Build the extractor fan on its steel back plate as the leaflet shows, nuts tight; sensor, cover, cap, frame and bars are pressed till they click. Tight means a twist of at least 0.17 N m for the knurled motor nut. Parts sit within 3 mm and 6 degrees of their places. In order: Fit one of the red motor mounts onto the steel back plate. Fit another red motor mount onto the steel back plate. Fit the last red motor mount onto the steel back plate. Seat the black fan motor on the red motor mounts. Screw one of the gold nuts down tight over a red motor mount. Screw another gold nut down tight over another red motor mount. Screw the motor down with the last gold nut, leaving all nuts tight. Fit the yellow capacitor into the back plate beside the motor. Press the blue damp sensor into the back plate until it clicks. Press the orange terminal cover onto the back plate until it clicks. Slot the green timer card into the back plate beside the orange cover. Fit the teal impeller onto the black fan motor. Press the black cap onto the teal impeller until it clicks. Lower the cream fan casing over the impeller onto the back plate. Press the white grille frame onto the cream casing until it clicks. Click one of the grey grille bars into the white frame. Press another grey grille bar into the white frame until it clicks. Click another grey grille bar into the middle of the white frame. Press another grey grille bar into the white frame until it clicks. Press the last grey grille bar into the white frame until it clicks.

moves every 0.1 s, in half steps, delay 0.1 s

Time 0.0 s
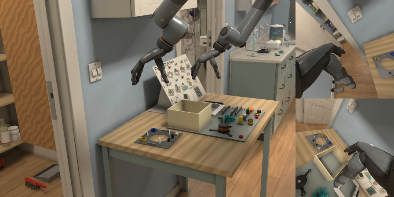C517 R568595627500600500402500518096t517487622i529606624m506607625r482607621e653483627 L501575547499600500598501482096t517513622i529394624m506393625r482393621e548483468

hold
L503496485
L506490463
L507482435500498500500
L511476411500494500500
L514472396500492500500
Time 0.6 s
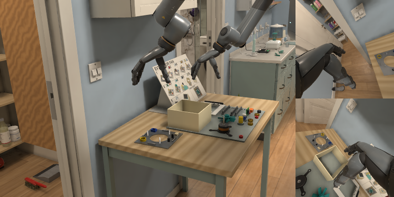C517 R568596627500600500402501518096t517487622i529606624m506607625r482607621e653484627 L502572537499600500598501483096t517513622i529394623m506393625r482393621e547479461

L515472392498490499500
L516472393498490499500
L514472396498490499500
L514472396499488497500
L515472395499488497500
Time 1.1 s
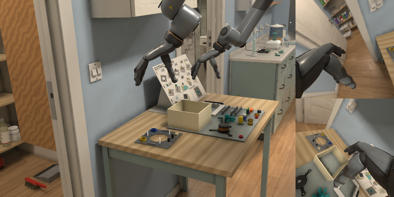C517 R568595627500600500402500518096t517487622i529606624m506607625r482607621e653484627 L506565509499600500600501492096t517513622i529394623m506393625r482393621e551467438

L514472394498488499500e544470416
L515472392498488499500e550474418
L515472395498488499500
L515472395498488499500
L514472394498488499500
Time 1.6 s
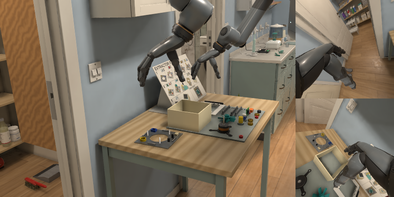C517 R568595627500600500402501518096t517487622i529606624m506607625r482607621e653483627 L510557480499600500600501503096t517513622i529394623m506393625r482393621e563460414

L513472395498488499500
L514472396500488500500e588532412
L515472395500490500500
L515474395498490499500
L514472396499490497500
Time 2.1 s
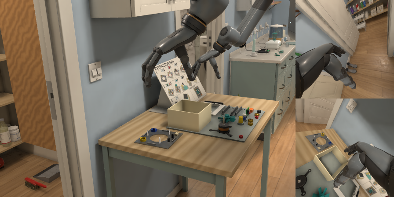C517 R568595627501600500402501518096t517487622i529606624m506607625r482607621e653483627 L514549451499600500599501514096t517513622i529394623m506393625r482393621e587467390

L513472395498490499500
L513472398500490500500
L511476411
L510482432
L505490457498498499500
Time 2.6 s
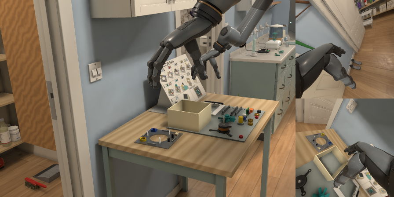C517 R568595627500600500402500518096t517487622i529606624m506607625r482607621e653483627 L518542424499600500598501521096t517513622i529394623m506393625r482393621e613480379

hold
hold
hold
L500498500
hold
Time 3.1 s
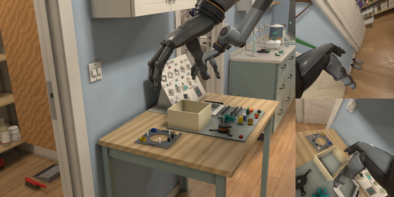C517 R568596627501600500402501518096t517487622i529606624m506607625r482607621e653483627 L518542421500600500598500522096t517513622i529394623m506393625r482393621e617482378

hold
R503504495
R511514488
R520526477497498501500
R533538465e538542501
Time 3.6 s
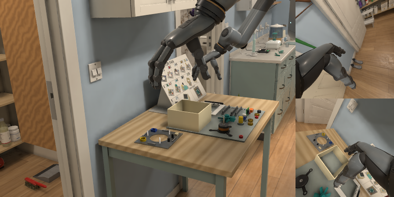C517 R570597625500600500402501518096t517487622i529606623m506607625r482607621e654484627 L518541421500600500598500522096t517513622i529394623m506393625r482393621e617482378

R541546453496498502500
R548550443496498502500
R550548433e558564486
R550544425496500502500e573576474
R549540424498502503500e577576465
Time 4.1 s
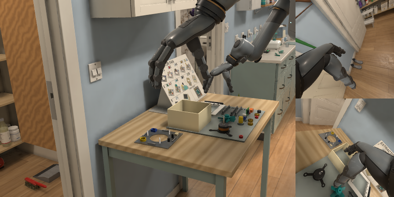C517 R582610609499600497401500516096t517487622i529606623m506607625r482607621e666499625 L518541421500600500598500522096t517513622i529394623m506393625r482393621e617482378

R547532426501504503500e575568456
R545522426500504500500e573566445
R540514433500506500500e571560437 L500500500
R535508441503508499500e565552433
R528502451504508498500e558544431
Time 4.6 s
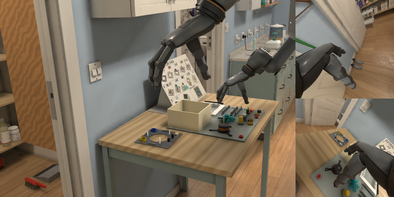C517 R594617590497600497402498521096t517487622i529606623m506607625r482607621e687518612 L518541421500600500598500522096t517513622i529394623m506393625r482393621e617482378

R521498461504506498500e548534436
R517496471502506497500e537526445
R514496478502506497500e528518454
R512496486e519512465
R506496492501502498500
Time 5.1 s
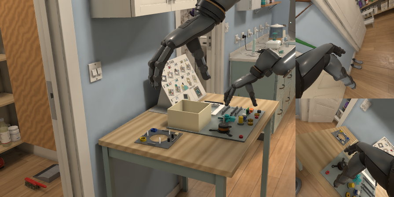C517 R599616581500600500404500527096t517487622i529606623m506607625r482607621e699527596 L518541421500600500598500522096t517513622i529394623m506393625r482393621e617482378

hold
hold
hold
hold
hold
Rr500499500
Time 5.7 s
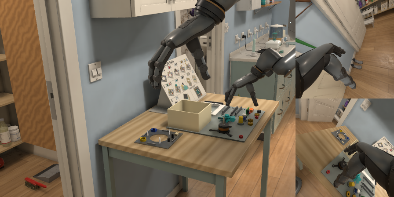C517 R599616581500600500404500527096t517487622i529606623m506607625r482607621e700527593 L518541421500600500598500522096t517513622i529394623m506393625r482393621e617482378

Rr502482501
Rr504452490
Rr505438462
Rr503457451
Rr501483463
Rr500498481
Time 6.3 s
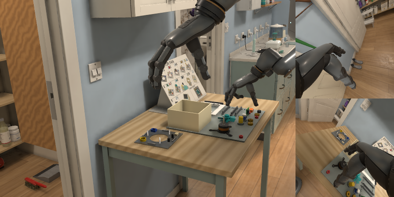C517 R599616581500600500404500527096t517487622i529606623m506607625r487542587e700527594 L518541421500600500598500522096t517513622i529394623m506393625r482393621e617482378

Rr500500492
Rt500502501i500498501m500498500r500500495
Rt500507502i499493501m500492500
Rt500511502i499489501m500488500
Rt500511501i499488500m500488500
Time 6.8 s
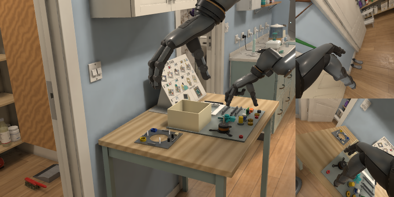C517 R599616581500600500404500527096t517490623i529603624m506604625r487541567e700527594 L518541421500600500598500522096t517513622i529394623m506393625r482393621e617482378

Rt500512500i499489500m500488500
Rt500510500i499488500m500488500
Rt500511500i499488500m500488500
Rt500512500i499489500m500488500
Rt500510500i499488500m500488500
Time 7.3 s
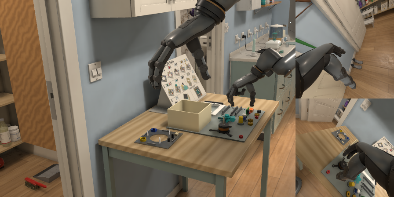C517 R599616581500600500404500527056t517509624i527581625m506582625r487540567e700527594 L518541421500600500598500522096t517513622i529394623m506393625r482393621e617482378

Rt500509500i499493500m500489500
Rt500509500i499495500m500495500
Rt500500499
Rt500508498i499492499m500494498r500500498
Rt500503500i500498500m500498500r500499500
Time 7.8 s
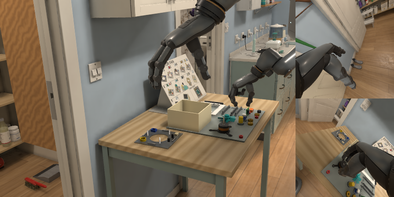C517 R599616581500600500404500527034t517521624i526571625m506571625r487540567e700527594 L518541421500600500598500522096t517513622i529394623m506393625r482393621e617482378

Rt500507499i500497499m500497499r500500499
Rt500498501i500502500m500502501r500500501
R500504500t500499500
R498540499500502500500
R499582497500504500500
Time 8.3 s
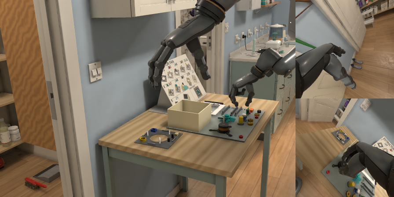C517 R599616581500600500404500527029t517524623i525568624m506569624r487540566e700528593 L518541421500600500598500522096t517513622i529394623m506393625r482393621e617482378

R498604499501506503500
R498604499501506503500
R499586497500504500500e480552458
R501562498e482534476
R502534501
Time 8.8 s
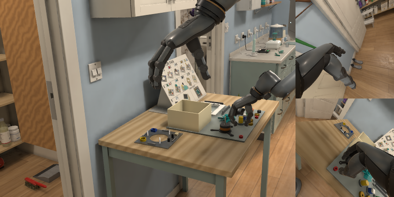C517 R599640580500600500405500532029t517524623i526569624m506569625r487540567e696544581 L518541421500600500598500522096t517513622i529394623m506393625r482393621e617482378

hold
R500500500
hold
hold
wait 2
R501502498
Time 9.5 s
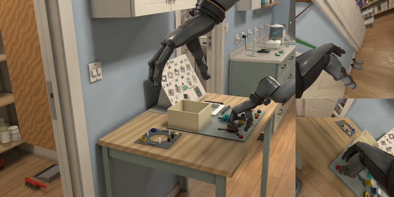C517 R599645580500600500405500532029t517524623i526569624m506569625r487540567e695546579 L518541421500600500598500522096t517513622i529394623m506393625r482393621e617482378

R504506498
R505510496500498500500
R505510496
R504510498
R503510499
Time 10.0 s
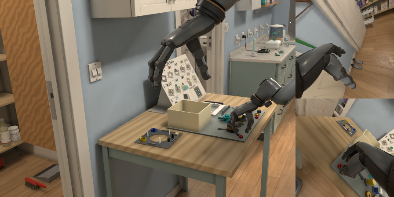C517 R600647579500600500405500531029t517524623i526569624m506569625r487540567e695547577 L518541421500600500598500522096t517513622i529394623m506393625r482393621e617482378

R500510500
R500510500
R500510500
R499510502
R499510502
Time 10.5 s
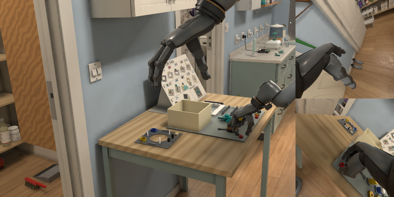C517 R600650579500600500405500531029t517524623i526569624m506569625r487540567e694549575 L518541421500600500598500522096t517513622i529394623m506393625r482393621e617482378

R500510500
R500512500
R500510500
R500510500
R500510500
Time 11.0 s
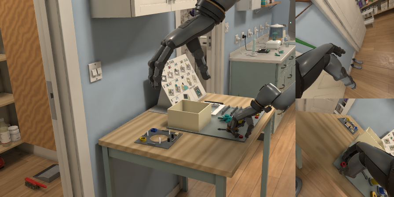C517 R600653579500600500405500531029t517524623i526569624m506569625r487540567e693550573 L518541421500600500598500522096t517513622i529394623m506393625r482393621e617482378

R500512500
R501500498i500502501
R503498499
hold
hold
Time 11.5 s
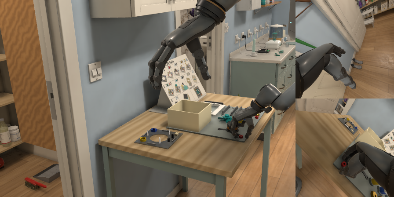C517 R600653579500600500405500531030t517523623i526569625m506569625r487540567e693551573 L518542421500600500598500522096t517513622i529394623m506393625r482393621e617482378

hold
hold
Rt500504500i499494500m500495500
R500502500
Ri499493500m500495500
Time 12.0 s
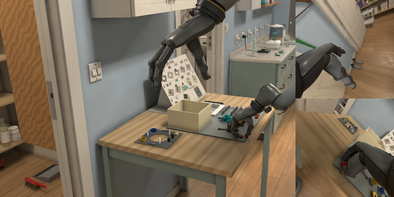C517 R600653579500600500405500531026t517525623i525567625m506567625r487540567e693551573 L518541421500600500598500522096t517513622i529394623m506393625r482393621e617482378

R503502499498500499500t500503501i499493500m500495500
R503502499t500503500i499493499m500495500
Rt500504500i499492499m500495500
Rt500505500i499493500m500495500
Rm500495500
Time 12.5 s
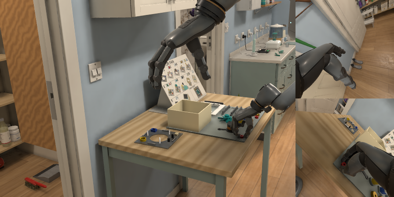C517 R600653579500600499405500531013t517530624i524557625m506560625r487540567e693550574 L518541421500600500598500522096t517513622i529394623m506393625r482393621e617482378

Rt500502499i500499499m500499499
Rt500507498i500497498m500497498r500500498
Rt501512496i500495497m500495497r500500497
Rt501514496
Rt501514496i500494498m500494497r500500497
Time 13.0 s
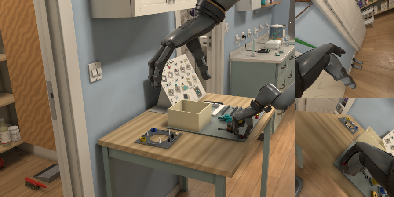C517 R600653579500600499405500531009t517531623i524555624m506558624r487540564e693550574 L518541421500600500598500522096t517513622i529394623m506393625r482393621e617482378

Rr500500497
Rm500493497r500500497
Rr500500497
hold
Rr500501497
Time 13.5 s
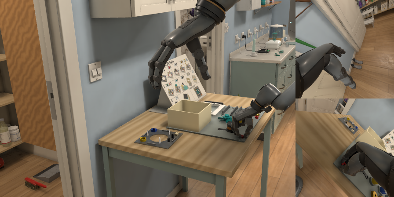C517 R600653579500600499405500531009t517531623i524554624m506558624r487540560e693550574 L518541421500600500598500522096t517513622i529394623m506393625r482393621e617482378

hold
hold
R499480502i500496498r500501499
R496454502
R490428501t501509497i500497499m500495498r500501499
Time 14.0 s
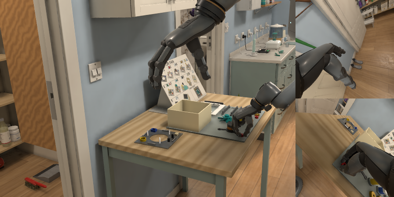C517 R600650579500600500405500531008t517531623i524555624m506558624r487542557e693550575 L518541421500600500598500522096t517513622i529394623m506393625r482393621e617482378

R482410498500498500500t501509498r500501499
R465408495500494500500
R446414495500488500500t501511497i500495498e474474579
R434420494500482500500t501512496m500494497e454480587
R428426493500478500500e440482585
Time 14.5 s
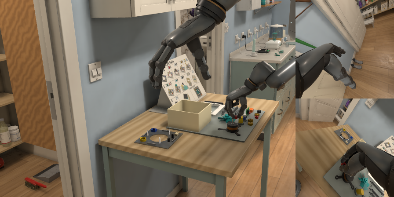C517 R591626578500600500403500524009t517532623i524555624m506558625r486543556e694541590 L518541421500600500598500522096t517513622i529394623m506393625r482393621e617482378

R422428494502476501500m500493497
R421430493502476501500t500508498i500497499m500495498
R421432493500476500500
R422436494500478500500
R438448495500486500500t501509498
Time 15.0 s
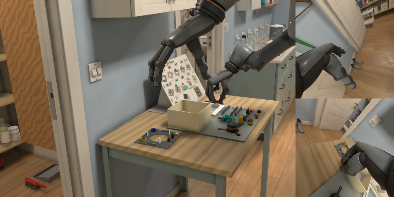C517 R569607577499600500400499502009t517531623i524555624m506558625r486543556e675536611 L518541421500600500598500522096t517513622i529394623m506393625r482393621e617482378

R457462495500494500500
R478480497
hold
hold
R502500501
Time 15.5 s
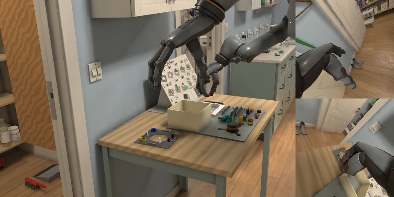C517 R561601576499600500400499498009t517532623i524555624m506558625r486543556e665535616 L518541421500600500598500522096t517513622i529394623m506393625r482393621e617482378

hold
hold
hold
R499500502
hold
hold
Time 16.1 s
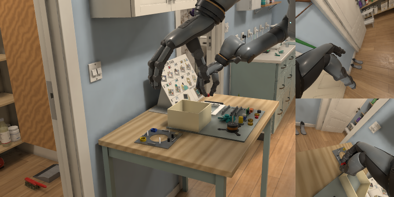C517 R561601576499600500400499498009t517532623i524555624m506558625r486543556e665535616 L518541421500600500598500522096t517513622i529394623m506393625r482393621e617482378

hold
R499502502
R496502507500498500500
R488504518e493498503
R479508534500498500500e493504500
R472508546500496500500e491508499
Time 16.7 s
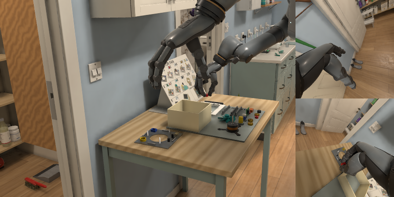C517 R559602579499600500400500497009t517532623i524555624m506558625r486543556e664534617 L518541421500600500598500522096t517513622i529394623m506393625r482393621e617482378

R465508556500494500500e486508500
R460508567500492500500t501510497i500496499m500494497e482512498
R456508572500492500500t501511497m500493497e479518495
R455504574500490500500t501513496i500495498e473522494
R454502573500488500500e468526490
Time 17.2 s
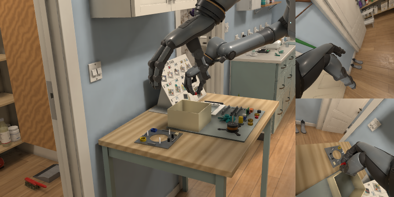C517 R549604596500600500401500490009t517532623i524555624m506558625r486543556e660537617 L518541421500600500598500522096t517513622i529394623m506393625r482393621e617482378

R455498571502484501500e463530487
R455496564503482499500m500492497e458534484
R456494555501478498500e448538480
R454490546500470500500e437538475
R452488535502464501500e426534474
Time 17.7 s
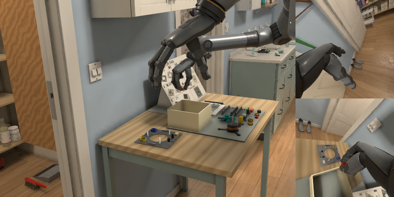C517 R537604613500600500404500472008t517532623i524555624m506558625r486543556e648546613 L518541421500600500598500522096t517513622i529394623m506393625r482393621e617482378

R451486520503456499500e412526473
R448482501501448498500e401516472
R446476480500442500500e395502473
R447474464502442501500e397490474
R451472455503444499500e404482474
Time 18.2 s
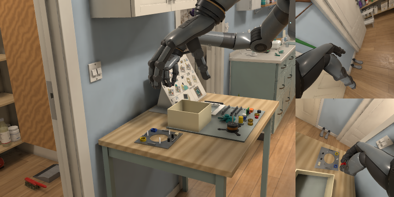C517 R522599614500600499427499431008t517532623i524555624m506558625r486543556e624551605 L518541421500600500598500522096t517513622i529394623m506393625r482393621e617482378

R457470449503446499500e413476475
R462470448500452500500e425474476
R467472452500458500500e435474478
R474474456501466498500e448478480
R480478465500474500500e461480483
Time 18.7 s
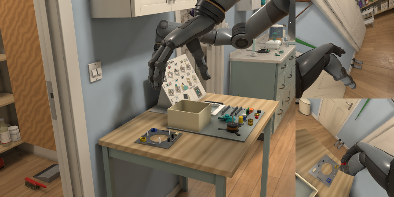C517 R512591600500600500465500406008t517532623i524555624m506558625r486543556e601545599 L518542421500600500598500522096t517513622i529394623m506393625r482393621e617482378

R486484474500482500500t500510497i500496499m500493496e473484487
R493492486500490500500t500508498i500497500m500494497
R499496494500496500500
Ri500497499
hold
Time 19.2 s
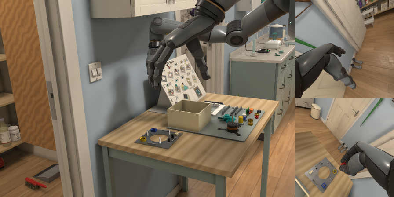C517 R509588595500600500477500403009t517532623i524555625m506558625r486543556e595542596 L518542421500600500598500522096t517513622i529394623m506393625r482393621e617482378

R500500500500500500500
hold
R500500500t500510497i500497499
Rm500493497 B503500500
Rt501510497i500496499 B514500500
B527500500
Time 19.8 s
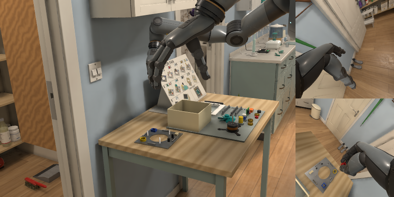C517 R509588595500600500477500403009t517532623i524555625m506558625r486543556e594542596 L518541421500600500598500522096t517513622i529394623m506393625r482393621e617482378

Rt501510497 B532500500
Rt501511497i500496498 B525500500
B512500500
hold
hold
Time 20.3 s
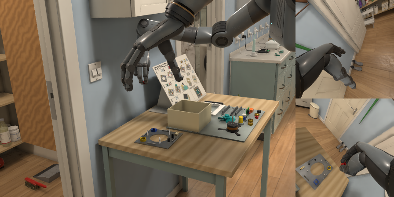C517 R494590598501600500477500403008t517532623i524555624m506558625r486543556e582542598 L502543424501600500598499522096t517513622i529394623m506393625r482393621e605482380

hold
hold
hold
hold
hold
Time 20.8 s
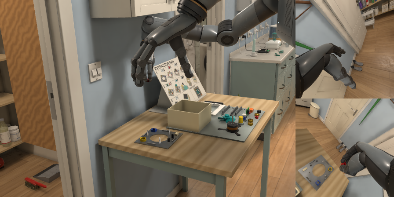C517 R499587597499600500477500403008t517532623i524555624m506558625r486543556e583542598 L508541423499600500598501522096t517513622i529394623m506393625r482393621e605482380

hold
hold
R511494498 L514496497
R503504499e500508500 L506506499e500508500
R496522499e500520500 L494520501e500520500
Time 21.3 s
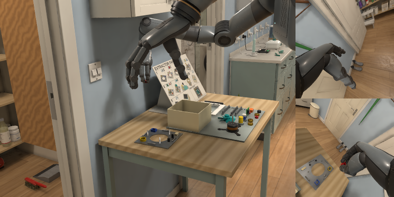C517 R497588598500600500477500403008t517532623i524555624m506558625r486543556e582542598 L507541423499600500598501522096t517513622i529394623m506393625r482393621e605482380

R494534501e500532500 L491532503e500532500
R496542502e500538500 L494542501e500538500
R502548501e498542499 L503550499e497540501
R504548501e498542499 L506548499e497540501
R503544499e500542500 L503544499e500540500
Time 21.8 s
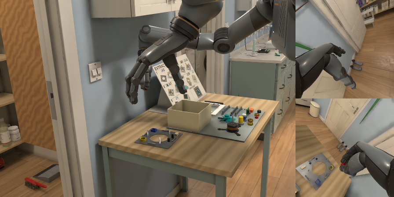C517 R496598598500600500477500403008t517532623i524555624m506558625r486543556e582550598 L505551423500600500598500522096t517513622i529394623m506393625r482393621e605490380

R498540499e500542500 L500542500e500542500
R498542499e500542500 L497542501e500542500
R500542500e500542500 L499540502e500542500
R500542500e500542500 L502540501e500540500
R500540500e500542500 L503540499e500542500
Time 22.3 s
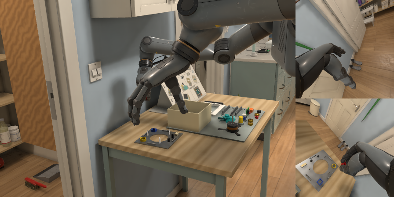C517 R497610598500600500477500403008t517532623i524555624m506558625r486543556e583562598 L506563423500600500598500522096t517513622i529394623m506393625r482393621e604501380

R502538501e500542500 L501540498e500544500
R500542500e500542500 L500542500e500542500
R501544498e500542500 L500544500e500542500
R500538500e502540501 L500538500e500542500
R500538500e500540500 L500538500e500540500
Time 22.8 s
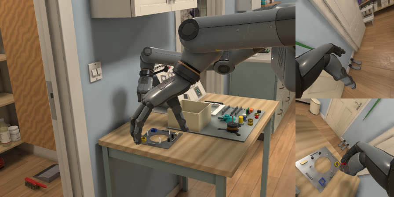C517 R497622598500600500477500403008t517532623i524555624m506558625r486543556e582573598 L506575423500600500598500522096t517513622i529394623m506393625r482393621e604513380

R500540500e500540500 L502540501e500540500
R500536500e500540500 L500536500e500542500
R500524500e501536503 L500524500e503540499
R500510500e501522503 L500512500e503524499
R502502501
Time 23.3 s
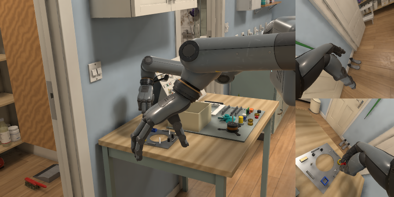C517 R497631598500600500477500403008t517532623i524555624m506558625r486543556e583584598 L506584423500600500598500522096t517513622i529394623m506393625r482393621e605524380

hold
hold
hold
R497516501
R494530501 L500500500
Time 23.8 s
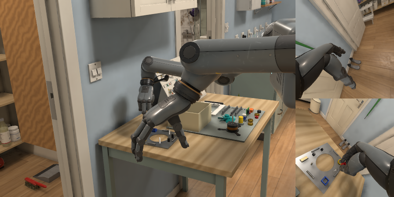C517 R497631598500600500477500403008t517532623i524555624m506558625r486543556e583585598 L506585423500600500598500522096t517513622i529394623m506393625r482393621e605525380

R493544503
R493554503
R496550502
R496534502t501512496m500491496
R500518500
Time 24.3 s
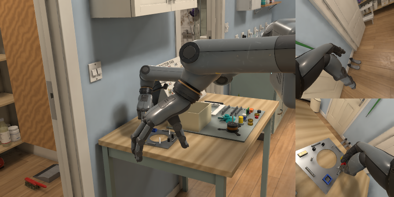C517 R495643598500600499477500403008t517532623i524555624m506558625r486543556e579584595 L506585423500600500598500522096t517513622i529394623m506393625r482393621e605525380

hold
hold
R500500500
hold
hold
hold
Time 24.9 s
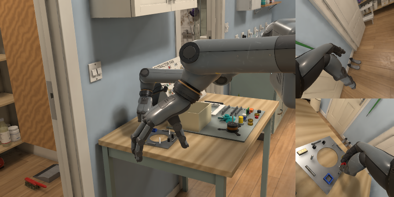C517 R495645598500600500477500403008t517532623i524555624m506558625r486543556e579584595 L506585423500600500598500522096t517513622i529394623m506393625r482393621e605525380

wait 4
R501502498
R501506498500498500500
R502510497
R501510498
R501512498502500501500
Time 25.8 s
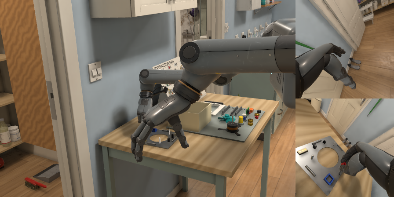C517 R495647598500600500478500402008t517532623i524555624m506558625r486543556e579584594 L506585423500600500598500522096t517513622i529394623m506393625r482393621e605525380

R500510500
R500510500
R500510500
R500512500
R500512500
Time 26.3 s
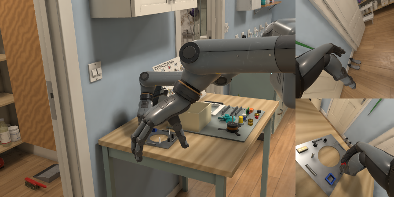C517 R495650598500600500478500403008t517532623i524555624m506558625r486543556e578584594 L506585423500600500598500522096t517513622i529394623m506393625r482393621e605525380

R500510500
R500510500
R501510498
R501512498
R500512500
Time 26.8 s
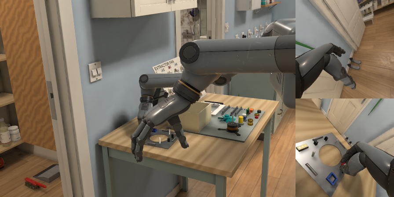C517 R495652598500600500478500403008t517532623i524555624m506558625r486543556e577584593 L506585423500600500598500522096t517513622i529394623m506393625r482393621e605525380

R500512500
R500508500
R500500500
hold
hold
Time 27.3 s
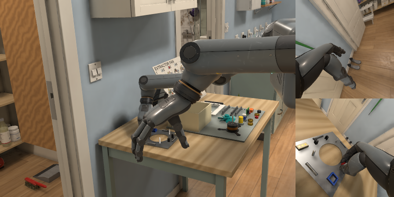C517 R495654598500600500478500402008t517532623i524555624m506558625r486543556e576583592 L506585423500600500598500522096t517513622i529394623m506393625r482393621e605525380

hold
hold
hold
Rt500508498i500498499m500494497
Rt500502500i500499500m500499500
Rt500499500i500501500m500501500
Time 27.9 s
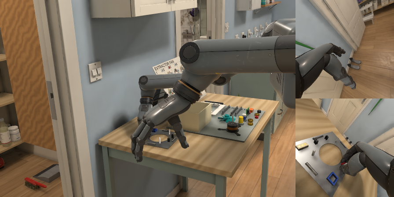C517 R495654598500600500478500402008t517532623i524555624m506558625r486543556e576583592 L506585423500600500598500522096t517513622i529394623m506393625r482393621e605525380

Rt500499500i500501500m500501500
Rt500498500i500502500m500502500
Rt500498500i500503500m500503500
Rt500496500i500504500m500504500
Rm500504500
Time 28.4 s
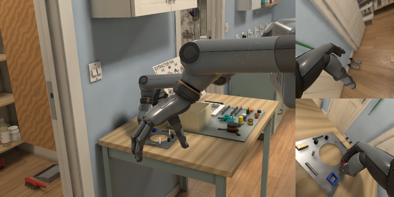C517 R495654598500600500478500402013t517529623i524558624m506561625r486543556e576583592 L506585423500600500598500522096t517513622i529394623m506393625r482393621e605525380

Rt500496500m500502500
hold
R500494500
R500472500
R502446501t500502500i500504500m500502500r500499504
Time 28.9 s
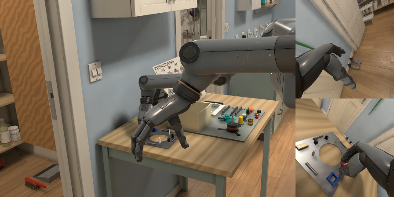C517 R495653598500600500478500402021t517525623i525561624m506564625r486543556e576583592 L506585423500600500598500522096t517513622i529394623m506393625r482393621e605525380

R504418501t500503500r500497506
R514402504498502499500i500504500r500497507
R534406513498512499500r500499505
R557422523498522499500t500497500i500505500m500504500r500500504
R580448532498526499500
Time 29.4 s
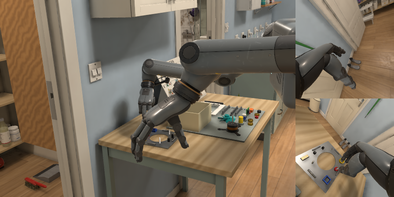C517 R499632599499600500474500403021t517528623i525565624m506566625r487540564e586587599 L506585423500600500598500522096t517513622i529394623m506393625r482393621e605525380

R595472537498530499500r500500502
R602490542498532499500
R602496542498534499500
R602498542498534499500
R600500541498536499500
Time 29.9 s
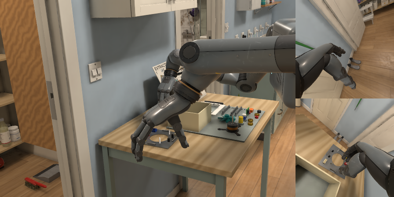C517 R523624609499600500448500415028t517525623i526569624m506569625r487540566e614598605 L506585423500600500598500522096t517513622i529394623m506393625r482393621e605525380

R600500541498536499500e599522478
R600498541499536497500
R599498540499536497500
R597500539498538499500
R595500537500538500500
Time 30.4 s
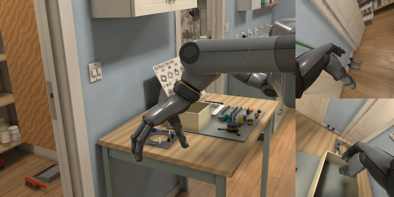C517 R551623620500600500422500437028t517525623i526569624m506569625r487540566e641603599 L506585423500600500598500522096t517513622i529394623m506393625r482393621e605525380

R594498539500536500500
R594498539498536499500e561502452
R595498537499536497500e555500450
R597498539499536497500
R599496540500536500500
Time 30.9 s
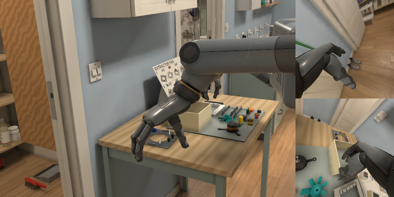C517 R577622630499600500405499469028t517525623i526569624m506569625r487540566e661603586 L506585423500600500598500522096t517513622i529394623m506393625r482393621e605525380

R600498541500536500500
R600498541498536499500
R600498541498534499500
R600500541501534498500
R600504541501532498500e520494467
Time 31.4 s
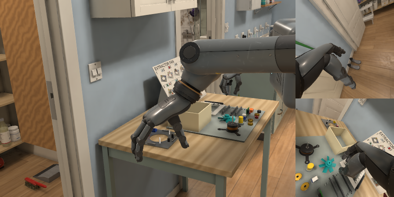C517 R605621641499600499400499502028t517525623i526569624m506569625r487540566e673601573 L506585423500600500598500522096t517513622i529394623m506393625r482393621e605525380

R594516539500530500500
R581542533500528500500
R564570526499524497500
R538592516
R513596506
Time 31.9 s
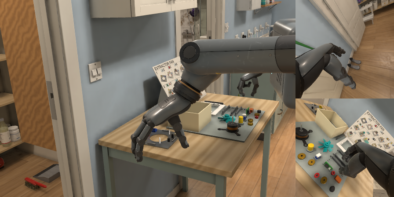C517 R628630651499600500405500530028t517525623i526569624m506569625r487540566e676600564 L506584423500600500598500522096t517513622i529394623m506393625r482393621e605525380

R502580501
R498556499
R498528499
hold
hold
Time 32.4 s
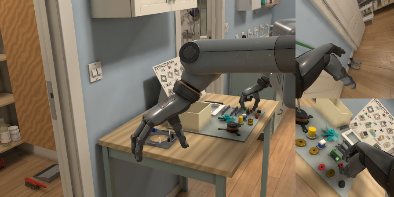C517 R630648652500600500405500531028t517525623i526569624m506569625r487540566e673603562 L506585423500600500598500522096t517513622i529394623m506393625r482393621e605525380

hold
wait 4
R501504498500502500500
R501508498
R501510498
R501510498502500501500
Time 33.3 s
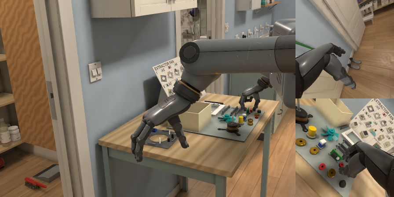C517 R630649652500600500405500531028t517525623i526569624m506569625r487540566e673603561 L506585423500600500598500522096t517513622i529394623m506393625r482393621e605525380

R498510499
R498508499
R500508500
R500510500
R500510500
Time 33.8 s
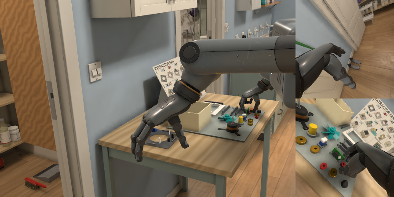C517 R630651651500600500405500531028t517525623i526569624m506569625r487540566e672603560 L506585423500600500598500522096t517513622i529394623m506393625r482393621e605525380

R500508500
hold
R500500500t500499501
Rt500499501
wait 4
Rt500504500i500497500m500496500
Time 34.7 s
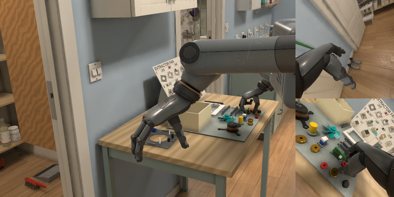C517 R630653651500600500405500531028t517525624i526569624m506569625r487540566e672603560 L506585423500600500598500522096t517513622i529394623m506393625r482393621e605525380

Rt500505500i500496500m500495500
Rt500506500m500495500
Rt500506500i500496501m500495500
Rt500506500i500496501m500495500
Rt500506500i500495500m500495500
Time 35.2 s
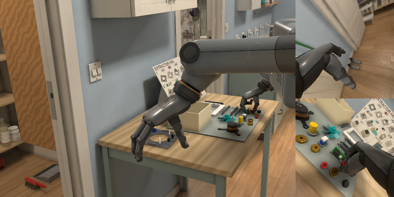C517 R631652651500600500405500531018t517530624i525565625m506563625r487540566e672603560 L506585423500600500598500522096t517513622i529394623m506393625r482393621e605525380

Rt500507499i500498499m500495499
Rt500507499m500494500
Rt500503499i500497499m500499500
Rt500507498i499494499m500498499r500500499
Rt501512496i499492498m500495497r500500497
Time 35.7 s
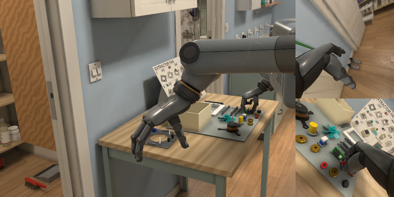C517 R630652651500600500405500531011t517534624i525563625m506559625r487540566e672603560 L506585423500600500598500522096t517513622i529394623m506393625r482393621e605525380

Rt501514495i499491497m500494496
Rm500494497r500500497
Rt501512496i499492498r500500497
Rt501508498i499494499m500496499r500500497
Rm500496498r500500497
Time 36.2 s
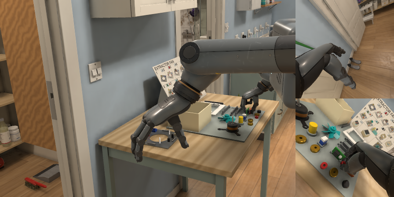C517 R630653651500600500405500531008t517536623i525562625m506558624r487540562e672603560 L506585423500600500598500522096t517513622i529394623m506393625r482393621e605525380

Rt501510497i499493498m500495498r500500497
Rt501512496i499492497m500494497
Rt501513496r500501498
R500496500
R500476500r500501499
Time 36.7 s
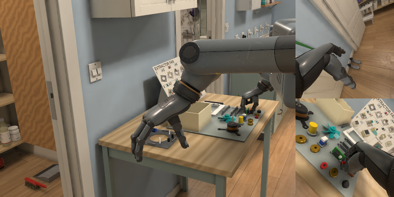C517 R630653651500600500405500532008t517536623i525562625m506558624r487541558e672603560 L506585423500600500598500522096t517513622i529394623m506393625r482393621e605525380

R503448499t501509497i499493498m500496498r500501499
R501420498t501508497i500494498r500501499
R493406496r500501499
R476404486499496502500t501510497
R459416475497490501500t501512496i499494498m500495498
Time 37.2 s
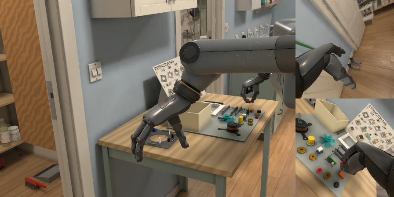C517 R629634651500600501405499531009t517535623i525561624m506558624r486542557e676601562 L506585423500600500598500522096t517513622i529394623m506393625r482393621e605525380

R436442462498486499500t501513496i499493498
R421466452500486500500
R413484447500484500500t501510497i500494498m500496498e514488507
R411494445499482502500e530472520
R413500444499482502500t501511497m500495498e514486522
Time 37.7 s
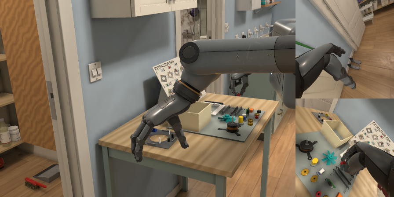C517 R610622639500600500402500518008t517535623i525561624m506558624r486543556e678599564 L506585423500600500598500522096t517513622i529394623m506393625r482393621e605525380

R411502445499482502500t501513496i499493498e488508521
R411500445500480500500t501510497i500494498m500496498
R410500444500480500500t501509498i500495499
R411500445500480500500
R411498445499480502500m500496499
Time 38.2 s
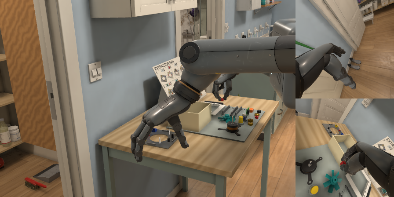C517 R585623623500600500400500500009t517535624i525561625m506558624r486543556e676599571 L506585423500600500598500522096t517513622i529394623m506393625r482393621e605525380

R411498445499480502500
R411500445500480500500
R411500445500480500500e439520536
R411498445501480503500t501511497i499493498m500495498
R411498445501480503500t501512496m500494497
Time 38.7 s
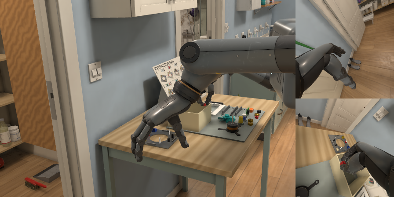C517 R561623608501600500402501481009t517535624i525562625m506558625r486543556e662604583 L506584423500600500598500522096t517513622i529394623m506393625r482393621e605525380

R413500444500480500500t501513496i499492498
R413498444500480500500
R411498445499482502500
R411498445499482502500
R411500445499482502500e411504507
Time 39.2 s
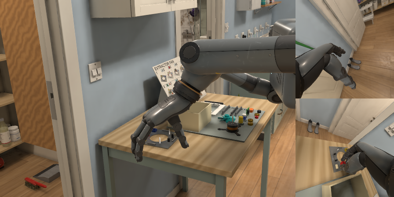C517 R537623593501600500407501463008t517535624i525561625m506558624r486543556e641607592 L506585423500600500598500522096t517513622i529394623m506393625r482393621e605525380

R411502445499484502500e411502500
R414508445499484502500e416498496
R419526448499484502500
R431548456501488503500
R456574473501492503500
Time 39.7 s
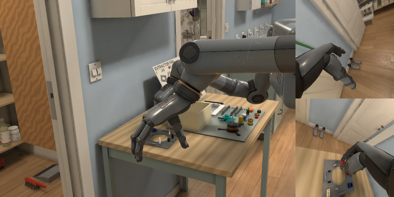C517 R513627578501600499414501449008t517535624i525561625m506558624r486543556e617607592 L506585423500600500598500522096t517513622i529394623m506393625r482393621e605525380

R480588487
R495576497
R502552501
R502526501t502512496
R502510501500500500500t501508497i500494498m500496498
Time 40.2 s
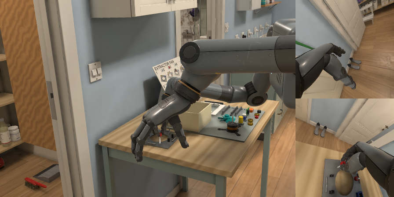C517 R509644576500600500415500447008t517535624i525561625m506558624r486543556e615608589 L506584423500600500598500522096t517513622i529394623m506393625r482393621e605525380

hold
hold
Rm500497499
hold
hold
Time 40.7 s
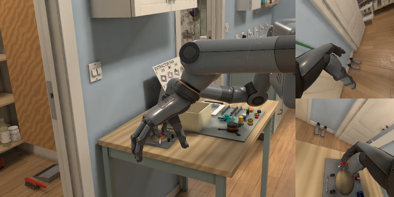C517 R509645576500600500415500447009t517534623i525561625m506558624r486543556e615608589 L506585423500600500598500522096t517513622i529394623m506393625r482393621e605525380

hold
R500504500
R499510502
R499512502
R499510502
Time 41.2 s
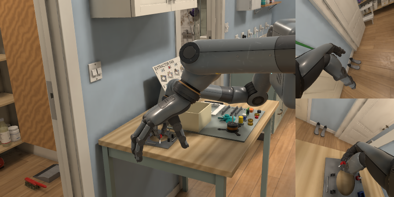C517 R509646576500600500415500447009t517535623i525561625m506558624r486543556e615608589 L506585423500600500598500522096t517513622i529394623m506393625r482393621e605525380

R499510502
R500510500
R500510500
R500512500
R500512500
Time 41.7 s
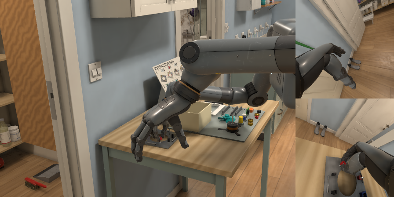C517 R509649576500600500415500447009t517535623i525561625m506558624r486543556e615608588 L506585423500600500598500522096t517513622i529394623m506393625r482393621e605525380

R500510500
R500510500
R500510500
R500512500
R500512500
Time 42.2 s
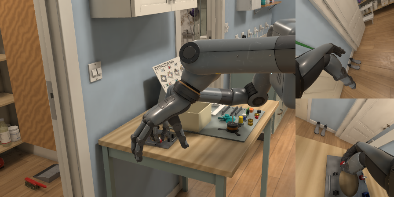C517 R508652576500600500415500447009t517535623i525561625m506558624r486543556e615609588 L506585423500600500598500522096t517513622i529394623m506393625r482393621e605525380

R500510500
R500508500
hold
R500500500t501511497i500494498m500496498
hold
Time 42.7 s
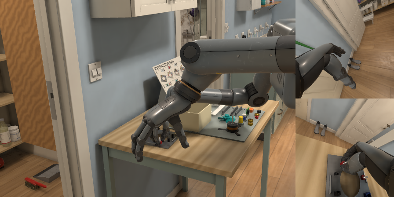C517 R508654576500600500415500447009t517534623i525561625m506558624r486543556e615609588 L506584423500600500598500522096t517513622i529394623m506393625r482393621e605525380

hold
hold
hold
hold
Rt501506499i500496499m500498499
R502500501t500501500i500499500m500499500
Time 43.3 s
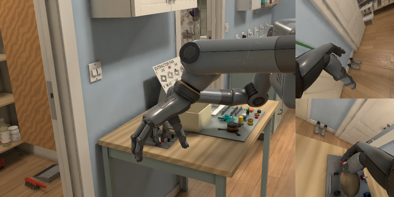C517 R508654576500600500415500447008t517535623i525561625m506558624r486543556e615609588 L506585423500600500598500522096t517513622i529394623m506393625r482393621e605525380

Rt500499500i500501500m500501500
Rt500499500i500502500m500502500
Rt500498500i500502500m500502500
Rt500497500i500503500m500503500
Rt500496500i500504500m500504500
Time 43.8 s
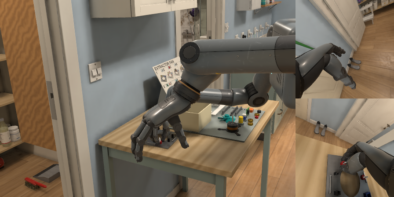C517 R509653576500600500415500447012t517533624i525563625m506560624r486543556e616609588 L506585423500600500598500522096t517513622i529394623m506393625r482393621e605525380

Rt500495500i500502500m500503500
Rm500501500
Ri500499500
R500490500
R500468500
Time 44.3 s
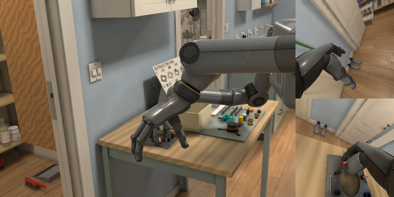C517 R509653576500600500415500447020t517528624i525566625m506563624r486543556e616609588 L506585423500600500598500522096t517513622i529394623m506393625r482393621e605525380

R500440500t500500499m500501500r500499504
R504414501t500501500r500498506
R517402507r500498507
R538408518m500501500r500499505
R561428527500502500500t500496500i500504500m500506500r500500504
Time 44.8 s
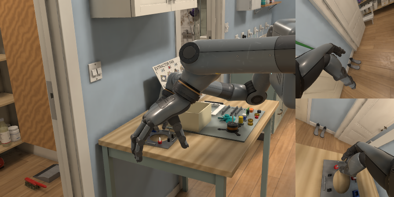C517 R510636577500600500415500447020t517528624i525565625m506564624r487541562e615607591 L506585423500600500598500522096t517513622i529394623m506393625r482393621e605525380

R583456539e566502513
R595480545m500504500r500500502e582502507
R600494545499502497500e593498502
R600500545e596492497
R600504545e595488491
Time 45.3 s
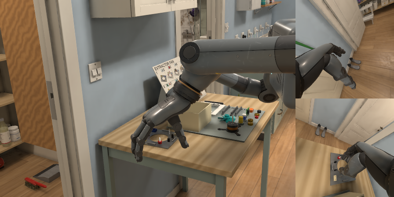C517 R532625587499600500414499449029t516524624i526569625m506570624r487540567e634607594 L506584423500600500598500522096t517513622i529394623m506393625r482393621e605525380

R600504548501502498500e594486486
R600502548e591484479
R601502546498502499500
R601502546498502499500
R600502545
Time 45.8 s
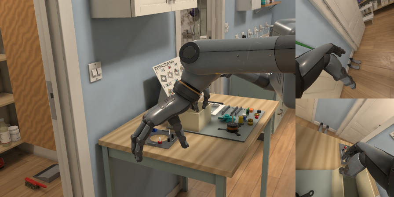C517 R559625599499600500413500450029t516524624i526569625m506570624r487540567e659602589 L506585423500600500598500522096t517513622i529394623m506393625r482393621e605525380

R599504547501502498500
R600504548501504498500
R600502548e554476459
R600502545498502499500e546476461
R600502545e541474465
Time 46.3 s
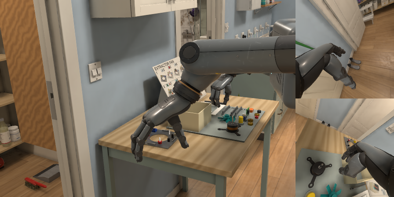C517 R586625612499600501412500452029t516524624i526569625m506570624r487540567e678595579 L506585423500600500598500522096t517513622i529394623m506393625r482393621e605525380

R600502548499502497500e534474470
R599502547
R599502547501502498500
R599502547
R596512543498502499500
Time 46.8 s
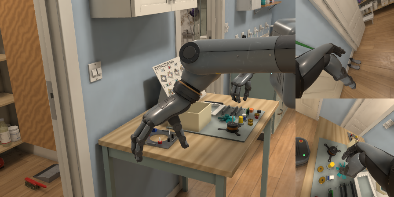C517 R614625625499600501411500454029t516524624i526569625m506570624r487540567e687588570 L506585423500600500598500522096t517513622i529394623m506393625r482393621e605525380

R592530542498502499500
R575554536501502498500
R545580523
R522588510
R507574504
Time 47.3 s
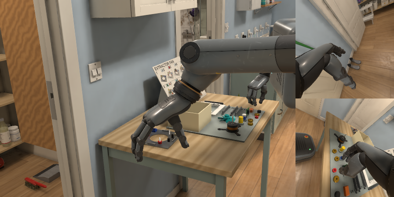C517 R635637634499600500411500455029t516524624i526569625m506570624r487540567e690586568 L506584423500600500598500522096t517513622i529394623m506393625r482393621e605525380

R500548500
R498520499
hold
hold
hold
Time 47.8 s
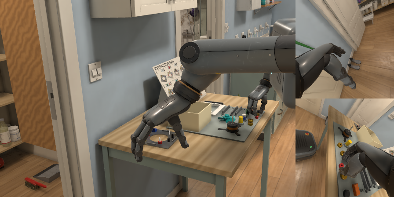C517 R636648635500600501411500455029t516524624i526569625m506570624r487540567e687589568 L506585423500600500598500522096t517513622i529394623m506393625r482393621e605525380

R500500500
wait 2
R500502500
R499506502
R499510502
R499510502497500501500
R501510503
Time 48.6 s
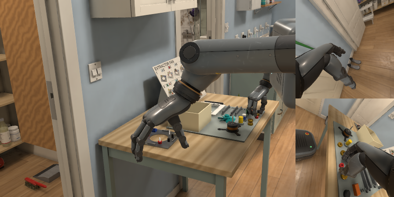C517 R636649635500600501411500455029t516524624i526569625m506570624r487540567e687589568 L506585423500600500598500522096t517513622i529394623m506393625r482393621e605525380

R502510501
R500510500
R498512499
R500512500
R500510500
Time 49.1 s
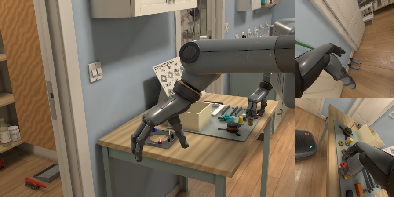C517 R636652635500600499411499455029t516524624i526569625m506570624r487540567e686590569 L506585423500600500598500522096t517513622i529394623m506393625r482393621e605525380

R500508500
R500500500i500501500
hold
hold
hold
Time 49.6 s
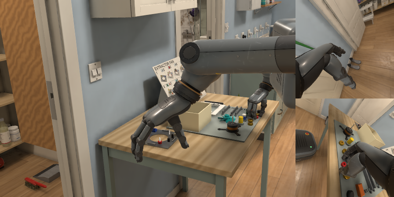C517 R636653635500600499411499455029t516524623i526570625m506570624r487540567e686590569 L506585423500600500598500522096t517513622i529394623m506393625r482393621e605525380

hold
hold
Rt500505500i499494500m500495500
hold
Rt500505500i499494500
Rt500504500i499494500m500495500
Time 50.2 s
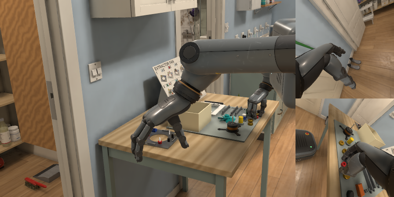C517 R636652635500600500411499455022t516527624i525566625m506566624r487540567e686590569 L506585423500600500598500522096t517513622i529394623m506393625r482393621e605525380

Rt500504500i499494500
Rt500504500i499493499m500495500
Rt500504500i499493499m500495500
Rt500499500i500498500m500495500
Rt501505499i500498499m500499499
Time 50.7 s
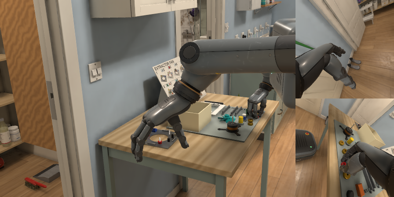C517 R636652635500600500411500455011t517532624i524558625m506560625r487540567e686590569 L506585423500600500598500522096t517513622i529394623m506393625r482393621e605525380

Rt501510497i500496498m500498498r500500497
Rt501511497
Rr500500497
Ri500494498m500496498r500500497
Rm500495498r500500497
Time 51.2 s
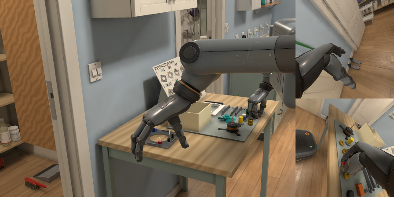C517 R636653635500600500411500455009t517533623i524558625m506560624r487540564e686590569 L506585423500600500598500522096t517513622i529394623m506393625r482393621e605525380

Rt501509497r500500497
Rt501510497r500500497
hold
Rr500501497
hold
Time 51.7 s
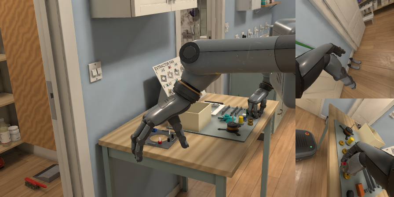C517 R636653635500600500411500455009t517533623i524557624m506560624r487540559e686590569 L506585423500600500598500522096t517513622i529394623m506393625r482393621e605525380

R500488500
R500466500r500501499
R494440498
R480416494
R457416485t501511497r500501500
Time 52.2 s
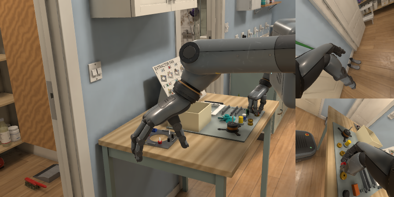C517 R635645635500600500411500455009t517533623i524557624m506560624r487542557e688588569 L506584423500600500598500522096t517513622i529394623m506393625r482393621e605525380

R427436475t501512497i499493498m500495498
R407460469500498500500t501513496m500494498
R399476468
R396482469499498502500
R396484469499498502500
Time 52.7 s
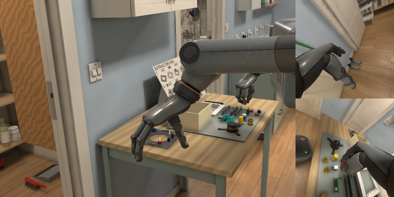C517 R612630628500600500411500454008t516534623i524557625m506560624r486543557e685590574 L506585423500600500598500522096t517513622i529394623m506393625r482393621e605525380

R397486467500498500500
R397486467500496500500
R397486467
R395484466501498503500e443526541
R395484466501498503500e436526541
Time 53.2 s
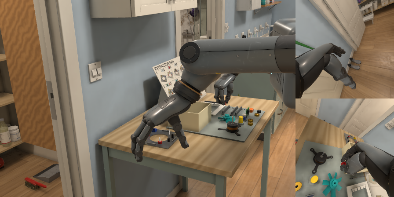C517 R584626619501600500412500452008t516534623i524557625m506560624r486543557e673596586 L506585423500600500598500522096t517513622i529394623m506393625r482393621e605525380

R397484467e432520544
R397486467502498501500e427516545
R397486467502496501500e422514541
R397486467e415512537
R397484467499498502500
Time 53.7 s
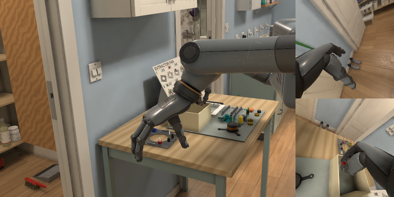C517 R558622611501600500414501450008t516534623i524557625m506560625r486543557e656600596 L506584423500600500598500522096t517513622i529394623m506393625r482393621e605525380

R397486467499498502500
R396492469501498503500
R402512470501498503500t502512496
R414540474
R437570479499498502500
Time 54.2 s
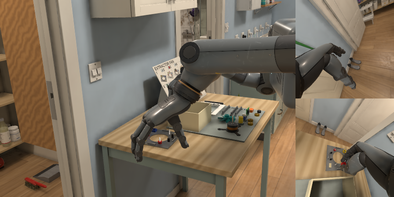C517 R530621602501600500415501448008t516534623i524557625m506560625r486543557e631600604 L506585423500600500598500522096t517513622i529394623m506393625r482393621e605525380

R467594488
R491594496
R502578501e508516477
R503550499
R501522498502500501500
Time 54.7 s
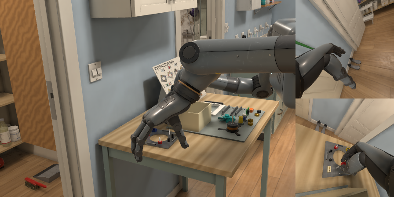C517 R521642599500600500415500447008t516534623i524557625m506560624r486543557e626604599 L506584423500600500598500522096t517513622i529394623m506393625r482393621e605525380

hold
hold
R502500501
hold
hold
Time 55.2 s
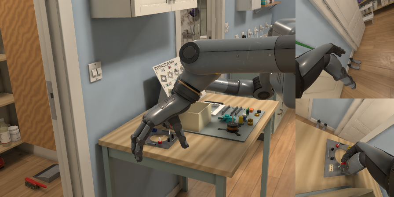C517 R521645599500600500415500447008t516534623i524557625m506560624r486543557e626604598 L506585423500600500598500522096t517513622i529394623m506393625r482393621e605525380

hold
R500502500
R500506500
R501510498
R503510499
R502510501
R500512500
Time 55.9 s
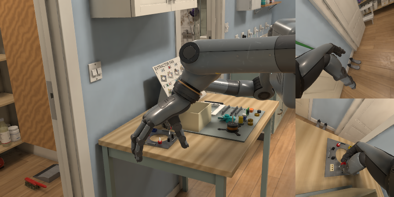C517 R521647599500600500415500447008t516534623i524557625m506560624r486543557e627605598 L506585423500600500598500522096t517513622i529394623m506393625r482393621e605525380

R500514500
R502512501
R502512501
R502512501
R500510500
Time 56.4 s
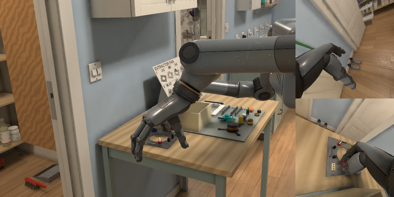C517 R521650599500600500415500447008t517534623i524558625m506560624r486543557e627605597 L506585423500600500598500522096t517513622i529394623m506393625r482393621e605525380

R500510500
R502512501
R502512501
R500510500t502511497i499492497m500493497
R500510500
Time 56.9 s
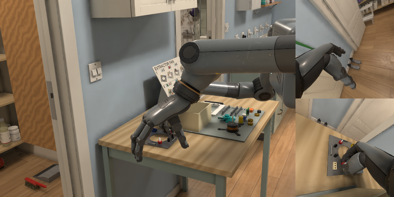C517 R521653599500600500415500447008t517534623i524558625m506560624r486543557e627605597 L506585423500600500598500522096t517513622i529394623m506393625r482393621e605525380

R502508501
R500500500
R502500501
hold
hold
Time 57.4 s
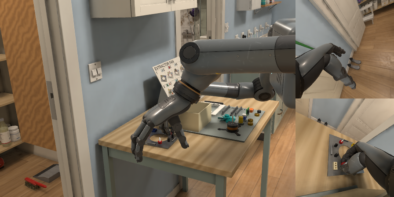C517 R521654599500600500415500447008t517533623i524557625m506559624r486543557e626605596 L506585423500600500598500522096t517513622i529394623m506393625r482393621e605525380

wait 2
Rt501510497i500494498m500495498
Rt500504499i500497499m500498499
Rt500499500i500501500m500501500
Ri500501500m500501500
Rt500498500i500501500m500501500
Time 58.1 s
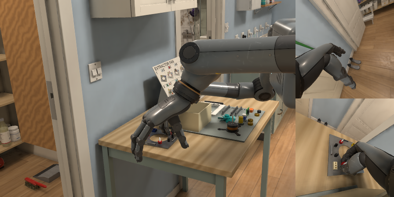C517 R521653599500600500415500447011t517532623i525559625m506561625r486543557e627605596 L506585423500600500598500522096t517513622i529394623m506393625r482393621e605525380

Rt500498500i500502500m500502500
Rt500496500i500504500m500503500
Rt500498500m500503500
Rt500498500i500504500
hold
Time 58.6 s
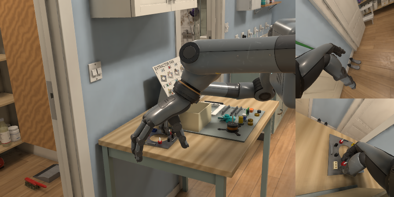C517 R521654599500600500415500447018t517529623i525562625m506565625r486543557e627605596 L506585423500600500598500522096t517513622i529394623m506393625r482393621e605525380

R500498500
R500482500t501499500m500499500
R500460500i500502500r500499503
R503432499i500501500r500499505
R506408499m500501500r500499505
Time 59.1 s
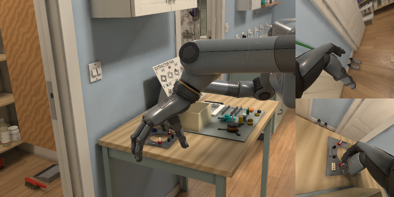C517 R521648599500600500415500447020t517528623i525565625m506564625r487542558e627605597 L506585423500600500598500522096t517513622i529394623m506393625r482393621e605525380

R523404498t499501500m500501500r500499505
R546412500498498499500t499498500i500502500m500503500r500499505
R571436502498496499500t500493500i501507500m500508500r500499504
R593462502498494499500t500487500i501512500m500513500e575496495
R604482503498494499500t500484500i502516500m500516500
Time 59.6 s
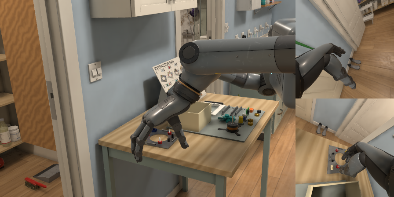C517 R533626599499600500416500445029t517524623i526570625m506570625r487541566e634601602 L506585423500600500598500522096t517513622i529394623m506393625r482393621e605525380

R607494502498494499500t500484500i501515500m500515500
R607500499499494497500
R607502499499494497500t500495500
R607502502498494499500
R607502502498494499500e589478446
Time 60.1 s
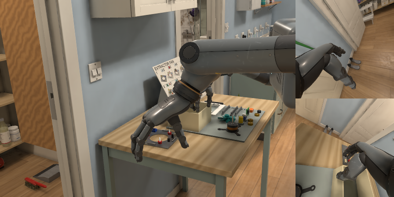C517 R562624599499600500419500441064t517507623i527587625m506587625r487540566e660598596 L506585423500600500598500522096t517513622i529394623m506393625r482393621e605525380

R605510501
R600524502499496497500e586456451
R568536502e566454474
R531544501
R509534501
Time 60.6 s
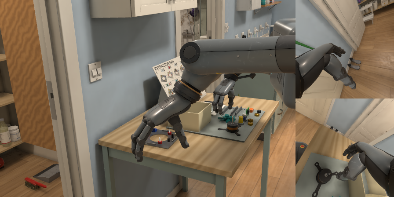C517 R586629599500600500421500438064t517507623i527587625m506587625r487540566e682589583 L506584423500600500598500522096t517513622i529394623m506393625r482393621e605525380

R502514501
hold
hold
hold
hold
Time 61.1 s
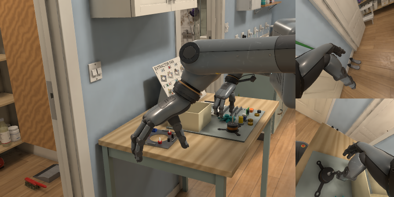C517 R586632599500600499421500438064t517507623i527587625m506587625r487540566e683589582 L506585423500600500598500522096t517513622i529394623m506393625r482393621e605525380

hold
R509500501
R519500503500502500500
R533500505502504501500
R542502506502506501500
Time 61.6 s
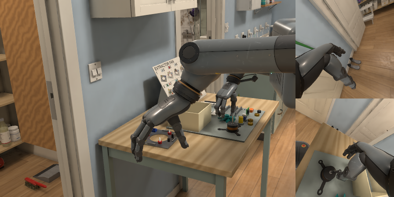C517 R589632600500600500421500439064t517507623i527587625m506587625r487540566e685588580 L506585423500600500598500522096t517513622i529394623m506393625r482393621e605525380

R537516506500506500500
R528532505500506500500
R513546502500506500500
R504552501500506500500
R499550502
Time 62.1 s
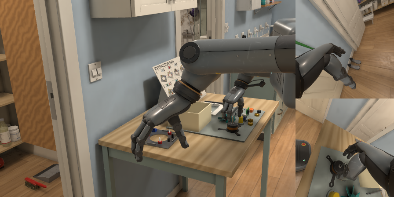C517 R596640601500600500417500444064t517507623i527587625m506587625r487540566e690585572 L506585423500600500598500522096t517513622i529394623m506393625r482393621e605525380

R500546500
R500536500
R500524500
R500512500
R500504500
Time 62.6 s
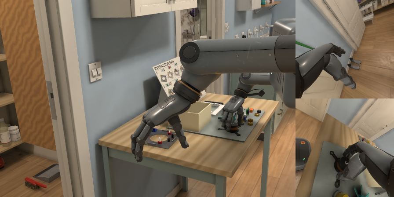C517 R596650601500600500417500445064t517507623i527587625m506587625r487540566e688587571 L506585423500600500598500522096t517513622i529394623m506393625r482393621e605525380

hold
Rt500504500i500498500m500497500
Rt500506500i500496500m500495500
Rt500506500i500495500m500495500
Rt500505500i500495500m500495500
Rt500504500i500495500m500495500
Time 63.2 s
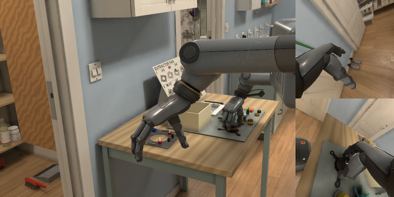C517 R596650601500600500417500445054t517512624i527582625m506582625r487540566e688587571 L506585423500600500598500522096t517513622i529394623m506393625r482393621e605525380

Rt500504500i500495500m500495500
Rt500503500i500495500m500498500
Rt500504500i500495500m500500499
Rt500499500i500499500m500499500
Rt501509499i500495499m500494499r500500499
Rt501520496i499490498m500488497r500500497
Rt502529493i499486497m500485496
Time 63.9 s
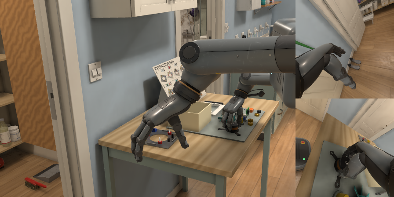C517 R596650601500600500417500445045t517516624i526577625m506578625r487540566e688587571 L506585423500600500598500522096t517513622i529394623m506393625r482393621e605525380

Rr500500497
Rt503528493i499485497m500485496r500500497
hold
Rr500500497
hold
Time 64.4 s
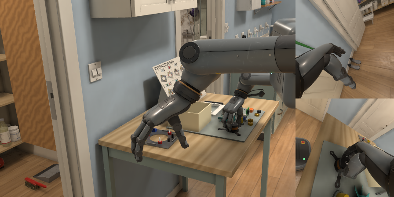C517 R596650601500600500417500445042t517518623i526575624m506577624r487541561e688587571 L506585423500600500598500522096t517513622i529394623m506393625r482393621e605525380

Rr500501497
hold
R500496500
R500476500r500501498
R500454500
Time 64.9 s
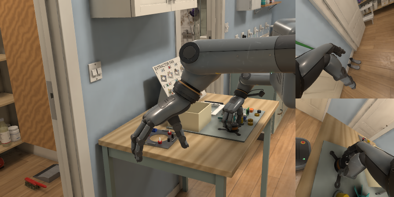C517 R596650601500600500417500445042t517518623i526575624m506577624r487542558e688587571 L506585423500600500598500522096t517513622i529394623m506393625r482393621e605525380

R500456500
R499466497
R501474498
R500476500
R499476502
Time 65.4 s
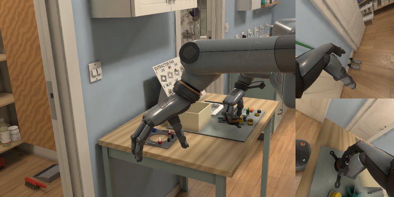C517 R596640601500600500417500445042t517518623i526575624m506577624r486542556e690585572 L506585423500600500598500522096t517513622i529394623m506393625r482393621e605525380

R500476500
R502476501
R502472508503500499500e526438551
R500472507502500501500e540354613
R499484497497500501500e524346612
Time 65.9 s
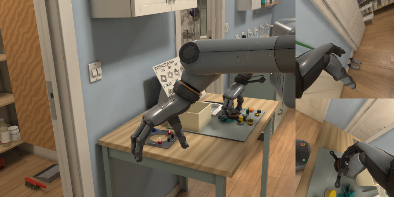C517 R596633602500600502417501445041t517518623i526575624m506577624r486542556e693579577 L506585423500600500598500522096t517513622i529394623m506393625r482393621e605525380

R498494492e501416559
hold
hold
hold
hold
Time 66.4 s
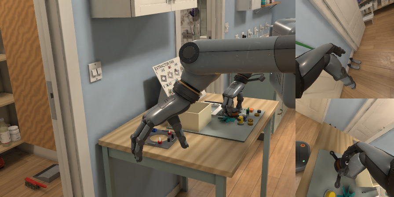C517 R596632601500600500417500445041t517518623i526575624m506577624r486542556e695559592 L506585423500600500598500522096t517513622i529394623m506393625r482393621e605525380

R502500501
hold
hold
R498498499
R497498498e494496508
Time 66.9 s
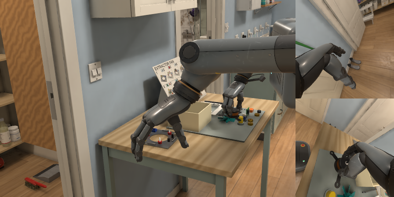C517 R596632601500600500417500445041t517518623i526575624m506577624r486542556e695559592 L506585423500600500598500522096t517513622i529394623m506393625r482393621e605525380

R492500497e496490514
R486500496500502500500e490486522
R481500492e485482529
R478500490500502500500e481476535
R473502489500504500500e479476539
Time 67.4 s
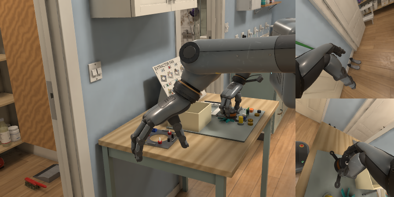C517 R592633600500600500416500446041t517518623i526575624m506577624r486542556e693556597 L506584423500600500598500522096t517513622i529394623m506393625r482393621e605525380

R468502486499504502500e471476543
R464498485499504502500e465468549
R462498484500506500500e457460553
R461498483500506500500e450458553
R458494479500506500500e453482541
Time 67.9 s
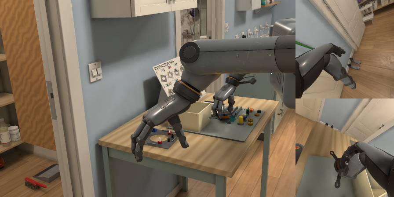C517 R582633596501600500413500450041t517518623i526575624m506577624r486542556e681545613 L506584423500600500598500522096t517513622i529394623m506393625r482393621e605525380

R456492480502506501500e473526518
R455492482501506503500e494574494
R460492485501508503500e503602473
R467492488e506614458
R469492489500504500500e497614450
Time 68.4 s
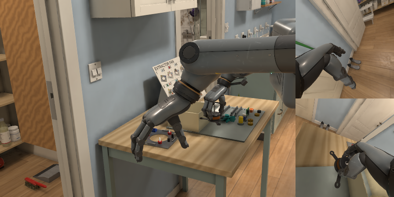C517 R572632592500600500411500455041t517518623i526575624m506577624r486542556e678558613 L506585423500600500598500522096t517513622i529394623m506393625r482393621e605525380

R452488482500508500500e471598468
R425478476499516502500e437564508
R409470478500522500500e416534540
R410464480500524500500e407516549
R415460484499526502500e409504545
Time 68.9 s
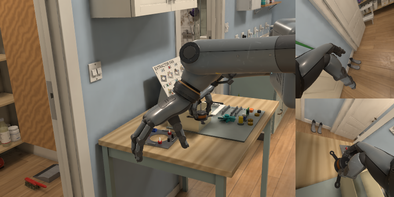C517 R553627586501600500405501467041t517518623i526575624m506577624r486542556e666580610 L506585423500600500598500522096t517513622i529394623m506393625r482393621e605525380

R421458488499526502500e413496540
R430454494499526502500e416486535
R436454498499526502500e424480531
R441456501501526503500e428480524
R447456503502524501500e435478521
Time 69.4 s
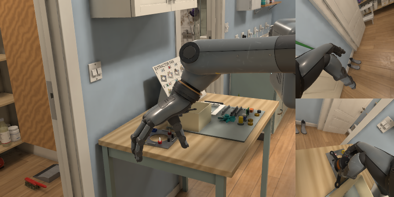C517 R533616584500600500400500492041t517518623i526575624m506577624r486542556e642578621 L506585423500600500598500522096t517513622i529394623m506393625r482393621e605525380

R455458503500520500500e441478516
R460460502499518502500e449476514
R467464502499518502500e456476512
R472468505500516500500e463478509
R476472503500512500500e469482506
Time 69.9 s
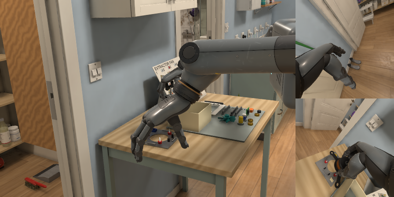C517 R522606585500600500401500511041t517518623i526575624m506577624r486542556e626572626 L506585423500600500598500522096t517513622i529394623m506393625r482393621e605525380

R482478502502508501500e476486503
R486482503502506501500e483488503
R492486502499506502500e489492502
hold
R500496500500500500500
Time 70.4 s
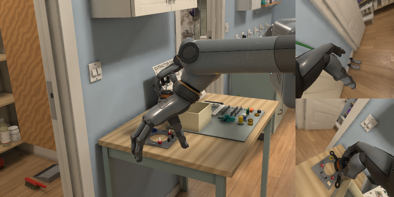C517 R518602586500600500402500518041t517518623i526575624m506577624r486542556e620569627 L506585423500600500598500522096t517513622i529394623m506393625r482393621e605525380

hold
hold
R500486500
R496482502500498500500
R488516507500492500500
R482558509500484500500
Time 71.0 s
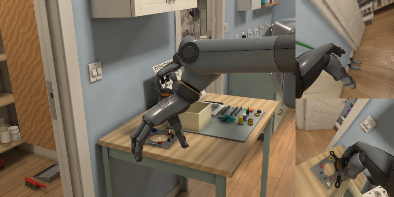C517 R517600586500600500401500517041t517518623i526575624m506577624r486542556e619568627 L506585423500600500598500522096t517513622i529394623m506393625r482393621e605525380

R482572509500474500500
R484568509502468501500t504529492m500486497r500501500
R488562507502468501500
R489560505500468500500
R489560505500466500500
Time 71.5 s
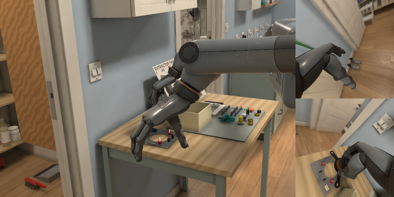C517 R513617589500600500400500494041t517518623i526575624m506577625r486543556e620572625 L506585423500600500598500522096t517513622i529394623m506393625r482393621e605525380

R487560506499466502500
R486566507499470502500
R487570508500474500500
R491562506500484500500
R496546502
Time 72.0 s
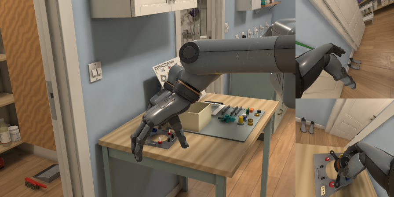C517 R509636590501600500406500465041t517518623i526575624m506577625r486543556e616574624 L506585423500600500598500522096t517513622i529394623m506393625r482393621e605525380

R498522499
hold
hold
hold
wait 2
Rt502529492
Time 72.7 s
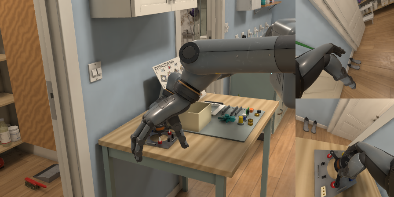C517 R508642591500600500407500463041t517518623i526575624m506577625r486543556e615577622 L506585423500600500598500522096t517513622i529394623m506393625r482393621e605525380

hold
hold
R500500500502500501500
R500504500
R501508498504498501500
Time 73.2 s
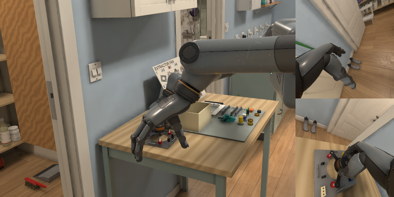C517 R508642591500600501407500463041t517518623i526575624m506577625r486543556e615577622 L506585423500600500598500522096t517513622i529394623m506393625r482393621e605525380

R500508500
R500506500502498501500
R500506500
R500508500
R500510500
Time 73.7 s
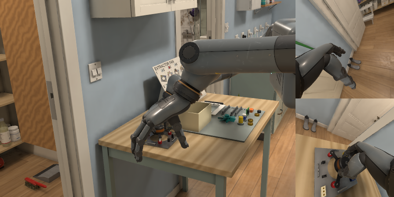C517 R508645591499600502408500461041t517518623i526575624m506577625r486543556e615578621 L506585423500600500598500522096t517513622i529394623m506393625r482393621e605525380

R501510498
R501508498
R503506499
R502508501
R500508500
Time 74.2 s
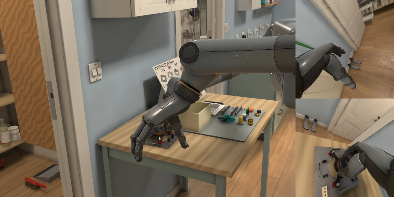C517 R508648591499600502408500461041t517518623i526575624m506577625r486543556e615579621 L506585423500600500598500522096t517513622i529394623m506393625r482393621e605525380

R501508498
R503506499
hold
R500498500
hold
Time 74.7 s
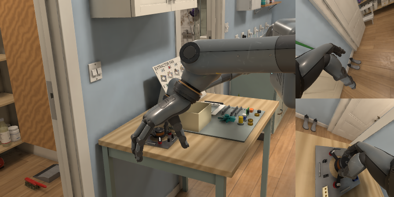C517 R508649591499600503408500461041t516518623i526575624m506577625r486543556e615580620 L506585423500600500598500522096t517513622i529394623m506393625r482393621e605525380

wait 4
R502500501t502516497i500492499m500491498
Rt500502500i500499500m500499500
Rt500499500i500501500m500501500
Rt500499500i500501500m500502500
Rt500499500i500502500m500502500
Rt500498500i500502500m500502500
Rt500496500i500503500m500503500
Rt500497500
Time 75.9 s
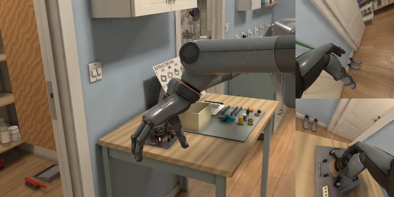C517 R508649591499600502408500461048t517515624i526579625m506581625r486543556e615580620 L506585423500600500598500522096t517513622i529394623m506393625r482393621e605525380

R500490500i500501500m500500499r500499503
R500470500i500499500r500499505
R500446500i500499500m500498500r500499505
R501422498t500501500m500499500r500499505
R501414498r500499505
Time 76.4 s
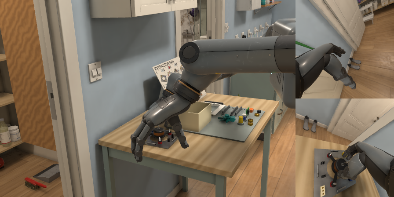C517 R508640591499600503408500461051t517513624i527580625m506581625r487542561e615577622 L506585423500600500598500522096t517513622i529394623m506393625r482393621e605525380

R501430498r500499504
R500454500r500499503
hold
R499496502
hold
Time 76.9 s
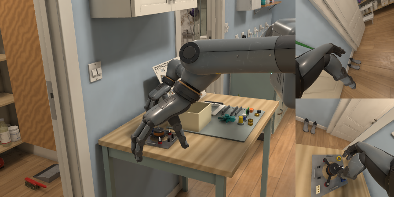C517 R508627591499600503408500461050t517514624i527580625m506580625r487540567e616571625 L506585423500600500598500522096t517513622i529394623m506393625r482393621e605525380

hold
Re501512496
R499500497e504536483
Re507556471
R500500500e507564464
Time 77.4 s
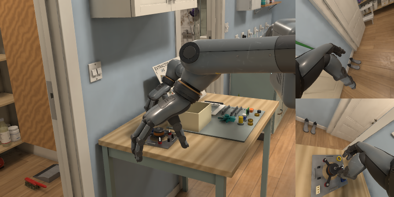C517 R508627590499600502408500461050t517514624i527580625m506580625r487540567e616574624 L506584423500600500598500522096t517513622i529394623m506393625r482393621e605525380

Re505566460
Re501564455
Re497560450
R500500500e496546456
Re497524476
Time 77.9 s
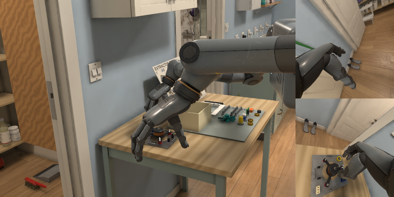C517 R508627591499600502408500461050t517514624i527580625m506580625r487540567e617591612 L506584423500600500598500522096t517513622i529394623m506393625r482393621e605525380

hold
hold
hold
R509482504
R525466510
R557472523500492500500
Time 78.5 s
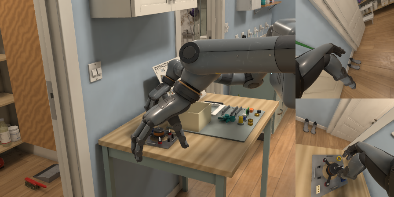C517 R509626591499600502408500461050t517514624i527580625m506580625r487540567e617594610 L506585423500600500598500522096t517513622i529394623m506393625r482393621e605525380

R588488537501482498500
R602500542501476498500
R604506543500472500500t500503500i500497500m500497500
R604508543498468499500t500505500i500495500m500495500e589476504
R602508542499468497500i500495500m500495500e580478499
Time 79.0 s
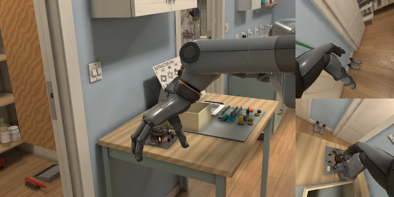C517 R531622600498600503415500447049t517514624i526579625m506580625r487540567e638589615 L506584423500600500598500522096t517513622i529394623m506393625r482393621e605525380

R603508540499466497500t500504500i500495500m500495500
R604508543499466497500t500504500i500496500m500496500
R604508543499464497500t500501500i500499500m500499500
R604510543499464497500t501509499i500495499m500496499r500500498
R604508543499464497500t500501500i500499500m500499500r500500501
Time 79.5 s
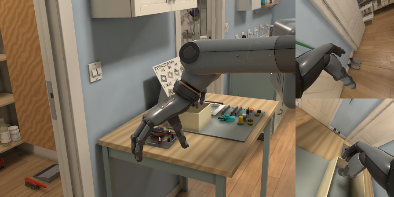C517 R559624611498600502436500423036t517520624i526572625m506573625r487540567e659582613 L506585423500600500598500522096t517513622i529394623m506393625r482393621e605525380

R604508543499462497500t500506499i500496499m500496499r500500499
R604510543499462497500t500498500i500502500m500501500r500500501
R602510545499464497500t500498500
R602508545499464497500m500502501
R604508543499464497500
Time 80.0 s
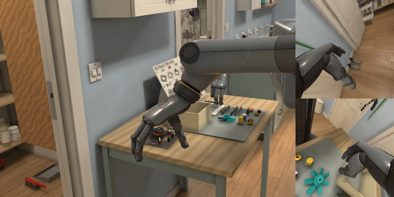C517 R587626623498600501466501406031t517523623i526571624m506571624r487540566e672576609 L506585423500600500598500522096t517513622i529394623m506393625r482393621e605525380

R604510543499464497500
R604510543499466497500
R604508543499468497500e531454497
R604508543499468497500e531442501
R602516542499470497500e524458497
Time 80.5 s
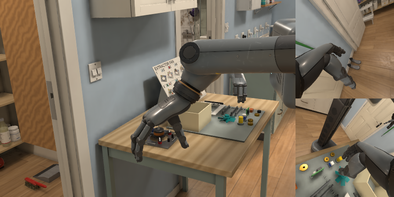C517 R615628634498600500498500400033t517522623i526572624m506572625r487540567e681568606 L506585423500600500598500522096t517513622i529394623m506393625r482393621e605525380

R596528540501474498500e517478492
R579552534501480498500
R557574523501486498500
R528576512
R508560503501498498500
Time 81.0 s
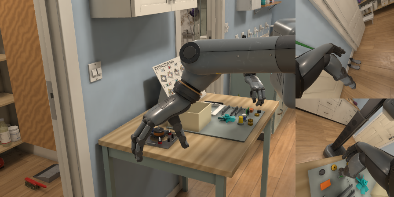C517 R638639644499600500519500402033t517522623i526572624m506572625r487540567e684564605 L506585423500600500598500522096t517513622i529394623m506393625r482393621e605525380

R500534500
hold
hold
hold
hold
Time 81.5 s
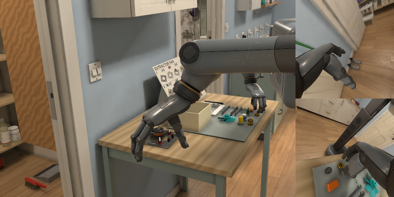C517 R639647644499600500520500402033t517522623i526572624m506572625r487540567e682567606 L506585423500600500598500522096t517513622i529394623m506393625r482393621e605525380

hold
hold
R500502500
R500506500
R499510502
R499512502
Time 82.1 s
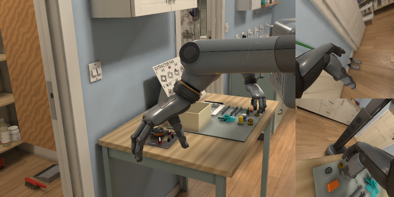C517 R639648644499600500520500402033t517522623i526572624m506572625r487540567e682567606 L506585423500600500598500522096t517513622i529394623m506393625r482393621e605525380

R499512502501500498500
R499512502
R499510502
R500510500
R500512500
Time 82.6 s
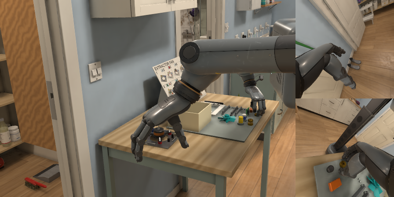C517 R639651645500600500520500402033t517522623i526572624m506572625r487540567e680569606 L506585423500600500598500522096t517513622i529394623m506393625r482393621e605525380

R500512500
R500508500
R500500500
hold
hold
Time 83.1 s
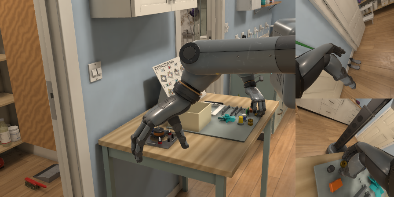C517 R639653645500600500520500402033t517522623i526572624m506572625r487540567e680569606 L506585423500600500598500522096t517513622i529394623m506393625r482393621e605525380

hold
R500500500
hold
Rt500505500i500497500m500495500
hold
Ri500497500m500495500
Rt500504500i500497500m500495500
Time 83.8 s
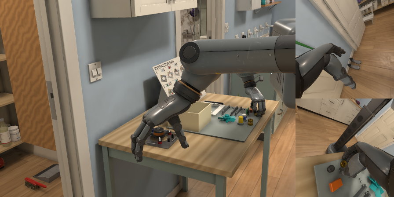C517 R639653645500600500520500402027t517525623i526569624m506568625r487540567e680569606 L506585423500600500598500522096t517513622i529394623m506393625r482393621e605525380

Ri500497500m500495500
Ri500497501m500495500
Rt500498500i500497500m500500499
Ri500496500
Ri499494500
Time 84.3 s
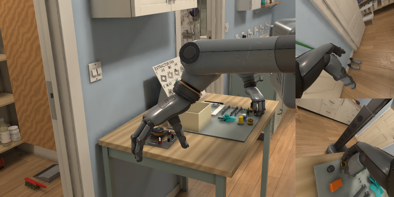C517 R639652645500600500520500402021t517527624i525565625m506564625r487540567e680569606 L506585423500600500598500522096t517513622i529394623m506393625r482393621e605525380

hold
Ri500497500m500501501
Rt500507499i500497499m500498500r500500499
Rt501515496i500495497m500495498r500500497
Rt502519495i499492497m500492497
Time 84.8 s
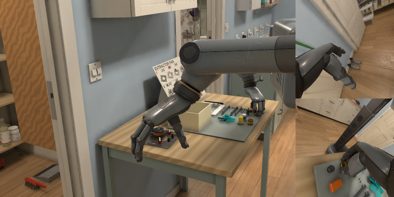C517 R639652645500600500520500402020t517526623i525561625m506565624r487540567e680569606 L506585423500600500598500522096t517513622i529394623m506393625r482393621e605525380

Rm500492497r500500497
Ri499492498r500500497
Rt501515496m500491497r500500497
Rr500500497
Rr500500497
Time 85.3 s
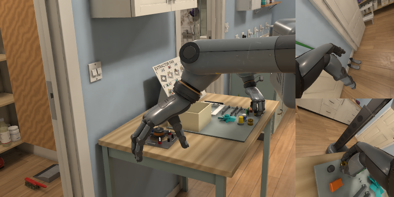C517 R639653645500600501520500402016t517530623i525560624m506564624r487540562e680569606 L506585423500600500598500522096t517513622i529394623m506393625r482393621e605525380

hold
Rr500501498
R500488500
R500466500
R500438500r500501499
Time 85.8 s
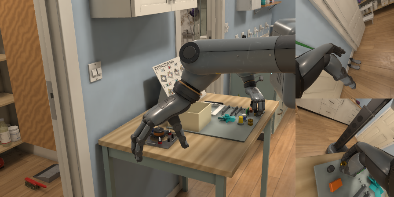C517 R639652645500600500520500402016t517530623i525560624m506563624r487541558e680569606 L506585423500600500598500522096t517513622i529394623m506393625r482393621e605525380

R498412499
R486400493
R465404488497504501500
R438426480497506501500
R414454474498506499500
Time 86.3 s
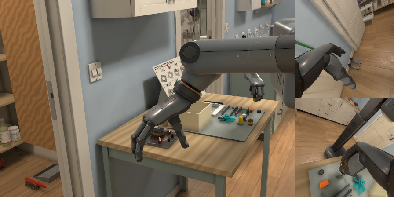C517 R635629643500600501519501402016t517530623i525560624m506563624r487542557e685562605 L506585423500600500598500522096t517513622i529394623m506393625r482393621e605525380

R400476469498506499500e463506533
R397490467500508500500e458500537
R397498467499508502500e454482544
R396500464499508502500e448480545
R395500466499508502500
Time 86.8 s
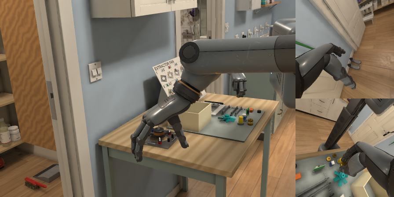C517 R609622635501600500513500401016t517530623i525560624m506563624r487542557e675560614 L506584423500600500598500522096t517513622i529394623m506393625r482393621e605525380

R395498466499508502500
R395498466499508502500
R395500466501510503500
R396500469501510503500
R396498469501510503500
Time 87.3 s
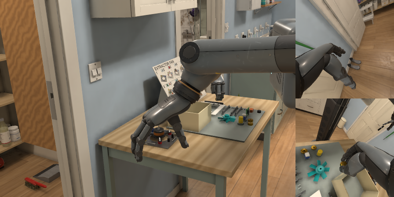C517 R581622626501600500506500400016t517530623i525560624m506563624r487542557e657561624 L506585423500600500598500522096t517513622i529394623m506393625r482393621e605525380

R395498466499508504500
R395500466499508502500
R394500467499510502500
R394500468501510503500
R395500466501508503500
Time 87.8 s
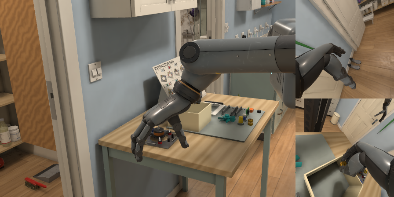C517 R553622617501600500497500400016t517530623i525560624m506563624r487542557e635567627 L506584423500600500598500522096t517513622i529394623m506393625r482393621e605525380

R394498465501508503500
R394498465501508503500
R394500465501508503500
R395500466499508502500
R395502466499508502500
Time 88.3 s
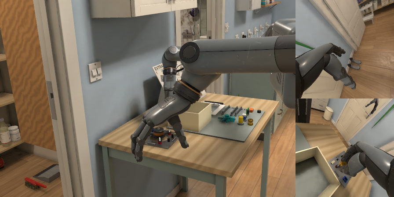C517 R524622608501600500490500401016t517530623i525560624m506563624r487542557e609574622 L506585423500600500598500522096t517513622i529394623m506393625r482393621e605525380

R397512467501506503500
R401530468502506504500
R421554474502506501500
R451582484
R477590492
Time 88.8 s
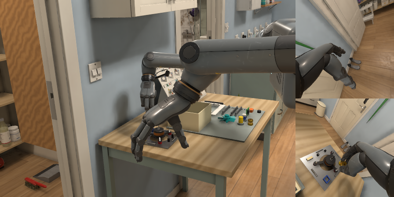C517 R498628599501600499484499401016t517530623i525560624m506563624r487542557e584574609 L506585423500600500598500522096t517513622i529394623m506393625r482393621e605525380

R494574498502500504500
R500548500
R500520500
R500504500
hold
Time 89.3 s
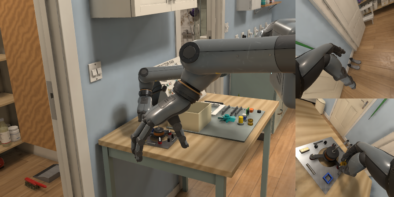C517 R495645598500600499483499401016t517530623i525560624m506563624r487542557e578577601 L506584423500600500598500522096t517513622i529394623m506393625r482393621e605525380

hold
hold
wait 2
R501502498
R499506497
R498510499
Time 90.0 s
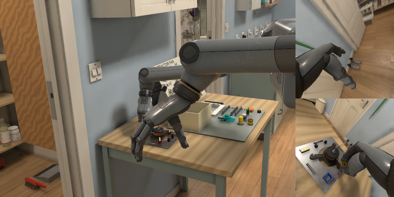C517 R495645598500600500483500401016t517530623i525560624m506563624r487542557e578577601 L506585423500600500598500522096t517513622i529394623m506393625r482393621e605525380

R500510500501500498500
R501510498
R501510498t501516495i500494498r500501499
R500510500
R500510500
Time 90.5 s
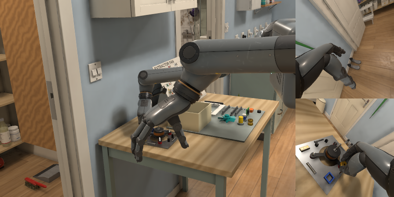C517 R495648598500600500483500401016t517530623i525560624m506563624r486543557e577577600 L506585423500600500598500522096t517513622i529394623m506393625r482393621e605525380

R500510500t500510497i500497499m500494497
R500510500
R500508500
R500498500t500512496i500495498
R500498500t501513496m500493497
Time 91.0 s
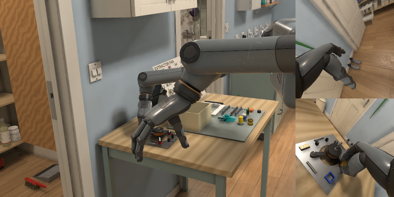C517 R495650598500600500483500401016t517529623i525560624m506564624r486543556e576577598 L506584423500600500598500522096t517513622i529394623m506393625r482393621e605525380

hold
hold
hold
hold
R500500500500536500500t500509498i500497499m500494498
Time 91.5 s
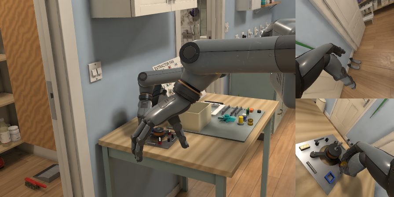C517 R495649598500600500483500401016t517530623i525560624m506564624r486543556e576577599 L506585423500600500598500522096t517513622i529394623m506393625r482393621e605525380

R500500500500570500500t500508498m500495498
R501500498499588502500t500509498
R500502500499598502500t501510498i500496499m500494498
R500500500499602502500t501506499i500498500m500496499
R501500498499602502500t500501500i500499500m500499500
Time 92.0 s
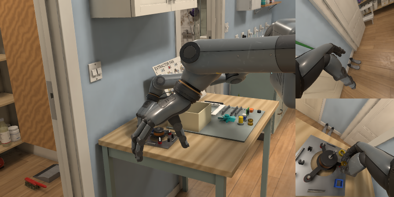C517 R495650598502600500423502436016t516530623i525561624m506565624r486543556e596587607 L506584423500600500598500522096t517513622i529394623m506393625r482393621e605525380

R501500498499582504500t500499500i500500499m500500499
R500502500499510504500t500498500i500501500m500501500
R501504503500438500500t500497500i500502500m500501500
R501504506501406498500t500497500i500503500m500501500e437454511
R500500507500400500500t501500500i500501500r500498505
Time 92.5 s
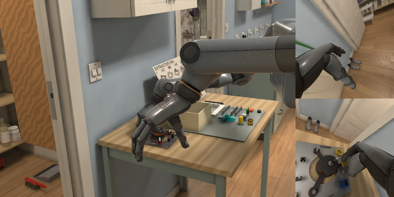C517 R495650598501600500416501446022t516527623i525563625m506567625r486543556e603590609 L506584423500600500598500522096t517513622i529394623m506393625r482393621e605525380

R499500502500404500500t501502500i500499500m500499500r500497510
R499498502500412500500t501509499i500494499m500496499r500498508
R500498500498426499500t502517495i499490497m500492497r500500502
R500498500498482499500t502518495i499490497m500491497r500500497
R500498500500544500500t501515495m500493497r500500497
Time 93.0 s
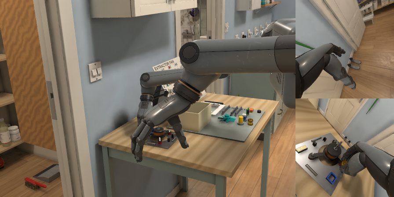C517 R495651598500600500476500403016t517531623i525562624m506565624r487541564e579578601 L506585423500600500598500522096t517513622i529394623m506393625r482393621e605525380

R503498499502578501500t501514496m500494498r500500497
R502500501500592500500t501513496i499493498r500500497
R500502500499600502500t501509498i500495499m500495499r500500498e591554511
R498502499499602502500t501502499i500498499m500498499r500500501
R498500499499594502500t500499500i500501500m500500499r500500502e557552473
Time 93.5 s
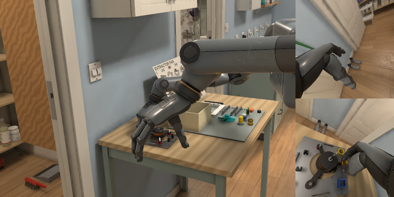C517 R495651598501600500414501449016t516532623i525563624m506566624r487540560e599589608 L506585423500600500598500522096t517513622i529394623m506393625r482393621e605525380

R499502502501526503500t500499500i500501500m500501500
R501504506502448501500t500499500i500502500m500502500
R500504507501408498500t500498500i500503500m500502500
R501502506500396500500i500501500m500501500r500500503
R501498503500402500500t501501501i500501500m500496501r500500505
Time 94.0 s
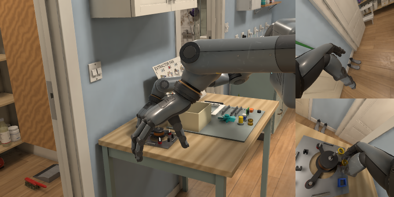C517 R495651599501600501425501434022t516529623i525567625m506568624r487540562e600589608 L506584423500600500598500522096t517513622i529394623m506393625r482393621e605525380

R500498500500414500500m500496501
R500498500500422500500m500496500
R501498498498464499500t500504499i500497500m500499499
R501498498499524497500t501510497i499494499m500496498r500500498
R503498499501562498500t501513496i499493499m500496498r500500497
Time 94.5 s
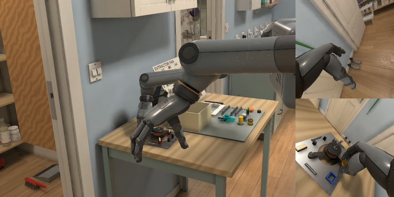C517 R495651598500600500472500404019t517530624i525566625m506565624r487541566e578578600 L505585423500600500598500522096t517513622i529394623m506393625r482393621e605525380

R504498501500582500500t501509497i500496498
R504498498499596502500t502510497i500494498m500494498r500500497e599552525
R501498496499602502500t501504499i500497499m500496499r500500499e590560498
R499498497499602502500t500499500i500499500m500499500r500500501
R499496497499570504500t500498500i500501500m500501500r500500502
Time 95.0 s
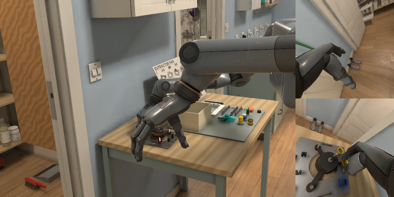C517 R495651598502600500410502456017t516532623i525565624m506566624r487541562e601591607 L506585423500600500598500522096t517513622i529394623m506393625r482393621e605525380

R500498500501490503500t500498500i500501500m500502500
R501500503500424500500t500498500i500502500m500502499e456462519
R499500504500400500500t500497500i500503500m500502499
R498500503500398500500t501501501i500501500m500500501r500500503
R497496501500408500500t501506499i500496499m500497499r500500502
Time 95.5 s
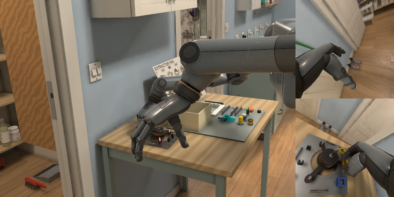C517 R495652599501600501432501427024t516529623i525569624m506569624r487541564e598589607 L506585423500600500598500522096t517513622i529394623m506393625r482393621e605525380

R498496499498418499500t502516496i499491498m500491498r500500499
R501496498498438499500t503523491i499487496m500488495r500500497
R501496498500494500500t502518493i499490497m500490496r500500497
R501496498500546500500i499491498r500500497
R504496498500572500500m500492497r500500497
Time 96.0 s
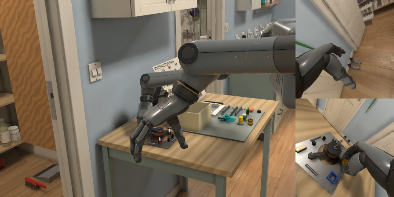C517 R495652599501600500467500406015t517534622i525564623m506565623r487541563e580579601 L505585423500600500598500522096t517513622i529394623m506393625r482393621e605525380

R501496498500588500500t502517494i499492498r500500497
R499498497499600502500t502512496i500494498m500493498
R499496497499604502500t501504499i500498499m500498499r500500501e582552497
R499496497501596503500t500499500i500501500m500501500r500500502
R498496499501532503500t500499500i500501500m500501500
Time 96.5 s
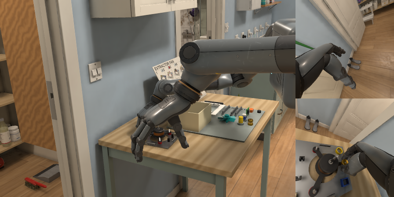C517 R495652598502600500407501464017t517533622i525566624m506567624r487541561e603592607 L506585423500600500598500522096t517513622i529394623m506393625r482393621e605525380

R499498502499454502500t500499500i500502500m500501500
R499502504501410498500t500498500i500502500m500502500
R499502504501396498500i500502500
R499500502498400499500t500497501i500502501m500496501r500500505
R498498499498412499500t500497501m500496500
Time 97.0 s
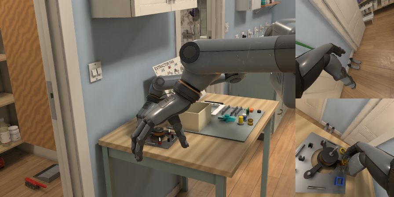C517 R495651599501600501438501422023t517530623i526569624m506569624r487541562e595586608 L506584423500600500598500522096t517513622i529394623m506393625r482393621e605525380

R501498498498422499500i500501500m500495500
R502496497498458499500t501504499i500497499m500498499r500500501
R504498498500518500500t501514496i499492498m500494497r500500498
R504500501500560500500t502523492i499488497m500490496r500500497
R504498501500580500500t502521493r500500497
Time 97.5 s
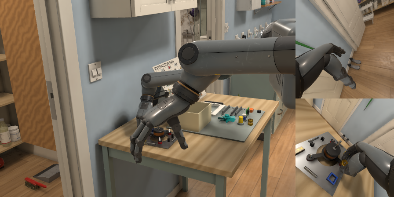C517 R495651599500600501462501407017t516532622i525565624m506565624r487541566e581580602 L505585423500600500598500522096t517513622i529394623m506393625r482393621e605525380

R502498497498594499500t503520493i499492498m500489496r500500497e594548525
R501498496499602502500t502510497i500495499m500493498r500500499e590560498
R501498496498602503500t501500500i500499500m500499500r500500501
R499496497498576503500t500498500i500501500m500501500r500500502
R500498500499500502500t500498500i500501500m500502500
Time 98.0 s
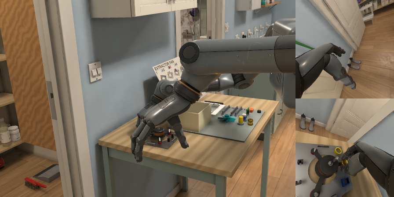C517 R495651598501600500405501469017t516532622i525566624m506566625r487540564e604593606 L506585423500600500598500522096t517513622i529394623m506393625r482393621e605525380

R501502503502430501500t500498500i500502500
R501502503503400499500e430452511
R499498502500396500500t501500501i500502501r500500502
R498496499498406499500t502507499i500496500m500495499r500500501
R498496499498420499500t503517495i499490498m500490497r500500498
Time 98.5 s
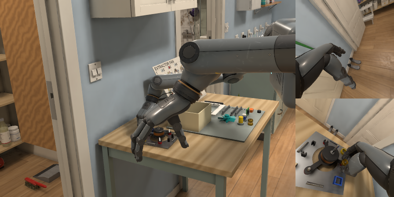C517 R495651599500600501445501416022t516530623i526569625m506568625r487540566e593586606 L506585423500600500598500522096t517513622i529394623m506393625r482393621e605525380

R501498498498436499500t503524491i499487496m500487495
R501498498498488499500t502519493i499490497m500490496r500500497
R502496497501542498500m500490496r500500497
R504496498502570501500t502517494i499492498m500491497
R503498499499588502500t502513496i500494499m500493498r500500497
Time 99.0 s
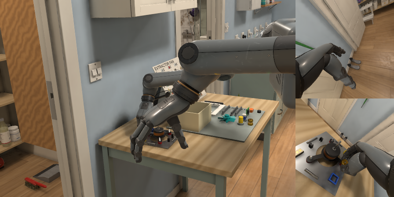C517 R495651599501600501450501414015t516534622i525565624m506565624r487541561e588584605 L506585423500600500598500522096t517513622i529394623m506393625r482393621e605525380

R502498497499600502500t502511497i500495499m500494498
R501498496499604502500t500504499i500498499m500497499r500501500e585552499
R499498497498600503500t499500500i500500499m500500499r500500502
R498496499498540503500t500499500i500501500m500501500
R500498500501460503500t500498500i500501500m500501500
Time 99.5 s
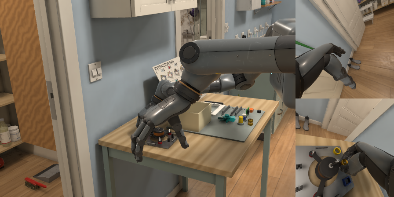C517 R495651598501600499403501474018t516532623i525567624m506567624r487541561e605594605 L506585423500600500598500522096t517513622i529394623m506393625r482393621e605525380

R501500503503414499500t500498500i500502500m500502500
R499500504501400498500t500498500i500502500m500502500
R499498502498400499500t501501500i500499500m500498499r500500505
R498498499497412501500t502511497i499494499m500493498r500500503
R498498499498422499500t503521493i499489497m500488496r500501500
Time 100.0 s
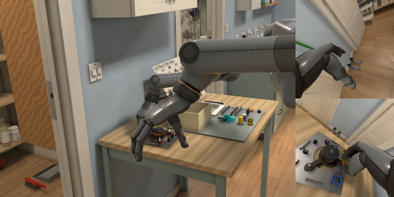C517 R495651599500600500451500413021t517531623i525568624m506568624r487540564e591584606 L506585423500600500598500522096t517513622i529394623m506393625r482393621e605525380

R501498498501440498500t503524491i499488497m500487496r500500497
R502496497500470500500t502521492m500489496r500500497
Ri499491498r500500497
Rt502519493i499493498m500491496r500500497
R503498499501500498500t502516494i500494498m500493497
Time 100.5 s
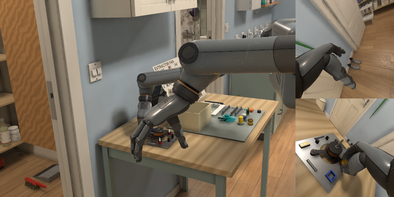C517 R495651599500600499483499401015t517534622i525565624m506565624r487541561e575576598 L506585423500600500598500522096t517513622i529394623m506393625r482393621e605525380

Rt502514496i500495499r500501497
Rt502512496i500496499m500494498
Rt502511497
R501498498500514500500t501510497i500497499m500495498r500501499
R502498497500542500500
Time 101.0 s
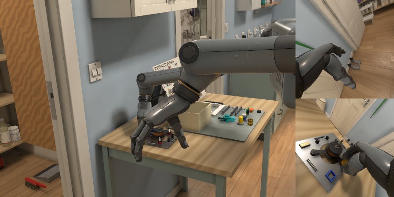C517 R495651599500600500482500402016t517533623i525565624m506565624r487542557e574575597 L506585423500600500598500522096t517513622i529394623m506393625r482393621e605525380

R502498497500564500500t501508498i500498500m500496499
R502498497500576500500t501506498i500499500m500497499
R502498497499590502500t502508498i500498500
R502498494499600502500t501505499m500497499e596560504
R499496494501602503500t500501500i500499500m500499500
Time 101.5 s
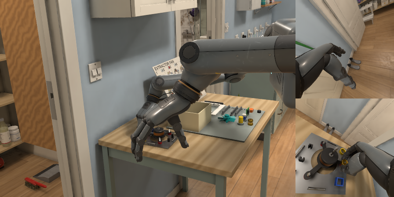C517 R495651598502600500424501435017t516533623i525566625m506566624r486543557e595586608 L506585423500600500598500522096t517513622i529394623m506393625r482393621e605525380

R499494494499588504500t500499500i500501500m500501500
R498496496499516504500t500499500i500502500e512510496
R500500500500438500500t500499500i500502500m500502500
R499502504501402498500t500498500i500503500m500502500
R498500503500396500500t501500500i500498500m500499500r500498508
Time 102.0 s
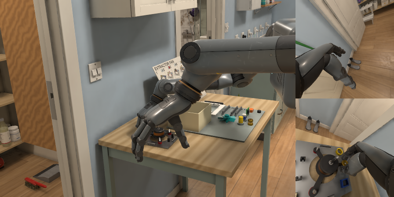C517 R495651598501600500416501446022t516530623i525568625m506568625r486543557e603592607 L506584423500600500598500522096t517513622i529394623m506393625r482393621e605525380

R497498501500404500500t501501500i500499500r500498510
R498496499500416500500t502510498i500494499m500494498r500499507
R501496498500428500500t502519494i499491497m500491496r500500499
R501498498498480499500t502521492i499490497m500491496
R499498497499540497500t501518494i500494498m500492497
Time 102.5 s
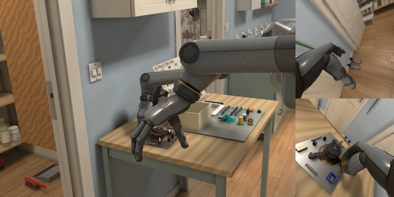C517 R495651598500600500476500403016t517532623i525564624m506565624r487541564e579579601 L506585423500600500598500522096t517513622i529394623m506393625r482393621e605525380

R502496497500572500500r500500497
R504498498500588500500t502516495m500493498
R502498497500598500500t502512496i500495499m500494498e594550515
R499498497499602502500t501504499i500498500m500497499r500500501
R498498496499598504500t500499500i500499500m500499500r500500502e563554475
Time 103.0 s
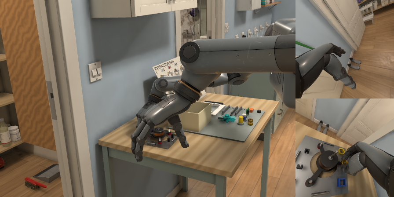C517 R495651598502600500416501446016t516533623i525565624m506566624r487541560e599589607 L506584423500600500598500522096t517513622i529394623m506393625r482393621e605525380

R498496499501540503500t500499500i500501500m500501500
R500498500502460501500t500499500i500502500m500502500
R501504506501412498500t500498500i500503500m500502499
R500504507501398498500
R498500503500400500500t501499500i500497500m500496500r500499505
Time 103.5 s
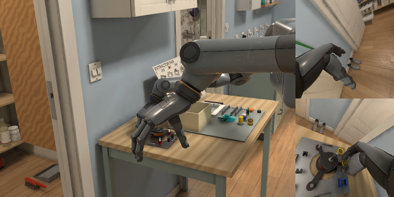C517 R495651598501600500423501436022t516530623i525567624m506569624r487541562e601589608 L506584423500600500598500522096t517513622i529394623m506393625r482393621e605524380

R500498500500410500500t501499501i500501501m500497501
R501498498501420498500m500497501
Rt500502500i500499500m500499500
R501498498498518499500t501511497i500494498m500496498r500501498
R504500501498562499500t502519494i499489497m500492497r500500497
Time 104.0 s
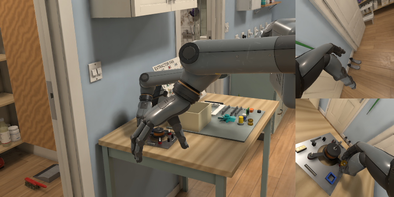C517 R494651598500600501473501404021t517529624i525567625m506566625r487540567e579578600 L506585423500600500598500522096t517513622i529394623m506393625r482393621e605524380

R504500501500582500500i499492498r500500497
R504500498500596500500t502514496r500500497
R502500497499602502500t501506498i500496499m500496499r500500499e590554505
R501498496499602502500t500499500i500499500m500499500r500500502
R499496497498570503500t500498500i500501500m500501500r500500502
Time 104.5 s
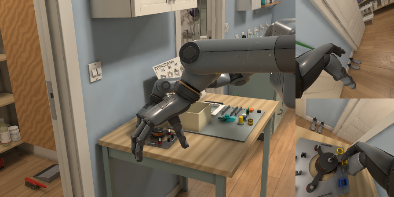C517 R495651598501600500410501456017t516532623i525565624m506566624r487540563e601590607 L506585423500600500598500522096t517513622i529394623m506393625r482393621e605525380

R500500500501494503500t500498500i500502500m500502500
R501502503502428501500t501498500m500502499
R501502503501402498500t500497500i500503499m500502499
R499500502499398497500t501500500i500498500m500500501r500500502
R499496502498406499500t501502500i500499500m500499500
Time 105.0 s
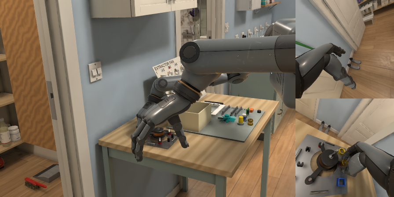C517 R495651598501600501431501428024t516529623i525568624m506569624r487540565e598587608 L506584423500600500598500522096t517513622i529394623m506393625r482393621e605525380

R498496499497416501500t502511498i500495500m500495499r500500499
R501496498500436500500t502520494i499491498m500490496r500500497
R501498498500494500500t503524491i499488497m500488496
R501498498500548500500t501518494i499493498m500492497r500500497
R503496499500574500500t501517494r500500497
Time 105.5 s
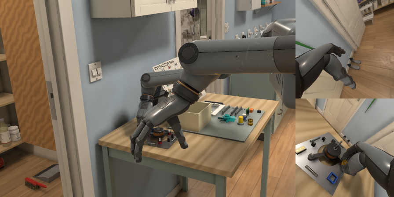C517 R495651598500600500466500406015t518534623i525564624m506566624r487540563e580579602 L505585423500600500598500522096t517513622i529394623m506393625r482393621e605525380

R501498498500590500500t501513496i500495499m500493498
R499498497500600500500t501509497i500496499m500494498e592558506
R499498497499602502500t500502500i500499500m500498500r500500501
R498496499498592503500t500499500i500500499m500500499
R500498500501524503500t500499500i500501500m500501500
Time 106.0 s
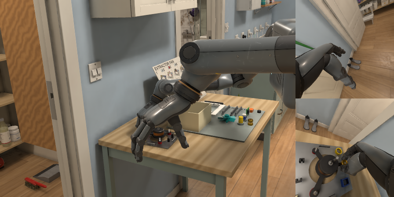C517 R495651597501600500406501465017t516532623i525565624m506568625r487540561e603592606 L506585423500600500598500522096t517513622i529394623m506393625r482393621e605525380

R502502501502444501500t500499500i500502500m500502500e471472514
R499504504501404498500t500498500i500502500m500502500
R499502504501396498500t500499500i500502500m500499500r500500505
R499498502498402499500m500495500
R499496497498412499500i500501500m500496500
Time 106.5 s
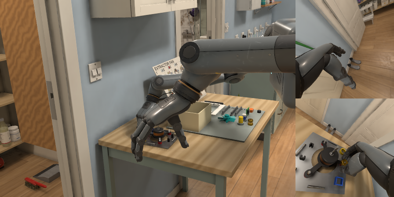C517 R495651598500600501440501420022t516530623i526569624m506569624r487540565e595587607 L506585423500600500598500522096t517513622i529394623m506393625r482393621e605525380

R501496498498424499500i500500501m500500499
R503498499498476499500t501509498i500496499m500497498r500500498
R501498498500536500500t502518494i499491498m500492497r500500497
R503500499500568500500t503523492i499489497m500490497r500500497
R504498498500588500500i499493498r500500497
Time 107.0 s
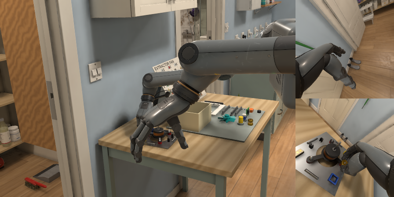C517 R495651598500600501457501409016t516533622i525565624m506566624r487540564e583581603 L506585423500600500598500522096t517513622i529394623m506393625r482393621e605525380

R502498497500600500500t502517494m500491497e596548521
R501498496499602502500t501506498i500497499m500496499r500500499
R498498496498600503500t500499500i500499500m500500499r500500502e565554479
R499496497498550503500t500498500i500501500m500501500
R500498500501470503500t500498500i500502500m500502500
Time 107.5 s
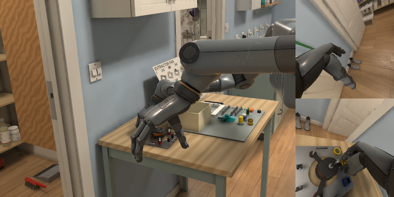C517 R495651597501600499404501473018t516532623i525566624m506568624r487540563e605594606 L506585423500600500598500522096t517513622i529394623m506393625r482393621e605525380

R499502504503416499500t500498500i500502500m500501500
R499502504501398498500
R499498502498400499500t500500501i500502501m500496501r500500502
R498496499498410499500
R499498497498418499500t501500500i500500501m500500499r500500502
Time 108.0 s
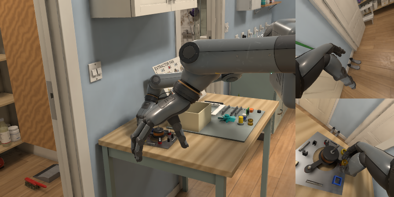C517 R495651598500600501449501414022t516530623i526569625m506568625r487540565e592585607 L506585423500600500598500522096t517513622i529394623m506393625r482393621e605525380

R501498498498452499500t501510497i500494499m500496498r500500499
R501496498500514500500t502519493i499489497m500492496r500500497
R501498498500558500500t502521493i499490497
R503498499500582500500t502520493i499493498m500492497r500500497
R501498498500596500500t502518494r500500497e598548527
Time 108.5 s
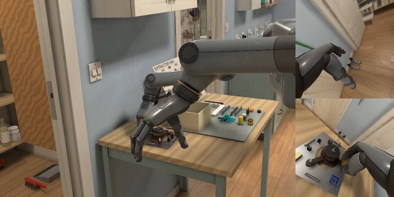C517 R495651598501600500449501414016t517534622i525565624m506566624r487540563e586582604 L506585423500600500598500522096t517513622i529394623m506393625r482393621e605525380

R499498497499602502500t501509497i500496499m500495498r500500499e591558501
R499496497499602504500t500500499i500499500m500499500r500500501
R498496499499576504500t500498500i500501500m500501500r500500502
R499498502501500503500t500498500m500501500
R501500503501428498500t500498500i500502500m500501500e459462518
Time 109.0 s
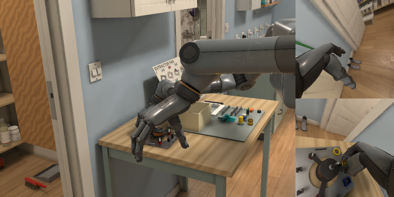C517 R495651597500600499404500473019t516531623i525566624m506568624r487540563e606595605 L506585423500600500598500522096t517513622i529394623m506393625r482393621e605525380

R499500504501400498500m500501500
R498500503500396500500t500500501i500501500r500500503
R499498502499406502500t501507499i500496499m500497499r500500502
R500496500498416499500t502517495i499491498m500491498r500500499
R501496498498428499500t503525490i499487496m500487495r500500497
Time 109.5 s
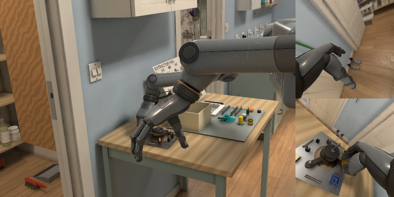C517 R495651598500600500458500409018t517533623i525566624m506568624r487540565e588584605 L506585423500600500598500522096t517513622i529394623m506393625r482393621e605525380

R499496497500458500500t502522491i499488497m500489496
R499496497500486500500t502521492m500489496r500500497
Rt502519493i499491498m500490497r500500497
Rt502518494i499492498m500491497
R501496498501508498500t502515495i500494498m500493497r500501497
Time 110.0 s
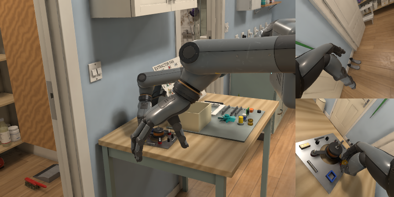C517 R495651598500600500483500401015t517534623i525564624m506566624r487540560e575576597 L506584423500600500598500522096t517513622i529394623m506393625r482393621e605525380

R499498497501534498500t501512496i500495499m500494498
R499498497500562500500t501511497i500496499m500495498r500501498
R502496497499578502500t501510497i500497499m500496499r500501498
R499498497501590503500t501509497
R498498496499600502500t501507498i500498499m500497499e591548515
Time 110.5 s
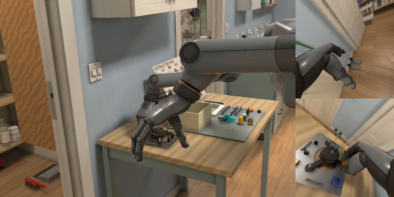C517 R495651598501600500439501421016t516533623i525565624m506567624r487542557e589584605 L506584423500600500598500522096t517513622i529394623m506393625r482393621e605525380

R498496496499602502500t500502500i500499500m500499500r500500501
R496494495498592503500t500499500i500500501m500501500r500499501
R498496496499524504500t500499500i500501500
R500502500500446500500t500499500i500502500m500502500e472474513
R499504504502408497500t500499500i500503500m500503500
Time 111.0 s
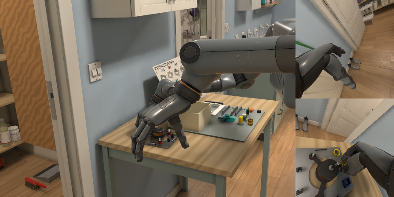C517 R495650597500600500406500465020t517530623i525565624m506568624r487541558e606594606 L506584423500600500598500522096t517513622i529394623m506393625r482393621e605525380

R498502503501396498500t500499500i500501500m500501500r500500502
R499500502498400499500i500497500m500495500r500499509
R499498497498412499500m500495500
R501496498498422499500m500495500
R501496498498468499500t501506499m500499499
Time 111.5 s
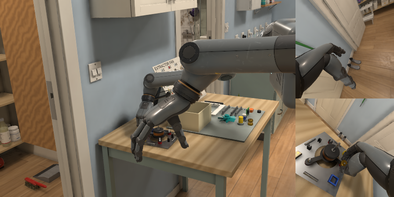C517 R494651598500600501466501406020t517529623i525564624m506565624r487540566e585582603 L506585423500600500598500522096t517513622i529394623m506393625r482393621e605525380

R501498498498530499500t501514496i500495498m500496498r500501498
R504500498498566499500t502520494i499493498m500495497r500500497
R504498498500584500500t502516495i500494498r500500497
R502498494500596500500t503513496r500500498e594552517
R502498494499602502500t501505499i500497499m500497499r500501500e585560492
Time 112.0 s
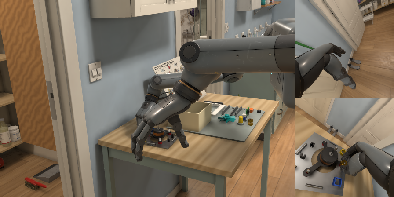C517 R495651598501600501431501428016t516532623i525564624m506565624r487540563e592585607 L506584424500600500598500522096t517513622i529394623m506393625r482393621e605525380

R499498494498604503500t500499500i500499500m500499500r500500502
R501496496498550503500t500498500i500501500m500501500
R501498498500466500500t500498500i500502500m500501500r500500501
R501504503501412498500t500498500i500503500m500502500
R498504506501398498500t500498500i500503500m500502500
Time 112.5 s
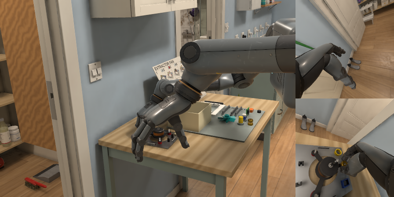C517 R495650597501600500412501452021t515529623i525565624m506567624r487541565e604593606 L506584423500600500598500522096t517513622i529394623m506393625r482393621e605524380

R498500503500400500500t501502501i500497501m500496501r500499502
R498496499498410499500t502507499i500497500m500497500r500499501
R501496498498418499500t503518495i499492498m500492497r500500498
R501496498498456499500t503524491i499489496m500490495r500500497
R501496496498518499500t501518494i499492498m500492497r500500497
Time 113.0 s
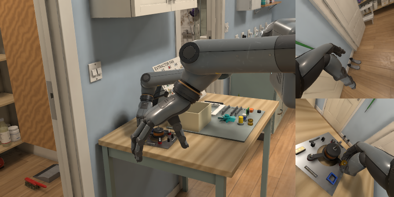C517 R494651598500600500475500403016t517531623i525564624m506565624r487540564e580579601 L506585423500600500598500522096t517513622i529394623m506393625r482393621e605524380

R502496497500560500500t501516495r500500497
R504496498500582500500t501512497i500495499m500495499
R502498497500596500500r500500497e596548526
R501498496500602500500t501506499i500497499m500497499r500500499e587554503
R501498496499602502500t501500500i500499500m500499500r500500501
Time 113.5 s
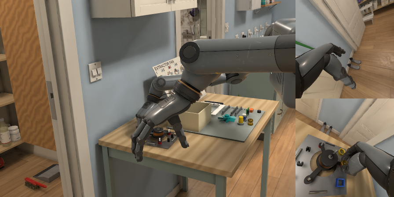C517 R495651597501600501420501440016t516532623i525564624m506566625r487540560e596587607 L506585423500600500598500522096t517513622i529394623m506393625r482393621e605525380

R499496497498570503500t500499500i500501500m500500499r500500502
R500498500501492503500t500499500i500502500m500501500
R501502503503428499500t500498499i500503499m500501499
R499504504501402498500t500498500i500503500m500502500
R499502504499396497500t501501500i500498500m500499500r500500505
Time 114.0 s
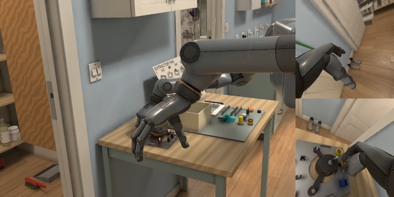C517 R495650597500600501418501443021t515529623i525566624m506568624r487540562e602590607 L506584423500600500598500522096t517513622i529394623m506393625r482393621e605525380

R499498502498404499500t502506499i500498500m500497499r500500504
R501496498498416499500t503516496i499492498m500492497r500500501
R501496498500436500500t503523492i499489497m500489496r500500497
R501498498500492500500t502520493i499491497
R502498497500548500500t501518494m500491497r500500497
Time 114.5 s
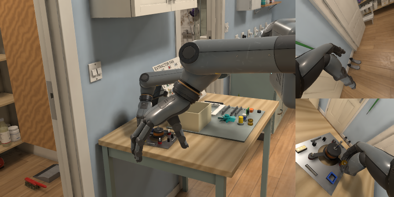C517 R494651598500600500475500403015t518532623i525563624m506565624r487540563e579578600 L506585423500600500598500522096t517513622i529394623m506393625r482393621e605525380

R502498497500576500500t501516495i500494499m500493498r500500497
R501498498498590499500t501514496i500496499m500493498
R501498496497600501500t501510497i500497499m500495498e589558504
R501498496499604502500t500503499i500498499m500498499r500500501e579568479
R499496497501590503500t500499500i500500499m500500499
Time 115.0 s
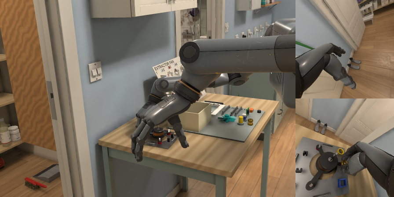C517 R495651597501600500414501450016t516533623i525564624m506566624r487540560e599589607 L506585423500600500598500522096t517513622i529394623m506393625r482393621e605525380

R500498500501518503500t501499500i500501500m500501500
R501502503500440500500t501498500i500502500m500501500r500500501
R501504506501402498500t500498500i500503501m500502500
R499502504501396498500t500500501i500501501m500501500r500500505
R499498502500404500500i500497500r500500505
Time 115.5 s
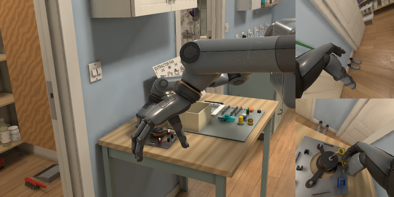C517 R495651598500600500428501431022t516529623i525567624m506569624r487540562e599589607 L506584423500600500598500522096t517513622i529394623m506393625r482393621e605525380

R498498499500414500500t501505499i500498500m500497500
R500498500501426498500t502514496i500494499m500492498r500501499
R501498498499480497500t502519494i499492498m500490497r500500497
R501498498498540499500t501515495i500494498m500493498
R504498498500570500500i500494498r500500497
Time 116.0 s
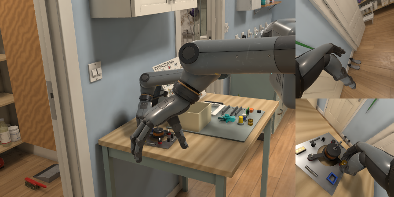C517 R494651598501600500468500405016t517533623i525564624m506566624r487540564e579579600 L505585423500600500598500522096t517513622i529394623m506393625r482393621e605525380

R503498499500586500500t501512497i500496499r500500497
R501500498500598500500t501508498i500496499m500495499r500500498e593550516
R499498497499602502500t501503499i500498499m500498499r500500501
R499498497499600502500t500499500i500500499m500500499r500500502e563554475
R498498499501540503500t500499500i500501500m500501500
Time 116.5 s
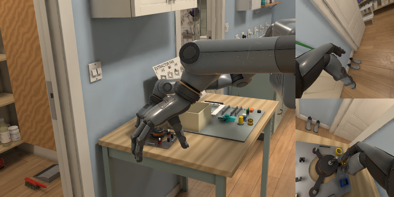C517 R495650597501600500407501462017t517532623i525565624m506567625r487540562e602592607 L506585423500600500598500522096t517513622i529394623m506393625r482393621e605525380

R502500501502456501500t500499500i500502500m500501500
R502504504501408498500t500498500i500503501m500502500
R498502506501396498500t500497500i500504500m500503500
R499500502500400500500t501503499i500499500m500498499r500500503
R498498499498412499500t501512497i500494499m500493498r500500501
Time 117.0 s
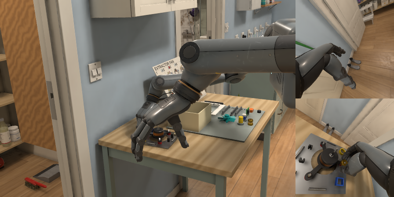C517 R495651598500600501438501422024t517529623i526569624m506570625r487540563e595587607 L506585423500600500598500522096t517513622i529394623m506393625r482393621e605525380

R499498497498420499500t502521494i499489498m500489497r500501498
R501498498500462500500t503524491i499487497m500487496r500500497
R502498497501524498500t502522492i499490497m500489496r500500497
R502498497501562498500t501519493i499492498m500491497r500500497
R502498497500582500500t501514496i500495499m500494498
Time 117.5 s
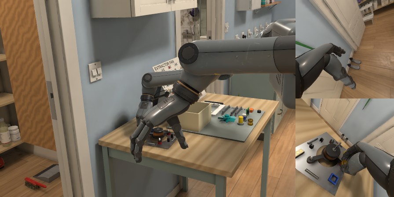C517 R494651598501600501459501409015t517534623i525564624m506567624r487541561e582580602 L506585423500600500598500522096t517513622i529394623m506393625r482393621e605525380

R502500497499596502500t501512496i500496499r500500498e596554519
R501500496499602502500t501506498i500498499m500497499r500500499e587562493
R499498497499606502500t500499500i500499500m500499500r500500501
R498498499499558502500i500501500m500500499
R499500502501474503500t500499500i500501500m500501500
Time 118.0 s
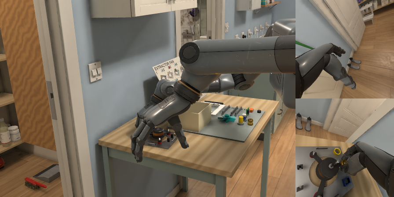C517 R495650597501600499404501473018t516533623i525565625m506568625r487541560e605595605 L506585423500600500598500522096t517513622i529394623m506393625r482393621e605525380

R502504504503416499500t500499500i500502500m500502500r500500501
R501502506501398498500t500497500i500503500m500503500
R498500503498398499500t500499500i500499500m500496500r500499506
R498498499498408499500t500499500i500499500
R498498499500418500500t500499500i500499500
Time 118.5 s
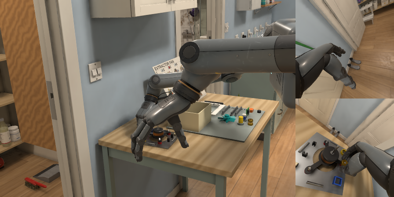C517 R494651598500600500449500414022t516530623i525567625m506569625r487540564e591585606 L506585423500600500598500522096t517513622i529394623m506393625r482393621e605525380

R501498498500436500500t501502500i500499500m500499500
R503496499501468498500t501509498i500495499m500497498r500501499
R503498499501492498500t502516495i499492498m500494497r500500497
hold
Rt501513496r500500497
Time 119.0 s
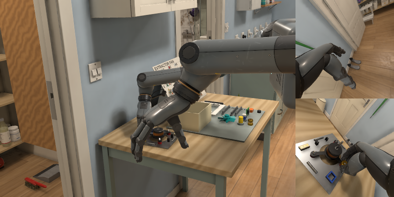C517 R495650598500600500484500401016t517532623i525564624m506566624r487540564e575576598 L506585423500600500598500522096t517513622i529394623m506393625r482393621e605525380

R500500500500514500500t501513496i500494498m500493498r500500497
R499500497500544500500r500500497
R501500498500568500500i500495499r500500497
R500500500500582500500
R498502499500592500500t501512497i500496499m500494498r500501497
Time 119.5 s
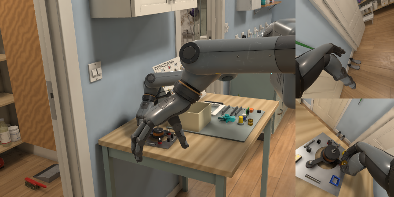C517 R495650597501600500449501414016t517533623i525564624m506566624r487540560e586583604 L506585423500600500598500522096t517513622i529394623m506393625r482393621e605525380

R498502499499598502500t501507498i500497499m500496499r500500499e586546512
R498502499499600502500t500501500i500499500m500499500r500500501
R497502498499580504500t500499500i500501500m500501500
R498502499501508503500t500499500i500501500m500501500
R501504503501436498500t500499500i500503500m500502500
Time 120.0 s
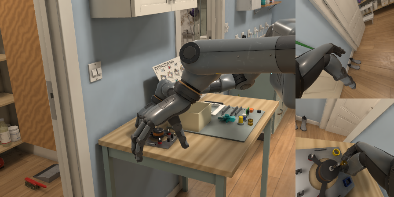C517 R494651596500600499403500474019t517531623i525564624m506567624r487540560e605594606 L506585423500600500598500522096t517513622i529394623m506393625r482393621e605525380

R498504506501406498500t500498500i500503500m500503500
R498502503500400500500i500500501m500499500r500500505
R499498502500406500500t500501500i500501500m500499500r500500507
R500496500500418500500t501510498i500496499m500495499r500500504
R500496500498426499500t500499500i500499500m500499500r500500502
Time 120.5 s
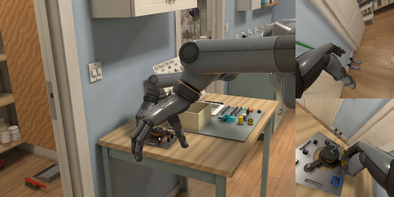C517 R494651597500600501454501411021t517530623i525567625m506568625r487540565e589583606 L506585423500600500598500522096t517513622i529394623m506393625r482393621e605525380

R499496497498464499500t500499500m500499500r500500501
R499496497498522499500t500507498i500497499m500496499r500500499
R503500499500558500500t501517495i499493498m500493497r500500497
R503500499500576500500t502521494i499492498m500492497
R502500497500592500500t502517495r500500497e591546525
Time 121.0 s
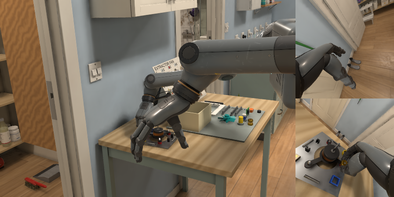C517 R494651597501600500442501419016t516532623i525564624m506565624r487540563e590584606 L506584423500600500598500522096t517513622i529394623m506393625r482393621e605525380

R501498496499600502500t501509498i500496499m500495499r500500499e588558501
R499498494499602502500t500499500i500499500m500499500r500500501
R498498496499576502500t500498500i500501500m500501500r500500502
R501500498501500503500t501498500i500502500
R502502501502432501500t501498500i500503500m500502500
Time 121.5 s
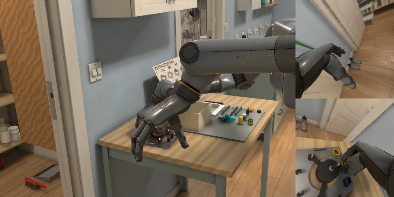C517 R494651596501600499404500473020t516530623i525564624m506567625r487540564e605594605 L506585423500600500598500522096t517513622i529394623m506393625r482393621e605525380

R498502506501402498500t500498500e431452509
R498500506501396498500t500501500i500499500m500500499r500500503
R497498501498406499500t501502500i500499500m500498500
R498496499498420499500t501510498i500496499m500495499r500500501
R501496498500430500500t502517495i499492498m500491498r500500497
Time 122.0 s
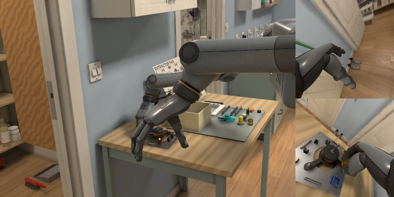C517 R494651597500600500456500410020t517530623i525566624m506567624r487540567e588583605 L506585423500600500598500522096t517513622i529394623m506393625r482393621e605525380

R501496498500474500500t502519494i499492498m500491497
R499498497498532499500i499492498r500500497
R501496498500564500500t501515495i500495498m500493497r500500497
R501498498500580500500t501513496i500495499m500494498
R501498496500594500500t501512497i500496499m500494498r500500497e592548521
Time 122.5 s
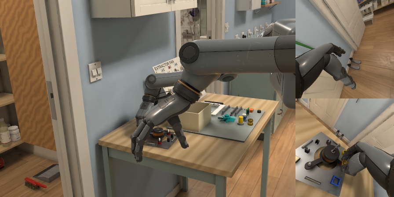C517 R494651597501600501446501416016t517533623i525564624m506565624r487540562e587583604 L506584423500600500598500522096t517513622i529394623m506393625r482393621e605525380

R499498497499600502500t500505499i500498500m500497499r500500499e586556497
R499498497498602503500t501500500i500499500m500499500r500500502
R499496497499562502500t500499500i500501500m500501500
R500498500502480501500t500499500i500501500m500501500
R501504503503420499500t500498500i500503500m500501500
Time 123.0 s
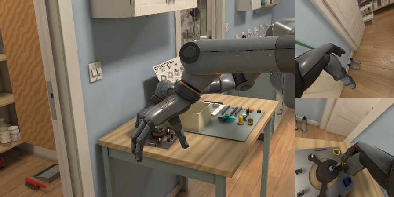C517 R494651596500600499404500471019t517531623i525564624m506567625r487540562e605595604 L506585423500600500598500522096t517513622i529394623m506393625r482393621e605525380

R500504507501398498500t500497500i500503500m500503500
R499500504498398499500t500499500i500501500m500496500r500500504
R498496499498410499500t500505499i500497500m500496499
R499498497500422500500t501514497i499493499m500493498r500500501
R501498498500440500500t502521494i499490498m500491496r500500497
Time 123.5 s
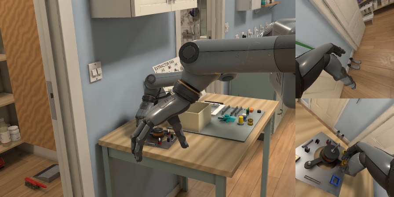C517 R494651597500600500460500408019t517530623i525565624m506566625r487540566e586583604 L506585423500600500598500522096t517513622i529394623m506393625r482393621e605525380

R501496498498492499500i499492497m500491496
R501498498498544499500t501517495i499492498m500491497r500500497
R501498498500570500500t501513496i500495499m500494498r500500497
R501498498500586500500t501511497i500496499m500495498
R501500496500598500500t501507498i500497499m500496499r500500498e593558509
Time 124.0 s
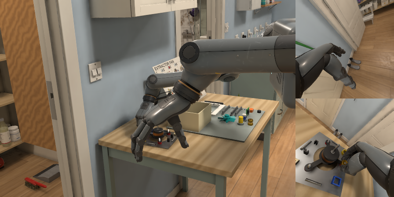C517 R494651597501600500442501419016t517533623i525564624m506566625r487540561e588584605 L506584423500600500598500522096t517513622i529394623m506393625r482393621e605525380

R499498497499602502500t500503499i500499499m500498499r500500501e583566484
R498498499498598503500t501500500i500501500m500499500
R500498500501534503500t500499500i500501500m500501500
R502500501502452501500t500499500i500502500m500501500
R501504506501408498500t500498500i500503500m500502500
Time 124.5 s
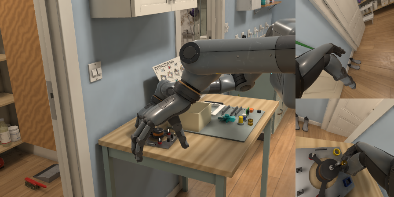C517 R494651596500600500406500465019t517531623i525565624m506567625r487540562e605596604 L506584423500600500598500522096t517513622i529394623m506393625r482393621e605525380

R498502506501396498500i500502500r500500503
R499498502500402500500t500501500m500498499r500500505
R501498498498416499500t501508498i500496499m500495498r500500503
R501498498498424499500t501516495i499493498m500491497r500501499
R501498498500460500500t502521493i499490498m500490497r500500497
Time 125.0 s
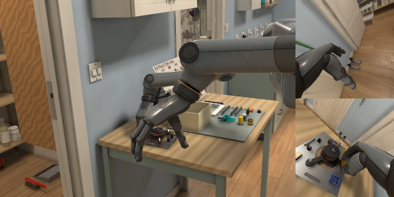C517 R494651598500600500465500406018t517532623i525566624m506567624r487540566e584582603 L506585423500600500598500522096t517513622i529394623m506393625r482393621e605525380

R499498497500518500500t501518494m500490497r500500497
R501496498501556498500i500494499m500492497r500500497
R503498499500576500500t501515495i500495499m500493497r500500497
R501500498500592500500t501511497i500497499m500494498r500500497
R501498498499600502500t501506498i500498499m500496499r500500499
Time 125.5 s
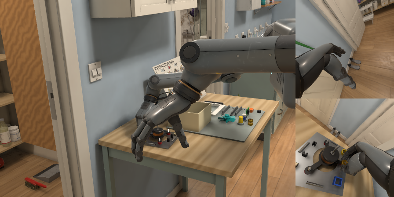C517 R494651597501600501436501423015t517534623i525565624m506567624r487541560e590585605 L506584423500600500598500522096t517513622i529394623m506393625r482393621e605525380

R499498497499602502500t500501500i500499500m500499500r500500501e573550491
R498498499498582503500t500499500i500501500m500501500r500500502
R500498500499508502500t500499500
R502502501501436498500t500499500i500502500m500502500
R499504504501406498500t500498500i500503500m500502500
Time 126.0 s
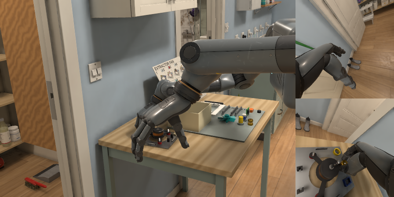C517 R494650597500600500408500462019t517531623i525566624m506568625r487541561e605594606 L506584423500600500598500522096t517513622i529394623m506393625r482393621e605525380

R499502504500400500500i500501500m500498499r500500505
R499498502500406500500i500501500m500494499
R501498498498418499500t500499500i500501500m500495500r500500504
R501498498498426499500t500504499i500498500m500499499
R501498498498466499500t501513497i500494499m500495498r500500498
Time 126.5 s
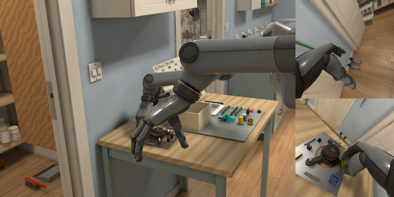C517 R494651597500600500467500406022t517530623i526569624m506566625r487540566e584581603 L506585423500600500598500522096t517513622i529394623m506393625r482393621e605525380

R501496498501524498500t502521493i499490497m500492496r500500497
R503498499500560500500t502522492i499491497m500492496
R503498499499578502500t502520493m500491497r500500497
R502498497500592500500t502517494i499493499r500500497e595546527
R501498496500602500500t501509497i500496499m500494498r500500499e590556502
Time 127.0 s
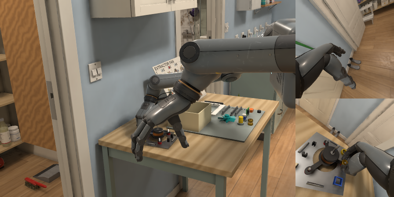C517 R494651597501600500435501424015t517534622i525565624m506567624r487541562e590584606 L506584423500600500598500522096t517513622i529394623m506393625r482393621e605525380

R499498497498602503500t500501500i500499500m500499500r500500502
R498496499499576504500t500499500i500501500m500501500
R500498500501502503500t500499500i500502500m500501500
R501500503500434500500t500498500i500502500m500502500e463466519
R499502504501402498500
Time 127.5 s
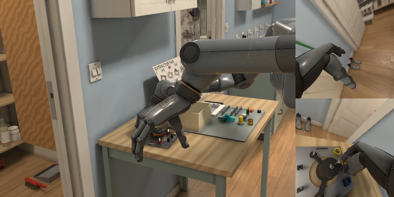C517 R494651597501600500408501461020t516532623i525567624m506568624r487541564e604594606 L506584423500600500598500522096t517513622i529394623m506393625r482393621e605525380

R498500503500396500500t501500500m500499500r500500503
R499496502500406500500t502511497i500495499m500494498r500500501
R501496498498420499500t503521493i499490498m500489496r500500498
R501498498498428499500t503524491i499488497m500487496
R499496497498452499500i499490497m500489496r500500497
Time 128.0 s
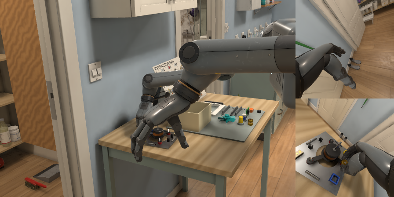C517 R494651598500600500469500405015t518534622i525565624m506567624r487541564e583581602 L506585423500600500598500522096t517513622i529394623m506393625r482393621e605525380

R501496496500480500500t502521492r500500497
Rt501519493i499493498m500491497
Rt501517494i500494498m500492497r500500497
R502498497500502500500t501515495i500495499m500493498
R499498497500524500500t502514495i500496499r500501497
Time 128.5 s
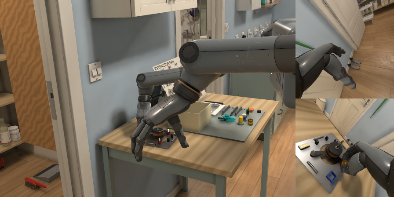C517 R494651598500600500483500401015t517534623i525564624m506566624r487541559e574576597 L506584423500600500598500522096t517513622i529394623m506393625r482393621e605525380

R501498496500554500500t502513496m500494498
R501496496500568500500t501512496i500497499
R501498496499580502500r500501499
R499498494499594502500t501511497m500494498e594550522
R497496493499602502500t501505499i500498500m500497499e584558496
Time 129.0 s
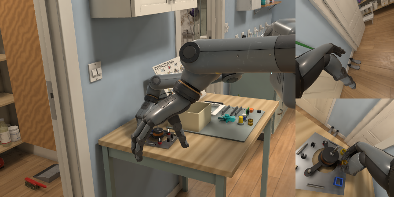C517 R494651597501600501432501427016t517534623i525565624m506567624r487542557e591585606 L506584423500600500598500522096t517513622i529394623m506393625r482393621e605525380

R496496495498602503500t501500500i500499500m500501500r500499501
R496494495498562503500t500499500i500501500
R498498499500480500500i500502500m500502500
R499504502503420499500t500499499i500504500m500502500
R498504506501398498500t500498499m500503500
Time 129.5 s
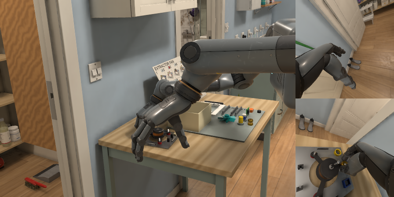C517 R494650596501600500410501456020t517531623i525566624m506568624r487541557e603594605 L506584423500600500598500522096t517513622i529394623m506393625r482393621e605525380

R499500504500398500500t500499500i500498501m500496500r500499509
R497496501497410501500t500497501i500498501
R500498500498422499500i500497501m500495500
R501498498500440500500t500502500i500499500m500499500
R501498498500492500500t501511498i500495499m500496499r500500499
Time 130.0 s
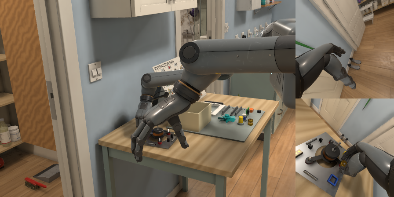C517 R493651597500600500471500404022t517527624i525566625m506565624r487540566e581580601 L506585423500600500598500522096t517513622i529394623m506393625r482393621e605525380

R503500499499544497500t501519495i499492497m500493497r500500497
R503500499498568499500t502519494i499492497m500493497
R502498497500586500500t502512497i500495499m500495498r500500497
R502498497500598500500t502508498i500496499m500496498e594552517
R501498496499602502500t500503500i500498500m500498500r500501500
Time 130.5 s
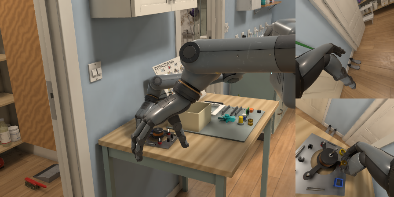C517 R494651597501600501428502431017t516531623i525563624m506565624r487540563e593586606 L506584423500600500598500522096t517513622i529394623m506393625r482393621e605525380

R501498496498598503500t500499500i500500499m500499500r500500502e563556475
R501498496499540504500t500499500i500501500m500501500
R502500501502460501500t500498500i500502500m500501499
R499504504501414498500t500498500i500503500m500501499
R498502506501400498500t500497500i500503500m500502500
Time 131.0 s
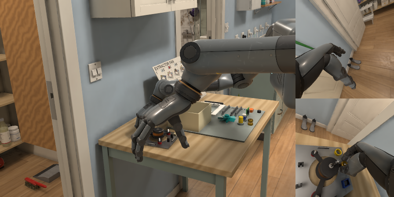C517 R494651596500600501412501452021t516529623i525564624m506567624r487540564e603593606 L506584423500600500598500522096t517513622i529394623m506393625r482393621e605525380

R499498502500402500500t501500500i500501500m500499500r500500503
R500496500498412499500t502509498i500497500m500497499r500500502
R501498498498422499500t502518495i499492498m500492497r500500499
R501498498498450499500t500499501i500499501m500498501r500500501
R499498497501506498500t500503499i500500501m500499500r500500501
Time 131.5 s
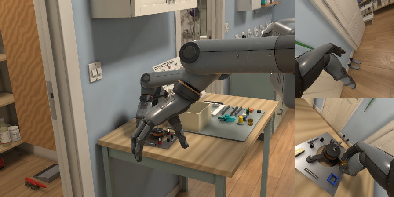C517 R494651597500600500474500404017t517531623i525563624m506565623r487540565e580580601 L506585423500600500598500522096t517513622i529394623m506393625r482393621e605525380

R499498497501550498500t501513496i500496499m500496498r500500499
R504500498500572500500t501520493i499492497m500493496r500500497
R502500497499588502500t502515496i500494498m500494498
R502498494499600502500t502511498i500495499m500495499e592558506
R502498494499604502500t501502500i500499500m500499500r500500501
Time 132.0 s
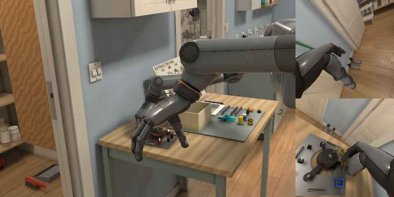C517 R494651597501600501425501433016t516532623i525564624m506565624r487540564e594586607 L506584423500600500598500522096t517513622i529394623m506393625r482393621e605525380

R499498494498592503500t501499500i500501500m500501500r500500502e554554469
R499498497499518502500t501498500i500501500
R500500500500440500500t501498499i500502500m500502499
R499502504501402498500t500498499i500503500m500501499
R498502506501396498500t500501500i500499500m500501500r500500501
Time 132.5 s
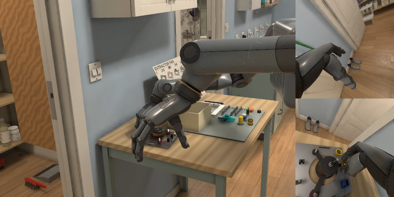C517 R494651596501600500416501446021t517529623i525565624m506567623r487540565e602592606 L506584423500600500598500522096t517513622i529394623m506393625r482393621e605524380

R499498502500406500500t501505500i500497500m500499501
R498498499500418500500t502515497i499492498m500494499r500500498
R501498498498426499500t503524492i499488496m500489496r500500497
R499498497498470499500t502522492
R499498497498528499500t501519493i499490497m500491497r500500497
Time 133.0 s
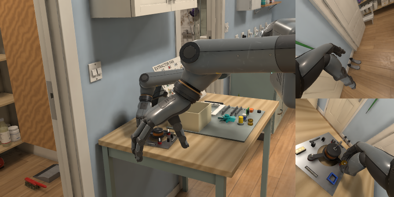C517 R494651597500600500476500403015t518532623i525563624m506565624r487540564e578578599 L506585423500600500598500522096t517513622i529394623m506393625r482393621e605524380

R502496497500560500500t500517494i499492498m500493498r500500497
R502498497500578500500t500515495
R499498497500590500500t501513496i499493498m500493498r500500497
R499498497499598502500t501507498i500496499m500496499r500500499
R499498497499600502500t501501500i500499500m500499500r500500501e570550492
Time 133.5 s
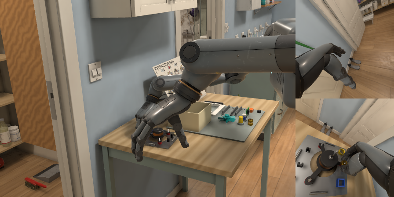C517 R494651597501600500421501438016t516532623i525563624m506566624r487540560e595587607 L506584423500600500598500522096t517513622i529394623m506393625r482393621e605524380

R499496497499574502500t501500500i500501500m500501500
R500498500499500502500t501499500i500502500m500501500
R501502503500432500500t500499500i500502500m500502500
R499504504501404498500t500498500i500503500m500502500
R499502502501400498500t500500501i500499500m500500499r500500506
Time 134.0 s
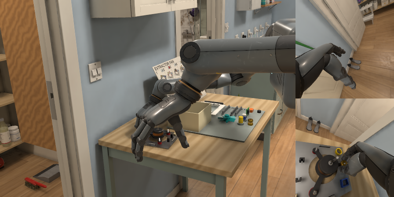C517 R494651597500600500417501444021t516530623i525566624m506568625r487540561e601590608 L506584423500600500598501522096t517513622i529394623m506393625r482393621e605525380

R500498500498408499500t501504499m500497499r500500505
R501496498498420499500t502512497i499493499m500493498r500501502
R501498498498428499500t502519493i499490497m500490497r500500497
R499498497498470499500t501517494r500500497
R501498496498528499500t501515496m500493498r500500497
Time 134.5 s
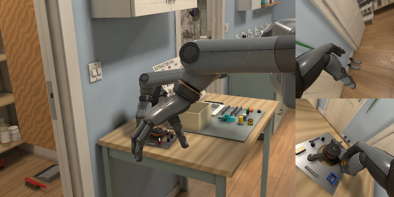C517 R493651597500600500476500403016t517532623i525564624m506565623r487540564e578578600 L506585423500600500598500522096t517513622i529394623m506393625r482393621e605525380

R502496497500560500500m500495498r500500497
R504498498500578500500t501514496i500494499
R502500497500594500500t502512496m500495498r500500497e595548527
R501498496499602502500t501506498i500497499m500497499r500500499e588558501
R501498496498602503500t500499500i500499499m500499500r500500501
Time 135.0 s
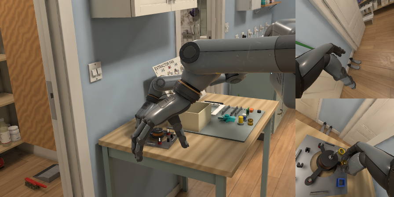C517 R494651597501600501420502440016t516533623i525564625m506566624r487540559e596587607 L506585423500600500598500522096t517513622i529394623m506393625r482393621e605525380

R499496497498570503500t500499500i500500499m500501500r500500502
R500498500499492502500t500499500i500501500m500501500
R501502503501426498500t501498500i500502500m500502500
R499504504501400498500t500498500i500503500m500502500
R501502503500398500500t501500500i500499500m500501500r500500506
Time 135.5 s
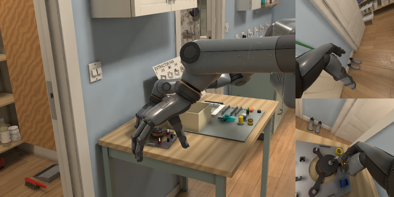C517 R494651597501600500418501442021t516530623i525566624m506568624r487540561e601590607 L506584423500600500598500522096t517513622i529394623m506393625r482393621e605525380

R500498500500408500500t501504499i500499500m500498499r500500505
R501496498498420499500t502514497i500494499m500493498r500500502
R501496498498432499500t503522492i499490497m500489496r500500497
R501498498498482499500t502523492i499489497m500489497
R501498496501536498500t502520492r500500497
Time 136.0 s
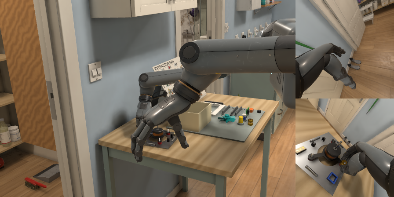C517 R493651597500600500473500404015t517533623i525564624m506566623r487540563e578578600 L505585423500600500598500522096t517513622i529394623m506393625r482393621e605525380

R502498497500564500500t501518494i499492498m500492498r500500497
R504498498499582502500t501516494i499493498m500493497
R502500497500596500500t502513496i500494499m500494498r500500498e594554517
R501500496499602502500t501506498i500497499m500497499r500501500e583562491
R499498497499602502500t501500500i500500499m500499500r500500501
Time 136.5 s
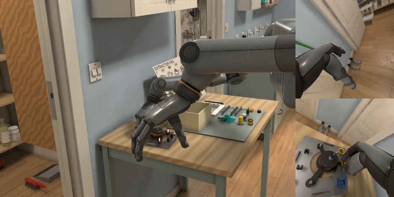C517 R494651596501600500418501443016t516533623i525564624m506566624r487540560e597588607 L506584423500600500598500522096t517513622i529394623m506393625r482393621e605525380

R498498499499554502500t500499500i500501500m500501500
R500500500500472500500t500499500i500502500m500501500
R502502504503416499500t501499499i500502500m500502499r500500501
R501502506501398498500t501498500i500503500m500502500
R499500504498398499500i500497501m500500501r500500506
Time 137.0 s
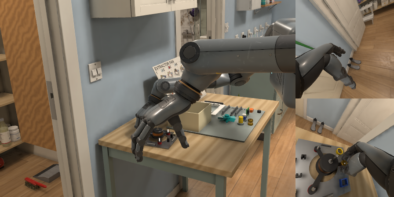C517 R494651597501600501421501438021t517531623i525567624m506569624r487540561e600590607 L506584423500600500598500522096t517513622i529394623m506393625r482393621e605524380

R500498500498410499500t500500501i500500501m500499500r500500505
R501500498500422500500t501511497i500495499m500494498r500500502
R501498498500436500500t502522493i499490497m500489496r500500497
R501498498499464497500t502523492i499489496m500489496
Rt502520493i499491497r500500497
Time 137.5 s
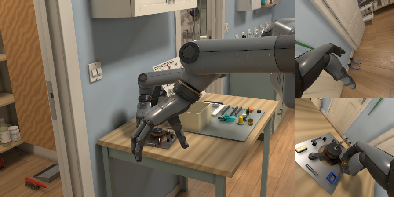C517 R494651597500600500481500402015t518533622i525564624m506566624r487540564e576577598 L506585423500600500598500522096t517513622i529394623m506393625r482393621e605524380

Rt501518494i499492498m500491497r500500497
Rt501517494i500493498m500492497
R501498498500508500500t500510497i500497499m500495499r500500497
R501498498500534500500
R501498498500560500500t500511496r500501497
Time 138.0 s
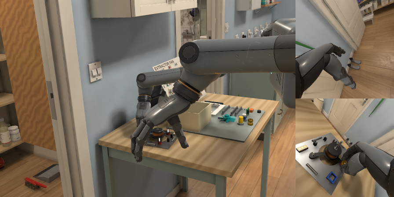C517 R494651597501600500477500403016t517533623i525564624m506566624r487540560e574576597 L506585423500600500598500522096t517513622i529394623m506393625r482393621e605524380

R499498497499574502500t500507498i500499500m500496499
R499500497499586502500i500498500
R499500494499598502500t500506499i500498500m500497499r500501499e591560508
R496500495499604502500t500502500i500499500m500499500r500500501e577566482
R495498497499596502500t500501500i500501500m500501500
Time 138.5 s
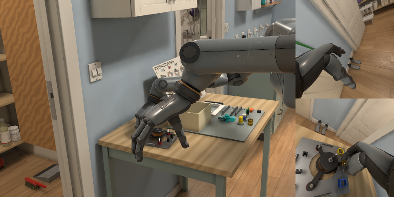C517 R494651596501600500415501448017t517532623i525564624m506567624r487542557e598590606 L506585423500600500598500522096t517513622i529394623m506393625r482393621e605525380

R497498498499524502500t500500499i500502500m500502500r500499501
R498502499500444500500t501500499i500502500m500503500
R499504504501404498500t501499499i500503500m500503500
R499502504501396498500t500498500i500500501m500499500r500499504
R497498501500404500500t500498501i500497500m500495500r500499509
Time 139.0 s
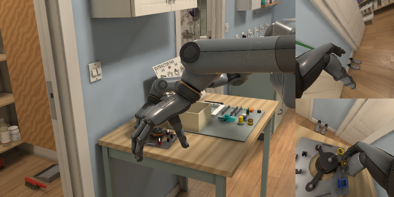C517 R493651597501600501426501432023t517529623i525567624m506570624r487541558e598589606 L506584423500600500598500522096t517513622i529394623m506393625r482393621e605525380

R498496499498418499500t500498501r500500508
R501498498498428499500i500499499m500495500
R501496498498458499500t500504499i500497499m500500499r500501500
R501496498498510499500t501511497i500495498m500498498r500500497
R504500498501550498500t501516496i499492499m500496498
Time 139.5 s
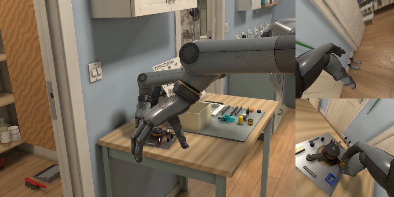C517 R493650596500600500474500403020t517528624i525564624m506564624r487541566e576577598 L506585423500600500598500522096t517513622i529394623m506393625r482393621e605525380

R504498498500568500500t501517495i499492498m500494498r500500497
R502498497499582502500t503518495i499490498m500493498r500500497
R499500497499594502500t503512496i499492498m500495498
R501500496499600502500t501504499i500497499m500498499r500500501e577548501
R501498496499598502500t500499500i500501500m500501500
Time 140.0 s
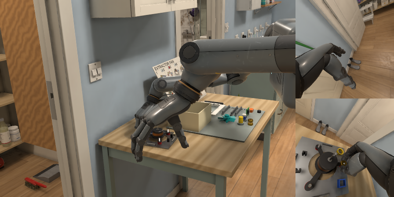C517 R493651596501600500416501446016t515531623i525563625m506564624r487540562e597588607 L506585423500600500598500522096t517513622i529394623m506393625r482393621e605525380

R499498497499540502500t501499500i500502500m500502500
R500500500502460501500t501498500i500503500m500501500
R499502504503414499500t501498500i500503500m500502500
R499502504500402500500t500498500i500503500m500502500
R499498502498404499500t501501500i500499500m500501500r500500503
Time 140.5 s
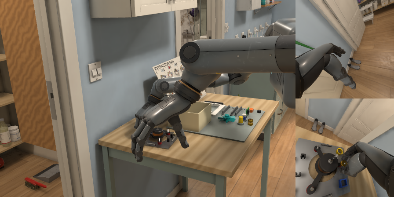C517 R493651596501600501422501437023t516528623i525566624m506567624r487540563e599589608 L506584423500600500598500522096t517513622i529394623m506393625r482393621e605525380

R498496499498416499500t502511498i500494499m500495499r500500502
R498496499498426499500t501500500i500499500m500500501r500500503
R501498498498440499500i500501500m500497501
R499498497500488500500t500504499i500497499m500499499r500500501
R501500498501540498500t501516496i499492498m500493497r500500497
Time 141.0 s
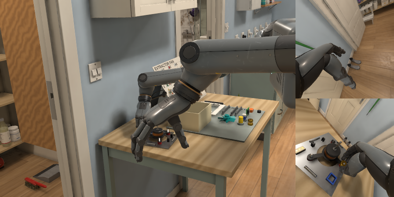C517 R493650596500600500477499403021t517528623i525566624m506566625r487540567e576577598 L506585423500600500598500522096t517513622i529394623m506393625r482393621e605525380

R504500501500564500500t502525492i499488497m500491496
R503498499500578500500t503522493r500500497
R501500496500592500500t504519494r500500497e590552520
R499500494499602502500t503508498i500494499m500496499r500500499e584562496
R499498494498604503500t501499500i500500499m500500499r500500501
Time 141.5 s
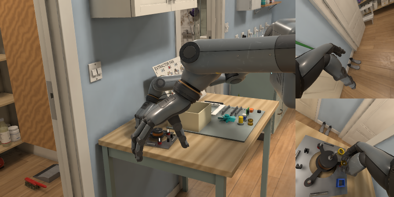C517 R493651596501600501419502441015t514532623i525564624m506564623r487540562e595587607 L506585423500600500598500522096t517513622i529394623m506393625r482393621e605525380

R499498497498564503500t501499500i500501500m500501500r500500502
R499502497499484502500t502499500i500502500m500501500
R499504502503422499500t501499500i500503500m500501500
R499502504503400499500t500498500i500503500m500502500
R498500503500400500500t502499500i500497500m500502501r500500503
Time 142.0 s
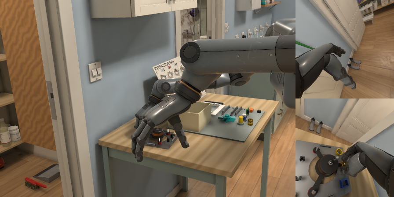C517 R493651596500600501419501441021t515529623i525566624m506566624r487540564e600590607 L506584423500600500598500522096t517513622i529394623m506393625r482393621e605525380

R497498501498412499500t502505499i500497500m500499500r500500502
R500496500498424499500t503516496i499493498m500493498r500500499
R501496498498434499500t503525492i499490497m500489496r500500497
R499496497500478500500i499489496m500490496r500500497
R498496496501530498500m500492497r500500497
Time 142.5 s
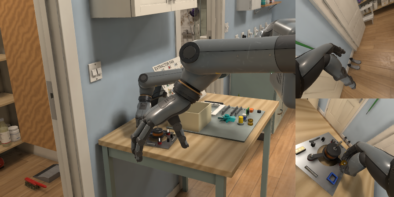C517 R493651597500600500476500403016t517532623i525565624m506564623r487540564e577578599 L506585423500600500598500522096t517513622i529394623m506393625r482393621e605525380

R502496497500558500500t501519494i499489497m500493498r500500497
R501496498500574500500t501516495i499492498m500495498r500500497
R499498497500590500500t502510497i500496499m500496499r500500497e591548525
R498498499499600502500t502505499i500498500m500497499r500500499e588562499
R498498499498602503500t501500500i500501500m500498500r500500501
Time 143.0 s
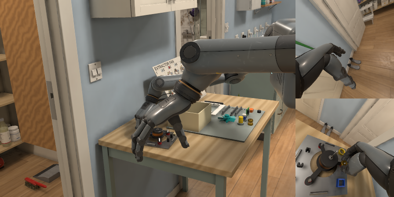C517 R493651596501600501422501438016t514532623i525563624m506566624r487540559e595587606 L506585423500600500598500522096t517513622i529394623m506393625r482393621e605525380

R498498499498576503500t501499500i500501500m500500499r500500502
R498500499500500500500t501499500i500501500m500501500
R500504500501428498500t501499500i500502500m500502500
R499504504501400498500t501498500i500503500m500503500
R499502504500398500500t502499500i500501500m500498500r500500506
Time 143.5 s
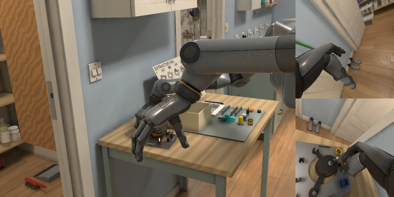C517 R493651596500600500418501443021t515529623i525566624m506567624r487540561e600591606 L506584423500600500598500522096t517513622i529394623m506393625r482393621e605525380

R500498500500408500500t502503500i500499500m500499500
R501496498498422499500t502513497i499494499m500494499r500500502
R501496498498432499500t502522493i499489497m500491497r500500497
R499496497498472499500t502523491i499488496m500490496r500500497
R501496496499526497500t502520493i499488497r500500497
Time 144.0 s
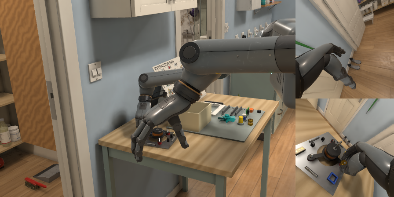C517 R493651597500600500476500403016t518532623i525565624m506564624r487540564e577578599 L506585423500600500598500522096t517513622i529394623m506393625r482393621e605525380

R502496497500556500500t501518494i499490497m500493497r500500497
R504496498499572502500t502517495i499491498m500494498
R501498498499590502500t503516495i499493498r500500497e594548529
R498498499500602500500t502509497i500497499m500495498r500500499e588560499
R497498498499604502500t501500500i500501500m500498499r500500501
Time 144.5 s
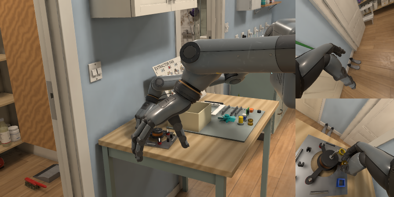C517 R494651596501600500423501437015t515533623i525563624m506567624r487540560e594587606 L506584423500600500598500522096t517513622i529394623m506393625r482393621e605525380

R497498498498578503500t500498500i500502500m500499499
R500500500499500502500t501498500i500502500m500501500
R501504503501430498500t501499500i500502500m500502500e459464521
R499504504501400498500t501498500i500503500m500502500
R501502503501396498500t501501501m500498501r500500506
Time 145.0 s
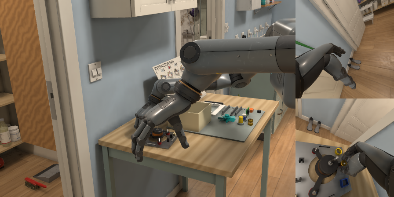C517 R493651596501600500418501443021t516530623i525567624m506568624r487540561e601592605 L506585423500600500598500522096t517513622i529394623m506393625r482393621e605525380

R500496500500410500500m500496501
R501496498498424499500i500502500
R501498498498432499500t501505499i500498500m500498499r500500501
R501498498498472499500t502513496i500494499m500495497r500500497
R501498498501526498500t502518494i499491498m500493496
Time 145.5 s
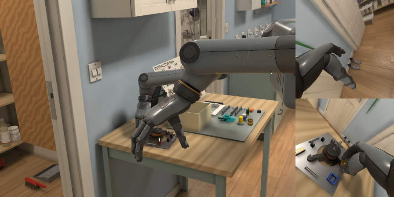C517 R493651596500600500477500403020t517530624i525568624m506565625r487540567e577579598 L506585423500600500598500522096t517513622i529394623m506393625r482393621e605525380

R503498499500558500500t501516495i500494499m500495498r500500497
R504498498499574502500r500500497
R502498497500590500500t504513496m500494498r500500497
R501498496497590501500t505512497r500500497
R501498496498566503500t506511497i500496499m500493498r500500497
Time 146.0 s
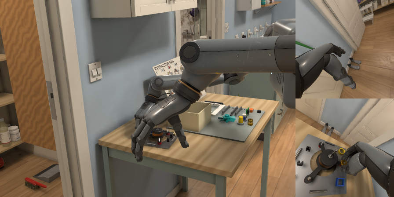C517 R493651596501600501424501435016t515533623i525565624m506566624r487540561e594588606 L506584423500600500598500522096t517513622i529394623m506393625r482393621e605525380

R499498497499544502500t504510497i500498499
R499498497500536500500t504509497m500494498r500501498
R498498499500534500500t504508498r500501498
R499498497499534502500m500495499
R501498496501532503500t504511497i500495499r500501499
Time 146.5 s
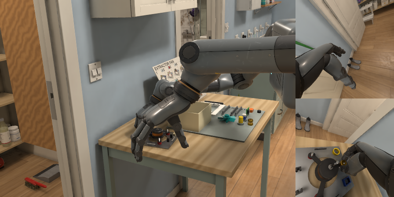C517 R493650596501600499404501471017t515532623i525566624m506564624r487541558e603594605 L506585423500600500598500522096t517513622i529394623m506393625r482393621e605525380

R501500496502522501500
R499500497500510500500t505511497i500496499m500496498r500501499
Rt505510497i500497499
hold
Rt503508498i500498500m500497499
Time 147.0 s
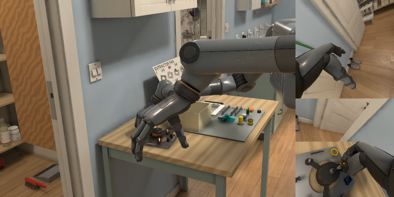C517 R493650596500600500401500485017t517532623i525565624m506565624r486542556e605597603 L506585423500600500598500522096t517513622i529394623m506393625r482393621e605525380

Rt500504499i500499500m500498499
Rt498499500i500501500m500501500
Rt498498500
Rt499498500i500502500m500502500
Rt499498500i500503500m500502500
Rt500497500i500504500m500504500
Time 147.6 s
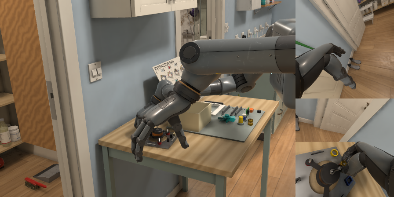C517 R493650596500600500401500484021t516529623i525567624m506567624r486542556e605597603 L506585423500600500598500522096t517513622i529394623m506393625r482393621e605525380

Rt500497500i500502500m500503500
Rt500497500i500499500r500500501
Rt500497500i500499500r500499505
Ri500500501r500497506
R502502501500472500500t501498500i500501501r500498507
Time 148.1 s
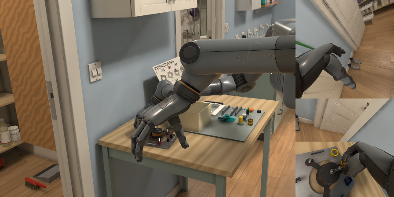C517 R493650596500600500401500484028t516525623i525568624m506570625r487542559e605597603 L506585423500600500598500522096t517513622i529394623m506393625r482393621e605525380

R502504501501434498500r500499505
R501502503501414498500i500501500r500500504
R499500502500408500500t500501500i500498500m500499500
R497500501498406499500t500504500i499494500m500495500
R498500499498408499500
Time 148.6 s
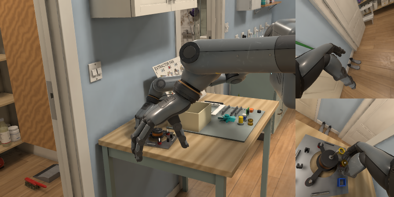C517 R493652597500600501432501427029t517524623i525569625m506570625r487540566e596587607 L506584423500600500598500522096t517513622i529394623m506393625r482393621e605525380

R499496497498434499500t500504500i499494500m500495500
R501496498500470500500t500503500i500499499m500495500
Rt500503500m500495500
R502498501t499500500i500498500m500499500
Rt501509498i499492499m500495498r500501499
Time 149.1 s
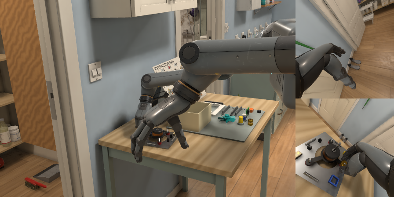C517 R493651596500600500465500406020t517528624i525565624m506564625r487540566e581580602 L506585423500600500598500522096t517513622i529394623m506393625r482393621e605525380

Rt502516495i499489497m500491495r500500497
Rt502519494i499489496m500490495
R500500500500510500500t502519493m500490495r500500497
R502498501500524500500r500500497
R501498503499530502500t503521493i499489497m500490496r500500497
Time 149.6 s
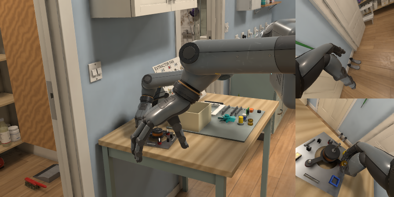C517 R493651596501600500460501408016t516530623i525561624m506563624r487540563e582581602 L506585423500600500598500522096t517513622i529394623m506393625r482393621e605525380

R499498502499532502500t504523492i499488496m500487495r500500497
R499498502500534500500t505525491i499487495m500486494r500500497
R498498503500534500500
R497498505499532502500t504523491i499488496m500485493r500501498
R497498505499532502500i499489496
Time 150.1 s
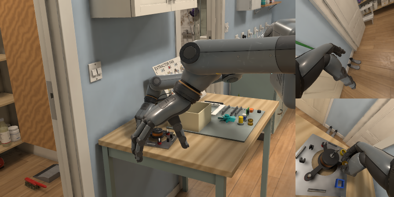C517 R493651596501600500434500425014t517532623i525560624m506564625r487540559e592585606 L506585423500600500598500522096t517513622i529394623m506393625r482393621e605525380

R498498503502534501500
R498498503502534501500r500501499
R498498503500524500500
hold
hold
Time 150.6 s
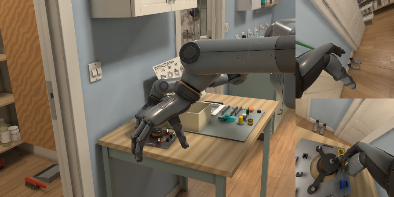C517 R493651596501600499418500443013t516532622i525558624m506564625r487542557e598588608 L506585423500600500598500522096t517513622i529394623m506393625r482393621e605525380

Rt504521493i499492497m500485493r500501500
Rt502510498i500497499m500493498
Rt500499500i500501500m500500501r500499500
Rm500501500r500499500
Rt500499500i500502500m500502500
Rt500499500i500502500m500502499
Rt500497500i500503500m500504500
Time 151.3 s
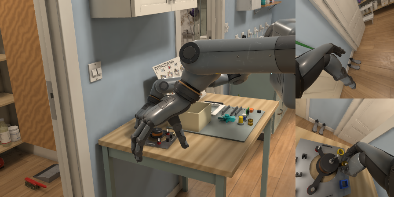C517 R493651596501600500417500444018t515529623i525561624m506567625r487542557e599588608 L506585423500600500598500522096t517513622i529394623m506393625r482393621e605525380

Rt501494500i501508500m500504499r500499504
Rt501495500i501510500r500498506
Ri501506501m500501500r500498506
Rr500500506
R501500503500476500500
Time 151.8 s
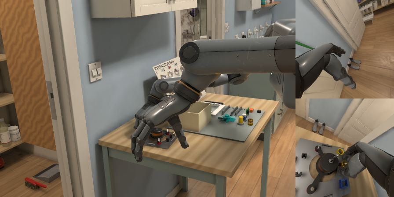C517 R493651596501600500417500444031t516524623i526571625m506571625r487540563e599588608 L506585423500600500598500522096t517513622i529394623m506393625r482393621e605525380

R499500504500444500500t500500501i500499500m500499500
R497498505500426500500t500504501i499494500m500494500r500500501
R497498505500422500500
R499496502500444500500t500506500i499494500m500494500
R500496500501476498500t500505500i500499500m500494500
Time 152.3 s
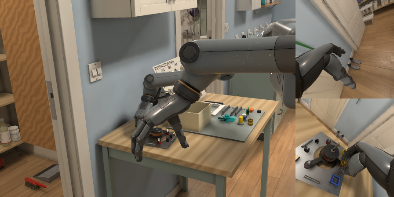C517 R492651597500600500462499408022t516527624i525566625m506565625r487540566e582580602 L506585423500600500598500522096t517513622i529394623m506393625r482393621e605525380

Rt500505500m500494500
Rt501502499i500497499m500498499
R502500501t502511497i499491498m500494497r500500499
Rt503520493i499486496m500489494r500500497
Rt503527489i499484495m500485493
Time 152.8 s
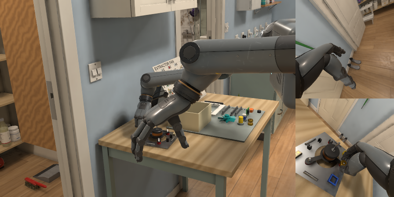C517 R492651597500600500464500407016t517531623i525564625m506563625r487540566e580579601 L506585423500600500598500522096t517513622i529394623m506393625r482393621e605525380

R502500501500510500500m500487494r500500497
R502500501500524500500t504527490i499484495m500486494r500500497
R503498499499530502500t504526490r500500497
R503498499499532502500r500500497
R503500499500534500500
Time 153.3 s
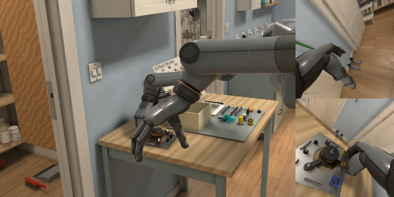C517 R493651597500600500448500414015t514532623i525563625m506563625r487540561e586582604 L506585423500600500598500522096t517513622i529394623m506393625r482393621e605525380

R503498499500534500500t508527490m500485493r500501497
R502498501500532500500
R502500501500532500500
R502500501500534500500t510527490r500501499
R502498501500534500500
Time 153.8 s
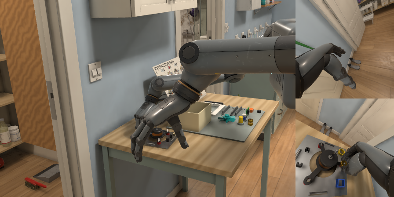C517 R493651597501600500425500434015t513532623i525563625m506563625r487541558e595586608 L506585423500600500598500522096t517513622i529394623m506393625r482393621e605525380

R502498501500524500500
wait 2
Rt510524491i499487495m500486493r500501499
Rt505511497i499494498m500493497
Rt500499500i500501500m500500501r500499500
Rm500501500r500499501
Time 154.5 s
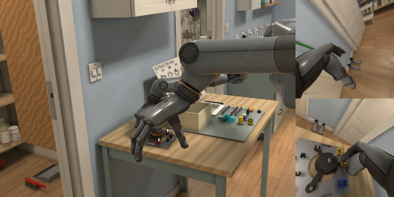C517 R493651597500600500417500444017t513531623i525564625m506564625r486543556e598588608 L506585423500600500598500522096t517513622i529394623m506393625r482393621e605525380

Rt500499500i500501500m500501500
Rt500498500i500502500m500502499
Rt500496500i500503500m500503499
Rt502493500i501506499m500506499r500499504
Rt503495500r500498506
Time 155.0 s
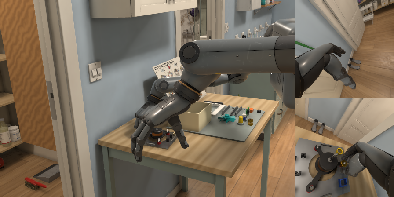C517 R493651597501600500417500444024t512527623i525567625m506567625r487542557e599588608 L506585423500600500598500522096t517513622i529394623m506393625r482393621e605525380

Rt503497500i500502500m500502500r500498506
Rt502500500r500500505
R500502500500476500500t502500500m500499500r500500504
R502502501500444500500t501501500i500498500m500499500
R500500500500424500500t501504501i499494500m500495500
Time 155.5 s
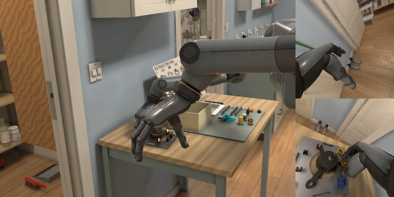C517 R493651597500600500425500434031t516523623i526570625m506570625r487540566e597587608 L506584423500600500598500522096t517513622i529394623m506393625r482393621e605525380

R499500502500420500500m500495500
R498498499500444500500t500504500i499494500m500495500
R501498498500476500500t500506500i499494500m500500499
Ri500499500m500501500
Rt500501500i500498500m500499500
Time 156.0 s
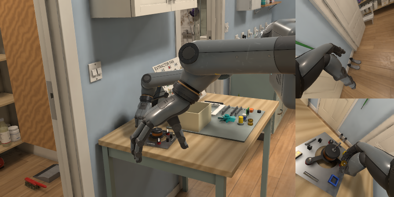C517 R493651597500600500464500407019t517529624i525563625m506566624r487540567e581580602 L506585423500600500598500522096t517513622i529394623m506393625r482393621e605525380

Rt501509497i499493498m500494499r500500499
Rt502517493i499488496m500489496r500500497
Rt502519493i499488496
R499498502500510500500m500490496r500500497
R499498502500524500500r500500497
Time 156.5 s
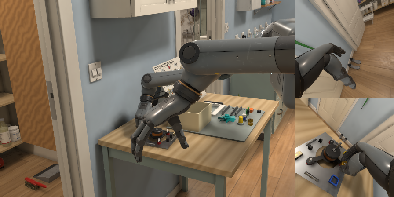C517 R493651597500600500463500407015t517532623i525561625m506564624r487540564e581580602 L506585423500600500598500522096t517513622i529394623m506393625r482393621e605525380

R496498502500530500500t502521493i499488496m500489496r500500497
R495498504500532500500t503524491i499487495m500487495r500500497
R495498504500534500500t505526490i499486495m500486494r500500497
R496498502501534503500t506527489i499487495m500485494
R495498504501534503500r500501498
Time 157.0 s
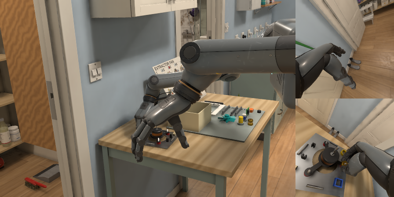C517 R493651597501600499438500421014t514531623i525559624m506565624r487540559e589584606 L506585423500600500598500522096t517513622i529394623m506393625r482393621e605525380

R495498504500534500500
R496498502500534500500
R496498502502534501500t510527490r500501499
R496498502501524503500
R496498502499512502500t512527490i499489496r500501499
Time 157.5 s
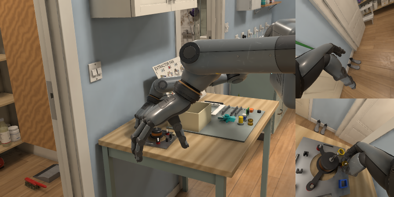C517 R493651597501600500418501442014t511532623i525559624m506565625r487541557e597587608 L506585423500600500598500522096t517513622i529394623m506393625r482393621e605525380

hold
hold
R500500500500500500500
Rt512528489r500501500
hold
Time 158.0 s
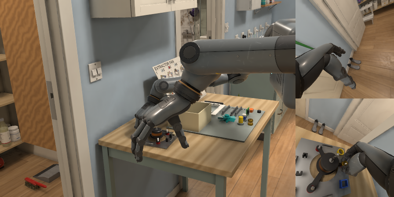C517 R493651597500600499417500444014t513531623i525559624m506565625r487542557e598588608 L506585423500600500598500522096t517513622i529394623m506393625r482393621e605525380

hold
Rt509521493i499492497m500488495
Rt502508498i500497499m500496499
Rt492496500i500502500m500501500
Rt494495500i500503500m500501500
Rt494496500i500503500m500502500
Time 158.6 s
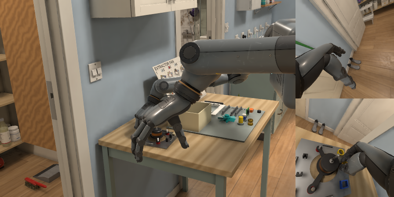C517 R493651596500600499417500444013t519533623i525558624m506566625r486543557e598588608 L506585423500600500598500522096t517513622i529394623m506393625r482393621e605525380

Rt496497500i500503501m500502500
Rt498494500i501508501m500505500r500499501
Rt501494500i501510500m500505499r500499505
Rt503496501i501509500m500502500r500499505
Ri500503500m500499500r500499505
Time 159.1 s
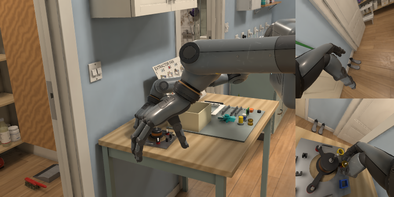C517 R493651597500600499417500444029t513524623i525567625m506571625r487542558e598588608 L506585423500600500598500522096t517513622i529394623m506393625r482393621e605525380

R500500500500496500500r500499505
R498500503500470500500t501501500r500499504
R496498507503442499500t501505500i500498500m500497500r500499503
R496496507501428498500t501507500i500495500m500495500
R497498505500430500500m500495500r500500501
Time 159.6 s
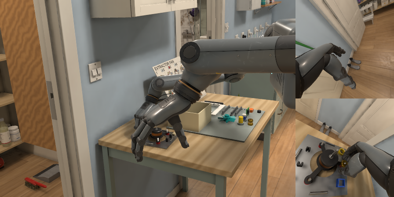C517 R493651598500600500431500427030t516524624i526570625m506570625r487540566e592585607 L506584423500600500598500522096t517513622i529394623m506393625r482393621e605525380

R497498501500456500500t500505500i500495500m500495500
R500498500t500505500i500499500m500495500
R502498501500498500500t500501500i500501500m500495500
Rt500506498i500496499m500497499
Rt501516495i499490498m500493497r500500498
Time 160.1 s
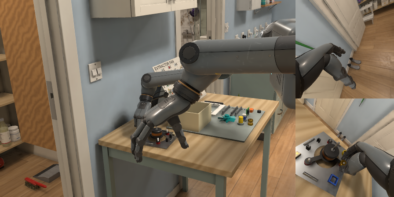C517 R492651598500600500459500409020t517529624i525567625m506564626r487540567e581579602 L506585423500600500598500522096t517513622i529394623m506393625r482393621e605525380

Rt502522492i499488497m500490495r500500497
Ri499490497
Rt503521493i499489497m500489496r500500497
R500498500500508500500m500489495r500500497
R501498498500520500500t503521492
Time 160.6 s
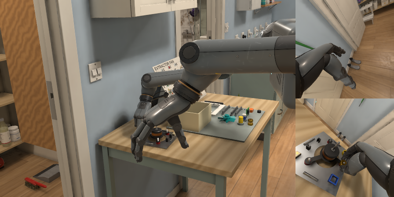C517 R492651598500600500459500409016t517532623i525565625m506563625r487540563e581579602 L506585423500600500598500522096t517513622i529394623m506393625r482393621e605525380

R503498499500528500500r500500497
R503498499500532500500
R501498498500532500500t504525491i499487496m500488495r500501497
R501498498500532500500t505526490m500487494
R500498500499534502500t506527489i499487495m500486493r500501498
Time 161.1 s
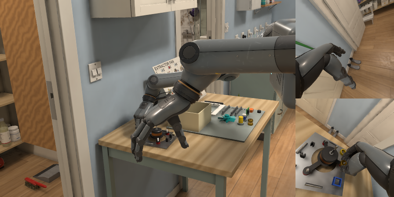C517 R492651598501600500438500422015t515532623i525564625m506563625r487541559e590584606 L506585423500600500598500522096t517513622i529394623m506393625r482393621e605525380

R500498500499534502500t507528489i499487495r500501498
R499498502500532500500t508528489r500501499
R497498501502532501500
R497498501502526501500t511528489m500485493
hold
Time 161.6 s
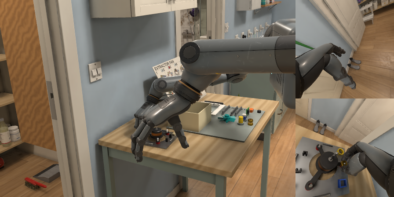C517 R492651597501600500417500444014t512532623i525562624m506563625r486542557e598587609 L506585423500600500598500522096t517513622i529394623m506393625r482393621e605525380

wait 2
Rt509522492i499492497m500488495
Rt503508498i500497499m500496498
Rt500499500i500501500m500501500
Rt500499500i500501500m500501500
Rt500499500i500502500m500501500
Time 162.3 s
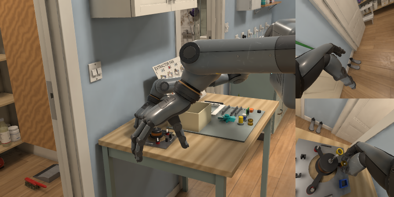C517 R492651597500600500414500448018t512530623i525563624m506565625r486542557e599588609 L506585423500600500598500522096t517513622i529394623m506393625r482393621e605525380

Rt500499500i500502500m500502500
Rt500497500i500503500m500503500
Rm500502500
Rt501497500r500500501
Rt502498500r500499505
R500498500t503499500r500498506
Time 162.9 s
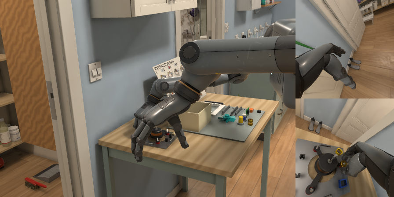C517 R492651598500600500414500449025t513526623i525567624m506568625r486542557e599588609 L506585423500600500598500522096t517513622i529394623m506393625r482393621e605525380

R500484500t503500500r500498507
R500464500r500499505
R503442499
R503424499r500500502
R502416501
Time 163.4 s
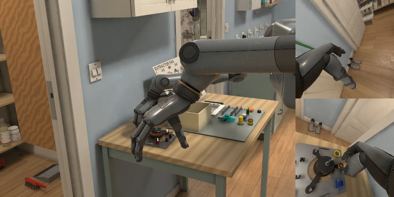C517 R492643598500600500414500448026t516525623i525567624m506568625r487540566e600586611 L506585423500600500598500522096t517513622i529394623m506393625r482393621e605525380

R500420500
R500436500
R500456500
R500478500
R500492500
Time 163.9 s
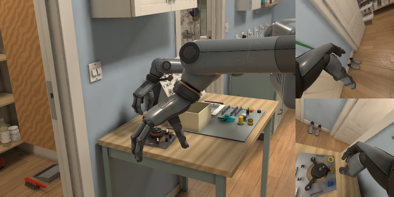C517 R492625598500600500414500448026t516525623i525567624m506568625r487540567e600580615 L506585423500600500598500522096t517513622i529394623m506393625r482393621e605525380

hold
hold
B500500499
B500500489
B500500472
R501500503 B500500454
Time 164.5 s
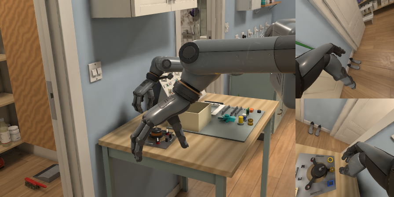C517 R493624599500600500414500449026t516525623i525567624m506568625r487540567e601580616 L505585424500600500598500521096t517513622i529394623m506393625r482393621e604525381

R501502506 L499498506 B500500442
R503502506 B500500439
L500500504 B500500445
B500500458
R500498496 L502500494 B499500476
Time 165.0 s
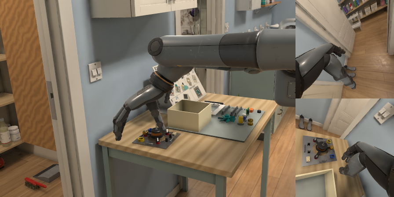C517 R516624626500600500406500467026t516525623i525567624m506568625r487540567e625580621 L492584453500600500600500501096t517513622i529394623m506393625r482393621e580525390

R498498495
R496498494 L500500494
hold
hold
hold
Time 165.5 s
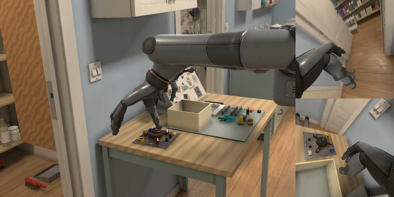C517 R521624630500600500404500471026t516525623i525567624m506568625r487540567e629580621 L491585458500600500600500497096t517513622i529394623m506393625r482393621e576525392

hold
hold
hold
R510482497
R527468497
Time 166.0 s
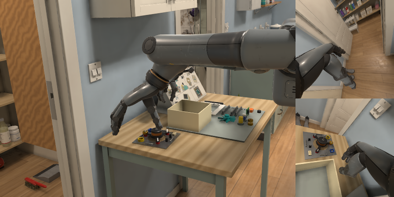C517 R521623630500600500404500471026t516525623i525567624m506568625r487540567e629580621 L491585458500600500600500497096t517513622i529394623m506393625r482393621e576525392

R560476492500496500500
R592494486500492500500
R607506485500488500500
R610512484498486499500t501497500i500504500m500503500
R608514483499486497500m500504500
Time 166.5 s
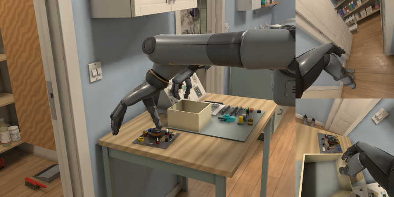C517 R542620627499600501406500465026t516525623i525567624m506568625r487540567e648578623 L491584458500600500600500497096t517513622i529394623m506393625r482393621e576525392

R607516485499486497500
R607516485498484499500
R608514483498484499500
R610514484501484498500
R610514484501484498500
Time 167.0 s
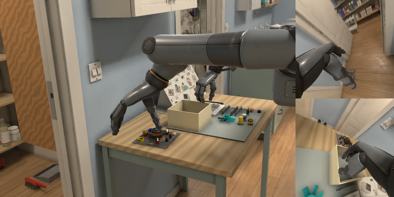C517 R571623623499600500412500453033t517522624i526571624m506572625r487540567e675572618 L491585458500600500600500497096t517513622i529394623m506393625r482393621e576525392

R609516486499484497500
R607516485499484497500
R607516485499484497500
R609516486499486497500
R609522486501486498500
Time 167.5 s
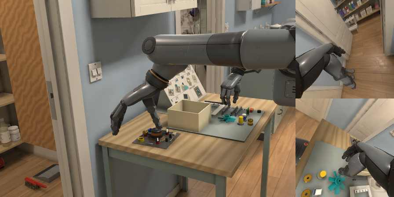C517 R600627618500600500420500440033t517522624i526571624m506572625r487540567e697567604 L491585458500600500600500497096t517513622i529394623m506393625r482393621e576525392

R601534485500488500500
R581560488498490499500
R556580492499494497500
R529576497
R510558501
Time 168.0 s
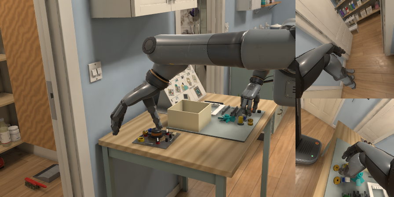C517 R622642615500600500425500434033t517522624i526571624m506572625r487540567e708567589 L491584458500600500600500497096t517513622i529394623m506393625r482393621e576525392

R502532501
hold
hold
hold
hold
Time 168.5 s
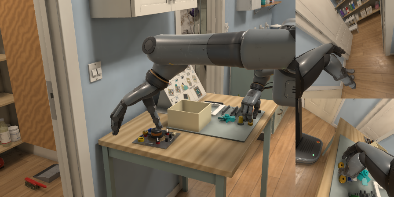C517 R622647615500600500425500434033t517522624i526571624m506572625r487540567e707569589 L491585458500600500600500497096t517513622i529394623m506393625r482393621e576525392

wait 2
R500502500
R500506500
R500510500
R500512500500498500500
R500512500
R500512500
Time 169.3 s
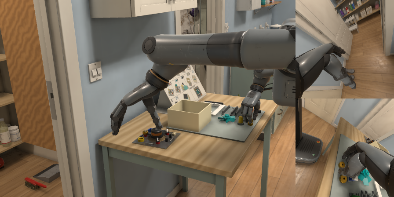C517 R622649615500600500426500433033t517522624i526571624m506572625r487540567e706570589 L491584458500600500600500497096t517513622i529394623m506393625r482393621e576525392

R500510500
R500510500
R500512500
R500512500
R499508502
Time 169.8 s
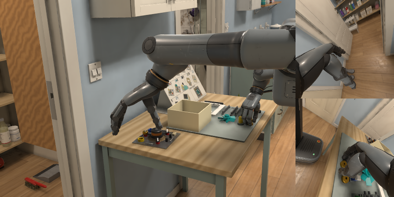C517 R622653615500600500426500433033t517522624i526571624m506572625r487540566e706571589 L491584458500600500600500497096t517513622i529394623m506393625r482393621e576525392

R500500500
hold
hold
hold
hold
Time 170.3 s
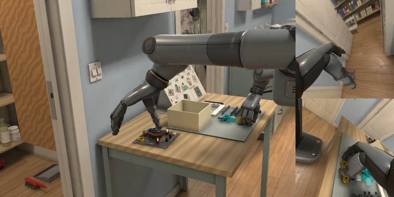C517 R622653615500600500426500433033t517522624i526571624m506572625r487540567e706571589 L491585458500600500600500497096t517513622i529394623m506393625r482393621e576525392

hold
Rt500506500i500496500m500495500
hold
Ri500496500m500495500
Rt500504500i500496500m500494500
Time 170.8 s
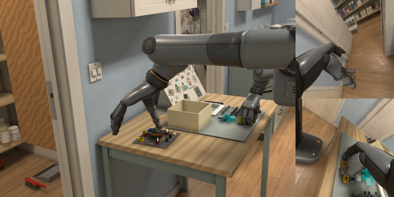C517 R622652615500600500426500433026t517526624i525568624m506568625r487540567e706571589 L491584458500600500600500497096t517513622i529394623m506393625r482393621e576525392

Rt500504500i500496500m500494500
Ri500496500m500497500
Rt500499500i500496500m500500499
Ri500496500
Ri500498500
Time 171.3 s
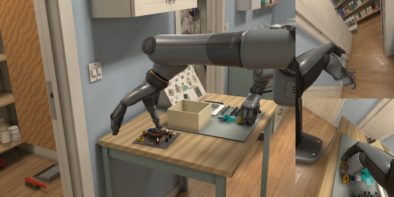C517 R622652615500600500426500433019t517529624i525563624m506565625r487540567e706571589 L491585458500600500600500497096t517513622i529394623m506393625r482393621e576525392

Rt500509498m500495499r500500499
Rt501515496i500497499m500493498r500500497
Rt501515496i500496498m500493498
Ri500495498m500492497r500500497
Rr500500497
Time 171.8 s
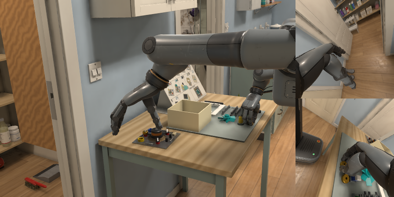C517 R622652615500600500426500433016t517531623i525562624m506564625r487540564e706571589 L491584458500600500600500497096t517513622i529394623m506393625r482393621e576525392

Rr500500497
Rr500500497
hold
Rr500501497
hold
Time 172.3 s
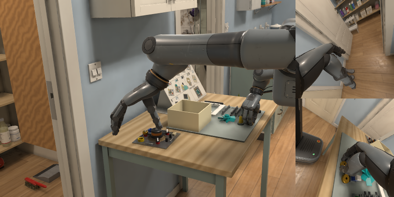C517 R622653615500600500426500433016t517531623i525561624m506564625r487540560e706571589 L491584458500600500600500497096t517513622i529394623m506393625r482393621e576525392

hold
Rr500501499
hold
hold
R500476500
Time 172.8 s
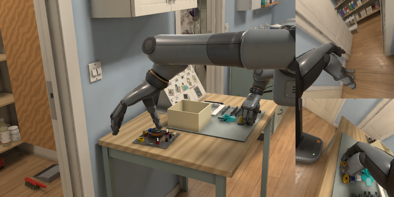C517 R622653615500600500426500433016t517531623i525561624m506564625r487542557e706571589 L491584458500600500600500497096t517513622i529394623m506393625r482393621e576525392

R500450500
R498422499
R492402497t501514496i500495498m500491496r500501499
R472400488t501513497i500495499m500492497
R447414481t501515496i500494499m500491497
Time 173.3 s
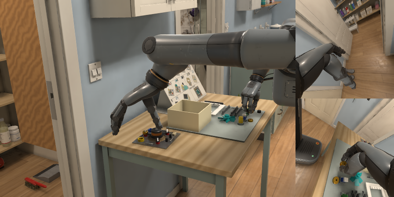C517 R620634615500600501426500433015t517530623i525561624m506563624r486543557e709566588 L491584458500600500600500497096t517513622i529394623m506393625r482393621e576525392

R422444474t501517495i500494498m500490496
R403472468498502499500t501515495m500491496e456506565
R396490465t501517495m500490496e444504574
R394498464499502502500t501518494i500493498e433506574
R394502464
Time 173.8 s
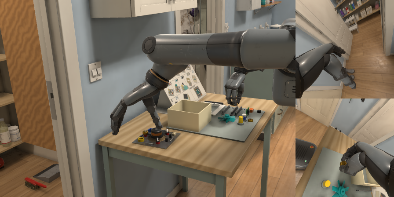C517 R597623607501600500425501434015t517531624i525561624m506563624r486543556e699565602 L491584458500600500600500497096t517513622i529394623m506393625r482393621e576525392

R394502463
R394502464
R394502464501502503500
R394502464
R394502463499502504500e400556513
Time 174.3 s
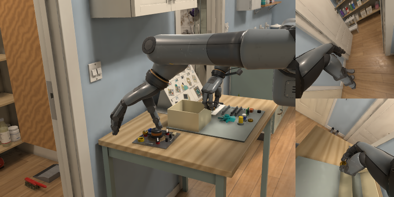C517 R568624597501600500425501434015t517531623i525561624m506563625r486543556e675570619 L491584458500600500600500497096t517513622i529394623m506393625r482393621e576525392

R394502463499502504500
R394504463t501507498i500497499
R393504462m500498500
R413502469499502502500t499492504i500501502m500501503r500497510
R457502483t499494504
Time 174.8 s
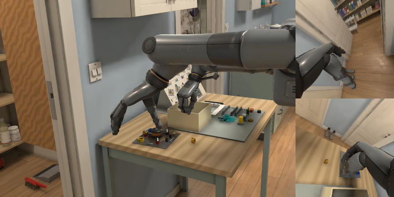C517 R540625587501600500424500435000t518545620i524556623m506554622r486543557e646582620 L491584458500600500600500497096t517513622i529394623m506393625r482393621e576525392

R491502495i500499501m500499502
Rt500501501i500496500m500497501r500500503
Rt500503500i500495500m500496500
Rt500503500i500495500
Rt501507498i500497499m500497499r500500499
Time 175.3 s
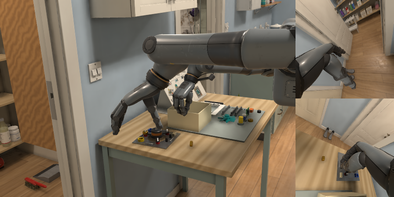C517 R537625586500600500423500436000t517541624i524554625m506552624r487540567e641584619 L491584458500600500600500497096t517513622i529394623m506393625r482393621e576525392

Rt502514495i500494497m500494497r500500497
Rt501510497i500496498m500495498
Rt500503499i500498499m500499499r500500497
Rm500499500r500500497
Rt500499500i500504501m500498499
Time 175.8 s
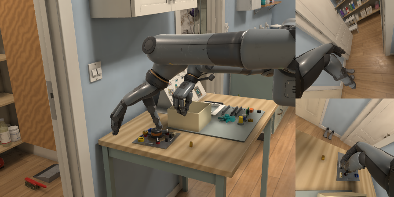C517 R537625586500600500423500436000t517542623i524554624m506551624r487540563e641584619 L491584458500600500600500497096t517513622i529394623m506393625r482393621e576525392

Rt500484503i502518504m500491488r500500499
Rt499472503i503529503m500487470r500500502
Rt498459501i504542499m500492461r500500504
Rt501465498m500502466r500500505
Rt501472495i502521495
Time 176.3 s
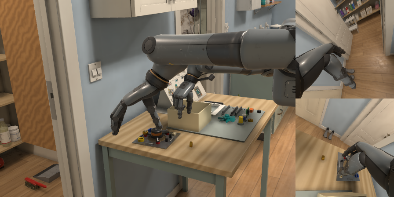C517 R537625586500600500423500436040t515508626i528592627m506538588r487540564e641584619 L491584458500600500600500497096t517513622i529394623m506393625r482393621e576525392

Rt501484496i501509497
Rm500502498
Rm500501499
Rt501500500i499497501
R505506493501498503500t500506502i499488502
R508514484504496508500t500511502i498483502
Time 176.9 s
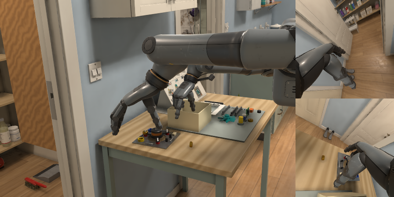C517 R537625586500600500423500436071t517487622i529605624m506544575r487540567e641584619 L491585458500600500600500497096t517513622i529394623m506393625r482393621e576525392

R512520479509494516500t500512501i499487500
R515522476513490522500t500512500i499490499
R518522474514488526500t500510500i499490500
R516524474514488526500t500511500i499488500
R516524474516486527500t500512500i499490500
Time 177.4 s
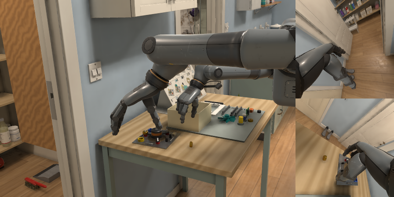C517 R539630581484598508429494430044t517504624i527584625m506544575r487540567e649587617 L491585458500600500600500497096t517513622i529394623m506393625r482393621e576525392

R515522476515486529500t500510500i500495500
R514522478515488529500t500503500i500499500
R515524476516488527500t500501499i500494499m500500499r500500499
R515524476516486527500t500499500i500499500m500500499r500501500
R515526476513486528500t500504500m500501500
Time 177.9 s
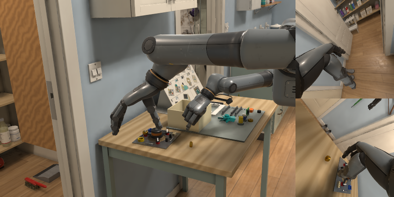C517 R543637574455587519442488420026t517515623i526572624m506544575r487540566e662592610 L491584458500600500600500497096t517513622i529394623m506393625r482393621e576525392

R515528476513488528500t500506500i500496500m500500499r500500499
R516530474514488526500t500501500i500501500m500500501r500499500
R513530475512490519500t500501500i500501500
R511534481507496511500r500500501
R507524487
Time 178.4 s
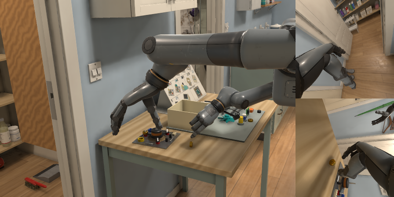C517 R546643568436574523453486413024t517518624i526573625m506544575r487540566e670595603 L491584458500600500600500497096t517513622i529394623m506393625r482393621e576525392

hold
hold
hold
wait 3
R499500502500498500500
R495500502
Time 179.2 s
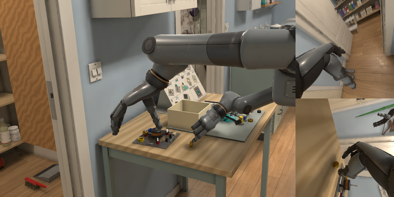C517 R547646566435572523454486413024t517519624i526573625m506544575r487540567e671597600 L491585458500600500600500497096t517513622i529394623m506393625r482393621e576525392

R490502505500498500500
R490504505500498500500
R492506504500498500500
R494508504500498500500
R494508504500496500500
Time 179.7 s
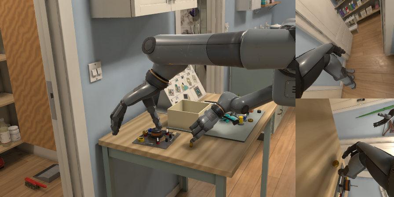C517 R544647567434572522455486412024t517519624i526573625m506544575r487540567e668596603 L491585458500600500600500497096t517513622i529394623m506393625r482393621e576525392

R492508504
R493508502
R498510499
R501510498
R502512501
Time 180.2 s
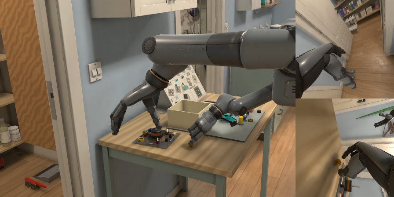C517 R543650568434572521457486411023t517519624i526573625m506544575r487540567e666596604 L491585458500600500600500497096t517513622i529394623m506393625r482393621e576525392

R500512500
R500512500
R500510500
R500512500
R500510500
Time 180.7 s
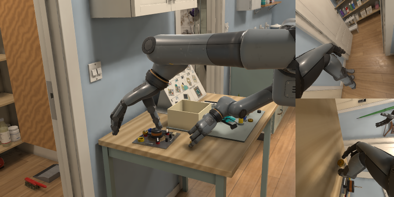C517 R543653567434572521457486411023t517519624i526573625m506544575r487540567e665596604 L491585458500600500600500497096t517513622i529394623m506393625r482393621e576525392

hold
hold
Rt500503500i500498500
Rt500506500i500495500
hold
Rt500505500i500495500
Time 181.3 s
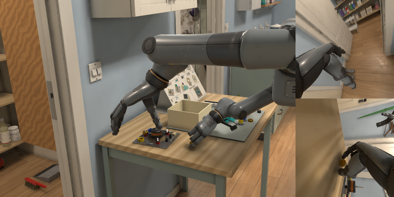C517 R543654567434572521457486411020t517521624i526571625m506544575r487540567e665597603 L491585458500600500600500497096t517513622i529394623m506393625r482393621e576525392

Rt500504500i500495500
Rt500504500i500495500
Rt500504500i500495500
Rt500504500i500495500
Rt500502499i500498499
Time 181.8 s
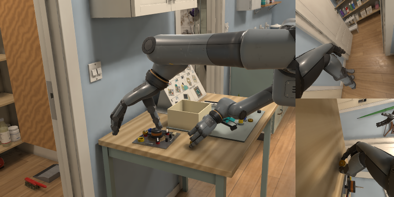C517 R543654567434572521457486411010t517528624i525564625m506544575r487540567e665597603 L491585458500600500600500497096t517513622i529394623m506393625r482393621e576525392

Rt500505498i499494498m500500498r500500498
Rt501508498i500492497m500500497r500500497
Rr500500497
Rm500500497r500500497
Rm500500497r500500497
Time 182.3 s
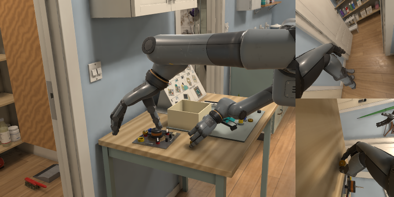C517 R543654567434572521457486411009t516528623i525563625m506544573r487540564e665597603 L491585458500600500600500497096t517513622i529394623m506393625r482393621e576525392

Rm500500497r500500497
Rm500500497r500500497
hold
R500498500m500500497r500501497
R500486500499500497500
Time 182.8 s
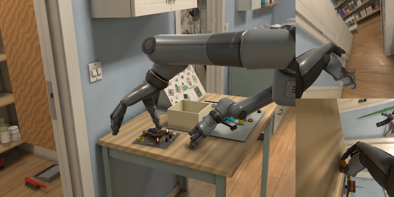C517 R543654567434572521457486411009t516528623i525563625m506544568r487540560e665597603 L491585458500600500600500497096t517513622i529394623m506393625r482393621e576525392

R500476500496500492500m500500497r500501498
R497478501494500481500
R495486502491500471500e461476539
R495490502491500467500m500501498r500501499
R496492501489500466500
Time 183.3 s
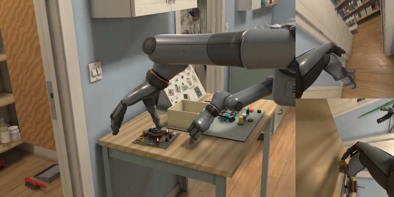C517 R543650568446583516455488412009t516528623i525563625m506544565r487542557e660593609 L491584458500600500600500497096t517513622i529394623m506393625r482393621e576525392

R495492502489500466500
R495492502489500464500
R492492504489500464500
R490494503489498466500
R491498501489500466500
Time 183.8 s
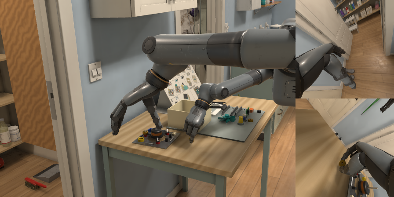C517 R542649568476597507452495412009t516528623i525563625m506545563r486542556e646586618 L491584458500600500600500497096t517513622i529394623m506393625r482393621e576525392

R491502501489500466500
R493502502489500464500
R493502502489500464500
R493504502489500466500
R493504502491500467500
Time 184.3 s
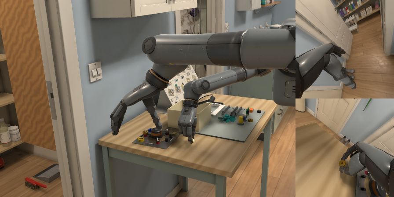C517 R541649568508600497452501413009t516528623i525563625m506545563r486542556e631583619 L491584458500600500600500497096t517513622i529394623m506393625r482393621e576525392

R495504502491500467500
R495506502489500466500
R495508502489500464500
R493508502491500465500
R494506500491500467500
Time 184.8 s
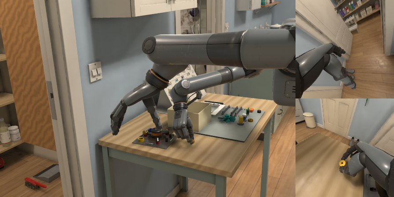C517 R541651568540591487453508412009t516529623i525563625m506545563r486542556e616584614 L491584458500600500600500497096t517513622i529394623m506393625r482393621e576525392

R496508501491500467500
R497508503491500467500t503508498
R497508501492500469500
R496512501494500476500
R497516501495500483500
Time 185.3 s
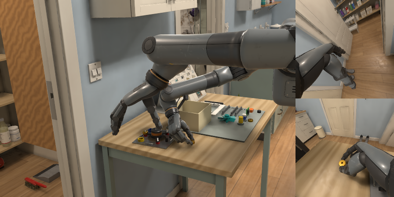C517 R541653568565574480457514411009t517529623i525563625m506545563r486542556e601584604 L491585458500600500600500497096t517513622i529394623m506393625r482393621e576525392

R500510500
hold
hold
hold
hold
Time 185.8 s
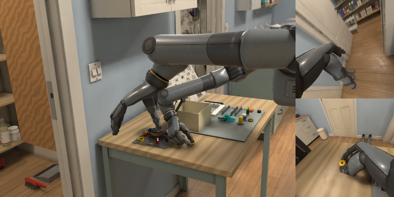C517 R541654568568570479457514411009t517529623i525563625m506545563r486542556e597584600 L491584458500600500600500497096t517513622i529394623m506393625r482393621e576525392

R498502499
R500506500
R500508500
R500508500501500498500
R500508500
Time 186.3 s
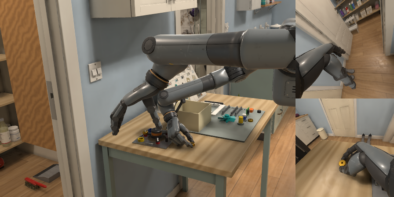C517 R541656568568570479457515411009t517529623i525563625m506545563r486542556e596584599 L491585458500600500600500497096t517513622i529394623m506393625r482393621e576525392

R500508500
R500500500
Rt500508498
hold
hold
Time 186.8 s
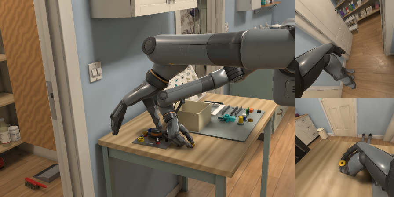C517 R541656568569569479458515411009t518528623i525563624m506545563r486542556e595584598 L491585458500600500600500497096t517513622i529394623m506393625r482393621e576525392

hold
hold
Rt500505499i499495499
Rt500501500i500499500
Rt500499500i500501500
Rt500498500
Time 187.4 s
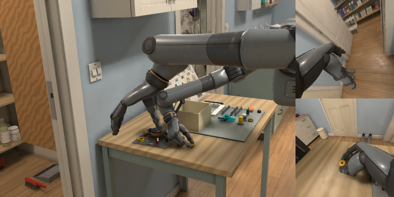C517 R541656568569569479457515411010t517528623i525564625m506545563r486542556e595584598 L491585458500600500600500497096t517513622i529394623m506393625r482393621e576525392

Rt500498500i500502500
Rt500498500i500503500
Rt500494500i501508500m500499502r500499502
Rt500493500i501511500m500499507r500499505
Ri501511500m500498507r500498507
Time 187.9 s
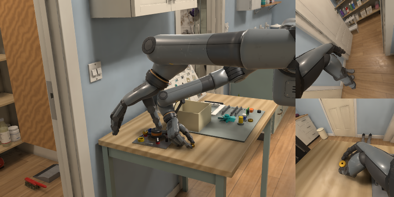C517 R541656568569569479457515411017t517523624i525568624m506544564r487542557e595584598 L491584458500600500600500497096t517513622i529394623m506393625r482393621e576525392

Ri501509500m500499507r500499507
R500498500m500500505
R502484501501502503500i500503501m500501504r500500505
R504474499504504508500i500498501r500500505
R504476499507506515500i500496500r500500502
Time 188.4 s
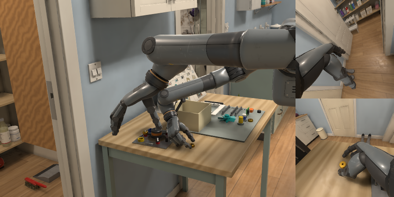C517 R541654568567571479456515411026t517519623i526579625m506544574r487540567e597584600 L490585458500600500600500497096t517513622i529394623m506393625r482393621e576525392

R506482500511508523500i500496500r500500499
R506486500513510528500i500497500
R507488498513512530500
R507490498513512530500
R507490498513512530500
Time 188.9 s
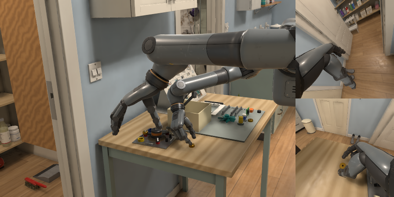C517 R541650568547587483445513417024t517519623i526573625m506544575r487540567e613584612 L491585458500600500600500497096t517513622i529394623m506393625r482393621e576525392

R507490498513510530500
R507490498513510528500
R507490498513512528500
R507490498513512530500e552492516
R507490498513510530500
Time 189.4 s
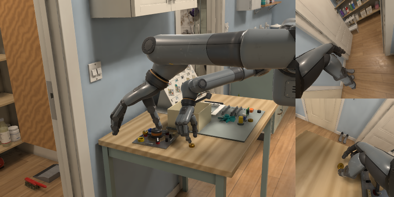C517 R542648568519598492434507425024t517519623i526573625m506544575r487540567e628583619 L491585458500600500600500497096t517513622i529394623m506393625r482393621e576525392

R507490498512508526500
R508488496510506520500
R505486498505504515500
R504492499
hold
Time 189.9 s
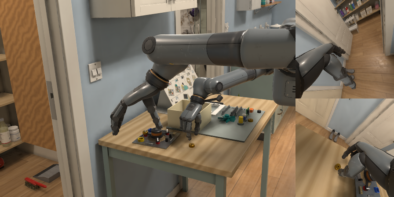C517 R543644568500600499429499430024t517519623i526573625m506544575r487540567e639582621 L491584458500600500600500497096t517513622i529394623m506393625r482393621e576524392

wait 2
Rt500499500i500502500m500500501
Rt499492502i501511502m500501514
Rt499480501i502519501m500513534
R500500500500502500500t500476499i503527498m500543545
Rt501477497i502519498m500554534
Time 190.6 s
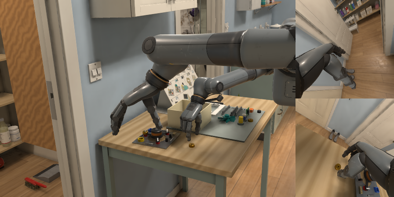C517 R543644568500600499429499430038t516510625i527584627m506545591r487540567e640582621 L491584458500600500600500497096t517513622i529394623m506393625r482393621e576524392

Rm500546515
Rt500493498i501505498m500526501
R500500500i500503499m500512499
hold
Rt500505501i500498501m500498500
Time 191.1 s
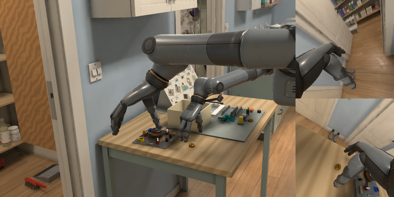C517 R543644568500600499428499431096t517487622i529605624m506605624r487540567e640582620 L491585458500600500600500497096t517513622i529394623m506393625r482393621e576524392

R500506500t500513502i499488501m500491500
R503516499502502501500t500517501i499485501m500488500
R505522498502506501500t500514501i499488500m500488500
R505522498t500512500i499490500m500488500
R505516498500504500500t500513500i499488500m500488500
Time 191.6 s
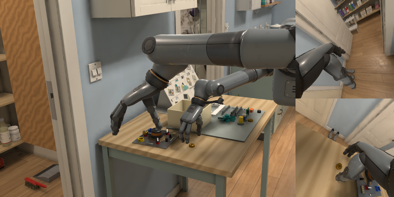C517 R544647567500600500427500432073t517504624i528591625m506595624r487540567e641584619 L491585458500600500600500497096t517513622i529394623m506393625r482393621e576524392

Rt500515500i499489500m500488500
Ri499489500m500488500
Rt500502500i500495500m500488500
Rt500501500i500495500m500495500
Rt500499500i500499500
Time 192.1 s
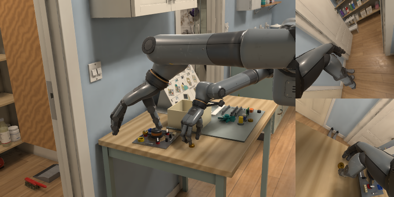C517 R544649567500600500425500433039t517520624i526575625m506576624r487540567e642585619 L491585458500600500600500497096t517513622i529394623m506393625r482393621e576524392

Rt500503499i500497499m500500499r500500499
Rt500502500i500498500m500498500r500501500
Rt500502500i500498500m500499500
Rt500499500i500501500m500501500r500500501
Rt500502500i500499500m500499500
R499504502t499500500m500500501
R499508502t500502500i500499500m500499500r500500499
R497510501t500506499i500497499m500497499r500500498
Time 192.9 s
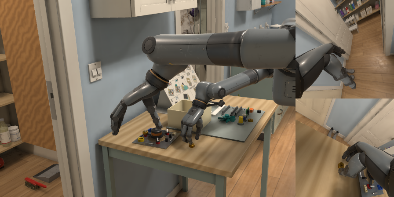C517 R544650567500600500425500433034t517522624i526572625m506573624r487540567e642585619 L491585458500600500600500497096t517513622i529394623m506393625r482393621e576524392

R497512501t501500500i500501500m500499500r500500499
R499512502t500498500i500501500
R499512502r500500501
R500512500
R500510500
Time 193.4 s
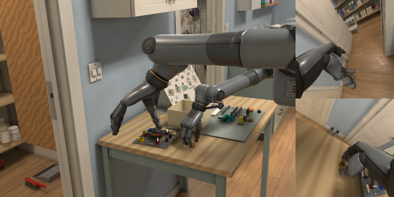C517 R544653568500600500425500433033t517522623i526572624m506572625r487540566e641586618 L491585458500600500600500497096t517513622i529394623m506393625r482393621e576524392

R502510501
R500512500
R501510498
R502500501t500501500
hold
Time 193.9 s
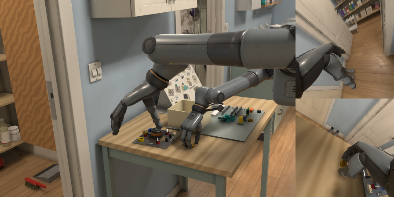C517 R544655568500600500425500433035t517521623i526572624m506572625r487540567e641587617 L491584458500600500600500497096t517513622i529394623m506393625r482393621e576524392

hold
hold
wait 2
Rt500502500i500499500m500497500
Rt500505500i500496500m500495500
Rm500495500
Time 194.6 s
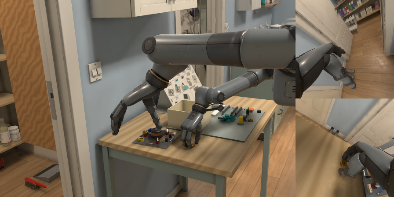C517 R544655568500600500425500433032t517522623i526571624m506570625r487540567e641587617 L491584458500600500600500497096t517513622i529394623m506393625r482393621e576524392

Rt500504500i500496500m500495500
Rt500504500i500496500m500495500
Rt500504500i500496500m500494500
Rt500504500i500496500m500494500
Rt500499500i500496500m500499499
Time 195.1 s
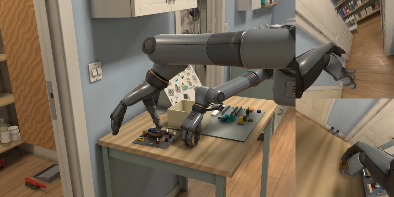C517 R544655568500600500425500433020t517527624i525565624m506563625r487540567e641587617 L491584458500600500600500497096t517513622i529394623m506393625r482393621e576524392

Ri500496500m500500499
R500502500i500496500
Rt500507499i500499500m500496499
Rt501514497i500497499m500493498r500500497
Rt502520494i500494497m500491496
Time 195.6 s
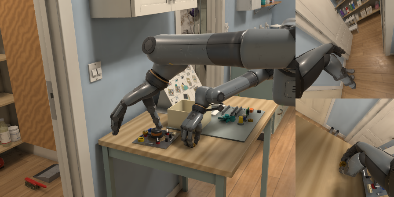C517 R544655568500600500425500433018t517527624i525561625m506562625r487540567e641587617 L491584458500600500600500497096t517513622i529394623m506393625r482393621e576524392

Rt502519494i499493497m500491496r500500497
Rt501516496r500500497
Rt501512497i500495499m500492498r500500497
Rr500500497
Rm500492497r500500497
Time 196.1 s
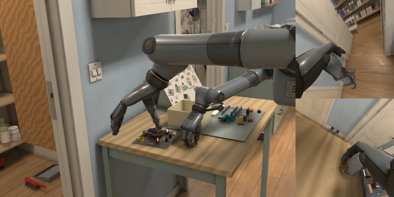C517 R544655568500600500425500433016t517529623i525561624m506562625r487540561e641587617 L491585458500600500600500497096t517513622i529394623m506393625r482393621e576524392

hold
Rr500501497
hold
R500498500
R496482501r500501499
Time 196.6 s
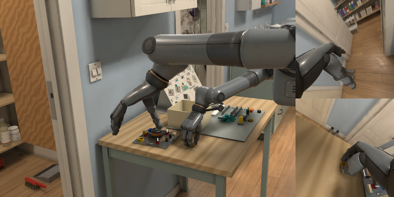C517 R544655568500600500425500433016t517529623i525561624m506562625r487541557e641587617 L491585458500600500600500497096t517513622i529394623m506393625r482393621e576524392

R487462502
R455452507
R422454517501502498500
R402462520501504498500r500501500
R397470521500504500500t500514496
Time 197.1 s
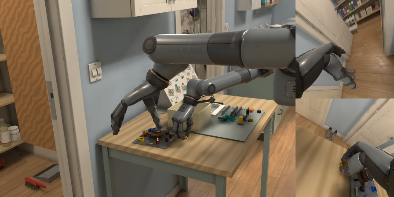C517 R532645570500600500425500434016t517529623i525561624m506562625r486542557e633585618 L491584458499600500600501497096t517513622i529394623m506393625r482393621e576524392

R397476521500504500500t501515496i500493498m500491496
R402480520t501517495m500490496
R426498516t501518494i499492497m500489495
R456516510501502503500
R482518504
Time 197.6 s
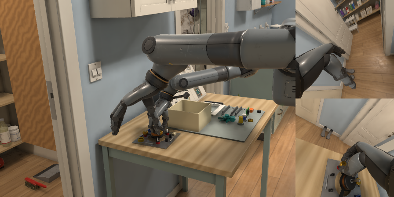C517 R508642575501600500423501436016t517529623i525561624m506562625r486543557e611582612 L491585458500600500600500497096t517513622i529394623m506393625r482393621e576524392

hold
Rt501516496i500494498m500490496
R502500501t501512497i500496499m500492497
hold
Rt501513497
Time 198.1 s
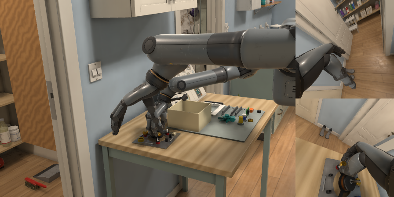C517 R506644575500600500423500436016t517529623i525561624m506562625r486543557e609583611 L491584458500600500600500497096t517513622i529394623m506393625r482393621e576524392

R500500500
hold
hold
R500502500
R500506500500498500500
R500508500
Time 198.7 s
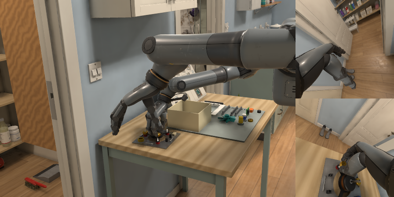C517 R506644575500600500423500436016t517529624i525561624m506562625r486543557e609583611 L491584458500600500600500497096t517513622i529394623m506393625r482393621e576524392

R499510502498498499500
R499510502
R500508500499498502500
R500510500
R500510500
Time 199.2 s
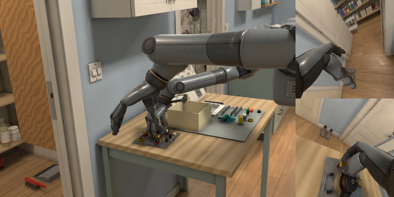C517 R506646576500600500424500435016t517529624i525561624m506562625r486543557e609584610 L491585458500600500600500497096t517513622i529394623m506393625r482393621e576524392

R501510498
R501510498
R500510500
R500510500
R500508500t502514496m500491496
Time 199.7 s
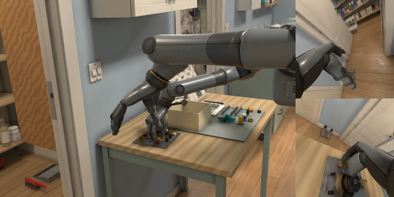C517 R506649575500600500424500435016t517529624i525561624m506561625r486543557e608585609 L491585458500600500600500497096t517513622i529394623m506393625r482393621e576524392

R500500500t502516495i500495498
Rm500491496
hold
hold
hold
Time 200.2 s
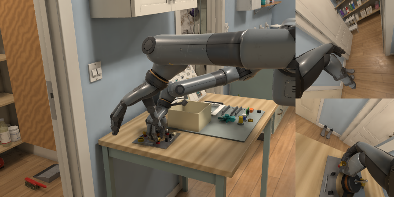C517 R506649575500600500424500435016t517529623i525560624m506561624r486543557e609585609 L491585458500600500600500497096t517513622i529394623m506393625r482393621e576525392

hold
R500500500501538498500t501509498i500497499m500495498
R500500500501576498500t500501500i500499500m500499500
R501500498499596502500t500501500i500499500m500499500
R501500498499604502500t500501500i500499500m500499500
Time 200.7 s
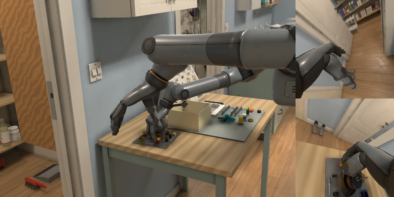C517 R506649575501600500409501458017t517528624i525561624m506562625r486543557e612588608 L491585458500600500600500497096t517513622i529394623m506393625r482393621e576524392

R499502497499610502500t500500499i500501500m500500499
R498502499502610501500t500498500i500502500m500500499
R500500500502554501500t500494500i501507500m500506499r500499501
R503500499502466501500t500494500i501508500m500506499r500499505
R504502501502408501500t500498500i501506500m500505499
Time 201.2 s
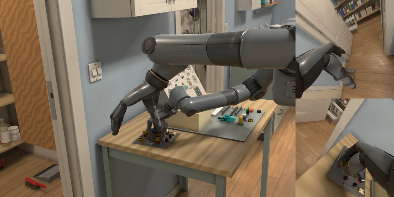C517 R505649575500600499408501540023t517526624i525564624m506566625r486543557e615602591 L491585458500600500600500497096t517513622i529394623m506393625r482393621e576524392

R504502506500390500500t500503500i500501500m500501500r500498509
R502500505500394500500t500507500i500497500m500496500
R499500502500402500500t500506500r500499504
R499498502498430499500t500505500i500496500m500496500
R499498502497500501500i500497500m500496500
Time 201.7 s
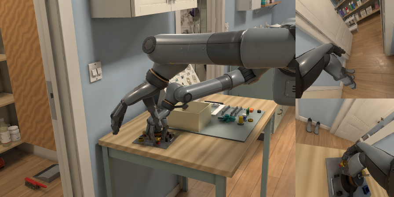C517 R506651576501600501412501452023t517528624i525567624m506567624r487540567e612587608 L491584458500600500600500497096t517513622i529394623m506393625r482393621e576525392

R501500498497562501500t500503499i500501500m500499500
R501500496497592501500t501510497i500498499m500498499r500500498
R499498496499606502500t502512497i500496499m500497499
R497500497502612501500t501504499i500498499m500498499r500500499
R497500497502606501500t500497501i500500501m500499500r500500501
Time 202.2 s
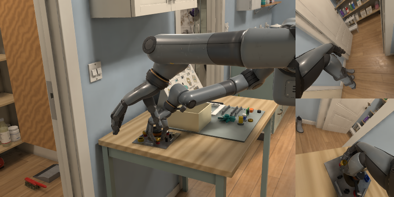C517 R507651576501600499400501499018t516531623i525566624m506566624r487540565e616596602 L491584458500600500600500497096t517513622i529394623m506393625r482393621e576524392

R498500499501538503500t500497501i500501501m500501500r500500502
R502502501502450501500t500496500i500502500m500501500
R505504504502402501500t500496500i500503500m500502500e507450581
R503500503500390500500t500502500i500498500m500499500
R501498503500396500500t501504500i500499500m500499500
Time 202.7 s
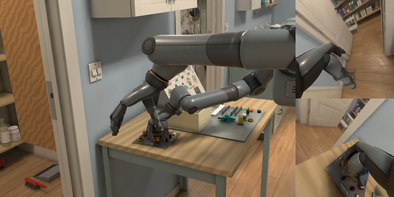C517 R506651575500600500400500503024t516527624i525567624m506567624r487540567e617597600 L491585458500600500600500497096t517513622i529394623m506393625r482393621e576524392

R499498502498406499500t501512498i500495499m500495499r500500498
R499498502498438499500t502518495i499492498m500492497r500500497
R498496499498508499500t502517495i499492498m500492497
R499496497498564499500t500510497i500495499m500496499r500500497
R499496497499592502500t500509497i500497499r500500497e540568459
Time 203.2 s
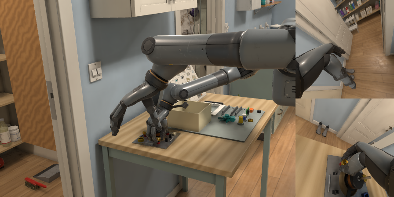C517 R507652576501600500414501448016t517532623i525564624m506565624r487540564e611584611 L490585458500600500600500497096t517513622i529394623m506393625r482393621e576524392

R499496497499604502500t501507498i500497499m500497499
R496496499499610502500t501503499i500499499m500498499r500500501
R496496499501606503500t500499500i500499500m500499499r500500502
R498496499502538501500t500499500i500501500m500500499
R500500500502450501500t500499500i500502500m500501500e506476543
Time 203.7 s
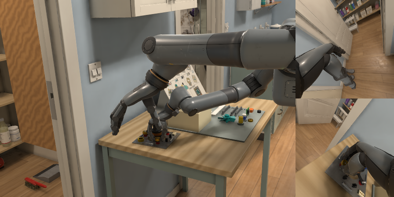C517 R506651575500600499408500538018t517531623i525565624m506566624r487540563e616601594 L491584458500600500600500497096t517513622i529394623m506393625r482393621e576525392

R503502503502402501500t500498500i500503500m500502500
R504500506502390501500t500499500i500500501m500499500r500500503
R501498503500396500500t500501500i500501500m500499500
R499498502499406497500t501510498i500496499m500495499r500500501
R498498499498438499500t502518495i499492498m500492498r500500497e467460514
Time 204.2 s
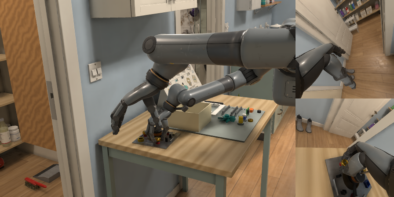C517 R507651576500600500406500465022t517529623i525567625m506567624r487540566e613588609 L491584458500600500600500497096t517513622i529394623m506393625r482393621e576525392

R501496498498506499500t502519493i499491497m500491496e508518488
R501496498498564499500t501517494i499493498m500493497r500500497e537554473
R499496496499592502500t501516495r500500497
R498496495499604502500t501512496i500494499m500493498
R497496497499610502500t501505498i500497499m500497499r500500501
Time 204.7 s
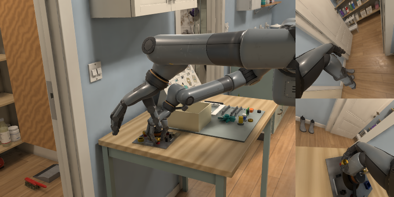C517 R507651576501600500402501479016t517533623i525565624m506566624r487540562e615592606 L491585458500600500600500497096t517513622i529394623m506393625r482393621e576525392

R496496499501606503500t501500500i500500499m500500499
R498496499502538501500t500499500i500501500m500501500
R500498500502450501500t500499500i500502500m500502500e506478543
R503500503502402501500t500499500i500503501m500502500
R502500505500392500500t500498501i500501501m500499501r500500504
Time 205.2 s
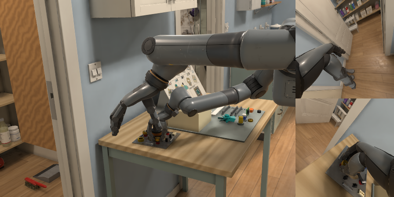C517 R506651575500600500403500523020t517531623i525566624m506567624r487540563e617600596 L491585457500600500600500497096t517513622i529394623m506393625r482393621e576525392

R501498503500396500500i500497501m500496501
R499498502501406498500t500499500
R498498499498438499500t500504499i500499499m500499499
R501498498498506499500t501511497i500496498m500496498r500500498
R503498497498564499500t501517495i500494498m500495497r500500497
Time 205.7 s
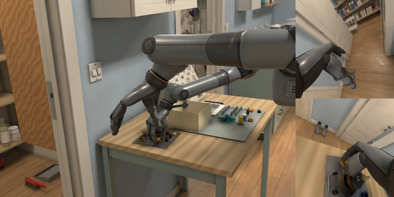C517 R506651576500600500418500442020t517529624i525565625m506565625r487540567e610583611 L490585458500600500600500497096t517513622i529394623m506393625r482393621e576525392

R501498496497592501500
R498498495499606502500t502511497m500494498r500500498
R497498497499610502500t501504499i500497499m500497499r500500501
R496498499501606503500t500499500i500501500m500499500
R498498499502538501500t500498500m500501500
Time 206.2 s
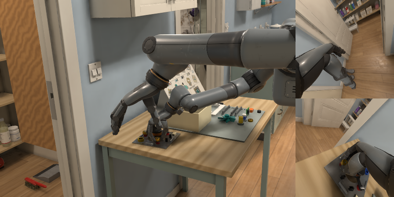C517 R506651576500600499404501529018t516532623i525565624m506566624r487540564e615601594 L491584458500600500600500497096t517513622i529394623m506393625r482393621e576525392

R500498500502450501500t501498500i500502500m500502500
R503500503502402501500t500498500i500503500m500502500
R503500503500390500500t500499500i500500501m500499500r500500502
R501498503498396499500t500501500i500500501m500499500
R499498502500406500500t501511497i500494498m500494498r500500499
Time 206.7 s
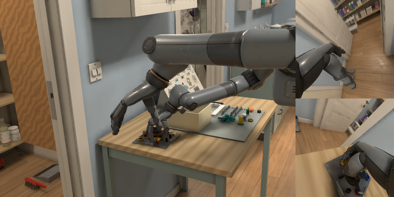C517 R507651576500600500402500482023t516529623i525568625m506568624r487540565e615592605 L491584458500600500600500497096t517513622i529394623m506393625r482393621e576525392

R498498499500438500500t502520494i499490497m500490497r500500497
R499496497498508499500t502521493i499490497m500490496e505512491
R499496497498564499500r500500497e535554472
R499496496497592501500r500500497
R498496495499606502500t502515495i499493498m500492497
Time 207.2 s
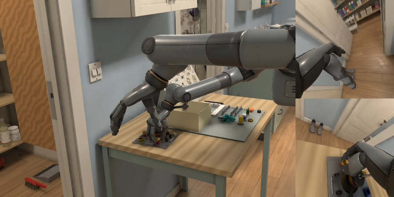C517 R507651576501600500408501461016t516533623i525565624m506566624r487540563e613588609 L491585458500600500600500497096t517513622i529394623m506393625r482393621e576525392

R497496497499612502500t501506498i500497499m500496499r500500501
R496496499501606503500t500499500i500500499m500499500r500500502
R498496499502536501500t500499500i500501500m500501500
R500498500502450501500t500499500i500502500m500502500e506476543
R503500503502402501500t500498500i500503501m500502500
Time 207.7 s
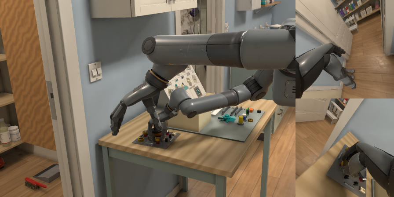C517 R506651575500600499407500538019t516531623i525565624m506567625r487540563e616602592 L490585457500600500600500497096t517513622i529394623m506393625r482393621e576525392

R502500505500392500500t501498501i500501501m500499500r500500504
R501498503498398499500i500497500m500495500
R499498502498406499500i500501500
R498498499500424500500t500506499i500497499m500498499r500500501
R501496498498460499500t501514496i500494498m500496497r500500497
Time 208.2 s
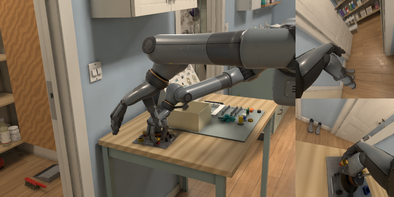C517 R506651576500600500414500449022t517528624i525567625m506566625r487540567e611585610 L491585458500600500600500497096t517513622i529394623m506393625r482393621e576525392

R503496497498488499500t502518494i499491498m500494497
Rt502515495i499493498r500500497
Ri499492498m500493498r500500497
R499498497500514500500r500500497
R499498496500548500500t502513496m500494498r500500497
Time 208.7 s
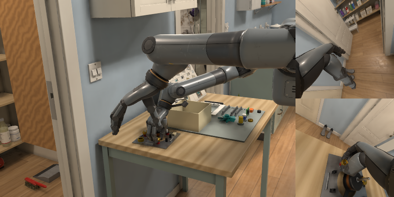C517 R507651576500600500424500435017t517532623i525566624m506565624r487540563e608582611 L491585458500600500600500497096t517513622i529394623m506393625r482393621e576525392

R499496496500576500500i500494498m500495498r500500497
R499496496499594502500t502513496
R498496495499604502500t502511497i500495499m500496499r500500498
R495496496499610502500t501505499i500498500m500498500r500501500
R495496496501606503500t500499500i500501500m500500499r500500501
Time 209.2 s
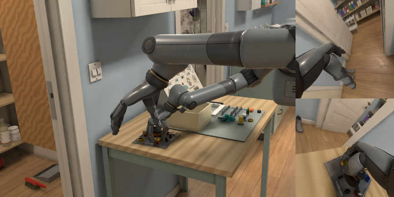C517 R506651576501600499400501499017t516531623i525565624m506565624r487540559e616594603 L491584458500600500600500497096t517513622i529394623m506393625r482393621e576525392

R496496499501538503500m500501500
R500498500502450501500t500499500i500502500m500502500
R502500505503402499500t500498500i500503500m500502500r500500501
R504500508500390500500t500499500i500501500m500501500r500500507
R502500505500396500500i500497500
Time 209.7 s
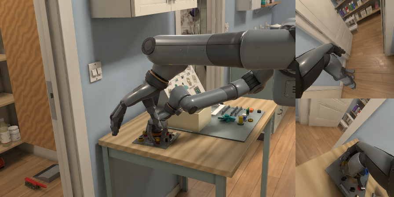C517 R506651575501600500400501504022t517528623i525567624m506567624r487541560e616596601 L491585458500600500600500497096t517513622i529394623m506393625r482393621e576525392

R499498504500406500500i500497500m500501500r500500505
R497496501500438500500
R500496500498506499500t501506499m500498500e506512494
R503500499498564499500t502516496i500496499m500493498r500500497e537554473
R501500498497592501500t503525492i499491497m500489496
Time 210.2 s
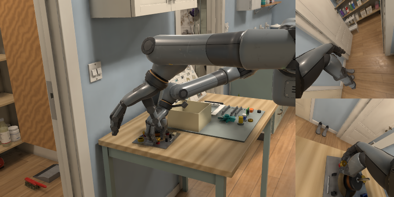C517 R506651576501600500415501448023t516527624i525564624m506568624r487540567e610584610 L490585458500600500600500497096t517513622i529394623m506393625r482393621e576525392

R497498497499604502500t502520493i499492498m500492497
R494498498501612503500t501506498i500497499m500497499r500500501
R494496498501608503500t500497500i500501500m500501500r500500502
R498496499501538503500t500496500i500502500m500502500r500500502
R500498500502448501500t500496500i500503500m500503500e505478544
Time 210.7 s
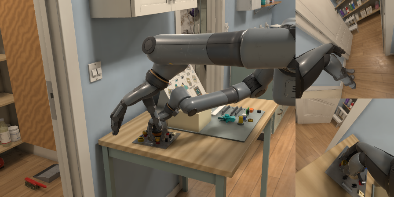C517 R506651575500600499408501538018t516531623i525564624m506566624r487540565e615601592 L491585458500600500600500497096t517513622i529394623m506393625r482393621e576524392

R502502505503402499500i500503500m500503500
R502500507500392500500t500500501i500501501m500500501r500500501
R501498504500396500500t501503501i500498501m500497501
R499498502500406500500
R500496500498438499500t501500500i500499500e469460516
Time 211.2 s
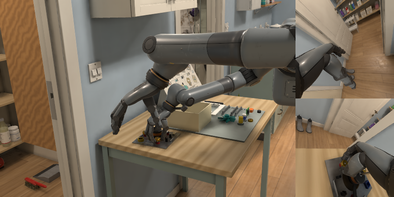C517 R506651576501600500407501464023t516528624i525566625m506568625r487540567e613589608 L491584458499600500600501497096t517513622i529394623m506393625r482393621e576525392

R500496500497506501500t500504499i500499499m500499499r500500499e508516490
R500498500497564501500t500509498i500497499m500498499r500500497e537552473
R501500498500592500500t501513496i500495499m500496498
R499498497500604500500t501511497r500500498
R497498497499612502500t501503499i500499499m500498499r500500501
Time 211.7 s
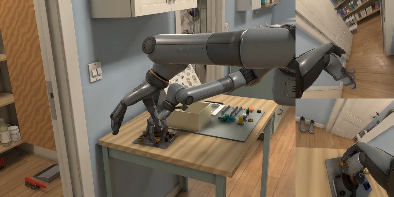C517 R506651576501600500402501479017t517531623i525564624m506566624r487540564e615593605 L491584458500600500600500497096t517513622i529394623m506393625r482393621e576524392

R494498498501606503500t500497501i500501500m500500501r500500502
R498498499502538501500t500497501i500502500m500501500
R500500500502450501500t501497500i500503500m500502500
R503502503502402501500t500497500i500503500m500502499e507452581
R503500503500392500500t500502500i500500501m500499501r500500501
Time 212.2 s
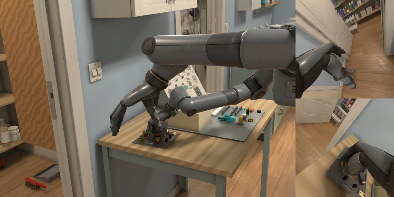C517 R506651575500600500401500513023t517528624i525566624m506567624r487540566e616598599 L491585457500600500600500497096t517513622i529394623m506393625r482393621e576524392

R501498504500396500500t500503499i500501500m500499500
R499498502500402500500t501511497i500497499m500495498r500500499
R500496500498442499500t500502500i500497500m500496500r500500501
R498496499498514499500t500506499i500497500m500497500r500500499
R498498499498568499500t501515496i500494499m500494498r500500497
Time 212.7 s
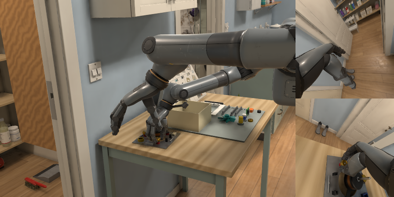C517 R506651576500600500418500442018t518530623i525565624m506565624r487540566e610584610 L490585458500600500600500497096t517513622i529394623m506393625r482393621e576524392

R501498496497594501500t501519494i499493498m500494497r500500497
R498498495499606502500t502514496i500495498m500495498
R495498496501610503500t501504499i500498499m500498499r500500501
R495498496501602503500t501498500i500501500m500500501r500500502
R497498497501528503500t501497500i500501500m500501500
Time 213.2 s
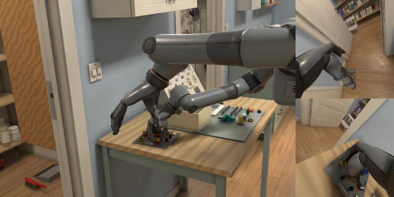C517 R506651576501600499402501522017t516531623i525564624m506564624r487540564e616599597 L491584458500600500600500497096t517513622i529394623m506393625r482393621e576524392

R501498498502442501500t501497500i500502500m500502500
R503500503501400498500t500498500i500503500m500502499
R502500505500392500500t500502501i500500501m500499500r500500501
R501498503500398500500t500503499i500500501
R499498502498408499500t501513497i500495499m500493498r500500499
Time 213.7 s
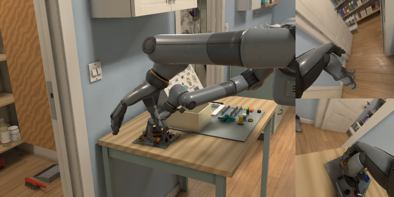C517 R506651576500600500402500480023t517528624i525567624m506567624r487540566e615593605 L491584458500600500600500497096t517513622i529394623m506393625r482393621e576524392

R498498499498446499500t500501500i500497500m500497500r500500501e469466515
R499498497498514499500t500507499i500496499m500497499r500500499e510520489
R499498497498568499500t501516496i500494499m500495498r500500497
R501498496497594501500t501518494i500494498m500494497r500500497
R498498495499606502500t502511497i500496499m500496499
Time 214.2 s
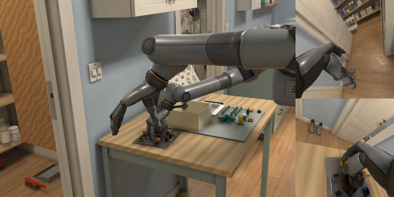C517 R506651576501600500407501463017t516531624i525563624m506564624r487540565e613589607 L491584458500600500600500497096t517513622i529394623m506393625r482393621e576524392

R495498496499612502500t501503499i500498499m500498499r500500501
R497498497501602503500t501498500i500500499m500499500r500500502
R499498497502528501500t500498500i500501500m500501500
R501500498502444501500t501498500i500502500m500502500
R501500503500400500500t500498500i500503500m500502499
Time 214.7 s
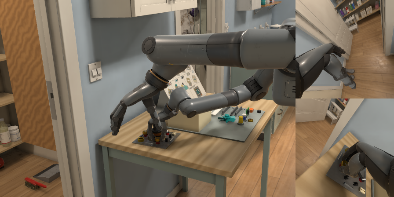C517 R506651575500600499407500537020t516529623i525564624m506565625r487540565e616602592 L490585457500600500600500497096t517513622i529394623m506393625r482393621e576524392

R503500503500392500500t501500500i500499500m500499500r500500502
R501498503500398500500t501506499m500497499r500500501
R499500502501404498500t501514497i500494499m500493498r500500498
R497498501498448499500t502521493i499491497m500490496
R499496497498520499500i499491497r500500497
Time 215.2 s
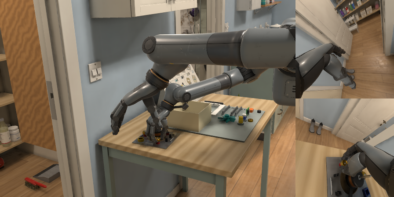C517 R506651576500600501415501447017t517531623i525564624m506564624r487540566e611586609 L491584458500600500600500497096t517513622i529394623m506393625r482393621e576524392

R499496496498572499500t501518495m500493498r500500497
R499496496497596501500t501515495i499493498m500494498r500500497
R498496495499608502500t501511497i500495499m500495499
R497498497499612502500t501504499i500498500m500498499r500500501
R497496497499598502500t500499500i500500499m500500499r500500502
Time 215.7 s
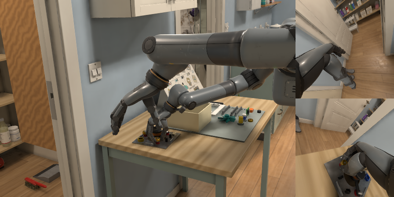C517 R506651576501600500400501503016t517532623i525564624m506564624r487540561e616596601 L491584458500600500600500497096t517513622i529394623m506393625r482393621e576524392

R499498497501520503500i500501500m500501500
R500498500502438501500t501499500i500502500m500501500
R502500501500400500500t501499499i500503500m500501499e501446581
R501500503500394500500t500499500i500499500m500501500r500500504
R501500504500400500500t500504500i500499500m500499500
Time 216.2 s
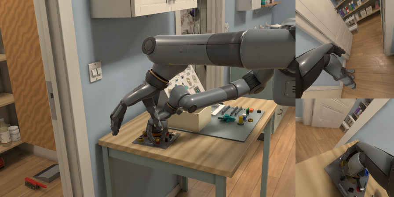C517 R506651575500600500400500499021t517529623i525566624m506566624r487540563e616596601 L491584458500600500600500497096t517513622i529394623m506393625r482393621e576524392

R499498502498408499500t500513497i500495499m500494499r500500501
R500496500498432499500t502522493i499491497m500489496r500500497
R498496499498468499500t502523492i499489497m500489496
Rt501520493i499491497m500491496r500500497
Rt501518494i499493498m500492497r500500497
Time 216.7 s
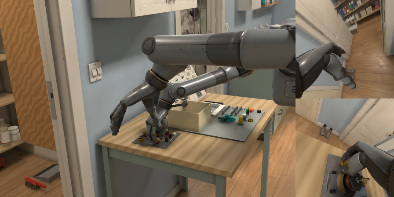C517 R506651576500600500424500435015t518532623i525564624m506564624r487540563e608581611 L490585458500600500600500497096t517513622i529394623m506393625r482393621e576525392

R499496497500500500500t501515495m500493497
Rt500513496i500495499m500494498r500500497
R499496497t500512496m500495498
R499496497500520500500t500510497i500496499m500496499r500501497e514522490
R497496497500556500500i500497499e537550479
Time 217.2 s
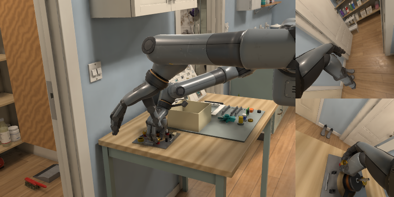C517 R506651576500600500424500435016t517532623i525564624m506564624r487540559e608581611 L491585458500600500600500497096t517513622i529394623m506393625r482393621e576525392

R499496497500584500500t500509497
R497496497499600502500t501508498m500496499r500501499
R495496496499608502500t501506499i500498500m500497499
R496496499499612502500t501502500i500499500m500499500
R496496499501592503500t501500500i500501500m500501500r500499501
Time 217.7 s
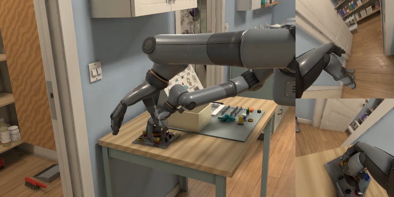C517 R506651575501600499400501505017t516530623i525564624m506564624r487542557e616597600 L491584458500600500600500497096t517513622i529394623m506393625r482393621e576525392

R498498499502512501500i500502500m500502500
R502500501502432501500t501500499i500503500m500503500
R503502503502396501500t500499499i500503500m500503499
R502502505500392500500t500501500i500498501m500497500r500499509
R502500505500398500500t500505499i500499500m500497499
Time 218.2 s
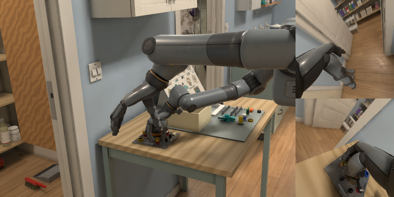C517 R505651575500600500400500497023t517528623i525566624m506568624r487541558e616597600 L491585458500600500600500497096t517513622i529394623m506393625r482393621e576524392

R501500503500408500500t501515496i500494498m500493498r500500505
R500498500498462499500t502523492i499490496m500491496r500501498
R498498499498534499500r500500497
R499498497498578499500t501519493i499493498r500500497
R499496496497598501500t501518494r500500497
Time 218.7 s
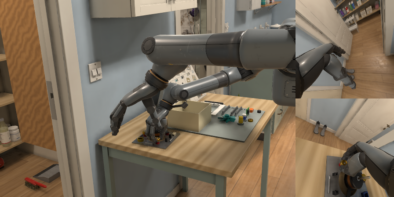C517 R506651576500600500412501453015t517532623i525564623m506563623r487540563e612586609 L490585458500600500600500497096t517513622i529394623m506393625r482393621e576525392

R497498497499608502500t501512497i500495499m500495499r500500499
R497498497500612500500t501502500i500499500m500498500r500500501
R498496499501586503500t501499500i500501500m500501500r500500502
R498498499501502503500t501499500i500502500
R500500500502426501500t501499499m500502499e508464562
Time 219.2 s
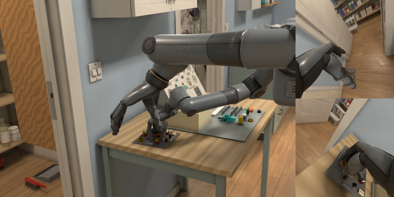C517 R505650575500600499408500540018t516530623i525564624m506564624r487540562e615602592 L491585458500600500600500497096t517513622i529394623m506393625r482393621e576524392

R504502501501396498500i500502500
R504500506501394498500t500499500i500499501m500502501r500500504
R502500505500400500500t500504500i500499500m500499501r500500503
R501500503498410499500t501515497i500494499m500494499r500501500
R500500500498464499500t502524492i499490497m500489496r500500497e484488503
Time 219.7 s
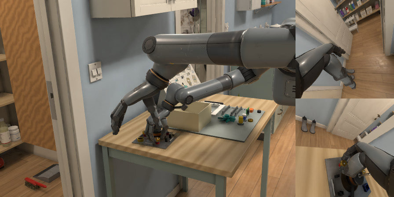C517 R506651576500600501413500450020t517530623i525565624m506566624r487540566e609583610 L491584458500600500600500497096t517513622i529394623m506393625r482393621e576524392

R499498497498536499500t502522492i499490497r500500497e524540479
R501498496498580499500i499490497m500491497r500500497
R499498496499598502500t502518494i499491497m500492497r500500497
R497498497499608502500t501512496i500494498m500494498r500500499
R497498497499612502500t500503499i500499499m500498499r500500501
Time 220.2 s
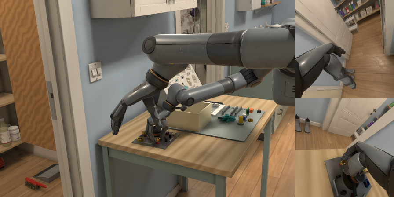C517 R506651576500600500401500486015t517533622i525564624m506564624r487541561e615594603 L491584458500600500600500497096t517513622i529394623m506393625r482393621e576524392

R498498499500586500500t501500500i500501500m500501500r500500502
R500498500502504501500t501499500i500502500m500501500
R502500501502426501500t501499500i500502501m500502500
R504502501500396500500t500499499i500503500m500502499e500444585
R503500503500394500500t500498501i500498501m500501501r500500504
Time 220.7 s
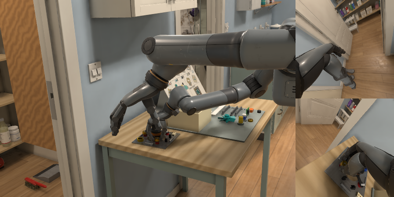C517 R505650575500600500401500515020t517530623i525565624m506566624r487541563e616600596 L491585457500600500600500497096t517513622i529394623m506393625r482393621e576524392

R501500504500400500500t500504500i500498500m500498500
R499500502499410497500t501515496i499493498m500493498r500500501
R500498500499468497500t502524491i499489496m500489495r500500497
R501498498498540499500t502522493m500490497
R501498498497582501500t501519494i499492498m500492498r500500497e540556470
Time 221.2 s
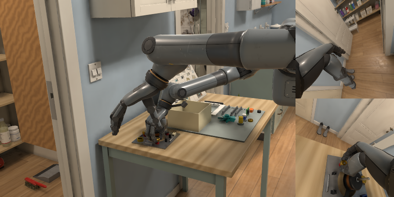C517 R506651576501600501415501448015t517532622i525563624m506565623r487541564e611586610 L490585458500600500600500497096t517513622i529394623m506393625r482393621e576525392

R501498498499600502500t502517494r500500497
R499498497499610502500t501510497i500495499m500495498r500500499
R497498497500614500500t500501499i500498499m500498499r500500501
R498498499500580500500t500499500i500500499m500500499r500500502
R500498500502494501500t500499500i500501500m500501500
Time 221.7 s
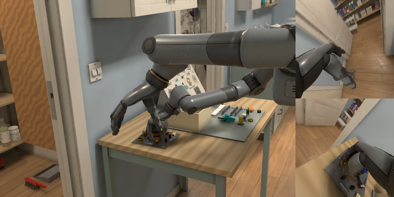C517 R505651575501600499404501530017t516532623i525564624m506566624r487541562e615600594 L491585458500600500600500497096t517513622i529394623m506393625r482393621e576524392

R504500501502420501500t501499500i500503500m500502500e510464567
R505500504500394500500t501498500i500503500m500502500
R502500505500394500500i500498501m500501501r500500504
R499500502500402500500t500506499i500498500m500497499r500500503
R500500500499414497500t501517496i499492499m500492498r500501500
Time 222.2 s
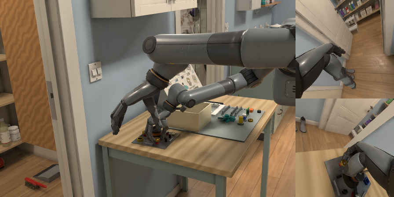C517 R506651576500600500404500473023t517529623i525567624m506568624r487540564e614590607 L491584458499600500600500497096t517513622i529394623m506393625r482393621e576525392

R501498498498472499500t502525491i499489496m500488495r500500497e487490500
R501498498497540501500t502521492m500490496r500500497e528542480
R501498498498582499500t502520493i499491497m500491497r500500497
R499498496498600499500t502517495i499492498r500500497
R499498497499608502500t501510497i500495499m500494498r500500499
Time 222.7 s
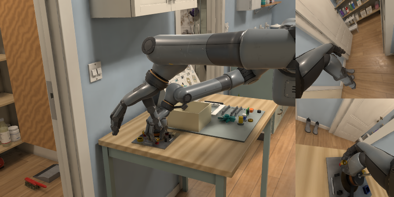C517 R506651576501600500405501470015t517534622i525564624m506566624r487541562e614591606 L491585458500600500600500497096t517513622i529394623m506393625r482393621e576525392

R499498497501612503500t500502500i500499500m500499500r500500501
R498498499502580501500t500499500i500501500m500501500r500500502
R500498500502494501500i500501500
R504500501500422500500t501499499i500502499m500502499
R505502504500394500500t500499499
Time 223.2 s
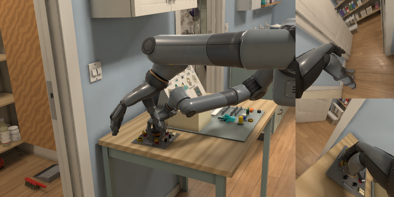C517 R505650575500600500405500532019t516531623i525565624m506568624r487541562e615602593 L490585457500600500600500497096t517513622i529394623m506393625r482393621e576525392

R502500505500392500500t500498500i500500501m500501500r500499504
R501500503500398500500t501506499i500497500m500497500r500499503
R499500502500414500500t502516496i499491498m500492498r500501500
R500498500498476499500t503525491i499487496m500487496r500500497
R501498498498546499500r500500497
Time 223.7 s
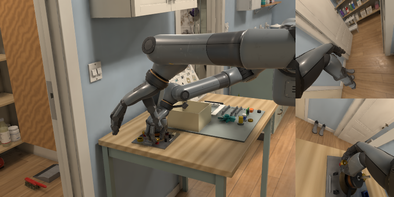C517 R506651576500600501418500443017t518533622i525565624m506567624r487540565e610585609 L491585458500600500600500497096t517513622i529394623m506393625r482393621e576525392

R501498498498584499500t502521492i499490497m500490496r500500497
R499498497497600501500t502519493i499491497r500500497
R499498497499608502500t501510497i500495499m500494498r500500499
R498498499500612500500t500501500i500499500m500499500r500500502
R498498499502570501500t500499500i500501500m500501500
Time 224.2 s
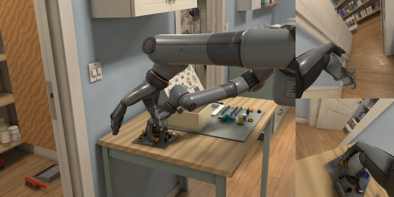C517 R506651575500600499401500511015t517534622i525565624m506567624r487540560e616598599 L491584458500600500600500497096t517513622i529394623m506393625r482393621e576525392

R500498500502484501500t500499500i500501500m500501500e503490516
R504500501502416501500t500499500i500502500m500502500
R504500506500392500500
R502500505501394498500t500498500i500497500m500496500r500500504
R499500502501402498500i500501500
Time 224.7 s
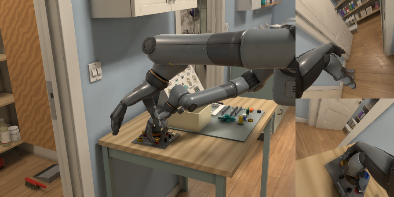C517 R506651575500600500400500491021t517531623i525567624m506569624r487541563e615594603 L491584458500600500600500497096t517513622i529394623m506393625r482393621e576524392

R500500500498414499500i500501500m500501500
R503498499498444499500t500506499i500497499m500499499r500499500
R502496501498478499500t501515496i499492498m500495497r500500497
Rt502523492i499488497m500490496
Rt502519494i499491498m500492497r500500497
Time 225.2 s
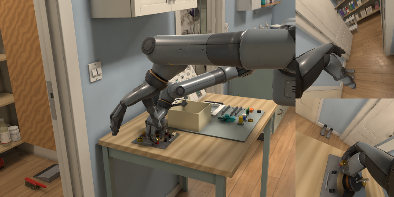C517 R506651576500600500424500435018t517532623i525565624m506567624r487540566e607581611 L491585458500600500600500497096t517513622i529394623m506393625r482393621e576524392

Rt502517494m500491497r500500497
Rt501516495
R499500497500516500500m500492497r500500497e513518494
R499500497500550500500t501515495i499493498m500493498r500500497e536546483
R499500497500580500500t502514495i500495498m500495498
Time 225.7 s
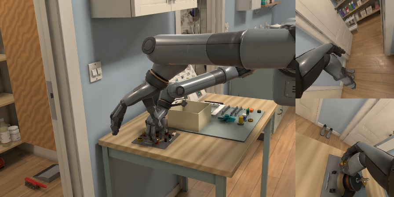C517 R506651576501600500421500438016t517533623i525564624m506566624r487540561e608583610 L491585458500600500600500497096t517513622i529394623m506393625r482393621e576524392

R497500497499596502500t502512496r500501498
R496502499499606502500t502509498i500497499m500496499
R496502499501610503500t500503499i500499500m500498500
R496500499502600501500t499500500i500500501m500501500r500499501
R498502499502528501500t500499500i500501500
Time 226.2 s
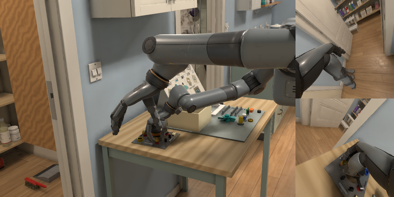C517 R505651575500600499402500522017t517532623i525564624m506566624r487541558e616600595 L491584458500600500600500497096t517513622i529394623m506393625r482393621e576524392

R500504500502442501500t500499500i500502500m500502500
R503502503502400501500t500498500i500503500m500502500
R502500505500390500500t500499501i500499501m500499501r500500508
R501500504500396500500i500497500m500496500
R499500504501404498500
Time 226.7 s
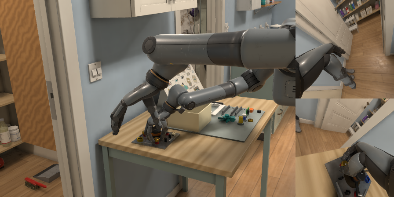C517 R505651575500600500402500481022t516529623i525567625m506568624r487540561e614594603 L491584458500600500600500497096t517513622i529394623m506393625r482393621e576525392

R500498500498448499500t501504499m500499500
R500498500497520501500t501511497i500496499m500498499r500500498
R503500497498570499500t501516495i500494498m500496498r500500497
R502498494498594499500t501513497i500495499m500497499r500500497
R497498497499606502500t501507498i500496499m500497499
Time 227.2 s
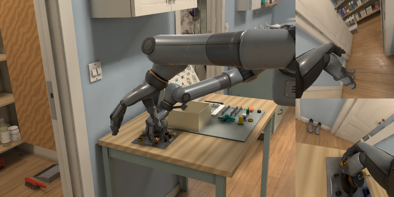C517 R505651576501600500406501465017t516531623i525563624m506565624r487540565e612589607 L491585458500600500600500497096t517513622i529394623m506393625r482393621e576525392

R495498496501612503500t501501500i500499500m500498500r500500501
R497498497501598503500t500498500i500501500m500499500r500500502
R499498497502520501500t500498500i500502500m500501500
R502500501502436501500t500497500i500503500m500501499e508470554
R503502503500396500500t500497500i500503500m500502499
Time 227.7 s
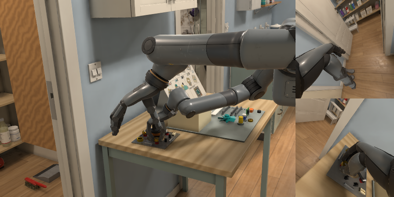C517 R504651574500600499407500537020t516529623i525564624m506567625r487540565e614601592 L490585457500600500600500497096t517513622i529394623m506393625r482393621e576524392

R504502506500390500500t501502500i500498500m500497500r500500501
R501500503500398500500t501505499i500498500m500498500
R499498502501408498500t502513497i500494499m500495499r500500499
R500496500498450499500t501501500i500499500m500499500r500500501e476476508
R498496499497522501500t500508498i500497499m500496499r500500499e518530485
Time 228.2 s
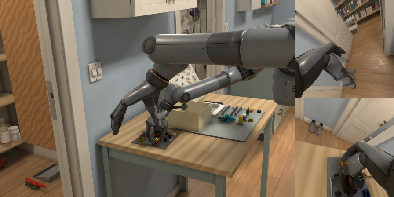C517 R505651575501600501415501447018t517530623i525563624m506565624r487540566e609584610 L491584458500600500600500497096t517513622i529394623m506393625r482393621e576524392

R499498497498572499500t500516495i500494498m500494498r500500497
R501498498500596500500r500500497
R499498497499606502500t501511497i500496499m500495498
R497498497501610503500t501503500i500499500m500498500r500500501
R497498497501596503500t501498500i500501500m500499500r500500502
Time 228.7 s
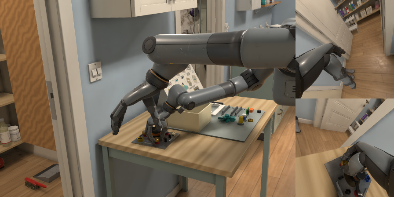C517 R505651575501600499400501503016t516532623i525562624m506565624r487540563e615597600 L491584458500600500600500497096t517513622i529394623m506393625r482393621e576524392

R500498500502520501500t501498500i500501500m500501500
R502500501503436499500t501497500i500502500m500501499
R503500503500398500500t500497500i500503500m500502499
R503500503500392500500t500502500i500500501m500497500r500500502
R501500503500396500500t500505499i500499500m500498500r500500501
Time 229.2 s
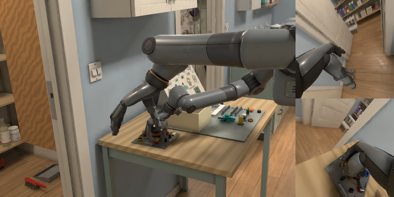C517 R505651575500600500400500499022t517528623i525565624m506567624r487540565e615597600 L491585458500600500600500497096t517513622i529394623m506393625r482393621e576524392

R499500502500404500500t501514497i500494499m500494499r500500499
R500498500498454499500t500501500i500498500m500499500r500500501
R500496500498528499500t500509498i500495499m500496499r500500499
R499498497498576499500t501516495i499492498m500493497r500500497
R499498496499596502500t501514496i500494498m500494497r500500497
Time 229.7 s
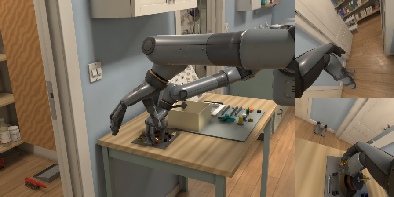C517 R505651575501600500412501452018t517530623i525563625m506565624r487540566e611586609 L490585458500600500600500497096t517513622i529394623m506393625r482393621e576524392

R499498497499606502500t501509498i500497499m500496499r500500499
R497498497499610502500t501502500i500499500m500499500r500500502
R499498497501590503500t500499500i500501500m500501500
R501498498502510501500t501498500i500502500m500501500
R502500501503430499500t501498500i500503500m500501500e507468558
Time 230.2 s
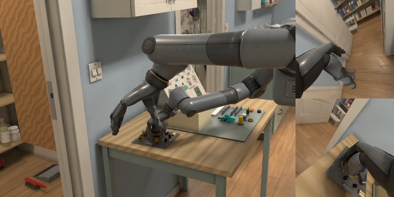C517 R505651575499600499408500540018t516530623i525563625m506567625r487540565e614602592 L491585458500600500600500497096t517513622i529394623m506393625r482393621e576524392

R503502503503396499500t500497500i500503500m500501500
R502502505500392500500t500502500i500499500m500496500r500500501
R501500503498398499500m500498499
R499498502499408497500t501510498i500495499m500495498r500500499
R500496500500458500500t501515496i499493498m500493497r500500497e479480505
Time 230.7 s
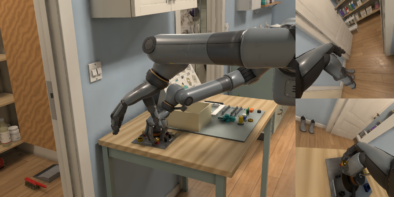C517 R505651575500600500408500460020t517529623i525564625m506566625r487540566e611587608 L491584458500600500600500497096t517513622i529394623m506393625r482393621e576524392

R500496500497528501500e522534485
R501498498497574501500r500500497
R499498497500596500500t501512497m500496499r500500497
R497498497500606500500t501508498i500497499m500496499r500500498
R497498497499612502500t500502500i500499500m500498500r500500501
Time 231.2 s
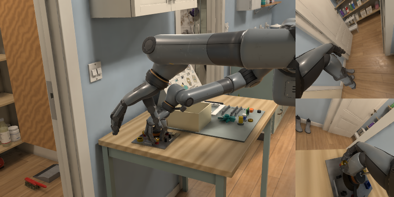C517 R505651575501600499400501495016t517531623i525562624m506565624r487540561e615597599 L491584458500600500600500497096t517513622i529394623m506393625r482393621e576525392

R499498497501592503500t500499500i500501500m500500499r500500502
R501498498502510501500t500499500m500501500
R502500501503430499500t501498500i500502500m500501500
R505502504503396499500t501497500i500503500m500502500
R503500503500390500500t500501500i500500501m500497500r500500504
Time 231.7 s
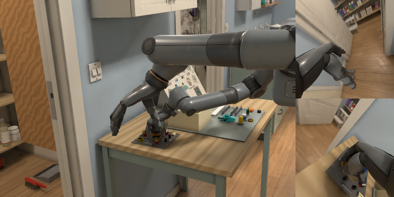C517 R505651575500600500402500518020t517529624i525563624m506567624r487540563e615600596 L491585457500600500600500497096t517513622i529394623m506393625r482393621e576525392

R501500503500396500500t500505499i500499500m500498499
R499500504500406500500t500511497i500495499m500495498r500500501
R499498502498460499500t501516496i499493498m500494498r500500497
R500496500498534499500t501514496
R501496498498578499500i500495499r500500497
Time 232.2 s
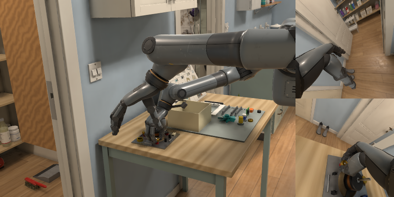C517 R505651576500600500418500443016t518531623i525563624m506565624r487540565e609585609 L490585458500600500600500497096t517513622i529394623m506393625r482393621e576525392

R499498496497598501500t501510497i500496499r500500497
R497498497499608502500t501506498i500497499m500497499r500500499
R497498497502610501500t500501500i500499500m500499500r500500501
R499498497502584501500t500499500i500501500m500501500r500500502
R501498498502502501500t500499500m500501500
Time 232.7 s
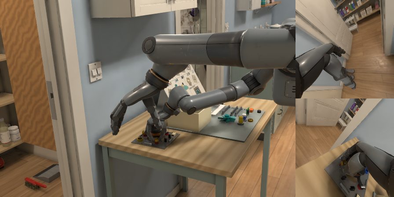C517 R505651575500600499404501528017t517531623i525563625m506566625r487540562e615600595 L491584458500600500600500497096t517513622i529394623m506393625r482393621e576525392

R502500501502424501500t500498500i500502500m500501499e510466563
R504502506501394498500t500497500i500503500m500502499
R504502506501392498500t500499500i500499500m500496500r500500504
R501500503500400500500t500504499m500498500r500500503
R499498502500408500500t501512498i499493499m500495499r500501500
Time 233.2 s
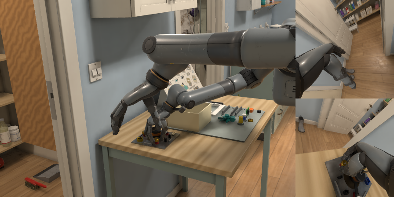C517 R505651575501600500403501476022t517528623i525566625m506568624r487540564e613591606 L491584458500600500600500497096t517513622i529394623m506393625r482393621e576525392

R500498500498436499500t502519494i499491497m500493497r500500497
Rt501517495m500493497r500500497
R500496500498494499500t501515495m500494498r500500497
R498496499t500512497i500494499m500495499r500500497
Rt500510497i500495499m500496499r500500497
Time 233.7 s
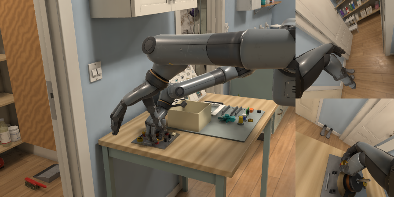C517 R505651576500600500424500435015t517532623i525563624m506565624r487541563e607582610 L491584458500600500600500497096t517513622i529394623m506393625r482393621e576525392

R499498497500524500500t500509498r500500497e520526490
R498498499500562500500t500508498i500497499m500498499
R498496499499586502500t500507498i500498499r500501498e546562467
R496498499499598502500t500505499m500499500
R496498499499606502500t500504499i500499500
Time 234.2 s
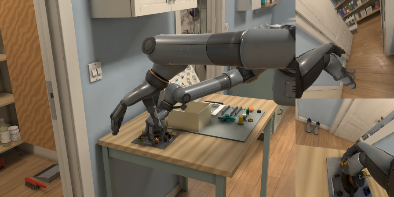C517 R505651575501600500405501469017t516531623i525563624m506566624r487541559e613590606 L491584458500600500600500497096t517513622i529394623m506393625r482393621e576524392

R496498501502610501500t500501500m500499500r500499501
R497498501502584501500t501500500i500501500m500500499
R500500500502500501500t501499500i500501500m500501500
R502502501502424501500t501499500i500502500m500502500e510468563
R503502503502394501500t500498499i500503500m500503500
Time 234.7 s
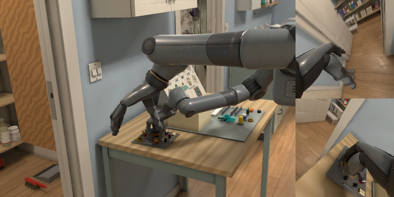C517 R504650575500600499406500534020t516529624i525563624m506567624r487540559e615601592 L490585457500600500600500497096t517513622i529394623m506393625r482393621e576524392

R502500505501392498500t500502500i500499500m500496500r500500508
R501500503501398498500t500505499m500498500
R499498502498408499500t501512498i500494499m500495499r500500504
R500498500498468499500t502518494i499491497m500494497r500501498
R500498500498540499500t501517495r500500497
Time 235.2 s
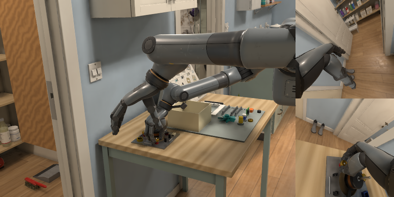C517 R505651576500600501417501444018t517530624i525564625m506565624r487540566e608584609 L491585458500600500600500497096t517513622i529394623m506393625r482393621e576524392

R501498498497580501500t500514496i500494498m500497499r500500497
R499496496499598502500t501511497r500500497
R497498497499608502500t501507498i500497499m500498499r500500499
R497498497499610502500t501501500i500499500m500499500r500500501
R499496497501576503500t501499500i500501500m500500499r500500502
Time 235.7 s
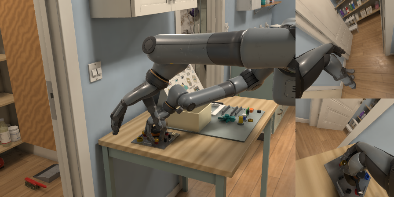C517 R505651575501600499401501510017t516531623i525563624m506565624r487541561e615596600 L491584458500600500600500497096t517513622i529394623m506393625r482393621e576524392

R500498500502492501500t501499500i500502500m500501500
R502502501503420499500t501499500i500502500m500502500
R503502503501392498500t500498500i500503500m500502500
R503500503500392500500t500502500i500501500m500501501r500500504
R501500503500400500500t501509498i500496499m500497499r500500502
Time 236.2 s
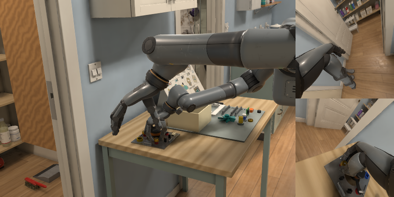C517 R505651575500600500400500493022t517528624i525566624m506567624r487541563e614594602 L491584458500600500600500497096t517513622i529394623m506393625r482393621e576524392

R499500502499414497500t502516495i499492498m500493498r500500499
R498496499498470499500t502520493i499490497m500491497e487488502
R499496497497540501500t501518494i499492498r500500497
R501496496497580501500t500516495m500494498r500500497e541560468
R499496497499598502500t501515495i500494498
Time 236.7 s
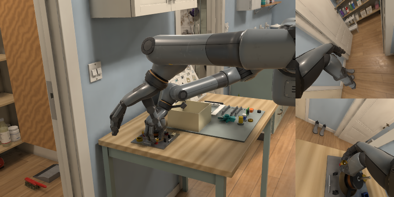C517 R505651576501600500411501455016t517532623i525563624m506565624r487541563e611587608 L490585458500600500600500497096t517513622i529394623m506393625r482393621e576524392

R499498497500608500500t501509498i500496499m500496499r500500499
R496498499500612500500t501501500i500499500m500499500r500500501
R498496499501578503500t501499500i500501500m500500499r500500502
R502498501502492501500t501499500m500501500
R502500501503420499500t501499500i500502500m500502500e508464567
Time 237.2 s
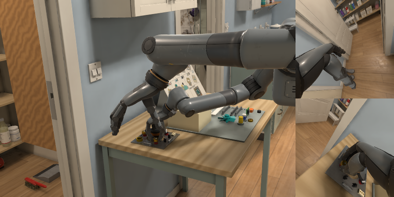C517 R504651575500600499409500541019t516531623i525564624m506567624r487541562e614602590 L490585458500600500600500497096t517513622i529394623m506393625r482393621e576524392

R503500503500392500500t500498500i500503500m500502500
R503500503500392500500t500499500i500498500m500501500r500500504
R501500503500400500500t500506499i500498500m500497500r500500503
R499500502499414497500t501515496i499493498m500493498r500501500
R500498500498476499500t502522492i499490497m500489496r500500497
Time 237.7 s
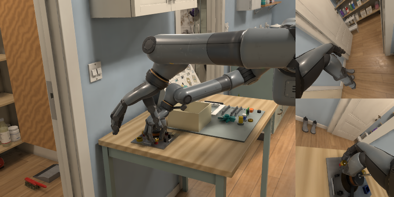C517 R505651576500600501410500456020t517530623i525565624m506568624r487540566e611587608 L491584458500600500600500497096t517513622i529394623m506393625r482393621e576525392

R501498498498544499500t502520493m500491497r500500497
R501496496497582501500t502518494i499492498m500493498r500500497
R499496496499600502500t502516495i499493498r500500497
R499498497499608502500t501509498i500496499m500496499r500500499
R496498499499612502500t500501500i500499500m500499500r500500502
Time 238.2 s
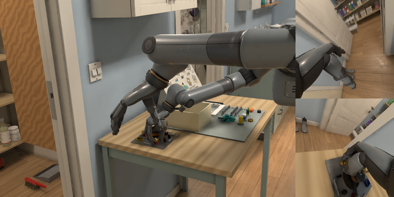C517 R505651575501600500400501491015t517534623i525564624m506567624r487541561e614593604 L491584458500600500600500497096t517513622i529394623m506393625r482393621e576525392

R498498499502570501500t500499500i500501500m500500499
R500498500502484501500t500499499m500501499
R502500501501416498500t501499499i500502499m500502499
R505500504501392498500t500498500i500503500m500502500
R503500503500394500500i500498501m500497501r500499504
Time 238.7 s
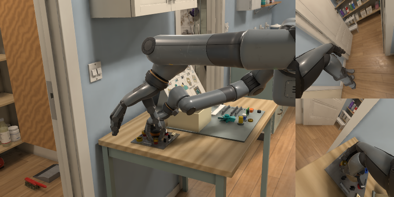C517 R504651575500600500401500512020t517531623i525566624m506568624r487541563e615597599 L491585458500600500600500497096t517513622i529394623m506393625r482393621e576525392

R501500503500402500500t500498501i500500501m500497501
R499500502498416499500i500502500m500496500
R500498500498478499500t501506499i500498499m500498499r500501500e491494501
R503498497498546499500t501514496i499493498m500495497r500500497
R506500496498584499500t502521493i499488497m500492497e541562463
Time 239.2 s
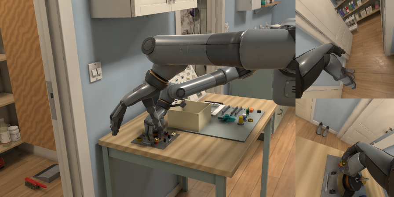C517 R504651576500600500417500444021t517529624i525567624m506566624r487540567e609584609 L490585458500600500600500497096t517513622i529394623m506393625r482393621e576525392

R501498496499600502500t502517495i499491498m500491497r500500497
R497500497499608502500t502508498i500495499m500495498r500500499
R497500497500610500500t501499500i500499500m500499500r500500502
R499498497502570501500t500498500i500501500m500502500
R500500500502484501500t500498500i500502500m500502500
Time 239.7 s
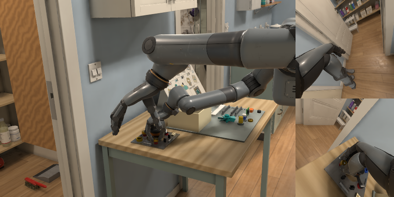C517 R504651575500600499405501532017t517532623i525565624m506566624r487540564e614601593 L491585458500600500600500497096t517513622i529394623m506393625r482393621e576524392

R504500501502416501500t500498500i500503500m500502500e509462569
R505500504500392500500t500498500i500502500m500502500
R503500503500392500500i500497500m500496500r500500501
R499500502500400500500
R499498502499420497500t500498500i500501500m500499500
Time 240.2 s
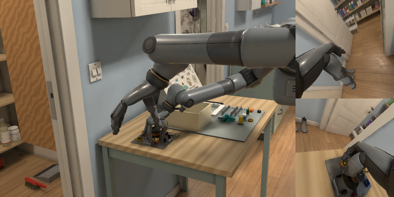C517 R505651576500600500404500471023t516529623i525567624m506568624r487540566e613591606 L491584458500600500600500497096t517513622i529394623m506393625r482393621e576524392

R502498501499484497500t501507499i500498499m500498499r500500499
R503498499498550499500t502517496i499493498m500494497r500500497
R503500497497586501500t503525492i499488497m500490496e541562468
R499498496499600502500t503520493m500489496r500500497
R498498495499608502500t502509497i500495498m500495498r500500499
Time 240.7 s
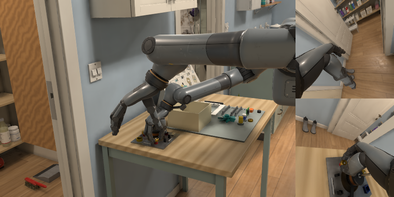C517 R505651576501600500403501474016t516534622i525565624m506566624r487540564e613590607 L491585458500600500600500497096t517513622i529394623m506393625r482393621e576524392

R497498497499612502500t500498500i500500499m500500501r500500502
R499498497501562503500t500498500i500501500m500501500
R500498500502474501500t500498500i500502500m500502500
R504500501503412499500t500498500i500503500m500502499e506456572
R503500503500392500500i500501500
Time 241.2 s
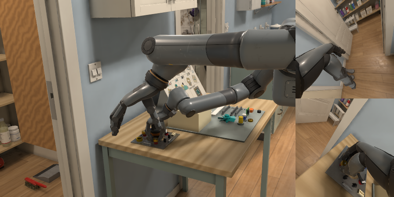C517 R504651575500600500404500529020t516531623i525566624m506568624r487540565e614600595 L490585457500600500600500497096t517513622i529394623m506393625r482393621e576524392

R502500505500394500500t501498501i500498501m500496501r500500502
R501498503500404500500t501497501i500498501m500496501
R499498502498416499500i500501500m500501500r500500501
R500498500498448499500t501509498i500497499m500497498r500500499
R500496500498480499500t501518495i499493498m500493497r500500497
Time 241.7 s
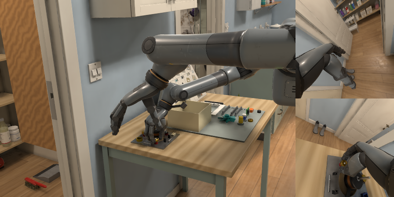C517 R505651576500600500419500441023t517527624i525566625m506567625r487540567e608582610 L490585458500600500600500497096t517513622i529394623m506393625r482393621e576525392

Rt502524492i499489497m500489496r500500497
Rr500500497
Rt502518494r500500497
Rt501516495i499492498m500491497r500500497
R501498498500520500500t501514495i500494498m500492497r500500497e518524491
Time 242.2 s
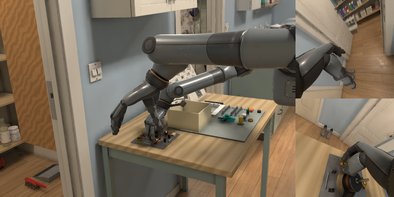C517 R505651576500600499424500435015t517533623i525564624m506565624r487540562e606581610 L491585458500600500600500497096t517513622i529394623m506393625r482393621e576525392

R501500498500556500500t501513496i500495499m500493498r500500497e538550482
R499500497500582500500t501512496i500496499m500494498
R497500497500596500500t501511497m500495498r500501498
R497500497499606502500t501507498i500497499m500496499
R496500499501610503500t500503500i500499500m500498500r500500501
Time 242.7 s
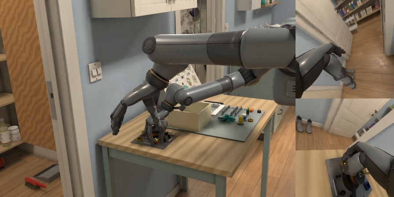C517 R504651575501600499401501483016t517533623i525564624m506566624r487540559e613592604 L491584458500600500600500497096t517513622i529394623m506393625r482393621e576524392

R496500499502596501500t500500499i500501500m500501500
R500500500502520501500t500499500
R502502501502436501500i500502500m500502500
R503502503502396501500t500498500i500503500m500502500
R502500505500390500500i500499500m500498500r500500507
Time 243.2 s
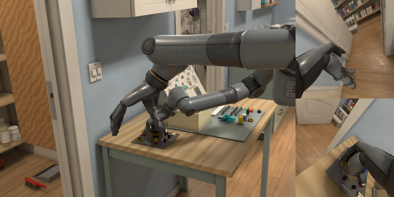C517 R504651575500600500400500510020t517530623i525565624m506568624r487541559e615597600 L491585457500600500600500497096t517513622i529394623m506393625r482393621e576524392

R502500505500398500500t500503500i500499500m500498500
R501500503501408498500t501512497i500495499m500495498r500500504
R500498500500450500500t502520494i499492498m500492497r500501498
R498498499498520499500t502521493i499491498m500491497r500500497
R499498497498572499500t501519494r500500497
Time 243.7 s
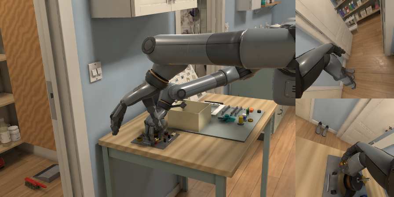C517 R504651576500600501418501442016t518532623i525564624m506565623r487541565e608584609 L490585458500600500600500497096t517513622i529394623m506393625r482393621e576524392

R499498497497596501500t501517494m500493498r500500497
R499498497499606502500t501512496i500495498m500495498r500500498
R496498499501610503500t501504499i500498499m500498499r500500501
R498498499501596503500t501499500i500501500m500500499
R500498500502520501500t501499500m500501500
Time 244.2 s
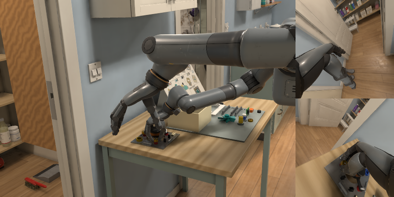C517 R504651575500600499403501524016t517532623i525564624m506566624r487541561e614599596 L491585458500600500600500497096t517513622i529394623m506393625r482393621e576524392

R502500501503438499500t500498500i500502500m500501500e507472553
R503502503501398498500t500498500i500503500m500502500
R503500503500390500500t499499500i500499500r500500504
R501500503500398500500t500506499m500498500r500500503
R501500503498408499500t501515496i499493498m500493498r500500501
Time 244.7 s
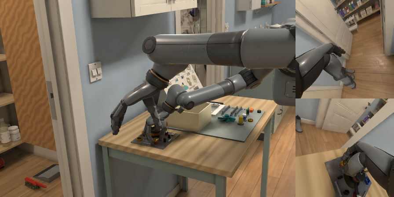C517 R504651575500600500402500479022t517529623i525566624m506569624r487541564e613591605 L491584458500600500600500497096t517513622i529394623m506393625r482393621e576525392

R500498500498450499500t502522492i499490497m500489496r500500497e476474508
R498496499498520499500t501520493m500491497e515526486
R499496497498572499500t501518494m500493498r500500497
R499496497499596502500t501517494i499493498r500500497
R499498497499606502500t501512496i500495498m500495498r500500498
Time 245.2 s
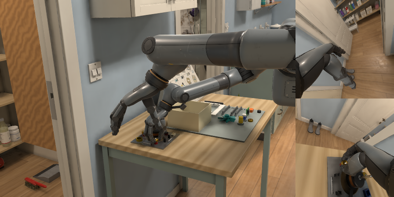C517 R504651575501600500406501465015t517533623i525563624m506566624r487541562e612589607 L491585458500600500600500497096t517513622i529394623m506393625r482393621e576525392

R496498499499610502500t500504499i500498499m500498499r500500501
R498496499502596501500t500499500i500501500m500500499
R500496500502520501500t501499500m500501500
R502500501502436501500t501499500i500502500m500501500
R505502504503396499500t500498500i500503500m500502500
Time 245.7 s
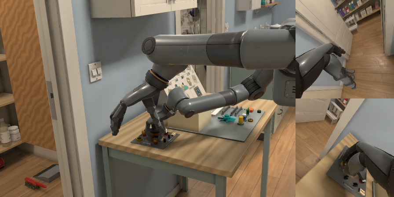C517 R504650575500600499407500537018t517531623i525564624m506568624r487541562e614601592 L490585457500600500600500497096t517513622i529394623m506393625r482393621e576525392

R504502506500390500500i500500501m500499501r500500505
R501500503500398500500i500498501m500496501
R499500502500408500500t500499500r500500503
R500498500498450499500t500502500i500499499m500499499e475470510
R501498498498522499500t501509498i500496499m500497498r500500498e515524486
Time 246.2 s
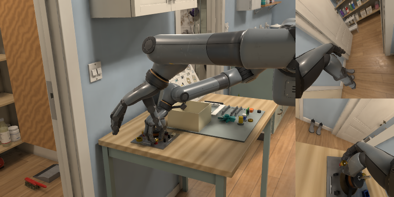C517 R504651576500600501415500447020t517529623i525565625m506566625r487541567e609586608 L491585458500600500600500497096t517513622i529394623m506393625r482393621e576525392

R503500497498574499500t501517495i499493498m500494497r500500497
R501498496499598502500t501514496m500495498r500500497
R499500497499608502500t501509498i500496499
R498500499500612500500t501501500i500499500m500498500r500500501
R498498499502590501500t501498500i500501500m500499500r500500502
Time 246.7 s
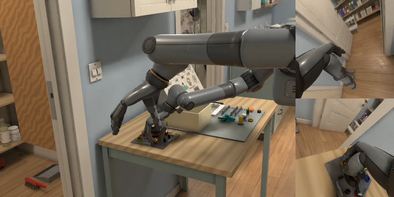C517 R504651575500600499400500505016t516532623i525563624m506567624r487541563e615598598 L491584458500600500600500497096t517513622i529394623m506393625r482393621e576525392

R500500500502510501500t501498500i500502500m500501500
R502502501502430501500t501498500i500502500m500502499
R503500503502396501500t500497500i500503500m500502499
R503498503500392500500t500501500i500498500m500500501r500500501
R502500501501398498500t501508498i500496499m500496499
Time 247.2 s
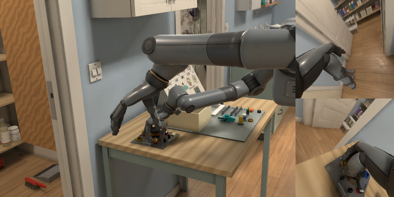C517 R504651575500600500400500497022t517529623i525566624m506569624r487541565e615597599 L491584458500600500600500497096t517513622i529394623m506393625r482393621e576525392

R500500500500406500500t502518495i499491497m500491497r500500498
R500498500498460499500t503524491i499487496m500488495r500500497
R500496500498532499500t502521493i499490497
R499496497497578501500t501520493m500491497r500500497
R499496497499598502500t501515495i499493498m500493498r500500497
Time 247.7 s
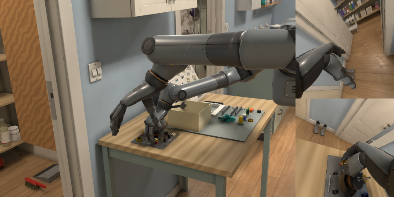C517 R504651576501600500412501453015t517533622i525563624m506566623r487541563e610587607 L490585458500600500600500497096t517513622i529394623m506393625r482393621e576525392

R497496497499606502500t501508498i500496499m500496499r500500499
R496498499499610502500t502502500i500499500m500498499r500500501
R497496501501584503500t502500500i500501500m500499499r500500502
R501498504502502501500t501498500i500503500m500500499
R503502503503426499500t500498500i500503500m500501500e509466563
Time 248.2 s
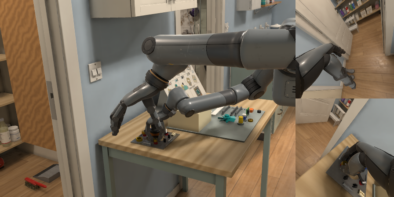C517 R504651575500600499408500540017t516532623i525563624m506568624r487541562e614602590 L490585457500600500600500497096t517513622i529394623m506393625r482393621e576524392

R503500503502394501500t500498500i500503500m500502500
R503500503500390500500t500498501i500498501m500498501r500500504
R501500503498398499500i500502501m500496501
R499498502498410499500i500502500m500499500
R501496498498464499500t501506499i500498499m500499499r500500501e484488503
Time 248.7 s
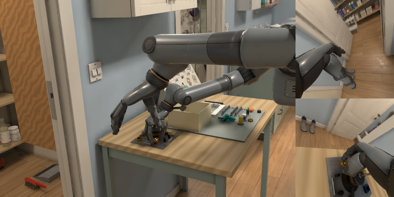C517 R504651576500600501409501459022t517529624i525566625m506567625r487540566e611587607 L491584458500600500600500497096t517513622i529394623m506393625r482393621e576524392

R501496498497536501500t501514496i499493498m500496497r500500497e526540480
R503500497497582501500t502520494i499489498m500492497
R500498494499600502500r500500497
R498498495499608502500t503514495r500500497
R496498499501610503500t505512496i500494498r500500497
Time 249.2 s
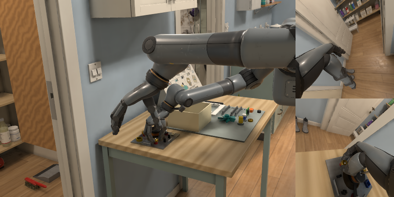C517 R504651575501600499401501489015t515534623i525563624m506567624r487541564e614595601 L491584458500600500600500497096t517513622i529394623m506393625r482393621e576524392

R497498501502594501500t506510497i500496498m500494498r500500497
R499498502502552501500t506509498i500497499m500494498r500500497
Rm500493498
Rt501508498m500492498r500501497
L502498505
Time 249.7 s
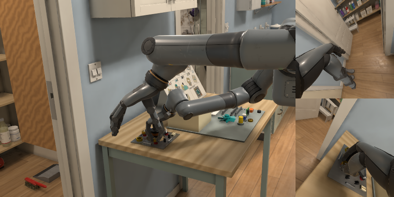C517 R503651574500600499414500551014t518534623i525561624m506567624r487541559e613603586 L490585457500600500600500497096t517513622i529394623m506393625r482393621e576524392

R502500505t500507498
Rt500506499m500494498r500501499
R502500501500500500500
R502500501m500493497
Rt500507498r500501500
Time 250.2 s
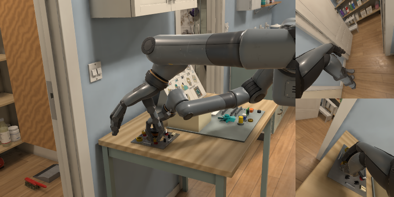C517 R503651574499600500414500551014t518533623i525562624m506567625r486542557e613603586 L490585458500600500600500497096t517513622i529394623m506393625r482393621e576524392

hold
Rt500505499i500499500m500495499
R502500501t500501500m500499500 L503498499
Rt500499500i500501500m500501500r500499500
Rt500499500i500501500m500501500
Rt500498500i500502500m500502500
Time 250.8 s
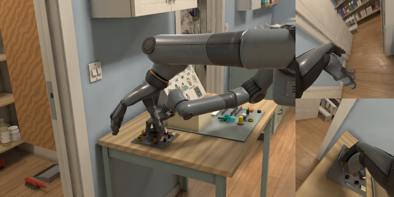C517 R503651575499600500414500551016t518532624i525562624m506568625r486543557e613603586 L491584458500600500600500497096t517513622i529394623m506393625r482393621e576524392

Rt500498500i500502500m500503500 L500500500
Rt500493500i501505500m500504500r500499502
Rt499493500i501507500m500502500r500499505
Ri500505500m500499499r500498506
Ri500501500r500499506
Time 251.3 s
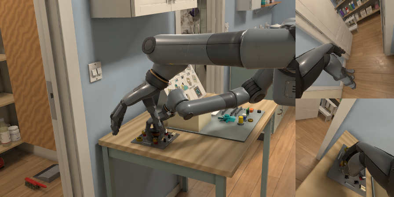C517 R504651575499600500414500551028t518526624i525568624m506572625r487541559e613603586 L491584458500600500600500497096t517513622i529394623m506393625r482393621e576524392

R500500500500490500500m500499500r500500505
R501500503500454500500
R504500506501418498500r500500502
R504500508500402500500
R502500507500400500500t500503500i500498500m500496500
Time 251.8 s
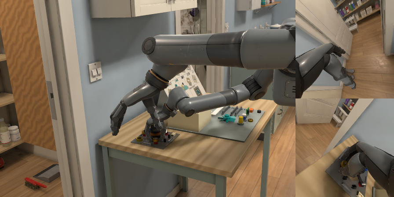C517 R504651575501600500402501521030t517524624i526569624m506570625r487541566e615601593 L491585458500600500600500497096t517513622i529394623m506393625r482393621e576524392

R501498509500404500500t500505500i500496500m500494500
R499498508498412499500t500505500m500494500
R499496504497444501500t500504500i500496501m500494500
R501496503497478501500t500504500i500501500m500500499 L500500500
R504498501498496499500t500504500 L501498503
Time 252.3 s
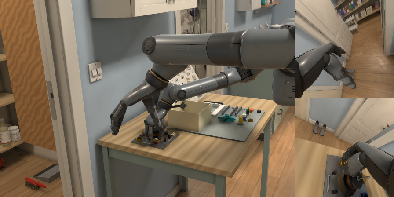C517 R504651576500600500416500445020t517529624i525567625m506564625r487540566e609587607 L490585458500600500600500497096t517513622i529394623m506393625r482393621e576524392

Rt500504500
Rt500505500
Rt500502500
Rt501508497i500495499m500495498r500500499
Rt502519493i499489498m500490497r500500497
R499498497t503527488i499485496m500486495 L501500498
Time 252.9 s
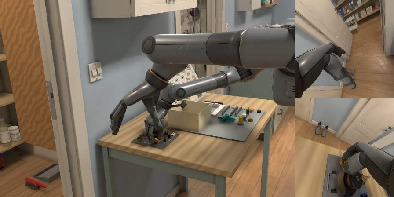C517 R505651577500600500417500444017t517534623i525568625m506566624r487540566e609586608 L490584458500600500600500497096t517513622i529394623m506393625r482393621e576524392

Rt503524490i499487496m500488495r500500497
Rt502518494i499491498m500492497r500500497
hold
Rr500500497
Rt503521492i499490497m500491496
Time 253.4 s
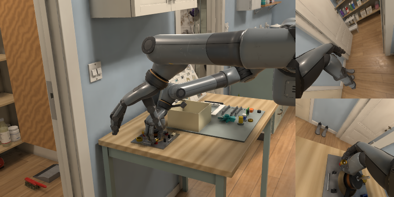C517 R504651577500600499417500444015t516534623i525567625m506565624r487540561e609586608 L491584458500600500600500497096t517513622i529394623m506393625r482393621e576524392

R499498497500506500500t503518493i499492497m500492497r500501497
R499498496500518500500t503520492i499491497
R498498493500528500500t504523491i499490497m500490496r500501498
R498498493499532502500t505526489i499489496m500489495r500501499
R498496493499534502500t506527489m500488495r500501499
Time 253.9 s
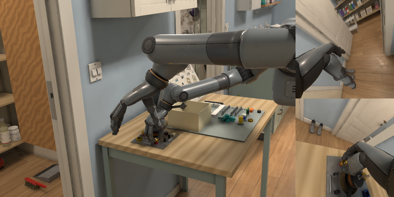C517 R504651576500600500410500456015t515534623i525566624m506565624r487542557e611588607 L491584458500600500600500497096t517513622i529394623m506393625r482393621e576524392

R498496495500534500500i499489497r500501499 L501500498
R498496495500532500500t508527489
R498498495499532502500
R497498497499534502500t511527489i499490497
R499498497500534500500e505518480
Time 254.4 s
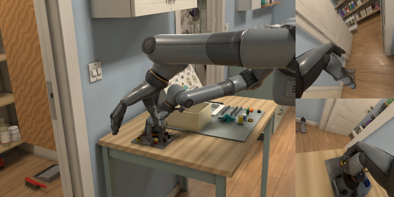C517 R504651576500600499401500485015t512534623i525564624m506565624r486543556e614594602 L491584458500600500600500497096t517513622i529394623m506393625r482393621e576524392

R499498497500528500500
R499498497500516500500
Rt512528488 L500500500
hold
hold
R501500498500500500500t513527489
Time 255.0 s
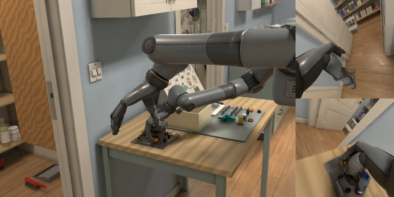C517 R504651576500600500400500501015t513534623i525565624m506565624r486543556e615597599 L491584458500600500600500497096t517513622i529394623m506393625r482393621e576524392

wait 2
Ri499486496m500491496
Rt507518494i499491498m500495498
Rt502504499i500498500m500499500
Rt500499500i500501500m500501500
Rt500499500i500501500m500501500
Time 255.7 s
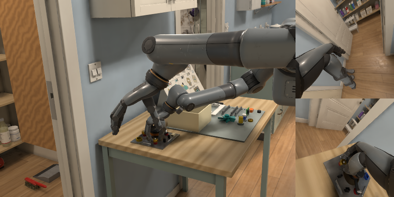C517 R504651576500600500400500500015t515534623i525568625m506562624r486543556e615597599 L491584458500600500600500497096t517513622i529394623m506393625r482393621e576524392

Rt501499500i500502500m500502500
Rt501498500i500502500m500503500
Rt501492500i501505500m500506500r500499502
Rt502491500i500504500m500507500r500498506
R500500500i500501500m500506500r500498508
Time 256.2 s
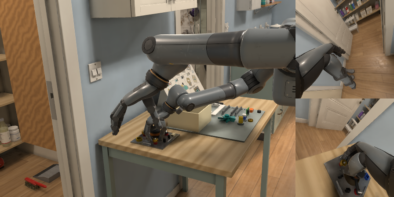C517 R504651576500600500400500501027t515527623i526572625m506568624r487542558e615597599 L491584458500600500600500497096t517513622i529394623m506393625r482393621e576524392

Rt501498500i500498500m500501501
R500500500500490500500i500497500r500500504
R499500497500460500500
R499498497500432500500t500504500i500496500m500497500r500500502
R498498499500422500500t500504500i500495500m500494500
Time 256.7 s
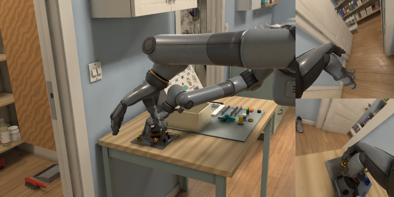C517 R504651575500600500402500480031t517524623i526571625m506571625r487541566e614595602 L491584458500600500600500497096t517513622i529394623m506393625r482393621e576524392

R497498501500430500500t500504500i499495500
R497496501500460500500t500504500i499495500m500494500
Ri499495500m500494500
R503498499498498499500t500499500i499494500m500494500
Ri499494500m500500499
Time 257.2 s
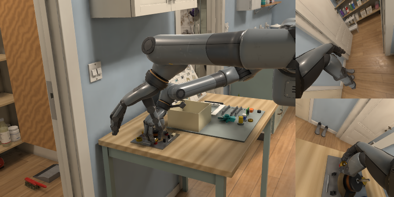C517 R503651575500600500417500444019t517528624i525563625m506564626r487540567e608585608 L491585458500600500600500497096t517513622i529394623m506393625r482393621e576524392

Ri499494500
Rt501509498i500496498m500493497r500500499
R502502501500504500500t502520495i499491496m500488496r500500497
R501502503500516500500t503529490i499487494m500484494
R503500503500528500500i499487494m500484493r500500497
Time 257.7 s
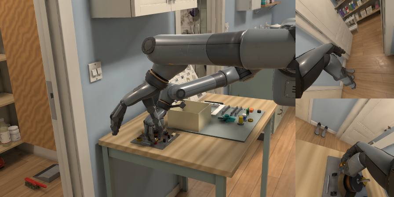C517 R503651575500600499416500446015t517529623i525559624m506563625r487540565e608585608 L491585458500600500600500497096t517513622i529394623m506393625r482393621e576524392

R503500503500532500500i499487495m500483493r500500497
R503500503500532500500r500500497
R503500503500534500500t506527490m500482492r500500497
R501500503500534500500r500500497
R501500504500534500500
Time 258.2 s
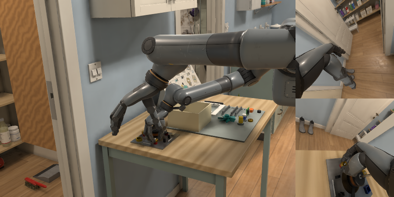C517 R504651575500600499404500472014t513530623i525558624m506564626r487540560e612591606 L491585458500600500600500497096t517513622i529394623m506393625r482393621e576524392

R501500504500534500500t510527490r500501498
R502500505502534501500
R502500507503530499500
R502500507501518498500t504524490i499492496m500480490r500501499
hold
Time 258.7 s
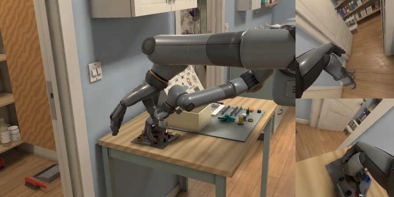C517 R504651574500600499400500500010t518533623i524555623m506564626r487541558e614596600 L491585457500600500600500497096t517513622i529394623m506393625r482393621e576524392

hold
hold
R502500501500500500500t503523491i499494498r500501499
hold
hold
R501500503
R500500500500500500500
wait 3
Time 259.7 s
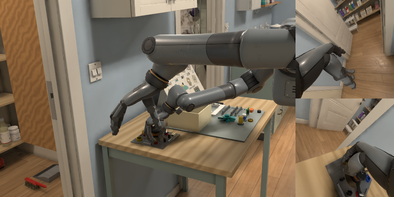C517 R503651574499600499400499500010t518533623i524554623m506564625r486543556e614597599 L491584458500600500600500497096t517513622i529394623m506393625r482393621e576524392

Rt502520493i500496499m500482492
Rt501509497i500498499m500492497
Rt500499500i500501500m500501500
R502500501
Rt500499500i500502500m500501500
Rt500498500i500502500m500501500
Rt500496500i501506500m500504499r500500501
Rt500493500i501513501m500506499r500499505
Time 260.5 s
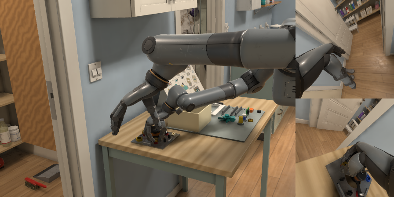C517 R504651574500600499400500500016t517529623i524557623m506567626r486543556e615597599 L491585458500600500600500497096t517513622i529394623m506393625r482393621e576524392

Rt500495500i501515501
Ri501508501m500501500r500499505
R500500500500498500500r500499505
R501500504500474500500t500499501m500498500r500499504
R502500511503444499500t500501500i500499500m500498499r500499504
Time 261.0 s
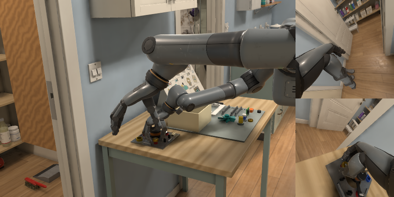C517 R504651574500600499400500497031t517524623i526571624m506571625r487541564e614597599 L491585458500600500600500497096t517513622i529394623m506393625r482393621e576524392

R503500516500426500500t500504500i500496500m500494499
R504500514500422500500t500505500i500496500m500495500
R501498509500446500500i500496500m500496500
R499498502498478499500t500503500i500501500m500501500
Rt500503500i500500499
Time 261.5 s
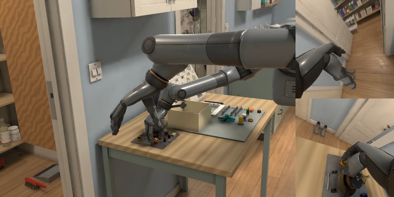C517 R504651577500600500417500444023t517528623i525568625m506566625r487541567e609585609 L490585458500600500600500497096t517513622i529394623m506393625r482393621e576524392

R502498501t500504500i500500499
R502498501500500500500i500500501
Rt500504500i500502500
Rt500503500i500501500
R500500500t500504500
Rt500506498i500494499m500496499r500500499
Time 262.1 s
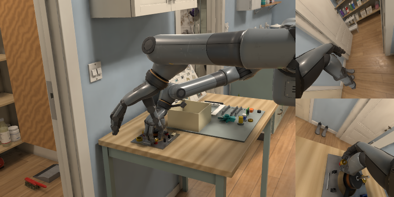C517 R504651577500600500417500444020t517533624i526570624m506568625r487541567e608584609 L491585458500600500600500497096t517513622i529394623m506393625r482393621e576524392

R501500503t502516494i499489498m500491497r500500497
Rt503525489i499485496m500486495
Rr500500497
Rt503524490i499485496r500500497
Rr500500497
R500500500500506500500r500500497
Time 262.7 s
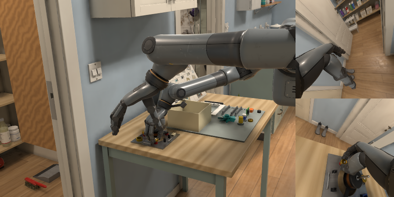C517 R505651577500600499417500444014t517536623i525568624m506565624r487541563e609584609 L491585458500600500600500497096t517513622i529394623m506393625r482393621e576524392

R498500499500518500500r500500497
R497500497500528500500
R497500497500532500500r500501498
R496500499499532502500
R496500501500532500500
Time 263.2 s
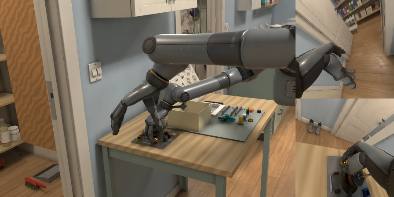C517 R505651576500600499409500459014t514535623i525566624m506565624r487541558e611587608 L491584458500600500600500497096t517513622i529394623m506393625r482393621e576524392

R496500501500534500500t508526489i499488496r500501498
R496500501502534501500
R496500499502532501500
R496500499499532502500
R497500497499528502500
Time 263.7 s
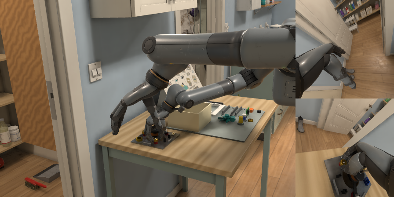C517 R504651577500600500401500488014t513535623i525566624m506563624r486542556e614594603 L491584458500600500600500497096t517513622i529394623m506393625r482393621e576524392

R497498497500516500500t510526488i499487496m500495497
hold
hold
Rt511525490i499486496m500495499
R500500500
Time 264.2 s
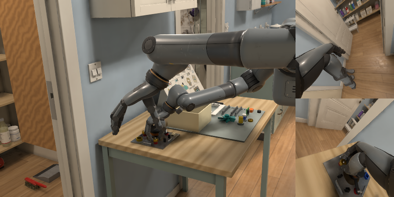C517 R504651577500600500400500501012t513535622i525567624m506561622r486542556e615596601 L491584458500600500600500497096t517513622i529394623m506393625r482393621e576524392

hold
hold
Rt510526489i499485495m500496498
R500500500500500500500
hold
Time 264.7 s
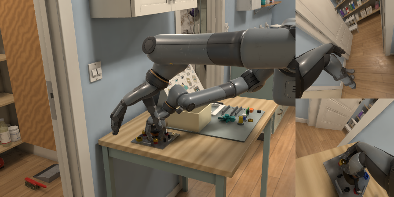C517 R504651577500600500400500501012t514536623i525567624m506560623r486542556e615596601 L491584458500600500600500497096t517513622i529394623m506393625r482393621e576524392

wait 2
Rt509521492i499487497m500497499
Rt504508498i499495499m500499500
Rt500499500i500501500m500501500
Rt500499500m500501500
Rt500499500i500502500m500502500
Rt500498500i500502500m500503500
Rt501494500i500505500m500506500r500500501
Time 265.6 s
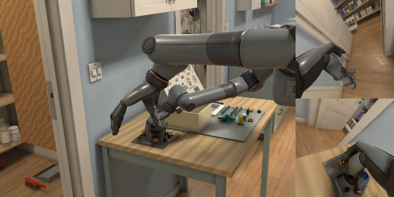C517 R504651577500600500400500501017t514533623i526570625m506562623r486542556e615596601 L491584458500600500600500497096t517513622i529394623m506393625r482393621e576524392

Rt502490500i500504500m500507501r500499505
Rt502492500i500501500r500500506
Rt501496500i500498500m500502501r500499505
R500500500500496500500t501499500i500496500r500499505
R499500497500464500500i500496500m500500501r500499504
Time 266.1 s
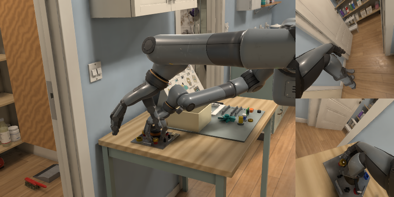C517 R504651577500600500400500500031t516524623i526573625m506569624r487542562e615596601 L491584458500600500600500497096t517513622i529394623m506393625r482393621e576524392

R498500495501428498500t501501501i500498500m500499501r500499504
R496498499500412500500t500504501i500495500m500496501
R497498503500414500500i500495500m500495500
R497496501498466499500t500505500i500495500m500495500e483488500
R499496497498538499500t500504499i500499500m500498499e524540479
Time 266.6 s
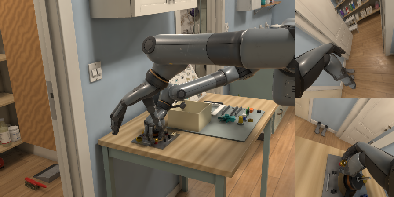C517 R503651577500600501419500442022t517527624i525567625m506565625r487540567e608584609 L491585458500600500600500497096t517513622i529394623m506393625r482393621e576524392

R501500496500582500500t501510497i500495498m500495498r500500497
R499498496499600502500t501511497i500494499m500494498
R498498495499608502500t501506498i500497499m500497499r500500499
R496498494499612502500t502500500i500501500m500500501r500500502
R496498494501578503500t502498500i500502500m500501500
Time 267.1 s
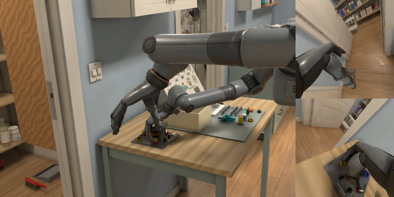C517 R504651576501600499402501520018t515530623i525564624m506564625r487540565e614598597 L491584458500600500600500497096t517513622i529394623m506393625r482393621e576524392

R497498497504492501500t501497501i500503501m500502500
R499498497502420501500i500504501m500503500
R503500503500394500500t500497500i500504500m500502499
R502500505500394500500t501503499i500498499m500499499
R499498504500400500500t501509498i499493499m500495499r500500499
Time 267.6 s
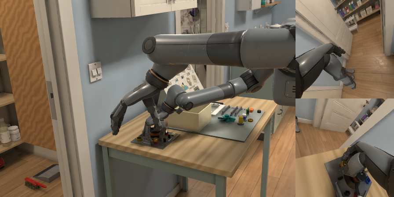C517 R504651576501600500401501483026t516526624i526569625m506567624r487540567e614596600 L491584458500600500600500497096t517513622i529394623m506393625r482393621e576524392

R499496502500414500500t500504500i500496500m500496500r500500501
R498496499498476499500t500502500i500501500m500501500r500500501
R498496499498544499500t501510497i500498499m500497498r500500498
R501498498497582501500t502518494i500493498m500494497
R498498493499600504500r500500497
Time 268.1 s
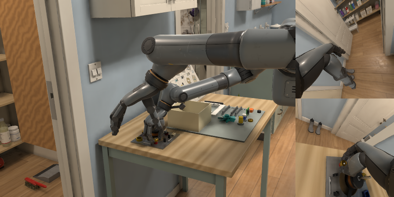C517 R504651576501600500407501463018t516530623i525565624m506563623r487540566e610587607 L491585458500600500600500497096t517513622i529394623m506393625r482393621e576524392

R496496492499610502500t502508498i500497499m500498499r500500499
R494496492499612502500t503499501i500501500m500501500r500500502
R494496492501570503500t504497501i500502500m500502500
R497498497504484501500t502497500i500502500m500502500
R500500500502416501500t501498500i500503500m500502500e508462568
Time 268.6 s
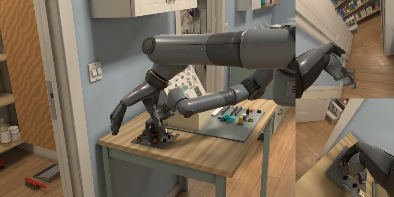C517 R503651575500600499407500538021t516528623i525566624m506565623r487540566e613602590 L490585457500600500600500497096t517513622i529394623m506393625r482393621e576524392

R505500504500392500500t500498500m500502500
R502498505500394500500t501500500i500497500m500498501
R499498504500402500500i500497500
R499498502500418500500t500500501
R500496500498480499500t500504500i500501500m500499500e492498497
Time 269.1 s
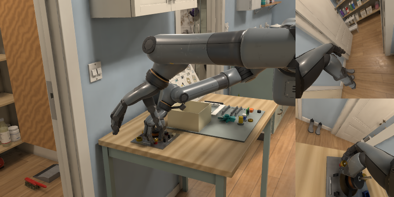C517 R503651576500600501414500449022t517527623i525565624m506564624r487540566e609587608 L491584458500600500600500497096t517513622i529394623m506393625r482393621e576524392

R500496500498548499500t501515497i500495499m500495498r500500498
R503498499498588499500t502524492i499490497m500491496r500500497e541564462
R499498496499604502500
R495498496499610502500t503509498i500496499m500496499r500500499
R496496494501612503500t503498501i500501500m500500501r500500502
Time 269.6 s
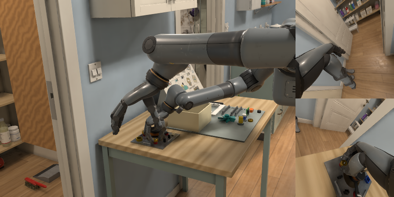C517 R504651576501600499400501503015t512532622i525564624m506563624r487540564e614596600 L491584458500600500600500497096t517513622i529394623m506393625r482393621e576525392

R496496492501562503500t505497501i500502500m500502500
R499498497502474501500t503497500i500502500m500502500
R500500500502412501500t501497500i500503500m500502499
R503500503500392500500t500497500i500503500m500502499
R502498505500394500500t501503500i500498500m500501500r500500501
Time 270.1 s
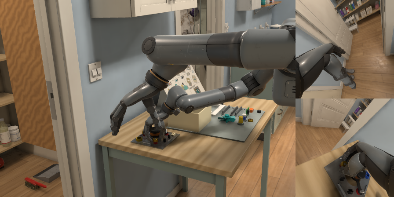C517 R503651575500600500400500499023t516527623i525567624m506566624r487540566e614599596 L491584458500600500600500497096t517513622i529394623m506393625r482393621e576525392

R499498504500402500500i500498501m500501501
R497498501498424499500m500502501
R498496499498490499500t500501500i500502500m500501500
R501496498498554499500t500509498i500498499m500496499r500500499
R501498496497588501500t501517495i500494498m500492497r500500497
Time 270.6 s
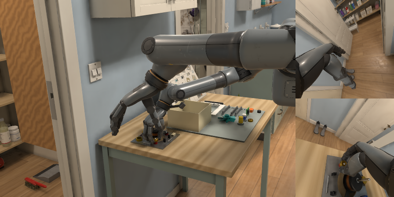C517 R503651576501600500412501452023t517528624i525566624m506568624r487540566e608586607 L490585458500600500600500497096t517513622i529394623m506393625r482393621e576525392

R499498496499604502500t502521493i499491498m500491497
R496498494499610502500t503516495i500494498m500495498
R494498494501610503500t504505499i500499500m500499500r500500501
R496496494501554503500t505495500i500504500m500505501r500500503
R498498499502466501500t504493501i500505501m500506501e503484529
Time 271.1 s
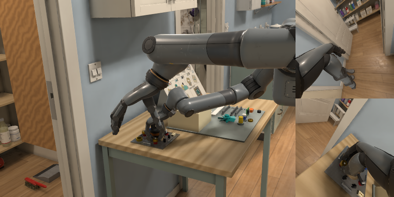C517 R503651575500600499408500540017t514531623i525565624m506565624r487540564e613601592 L491584458500600500600500497096t517513622i529394623m506393625r482393621e576525392

R500500500502408501500t502492501i500505501m500505501
R502500505500392500500t501498501i500501501m500501501
R501498504500396500500t500505500i500495500m500496500
R501498504500406500500i499494500m500495500
R500498500500428500500t500502500i500498500m500497500
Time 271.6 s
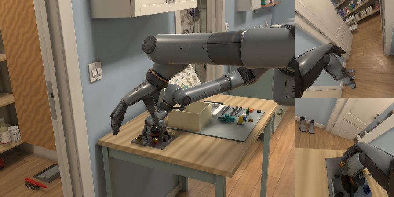C517 R503651576500600500408500460023t517527624i525566625m506567625r487540567e611590606 L491584458500600500600500497096t517513622i529394623m506393625r482393621e576524392

R498496499498494499500t500506499i500497499m500497499r500500499e498506493
R500498500498558499500t501511497i500495498m500496498r500500497e533550473
R501498498498592499500t501513496m500496498
R498498495499606502500t502510497i500495499m500497499r500500498
R495498496499610502500t502504500i500497500m500499500r500500501
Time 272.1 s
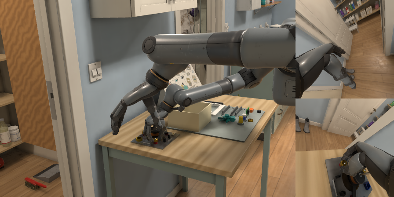C517 R504651576501600499401501487017t515531623i525564624m506564624r487540564e613592603 L491584458500600500600500497096t517513622i529394623m506393625r482393621e576524392

R496498494499610502500t502499501i500499500m500501500r500500502
R498498499502548501500t501498500i500502500
R500500500504458501500t501498500i500504500m500501500
R503502503502404501500t500498500i500504500m500501500e506458579
R504500506500392500500t500501500i500499500m500500501r500500501
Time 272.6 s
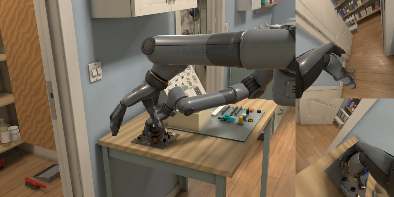C517 R503651575500600500400500505022t516527624i525566624m506566624r487540566e614598597 L491585458500600500600500497096t517513622i529394623m506393625r482393621e576524392

R502498505500396500500t500503499i500499500m500500501
R499498502501402498500t501510498i500496499m500496499r500500499
R498498499498434499500t502516496i499493498m500493497r500500497
R498496499498506499500t502517495i499492498m500493497
R499496497498564499500t501516495r500500497
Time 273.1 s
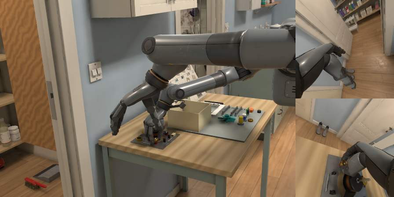C517 R503651576500600500418500443016t518530623i525563624m506564624r487540564e607585608 L490585458500600500600500497096t517513622i529394623m506393625r482393621e576524392

R499496497497592501500t501514496i500495499r500500497
R497496497499606502500t503513497m500496499
R494498498499612502500t505511497i500496499r500500497
R495498496499610502500t506510498i500496499m500497499
R498496495501576503500t507508498i500497499m500499500r500501497
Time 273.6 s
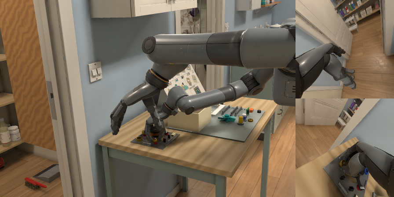C517 R503651576500600498405501530016t514531623i525563624m506563624r487540560e614598596 L491584458500600500600500497096t517513622i529394623m506393625r482393621e576524392

R499498497t505507498i500498499m500499499
R498500499502508501500t504506499i500499500m500498499
Rm500497499r500501499
R499498502t501509498i500498500m500496499
Rt501508498i500498499
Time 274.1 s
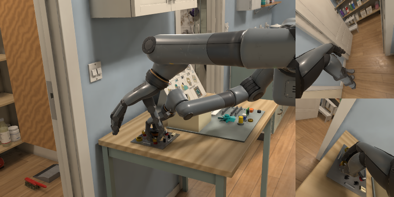C517 R503651575499600499414500551018t518530624i525563625m506565625r487542557e612602588 L491584458500600500600500497096t517513622i529394623m506393625r482393621e576524392

Rt500503499i500499499m500499499
Rt500499500i500501500m500501500r500499500
Rt500499500i500502500m500502500
Rt500498500i500503500m500502500
Rt500498500i500503500m500503500
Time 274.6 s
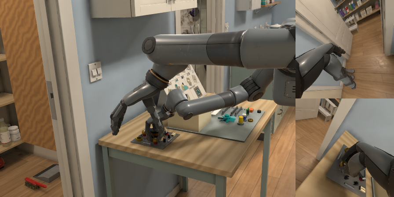C517 R503651575499600500414500551021t518528624i525564624m506566625r487541557e612602588 L491584458500600500600500497096t517513622i529394623m506393625r482393621e576524392

Rt500496500i500504501m500504500
Ri500503500m500502500
Ri500503500m500501500r500499503
Rr500499505
R501500498500496500500t499499500r500499506
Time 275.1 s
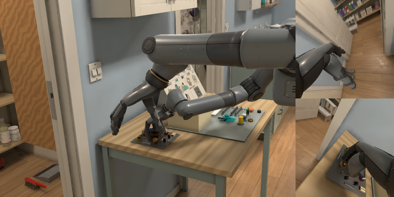C517 R503651575499600500414500551029t518524624i526569624m506570625r487541559e612602588 L491584458500600500600500497096t517513622i529394623m506393625r482393621e576524392

R501502498501466498500r500500506
R502502501501428498500
R503500503500408500500r500500503
R503498503500402500500t500502500i500499500m500498500
R501496503500404500500t500506500i500496500m500495500
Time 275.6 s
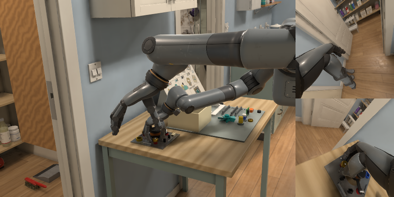C517 R503651575500600500400500500030t517523624i526570624m506570625r487540566e614598597 L491584458500600500600500497096t517513622i529394623m506393625r482393621e576524392

R499496504498408499500
R499496502497434501500t500505500i500496500m500495500
R497496501497470501500t500505500i500496500m500495500
R500498500t500500499i500496500m500495500
Rt500500499i500496500m500500499
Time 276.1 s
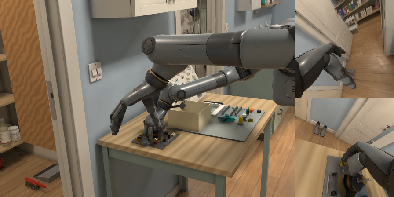C517 R503651576500600500416500446019t517528624i525564624m506563625r487540567e608585608 L491585458500600500600500497096t517513622i529394623m506393625r482393621e576524392

Ri500496500m500501499
Ri500495500
Rt501507499i500498499m500495499
R501500503500508500500t501515497i500496498m500492498r500500497
R501500503500522500500t502517495i500494497m500491497
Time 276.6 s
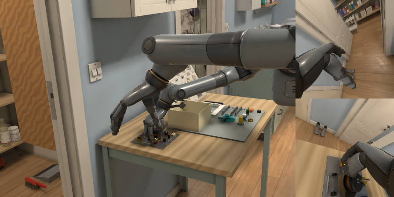C517 R503651575500600500416500446017t517528623i525561625m506563624r487540566e608585608 L491585458500600500600500497096t517513622i529394623m506393625r482393621e576524392

R501500503500530500500t502519494i499492497m500491496r500500497
R501500503500532500500i499491497m500490496r500500497e517516495
R501498503500534500500r500500497
R501498503500534500500t505520493i499490496m500488495r500500497
R501500503500532500500t506523492i499489496m500486494r500500497
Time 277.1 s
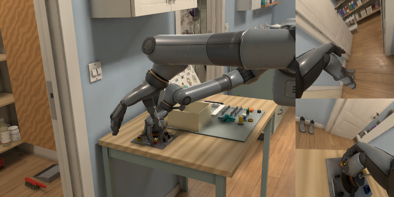C517 R504651575500600499404500472015t514531623i525561624m506563625r487540561e612589607 L491585458500600500600500497096t517513622i529394623m506393625r482393621e576524392

R501500504500532500500t508526490i499488495m500485493
R501498504502534501500i499488496r500501498
R501498504502534501500t510526490
R501498504500526500500r500501499
hold
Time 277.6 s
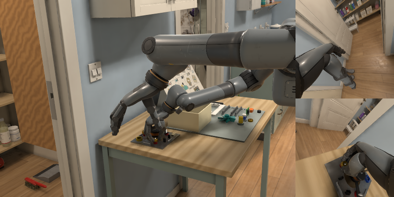C517 R503651575500600500400500500014t512531623i525560624m506564625r487541558e614595601 L490585458500600500600500497096t517513622i529394623m506393625r482393621e576524392

Rt512526490m500484493r500501499
hold
R502500501500500500500
hold
hold
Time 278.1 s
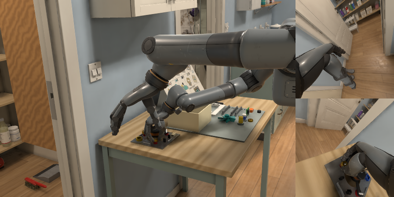C517 R503651575500600499400500502015t512531623i525560624m506564625r487542557e614596600 L490585458500600500600500497096t517513622i529394623m506393625r482393621e576524392

Rt513526490r500501499
hold
R500500500500500500500
R501500503t504524491i499488496m500481492
hold
Rt499522491
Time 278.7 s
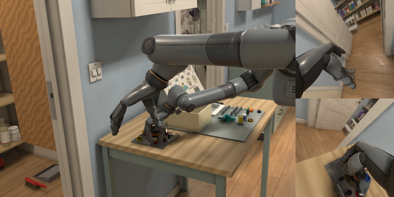C517 R503651575499600499400499502010t523534622i525558624m506563625r486543556e614596600 L491585458500600500600500497096t517513622i529394623m506393625r482393621e576524392

Rt499515495i499492497m500488495
Rt500504499i500499499m500497499
Rt501500500i500501500m500501500
Rt501499500i500502500m500501500
Rt500499500i500502500m500502500
Rt500498500i500502500
Rt498493500i501508500m500506499r500499503
Rt496491500i501509500m500506499r500499505
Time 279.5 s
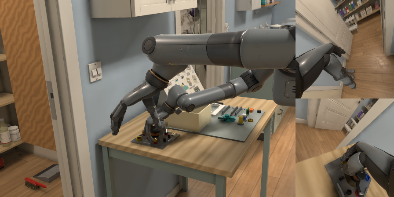C517 R503651575499600499400499502017t523531623i525562624m506567625r486543556e614596600 L491585458500600500600500497096t517513622i529394623m506393625r482393621e576524392

Rt495494500i501509500m500503499r500499505
Ri500503500r500499505
R501500498500492500500t497499500m500499500r500499505
R501500503501464498500r500499504
R501500504503434499500t499503500i500498500m500497500r500499503
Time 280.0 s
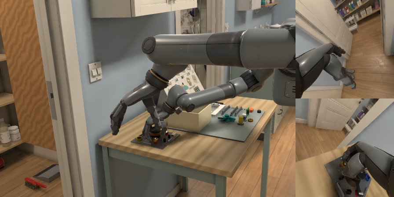C517 R504651575500600499400500500030t518524623i526571624m506571624r487541564e614596601 L491584458500600500600500497096t517513622i529394623m506393625r482393621e576524392

R502500507500422500500i500496500m500495500
R501498504497432501500
R499496502497460501500t500503500i500496500m500495500
Ri500496500m500495500
Ri500496500m500495500
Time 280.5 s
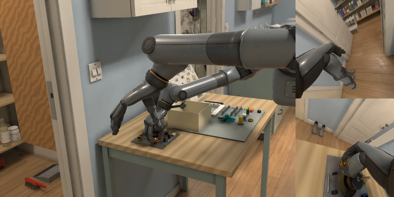C517 R504651576500600499416499446021t517528623i525566624m506565625r487540566e608584609 L490585458500600500600500497096t517513622i529394623m506393625r482393621e576524392

Rt500503501i500496501m500501500
Ri500496500
Rt500501500i500499500m500497499
Rt501510497i500495498m500491497r500500498
Rt502517494i499491497m500488496r500500497
R501502503t502519493i499490496
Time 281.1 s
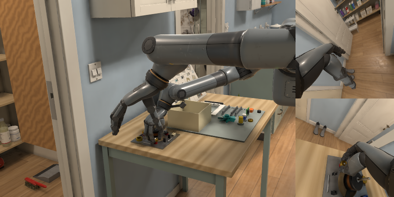C517 R504651576500600499416499446017t517530623i525563625m506563625r487540565e608584609 L491585458500600500600500497096t517513622i529394623m506393625r482393621e576524392

Rt501517494i499491497r500500497
Rt501517494r500500497
Rt501520493i499490496m500488495r500500497
Rt502523492i499488496m500487495r500500497
Rt502524491m500486494
R501502503503510499500i499488496r500501497
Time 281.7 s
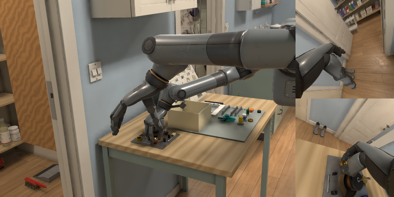C517 R504651576500600499416499446015t517531623i525562624m506563625r487540560e608584609 L491585458500600500600500497096t517513622i529394623m506393625r482393621e576524392

R501500503501524498500
R502500501500530500500
R502500501500532500500r500501499
R501500503500534500500
R501500503500534500500
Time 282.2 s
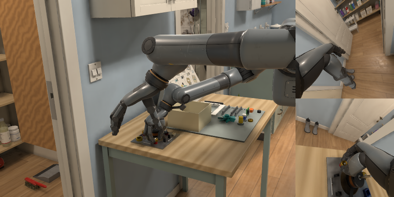C517 R504651576500600499407500464015t515531623i525561624m506564625r487541557e611588608 L491585458500600500600500497096t517513622i529394623m506393625r482393621e576524392

R501500503500534500500t507524491r500501499
R501500503500534500500
R501500504502532501500
R501500504502532501500t509524491i499490496m500484493
R500500506500526500500
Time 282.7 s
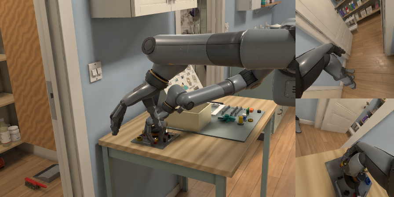C517 R504651575500600499400500493014t512532623i525560624m506564625r486543556e614594603 L491585458500600500600500497096t517513622i529394623m506393625r482393621e576524392

hold
Rt512524491
hold
R501500503500500500500
hold
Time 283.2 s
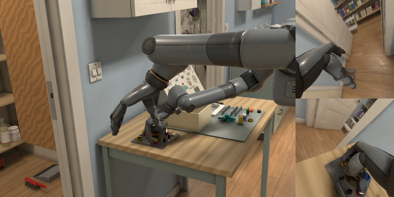C517 R504651575500600499400500503014t513531623i525560623m506565625r486543556e614596600 L491585458500600500600500497096t517513622i529394623m506393625r482393621e576524392

Rt506525490i499490497m500480492
Rt501522491i499490497
hold
Rt500511496i500495498m500490496
Rt500501500i500501500m500500499
Rt500499500m500501500
Rt500499500i500502500m500501500
Rt500498500i500502500m500501500
Rt500497500i500502500m500502500
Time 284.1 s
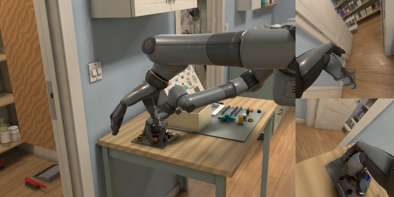C517 R504651575499600499400500504015t522533623i525561624m506567626r486543556e614596600 L491585458500600500600500497096t517513622i529394623m506393625r482393621e576524392

Rt500497499i500503499m500503499
Rt500498500
Rm500501500
R500500500
R500488500
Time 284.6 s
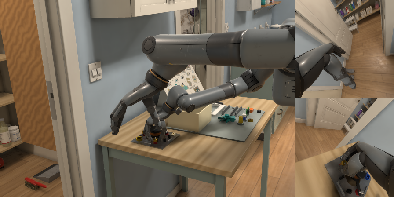C517 R504651576500600499400500504022t521529622i525565623m506570625r486543556e615596600 L491585458500600500600500497096t517513622i529394623m506393625r482393621e576524392

R499466502500502500500 L501500498
R501436503
R506412502t499499501i500500501m500499500r500499503
R519404507501508498500t497498500i500502501r500499505
R539410516501520498500t497497500i500503501m500499499r500499505
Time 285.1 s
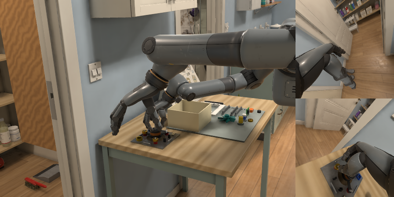C517 R505636576499600499400499506022t521529623i525565624m506569625r487542558e615594604 L491585458500600500600500497096t517513622i529394623m506393625r482393621e576525392

R559430525500530500500t497494500i501506500m500503499r500499506
R575460533500536500500i500505501r500499505 L501498503
R583482536501536498500r500499504e562508516
R582496533501536498500r500500503e564508512
R578502532499538497500
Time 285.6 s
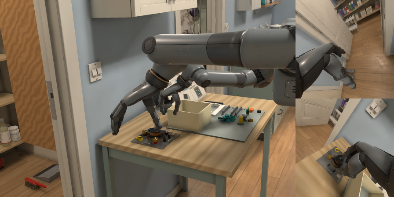C517 R522623584499600500406499534032t518523623i526571625m506572624r487540566e626594609 L491584458500600500600500497096t517513622i529394623m506393625r482393621e576524392

R576504531499538497500r500500501
R574504531501536498500
R571504532501538498500
R570504529501538498500
R570504529501538498500
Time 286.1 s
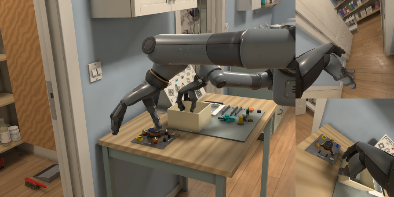C517 R543623593500600499424500565033t517523623i526571625m506572624r487540567e643597608 L491584458500600500600500497096t517513622i529394623m506393625r482393621e576525392

R568504529501538498500
R568504529501538498500
R567504528501536498500e546500489
R567504528500536500500e546498489
R567502528500538500500e544500484
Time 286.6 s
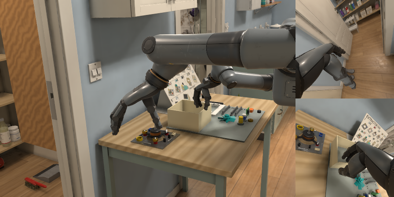C517 R561623600500600500451500587033t517523623i526571625m506572624r487540567e656598605 L491584458500600500600500497096t517513622i529394623m506393625r482393621e576524392

R568504529501538498500e543502481
R567504528501536498500e541500481
R567502528501538498500e542500479
R568502529499538497500
R568504529499536497500
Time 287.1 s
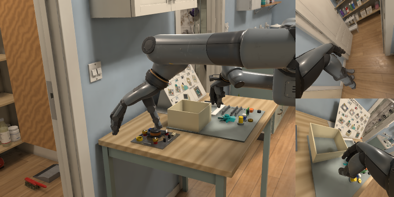C517 R579624608500600500484500599033t517523623i526571625m506572624r487540567e669598600 L491584458500600500600500497096t517513622i529394623m506393625r482393621e576524392

R570504529501536498500
R572502530501538498500
R572502530500538500500
R574502531500536500500e545490469
R577504534501536498500e545488469
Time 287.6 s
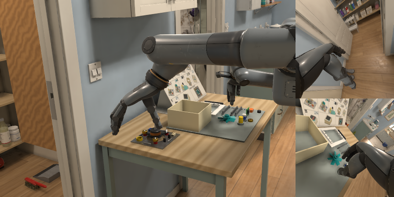C517 R599624616499600499519501598033t517523623i526571625m506572624r487540567e681597591 L491584458500600500600500497096t517513622i529394623m506393625r482393621e576524392

R581506535501538498500e542488464
R581516535501538498500
R582532533501536498500
R567556528501530498500
R540582518503518499500
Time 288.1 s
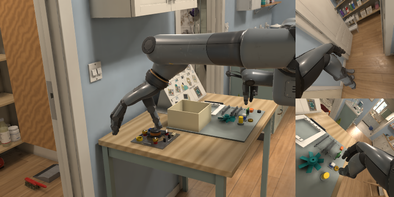C517 R621630625500600499551501586033t517523623i526571625m506572624r487540567e693594580 L491584458500600500600500497096t517513622i529394623m506393625r482393621e576524392

R518588509502508501500e510498482
R506572502e505498493
R502546501
R500518500
hold
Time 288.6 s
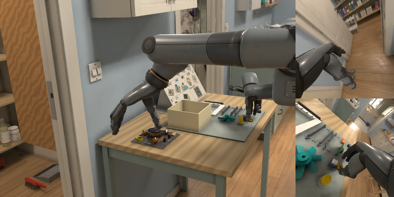C517 R625647627500600500556500583033t517523623i526571625m506572624r487540567e695594574 L491584458500600500600500497096t517513622i529394623m506393625r482393621e576524392

hold
hold
R500500500
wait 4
R498498499
hold
hold
hold
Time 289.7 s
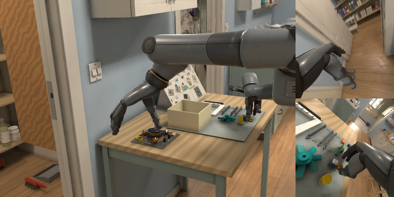C517 R624647627500600500556500583033t517523623i526571625m506572624r487540567e695594574 L491584458500600500600500497096t517513622i529394623m506393625r482393621e576524392

R499502497
R497506497
R495508496500498500500
R496510494
R496510494
R497510497
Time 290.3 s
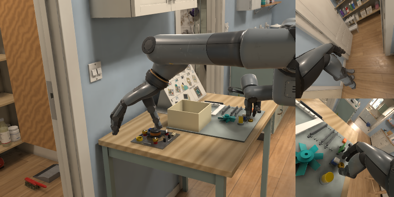C517 R624649626500600500555500583033t517523623i526571625m506572624r487540567e694594574 L491584458500600500600500497096t517513622i529394623m506393625r482393621e576524392

R500510500
R502510501
R500508500
R500508500
R500510500
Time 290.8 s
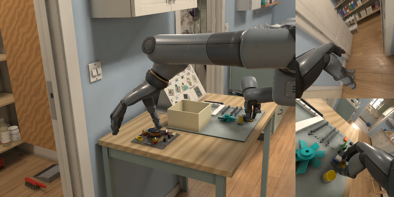C517 R623651626500600500555500583033t517523623i526571625m506572624r487540567e694595574 L491584458500600500600500497096t517513622i529394623m506393625r482393621e576524392

R500510500
R500508500
R500500500
Ri500501500
hold
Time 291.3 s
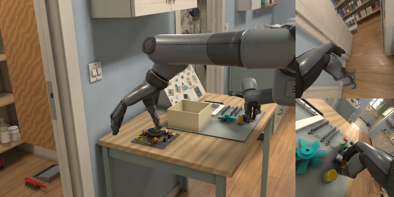C517 R623653626500600500555500583032t517523623i526571625m506572624r487540567e694595574 L491584458500600500600500497096t517513622i529394623m506393625r482393621e576524392

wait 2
Ri500501500
Ri500498500m500499500
Rt499504500i500495500m500495500
hold
Ri499494500m500495500
Rt500503500i499494500m500495500
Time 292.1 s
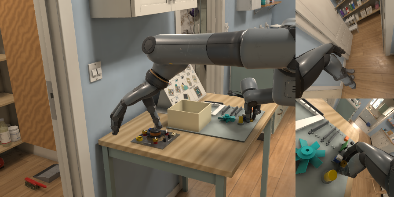C517 R623653626500600500555500583026t517525623i525568625m506568624r487540567e694595574 L491584458500600500600500497096t517513622i529394623m506393625r482393621e576524392

Ri499494500m500495500
Rt500503501i499494500m500495500
Rt500499501i499494500m500499500
Rt500502499i500498499m500499499
Rt501510497i500496498m500496498r500500498
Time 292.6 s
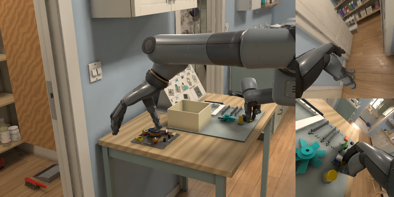C517 R623653626500600500555500583019t517527624i525561626m506563625r487540567e694595574 L491584458500600500600500497096t517513622i529394623m506393625r482393621e576524392

Rt502517495i500493497m500493497r500500497
Rt501513497i500494498m500495498r500500497
Ri499493498m500494498r500500497
Rr500500497
Rt501512497m500493498r500500497
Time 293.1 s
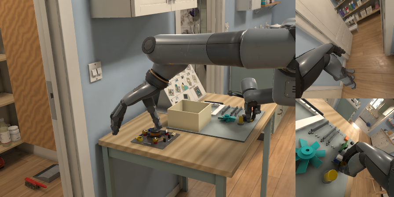C517 R623653626500600500555500583016t517529623i525560625m506562624r487540563e694595574 L491584458500600500600500497096t517513622i529394623m506393625r482393621e576524392

hold
Rt501513497r500500497
Rt501514496
Ri499493497r500501497
Rm500493497
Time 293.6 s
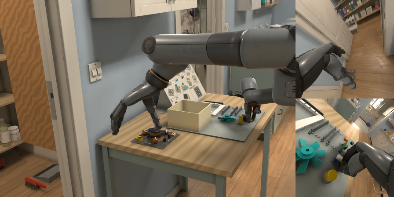C517 R623653626500600500555500583016t516529623i525560625m506562625r487541559e694595574 L491584458500600500600500497096t517513622i529394623m506393625r482393621e576524392

Rt502515496i499492498
Rr500501499
R500482500m500492497
R498460499t502516495i499492497r500501499
R491434497500498500500
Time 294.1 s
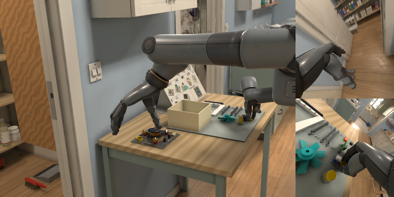C517 R623650626500600500555500583016t517529623i525560625m506562624r487542557e694595574 L491584458500600500600500497096t517513622i529394623m506393625r482393621e576524392

R479416495500494500500t502517495e491500520
R453420488501484498500i499491497e478506537
R428440481501472498500e462512548
R416462481500466500500e454516552
R412476479500464500500e451514548
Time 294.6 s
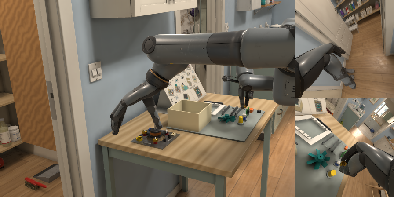C517 R611632622500600500541500591015t517529623i525560625m506562625r486543556e689596580 L491584458500600500600500497096t517513622i529394623m506393625r482393621e576524392

R416484479500464500500e450512544
R419486478500464500500e452508540
R423488479497464501500e453506536
R424488480497464501500
R426488480500462500500
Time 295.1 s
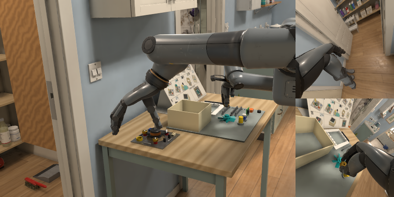C517 R589627617501600500508500600015t517529623i525560625m506562625r486543556e675599593 L491584458500600500600500497096t517513622i529394623m506393625r482393621e576524392

R426486480500462500500
R428488481499464502500
R428488483499464502500
R428488481499464502500
R430488482499464502500e455492526
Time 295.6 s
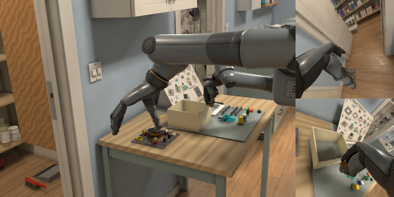C517 R568624612501600500474500596015t517529623i525560625m506562625r486543556e662600600 L491584458500600500600500497096t517513622i529394623m506393625r482393621e576524392

R430488482499464502500e455490526
R428488481499464502500e452492521
R426488480500464500500e449492518
R424486480500464500500e448490515
R422486481499464502500e446490515
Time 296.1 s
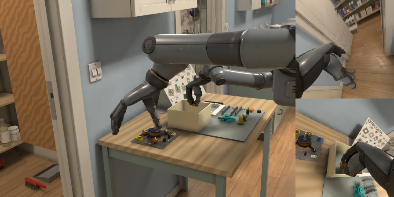C517 R548621606501600501443500582016t517529623i525560625m506562625r486543556e649598607 L491584458500600500600500497096t517513622i529394623m506393625r482393621e576525392

R420488480499464502500e445488512
R416490479499464502500
R413496477499464502500
R419522478499464502500
R428552481499466502500
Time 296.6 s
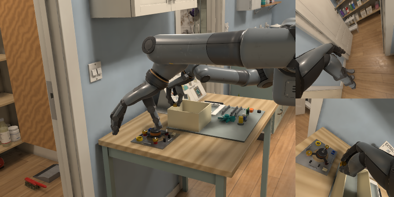C517 R525620601500600501418500558015t517529623i525560625m506562625r486543556e632594609 L491584458500600500600500497096t517513622i529394623m506393625r482393621e576524392

R452580487499478502500
R479594495
R496586499
R502566501
R503540499
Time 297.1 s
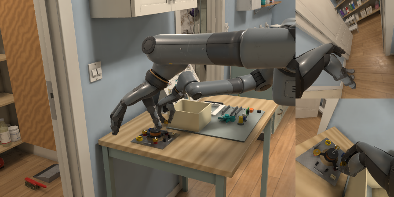C517 R517642598500600501411500546015t517529623i525560625m506562625r486543556e627597605 L491584458500600500600500497096t517513622i529394623m506393625r482393621e576524392

hold
hold
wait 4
R500502500
R500506500
R500508500498500499500
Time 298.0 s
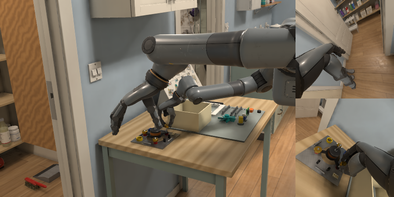C517 R517644598500600501412499547015t517529623i525560625m506562625r486543556e628598604 L491584458500600500600500497096t517513622i529394623m506393625r482393621e576524392

R500510500
R500510500
R500510500
R500510500e499498504
R500510500
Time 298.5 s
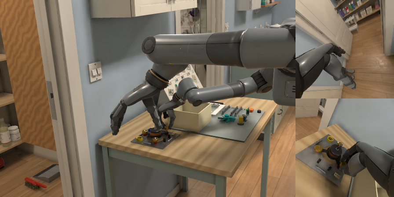C517 R517646598500600500412500547015t517529623i525560625m506562625r486543556e628599603 L491584458500600500600500497096t517513622i529394623m506393625r482393621e576524392

R500510500
R501512498
R501510498
R502510501
R502508501
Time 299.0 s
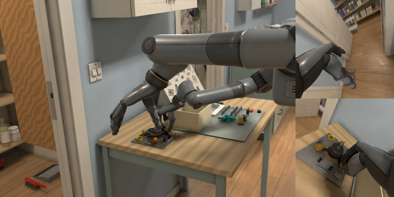C517 R516649598500600500412500547015t517529623i525560625m506562625r486543556e627599603 L491584458500600500600500497096t517513622i529394623m506393625r482393621e576524392

R500498500
hold
R500500500
hold
hold
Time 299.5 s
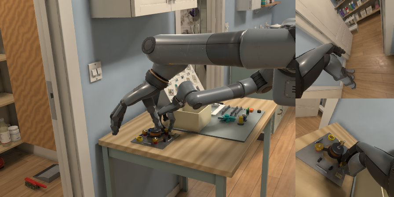C517 R516649598500600500412500547015t517529623i525560625m506562625r486543556e627599603 L491584458500600500600500497096t517513622i529394623m506393625r482393621e576524392

hold
R502500501500546500500t501514496i500493498
R500500500498592499500t500506499i500497499m500497499
R500500500500610500500t500499500i500500499m500501500e433524421
R500500500500610500500i500500499
R500502500500610500500t501499500i500501500
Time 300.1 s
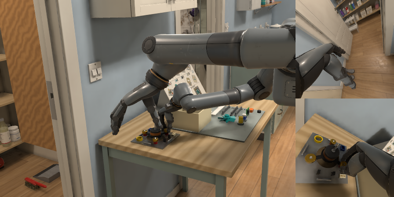C517 R516649598500600499448501586017t516528623i525561625m506563625r486543556e619603592 L491584458500600500600500497096t517513622i529394623m506393625r482393621e576524392

R500500500501596498500t501499500m500501500
R501500498503518499500t500497500i500504501m500503500
R503502497503436499500t500495500i501509500m500506499r500499504e553510548
R507502498500398500500t500497500i501509499m500505499r500497506
R506500500500390500500t500504500i500498499m500500499r500498510
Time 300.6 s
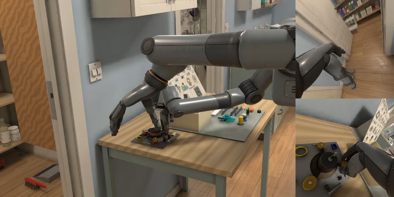C517 R516650598500600500482500598026t517525623i525566625m506568625r487542557e611603584 L490585458500600500600500497096t517513622i529394623m506393625r482393621e576524392

R504500499500388500500r500499507e575482582
R501500498500404500500t501513498i499490499m500493499r500501502
R500500500499482502500t500504500i500501500m500497500r500500501
R500502500497564501500t500498501i500502500m500497501
R500502500497602501500t500502499i500497499m500500501e437522427
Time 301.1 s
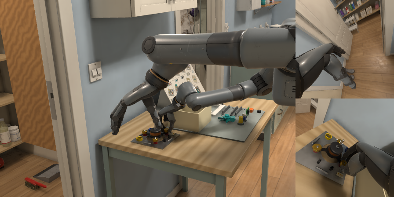C517 R517650598500600500425500566019t517530623i525566625m506566624r487540566e623603595 L491584458500600500600500497096t517513622i529394623m506393625r482393621e576524392

R497502501500610500500t501505498m500499499r500500499
R497500501500612500500t500502499i500498500m500499499r500500499
R500500500501596498500t500499500i500502500m500501499
R501500498503520499500t500498501i500503501m500502500e481494489
R503502499503438499500t500497501i500503500m500503500
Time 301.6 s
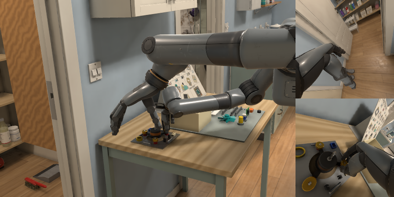C517 R517651598499600499503501600019t517530623i525566625m506566624r487540565e607603579 L490585458500600500600500497096t517513622i529394623m506393625r482393621e576524392

R506500502500398500500t500497500i500503500m500502500
R504498501500388500500t500502500i500496500m500501501r500500501e585496583
R503500499500388500500t501505499i500497499m500499500
R501500498500404500500t501513497i499493498m500494498r500501499
R499498497499482502500t502520493i499489496m500490496r500500497
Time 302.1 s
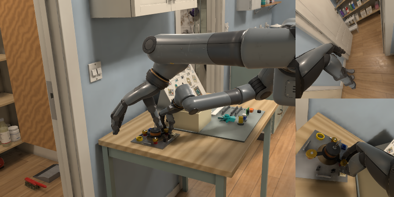C517 R518651598501600500428501570022t517530623i525568625m506569625r487540566e624603597 L491584458500600500600500497096t517513622i529394623m506393625r482393621e576524392

R498498499497564501500t502521493i499488497m500490497e467518456
R497498501497602501500t502516495i499490498m500493498r500500497
R497498503500612500500t502512496i499493498m500495498
R499498504502612501500t501504498i500498499m500499499r500500501
R499498502502596501500t500500499i500501500m500501500e418480437
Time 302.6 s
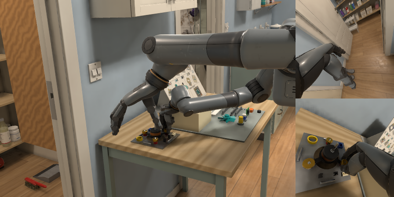C517 R517651598500600499467501594016t516533623i525565624m506565623r487540562e615605586 L491584458500600500600500497096t517513622i529394623m506393625r482393621e576525392

R501498503500520500500t500499500i500502500m500502500
R502498501501436498500t500499500i500502500m500502500
R504498499503398499500i500502500
R504498501500388500500t500497501i500499500m500499501r500500503e583498583
R502500501500388500500i500497500m500497501
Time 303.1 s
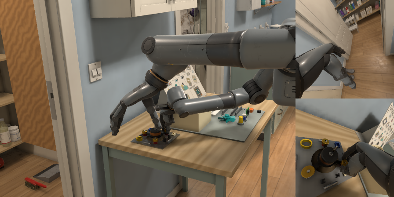C517 R517651598500600500464500593021t516530623i525568624m506568623r487540564e616605587 L491584458500600500600500497096t517513622i529394623m506393625r482393621e576524392

R503500499500404500500
R501498498499480502500i500501500m500501500e516492516
R499500497497562501500t501510497i500497499m500497498r500500499
R497500497497600501500t502520494i499492498m500492497r500500497
R497498497500610500500t503522492i499489497m500490496e422510421
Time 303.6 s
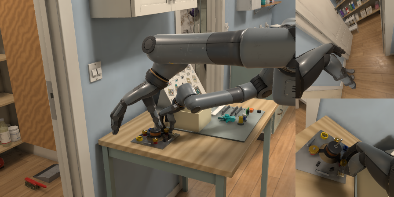C517 R518651598500600499432501573021t517530623i525567624m506566624r487540567e624603595 L491584458500600500600500497096t517513622i529394623m506393625r482393621e576524392

R497498501502612501500t502513496i499493498m500496498r500500499
R497498501502596501500t501500500i500499500m500502501r500500501
R499498502501518498500t501492502i500503501m500506502r500500503
R500498500501436498500t501491502i500503501m500506502
R504498499500398500500t501491501m500505501e583510576
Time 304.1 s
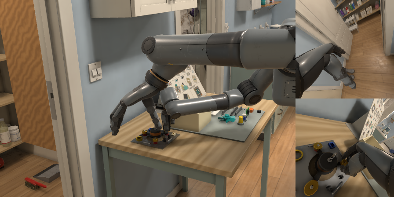C517 R517651598500600499500501600020t516531623i525568625m506566624r487540565e607603579 L490585458500600500600500497096t517513622i529394623m506393625r482393621e576524392

R504500499500390500500t500503500i500497500m500497500
R503500499500388500500i499494500m500495500
R501500498500402500500m500494500
R501500498499480502500t500503499i500497499m500500499e515494518
R499500497497564501500t501506498i500496498m500499498r500500498
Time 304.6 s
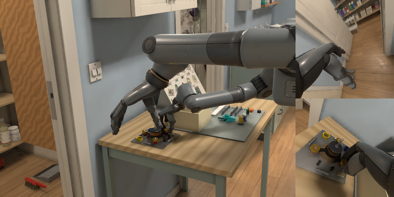C517 R518651598501600500418501557020t517529624i525566626m506565625r487540567e627602599 L491584458500600500600500497096t517513622i529394623m506393625r482393621e576524392

R499498497497604501500t500501500i500496499m500498500r500500499
R498498499500612500500t500499500m500499500r500500501
R497498501500612500500t500497501i500498500m500501501r500500501e410490424
R500500500502596501500t500496500i500502500m500503500
R503498499503518499500t500495500i500504500m500504500
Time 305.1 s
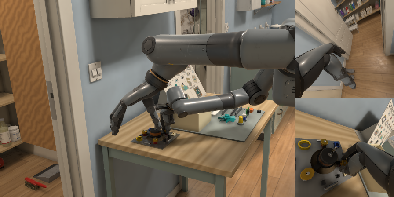C517 R517651598500600499487501599020t517529623i525565625m506565624r487540567e611604582 L490584458500600500600500497096t517513622i529394623m506393625r482393621e576524392

R501498498501436498500t500496500
R504500499500398500500m500502500e583510572
R504500499500390500500t500504500i500495500m500497500
R503500499500388500500t500506500i499494500m500495500
R501500498500404500500m500495500e557476573
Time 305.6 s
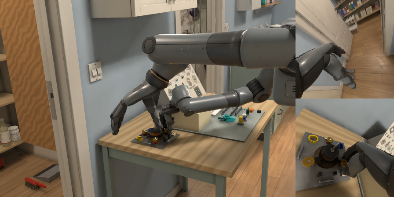C517 R517651598501600500445501583027t517525624i525568625m506568625r487540567e621604591 L491584458500600500600500497096t517513622i529394623m506393625r482393621e576524392

R501500498499482502500t500502500i500497499m500500499
R499498497497564501500t501505498i500494498m500499499r500500498
R499498497497602501500t500501500i500496499m500499500r500500499
R497498497500610500500i500496499m500500501r500500501e421506423
R498500499500612500500t500499500i500498499m500501500r500500501e408484442
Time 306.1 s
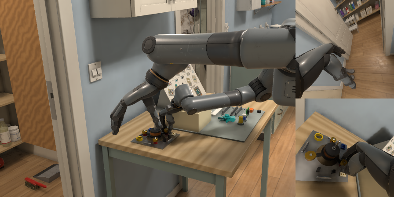C517 R517651598500600499448501585019t517530623i525566625m506565624r487540566e620605590 L491584458500600500600500497096t517513622i529394623m506393625r482393621e576525392

R500500500500598500500t500496500i500502500m500503500
R501498498503520499500t500495500i500504500m500504500
R501498496503436499500t500495500i500504500
R504498499500398500500
R506498500500390500500t500504500i500496500m500497500
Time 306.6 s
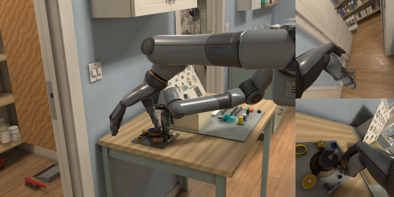C517 R517651598500600500482500598027t516525624i525569625m506569625r487540567e611604584 L490585458500600500600500497096t517513622i529394623m506393625r482393621e576525392

R502500501500388500500t500506500m500495500e574480584
R500500500500396500500i499495500m500495500
R501498498499436502500t501502499i500498499m500499499
R501498496499476502500t501506498i500496498m500498498r500500498
Rt501508497i500495498m500497498r500500497
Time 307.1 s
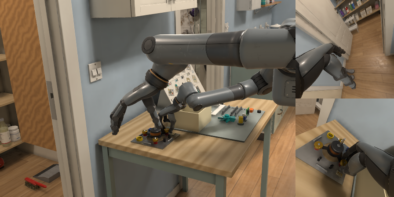C517 R518651598500600500412500547020t517530623i525566625m506566625r487540567e628600603 L490584458500600500600500497096t517513622i529394623m506393625r482393621e576525392

R501498498t501509497i500494498m500495498r500500497
R500498500498508499500t501515495i499490497m500491496r500500497
R498498499498546499500t502517494i499488497m500490496r500500497
R496498501499588502500t502518494i499488497m500489496r500500497e453528436
R496498501499606502500r500500497
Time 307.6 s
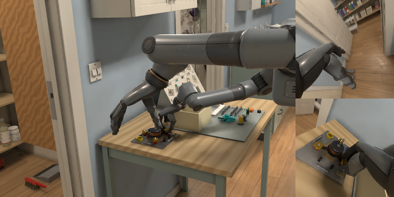C517 R517651598501600499419501559016t517533622i525565624m506565623r487540562e626601599 L491584458500600500600500497096t517513622i529394623m506393625r482393621e576525392

R496498501500610500500t502514496i499493498m500493498
R497498503501612498500t501505498i500498499m500498499r500500501e409492421
R499498502503598499500t501500500i500501500m500501500
R500498500503518499500t501500500i500502500m500502500
R500498500502436501500t501499500i500503500m500502500
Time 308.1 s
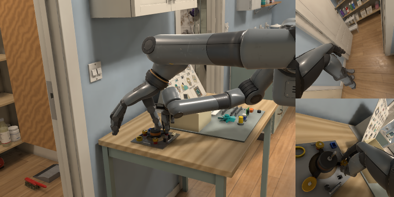C517 R517651598500600499504501600018t516531622i525565624m506565624r487540561e606603579 L490584458500600500600500497096t517513622i529394623m506393625r482393621e576524392

R504498501500398500500m500501500e583510576
R506498500500390500500t500497501i500499501m500498501r500500506
R504500499500388500500i500497501m500497501
R501500498500404500500t500498501i500496500m500496500e556472571
R498500499499482502500t500504499i500498499m500499499r500500501
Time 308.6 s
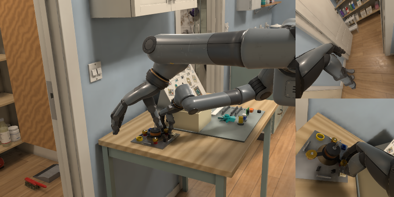C517 R517651598501600500428500570022t517528623i525566625m506566625r487540566e624603596 L491584458500600500600500497096t517513622i529394623m506393625r482393621e576525392

R498500499497564501500t501514497i500495498m500496498r500500497
R499500497497602501500t502520494i499492497m500493497e438522425
R496498499500610500500t502513496i500494498m500495498r500500498
R497498501500612500500t501502500i500498500m500499500r500500501
R497498501500596500500t501497500i500501500m500501500r500500503
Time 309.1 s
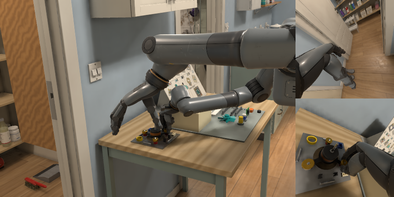C517 R517651598500600499467501594016t516532623i525564624m506564624r487540564e615604587 L491584458500600500600500497096t517513622i529394623m506393625r482393621e576524392

R498498499503518499500t501496500i500502500m500502500e480494491
R501498498503436499500t501496500i500503500m500503500r500500501
R504498499500398500500i500503500m500502500
R504498499500390500500t500502501i500499501e582496580
R503500499500390500500t500504500i500496500
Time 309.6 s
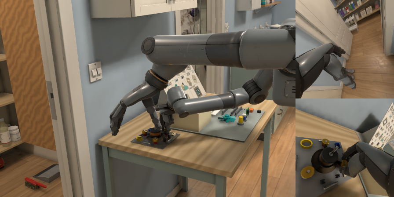C517 R517651598500600500463501593024t517527623i525568624m506567624r487540567e616605587 L491584458500600500600500497096t517513622i529394623m506393625r482393621e576524392

R501500498500404500500t500504500
R500500500499480502500t500504499i500498499m500498500
R499500502497564501500t501510497i500496498m500494498r500500497e467518454
R497500501497604501500t502516494i499492497m500491497
R496498501500612500500t501511496i500494498m500495498r500500498
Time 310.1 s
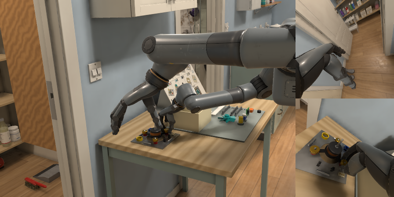C517 R517651598500600499431501573018t517531623i525566624m506566624r487540566e624603595 L491584458500600500600500497096t517513622i529394623m506393625r482393621e576524392

R497498503500612500500t500503499i500499500m500501500r500500501e409492423
R499498502502596501500t500498501i500501501m500503501r500500502
R500496500503520499500t501498501i500503501m500504501r500500502
R500498500503436499500t501498500i500503500
R504500501500398500500t500497500m500503500e584510574
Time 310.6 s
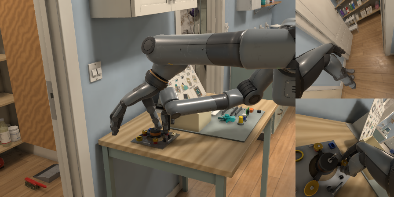C517 R516651598500600499500501600020t517530623i525567625m506567624r487540566e607603579 L490585458500600500600500497096t517513622i529394623m506393625r482393621e576524392

R506500500500390500500t500501500i500497500m500498500r500500501
R503500499500388500500t500498500m500496500
R501500498500404500500i500496500
R501498498497482501500t500499500i500499500m500501500e513494517
R498498499497564501500t500507499i500497499m500499499r500500499
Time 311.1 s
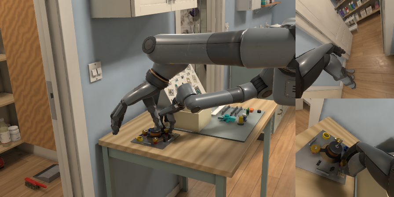C517 R517651598501600501418500557022t517528623i525566625m506566624r487540567e627602599 L491584458500600500600500497096t517513622i529394623m506393625r482393621e576524392

R496498501499602502500t501515497i499493498m500495498r500500497
R498500499500612500500t502518495i499491497m500492497e420508421
R498500499500612500500t502511497i500495498m500497499r500500499e409484440
R497500501500596500500t501500500i500500499m500502501r500500501
R499498502501518498500t501493501i500504500m500505501r500500502
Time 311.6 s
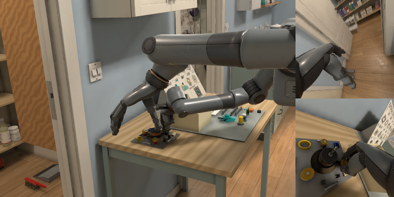C517 R517651598500600499487501599016t516532623i525565624m506564623r487540564e610603583 L491584458500600500600500497096t517513622i529394623m506393625r482393621e576524392

R500498500503436499500t501492501m500506501r500500502
R504500501502398501500t501492501i500503501
R504500499500392500500t500503500i500499500m500497500
R503500499500390500500t500506500i500496500e572482583
R501498498500404500500i500495500m500495500
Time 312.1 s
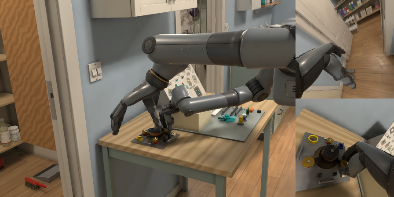C517 R517651598501600500444500583029t517524624i526569625m506569624r487540566e620604592 L491584458500600500600500497096t517513622i529394623m506393625r482393621e576524392

R500498500497480501500i500496500m500496500
R497498501497564501500t500502500i500500499m500499500
R498500499497604501500t500506498i500498499m500498499r500500498e436522424
R496500499499612502500
R496498501502612501500t501502500i500499501m500499500r500500499
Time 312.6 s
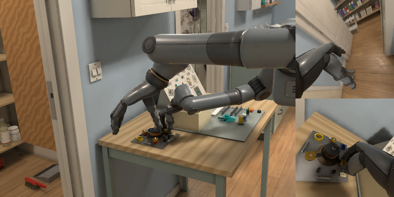C517 R517651598500600499448501585019t516530624i525566624m506564624r487540566e620604592 L491584458500600500600500497096t517513622i529394623m506393625r482393621e576524392

R497498501501596498500t501499501i500501501m500500501r500500501
R498498499501520498500t501498500i500502500m500502500
R500500500502438501500t501498500i500503500m500502500e551510548
R504500499502398501500t500497500i500503500m500502499r500500501
R506498500500390500500t500502500i500497500m500499500
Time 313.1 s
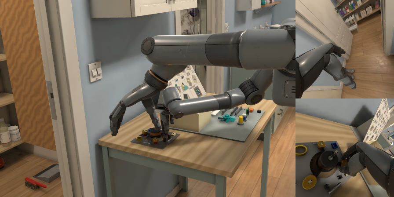C517 R516651598500600500482500598022t517528624i525567625m506566625r487540566e611604584 L490585458500600500600500497096t517513622i529394623m506393625r482393621e576524392

R503498499500390500500t500504499i500498499m500498499e573480581
R501500498500406500500t501511498i500495499m500495499r500500498
R498500499497482501500t500501500i500499500m500499500r500500501
R497500501497564501500t500505498i500496499m500497499r500500499
R496500501497602501500t501512496i499493498m500495498r500500497e435522426
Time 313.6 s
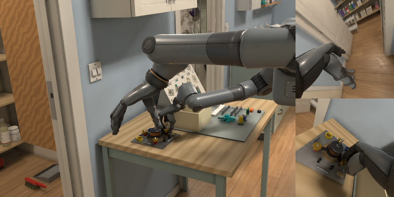C517 R517651598500600500420500560019t517531623i525566624m506565624r487540566e626601599 L491584458500600500600500497096t517513622i529394623m506393625r482393621e576524392

R496498501500612500500t502512497i500494499r500500498
R497498501500614500500t501503500i500499500m500499500r500500501
R497498501502598501500t501498501i500502501m500501501
R500498500503520499500t501497500i500503500m500502500r500500502e481494489
R500498500501436498500t500497500i500504500m500503500
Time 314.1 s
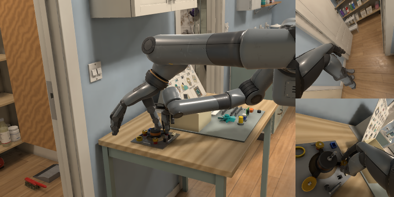C517 R517651598499600499503501600019t516530624i525565625m506565625r487540565e607603579 L490585458500600500600500497096t517513622i529394623m506393625r482393621e576524392

R504500501500398500500t500496500i500504500m500503500
R504500499500390500500t500502500i500497500m500500501e584496581
R503500499500390500500m500499500
R501498498500398500500i500495500m500499500
R500498500499436502500i500499500m500498499
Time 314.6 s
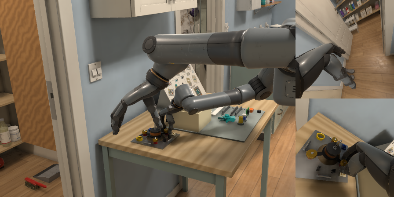C517 R517651598501600500428501570022t517529623i525567625m506568625r487540566e624603596 L491584458500600500600500497096t517513622i529394623m506393625r482393621e576524392

Rt501507498i500498499m500496498r500500498
Rt501511497i500495498m500494498r500500497
Rt501508498i500496499m500496499
R498498499500508500500t501508498i500495499m500496499r500500497
R497498501498546499500r500500497e478514471
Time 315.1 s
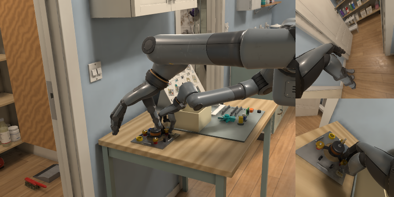C517 R517651598500600500412500547018t517531623i525566624m506565624r487540564e628600602 L491584458500600500600500497096t517513622i529394623m506393625r482393621e576524392

R496498501497586501500t501509498i500495499m500495499
R495498502500606500500t501510497r500500497
R495498502500612500500t501508498i500497499m500496499e418508420
R497498503502612501500t500503499i500499499m500499499r500500501
R499498502503596499500t501500500i500501500m500501500
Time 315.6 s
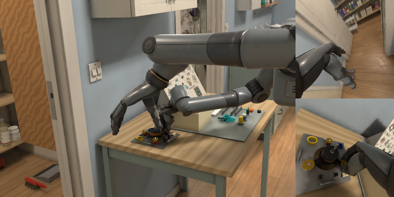C517 R517651598500600498467502594017t516531623i525564624m506565624r487540559e615604586 L491584458500600500600500497096t517513622i529394623m506393625r482393621e576524392

R500500500503518499500t501499500i500503501m500502500
R500500500501436498500t501498500i500503501m500502500e552512546
R504500501501398498500t500497500i500503500m500502499
R506498500500390500500t500499500i500497500m500497500r500500505
R504500499500388500500t500504500i500497500m500498500e578482585
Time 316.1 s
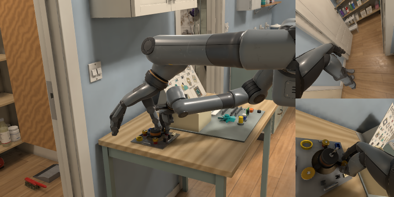C517 R516651598501600500463501593023t517528623i525567625m506568624r487540561e615604587 L491585458500600500600500497096t517513622i529394623m506393625r482393621e576525392

R501500498500402500500t501513497i499493499m500494499r500500502
R500498500499480502500t502521494i499490497m500492497r500500497
R499498502497564501500t501520493r500500497
R497500503497604501500t501517494r500500497e438520425
R497500503500612500500t501511497i500494499m500495499
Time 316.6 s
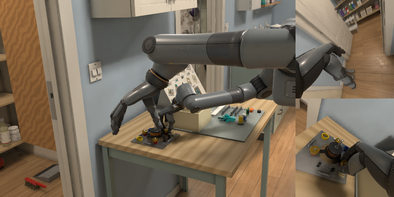C517 R517651598500600499432501573016t517532623i525563624m506564624r487540563e623604595 L491584458500600500600500497096t517513622i529394623m506393625r482393621e576525392

R497498503502610501500t501504499i500498499m500498499r500500501
R499498502502594501500t501500500i500501500m500501500
R500498500501518498500t501499500i500502500e482494491
R500500500501436498500t501499500i500503500m500502500
R504500499500396500500t500498500i500503500m500502500
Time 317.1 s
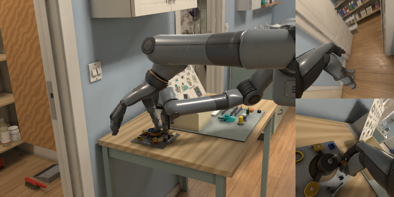C517 R516651598500600499500501600019t517530623i525564624m506566624r487540563e607603579 L490585458500600500600500497096t517513622i529394623m506393625r482393621e576525392

R506498500500388500500t499500500i500498500m500498500r500500503e586498581
R504500499500388500500t499504499i500498500m500499500
R501500498500404500500t500512497i500495499m500495499r500501500
R498500499499482502500t501519494i499492497m500493497r500500497
R497500501499562502500i499491497m500493497r500500497e467516456
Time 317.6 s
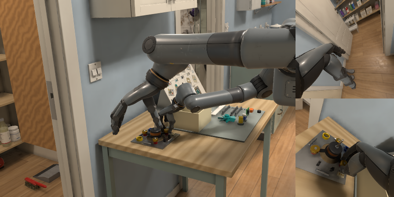C517 R517651598501600500418501558019t517530623i525565625m506565624r487540566e626602599 L491584458500600500600500497096t517513622i529394623m506393625r482393621e576525392

R497498501499602502500r500500497
R497498503500610500500t502512497i500495499m500495499e421506423
R497500503500610500500t501504499i500498499m500498499r500500501e409484440
R499498502500596500500t501500500i500501500m500501500
R500498500500518500500t501499500i500502500e482492498
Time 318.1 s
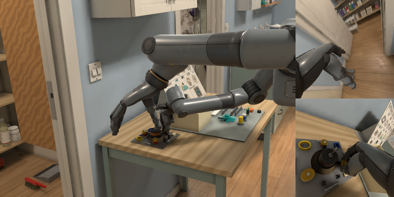C517 R516651598500600499496500600018t516530623i525563624m506565624r487540562e606602580 L491584458500600500600500497096t517513622i529394623m506393625r482393621e576524392

R500500500501436498500t501499500i500503500m500502500
R504500499501396498500t500497500i500503500m500502500
R504498499500388500500t500499501i500499501m500499501r500500503
R504500499500388500500t500504499i500500501m500499500
R501500498500404500500t501515496i500495499m500494498r500500501
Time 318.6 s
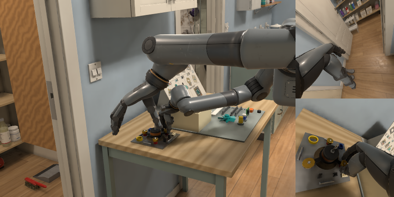C517 R517651598501600500436501577022t517528624i525566625m506567624r487540565e623602597 L491584458500600500600500497096t517513622i529394623m506393625r482393621e576525392

R498500499499480502500t502525492i499489497m500489496r500500497
R497498501499562502500
R496498501499602502500t502521493i499491497m500492497r500500497e437522427
R495498502499612502500t502514496i500494498m500494498
R497498503499612502500t501505499i500498499m500498499r500500501
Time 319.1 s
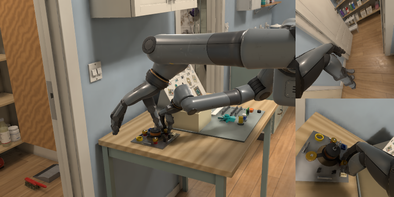C517 R517651598500600499448501585016t516532623i525564624m506564624r487540563e619604592 L491584458500600500600500497096t517513622i529394623m506393625r482393621e576525392

R499498504500596500500t501499500i500501500m500500499
R499498502501518498500t501499500i500502501m500501500
R500500500503436499500t501499499i500503500m500502500e551508548
R504500499502398501500t500498500i500503500m500502500
R507500498500388500500t500499500i500498500m500502501r500500503
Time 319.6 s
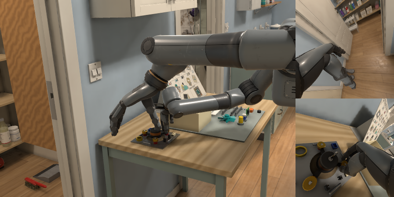C517 R516651598500600500473500596021t517529623i525566624m506566624r487540563e615604588 L490585458500600500600500497096t517513622i529394623m506393625r482393621e576524392

R504500499500388500500t500508499i500496500m500498500r500500502e574482584
R501500498500404500500t501518495i499491498m500493498r500500499
R499498497498480499500t502525491i499488496m500488496r500500497
R497498501497562501500t502522492m500492497
R496498501499602502500t502519494i499490497r500500497
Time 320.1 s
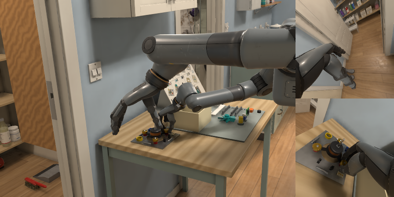C517 R517651598501600500420501560016t517532623i525564624m506565623r487540564e626601599 L491584458500600500600500497096t517513622i529394623m506393625r482393621e576525392

R495498502500612500500t502514496i499493498m500495498e420508421
R497498503500612500500t501505499i500498500m500498500r500500501
R497498501502596501500t501500500i500501500m500501500
R500498500502518501500t501499500i500502500
R500498500500436500500t501499500i500503500m500502500e552510546
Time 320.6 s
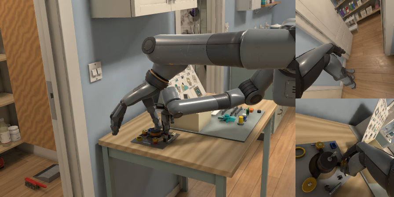C517 R516651598500600499504501600018t516530623i525564624m506565624r487540563e606603579 L491584458500600500600500497096t517513622i529394623m506393625r482393621e576525392

R504500499501398498500t500498500i500503500m500502500
R504500499500390500500i500498500m500499501r500500504
R503500499500388500500t500503499i500499500m500499500e576482584
R501500498500402500500t501512497i500495499m500495499r500500501
R500500500499480502500t502520494i499492498m500492497r500500497
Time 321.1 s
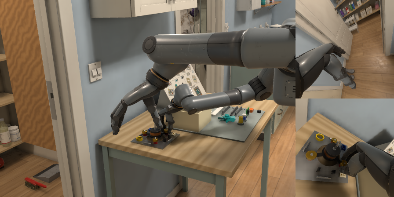C517 R517651598501600500429500570021t516529623i525565624m506566624r487540566e624603596 L491584458500600500600500497096t517513622i529394623m506393625r482393621e576524392

R497498501497564501500t502521493i499491497m500492497
R497498501497604501500r500500497e435520426
R497500503500612500500t502514496i500494498m500494498
R497498503502610501500t501504499i500498500m500498499r500500501
R497498501502596501500t500499500i500501500m500501500
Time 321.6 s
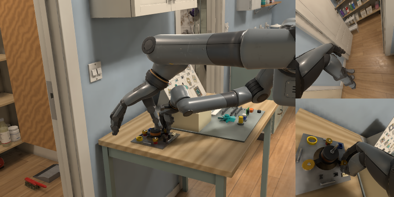C517 R517651598500600499467501594016t516532623i525563624m506565624r487540562e615604586 L491584458500600500600500497096t517513622i529394623m506393625r482393621e576524392

R499498502501520498500t501499500i500502500
R500500500501436498500t501499500i500503500m500502500e551510548
R504500499500396500500t500498500i500503500m500502500
R506500500500390500500i500499501m500498501r500500503
R503500499500388500500t500504499i500499500m500499500e574482584
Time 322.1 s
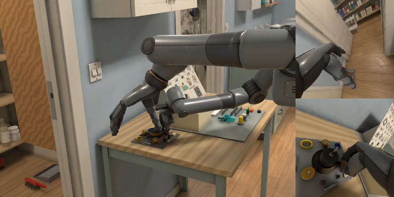C517 R516651598500600500463501593022t517529623i525566624m506567624r487540564e616604587 L490585458500600500600500497096t517513622i529394623m506393625r482393621e576524392

R501500498500396500500t501514497i500494499m500494498r500501500
R501498498499434502500t503523493i499490497m500490496r500500497
Rt502523492i499490497
Rt501521493i499489497r500500497
Rt500518494i499490497m500492497r500500497
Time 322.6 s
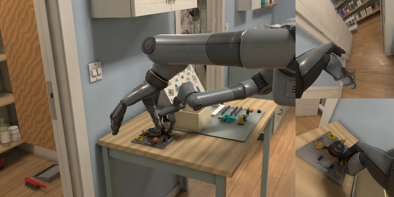C517 R517651598500600500412500547016t518532623i525565624m506564624r487540564e628600602 L491584458500600500600500497096t517513622i529394623m506393625r482393621e576525392

R498498499500506500500t500516495i499491497m500494498
R496498501498544499500t500514496i499493498m500495498r500500497
R494498500498586499500t500512496
R493498502500606500500t501512497i500496499m500495499r500501497e431520425
R495498502502612501500t501509498i500497499m500497499
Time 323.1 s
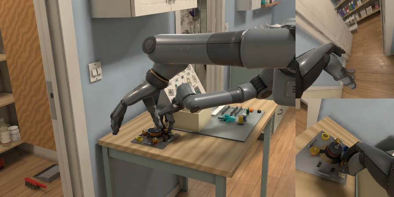C517 R517651598501600499432501573016t516531623i525563624m506565624r487541559e623604594 L491584458500600500600500497096t517513622i529394623m506393625r482393621e576525392

R496500501502612501500t501503500i500499500m500499500r500500501e409484438
R497500501500596500500t501500500i500501500m500500499
R499498502501518498500t501498500i500502500m500500499
R501500498503436499500t501498500i500503500m500501500
R504500499502398501500t500497500i500503500m500501500
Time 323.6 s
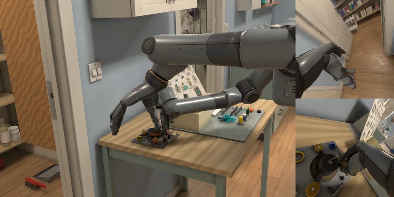C517 R515651598500600499500501600019t516530623i525564624m506567624r487541560e606602581 L490585458500600500600500497096t517513622i529394623m506393625r482393621e576524392

R506500500500390500500t500501500i500499501r500499507
R504500499500388500500t500505499i500499500m500499500e575480582
R501500498500404500500t501513497i500495499m500495499r500500503
R500500500500482500500t502520493i499492497m500491497r500500498
R499500504497564501500t502519494m500492497r500500497
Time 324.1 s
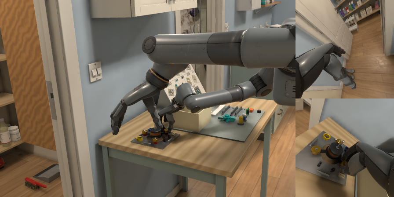C517 R516651597501600500418500557018t517531623i525564624m506566624r487540566e625600600 L491584458500600500600500497096t517513622i529394623m506393625r482393621e576524392

R496500505497604501500r500500497e436522429
R496498505500612500500t501512496i500496499m500495498
R497498503500612500500t500504499i500499500m500498500r500500501
R499500502500596500500t500499500i500501500m500501500
R500500500503520499500t500499500i500502500m500501500
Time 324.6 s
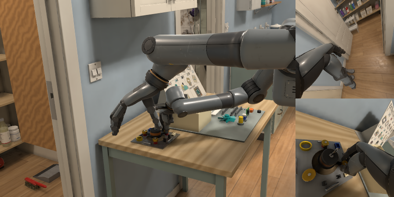C517 R516651598499600499496501600016t517532623i525563624m506566624r487540563e606602579 L490584458500600500600500497096t517513622i529394623m506393625r482393621e576525392

R503498499503438499500t501498500i500502500m500501500e549510547
R504500499500398500500t500497500i500503500m500502500
R506500500500390500500t500499500i500501501m500501500r500500503
R504500499500388500500t500504500i500501501m500499500e575480582
R501500498500404500500t501514496i500495499m500493498r500501500
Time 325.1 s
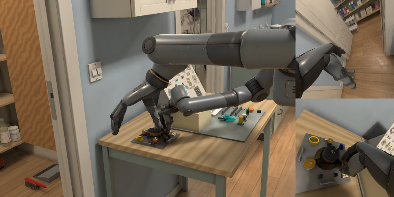C517 R516651598500600500445500583022t517529623i525566624m506569624r487540564e619604592 L491584458500600500600500497096t517513622i529394623m506393625r482393621e576525392

R500500500499482502500t502523492i499490497m500489496r500500497
R497498503497564501500t502523491i499490497m500490496r500500497
R494498504497602501500t501518494i499493498m500492497r500500497e434520428
R496498505500610500500t500510497i500497499m500495499
R499498504500612500500t500504499i500499500m500498500r500500501
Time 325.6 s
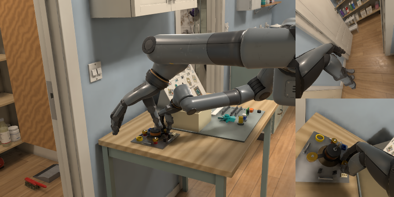C517 R516651598500600499448501585015t518533622i525563624m506565623r487540563e619604591 L491584458500600500600500497096t517513622i529394623m506393625r482393621e576524392

R499498502500598500500t501500500i500501500m500501500
R500498500503520499500t501499500i500502500e480494491
R501500498503436499500t501499500i500502500m500502500
R504500499500396500500t500498500i500502500m500501499
R506498500500390500500t499498501i500500501m500501501r500500503e584498581
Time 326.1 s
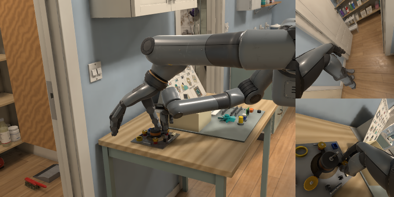C517 R515651598500600500483500598019t518531623i525565624m506568624r487540563e610604583 L490585458500600500600500497096t517513622i529394623m506393625r482393621e576525392

R504500499500390500500t499503499i500501500m500499500
R501500498500404500500t500514497i500495499m500494499r500501500
R498500499499480502500t502523492i499490497m500489496r500500497
R497498503497562501500t502523491i499490497m500490496r500500497e467516456
R497498503497602501500t501521492m500491497r500500497
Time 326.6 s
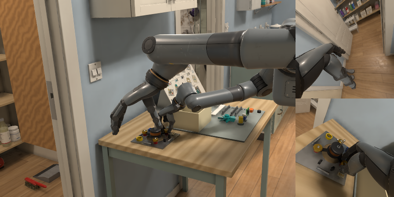C517 R517651598500600500420500560016t518532623i525563624m506565624r487541564e625602598 L491584458500600500600500497096t517513622i529394623m506393625r482393621e576525392

R496498505500612500500t501515496i500494499m500493498
R497498503500612500500t500505499i500498500m500498500r500500501e409490423
R499498502500594500500t500499500i500501500m500501500
R502500501503516499500t501499500i500502500
R503500499503436499500t501498500i500502500m500501500
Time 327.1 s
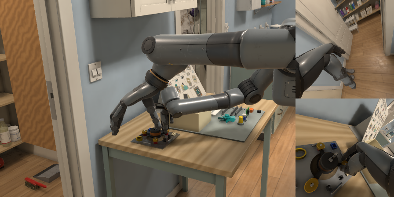C517 R516651598499600499504501600017t517532623i525563624m506567624r487541563e606602579 L490585458500600500600500497096t517513622i529394623m506393625r482393621e576524392

R504500499500398500500t500497500i500503500m500502500e582512574
R504498499500388500500t498498501i500500501m500501501r500500503
R503500499500388500500t499504499m500498500
R501500498500404500500t500513497i500495499m500494498r500500501
R498498499500480500500t502522493i499491497m500490496r500500497e513492517
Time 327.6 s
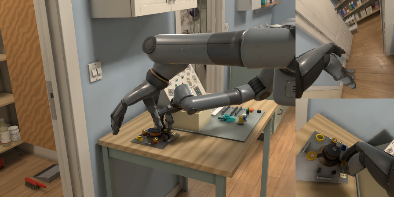C517 R516651598501600500429500570021t517529624i525565625m506568625r487540566e623603595 L491584458500600500600500497096t517513622i529394623m506393625r482393621e576524392

R497498501499562502500t501520493
R497498501499600502500t500517494m500493498r500500497
R497498503499610502500t501512497i500496499m500495499e421506423
R497498501500612500500t500504499i500498499m500498499r500500501e408484442
R499498502500594500500t501499500i500501500m500500499
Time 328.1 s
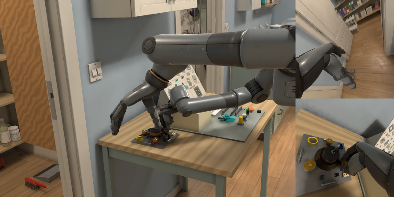C517 R516651598500600499467501595015t517533623i525563624m506566624r487541562e614604586 L490585458500600500600500497096t517513622i529394623m506393625r482393621e576524392

R500498500501516498500t501498500i500501500m500500499
R503498499501436498500t501498500i500502500m500501500
R505498498500396500500t500497500i500502500m500502500
R505500498500388500500t498498500i500499501m500502501r500500503
R503500499500388500500t499504499i500499500m500499500e575480582
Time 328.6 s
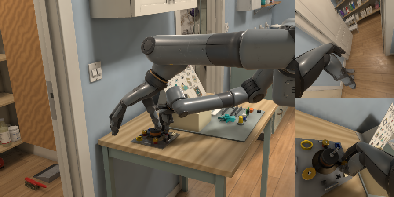C517 R516651598500600500463500593021t518530623i525565624m506568624r487540564e615604588 L491584458500600500600500497096t517513622i529394623m506393625r482393621e576525392

R501500498500404500500t500514497i500495499m500494499r500501500
R501500498499480502500t502523493i499491497m500489497r500500497
R497498503497564501500t502523492i499491497m500490497
R495500502497602501500i499490497r500500497e436520429
R497500503500610500500t500514495i500494498m500493497
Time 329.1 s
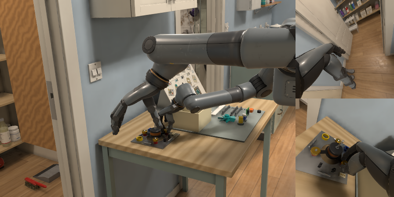C517 R516651598500600499432501573014t518534623i525562624m506566624r487541563e622603595 L491584458500600500600500497096t517513622i529394623m506393625r482393621e576524392

R499500504500610500500t500504499i500499500m500497499r500500501
R501500503500594500500t500499500i500502500m500501500
R503500499503518499500t500498500i500503500m500501500
R503500499503434499500t500498500i500503500m500502500e553512549
R504498499500396500500t500497500i500503500
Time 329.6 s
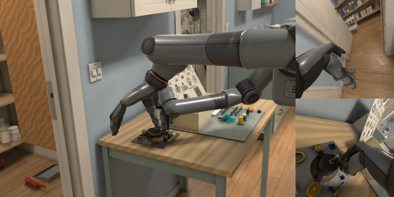C517 R515651598500600500500500600017t518533623i525564624m506569624r487541563e606602580 L490585458500600500600500497096t517513622i529394623m506393625r482393621e576524392

R505498498500388500500t499498501i500500501r500500503
R503500499500386500500t499498501i500498501m500501501e576480584
R501500498500394500500
R501498496499434502500t500505499i500500499m500498500
Rt501516496i500496499m500492498r500500498
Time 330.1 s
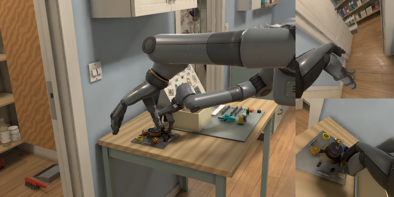C517 R516651598501600501417501556023t517528624i525564625m506570625r487541566e626600600 L491584458500600500600500497096t517513622i529394623m506393625r482393621e576524392

R501498498497494501500t502522493i499492498m500489497r500500497
Rt501519494i499491498m500492498r500500497
Rt501516495i499490497m500494498r500500497
R498500499500506500500t501513496i499493498m500496498r500500497
R496500499500544500500t500511497i500494498m500497499r500500497
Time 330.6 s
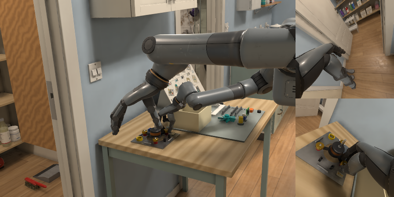C517 R517651598500600500412500547017t517532623i525565625m506565624r487541563e628599603 L491584458500600500600500497096t517513622i529394623m506393625r482393621e576524392

R494500500498586499500t500510497i500495498m500498499r500500497e452526438
R494500500500606500500t501509497i500498499
R493500502500612500500t501506499m500498500
R495500502500612500500t501502500i500499500m500499500r500500501e409492421
R496500501502596501500t501500500i500501500m500501500
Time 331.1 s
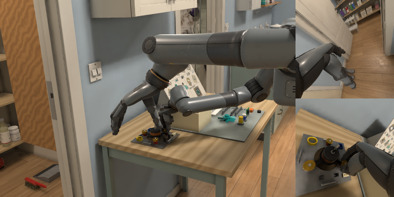C517 R516651598500600499467501594017t516531623i525562624m506566624r487541559e614604587 L491584458500600500600500497096t517513622i529394623m506393625r482393621e576524392

R498500499503518499500t501499500
R501500498501436498500t501499500i500503501m500501500
R504500499500398500500t500497500i500503501m500501500e582512574
R504498499502390501500t500501500i500500501m500501500r500500507
R504500499500388500500t500505499i500499500m500498500r500500506
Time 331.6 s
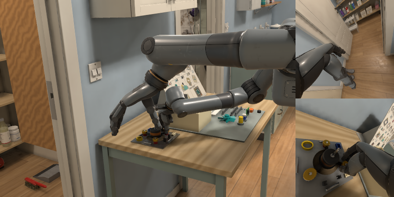C517 R515651598500600499463501593021t517529624i525565624m506569624r487541560e615604587 L490585458500600500600500497096t517513622i529394623m506393625r482393621e576524392

R503500499500404500500t501512497i500496499m500495499r500500503e557474573
R500500500500482500500t501518495i500493498m500492498r500500497
R497500503497564501500r500500497
R495500502497602501500t500515496r500500497
R496500505500612500500t500510497i500498499m500496498e419506423
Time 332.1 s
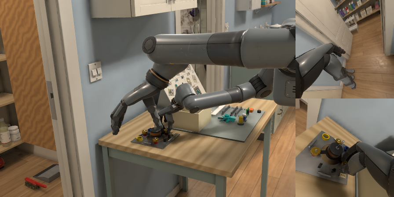C517 R516651598500600499431501573015t518532623i525561624m506567624r487541563e622603595 L491584458500600500600500497096t517513622i529394623m506393625r482393621e576525392

R497500503502612501500t500503499i500499500m500498499r500500501
R499500502502598501500t501499500i500501500m500499500
R502498501501520498500t501498500i500502500m500501500
R503498499501436498500t500497500i500503500m500501500e552510546
R504500499500398500500t500497500i500503500m500501499
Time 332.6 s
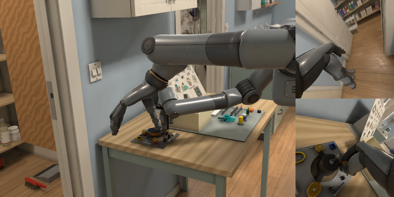C517 R515651598500600499499501600018t518531623i525562624m506569625r487541563e606602580 L490585458500600500600500497096t517513622i529394623m506393625r482393621e576524392

R504500499500392500500t499500500i500500501m500498500r500500503
R503500499500390500500t499501500m500496500e573484581
R501500498500404500500t499500500
R500498500499482502500m500496500
R497498501497564501500t500506498i500498499m500499499
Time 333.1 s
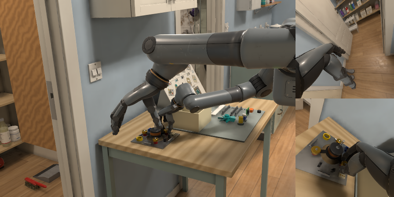C517 R516651598501600500418501557020t518529624i525563625m506566624r487541566e625601599 L491584458500600500600500497096t517513622i529394623m506393625r482393621e576524392

R496500501497604501500t501512497i500495499m500497499r500500497e435520426
R496500501499612502500t501511498i500496499r500500498
R496498501502612501500t501502500i500499500m500499500r500500499
R497498501501598498500t501497500i500502500m500500501r500500502
R500500500503520499500t500495500i500503500m500501500e479492493
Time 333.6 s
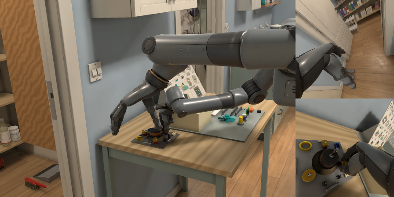C517 R515651598499600499486501599017t517531623i525562624m506566624r487541564e610604582 L491584458500600500600500497096t517513622i529394623m506393625r482393621e576524392

R501500496502438501500t500495500i500503500m500501499e550506556
R505498498500400500500t500496500i500503500m500501499
R505498498500390500500t500503500i500499500m500499500
R503500499500390500500m500498500e572482583
R500500500500406500500t501513497i499494498m500494498r500500498
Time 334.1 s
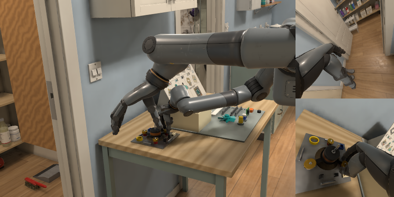C517 R516651598500600500444500583025t517526623i525566624m506568624r487541566e619603592 L491584458500600500600500497096t517513622i529394623m506393625r482393621e576524392

R497498501497482501500t500502500i500499500m500496500r500500501
R497498503497564501500t500505499i500498500m500498500r500499500
R495498502499604502500t500512497i500495499m500495499r500500498e436522424
R496498501500612500500t501512497
R496498501500612500500t501503499i500499499m500498499r500501500
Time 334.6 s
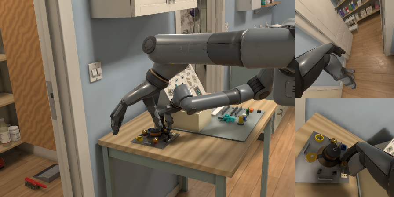C517 R516651598500600499448501585017t517531623i525562624m506565625r487540565e619603592 L491584458500600500600500497096t517513622i529394623m506393625r482393621e576524392

R497498501500598500500t501498500i500502500m500501500r500500502
R499498497502520501500t501497500i500503500m500501500e481494489
R501498498503438499500t501496500i500503500m500501499
R504500499501400498500t500496500i500503500m500501499
R504498499500390500500t500502501i500499501m500499500r500500501e582496580
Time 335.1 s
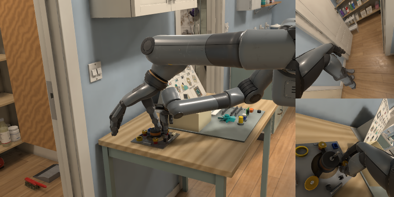C517 R515651598500600500482500598021t517529623i525564624m506568625r487541566e610603584 L490585458500600500600500497096t517513622i529394623m506393625r482393621e576525392

R503500499499388502500t500503500i500500501m500498500
R500500500499406502500t501512497i500496499m500494498r500500498
R497498501499484502500t500502500i500498500m500496500r500499500
R495496502497566501500t500504499i500497499m500498499e463516455
R495498502497604501500t500511497i500495499m500496499r500500498
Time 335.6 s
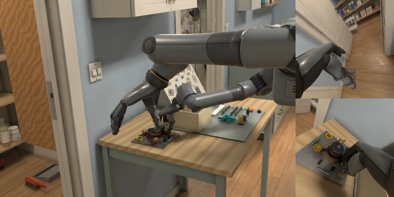C517 R516651598500600500420500560017t518531623i525563624m506565624r487540565e625601599 L491584458500600500600500497096t517513622i529394623m506393625r482393621e576524392

R496498501500612500500
R496498501500612500500t501503499i500499500m500498500r500500499
R497498501500598500500t501498500i500502500m500501500r500500502e415480436
R499498497502520501500t501497500i500503500
R501498498503438499500t500497500i500503500m500501499r500500501
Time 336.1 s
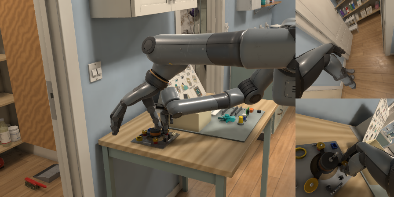C517 R515651599499600499503501600018t517531623i525562624m506567625r487540565e605602580 L491585458500600500600500497096t517513622i529394623m506393625r482393621e576524392

R504498499501400498500t500496501i500504501m500501500
R504498499500392500500t499501501i500499501m500500501r500500501e581496582
R502500501500390500500t500503500i500499500m500498500
R500500500500404500500t501513497i499494498m500493498r500501498
R497498501497482501500t500502500i500498500m500495500r500500501
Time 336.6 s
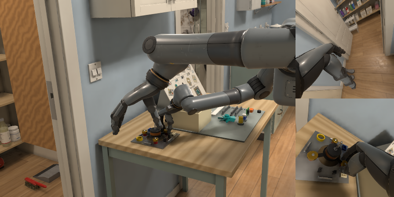C517 R516651598501600501428500569021t517529624i525565625m506568625r487540566e623602597 L491584458500600500600500497096t517513622i529394623m506393625r482393621e576524392

R497498503497566503500t500504499i500497500m500498499r500500499
R495498502497604501500t500510497i500496499m500497498r500500498e435520426
R496498501500612500500m500496498
R496498501500614500500t501502500i500499500m500498500r500500501
R497498501500598500500t501498501i500501501m500500501
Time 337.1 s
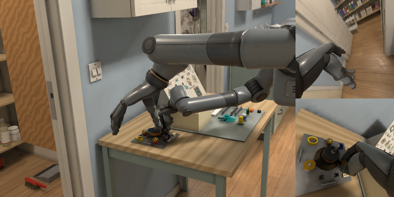C517 R516651598500600499466501594016t516532623i525562624m506566624r487541564e614604587 L491584458500600500600500497096t517513622i529394623m506393625r482393621e576524392

R498498499502520501500t501497500i500502500m500501500e479492488
R501498498503438499500t501496500i500503500m500501500
R504500499501400498500t500496500i500504500m500501500
R504498499500392500500t499500500i500501500m500499499r500500501e582498580
R502498501499390502500t500506499i500497499m500496498r500499500
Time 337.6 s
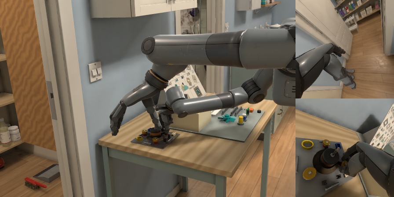C517 R516651598501600500462501593023t517527623i525565625m506568625r487540566e615604587 L491585458500600500600500497096t517513622i529394623m506393625r482393621e576524392

R500500500499398502500t500502500i500498500m500497500r500500501
R500498500499436502500t500503500i500499500m500499500
Rt501510498i500496499m500496499r500501498
Rt501516495i499492497m500494497r500500497
Rt501511496i499493498m500496498
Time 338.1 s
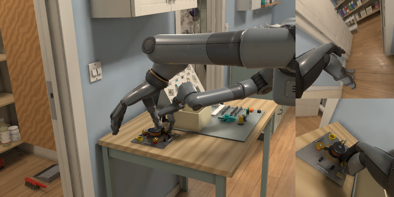C517 R516651598500600500411500546019t517530623i525565625m506565624r487540566e627600602 L491584458500600500600500497096t517513622i529394623m506393625r482393621e576524392

Rt500512497i499491498m500495499r500500497
Rt500512497m500495499r500500497
R497498501t500514496r500500497
Rt500513497r500500497
Rt500510497i500494498m500498499
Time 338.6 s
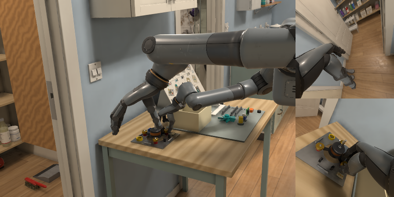C517 R516651598500600500412500547017t517530623i525564625m506563624r487540561e627600602 L491584458500600500600500497096t517513622i529394623m506393625r482393621e576524392

R497498501t500508497i500495498r500501497
Rt500507498i500496499m500499500
R498498499t500506499
R498498499500524500500t500510498i500495499r500501499
R496498499498568499500m500498499e465520456
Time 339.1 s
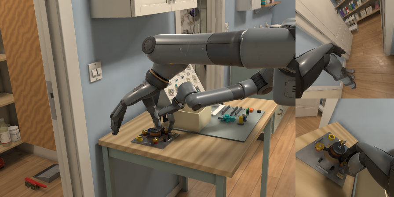C517 R516651598500600500412500547018t517529623i525564625m506564624r487541558e627600602 L491584458500600500600500497096t517513622i529394623m506393625r482393621e576524392

R496500499498598499500m500497499r500501499
R496500499500610500500t501507498i500499500m500497499
R496500499501612498500t501503499i500499500m500498499e413496427
R498500499501612498500t500499500i500500499m500499500e404474442
R501500498503560499500t500498501i500501500m500499500r500500501
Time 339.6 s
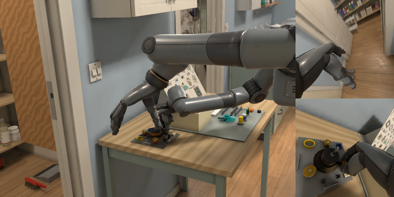C517 R515651598500600499477501597016t516532623i525561624m506566625r486543557e611603585 L491584458500600500600500497096t517513622i529394623m506393625r482393621e576524392

R501500496503472499500t500497500i500502500m500500499
R503500497500412500500t500497500i500503500m500500499
R505500498500394500500t500496500i500503500m500501499
R504500499500390500500t501504499i500500501m500497499r500498509
R503500499500390500500t501510498i500496500m500494499r500498507
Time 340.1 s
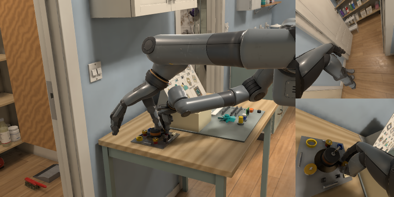C517 R515651598500600500453500588023t516528623i525564624m506569625r486543558e616603591 L491584458500600500600500497096t517513622i529394623m506393625r482393621e576524392

R502500501500440500500t502518495i499492498m500491497r500499503
R499500502500528500500t502517495i499492497m500493497r500500497
R497500501497588501500t500514496i499493498m500495498e450522438
R497500503499608502500t500512497i500496499r500500497
R497500503500612500500t500505499i500499500m500496499r500500499
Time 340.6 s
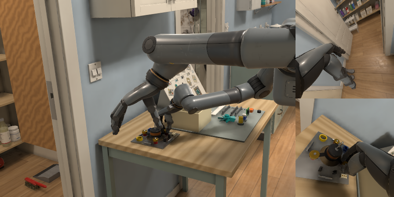C517 R516651598500600499439501579013t518533623i525559623m506566624r487541561e620603594 L491584458500600500600500497096t517513622i529394623m506393625r482393621e576524392

R499500502500614500500t501499500i500502500m500499500r500500502
R503500499501562498500t501498500i500503501m500499500
R503500497501474498500t501498500i500503500m500500499e520504522
R505500498501414498500t500497500i500503500m500500499
R505500498500392500500t500496500i500503500m500501499
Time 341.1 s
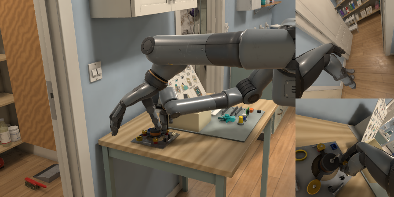C517 R515651598500600499491501600017t518532623i525562624m506568625r487541563e608602582 L490585458500600500600500497096t517513622i529394623m506393625r482393621e576524392

R503500499500390500500t499500500i500501500m500499500r500500504e579488583
R503500499500390500500t500509498i500496499m500496499r500500502
R500500500499440502500t501518495i499491498m500491498r500500499
R499500502499528502500t502525491i499488497m500488496r500500497
R497498503497590501500t501519493i499493498m500492497r500500497e448522437
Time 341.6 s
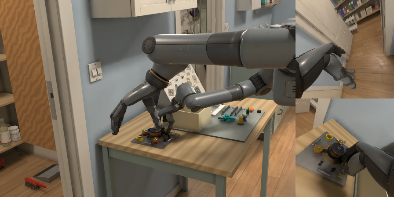C517 R516651597500600500417500556014t518533622i525560623m506566623r487541564e625600600 L491584458500600500600500497096t517513622i529394623m506393625r482393621e576524392

R496500505497612501500t501516495i500496499m500491497r500500497
R496500505500614500500t501508498i500498500m500495499r500500499
R499500504500612500500t500499500i500501500m500499500r500500502
R502500501t500499500i500501500m500500499r500500502
R503500497501476498500t500498500i500502500m500501500e519502519
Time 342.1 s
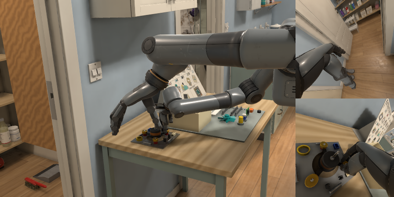C517 R515651598499600499496501600012t518534623i525558623m506568624r487541562e607602581 L491584458500600500600500497096t517513622i529394623m506393625r482393621e576524392

R505500498501414498500t500497500i500502500m500500499
R507500498500394500500t500496500i500503500m500501500
R504500499500390500500t499501500i500502501m500499500r500500504e579490583
R502500501500390500500t500510498i500497500m500496499r500500502
R500500500500440500500t501519495i499492498m500491498r500500499
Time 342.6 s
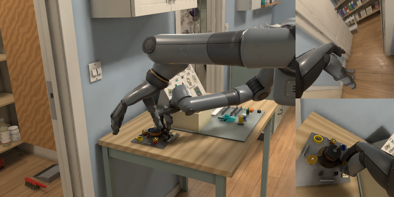C517 R516651597501600500428501569018t517531623i525562624m506569624r487540565e624601599 L491584458500600500600500497096t517513622i529394623m506393625r482393621e576524392

R499498504499528502500t502522492i499488496m500490496r500500497
R497500503497590501500t500519493i499488496m500493498r500500497
R495500502499610502500t499515495i499491497m500494498r500500497e426514423
R496500505500612500500t500507498i500499500m500496499r500500499
R498500506500612500500t502499500i500504501m500498499r500500502
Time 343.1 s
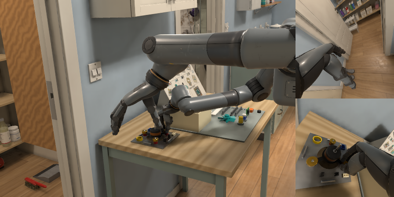C517 R515651597500600499457501590011t517535622i524558623m506568624r487541562e616604589 L491584458500600500600500497096t517513622i529394623m506393625r482393621e576524392

R502500501t502498500i500505501m500499499r500500502
R503500497501476498500t501498500i500505501m500501500
R504500499501412498500t500497500i500504500e573514564
R504498499500392500500t500497500i500504500m500501500
R504500499500390500500t498500500i500499500m500499500r500500504e579490583
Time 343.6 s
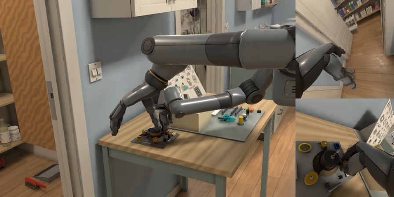C517 R515651598500600500472500596018t519533622i525563624m506570624r487541563e612603585 L490585458500600500600500497096t517513622i529394623m506393625r482393621e576524392

R502500501500390500500t499510498i499494499m500496499r500500502
R500498500499440502500t501520494i499489497m500491497r500500498
R499498504499530502500t502524491i499488496m500489496r500500497
R497500503497590501500t500521492m500493498r500500497e448522437
R495500502497608501500t500518493i499490497r500500497
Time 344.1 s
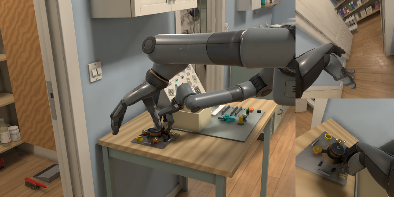C517 R516651598500600500425500566013t519534622i525562624m506566623r487541563e624602597 L491584458500600500600500497096t517513622i529394623m506393625r482393621e576524392

R496498505500612500500t500508498i500499500m500496499r500500499
R499500504501612498500t502499500i500504501m500499499r500500501
R502500501501562498500t502498500i500505501m500499499r500500502
R503500499503474499500t502497500i500506501m500500499e524504523
R504500499502412501500t500496500i500505500m500499499
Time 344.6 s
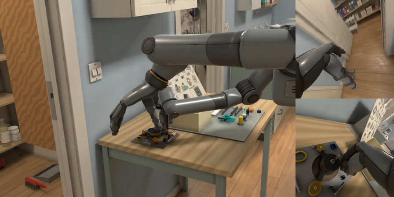C517 R515651598500600499504501600014t519535622i525560623m506570624r487541562e604602578 L490585458500600500600500497096t517513622i529394623m506393625r482393621e576524392

R507498498500392500500m500501499
R505500498500388500500t498500500i500500501m500501501r500500504e579490581
R501500498500388500500t499511497i500494499m500496500r500500502
R500500500500438500500t501522493i499489497m500491498r500501499
R499498504497526501500t502525491i499488496m500489497r500500497
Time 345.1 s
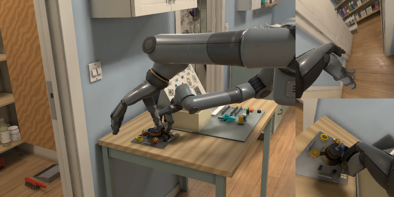C517 R516651597501600500422500562018t518532622i525563624m506569623r487540565e624601598 L491584458500600500600500497096t517513622i529394623m506393625r482393621e576524392

R497498503497588501500t501523492r500500497
R494498504500610500500t500520493m500493498r500500497e426514423
R496500505500612500500t501517494i500495499e413494433
R499500504500610500500t502512496i500499500m500495498r500500497e408476444
R501500503500586500500t504509498i500502501m500496499r500501497
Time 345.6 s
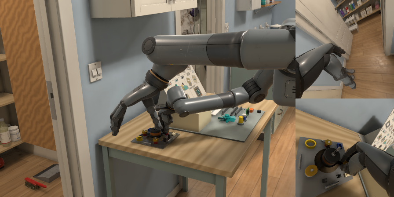C517 R515651597500600499477501597011t515535622i524557623m506569624r487541560e611603585 L490585457500600500600500497096t517513622i529394623m506393625r482393621e576524392

R506502500501542498500t502504499i500503501
R509502499t500503499i500501500m500493498r500501498 L504498501
Rt499502499i500499500m500493498r500501499
R505504498t498502500i500499500m500491498 L503498499
Rt498502500m500491497
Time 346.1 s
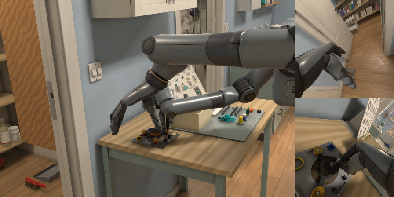C517 R515650598499600500516500599010t519538622i525559623m506570624r486542557e601600579 L490585458500600500600500497096t517513622i529394623m506393625r482393621e576524392

Rt498502500m500493498
R503500499500500500500t498502499m500495498
Ri500501500
R503500499t498503499i500499500m500492497
hold
R500500500500500500500
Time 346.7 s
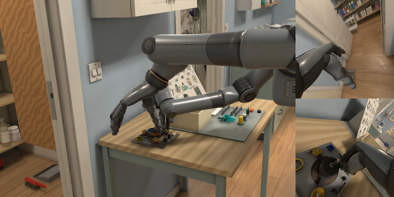C517 R515650598499600500517500599011t519537622i525559624m506569624r486543557e601600579 L490584458500600500600500497096t517513622i529394623m506393625r482393621e576525392

Rt498502499i500501500m500494498
Rt498501500i500501500m500496499r500500501
hold
Rt499501500m500497500
Rt500501500m500499500
Rt500499500m500500499r500500499
Ri500501500m500501500
Rt500497500i500502500m500502500
Rt500497500i500503500m500502500
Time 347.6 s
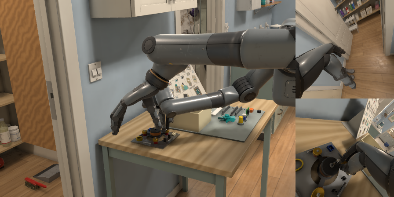C517 R515650598499600501517500599013t518535623i525560624m506569624r486543557e601600579 L491584458500600500600500497096t517513622i529394623m506393625r482393621e576525392

Rt499491500i501507500m500505500r500499502
Ri501508500m500505500r500499505
Rt499493501i501506501r500499505
Rm500500501r500499506
R502500501500492500500i500502501m500497501r500499505
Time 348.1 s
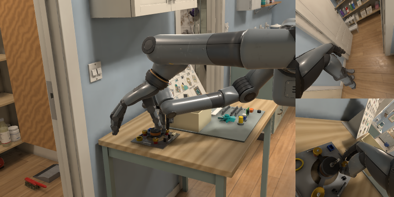C517 R515650598499600500517500599030t517525623i526569624m506575624r487541561e601600579 L491584458500600500600500497096t517513622i529394623m506393625r482393621e576525392

R504504499498468499500t500499500m500496500r500499504
R509506499499446497500m500496500
R511504500500438500500
R508502501500438500500t500504500i500496500m500497500r500500501
R508502501500436500500t500505500i499494500m500495500e556502552
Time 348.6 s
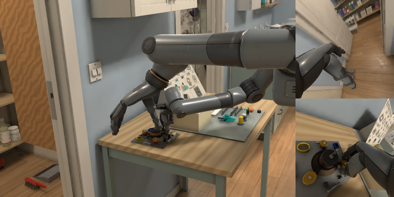C517 R516651598500600500477500597030t517524624i526570625m506570625r487540566e610603585 L491584458500600500600500497096t517513622i529394623m506393625r482393621e576525392

R506502500500442500500t500505500i499494500m500495500e550496550
R504502501500466500500t500504500i499494500m500495500
Rt500504500i500498499m500495500
R501500498t500505500m500495500
Rt500506498i499493498m500497498r500500499
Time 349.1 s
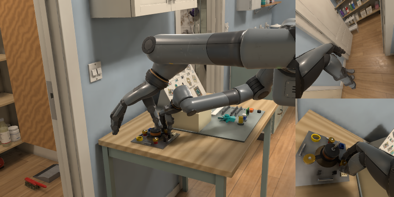C517 R517651599500600500446500584019t517530624i525566625m506564625r487540567e620603594 L491584458500600500600500497096t517513622i529394623m506393625r482393621e576525392

Rt502516495i499487497m500492496r500500497
Rt503525490i498482495m500487494
R500500500499504502500t503526489i498481494m500487494r500500497
R498500499499516502500t504526489m500487494r500500497
R498500499500528500500r500500497
R496498499498532499500t505519494i499486496m500491497r500500497
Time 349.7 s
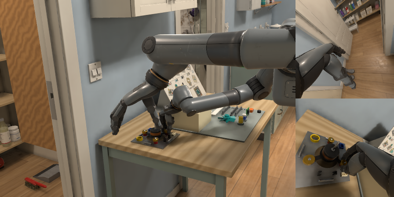C517 R517651599500600500450500587015t515532623i525564625m506563624r487540563e619603593 L491584458500600500600500497096t517513622i529394623m506393625r482393621e576525392

R496500499498534499500t506521493i499486496m500490496r500500497
R498500499500534500500t508525491i499485495m500488495
R498500499500532500500t508528489i499485495m500486494r500501497
R500500500500534500500
R503500499500534500500
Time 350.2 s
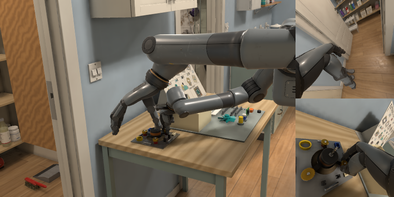C517 R516651599500600499478501597015t516532623i525561625m506564625r487541558e612603586 L491584458500600500600500497096t517513622i529394623m506393625r482393621e576525392

R503500499500534500500m500485493r500501499
R503500499501532498500
hold
R503500499500508500500
hold
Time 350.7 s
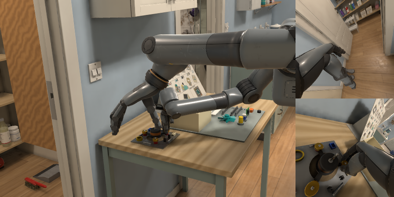C517 R516651599500600500503500600014t515532623i525561625m506565625r487542557e606602581 L490584458500600500600500497096t517513622i529394623m506393625r482393621e576525392

Rt508527489r500501500
R502498501500500500500
hold
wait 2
R500500500500500500500
hold
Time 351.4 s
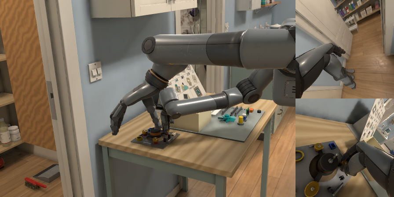C517 R516651599500600500503500600014t515532623i525561625m506565625r486543557e606602580 L490584458500600500600500497096t517513622i529394623m506393625r482393621e576525392

Rt509527489m500483493
hold
Rt507525491i499489496m500485494
Rt502512497i500495499m500493498
Rt498500500i500501500m500501500
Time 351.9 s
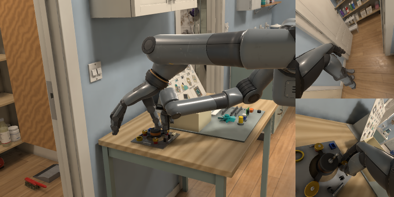C517 R516651599500600500503500600016t516531623i525561625m506565625r486543557e606602581 L491584458500600500600500497096t517513622i529394623m506393625r482393621e576525392

Rt499499500i500501500
R503500499t500499500i500502500m500501500
Rt500498500i500502500m500502500
Rt500497500i500503500m500503500
Rt500493499i501508499m500506499r500498504
Rt501495500i501508499m500504499r500497506
Ri500505500m500501500r500498507
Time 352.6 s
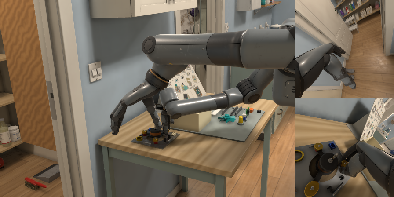C517 R516651598500600500503500600028t516525623i525568624m506571625r487542559e606602580 L491584458500600500600500497096t517513622i529394623m506393625r482393621e576525392

Ri500501500m500498500r500499506
R502498501500478500500i500499500
R506498502500448500500t500502500r500500503
R508498501500428500500t500505500i500496500m500495500
R509498499500424500500
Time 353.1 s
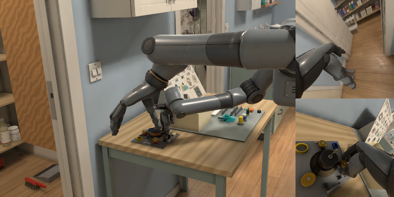C517 R517651599500600500478500598030t516524624i526570624m506570624r487540566e611603584 L490585458500600500600500497096t517513622i529394623m506393625r482393621e576525392

R504498499500446500500t500504500i500496500m500495500e543496545
R500500500500476500500t500504500i500496500m500495500
R498500499t500504500i500501500m500495500
Rt500504500m500495500
Rt501502499i500498499m500499499
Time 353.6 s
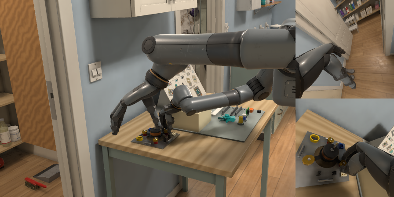C517 R517651599500600500448500585019t516530624i525567625m506563625r487540567e620603593 L490584458500600500600500497096t517513622i529394623m506393625r482393621e576525392

Rt502512496i499492498m500494497r500500498
Rt502519493i499488497m500490495r500500497
Ri499490498
R501500498r500500497
Rr500500497
Rt503517494i499490497r500500497
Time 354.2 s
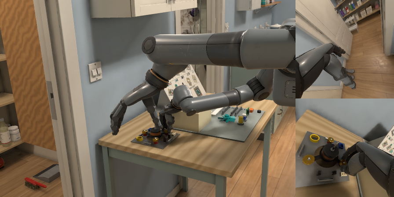C517 R518651599500600500448500586015t516533623i525566624m506562624r487540563e620604593 L491584458500600500600500497096t517513622i529394623m506393625r482393621e576525392

R501500498t503520493i499488497m500489496r500500497
Rt504523491i499487496m500488495r500500497
Rt504524490i499486496m500487494
R501500498500504500500r500501498
R499500497500516500500r500501498
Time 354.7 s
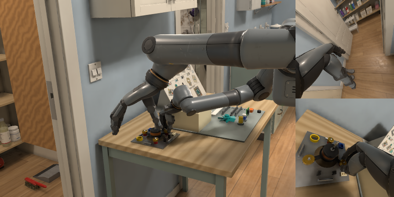C517 R518651599500600500449500586014t516533623i525566624m506562624r487540559e620604593 L491584458500600500600500497096t517513622i529394623m506393625r482393621e576525392

R496500499498528499500
R496500499498532499500
R496500499500532500500r500501499
R496500499500534500500
R498500499500534500500t508525490i499489496r500501499
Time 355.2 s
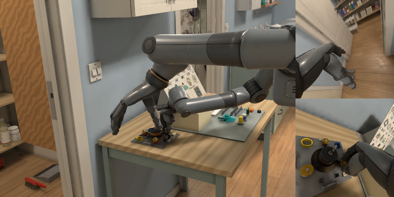C517 R517651599500600500472500596014t513533622i525564624m506563624r487542557e615604588 L491584458500600500600500497096t517513622i529394623m506393625r482393621e576525392

R498500499500534500500
R498500499500534500500t510525490
R496500501500534500500
R496500501500530500500
Rt512525491i499487496m500489495
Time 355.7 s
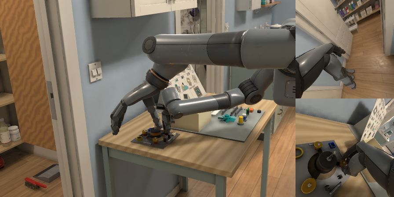C517 R517651598500600500502500600013t512533622i525565624m506561623r486542556e608603581 L491584458500600500600500497096t517513622i529394623m506393625r482393621e576525392

R497500501500506500500
hold
hold
R500500500500500500500
Rt512525490
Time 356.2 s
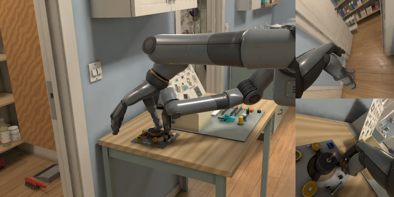C517 R517651598500600500506500600013t513533622i525565624m506560623r486542556e606603579 L491584458500600500600500497096t517513622i529394623m506393625r482393621e576525392

hold
R497500501
Rt509519494i499489497m500493497
Rt503507498i500496499m500498499
Rt500499500i500501500m500501500
Rt500499500i500501500m500501500
Rt501499500i500502500m500502500
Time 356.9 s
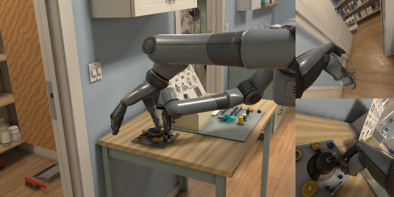C517 R517651598500600500506500600016t513532623i525567625m506561624r486542556e606603580 L491584458500600500600500497096t517513622i529394623m506393625r482393621e576525392

Rt501498500i500502500m500503500
Rt501493500i501506500m500507500r500499502
Rt503492500m500508500r500499505
Ri500502500m500508501r500498508
Rt502498501i500498500m500503501
R500500500500494500500i500497500r500499505
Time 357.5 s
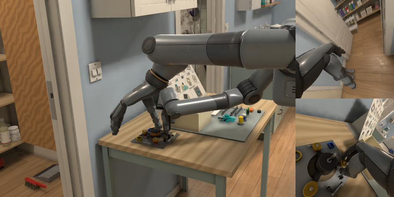C517 R517651598500600500506500600032t516523623i526573625m506571624r487541562e606603579 L491584458500600500600500497096t517513622i529394623m506393625r482393621e576525392

R497500501500468500500r500500503
R495498502500438500500t501503500i500498500m500498500
R496498501500422500500t501506500i500495500m500495500r500500501
R498498499500424500500e556500558
R500500500500452500500t500505500i500495500m500495500
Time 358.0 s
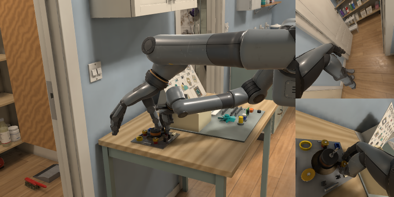C517 R516651598500600500467500594027t517526624i525569625m506569624r487540566e614604586 L491584458500600500600500497096t517513622i529394623m506393625r482393621e576525392

Rt500502500i500495500m500495500
Rt500499500i500495500m500499500
R500500500i500495500m500501500
Ri499495500
Rt500502500i500499500m500499500
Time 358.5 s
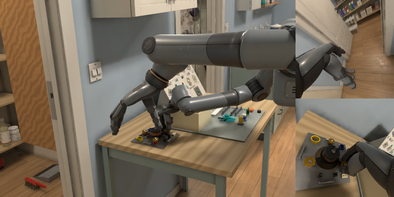C517 R516651598500600500448500586020t517527624i525561625m506566625r487540566e619604592 L490584458500600500600500497096t517513622i529394623m506393625r482393621e576525392

Rt501511497i500496498m500494498r500500499
Rt501515496i500494497m500492497r500500497
Rt501515495i499493497
R502500501t501517495i499491497m500492497r500500497
Rt502519494i499490497m500490496r500500497
Rr500500497
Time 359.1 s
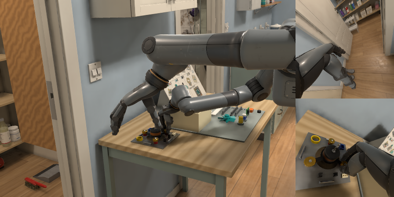C517 R516651598500600500448500586015t517530623i525560624m506564624r487540563e619604592 L491584458500600500600500497096t517513622i529394623m506393625r482393621e576525392

Rr500500497
Rr500500497
R502500501500506500500
R504500501500520500500
R503500503500530500500t503522493i499489496m500489496r500501499
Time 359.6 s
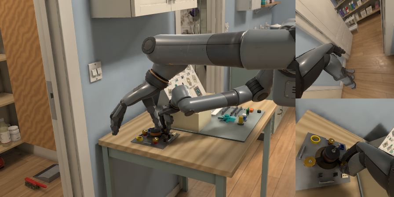C517 R516651598500600500450500586015t517530623i525559624m506564624r487540559e618604591 L491584458500600500600500497096t517513622i529394623m506393625r482393621e576525392

R505500504500532500500t504524491i499488495m500488495r500501499
R506500502500532500500t505527490i499487495m500486494r500501499
R506500502500534500500r500501499
R507500505500534500500r500501499 L503498503
R507500505500534500500t507527490r500501499
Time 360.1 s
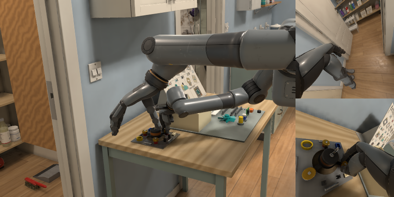C517 R516651598499600500476500597014t514531623i525558624m506564624r487541557e613604585 L490585458500600500600500497096t517513622i529394623m506393625r482393621e576525392

R507500505501534498500
R506500502501534498500
R506500502500528500500t503524490i499492496m500485493
L503498499
Rt503524490i500494497
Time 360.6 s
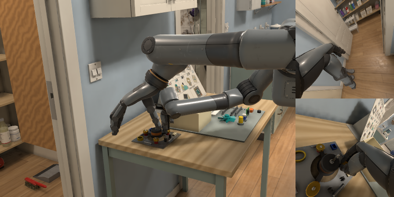C517 R516651599499600500504500600010t517533623i524554623m506565624r486542556e606603579 L490585458500600500600500497096t517513622i529394623m506393625r482393621e576525392

hold
hold
R502498501500500500500i500495498m500484493
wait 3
R502500501500500500500
hold
R502498501
Ri500496499m500483492
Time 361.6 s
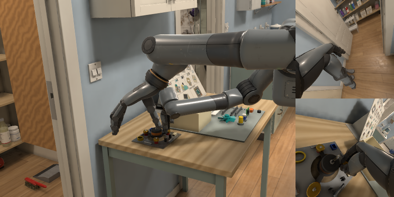C517 R516651599500600500505500600010t516533623i524554622m506565624r486542556e605603579 L490584458500600500600500497096t517513622i529394623m506393625r482393621e576525392

Rt503517494i500497499m500488495
Rt501505499i500499500m500496499
Rt500499500i500501500m500501500
Rt500499500i500501500m500501500
Rt500499500i500502500m500502500
Rt500498500i500503500m500502500
Rt500493500i501510501m500506500r500499502
Rt501493500i501514501r500499505
Ri501515501m500502500r500498507
Ri501507501m500499500r500499506
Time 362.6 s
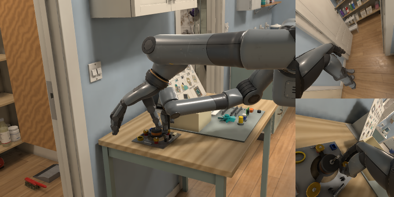C517 R516651599500600500505500600027t516525623i525564624m506572625r487541559e605603579 L491584458500600500600500497096t517513622i529394623m506393625r482393621e576525392

R500500500500494500500i500501501m500498500r500499505
R504500499500466500500r500500503
R508500501500438500500r500500502
R510500501500424500500
R507500498500428500500
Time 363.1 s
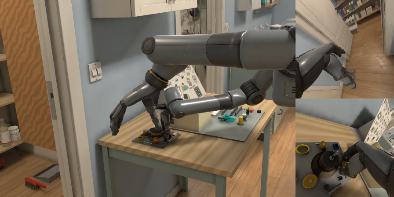C517 R517651599500600500481500598031t517523623i526570625m506571625r487540566e612605583 L490585458500600500600500497096t517513622i529394623m506393625r482393621e576525392

R505500498500458500500
R501500498500486500500e511496517
hold
hold
hold
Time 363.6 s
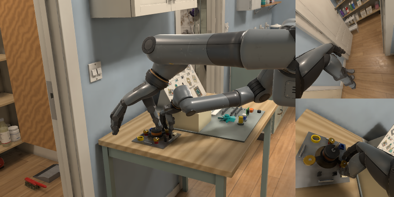C517 R518651599500600500449500586031t517523623i526570625m506571625r487540566e620605591 L491584458500600500600500497096t517513622i529394623m506393625r482393621e576525392

hold
hold
R502500501
R503500499t500501501i500497500m500497500
Rt500504501i499495500m500495500
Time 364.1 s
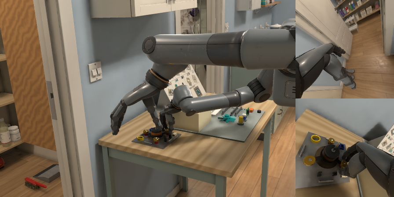C517 R518651599500600500449500586031t517523623i526570625m506571625r487540566e620605591 L491584458500600500600500497096t517513622i529394623m506393625r482393621e576525392

Rt500504500i499494500m500495500
Rt500506500i499494500m500495500
Rt500505500i499494500m500494500
Rt500504500i500499500m500499500
L500500500
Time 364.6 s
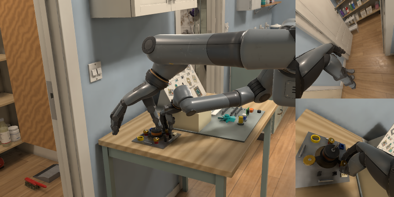C517 R518651599500600500449500586019t517529624i525564625m506565625r487540566e621605591 L491584458500600500600500497096t517513622i529394623m506393625r482393621e576525392

Rt501510497i499492498m500494497r500500499
Rt502520493i499486496m500488495r500500497
Rt503527489i499482494m500484493
Rr500500497
R503500499r500500497
R503500499500502500500r500500497
R502500501500514500500r500500497
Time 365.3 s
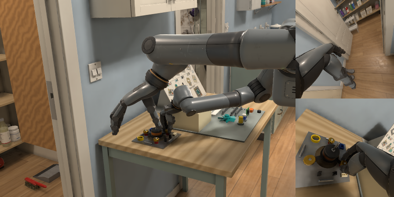C517 R518651598500600500449500586014t517532623i525562625m506563624r487540562e621605591 L491584458500600500600500497096t517513622i529394623m506393625r482393621e576525392

R500500500498526499500
R502500501498532499500r500501497
R502500501500534500500
R502500501500534500500
R504500499500534500500t508527490r500501499
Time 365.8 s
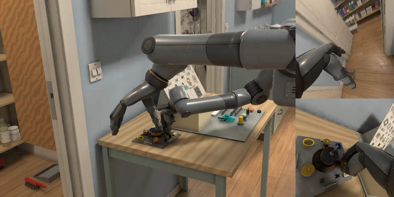C517 R518651598499600499472500596014t513532623i525561625m506563625r487541558e616605586 L490585458500600500600500497096t517513622i529394623m506393625r482393621e576525392

R504500499501534498500
R506500502501532498500
R506500502500526500500
R506500502500518500500t511528490r500501499
R506500502498514499500
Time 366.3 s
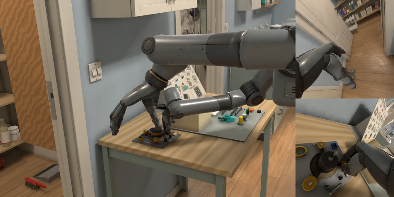C517 R518651598499600500497500600014t512531623i525560625m506564625r487542557e610605580 L490585458500600500600500497096t517513622i529394623m506393625r482393621e576525392

R504500501499514497500t512528489
R504500501501514498500
R504500499500512500500
R504500499500508500500t513528489
hold
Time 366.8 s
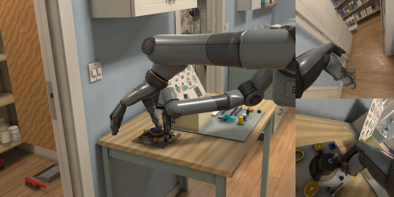C517 R518651599499600500506500600015t513531623i525561625m506564625r486543556e607604578 L490585458500600500600500497096t517513622i529394623m506393625r482393621e576525392

hold
Rt506515496i499493498m500492498
Rt499500500i500499500m500500501
Rt499499500i500501500m500501500
Rt500499499i500501499m500501499
Rt501499499i500501499m500502499
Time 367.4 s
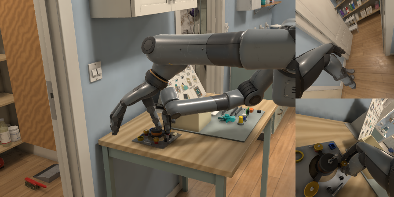C517 R518651599500600500507500600019t512529623i525563625m506565625r486543556e607604578 L490584458500600500600500497096t517513622i529394623m506393625r482393621e576525392

Rt501498500i500501500m500503500
Rt500497500i500502500m500503500
Ri500502500m500501500
R500490500m500499500
R499474502t500499500i500501500r500500501
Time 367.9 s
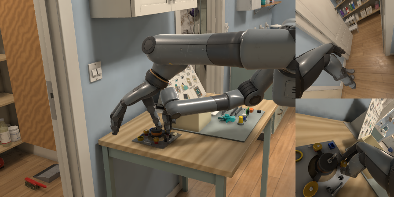C517 R518651598500600500508500600025t513526623i525566625m506568625r486543556e607604578 L491584458500600500600500497096t517513622i529394623m506393625r482393621e576525392

R499454502t502500501r500499505
R500432500t503501501r500497506e493492514
R500418500r500498507e490488516
R500414500t502501500r500499505e485488512
R502426501r500500504e485488507
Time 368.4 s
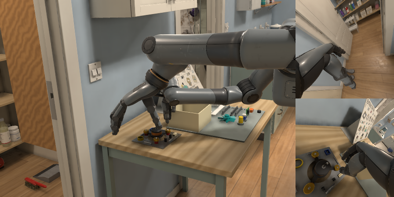C517 R518634599499600500508500600024t515526624i525567625m506567625r487540563e605602580 L491584458500600500600500497096t517513622i529394623m506393625r482393621e576525392

R500446500e487490506
R500466500
hold
hold
hold
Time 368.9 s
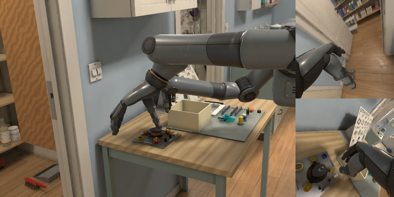C517 R518624599500600500508500600024t516527624i525567625m506567625r487540566e603600582 L491584458500600500600500497096t517513622i529394623m506393625r482393621e576525392

hold
B500500504
B500500518
R499500497 L501500498 B500500537
B500500554
L501500492 B500500561
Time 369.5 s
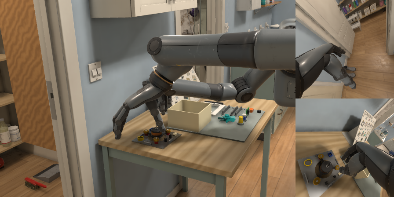C517 R511624590500600499501501600024t516527624i525567625m506567625r487540566e599600580 L494584448500600499600500504096t517513622i529394623m506393625r482393621e581525389

R500498496 L503500495 B500500559
B500500549
B501500533
R501500506 B501500514
R500500507 L496500507
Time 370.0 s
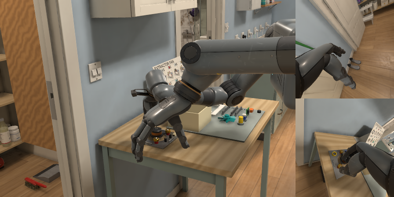C517 R498624565500600500483500598024t516527624i525567625m506567625r487540566e584600570 L506584422499600500598500522096t517513622i529394623m506393625r482393621e605525380

L497500505
hold
R501500498
hold
hold
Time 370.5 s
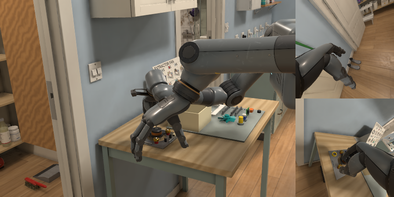C517 R498624566500600500483500599024t516527624i525567625m506567625r487540566e584600571 L506584423500600500598500522096t517513622i529394623m506393625r482393621e605525380

hold
R499502509500494500500
R498504518500484500500
R497504522500474500500
R500504522500468500500
R498504521500464500500
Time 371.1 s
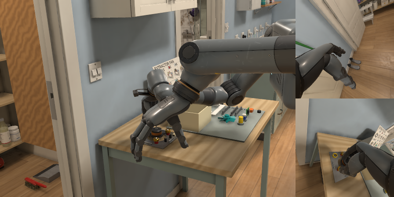C517 R497625569500600500472500596024t516527624i525567625m506567625r487540566e586601574 L506584423500600500598500522096t517513622i529394623m506393625r482393621e605525380

R498504521500462500500t501498500i500502500m500502500
R497504519500462500500t501496500i500504500m500504500
R498504518500462500500
R498502518499462502500t500498500
R499504519499464502500e527496542
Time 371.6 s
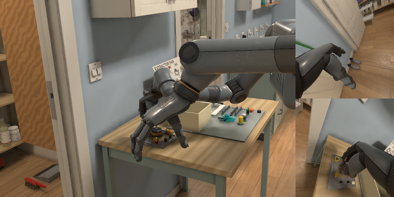C517 R496626574501600500440500580030t517524624i526570625m506570625r487540566e593602584 L506584423500600500598500522096t517513622i529394623m506393625r482393621e605525380

R499504516500464500500
R499504516500462500500
R499502516500462500500
R499502516500464500500
R497502515499464502500
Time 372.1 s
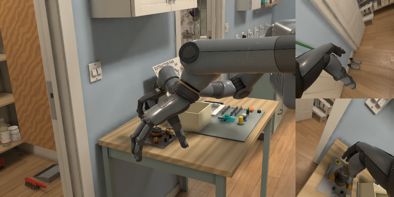C517 R496627579501600500416500554031t517523624i526571625m506571625r487540566e600600594 L506584423500600500598500522096t517513622i529394623m506393625r482393621e605525380

R499502516499462502500
R499504516500462500500
R499504516500464500500
R499502516500464500500
R497502515500462500500
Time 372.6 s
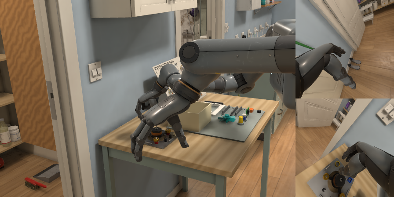C517 R495628583500600500402500521031t517523624i526571625m506571625r487540566e605597602 L506584423500600500598500522096t517513622i529394623m506393625r482393621e605525380

R497504515500462500500
R499502516500464500500
R498502518500464500500
R498504518499462502500
R499506516500462500500
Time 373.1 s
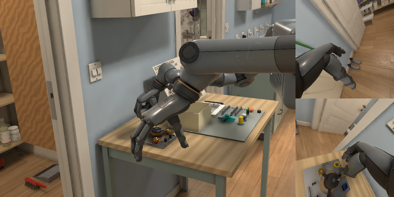C517 R495629588500600501401500486031t517523624i526571625m506571625r487540566e606591609 L506584423500600500598500522096t517513622i529394623m506393625r482393621e605525380

R499506516500464500500
R497504515500464500500
R499506516500462500500
R499506516500462500500
R498508518500462500500
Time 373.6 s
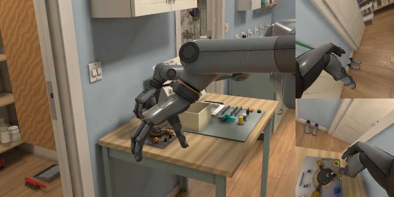C517 R494630592500600500412500452031t517523624i526571625m506571625r487540566e603585613 L506584423500600500598500522096t517513622i529394623m506393625r482393621e605525380

R498508518500462500500
R498508518501462498500
R498510518501464498500
R498516518500464500500
R497534522500470500500
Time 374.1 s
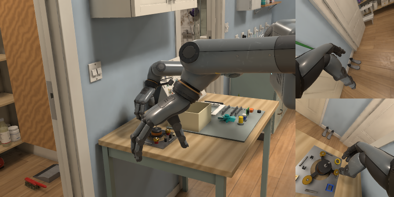C517 R494633597500600500435500424031t517523624i526571625m506571625r487540566e595581612 L506584423500600500598500522096t517513622i529394623m506393625r482393621e605525380

R496550524500480500500
R498558518500490500500
R498552506
R500532500
hold
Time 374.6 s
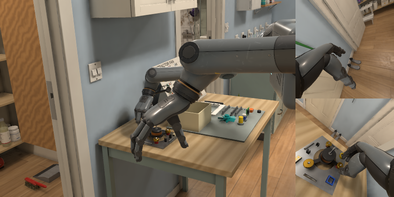C517 R493645601500600499448499414031t517523624i526571625m506571625r487540566e588581607 L506584423500600500598500522096t517513622i529394623m506393625r482393621e605525380

hold
hold
hold
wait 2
R503506499
R503512499
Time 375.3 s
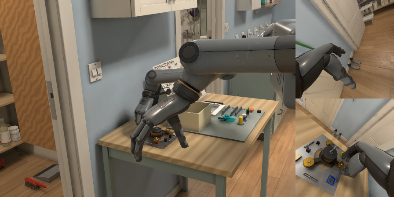C517 R493647601500600500448500414031t517523624i526571625m506571625r487540566e587582606 L506584423500600500598500522096t517513622i529394623m506393625r482393621e605525380

R501516498
R500516500
R500514500
R500510500
hold
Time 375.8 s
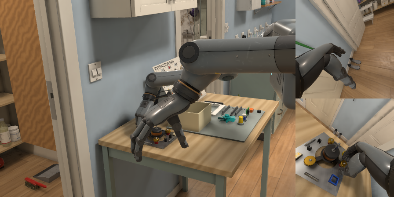C517 R493651601500600500448500414031t517523624i526571625m506571625r487540566e587583605 L506584423500600500598500522096t517513622i529394623m506393625r482393621e605525380

R500502500
Rt500504500i500496500m500497500
Rt500506500i499494500m500494500
Ri499494500
Rt500505500i499494500m500494500
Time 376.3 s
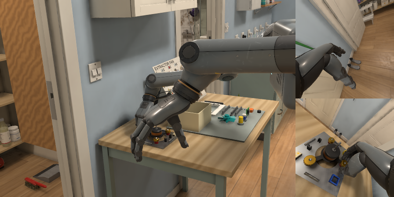C517 R493651601500600500448500414025t517526624i525567625m506568625r487540566e587583605 L506584423500600500598500522096t517513622i529394623m506393625r482393621e605525380

Rt500504500i499494500m500499500
Rt500504500i500499499
Rt500509498i500494498m500494498r500500499
Rt501517494i499490496m500490496r500500497
Rt502519493i499488496m500489495
Rt502519493i499487496m500488495r500500497
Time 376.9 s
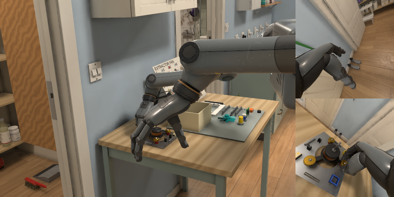C517 R493651601500600500448500414016t517531624i525563625m506564625r487541565e587583605 L506584423500600500598500522096t517513622i529394623m506393625r482393621e605525380

R500498500500502500500r500500497
R500498500500512500500
R500498500500524500500m500489496r500500497
R502498501500532500500
R501498503500534500500i499490497r500501497
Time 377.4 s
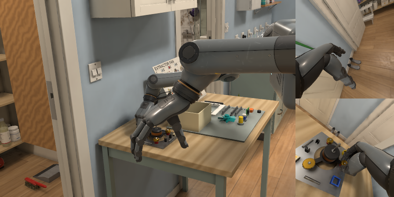C517 R493651600500600500441500420015t516531623i525562624m506564625r487541561e590584606 L506584423500600500598500522096t517513622i529394623m506393625r482393621e605525380

R501498503500532500500t504521493i499489497m500488495
R499498504502532501500t505523492i499488496m500486494r500501498e530506513
R498500503502534501500t506526490i499488496m500484493r500501499
R499500504500534500500t507527489i499488495r500501499
R499498504499534502500
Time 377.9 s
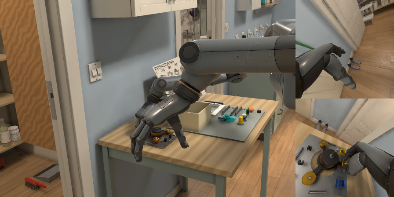C517 R493651600500600500419501441015t514531623i525560624m506564625r487542557e598587609 L506584423500600500598500522096t517513622i529394623m506393625r482393621e605525380

R498498503499530502500m500483492
R498498503500520500500
Rt510527489i499489496
hold
hold
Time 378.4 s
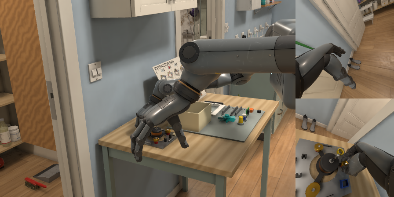C517 R494651600500600500409500459014t512532623i525559624m506565625r486543557e602590609 L506584423500600500598500522096t517513622i529394623m506393625r482393621e605525380

R500500500500500500500t512528489
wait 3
Rt507517495i499494498m500489496
Rt501503500i500499500m500498500
Rt500499500i500501500m500501500
Rt500499500i500502500m500501500
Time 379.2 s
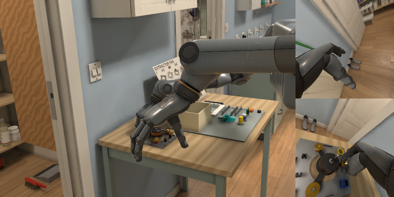C517 R494651600500600500409500458015t513531623i525559624m506565625r486543557e602589609 L506584423500600500598500522096t517513622i529394623m506393625r482393621e605525380

Rt501499499i500502499m500502499
Rt501498500i500502500m500502500
Rt502493500i501508500m500507499r500499503
Rt503494500i501510500r500498506
Ri501508500m500502499r500498507
Rt502499500i500503500m500498500r500499506
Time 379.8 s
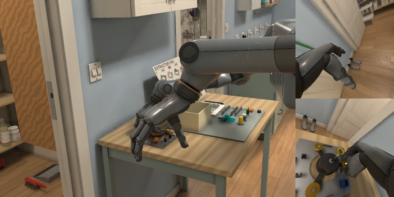C517 R494652600500600500409500459030t514524623i525568624m506572625r487541560e602590609 L506584423500600500598500522096t517513622i529394623m506393625r482393621e605525380

Rr500500504
hold
hold
Rr500500501
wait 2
R501476503502502501500
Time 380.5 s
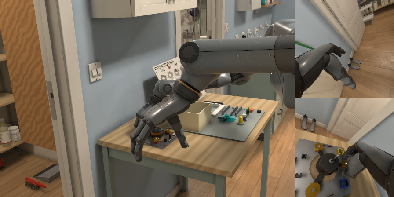C517 R494652600500600500409500459032t516523623i526571624m506570624r487540567e602590609 L506584423500600500598500522096t517513622i529394623m506393625r482393621e605525380

R499448504
R502420504500500500500
R511402502500498500500
R533402505500490500500
R558418507498478499500m500501500
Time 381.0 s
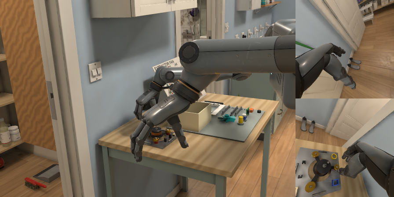C517 R495633601499600501409500458032t516523623i526571624m506570624r487540567e604585613 L506584423500600500598500522096t517513622i529394623m506393625r482393621e605525380

R583446512498472499500
R600472516499468497500
R608492519499466497500
R609498517498464499500i500500501
R607502516498462499500
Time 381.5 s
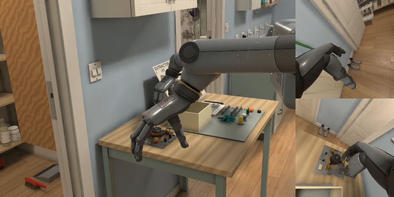C517 R519622605499600501424500435032t516523623i526571624m506571625r487540567e622578623 L506584423500600500598500522096t517513622i529394623m506393625r482393621e605525380

R607502516499462497500
R604502517499462497500
R603502516499462497500
R603504516499462497500
R601504517501462498500
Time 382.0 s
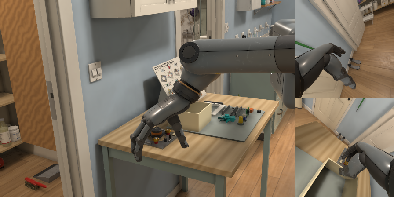C517 R548622609499600500451500413032t516523623i526571625m506571625r487540567e643571625 L506584423500600500598500522096t517513622i529394623m506393625r482393621e605525380

R603502519498462499500
R604502517498462499500
R606502518499462497500
R609502517499462497500
R609502517499462497500
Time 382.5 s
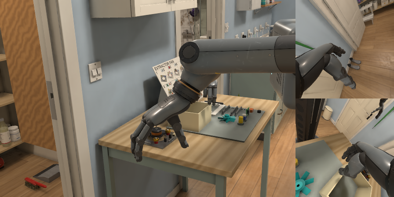C517 R576622614498600500484500401032t516523623i526571625m506571625r487540567e660567621 L506584423500600500598500522096t517513622i529394623m506393625r482393621e605525380

R609504517501464498500
R609510517501468498500e560480468
R604522517499470497500e554480469
R585548514499476497500e537492474
R560572511499484497500e521500483
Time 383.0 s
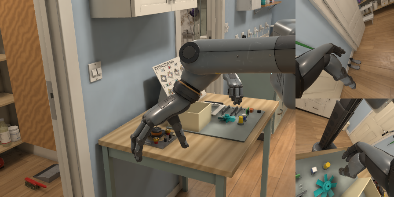C517 R604626618498600500515500401032t516523623i526571625m506571625r487540567e676563612 L506584423500600500598500522096t517513622i529394623m506393625r482393621e605525380

R532574507
R511560502
R500532500
hold
hold
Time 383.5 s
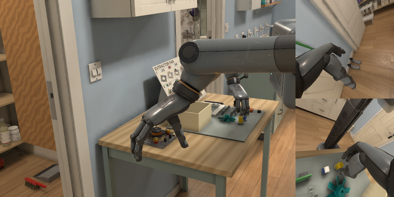C517 R610640619500600500520500402032t516523623i526571625m506571625r487540567e678565611 L506584423500600500598500522096t517513622i529394623m506393625r482393621e605525380

hold
hold
hold
hold
R503508499
R504518498
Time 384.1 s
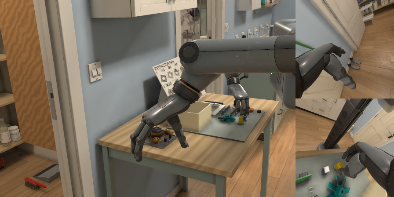C517 R610640619499600500520500402032t516523623i526571625m506571625r487540567e678565610 L506584423500600500598500522096t517513622i529394623m506393625r482393621e605525380

R503528499500498500500
R502532501
R500528500
R500520500
R500510500
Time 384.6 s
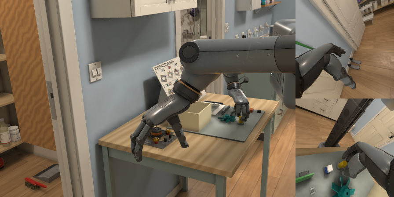C517 R611647619500600500521500402032t516523623i526571625m506571625r487540567e676567611 L506584423500600500598500522096t517513622i529394623m506393625r482393621e605525380

hold
hold
Rt500502501i500496500m500497500
Rt500504501i499494500m500495500
Rt500505500i499494500m500495500
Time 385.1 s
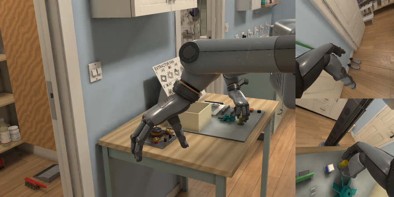C517 R611648619499600500520500402030t516523624i526569625m506570625r487540567e676567611 L506584423500600500598500522096t517513622i529394623m506393625r482393621e605525380

Rt500506500i499494500m500495500
Rt500505500i499494500m500495500
Rt500505500i499493500m500495500
Rt500505500i499493500m500495500
Rt501505499i500497499m500498499
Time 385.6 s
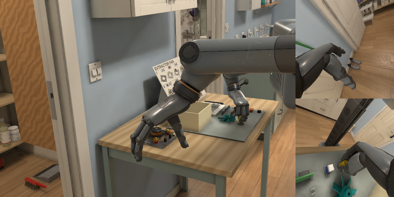C517 R611648619500600500520500402016t516530624i525561626m506563625r487540567e676567611 L506584423500600500598500522096t517513622i529394623m506393625r482393621e605525380

Rt502512496i500494497m500495497r500500498
R500502500t502520493i499491496m500492496r500500497
Rt502520493i499490496
Rt502520493i499489496m500490496r500500497
Rr500500497
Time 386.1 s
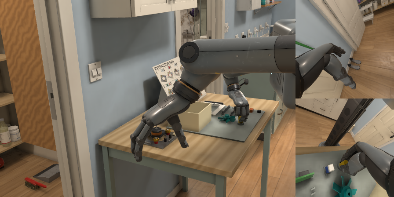C517 R611648619499600500520500402013t517532623i525560625m506563624r487540564e676567611 L506584423500600500598500522096t517513622i529394623m506393625r482393621e605525380

Rr500500497
Rr500500497
hold
Rr500501497
R500496500
R500476500
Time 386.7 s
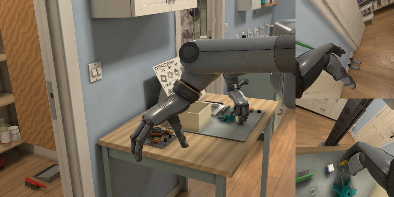C517 R611648619499600500520500402013t517532623i525560625m506562624r487541559e676567610 L506584423500600500598500522096t517513622i529394623m506393625r482393621e605525380

R500452500501500498500r500501499
R498424499
R492404497
R474402492500506500500
R450412488498514499500e486488517
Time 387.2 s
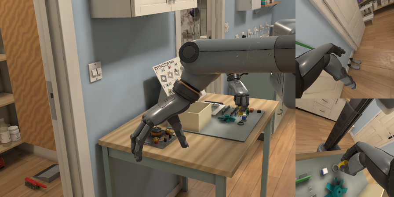C517 R610632618500600501520501402013t517532623i525560625m506562624r487542557e679563610 L506584423500600500598500522096t517513622i529394623m506393625r482393621e605525380

R423440482498520499500e462496532
R402470478497522501500e447502539
R394490475499524502500e436510539
R391498475500526500500e432510536
R392500474499528502500e430510533
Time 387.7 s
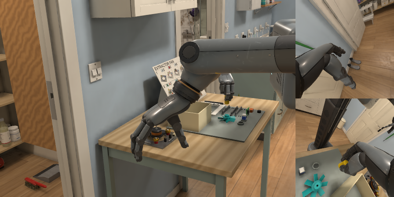C517 R589619613500600500503500400013t517532623i525560625m506562624r487542557e669562618 L506584423500600500598500522096t517513622i529394623m506393625r482393621e605525380

R392500474499528502500e429506530
R392502474501528503500
R391502475501530503500
R391502475501530503500
R391502475499530502500
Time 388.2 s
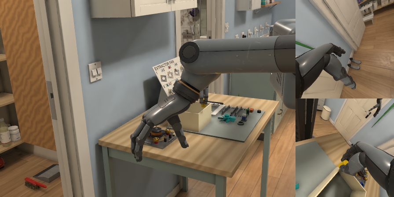C517 R560619606501600500477501403013t517532623i525560625m506562624r487542557e648564626 L506584423500600500598500522096t517513622i529394623m506393625r482393621e605525380

R392502474498530503500
R391502473499530504500
R392500474501530503500
R392500474501530503500
R391502473501528503500
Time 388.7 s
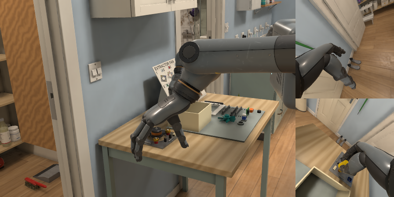C517 R531620599502600500451500413013t517532623i525560625m506562624r487542557e627571626 L506584423500600500598500522096t517513622i529394623m506393625r482393621e605525380

R391502473501528503500
R390504474501526503500
R392508474501526503500
R397522474501524503500
R407542476502520501500
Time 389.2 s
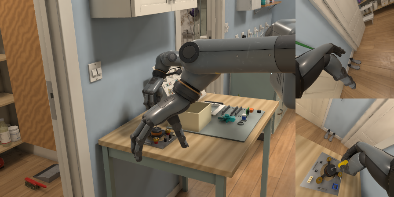C517 R501621592501600499431500428013t517532623i525560625m506562624r487542557e603577619 L506584423500600500598500522096t517513622i529394623m506393625r482393621e605525380

R435570483502514501500
R463590490502508504500
R485584497
R497564501
R502536501
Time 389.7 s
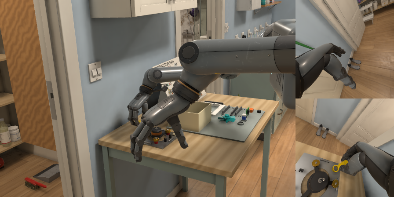C517 R486640589501600499423500436013t517532623i525560625m506562624r487542557e591583607 L506584423500600500598500522096t517513622i529394623m506393625r482393621e605525380

Rt501519494r500501499
hold
hold
R500500500
hold
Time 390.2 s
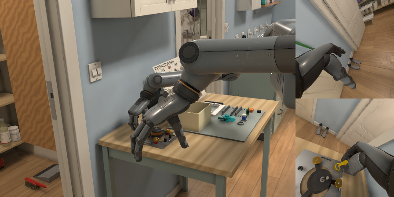C517 R486643589500600500423500436013t516532623i525559625m506563624r486543556e591584607 L506584423500600500598500522096t517513622i529394623m506393625r482393621e605525380

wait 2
R501504498
R501508498501500498500
R504510498501498498500
R502510497501498498500
R503512499
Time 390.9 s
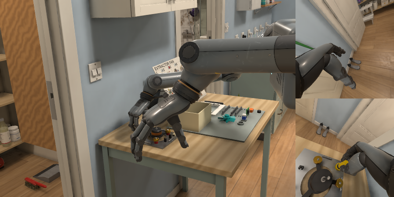C517 R487645588501600501424501435013t516532623i525559625m506563624r486543556e591584606 L506584423500600500598500522096t517513622i529394623m506393625r482393621e605525380

R500510500
R500510500
R500510500
R500512500
R500512500
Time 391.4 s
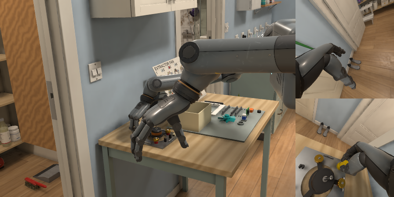C517 R487648588501600501424502435013t516532623i525559625m506563624r486543556e590585605 L506584423500600500598500522096t517513622i529394623m506393625r482393621e605525380

R500510500
R500508500
R502506501
hold
R500506500t503519494
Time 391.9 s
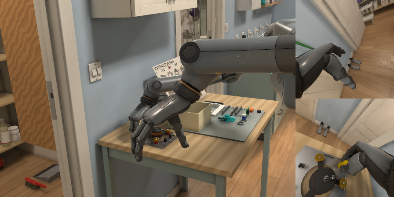C517 R487649588501600501424501435013t516532623i525559625m506562624r486543556e590585605 L506584423500600500598500522096t517513622i529394623m506393625r482393621e605525380

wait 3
R502504501t502517495i499491497m500492497
Rt501507498i500496499m500496499
Rt500499500i500501500m500501500
Rt500499500i500501500
Rt500499500i500502500m500502500
R500502500t500498500i500502500m500502500
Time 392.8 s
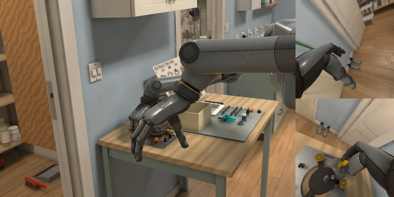C517 R487650588501600501424501435017t516530624i525561625m506564625r486543556e590585605 L506584423500600500598500522096t517513622i529394623m506393625r482393621e605525380

Rt500496500i500504500m500503500
Rm500503500
Rt500499500i500504500m500501500r500499503
Rt501500500r500497506
R500498500r500498507
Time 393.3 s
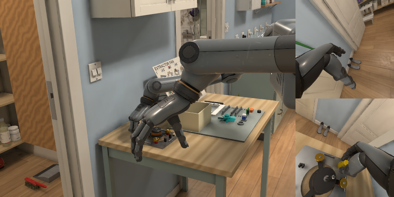C517 R487650588501600501424502435024t516526624i525566625m506567625r487542558e590585605 L506584423500600500598500522096t517513622i529394623m506393625r482393621e605525380

R500488500r500499506
R500472500r500500505
R502448501
R502430501
R500422500
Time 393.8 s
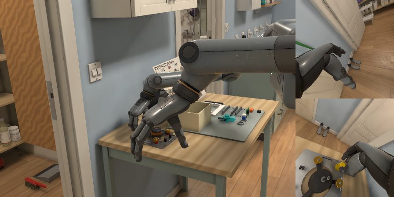C517 R487642588501600501424501435024t517526624i525567625m506567624r487541566e591584607 L506584423500600500598500522096t517513622i529394623m506393625r482393621e605525380

R500422500
R500436500e499474519
R501454498
R500474500
hold
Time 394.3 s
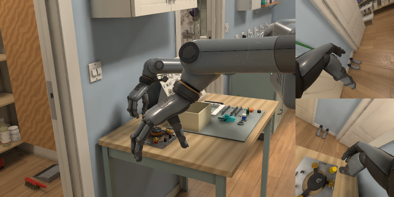C517 R487625588501600501424502435024t517526624i525567625m506567624r487541566e591578612 L506584423500600500598500522096t517513622i529394623m506393625r482393621e605525380

hold
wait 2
B500500494
B500500482
R503500502 B500500466
L500500504 B500500451
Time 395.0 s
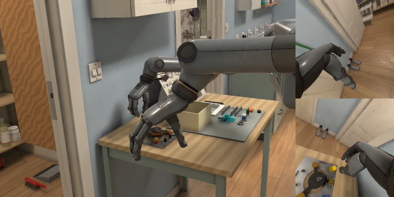C517 R488624591501600501423502436024t517526624i525567625m506567624r487541566e593578613 L504584425500600500598500520096t517513622i529394623m506393625r482393621e602525381

R501502505 L499498506 B500500440
R502500505 L499498506 B500500433
B500500429
B500500428
B500500430
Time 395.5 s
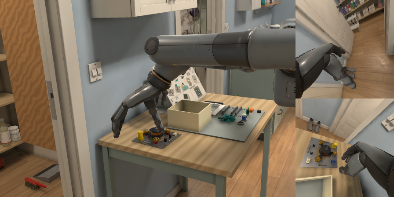C517 R513624622502600500411502455024t517526624i525567625m506567624r487541566e620578620 L490584458500600500600500497096t517513622i529394623m506393625r482393621e576524392

R500500500 B500500436
B500500444
L500500498 B500500456
R498498498 B500500470
B500500485
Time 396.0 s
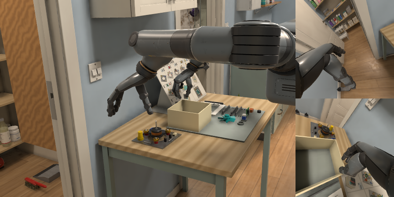C517 R544625648502600500403501477024t517526624i525567625m506567624r487541566e647578621 L485584492500600500597500475096t517513622i529394623m506393625r482393621e553524409

R496498496 L501500494
hold
hold
L500500500
hold
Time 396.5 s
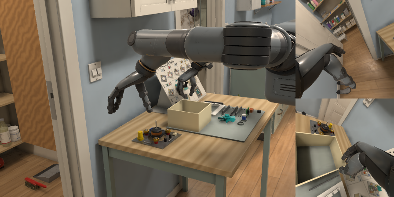C517 R547624649502600500402502479024t517526624i525567625m506567624r487541566e650578620 L484584495500600500596500472096t517513622i529394623m506393625r482393621e551525411

hold
L500500500
hold
hold
hold
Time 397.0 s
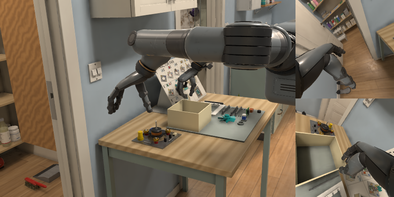C517 R547624649502600500402502479024t517526624i525567625m506567624r487541566e650578620 L484584495500600500596500472096t517513622i529394623m506393625r482393621e551525410

Rt500499500i500502500m500499500
Rt500490501i501512502m500491494
Rt500476502i503526502m500479476
Rt500469500i503532499m500479460
Rt500472497i502523497m500488461
Rt500483496i501513497
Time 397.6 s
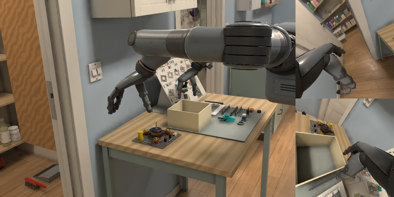C517 R547624649502600500402502479054t517500625i528597626m506544591r487541566e650578620 L484584495500600500596500472096t517513622i529394623m506393625r482393621e551525411

Rm500500490
Rt500496499
hold
hold
R508484497t501502501i500498501
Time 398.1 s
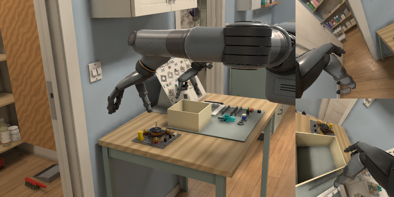C517 R547624649502600500402502479071t516487622i529605624m506543575r487541566e650578620 L484584495500600500596500472096t517513622i529394623m506393625r482393621e551525411

R521470494500502500500t500508502i499493501
R551478487500512500500t500513502i499489501
R580498479500522500500i499488500
R591510476500530502500t500511500i499489500
R584514478500534502500t500509500i499488500
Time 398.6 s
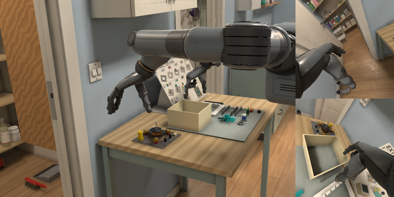C517 R560621646501600501400501491051t517500624i528592625m506543575r487541566e663578620 L484584495500600500596500472096t517513622i529394623m506393625r482393621e551525411

R576516479498534500500t500510500i499488500
R572516478498534500500t500511500i499489500
R570516478500534500500t500510500i499488500
R568516480500534500500t500508500i500495500
R568514482500534500500t500507500i500495500
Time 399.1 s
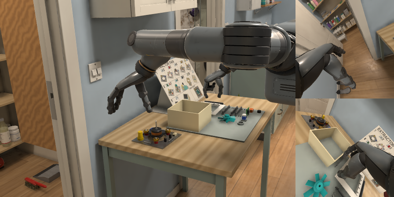C517 R581625640500600500403500524027t517515624i526573625m506543575r487541566e688578612 L484584495500600500596500472096t517513622i529394623m506393625r482393621e551525411

R568514480500536500500t500499500i500498500
R570516480500536500500t500502499i499491499m500500499r500500499
R572518480500534500500i500499500m500501500r500499500
R574520479498534498500t500504499i500498499
R578522477498534498500t500510499i499494498m500500498r500500499
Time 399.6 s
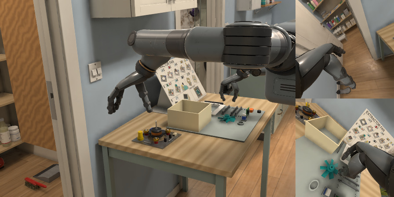C517 R600629635499600500416499555020t517520623i525568625m506544575r487540566e705580597 L484584495500600500596500472096t517513622i529394623m506393625r482393621e551525411

R582532477500530500500t500503500i500502500m500499500r500500501
R576542479500526500500t500503500i500498500m500500499r500501500
R549548486500516498500t500498501i501505502m500500501r500500501
R518548496i500503501
R502530500
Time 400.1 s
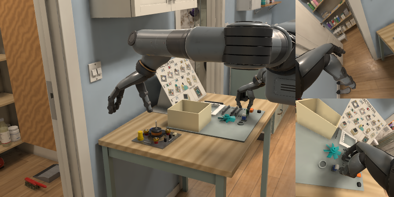C517 R618639630500600500431500572015t517524623i525568625m506544574r487540567e717582577 L485584495500600500596500472096t517513622i529394623m506393625r482393621e551525411

R500510500
hold
hold
R500500500
hold
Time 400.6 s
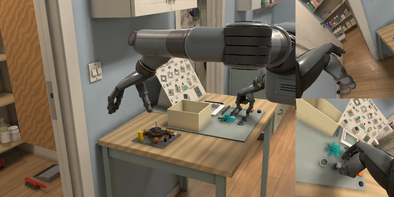C517 R618641630500600500430500572017t517523624i526570625m506544575r487540567e716583576 L484584495500600500596500472096t517513622i529394623m506393625r482393621e551525411

hold
hold
hold
R500506498
R500516496
R502526496
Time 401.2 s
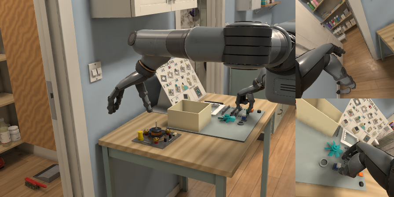C517 R618642630500600500430500572017t517523624i526570625m506544575r487540567e716583576 L484584495500600500596500472096t517513622i529394623m506393625r482393621e551525411

R502532498
R500528498
R500520500
R500510500
R500504500
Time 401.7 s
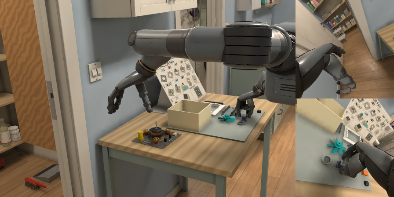C517 R618649629500600500430500572017t517523624i526570625m506544575r487540567e715586574 L484584495500600500596500472096t517513622i529394623m506393625r482393621e551525411

hold
Rt500506500i499494500
hold
Rt500506500i499494500
Rt500505500i499493500
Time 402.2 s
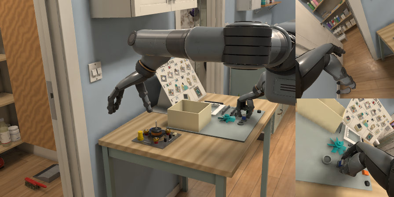C517 R618649629500600500430500572010t517528624i525565625m506544575r487540567e715586574 L484584495500600500596500472096t517513622i529394623m506393625r482393621e551525411

Rt500504500i500494500
Rt500505500i500497500
Rt500506498i499492497
Rt502515495i499483493m500500497r500500497
Rt503523491i498475488
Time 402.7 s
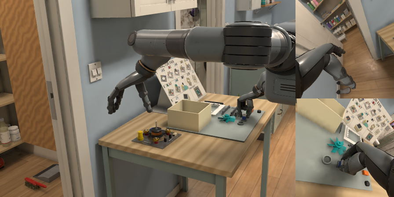C517 R618649629500600500430500572004t516532624i525561625m506544575r487540567e715586574 L484584495500600500596500472096t517513622i529394623m506393625r482393621e551525411

Rt504525490i498474488m500500497r500500497
Rt505525490i498474488m500500497r500500497
Rm500500497r500500497
Rm500500497r500500497
Rm500500497r500500497
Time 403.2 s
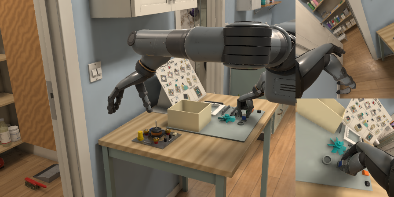C517 R618649629500600500430500572002t515534623i525560625m506544569r487540561e715586574 L484584495500600500596500472096t517513622i529394623m506393625r482393621e551525411

hold
Rm500500497r500501497
hold
R502488500
R502466500i498473487m500501498r500501499
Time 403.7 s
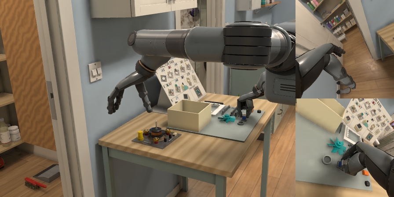C517 R618649629500600500430500572002t515534623i525560625m506544565r487541557e715586574 L484584495500600500596500472096t517513622i529394623m506393625r482393621e551525411

R500440498
R498414498500500502500
R486404497
R468406495500502500500t509524491r500501500e490484545
R442422493
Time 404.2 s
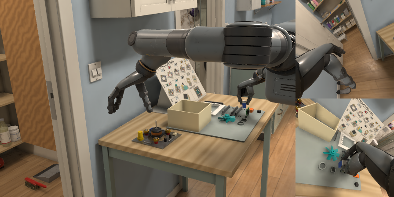C517 R616629629499600500431499572002t514534623i525560625m506545564r487542557e717581577 L485584495500600500596500472096t517513622i529394623m506393625r482393621e551525411

R419448491
R405470489
R397486487500502500500
R395496484
R397498485
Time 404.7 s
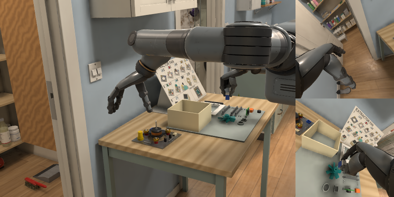C517 R592619626500600500432500573002t515534623i525560625m506545564r486543557e700586596 L484584496500600500596500472096t517513622i529394623m506393625r482393621e551525411

R397498485
R395498484500502502500
R395498484
R397496485
R397498485500502500500
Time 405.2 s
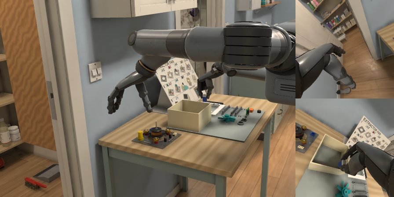C517 R563619622500600500433500574002t515534623i525560625m506545564r486543557e670595606 L484584495500600500596500472096t517513622i529394623m506393625r482393621e551525411

R397498485
R397498485
R397498485502502502500
R397498487
R397498487t509524490
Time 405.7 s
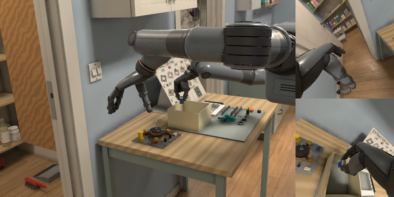C517 R535618617501600501434500575002t515534623i525560625m506545564r486543557e641594606 L484584495500600500596500472096t517513622i529394623m506393625r482393621e551525411

R399502485500502502500
R399508485e412466476
R407528487
R423556491
R448582493
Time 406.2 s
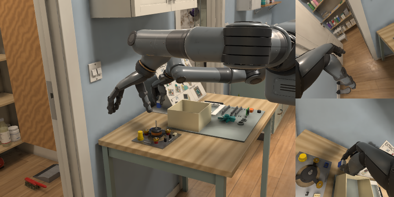C517 R508622614501600501435500576003t517533623i525560625m506545564r486543557e616586599 L484584495500600500596500472096t517513622i529394623m506393625r482393621e551525411

R476596498
R494592501
R502574502
R504548502
R502522500
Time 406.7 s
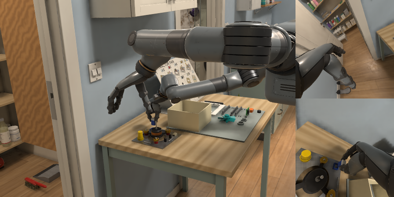C517 R503644613500600501435500576003t517533623i525560625m506545564r486543557e609587591 L484584495500600500596500472096t517513622i529394623m506393625r482393621e551525411

hold
hold
hold
R502500502
hold
hold
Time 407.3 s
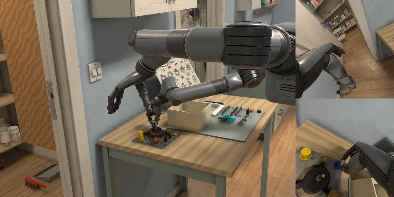C517 R503645613500600501435499576003t517533623i525560625m506545564r486543557e609588590 L484584495500600500596500472096t517513622i529394623m506393625r482393621e551525411

hold
R500502498500502502500
R498506498498502502500
R498510498498502500500
R498510498498502500500
R498510498498502502500
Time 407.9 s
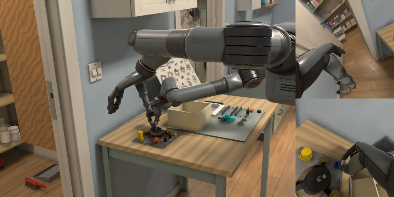C517 R502647613499600500436500577003t517533623i525560625m506545564r486543557e609588589 L484584495500600500596500472096t517513622i529394623m506393625r482393621e551525411

R500510500
R502512500
R500512500
R500510500
R500508500
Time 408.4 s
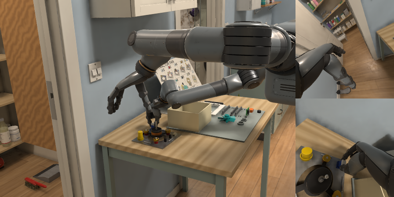C517 R502649613499600499437500577003t517533623i525560625m506545564r486543557e608588588 L484584495500600500596500472096t517513622i529394623m506393625r482393621e551525411

R500510500
R502512500
R502512502
R502512502
R500502500
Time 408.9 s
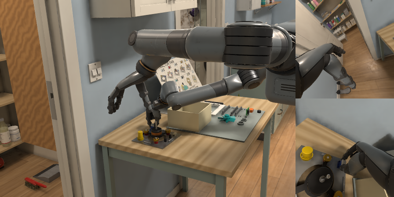C517 R502650612498600499437499577003t517533623i525560625m506545564r486543557e608588587 L485584495499600500596501472096t517513622i529394623m506393625r482393621e551525411

hold
Rt506524491
hold
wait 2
R502502500
R502500500t504519494i498479491
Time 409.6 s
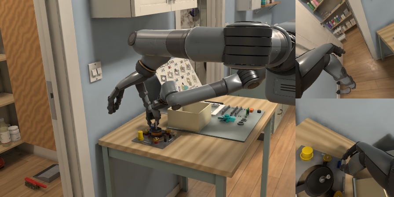C517 R502650612498600499437500577003t517533623i525560625m506545564r486543557e608588587 L484584495500600500596500472096t517513622i529394623m506393625r482393621e551525411

Rt501506499i499493498
Rt500499500i500501500
Rt500499500i500501500
Rt500498500i500501500
Rt500498500i500501500
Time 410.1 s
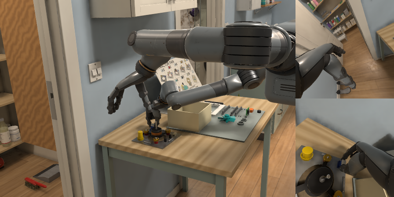C517 R502650612498600499437500577006t517531623i525562626m506545564r486543557e608588588 L484584495500600500596500472096t517513622i529394623m506393625r482393621e551525411

Rt500496500i500503500
Rt500497500i500503499
Rm500500501r500500501
Rm500499505r500499505
R500496502m500500506
R500476502m500500506r500499505
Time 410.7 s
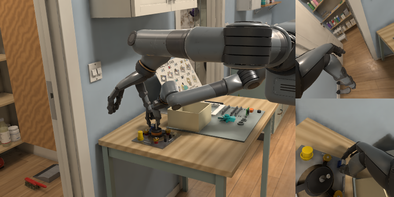C517 R502650612499600499437500577011t516527623i525566625m506544565r487543558e608588588 L484584495500600500596500472096t517513622i529394623m506393625r482393621e551525411

R502452500i500499500m500500506r500499505
R504426498m500499505r500499504
R510406503500498500500r500499503
R527404511500490498500
R551416519500480498500t500497500i500504500e553502553
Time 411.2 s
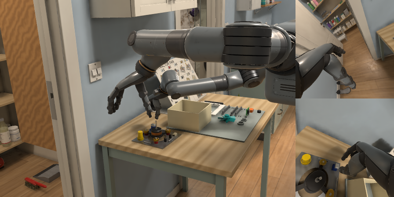C517 R503635613498600499436500577011t516527623i525565625m506544574r487541566e611588592 L484584495500600500596500472096t517513622i529394623m506393625r482393621e551525411

R576444527500472500500t500491500i501509500
R595472535500468498500t500491500i501510500
R603492538500466498500
R601500535500464498500
R599502535500464498500
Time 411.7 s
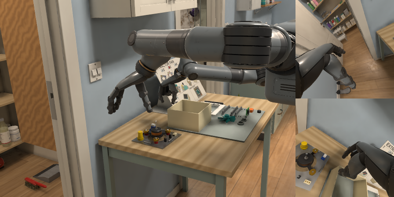C517 R524622620499600499419499559024t516519623i526575625m506543574r487540566e633591606 L484584496500600500596500472096t517513622i529394623m506393625r482393621e551525411

R597502535500464498500
R595504533498462500500e606476530
R593504533498462500500
R593502535500462498500
R591502532500462498500
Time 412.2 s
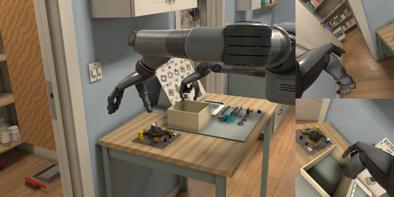C517 R550622629499600499404499528025t516518623i526575625m506543574r487540566e662588614 L484584495500600500596500472096t517513622i529394623m506393625r482393621e551525411

R589502532500464500500
R589502532498464500500
R589502532498462498500
R589502534500462498500
R591504534500464500500
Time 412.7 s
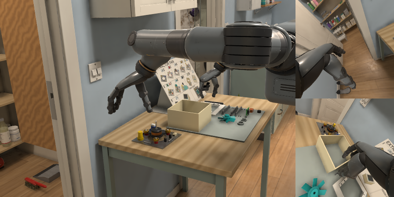C517 R574623638500600500400500493025t516518623i526575625m506543574r487540566e684575616 L484584495500600500596500472096t517513622i529394623m506393625r482393621e551525411

R591504534498464500500
R593502535500464498500
R597502537500464498500
R599504537500462498500
R601504537498462498500
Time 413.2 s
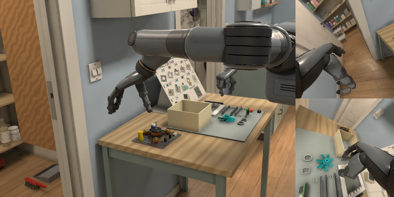C517 R600623647500600501409500459025t516518623i526575625m506543574r487540566e696566613 L484584495500600500596500472096t517513622i529394623m506393625r482393621e551525411

R603504538498464498500
R601508537500466498500
R597524537500470498500
R587546532500472498500
R560572522500480500500
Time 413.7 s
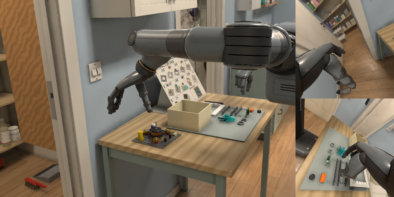C517 R626626656500600501427500432025t516518623i526575625m506543574r487540566e700563611 L484584495500600500596500472096t517513622i529394623m506393625r482393621e551525411

R533590513498490500500
R513584507
R504560502
R500532500502500498500
hold
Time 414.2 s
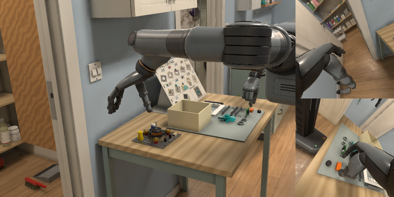C517 R635645660499600499434499425025t516518623i526575625m506543574r487540566e695572611 L484584496500600500596500472096t517513622i529394623m506393625r482393621e551525411

hold
hold
hold
hold
hold
R502504500
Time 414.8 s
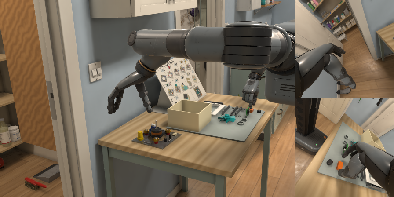C517 R635647660500600500434500425025t516518623i526575625m506543574r487540566e695573611 L484584495500600500596500472096t517513622i529394623m506393625r482393621e551525411

R502512500500502500500
R502520500
R502522500500502500500
R502518502
R500514502
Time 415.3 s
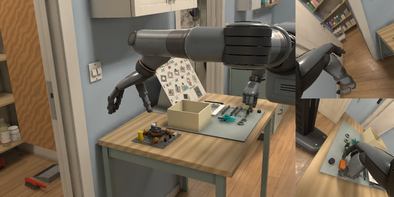C517 R636651660500600500433500426025t516518623i526575625m506543574r487540566e694574610 L484584495500600500596500472096t517513622i529394623m506393625r482393621e551525411

R500508500
hold
hold
Rt501503500i500498500
Rt501506500i500496500
Rt500505500
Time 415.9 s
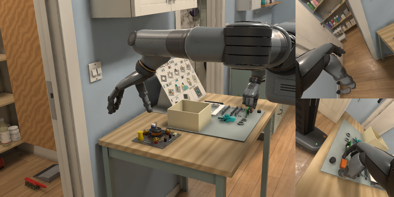C517 R636652660500600500433500426023t517519623i526574625m506543574r487540566e693575610 L484584495500600500596500472096t517513622i529394623m506393625r482393621e551525411

Rt500504500i500496500
Rt500503500i500496500
Rt500503500i500496500
Rt500503500i500496500
Rt500503499i500496499
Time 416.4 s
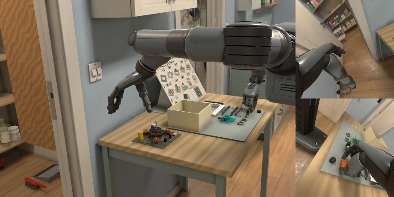C517 R636652660500600500433500426015t517524624i526569625m506543574r487540566e693575610 L484584495500600500596500472096t517513622i529394623m506393625r482393621e551525411

Rt501514496i499486496m500500498r500500498
Rt502524492i498477491m500500497r500500497
Rt503527491i498475490m500500497
Rt505526491i498474490m500500497r500500497
Rm500500497r500500497
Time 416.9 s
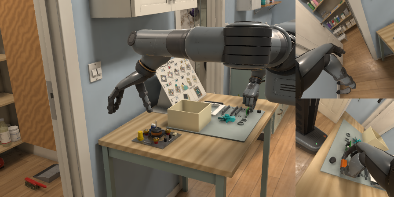C517 R636652660500600500433500426011t513527622i525567624m506544571r487540563e693575610 L484584495500600500596500472096t517513622i529394623m506393625r482393621e551525411

Rm500500497
Rt508526492m500500497r500500497
hold
Rm500500497r500501497
R500496500
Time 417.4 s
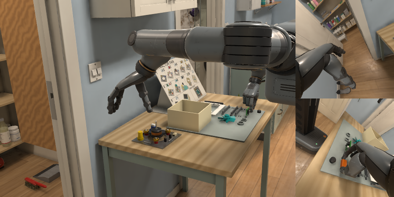C517 R636652660500600500433500426012t515527623i525567624m506544567r487541559e693575610 L484584495500600500596500472096t517513622i529394623m506393625r482393621e551525411

R500478500
R498456498t507526491m500501498r500501499
R491430493
R479414486e522458506
R456424472
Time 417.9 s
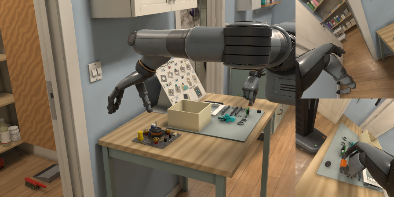C517 R634640659500600501433501426012t515527623i525567624m506545564r487542557e696571610 L484584496500600500596500472096t517513622i529394623m506393625r482393621e551525411

R433444460
R418464452498502502500
R412478450
R410484448
R410484448500502500500
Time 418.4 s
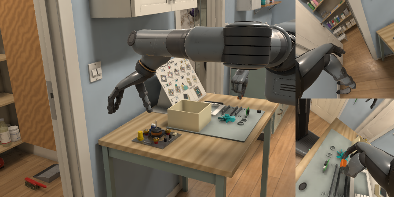C517 R614629647500600500432500427012t515527623i525567624m506545564r487542557e696568612 L484584495500600500596500472096t517513622i529394623m506393625r482393621e551525411

R412484448
R412484448e460514516
R411484446500502502500e456514516
R410484448
R412486448
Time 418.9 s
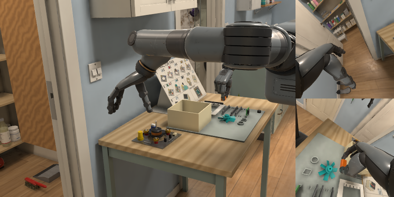C517 R590624633500600500431500428012t515527623i525567624m506545564r487542557e686572616 L484584495500600500596500472096t517513622i529394623m506393625r482393621e551525411

R412486448500502502500
R410484448
R411484446
R413484446500502502500t508526491r500501499
R412484448
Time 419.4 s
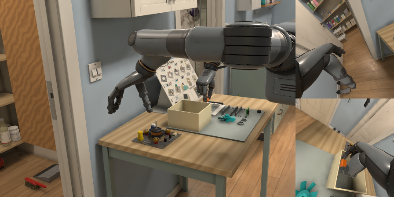C517 R565620618500600500430500428012t516527623i525567624m506545564r487542557e668578619 L484584495500600500596500472096t517513622i529394623m506393625r482393621e551525411

R412484448
R412484448
R412486448500502502500
R412492448
R416512450
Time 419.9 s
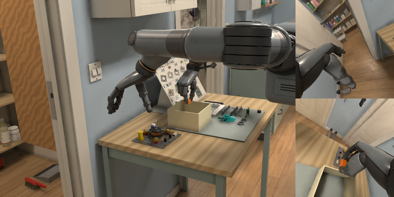C517 R539617603500600500429500429013t518527623i525567624m506545564r486543556e641580617 L484584495500600500596500472096t517513622i529394623m506393625r482393621e551525411

R426536455
R449568469500502502500
R471592483t504527491
R490602495
R500600502
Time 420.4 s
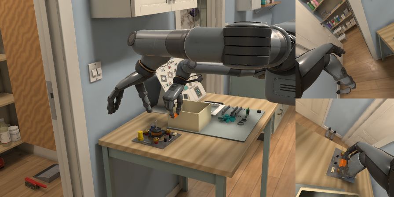C517 R526632595500600500429500430013t517527623i525567624m506545564r486543556e630584611 L484584495500600500596500472096t517513622i529394623m506393625r482393621e551525410

R504584502
R502560502
R502532502
hold
hold
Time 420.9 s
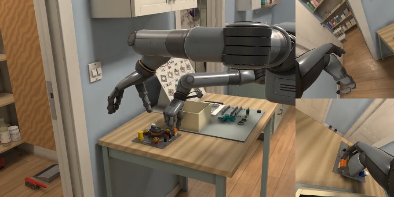C517 R526649595499600500429499430013t517527623i525567624m506545564r486543556e629589606 L484584495500600500596500472096t517513622i529394623m506393625r482393621e551525411

hold
hold
R500500500
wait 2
R500502500
R500506500500502498500
R500510498
R502512498500502498500
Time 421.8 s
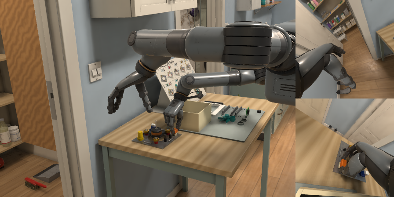C517 R526649595500600500428500430013t517527623i525567624m506545564r486543556e629589606 L484584495500600500596500472096t517513622i529394623m506393625r482393621e551525411

R502512500
R502512500500502500500
R502516500
R502520500
R500500502
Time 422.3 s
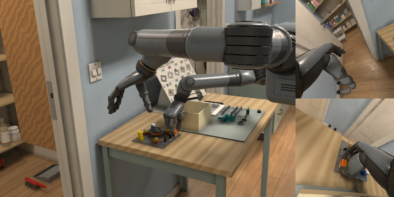C517 R526651595500600500427500432012t516527623i525567624m506545564r486543556e629590605 L485584495499600500596501472096t517513622i529394623m506393625r482393621e551525411

hold
hold
hold
hold
hold
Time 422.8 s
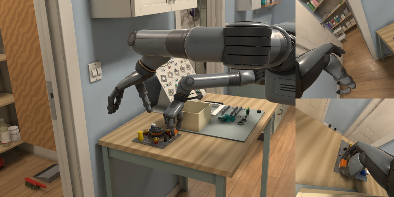C517 R526651595500600500427500432012t517527623i525567624m506545564r486543556e629590605 L484584495500600500596500472096t517513622i529394623m506393625r482393621e551525411

R502498500
R502494500
R500492500
hold
hold
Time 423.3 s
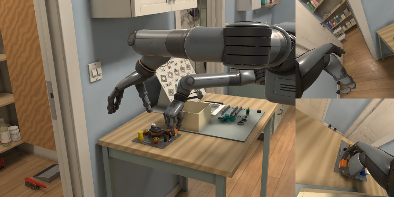C517 R527650595501600500427500431012t516527623i525567624m506545564r486543556e629590606 L484584495500600500596500472096t517513622i529394623m506393625r482393621e551525411

R500500500
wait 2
R502502500
R502506500498502500500
R502510500
R500510500496502498500
R500510502496502498500
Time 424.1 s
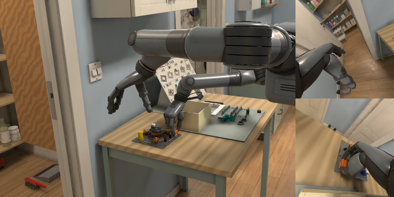C517 R527651595501600499427500432012t516527623i525567624m506545564r486543556e629590605 L484584495500600500596500472096t517513622i529394623m506393625r482393621e551525411

R500508500
R500510500
R500510500
R500510500
R500514500
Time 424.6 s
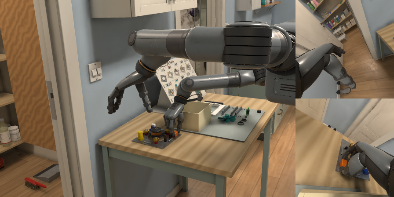C517 R527653595501600497426499433013t517527623i525567624m506545564r486543556e628590604 L485584495500600500596500472096t517513622i529394623m506393625r482393621e551525411

R500516500
R498502502
hold
R498502500
R500502500
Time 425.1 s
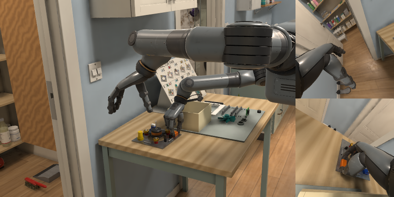C517 R527653595501600497426499433013t517527623i525567624m506545564r486543556e628590604 L485584495500600500596500472096t517513622i529394623m506393625r482393621e551525411

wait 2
Rt504518495i498483495
R500502500t501504499i500496499
Rt500499500i500501500
Rt500499500i500501500
Rt500499500i500502500
Rt500498500i500503500
Rt500496500i500505500
hold
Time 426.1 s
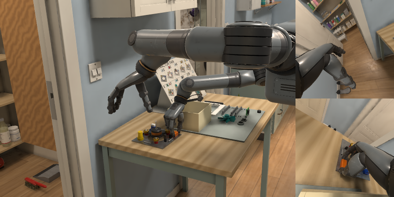C517 R527653595501600497426499433017t516524623i525569624m506545564r486543556e628590604 L485584495500600500596500472096t517513622i529394623m506393625r482393621e551525411

Rt500498500i500505500
Ri500506500
R498494498
R498474498i501506501
R496446500
R498418500
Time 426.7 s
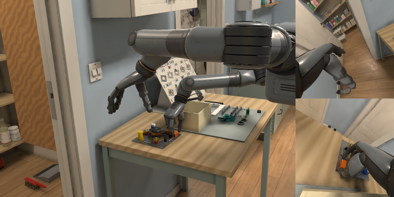C517 R527651595501600497426499433022t516521623i526573624m506545564r486543556e629590605 L484584495500600500596500472096t517513622i529394623m506393625r482393621e551525411

R504400500500504500500t501499500i500498500m500499505r500498504
R514394505500510500500i500497500m500498507r500499505
R527404511500518500500t501504500i500497500m500500510r500498510
R552428523500526500500t500504500i500495500
R573456535500534500500t500504500i500495500m500501504r500499505
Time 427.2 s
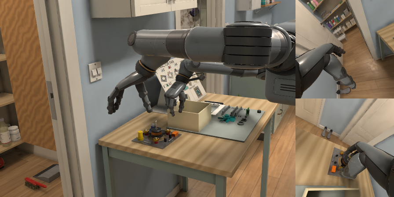C517 R529625596501600498421499439021t517521623i526573625m506543571r487541562e635585612 L484584495500600500596500472096t517513622i529394623m506393625r482393621e551525410

R583486540498536500500t500503500i500495500
R585504540498536502500t500503499i500496499
R581514538500536502500t500499500i500499500
R577516535500536500500t500501500i500497500
R575514533500536500500t500507499i499492498m500500498r500500498
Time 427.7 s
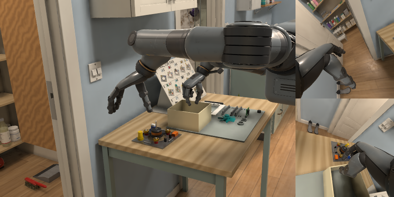C517 R551621607498600498405497468013t517526623i525566624m506544575r487540567e661587614 L485584496500600500596500472096t517513622i529394623m506393625r482393621e551525411

R573514535500536500500t500499500i500501500m500500499r500500499
R573514535500536500500t499499501i500503501m500500501r500500501
R573514533500536500500t500497501r500500501
R571514533500536500500m500500501r500500501
R571514533500536500500
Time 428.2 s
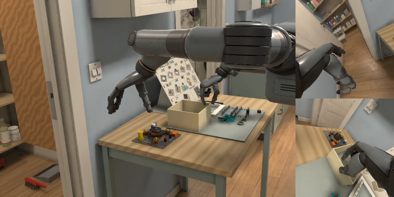C517 R571624616497600498400497503013t517526624i525566625m506544575r487540567e685587607 L484584495500600500596500472096t517513622i529394623m506393625r482393621e551525411

R571514535502536500500
R571514535502536500500
R573514533500536500500
R575514535500538500500
R577514537500538500500
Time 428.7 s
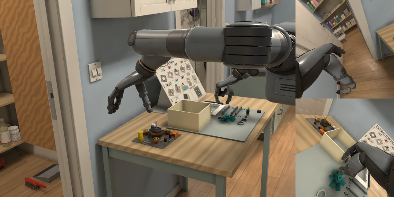C517 R591628625496600500407496537013t517526624i525567625m506544575r487540567e702586595 L484584495500600500596500472096t517513622i529394623m506393625r482393621e551525410

R579514537500536500500
R585516538502536500500
R589518540502536500500
R591522542500534500500
R583528540500528500500
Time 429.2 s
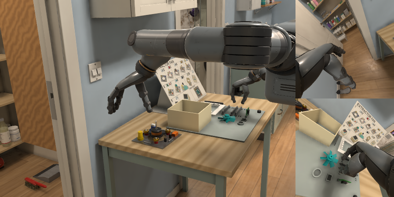C517 R613632636495600502425495566013t517526624i525567625m506544575r487540567e714585577 L484584495500600500596500472096t517513622i529394623m506393625r482393621e551525411

R558536527500516500500
R531534515
R511520507
hold
hold
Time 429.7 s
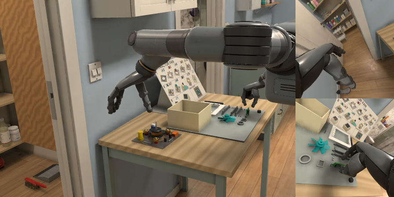C517 R627639642495600502435495576013t517526624i525567625m506544575r487540567e717585569 L484584495500600500596500472096t517513622i529394623m506393625r482393621e551525411

hold
hold
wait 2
R498508498
R496516496
R498526498502502498500
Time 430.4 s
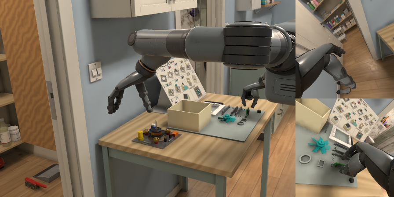C517 R627640642495600503435495576013t517526624i525567625m506544575r487540567e717585569 L484584495500600500596500472096t517513622i529394623m506393625r482393621e551525410

R500532498
R500530498
R500522500
hold
R500502500
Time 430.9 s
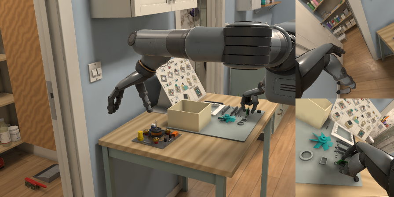C517 R626647642496600503435495576013t517526624i525567625m506544575r487540567e715589567 L484584495500600500596500472096t517513622i529394623m506393625r482393621e551525410

hold
Rt500505500i500494500
hold
Rt500505500i500493500
Rt500504500i500493500
Rt500504500i500493500
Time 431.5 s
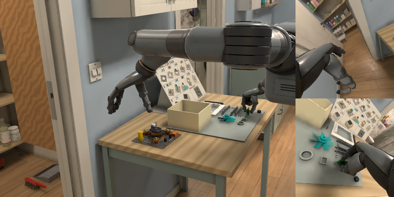C517 R626647642496600503435495576004t517531624i525560626m506544575r487540567e715589567 L484584495500600500596500472096t517513622i529394623m506393625r482393621e551525411

Rt500504500i500499499
Rt500505500
Rt500505499i499490497
Rt501513495i498479493m500500497r500500497
Rt502516493i498476490
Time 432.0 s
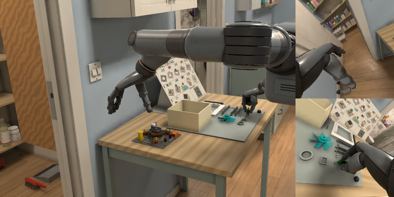C517 R626647642496600503435495576000t517535624i524558626m506544575r487540567e715589567 L484584495500600500596500472096t517513622i529394623m506393625r482393621e551525410

Rt502514495i498480492m500500497r500500497
Rt503517494i498479491m500500497r500500497
Rt503520493i498477490m500500497r500500497
Rt504522491i498475488m500500497r500500497
Rt505524490i498472486m500500497r500500497
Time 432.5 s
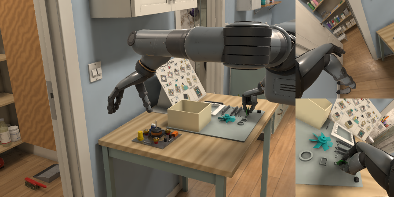C517 R626647642495600504435494576000t516535623i524556626m506544570r487540561e714589567 L484584495500600500596500472096t517513622i529394623m506393625r482393621e551525410

Rm500500497
Rm500500497r500501497
R502488498m500500497
R502468498
R493444493m500501498r500501499
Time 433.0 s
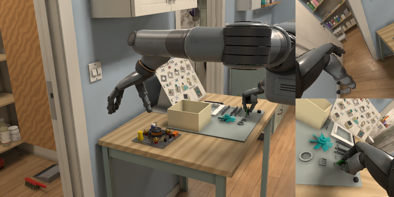C517 R626645642496600504436494576000t516535623i524556626m506544565r487541557e715589567 L484584496500600500596500472096t517513622i529394623m506393625r482393621e551525410

R472428481
R446430471t506517494i498480491r500501499
R423448461498500498500t507510497i499487494m500500499r500501499
R412464454t507513496i499484493
R408472451t507516495i499481492
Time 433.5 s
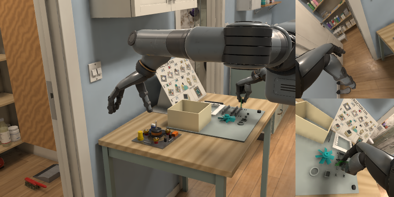C517 R613630634496600503436495576000t515535623i524556625m506545563r486543556e712590573 L484584495500600500596500472096t517513622i529394623m506393625r482393621e551525411

R408476449498502500500t505519493i498479490e436536544
R408478449t506522492i498477489
R408478449t506524490i498475487
R408478449498500500500t507525489i498474486
R408478449
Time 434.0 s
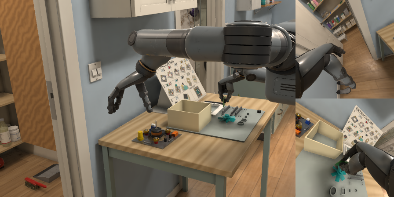C517 R588623621497600502436496577000t515535623i524555625m506545563r486543556e693600584 L484584495500600500596500472096t517513622i529394623m506393625r482393621e551524411

R408478449498502498500t508524490
R410478450
R410478450
R408478449498500500500
R408478451498502500500e393500506
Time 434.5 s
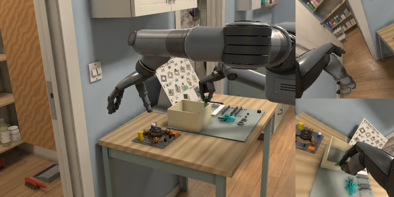C517 R563617607499600501437498578000t514535623i524555625m506545563r486543556e664607590 L484584495500600500596500472096t517513622i529394623m506393625r482393621e551524411

R408478451
R410478452
R410478450498500500500
R410478450e403472487
R410490450498502500500t509525490e413458506
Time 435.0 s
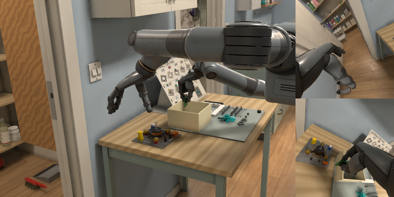C517 R538612593500600500438500579000t514535623i524555625m506545563r486543556e635605589 L484584495500600500596500472096t517513622i529394623m506393625r482393621e551525411

R412512452e426448521
R429544461e449454526
R456576478e481482510
R481598492e505508494
R494606497498500502500e515520487
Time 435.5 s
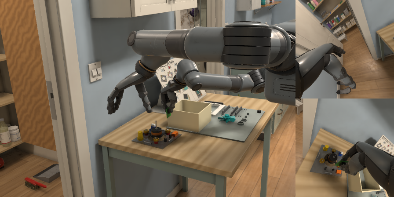C517 R519622583501600500439500579000t515535623i524555625m506545563r486543556e618594591 L484585495500600500596500472096t517513622i529394623m506393625r482393621e551525410

R502596500e517518488
R504576500e515514491
R502548502
R502522502t510522491i498476488
R502504500t509515495i498484493
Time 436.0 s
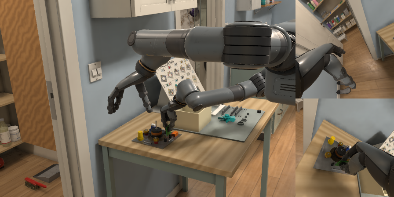C517 R519642583500600499439500579000t515535623i524555625m506545563r486543556e621598589 L484584495500600500596500472096t517513622i529394623m506393625r482393621e551525411

Rt508511497i499487495
Rt507512497
Rt505513496
Rt503513496
hold
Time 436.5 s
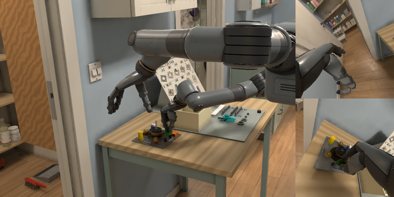C517 R519642583500600499439500579001t520533624i524556626m506545563r486543556e622598589 L484584495500600500596500472096t517513622i529394623m506393625r482393621e551525411

hold
R500502500
R498506502502502498500
R498510502
R498510502t502513496
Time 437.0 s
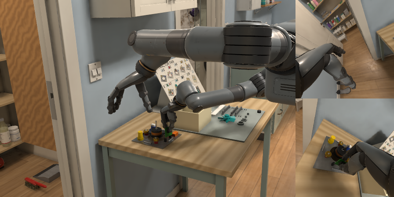C517 R519643583501600500440500580001t520533624i524556626m506545563r486543556e621598588 L484584495500600500596500472096t517513622i529394623m506393625r482393621e551525411

R498512502
R500512500
R500510500
R500510500
R500512500
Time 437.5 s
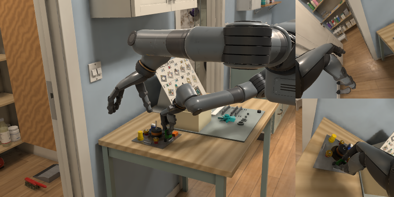C517 R519646583501600500440500580000t519534623i524556626m506545563r486543556e621598588 L484584495500600500596500472096t517513622i529394623m506393625r482393621e551525411

R500514500t502513496
R498512502t502514496
R498512502
R500500500t502516495i499485494
R500500502t503518494i499484493
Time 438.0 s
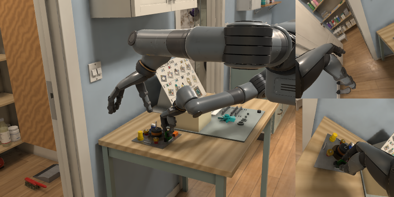C517 R519648583500600500440500580001t518533624i524555626m506545563r486543556e621599587 L485584495499600500596501472096t517513622i529394623m506393625r482393621e551525411

Rt502517494
hold
hold
hold
R500494502t502519493i498483492
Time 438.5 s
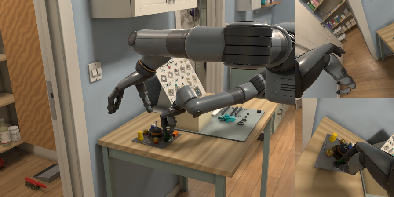C517 R518648583501600500440500580000t518533624i524555625m506545563r486543556e621599587 L484584495500600500596500472096t517513622i529394623m506393625r482393621e551525411

R500488502t503521492i499480491
R500484502t503524491i498478490
R500480500t503526490i498475488
R500478500t504527489i498474487
R500482500t504526489
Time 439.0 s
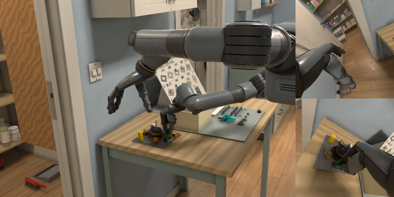C517 R519644584501600500440500580000t517534623i524556626m506545563r486543556e621599587 L484584495500600500596500472096t517513622i529394623m506393625r482393621e551525411

R498490500502488500500
R498496500504478500500t505522491i498476488
R498500500504474500500t506514496i498483493
R498502500502474500500t507510497i499487494
R498500500502484500500
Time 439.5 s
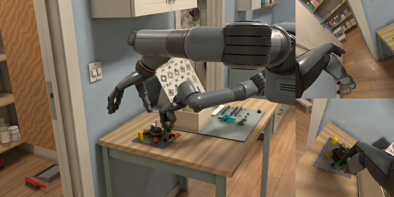C517 R518642584500600503428498570000t514535623i524556626m506545563r486543556e623598590 L484584495500600500596500472096t517513622i529394623m506393625r482393621e551525411

Ri499487495
hold
hold
hold
R502502500500510502500
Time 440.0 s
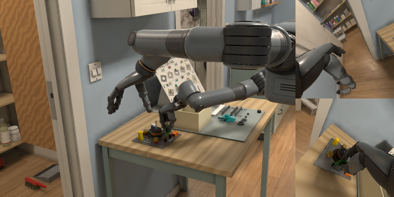C517 R518642584500600503425498566000t517534623i524556626m506545563r486543556e623597592 L484584495500600500596500472096t517513622i529394623m506393625r482393621e551525411

R502504498502520502500
R503504494504524502500
R503504494504524504500
hold
R502500500502506500500
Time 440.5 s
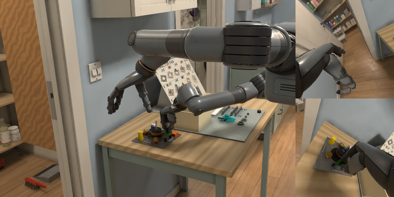C517 R518643583498600506438494578000t517534623i524556626m506545563r486543556e622599587 L484584495500600500596500472096t517513622i529394623m506393625r482393621e551525411

hold
R500500500500500500500
hold
hold
R500500500500496502500
R500500500500492504500
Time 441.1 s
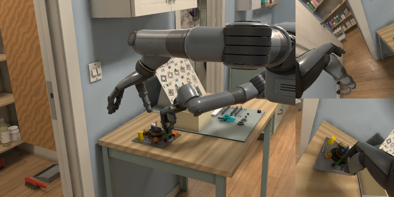C517 R518643583498600506439494579000t517534623i524556626m506545563r486543556e621599587 L484584495500600500596500472096t517513622i529394623m506393625r482393621e551525411

R500500500502492504500e509498513
R500502500
R500504502
R500506500
R500508500
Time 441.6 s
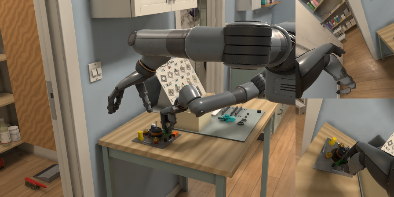C517 R518644583495600507436492576000t517534623i524556626m506545563r486543556e623599589 L484584495500600500596500472096t517513622i529394623m506393625r482393621e551525411

R500510500
R500512500
R500512500
R500512500
R500510500
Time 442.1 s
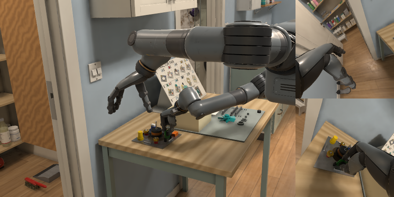C517 R518647583495600507436492576000t517534623i524556626m506545563r486543556e623599588 L484584495500600500596500472096t517513622i529394623m506393625r482393621e551525411

R500510500
R500512500
R502514502t504515495i499484493m500500501
R500500502t504519494i498480491r500500501
hold
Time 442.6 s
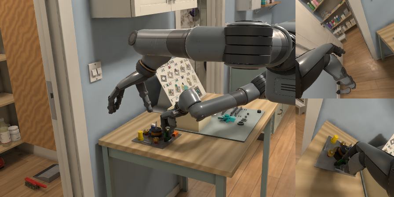C517 R518648583495600507436491576000t517534623i524556625m506545563r486543556e623600587 L485584495499600500596501472096t517513622i529394623m506393625r482393621e551525411

hold
hold
hold
hold
Rt503512496i499488495
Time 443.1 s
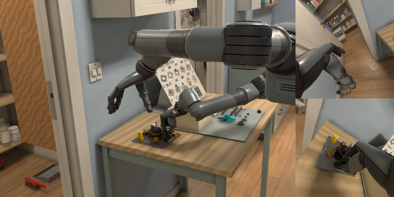C517 R518648583495600507436492576000t516534623i524555625m506545564r486543557e623600587 L485584495500600500596500472096t517513622i529394623m506393625r482393621e551525411

Rt501502499i500498499
Rt500499500i500501500
Rt500499500i500501500
Rt500498500i500502500
R502500500t500498500i500502500
Rt500497500i500503500
Ri500504500m500500502r500499501
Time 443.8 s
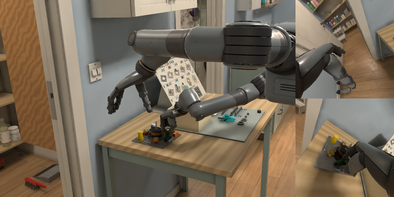C517 R518648583495600507436492576004t516531623i524558626m506545564r486543557e623600588 L484584495500600500596500472096t517513622i529394623m506393625r482393621e551525411

Rt501500500m500499505r500499505
Rt501502500m500498507r500497507
R500492500m500499507r500498507
R500470500t500501500i500500499m500500506r500499505
R500442500
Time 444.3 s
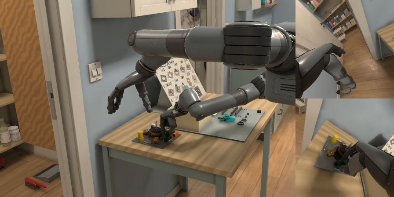C517 R518647583495600507436492576006t517531623i525562626m506543571r487540564e623600588 L484584495500600500596500472096t517513622i529394623m506393625r482393621e551525411

R500414500
R500406500r500500501e487484515
R500422500e485482513
R500448500e489488507
R500474500
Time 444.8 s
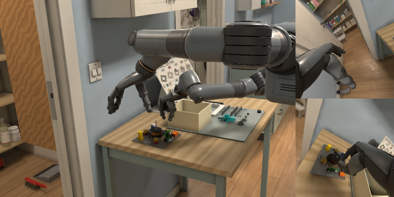C517 R518627583495600507436492576005t517531623i525562625m506544574r487540567e621597591 L484584495500600500596500472096t517513622i529394623m506393625r482393621e551525411

hold
Rm500500501
hold
Ri500501501
Rt500492502i501510503
Rt499477503i502525503
Rt500466500i503535499
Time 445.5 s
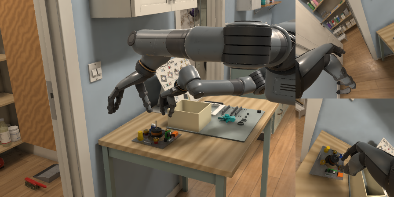C517 R518624583495600507436492576009t517530624i525565626m506544575r487540567e620596591 L484584495500600500596500472096t517513622i529394623m506393625r482393621e551525411

Rt501466497i503532496
Rt501477496
hold
hold
hold
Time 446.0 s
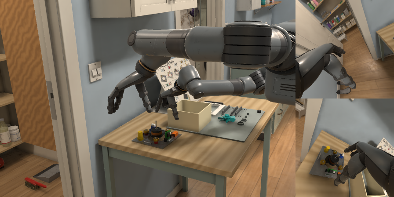C517 R518624583495600507436492576069t517489622i529605624m506544575r487540567e620596591 L484584495500600500596500472096t517513622i529394623m506393625r482393621e551525411

R506482503t500503501i500496501
R517468512t500509501i499490501
R545476530498500500500t500510501i499489501
R572492547t500511500i499488497
R583502556t500510496i499488492e583514538
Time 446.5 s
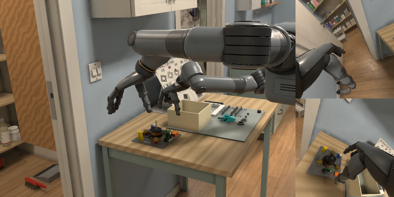C517 R525620587495600506435492576055t517497624i528594625m506544575r487540567e628598595 L484585495500600500596500472096t517513622i529394623m506393625r482393621e551525410

R585510558498500498500t500512489i499487486e587508536
R585512556t500512485i499489487e590506528
R583514556498500498500t500511488i499490492e592502522
R583512556498498498500t500510494i499490497e595496521
R583512556496498496500t500510498i500495500e595488517
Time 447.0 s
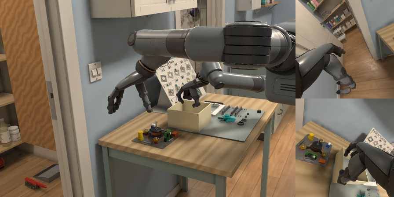C517 R546622601496600505435494576029t517515610i527576609m506544575r487540567e649599602 L484584495500600500596500472096t517513622i529394623m506393625r482393621e551525411

R585512556t500505499i500495500e593482511
R585512556498500498500e596478507
R583514556498500498500e596472505
R583512556498500498500t500501500
R583512556498500498500
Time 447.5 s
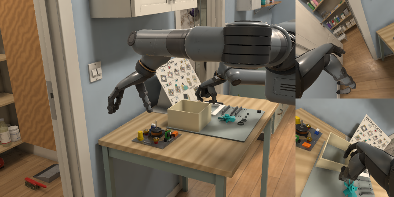C517 R569625617498600502434497575017t517523607i526568609m506544575r487540567e675594605 L484584495500600500596500472096t517513622i529394623m506393625r482393621e551525411

R583516556498498498500t500502500
R581524554498498498500t500500499i500498500m500500499
R576536551498500498500t500501500i500499500m500500499
R557558539i500501500m500501500
R536576525i500501500m500500501
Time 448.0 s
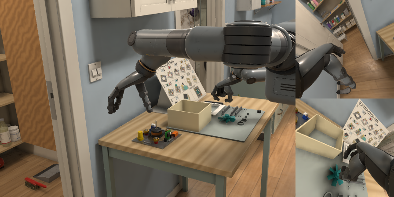C517 R593633633499600500434500575014t518525607i526566609m506544574r487540567e700583600 L485584495500600500596500472096t517513622i529394623m506393625r482393621e551524411

R517572512500500500500
R504554502
R500528498
R500508500
hold
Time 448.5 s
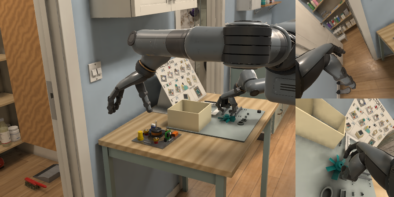C517 R596647635500600500433500575014t518525607i526567609m506544575r487540567e700586596 L484584495500600500596500472096t517513622i529394623m506393625r482393621e551524411

hold
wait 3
R500502498
R502506496
R503508494
R501510494500500498500
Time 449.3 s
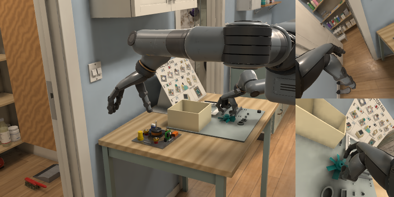C517 R596648634499600500434500575014t518525607i526567609m506544575r487540567e700586596 L484584495500600500596500472096t517513622i529394623m506393625r482393621e551524411

R501510494
R500510496e500498502
R502510498
R502510500
R500512500
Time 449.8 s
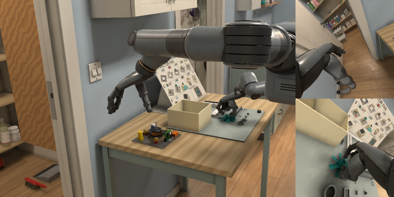C517 R597650633500600500434500575014t518525607i526567609m506544575r487540567e700587596 L484584495500600500596500472096t517513622i529394623m506393625r482393621e551524411

R500512500
R500510500
R500506500
hold
Rt500502500i500499500
Rt500505500i500496500
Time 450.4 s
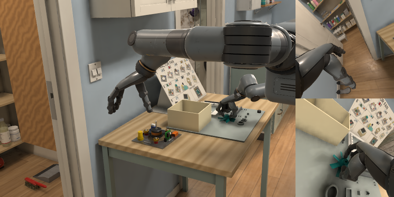C517 R596652633500600500434500575014t518525607i526567609m506544575r487540567e699588595 L484584495500600500596500472096t517513622i529394623m506393625r482393621e551524411

hold
R500500500i500496500
Ri500501500
Rt499500500
Rt500499500i500498500m500500498r500500499
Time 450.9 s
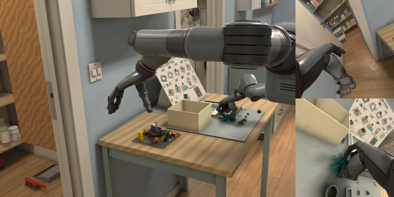C517 R596652633500600500434500575008t518530607i526564609m506544575r487540567e699588595 L484584495500600500596500472096t517513622i529394623m506393625r482393621e551524411

Rm500500497r500500497
Rm500500497
Rt500503499i499496499m500500497r500500497
Rt501506498i500494497m500500497r500500497
Rt501507498i500494497m500500497r500500497
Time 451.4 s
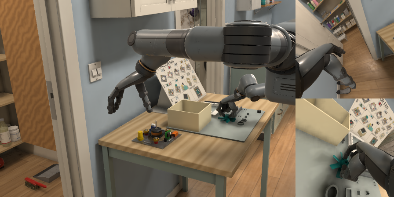C517 R596652633500600500434500575008t517529607i525562609m506544571r487540563e699588595 L484584495500600500596500472096t517513622i529394623m506393625r482393621e551524411

Rt501507498i500493497m500500497r500500497
Rm500500497r500500497
Rm500500497
Rm500500497r500501498
R500496500
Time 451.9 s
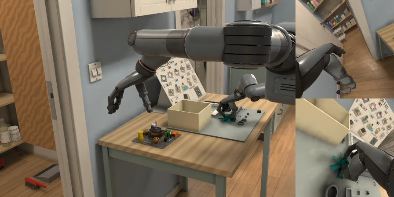C517 R596652633500600500434500575007t517530607i525562609m506544567r487540559e699588595 L484584495500600500596500472096t517513622i529394623m506393625r482393621e551524411

R500476500m500501498r500501499
R500450500
R500424498m500501498r500501499
R494404495
R475402490
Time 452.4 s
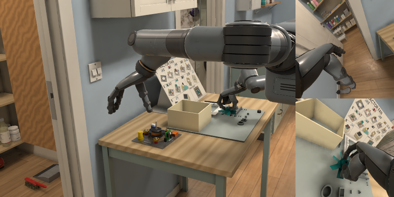C517 R596640633500600500434500575007t517530607i525562609m506545564r487542557e701584597 L484584495500600500596500472096t517513622i529394623m506393625r482393621e551524411

R453412482e464492539
R430438470e436512540
R413464462
R405484459
R402494457
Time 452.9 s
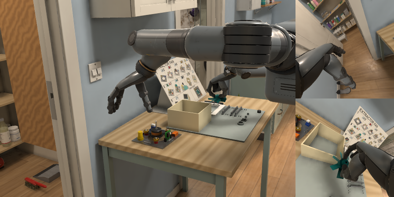C517 R579623626500600500434500575007t517530607i525562609m506545563r487542557e689585606 L484584495500600500596500472096t517513622i529394623m506393625r482393621e551524411

R402498455
R404498455500502502500
R404498457
R404498457
R404498457e398502493
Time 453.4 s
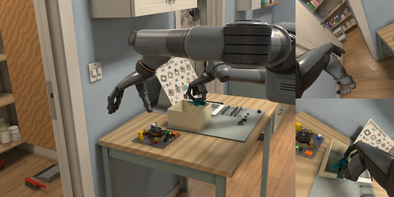C517 R553622614500600500434500575007t517530607i525562609m506545563r487542557e659594608 L484584495500600500596500472096t517513622i529394623m506393625r482393621e551524411

R404498457
R404498457
R404498455
R404498455
R404502457
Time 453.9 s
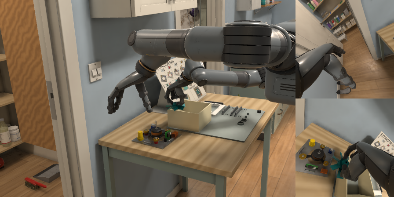C517 R526622602501600500434501575007t517530607i525562609m506545563r487542557e632593603 L484584495500600500596500472096t517513622i529394623m506393625r482393621e551524411

R405512459e415472462
R417524464e429474461
R450538477e461490470
R483542492
R498528502
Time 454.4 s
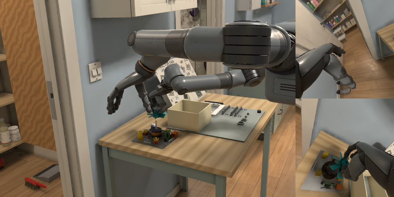C517 R506628593501600500434500575007t517530607i525562609m506545563r487542557e611587593 L484585495500600500596500472096t517513622i529394623m506393625r482393621e551524411

hold
hold
hold
hold
hold
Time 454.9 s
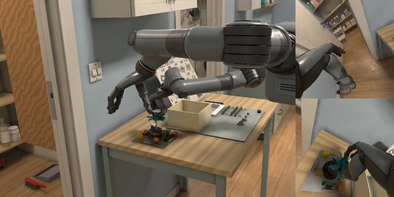C517 R506631593500600500434500575007t517530607i525562609m506545563r487542557e611588592 L484584495500600500596500472096t517513622i529394623m506393625r482393621e551524411

hold
hold
R500504498500502500500
R498508498
R496510496
R496510498
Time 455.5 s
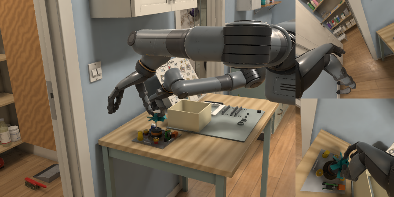C517 R506631593500600500435500576007t517530607i525562609m506545563r487542557e611588591 L484584495500600500596500472096t517513622i529394623m506393625r482393621e551524411

R498510498500500502500
R502512500
R502512500
R502512500
R502512498
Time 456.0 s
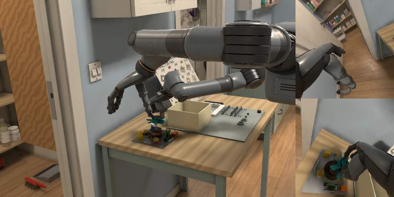C517 R505634592499600500435500576007t517530607i525562609m506545563r487542557e611589590 L484584495500600500596500472096t517513622i529394623m506393625r482393621e551524411

R500510498
R500510500
R502510500
R502512500
R500512498
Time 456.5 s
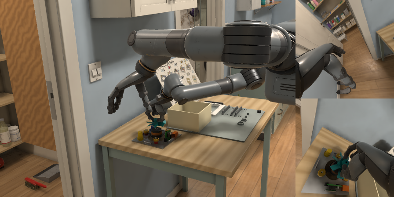C517 R505637592499600500435500576007t517530607i525562609m506545563r487542557e611590590 L484584495500600500596500472096t517513622i529394623m506393625r482393621e551524411

R500510498
R502510500
R502510500
R502510500
R500512500
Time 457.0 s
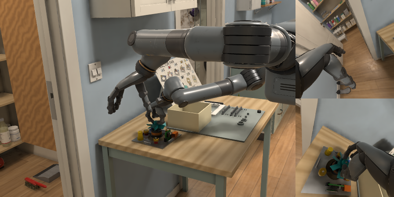C517 R505640592499600500435500576007t517530607i525562609m506545563r487542557e611590589 L484584495500600500596500472096t517513622i529394623m506393625r482393621e551524411

R500512500
hold
R502500500
hold
hold
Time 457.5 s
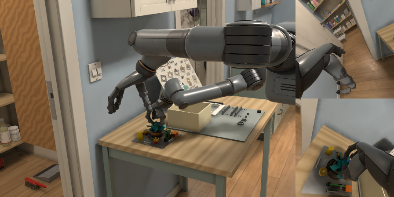C517 R505642592499600500435499576007t517530607i525562609m506545563r487542557e611591588 L484584495500600500596500472096t517513622i529394623m506393625r482393621e551524411

hold
hold
hold
Rt502504499i500496498
Rt500501500i500499500
Rt500499500i500501500
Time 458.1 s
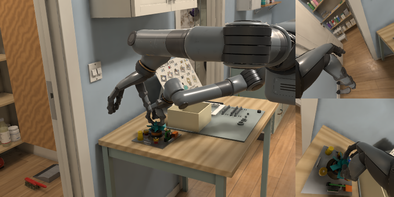C517 R505642592499600500435500576007t517530607i525562609m506545563r487542557e611591588 L484584495500600500596500472096t517513622i529394623m506393625r482393621e551524411

Rt500498500i500502500
Rt500497500i500502500
R500500500t500497500i500503500
Rt500496500i500503500
Ri500503500
R500492500t500499500
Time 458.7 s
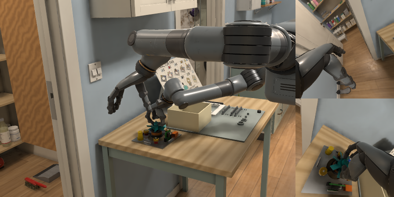C517 R505642592499600500435500576013t517526607i526566609m506545563r487542557e611591589 L484584495500600500596500472096t517513622i529394623m506393625r482393621e551524411

R500480500t500501500
R500462500t500501500m500499504r500499503
R500446500m500500506r500498506
R500442500m500500506r500498506
R500454500m500500506r500499506
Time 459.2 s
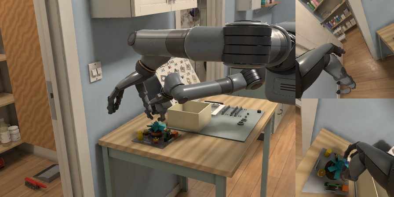C517 R505634592499600500435500576014t517526607i526567609m506544567r487541560e611589590 L484584495500600500596500472096t517513622i529394623m506393625r482393621e551524411

R500470500m500500505r500500504
Rt501499501m500499504
R500496500m500499503
Rr500500501
Rm500500501
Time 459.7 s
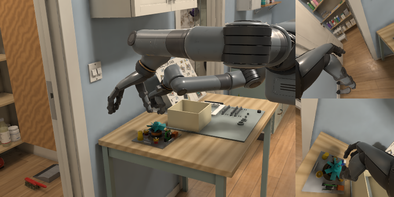C517 R505627592499600500435500576014t518525608i526567609m506543575r487540566e611588591 L484584495500600500596500472096t517513622i529394623m506393625r482393621e551524411

Ri500501502
Rt499495507i500508509m500501509
Rt499482515i502522516m500513532
Rt499470514i502529513m500542546
Rt501473508i503529504m500554537
Rt501481500m500547517
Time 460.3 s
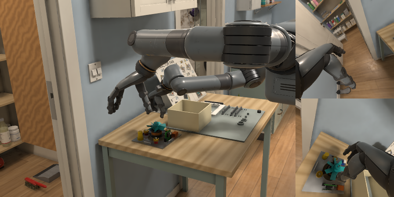C517 R505627592499600500435500576063t516502624i528595626m506568617r487540567e611588591 L484584495500600500596500472096t517513622i529394623m506393625r482393621e551524411

Rt501491498m500527502
Rt500494498m500512499
hold
hold
hold
hold
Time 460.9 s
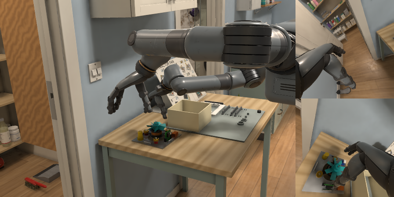C517 R505627592499600500435500576096t517487622i529606623m506607624r487540567e611588591 L484584495500600500596500472096t517513622i529394623m506393625r482393621e551524411

R502478500t500511502i499491501m500496500e497486516
R506456503t500517502i499486501m500490500e498480524
R529446515t500517501i499485501m500488500
R556448525500502500500t500513500i499487500m500488500
R581470536t500513500i499487500m500488500
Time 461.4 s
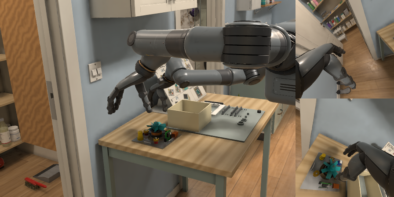C517 R509618594499600500435499576073t517504623i528591625m506596624r487540567e612586595 L484585495500600500596500472096t517513622i529394623m506393625r482393621e551524411

R592494543500504498500t500515500i499488500m500488500
R596510545500506498500t500514500i499488500m500488500
R596514543t500504500i499490500m500488500e592520530
R596516543500504498500t500502500i500495500m500488500e594514527
R596516543500506498500t500501500i500497500m500495500e595512521
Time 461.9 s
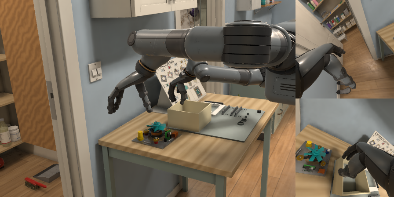C517 R534617605499600500438499578038t517520623i526572625m506577624r487540567e633592604 L484584495500600500596500472096t517513622i529394623m506393625r482393621e551524411

R596516543500506498500t500502500m500496500e597508515
R598516543500506498500t500499500i500499500m500499500e600502509
R596516543500506498500t500503500i500498500m500497500r500500499e600496505
R594516543500506498500t500501500i500499500m500499500r500500501e600490501
R594514543t500504500i500498500m500499500r500500499e601482497
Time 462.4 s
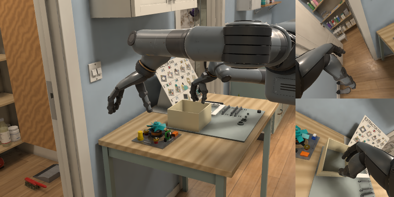C517 R560622617499600500442499582033t517521624i526570625m506571624r487540566e661594608 L484584495500600500596500472096t517513622i529394623m506393625r482393621e551524411

R595514541500504500500t500501500i500501500r500500501e601476493
R595514541498506500500e600470487
R596514543498506498500e596464483
R594514543500506498500e592458478
R595516541500506498500r500500499e589454472
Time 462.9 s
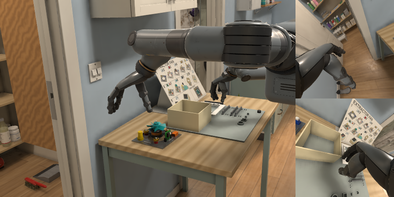C517 R587625628500600500446500584031t517523624i526571625m506570624r487540567e688586605 L484584495500600500596500472096t517513622i529394623m506393625r482393621e551524411

R595514541502506500500e583452465
R594514543502506500500e578452463
R594514543500506498500
R594516543500506498500
R594516543
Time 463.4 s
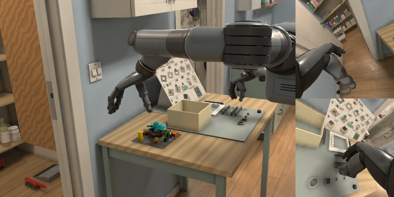C517 R615630641500600500451500587031t517523624i526571625m506570624r487540566e714571593 L484584495500600500596500472096t517513622i529394623m506393625r482393621e551525411

R594514543500504500500
R595518541500506500500
R593524541500506498500e532472461
R583540538e519484472
R566556530500502500500e508504479
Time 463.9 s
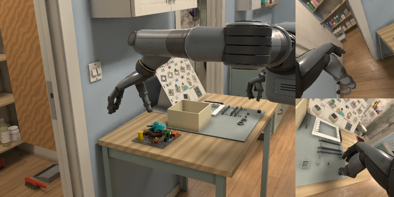C517 R638635651500600500454500589031t517523624i526571625m506570624r487540566e723565583 L484584495500600500596500472096t517513622i529394623m506393625r482393621e551525411

R539560518e499522484
R514552505e493528493
R500530500e492520497
Re496508500
hold
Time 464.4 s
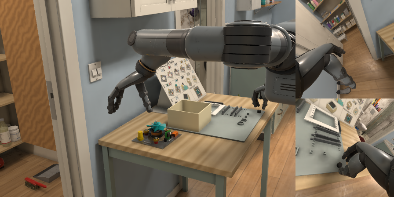C517 R645647654500600500455500589031t517523624i526571625m506570624r487540566e723568580 L484584495500600500596500472096t517513622i529394623m506393625r482393621e551524411

hold
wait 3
R498502500
R498506500
R496510498500502500500
R496510498
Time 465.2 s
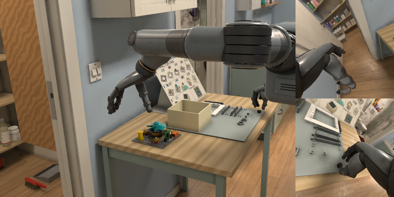C517 R645648654500600500455500589031t517523624i526571625m506570624r487540566e722570580 L484584495500600500596500472096t517513622i529394623m506393625r482393621e551524411

R498510500
R500510500
R500510500
R500510500
R500510500
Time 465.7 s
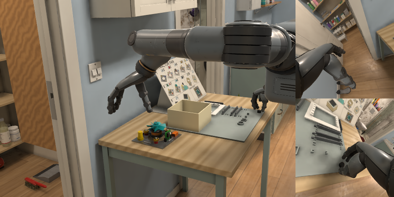C517 R644650654500600500455500590031t517523624i526571625m506570624r487540566e722571579 L484584495500600500596500472096t517513622i529394623m506393625r482393621e551524411

R500510500
R500510500
R500512500
R500508500
R500500500
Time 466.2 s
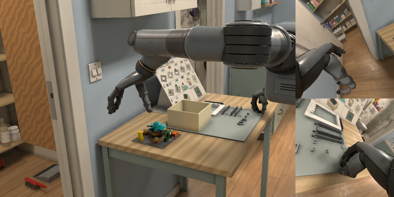C517 R644653654500600500455500590031t517523624i526571625m506570624r487540566e721573579 L484584495500600500596500472096t517513622i529394623m506393625r482393621e551524411

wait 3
Rt499500500
hold
Rt499501500i500499500m500499500
Rt500505500i500495500m500495500
hold
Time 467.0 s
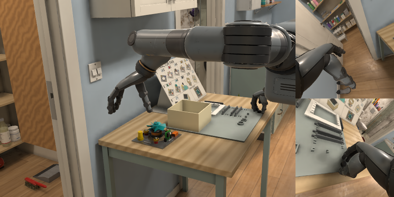C517 R644653654500600500455500590030t516523624i526570625m506570624r487540566e721573579 L484584495500600500596500472096t517513622i529394623m506393625r482393621e551524411

Rt500505500i500495500m500495500
Rt500504500i500495500m500495500
Rt500504500i500495500m500495500
Rt500504500i500495500m500495500
Rt500505500i500495500m500495500
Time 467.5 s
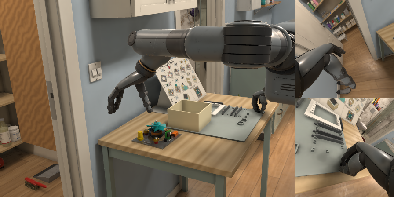C517 R644653654500600500455500590016t517529624i525562625m506562625r487540566e721573579 L484584495500600500596500472096t517513622i529394623m506393625r482393621e551524411

R500502500t500501500i499495500m500499500
Rt500504499i500499499m500499499
Rt501511497i500496498m500495498r500500499
Rt502518494i499493497m500492496r500500497
Rt502521493i499491497m500490496
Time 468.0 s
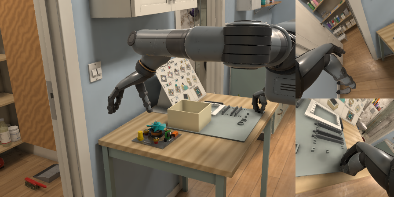C517 R644653654500600500455500590013t517531624i525559624m506560625r487540566e721573579 L484584495500600500596500472096t517513622i529394623m506393625r482393621e551524411

R500502500502500500500i499490497r500500497
R500500500r500500497
Rr500500497
Rr500500497
hold
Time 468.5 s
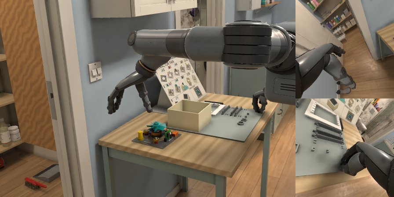C517 R644653654500600501455500590011t516532623i525559625m506559625r487540561e721574578 L484584495500600500596500472096t517513622i529394623m506393625r482393621e551524411

Rr500501497
hold
R500484500
R500460500r500501499
R496432498
R490410495
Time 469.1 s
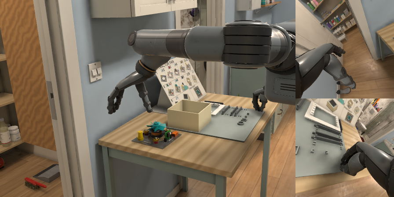C517 R644649654500600501455499590011t516532623i525559625m506559625r487541557e722571579 L484584495500600500596500472096t517513622i529394623m506393625r482393621e551524411

R467408485500496500500
R440422472498494498500e497468532
R419448464498492498500e484488545
R407472459500490500500e471508550
R402486457500490500500e461518557
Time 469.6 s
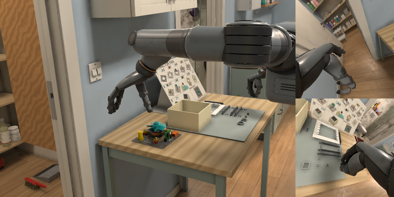C517 R632628649500600500452500588011t516532623i525559625m506559625r487542557e722562585 L484584495500600500596500472096t517513622i529394623m506393625r482393621e551524411

R400490455500490500500
R400492455500490500500
R402492455500490502500
R402492455498488502500
R400492455498488500500
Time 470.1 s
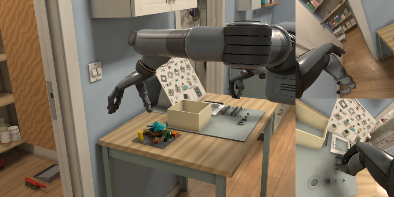C517 R605625636501600501444500583011t516532623i525559625m506559625r487542557e708570601 L484584495500600500596500472096t517513622i529394623m506393625r482393621e551524411

R400492455500488500500
R400492457500486502500
R400492457498486502500
R400492455500488502500
R402492455500488502500
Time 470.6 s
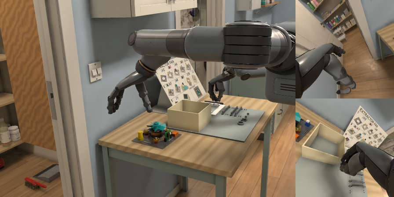C517 R578623624501600500434500575011t516532623i525559625m506559625r487542557e684584610 L484584495500600500596500472096t517513622i529394623m506393625r482393621e551524411

R402492455500488500500e401522511
R400492455500488500500e399514507
R400492455500488502500
R402492455498488502500
R402492455498490500500
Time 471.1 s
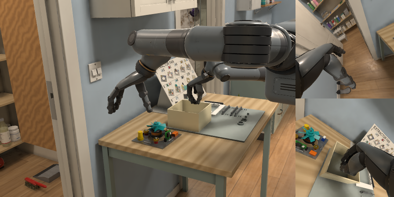C517 R550622612501600501426500568011t516532623i525559625m506559625r487542557e656590612 L484584495500600500596500472096t517513622i529394623m506393625r482393621e551524411

R402492455500490500500
R402492455500490502500
R402494457500490502500e410482478
R402496457500490502500e412478474
R407512459500492502500e419482464
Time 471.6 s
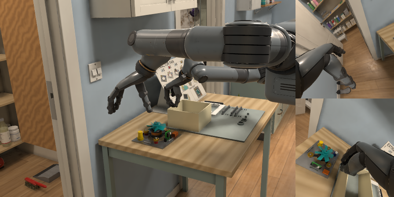C517 R523620599502600500420501560011t516532623i525559625m506559625r487542557e629588606 L484584495500600500596500472096t517513622i529394623m506393625r482393621e551524411

R415534462500494502500e432488458
R444548475e459498466
R477554492e490508481
R498540502500500504500
R504518502
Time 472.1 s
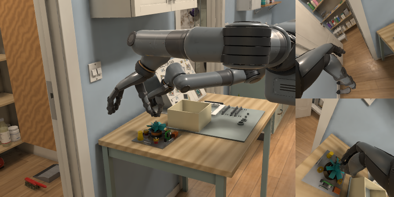C517 R504629591502600500417501556011t516532623i525559625m506559625r487542557e613585598 L484585495500600500596500472096t517513622i529394623m506393625r482393621e551525410

hold
hold
hold
hold
hold
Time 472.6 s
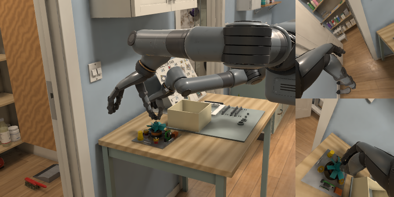C517 R505631591500600500417500556011t516532623i525559625m506559625r487542557e614586597 L484584495500600500596500472096t517513622i529394623m506393625r482393621e551525411

hold
hold
R500502500
R500506500
R500510500
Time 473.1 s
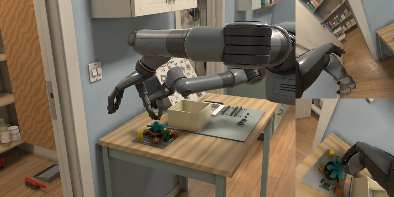C517 R505631591500600500417500556011t516532623i525559625m506559625r487542557e614586597 L484584495500600500596500472096t517513622i529394623m506393625r482393621e551525411

R502510500
R502510502
R500512502
R500512500
R502514500t503518494m500490495r500501499
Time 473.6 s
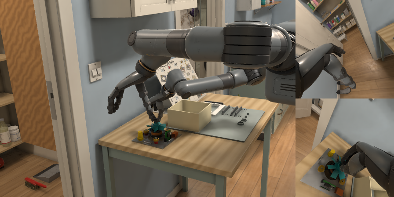C517 R505634592500600500417500556011t516532623i525559625m506559625r487542557e614587597 L484584495500600500596500472096t517513622i529394623m506393625r482393621e551525411

R500512500
R502512500
R502498500
hold
hold
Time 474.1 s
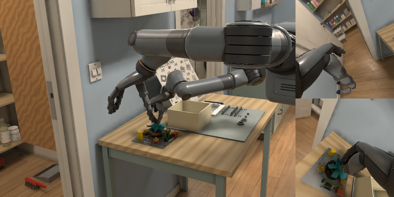C517 R505635592500600500417500556010t517533623i525559625m506559624r486543556e614587596 L484584495500600500596500472096t517513622i529394623m506393625r482393621e551524411

hold
hold
hold
R500502500
R502504500
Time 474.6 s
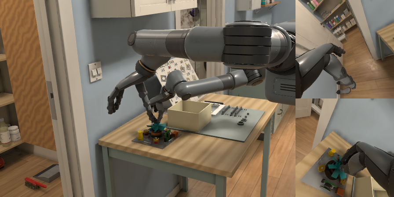C517 R505635592500600500417500556010t518533623i525559625m506559624r486543556e614587596 L484584495500600500596500472096t517513622i529394623m506393625r482393621e551525411

R502506500
R500510500
R500512500
R502514500
R502516500t500517494i499490496m500491497
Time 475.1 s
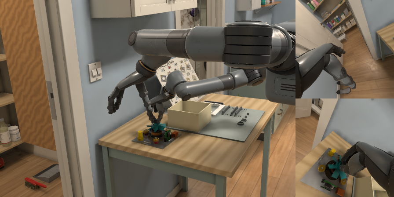C517 R505635592500600500417500556010t518533623i525559625m506559623r486543556e614588596 L485584495499600500596501472096t517513622i529394623m506393625r482393621e551524411

R502520500
R502520500
hold
hold
R504512498
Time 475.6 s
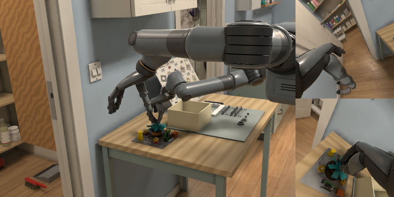C517 R504636592499600501417499556010t517532623i524558624m506558623r486543556e614588596 L485584495499600500596501472096t517513622i529394623m506393625r482393621e551524411

R504506498t501514496i500493498m500495499
Rt500504499i500497499m500498499
Rt500499500i500500499m500500499
Rt500498500i500501500m500501500
Rt500498500i500501500m500501500
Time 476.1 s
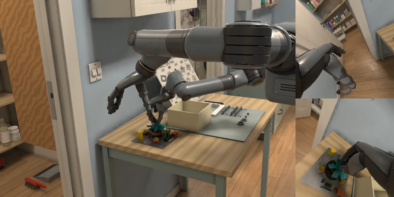C517 R505636592500600500417500556013t517531623i525560624m506560623r486543556e614588596 L484584495500600500596500472096t517513622i529394623m506393625r482393621e551525411

Rt500497500i500501500m500502500
Rt500497500i500503500m500503500
Rt500498500m500504501
R500504500i500502500
hold
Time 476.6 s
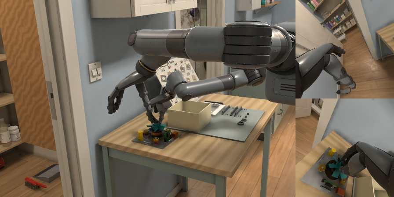C517 R505636592500600500417500556019t517528623i525564624m506562622r486543556e615588596 L484584495500600500596500472096t517513622i529394623m506393625r482393621e551525411

R500500500m500503501
R508480503i500502500m500501500r500499503
R523462510r500499505
R556462521504498504500m500501501r500499505
R587472534507498511500r500499505
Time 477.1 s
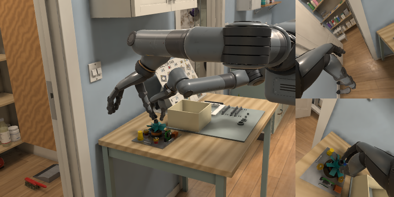C517 R511630594499600501417498555022t517528623i525566624m506565624r487542560e621589600 L484585495500600500596500472096t517513622i529394623m506393625r482393621e551525410

R603480542509498515500r500499504e616518549
R607486542510498517500t500499500i500501500m500501500r500499504e625510544
R607490540510496517500r500499503
R605490538510496517500
R605488538512498519500r500500501
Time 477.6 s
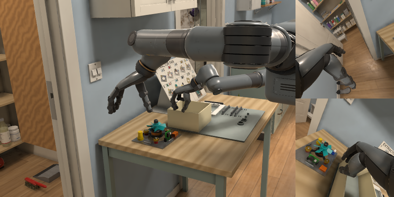C517 R536626604484598510417481553023t517527623i525567624m506567624r487540566e648592609 L484584496500600500596500472096t517513622i529394623m506393625r482393621e551525411

R607490540512498519500
R607494542511496515500e633458500
R599498539509496513500e621450495
R572512527505498509500e583466488
R541526514
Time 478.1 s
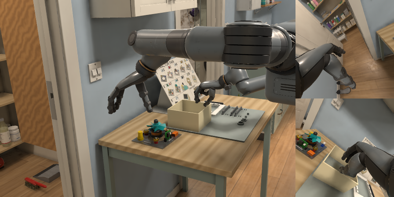C517 R563624615469593519420464548024t517527623i525567624m506567624r487540566e684584610 L485584496500600500596500472096t517513622i529394623m506393625r482393621e551525411

R517520508
hold
hold
hold
hold
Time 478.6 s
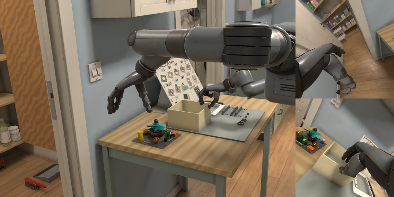C517 R566627616469593519420464548024t517527623i525567624m506567624r487540566e690582608 L484584495500600500596500472096t517513622i529394623m506393625r482393621e551525410

hold
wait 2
R500510500
R498522500
R500532500500502502500
R500538500
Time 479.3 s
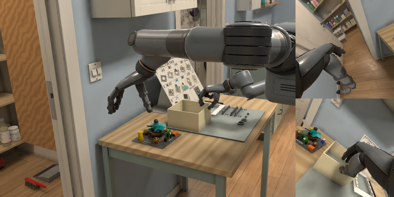C517 R566630616469593519420464548024t517527623i525567624m506567624r487540566e689584607 L484584495500600500596500472096t517513622i529394623m506393625r482393621e551525410

R500534500
R500526500
hold
R500504500
hold
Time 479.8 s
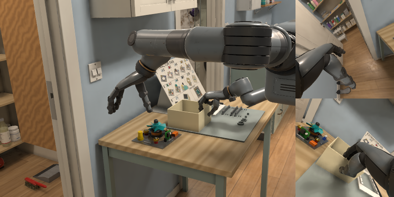C517 R566637616468593519421463548024t517527623i525567624m506567624r487540566e689588604 L484584495500600500596500472096t517513622i529394623m506393625r482393621e551525410

Rt500504500i500496500m500496500
hold
Ri500496500m500496500
Rt500503500i500495500m500495500
Rt500503500
Ri500495500m500495500
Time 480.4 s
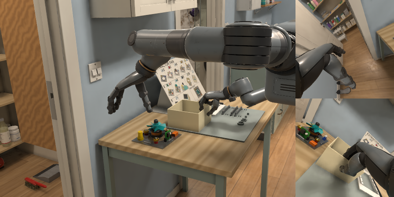C517 R566637616468593519421463548015t517531623i525562625m506562624r487540566e689588604 L484584495500600500596500472096t517513622i529394623m506393625r482393621e551525410

Rt500503500i500495500m500501500
R502500500t500503501i499495500m500501500
Rt500503501i500499500
Rt500504500
Rt500506500
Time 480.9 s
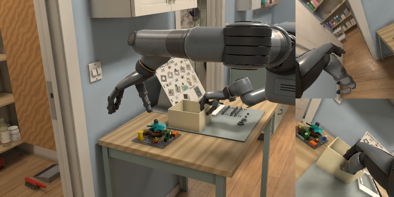C517 R566637616468593519421463548007t517536624i524557625m506560625r487540566e689588604 L484584495500600500596500472096t517513622i529394623m506393625r482393621e551525410

Rt500506500
R500500500502500500500t500505498i500496499m500498499
Rt501514494i499490497m500493497r500500498
Rt503523489i499485494m500488495r500500497
Rt504525488i499484493m500488495
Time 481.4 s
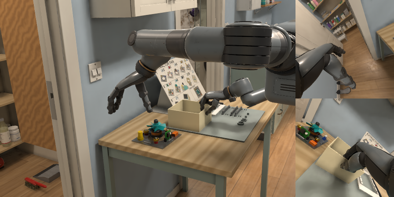C517 R566637616468593520421463548001t517540623i524557625m506559624r487540566e689588603 L484584495500600500596500472096t517513622i529394623m506393625r482393621e551525410

R500498500t504525488i499484493m500489495r500500497
Rr500500497
hold
Rr500500497
hold
hold
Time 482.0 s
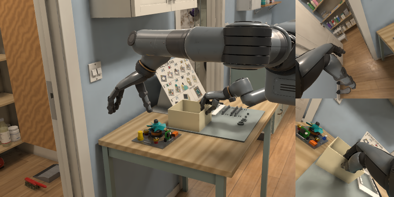C517 R566637616468593520421463548000t517541623i524556625m506557624r487540560e689588603 L484584495500600500596500472096t517513622i529394623m506393625r482393621e551525410

Rr500501498
hold
R498496500
Ri499484493r500501499
hold
R500498500
hold
R500494500
R502478500
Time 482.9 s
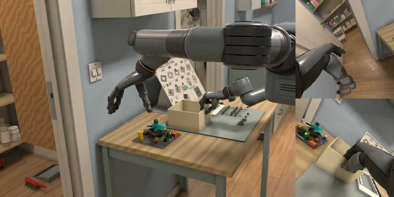C517 R566637616468593520421463548000t517541623i524556625m506557624r487542557e689588604 L484584495500600500596500472096t517513622i529394623m506393625r482393621e551525410

R502456500e504474518
R500430500e503462528
R500412498e503458530
R500422498e502464524
R500444498e501474516
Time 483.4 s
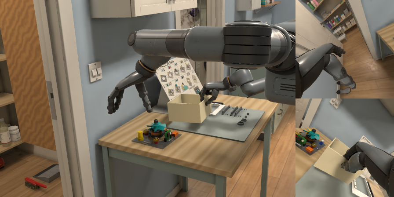C517 R566623616468593519421463548000t516541623i524556625m506557624r487542557e690581609 L484584496500600500596500472096t517513622i529394623m506393625r482393621e551525411

R500470500
R500488500
hold
hold
R498480498t505524489m500488494r500501499
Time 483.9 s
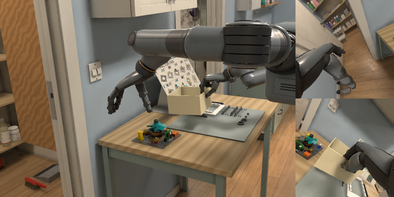C517 R566616616469593519421463548000t516541623i524556625m506558624r487542557e689577612 L484584495500600500596500472096t517513622i529394623m506393625r482393621e551524411

R491462491
R467462471502502504500
R442472449
R427482439504504504500e404558499
R424492435506506505500e394558490
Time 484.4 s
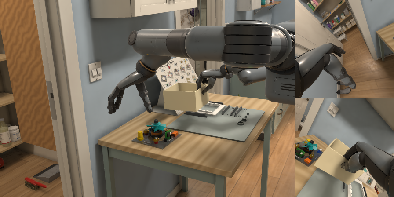C517 R559609610468592520422462549000t517541623i524556625m506557624r486543556e681582613 L485584496499600500596500472096t517513622i529394623m506393625r482393621e551524411

R424496433506506505500e394554478
R426496431503506506500e394544470
R426496433503508506500e397534466
R426498433503506506500e399526463
R426502435504504504500e405518459
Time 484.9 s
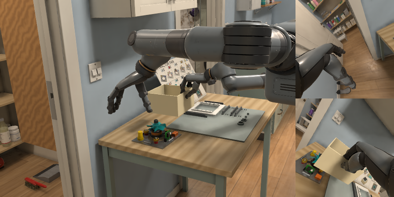C517 R538608593466591526426458553000t517541623i524556625m506557624r486543556e651595607 L484584495500600500596500472096t517513622i529394623m506393625r482393621e551525411

R431508439504504504500e417512458
R454518456e447506469
R476524476
R493516493
hold
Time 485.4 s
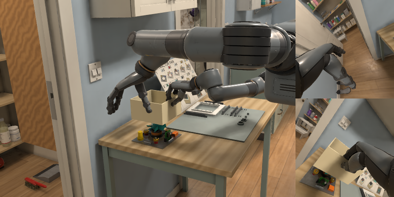C517 R522612579465589529429455554000t517541623i524556625m506557624r486543556e633598598 L484585495500600500596500472096t517513622i529394623m506393625r482393621e551525410

hold
hold
hold
hold
hold
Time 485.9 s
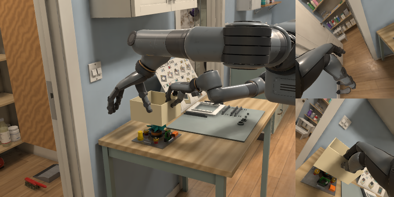C517 R522613579465589528429455554000t517541623i524556625m506557624r486543556e633598598 L484584495500600500596500472096t517513622i529394623m506393625r482393621e551525411

hold
Rt506524489i499483493m500488493
R500504500
R500512500
R500524498
R500536498
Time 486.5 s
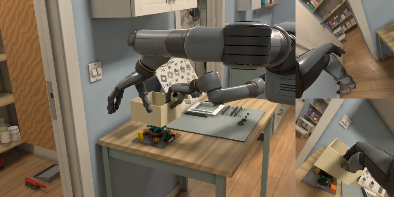C517 R522615579465589528429455554000t517541623i524556625m506557624r486543556e634598598 L484584495500600500596500472096t517513622i529394623m506393625r482393621e551525411

R500548500502500500500
R500554500
R500556500502498500500e506504497
R502550500e504502498
R502540500e504504496
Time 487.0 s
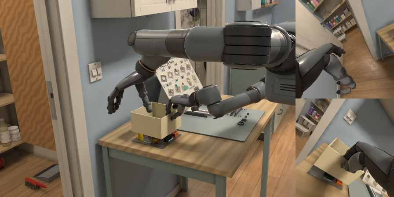C517 R522629579466589529428455553000t517541623i524556625m506557624r486543556e636601596 L484584495500600500596500472096t517513622i529394623m506393625r482393621e551525411

R502530500e503504494
R500520500
R500514498
R502512498
R502510500
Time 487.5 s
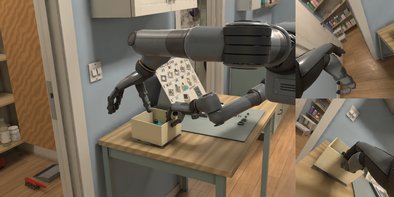C517 R522636579465589529428455553000t517541623i524556625m506557624r486543556e637601595 L484584495500600500596500472096t517513622i529394623m506393625r482393621e551524411

R500508500t505523489
R500506500
R502504500
hold
hold
R500502500500502500500t503518493i499487495m500491495
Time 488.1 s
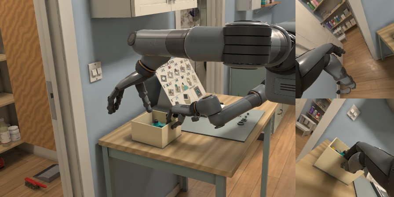C517 R522638579465589529428455553000t517541623i524556625m506557624r486543556e637602594 L484584495500600500596500472096t517513622i529394623m506393625r482393621e551524411

Rt501506498i500496498m500497498
R500502500500500500500t500499500i500501500m500501500
Rt500499500i500501500m500501500
Rt500498500i500501500m500501500
Rt500497500i500501500m500501500
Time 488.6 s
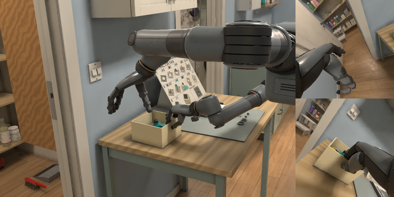C517 R522638579466589529428455553003t517539623i524558625m506559624r486543556e637602594 L484584495500600500596500472096t517513622i529394623m506393625r482393621e551524411

R502500500t501496500i500503499m500503499
hold
Rt500498500
Rr500500501
R500496500t500498501m500499501r500499505
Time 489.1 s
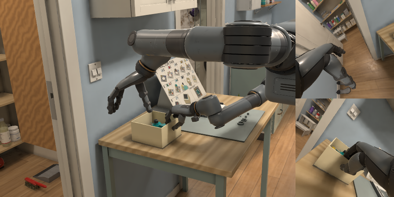C517 R522638579465589529428455553011t517535623i525561624m506563623r486543556e637602594 L484584495500600500596500472096t517513622i529394623m506393625r482393621e551524411

R500476500
R502452504r500499505
R508430519t500499500r500499505e504484526
R516424542498500498500
R526448571497498494500r500499504
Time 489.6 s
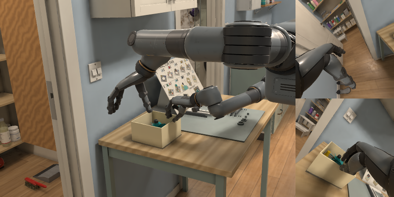C517 R524625584466590528428456553012t517533624i525562624m506562624r487541564e638599599 L484584495500600500596500472096t517513622i529394623m506393625r482393621e551524411

R534480593495498491500t500497500i500503500m500503500
R537504602493498489500t500491500i501508500m500508500e556470549
R537514604491496489500t500486500i501513500m500513500e556464547
R537514604491496489500e554462541
R537514602493496489500e549460537
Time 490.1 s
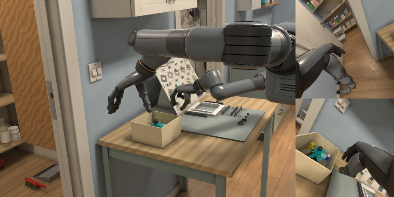C517 R534625611474594521422467554036t517521624i526573624m506573624r487541567e653590611 L484584495500600500596500472096t517513622i529394623m506393625r482393621e551525411

R537516602493498487500e543458534
R539516604491498487500
R537514604491496487500
R537516604491496487500
R537514604491498489500
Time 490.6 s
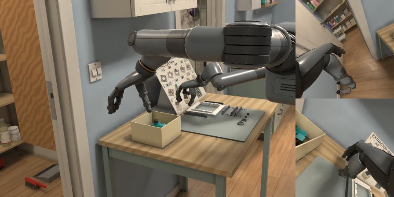C517 R543629636484598513418479553041t517518624i526575624m506575624r487541567e661581618 L484584495500600500596500472096t517513622i529394623m506393625r482393621e551525411

R537514604491498489500e510452525
R537516604491496489500
R537516602493496489500
R537516602493498489500
R537518602493498489500
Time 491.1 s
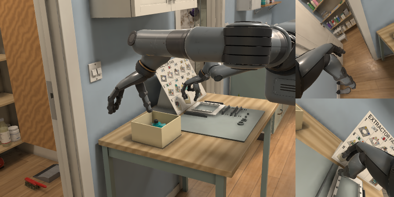C517 R554634664494600505415492551041t517518624i526575624m506575624r487541567e663569624 L484584495500600500596500472096t517513622i529394623m506393625r482393621e551525410

R535526600495498491500
R532536587495498493500
R521546556
R510548523500500498500
R504530504
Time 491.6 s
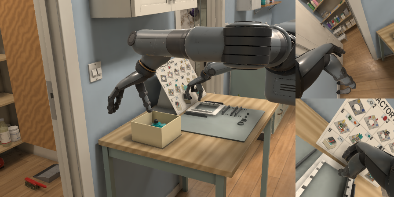C517 R562643685500600499413500550041t517518624i526575624m506575624r487541567e654567625 L484584496500600500596500472096t517513622i529394623m506393625r482393621e551525410

R500508500
hold
hold
hold
hold
hold
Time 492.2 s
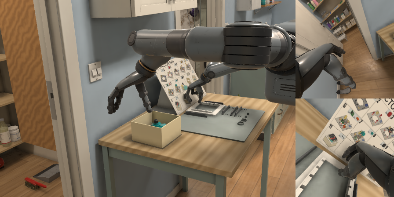C517 R562646685500600500414500550041t517518624i526575624m506575624r487541567e652569625 L484584495500600500596500472096t517513622i529394623m506393625r482393621e551525410

R500502498
R500506498
R498510496500498500500
R498510496
R498510498
R500510500
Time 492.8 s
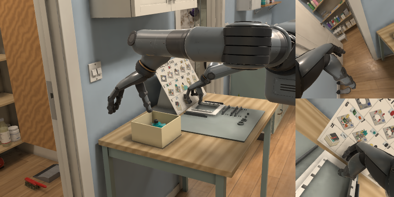C517 R562648684500600500413500550041t517518624i526575624m506575624r487541567e652569624 L484584495500600500596500472096t517513622i529394623m506393625r482393621e551525410

R500510500
R500510500
R500510500
R500510500
R500510498
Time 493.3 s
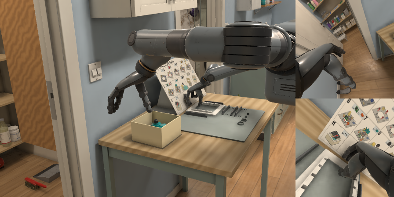C517 R561650684500600500413500549041t517518624i526575624m506575624r487541567e651571624 L484584495500600500596500472096t517513622i529394623m506393625r482393621e551525410

R500510498
R500510500
R500510500
R500508500
hold
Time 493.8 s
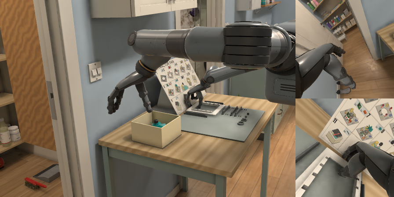C517 R561653684500600500413500550041t517518624i526575624m506575624r487541567e649572623 L484584495500600500596500472096t517513622i529394623m506393625r482393621e551525410

R500500500
hold
Rt499500500
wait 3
Rt500503500i500499500m500498500
Rt500505500i500496500m500495500
Rt500505500
Rt500505500i500496500m500495500
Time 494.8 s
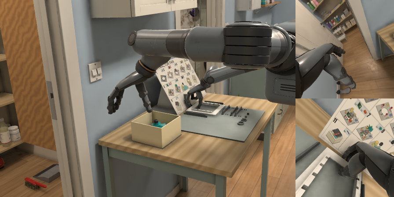C517 R561653684500600500413500550035t516521624i526573624m506572624r487541567e649572623 L484584495500600500596500472096t517513622i529394623m506393625r482393621e551525410

Rt500504500i500496500m500495500
R502502500t500504500m500495500
Rt500505500i500496500m500501500
Rt500505500i500496500m500502500
Rt500505500
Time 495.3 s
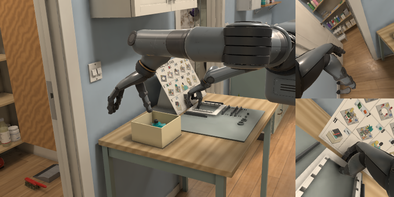C517 R562653684500600500413500550025t516526624i525567624m506568625r487541567e649572623 L484584495500600500596500472096t517513622i529394623m506393625r482393621e551525410

Rt501504499i500499500m500497500
Rt502515496i500494499m500492498r500500498
Rt503525491i499489496m500487495r500500497
Rt503527490i499486496m500487495
Rt503528490i499485496m500487495r500500497
Rt503527490r500500497
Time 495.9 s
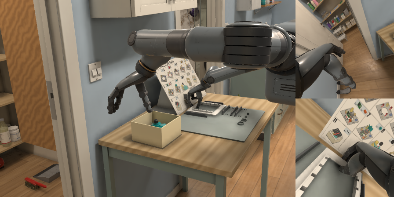C517 R562653684500600500413500550020t517529623i525566624m506566624r487541564e650572623 L484584495500600500596500472096t517513622i529394623m506393625r482393621e551525411

Rm500487495
Ri499486495r500500497
hold
hold
R500482500r500501497
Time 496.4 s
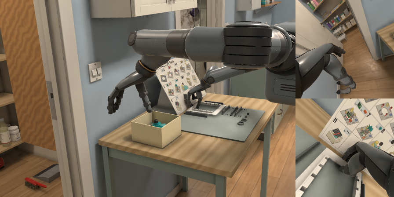C517 R562653684500600500413500550020t516529623i525566624m506566624r487541560e649572623 L484584495500600500596500472096t517513622i529394623m506393625r482393621e551525410

R500462500
R500436502
R500422500r500501499
R500430500
R500450498
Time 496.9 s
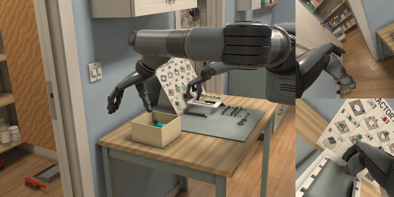C517 R562639684500600501413500550020t516529623i525566624m506566624r487542557e654567625 L484584495500600500596500472096t517513622i529394623m506393625r482393621e551525410

R500474498
hold
R498498500
hold
hold
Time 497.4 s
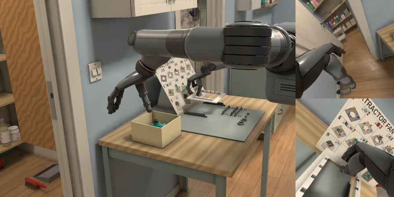C517 R562635684500600500413500550020t516529623i525566624m506566624r486542556e657564626 L484584496500600500596500472096t517513622i529394623m506393625r482393621e551525410

hold
hold
R500500500
hold
R500500500
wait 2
R500476498
R497454492
R475446470
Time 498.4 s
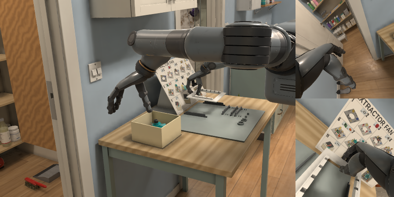C517 R561632684500600500413500550020t516529623i525566624m506566624r486542556e657564626 L484584496500600500596500472096t517513622i529394623m506393625r482393621e551525410

R451454441
R435472424498502498500e476496502
R429490419
R427496417498502498500
R429498417
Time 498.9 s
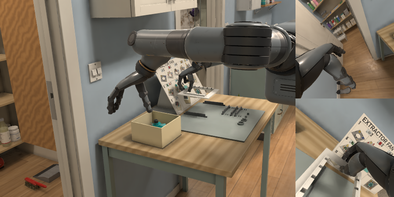C517 R546624667501600500414501551020t516529623i525565624m506566624r486542556e653562627 L484584495500600500596500472096t517513622i529394623m506393625r482393621e551525410

R429498417498502498500
R429500417
R427498415498502498500e439512482
R429498417e436508480
R427498417e434508476
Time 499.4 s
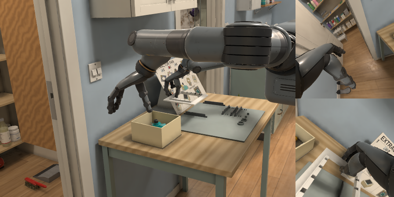C517 R527623644502600498415503552020t516529623i525565624m506566624r486542556e638567623 L484584495500600500596500472096t517513622i529394623m506393625r482393621e551525410

R429500417498502500500e430506472
R429498417498504498500
R429496417
R429498415
R429498417498502500500
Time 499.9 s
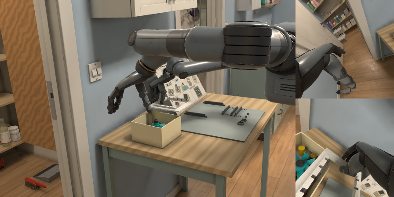C517 R507623621504600497416505554020t516529623i525565624m506566624r486542556e619569614 L484584495500600500596500472096t517513622i529394623m506393625r482393621e551525411

R429502417
R435508422
R453518443
R473526469
R489520489500500500500
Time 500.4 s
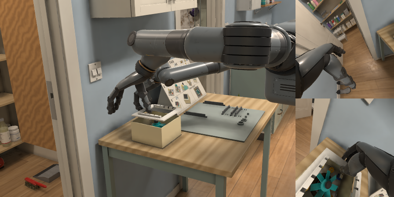C517 R491626602504600496416506555020t516529623i525565624m506566624r486542556e601569598 L484585495500600500596500472096t517513622i529394623m506393625r482393621e551525410

hold
hold
hold
hold
hold
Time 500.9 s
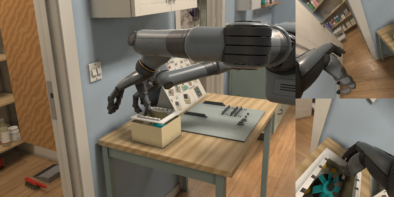C517 R490628601504600496416505555020t516529623i525565624m506566624r486542556e599569595 L484584495500600500596500472096t517513622i529394623m506393625r482393621e551525411

Rt505528490
hold
hold
R500502500500502500500
R500506500502502500500
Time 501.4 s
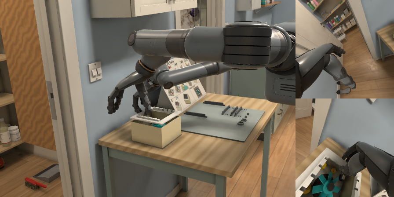C517 R490628601504600496417505555020t517529624i525566624m506565624r486542556e599569595 L484584495500600500596500472096t517513622i529394623m506393625r482393621e551525411

R500508498
R500510500502502500500
R500510500
R502510500
R502508500
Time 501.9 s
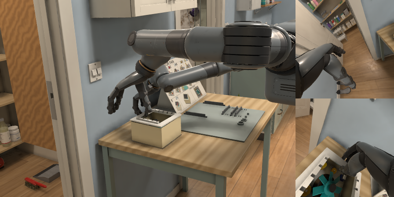C517 R490631601504600498417504556020t517529624i525566624m506565624r486542556e599570594 L484584495500600500596500472096t517513622i529394623m506393625r482393621e551525411

R500510500e500496500
R500512498
R500514500
R500516500
hold
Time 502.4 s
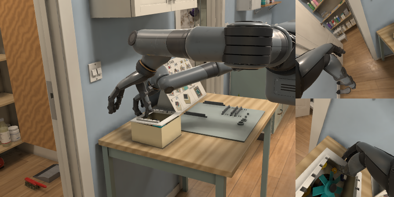C517 R490632602503600498417504556020t517529623i525565624m506565624r486542556e598570594 L485584495499600500596501472096t517513622i529394623m506393625r482393621e551525411

hold
R500514498500500500500
R500518498502500502500
R502522498502500504500
R502524498
R500526500
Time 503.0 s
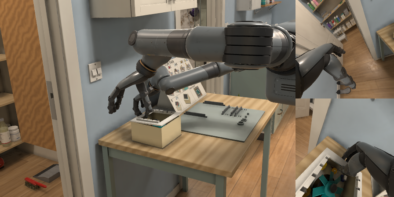C517 R490632601501600499417501556020t516529623i525565624m506565624r486542556e599571594 L485584495499600500596501472096t517513622i529394623m506393625r482393621e551525411

R500530500m500489496
R500530500t503528489i499487496m500488495
Rt501514494i499488497m500488496
R507506495t501510496i499489497m500490497
hold
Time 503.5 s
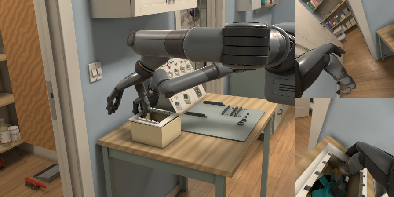C517 R489636602501600499417501556000t518545619i525561623m506561622r486542556e599572593 L484585496500600500596500472096t517513622i529394623m506393625r482393621e551525410

hold
hold
R507510495500500500500
R509514495502500502500
R507518495502500502500
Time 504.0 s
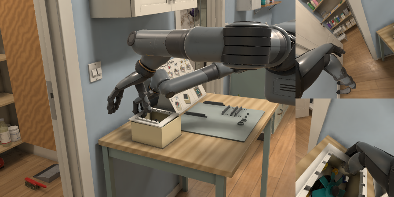C517 R489636602500600500417500556000t518545619i525561623m506560623r486542556e599572593 L484584495500600500596500472096t517513622i529394623m506393625r482393621e551525410

R507520495
R506520497
R506520497
hold
hold
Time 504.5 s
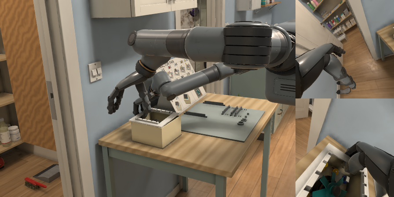C517 R489637602498600501417498556000t518545619i525561623m506560622r486542556e600573593 L484584495500600500596500472096t517513622i529394623m506393625r482393621e551525410

hold
R508512497t501507497i499491497m500492497
R508508497t501504498i500494498m500494498
Rt500501499i500498499m500498499
Rt500499500i500501500m500501500
Ri500501500
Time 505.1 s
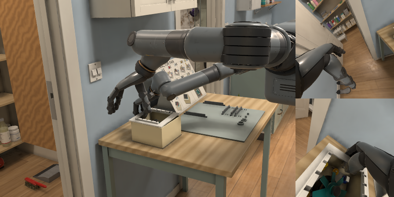C517 R489637602499600501417498556000t518544619i525561623m506561623r486542556e600573593 L484585495500600500596500472096t517513622i529394623m506393625r482393621e551525410

Rt500498501i500501500m500501500
Rt500497501i500501500
Rt500496501i500502500m500502500
R502502498t500497500m500501499
Rm500501499
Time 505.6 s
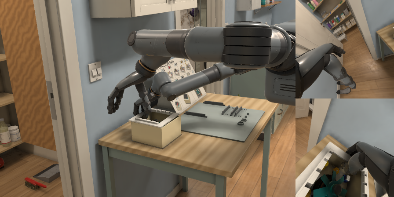C517 R490638602499600501417499556007t518542620i525565624m506565623r486542556e600573593 L484584495500600500596500472096t517513622i529394623m506393625r482393621e551525410

hold
R500498498
R500484498
R502468500498500498500m500499500
R506460501
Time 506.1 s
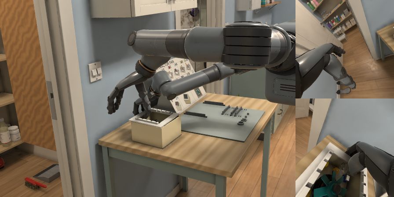C517 R490636601500600501417499556010t518540619i525567624m506567623r486542556e600573594 L484584495500600500596500472096t517513622i529394623m506393625r482393621e551525410

R508464499498500498500m500498500
R508478499i500498499
hold
Rm500499500
Rt499489504i500504502m500501502r500498510
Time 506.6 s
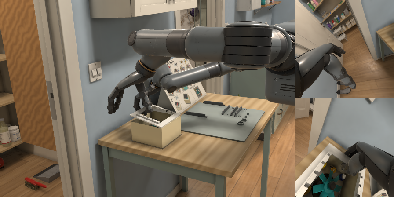C517 R491630601501600500417501556010t518539620i525566623m506565623r486542556e601571597 L484584495500600500596500472096t517513622i529394623m506393625r482393621e551525410

Ri500505502m500499502
Rm500497501
Rt500499501i500499500m500500499
Rt500507498i500496499m500498498r500500499
Rt501513497i499493499m500496498r500500497
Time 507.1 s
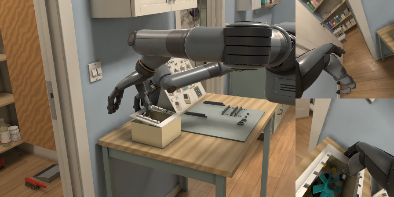C517 R491630601501600499417501556019t517531623i526569625m506565624r487540566e601571597 L484584495500600500596500472096t517513622i529394623m506393625r482393621e551525410

Rt501514495i499493498m500494498
Rt501510497r500500497
Rt501507498i500495499m500495499r500500497
Rm500497499
Rr500500497
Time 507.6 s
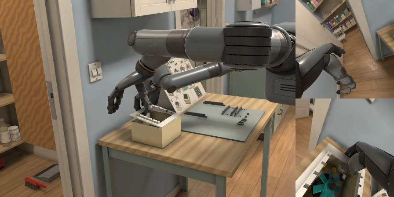C517 R491630601501600499417501556005t517541621i525564623m506559623r487541561e601571597 L484584495500600500596500472096t517513622i529394623m506393625r482393621e551525410

Rt501507498i500495499m500497499
Rr500501497
hold
Ri500495499r500501498
Rt501508497r500501499
R498504502r500501499
R496508504500500502500
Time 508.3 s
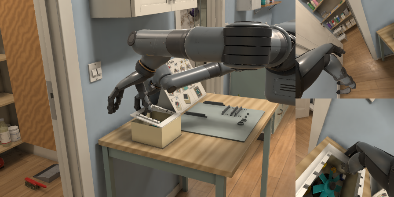C517 R491630601501600499417501556004t517541621i525563624m506558623r487542557e601571597 L484584495500600500596500472096t517513622i529394623m506393625r482393621e551525410

R496510504
R498510502t501507498
R500510500m500498500
R500514500
R500514500500500500500t501508497i500495499m500499501
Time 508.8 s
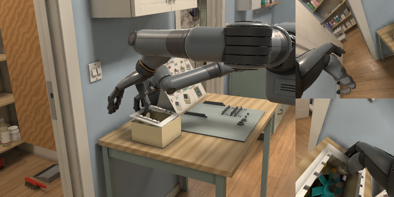C517 R490631602500600500417500556003t517541621i525563623m506557622r486543557e601572596 L485584495500600500596500472096t517513622i529394623m506393625r482393621e551525411

hold
hold
R502506498
R502500498t500505498i500497499
Rt500502500i500499500m500499500
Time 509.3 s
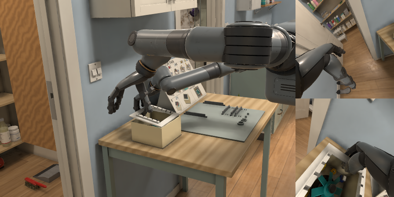C517 R490631602500600500417500556000t517542621i525562623m506556622r486543557e601572596 L485584495500600500596500472096t517513622i529394623m506393625r482393621e551525411

Rt500499500i500501500m500500499
Rt500499500m500501499
Rt500498500i500502500m500502500
Rt500498500i500502500m500503500
Rt500492501i501506500m500508501r500499502
Rt500489502i501508501m500512503r500499505
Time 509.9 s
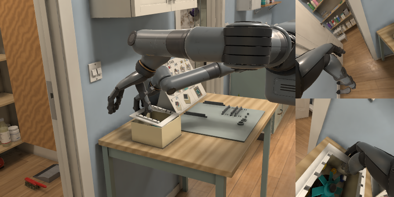C517 R490632602500600500417500556006t517539621i525565623m506557621r486542557e601572596 L484584495500600500596500472096t517513622i529394623m506393625r482393621e551525410

Rt500489502m500513504r500499505
Rt500492501i500502501m500513504r500499506
R500502502t500494500m500512503r500499505
R498500502t500491500i500504500m500508501r500499504
R496498504m500502500
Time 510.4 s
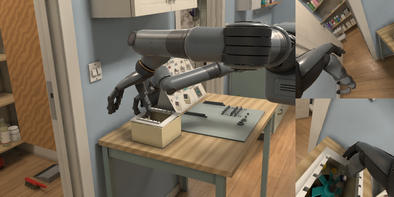C517 R490632602500600500417500556031t517526623i526572625m506575625r487540565e601572596 L484584495500600500596500472096t517513622i529394623m506393625r482393621e551525410

R496498504i500502500r500500501
R496498504m500498499
hold
Rm500499500
R500500500
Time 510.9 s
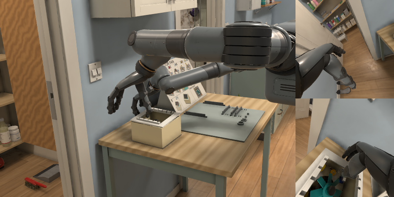C517 R489631603500600500417500556039t517519623i526574625m506575624r487540566e600571595 L484584495500600500596500472096t517513622i529394623m506393625r482393621e551525410

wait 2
R502494498502494500500
R504490498502488500500t500502501i500497500m500497500
Rt500504501i500495500m500495500
Rt500504500i500495500m500495500
Rt500505500i500495500m500495500
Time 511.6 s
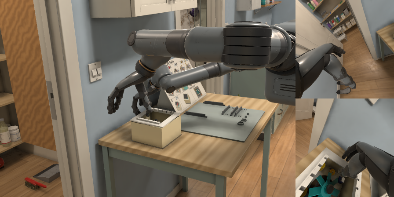C517 R489630602500600501414500552035t517521624i526572625m506572625r487540566e601571596 L484584495500600500596500472096t517513622i529394623m506393625r482393621e551525410

Rt500505500i500495500m500495500
Rt500505500i500495500m500495500
Rt500505500i499495500m500495500
Rt500505499i500497499m500498499
Rt501516496i499493498m500494497r500500498
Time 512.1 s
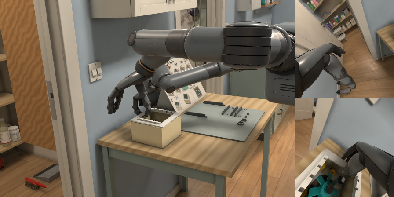C517 R489630602500600500414500552023t517526624i525565625m506565625r487540566e601571596 L484584495500600500596500472096t517513622i529394623m506393625r482393621e551525410

Rt503526491i499488496m500489495r500500497
Rt503528489i499486495m500487494
Rt503528489i499485495m500486494r500500497
Ri499484495r500500497
Ri499485495
Rt504528490r500500497
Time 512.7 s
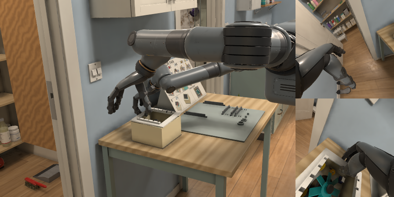C517 R489630602500600500414500552020t516528623i525565625m506565624r487540561e601571596 L484584495500600500596500472096t517513622i529394623m506393625r482393621e551525410

hold
hold
R500494500496502496500r500501498
R500488500495504491500
R502490498495504491500
R505496494495504491500r500501499
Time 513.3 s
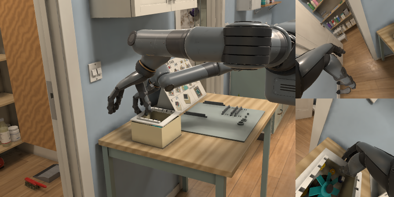C517 R489629603503600498415503553020t516528623i525565624m506565624r487541558e599570596 L484584495500600500596500472096t517513622i529394623m506393625r482393621e551525410

hold
hold
R502498500
hold
hold
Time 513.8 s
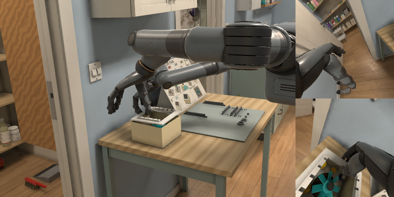C517 R490629602506600496416507554020t516528623i525565624m506565624r487542557e598569595 L484584495500600500596500472096t517513622i529394623m506393625r482393621e551525410

Re500494504
R500498502499502506500
R500496504499502510500
R500500502499502508500
R500504500
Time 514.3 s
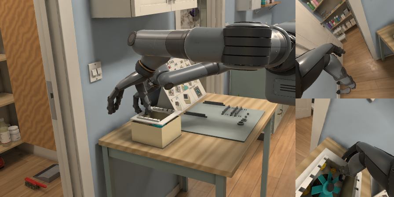C517 R490629602502600496417504555020t516528623i525565624m506565624r487542557e600569597 L484584495500600500596500472096t517513622i529394623m506393625r482393621e551525410

R500506500
R500506500
R500508500
R502508500
R502508500
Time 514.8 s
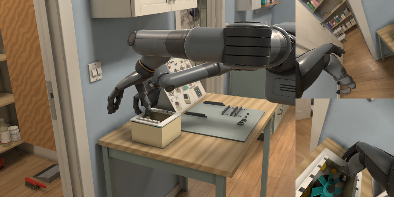C517 R490630602501600496417503556020t516528623i525565624m506565624r487542557e600570596 L484584495500600500596500472096t517513622i529394623m506393625r482393621e551525410

R500506500
R500506498
R500506498
hold
R502504500
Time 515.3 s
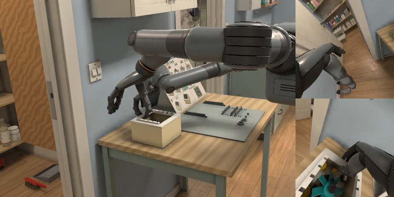C517 R490632602501600496417503556020t516528623i525565624m506565624r487542557e600571596 L484584495500600500596500472096t517513622i529394623m506393625r482393621e551525410

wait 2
Rt504525492i499486496m500488496r500501499
Rt503518495i499490497m500491497
Rt501506499i500497499m500497499r500500501
Rt500499500i500501500m500500499r500499501
Rt500499500i500501500m500501500
Rt500499500i500502500m500502500
R500502500t500498500i500502500m500502500
R500500500t500497500i500503500m500503500
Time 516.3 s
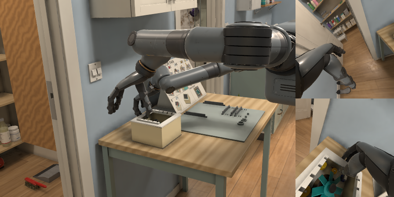C517 R490632602501600496417503556025t516526624i525568625m506567624r487542557e600571596 L484584495500600500596500472096t517513622i529394623m506393625r482393621e551525410

hold
Rr500499504
Rr500499505
R500498500r500499505
R500490500502500500500r500499505
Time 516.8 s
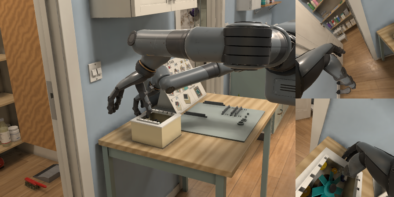C517 R490632602501600496417503556030t516523624i526570625m506570624r487541561e600571596 L484584495500600500596500472096t517513622i529394623m506393625r482393621e551525410

R502482500504500500500r500499504
R504478496506500501500r500500503
R505482494506500501500
R502490496r500500501
hold
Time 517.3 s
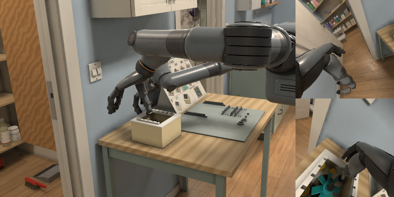C517 R490628602501600500417500556030t516523624i526570625m506570624r487540566e601570597 L484584495500600500596500472096t517513622i529394623m506393625r482393621e551525410

hold
Rt500506500i500495500m500495500
hold
Ri499495500m500495500
Rt500505500i499495500m500495500
Rt500504500i499495500m500495500
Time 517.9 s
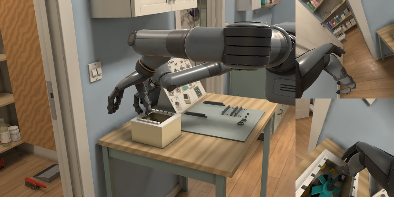C517 R490628601501600500417501556020t516528624i525565625m506565624r487540567e601570597 L484584495500600500596500472096t517513622i529394623m506393625r482393621e551525410

Rt500504500i499494500m500495500
Rt500505500i499494500m500495500
Rt500505500i499494500m500495500
Rt500505500i499494500m500495500
Rt500505500i499494500m500495500
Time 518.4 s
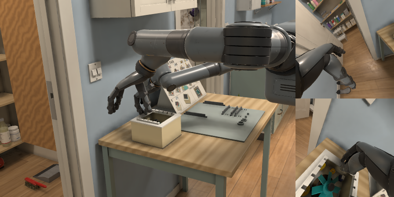C517 R490628601501600500417501556006t517535624i524557625m506557625r487540567e601570597 L484584495500600500596500472096t517513622i529394623m506393625r482393621e551525410

Rt500505500m500495500
Rt500502500i500497499m500499500
Rt501507498i500495498m500497499r500500499
Rt501511496i500495497m500495497r500500497
Rt502513495i499494497m500494497
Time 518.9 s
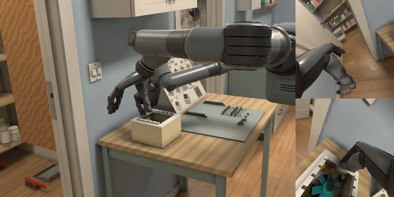C517 R490628601501600500417501556000t516540624i524551625m506552625r487540566e601570597 L484584495500600500596500472096t517513622i529394623m506393625r482393621e551525410

Rt501503499i500498499m500499500r500500497
Rr500500497
R500502502r500500497
R500506502r500501498
R500508500500500502500
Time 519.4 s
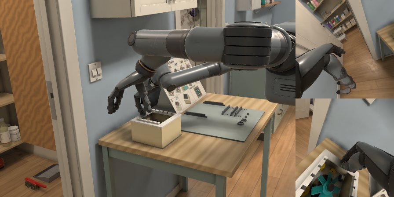C517 R490628602501600500417501556000t517541623i524552625m506551624r487540561e601570597 L484584495500600500596500472096t517513622i529394623m506393625r482393621e551525410

R500510500r500501500
R502512500t501509497i500494498m500497498
R502516500t502514495i499491497m500494497r500501499
R500520502t502515495r500501498
R500524502m500494497r500501497
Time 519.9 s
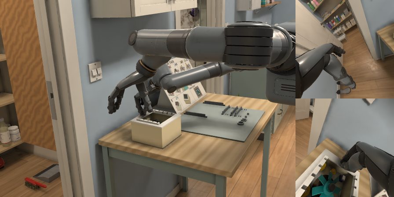C517 R490629601499600500417499556000t516542623i524552625m506550624r487542560e601571597 L485584495499600500596501472096t517513622i529394623m506393625r482393621e551525410

R500528502t502514495m500495497
R500534504t502511496i499493497m500496498
R498504504t502510496
Rt502511496
Rt502512496
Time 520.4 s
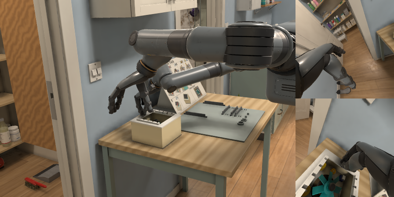C517 R490629601500600500417500556000t516543623i524552625m506550624r487542558e601571597 L485584495499600500596501472096t517513622i529394623m506393625r482393621e551525410

Rt503514495i499492497m500495497
Rt503513495i499493497
Rt502511496m500496498
R502496502
R504474502t502512495m500495497
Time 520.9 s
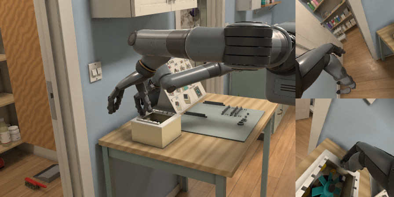C517 R490629601500600500417500556000t516543623i524552625m506550624r487542558e601571597 L484584495500600500596500472096t517513622i529394623m506393625r482393621e551525410

R511454509500504500500m500495497
R534450525500510500500t502513495
R556464541500520500500t502514495i499492497m500495497r500500499
R564490548500530500500e547508540
R562510550500536500500t502512495m500496497e539512530
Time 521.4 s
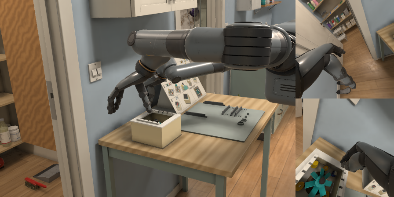C517 R499619608499600500424499565000t516543623i524552625m506550623r486542557e607570604 L484584495500600500596500472096t517513622i529394623m506393625r482393621e551525410

R558520545498538498500t502504498i500498499m500501499r500499503e534516519
R554522541498538498500t501494500i501508501m500508501r500500506e529516513
R553520539500538498500t500489501i501510500m500511502r500498509
R551520539500538498500t500490501i501507500m500509501
R551520539500536500500i500504500r500499504
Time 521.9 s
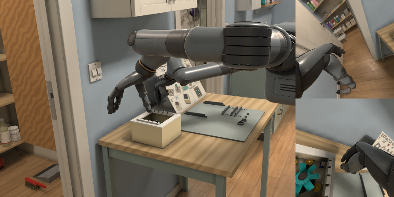C517 R514624620500600500451500587006t517536623i525559625m506559625r487541564e617574610 L484584495500600500596500472096t517513622i529394623m506393625r482393621e551525410

R549520539500536500500i500501500
R547518538500538498500
R547518536500538498500
R549518537500536500500e516508505
R549518537500536500500
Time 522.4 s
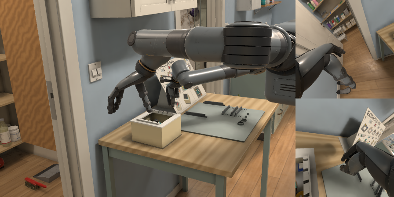C517 R527630630500600500484500599012t517533623i525561625m506561624r487540567e622579611 L484584495500600500596500472096t517513622i529394623m506393625r482393621e551525410

R549518539500538498500
R551520539500538498500
R551520539500536500500
R553520539500536500500
R554520543500538498500
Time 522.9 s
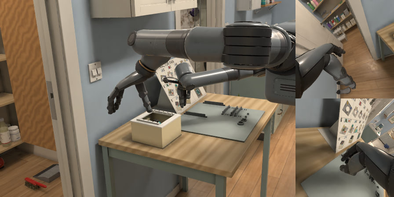C517 R541635641500600499519501598012t517533623i525561625m506561624r487540567e627582611 L484584495500600500596500472096t517513622i529394623m506393625r482393621e551525410

R560524546500538498500e518504504
R562528548500536500500e522504506
R558534545500530500500e522508504
R539540530500516500500
R522534518
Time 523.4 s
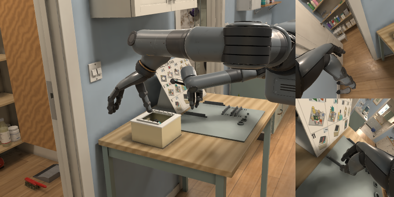C517 R557643653500600499549501587012t517533623i525561625m506561624r487540567e632584612 L484584495500600500596500472096t517513622i529394623m506393625r482393621e551525411

R509518507
hold
hold
hold
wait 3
R498506498
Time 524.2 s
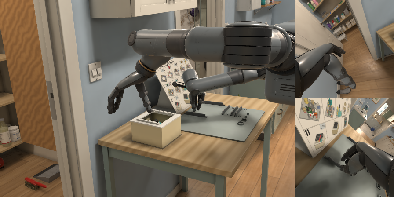C517 R559646654500600500549500587012t517533623i525561625m506561624r487540567e634585612 L484584495500600500596500472096t517513622i529394623m506393625r482393621e551525410

R496512496500498500500
R494518497
R496522498502498500500
R498518500502498500500
R500514500
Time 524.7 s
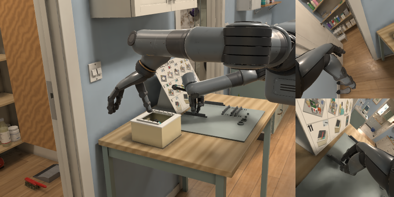C517 R558650653500600500548500588012t517533623i525561625m506561624r487540567e633586610 L484584495500600500596500472096t517513622i529394623m506393625r482393621e551525410

R500508500
hold
hold
Rt500503500i500496499m500498500
Rt500505500i499494499m500496500
Rm500496500
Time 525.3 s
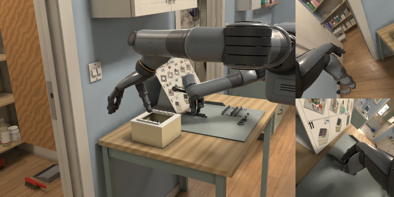C517 R558652653500600500548500588010t517534623i525559625m506560624r487540567e632587610 L484584495500600500596500472096t517513622i529394623m506393625r482393621e551525410

Rt500504500i500496500m500495500
Rt500499500i500501500m500495500
Rt500499500m500495500
Rt501506498i500497499m500499499
Rt502518494i499492498m500495497r500500498
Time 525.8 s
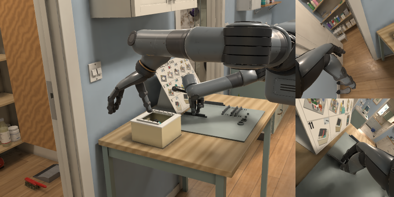C517 R558652654500600500548500588004t516535624i524557624m506554625r487540567e632587610 L484584495500600500596500472096t517513622i529394623m506393625r482393621e551525410

Rt503527489i499487495m500491494r500500497
Rt504527488i499486494m500488493
Ri499485494r500500497
Rr500500497
hold
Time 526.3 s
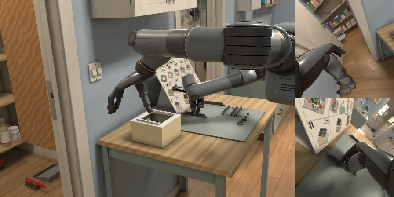C517 R558652654500600500548500588000t516540623i524555624m506555624r487540563e632587610 L484584495500600500596500472096t517513622i529394623m506393625r482393621e551525410

Rr500500497
hold
hold
R500478500r500501498
R498452496
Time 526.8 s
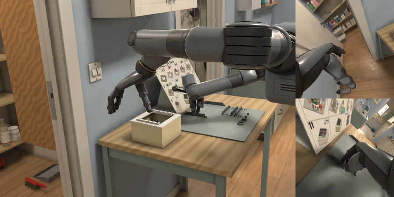C517 R558651653500600500548500588000t516540623i524555625m506555624r487541559e632587610 L484584495500600500596500472096t517513622i529394623m506393625r482393621e551525410

R490432483498494500500
R481424466496486498500t504525489r500501499e503480516
R472432455494476495500e499480514
R465450447492468495500e493486507
R463466444492464495500e492490503
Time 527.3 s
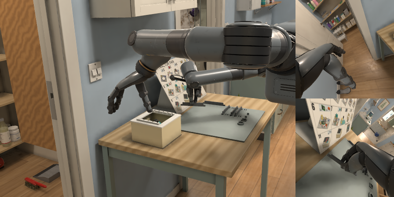C517 R553634645502600497535502593000t516540623i524555625m506555624r487542557e634583613 L484584495500600500596500472096t517513622i529394623m506393625r482393621e551525411

R463472444492464497500e490490503
R465474447490464497500
R467476449490464495500
R467476449492464495500
R468478451490464497500
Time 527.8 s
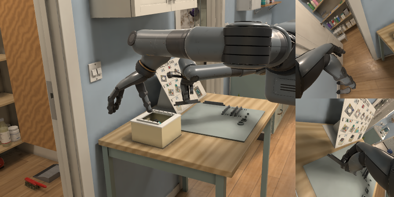C517 R543626631508599491502509600000t516540623i524555625m506555624r487542557e631580614 L484584495500600500596500472096t517513622i529394623m506393625r482393621e551525411

R468478451490464497500
R468478453492466497500
R468478453492466497500
R468478453490464497500e480482502
R468476451490464497500
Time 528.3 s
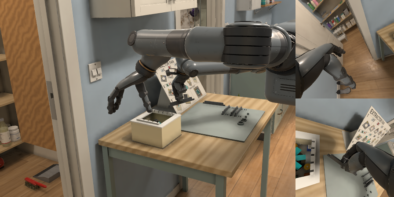C517 R534620617514598487469517594000t516540623i524555625m506555624r487542557e626578613 L484584495500600500596500472096t517513622i529394623m506393625r482393621e551525411

R468476451492464497500
R469478449492464497500
R469478449492464495500
R467476449492466495500
R463476444492466497500i499485493r500501499
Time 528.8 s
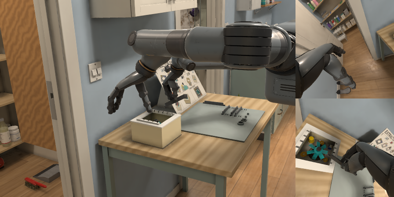C517 R526614603523596486440525576000t516540623i524555625m506555624r487542557e619574612 L484584495500600500596500472096t517513622i529394623m506393625r482393621e551525410

R459478438490464497500
R460488436490466497500
R463520442494474497500
R470552455496482500500
R484562474e491514483
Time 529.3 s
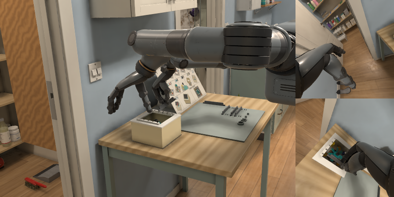C517 R516614587530594487422532554000t516539623i524555624m506555624r486543556e609571605 L484584495500600500596500472096t517513622i529394623m506393625r482393621e551525410

R497554494
R502532502500500500500
hold
hold
R500500500500500502500
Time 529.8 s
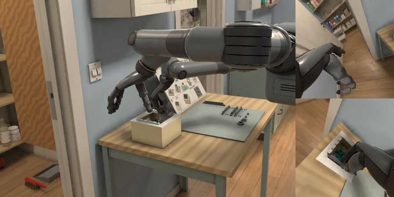C517 R514623585531594487421533552000t516539623i524555624m506555624r486543556e608573603 L484584495500600500596500472096t517513622i529394623m506393625r482393621e551525410

R500500500
hold
hold
hold
hold
R500500500500500504500
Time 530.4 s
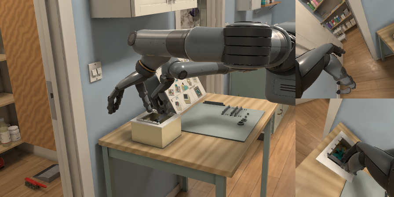C517 R514623585530595487421532552000t516539623i524555624m506555624r486543556e608574603 L484584495500600500596500472096t517513622i529394623m506393625r482393621e551525410

R500502502499500512500
R502504502499500512500
R502508502
R498508500500502502500
R496508496498502502500
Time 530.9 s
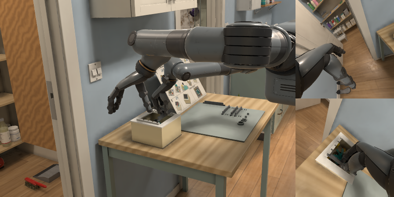C517 R514624586524596487419527552000t516539623i524555624m506555624r486543556e611576604 L485584495500600500596500472096t517513622i529394623m506393625r482393621e551525410

R498506496496500504500
R500504500493500505500
R502502502495500508500
R502502502501498510500
R502504502509498517500
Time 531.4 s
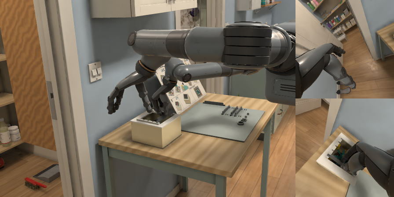C517 R514626585519597483418526551000t516539623i524555624m506555624r486543556e613577605 L484584495500600500596500472096t517513622i529394623m506393625r482393621e551525410

R504504498516500524500t504524490i499484493
R509502495520500528500
R511502495519500530500
R511504495518500526500
R509506495512500517500
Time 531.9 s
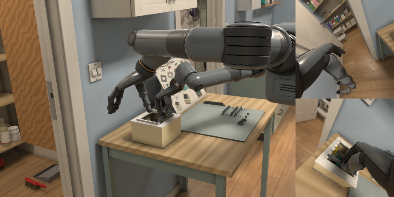C517 R515627585495600498415497553000t516539623i524555624m506554624r486543556e623584607 L484584495500600500596500472096t517513622i529394623m506393625r482393621e551525410

R504508496507500511500
R502510496e506500503
R502508498
R502508498
hold
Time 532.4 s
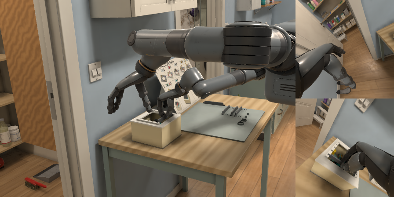C517 R515628585488599503416488552000t516539623i524555624m506555624r486543556e625584608 L484584495500600500596500472096t517513622i529394623m506393625r482393621e551525411

R502508498
hold
hold
R502506498
R502504498t503518493i499487495m500491496
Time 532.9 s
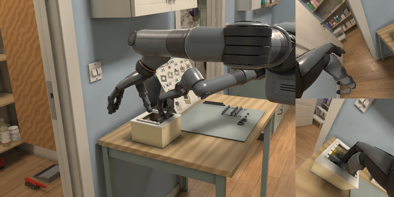C517 R515628585488599503416488552000t516540623i524555624m506555624r486543556e625584608 L484584495500600500596500472096t517513622i529394623m506393625r482393621e551525411

R502504500t501506498i500496499m500497499
R500502500t500499500i500501500m500501500
Rt500499500
R500500500t500498500i500501499m500501499
R500494500t500498500i500502500m500502500
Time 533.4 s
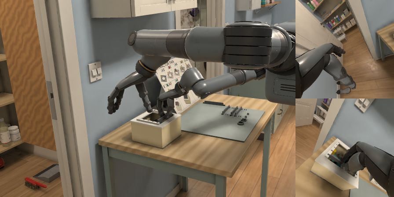C517 R515628585489599503416488552003t516538623i524557625m506557625r486543556e625584608 L484584495500600500596500472096t517513622i529394623m506393625r482393621e551525410

R500486500t500498500m500502500
R502474500i500501500
R508464503t500499500r500499503
R530458525t500499500r500499505
R554460549r500499505
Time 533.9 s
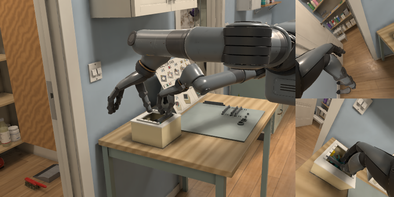C517 R516621585488599503415489552007t516536623i525559625m506559624r486543558e627583610 L484584495500600500596500472096t517513622i529394623m506393625r482393621e551525410

R570482567500498498500r500499505e576482545
R578508571498498496500t501497500i500502500m500503500r500499505e587482540
R580522574r500499504e592484530
R580524574498500496500m500502500r500499503
R580524574498498496500i500501500
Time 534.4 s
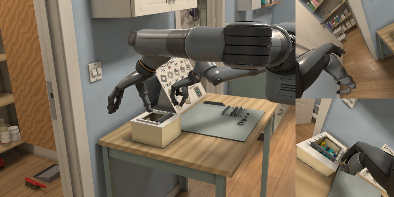C517 R534620602490599503415490552011t517533623i525561625m506561624r487541565e645579619 L484584496500600500596500472096t517513622i529394623m506393625r482393621e551525410

R578524573500498496500
R578524573500498496500
R580524574498498496500e579454509
R580524574498498496500e574452505
R580524574499500494500e566452500
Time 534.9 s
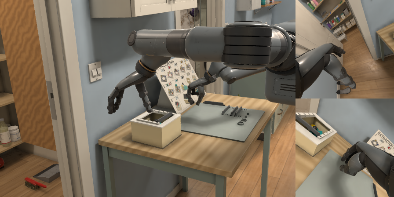C517 R556626622493600502414493550013t517532623i525562625m506562624r487540567e670570622 L484584495500600500596500472096t517513622i529394623m506393625r482393621e551525410

R580524574e558448497
R578526573498498496500
R578526573498498496500
R580524574
R580524574500500496500
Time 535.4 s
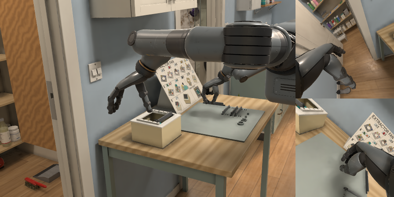C517 R578633642497600500413498549013t517532623i525562625m506562624r487540567e686557622 L484584495500600500596500472096t517513622i529394623m506393625r482393621e551525410

R578524573500498496500
R578528571
R574532569498500498500
R552536549
R528536529500500498500
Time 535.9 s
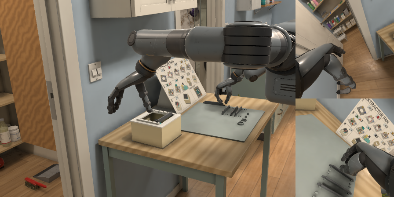C517 R599641662500600500412500548013t517532623i525562625m506562624r487540567e692547620 L484584495500600500596500472096t517513622i529394623m506393625r482393621e551525411

R511524509
R504508502
hold
hold
hold
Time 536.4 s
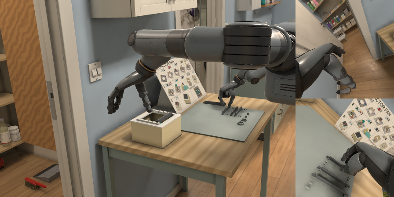C517 R603646665501600500412501548013t517532623i525562625m506562624r487540567e691549620 L484584495500600500596500472096t517513622i529394623m506393625r482393621e551525410

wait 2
R500504502
R500510502
R500518502502502502500
R502522502
R502520502
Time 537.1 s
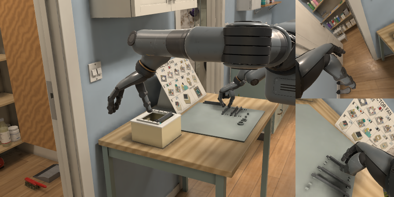C517 R603648666500600500413500549013t517532623i525562625m506562624r487540567e691551620 L484584495500600500596500472096t517513622i529394623m506393625r482393621e551525411

R500514502
hold
hold
R500500500
Rt500502500i500498500m500498500
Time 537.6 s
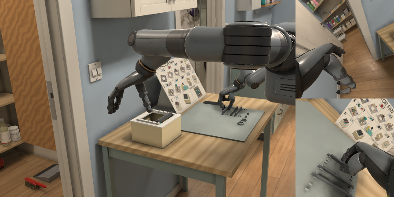C517 R603651666500600500413500549013t517532623i525562625m506562624r487540567e691554619 L484584495500600500596500472096t517513622i529394623m506393625r482393621e551525411

Rt500504500i500495500m500495500
hold
Rt500504500i500495500m500495500
Rt500503500i500495500m500495500
Rt500501500m500495500
Rt500505498i500497498m500498498
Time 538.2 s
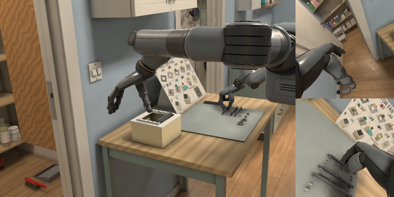C517 R603651666500600500413499549003t517536624i524556625m506556625r487540567e691555619 L484584495500600500596500472096t517513622i529394623m506393625r482393621e551525411

Rt502516494i499493497m500494496r500500497
Rt503526489i499488495m500490494
Rt503526488i499487494m500488493r500500497
Rt503524489i499485493m500487493r500500497
Rr500500497
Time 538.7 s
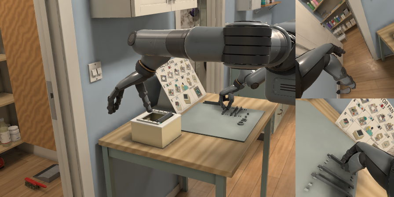C517 R603652666500600500413499549000t517540622i524555625m506555624r487540564e691555619 L484584495500600500596500472096t517513622i529394623m506393625r482393621e551525410

Ri499485494r500500497
Rr500500497
hold
Rr500501498
hold
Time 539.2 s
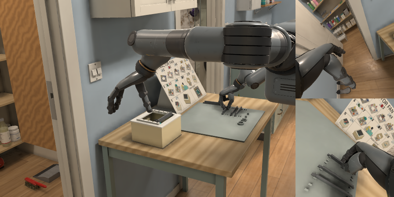C517 R603651666500600500413499549000t517540622i524555625m506555624r487541559e691555619 L484584495500600500596500472096t517513622i529394623m506393625r482393621e551525410

R502496498
R498478496r500501499
R489458489
R463448468498500498500
R438448450498500496500
R423456439499500494500e477502512
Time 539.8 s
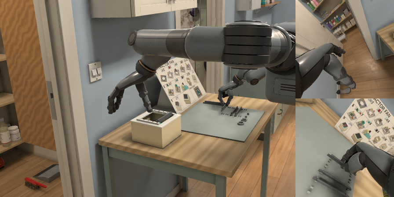C517 R599644663500600500413500549000t517540622i524555625m506555624r487542557e691551620 L485584496500600500596500472096t517513622i529394623m506393625r482393621e551525411

R420464434497502492500
R418464434497502492500
R418466434497502494500
R418466434495502493500
R420466434495500491500
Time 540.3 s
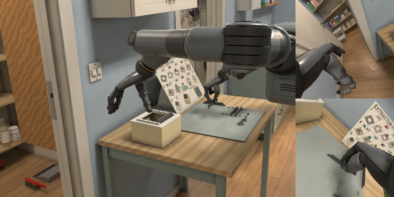C517 R578634645507600497414507550000t517540622i524555625m506555624r487542557e681556624 L484584495500600500596500472096t517513622i529394623m506393625r482393621e551525411

R420466434497500490500
R420468434497502490500
R418466434497502492500e409520506
R418466434497502492500e403514501
R420466434497502492500e400510495
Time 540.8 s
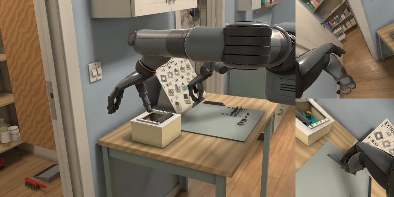C517 R556625627515599493416517551000t517540622i524555625m506555624r487542557e660564626 L484584495500600500596500472096t517513622i529394623m506393625r482393621e551525411

R420466434495502491500t504523490i499484493r500501499e399506489
R420466434495502491500e397500483
R420466434497502492500
R420466434497500492500
R418468432497500494500
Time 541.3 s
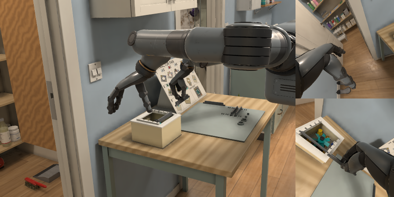C517 R532614607525596489419527552000t517540622i524555625m506555624r486543556e626564620 L484584495500600500596500472096t517513622i529394623m506393625r482393621e551525410

R418472432499502494500
R422482435499502494500
R433518446
R451554459498500498500
R476564480e477514470
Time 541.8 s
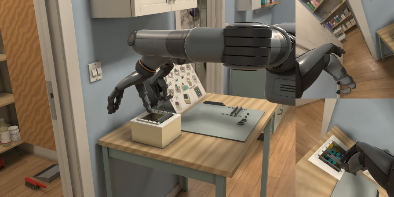C517 R513611592530594487421533552000t517540622i524555625m506555624r486543556e607562608 L484584495500600500596500472096t517513622i529394623m506393625r482393621e551525410

R492556495
R502534504
hold
hold
hold
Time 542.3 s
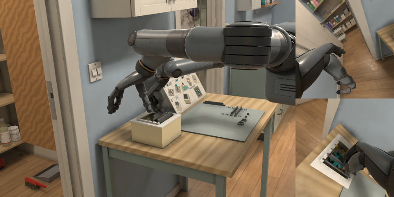C517 R510623589531594486421533552000t517540622i524555625m506555624r486543556e604565604 L484584496500600500596500472096t517513622i529394623m506393625r482393621e551525410

hold
hold
hold
hold
R500500500502500502500
R498504500503500506500
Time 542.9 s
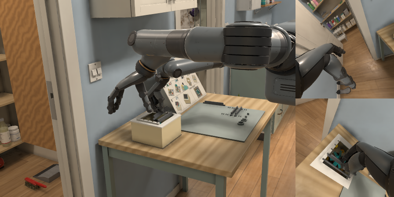C517 R510623589530594486421533552000t517540622i524555625m506555624r486543556e604565604 L484584495500600500596500472096t517513622i529394623m506393625r482393621e551525411

R498508500503500510500
R498508500
R500510500
R498508496500500502500
R496506496498500504500
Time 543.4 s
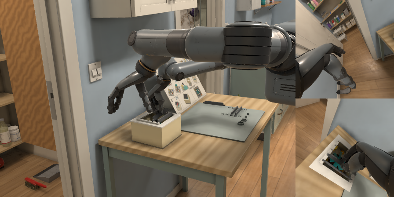C517 R509625589525596488419528552000t517540622i524555625m506555624r486543556e605567605 L484584495500600500596500472096t517513622i529394623m506393625r482393621e551525410

R498504498494500503500
R500504500491500505500
R500504500497500510500
R500502498507498513500
R502502498514498519500
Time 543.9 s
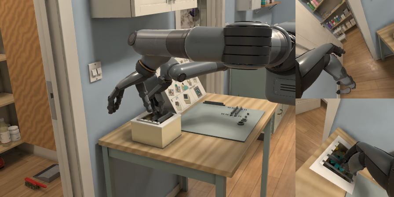C517 R508626589519597485418524551000t517539622i524555625m506555624r486543556e608569606 L484584496500600500596500472096t517513622i529394623m506393625r482393621e551525411

R506504497518500526500
R511504495519500530500
R511504493520500528500
R509506495514500521500e525514510
R506508497511500515500e517508508
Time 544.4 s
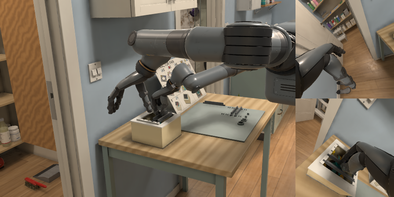C517 R510626588496600502415496553000t517539622i524555625m506555624r486543556e616574610 L484584495500600500596500472096t517513622i529394623m506393625r482393621e551525410

R504508496505500509500
R502506498
R502508498
R502510498
Rt505522491m500487493
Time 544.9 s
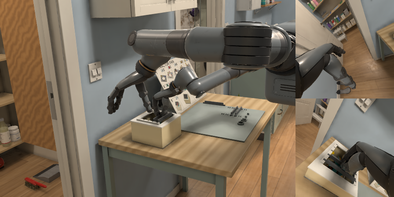C517 R510627588490599505415489552000t517540622i524555625m506555624r486543556e618575611 L484584495500600500596500472096t517513622i529394623m506393625r482393621e551525410

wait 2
R502506498
Rt503517493i499487495m500490495
R500504498t501506498i500496498m500496498
Rt500499500i500501500m500501500
R500502500t500499500i500501500m500501500
R500500500t500498500i500501500m500501500
R500494500t500498500i500501500m500501500
R500488500m500501499
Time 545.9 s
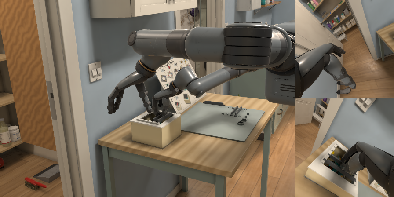C517 R510627588491599505415489552003t517538623i524558625m506557625r486543556e618575611 L484584495500600500596500472096t517513622i529394623m506393625r482393621e551525410

R500474500t500498500
R506464505500502500500t500499500i500501500m500501500r500499502
R524458526500506500500r500499505
R543458554500512500500t500499501m500501501r500499505
R556478573498522500500r500499505e553486535
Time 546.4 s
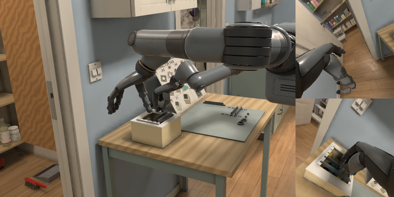C517 R512620590490599505416489554006t517536623i525559625m506558624r487542558e620573613 L484584495500600500596500472096t517513622i529394623m506393625r482393621e551525410

R563504582496528498500t500497501i500502500m500503500r500499505e556492529
R564518586496532498500t500497500r500499504e556502521
R563520584498534498500r500499503e555506517
R563522582498536498500e551504513
R563522582498536498500e547502510
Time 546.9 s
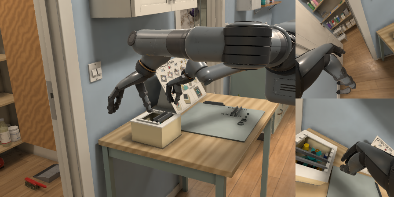C517 R528620612493600505433491574012t517533623i525561625m506561624r487540566e636572620 L484584495500600500596500472096t517513622i529394623m506393625r482393621e551525410

R561520580498538500500e541502508
R559520578496538500500e537502507
R557518578496536498500e534500505
R557520576498536498500e530500503
R555520575498536498500e526498502
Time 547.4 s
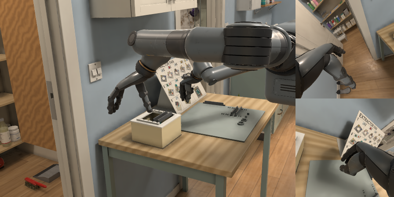C517 R545626634495600504463495593013t517532623i525561625m506561624r487540566e647572623 L484584495500600500596500472096t517513622i529394623m506393625r482393621e551525410

R557520576498538498500e522498502
R557518576498538498500
R557518576498536500500
R559518578498536500500
R561520580498536498500
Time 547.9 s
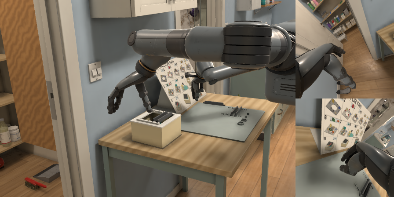C517 R561631655497600503497497600013t517532623i525561625m506561624r487540566e654572623 L484584495500600500596500472096t517513622i529394623m506393625r482393621e551525410

R561520582498536498500e508496503
R563522584496536500500e504494504
R563520584498534500500e502496502
R565522584498532498500e496500500
R563524582498530498500e490502499
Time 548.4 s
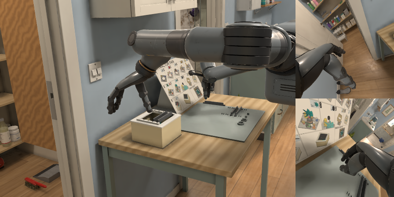C517 R578637677499600500531500595013t517532623i525561625m506561624r487540566e656572623 L484584495500600500596500472096t517513622i529394623m506393625r482393621e551525410

R559528576498526500500e484504499
R541534556500516500500e486506495
R523534530
R509522511
hold
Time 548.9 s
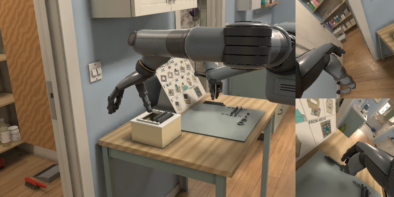C517 R591645694500600499548501588013t517532623i525561625m506561624r487540566e652573623 L484584496500600500596500472096t517513622i529394623m506393625r482393621e551525410

hold
hold
hold
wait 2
R498504502
R496512502
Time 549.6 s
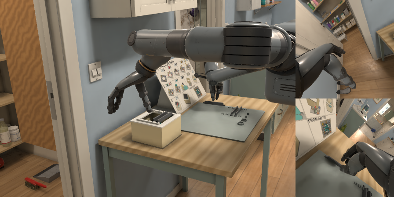C517 R591646695500600499548501588013t517532623i525561625m506561624r487540566e652574623 L484584495500600500596500472096t517513622i529394623m506393625r482393621e551525410

R496518502502498500500
R496522502502496500500
R498520500
R500514500
R502508500
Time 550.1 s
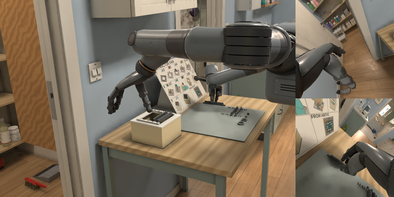C517 R590651695500600500546500589013t517532623i525561625m506561624r487540566e650576621 L484584495500600500596500472096t517513622i529394623m506393625r482393621e551525410

hold
hold
Rt500503500i500496499m500497500
Rt500505500i499493499m500495500
Rm500495500
Rt500504500i500496500m500495500
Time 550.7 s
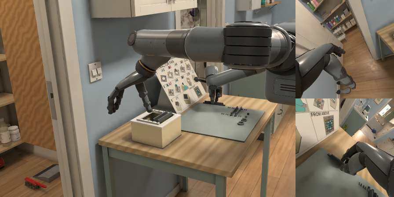C517 R591652695500600500546500589008t517534623i524558624m506559625r487540566e650576621 L484584495500600500596500472096t517513622i529394623m506393625r482393621e551525410

Rt500499500i500501500m500495500
Rt500501500i500499500m500497500
Rt501511496i500494498m500496497r500500499
Rt503522492i499489496m500492495r500500497
Rt504528487i499486494m500489493
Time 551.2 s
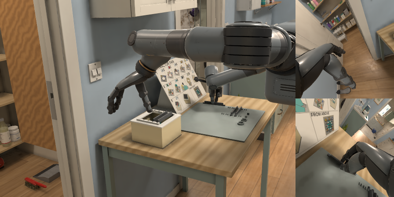C517 R591652695500600500546500589002t517536624i524555625m506554625r487540566e650576621 L484584495500600500596500472096t517513622i529394623m506393625r482393621e551525410

Rt504526488r500500497
Ri499485494m500488494r500500497
Rr500500497
Rt503525489r500500497
hold
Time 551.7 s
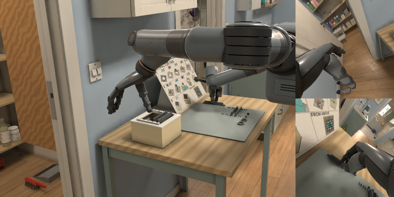C517 R591652695500600500546500589000t517539623i524555625m506554624r487540561e650576621 L484584495500600500596500472096t517513622i529394623m506393625r482393621e551525410

Ri499485493m500488493r500501497
R500496500
R498476498
R495454493t504525489r500501499
R476442472498494498500
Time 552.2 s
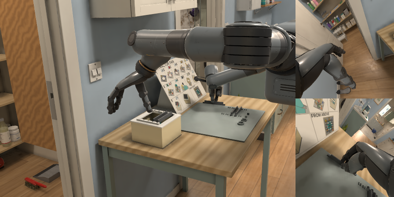C517 R590650695500600500546500589000t516539623i524555624m506554624r487541558e651575622 L484584495500600500596500472096t517513622i529394623m506393625r482393621e551525410

R455440446496486498500
R440450430496478498500e503484508
R433466422494472497500e495488506
R431474417492468495500e488494503
R429476417490466495500e482496500
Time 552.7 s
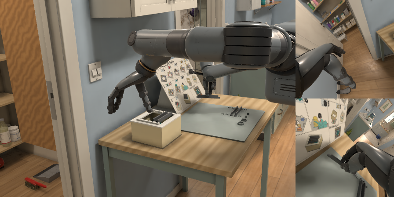C517 R576635678502600497529502596000t516539623i524555624m506554624r487542557e652571624 L484584495500600500596500472096t517513622i529394623m506393625r482393621e551525411

R431476419490464495500
R431476419490462497500
R433476422490464497500
R435476424490464495500
R435478424490464495500e462492497
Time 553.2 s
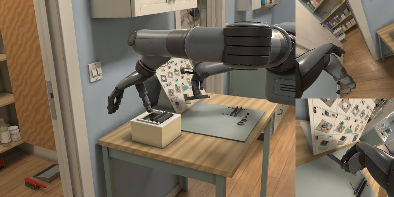C517 R559629658507599491499509600000t516539623i524555624m506554624r487542557e647571623 L484584495500600500596500472096t517513622i529394623m506393625r482393621e551525410

R435478424492464497500e460490496
R436478426492464497500e460492494
R436478426490462497500
R436478426490462497500
R435478424492464497500
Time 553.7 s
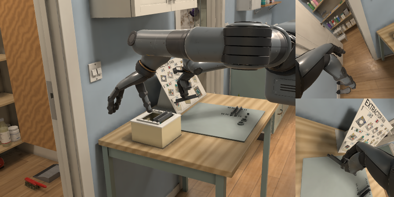C517 R542623637515598487465518592000t516539623i524555624m506554624r487542557e635569622 L484584495500600500596500472096t517513622i529394623m506393625r482393621e551525410

R433478422492464497500
R431476419492464495500
R431476419490466495500e436478474
R431476417490466497500
R429476417492466499500
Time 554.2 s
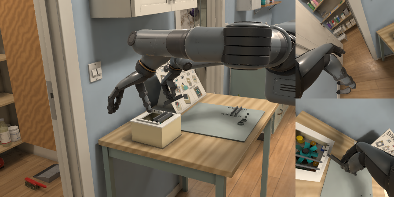C517 R524617616524596486438527574000t516539623i524555624m506554624r487542557e619566616 L484584495500600500596500472096t517513622i529394623m506393625r482393621e551525410

R431480417494470499500
R435500422494476497500
R442524430496482498500
R464542459498490500500
R489548487
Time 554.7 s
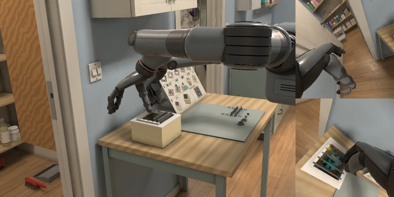C517 R506616594530594487422533553000t516539623i524555624m506554624r487542557e601563602 L484584495500600500596500472096t517513622i529394623m506393625r482393621e551525410

R502534502
hold
R502500502500500502500
hold
hold
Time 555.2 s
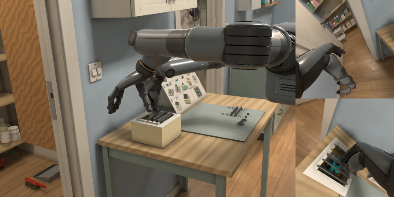C517 R504623592530595487421532552000t516539623i524555624m506554624r487542557e600565599 L484584496500600500596500472096t517513622i529394623m506393625r482393621e551525411

hold
hold
hold
hold
R500502500502500504500
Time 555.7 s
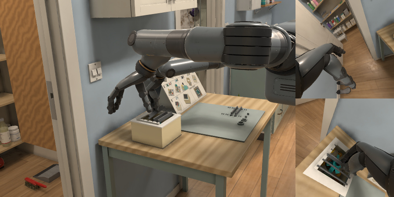C517 R504623592530595487421532552000t516539623i524555624m506554624r487542557e600566599 L484584495500600500596500472096t517513622i529394623m506393625r482393621e551525410

R500506502503500510500
R502510500501500512500
R500510500
R500508500
R496506496498502502500
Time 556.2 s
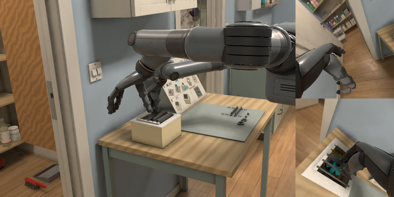C517 R504625593523596488419526552000t516539623i524555624m506554624r487542557e603568601 L484584495500600500596500472096t517513622i529394623m506393625r482393621e551525410

R496506496496502504500
R500504500493500505500e511500511
R502502500495498508500
R500502500501498510500
R500504500509500515500
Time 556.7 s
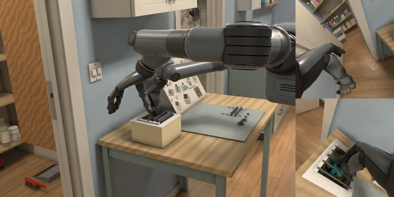C517 R504626592519597484418525552000t516539623i524554624m506554624r487542557e605569603 L484584496500600500596500472096t517513622i529394623m506393625r482393621e551525411

R504502498516500522500
R508502497520500528500
R512504495519500530500
R512506495518500526500t505525489i499485493r500501499
R508506497512500519500
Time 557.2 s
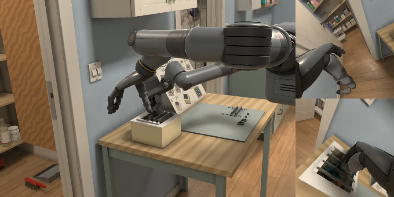C517 R505627592496600500415497553000t516539623i524554624m506554624r487542557e615575608 L484584495500600500596500472096t517513622i529394623m506393625r482393621e551525410

R504508496507500511500
R502508498
R502508498
R502508498
R502508498500500500500
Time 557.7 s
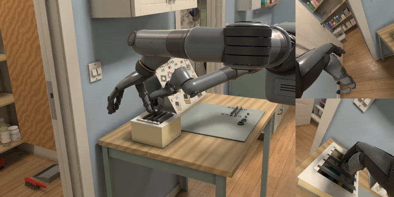C517 R505628592489599505416488553000t517539623i524555624m506554624r486543556e617577608 L484584495500600500596500472096t517513622i529394623m506393625r482393621e551525410

hold
hold
hold
R502506500t503518493i499488495m500491495
R502504500t501506498i500496498m500497498
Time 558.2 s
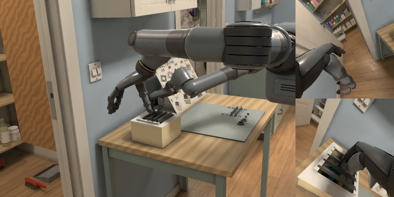C517 R505628592488599505416487553000t517539623i524555624m506554624r486543556e617577608 L484584495500600500596500472096t517513622i529394623m506393625r482393621e551525411

R500504500t500499500i500501500m500501500
Ri500501500m500501500
R500500500t500498500i500501500m500501500
R500496500t500498500i500502500m500502500
R500490500t500497500
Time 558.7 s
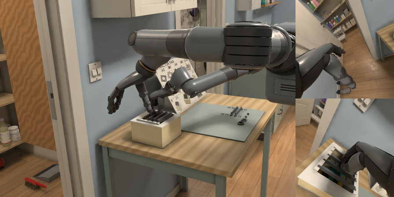C517 R505628592489599505416488553003t517538623i524557625m506557624r486543556e617577608 L484584495500600500596500472096t517513622i529394623m506393625r482393621e551525410

R502480500
R504470500
R502464500m500501500r500498504e499480512
R500462500t500499501r500499505
R500474500r500499505
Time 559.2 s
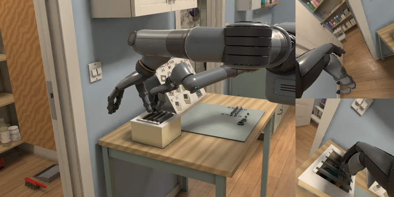C517 R505622592489599505416488553007t517535623i525559625m506558624r486542557e617575610 L484584495500600500596500472096t517513622i529394623m506393625r482393621e551525410

Ri500501500r500499506
Rr500499505
Rr500499504
hold
Rr500500501 B500500498
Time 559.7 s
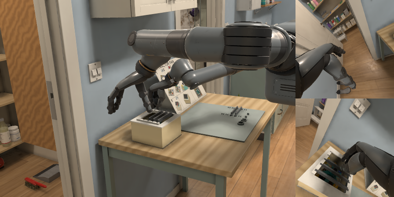C517 R505618592489599505416488553009t516534624i525560625m506559624r487540566e616573610 L484584495500600500596500472096t517513622i529394623m506393625r482393621e551525410

B500500496
B500500493
B500500491
B500500489
B500500487
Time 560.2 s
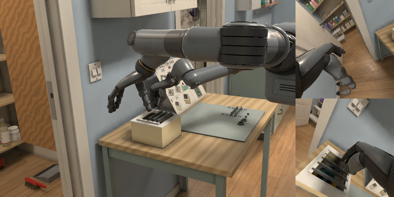C517 R507618594489599505417488555009t516534624i525560625m506559624r487540566e618573611 L484584498500600500595500470096t517513622i529394623m506393625r482393621e549525412

B500500485
B500500484
B500500484
B500500483
B500500483
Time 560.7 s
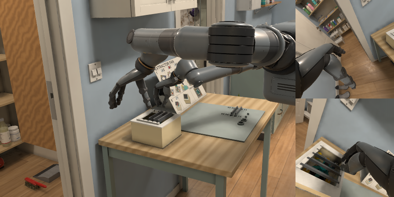C517 R513618602489599505420488559009t516534624i525560625m506559624r487540566e624573612 L484584507500600500594500465096t517513622i529394623m506393625r482393621e545525417

B500500484
B500500485
B500500486
B500500487
B500500489
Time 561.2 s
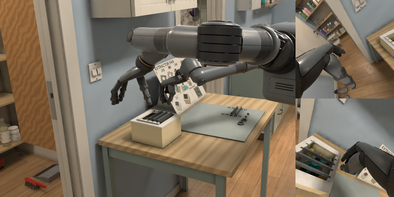C517 R519618609489599506424488564009t516534624i525560625m506559624r487540566e631573612 L485584516500600500591500459096t517513622i529394623m506393625r482393621e540525423

B500500491
B500500493
B500500496
hold
hold
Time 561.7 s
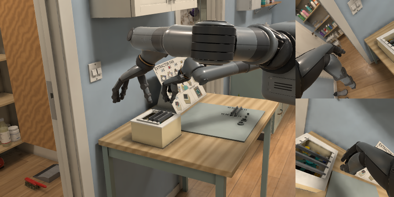C517 R522618612490599506426488566009t516534624i525560625m506559624r487540566e634573612 L485584521500600500590500457096t517513622i529394623m506393625r482393621e537525426

hold
hold
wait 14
R508484503
R521472511
R548482527500498500500
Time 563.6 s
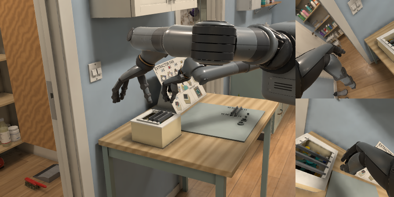C517 R522617612490599506426488566009t516534624i525560625m506559624r487540566e635573613 L485584520500600500590500457096t517513622i529394623m506393625r482393621e537525426

R577504541500496498500
R590520548498496496500e590496528
R590524548498494496500i500499500e592490523
R588528546498494496500e589490516
R588528546498494496500e589486510
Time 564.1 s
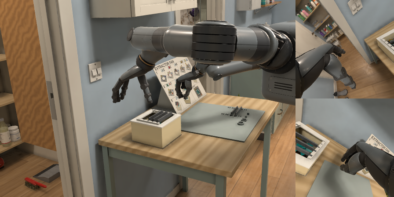C517 R542618622491599506423490563009t516534624i525560625m506559624r487540566e655572619 L486584520500600500590500457096t517513622i529394623m506393625r482393621e537525426

R588528548498492496500e587480506
R588528548498492496500e584476502
R588528548498492496500e578472498
R588526548498492496500e574468495
R588528546498494494500e568464493
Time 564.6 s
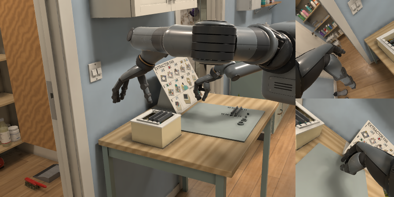C517 R566626635494600503419493558008t516534624i525559625m506559624r487540566e679566620 L486584520500600500590500457096t517513622i529394623m506393625r482393621e537525426

R588528546498494494500
R588528548498494496500
R588528548498492496500
R588528548500492496500
R588528548500494496500
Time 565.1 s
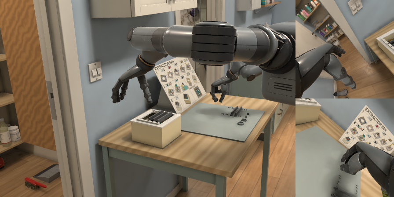C517 R590633648498600501415497552008t516534624i525559625m506559624r487540566e695556617 L485584520500600500590500457096t517513622i529394623m506393625r482393621e537525426

R585532544498496496500
R579534542498496498500
R556538530
R529536516
R512524505500500498500
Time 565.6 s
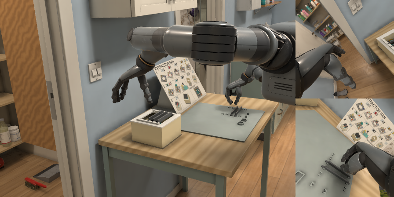C517 R611642659499600500412499548008t516534624i525559625m506559624r487540566e703550614 L486584520500600500590500457096t517513622i529394623m506393625r482393621e537525426

hold
hold
hold
hold
hold
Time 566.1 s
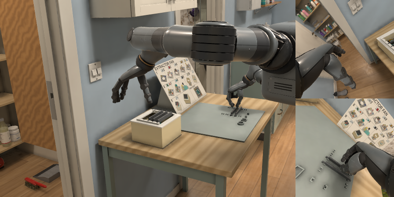C517 R613645660500600500412500548008t516534624i525559625m506559624r487540566e703551614 L485584520500600500590500457096t517513622i529394623m506393625r482393621e537525426

hold
R498506500
R500514502
R500520502
R500524502500502500500
R500522500
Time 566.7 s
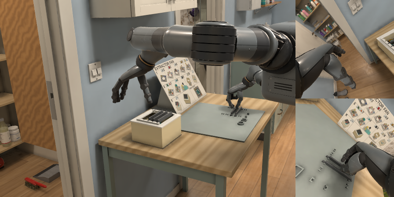C517 R612648660500600500412500548008t516534624i525559625m506559624r487540566e702553615 L485584520500600500590500457096t517513622i529394623m506393625r482393621e537525426

R502516500
hold
hold
Rt500503500i500497500m500497500
Rt500505500i500495500m500495500
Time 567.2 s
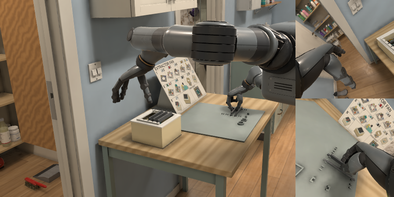C517 R613651660500600500413500549008t516535624i525559625m506559624r487540566e701556614 L485584520500600500590500457096t517513622i529394623m506393625r482393621e537525426

R500500500i499495500
Rt501500500i500499500m500495500
Rt501510497i500495498m500496498r500500499
Rt503521491i499490495m500492495r500500497
Rt504529486i499486493m500488492
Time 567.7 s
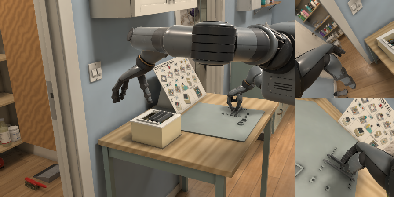C517 R612651660500600500413500549002t517537624i524555625m506555625r487540566e701556614 L485584520500600500590500457096t517513622i529394623m506393625r482393621e537525426

Rt504527487i499486494r500500497
Rt504526488i499485494m500487493r500500497
Rt504525489
Rr500500497
hold
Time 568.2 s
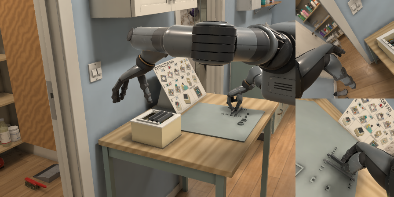C517 R612652660500600500413500549000t516540623i524555625m506555624r487540561e701556614 L485584520500600500590500457096t517513622i529394623m506393625r482393621e537525426

Rr500501497
hold
hold
Rr500501498e506514494
Re511524487
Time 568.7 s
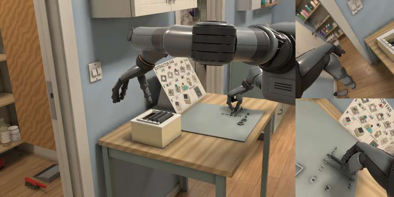C517 R613651660500600500413500549000t516540623i524555625m506555624r487541558e701556614 L485584520500600500590500457096t517513622i529394623m506393625r482393621e537525426

Re513524485
R498486498
R494466496
R473452484
R441450466498500498500
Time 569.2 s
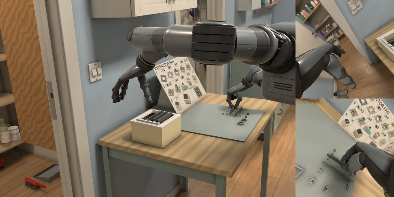C517 R611647660500600500413500549000t516540623i524555625m506555624r486542556e704558612 L486584520500600500590500457096t517513622i529394623m506393625r482393621e537525426

R421456456498500496500
R410462450498502494500
R410468448497502492500
R410468450497502492500
R410468448498502494500
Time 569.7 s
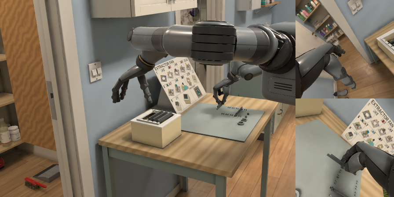C517 R589636647505600498414506550000t516540623i524555625m506555624r486542556e695563616 L485584520500600500590500457096t517513622i529394623m506393625r482393621e537525426

R410470448498500494500
R410470450497500492500
R410468450495502492500
R408468448495502492500
R410470448497502492500
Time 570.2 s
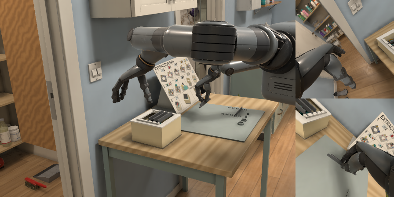C517 R565628633512599494415513551000t516540623i524555625m506555624r486542556e673570620 L485584520500600500590500457096t517513622i529394623m506393625r482393621e537525426

R410468450497502492500
R410468450497502492500e397490491
R410468450497502492500e397484485
R410470450497502492500e396482477
R410470448498500494500
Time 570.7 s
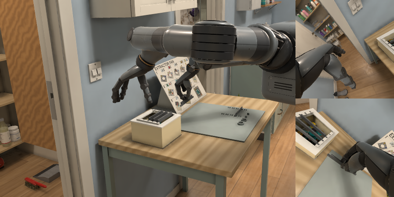C517 R540619619520598491417522552000t516540623i524555625m506555624r486542556e645569618 L485584520500600500590500457096t517513622i529394623m506393625r482393621e537525426

R410468448498500494500
R412468448498502494500
R412468450498502494500
R410474450498502494500
R408480448498502494500
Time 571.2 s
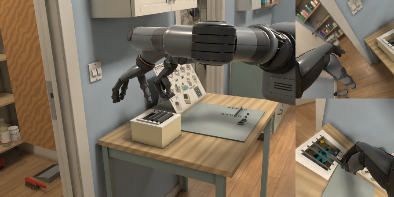C517 R516611605527596488420529552000t516540623i524555625m506555624r486542556e617562606 L485584520500600500590500457096t517513622i529394623m506393625r482393621e537525426

R427496457
R454520473500500500500e453476431
R473536486e466486442
R477540492500500500500e464484418
R485542489500498500500e468482422
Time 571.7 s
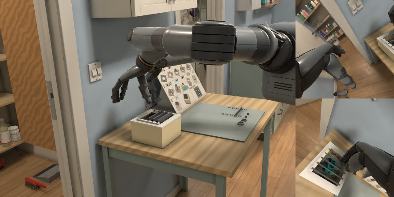C517 R501615596530594486421533552000t516540623i524555625m506555624r486542556e597554583 L485584520500600500590500457096t517513622i529394623m506393625r482393621e537525426

R492532497502500502500e485486455
R496524506502502504500e495494488
R500520506
R504512504
hold
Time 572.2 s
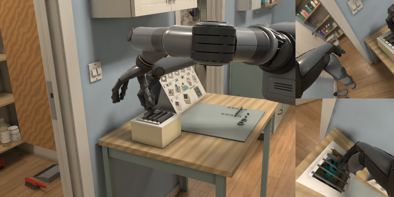C517 R500622595529595486421532552000t516540623i524555625m506555624r486542556e593551572 L485584520500600500590500457096t517513622i529394623m506393625r482393621e537525426

R500500500
hold
hold
hold
hold
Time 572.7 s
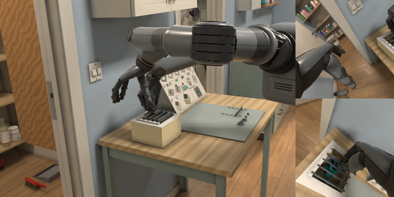C517 R500623596529595487421532552000t516540623i524555625m506555624r486542556e593551573 L485584520500600500590500457096t517513622i529394623m506393625r482393621e537525426

hold
R500500500
R496504500500500504500e503498512
R492508501503500508500e506496528
R496508504
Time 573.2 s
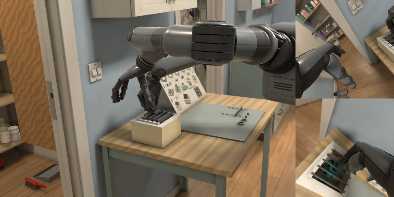C517 R499624596527596487420529553000t516540623i524555625m506555624r486542556e594551576 L485584520500600500590500457096t517513622i529394623m506393625r482393621e537525426

R500510502
R498508498498502502500
R496506496496502502500
R498504498494500504500
R500504500492500507500
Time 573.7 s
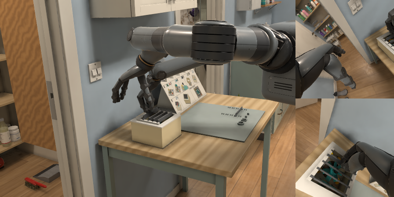C517 R498625596525596486420528553000t516540623i524555625m506555624r486542556e594553574 L485584520500600500590500457096t517513622i529394623m506393625r482393621e537525426

R498502500497498508500
R498500500505498512500
R502500498513500519500
R508502495516500525500
R512502495518500529500
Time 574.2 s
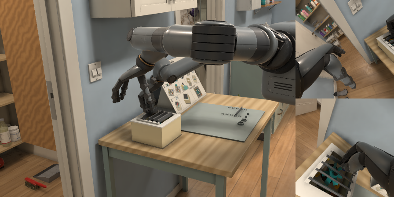C517 R498626596512599491417515553000t516539623i524555624m506555624r486542556e599548589 L485584520500600500590500457096t517513622i529394623m506393625r482393621e537525426

R514506495518500529500e527480544
R512508495514500523500e520490529
R506508496509500515500e513500515
R504510496505500508500e504506506
R502512498
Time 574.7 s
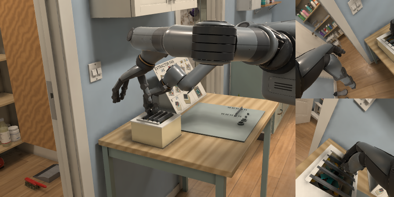C517 R500627595492600504416491553000t516540623i524555625m506555624r486542556e606544599 L486584520500600500590500457096t517513622i529394623m506393625r482393621e537525426

R500514500
hold
R500500500500500500500
Rt504524489i499484493r500501500
hold
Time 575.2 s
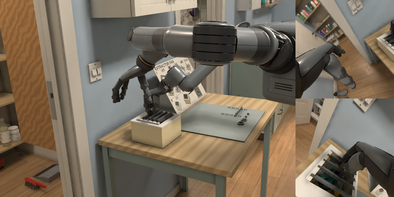C517 R500627595491599504416490553000t516540623i524555625m506555624r486542556e606544600 L485585520500600500590500457096t517513622i529394623m506393625r482393621e537525426

hold
R500498500
hold
R500500500
R502502500
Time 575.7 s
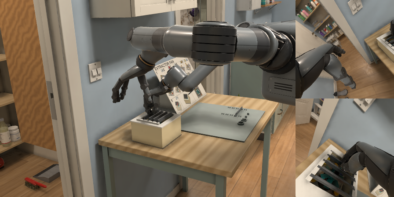C517 R500627595491599504416490553000t516540623i524555625m506555624r486543556e606544600 L485584520500600500590500457096t517513622i529394623m506393625r482393621e537525426

R502502498
R502502498
R502504498
R502506498
R502506498
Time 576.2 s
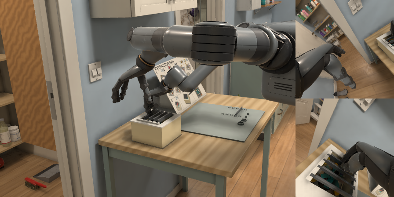C517 R500627595491599504416490553000t516540623i524555625m506555624r486543556e606544600 L485584520500600500590500457096t517513622i529394623m506393625r482393621e537525426

R502508498
hold
R502508498
R502510498
hold
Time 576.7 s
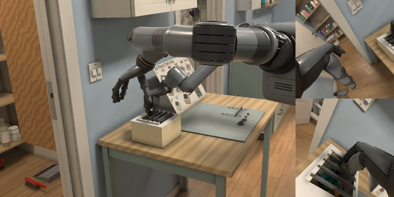C517 R500628595490599505416489553000t516540623i524555625m506555624r486543556e606545600 L486584520500600500590500457096t517513622i529394623m506393625r482393621e537525426

R502510498498500498500
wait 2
R502506498
Rt503518493i499487495m500490495
R500504498t501506498i500496498m500496498
Rt500499500i500501500m500501500
R500502498t500499500i500501500m500501500
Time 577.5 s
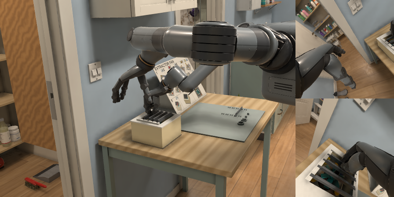C517 R500627595491600504416490553000t516539623i524556625m506555624r486543556e606545600 L486584520500600500590500457096t517513622i529394623m506393625r482393621e537525426

R500500498t500498500i500502500m500502500
R500494500t500498500i500502500m500502500
R500488500
R502480500t500498500
R504472500i500501500r500499502
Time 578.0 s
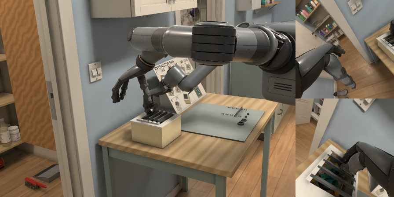C517 R500626595491600504416491553006t516537623i525559625m506558625r486543556e606544600 L485584520500600500590500457096t517513622i529394623m506393625r482393621e537525426

R502464500r500498506
R500462500t501499501r500497506e500468504
R500476500r500498506e500478502
Rr500500505
R500500498t500499500m500501500
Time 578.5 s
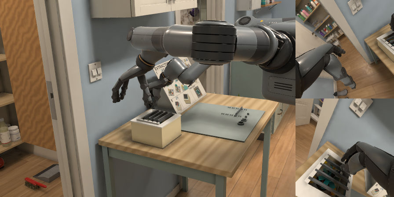C517 R500618595491600504416490553008t517535624i525560625m506559625r487540563e607538602 L485584520500600500590500457096t517513622i529394623m506393625r482393621e537525426

Rr500500502
hold
Re507524508
Re517552515
Re517564513
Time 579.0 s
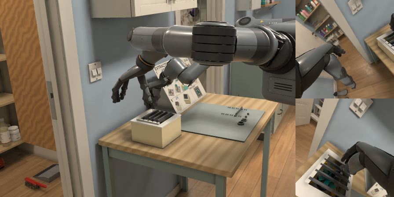C517 R500618595491600504416491553009t517534624i525560625m506560625r487540566e608540602 L485584520500600500590500457096t517513622i529394623m506393625r482393621e537525426

Re517566507
Re516566501
Re516566495
Re513564489
Re507544489
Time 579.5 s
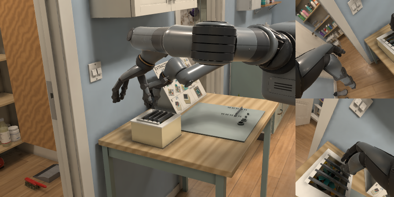C517 R500618595491600503416491553010t517534624i525560625m506560625r487540566e612558603 L485584520500600500590500457096t517513622i529394623m506393625r482393621e537525426

R500500502
hold
hold
hold
R510484503
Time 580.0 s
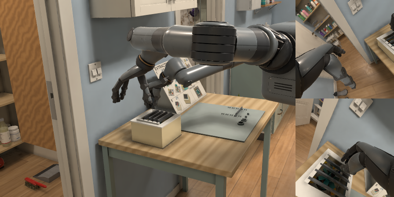C517 R500618595491600504416491553010t517534624i525560625m506560625r487540566e613563602 L485584520500600500590500457096t517513622i529394623m506393625r482393621e537525426

R523470510
R552480528
R581500544
R594514551500498498500e588504558
R596522551t500498500i500502500m500502500e590500550
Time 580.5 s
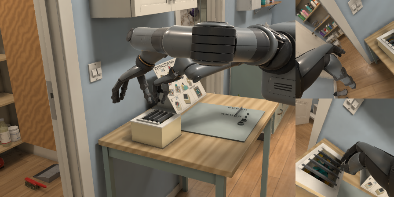C517 R513615602491600504416490553010t517534624i525560625m506560625r487540566e624563611 L485584520500600500590500457096t517513622i529394623m506393625r482393621e537525426

R596524549498498496500e591500542
R594524547498498496500e593500533
R594524549e592496527
R594524549500498496500
R594524549
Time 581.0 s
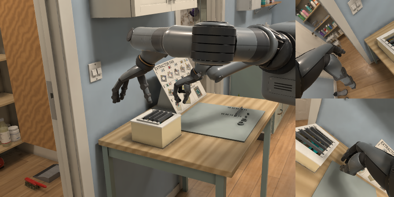C517 R542622617493600503415493551013t516532624i525562625m506562625r487540566e654563623 L485584520500600500590500457096t517513622i529394623m506393625r482393621e537525426

R594524549498498496500
R594524549498498496500
R594522549e584470500
R592522550498498496500
R592524550
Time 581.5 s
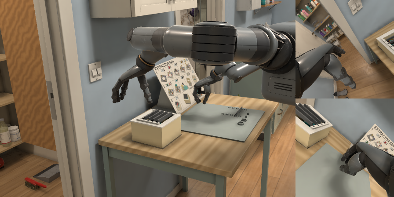C517 R565627629495600502414495550013t516532624i525562625m506562625r487540566e674559624 L485584520500600500590500457096t517513622i529394623m506393625r482393621e537525426

R594524549
R594522551500498496500
R594524549
R592524550
R592522550498500498500
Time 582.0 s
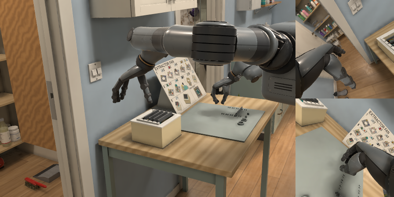C517 R591634642498600501413497549013t516532624i525562625m506562625r487540566e693550619 L486584520500600500590500457096t517513622i529394623m506393625r482393621e537525426

R594524549498498496500
R592528550
R586530546500500498500
R563534534
R535538517
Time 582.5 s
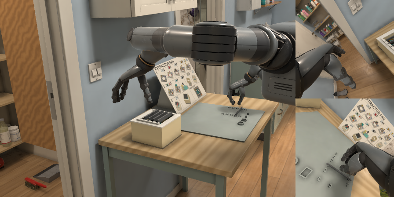C517 R615641655500600501412499548013t516532624i525562625m506562625r487540566e704543614 L486584520500600500590500457096t517513622i529394623m506393625r482393621e537525426

R512524505
R502508502
hold
hold
hold
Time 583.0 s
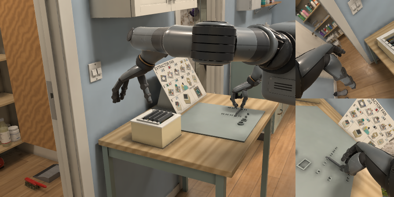C517 R618645657500600501412499548013t516532624i525562625m506562625r487540566e704545614 L485584520500600500590500457096t517513622i529394623m506393625r482393621e537525426

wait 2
R500506500
R500512500
R500518500
R500522500498500500500
R500520500
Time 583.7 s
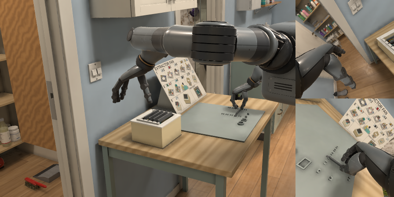C517 R618648657500600500412500548013t516532624i525562625m506562625r487540566e704547614 L485584520500600500590500457096t517513622i529394623m506393625r482393621e537525426

R500516500
hold
R500502500
hold
Rt500504500i500496500m500497500
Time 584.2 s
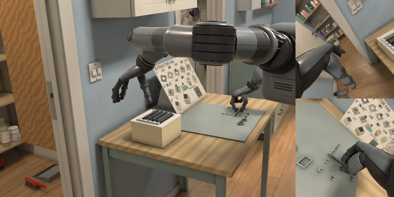C517 R618651657500600500412500548013t516532624i525562625m506562625r487540566e703550614 L485584520500600500590500457096t517513622i529394623m506393625r482393621e537525426

Rt500506500i499494500m500495500
Ri499493500m500495500
Rt500505500i499493500m500495500
Rt500501500i500498499m500495500
Rt500502499i500496498m500499499
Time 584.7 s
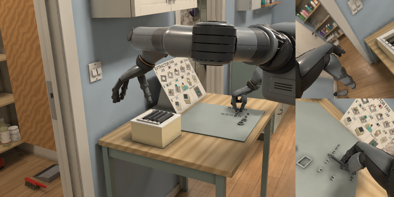C517 R618651657500600500412500548003t516537624i524556626m506556625r487540566e703550614 L485584520500600500590500457096t517513622i529394623m506393625r482393621e537525426

Rt502513496i499491497m500496497r500500499
Rt503523491i499487495m500491495r500500497
Rt504529487i499483493m500487493
Ri499482492r500500497
Rr500500497
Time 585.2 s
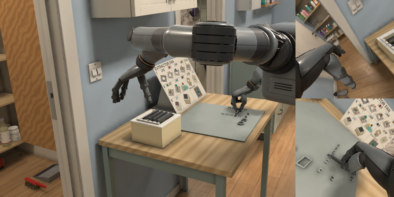C517 R617652657500600500412500548000t516540623i524555625m506555624r487540564e703550614 L485584520500600500590500457096t517513622i529394623m506393625r482393621e537525426

R502496500m500487493r500500497
R502484500r500500497
R502470498
R502452498r500501497e504454502
R500438498
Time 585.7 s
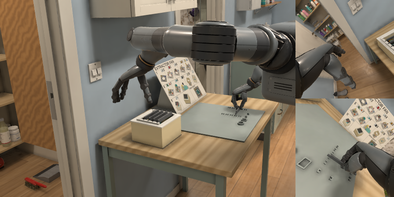C517 R618647657500600500412500548000t516540623i524555625m506555624r487540559e704547614 L486584520500600500590500457096t517513622i529394623m506393625r482393621e537525426

R498444500
R500462500r500501499
R500482500
hold
R500500500
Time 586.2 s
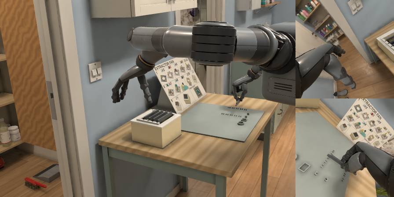C517 R618636657500600500412500548000t516540623i524555625m506555624r487542557e705537613 L485584520500600500590500457096t517513622i529394623m506393625r482393621e537525426

hold
B500500501
B500500510
B500500527
R498498500 L500500498 B500500546
R496498498 L498500494 B500500558
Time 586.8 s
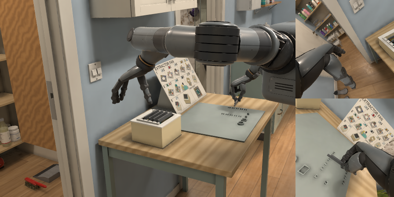C517 R613637656500600500411500546000t516540623i524555625m506555624r487542557e702537615 L485584516500600500592500460096t517513622i529394623m506393625r482393621e540525423

R496498496 B500500562
B500500559
R500500500 B500500549
B500500533
R504502503 L501500504 B500500514
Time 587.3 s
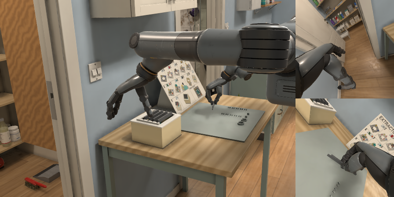C517 R578636646500600500403500524000t516540623i524555625m506555624r487542557e672537627 L486584480500600500598500482096t517513622i529394623m506393625r482393621e561525402

R505500503 L501500506
R504500503
hold
hold
hold
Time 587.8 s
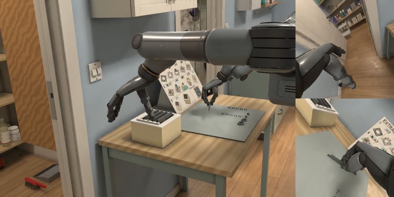C517 R577637646500600500403500523000t516540623i524555625m506555624r487542557e672537627 L486584479500600500598500483096t517513622i529394623m506393625r482393621e561525402

R500478498
R498456498
R482438490500502498500
R460432478
R436446463499504496500
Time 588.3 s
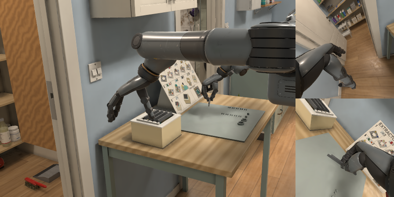C517 R575628645500600500403500524000t516540623i524555625m506555624r487542557e674532626 L486584479500600500598500483096t517513622i529394623m506393625r482393621e561525402

R420468453498508491500
R410482449496510489500
R408488451496512489500
R410490451498512489500e409524514
R410490449498512489500
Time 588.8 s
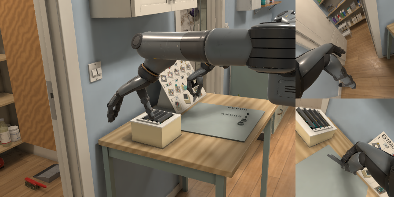C517 R554619633508600497405508531000t516540623i524555625m506555624r487542557e659537631 L486584479500600500598500483096t517513622i529394623m506393625r482393621e561525402

R410490449498512489500
R410492449498512487500
R410492449498512487500
R410492449498512489500
R410490449498512489500e391508462
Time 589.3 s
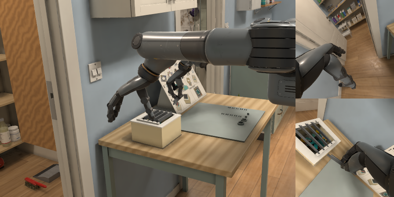C517 R530617619519598493411520541000t516540623i524555625m506555624r487542557e630544629 L486584479500600500598500483096t517513622i529394623m506393625r482393621e561525402

R410490449498512489500e393502452
R412492450498510491500e399506443 Le500500500
R412496450498510491500e402508431
R414504452499508494500
R423518458501506496500
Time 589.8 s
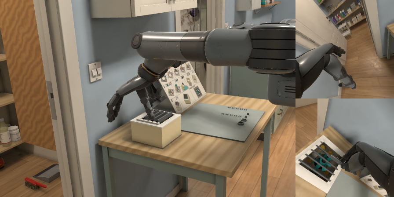C517 R506615605528595487419531550000t516540623i524555625m506555624r487542557e601546615 L486584479499600500598501483096t517513622i529394623m506393625r482393621e561525402

R450532474500504498500
R482540490
R498528502
R501510504
hold
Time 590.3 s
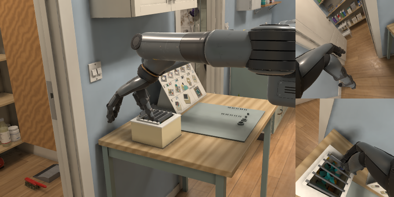C517 R494623599531594486421533552000t516540623i524555625m506555624r487542557e589551601 L486584479500600500598500483096t517513622i529394623m506393625r482393621e561526402

hold
hold
hold
hold
hold
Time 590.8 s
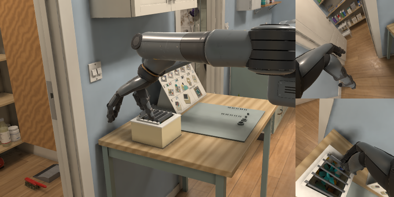C517 R494623599530594486421533552000t516540623i524555625m506555624r487542557e589551601 L486584479500600500598500483096t517513622i529394623m506393625r482393621e561526402

hold
R500502500500500502500
R500504500501502506500t505526488i498481492r500501499
R502508502501504506500
R501510504
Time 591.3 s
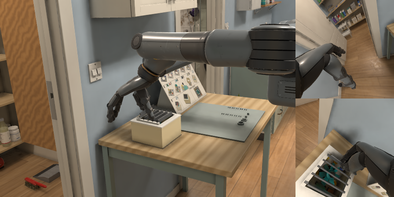C517 R494623599528595486421531552000t516540623i524555625m506555624r487542557e590551602 L486584479500600500598500483096t517513622i529394623m506393625r482393621e561526402

R498508500500502502500
R496506497498502502500
R496506497495500503500
R500504500493500505500
R502502502496500507500
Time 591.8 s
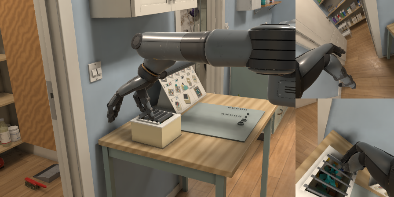C517 R493625599525596484421529553000t516539623i524555625m506555624r486543556e591553603 L486584479500600500598500483096t517513622i529394623m506393625r482393621e561526402

R502502500502498511500
R504502501509498516500
R504502499516500524500e530496533
R509502498519500528500
R511502494519500528500
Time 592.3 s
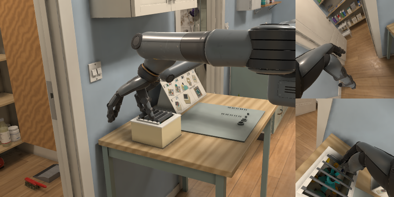C517 R494626599512599489417516554000t516539623i524555626m506555624r486543556e596553609 L486584479500600500598500483096t517513622i529394623m506393625r482393621e561526402

R511504494515500526500
R509506496513500519500
R505510497508500512500
R503510496
R502508498
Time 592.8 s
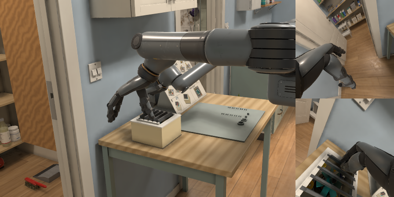C517 R495627598492600503417491554000t516540623i524555626m506555624r486543556e603556614 L486584479500600500598500483096t517513622i529394623m506393625r482393621e561525402

R502508498
R502508498
hold
hold
hold
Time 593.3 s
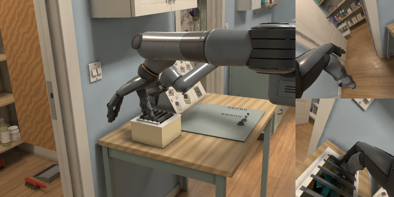C517 R495627598491600503417491554000t516540623i524555626m506555624r486543556e603557614 L486584479500600500598500483096t517513622i529394623m506393625r482393621e561525402

Rt504519492i499485494m500490495
R502504500t501507498i500495498m500496498
Rt500499500i500501500m500501500
R500504500t500499500i500501500m500501500
R500502500t500498500i500501500m500501500
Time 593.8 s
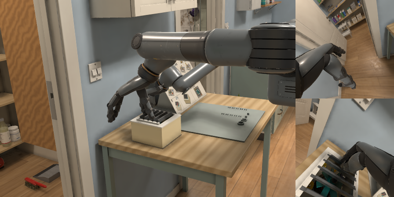C517 R495627598491600503417491554001t516539623i524557626m506556625r486543556e603557614 L486584479500600500598500483096t517513622i529394623m506393625r482393621e561525402

R500496500t500498500i500502500m500502500
R500488500t500497500
R502478500t500491500i501508499m500507499r500499503
R506466499t500486500i501510499m500512500r500499505e502476509
R513442498t500483500i501512499m500516500r500499505e511462516
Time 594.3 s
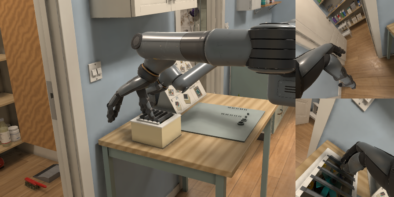C517 R495624598492600503417491554013t516532623i525562625m506562624r487542558e603554615 L486584479500600500598500483096t517513622i529394623m506393625r482393621e561525402

R525422499t500483500i502516499m500517500r500499505e520454524
R551426500i501512500m500510500r500499505
R576442499r500499505
R590460498
R596472497
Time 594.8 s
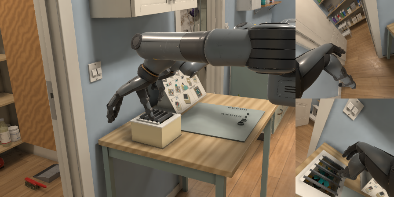C517 R506608598491600503417491554049t516514623i527579625m506580624r487541565e612545622 L486585479500600500598500483096t517513622i529394623m506393625r482393621e561525402

R598478497e575474532
R592478498e574470525
R574482499
R553488499
R529494500
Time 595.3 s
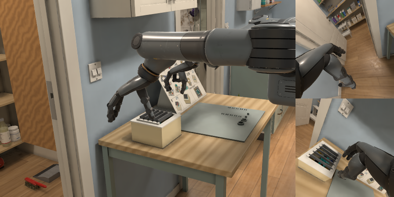C517 R530601597491600503417490554051t516513623i527580625m506580625r487540567e632539630 L486584479500600500598500483096t517513622i529394623m506393625r482393621e561525402

hold
hold
hold
hold
hold
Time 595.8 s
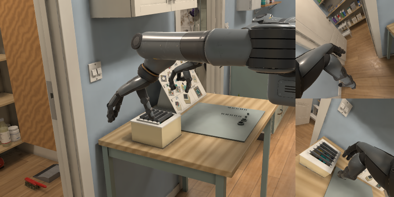C517 R533600597491600503416491554051t516513623i527580625m506580625r487540567e635538631 L486584479500600500598500483096t517513622i529394623m506393625r482393621e561525402

hold
hold
hold
hold
hold
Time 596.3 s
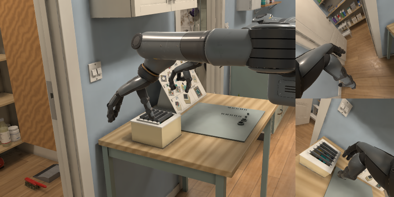C517 R533600597492600503417491554051t516513623i527580625m506580625r487540567e635538631 L486584479500600500598500483096t517513622i529394623m506393625r482393621e561525402

hold
hold
hold
hold
hold
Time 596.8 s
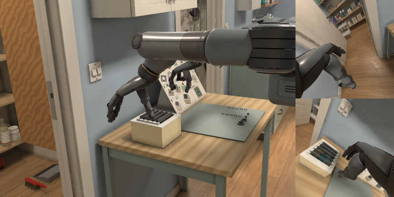C517 R533600597491600503417491554051t516513623i527580625m506580625r487540567e635538631 L486584479500600500598500483096t517513622i529394623m506393625r482393621e561525402

done
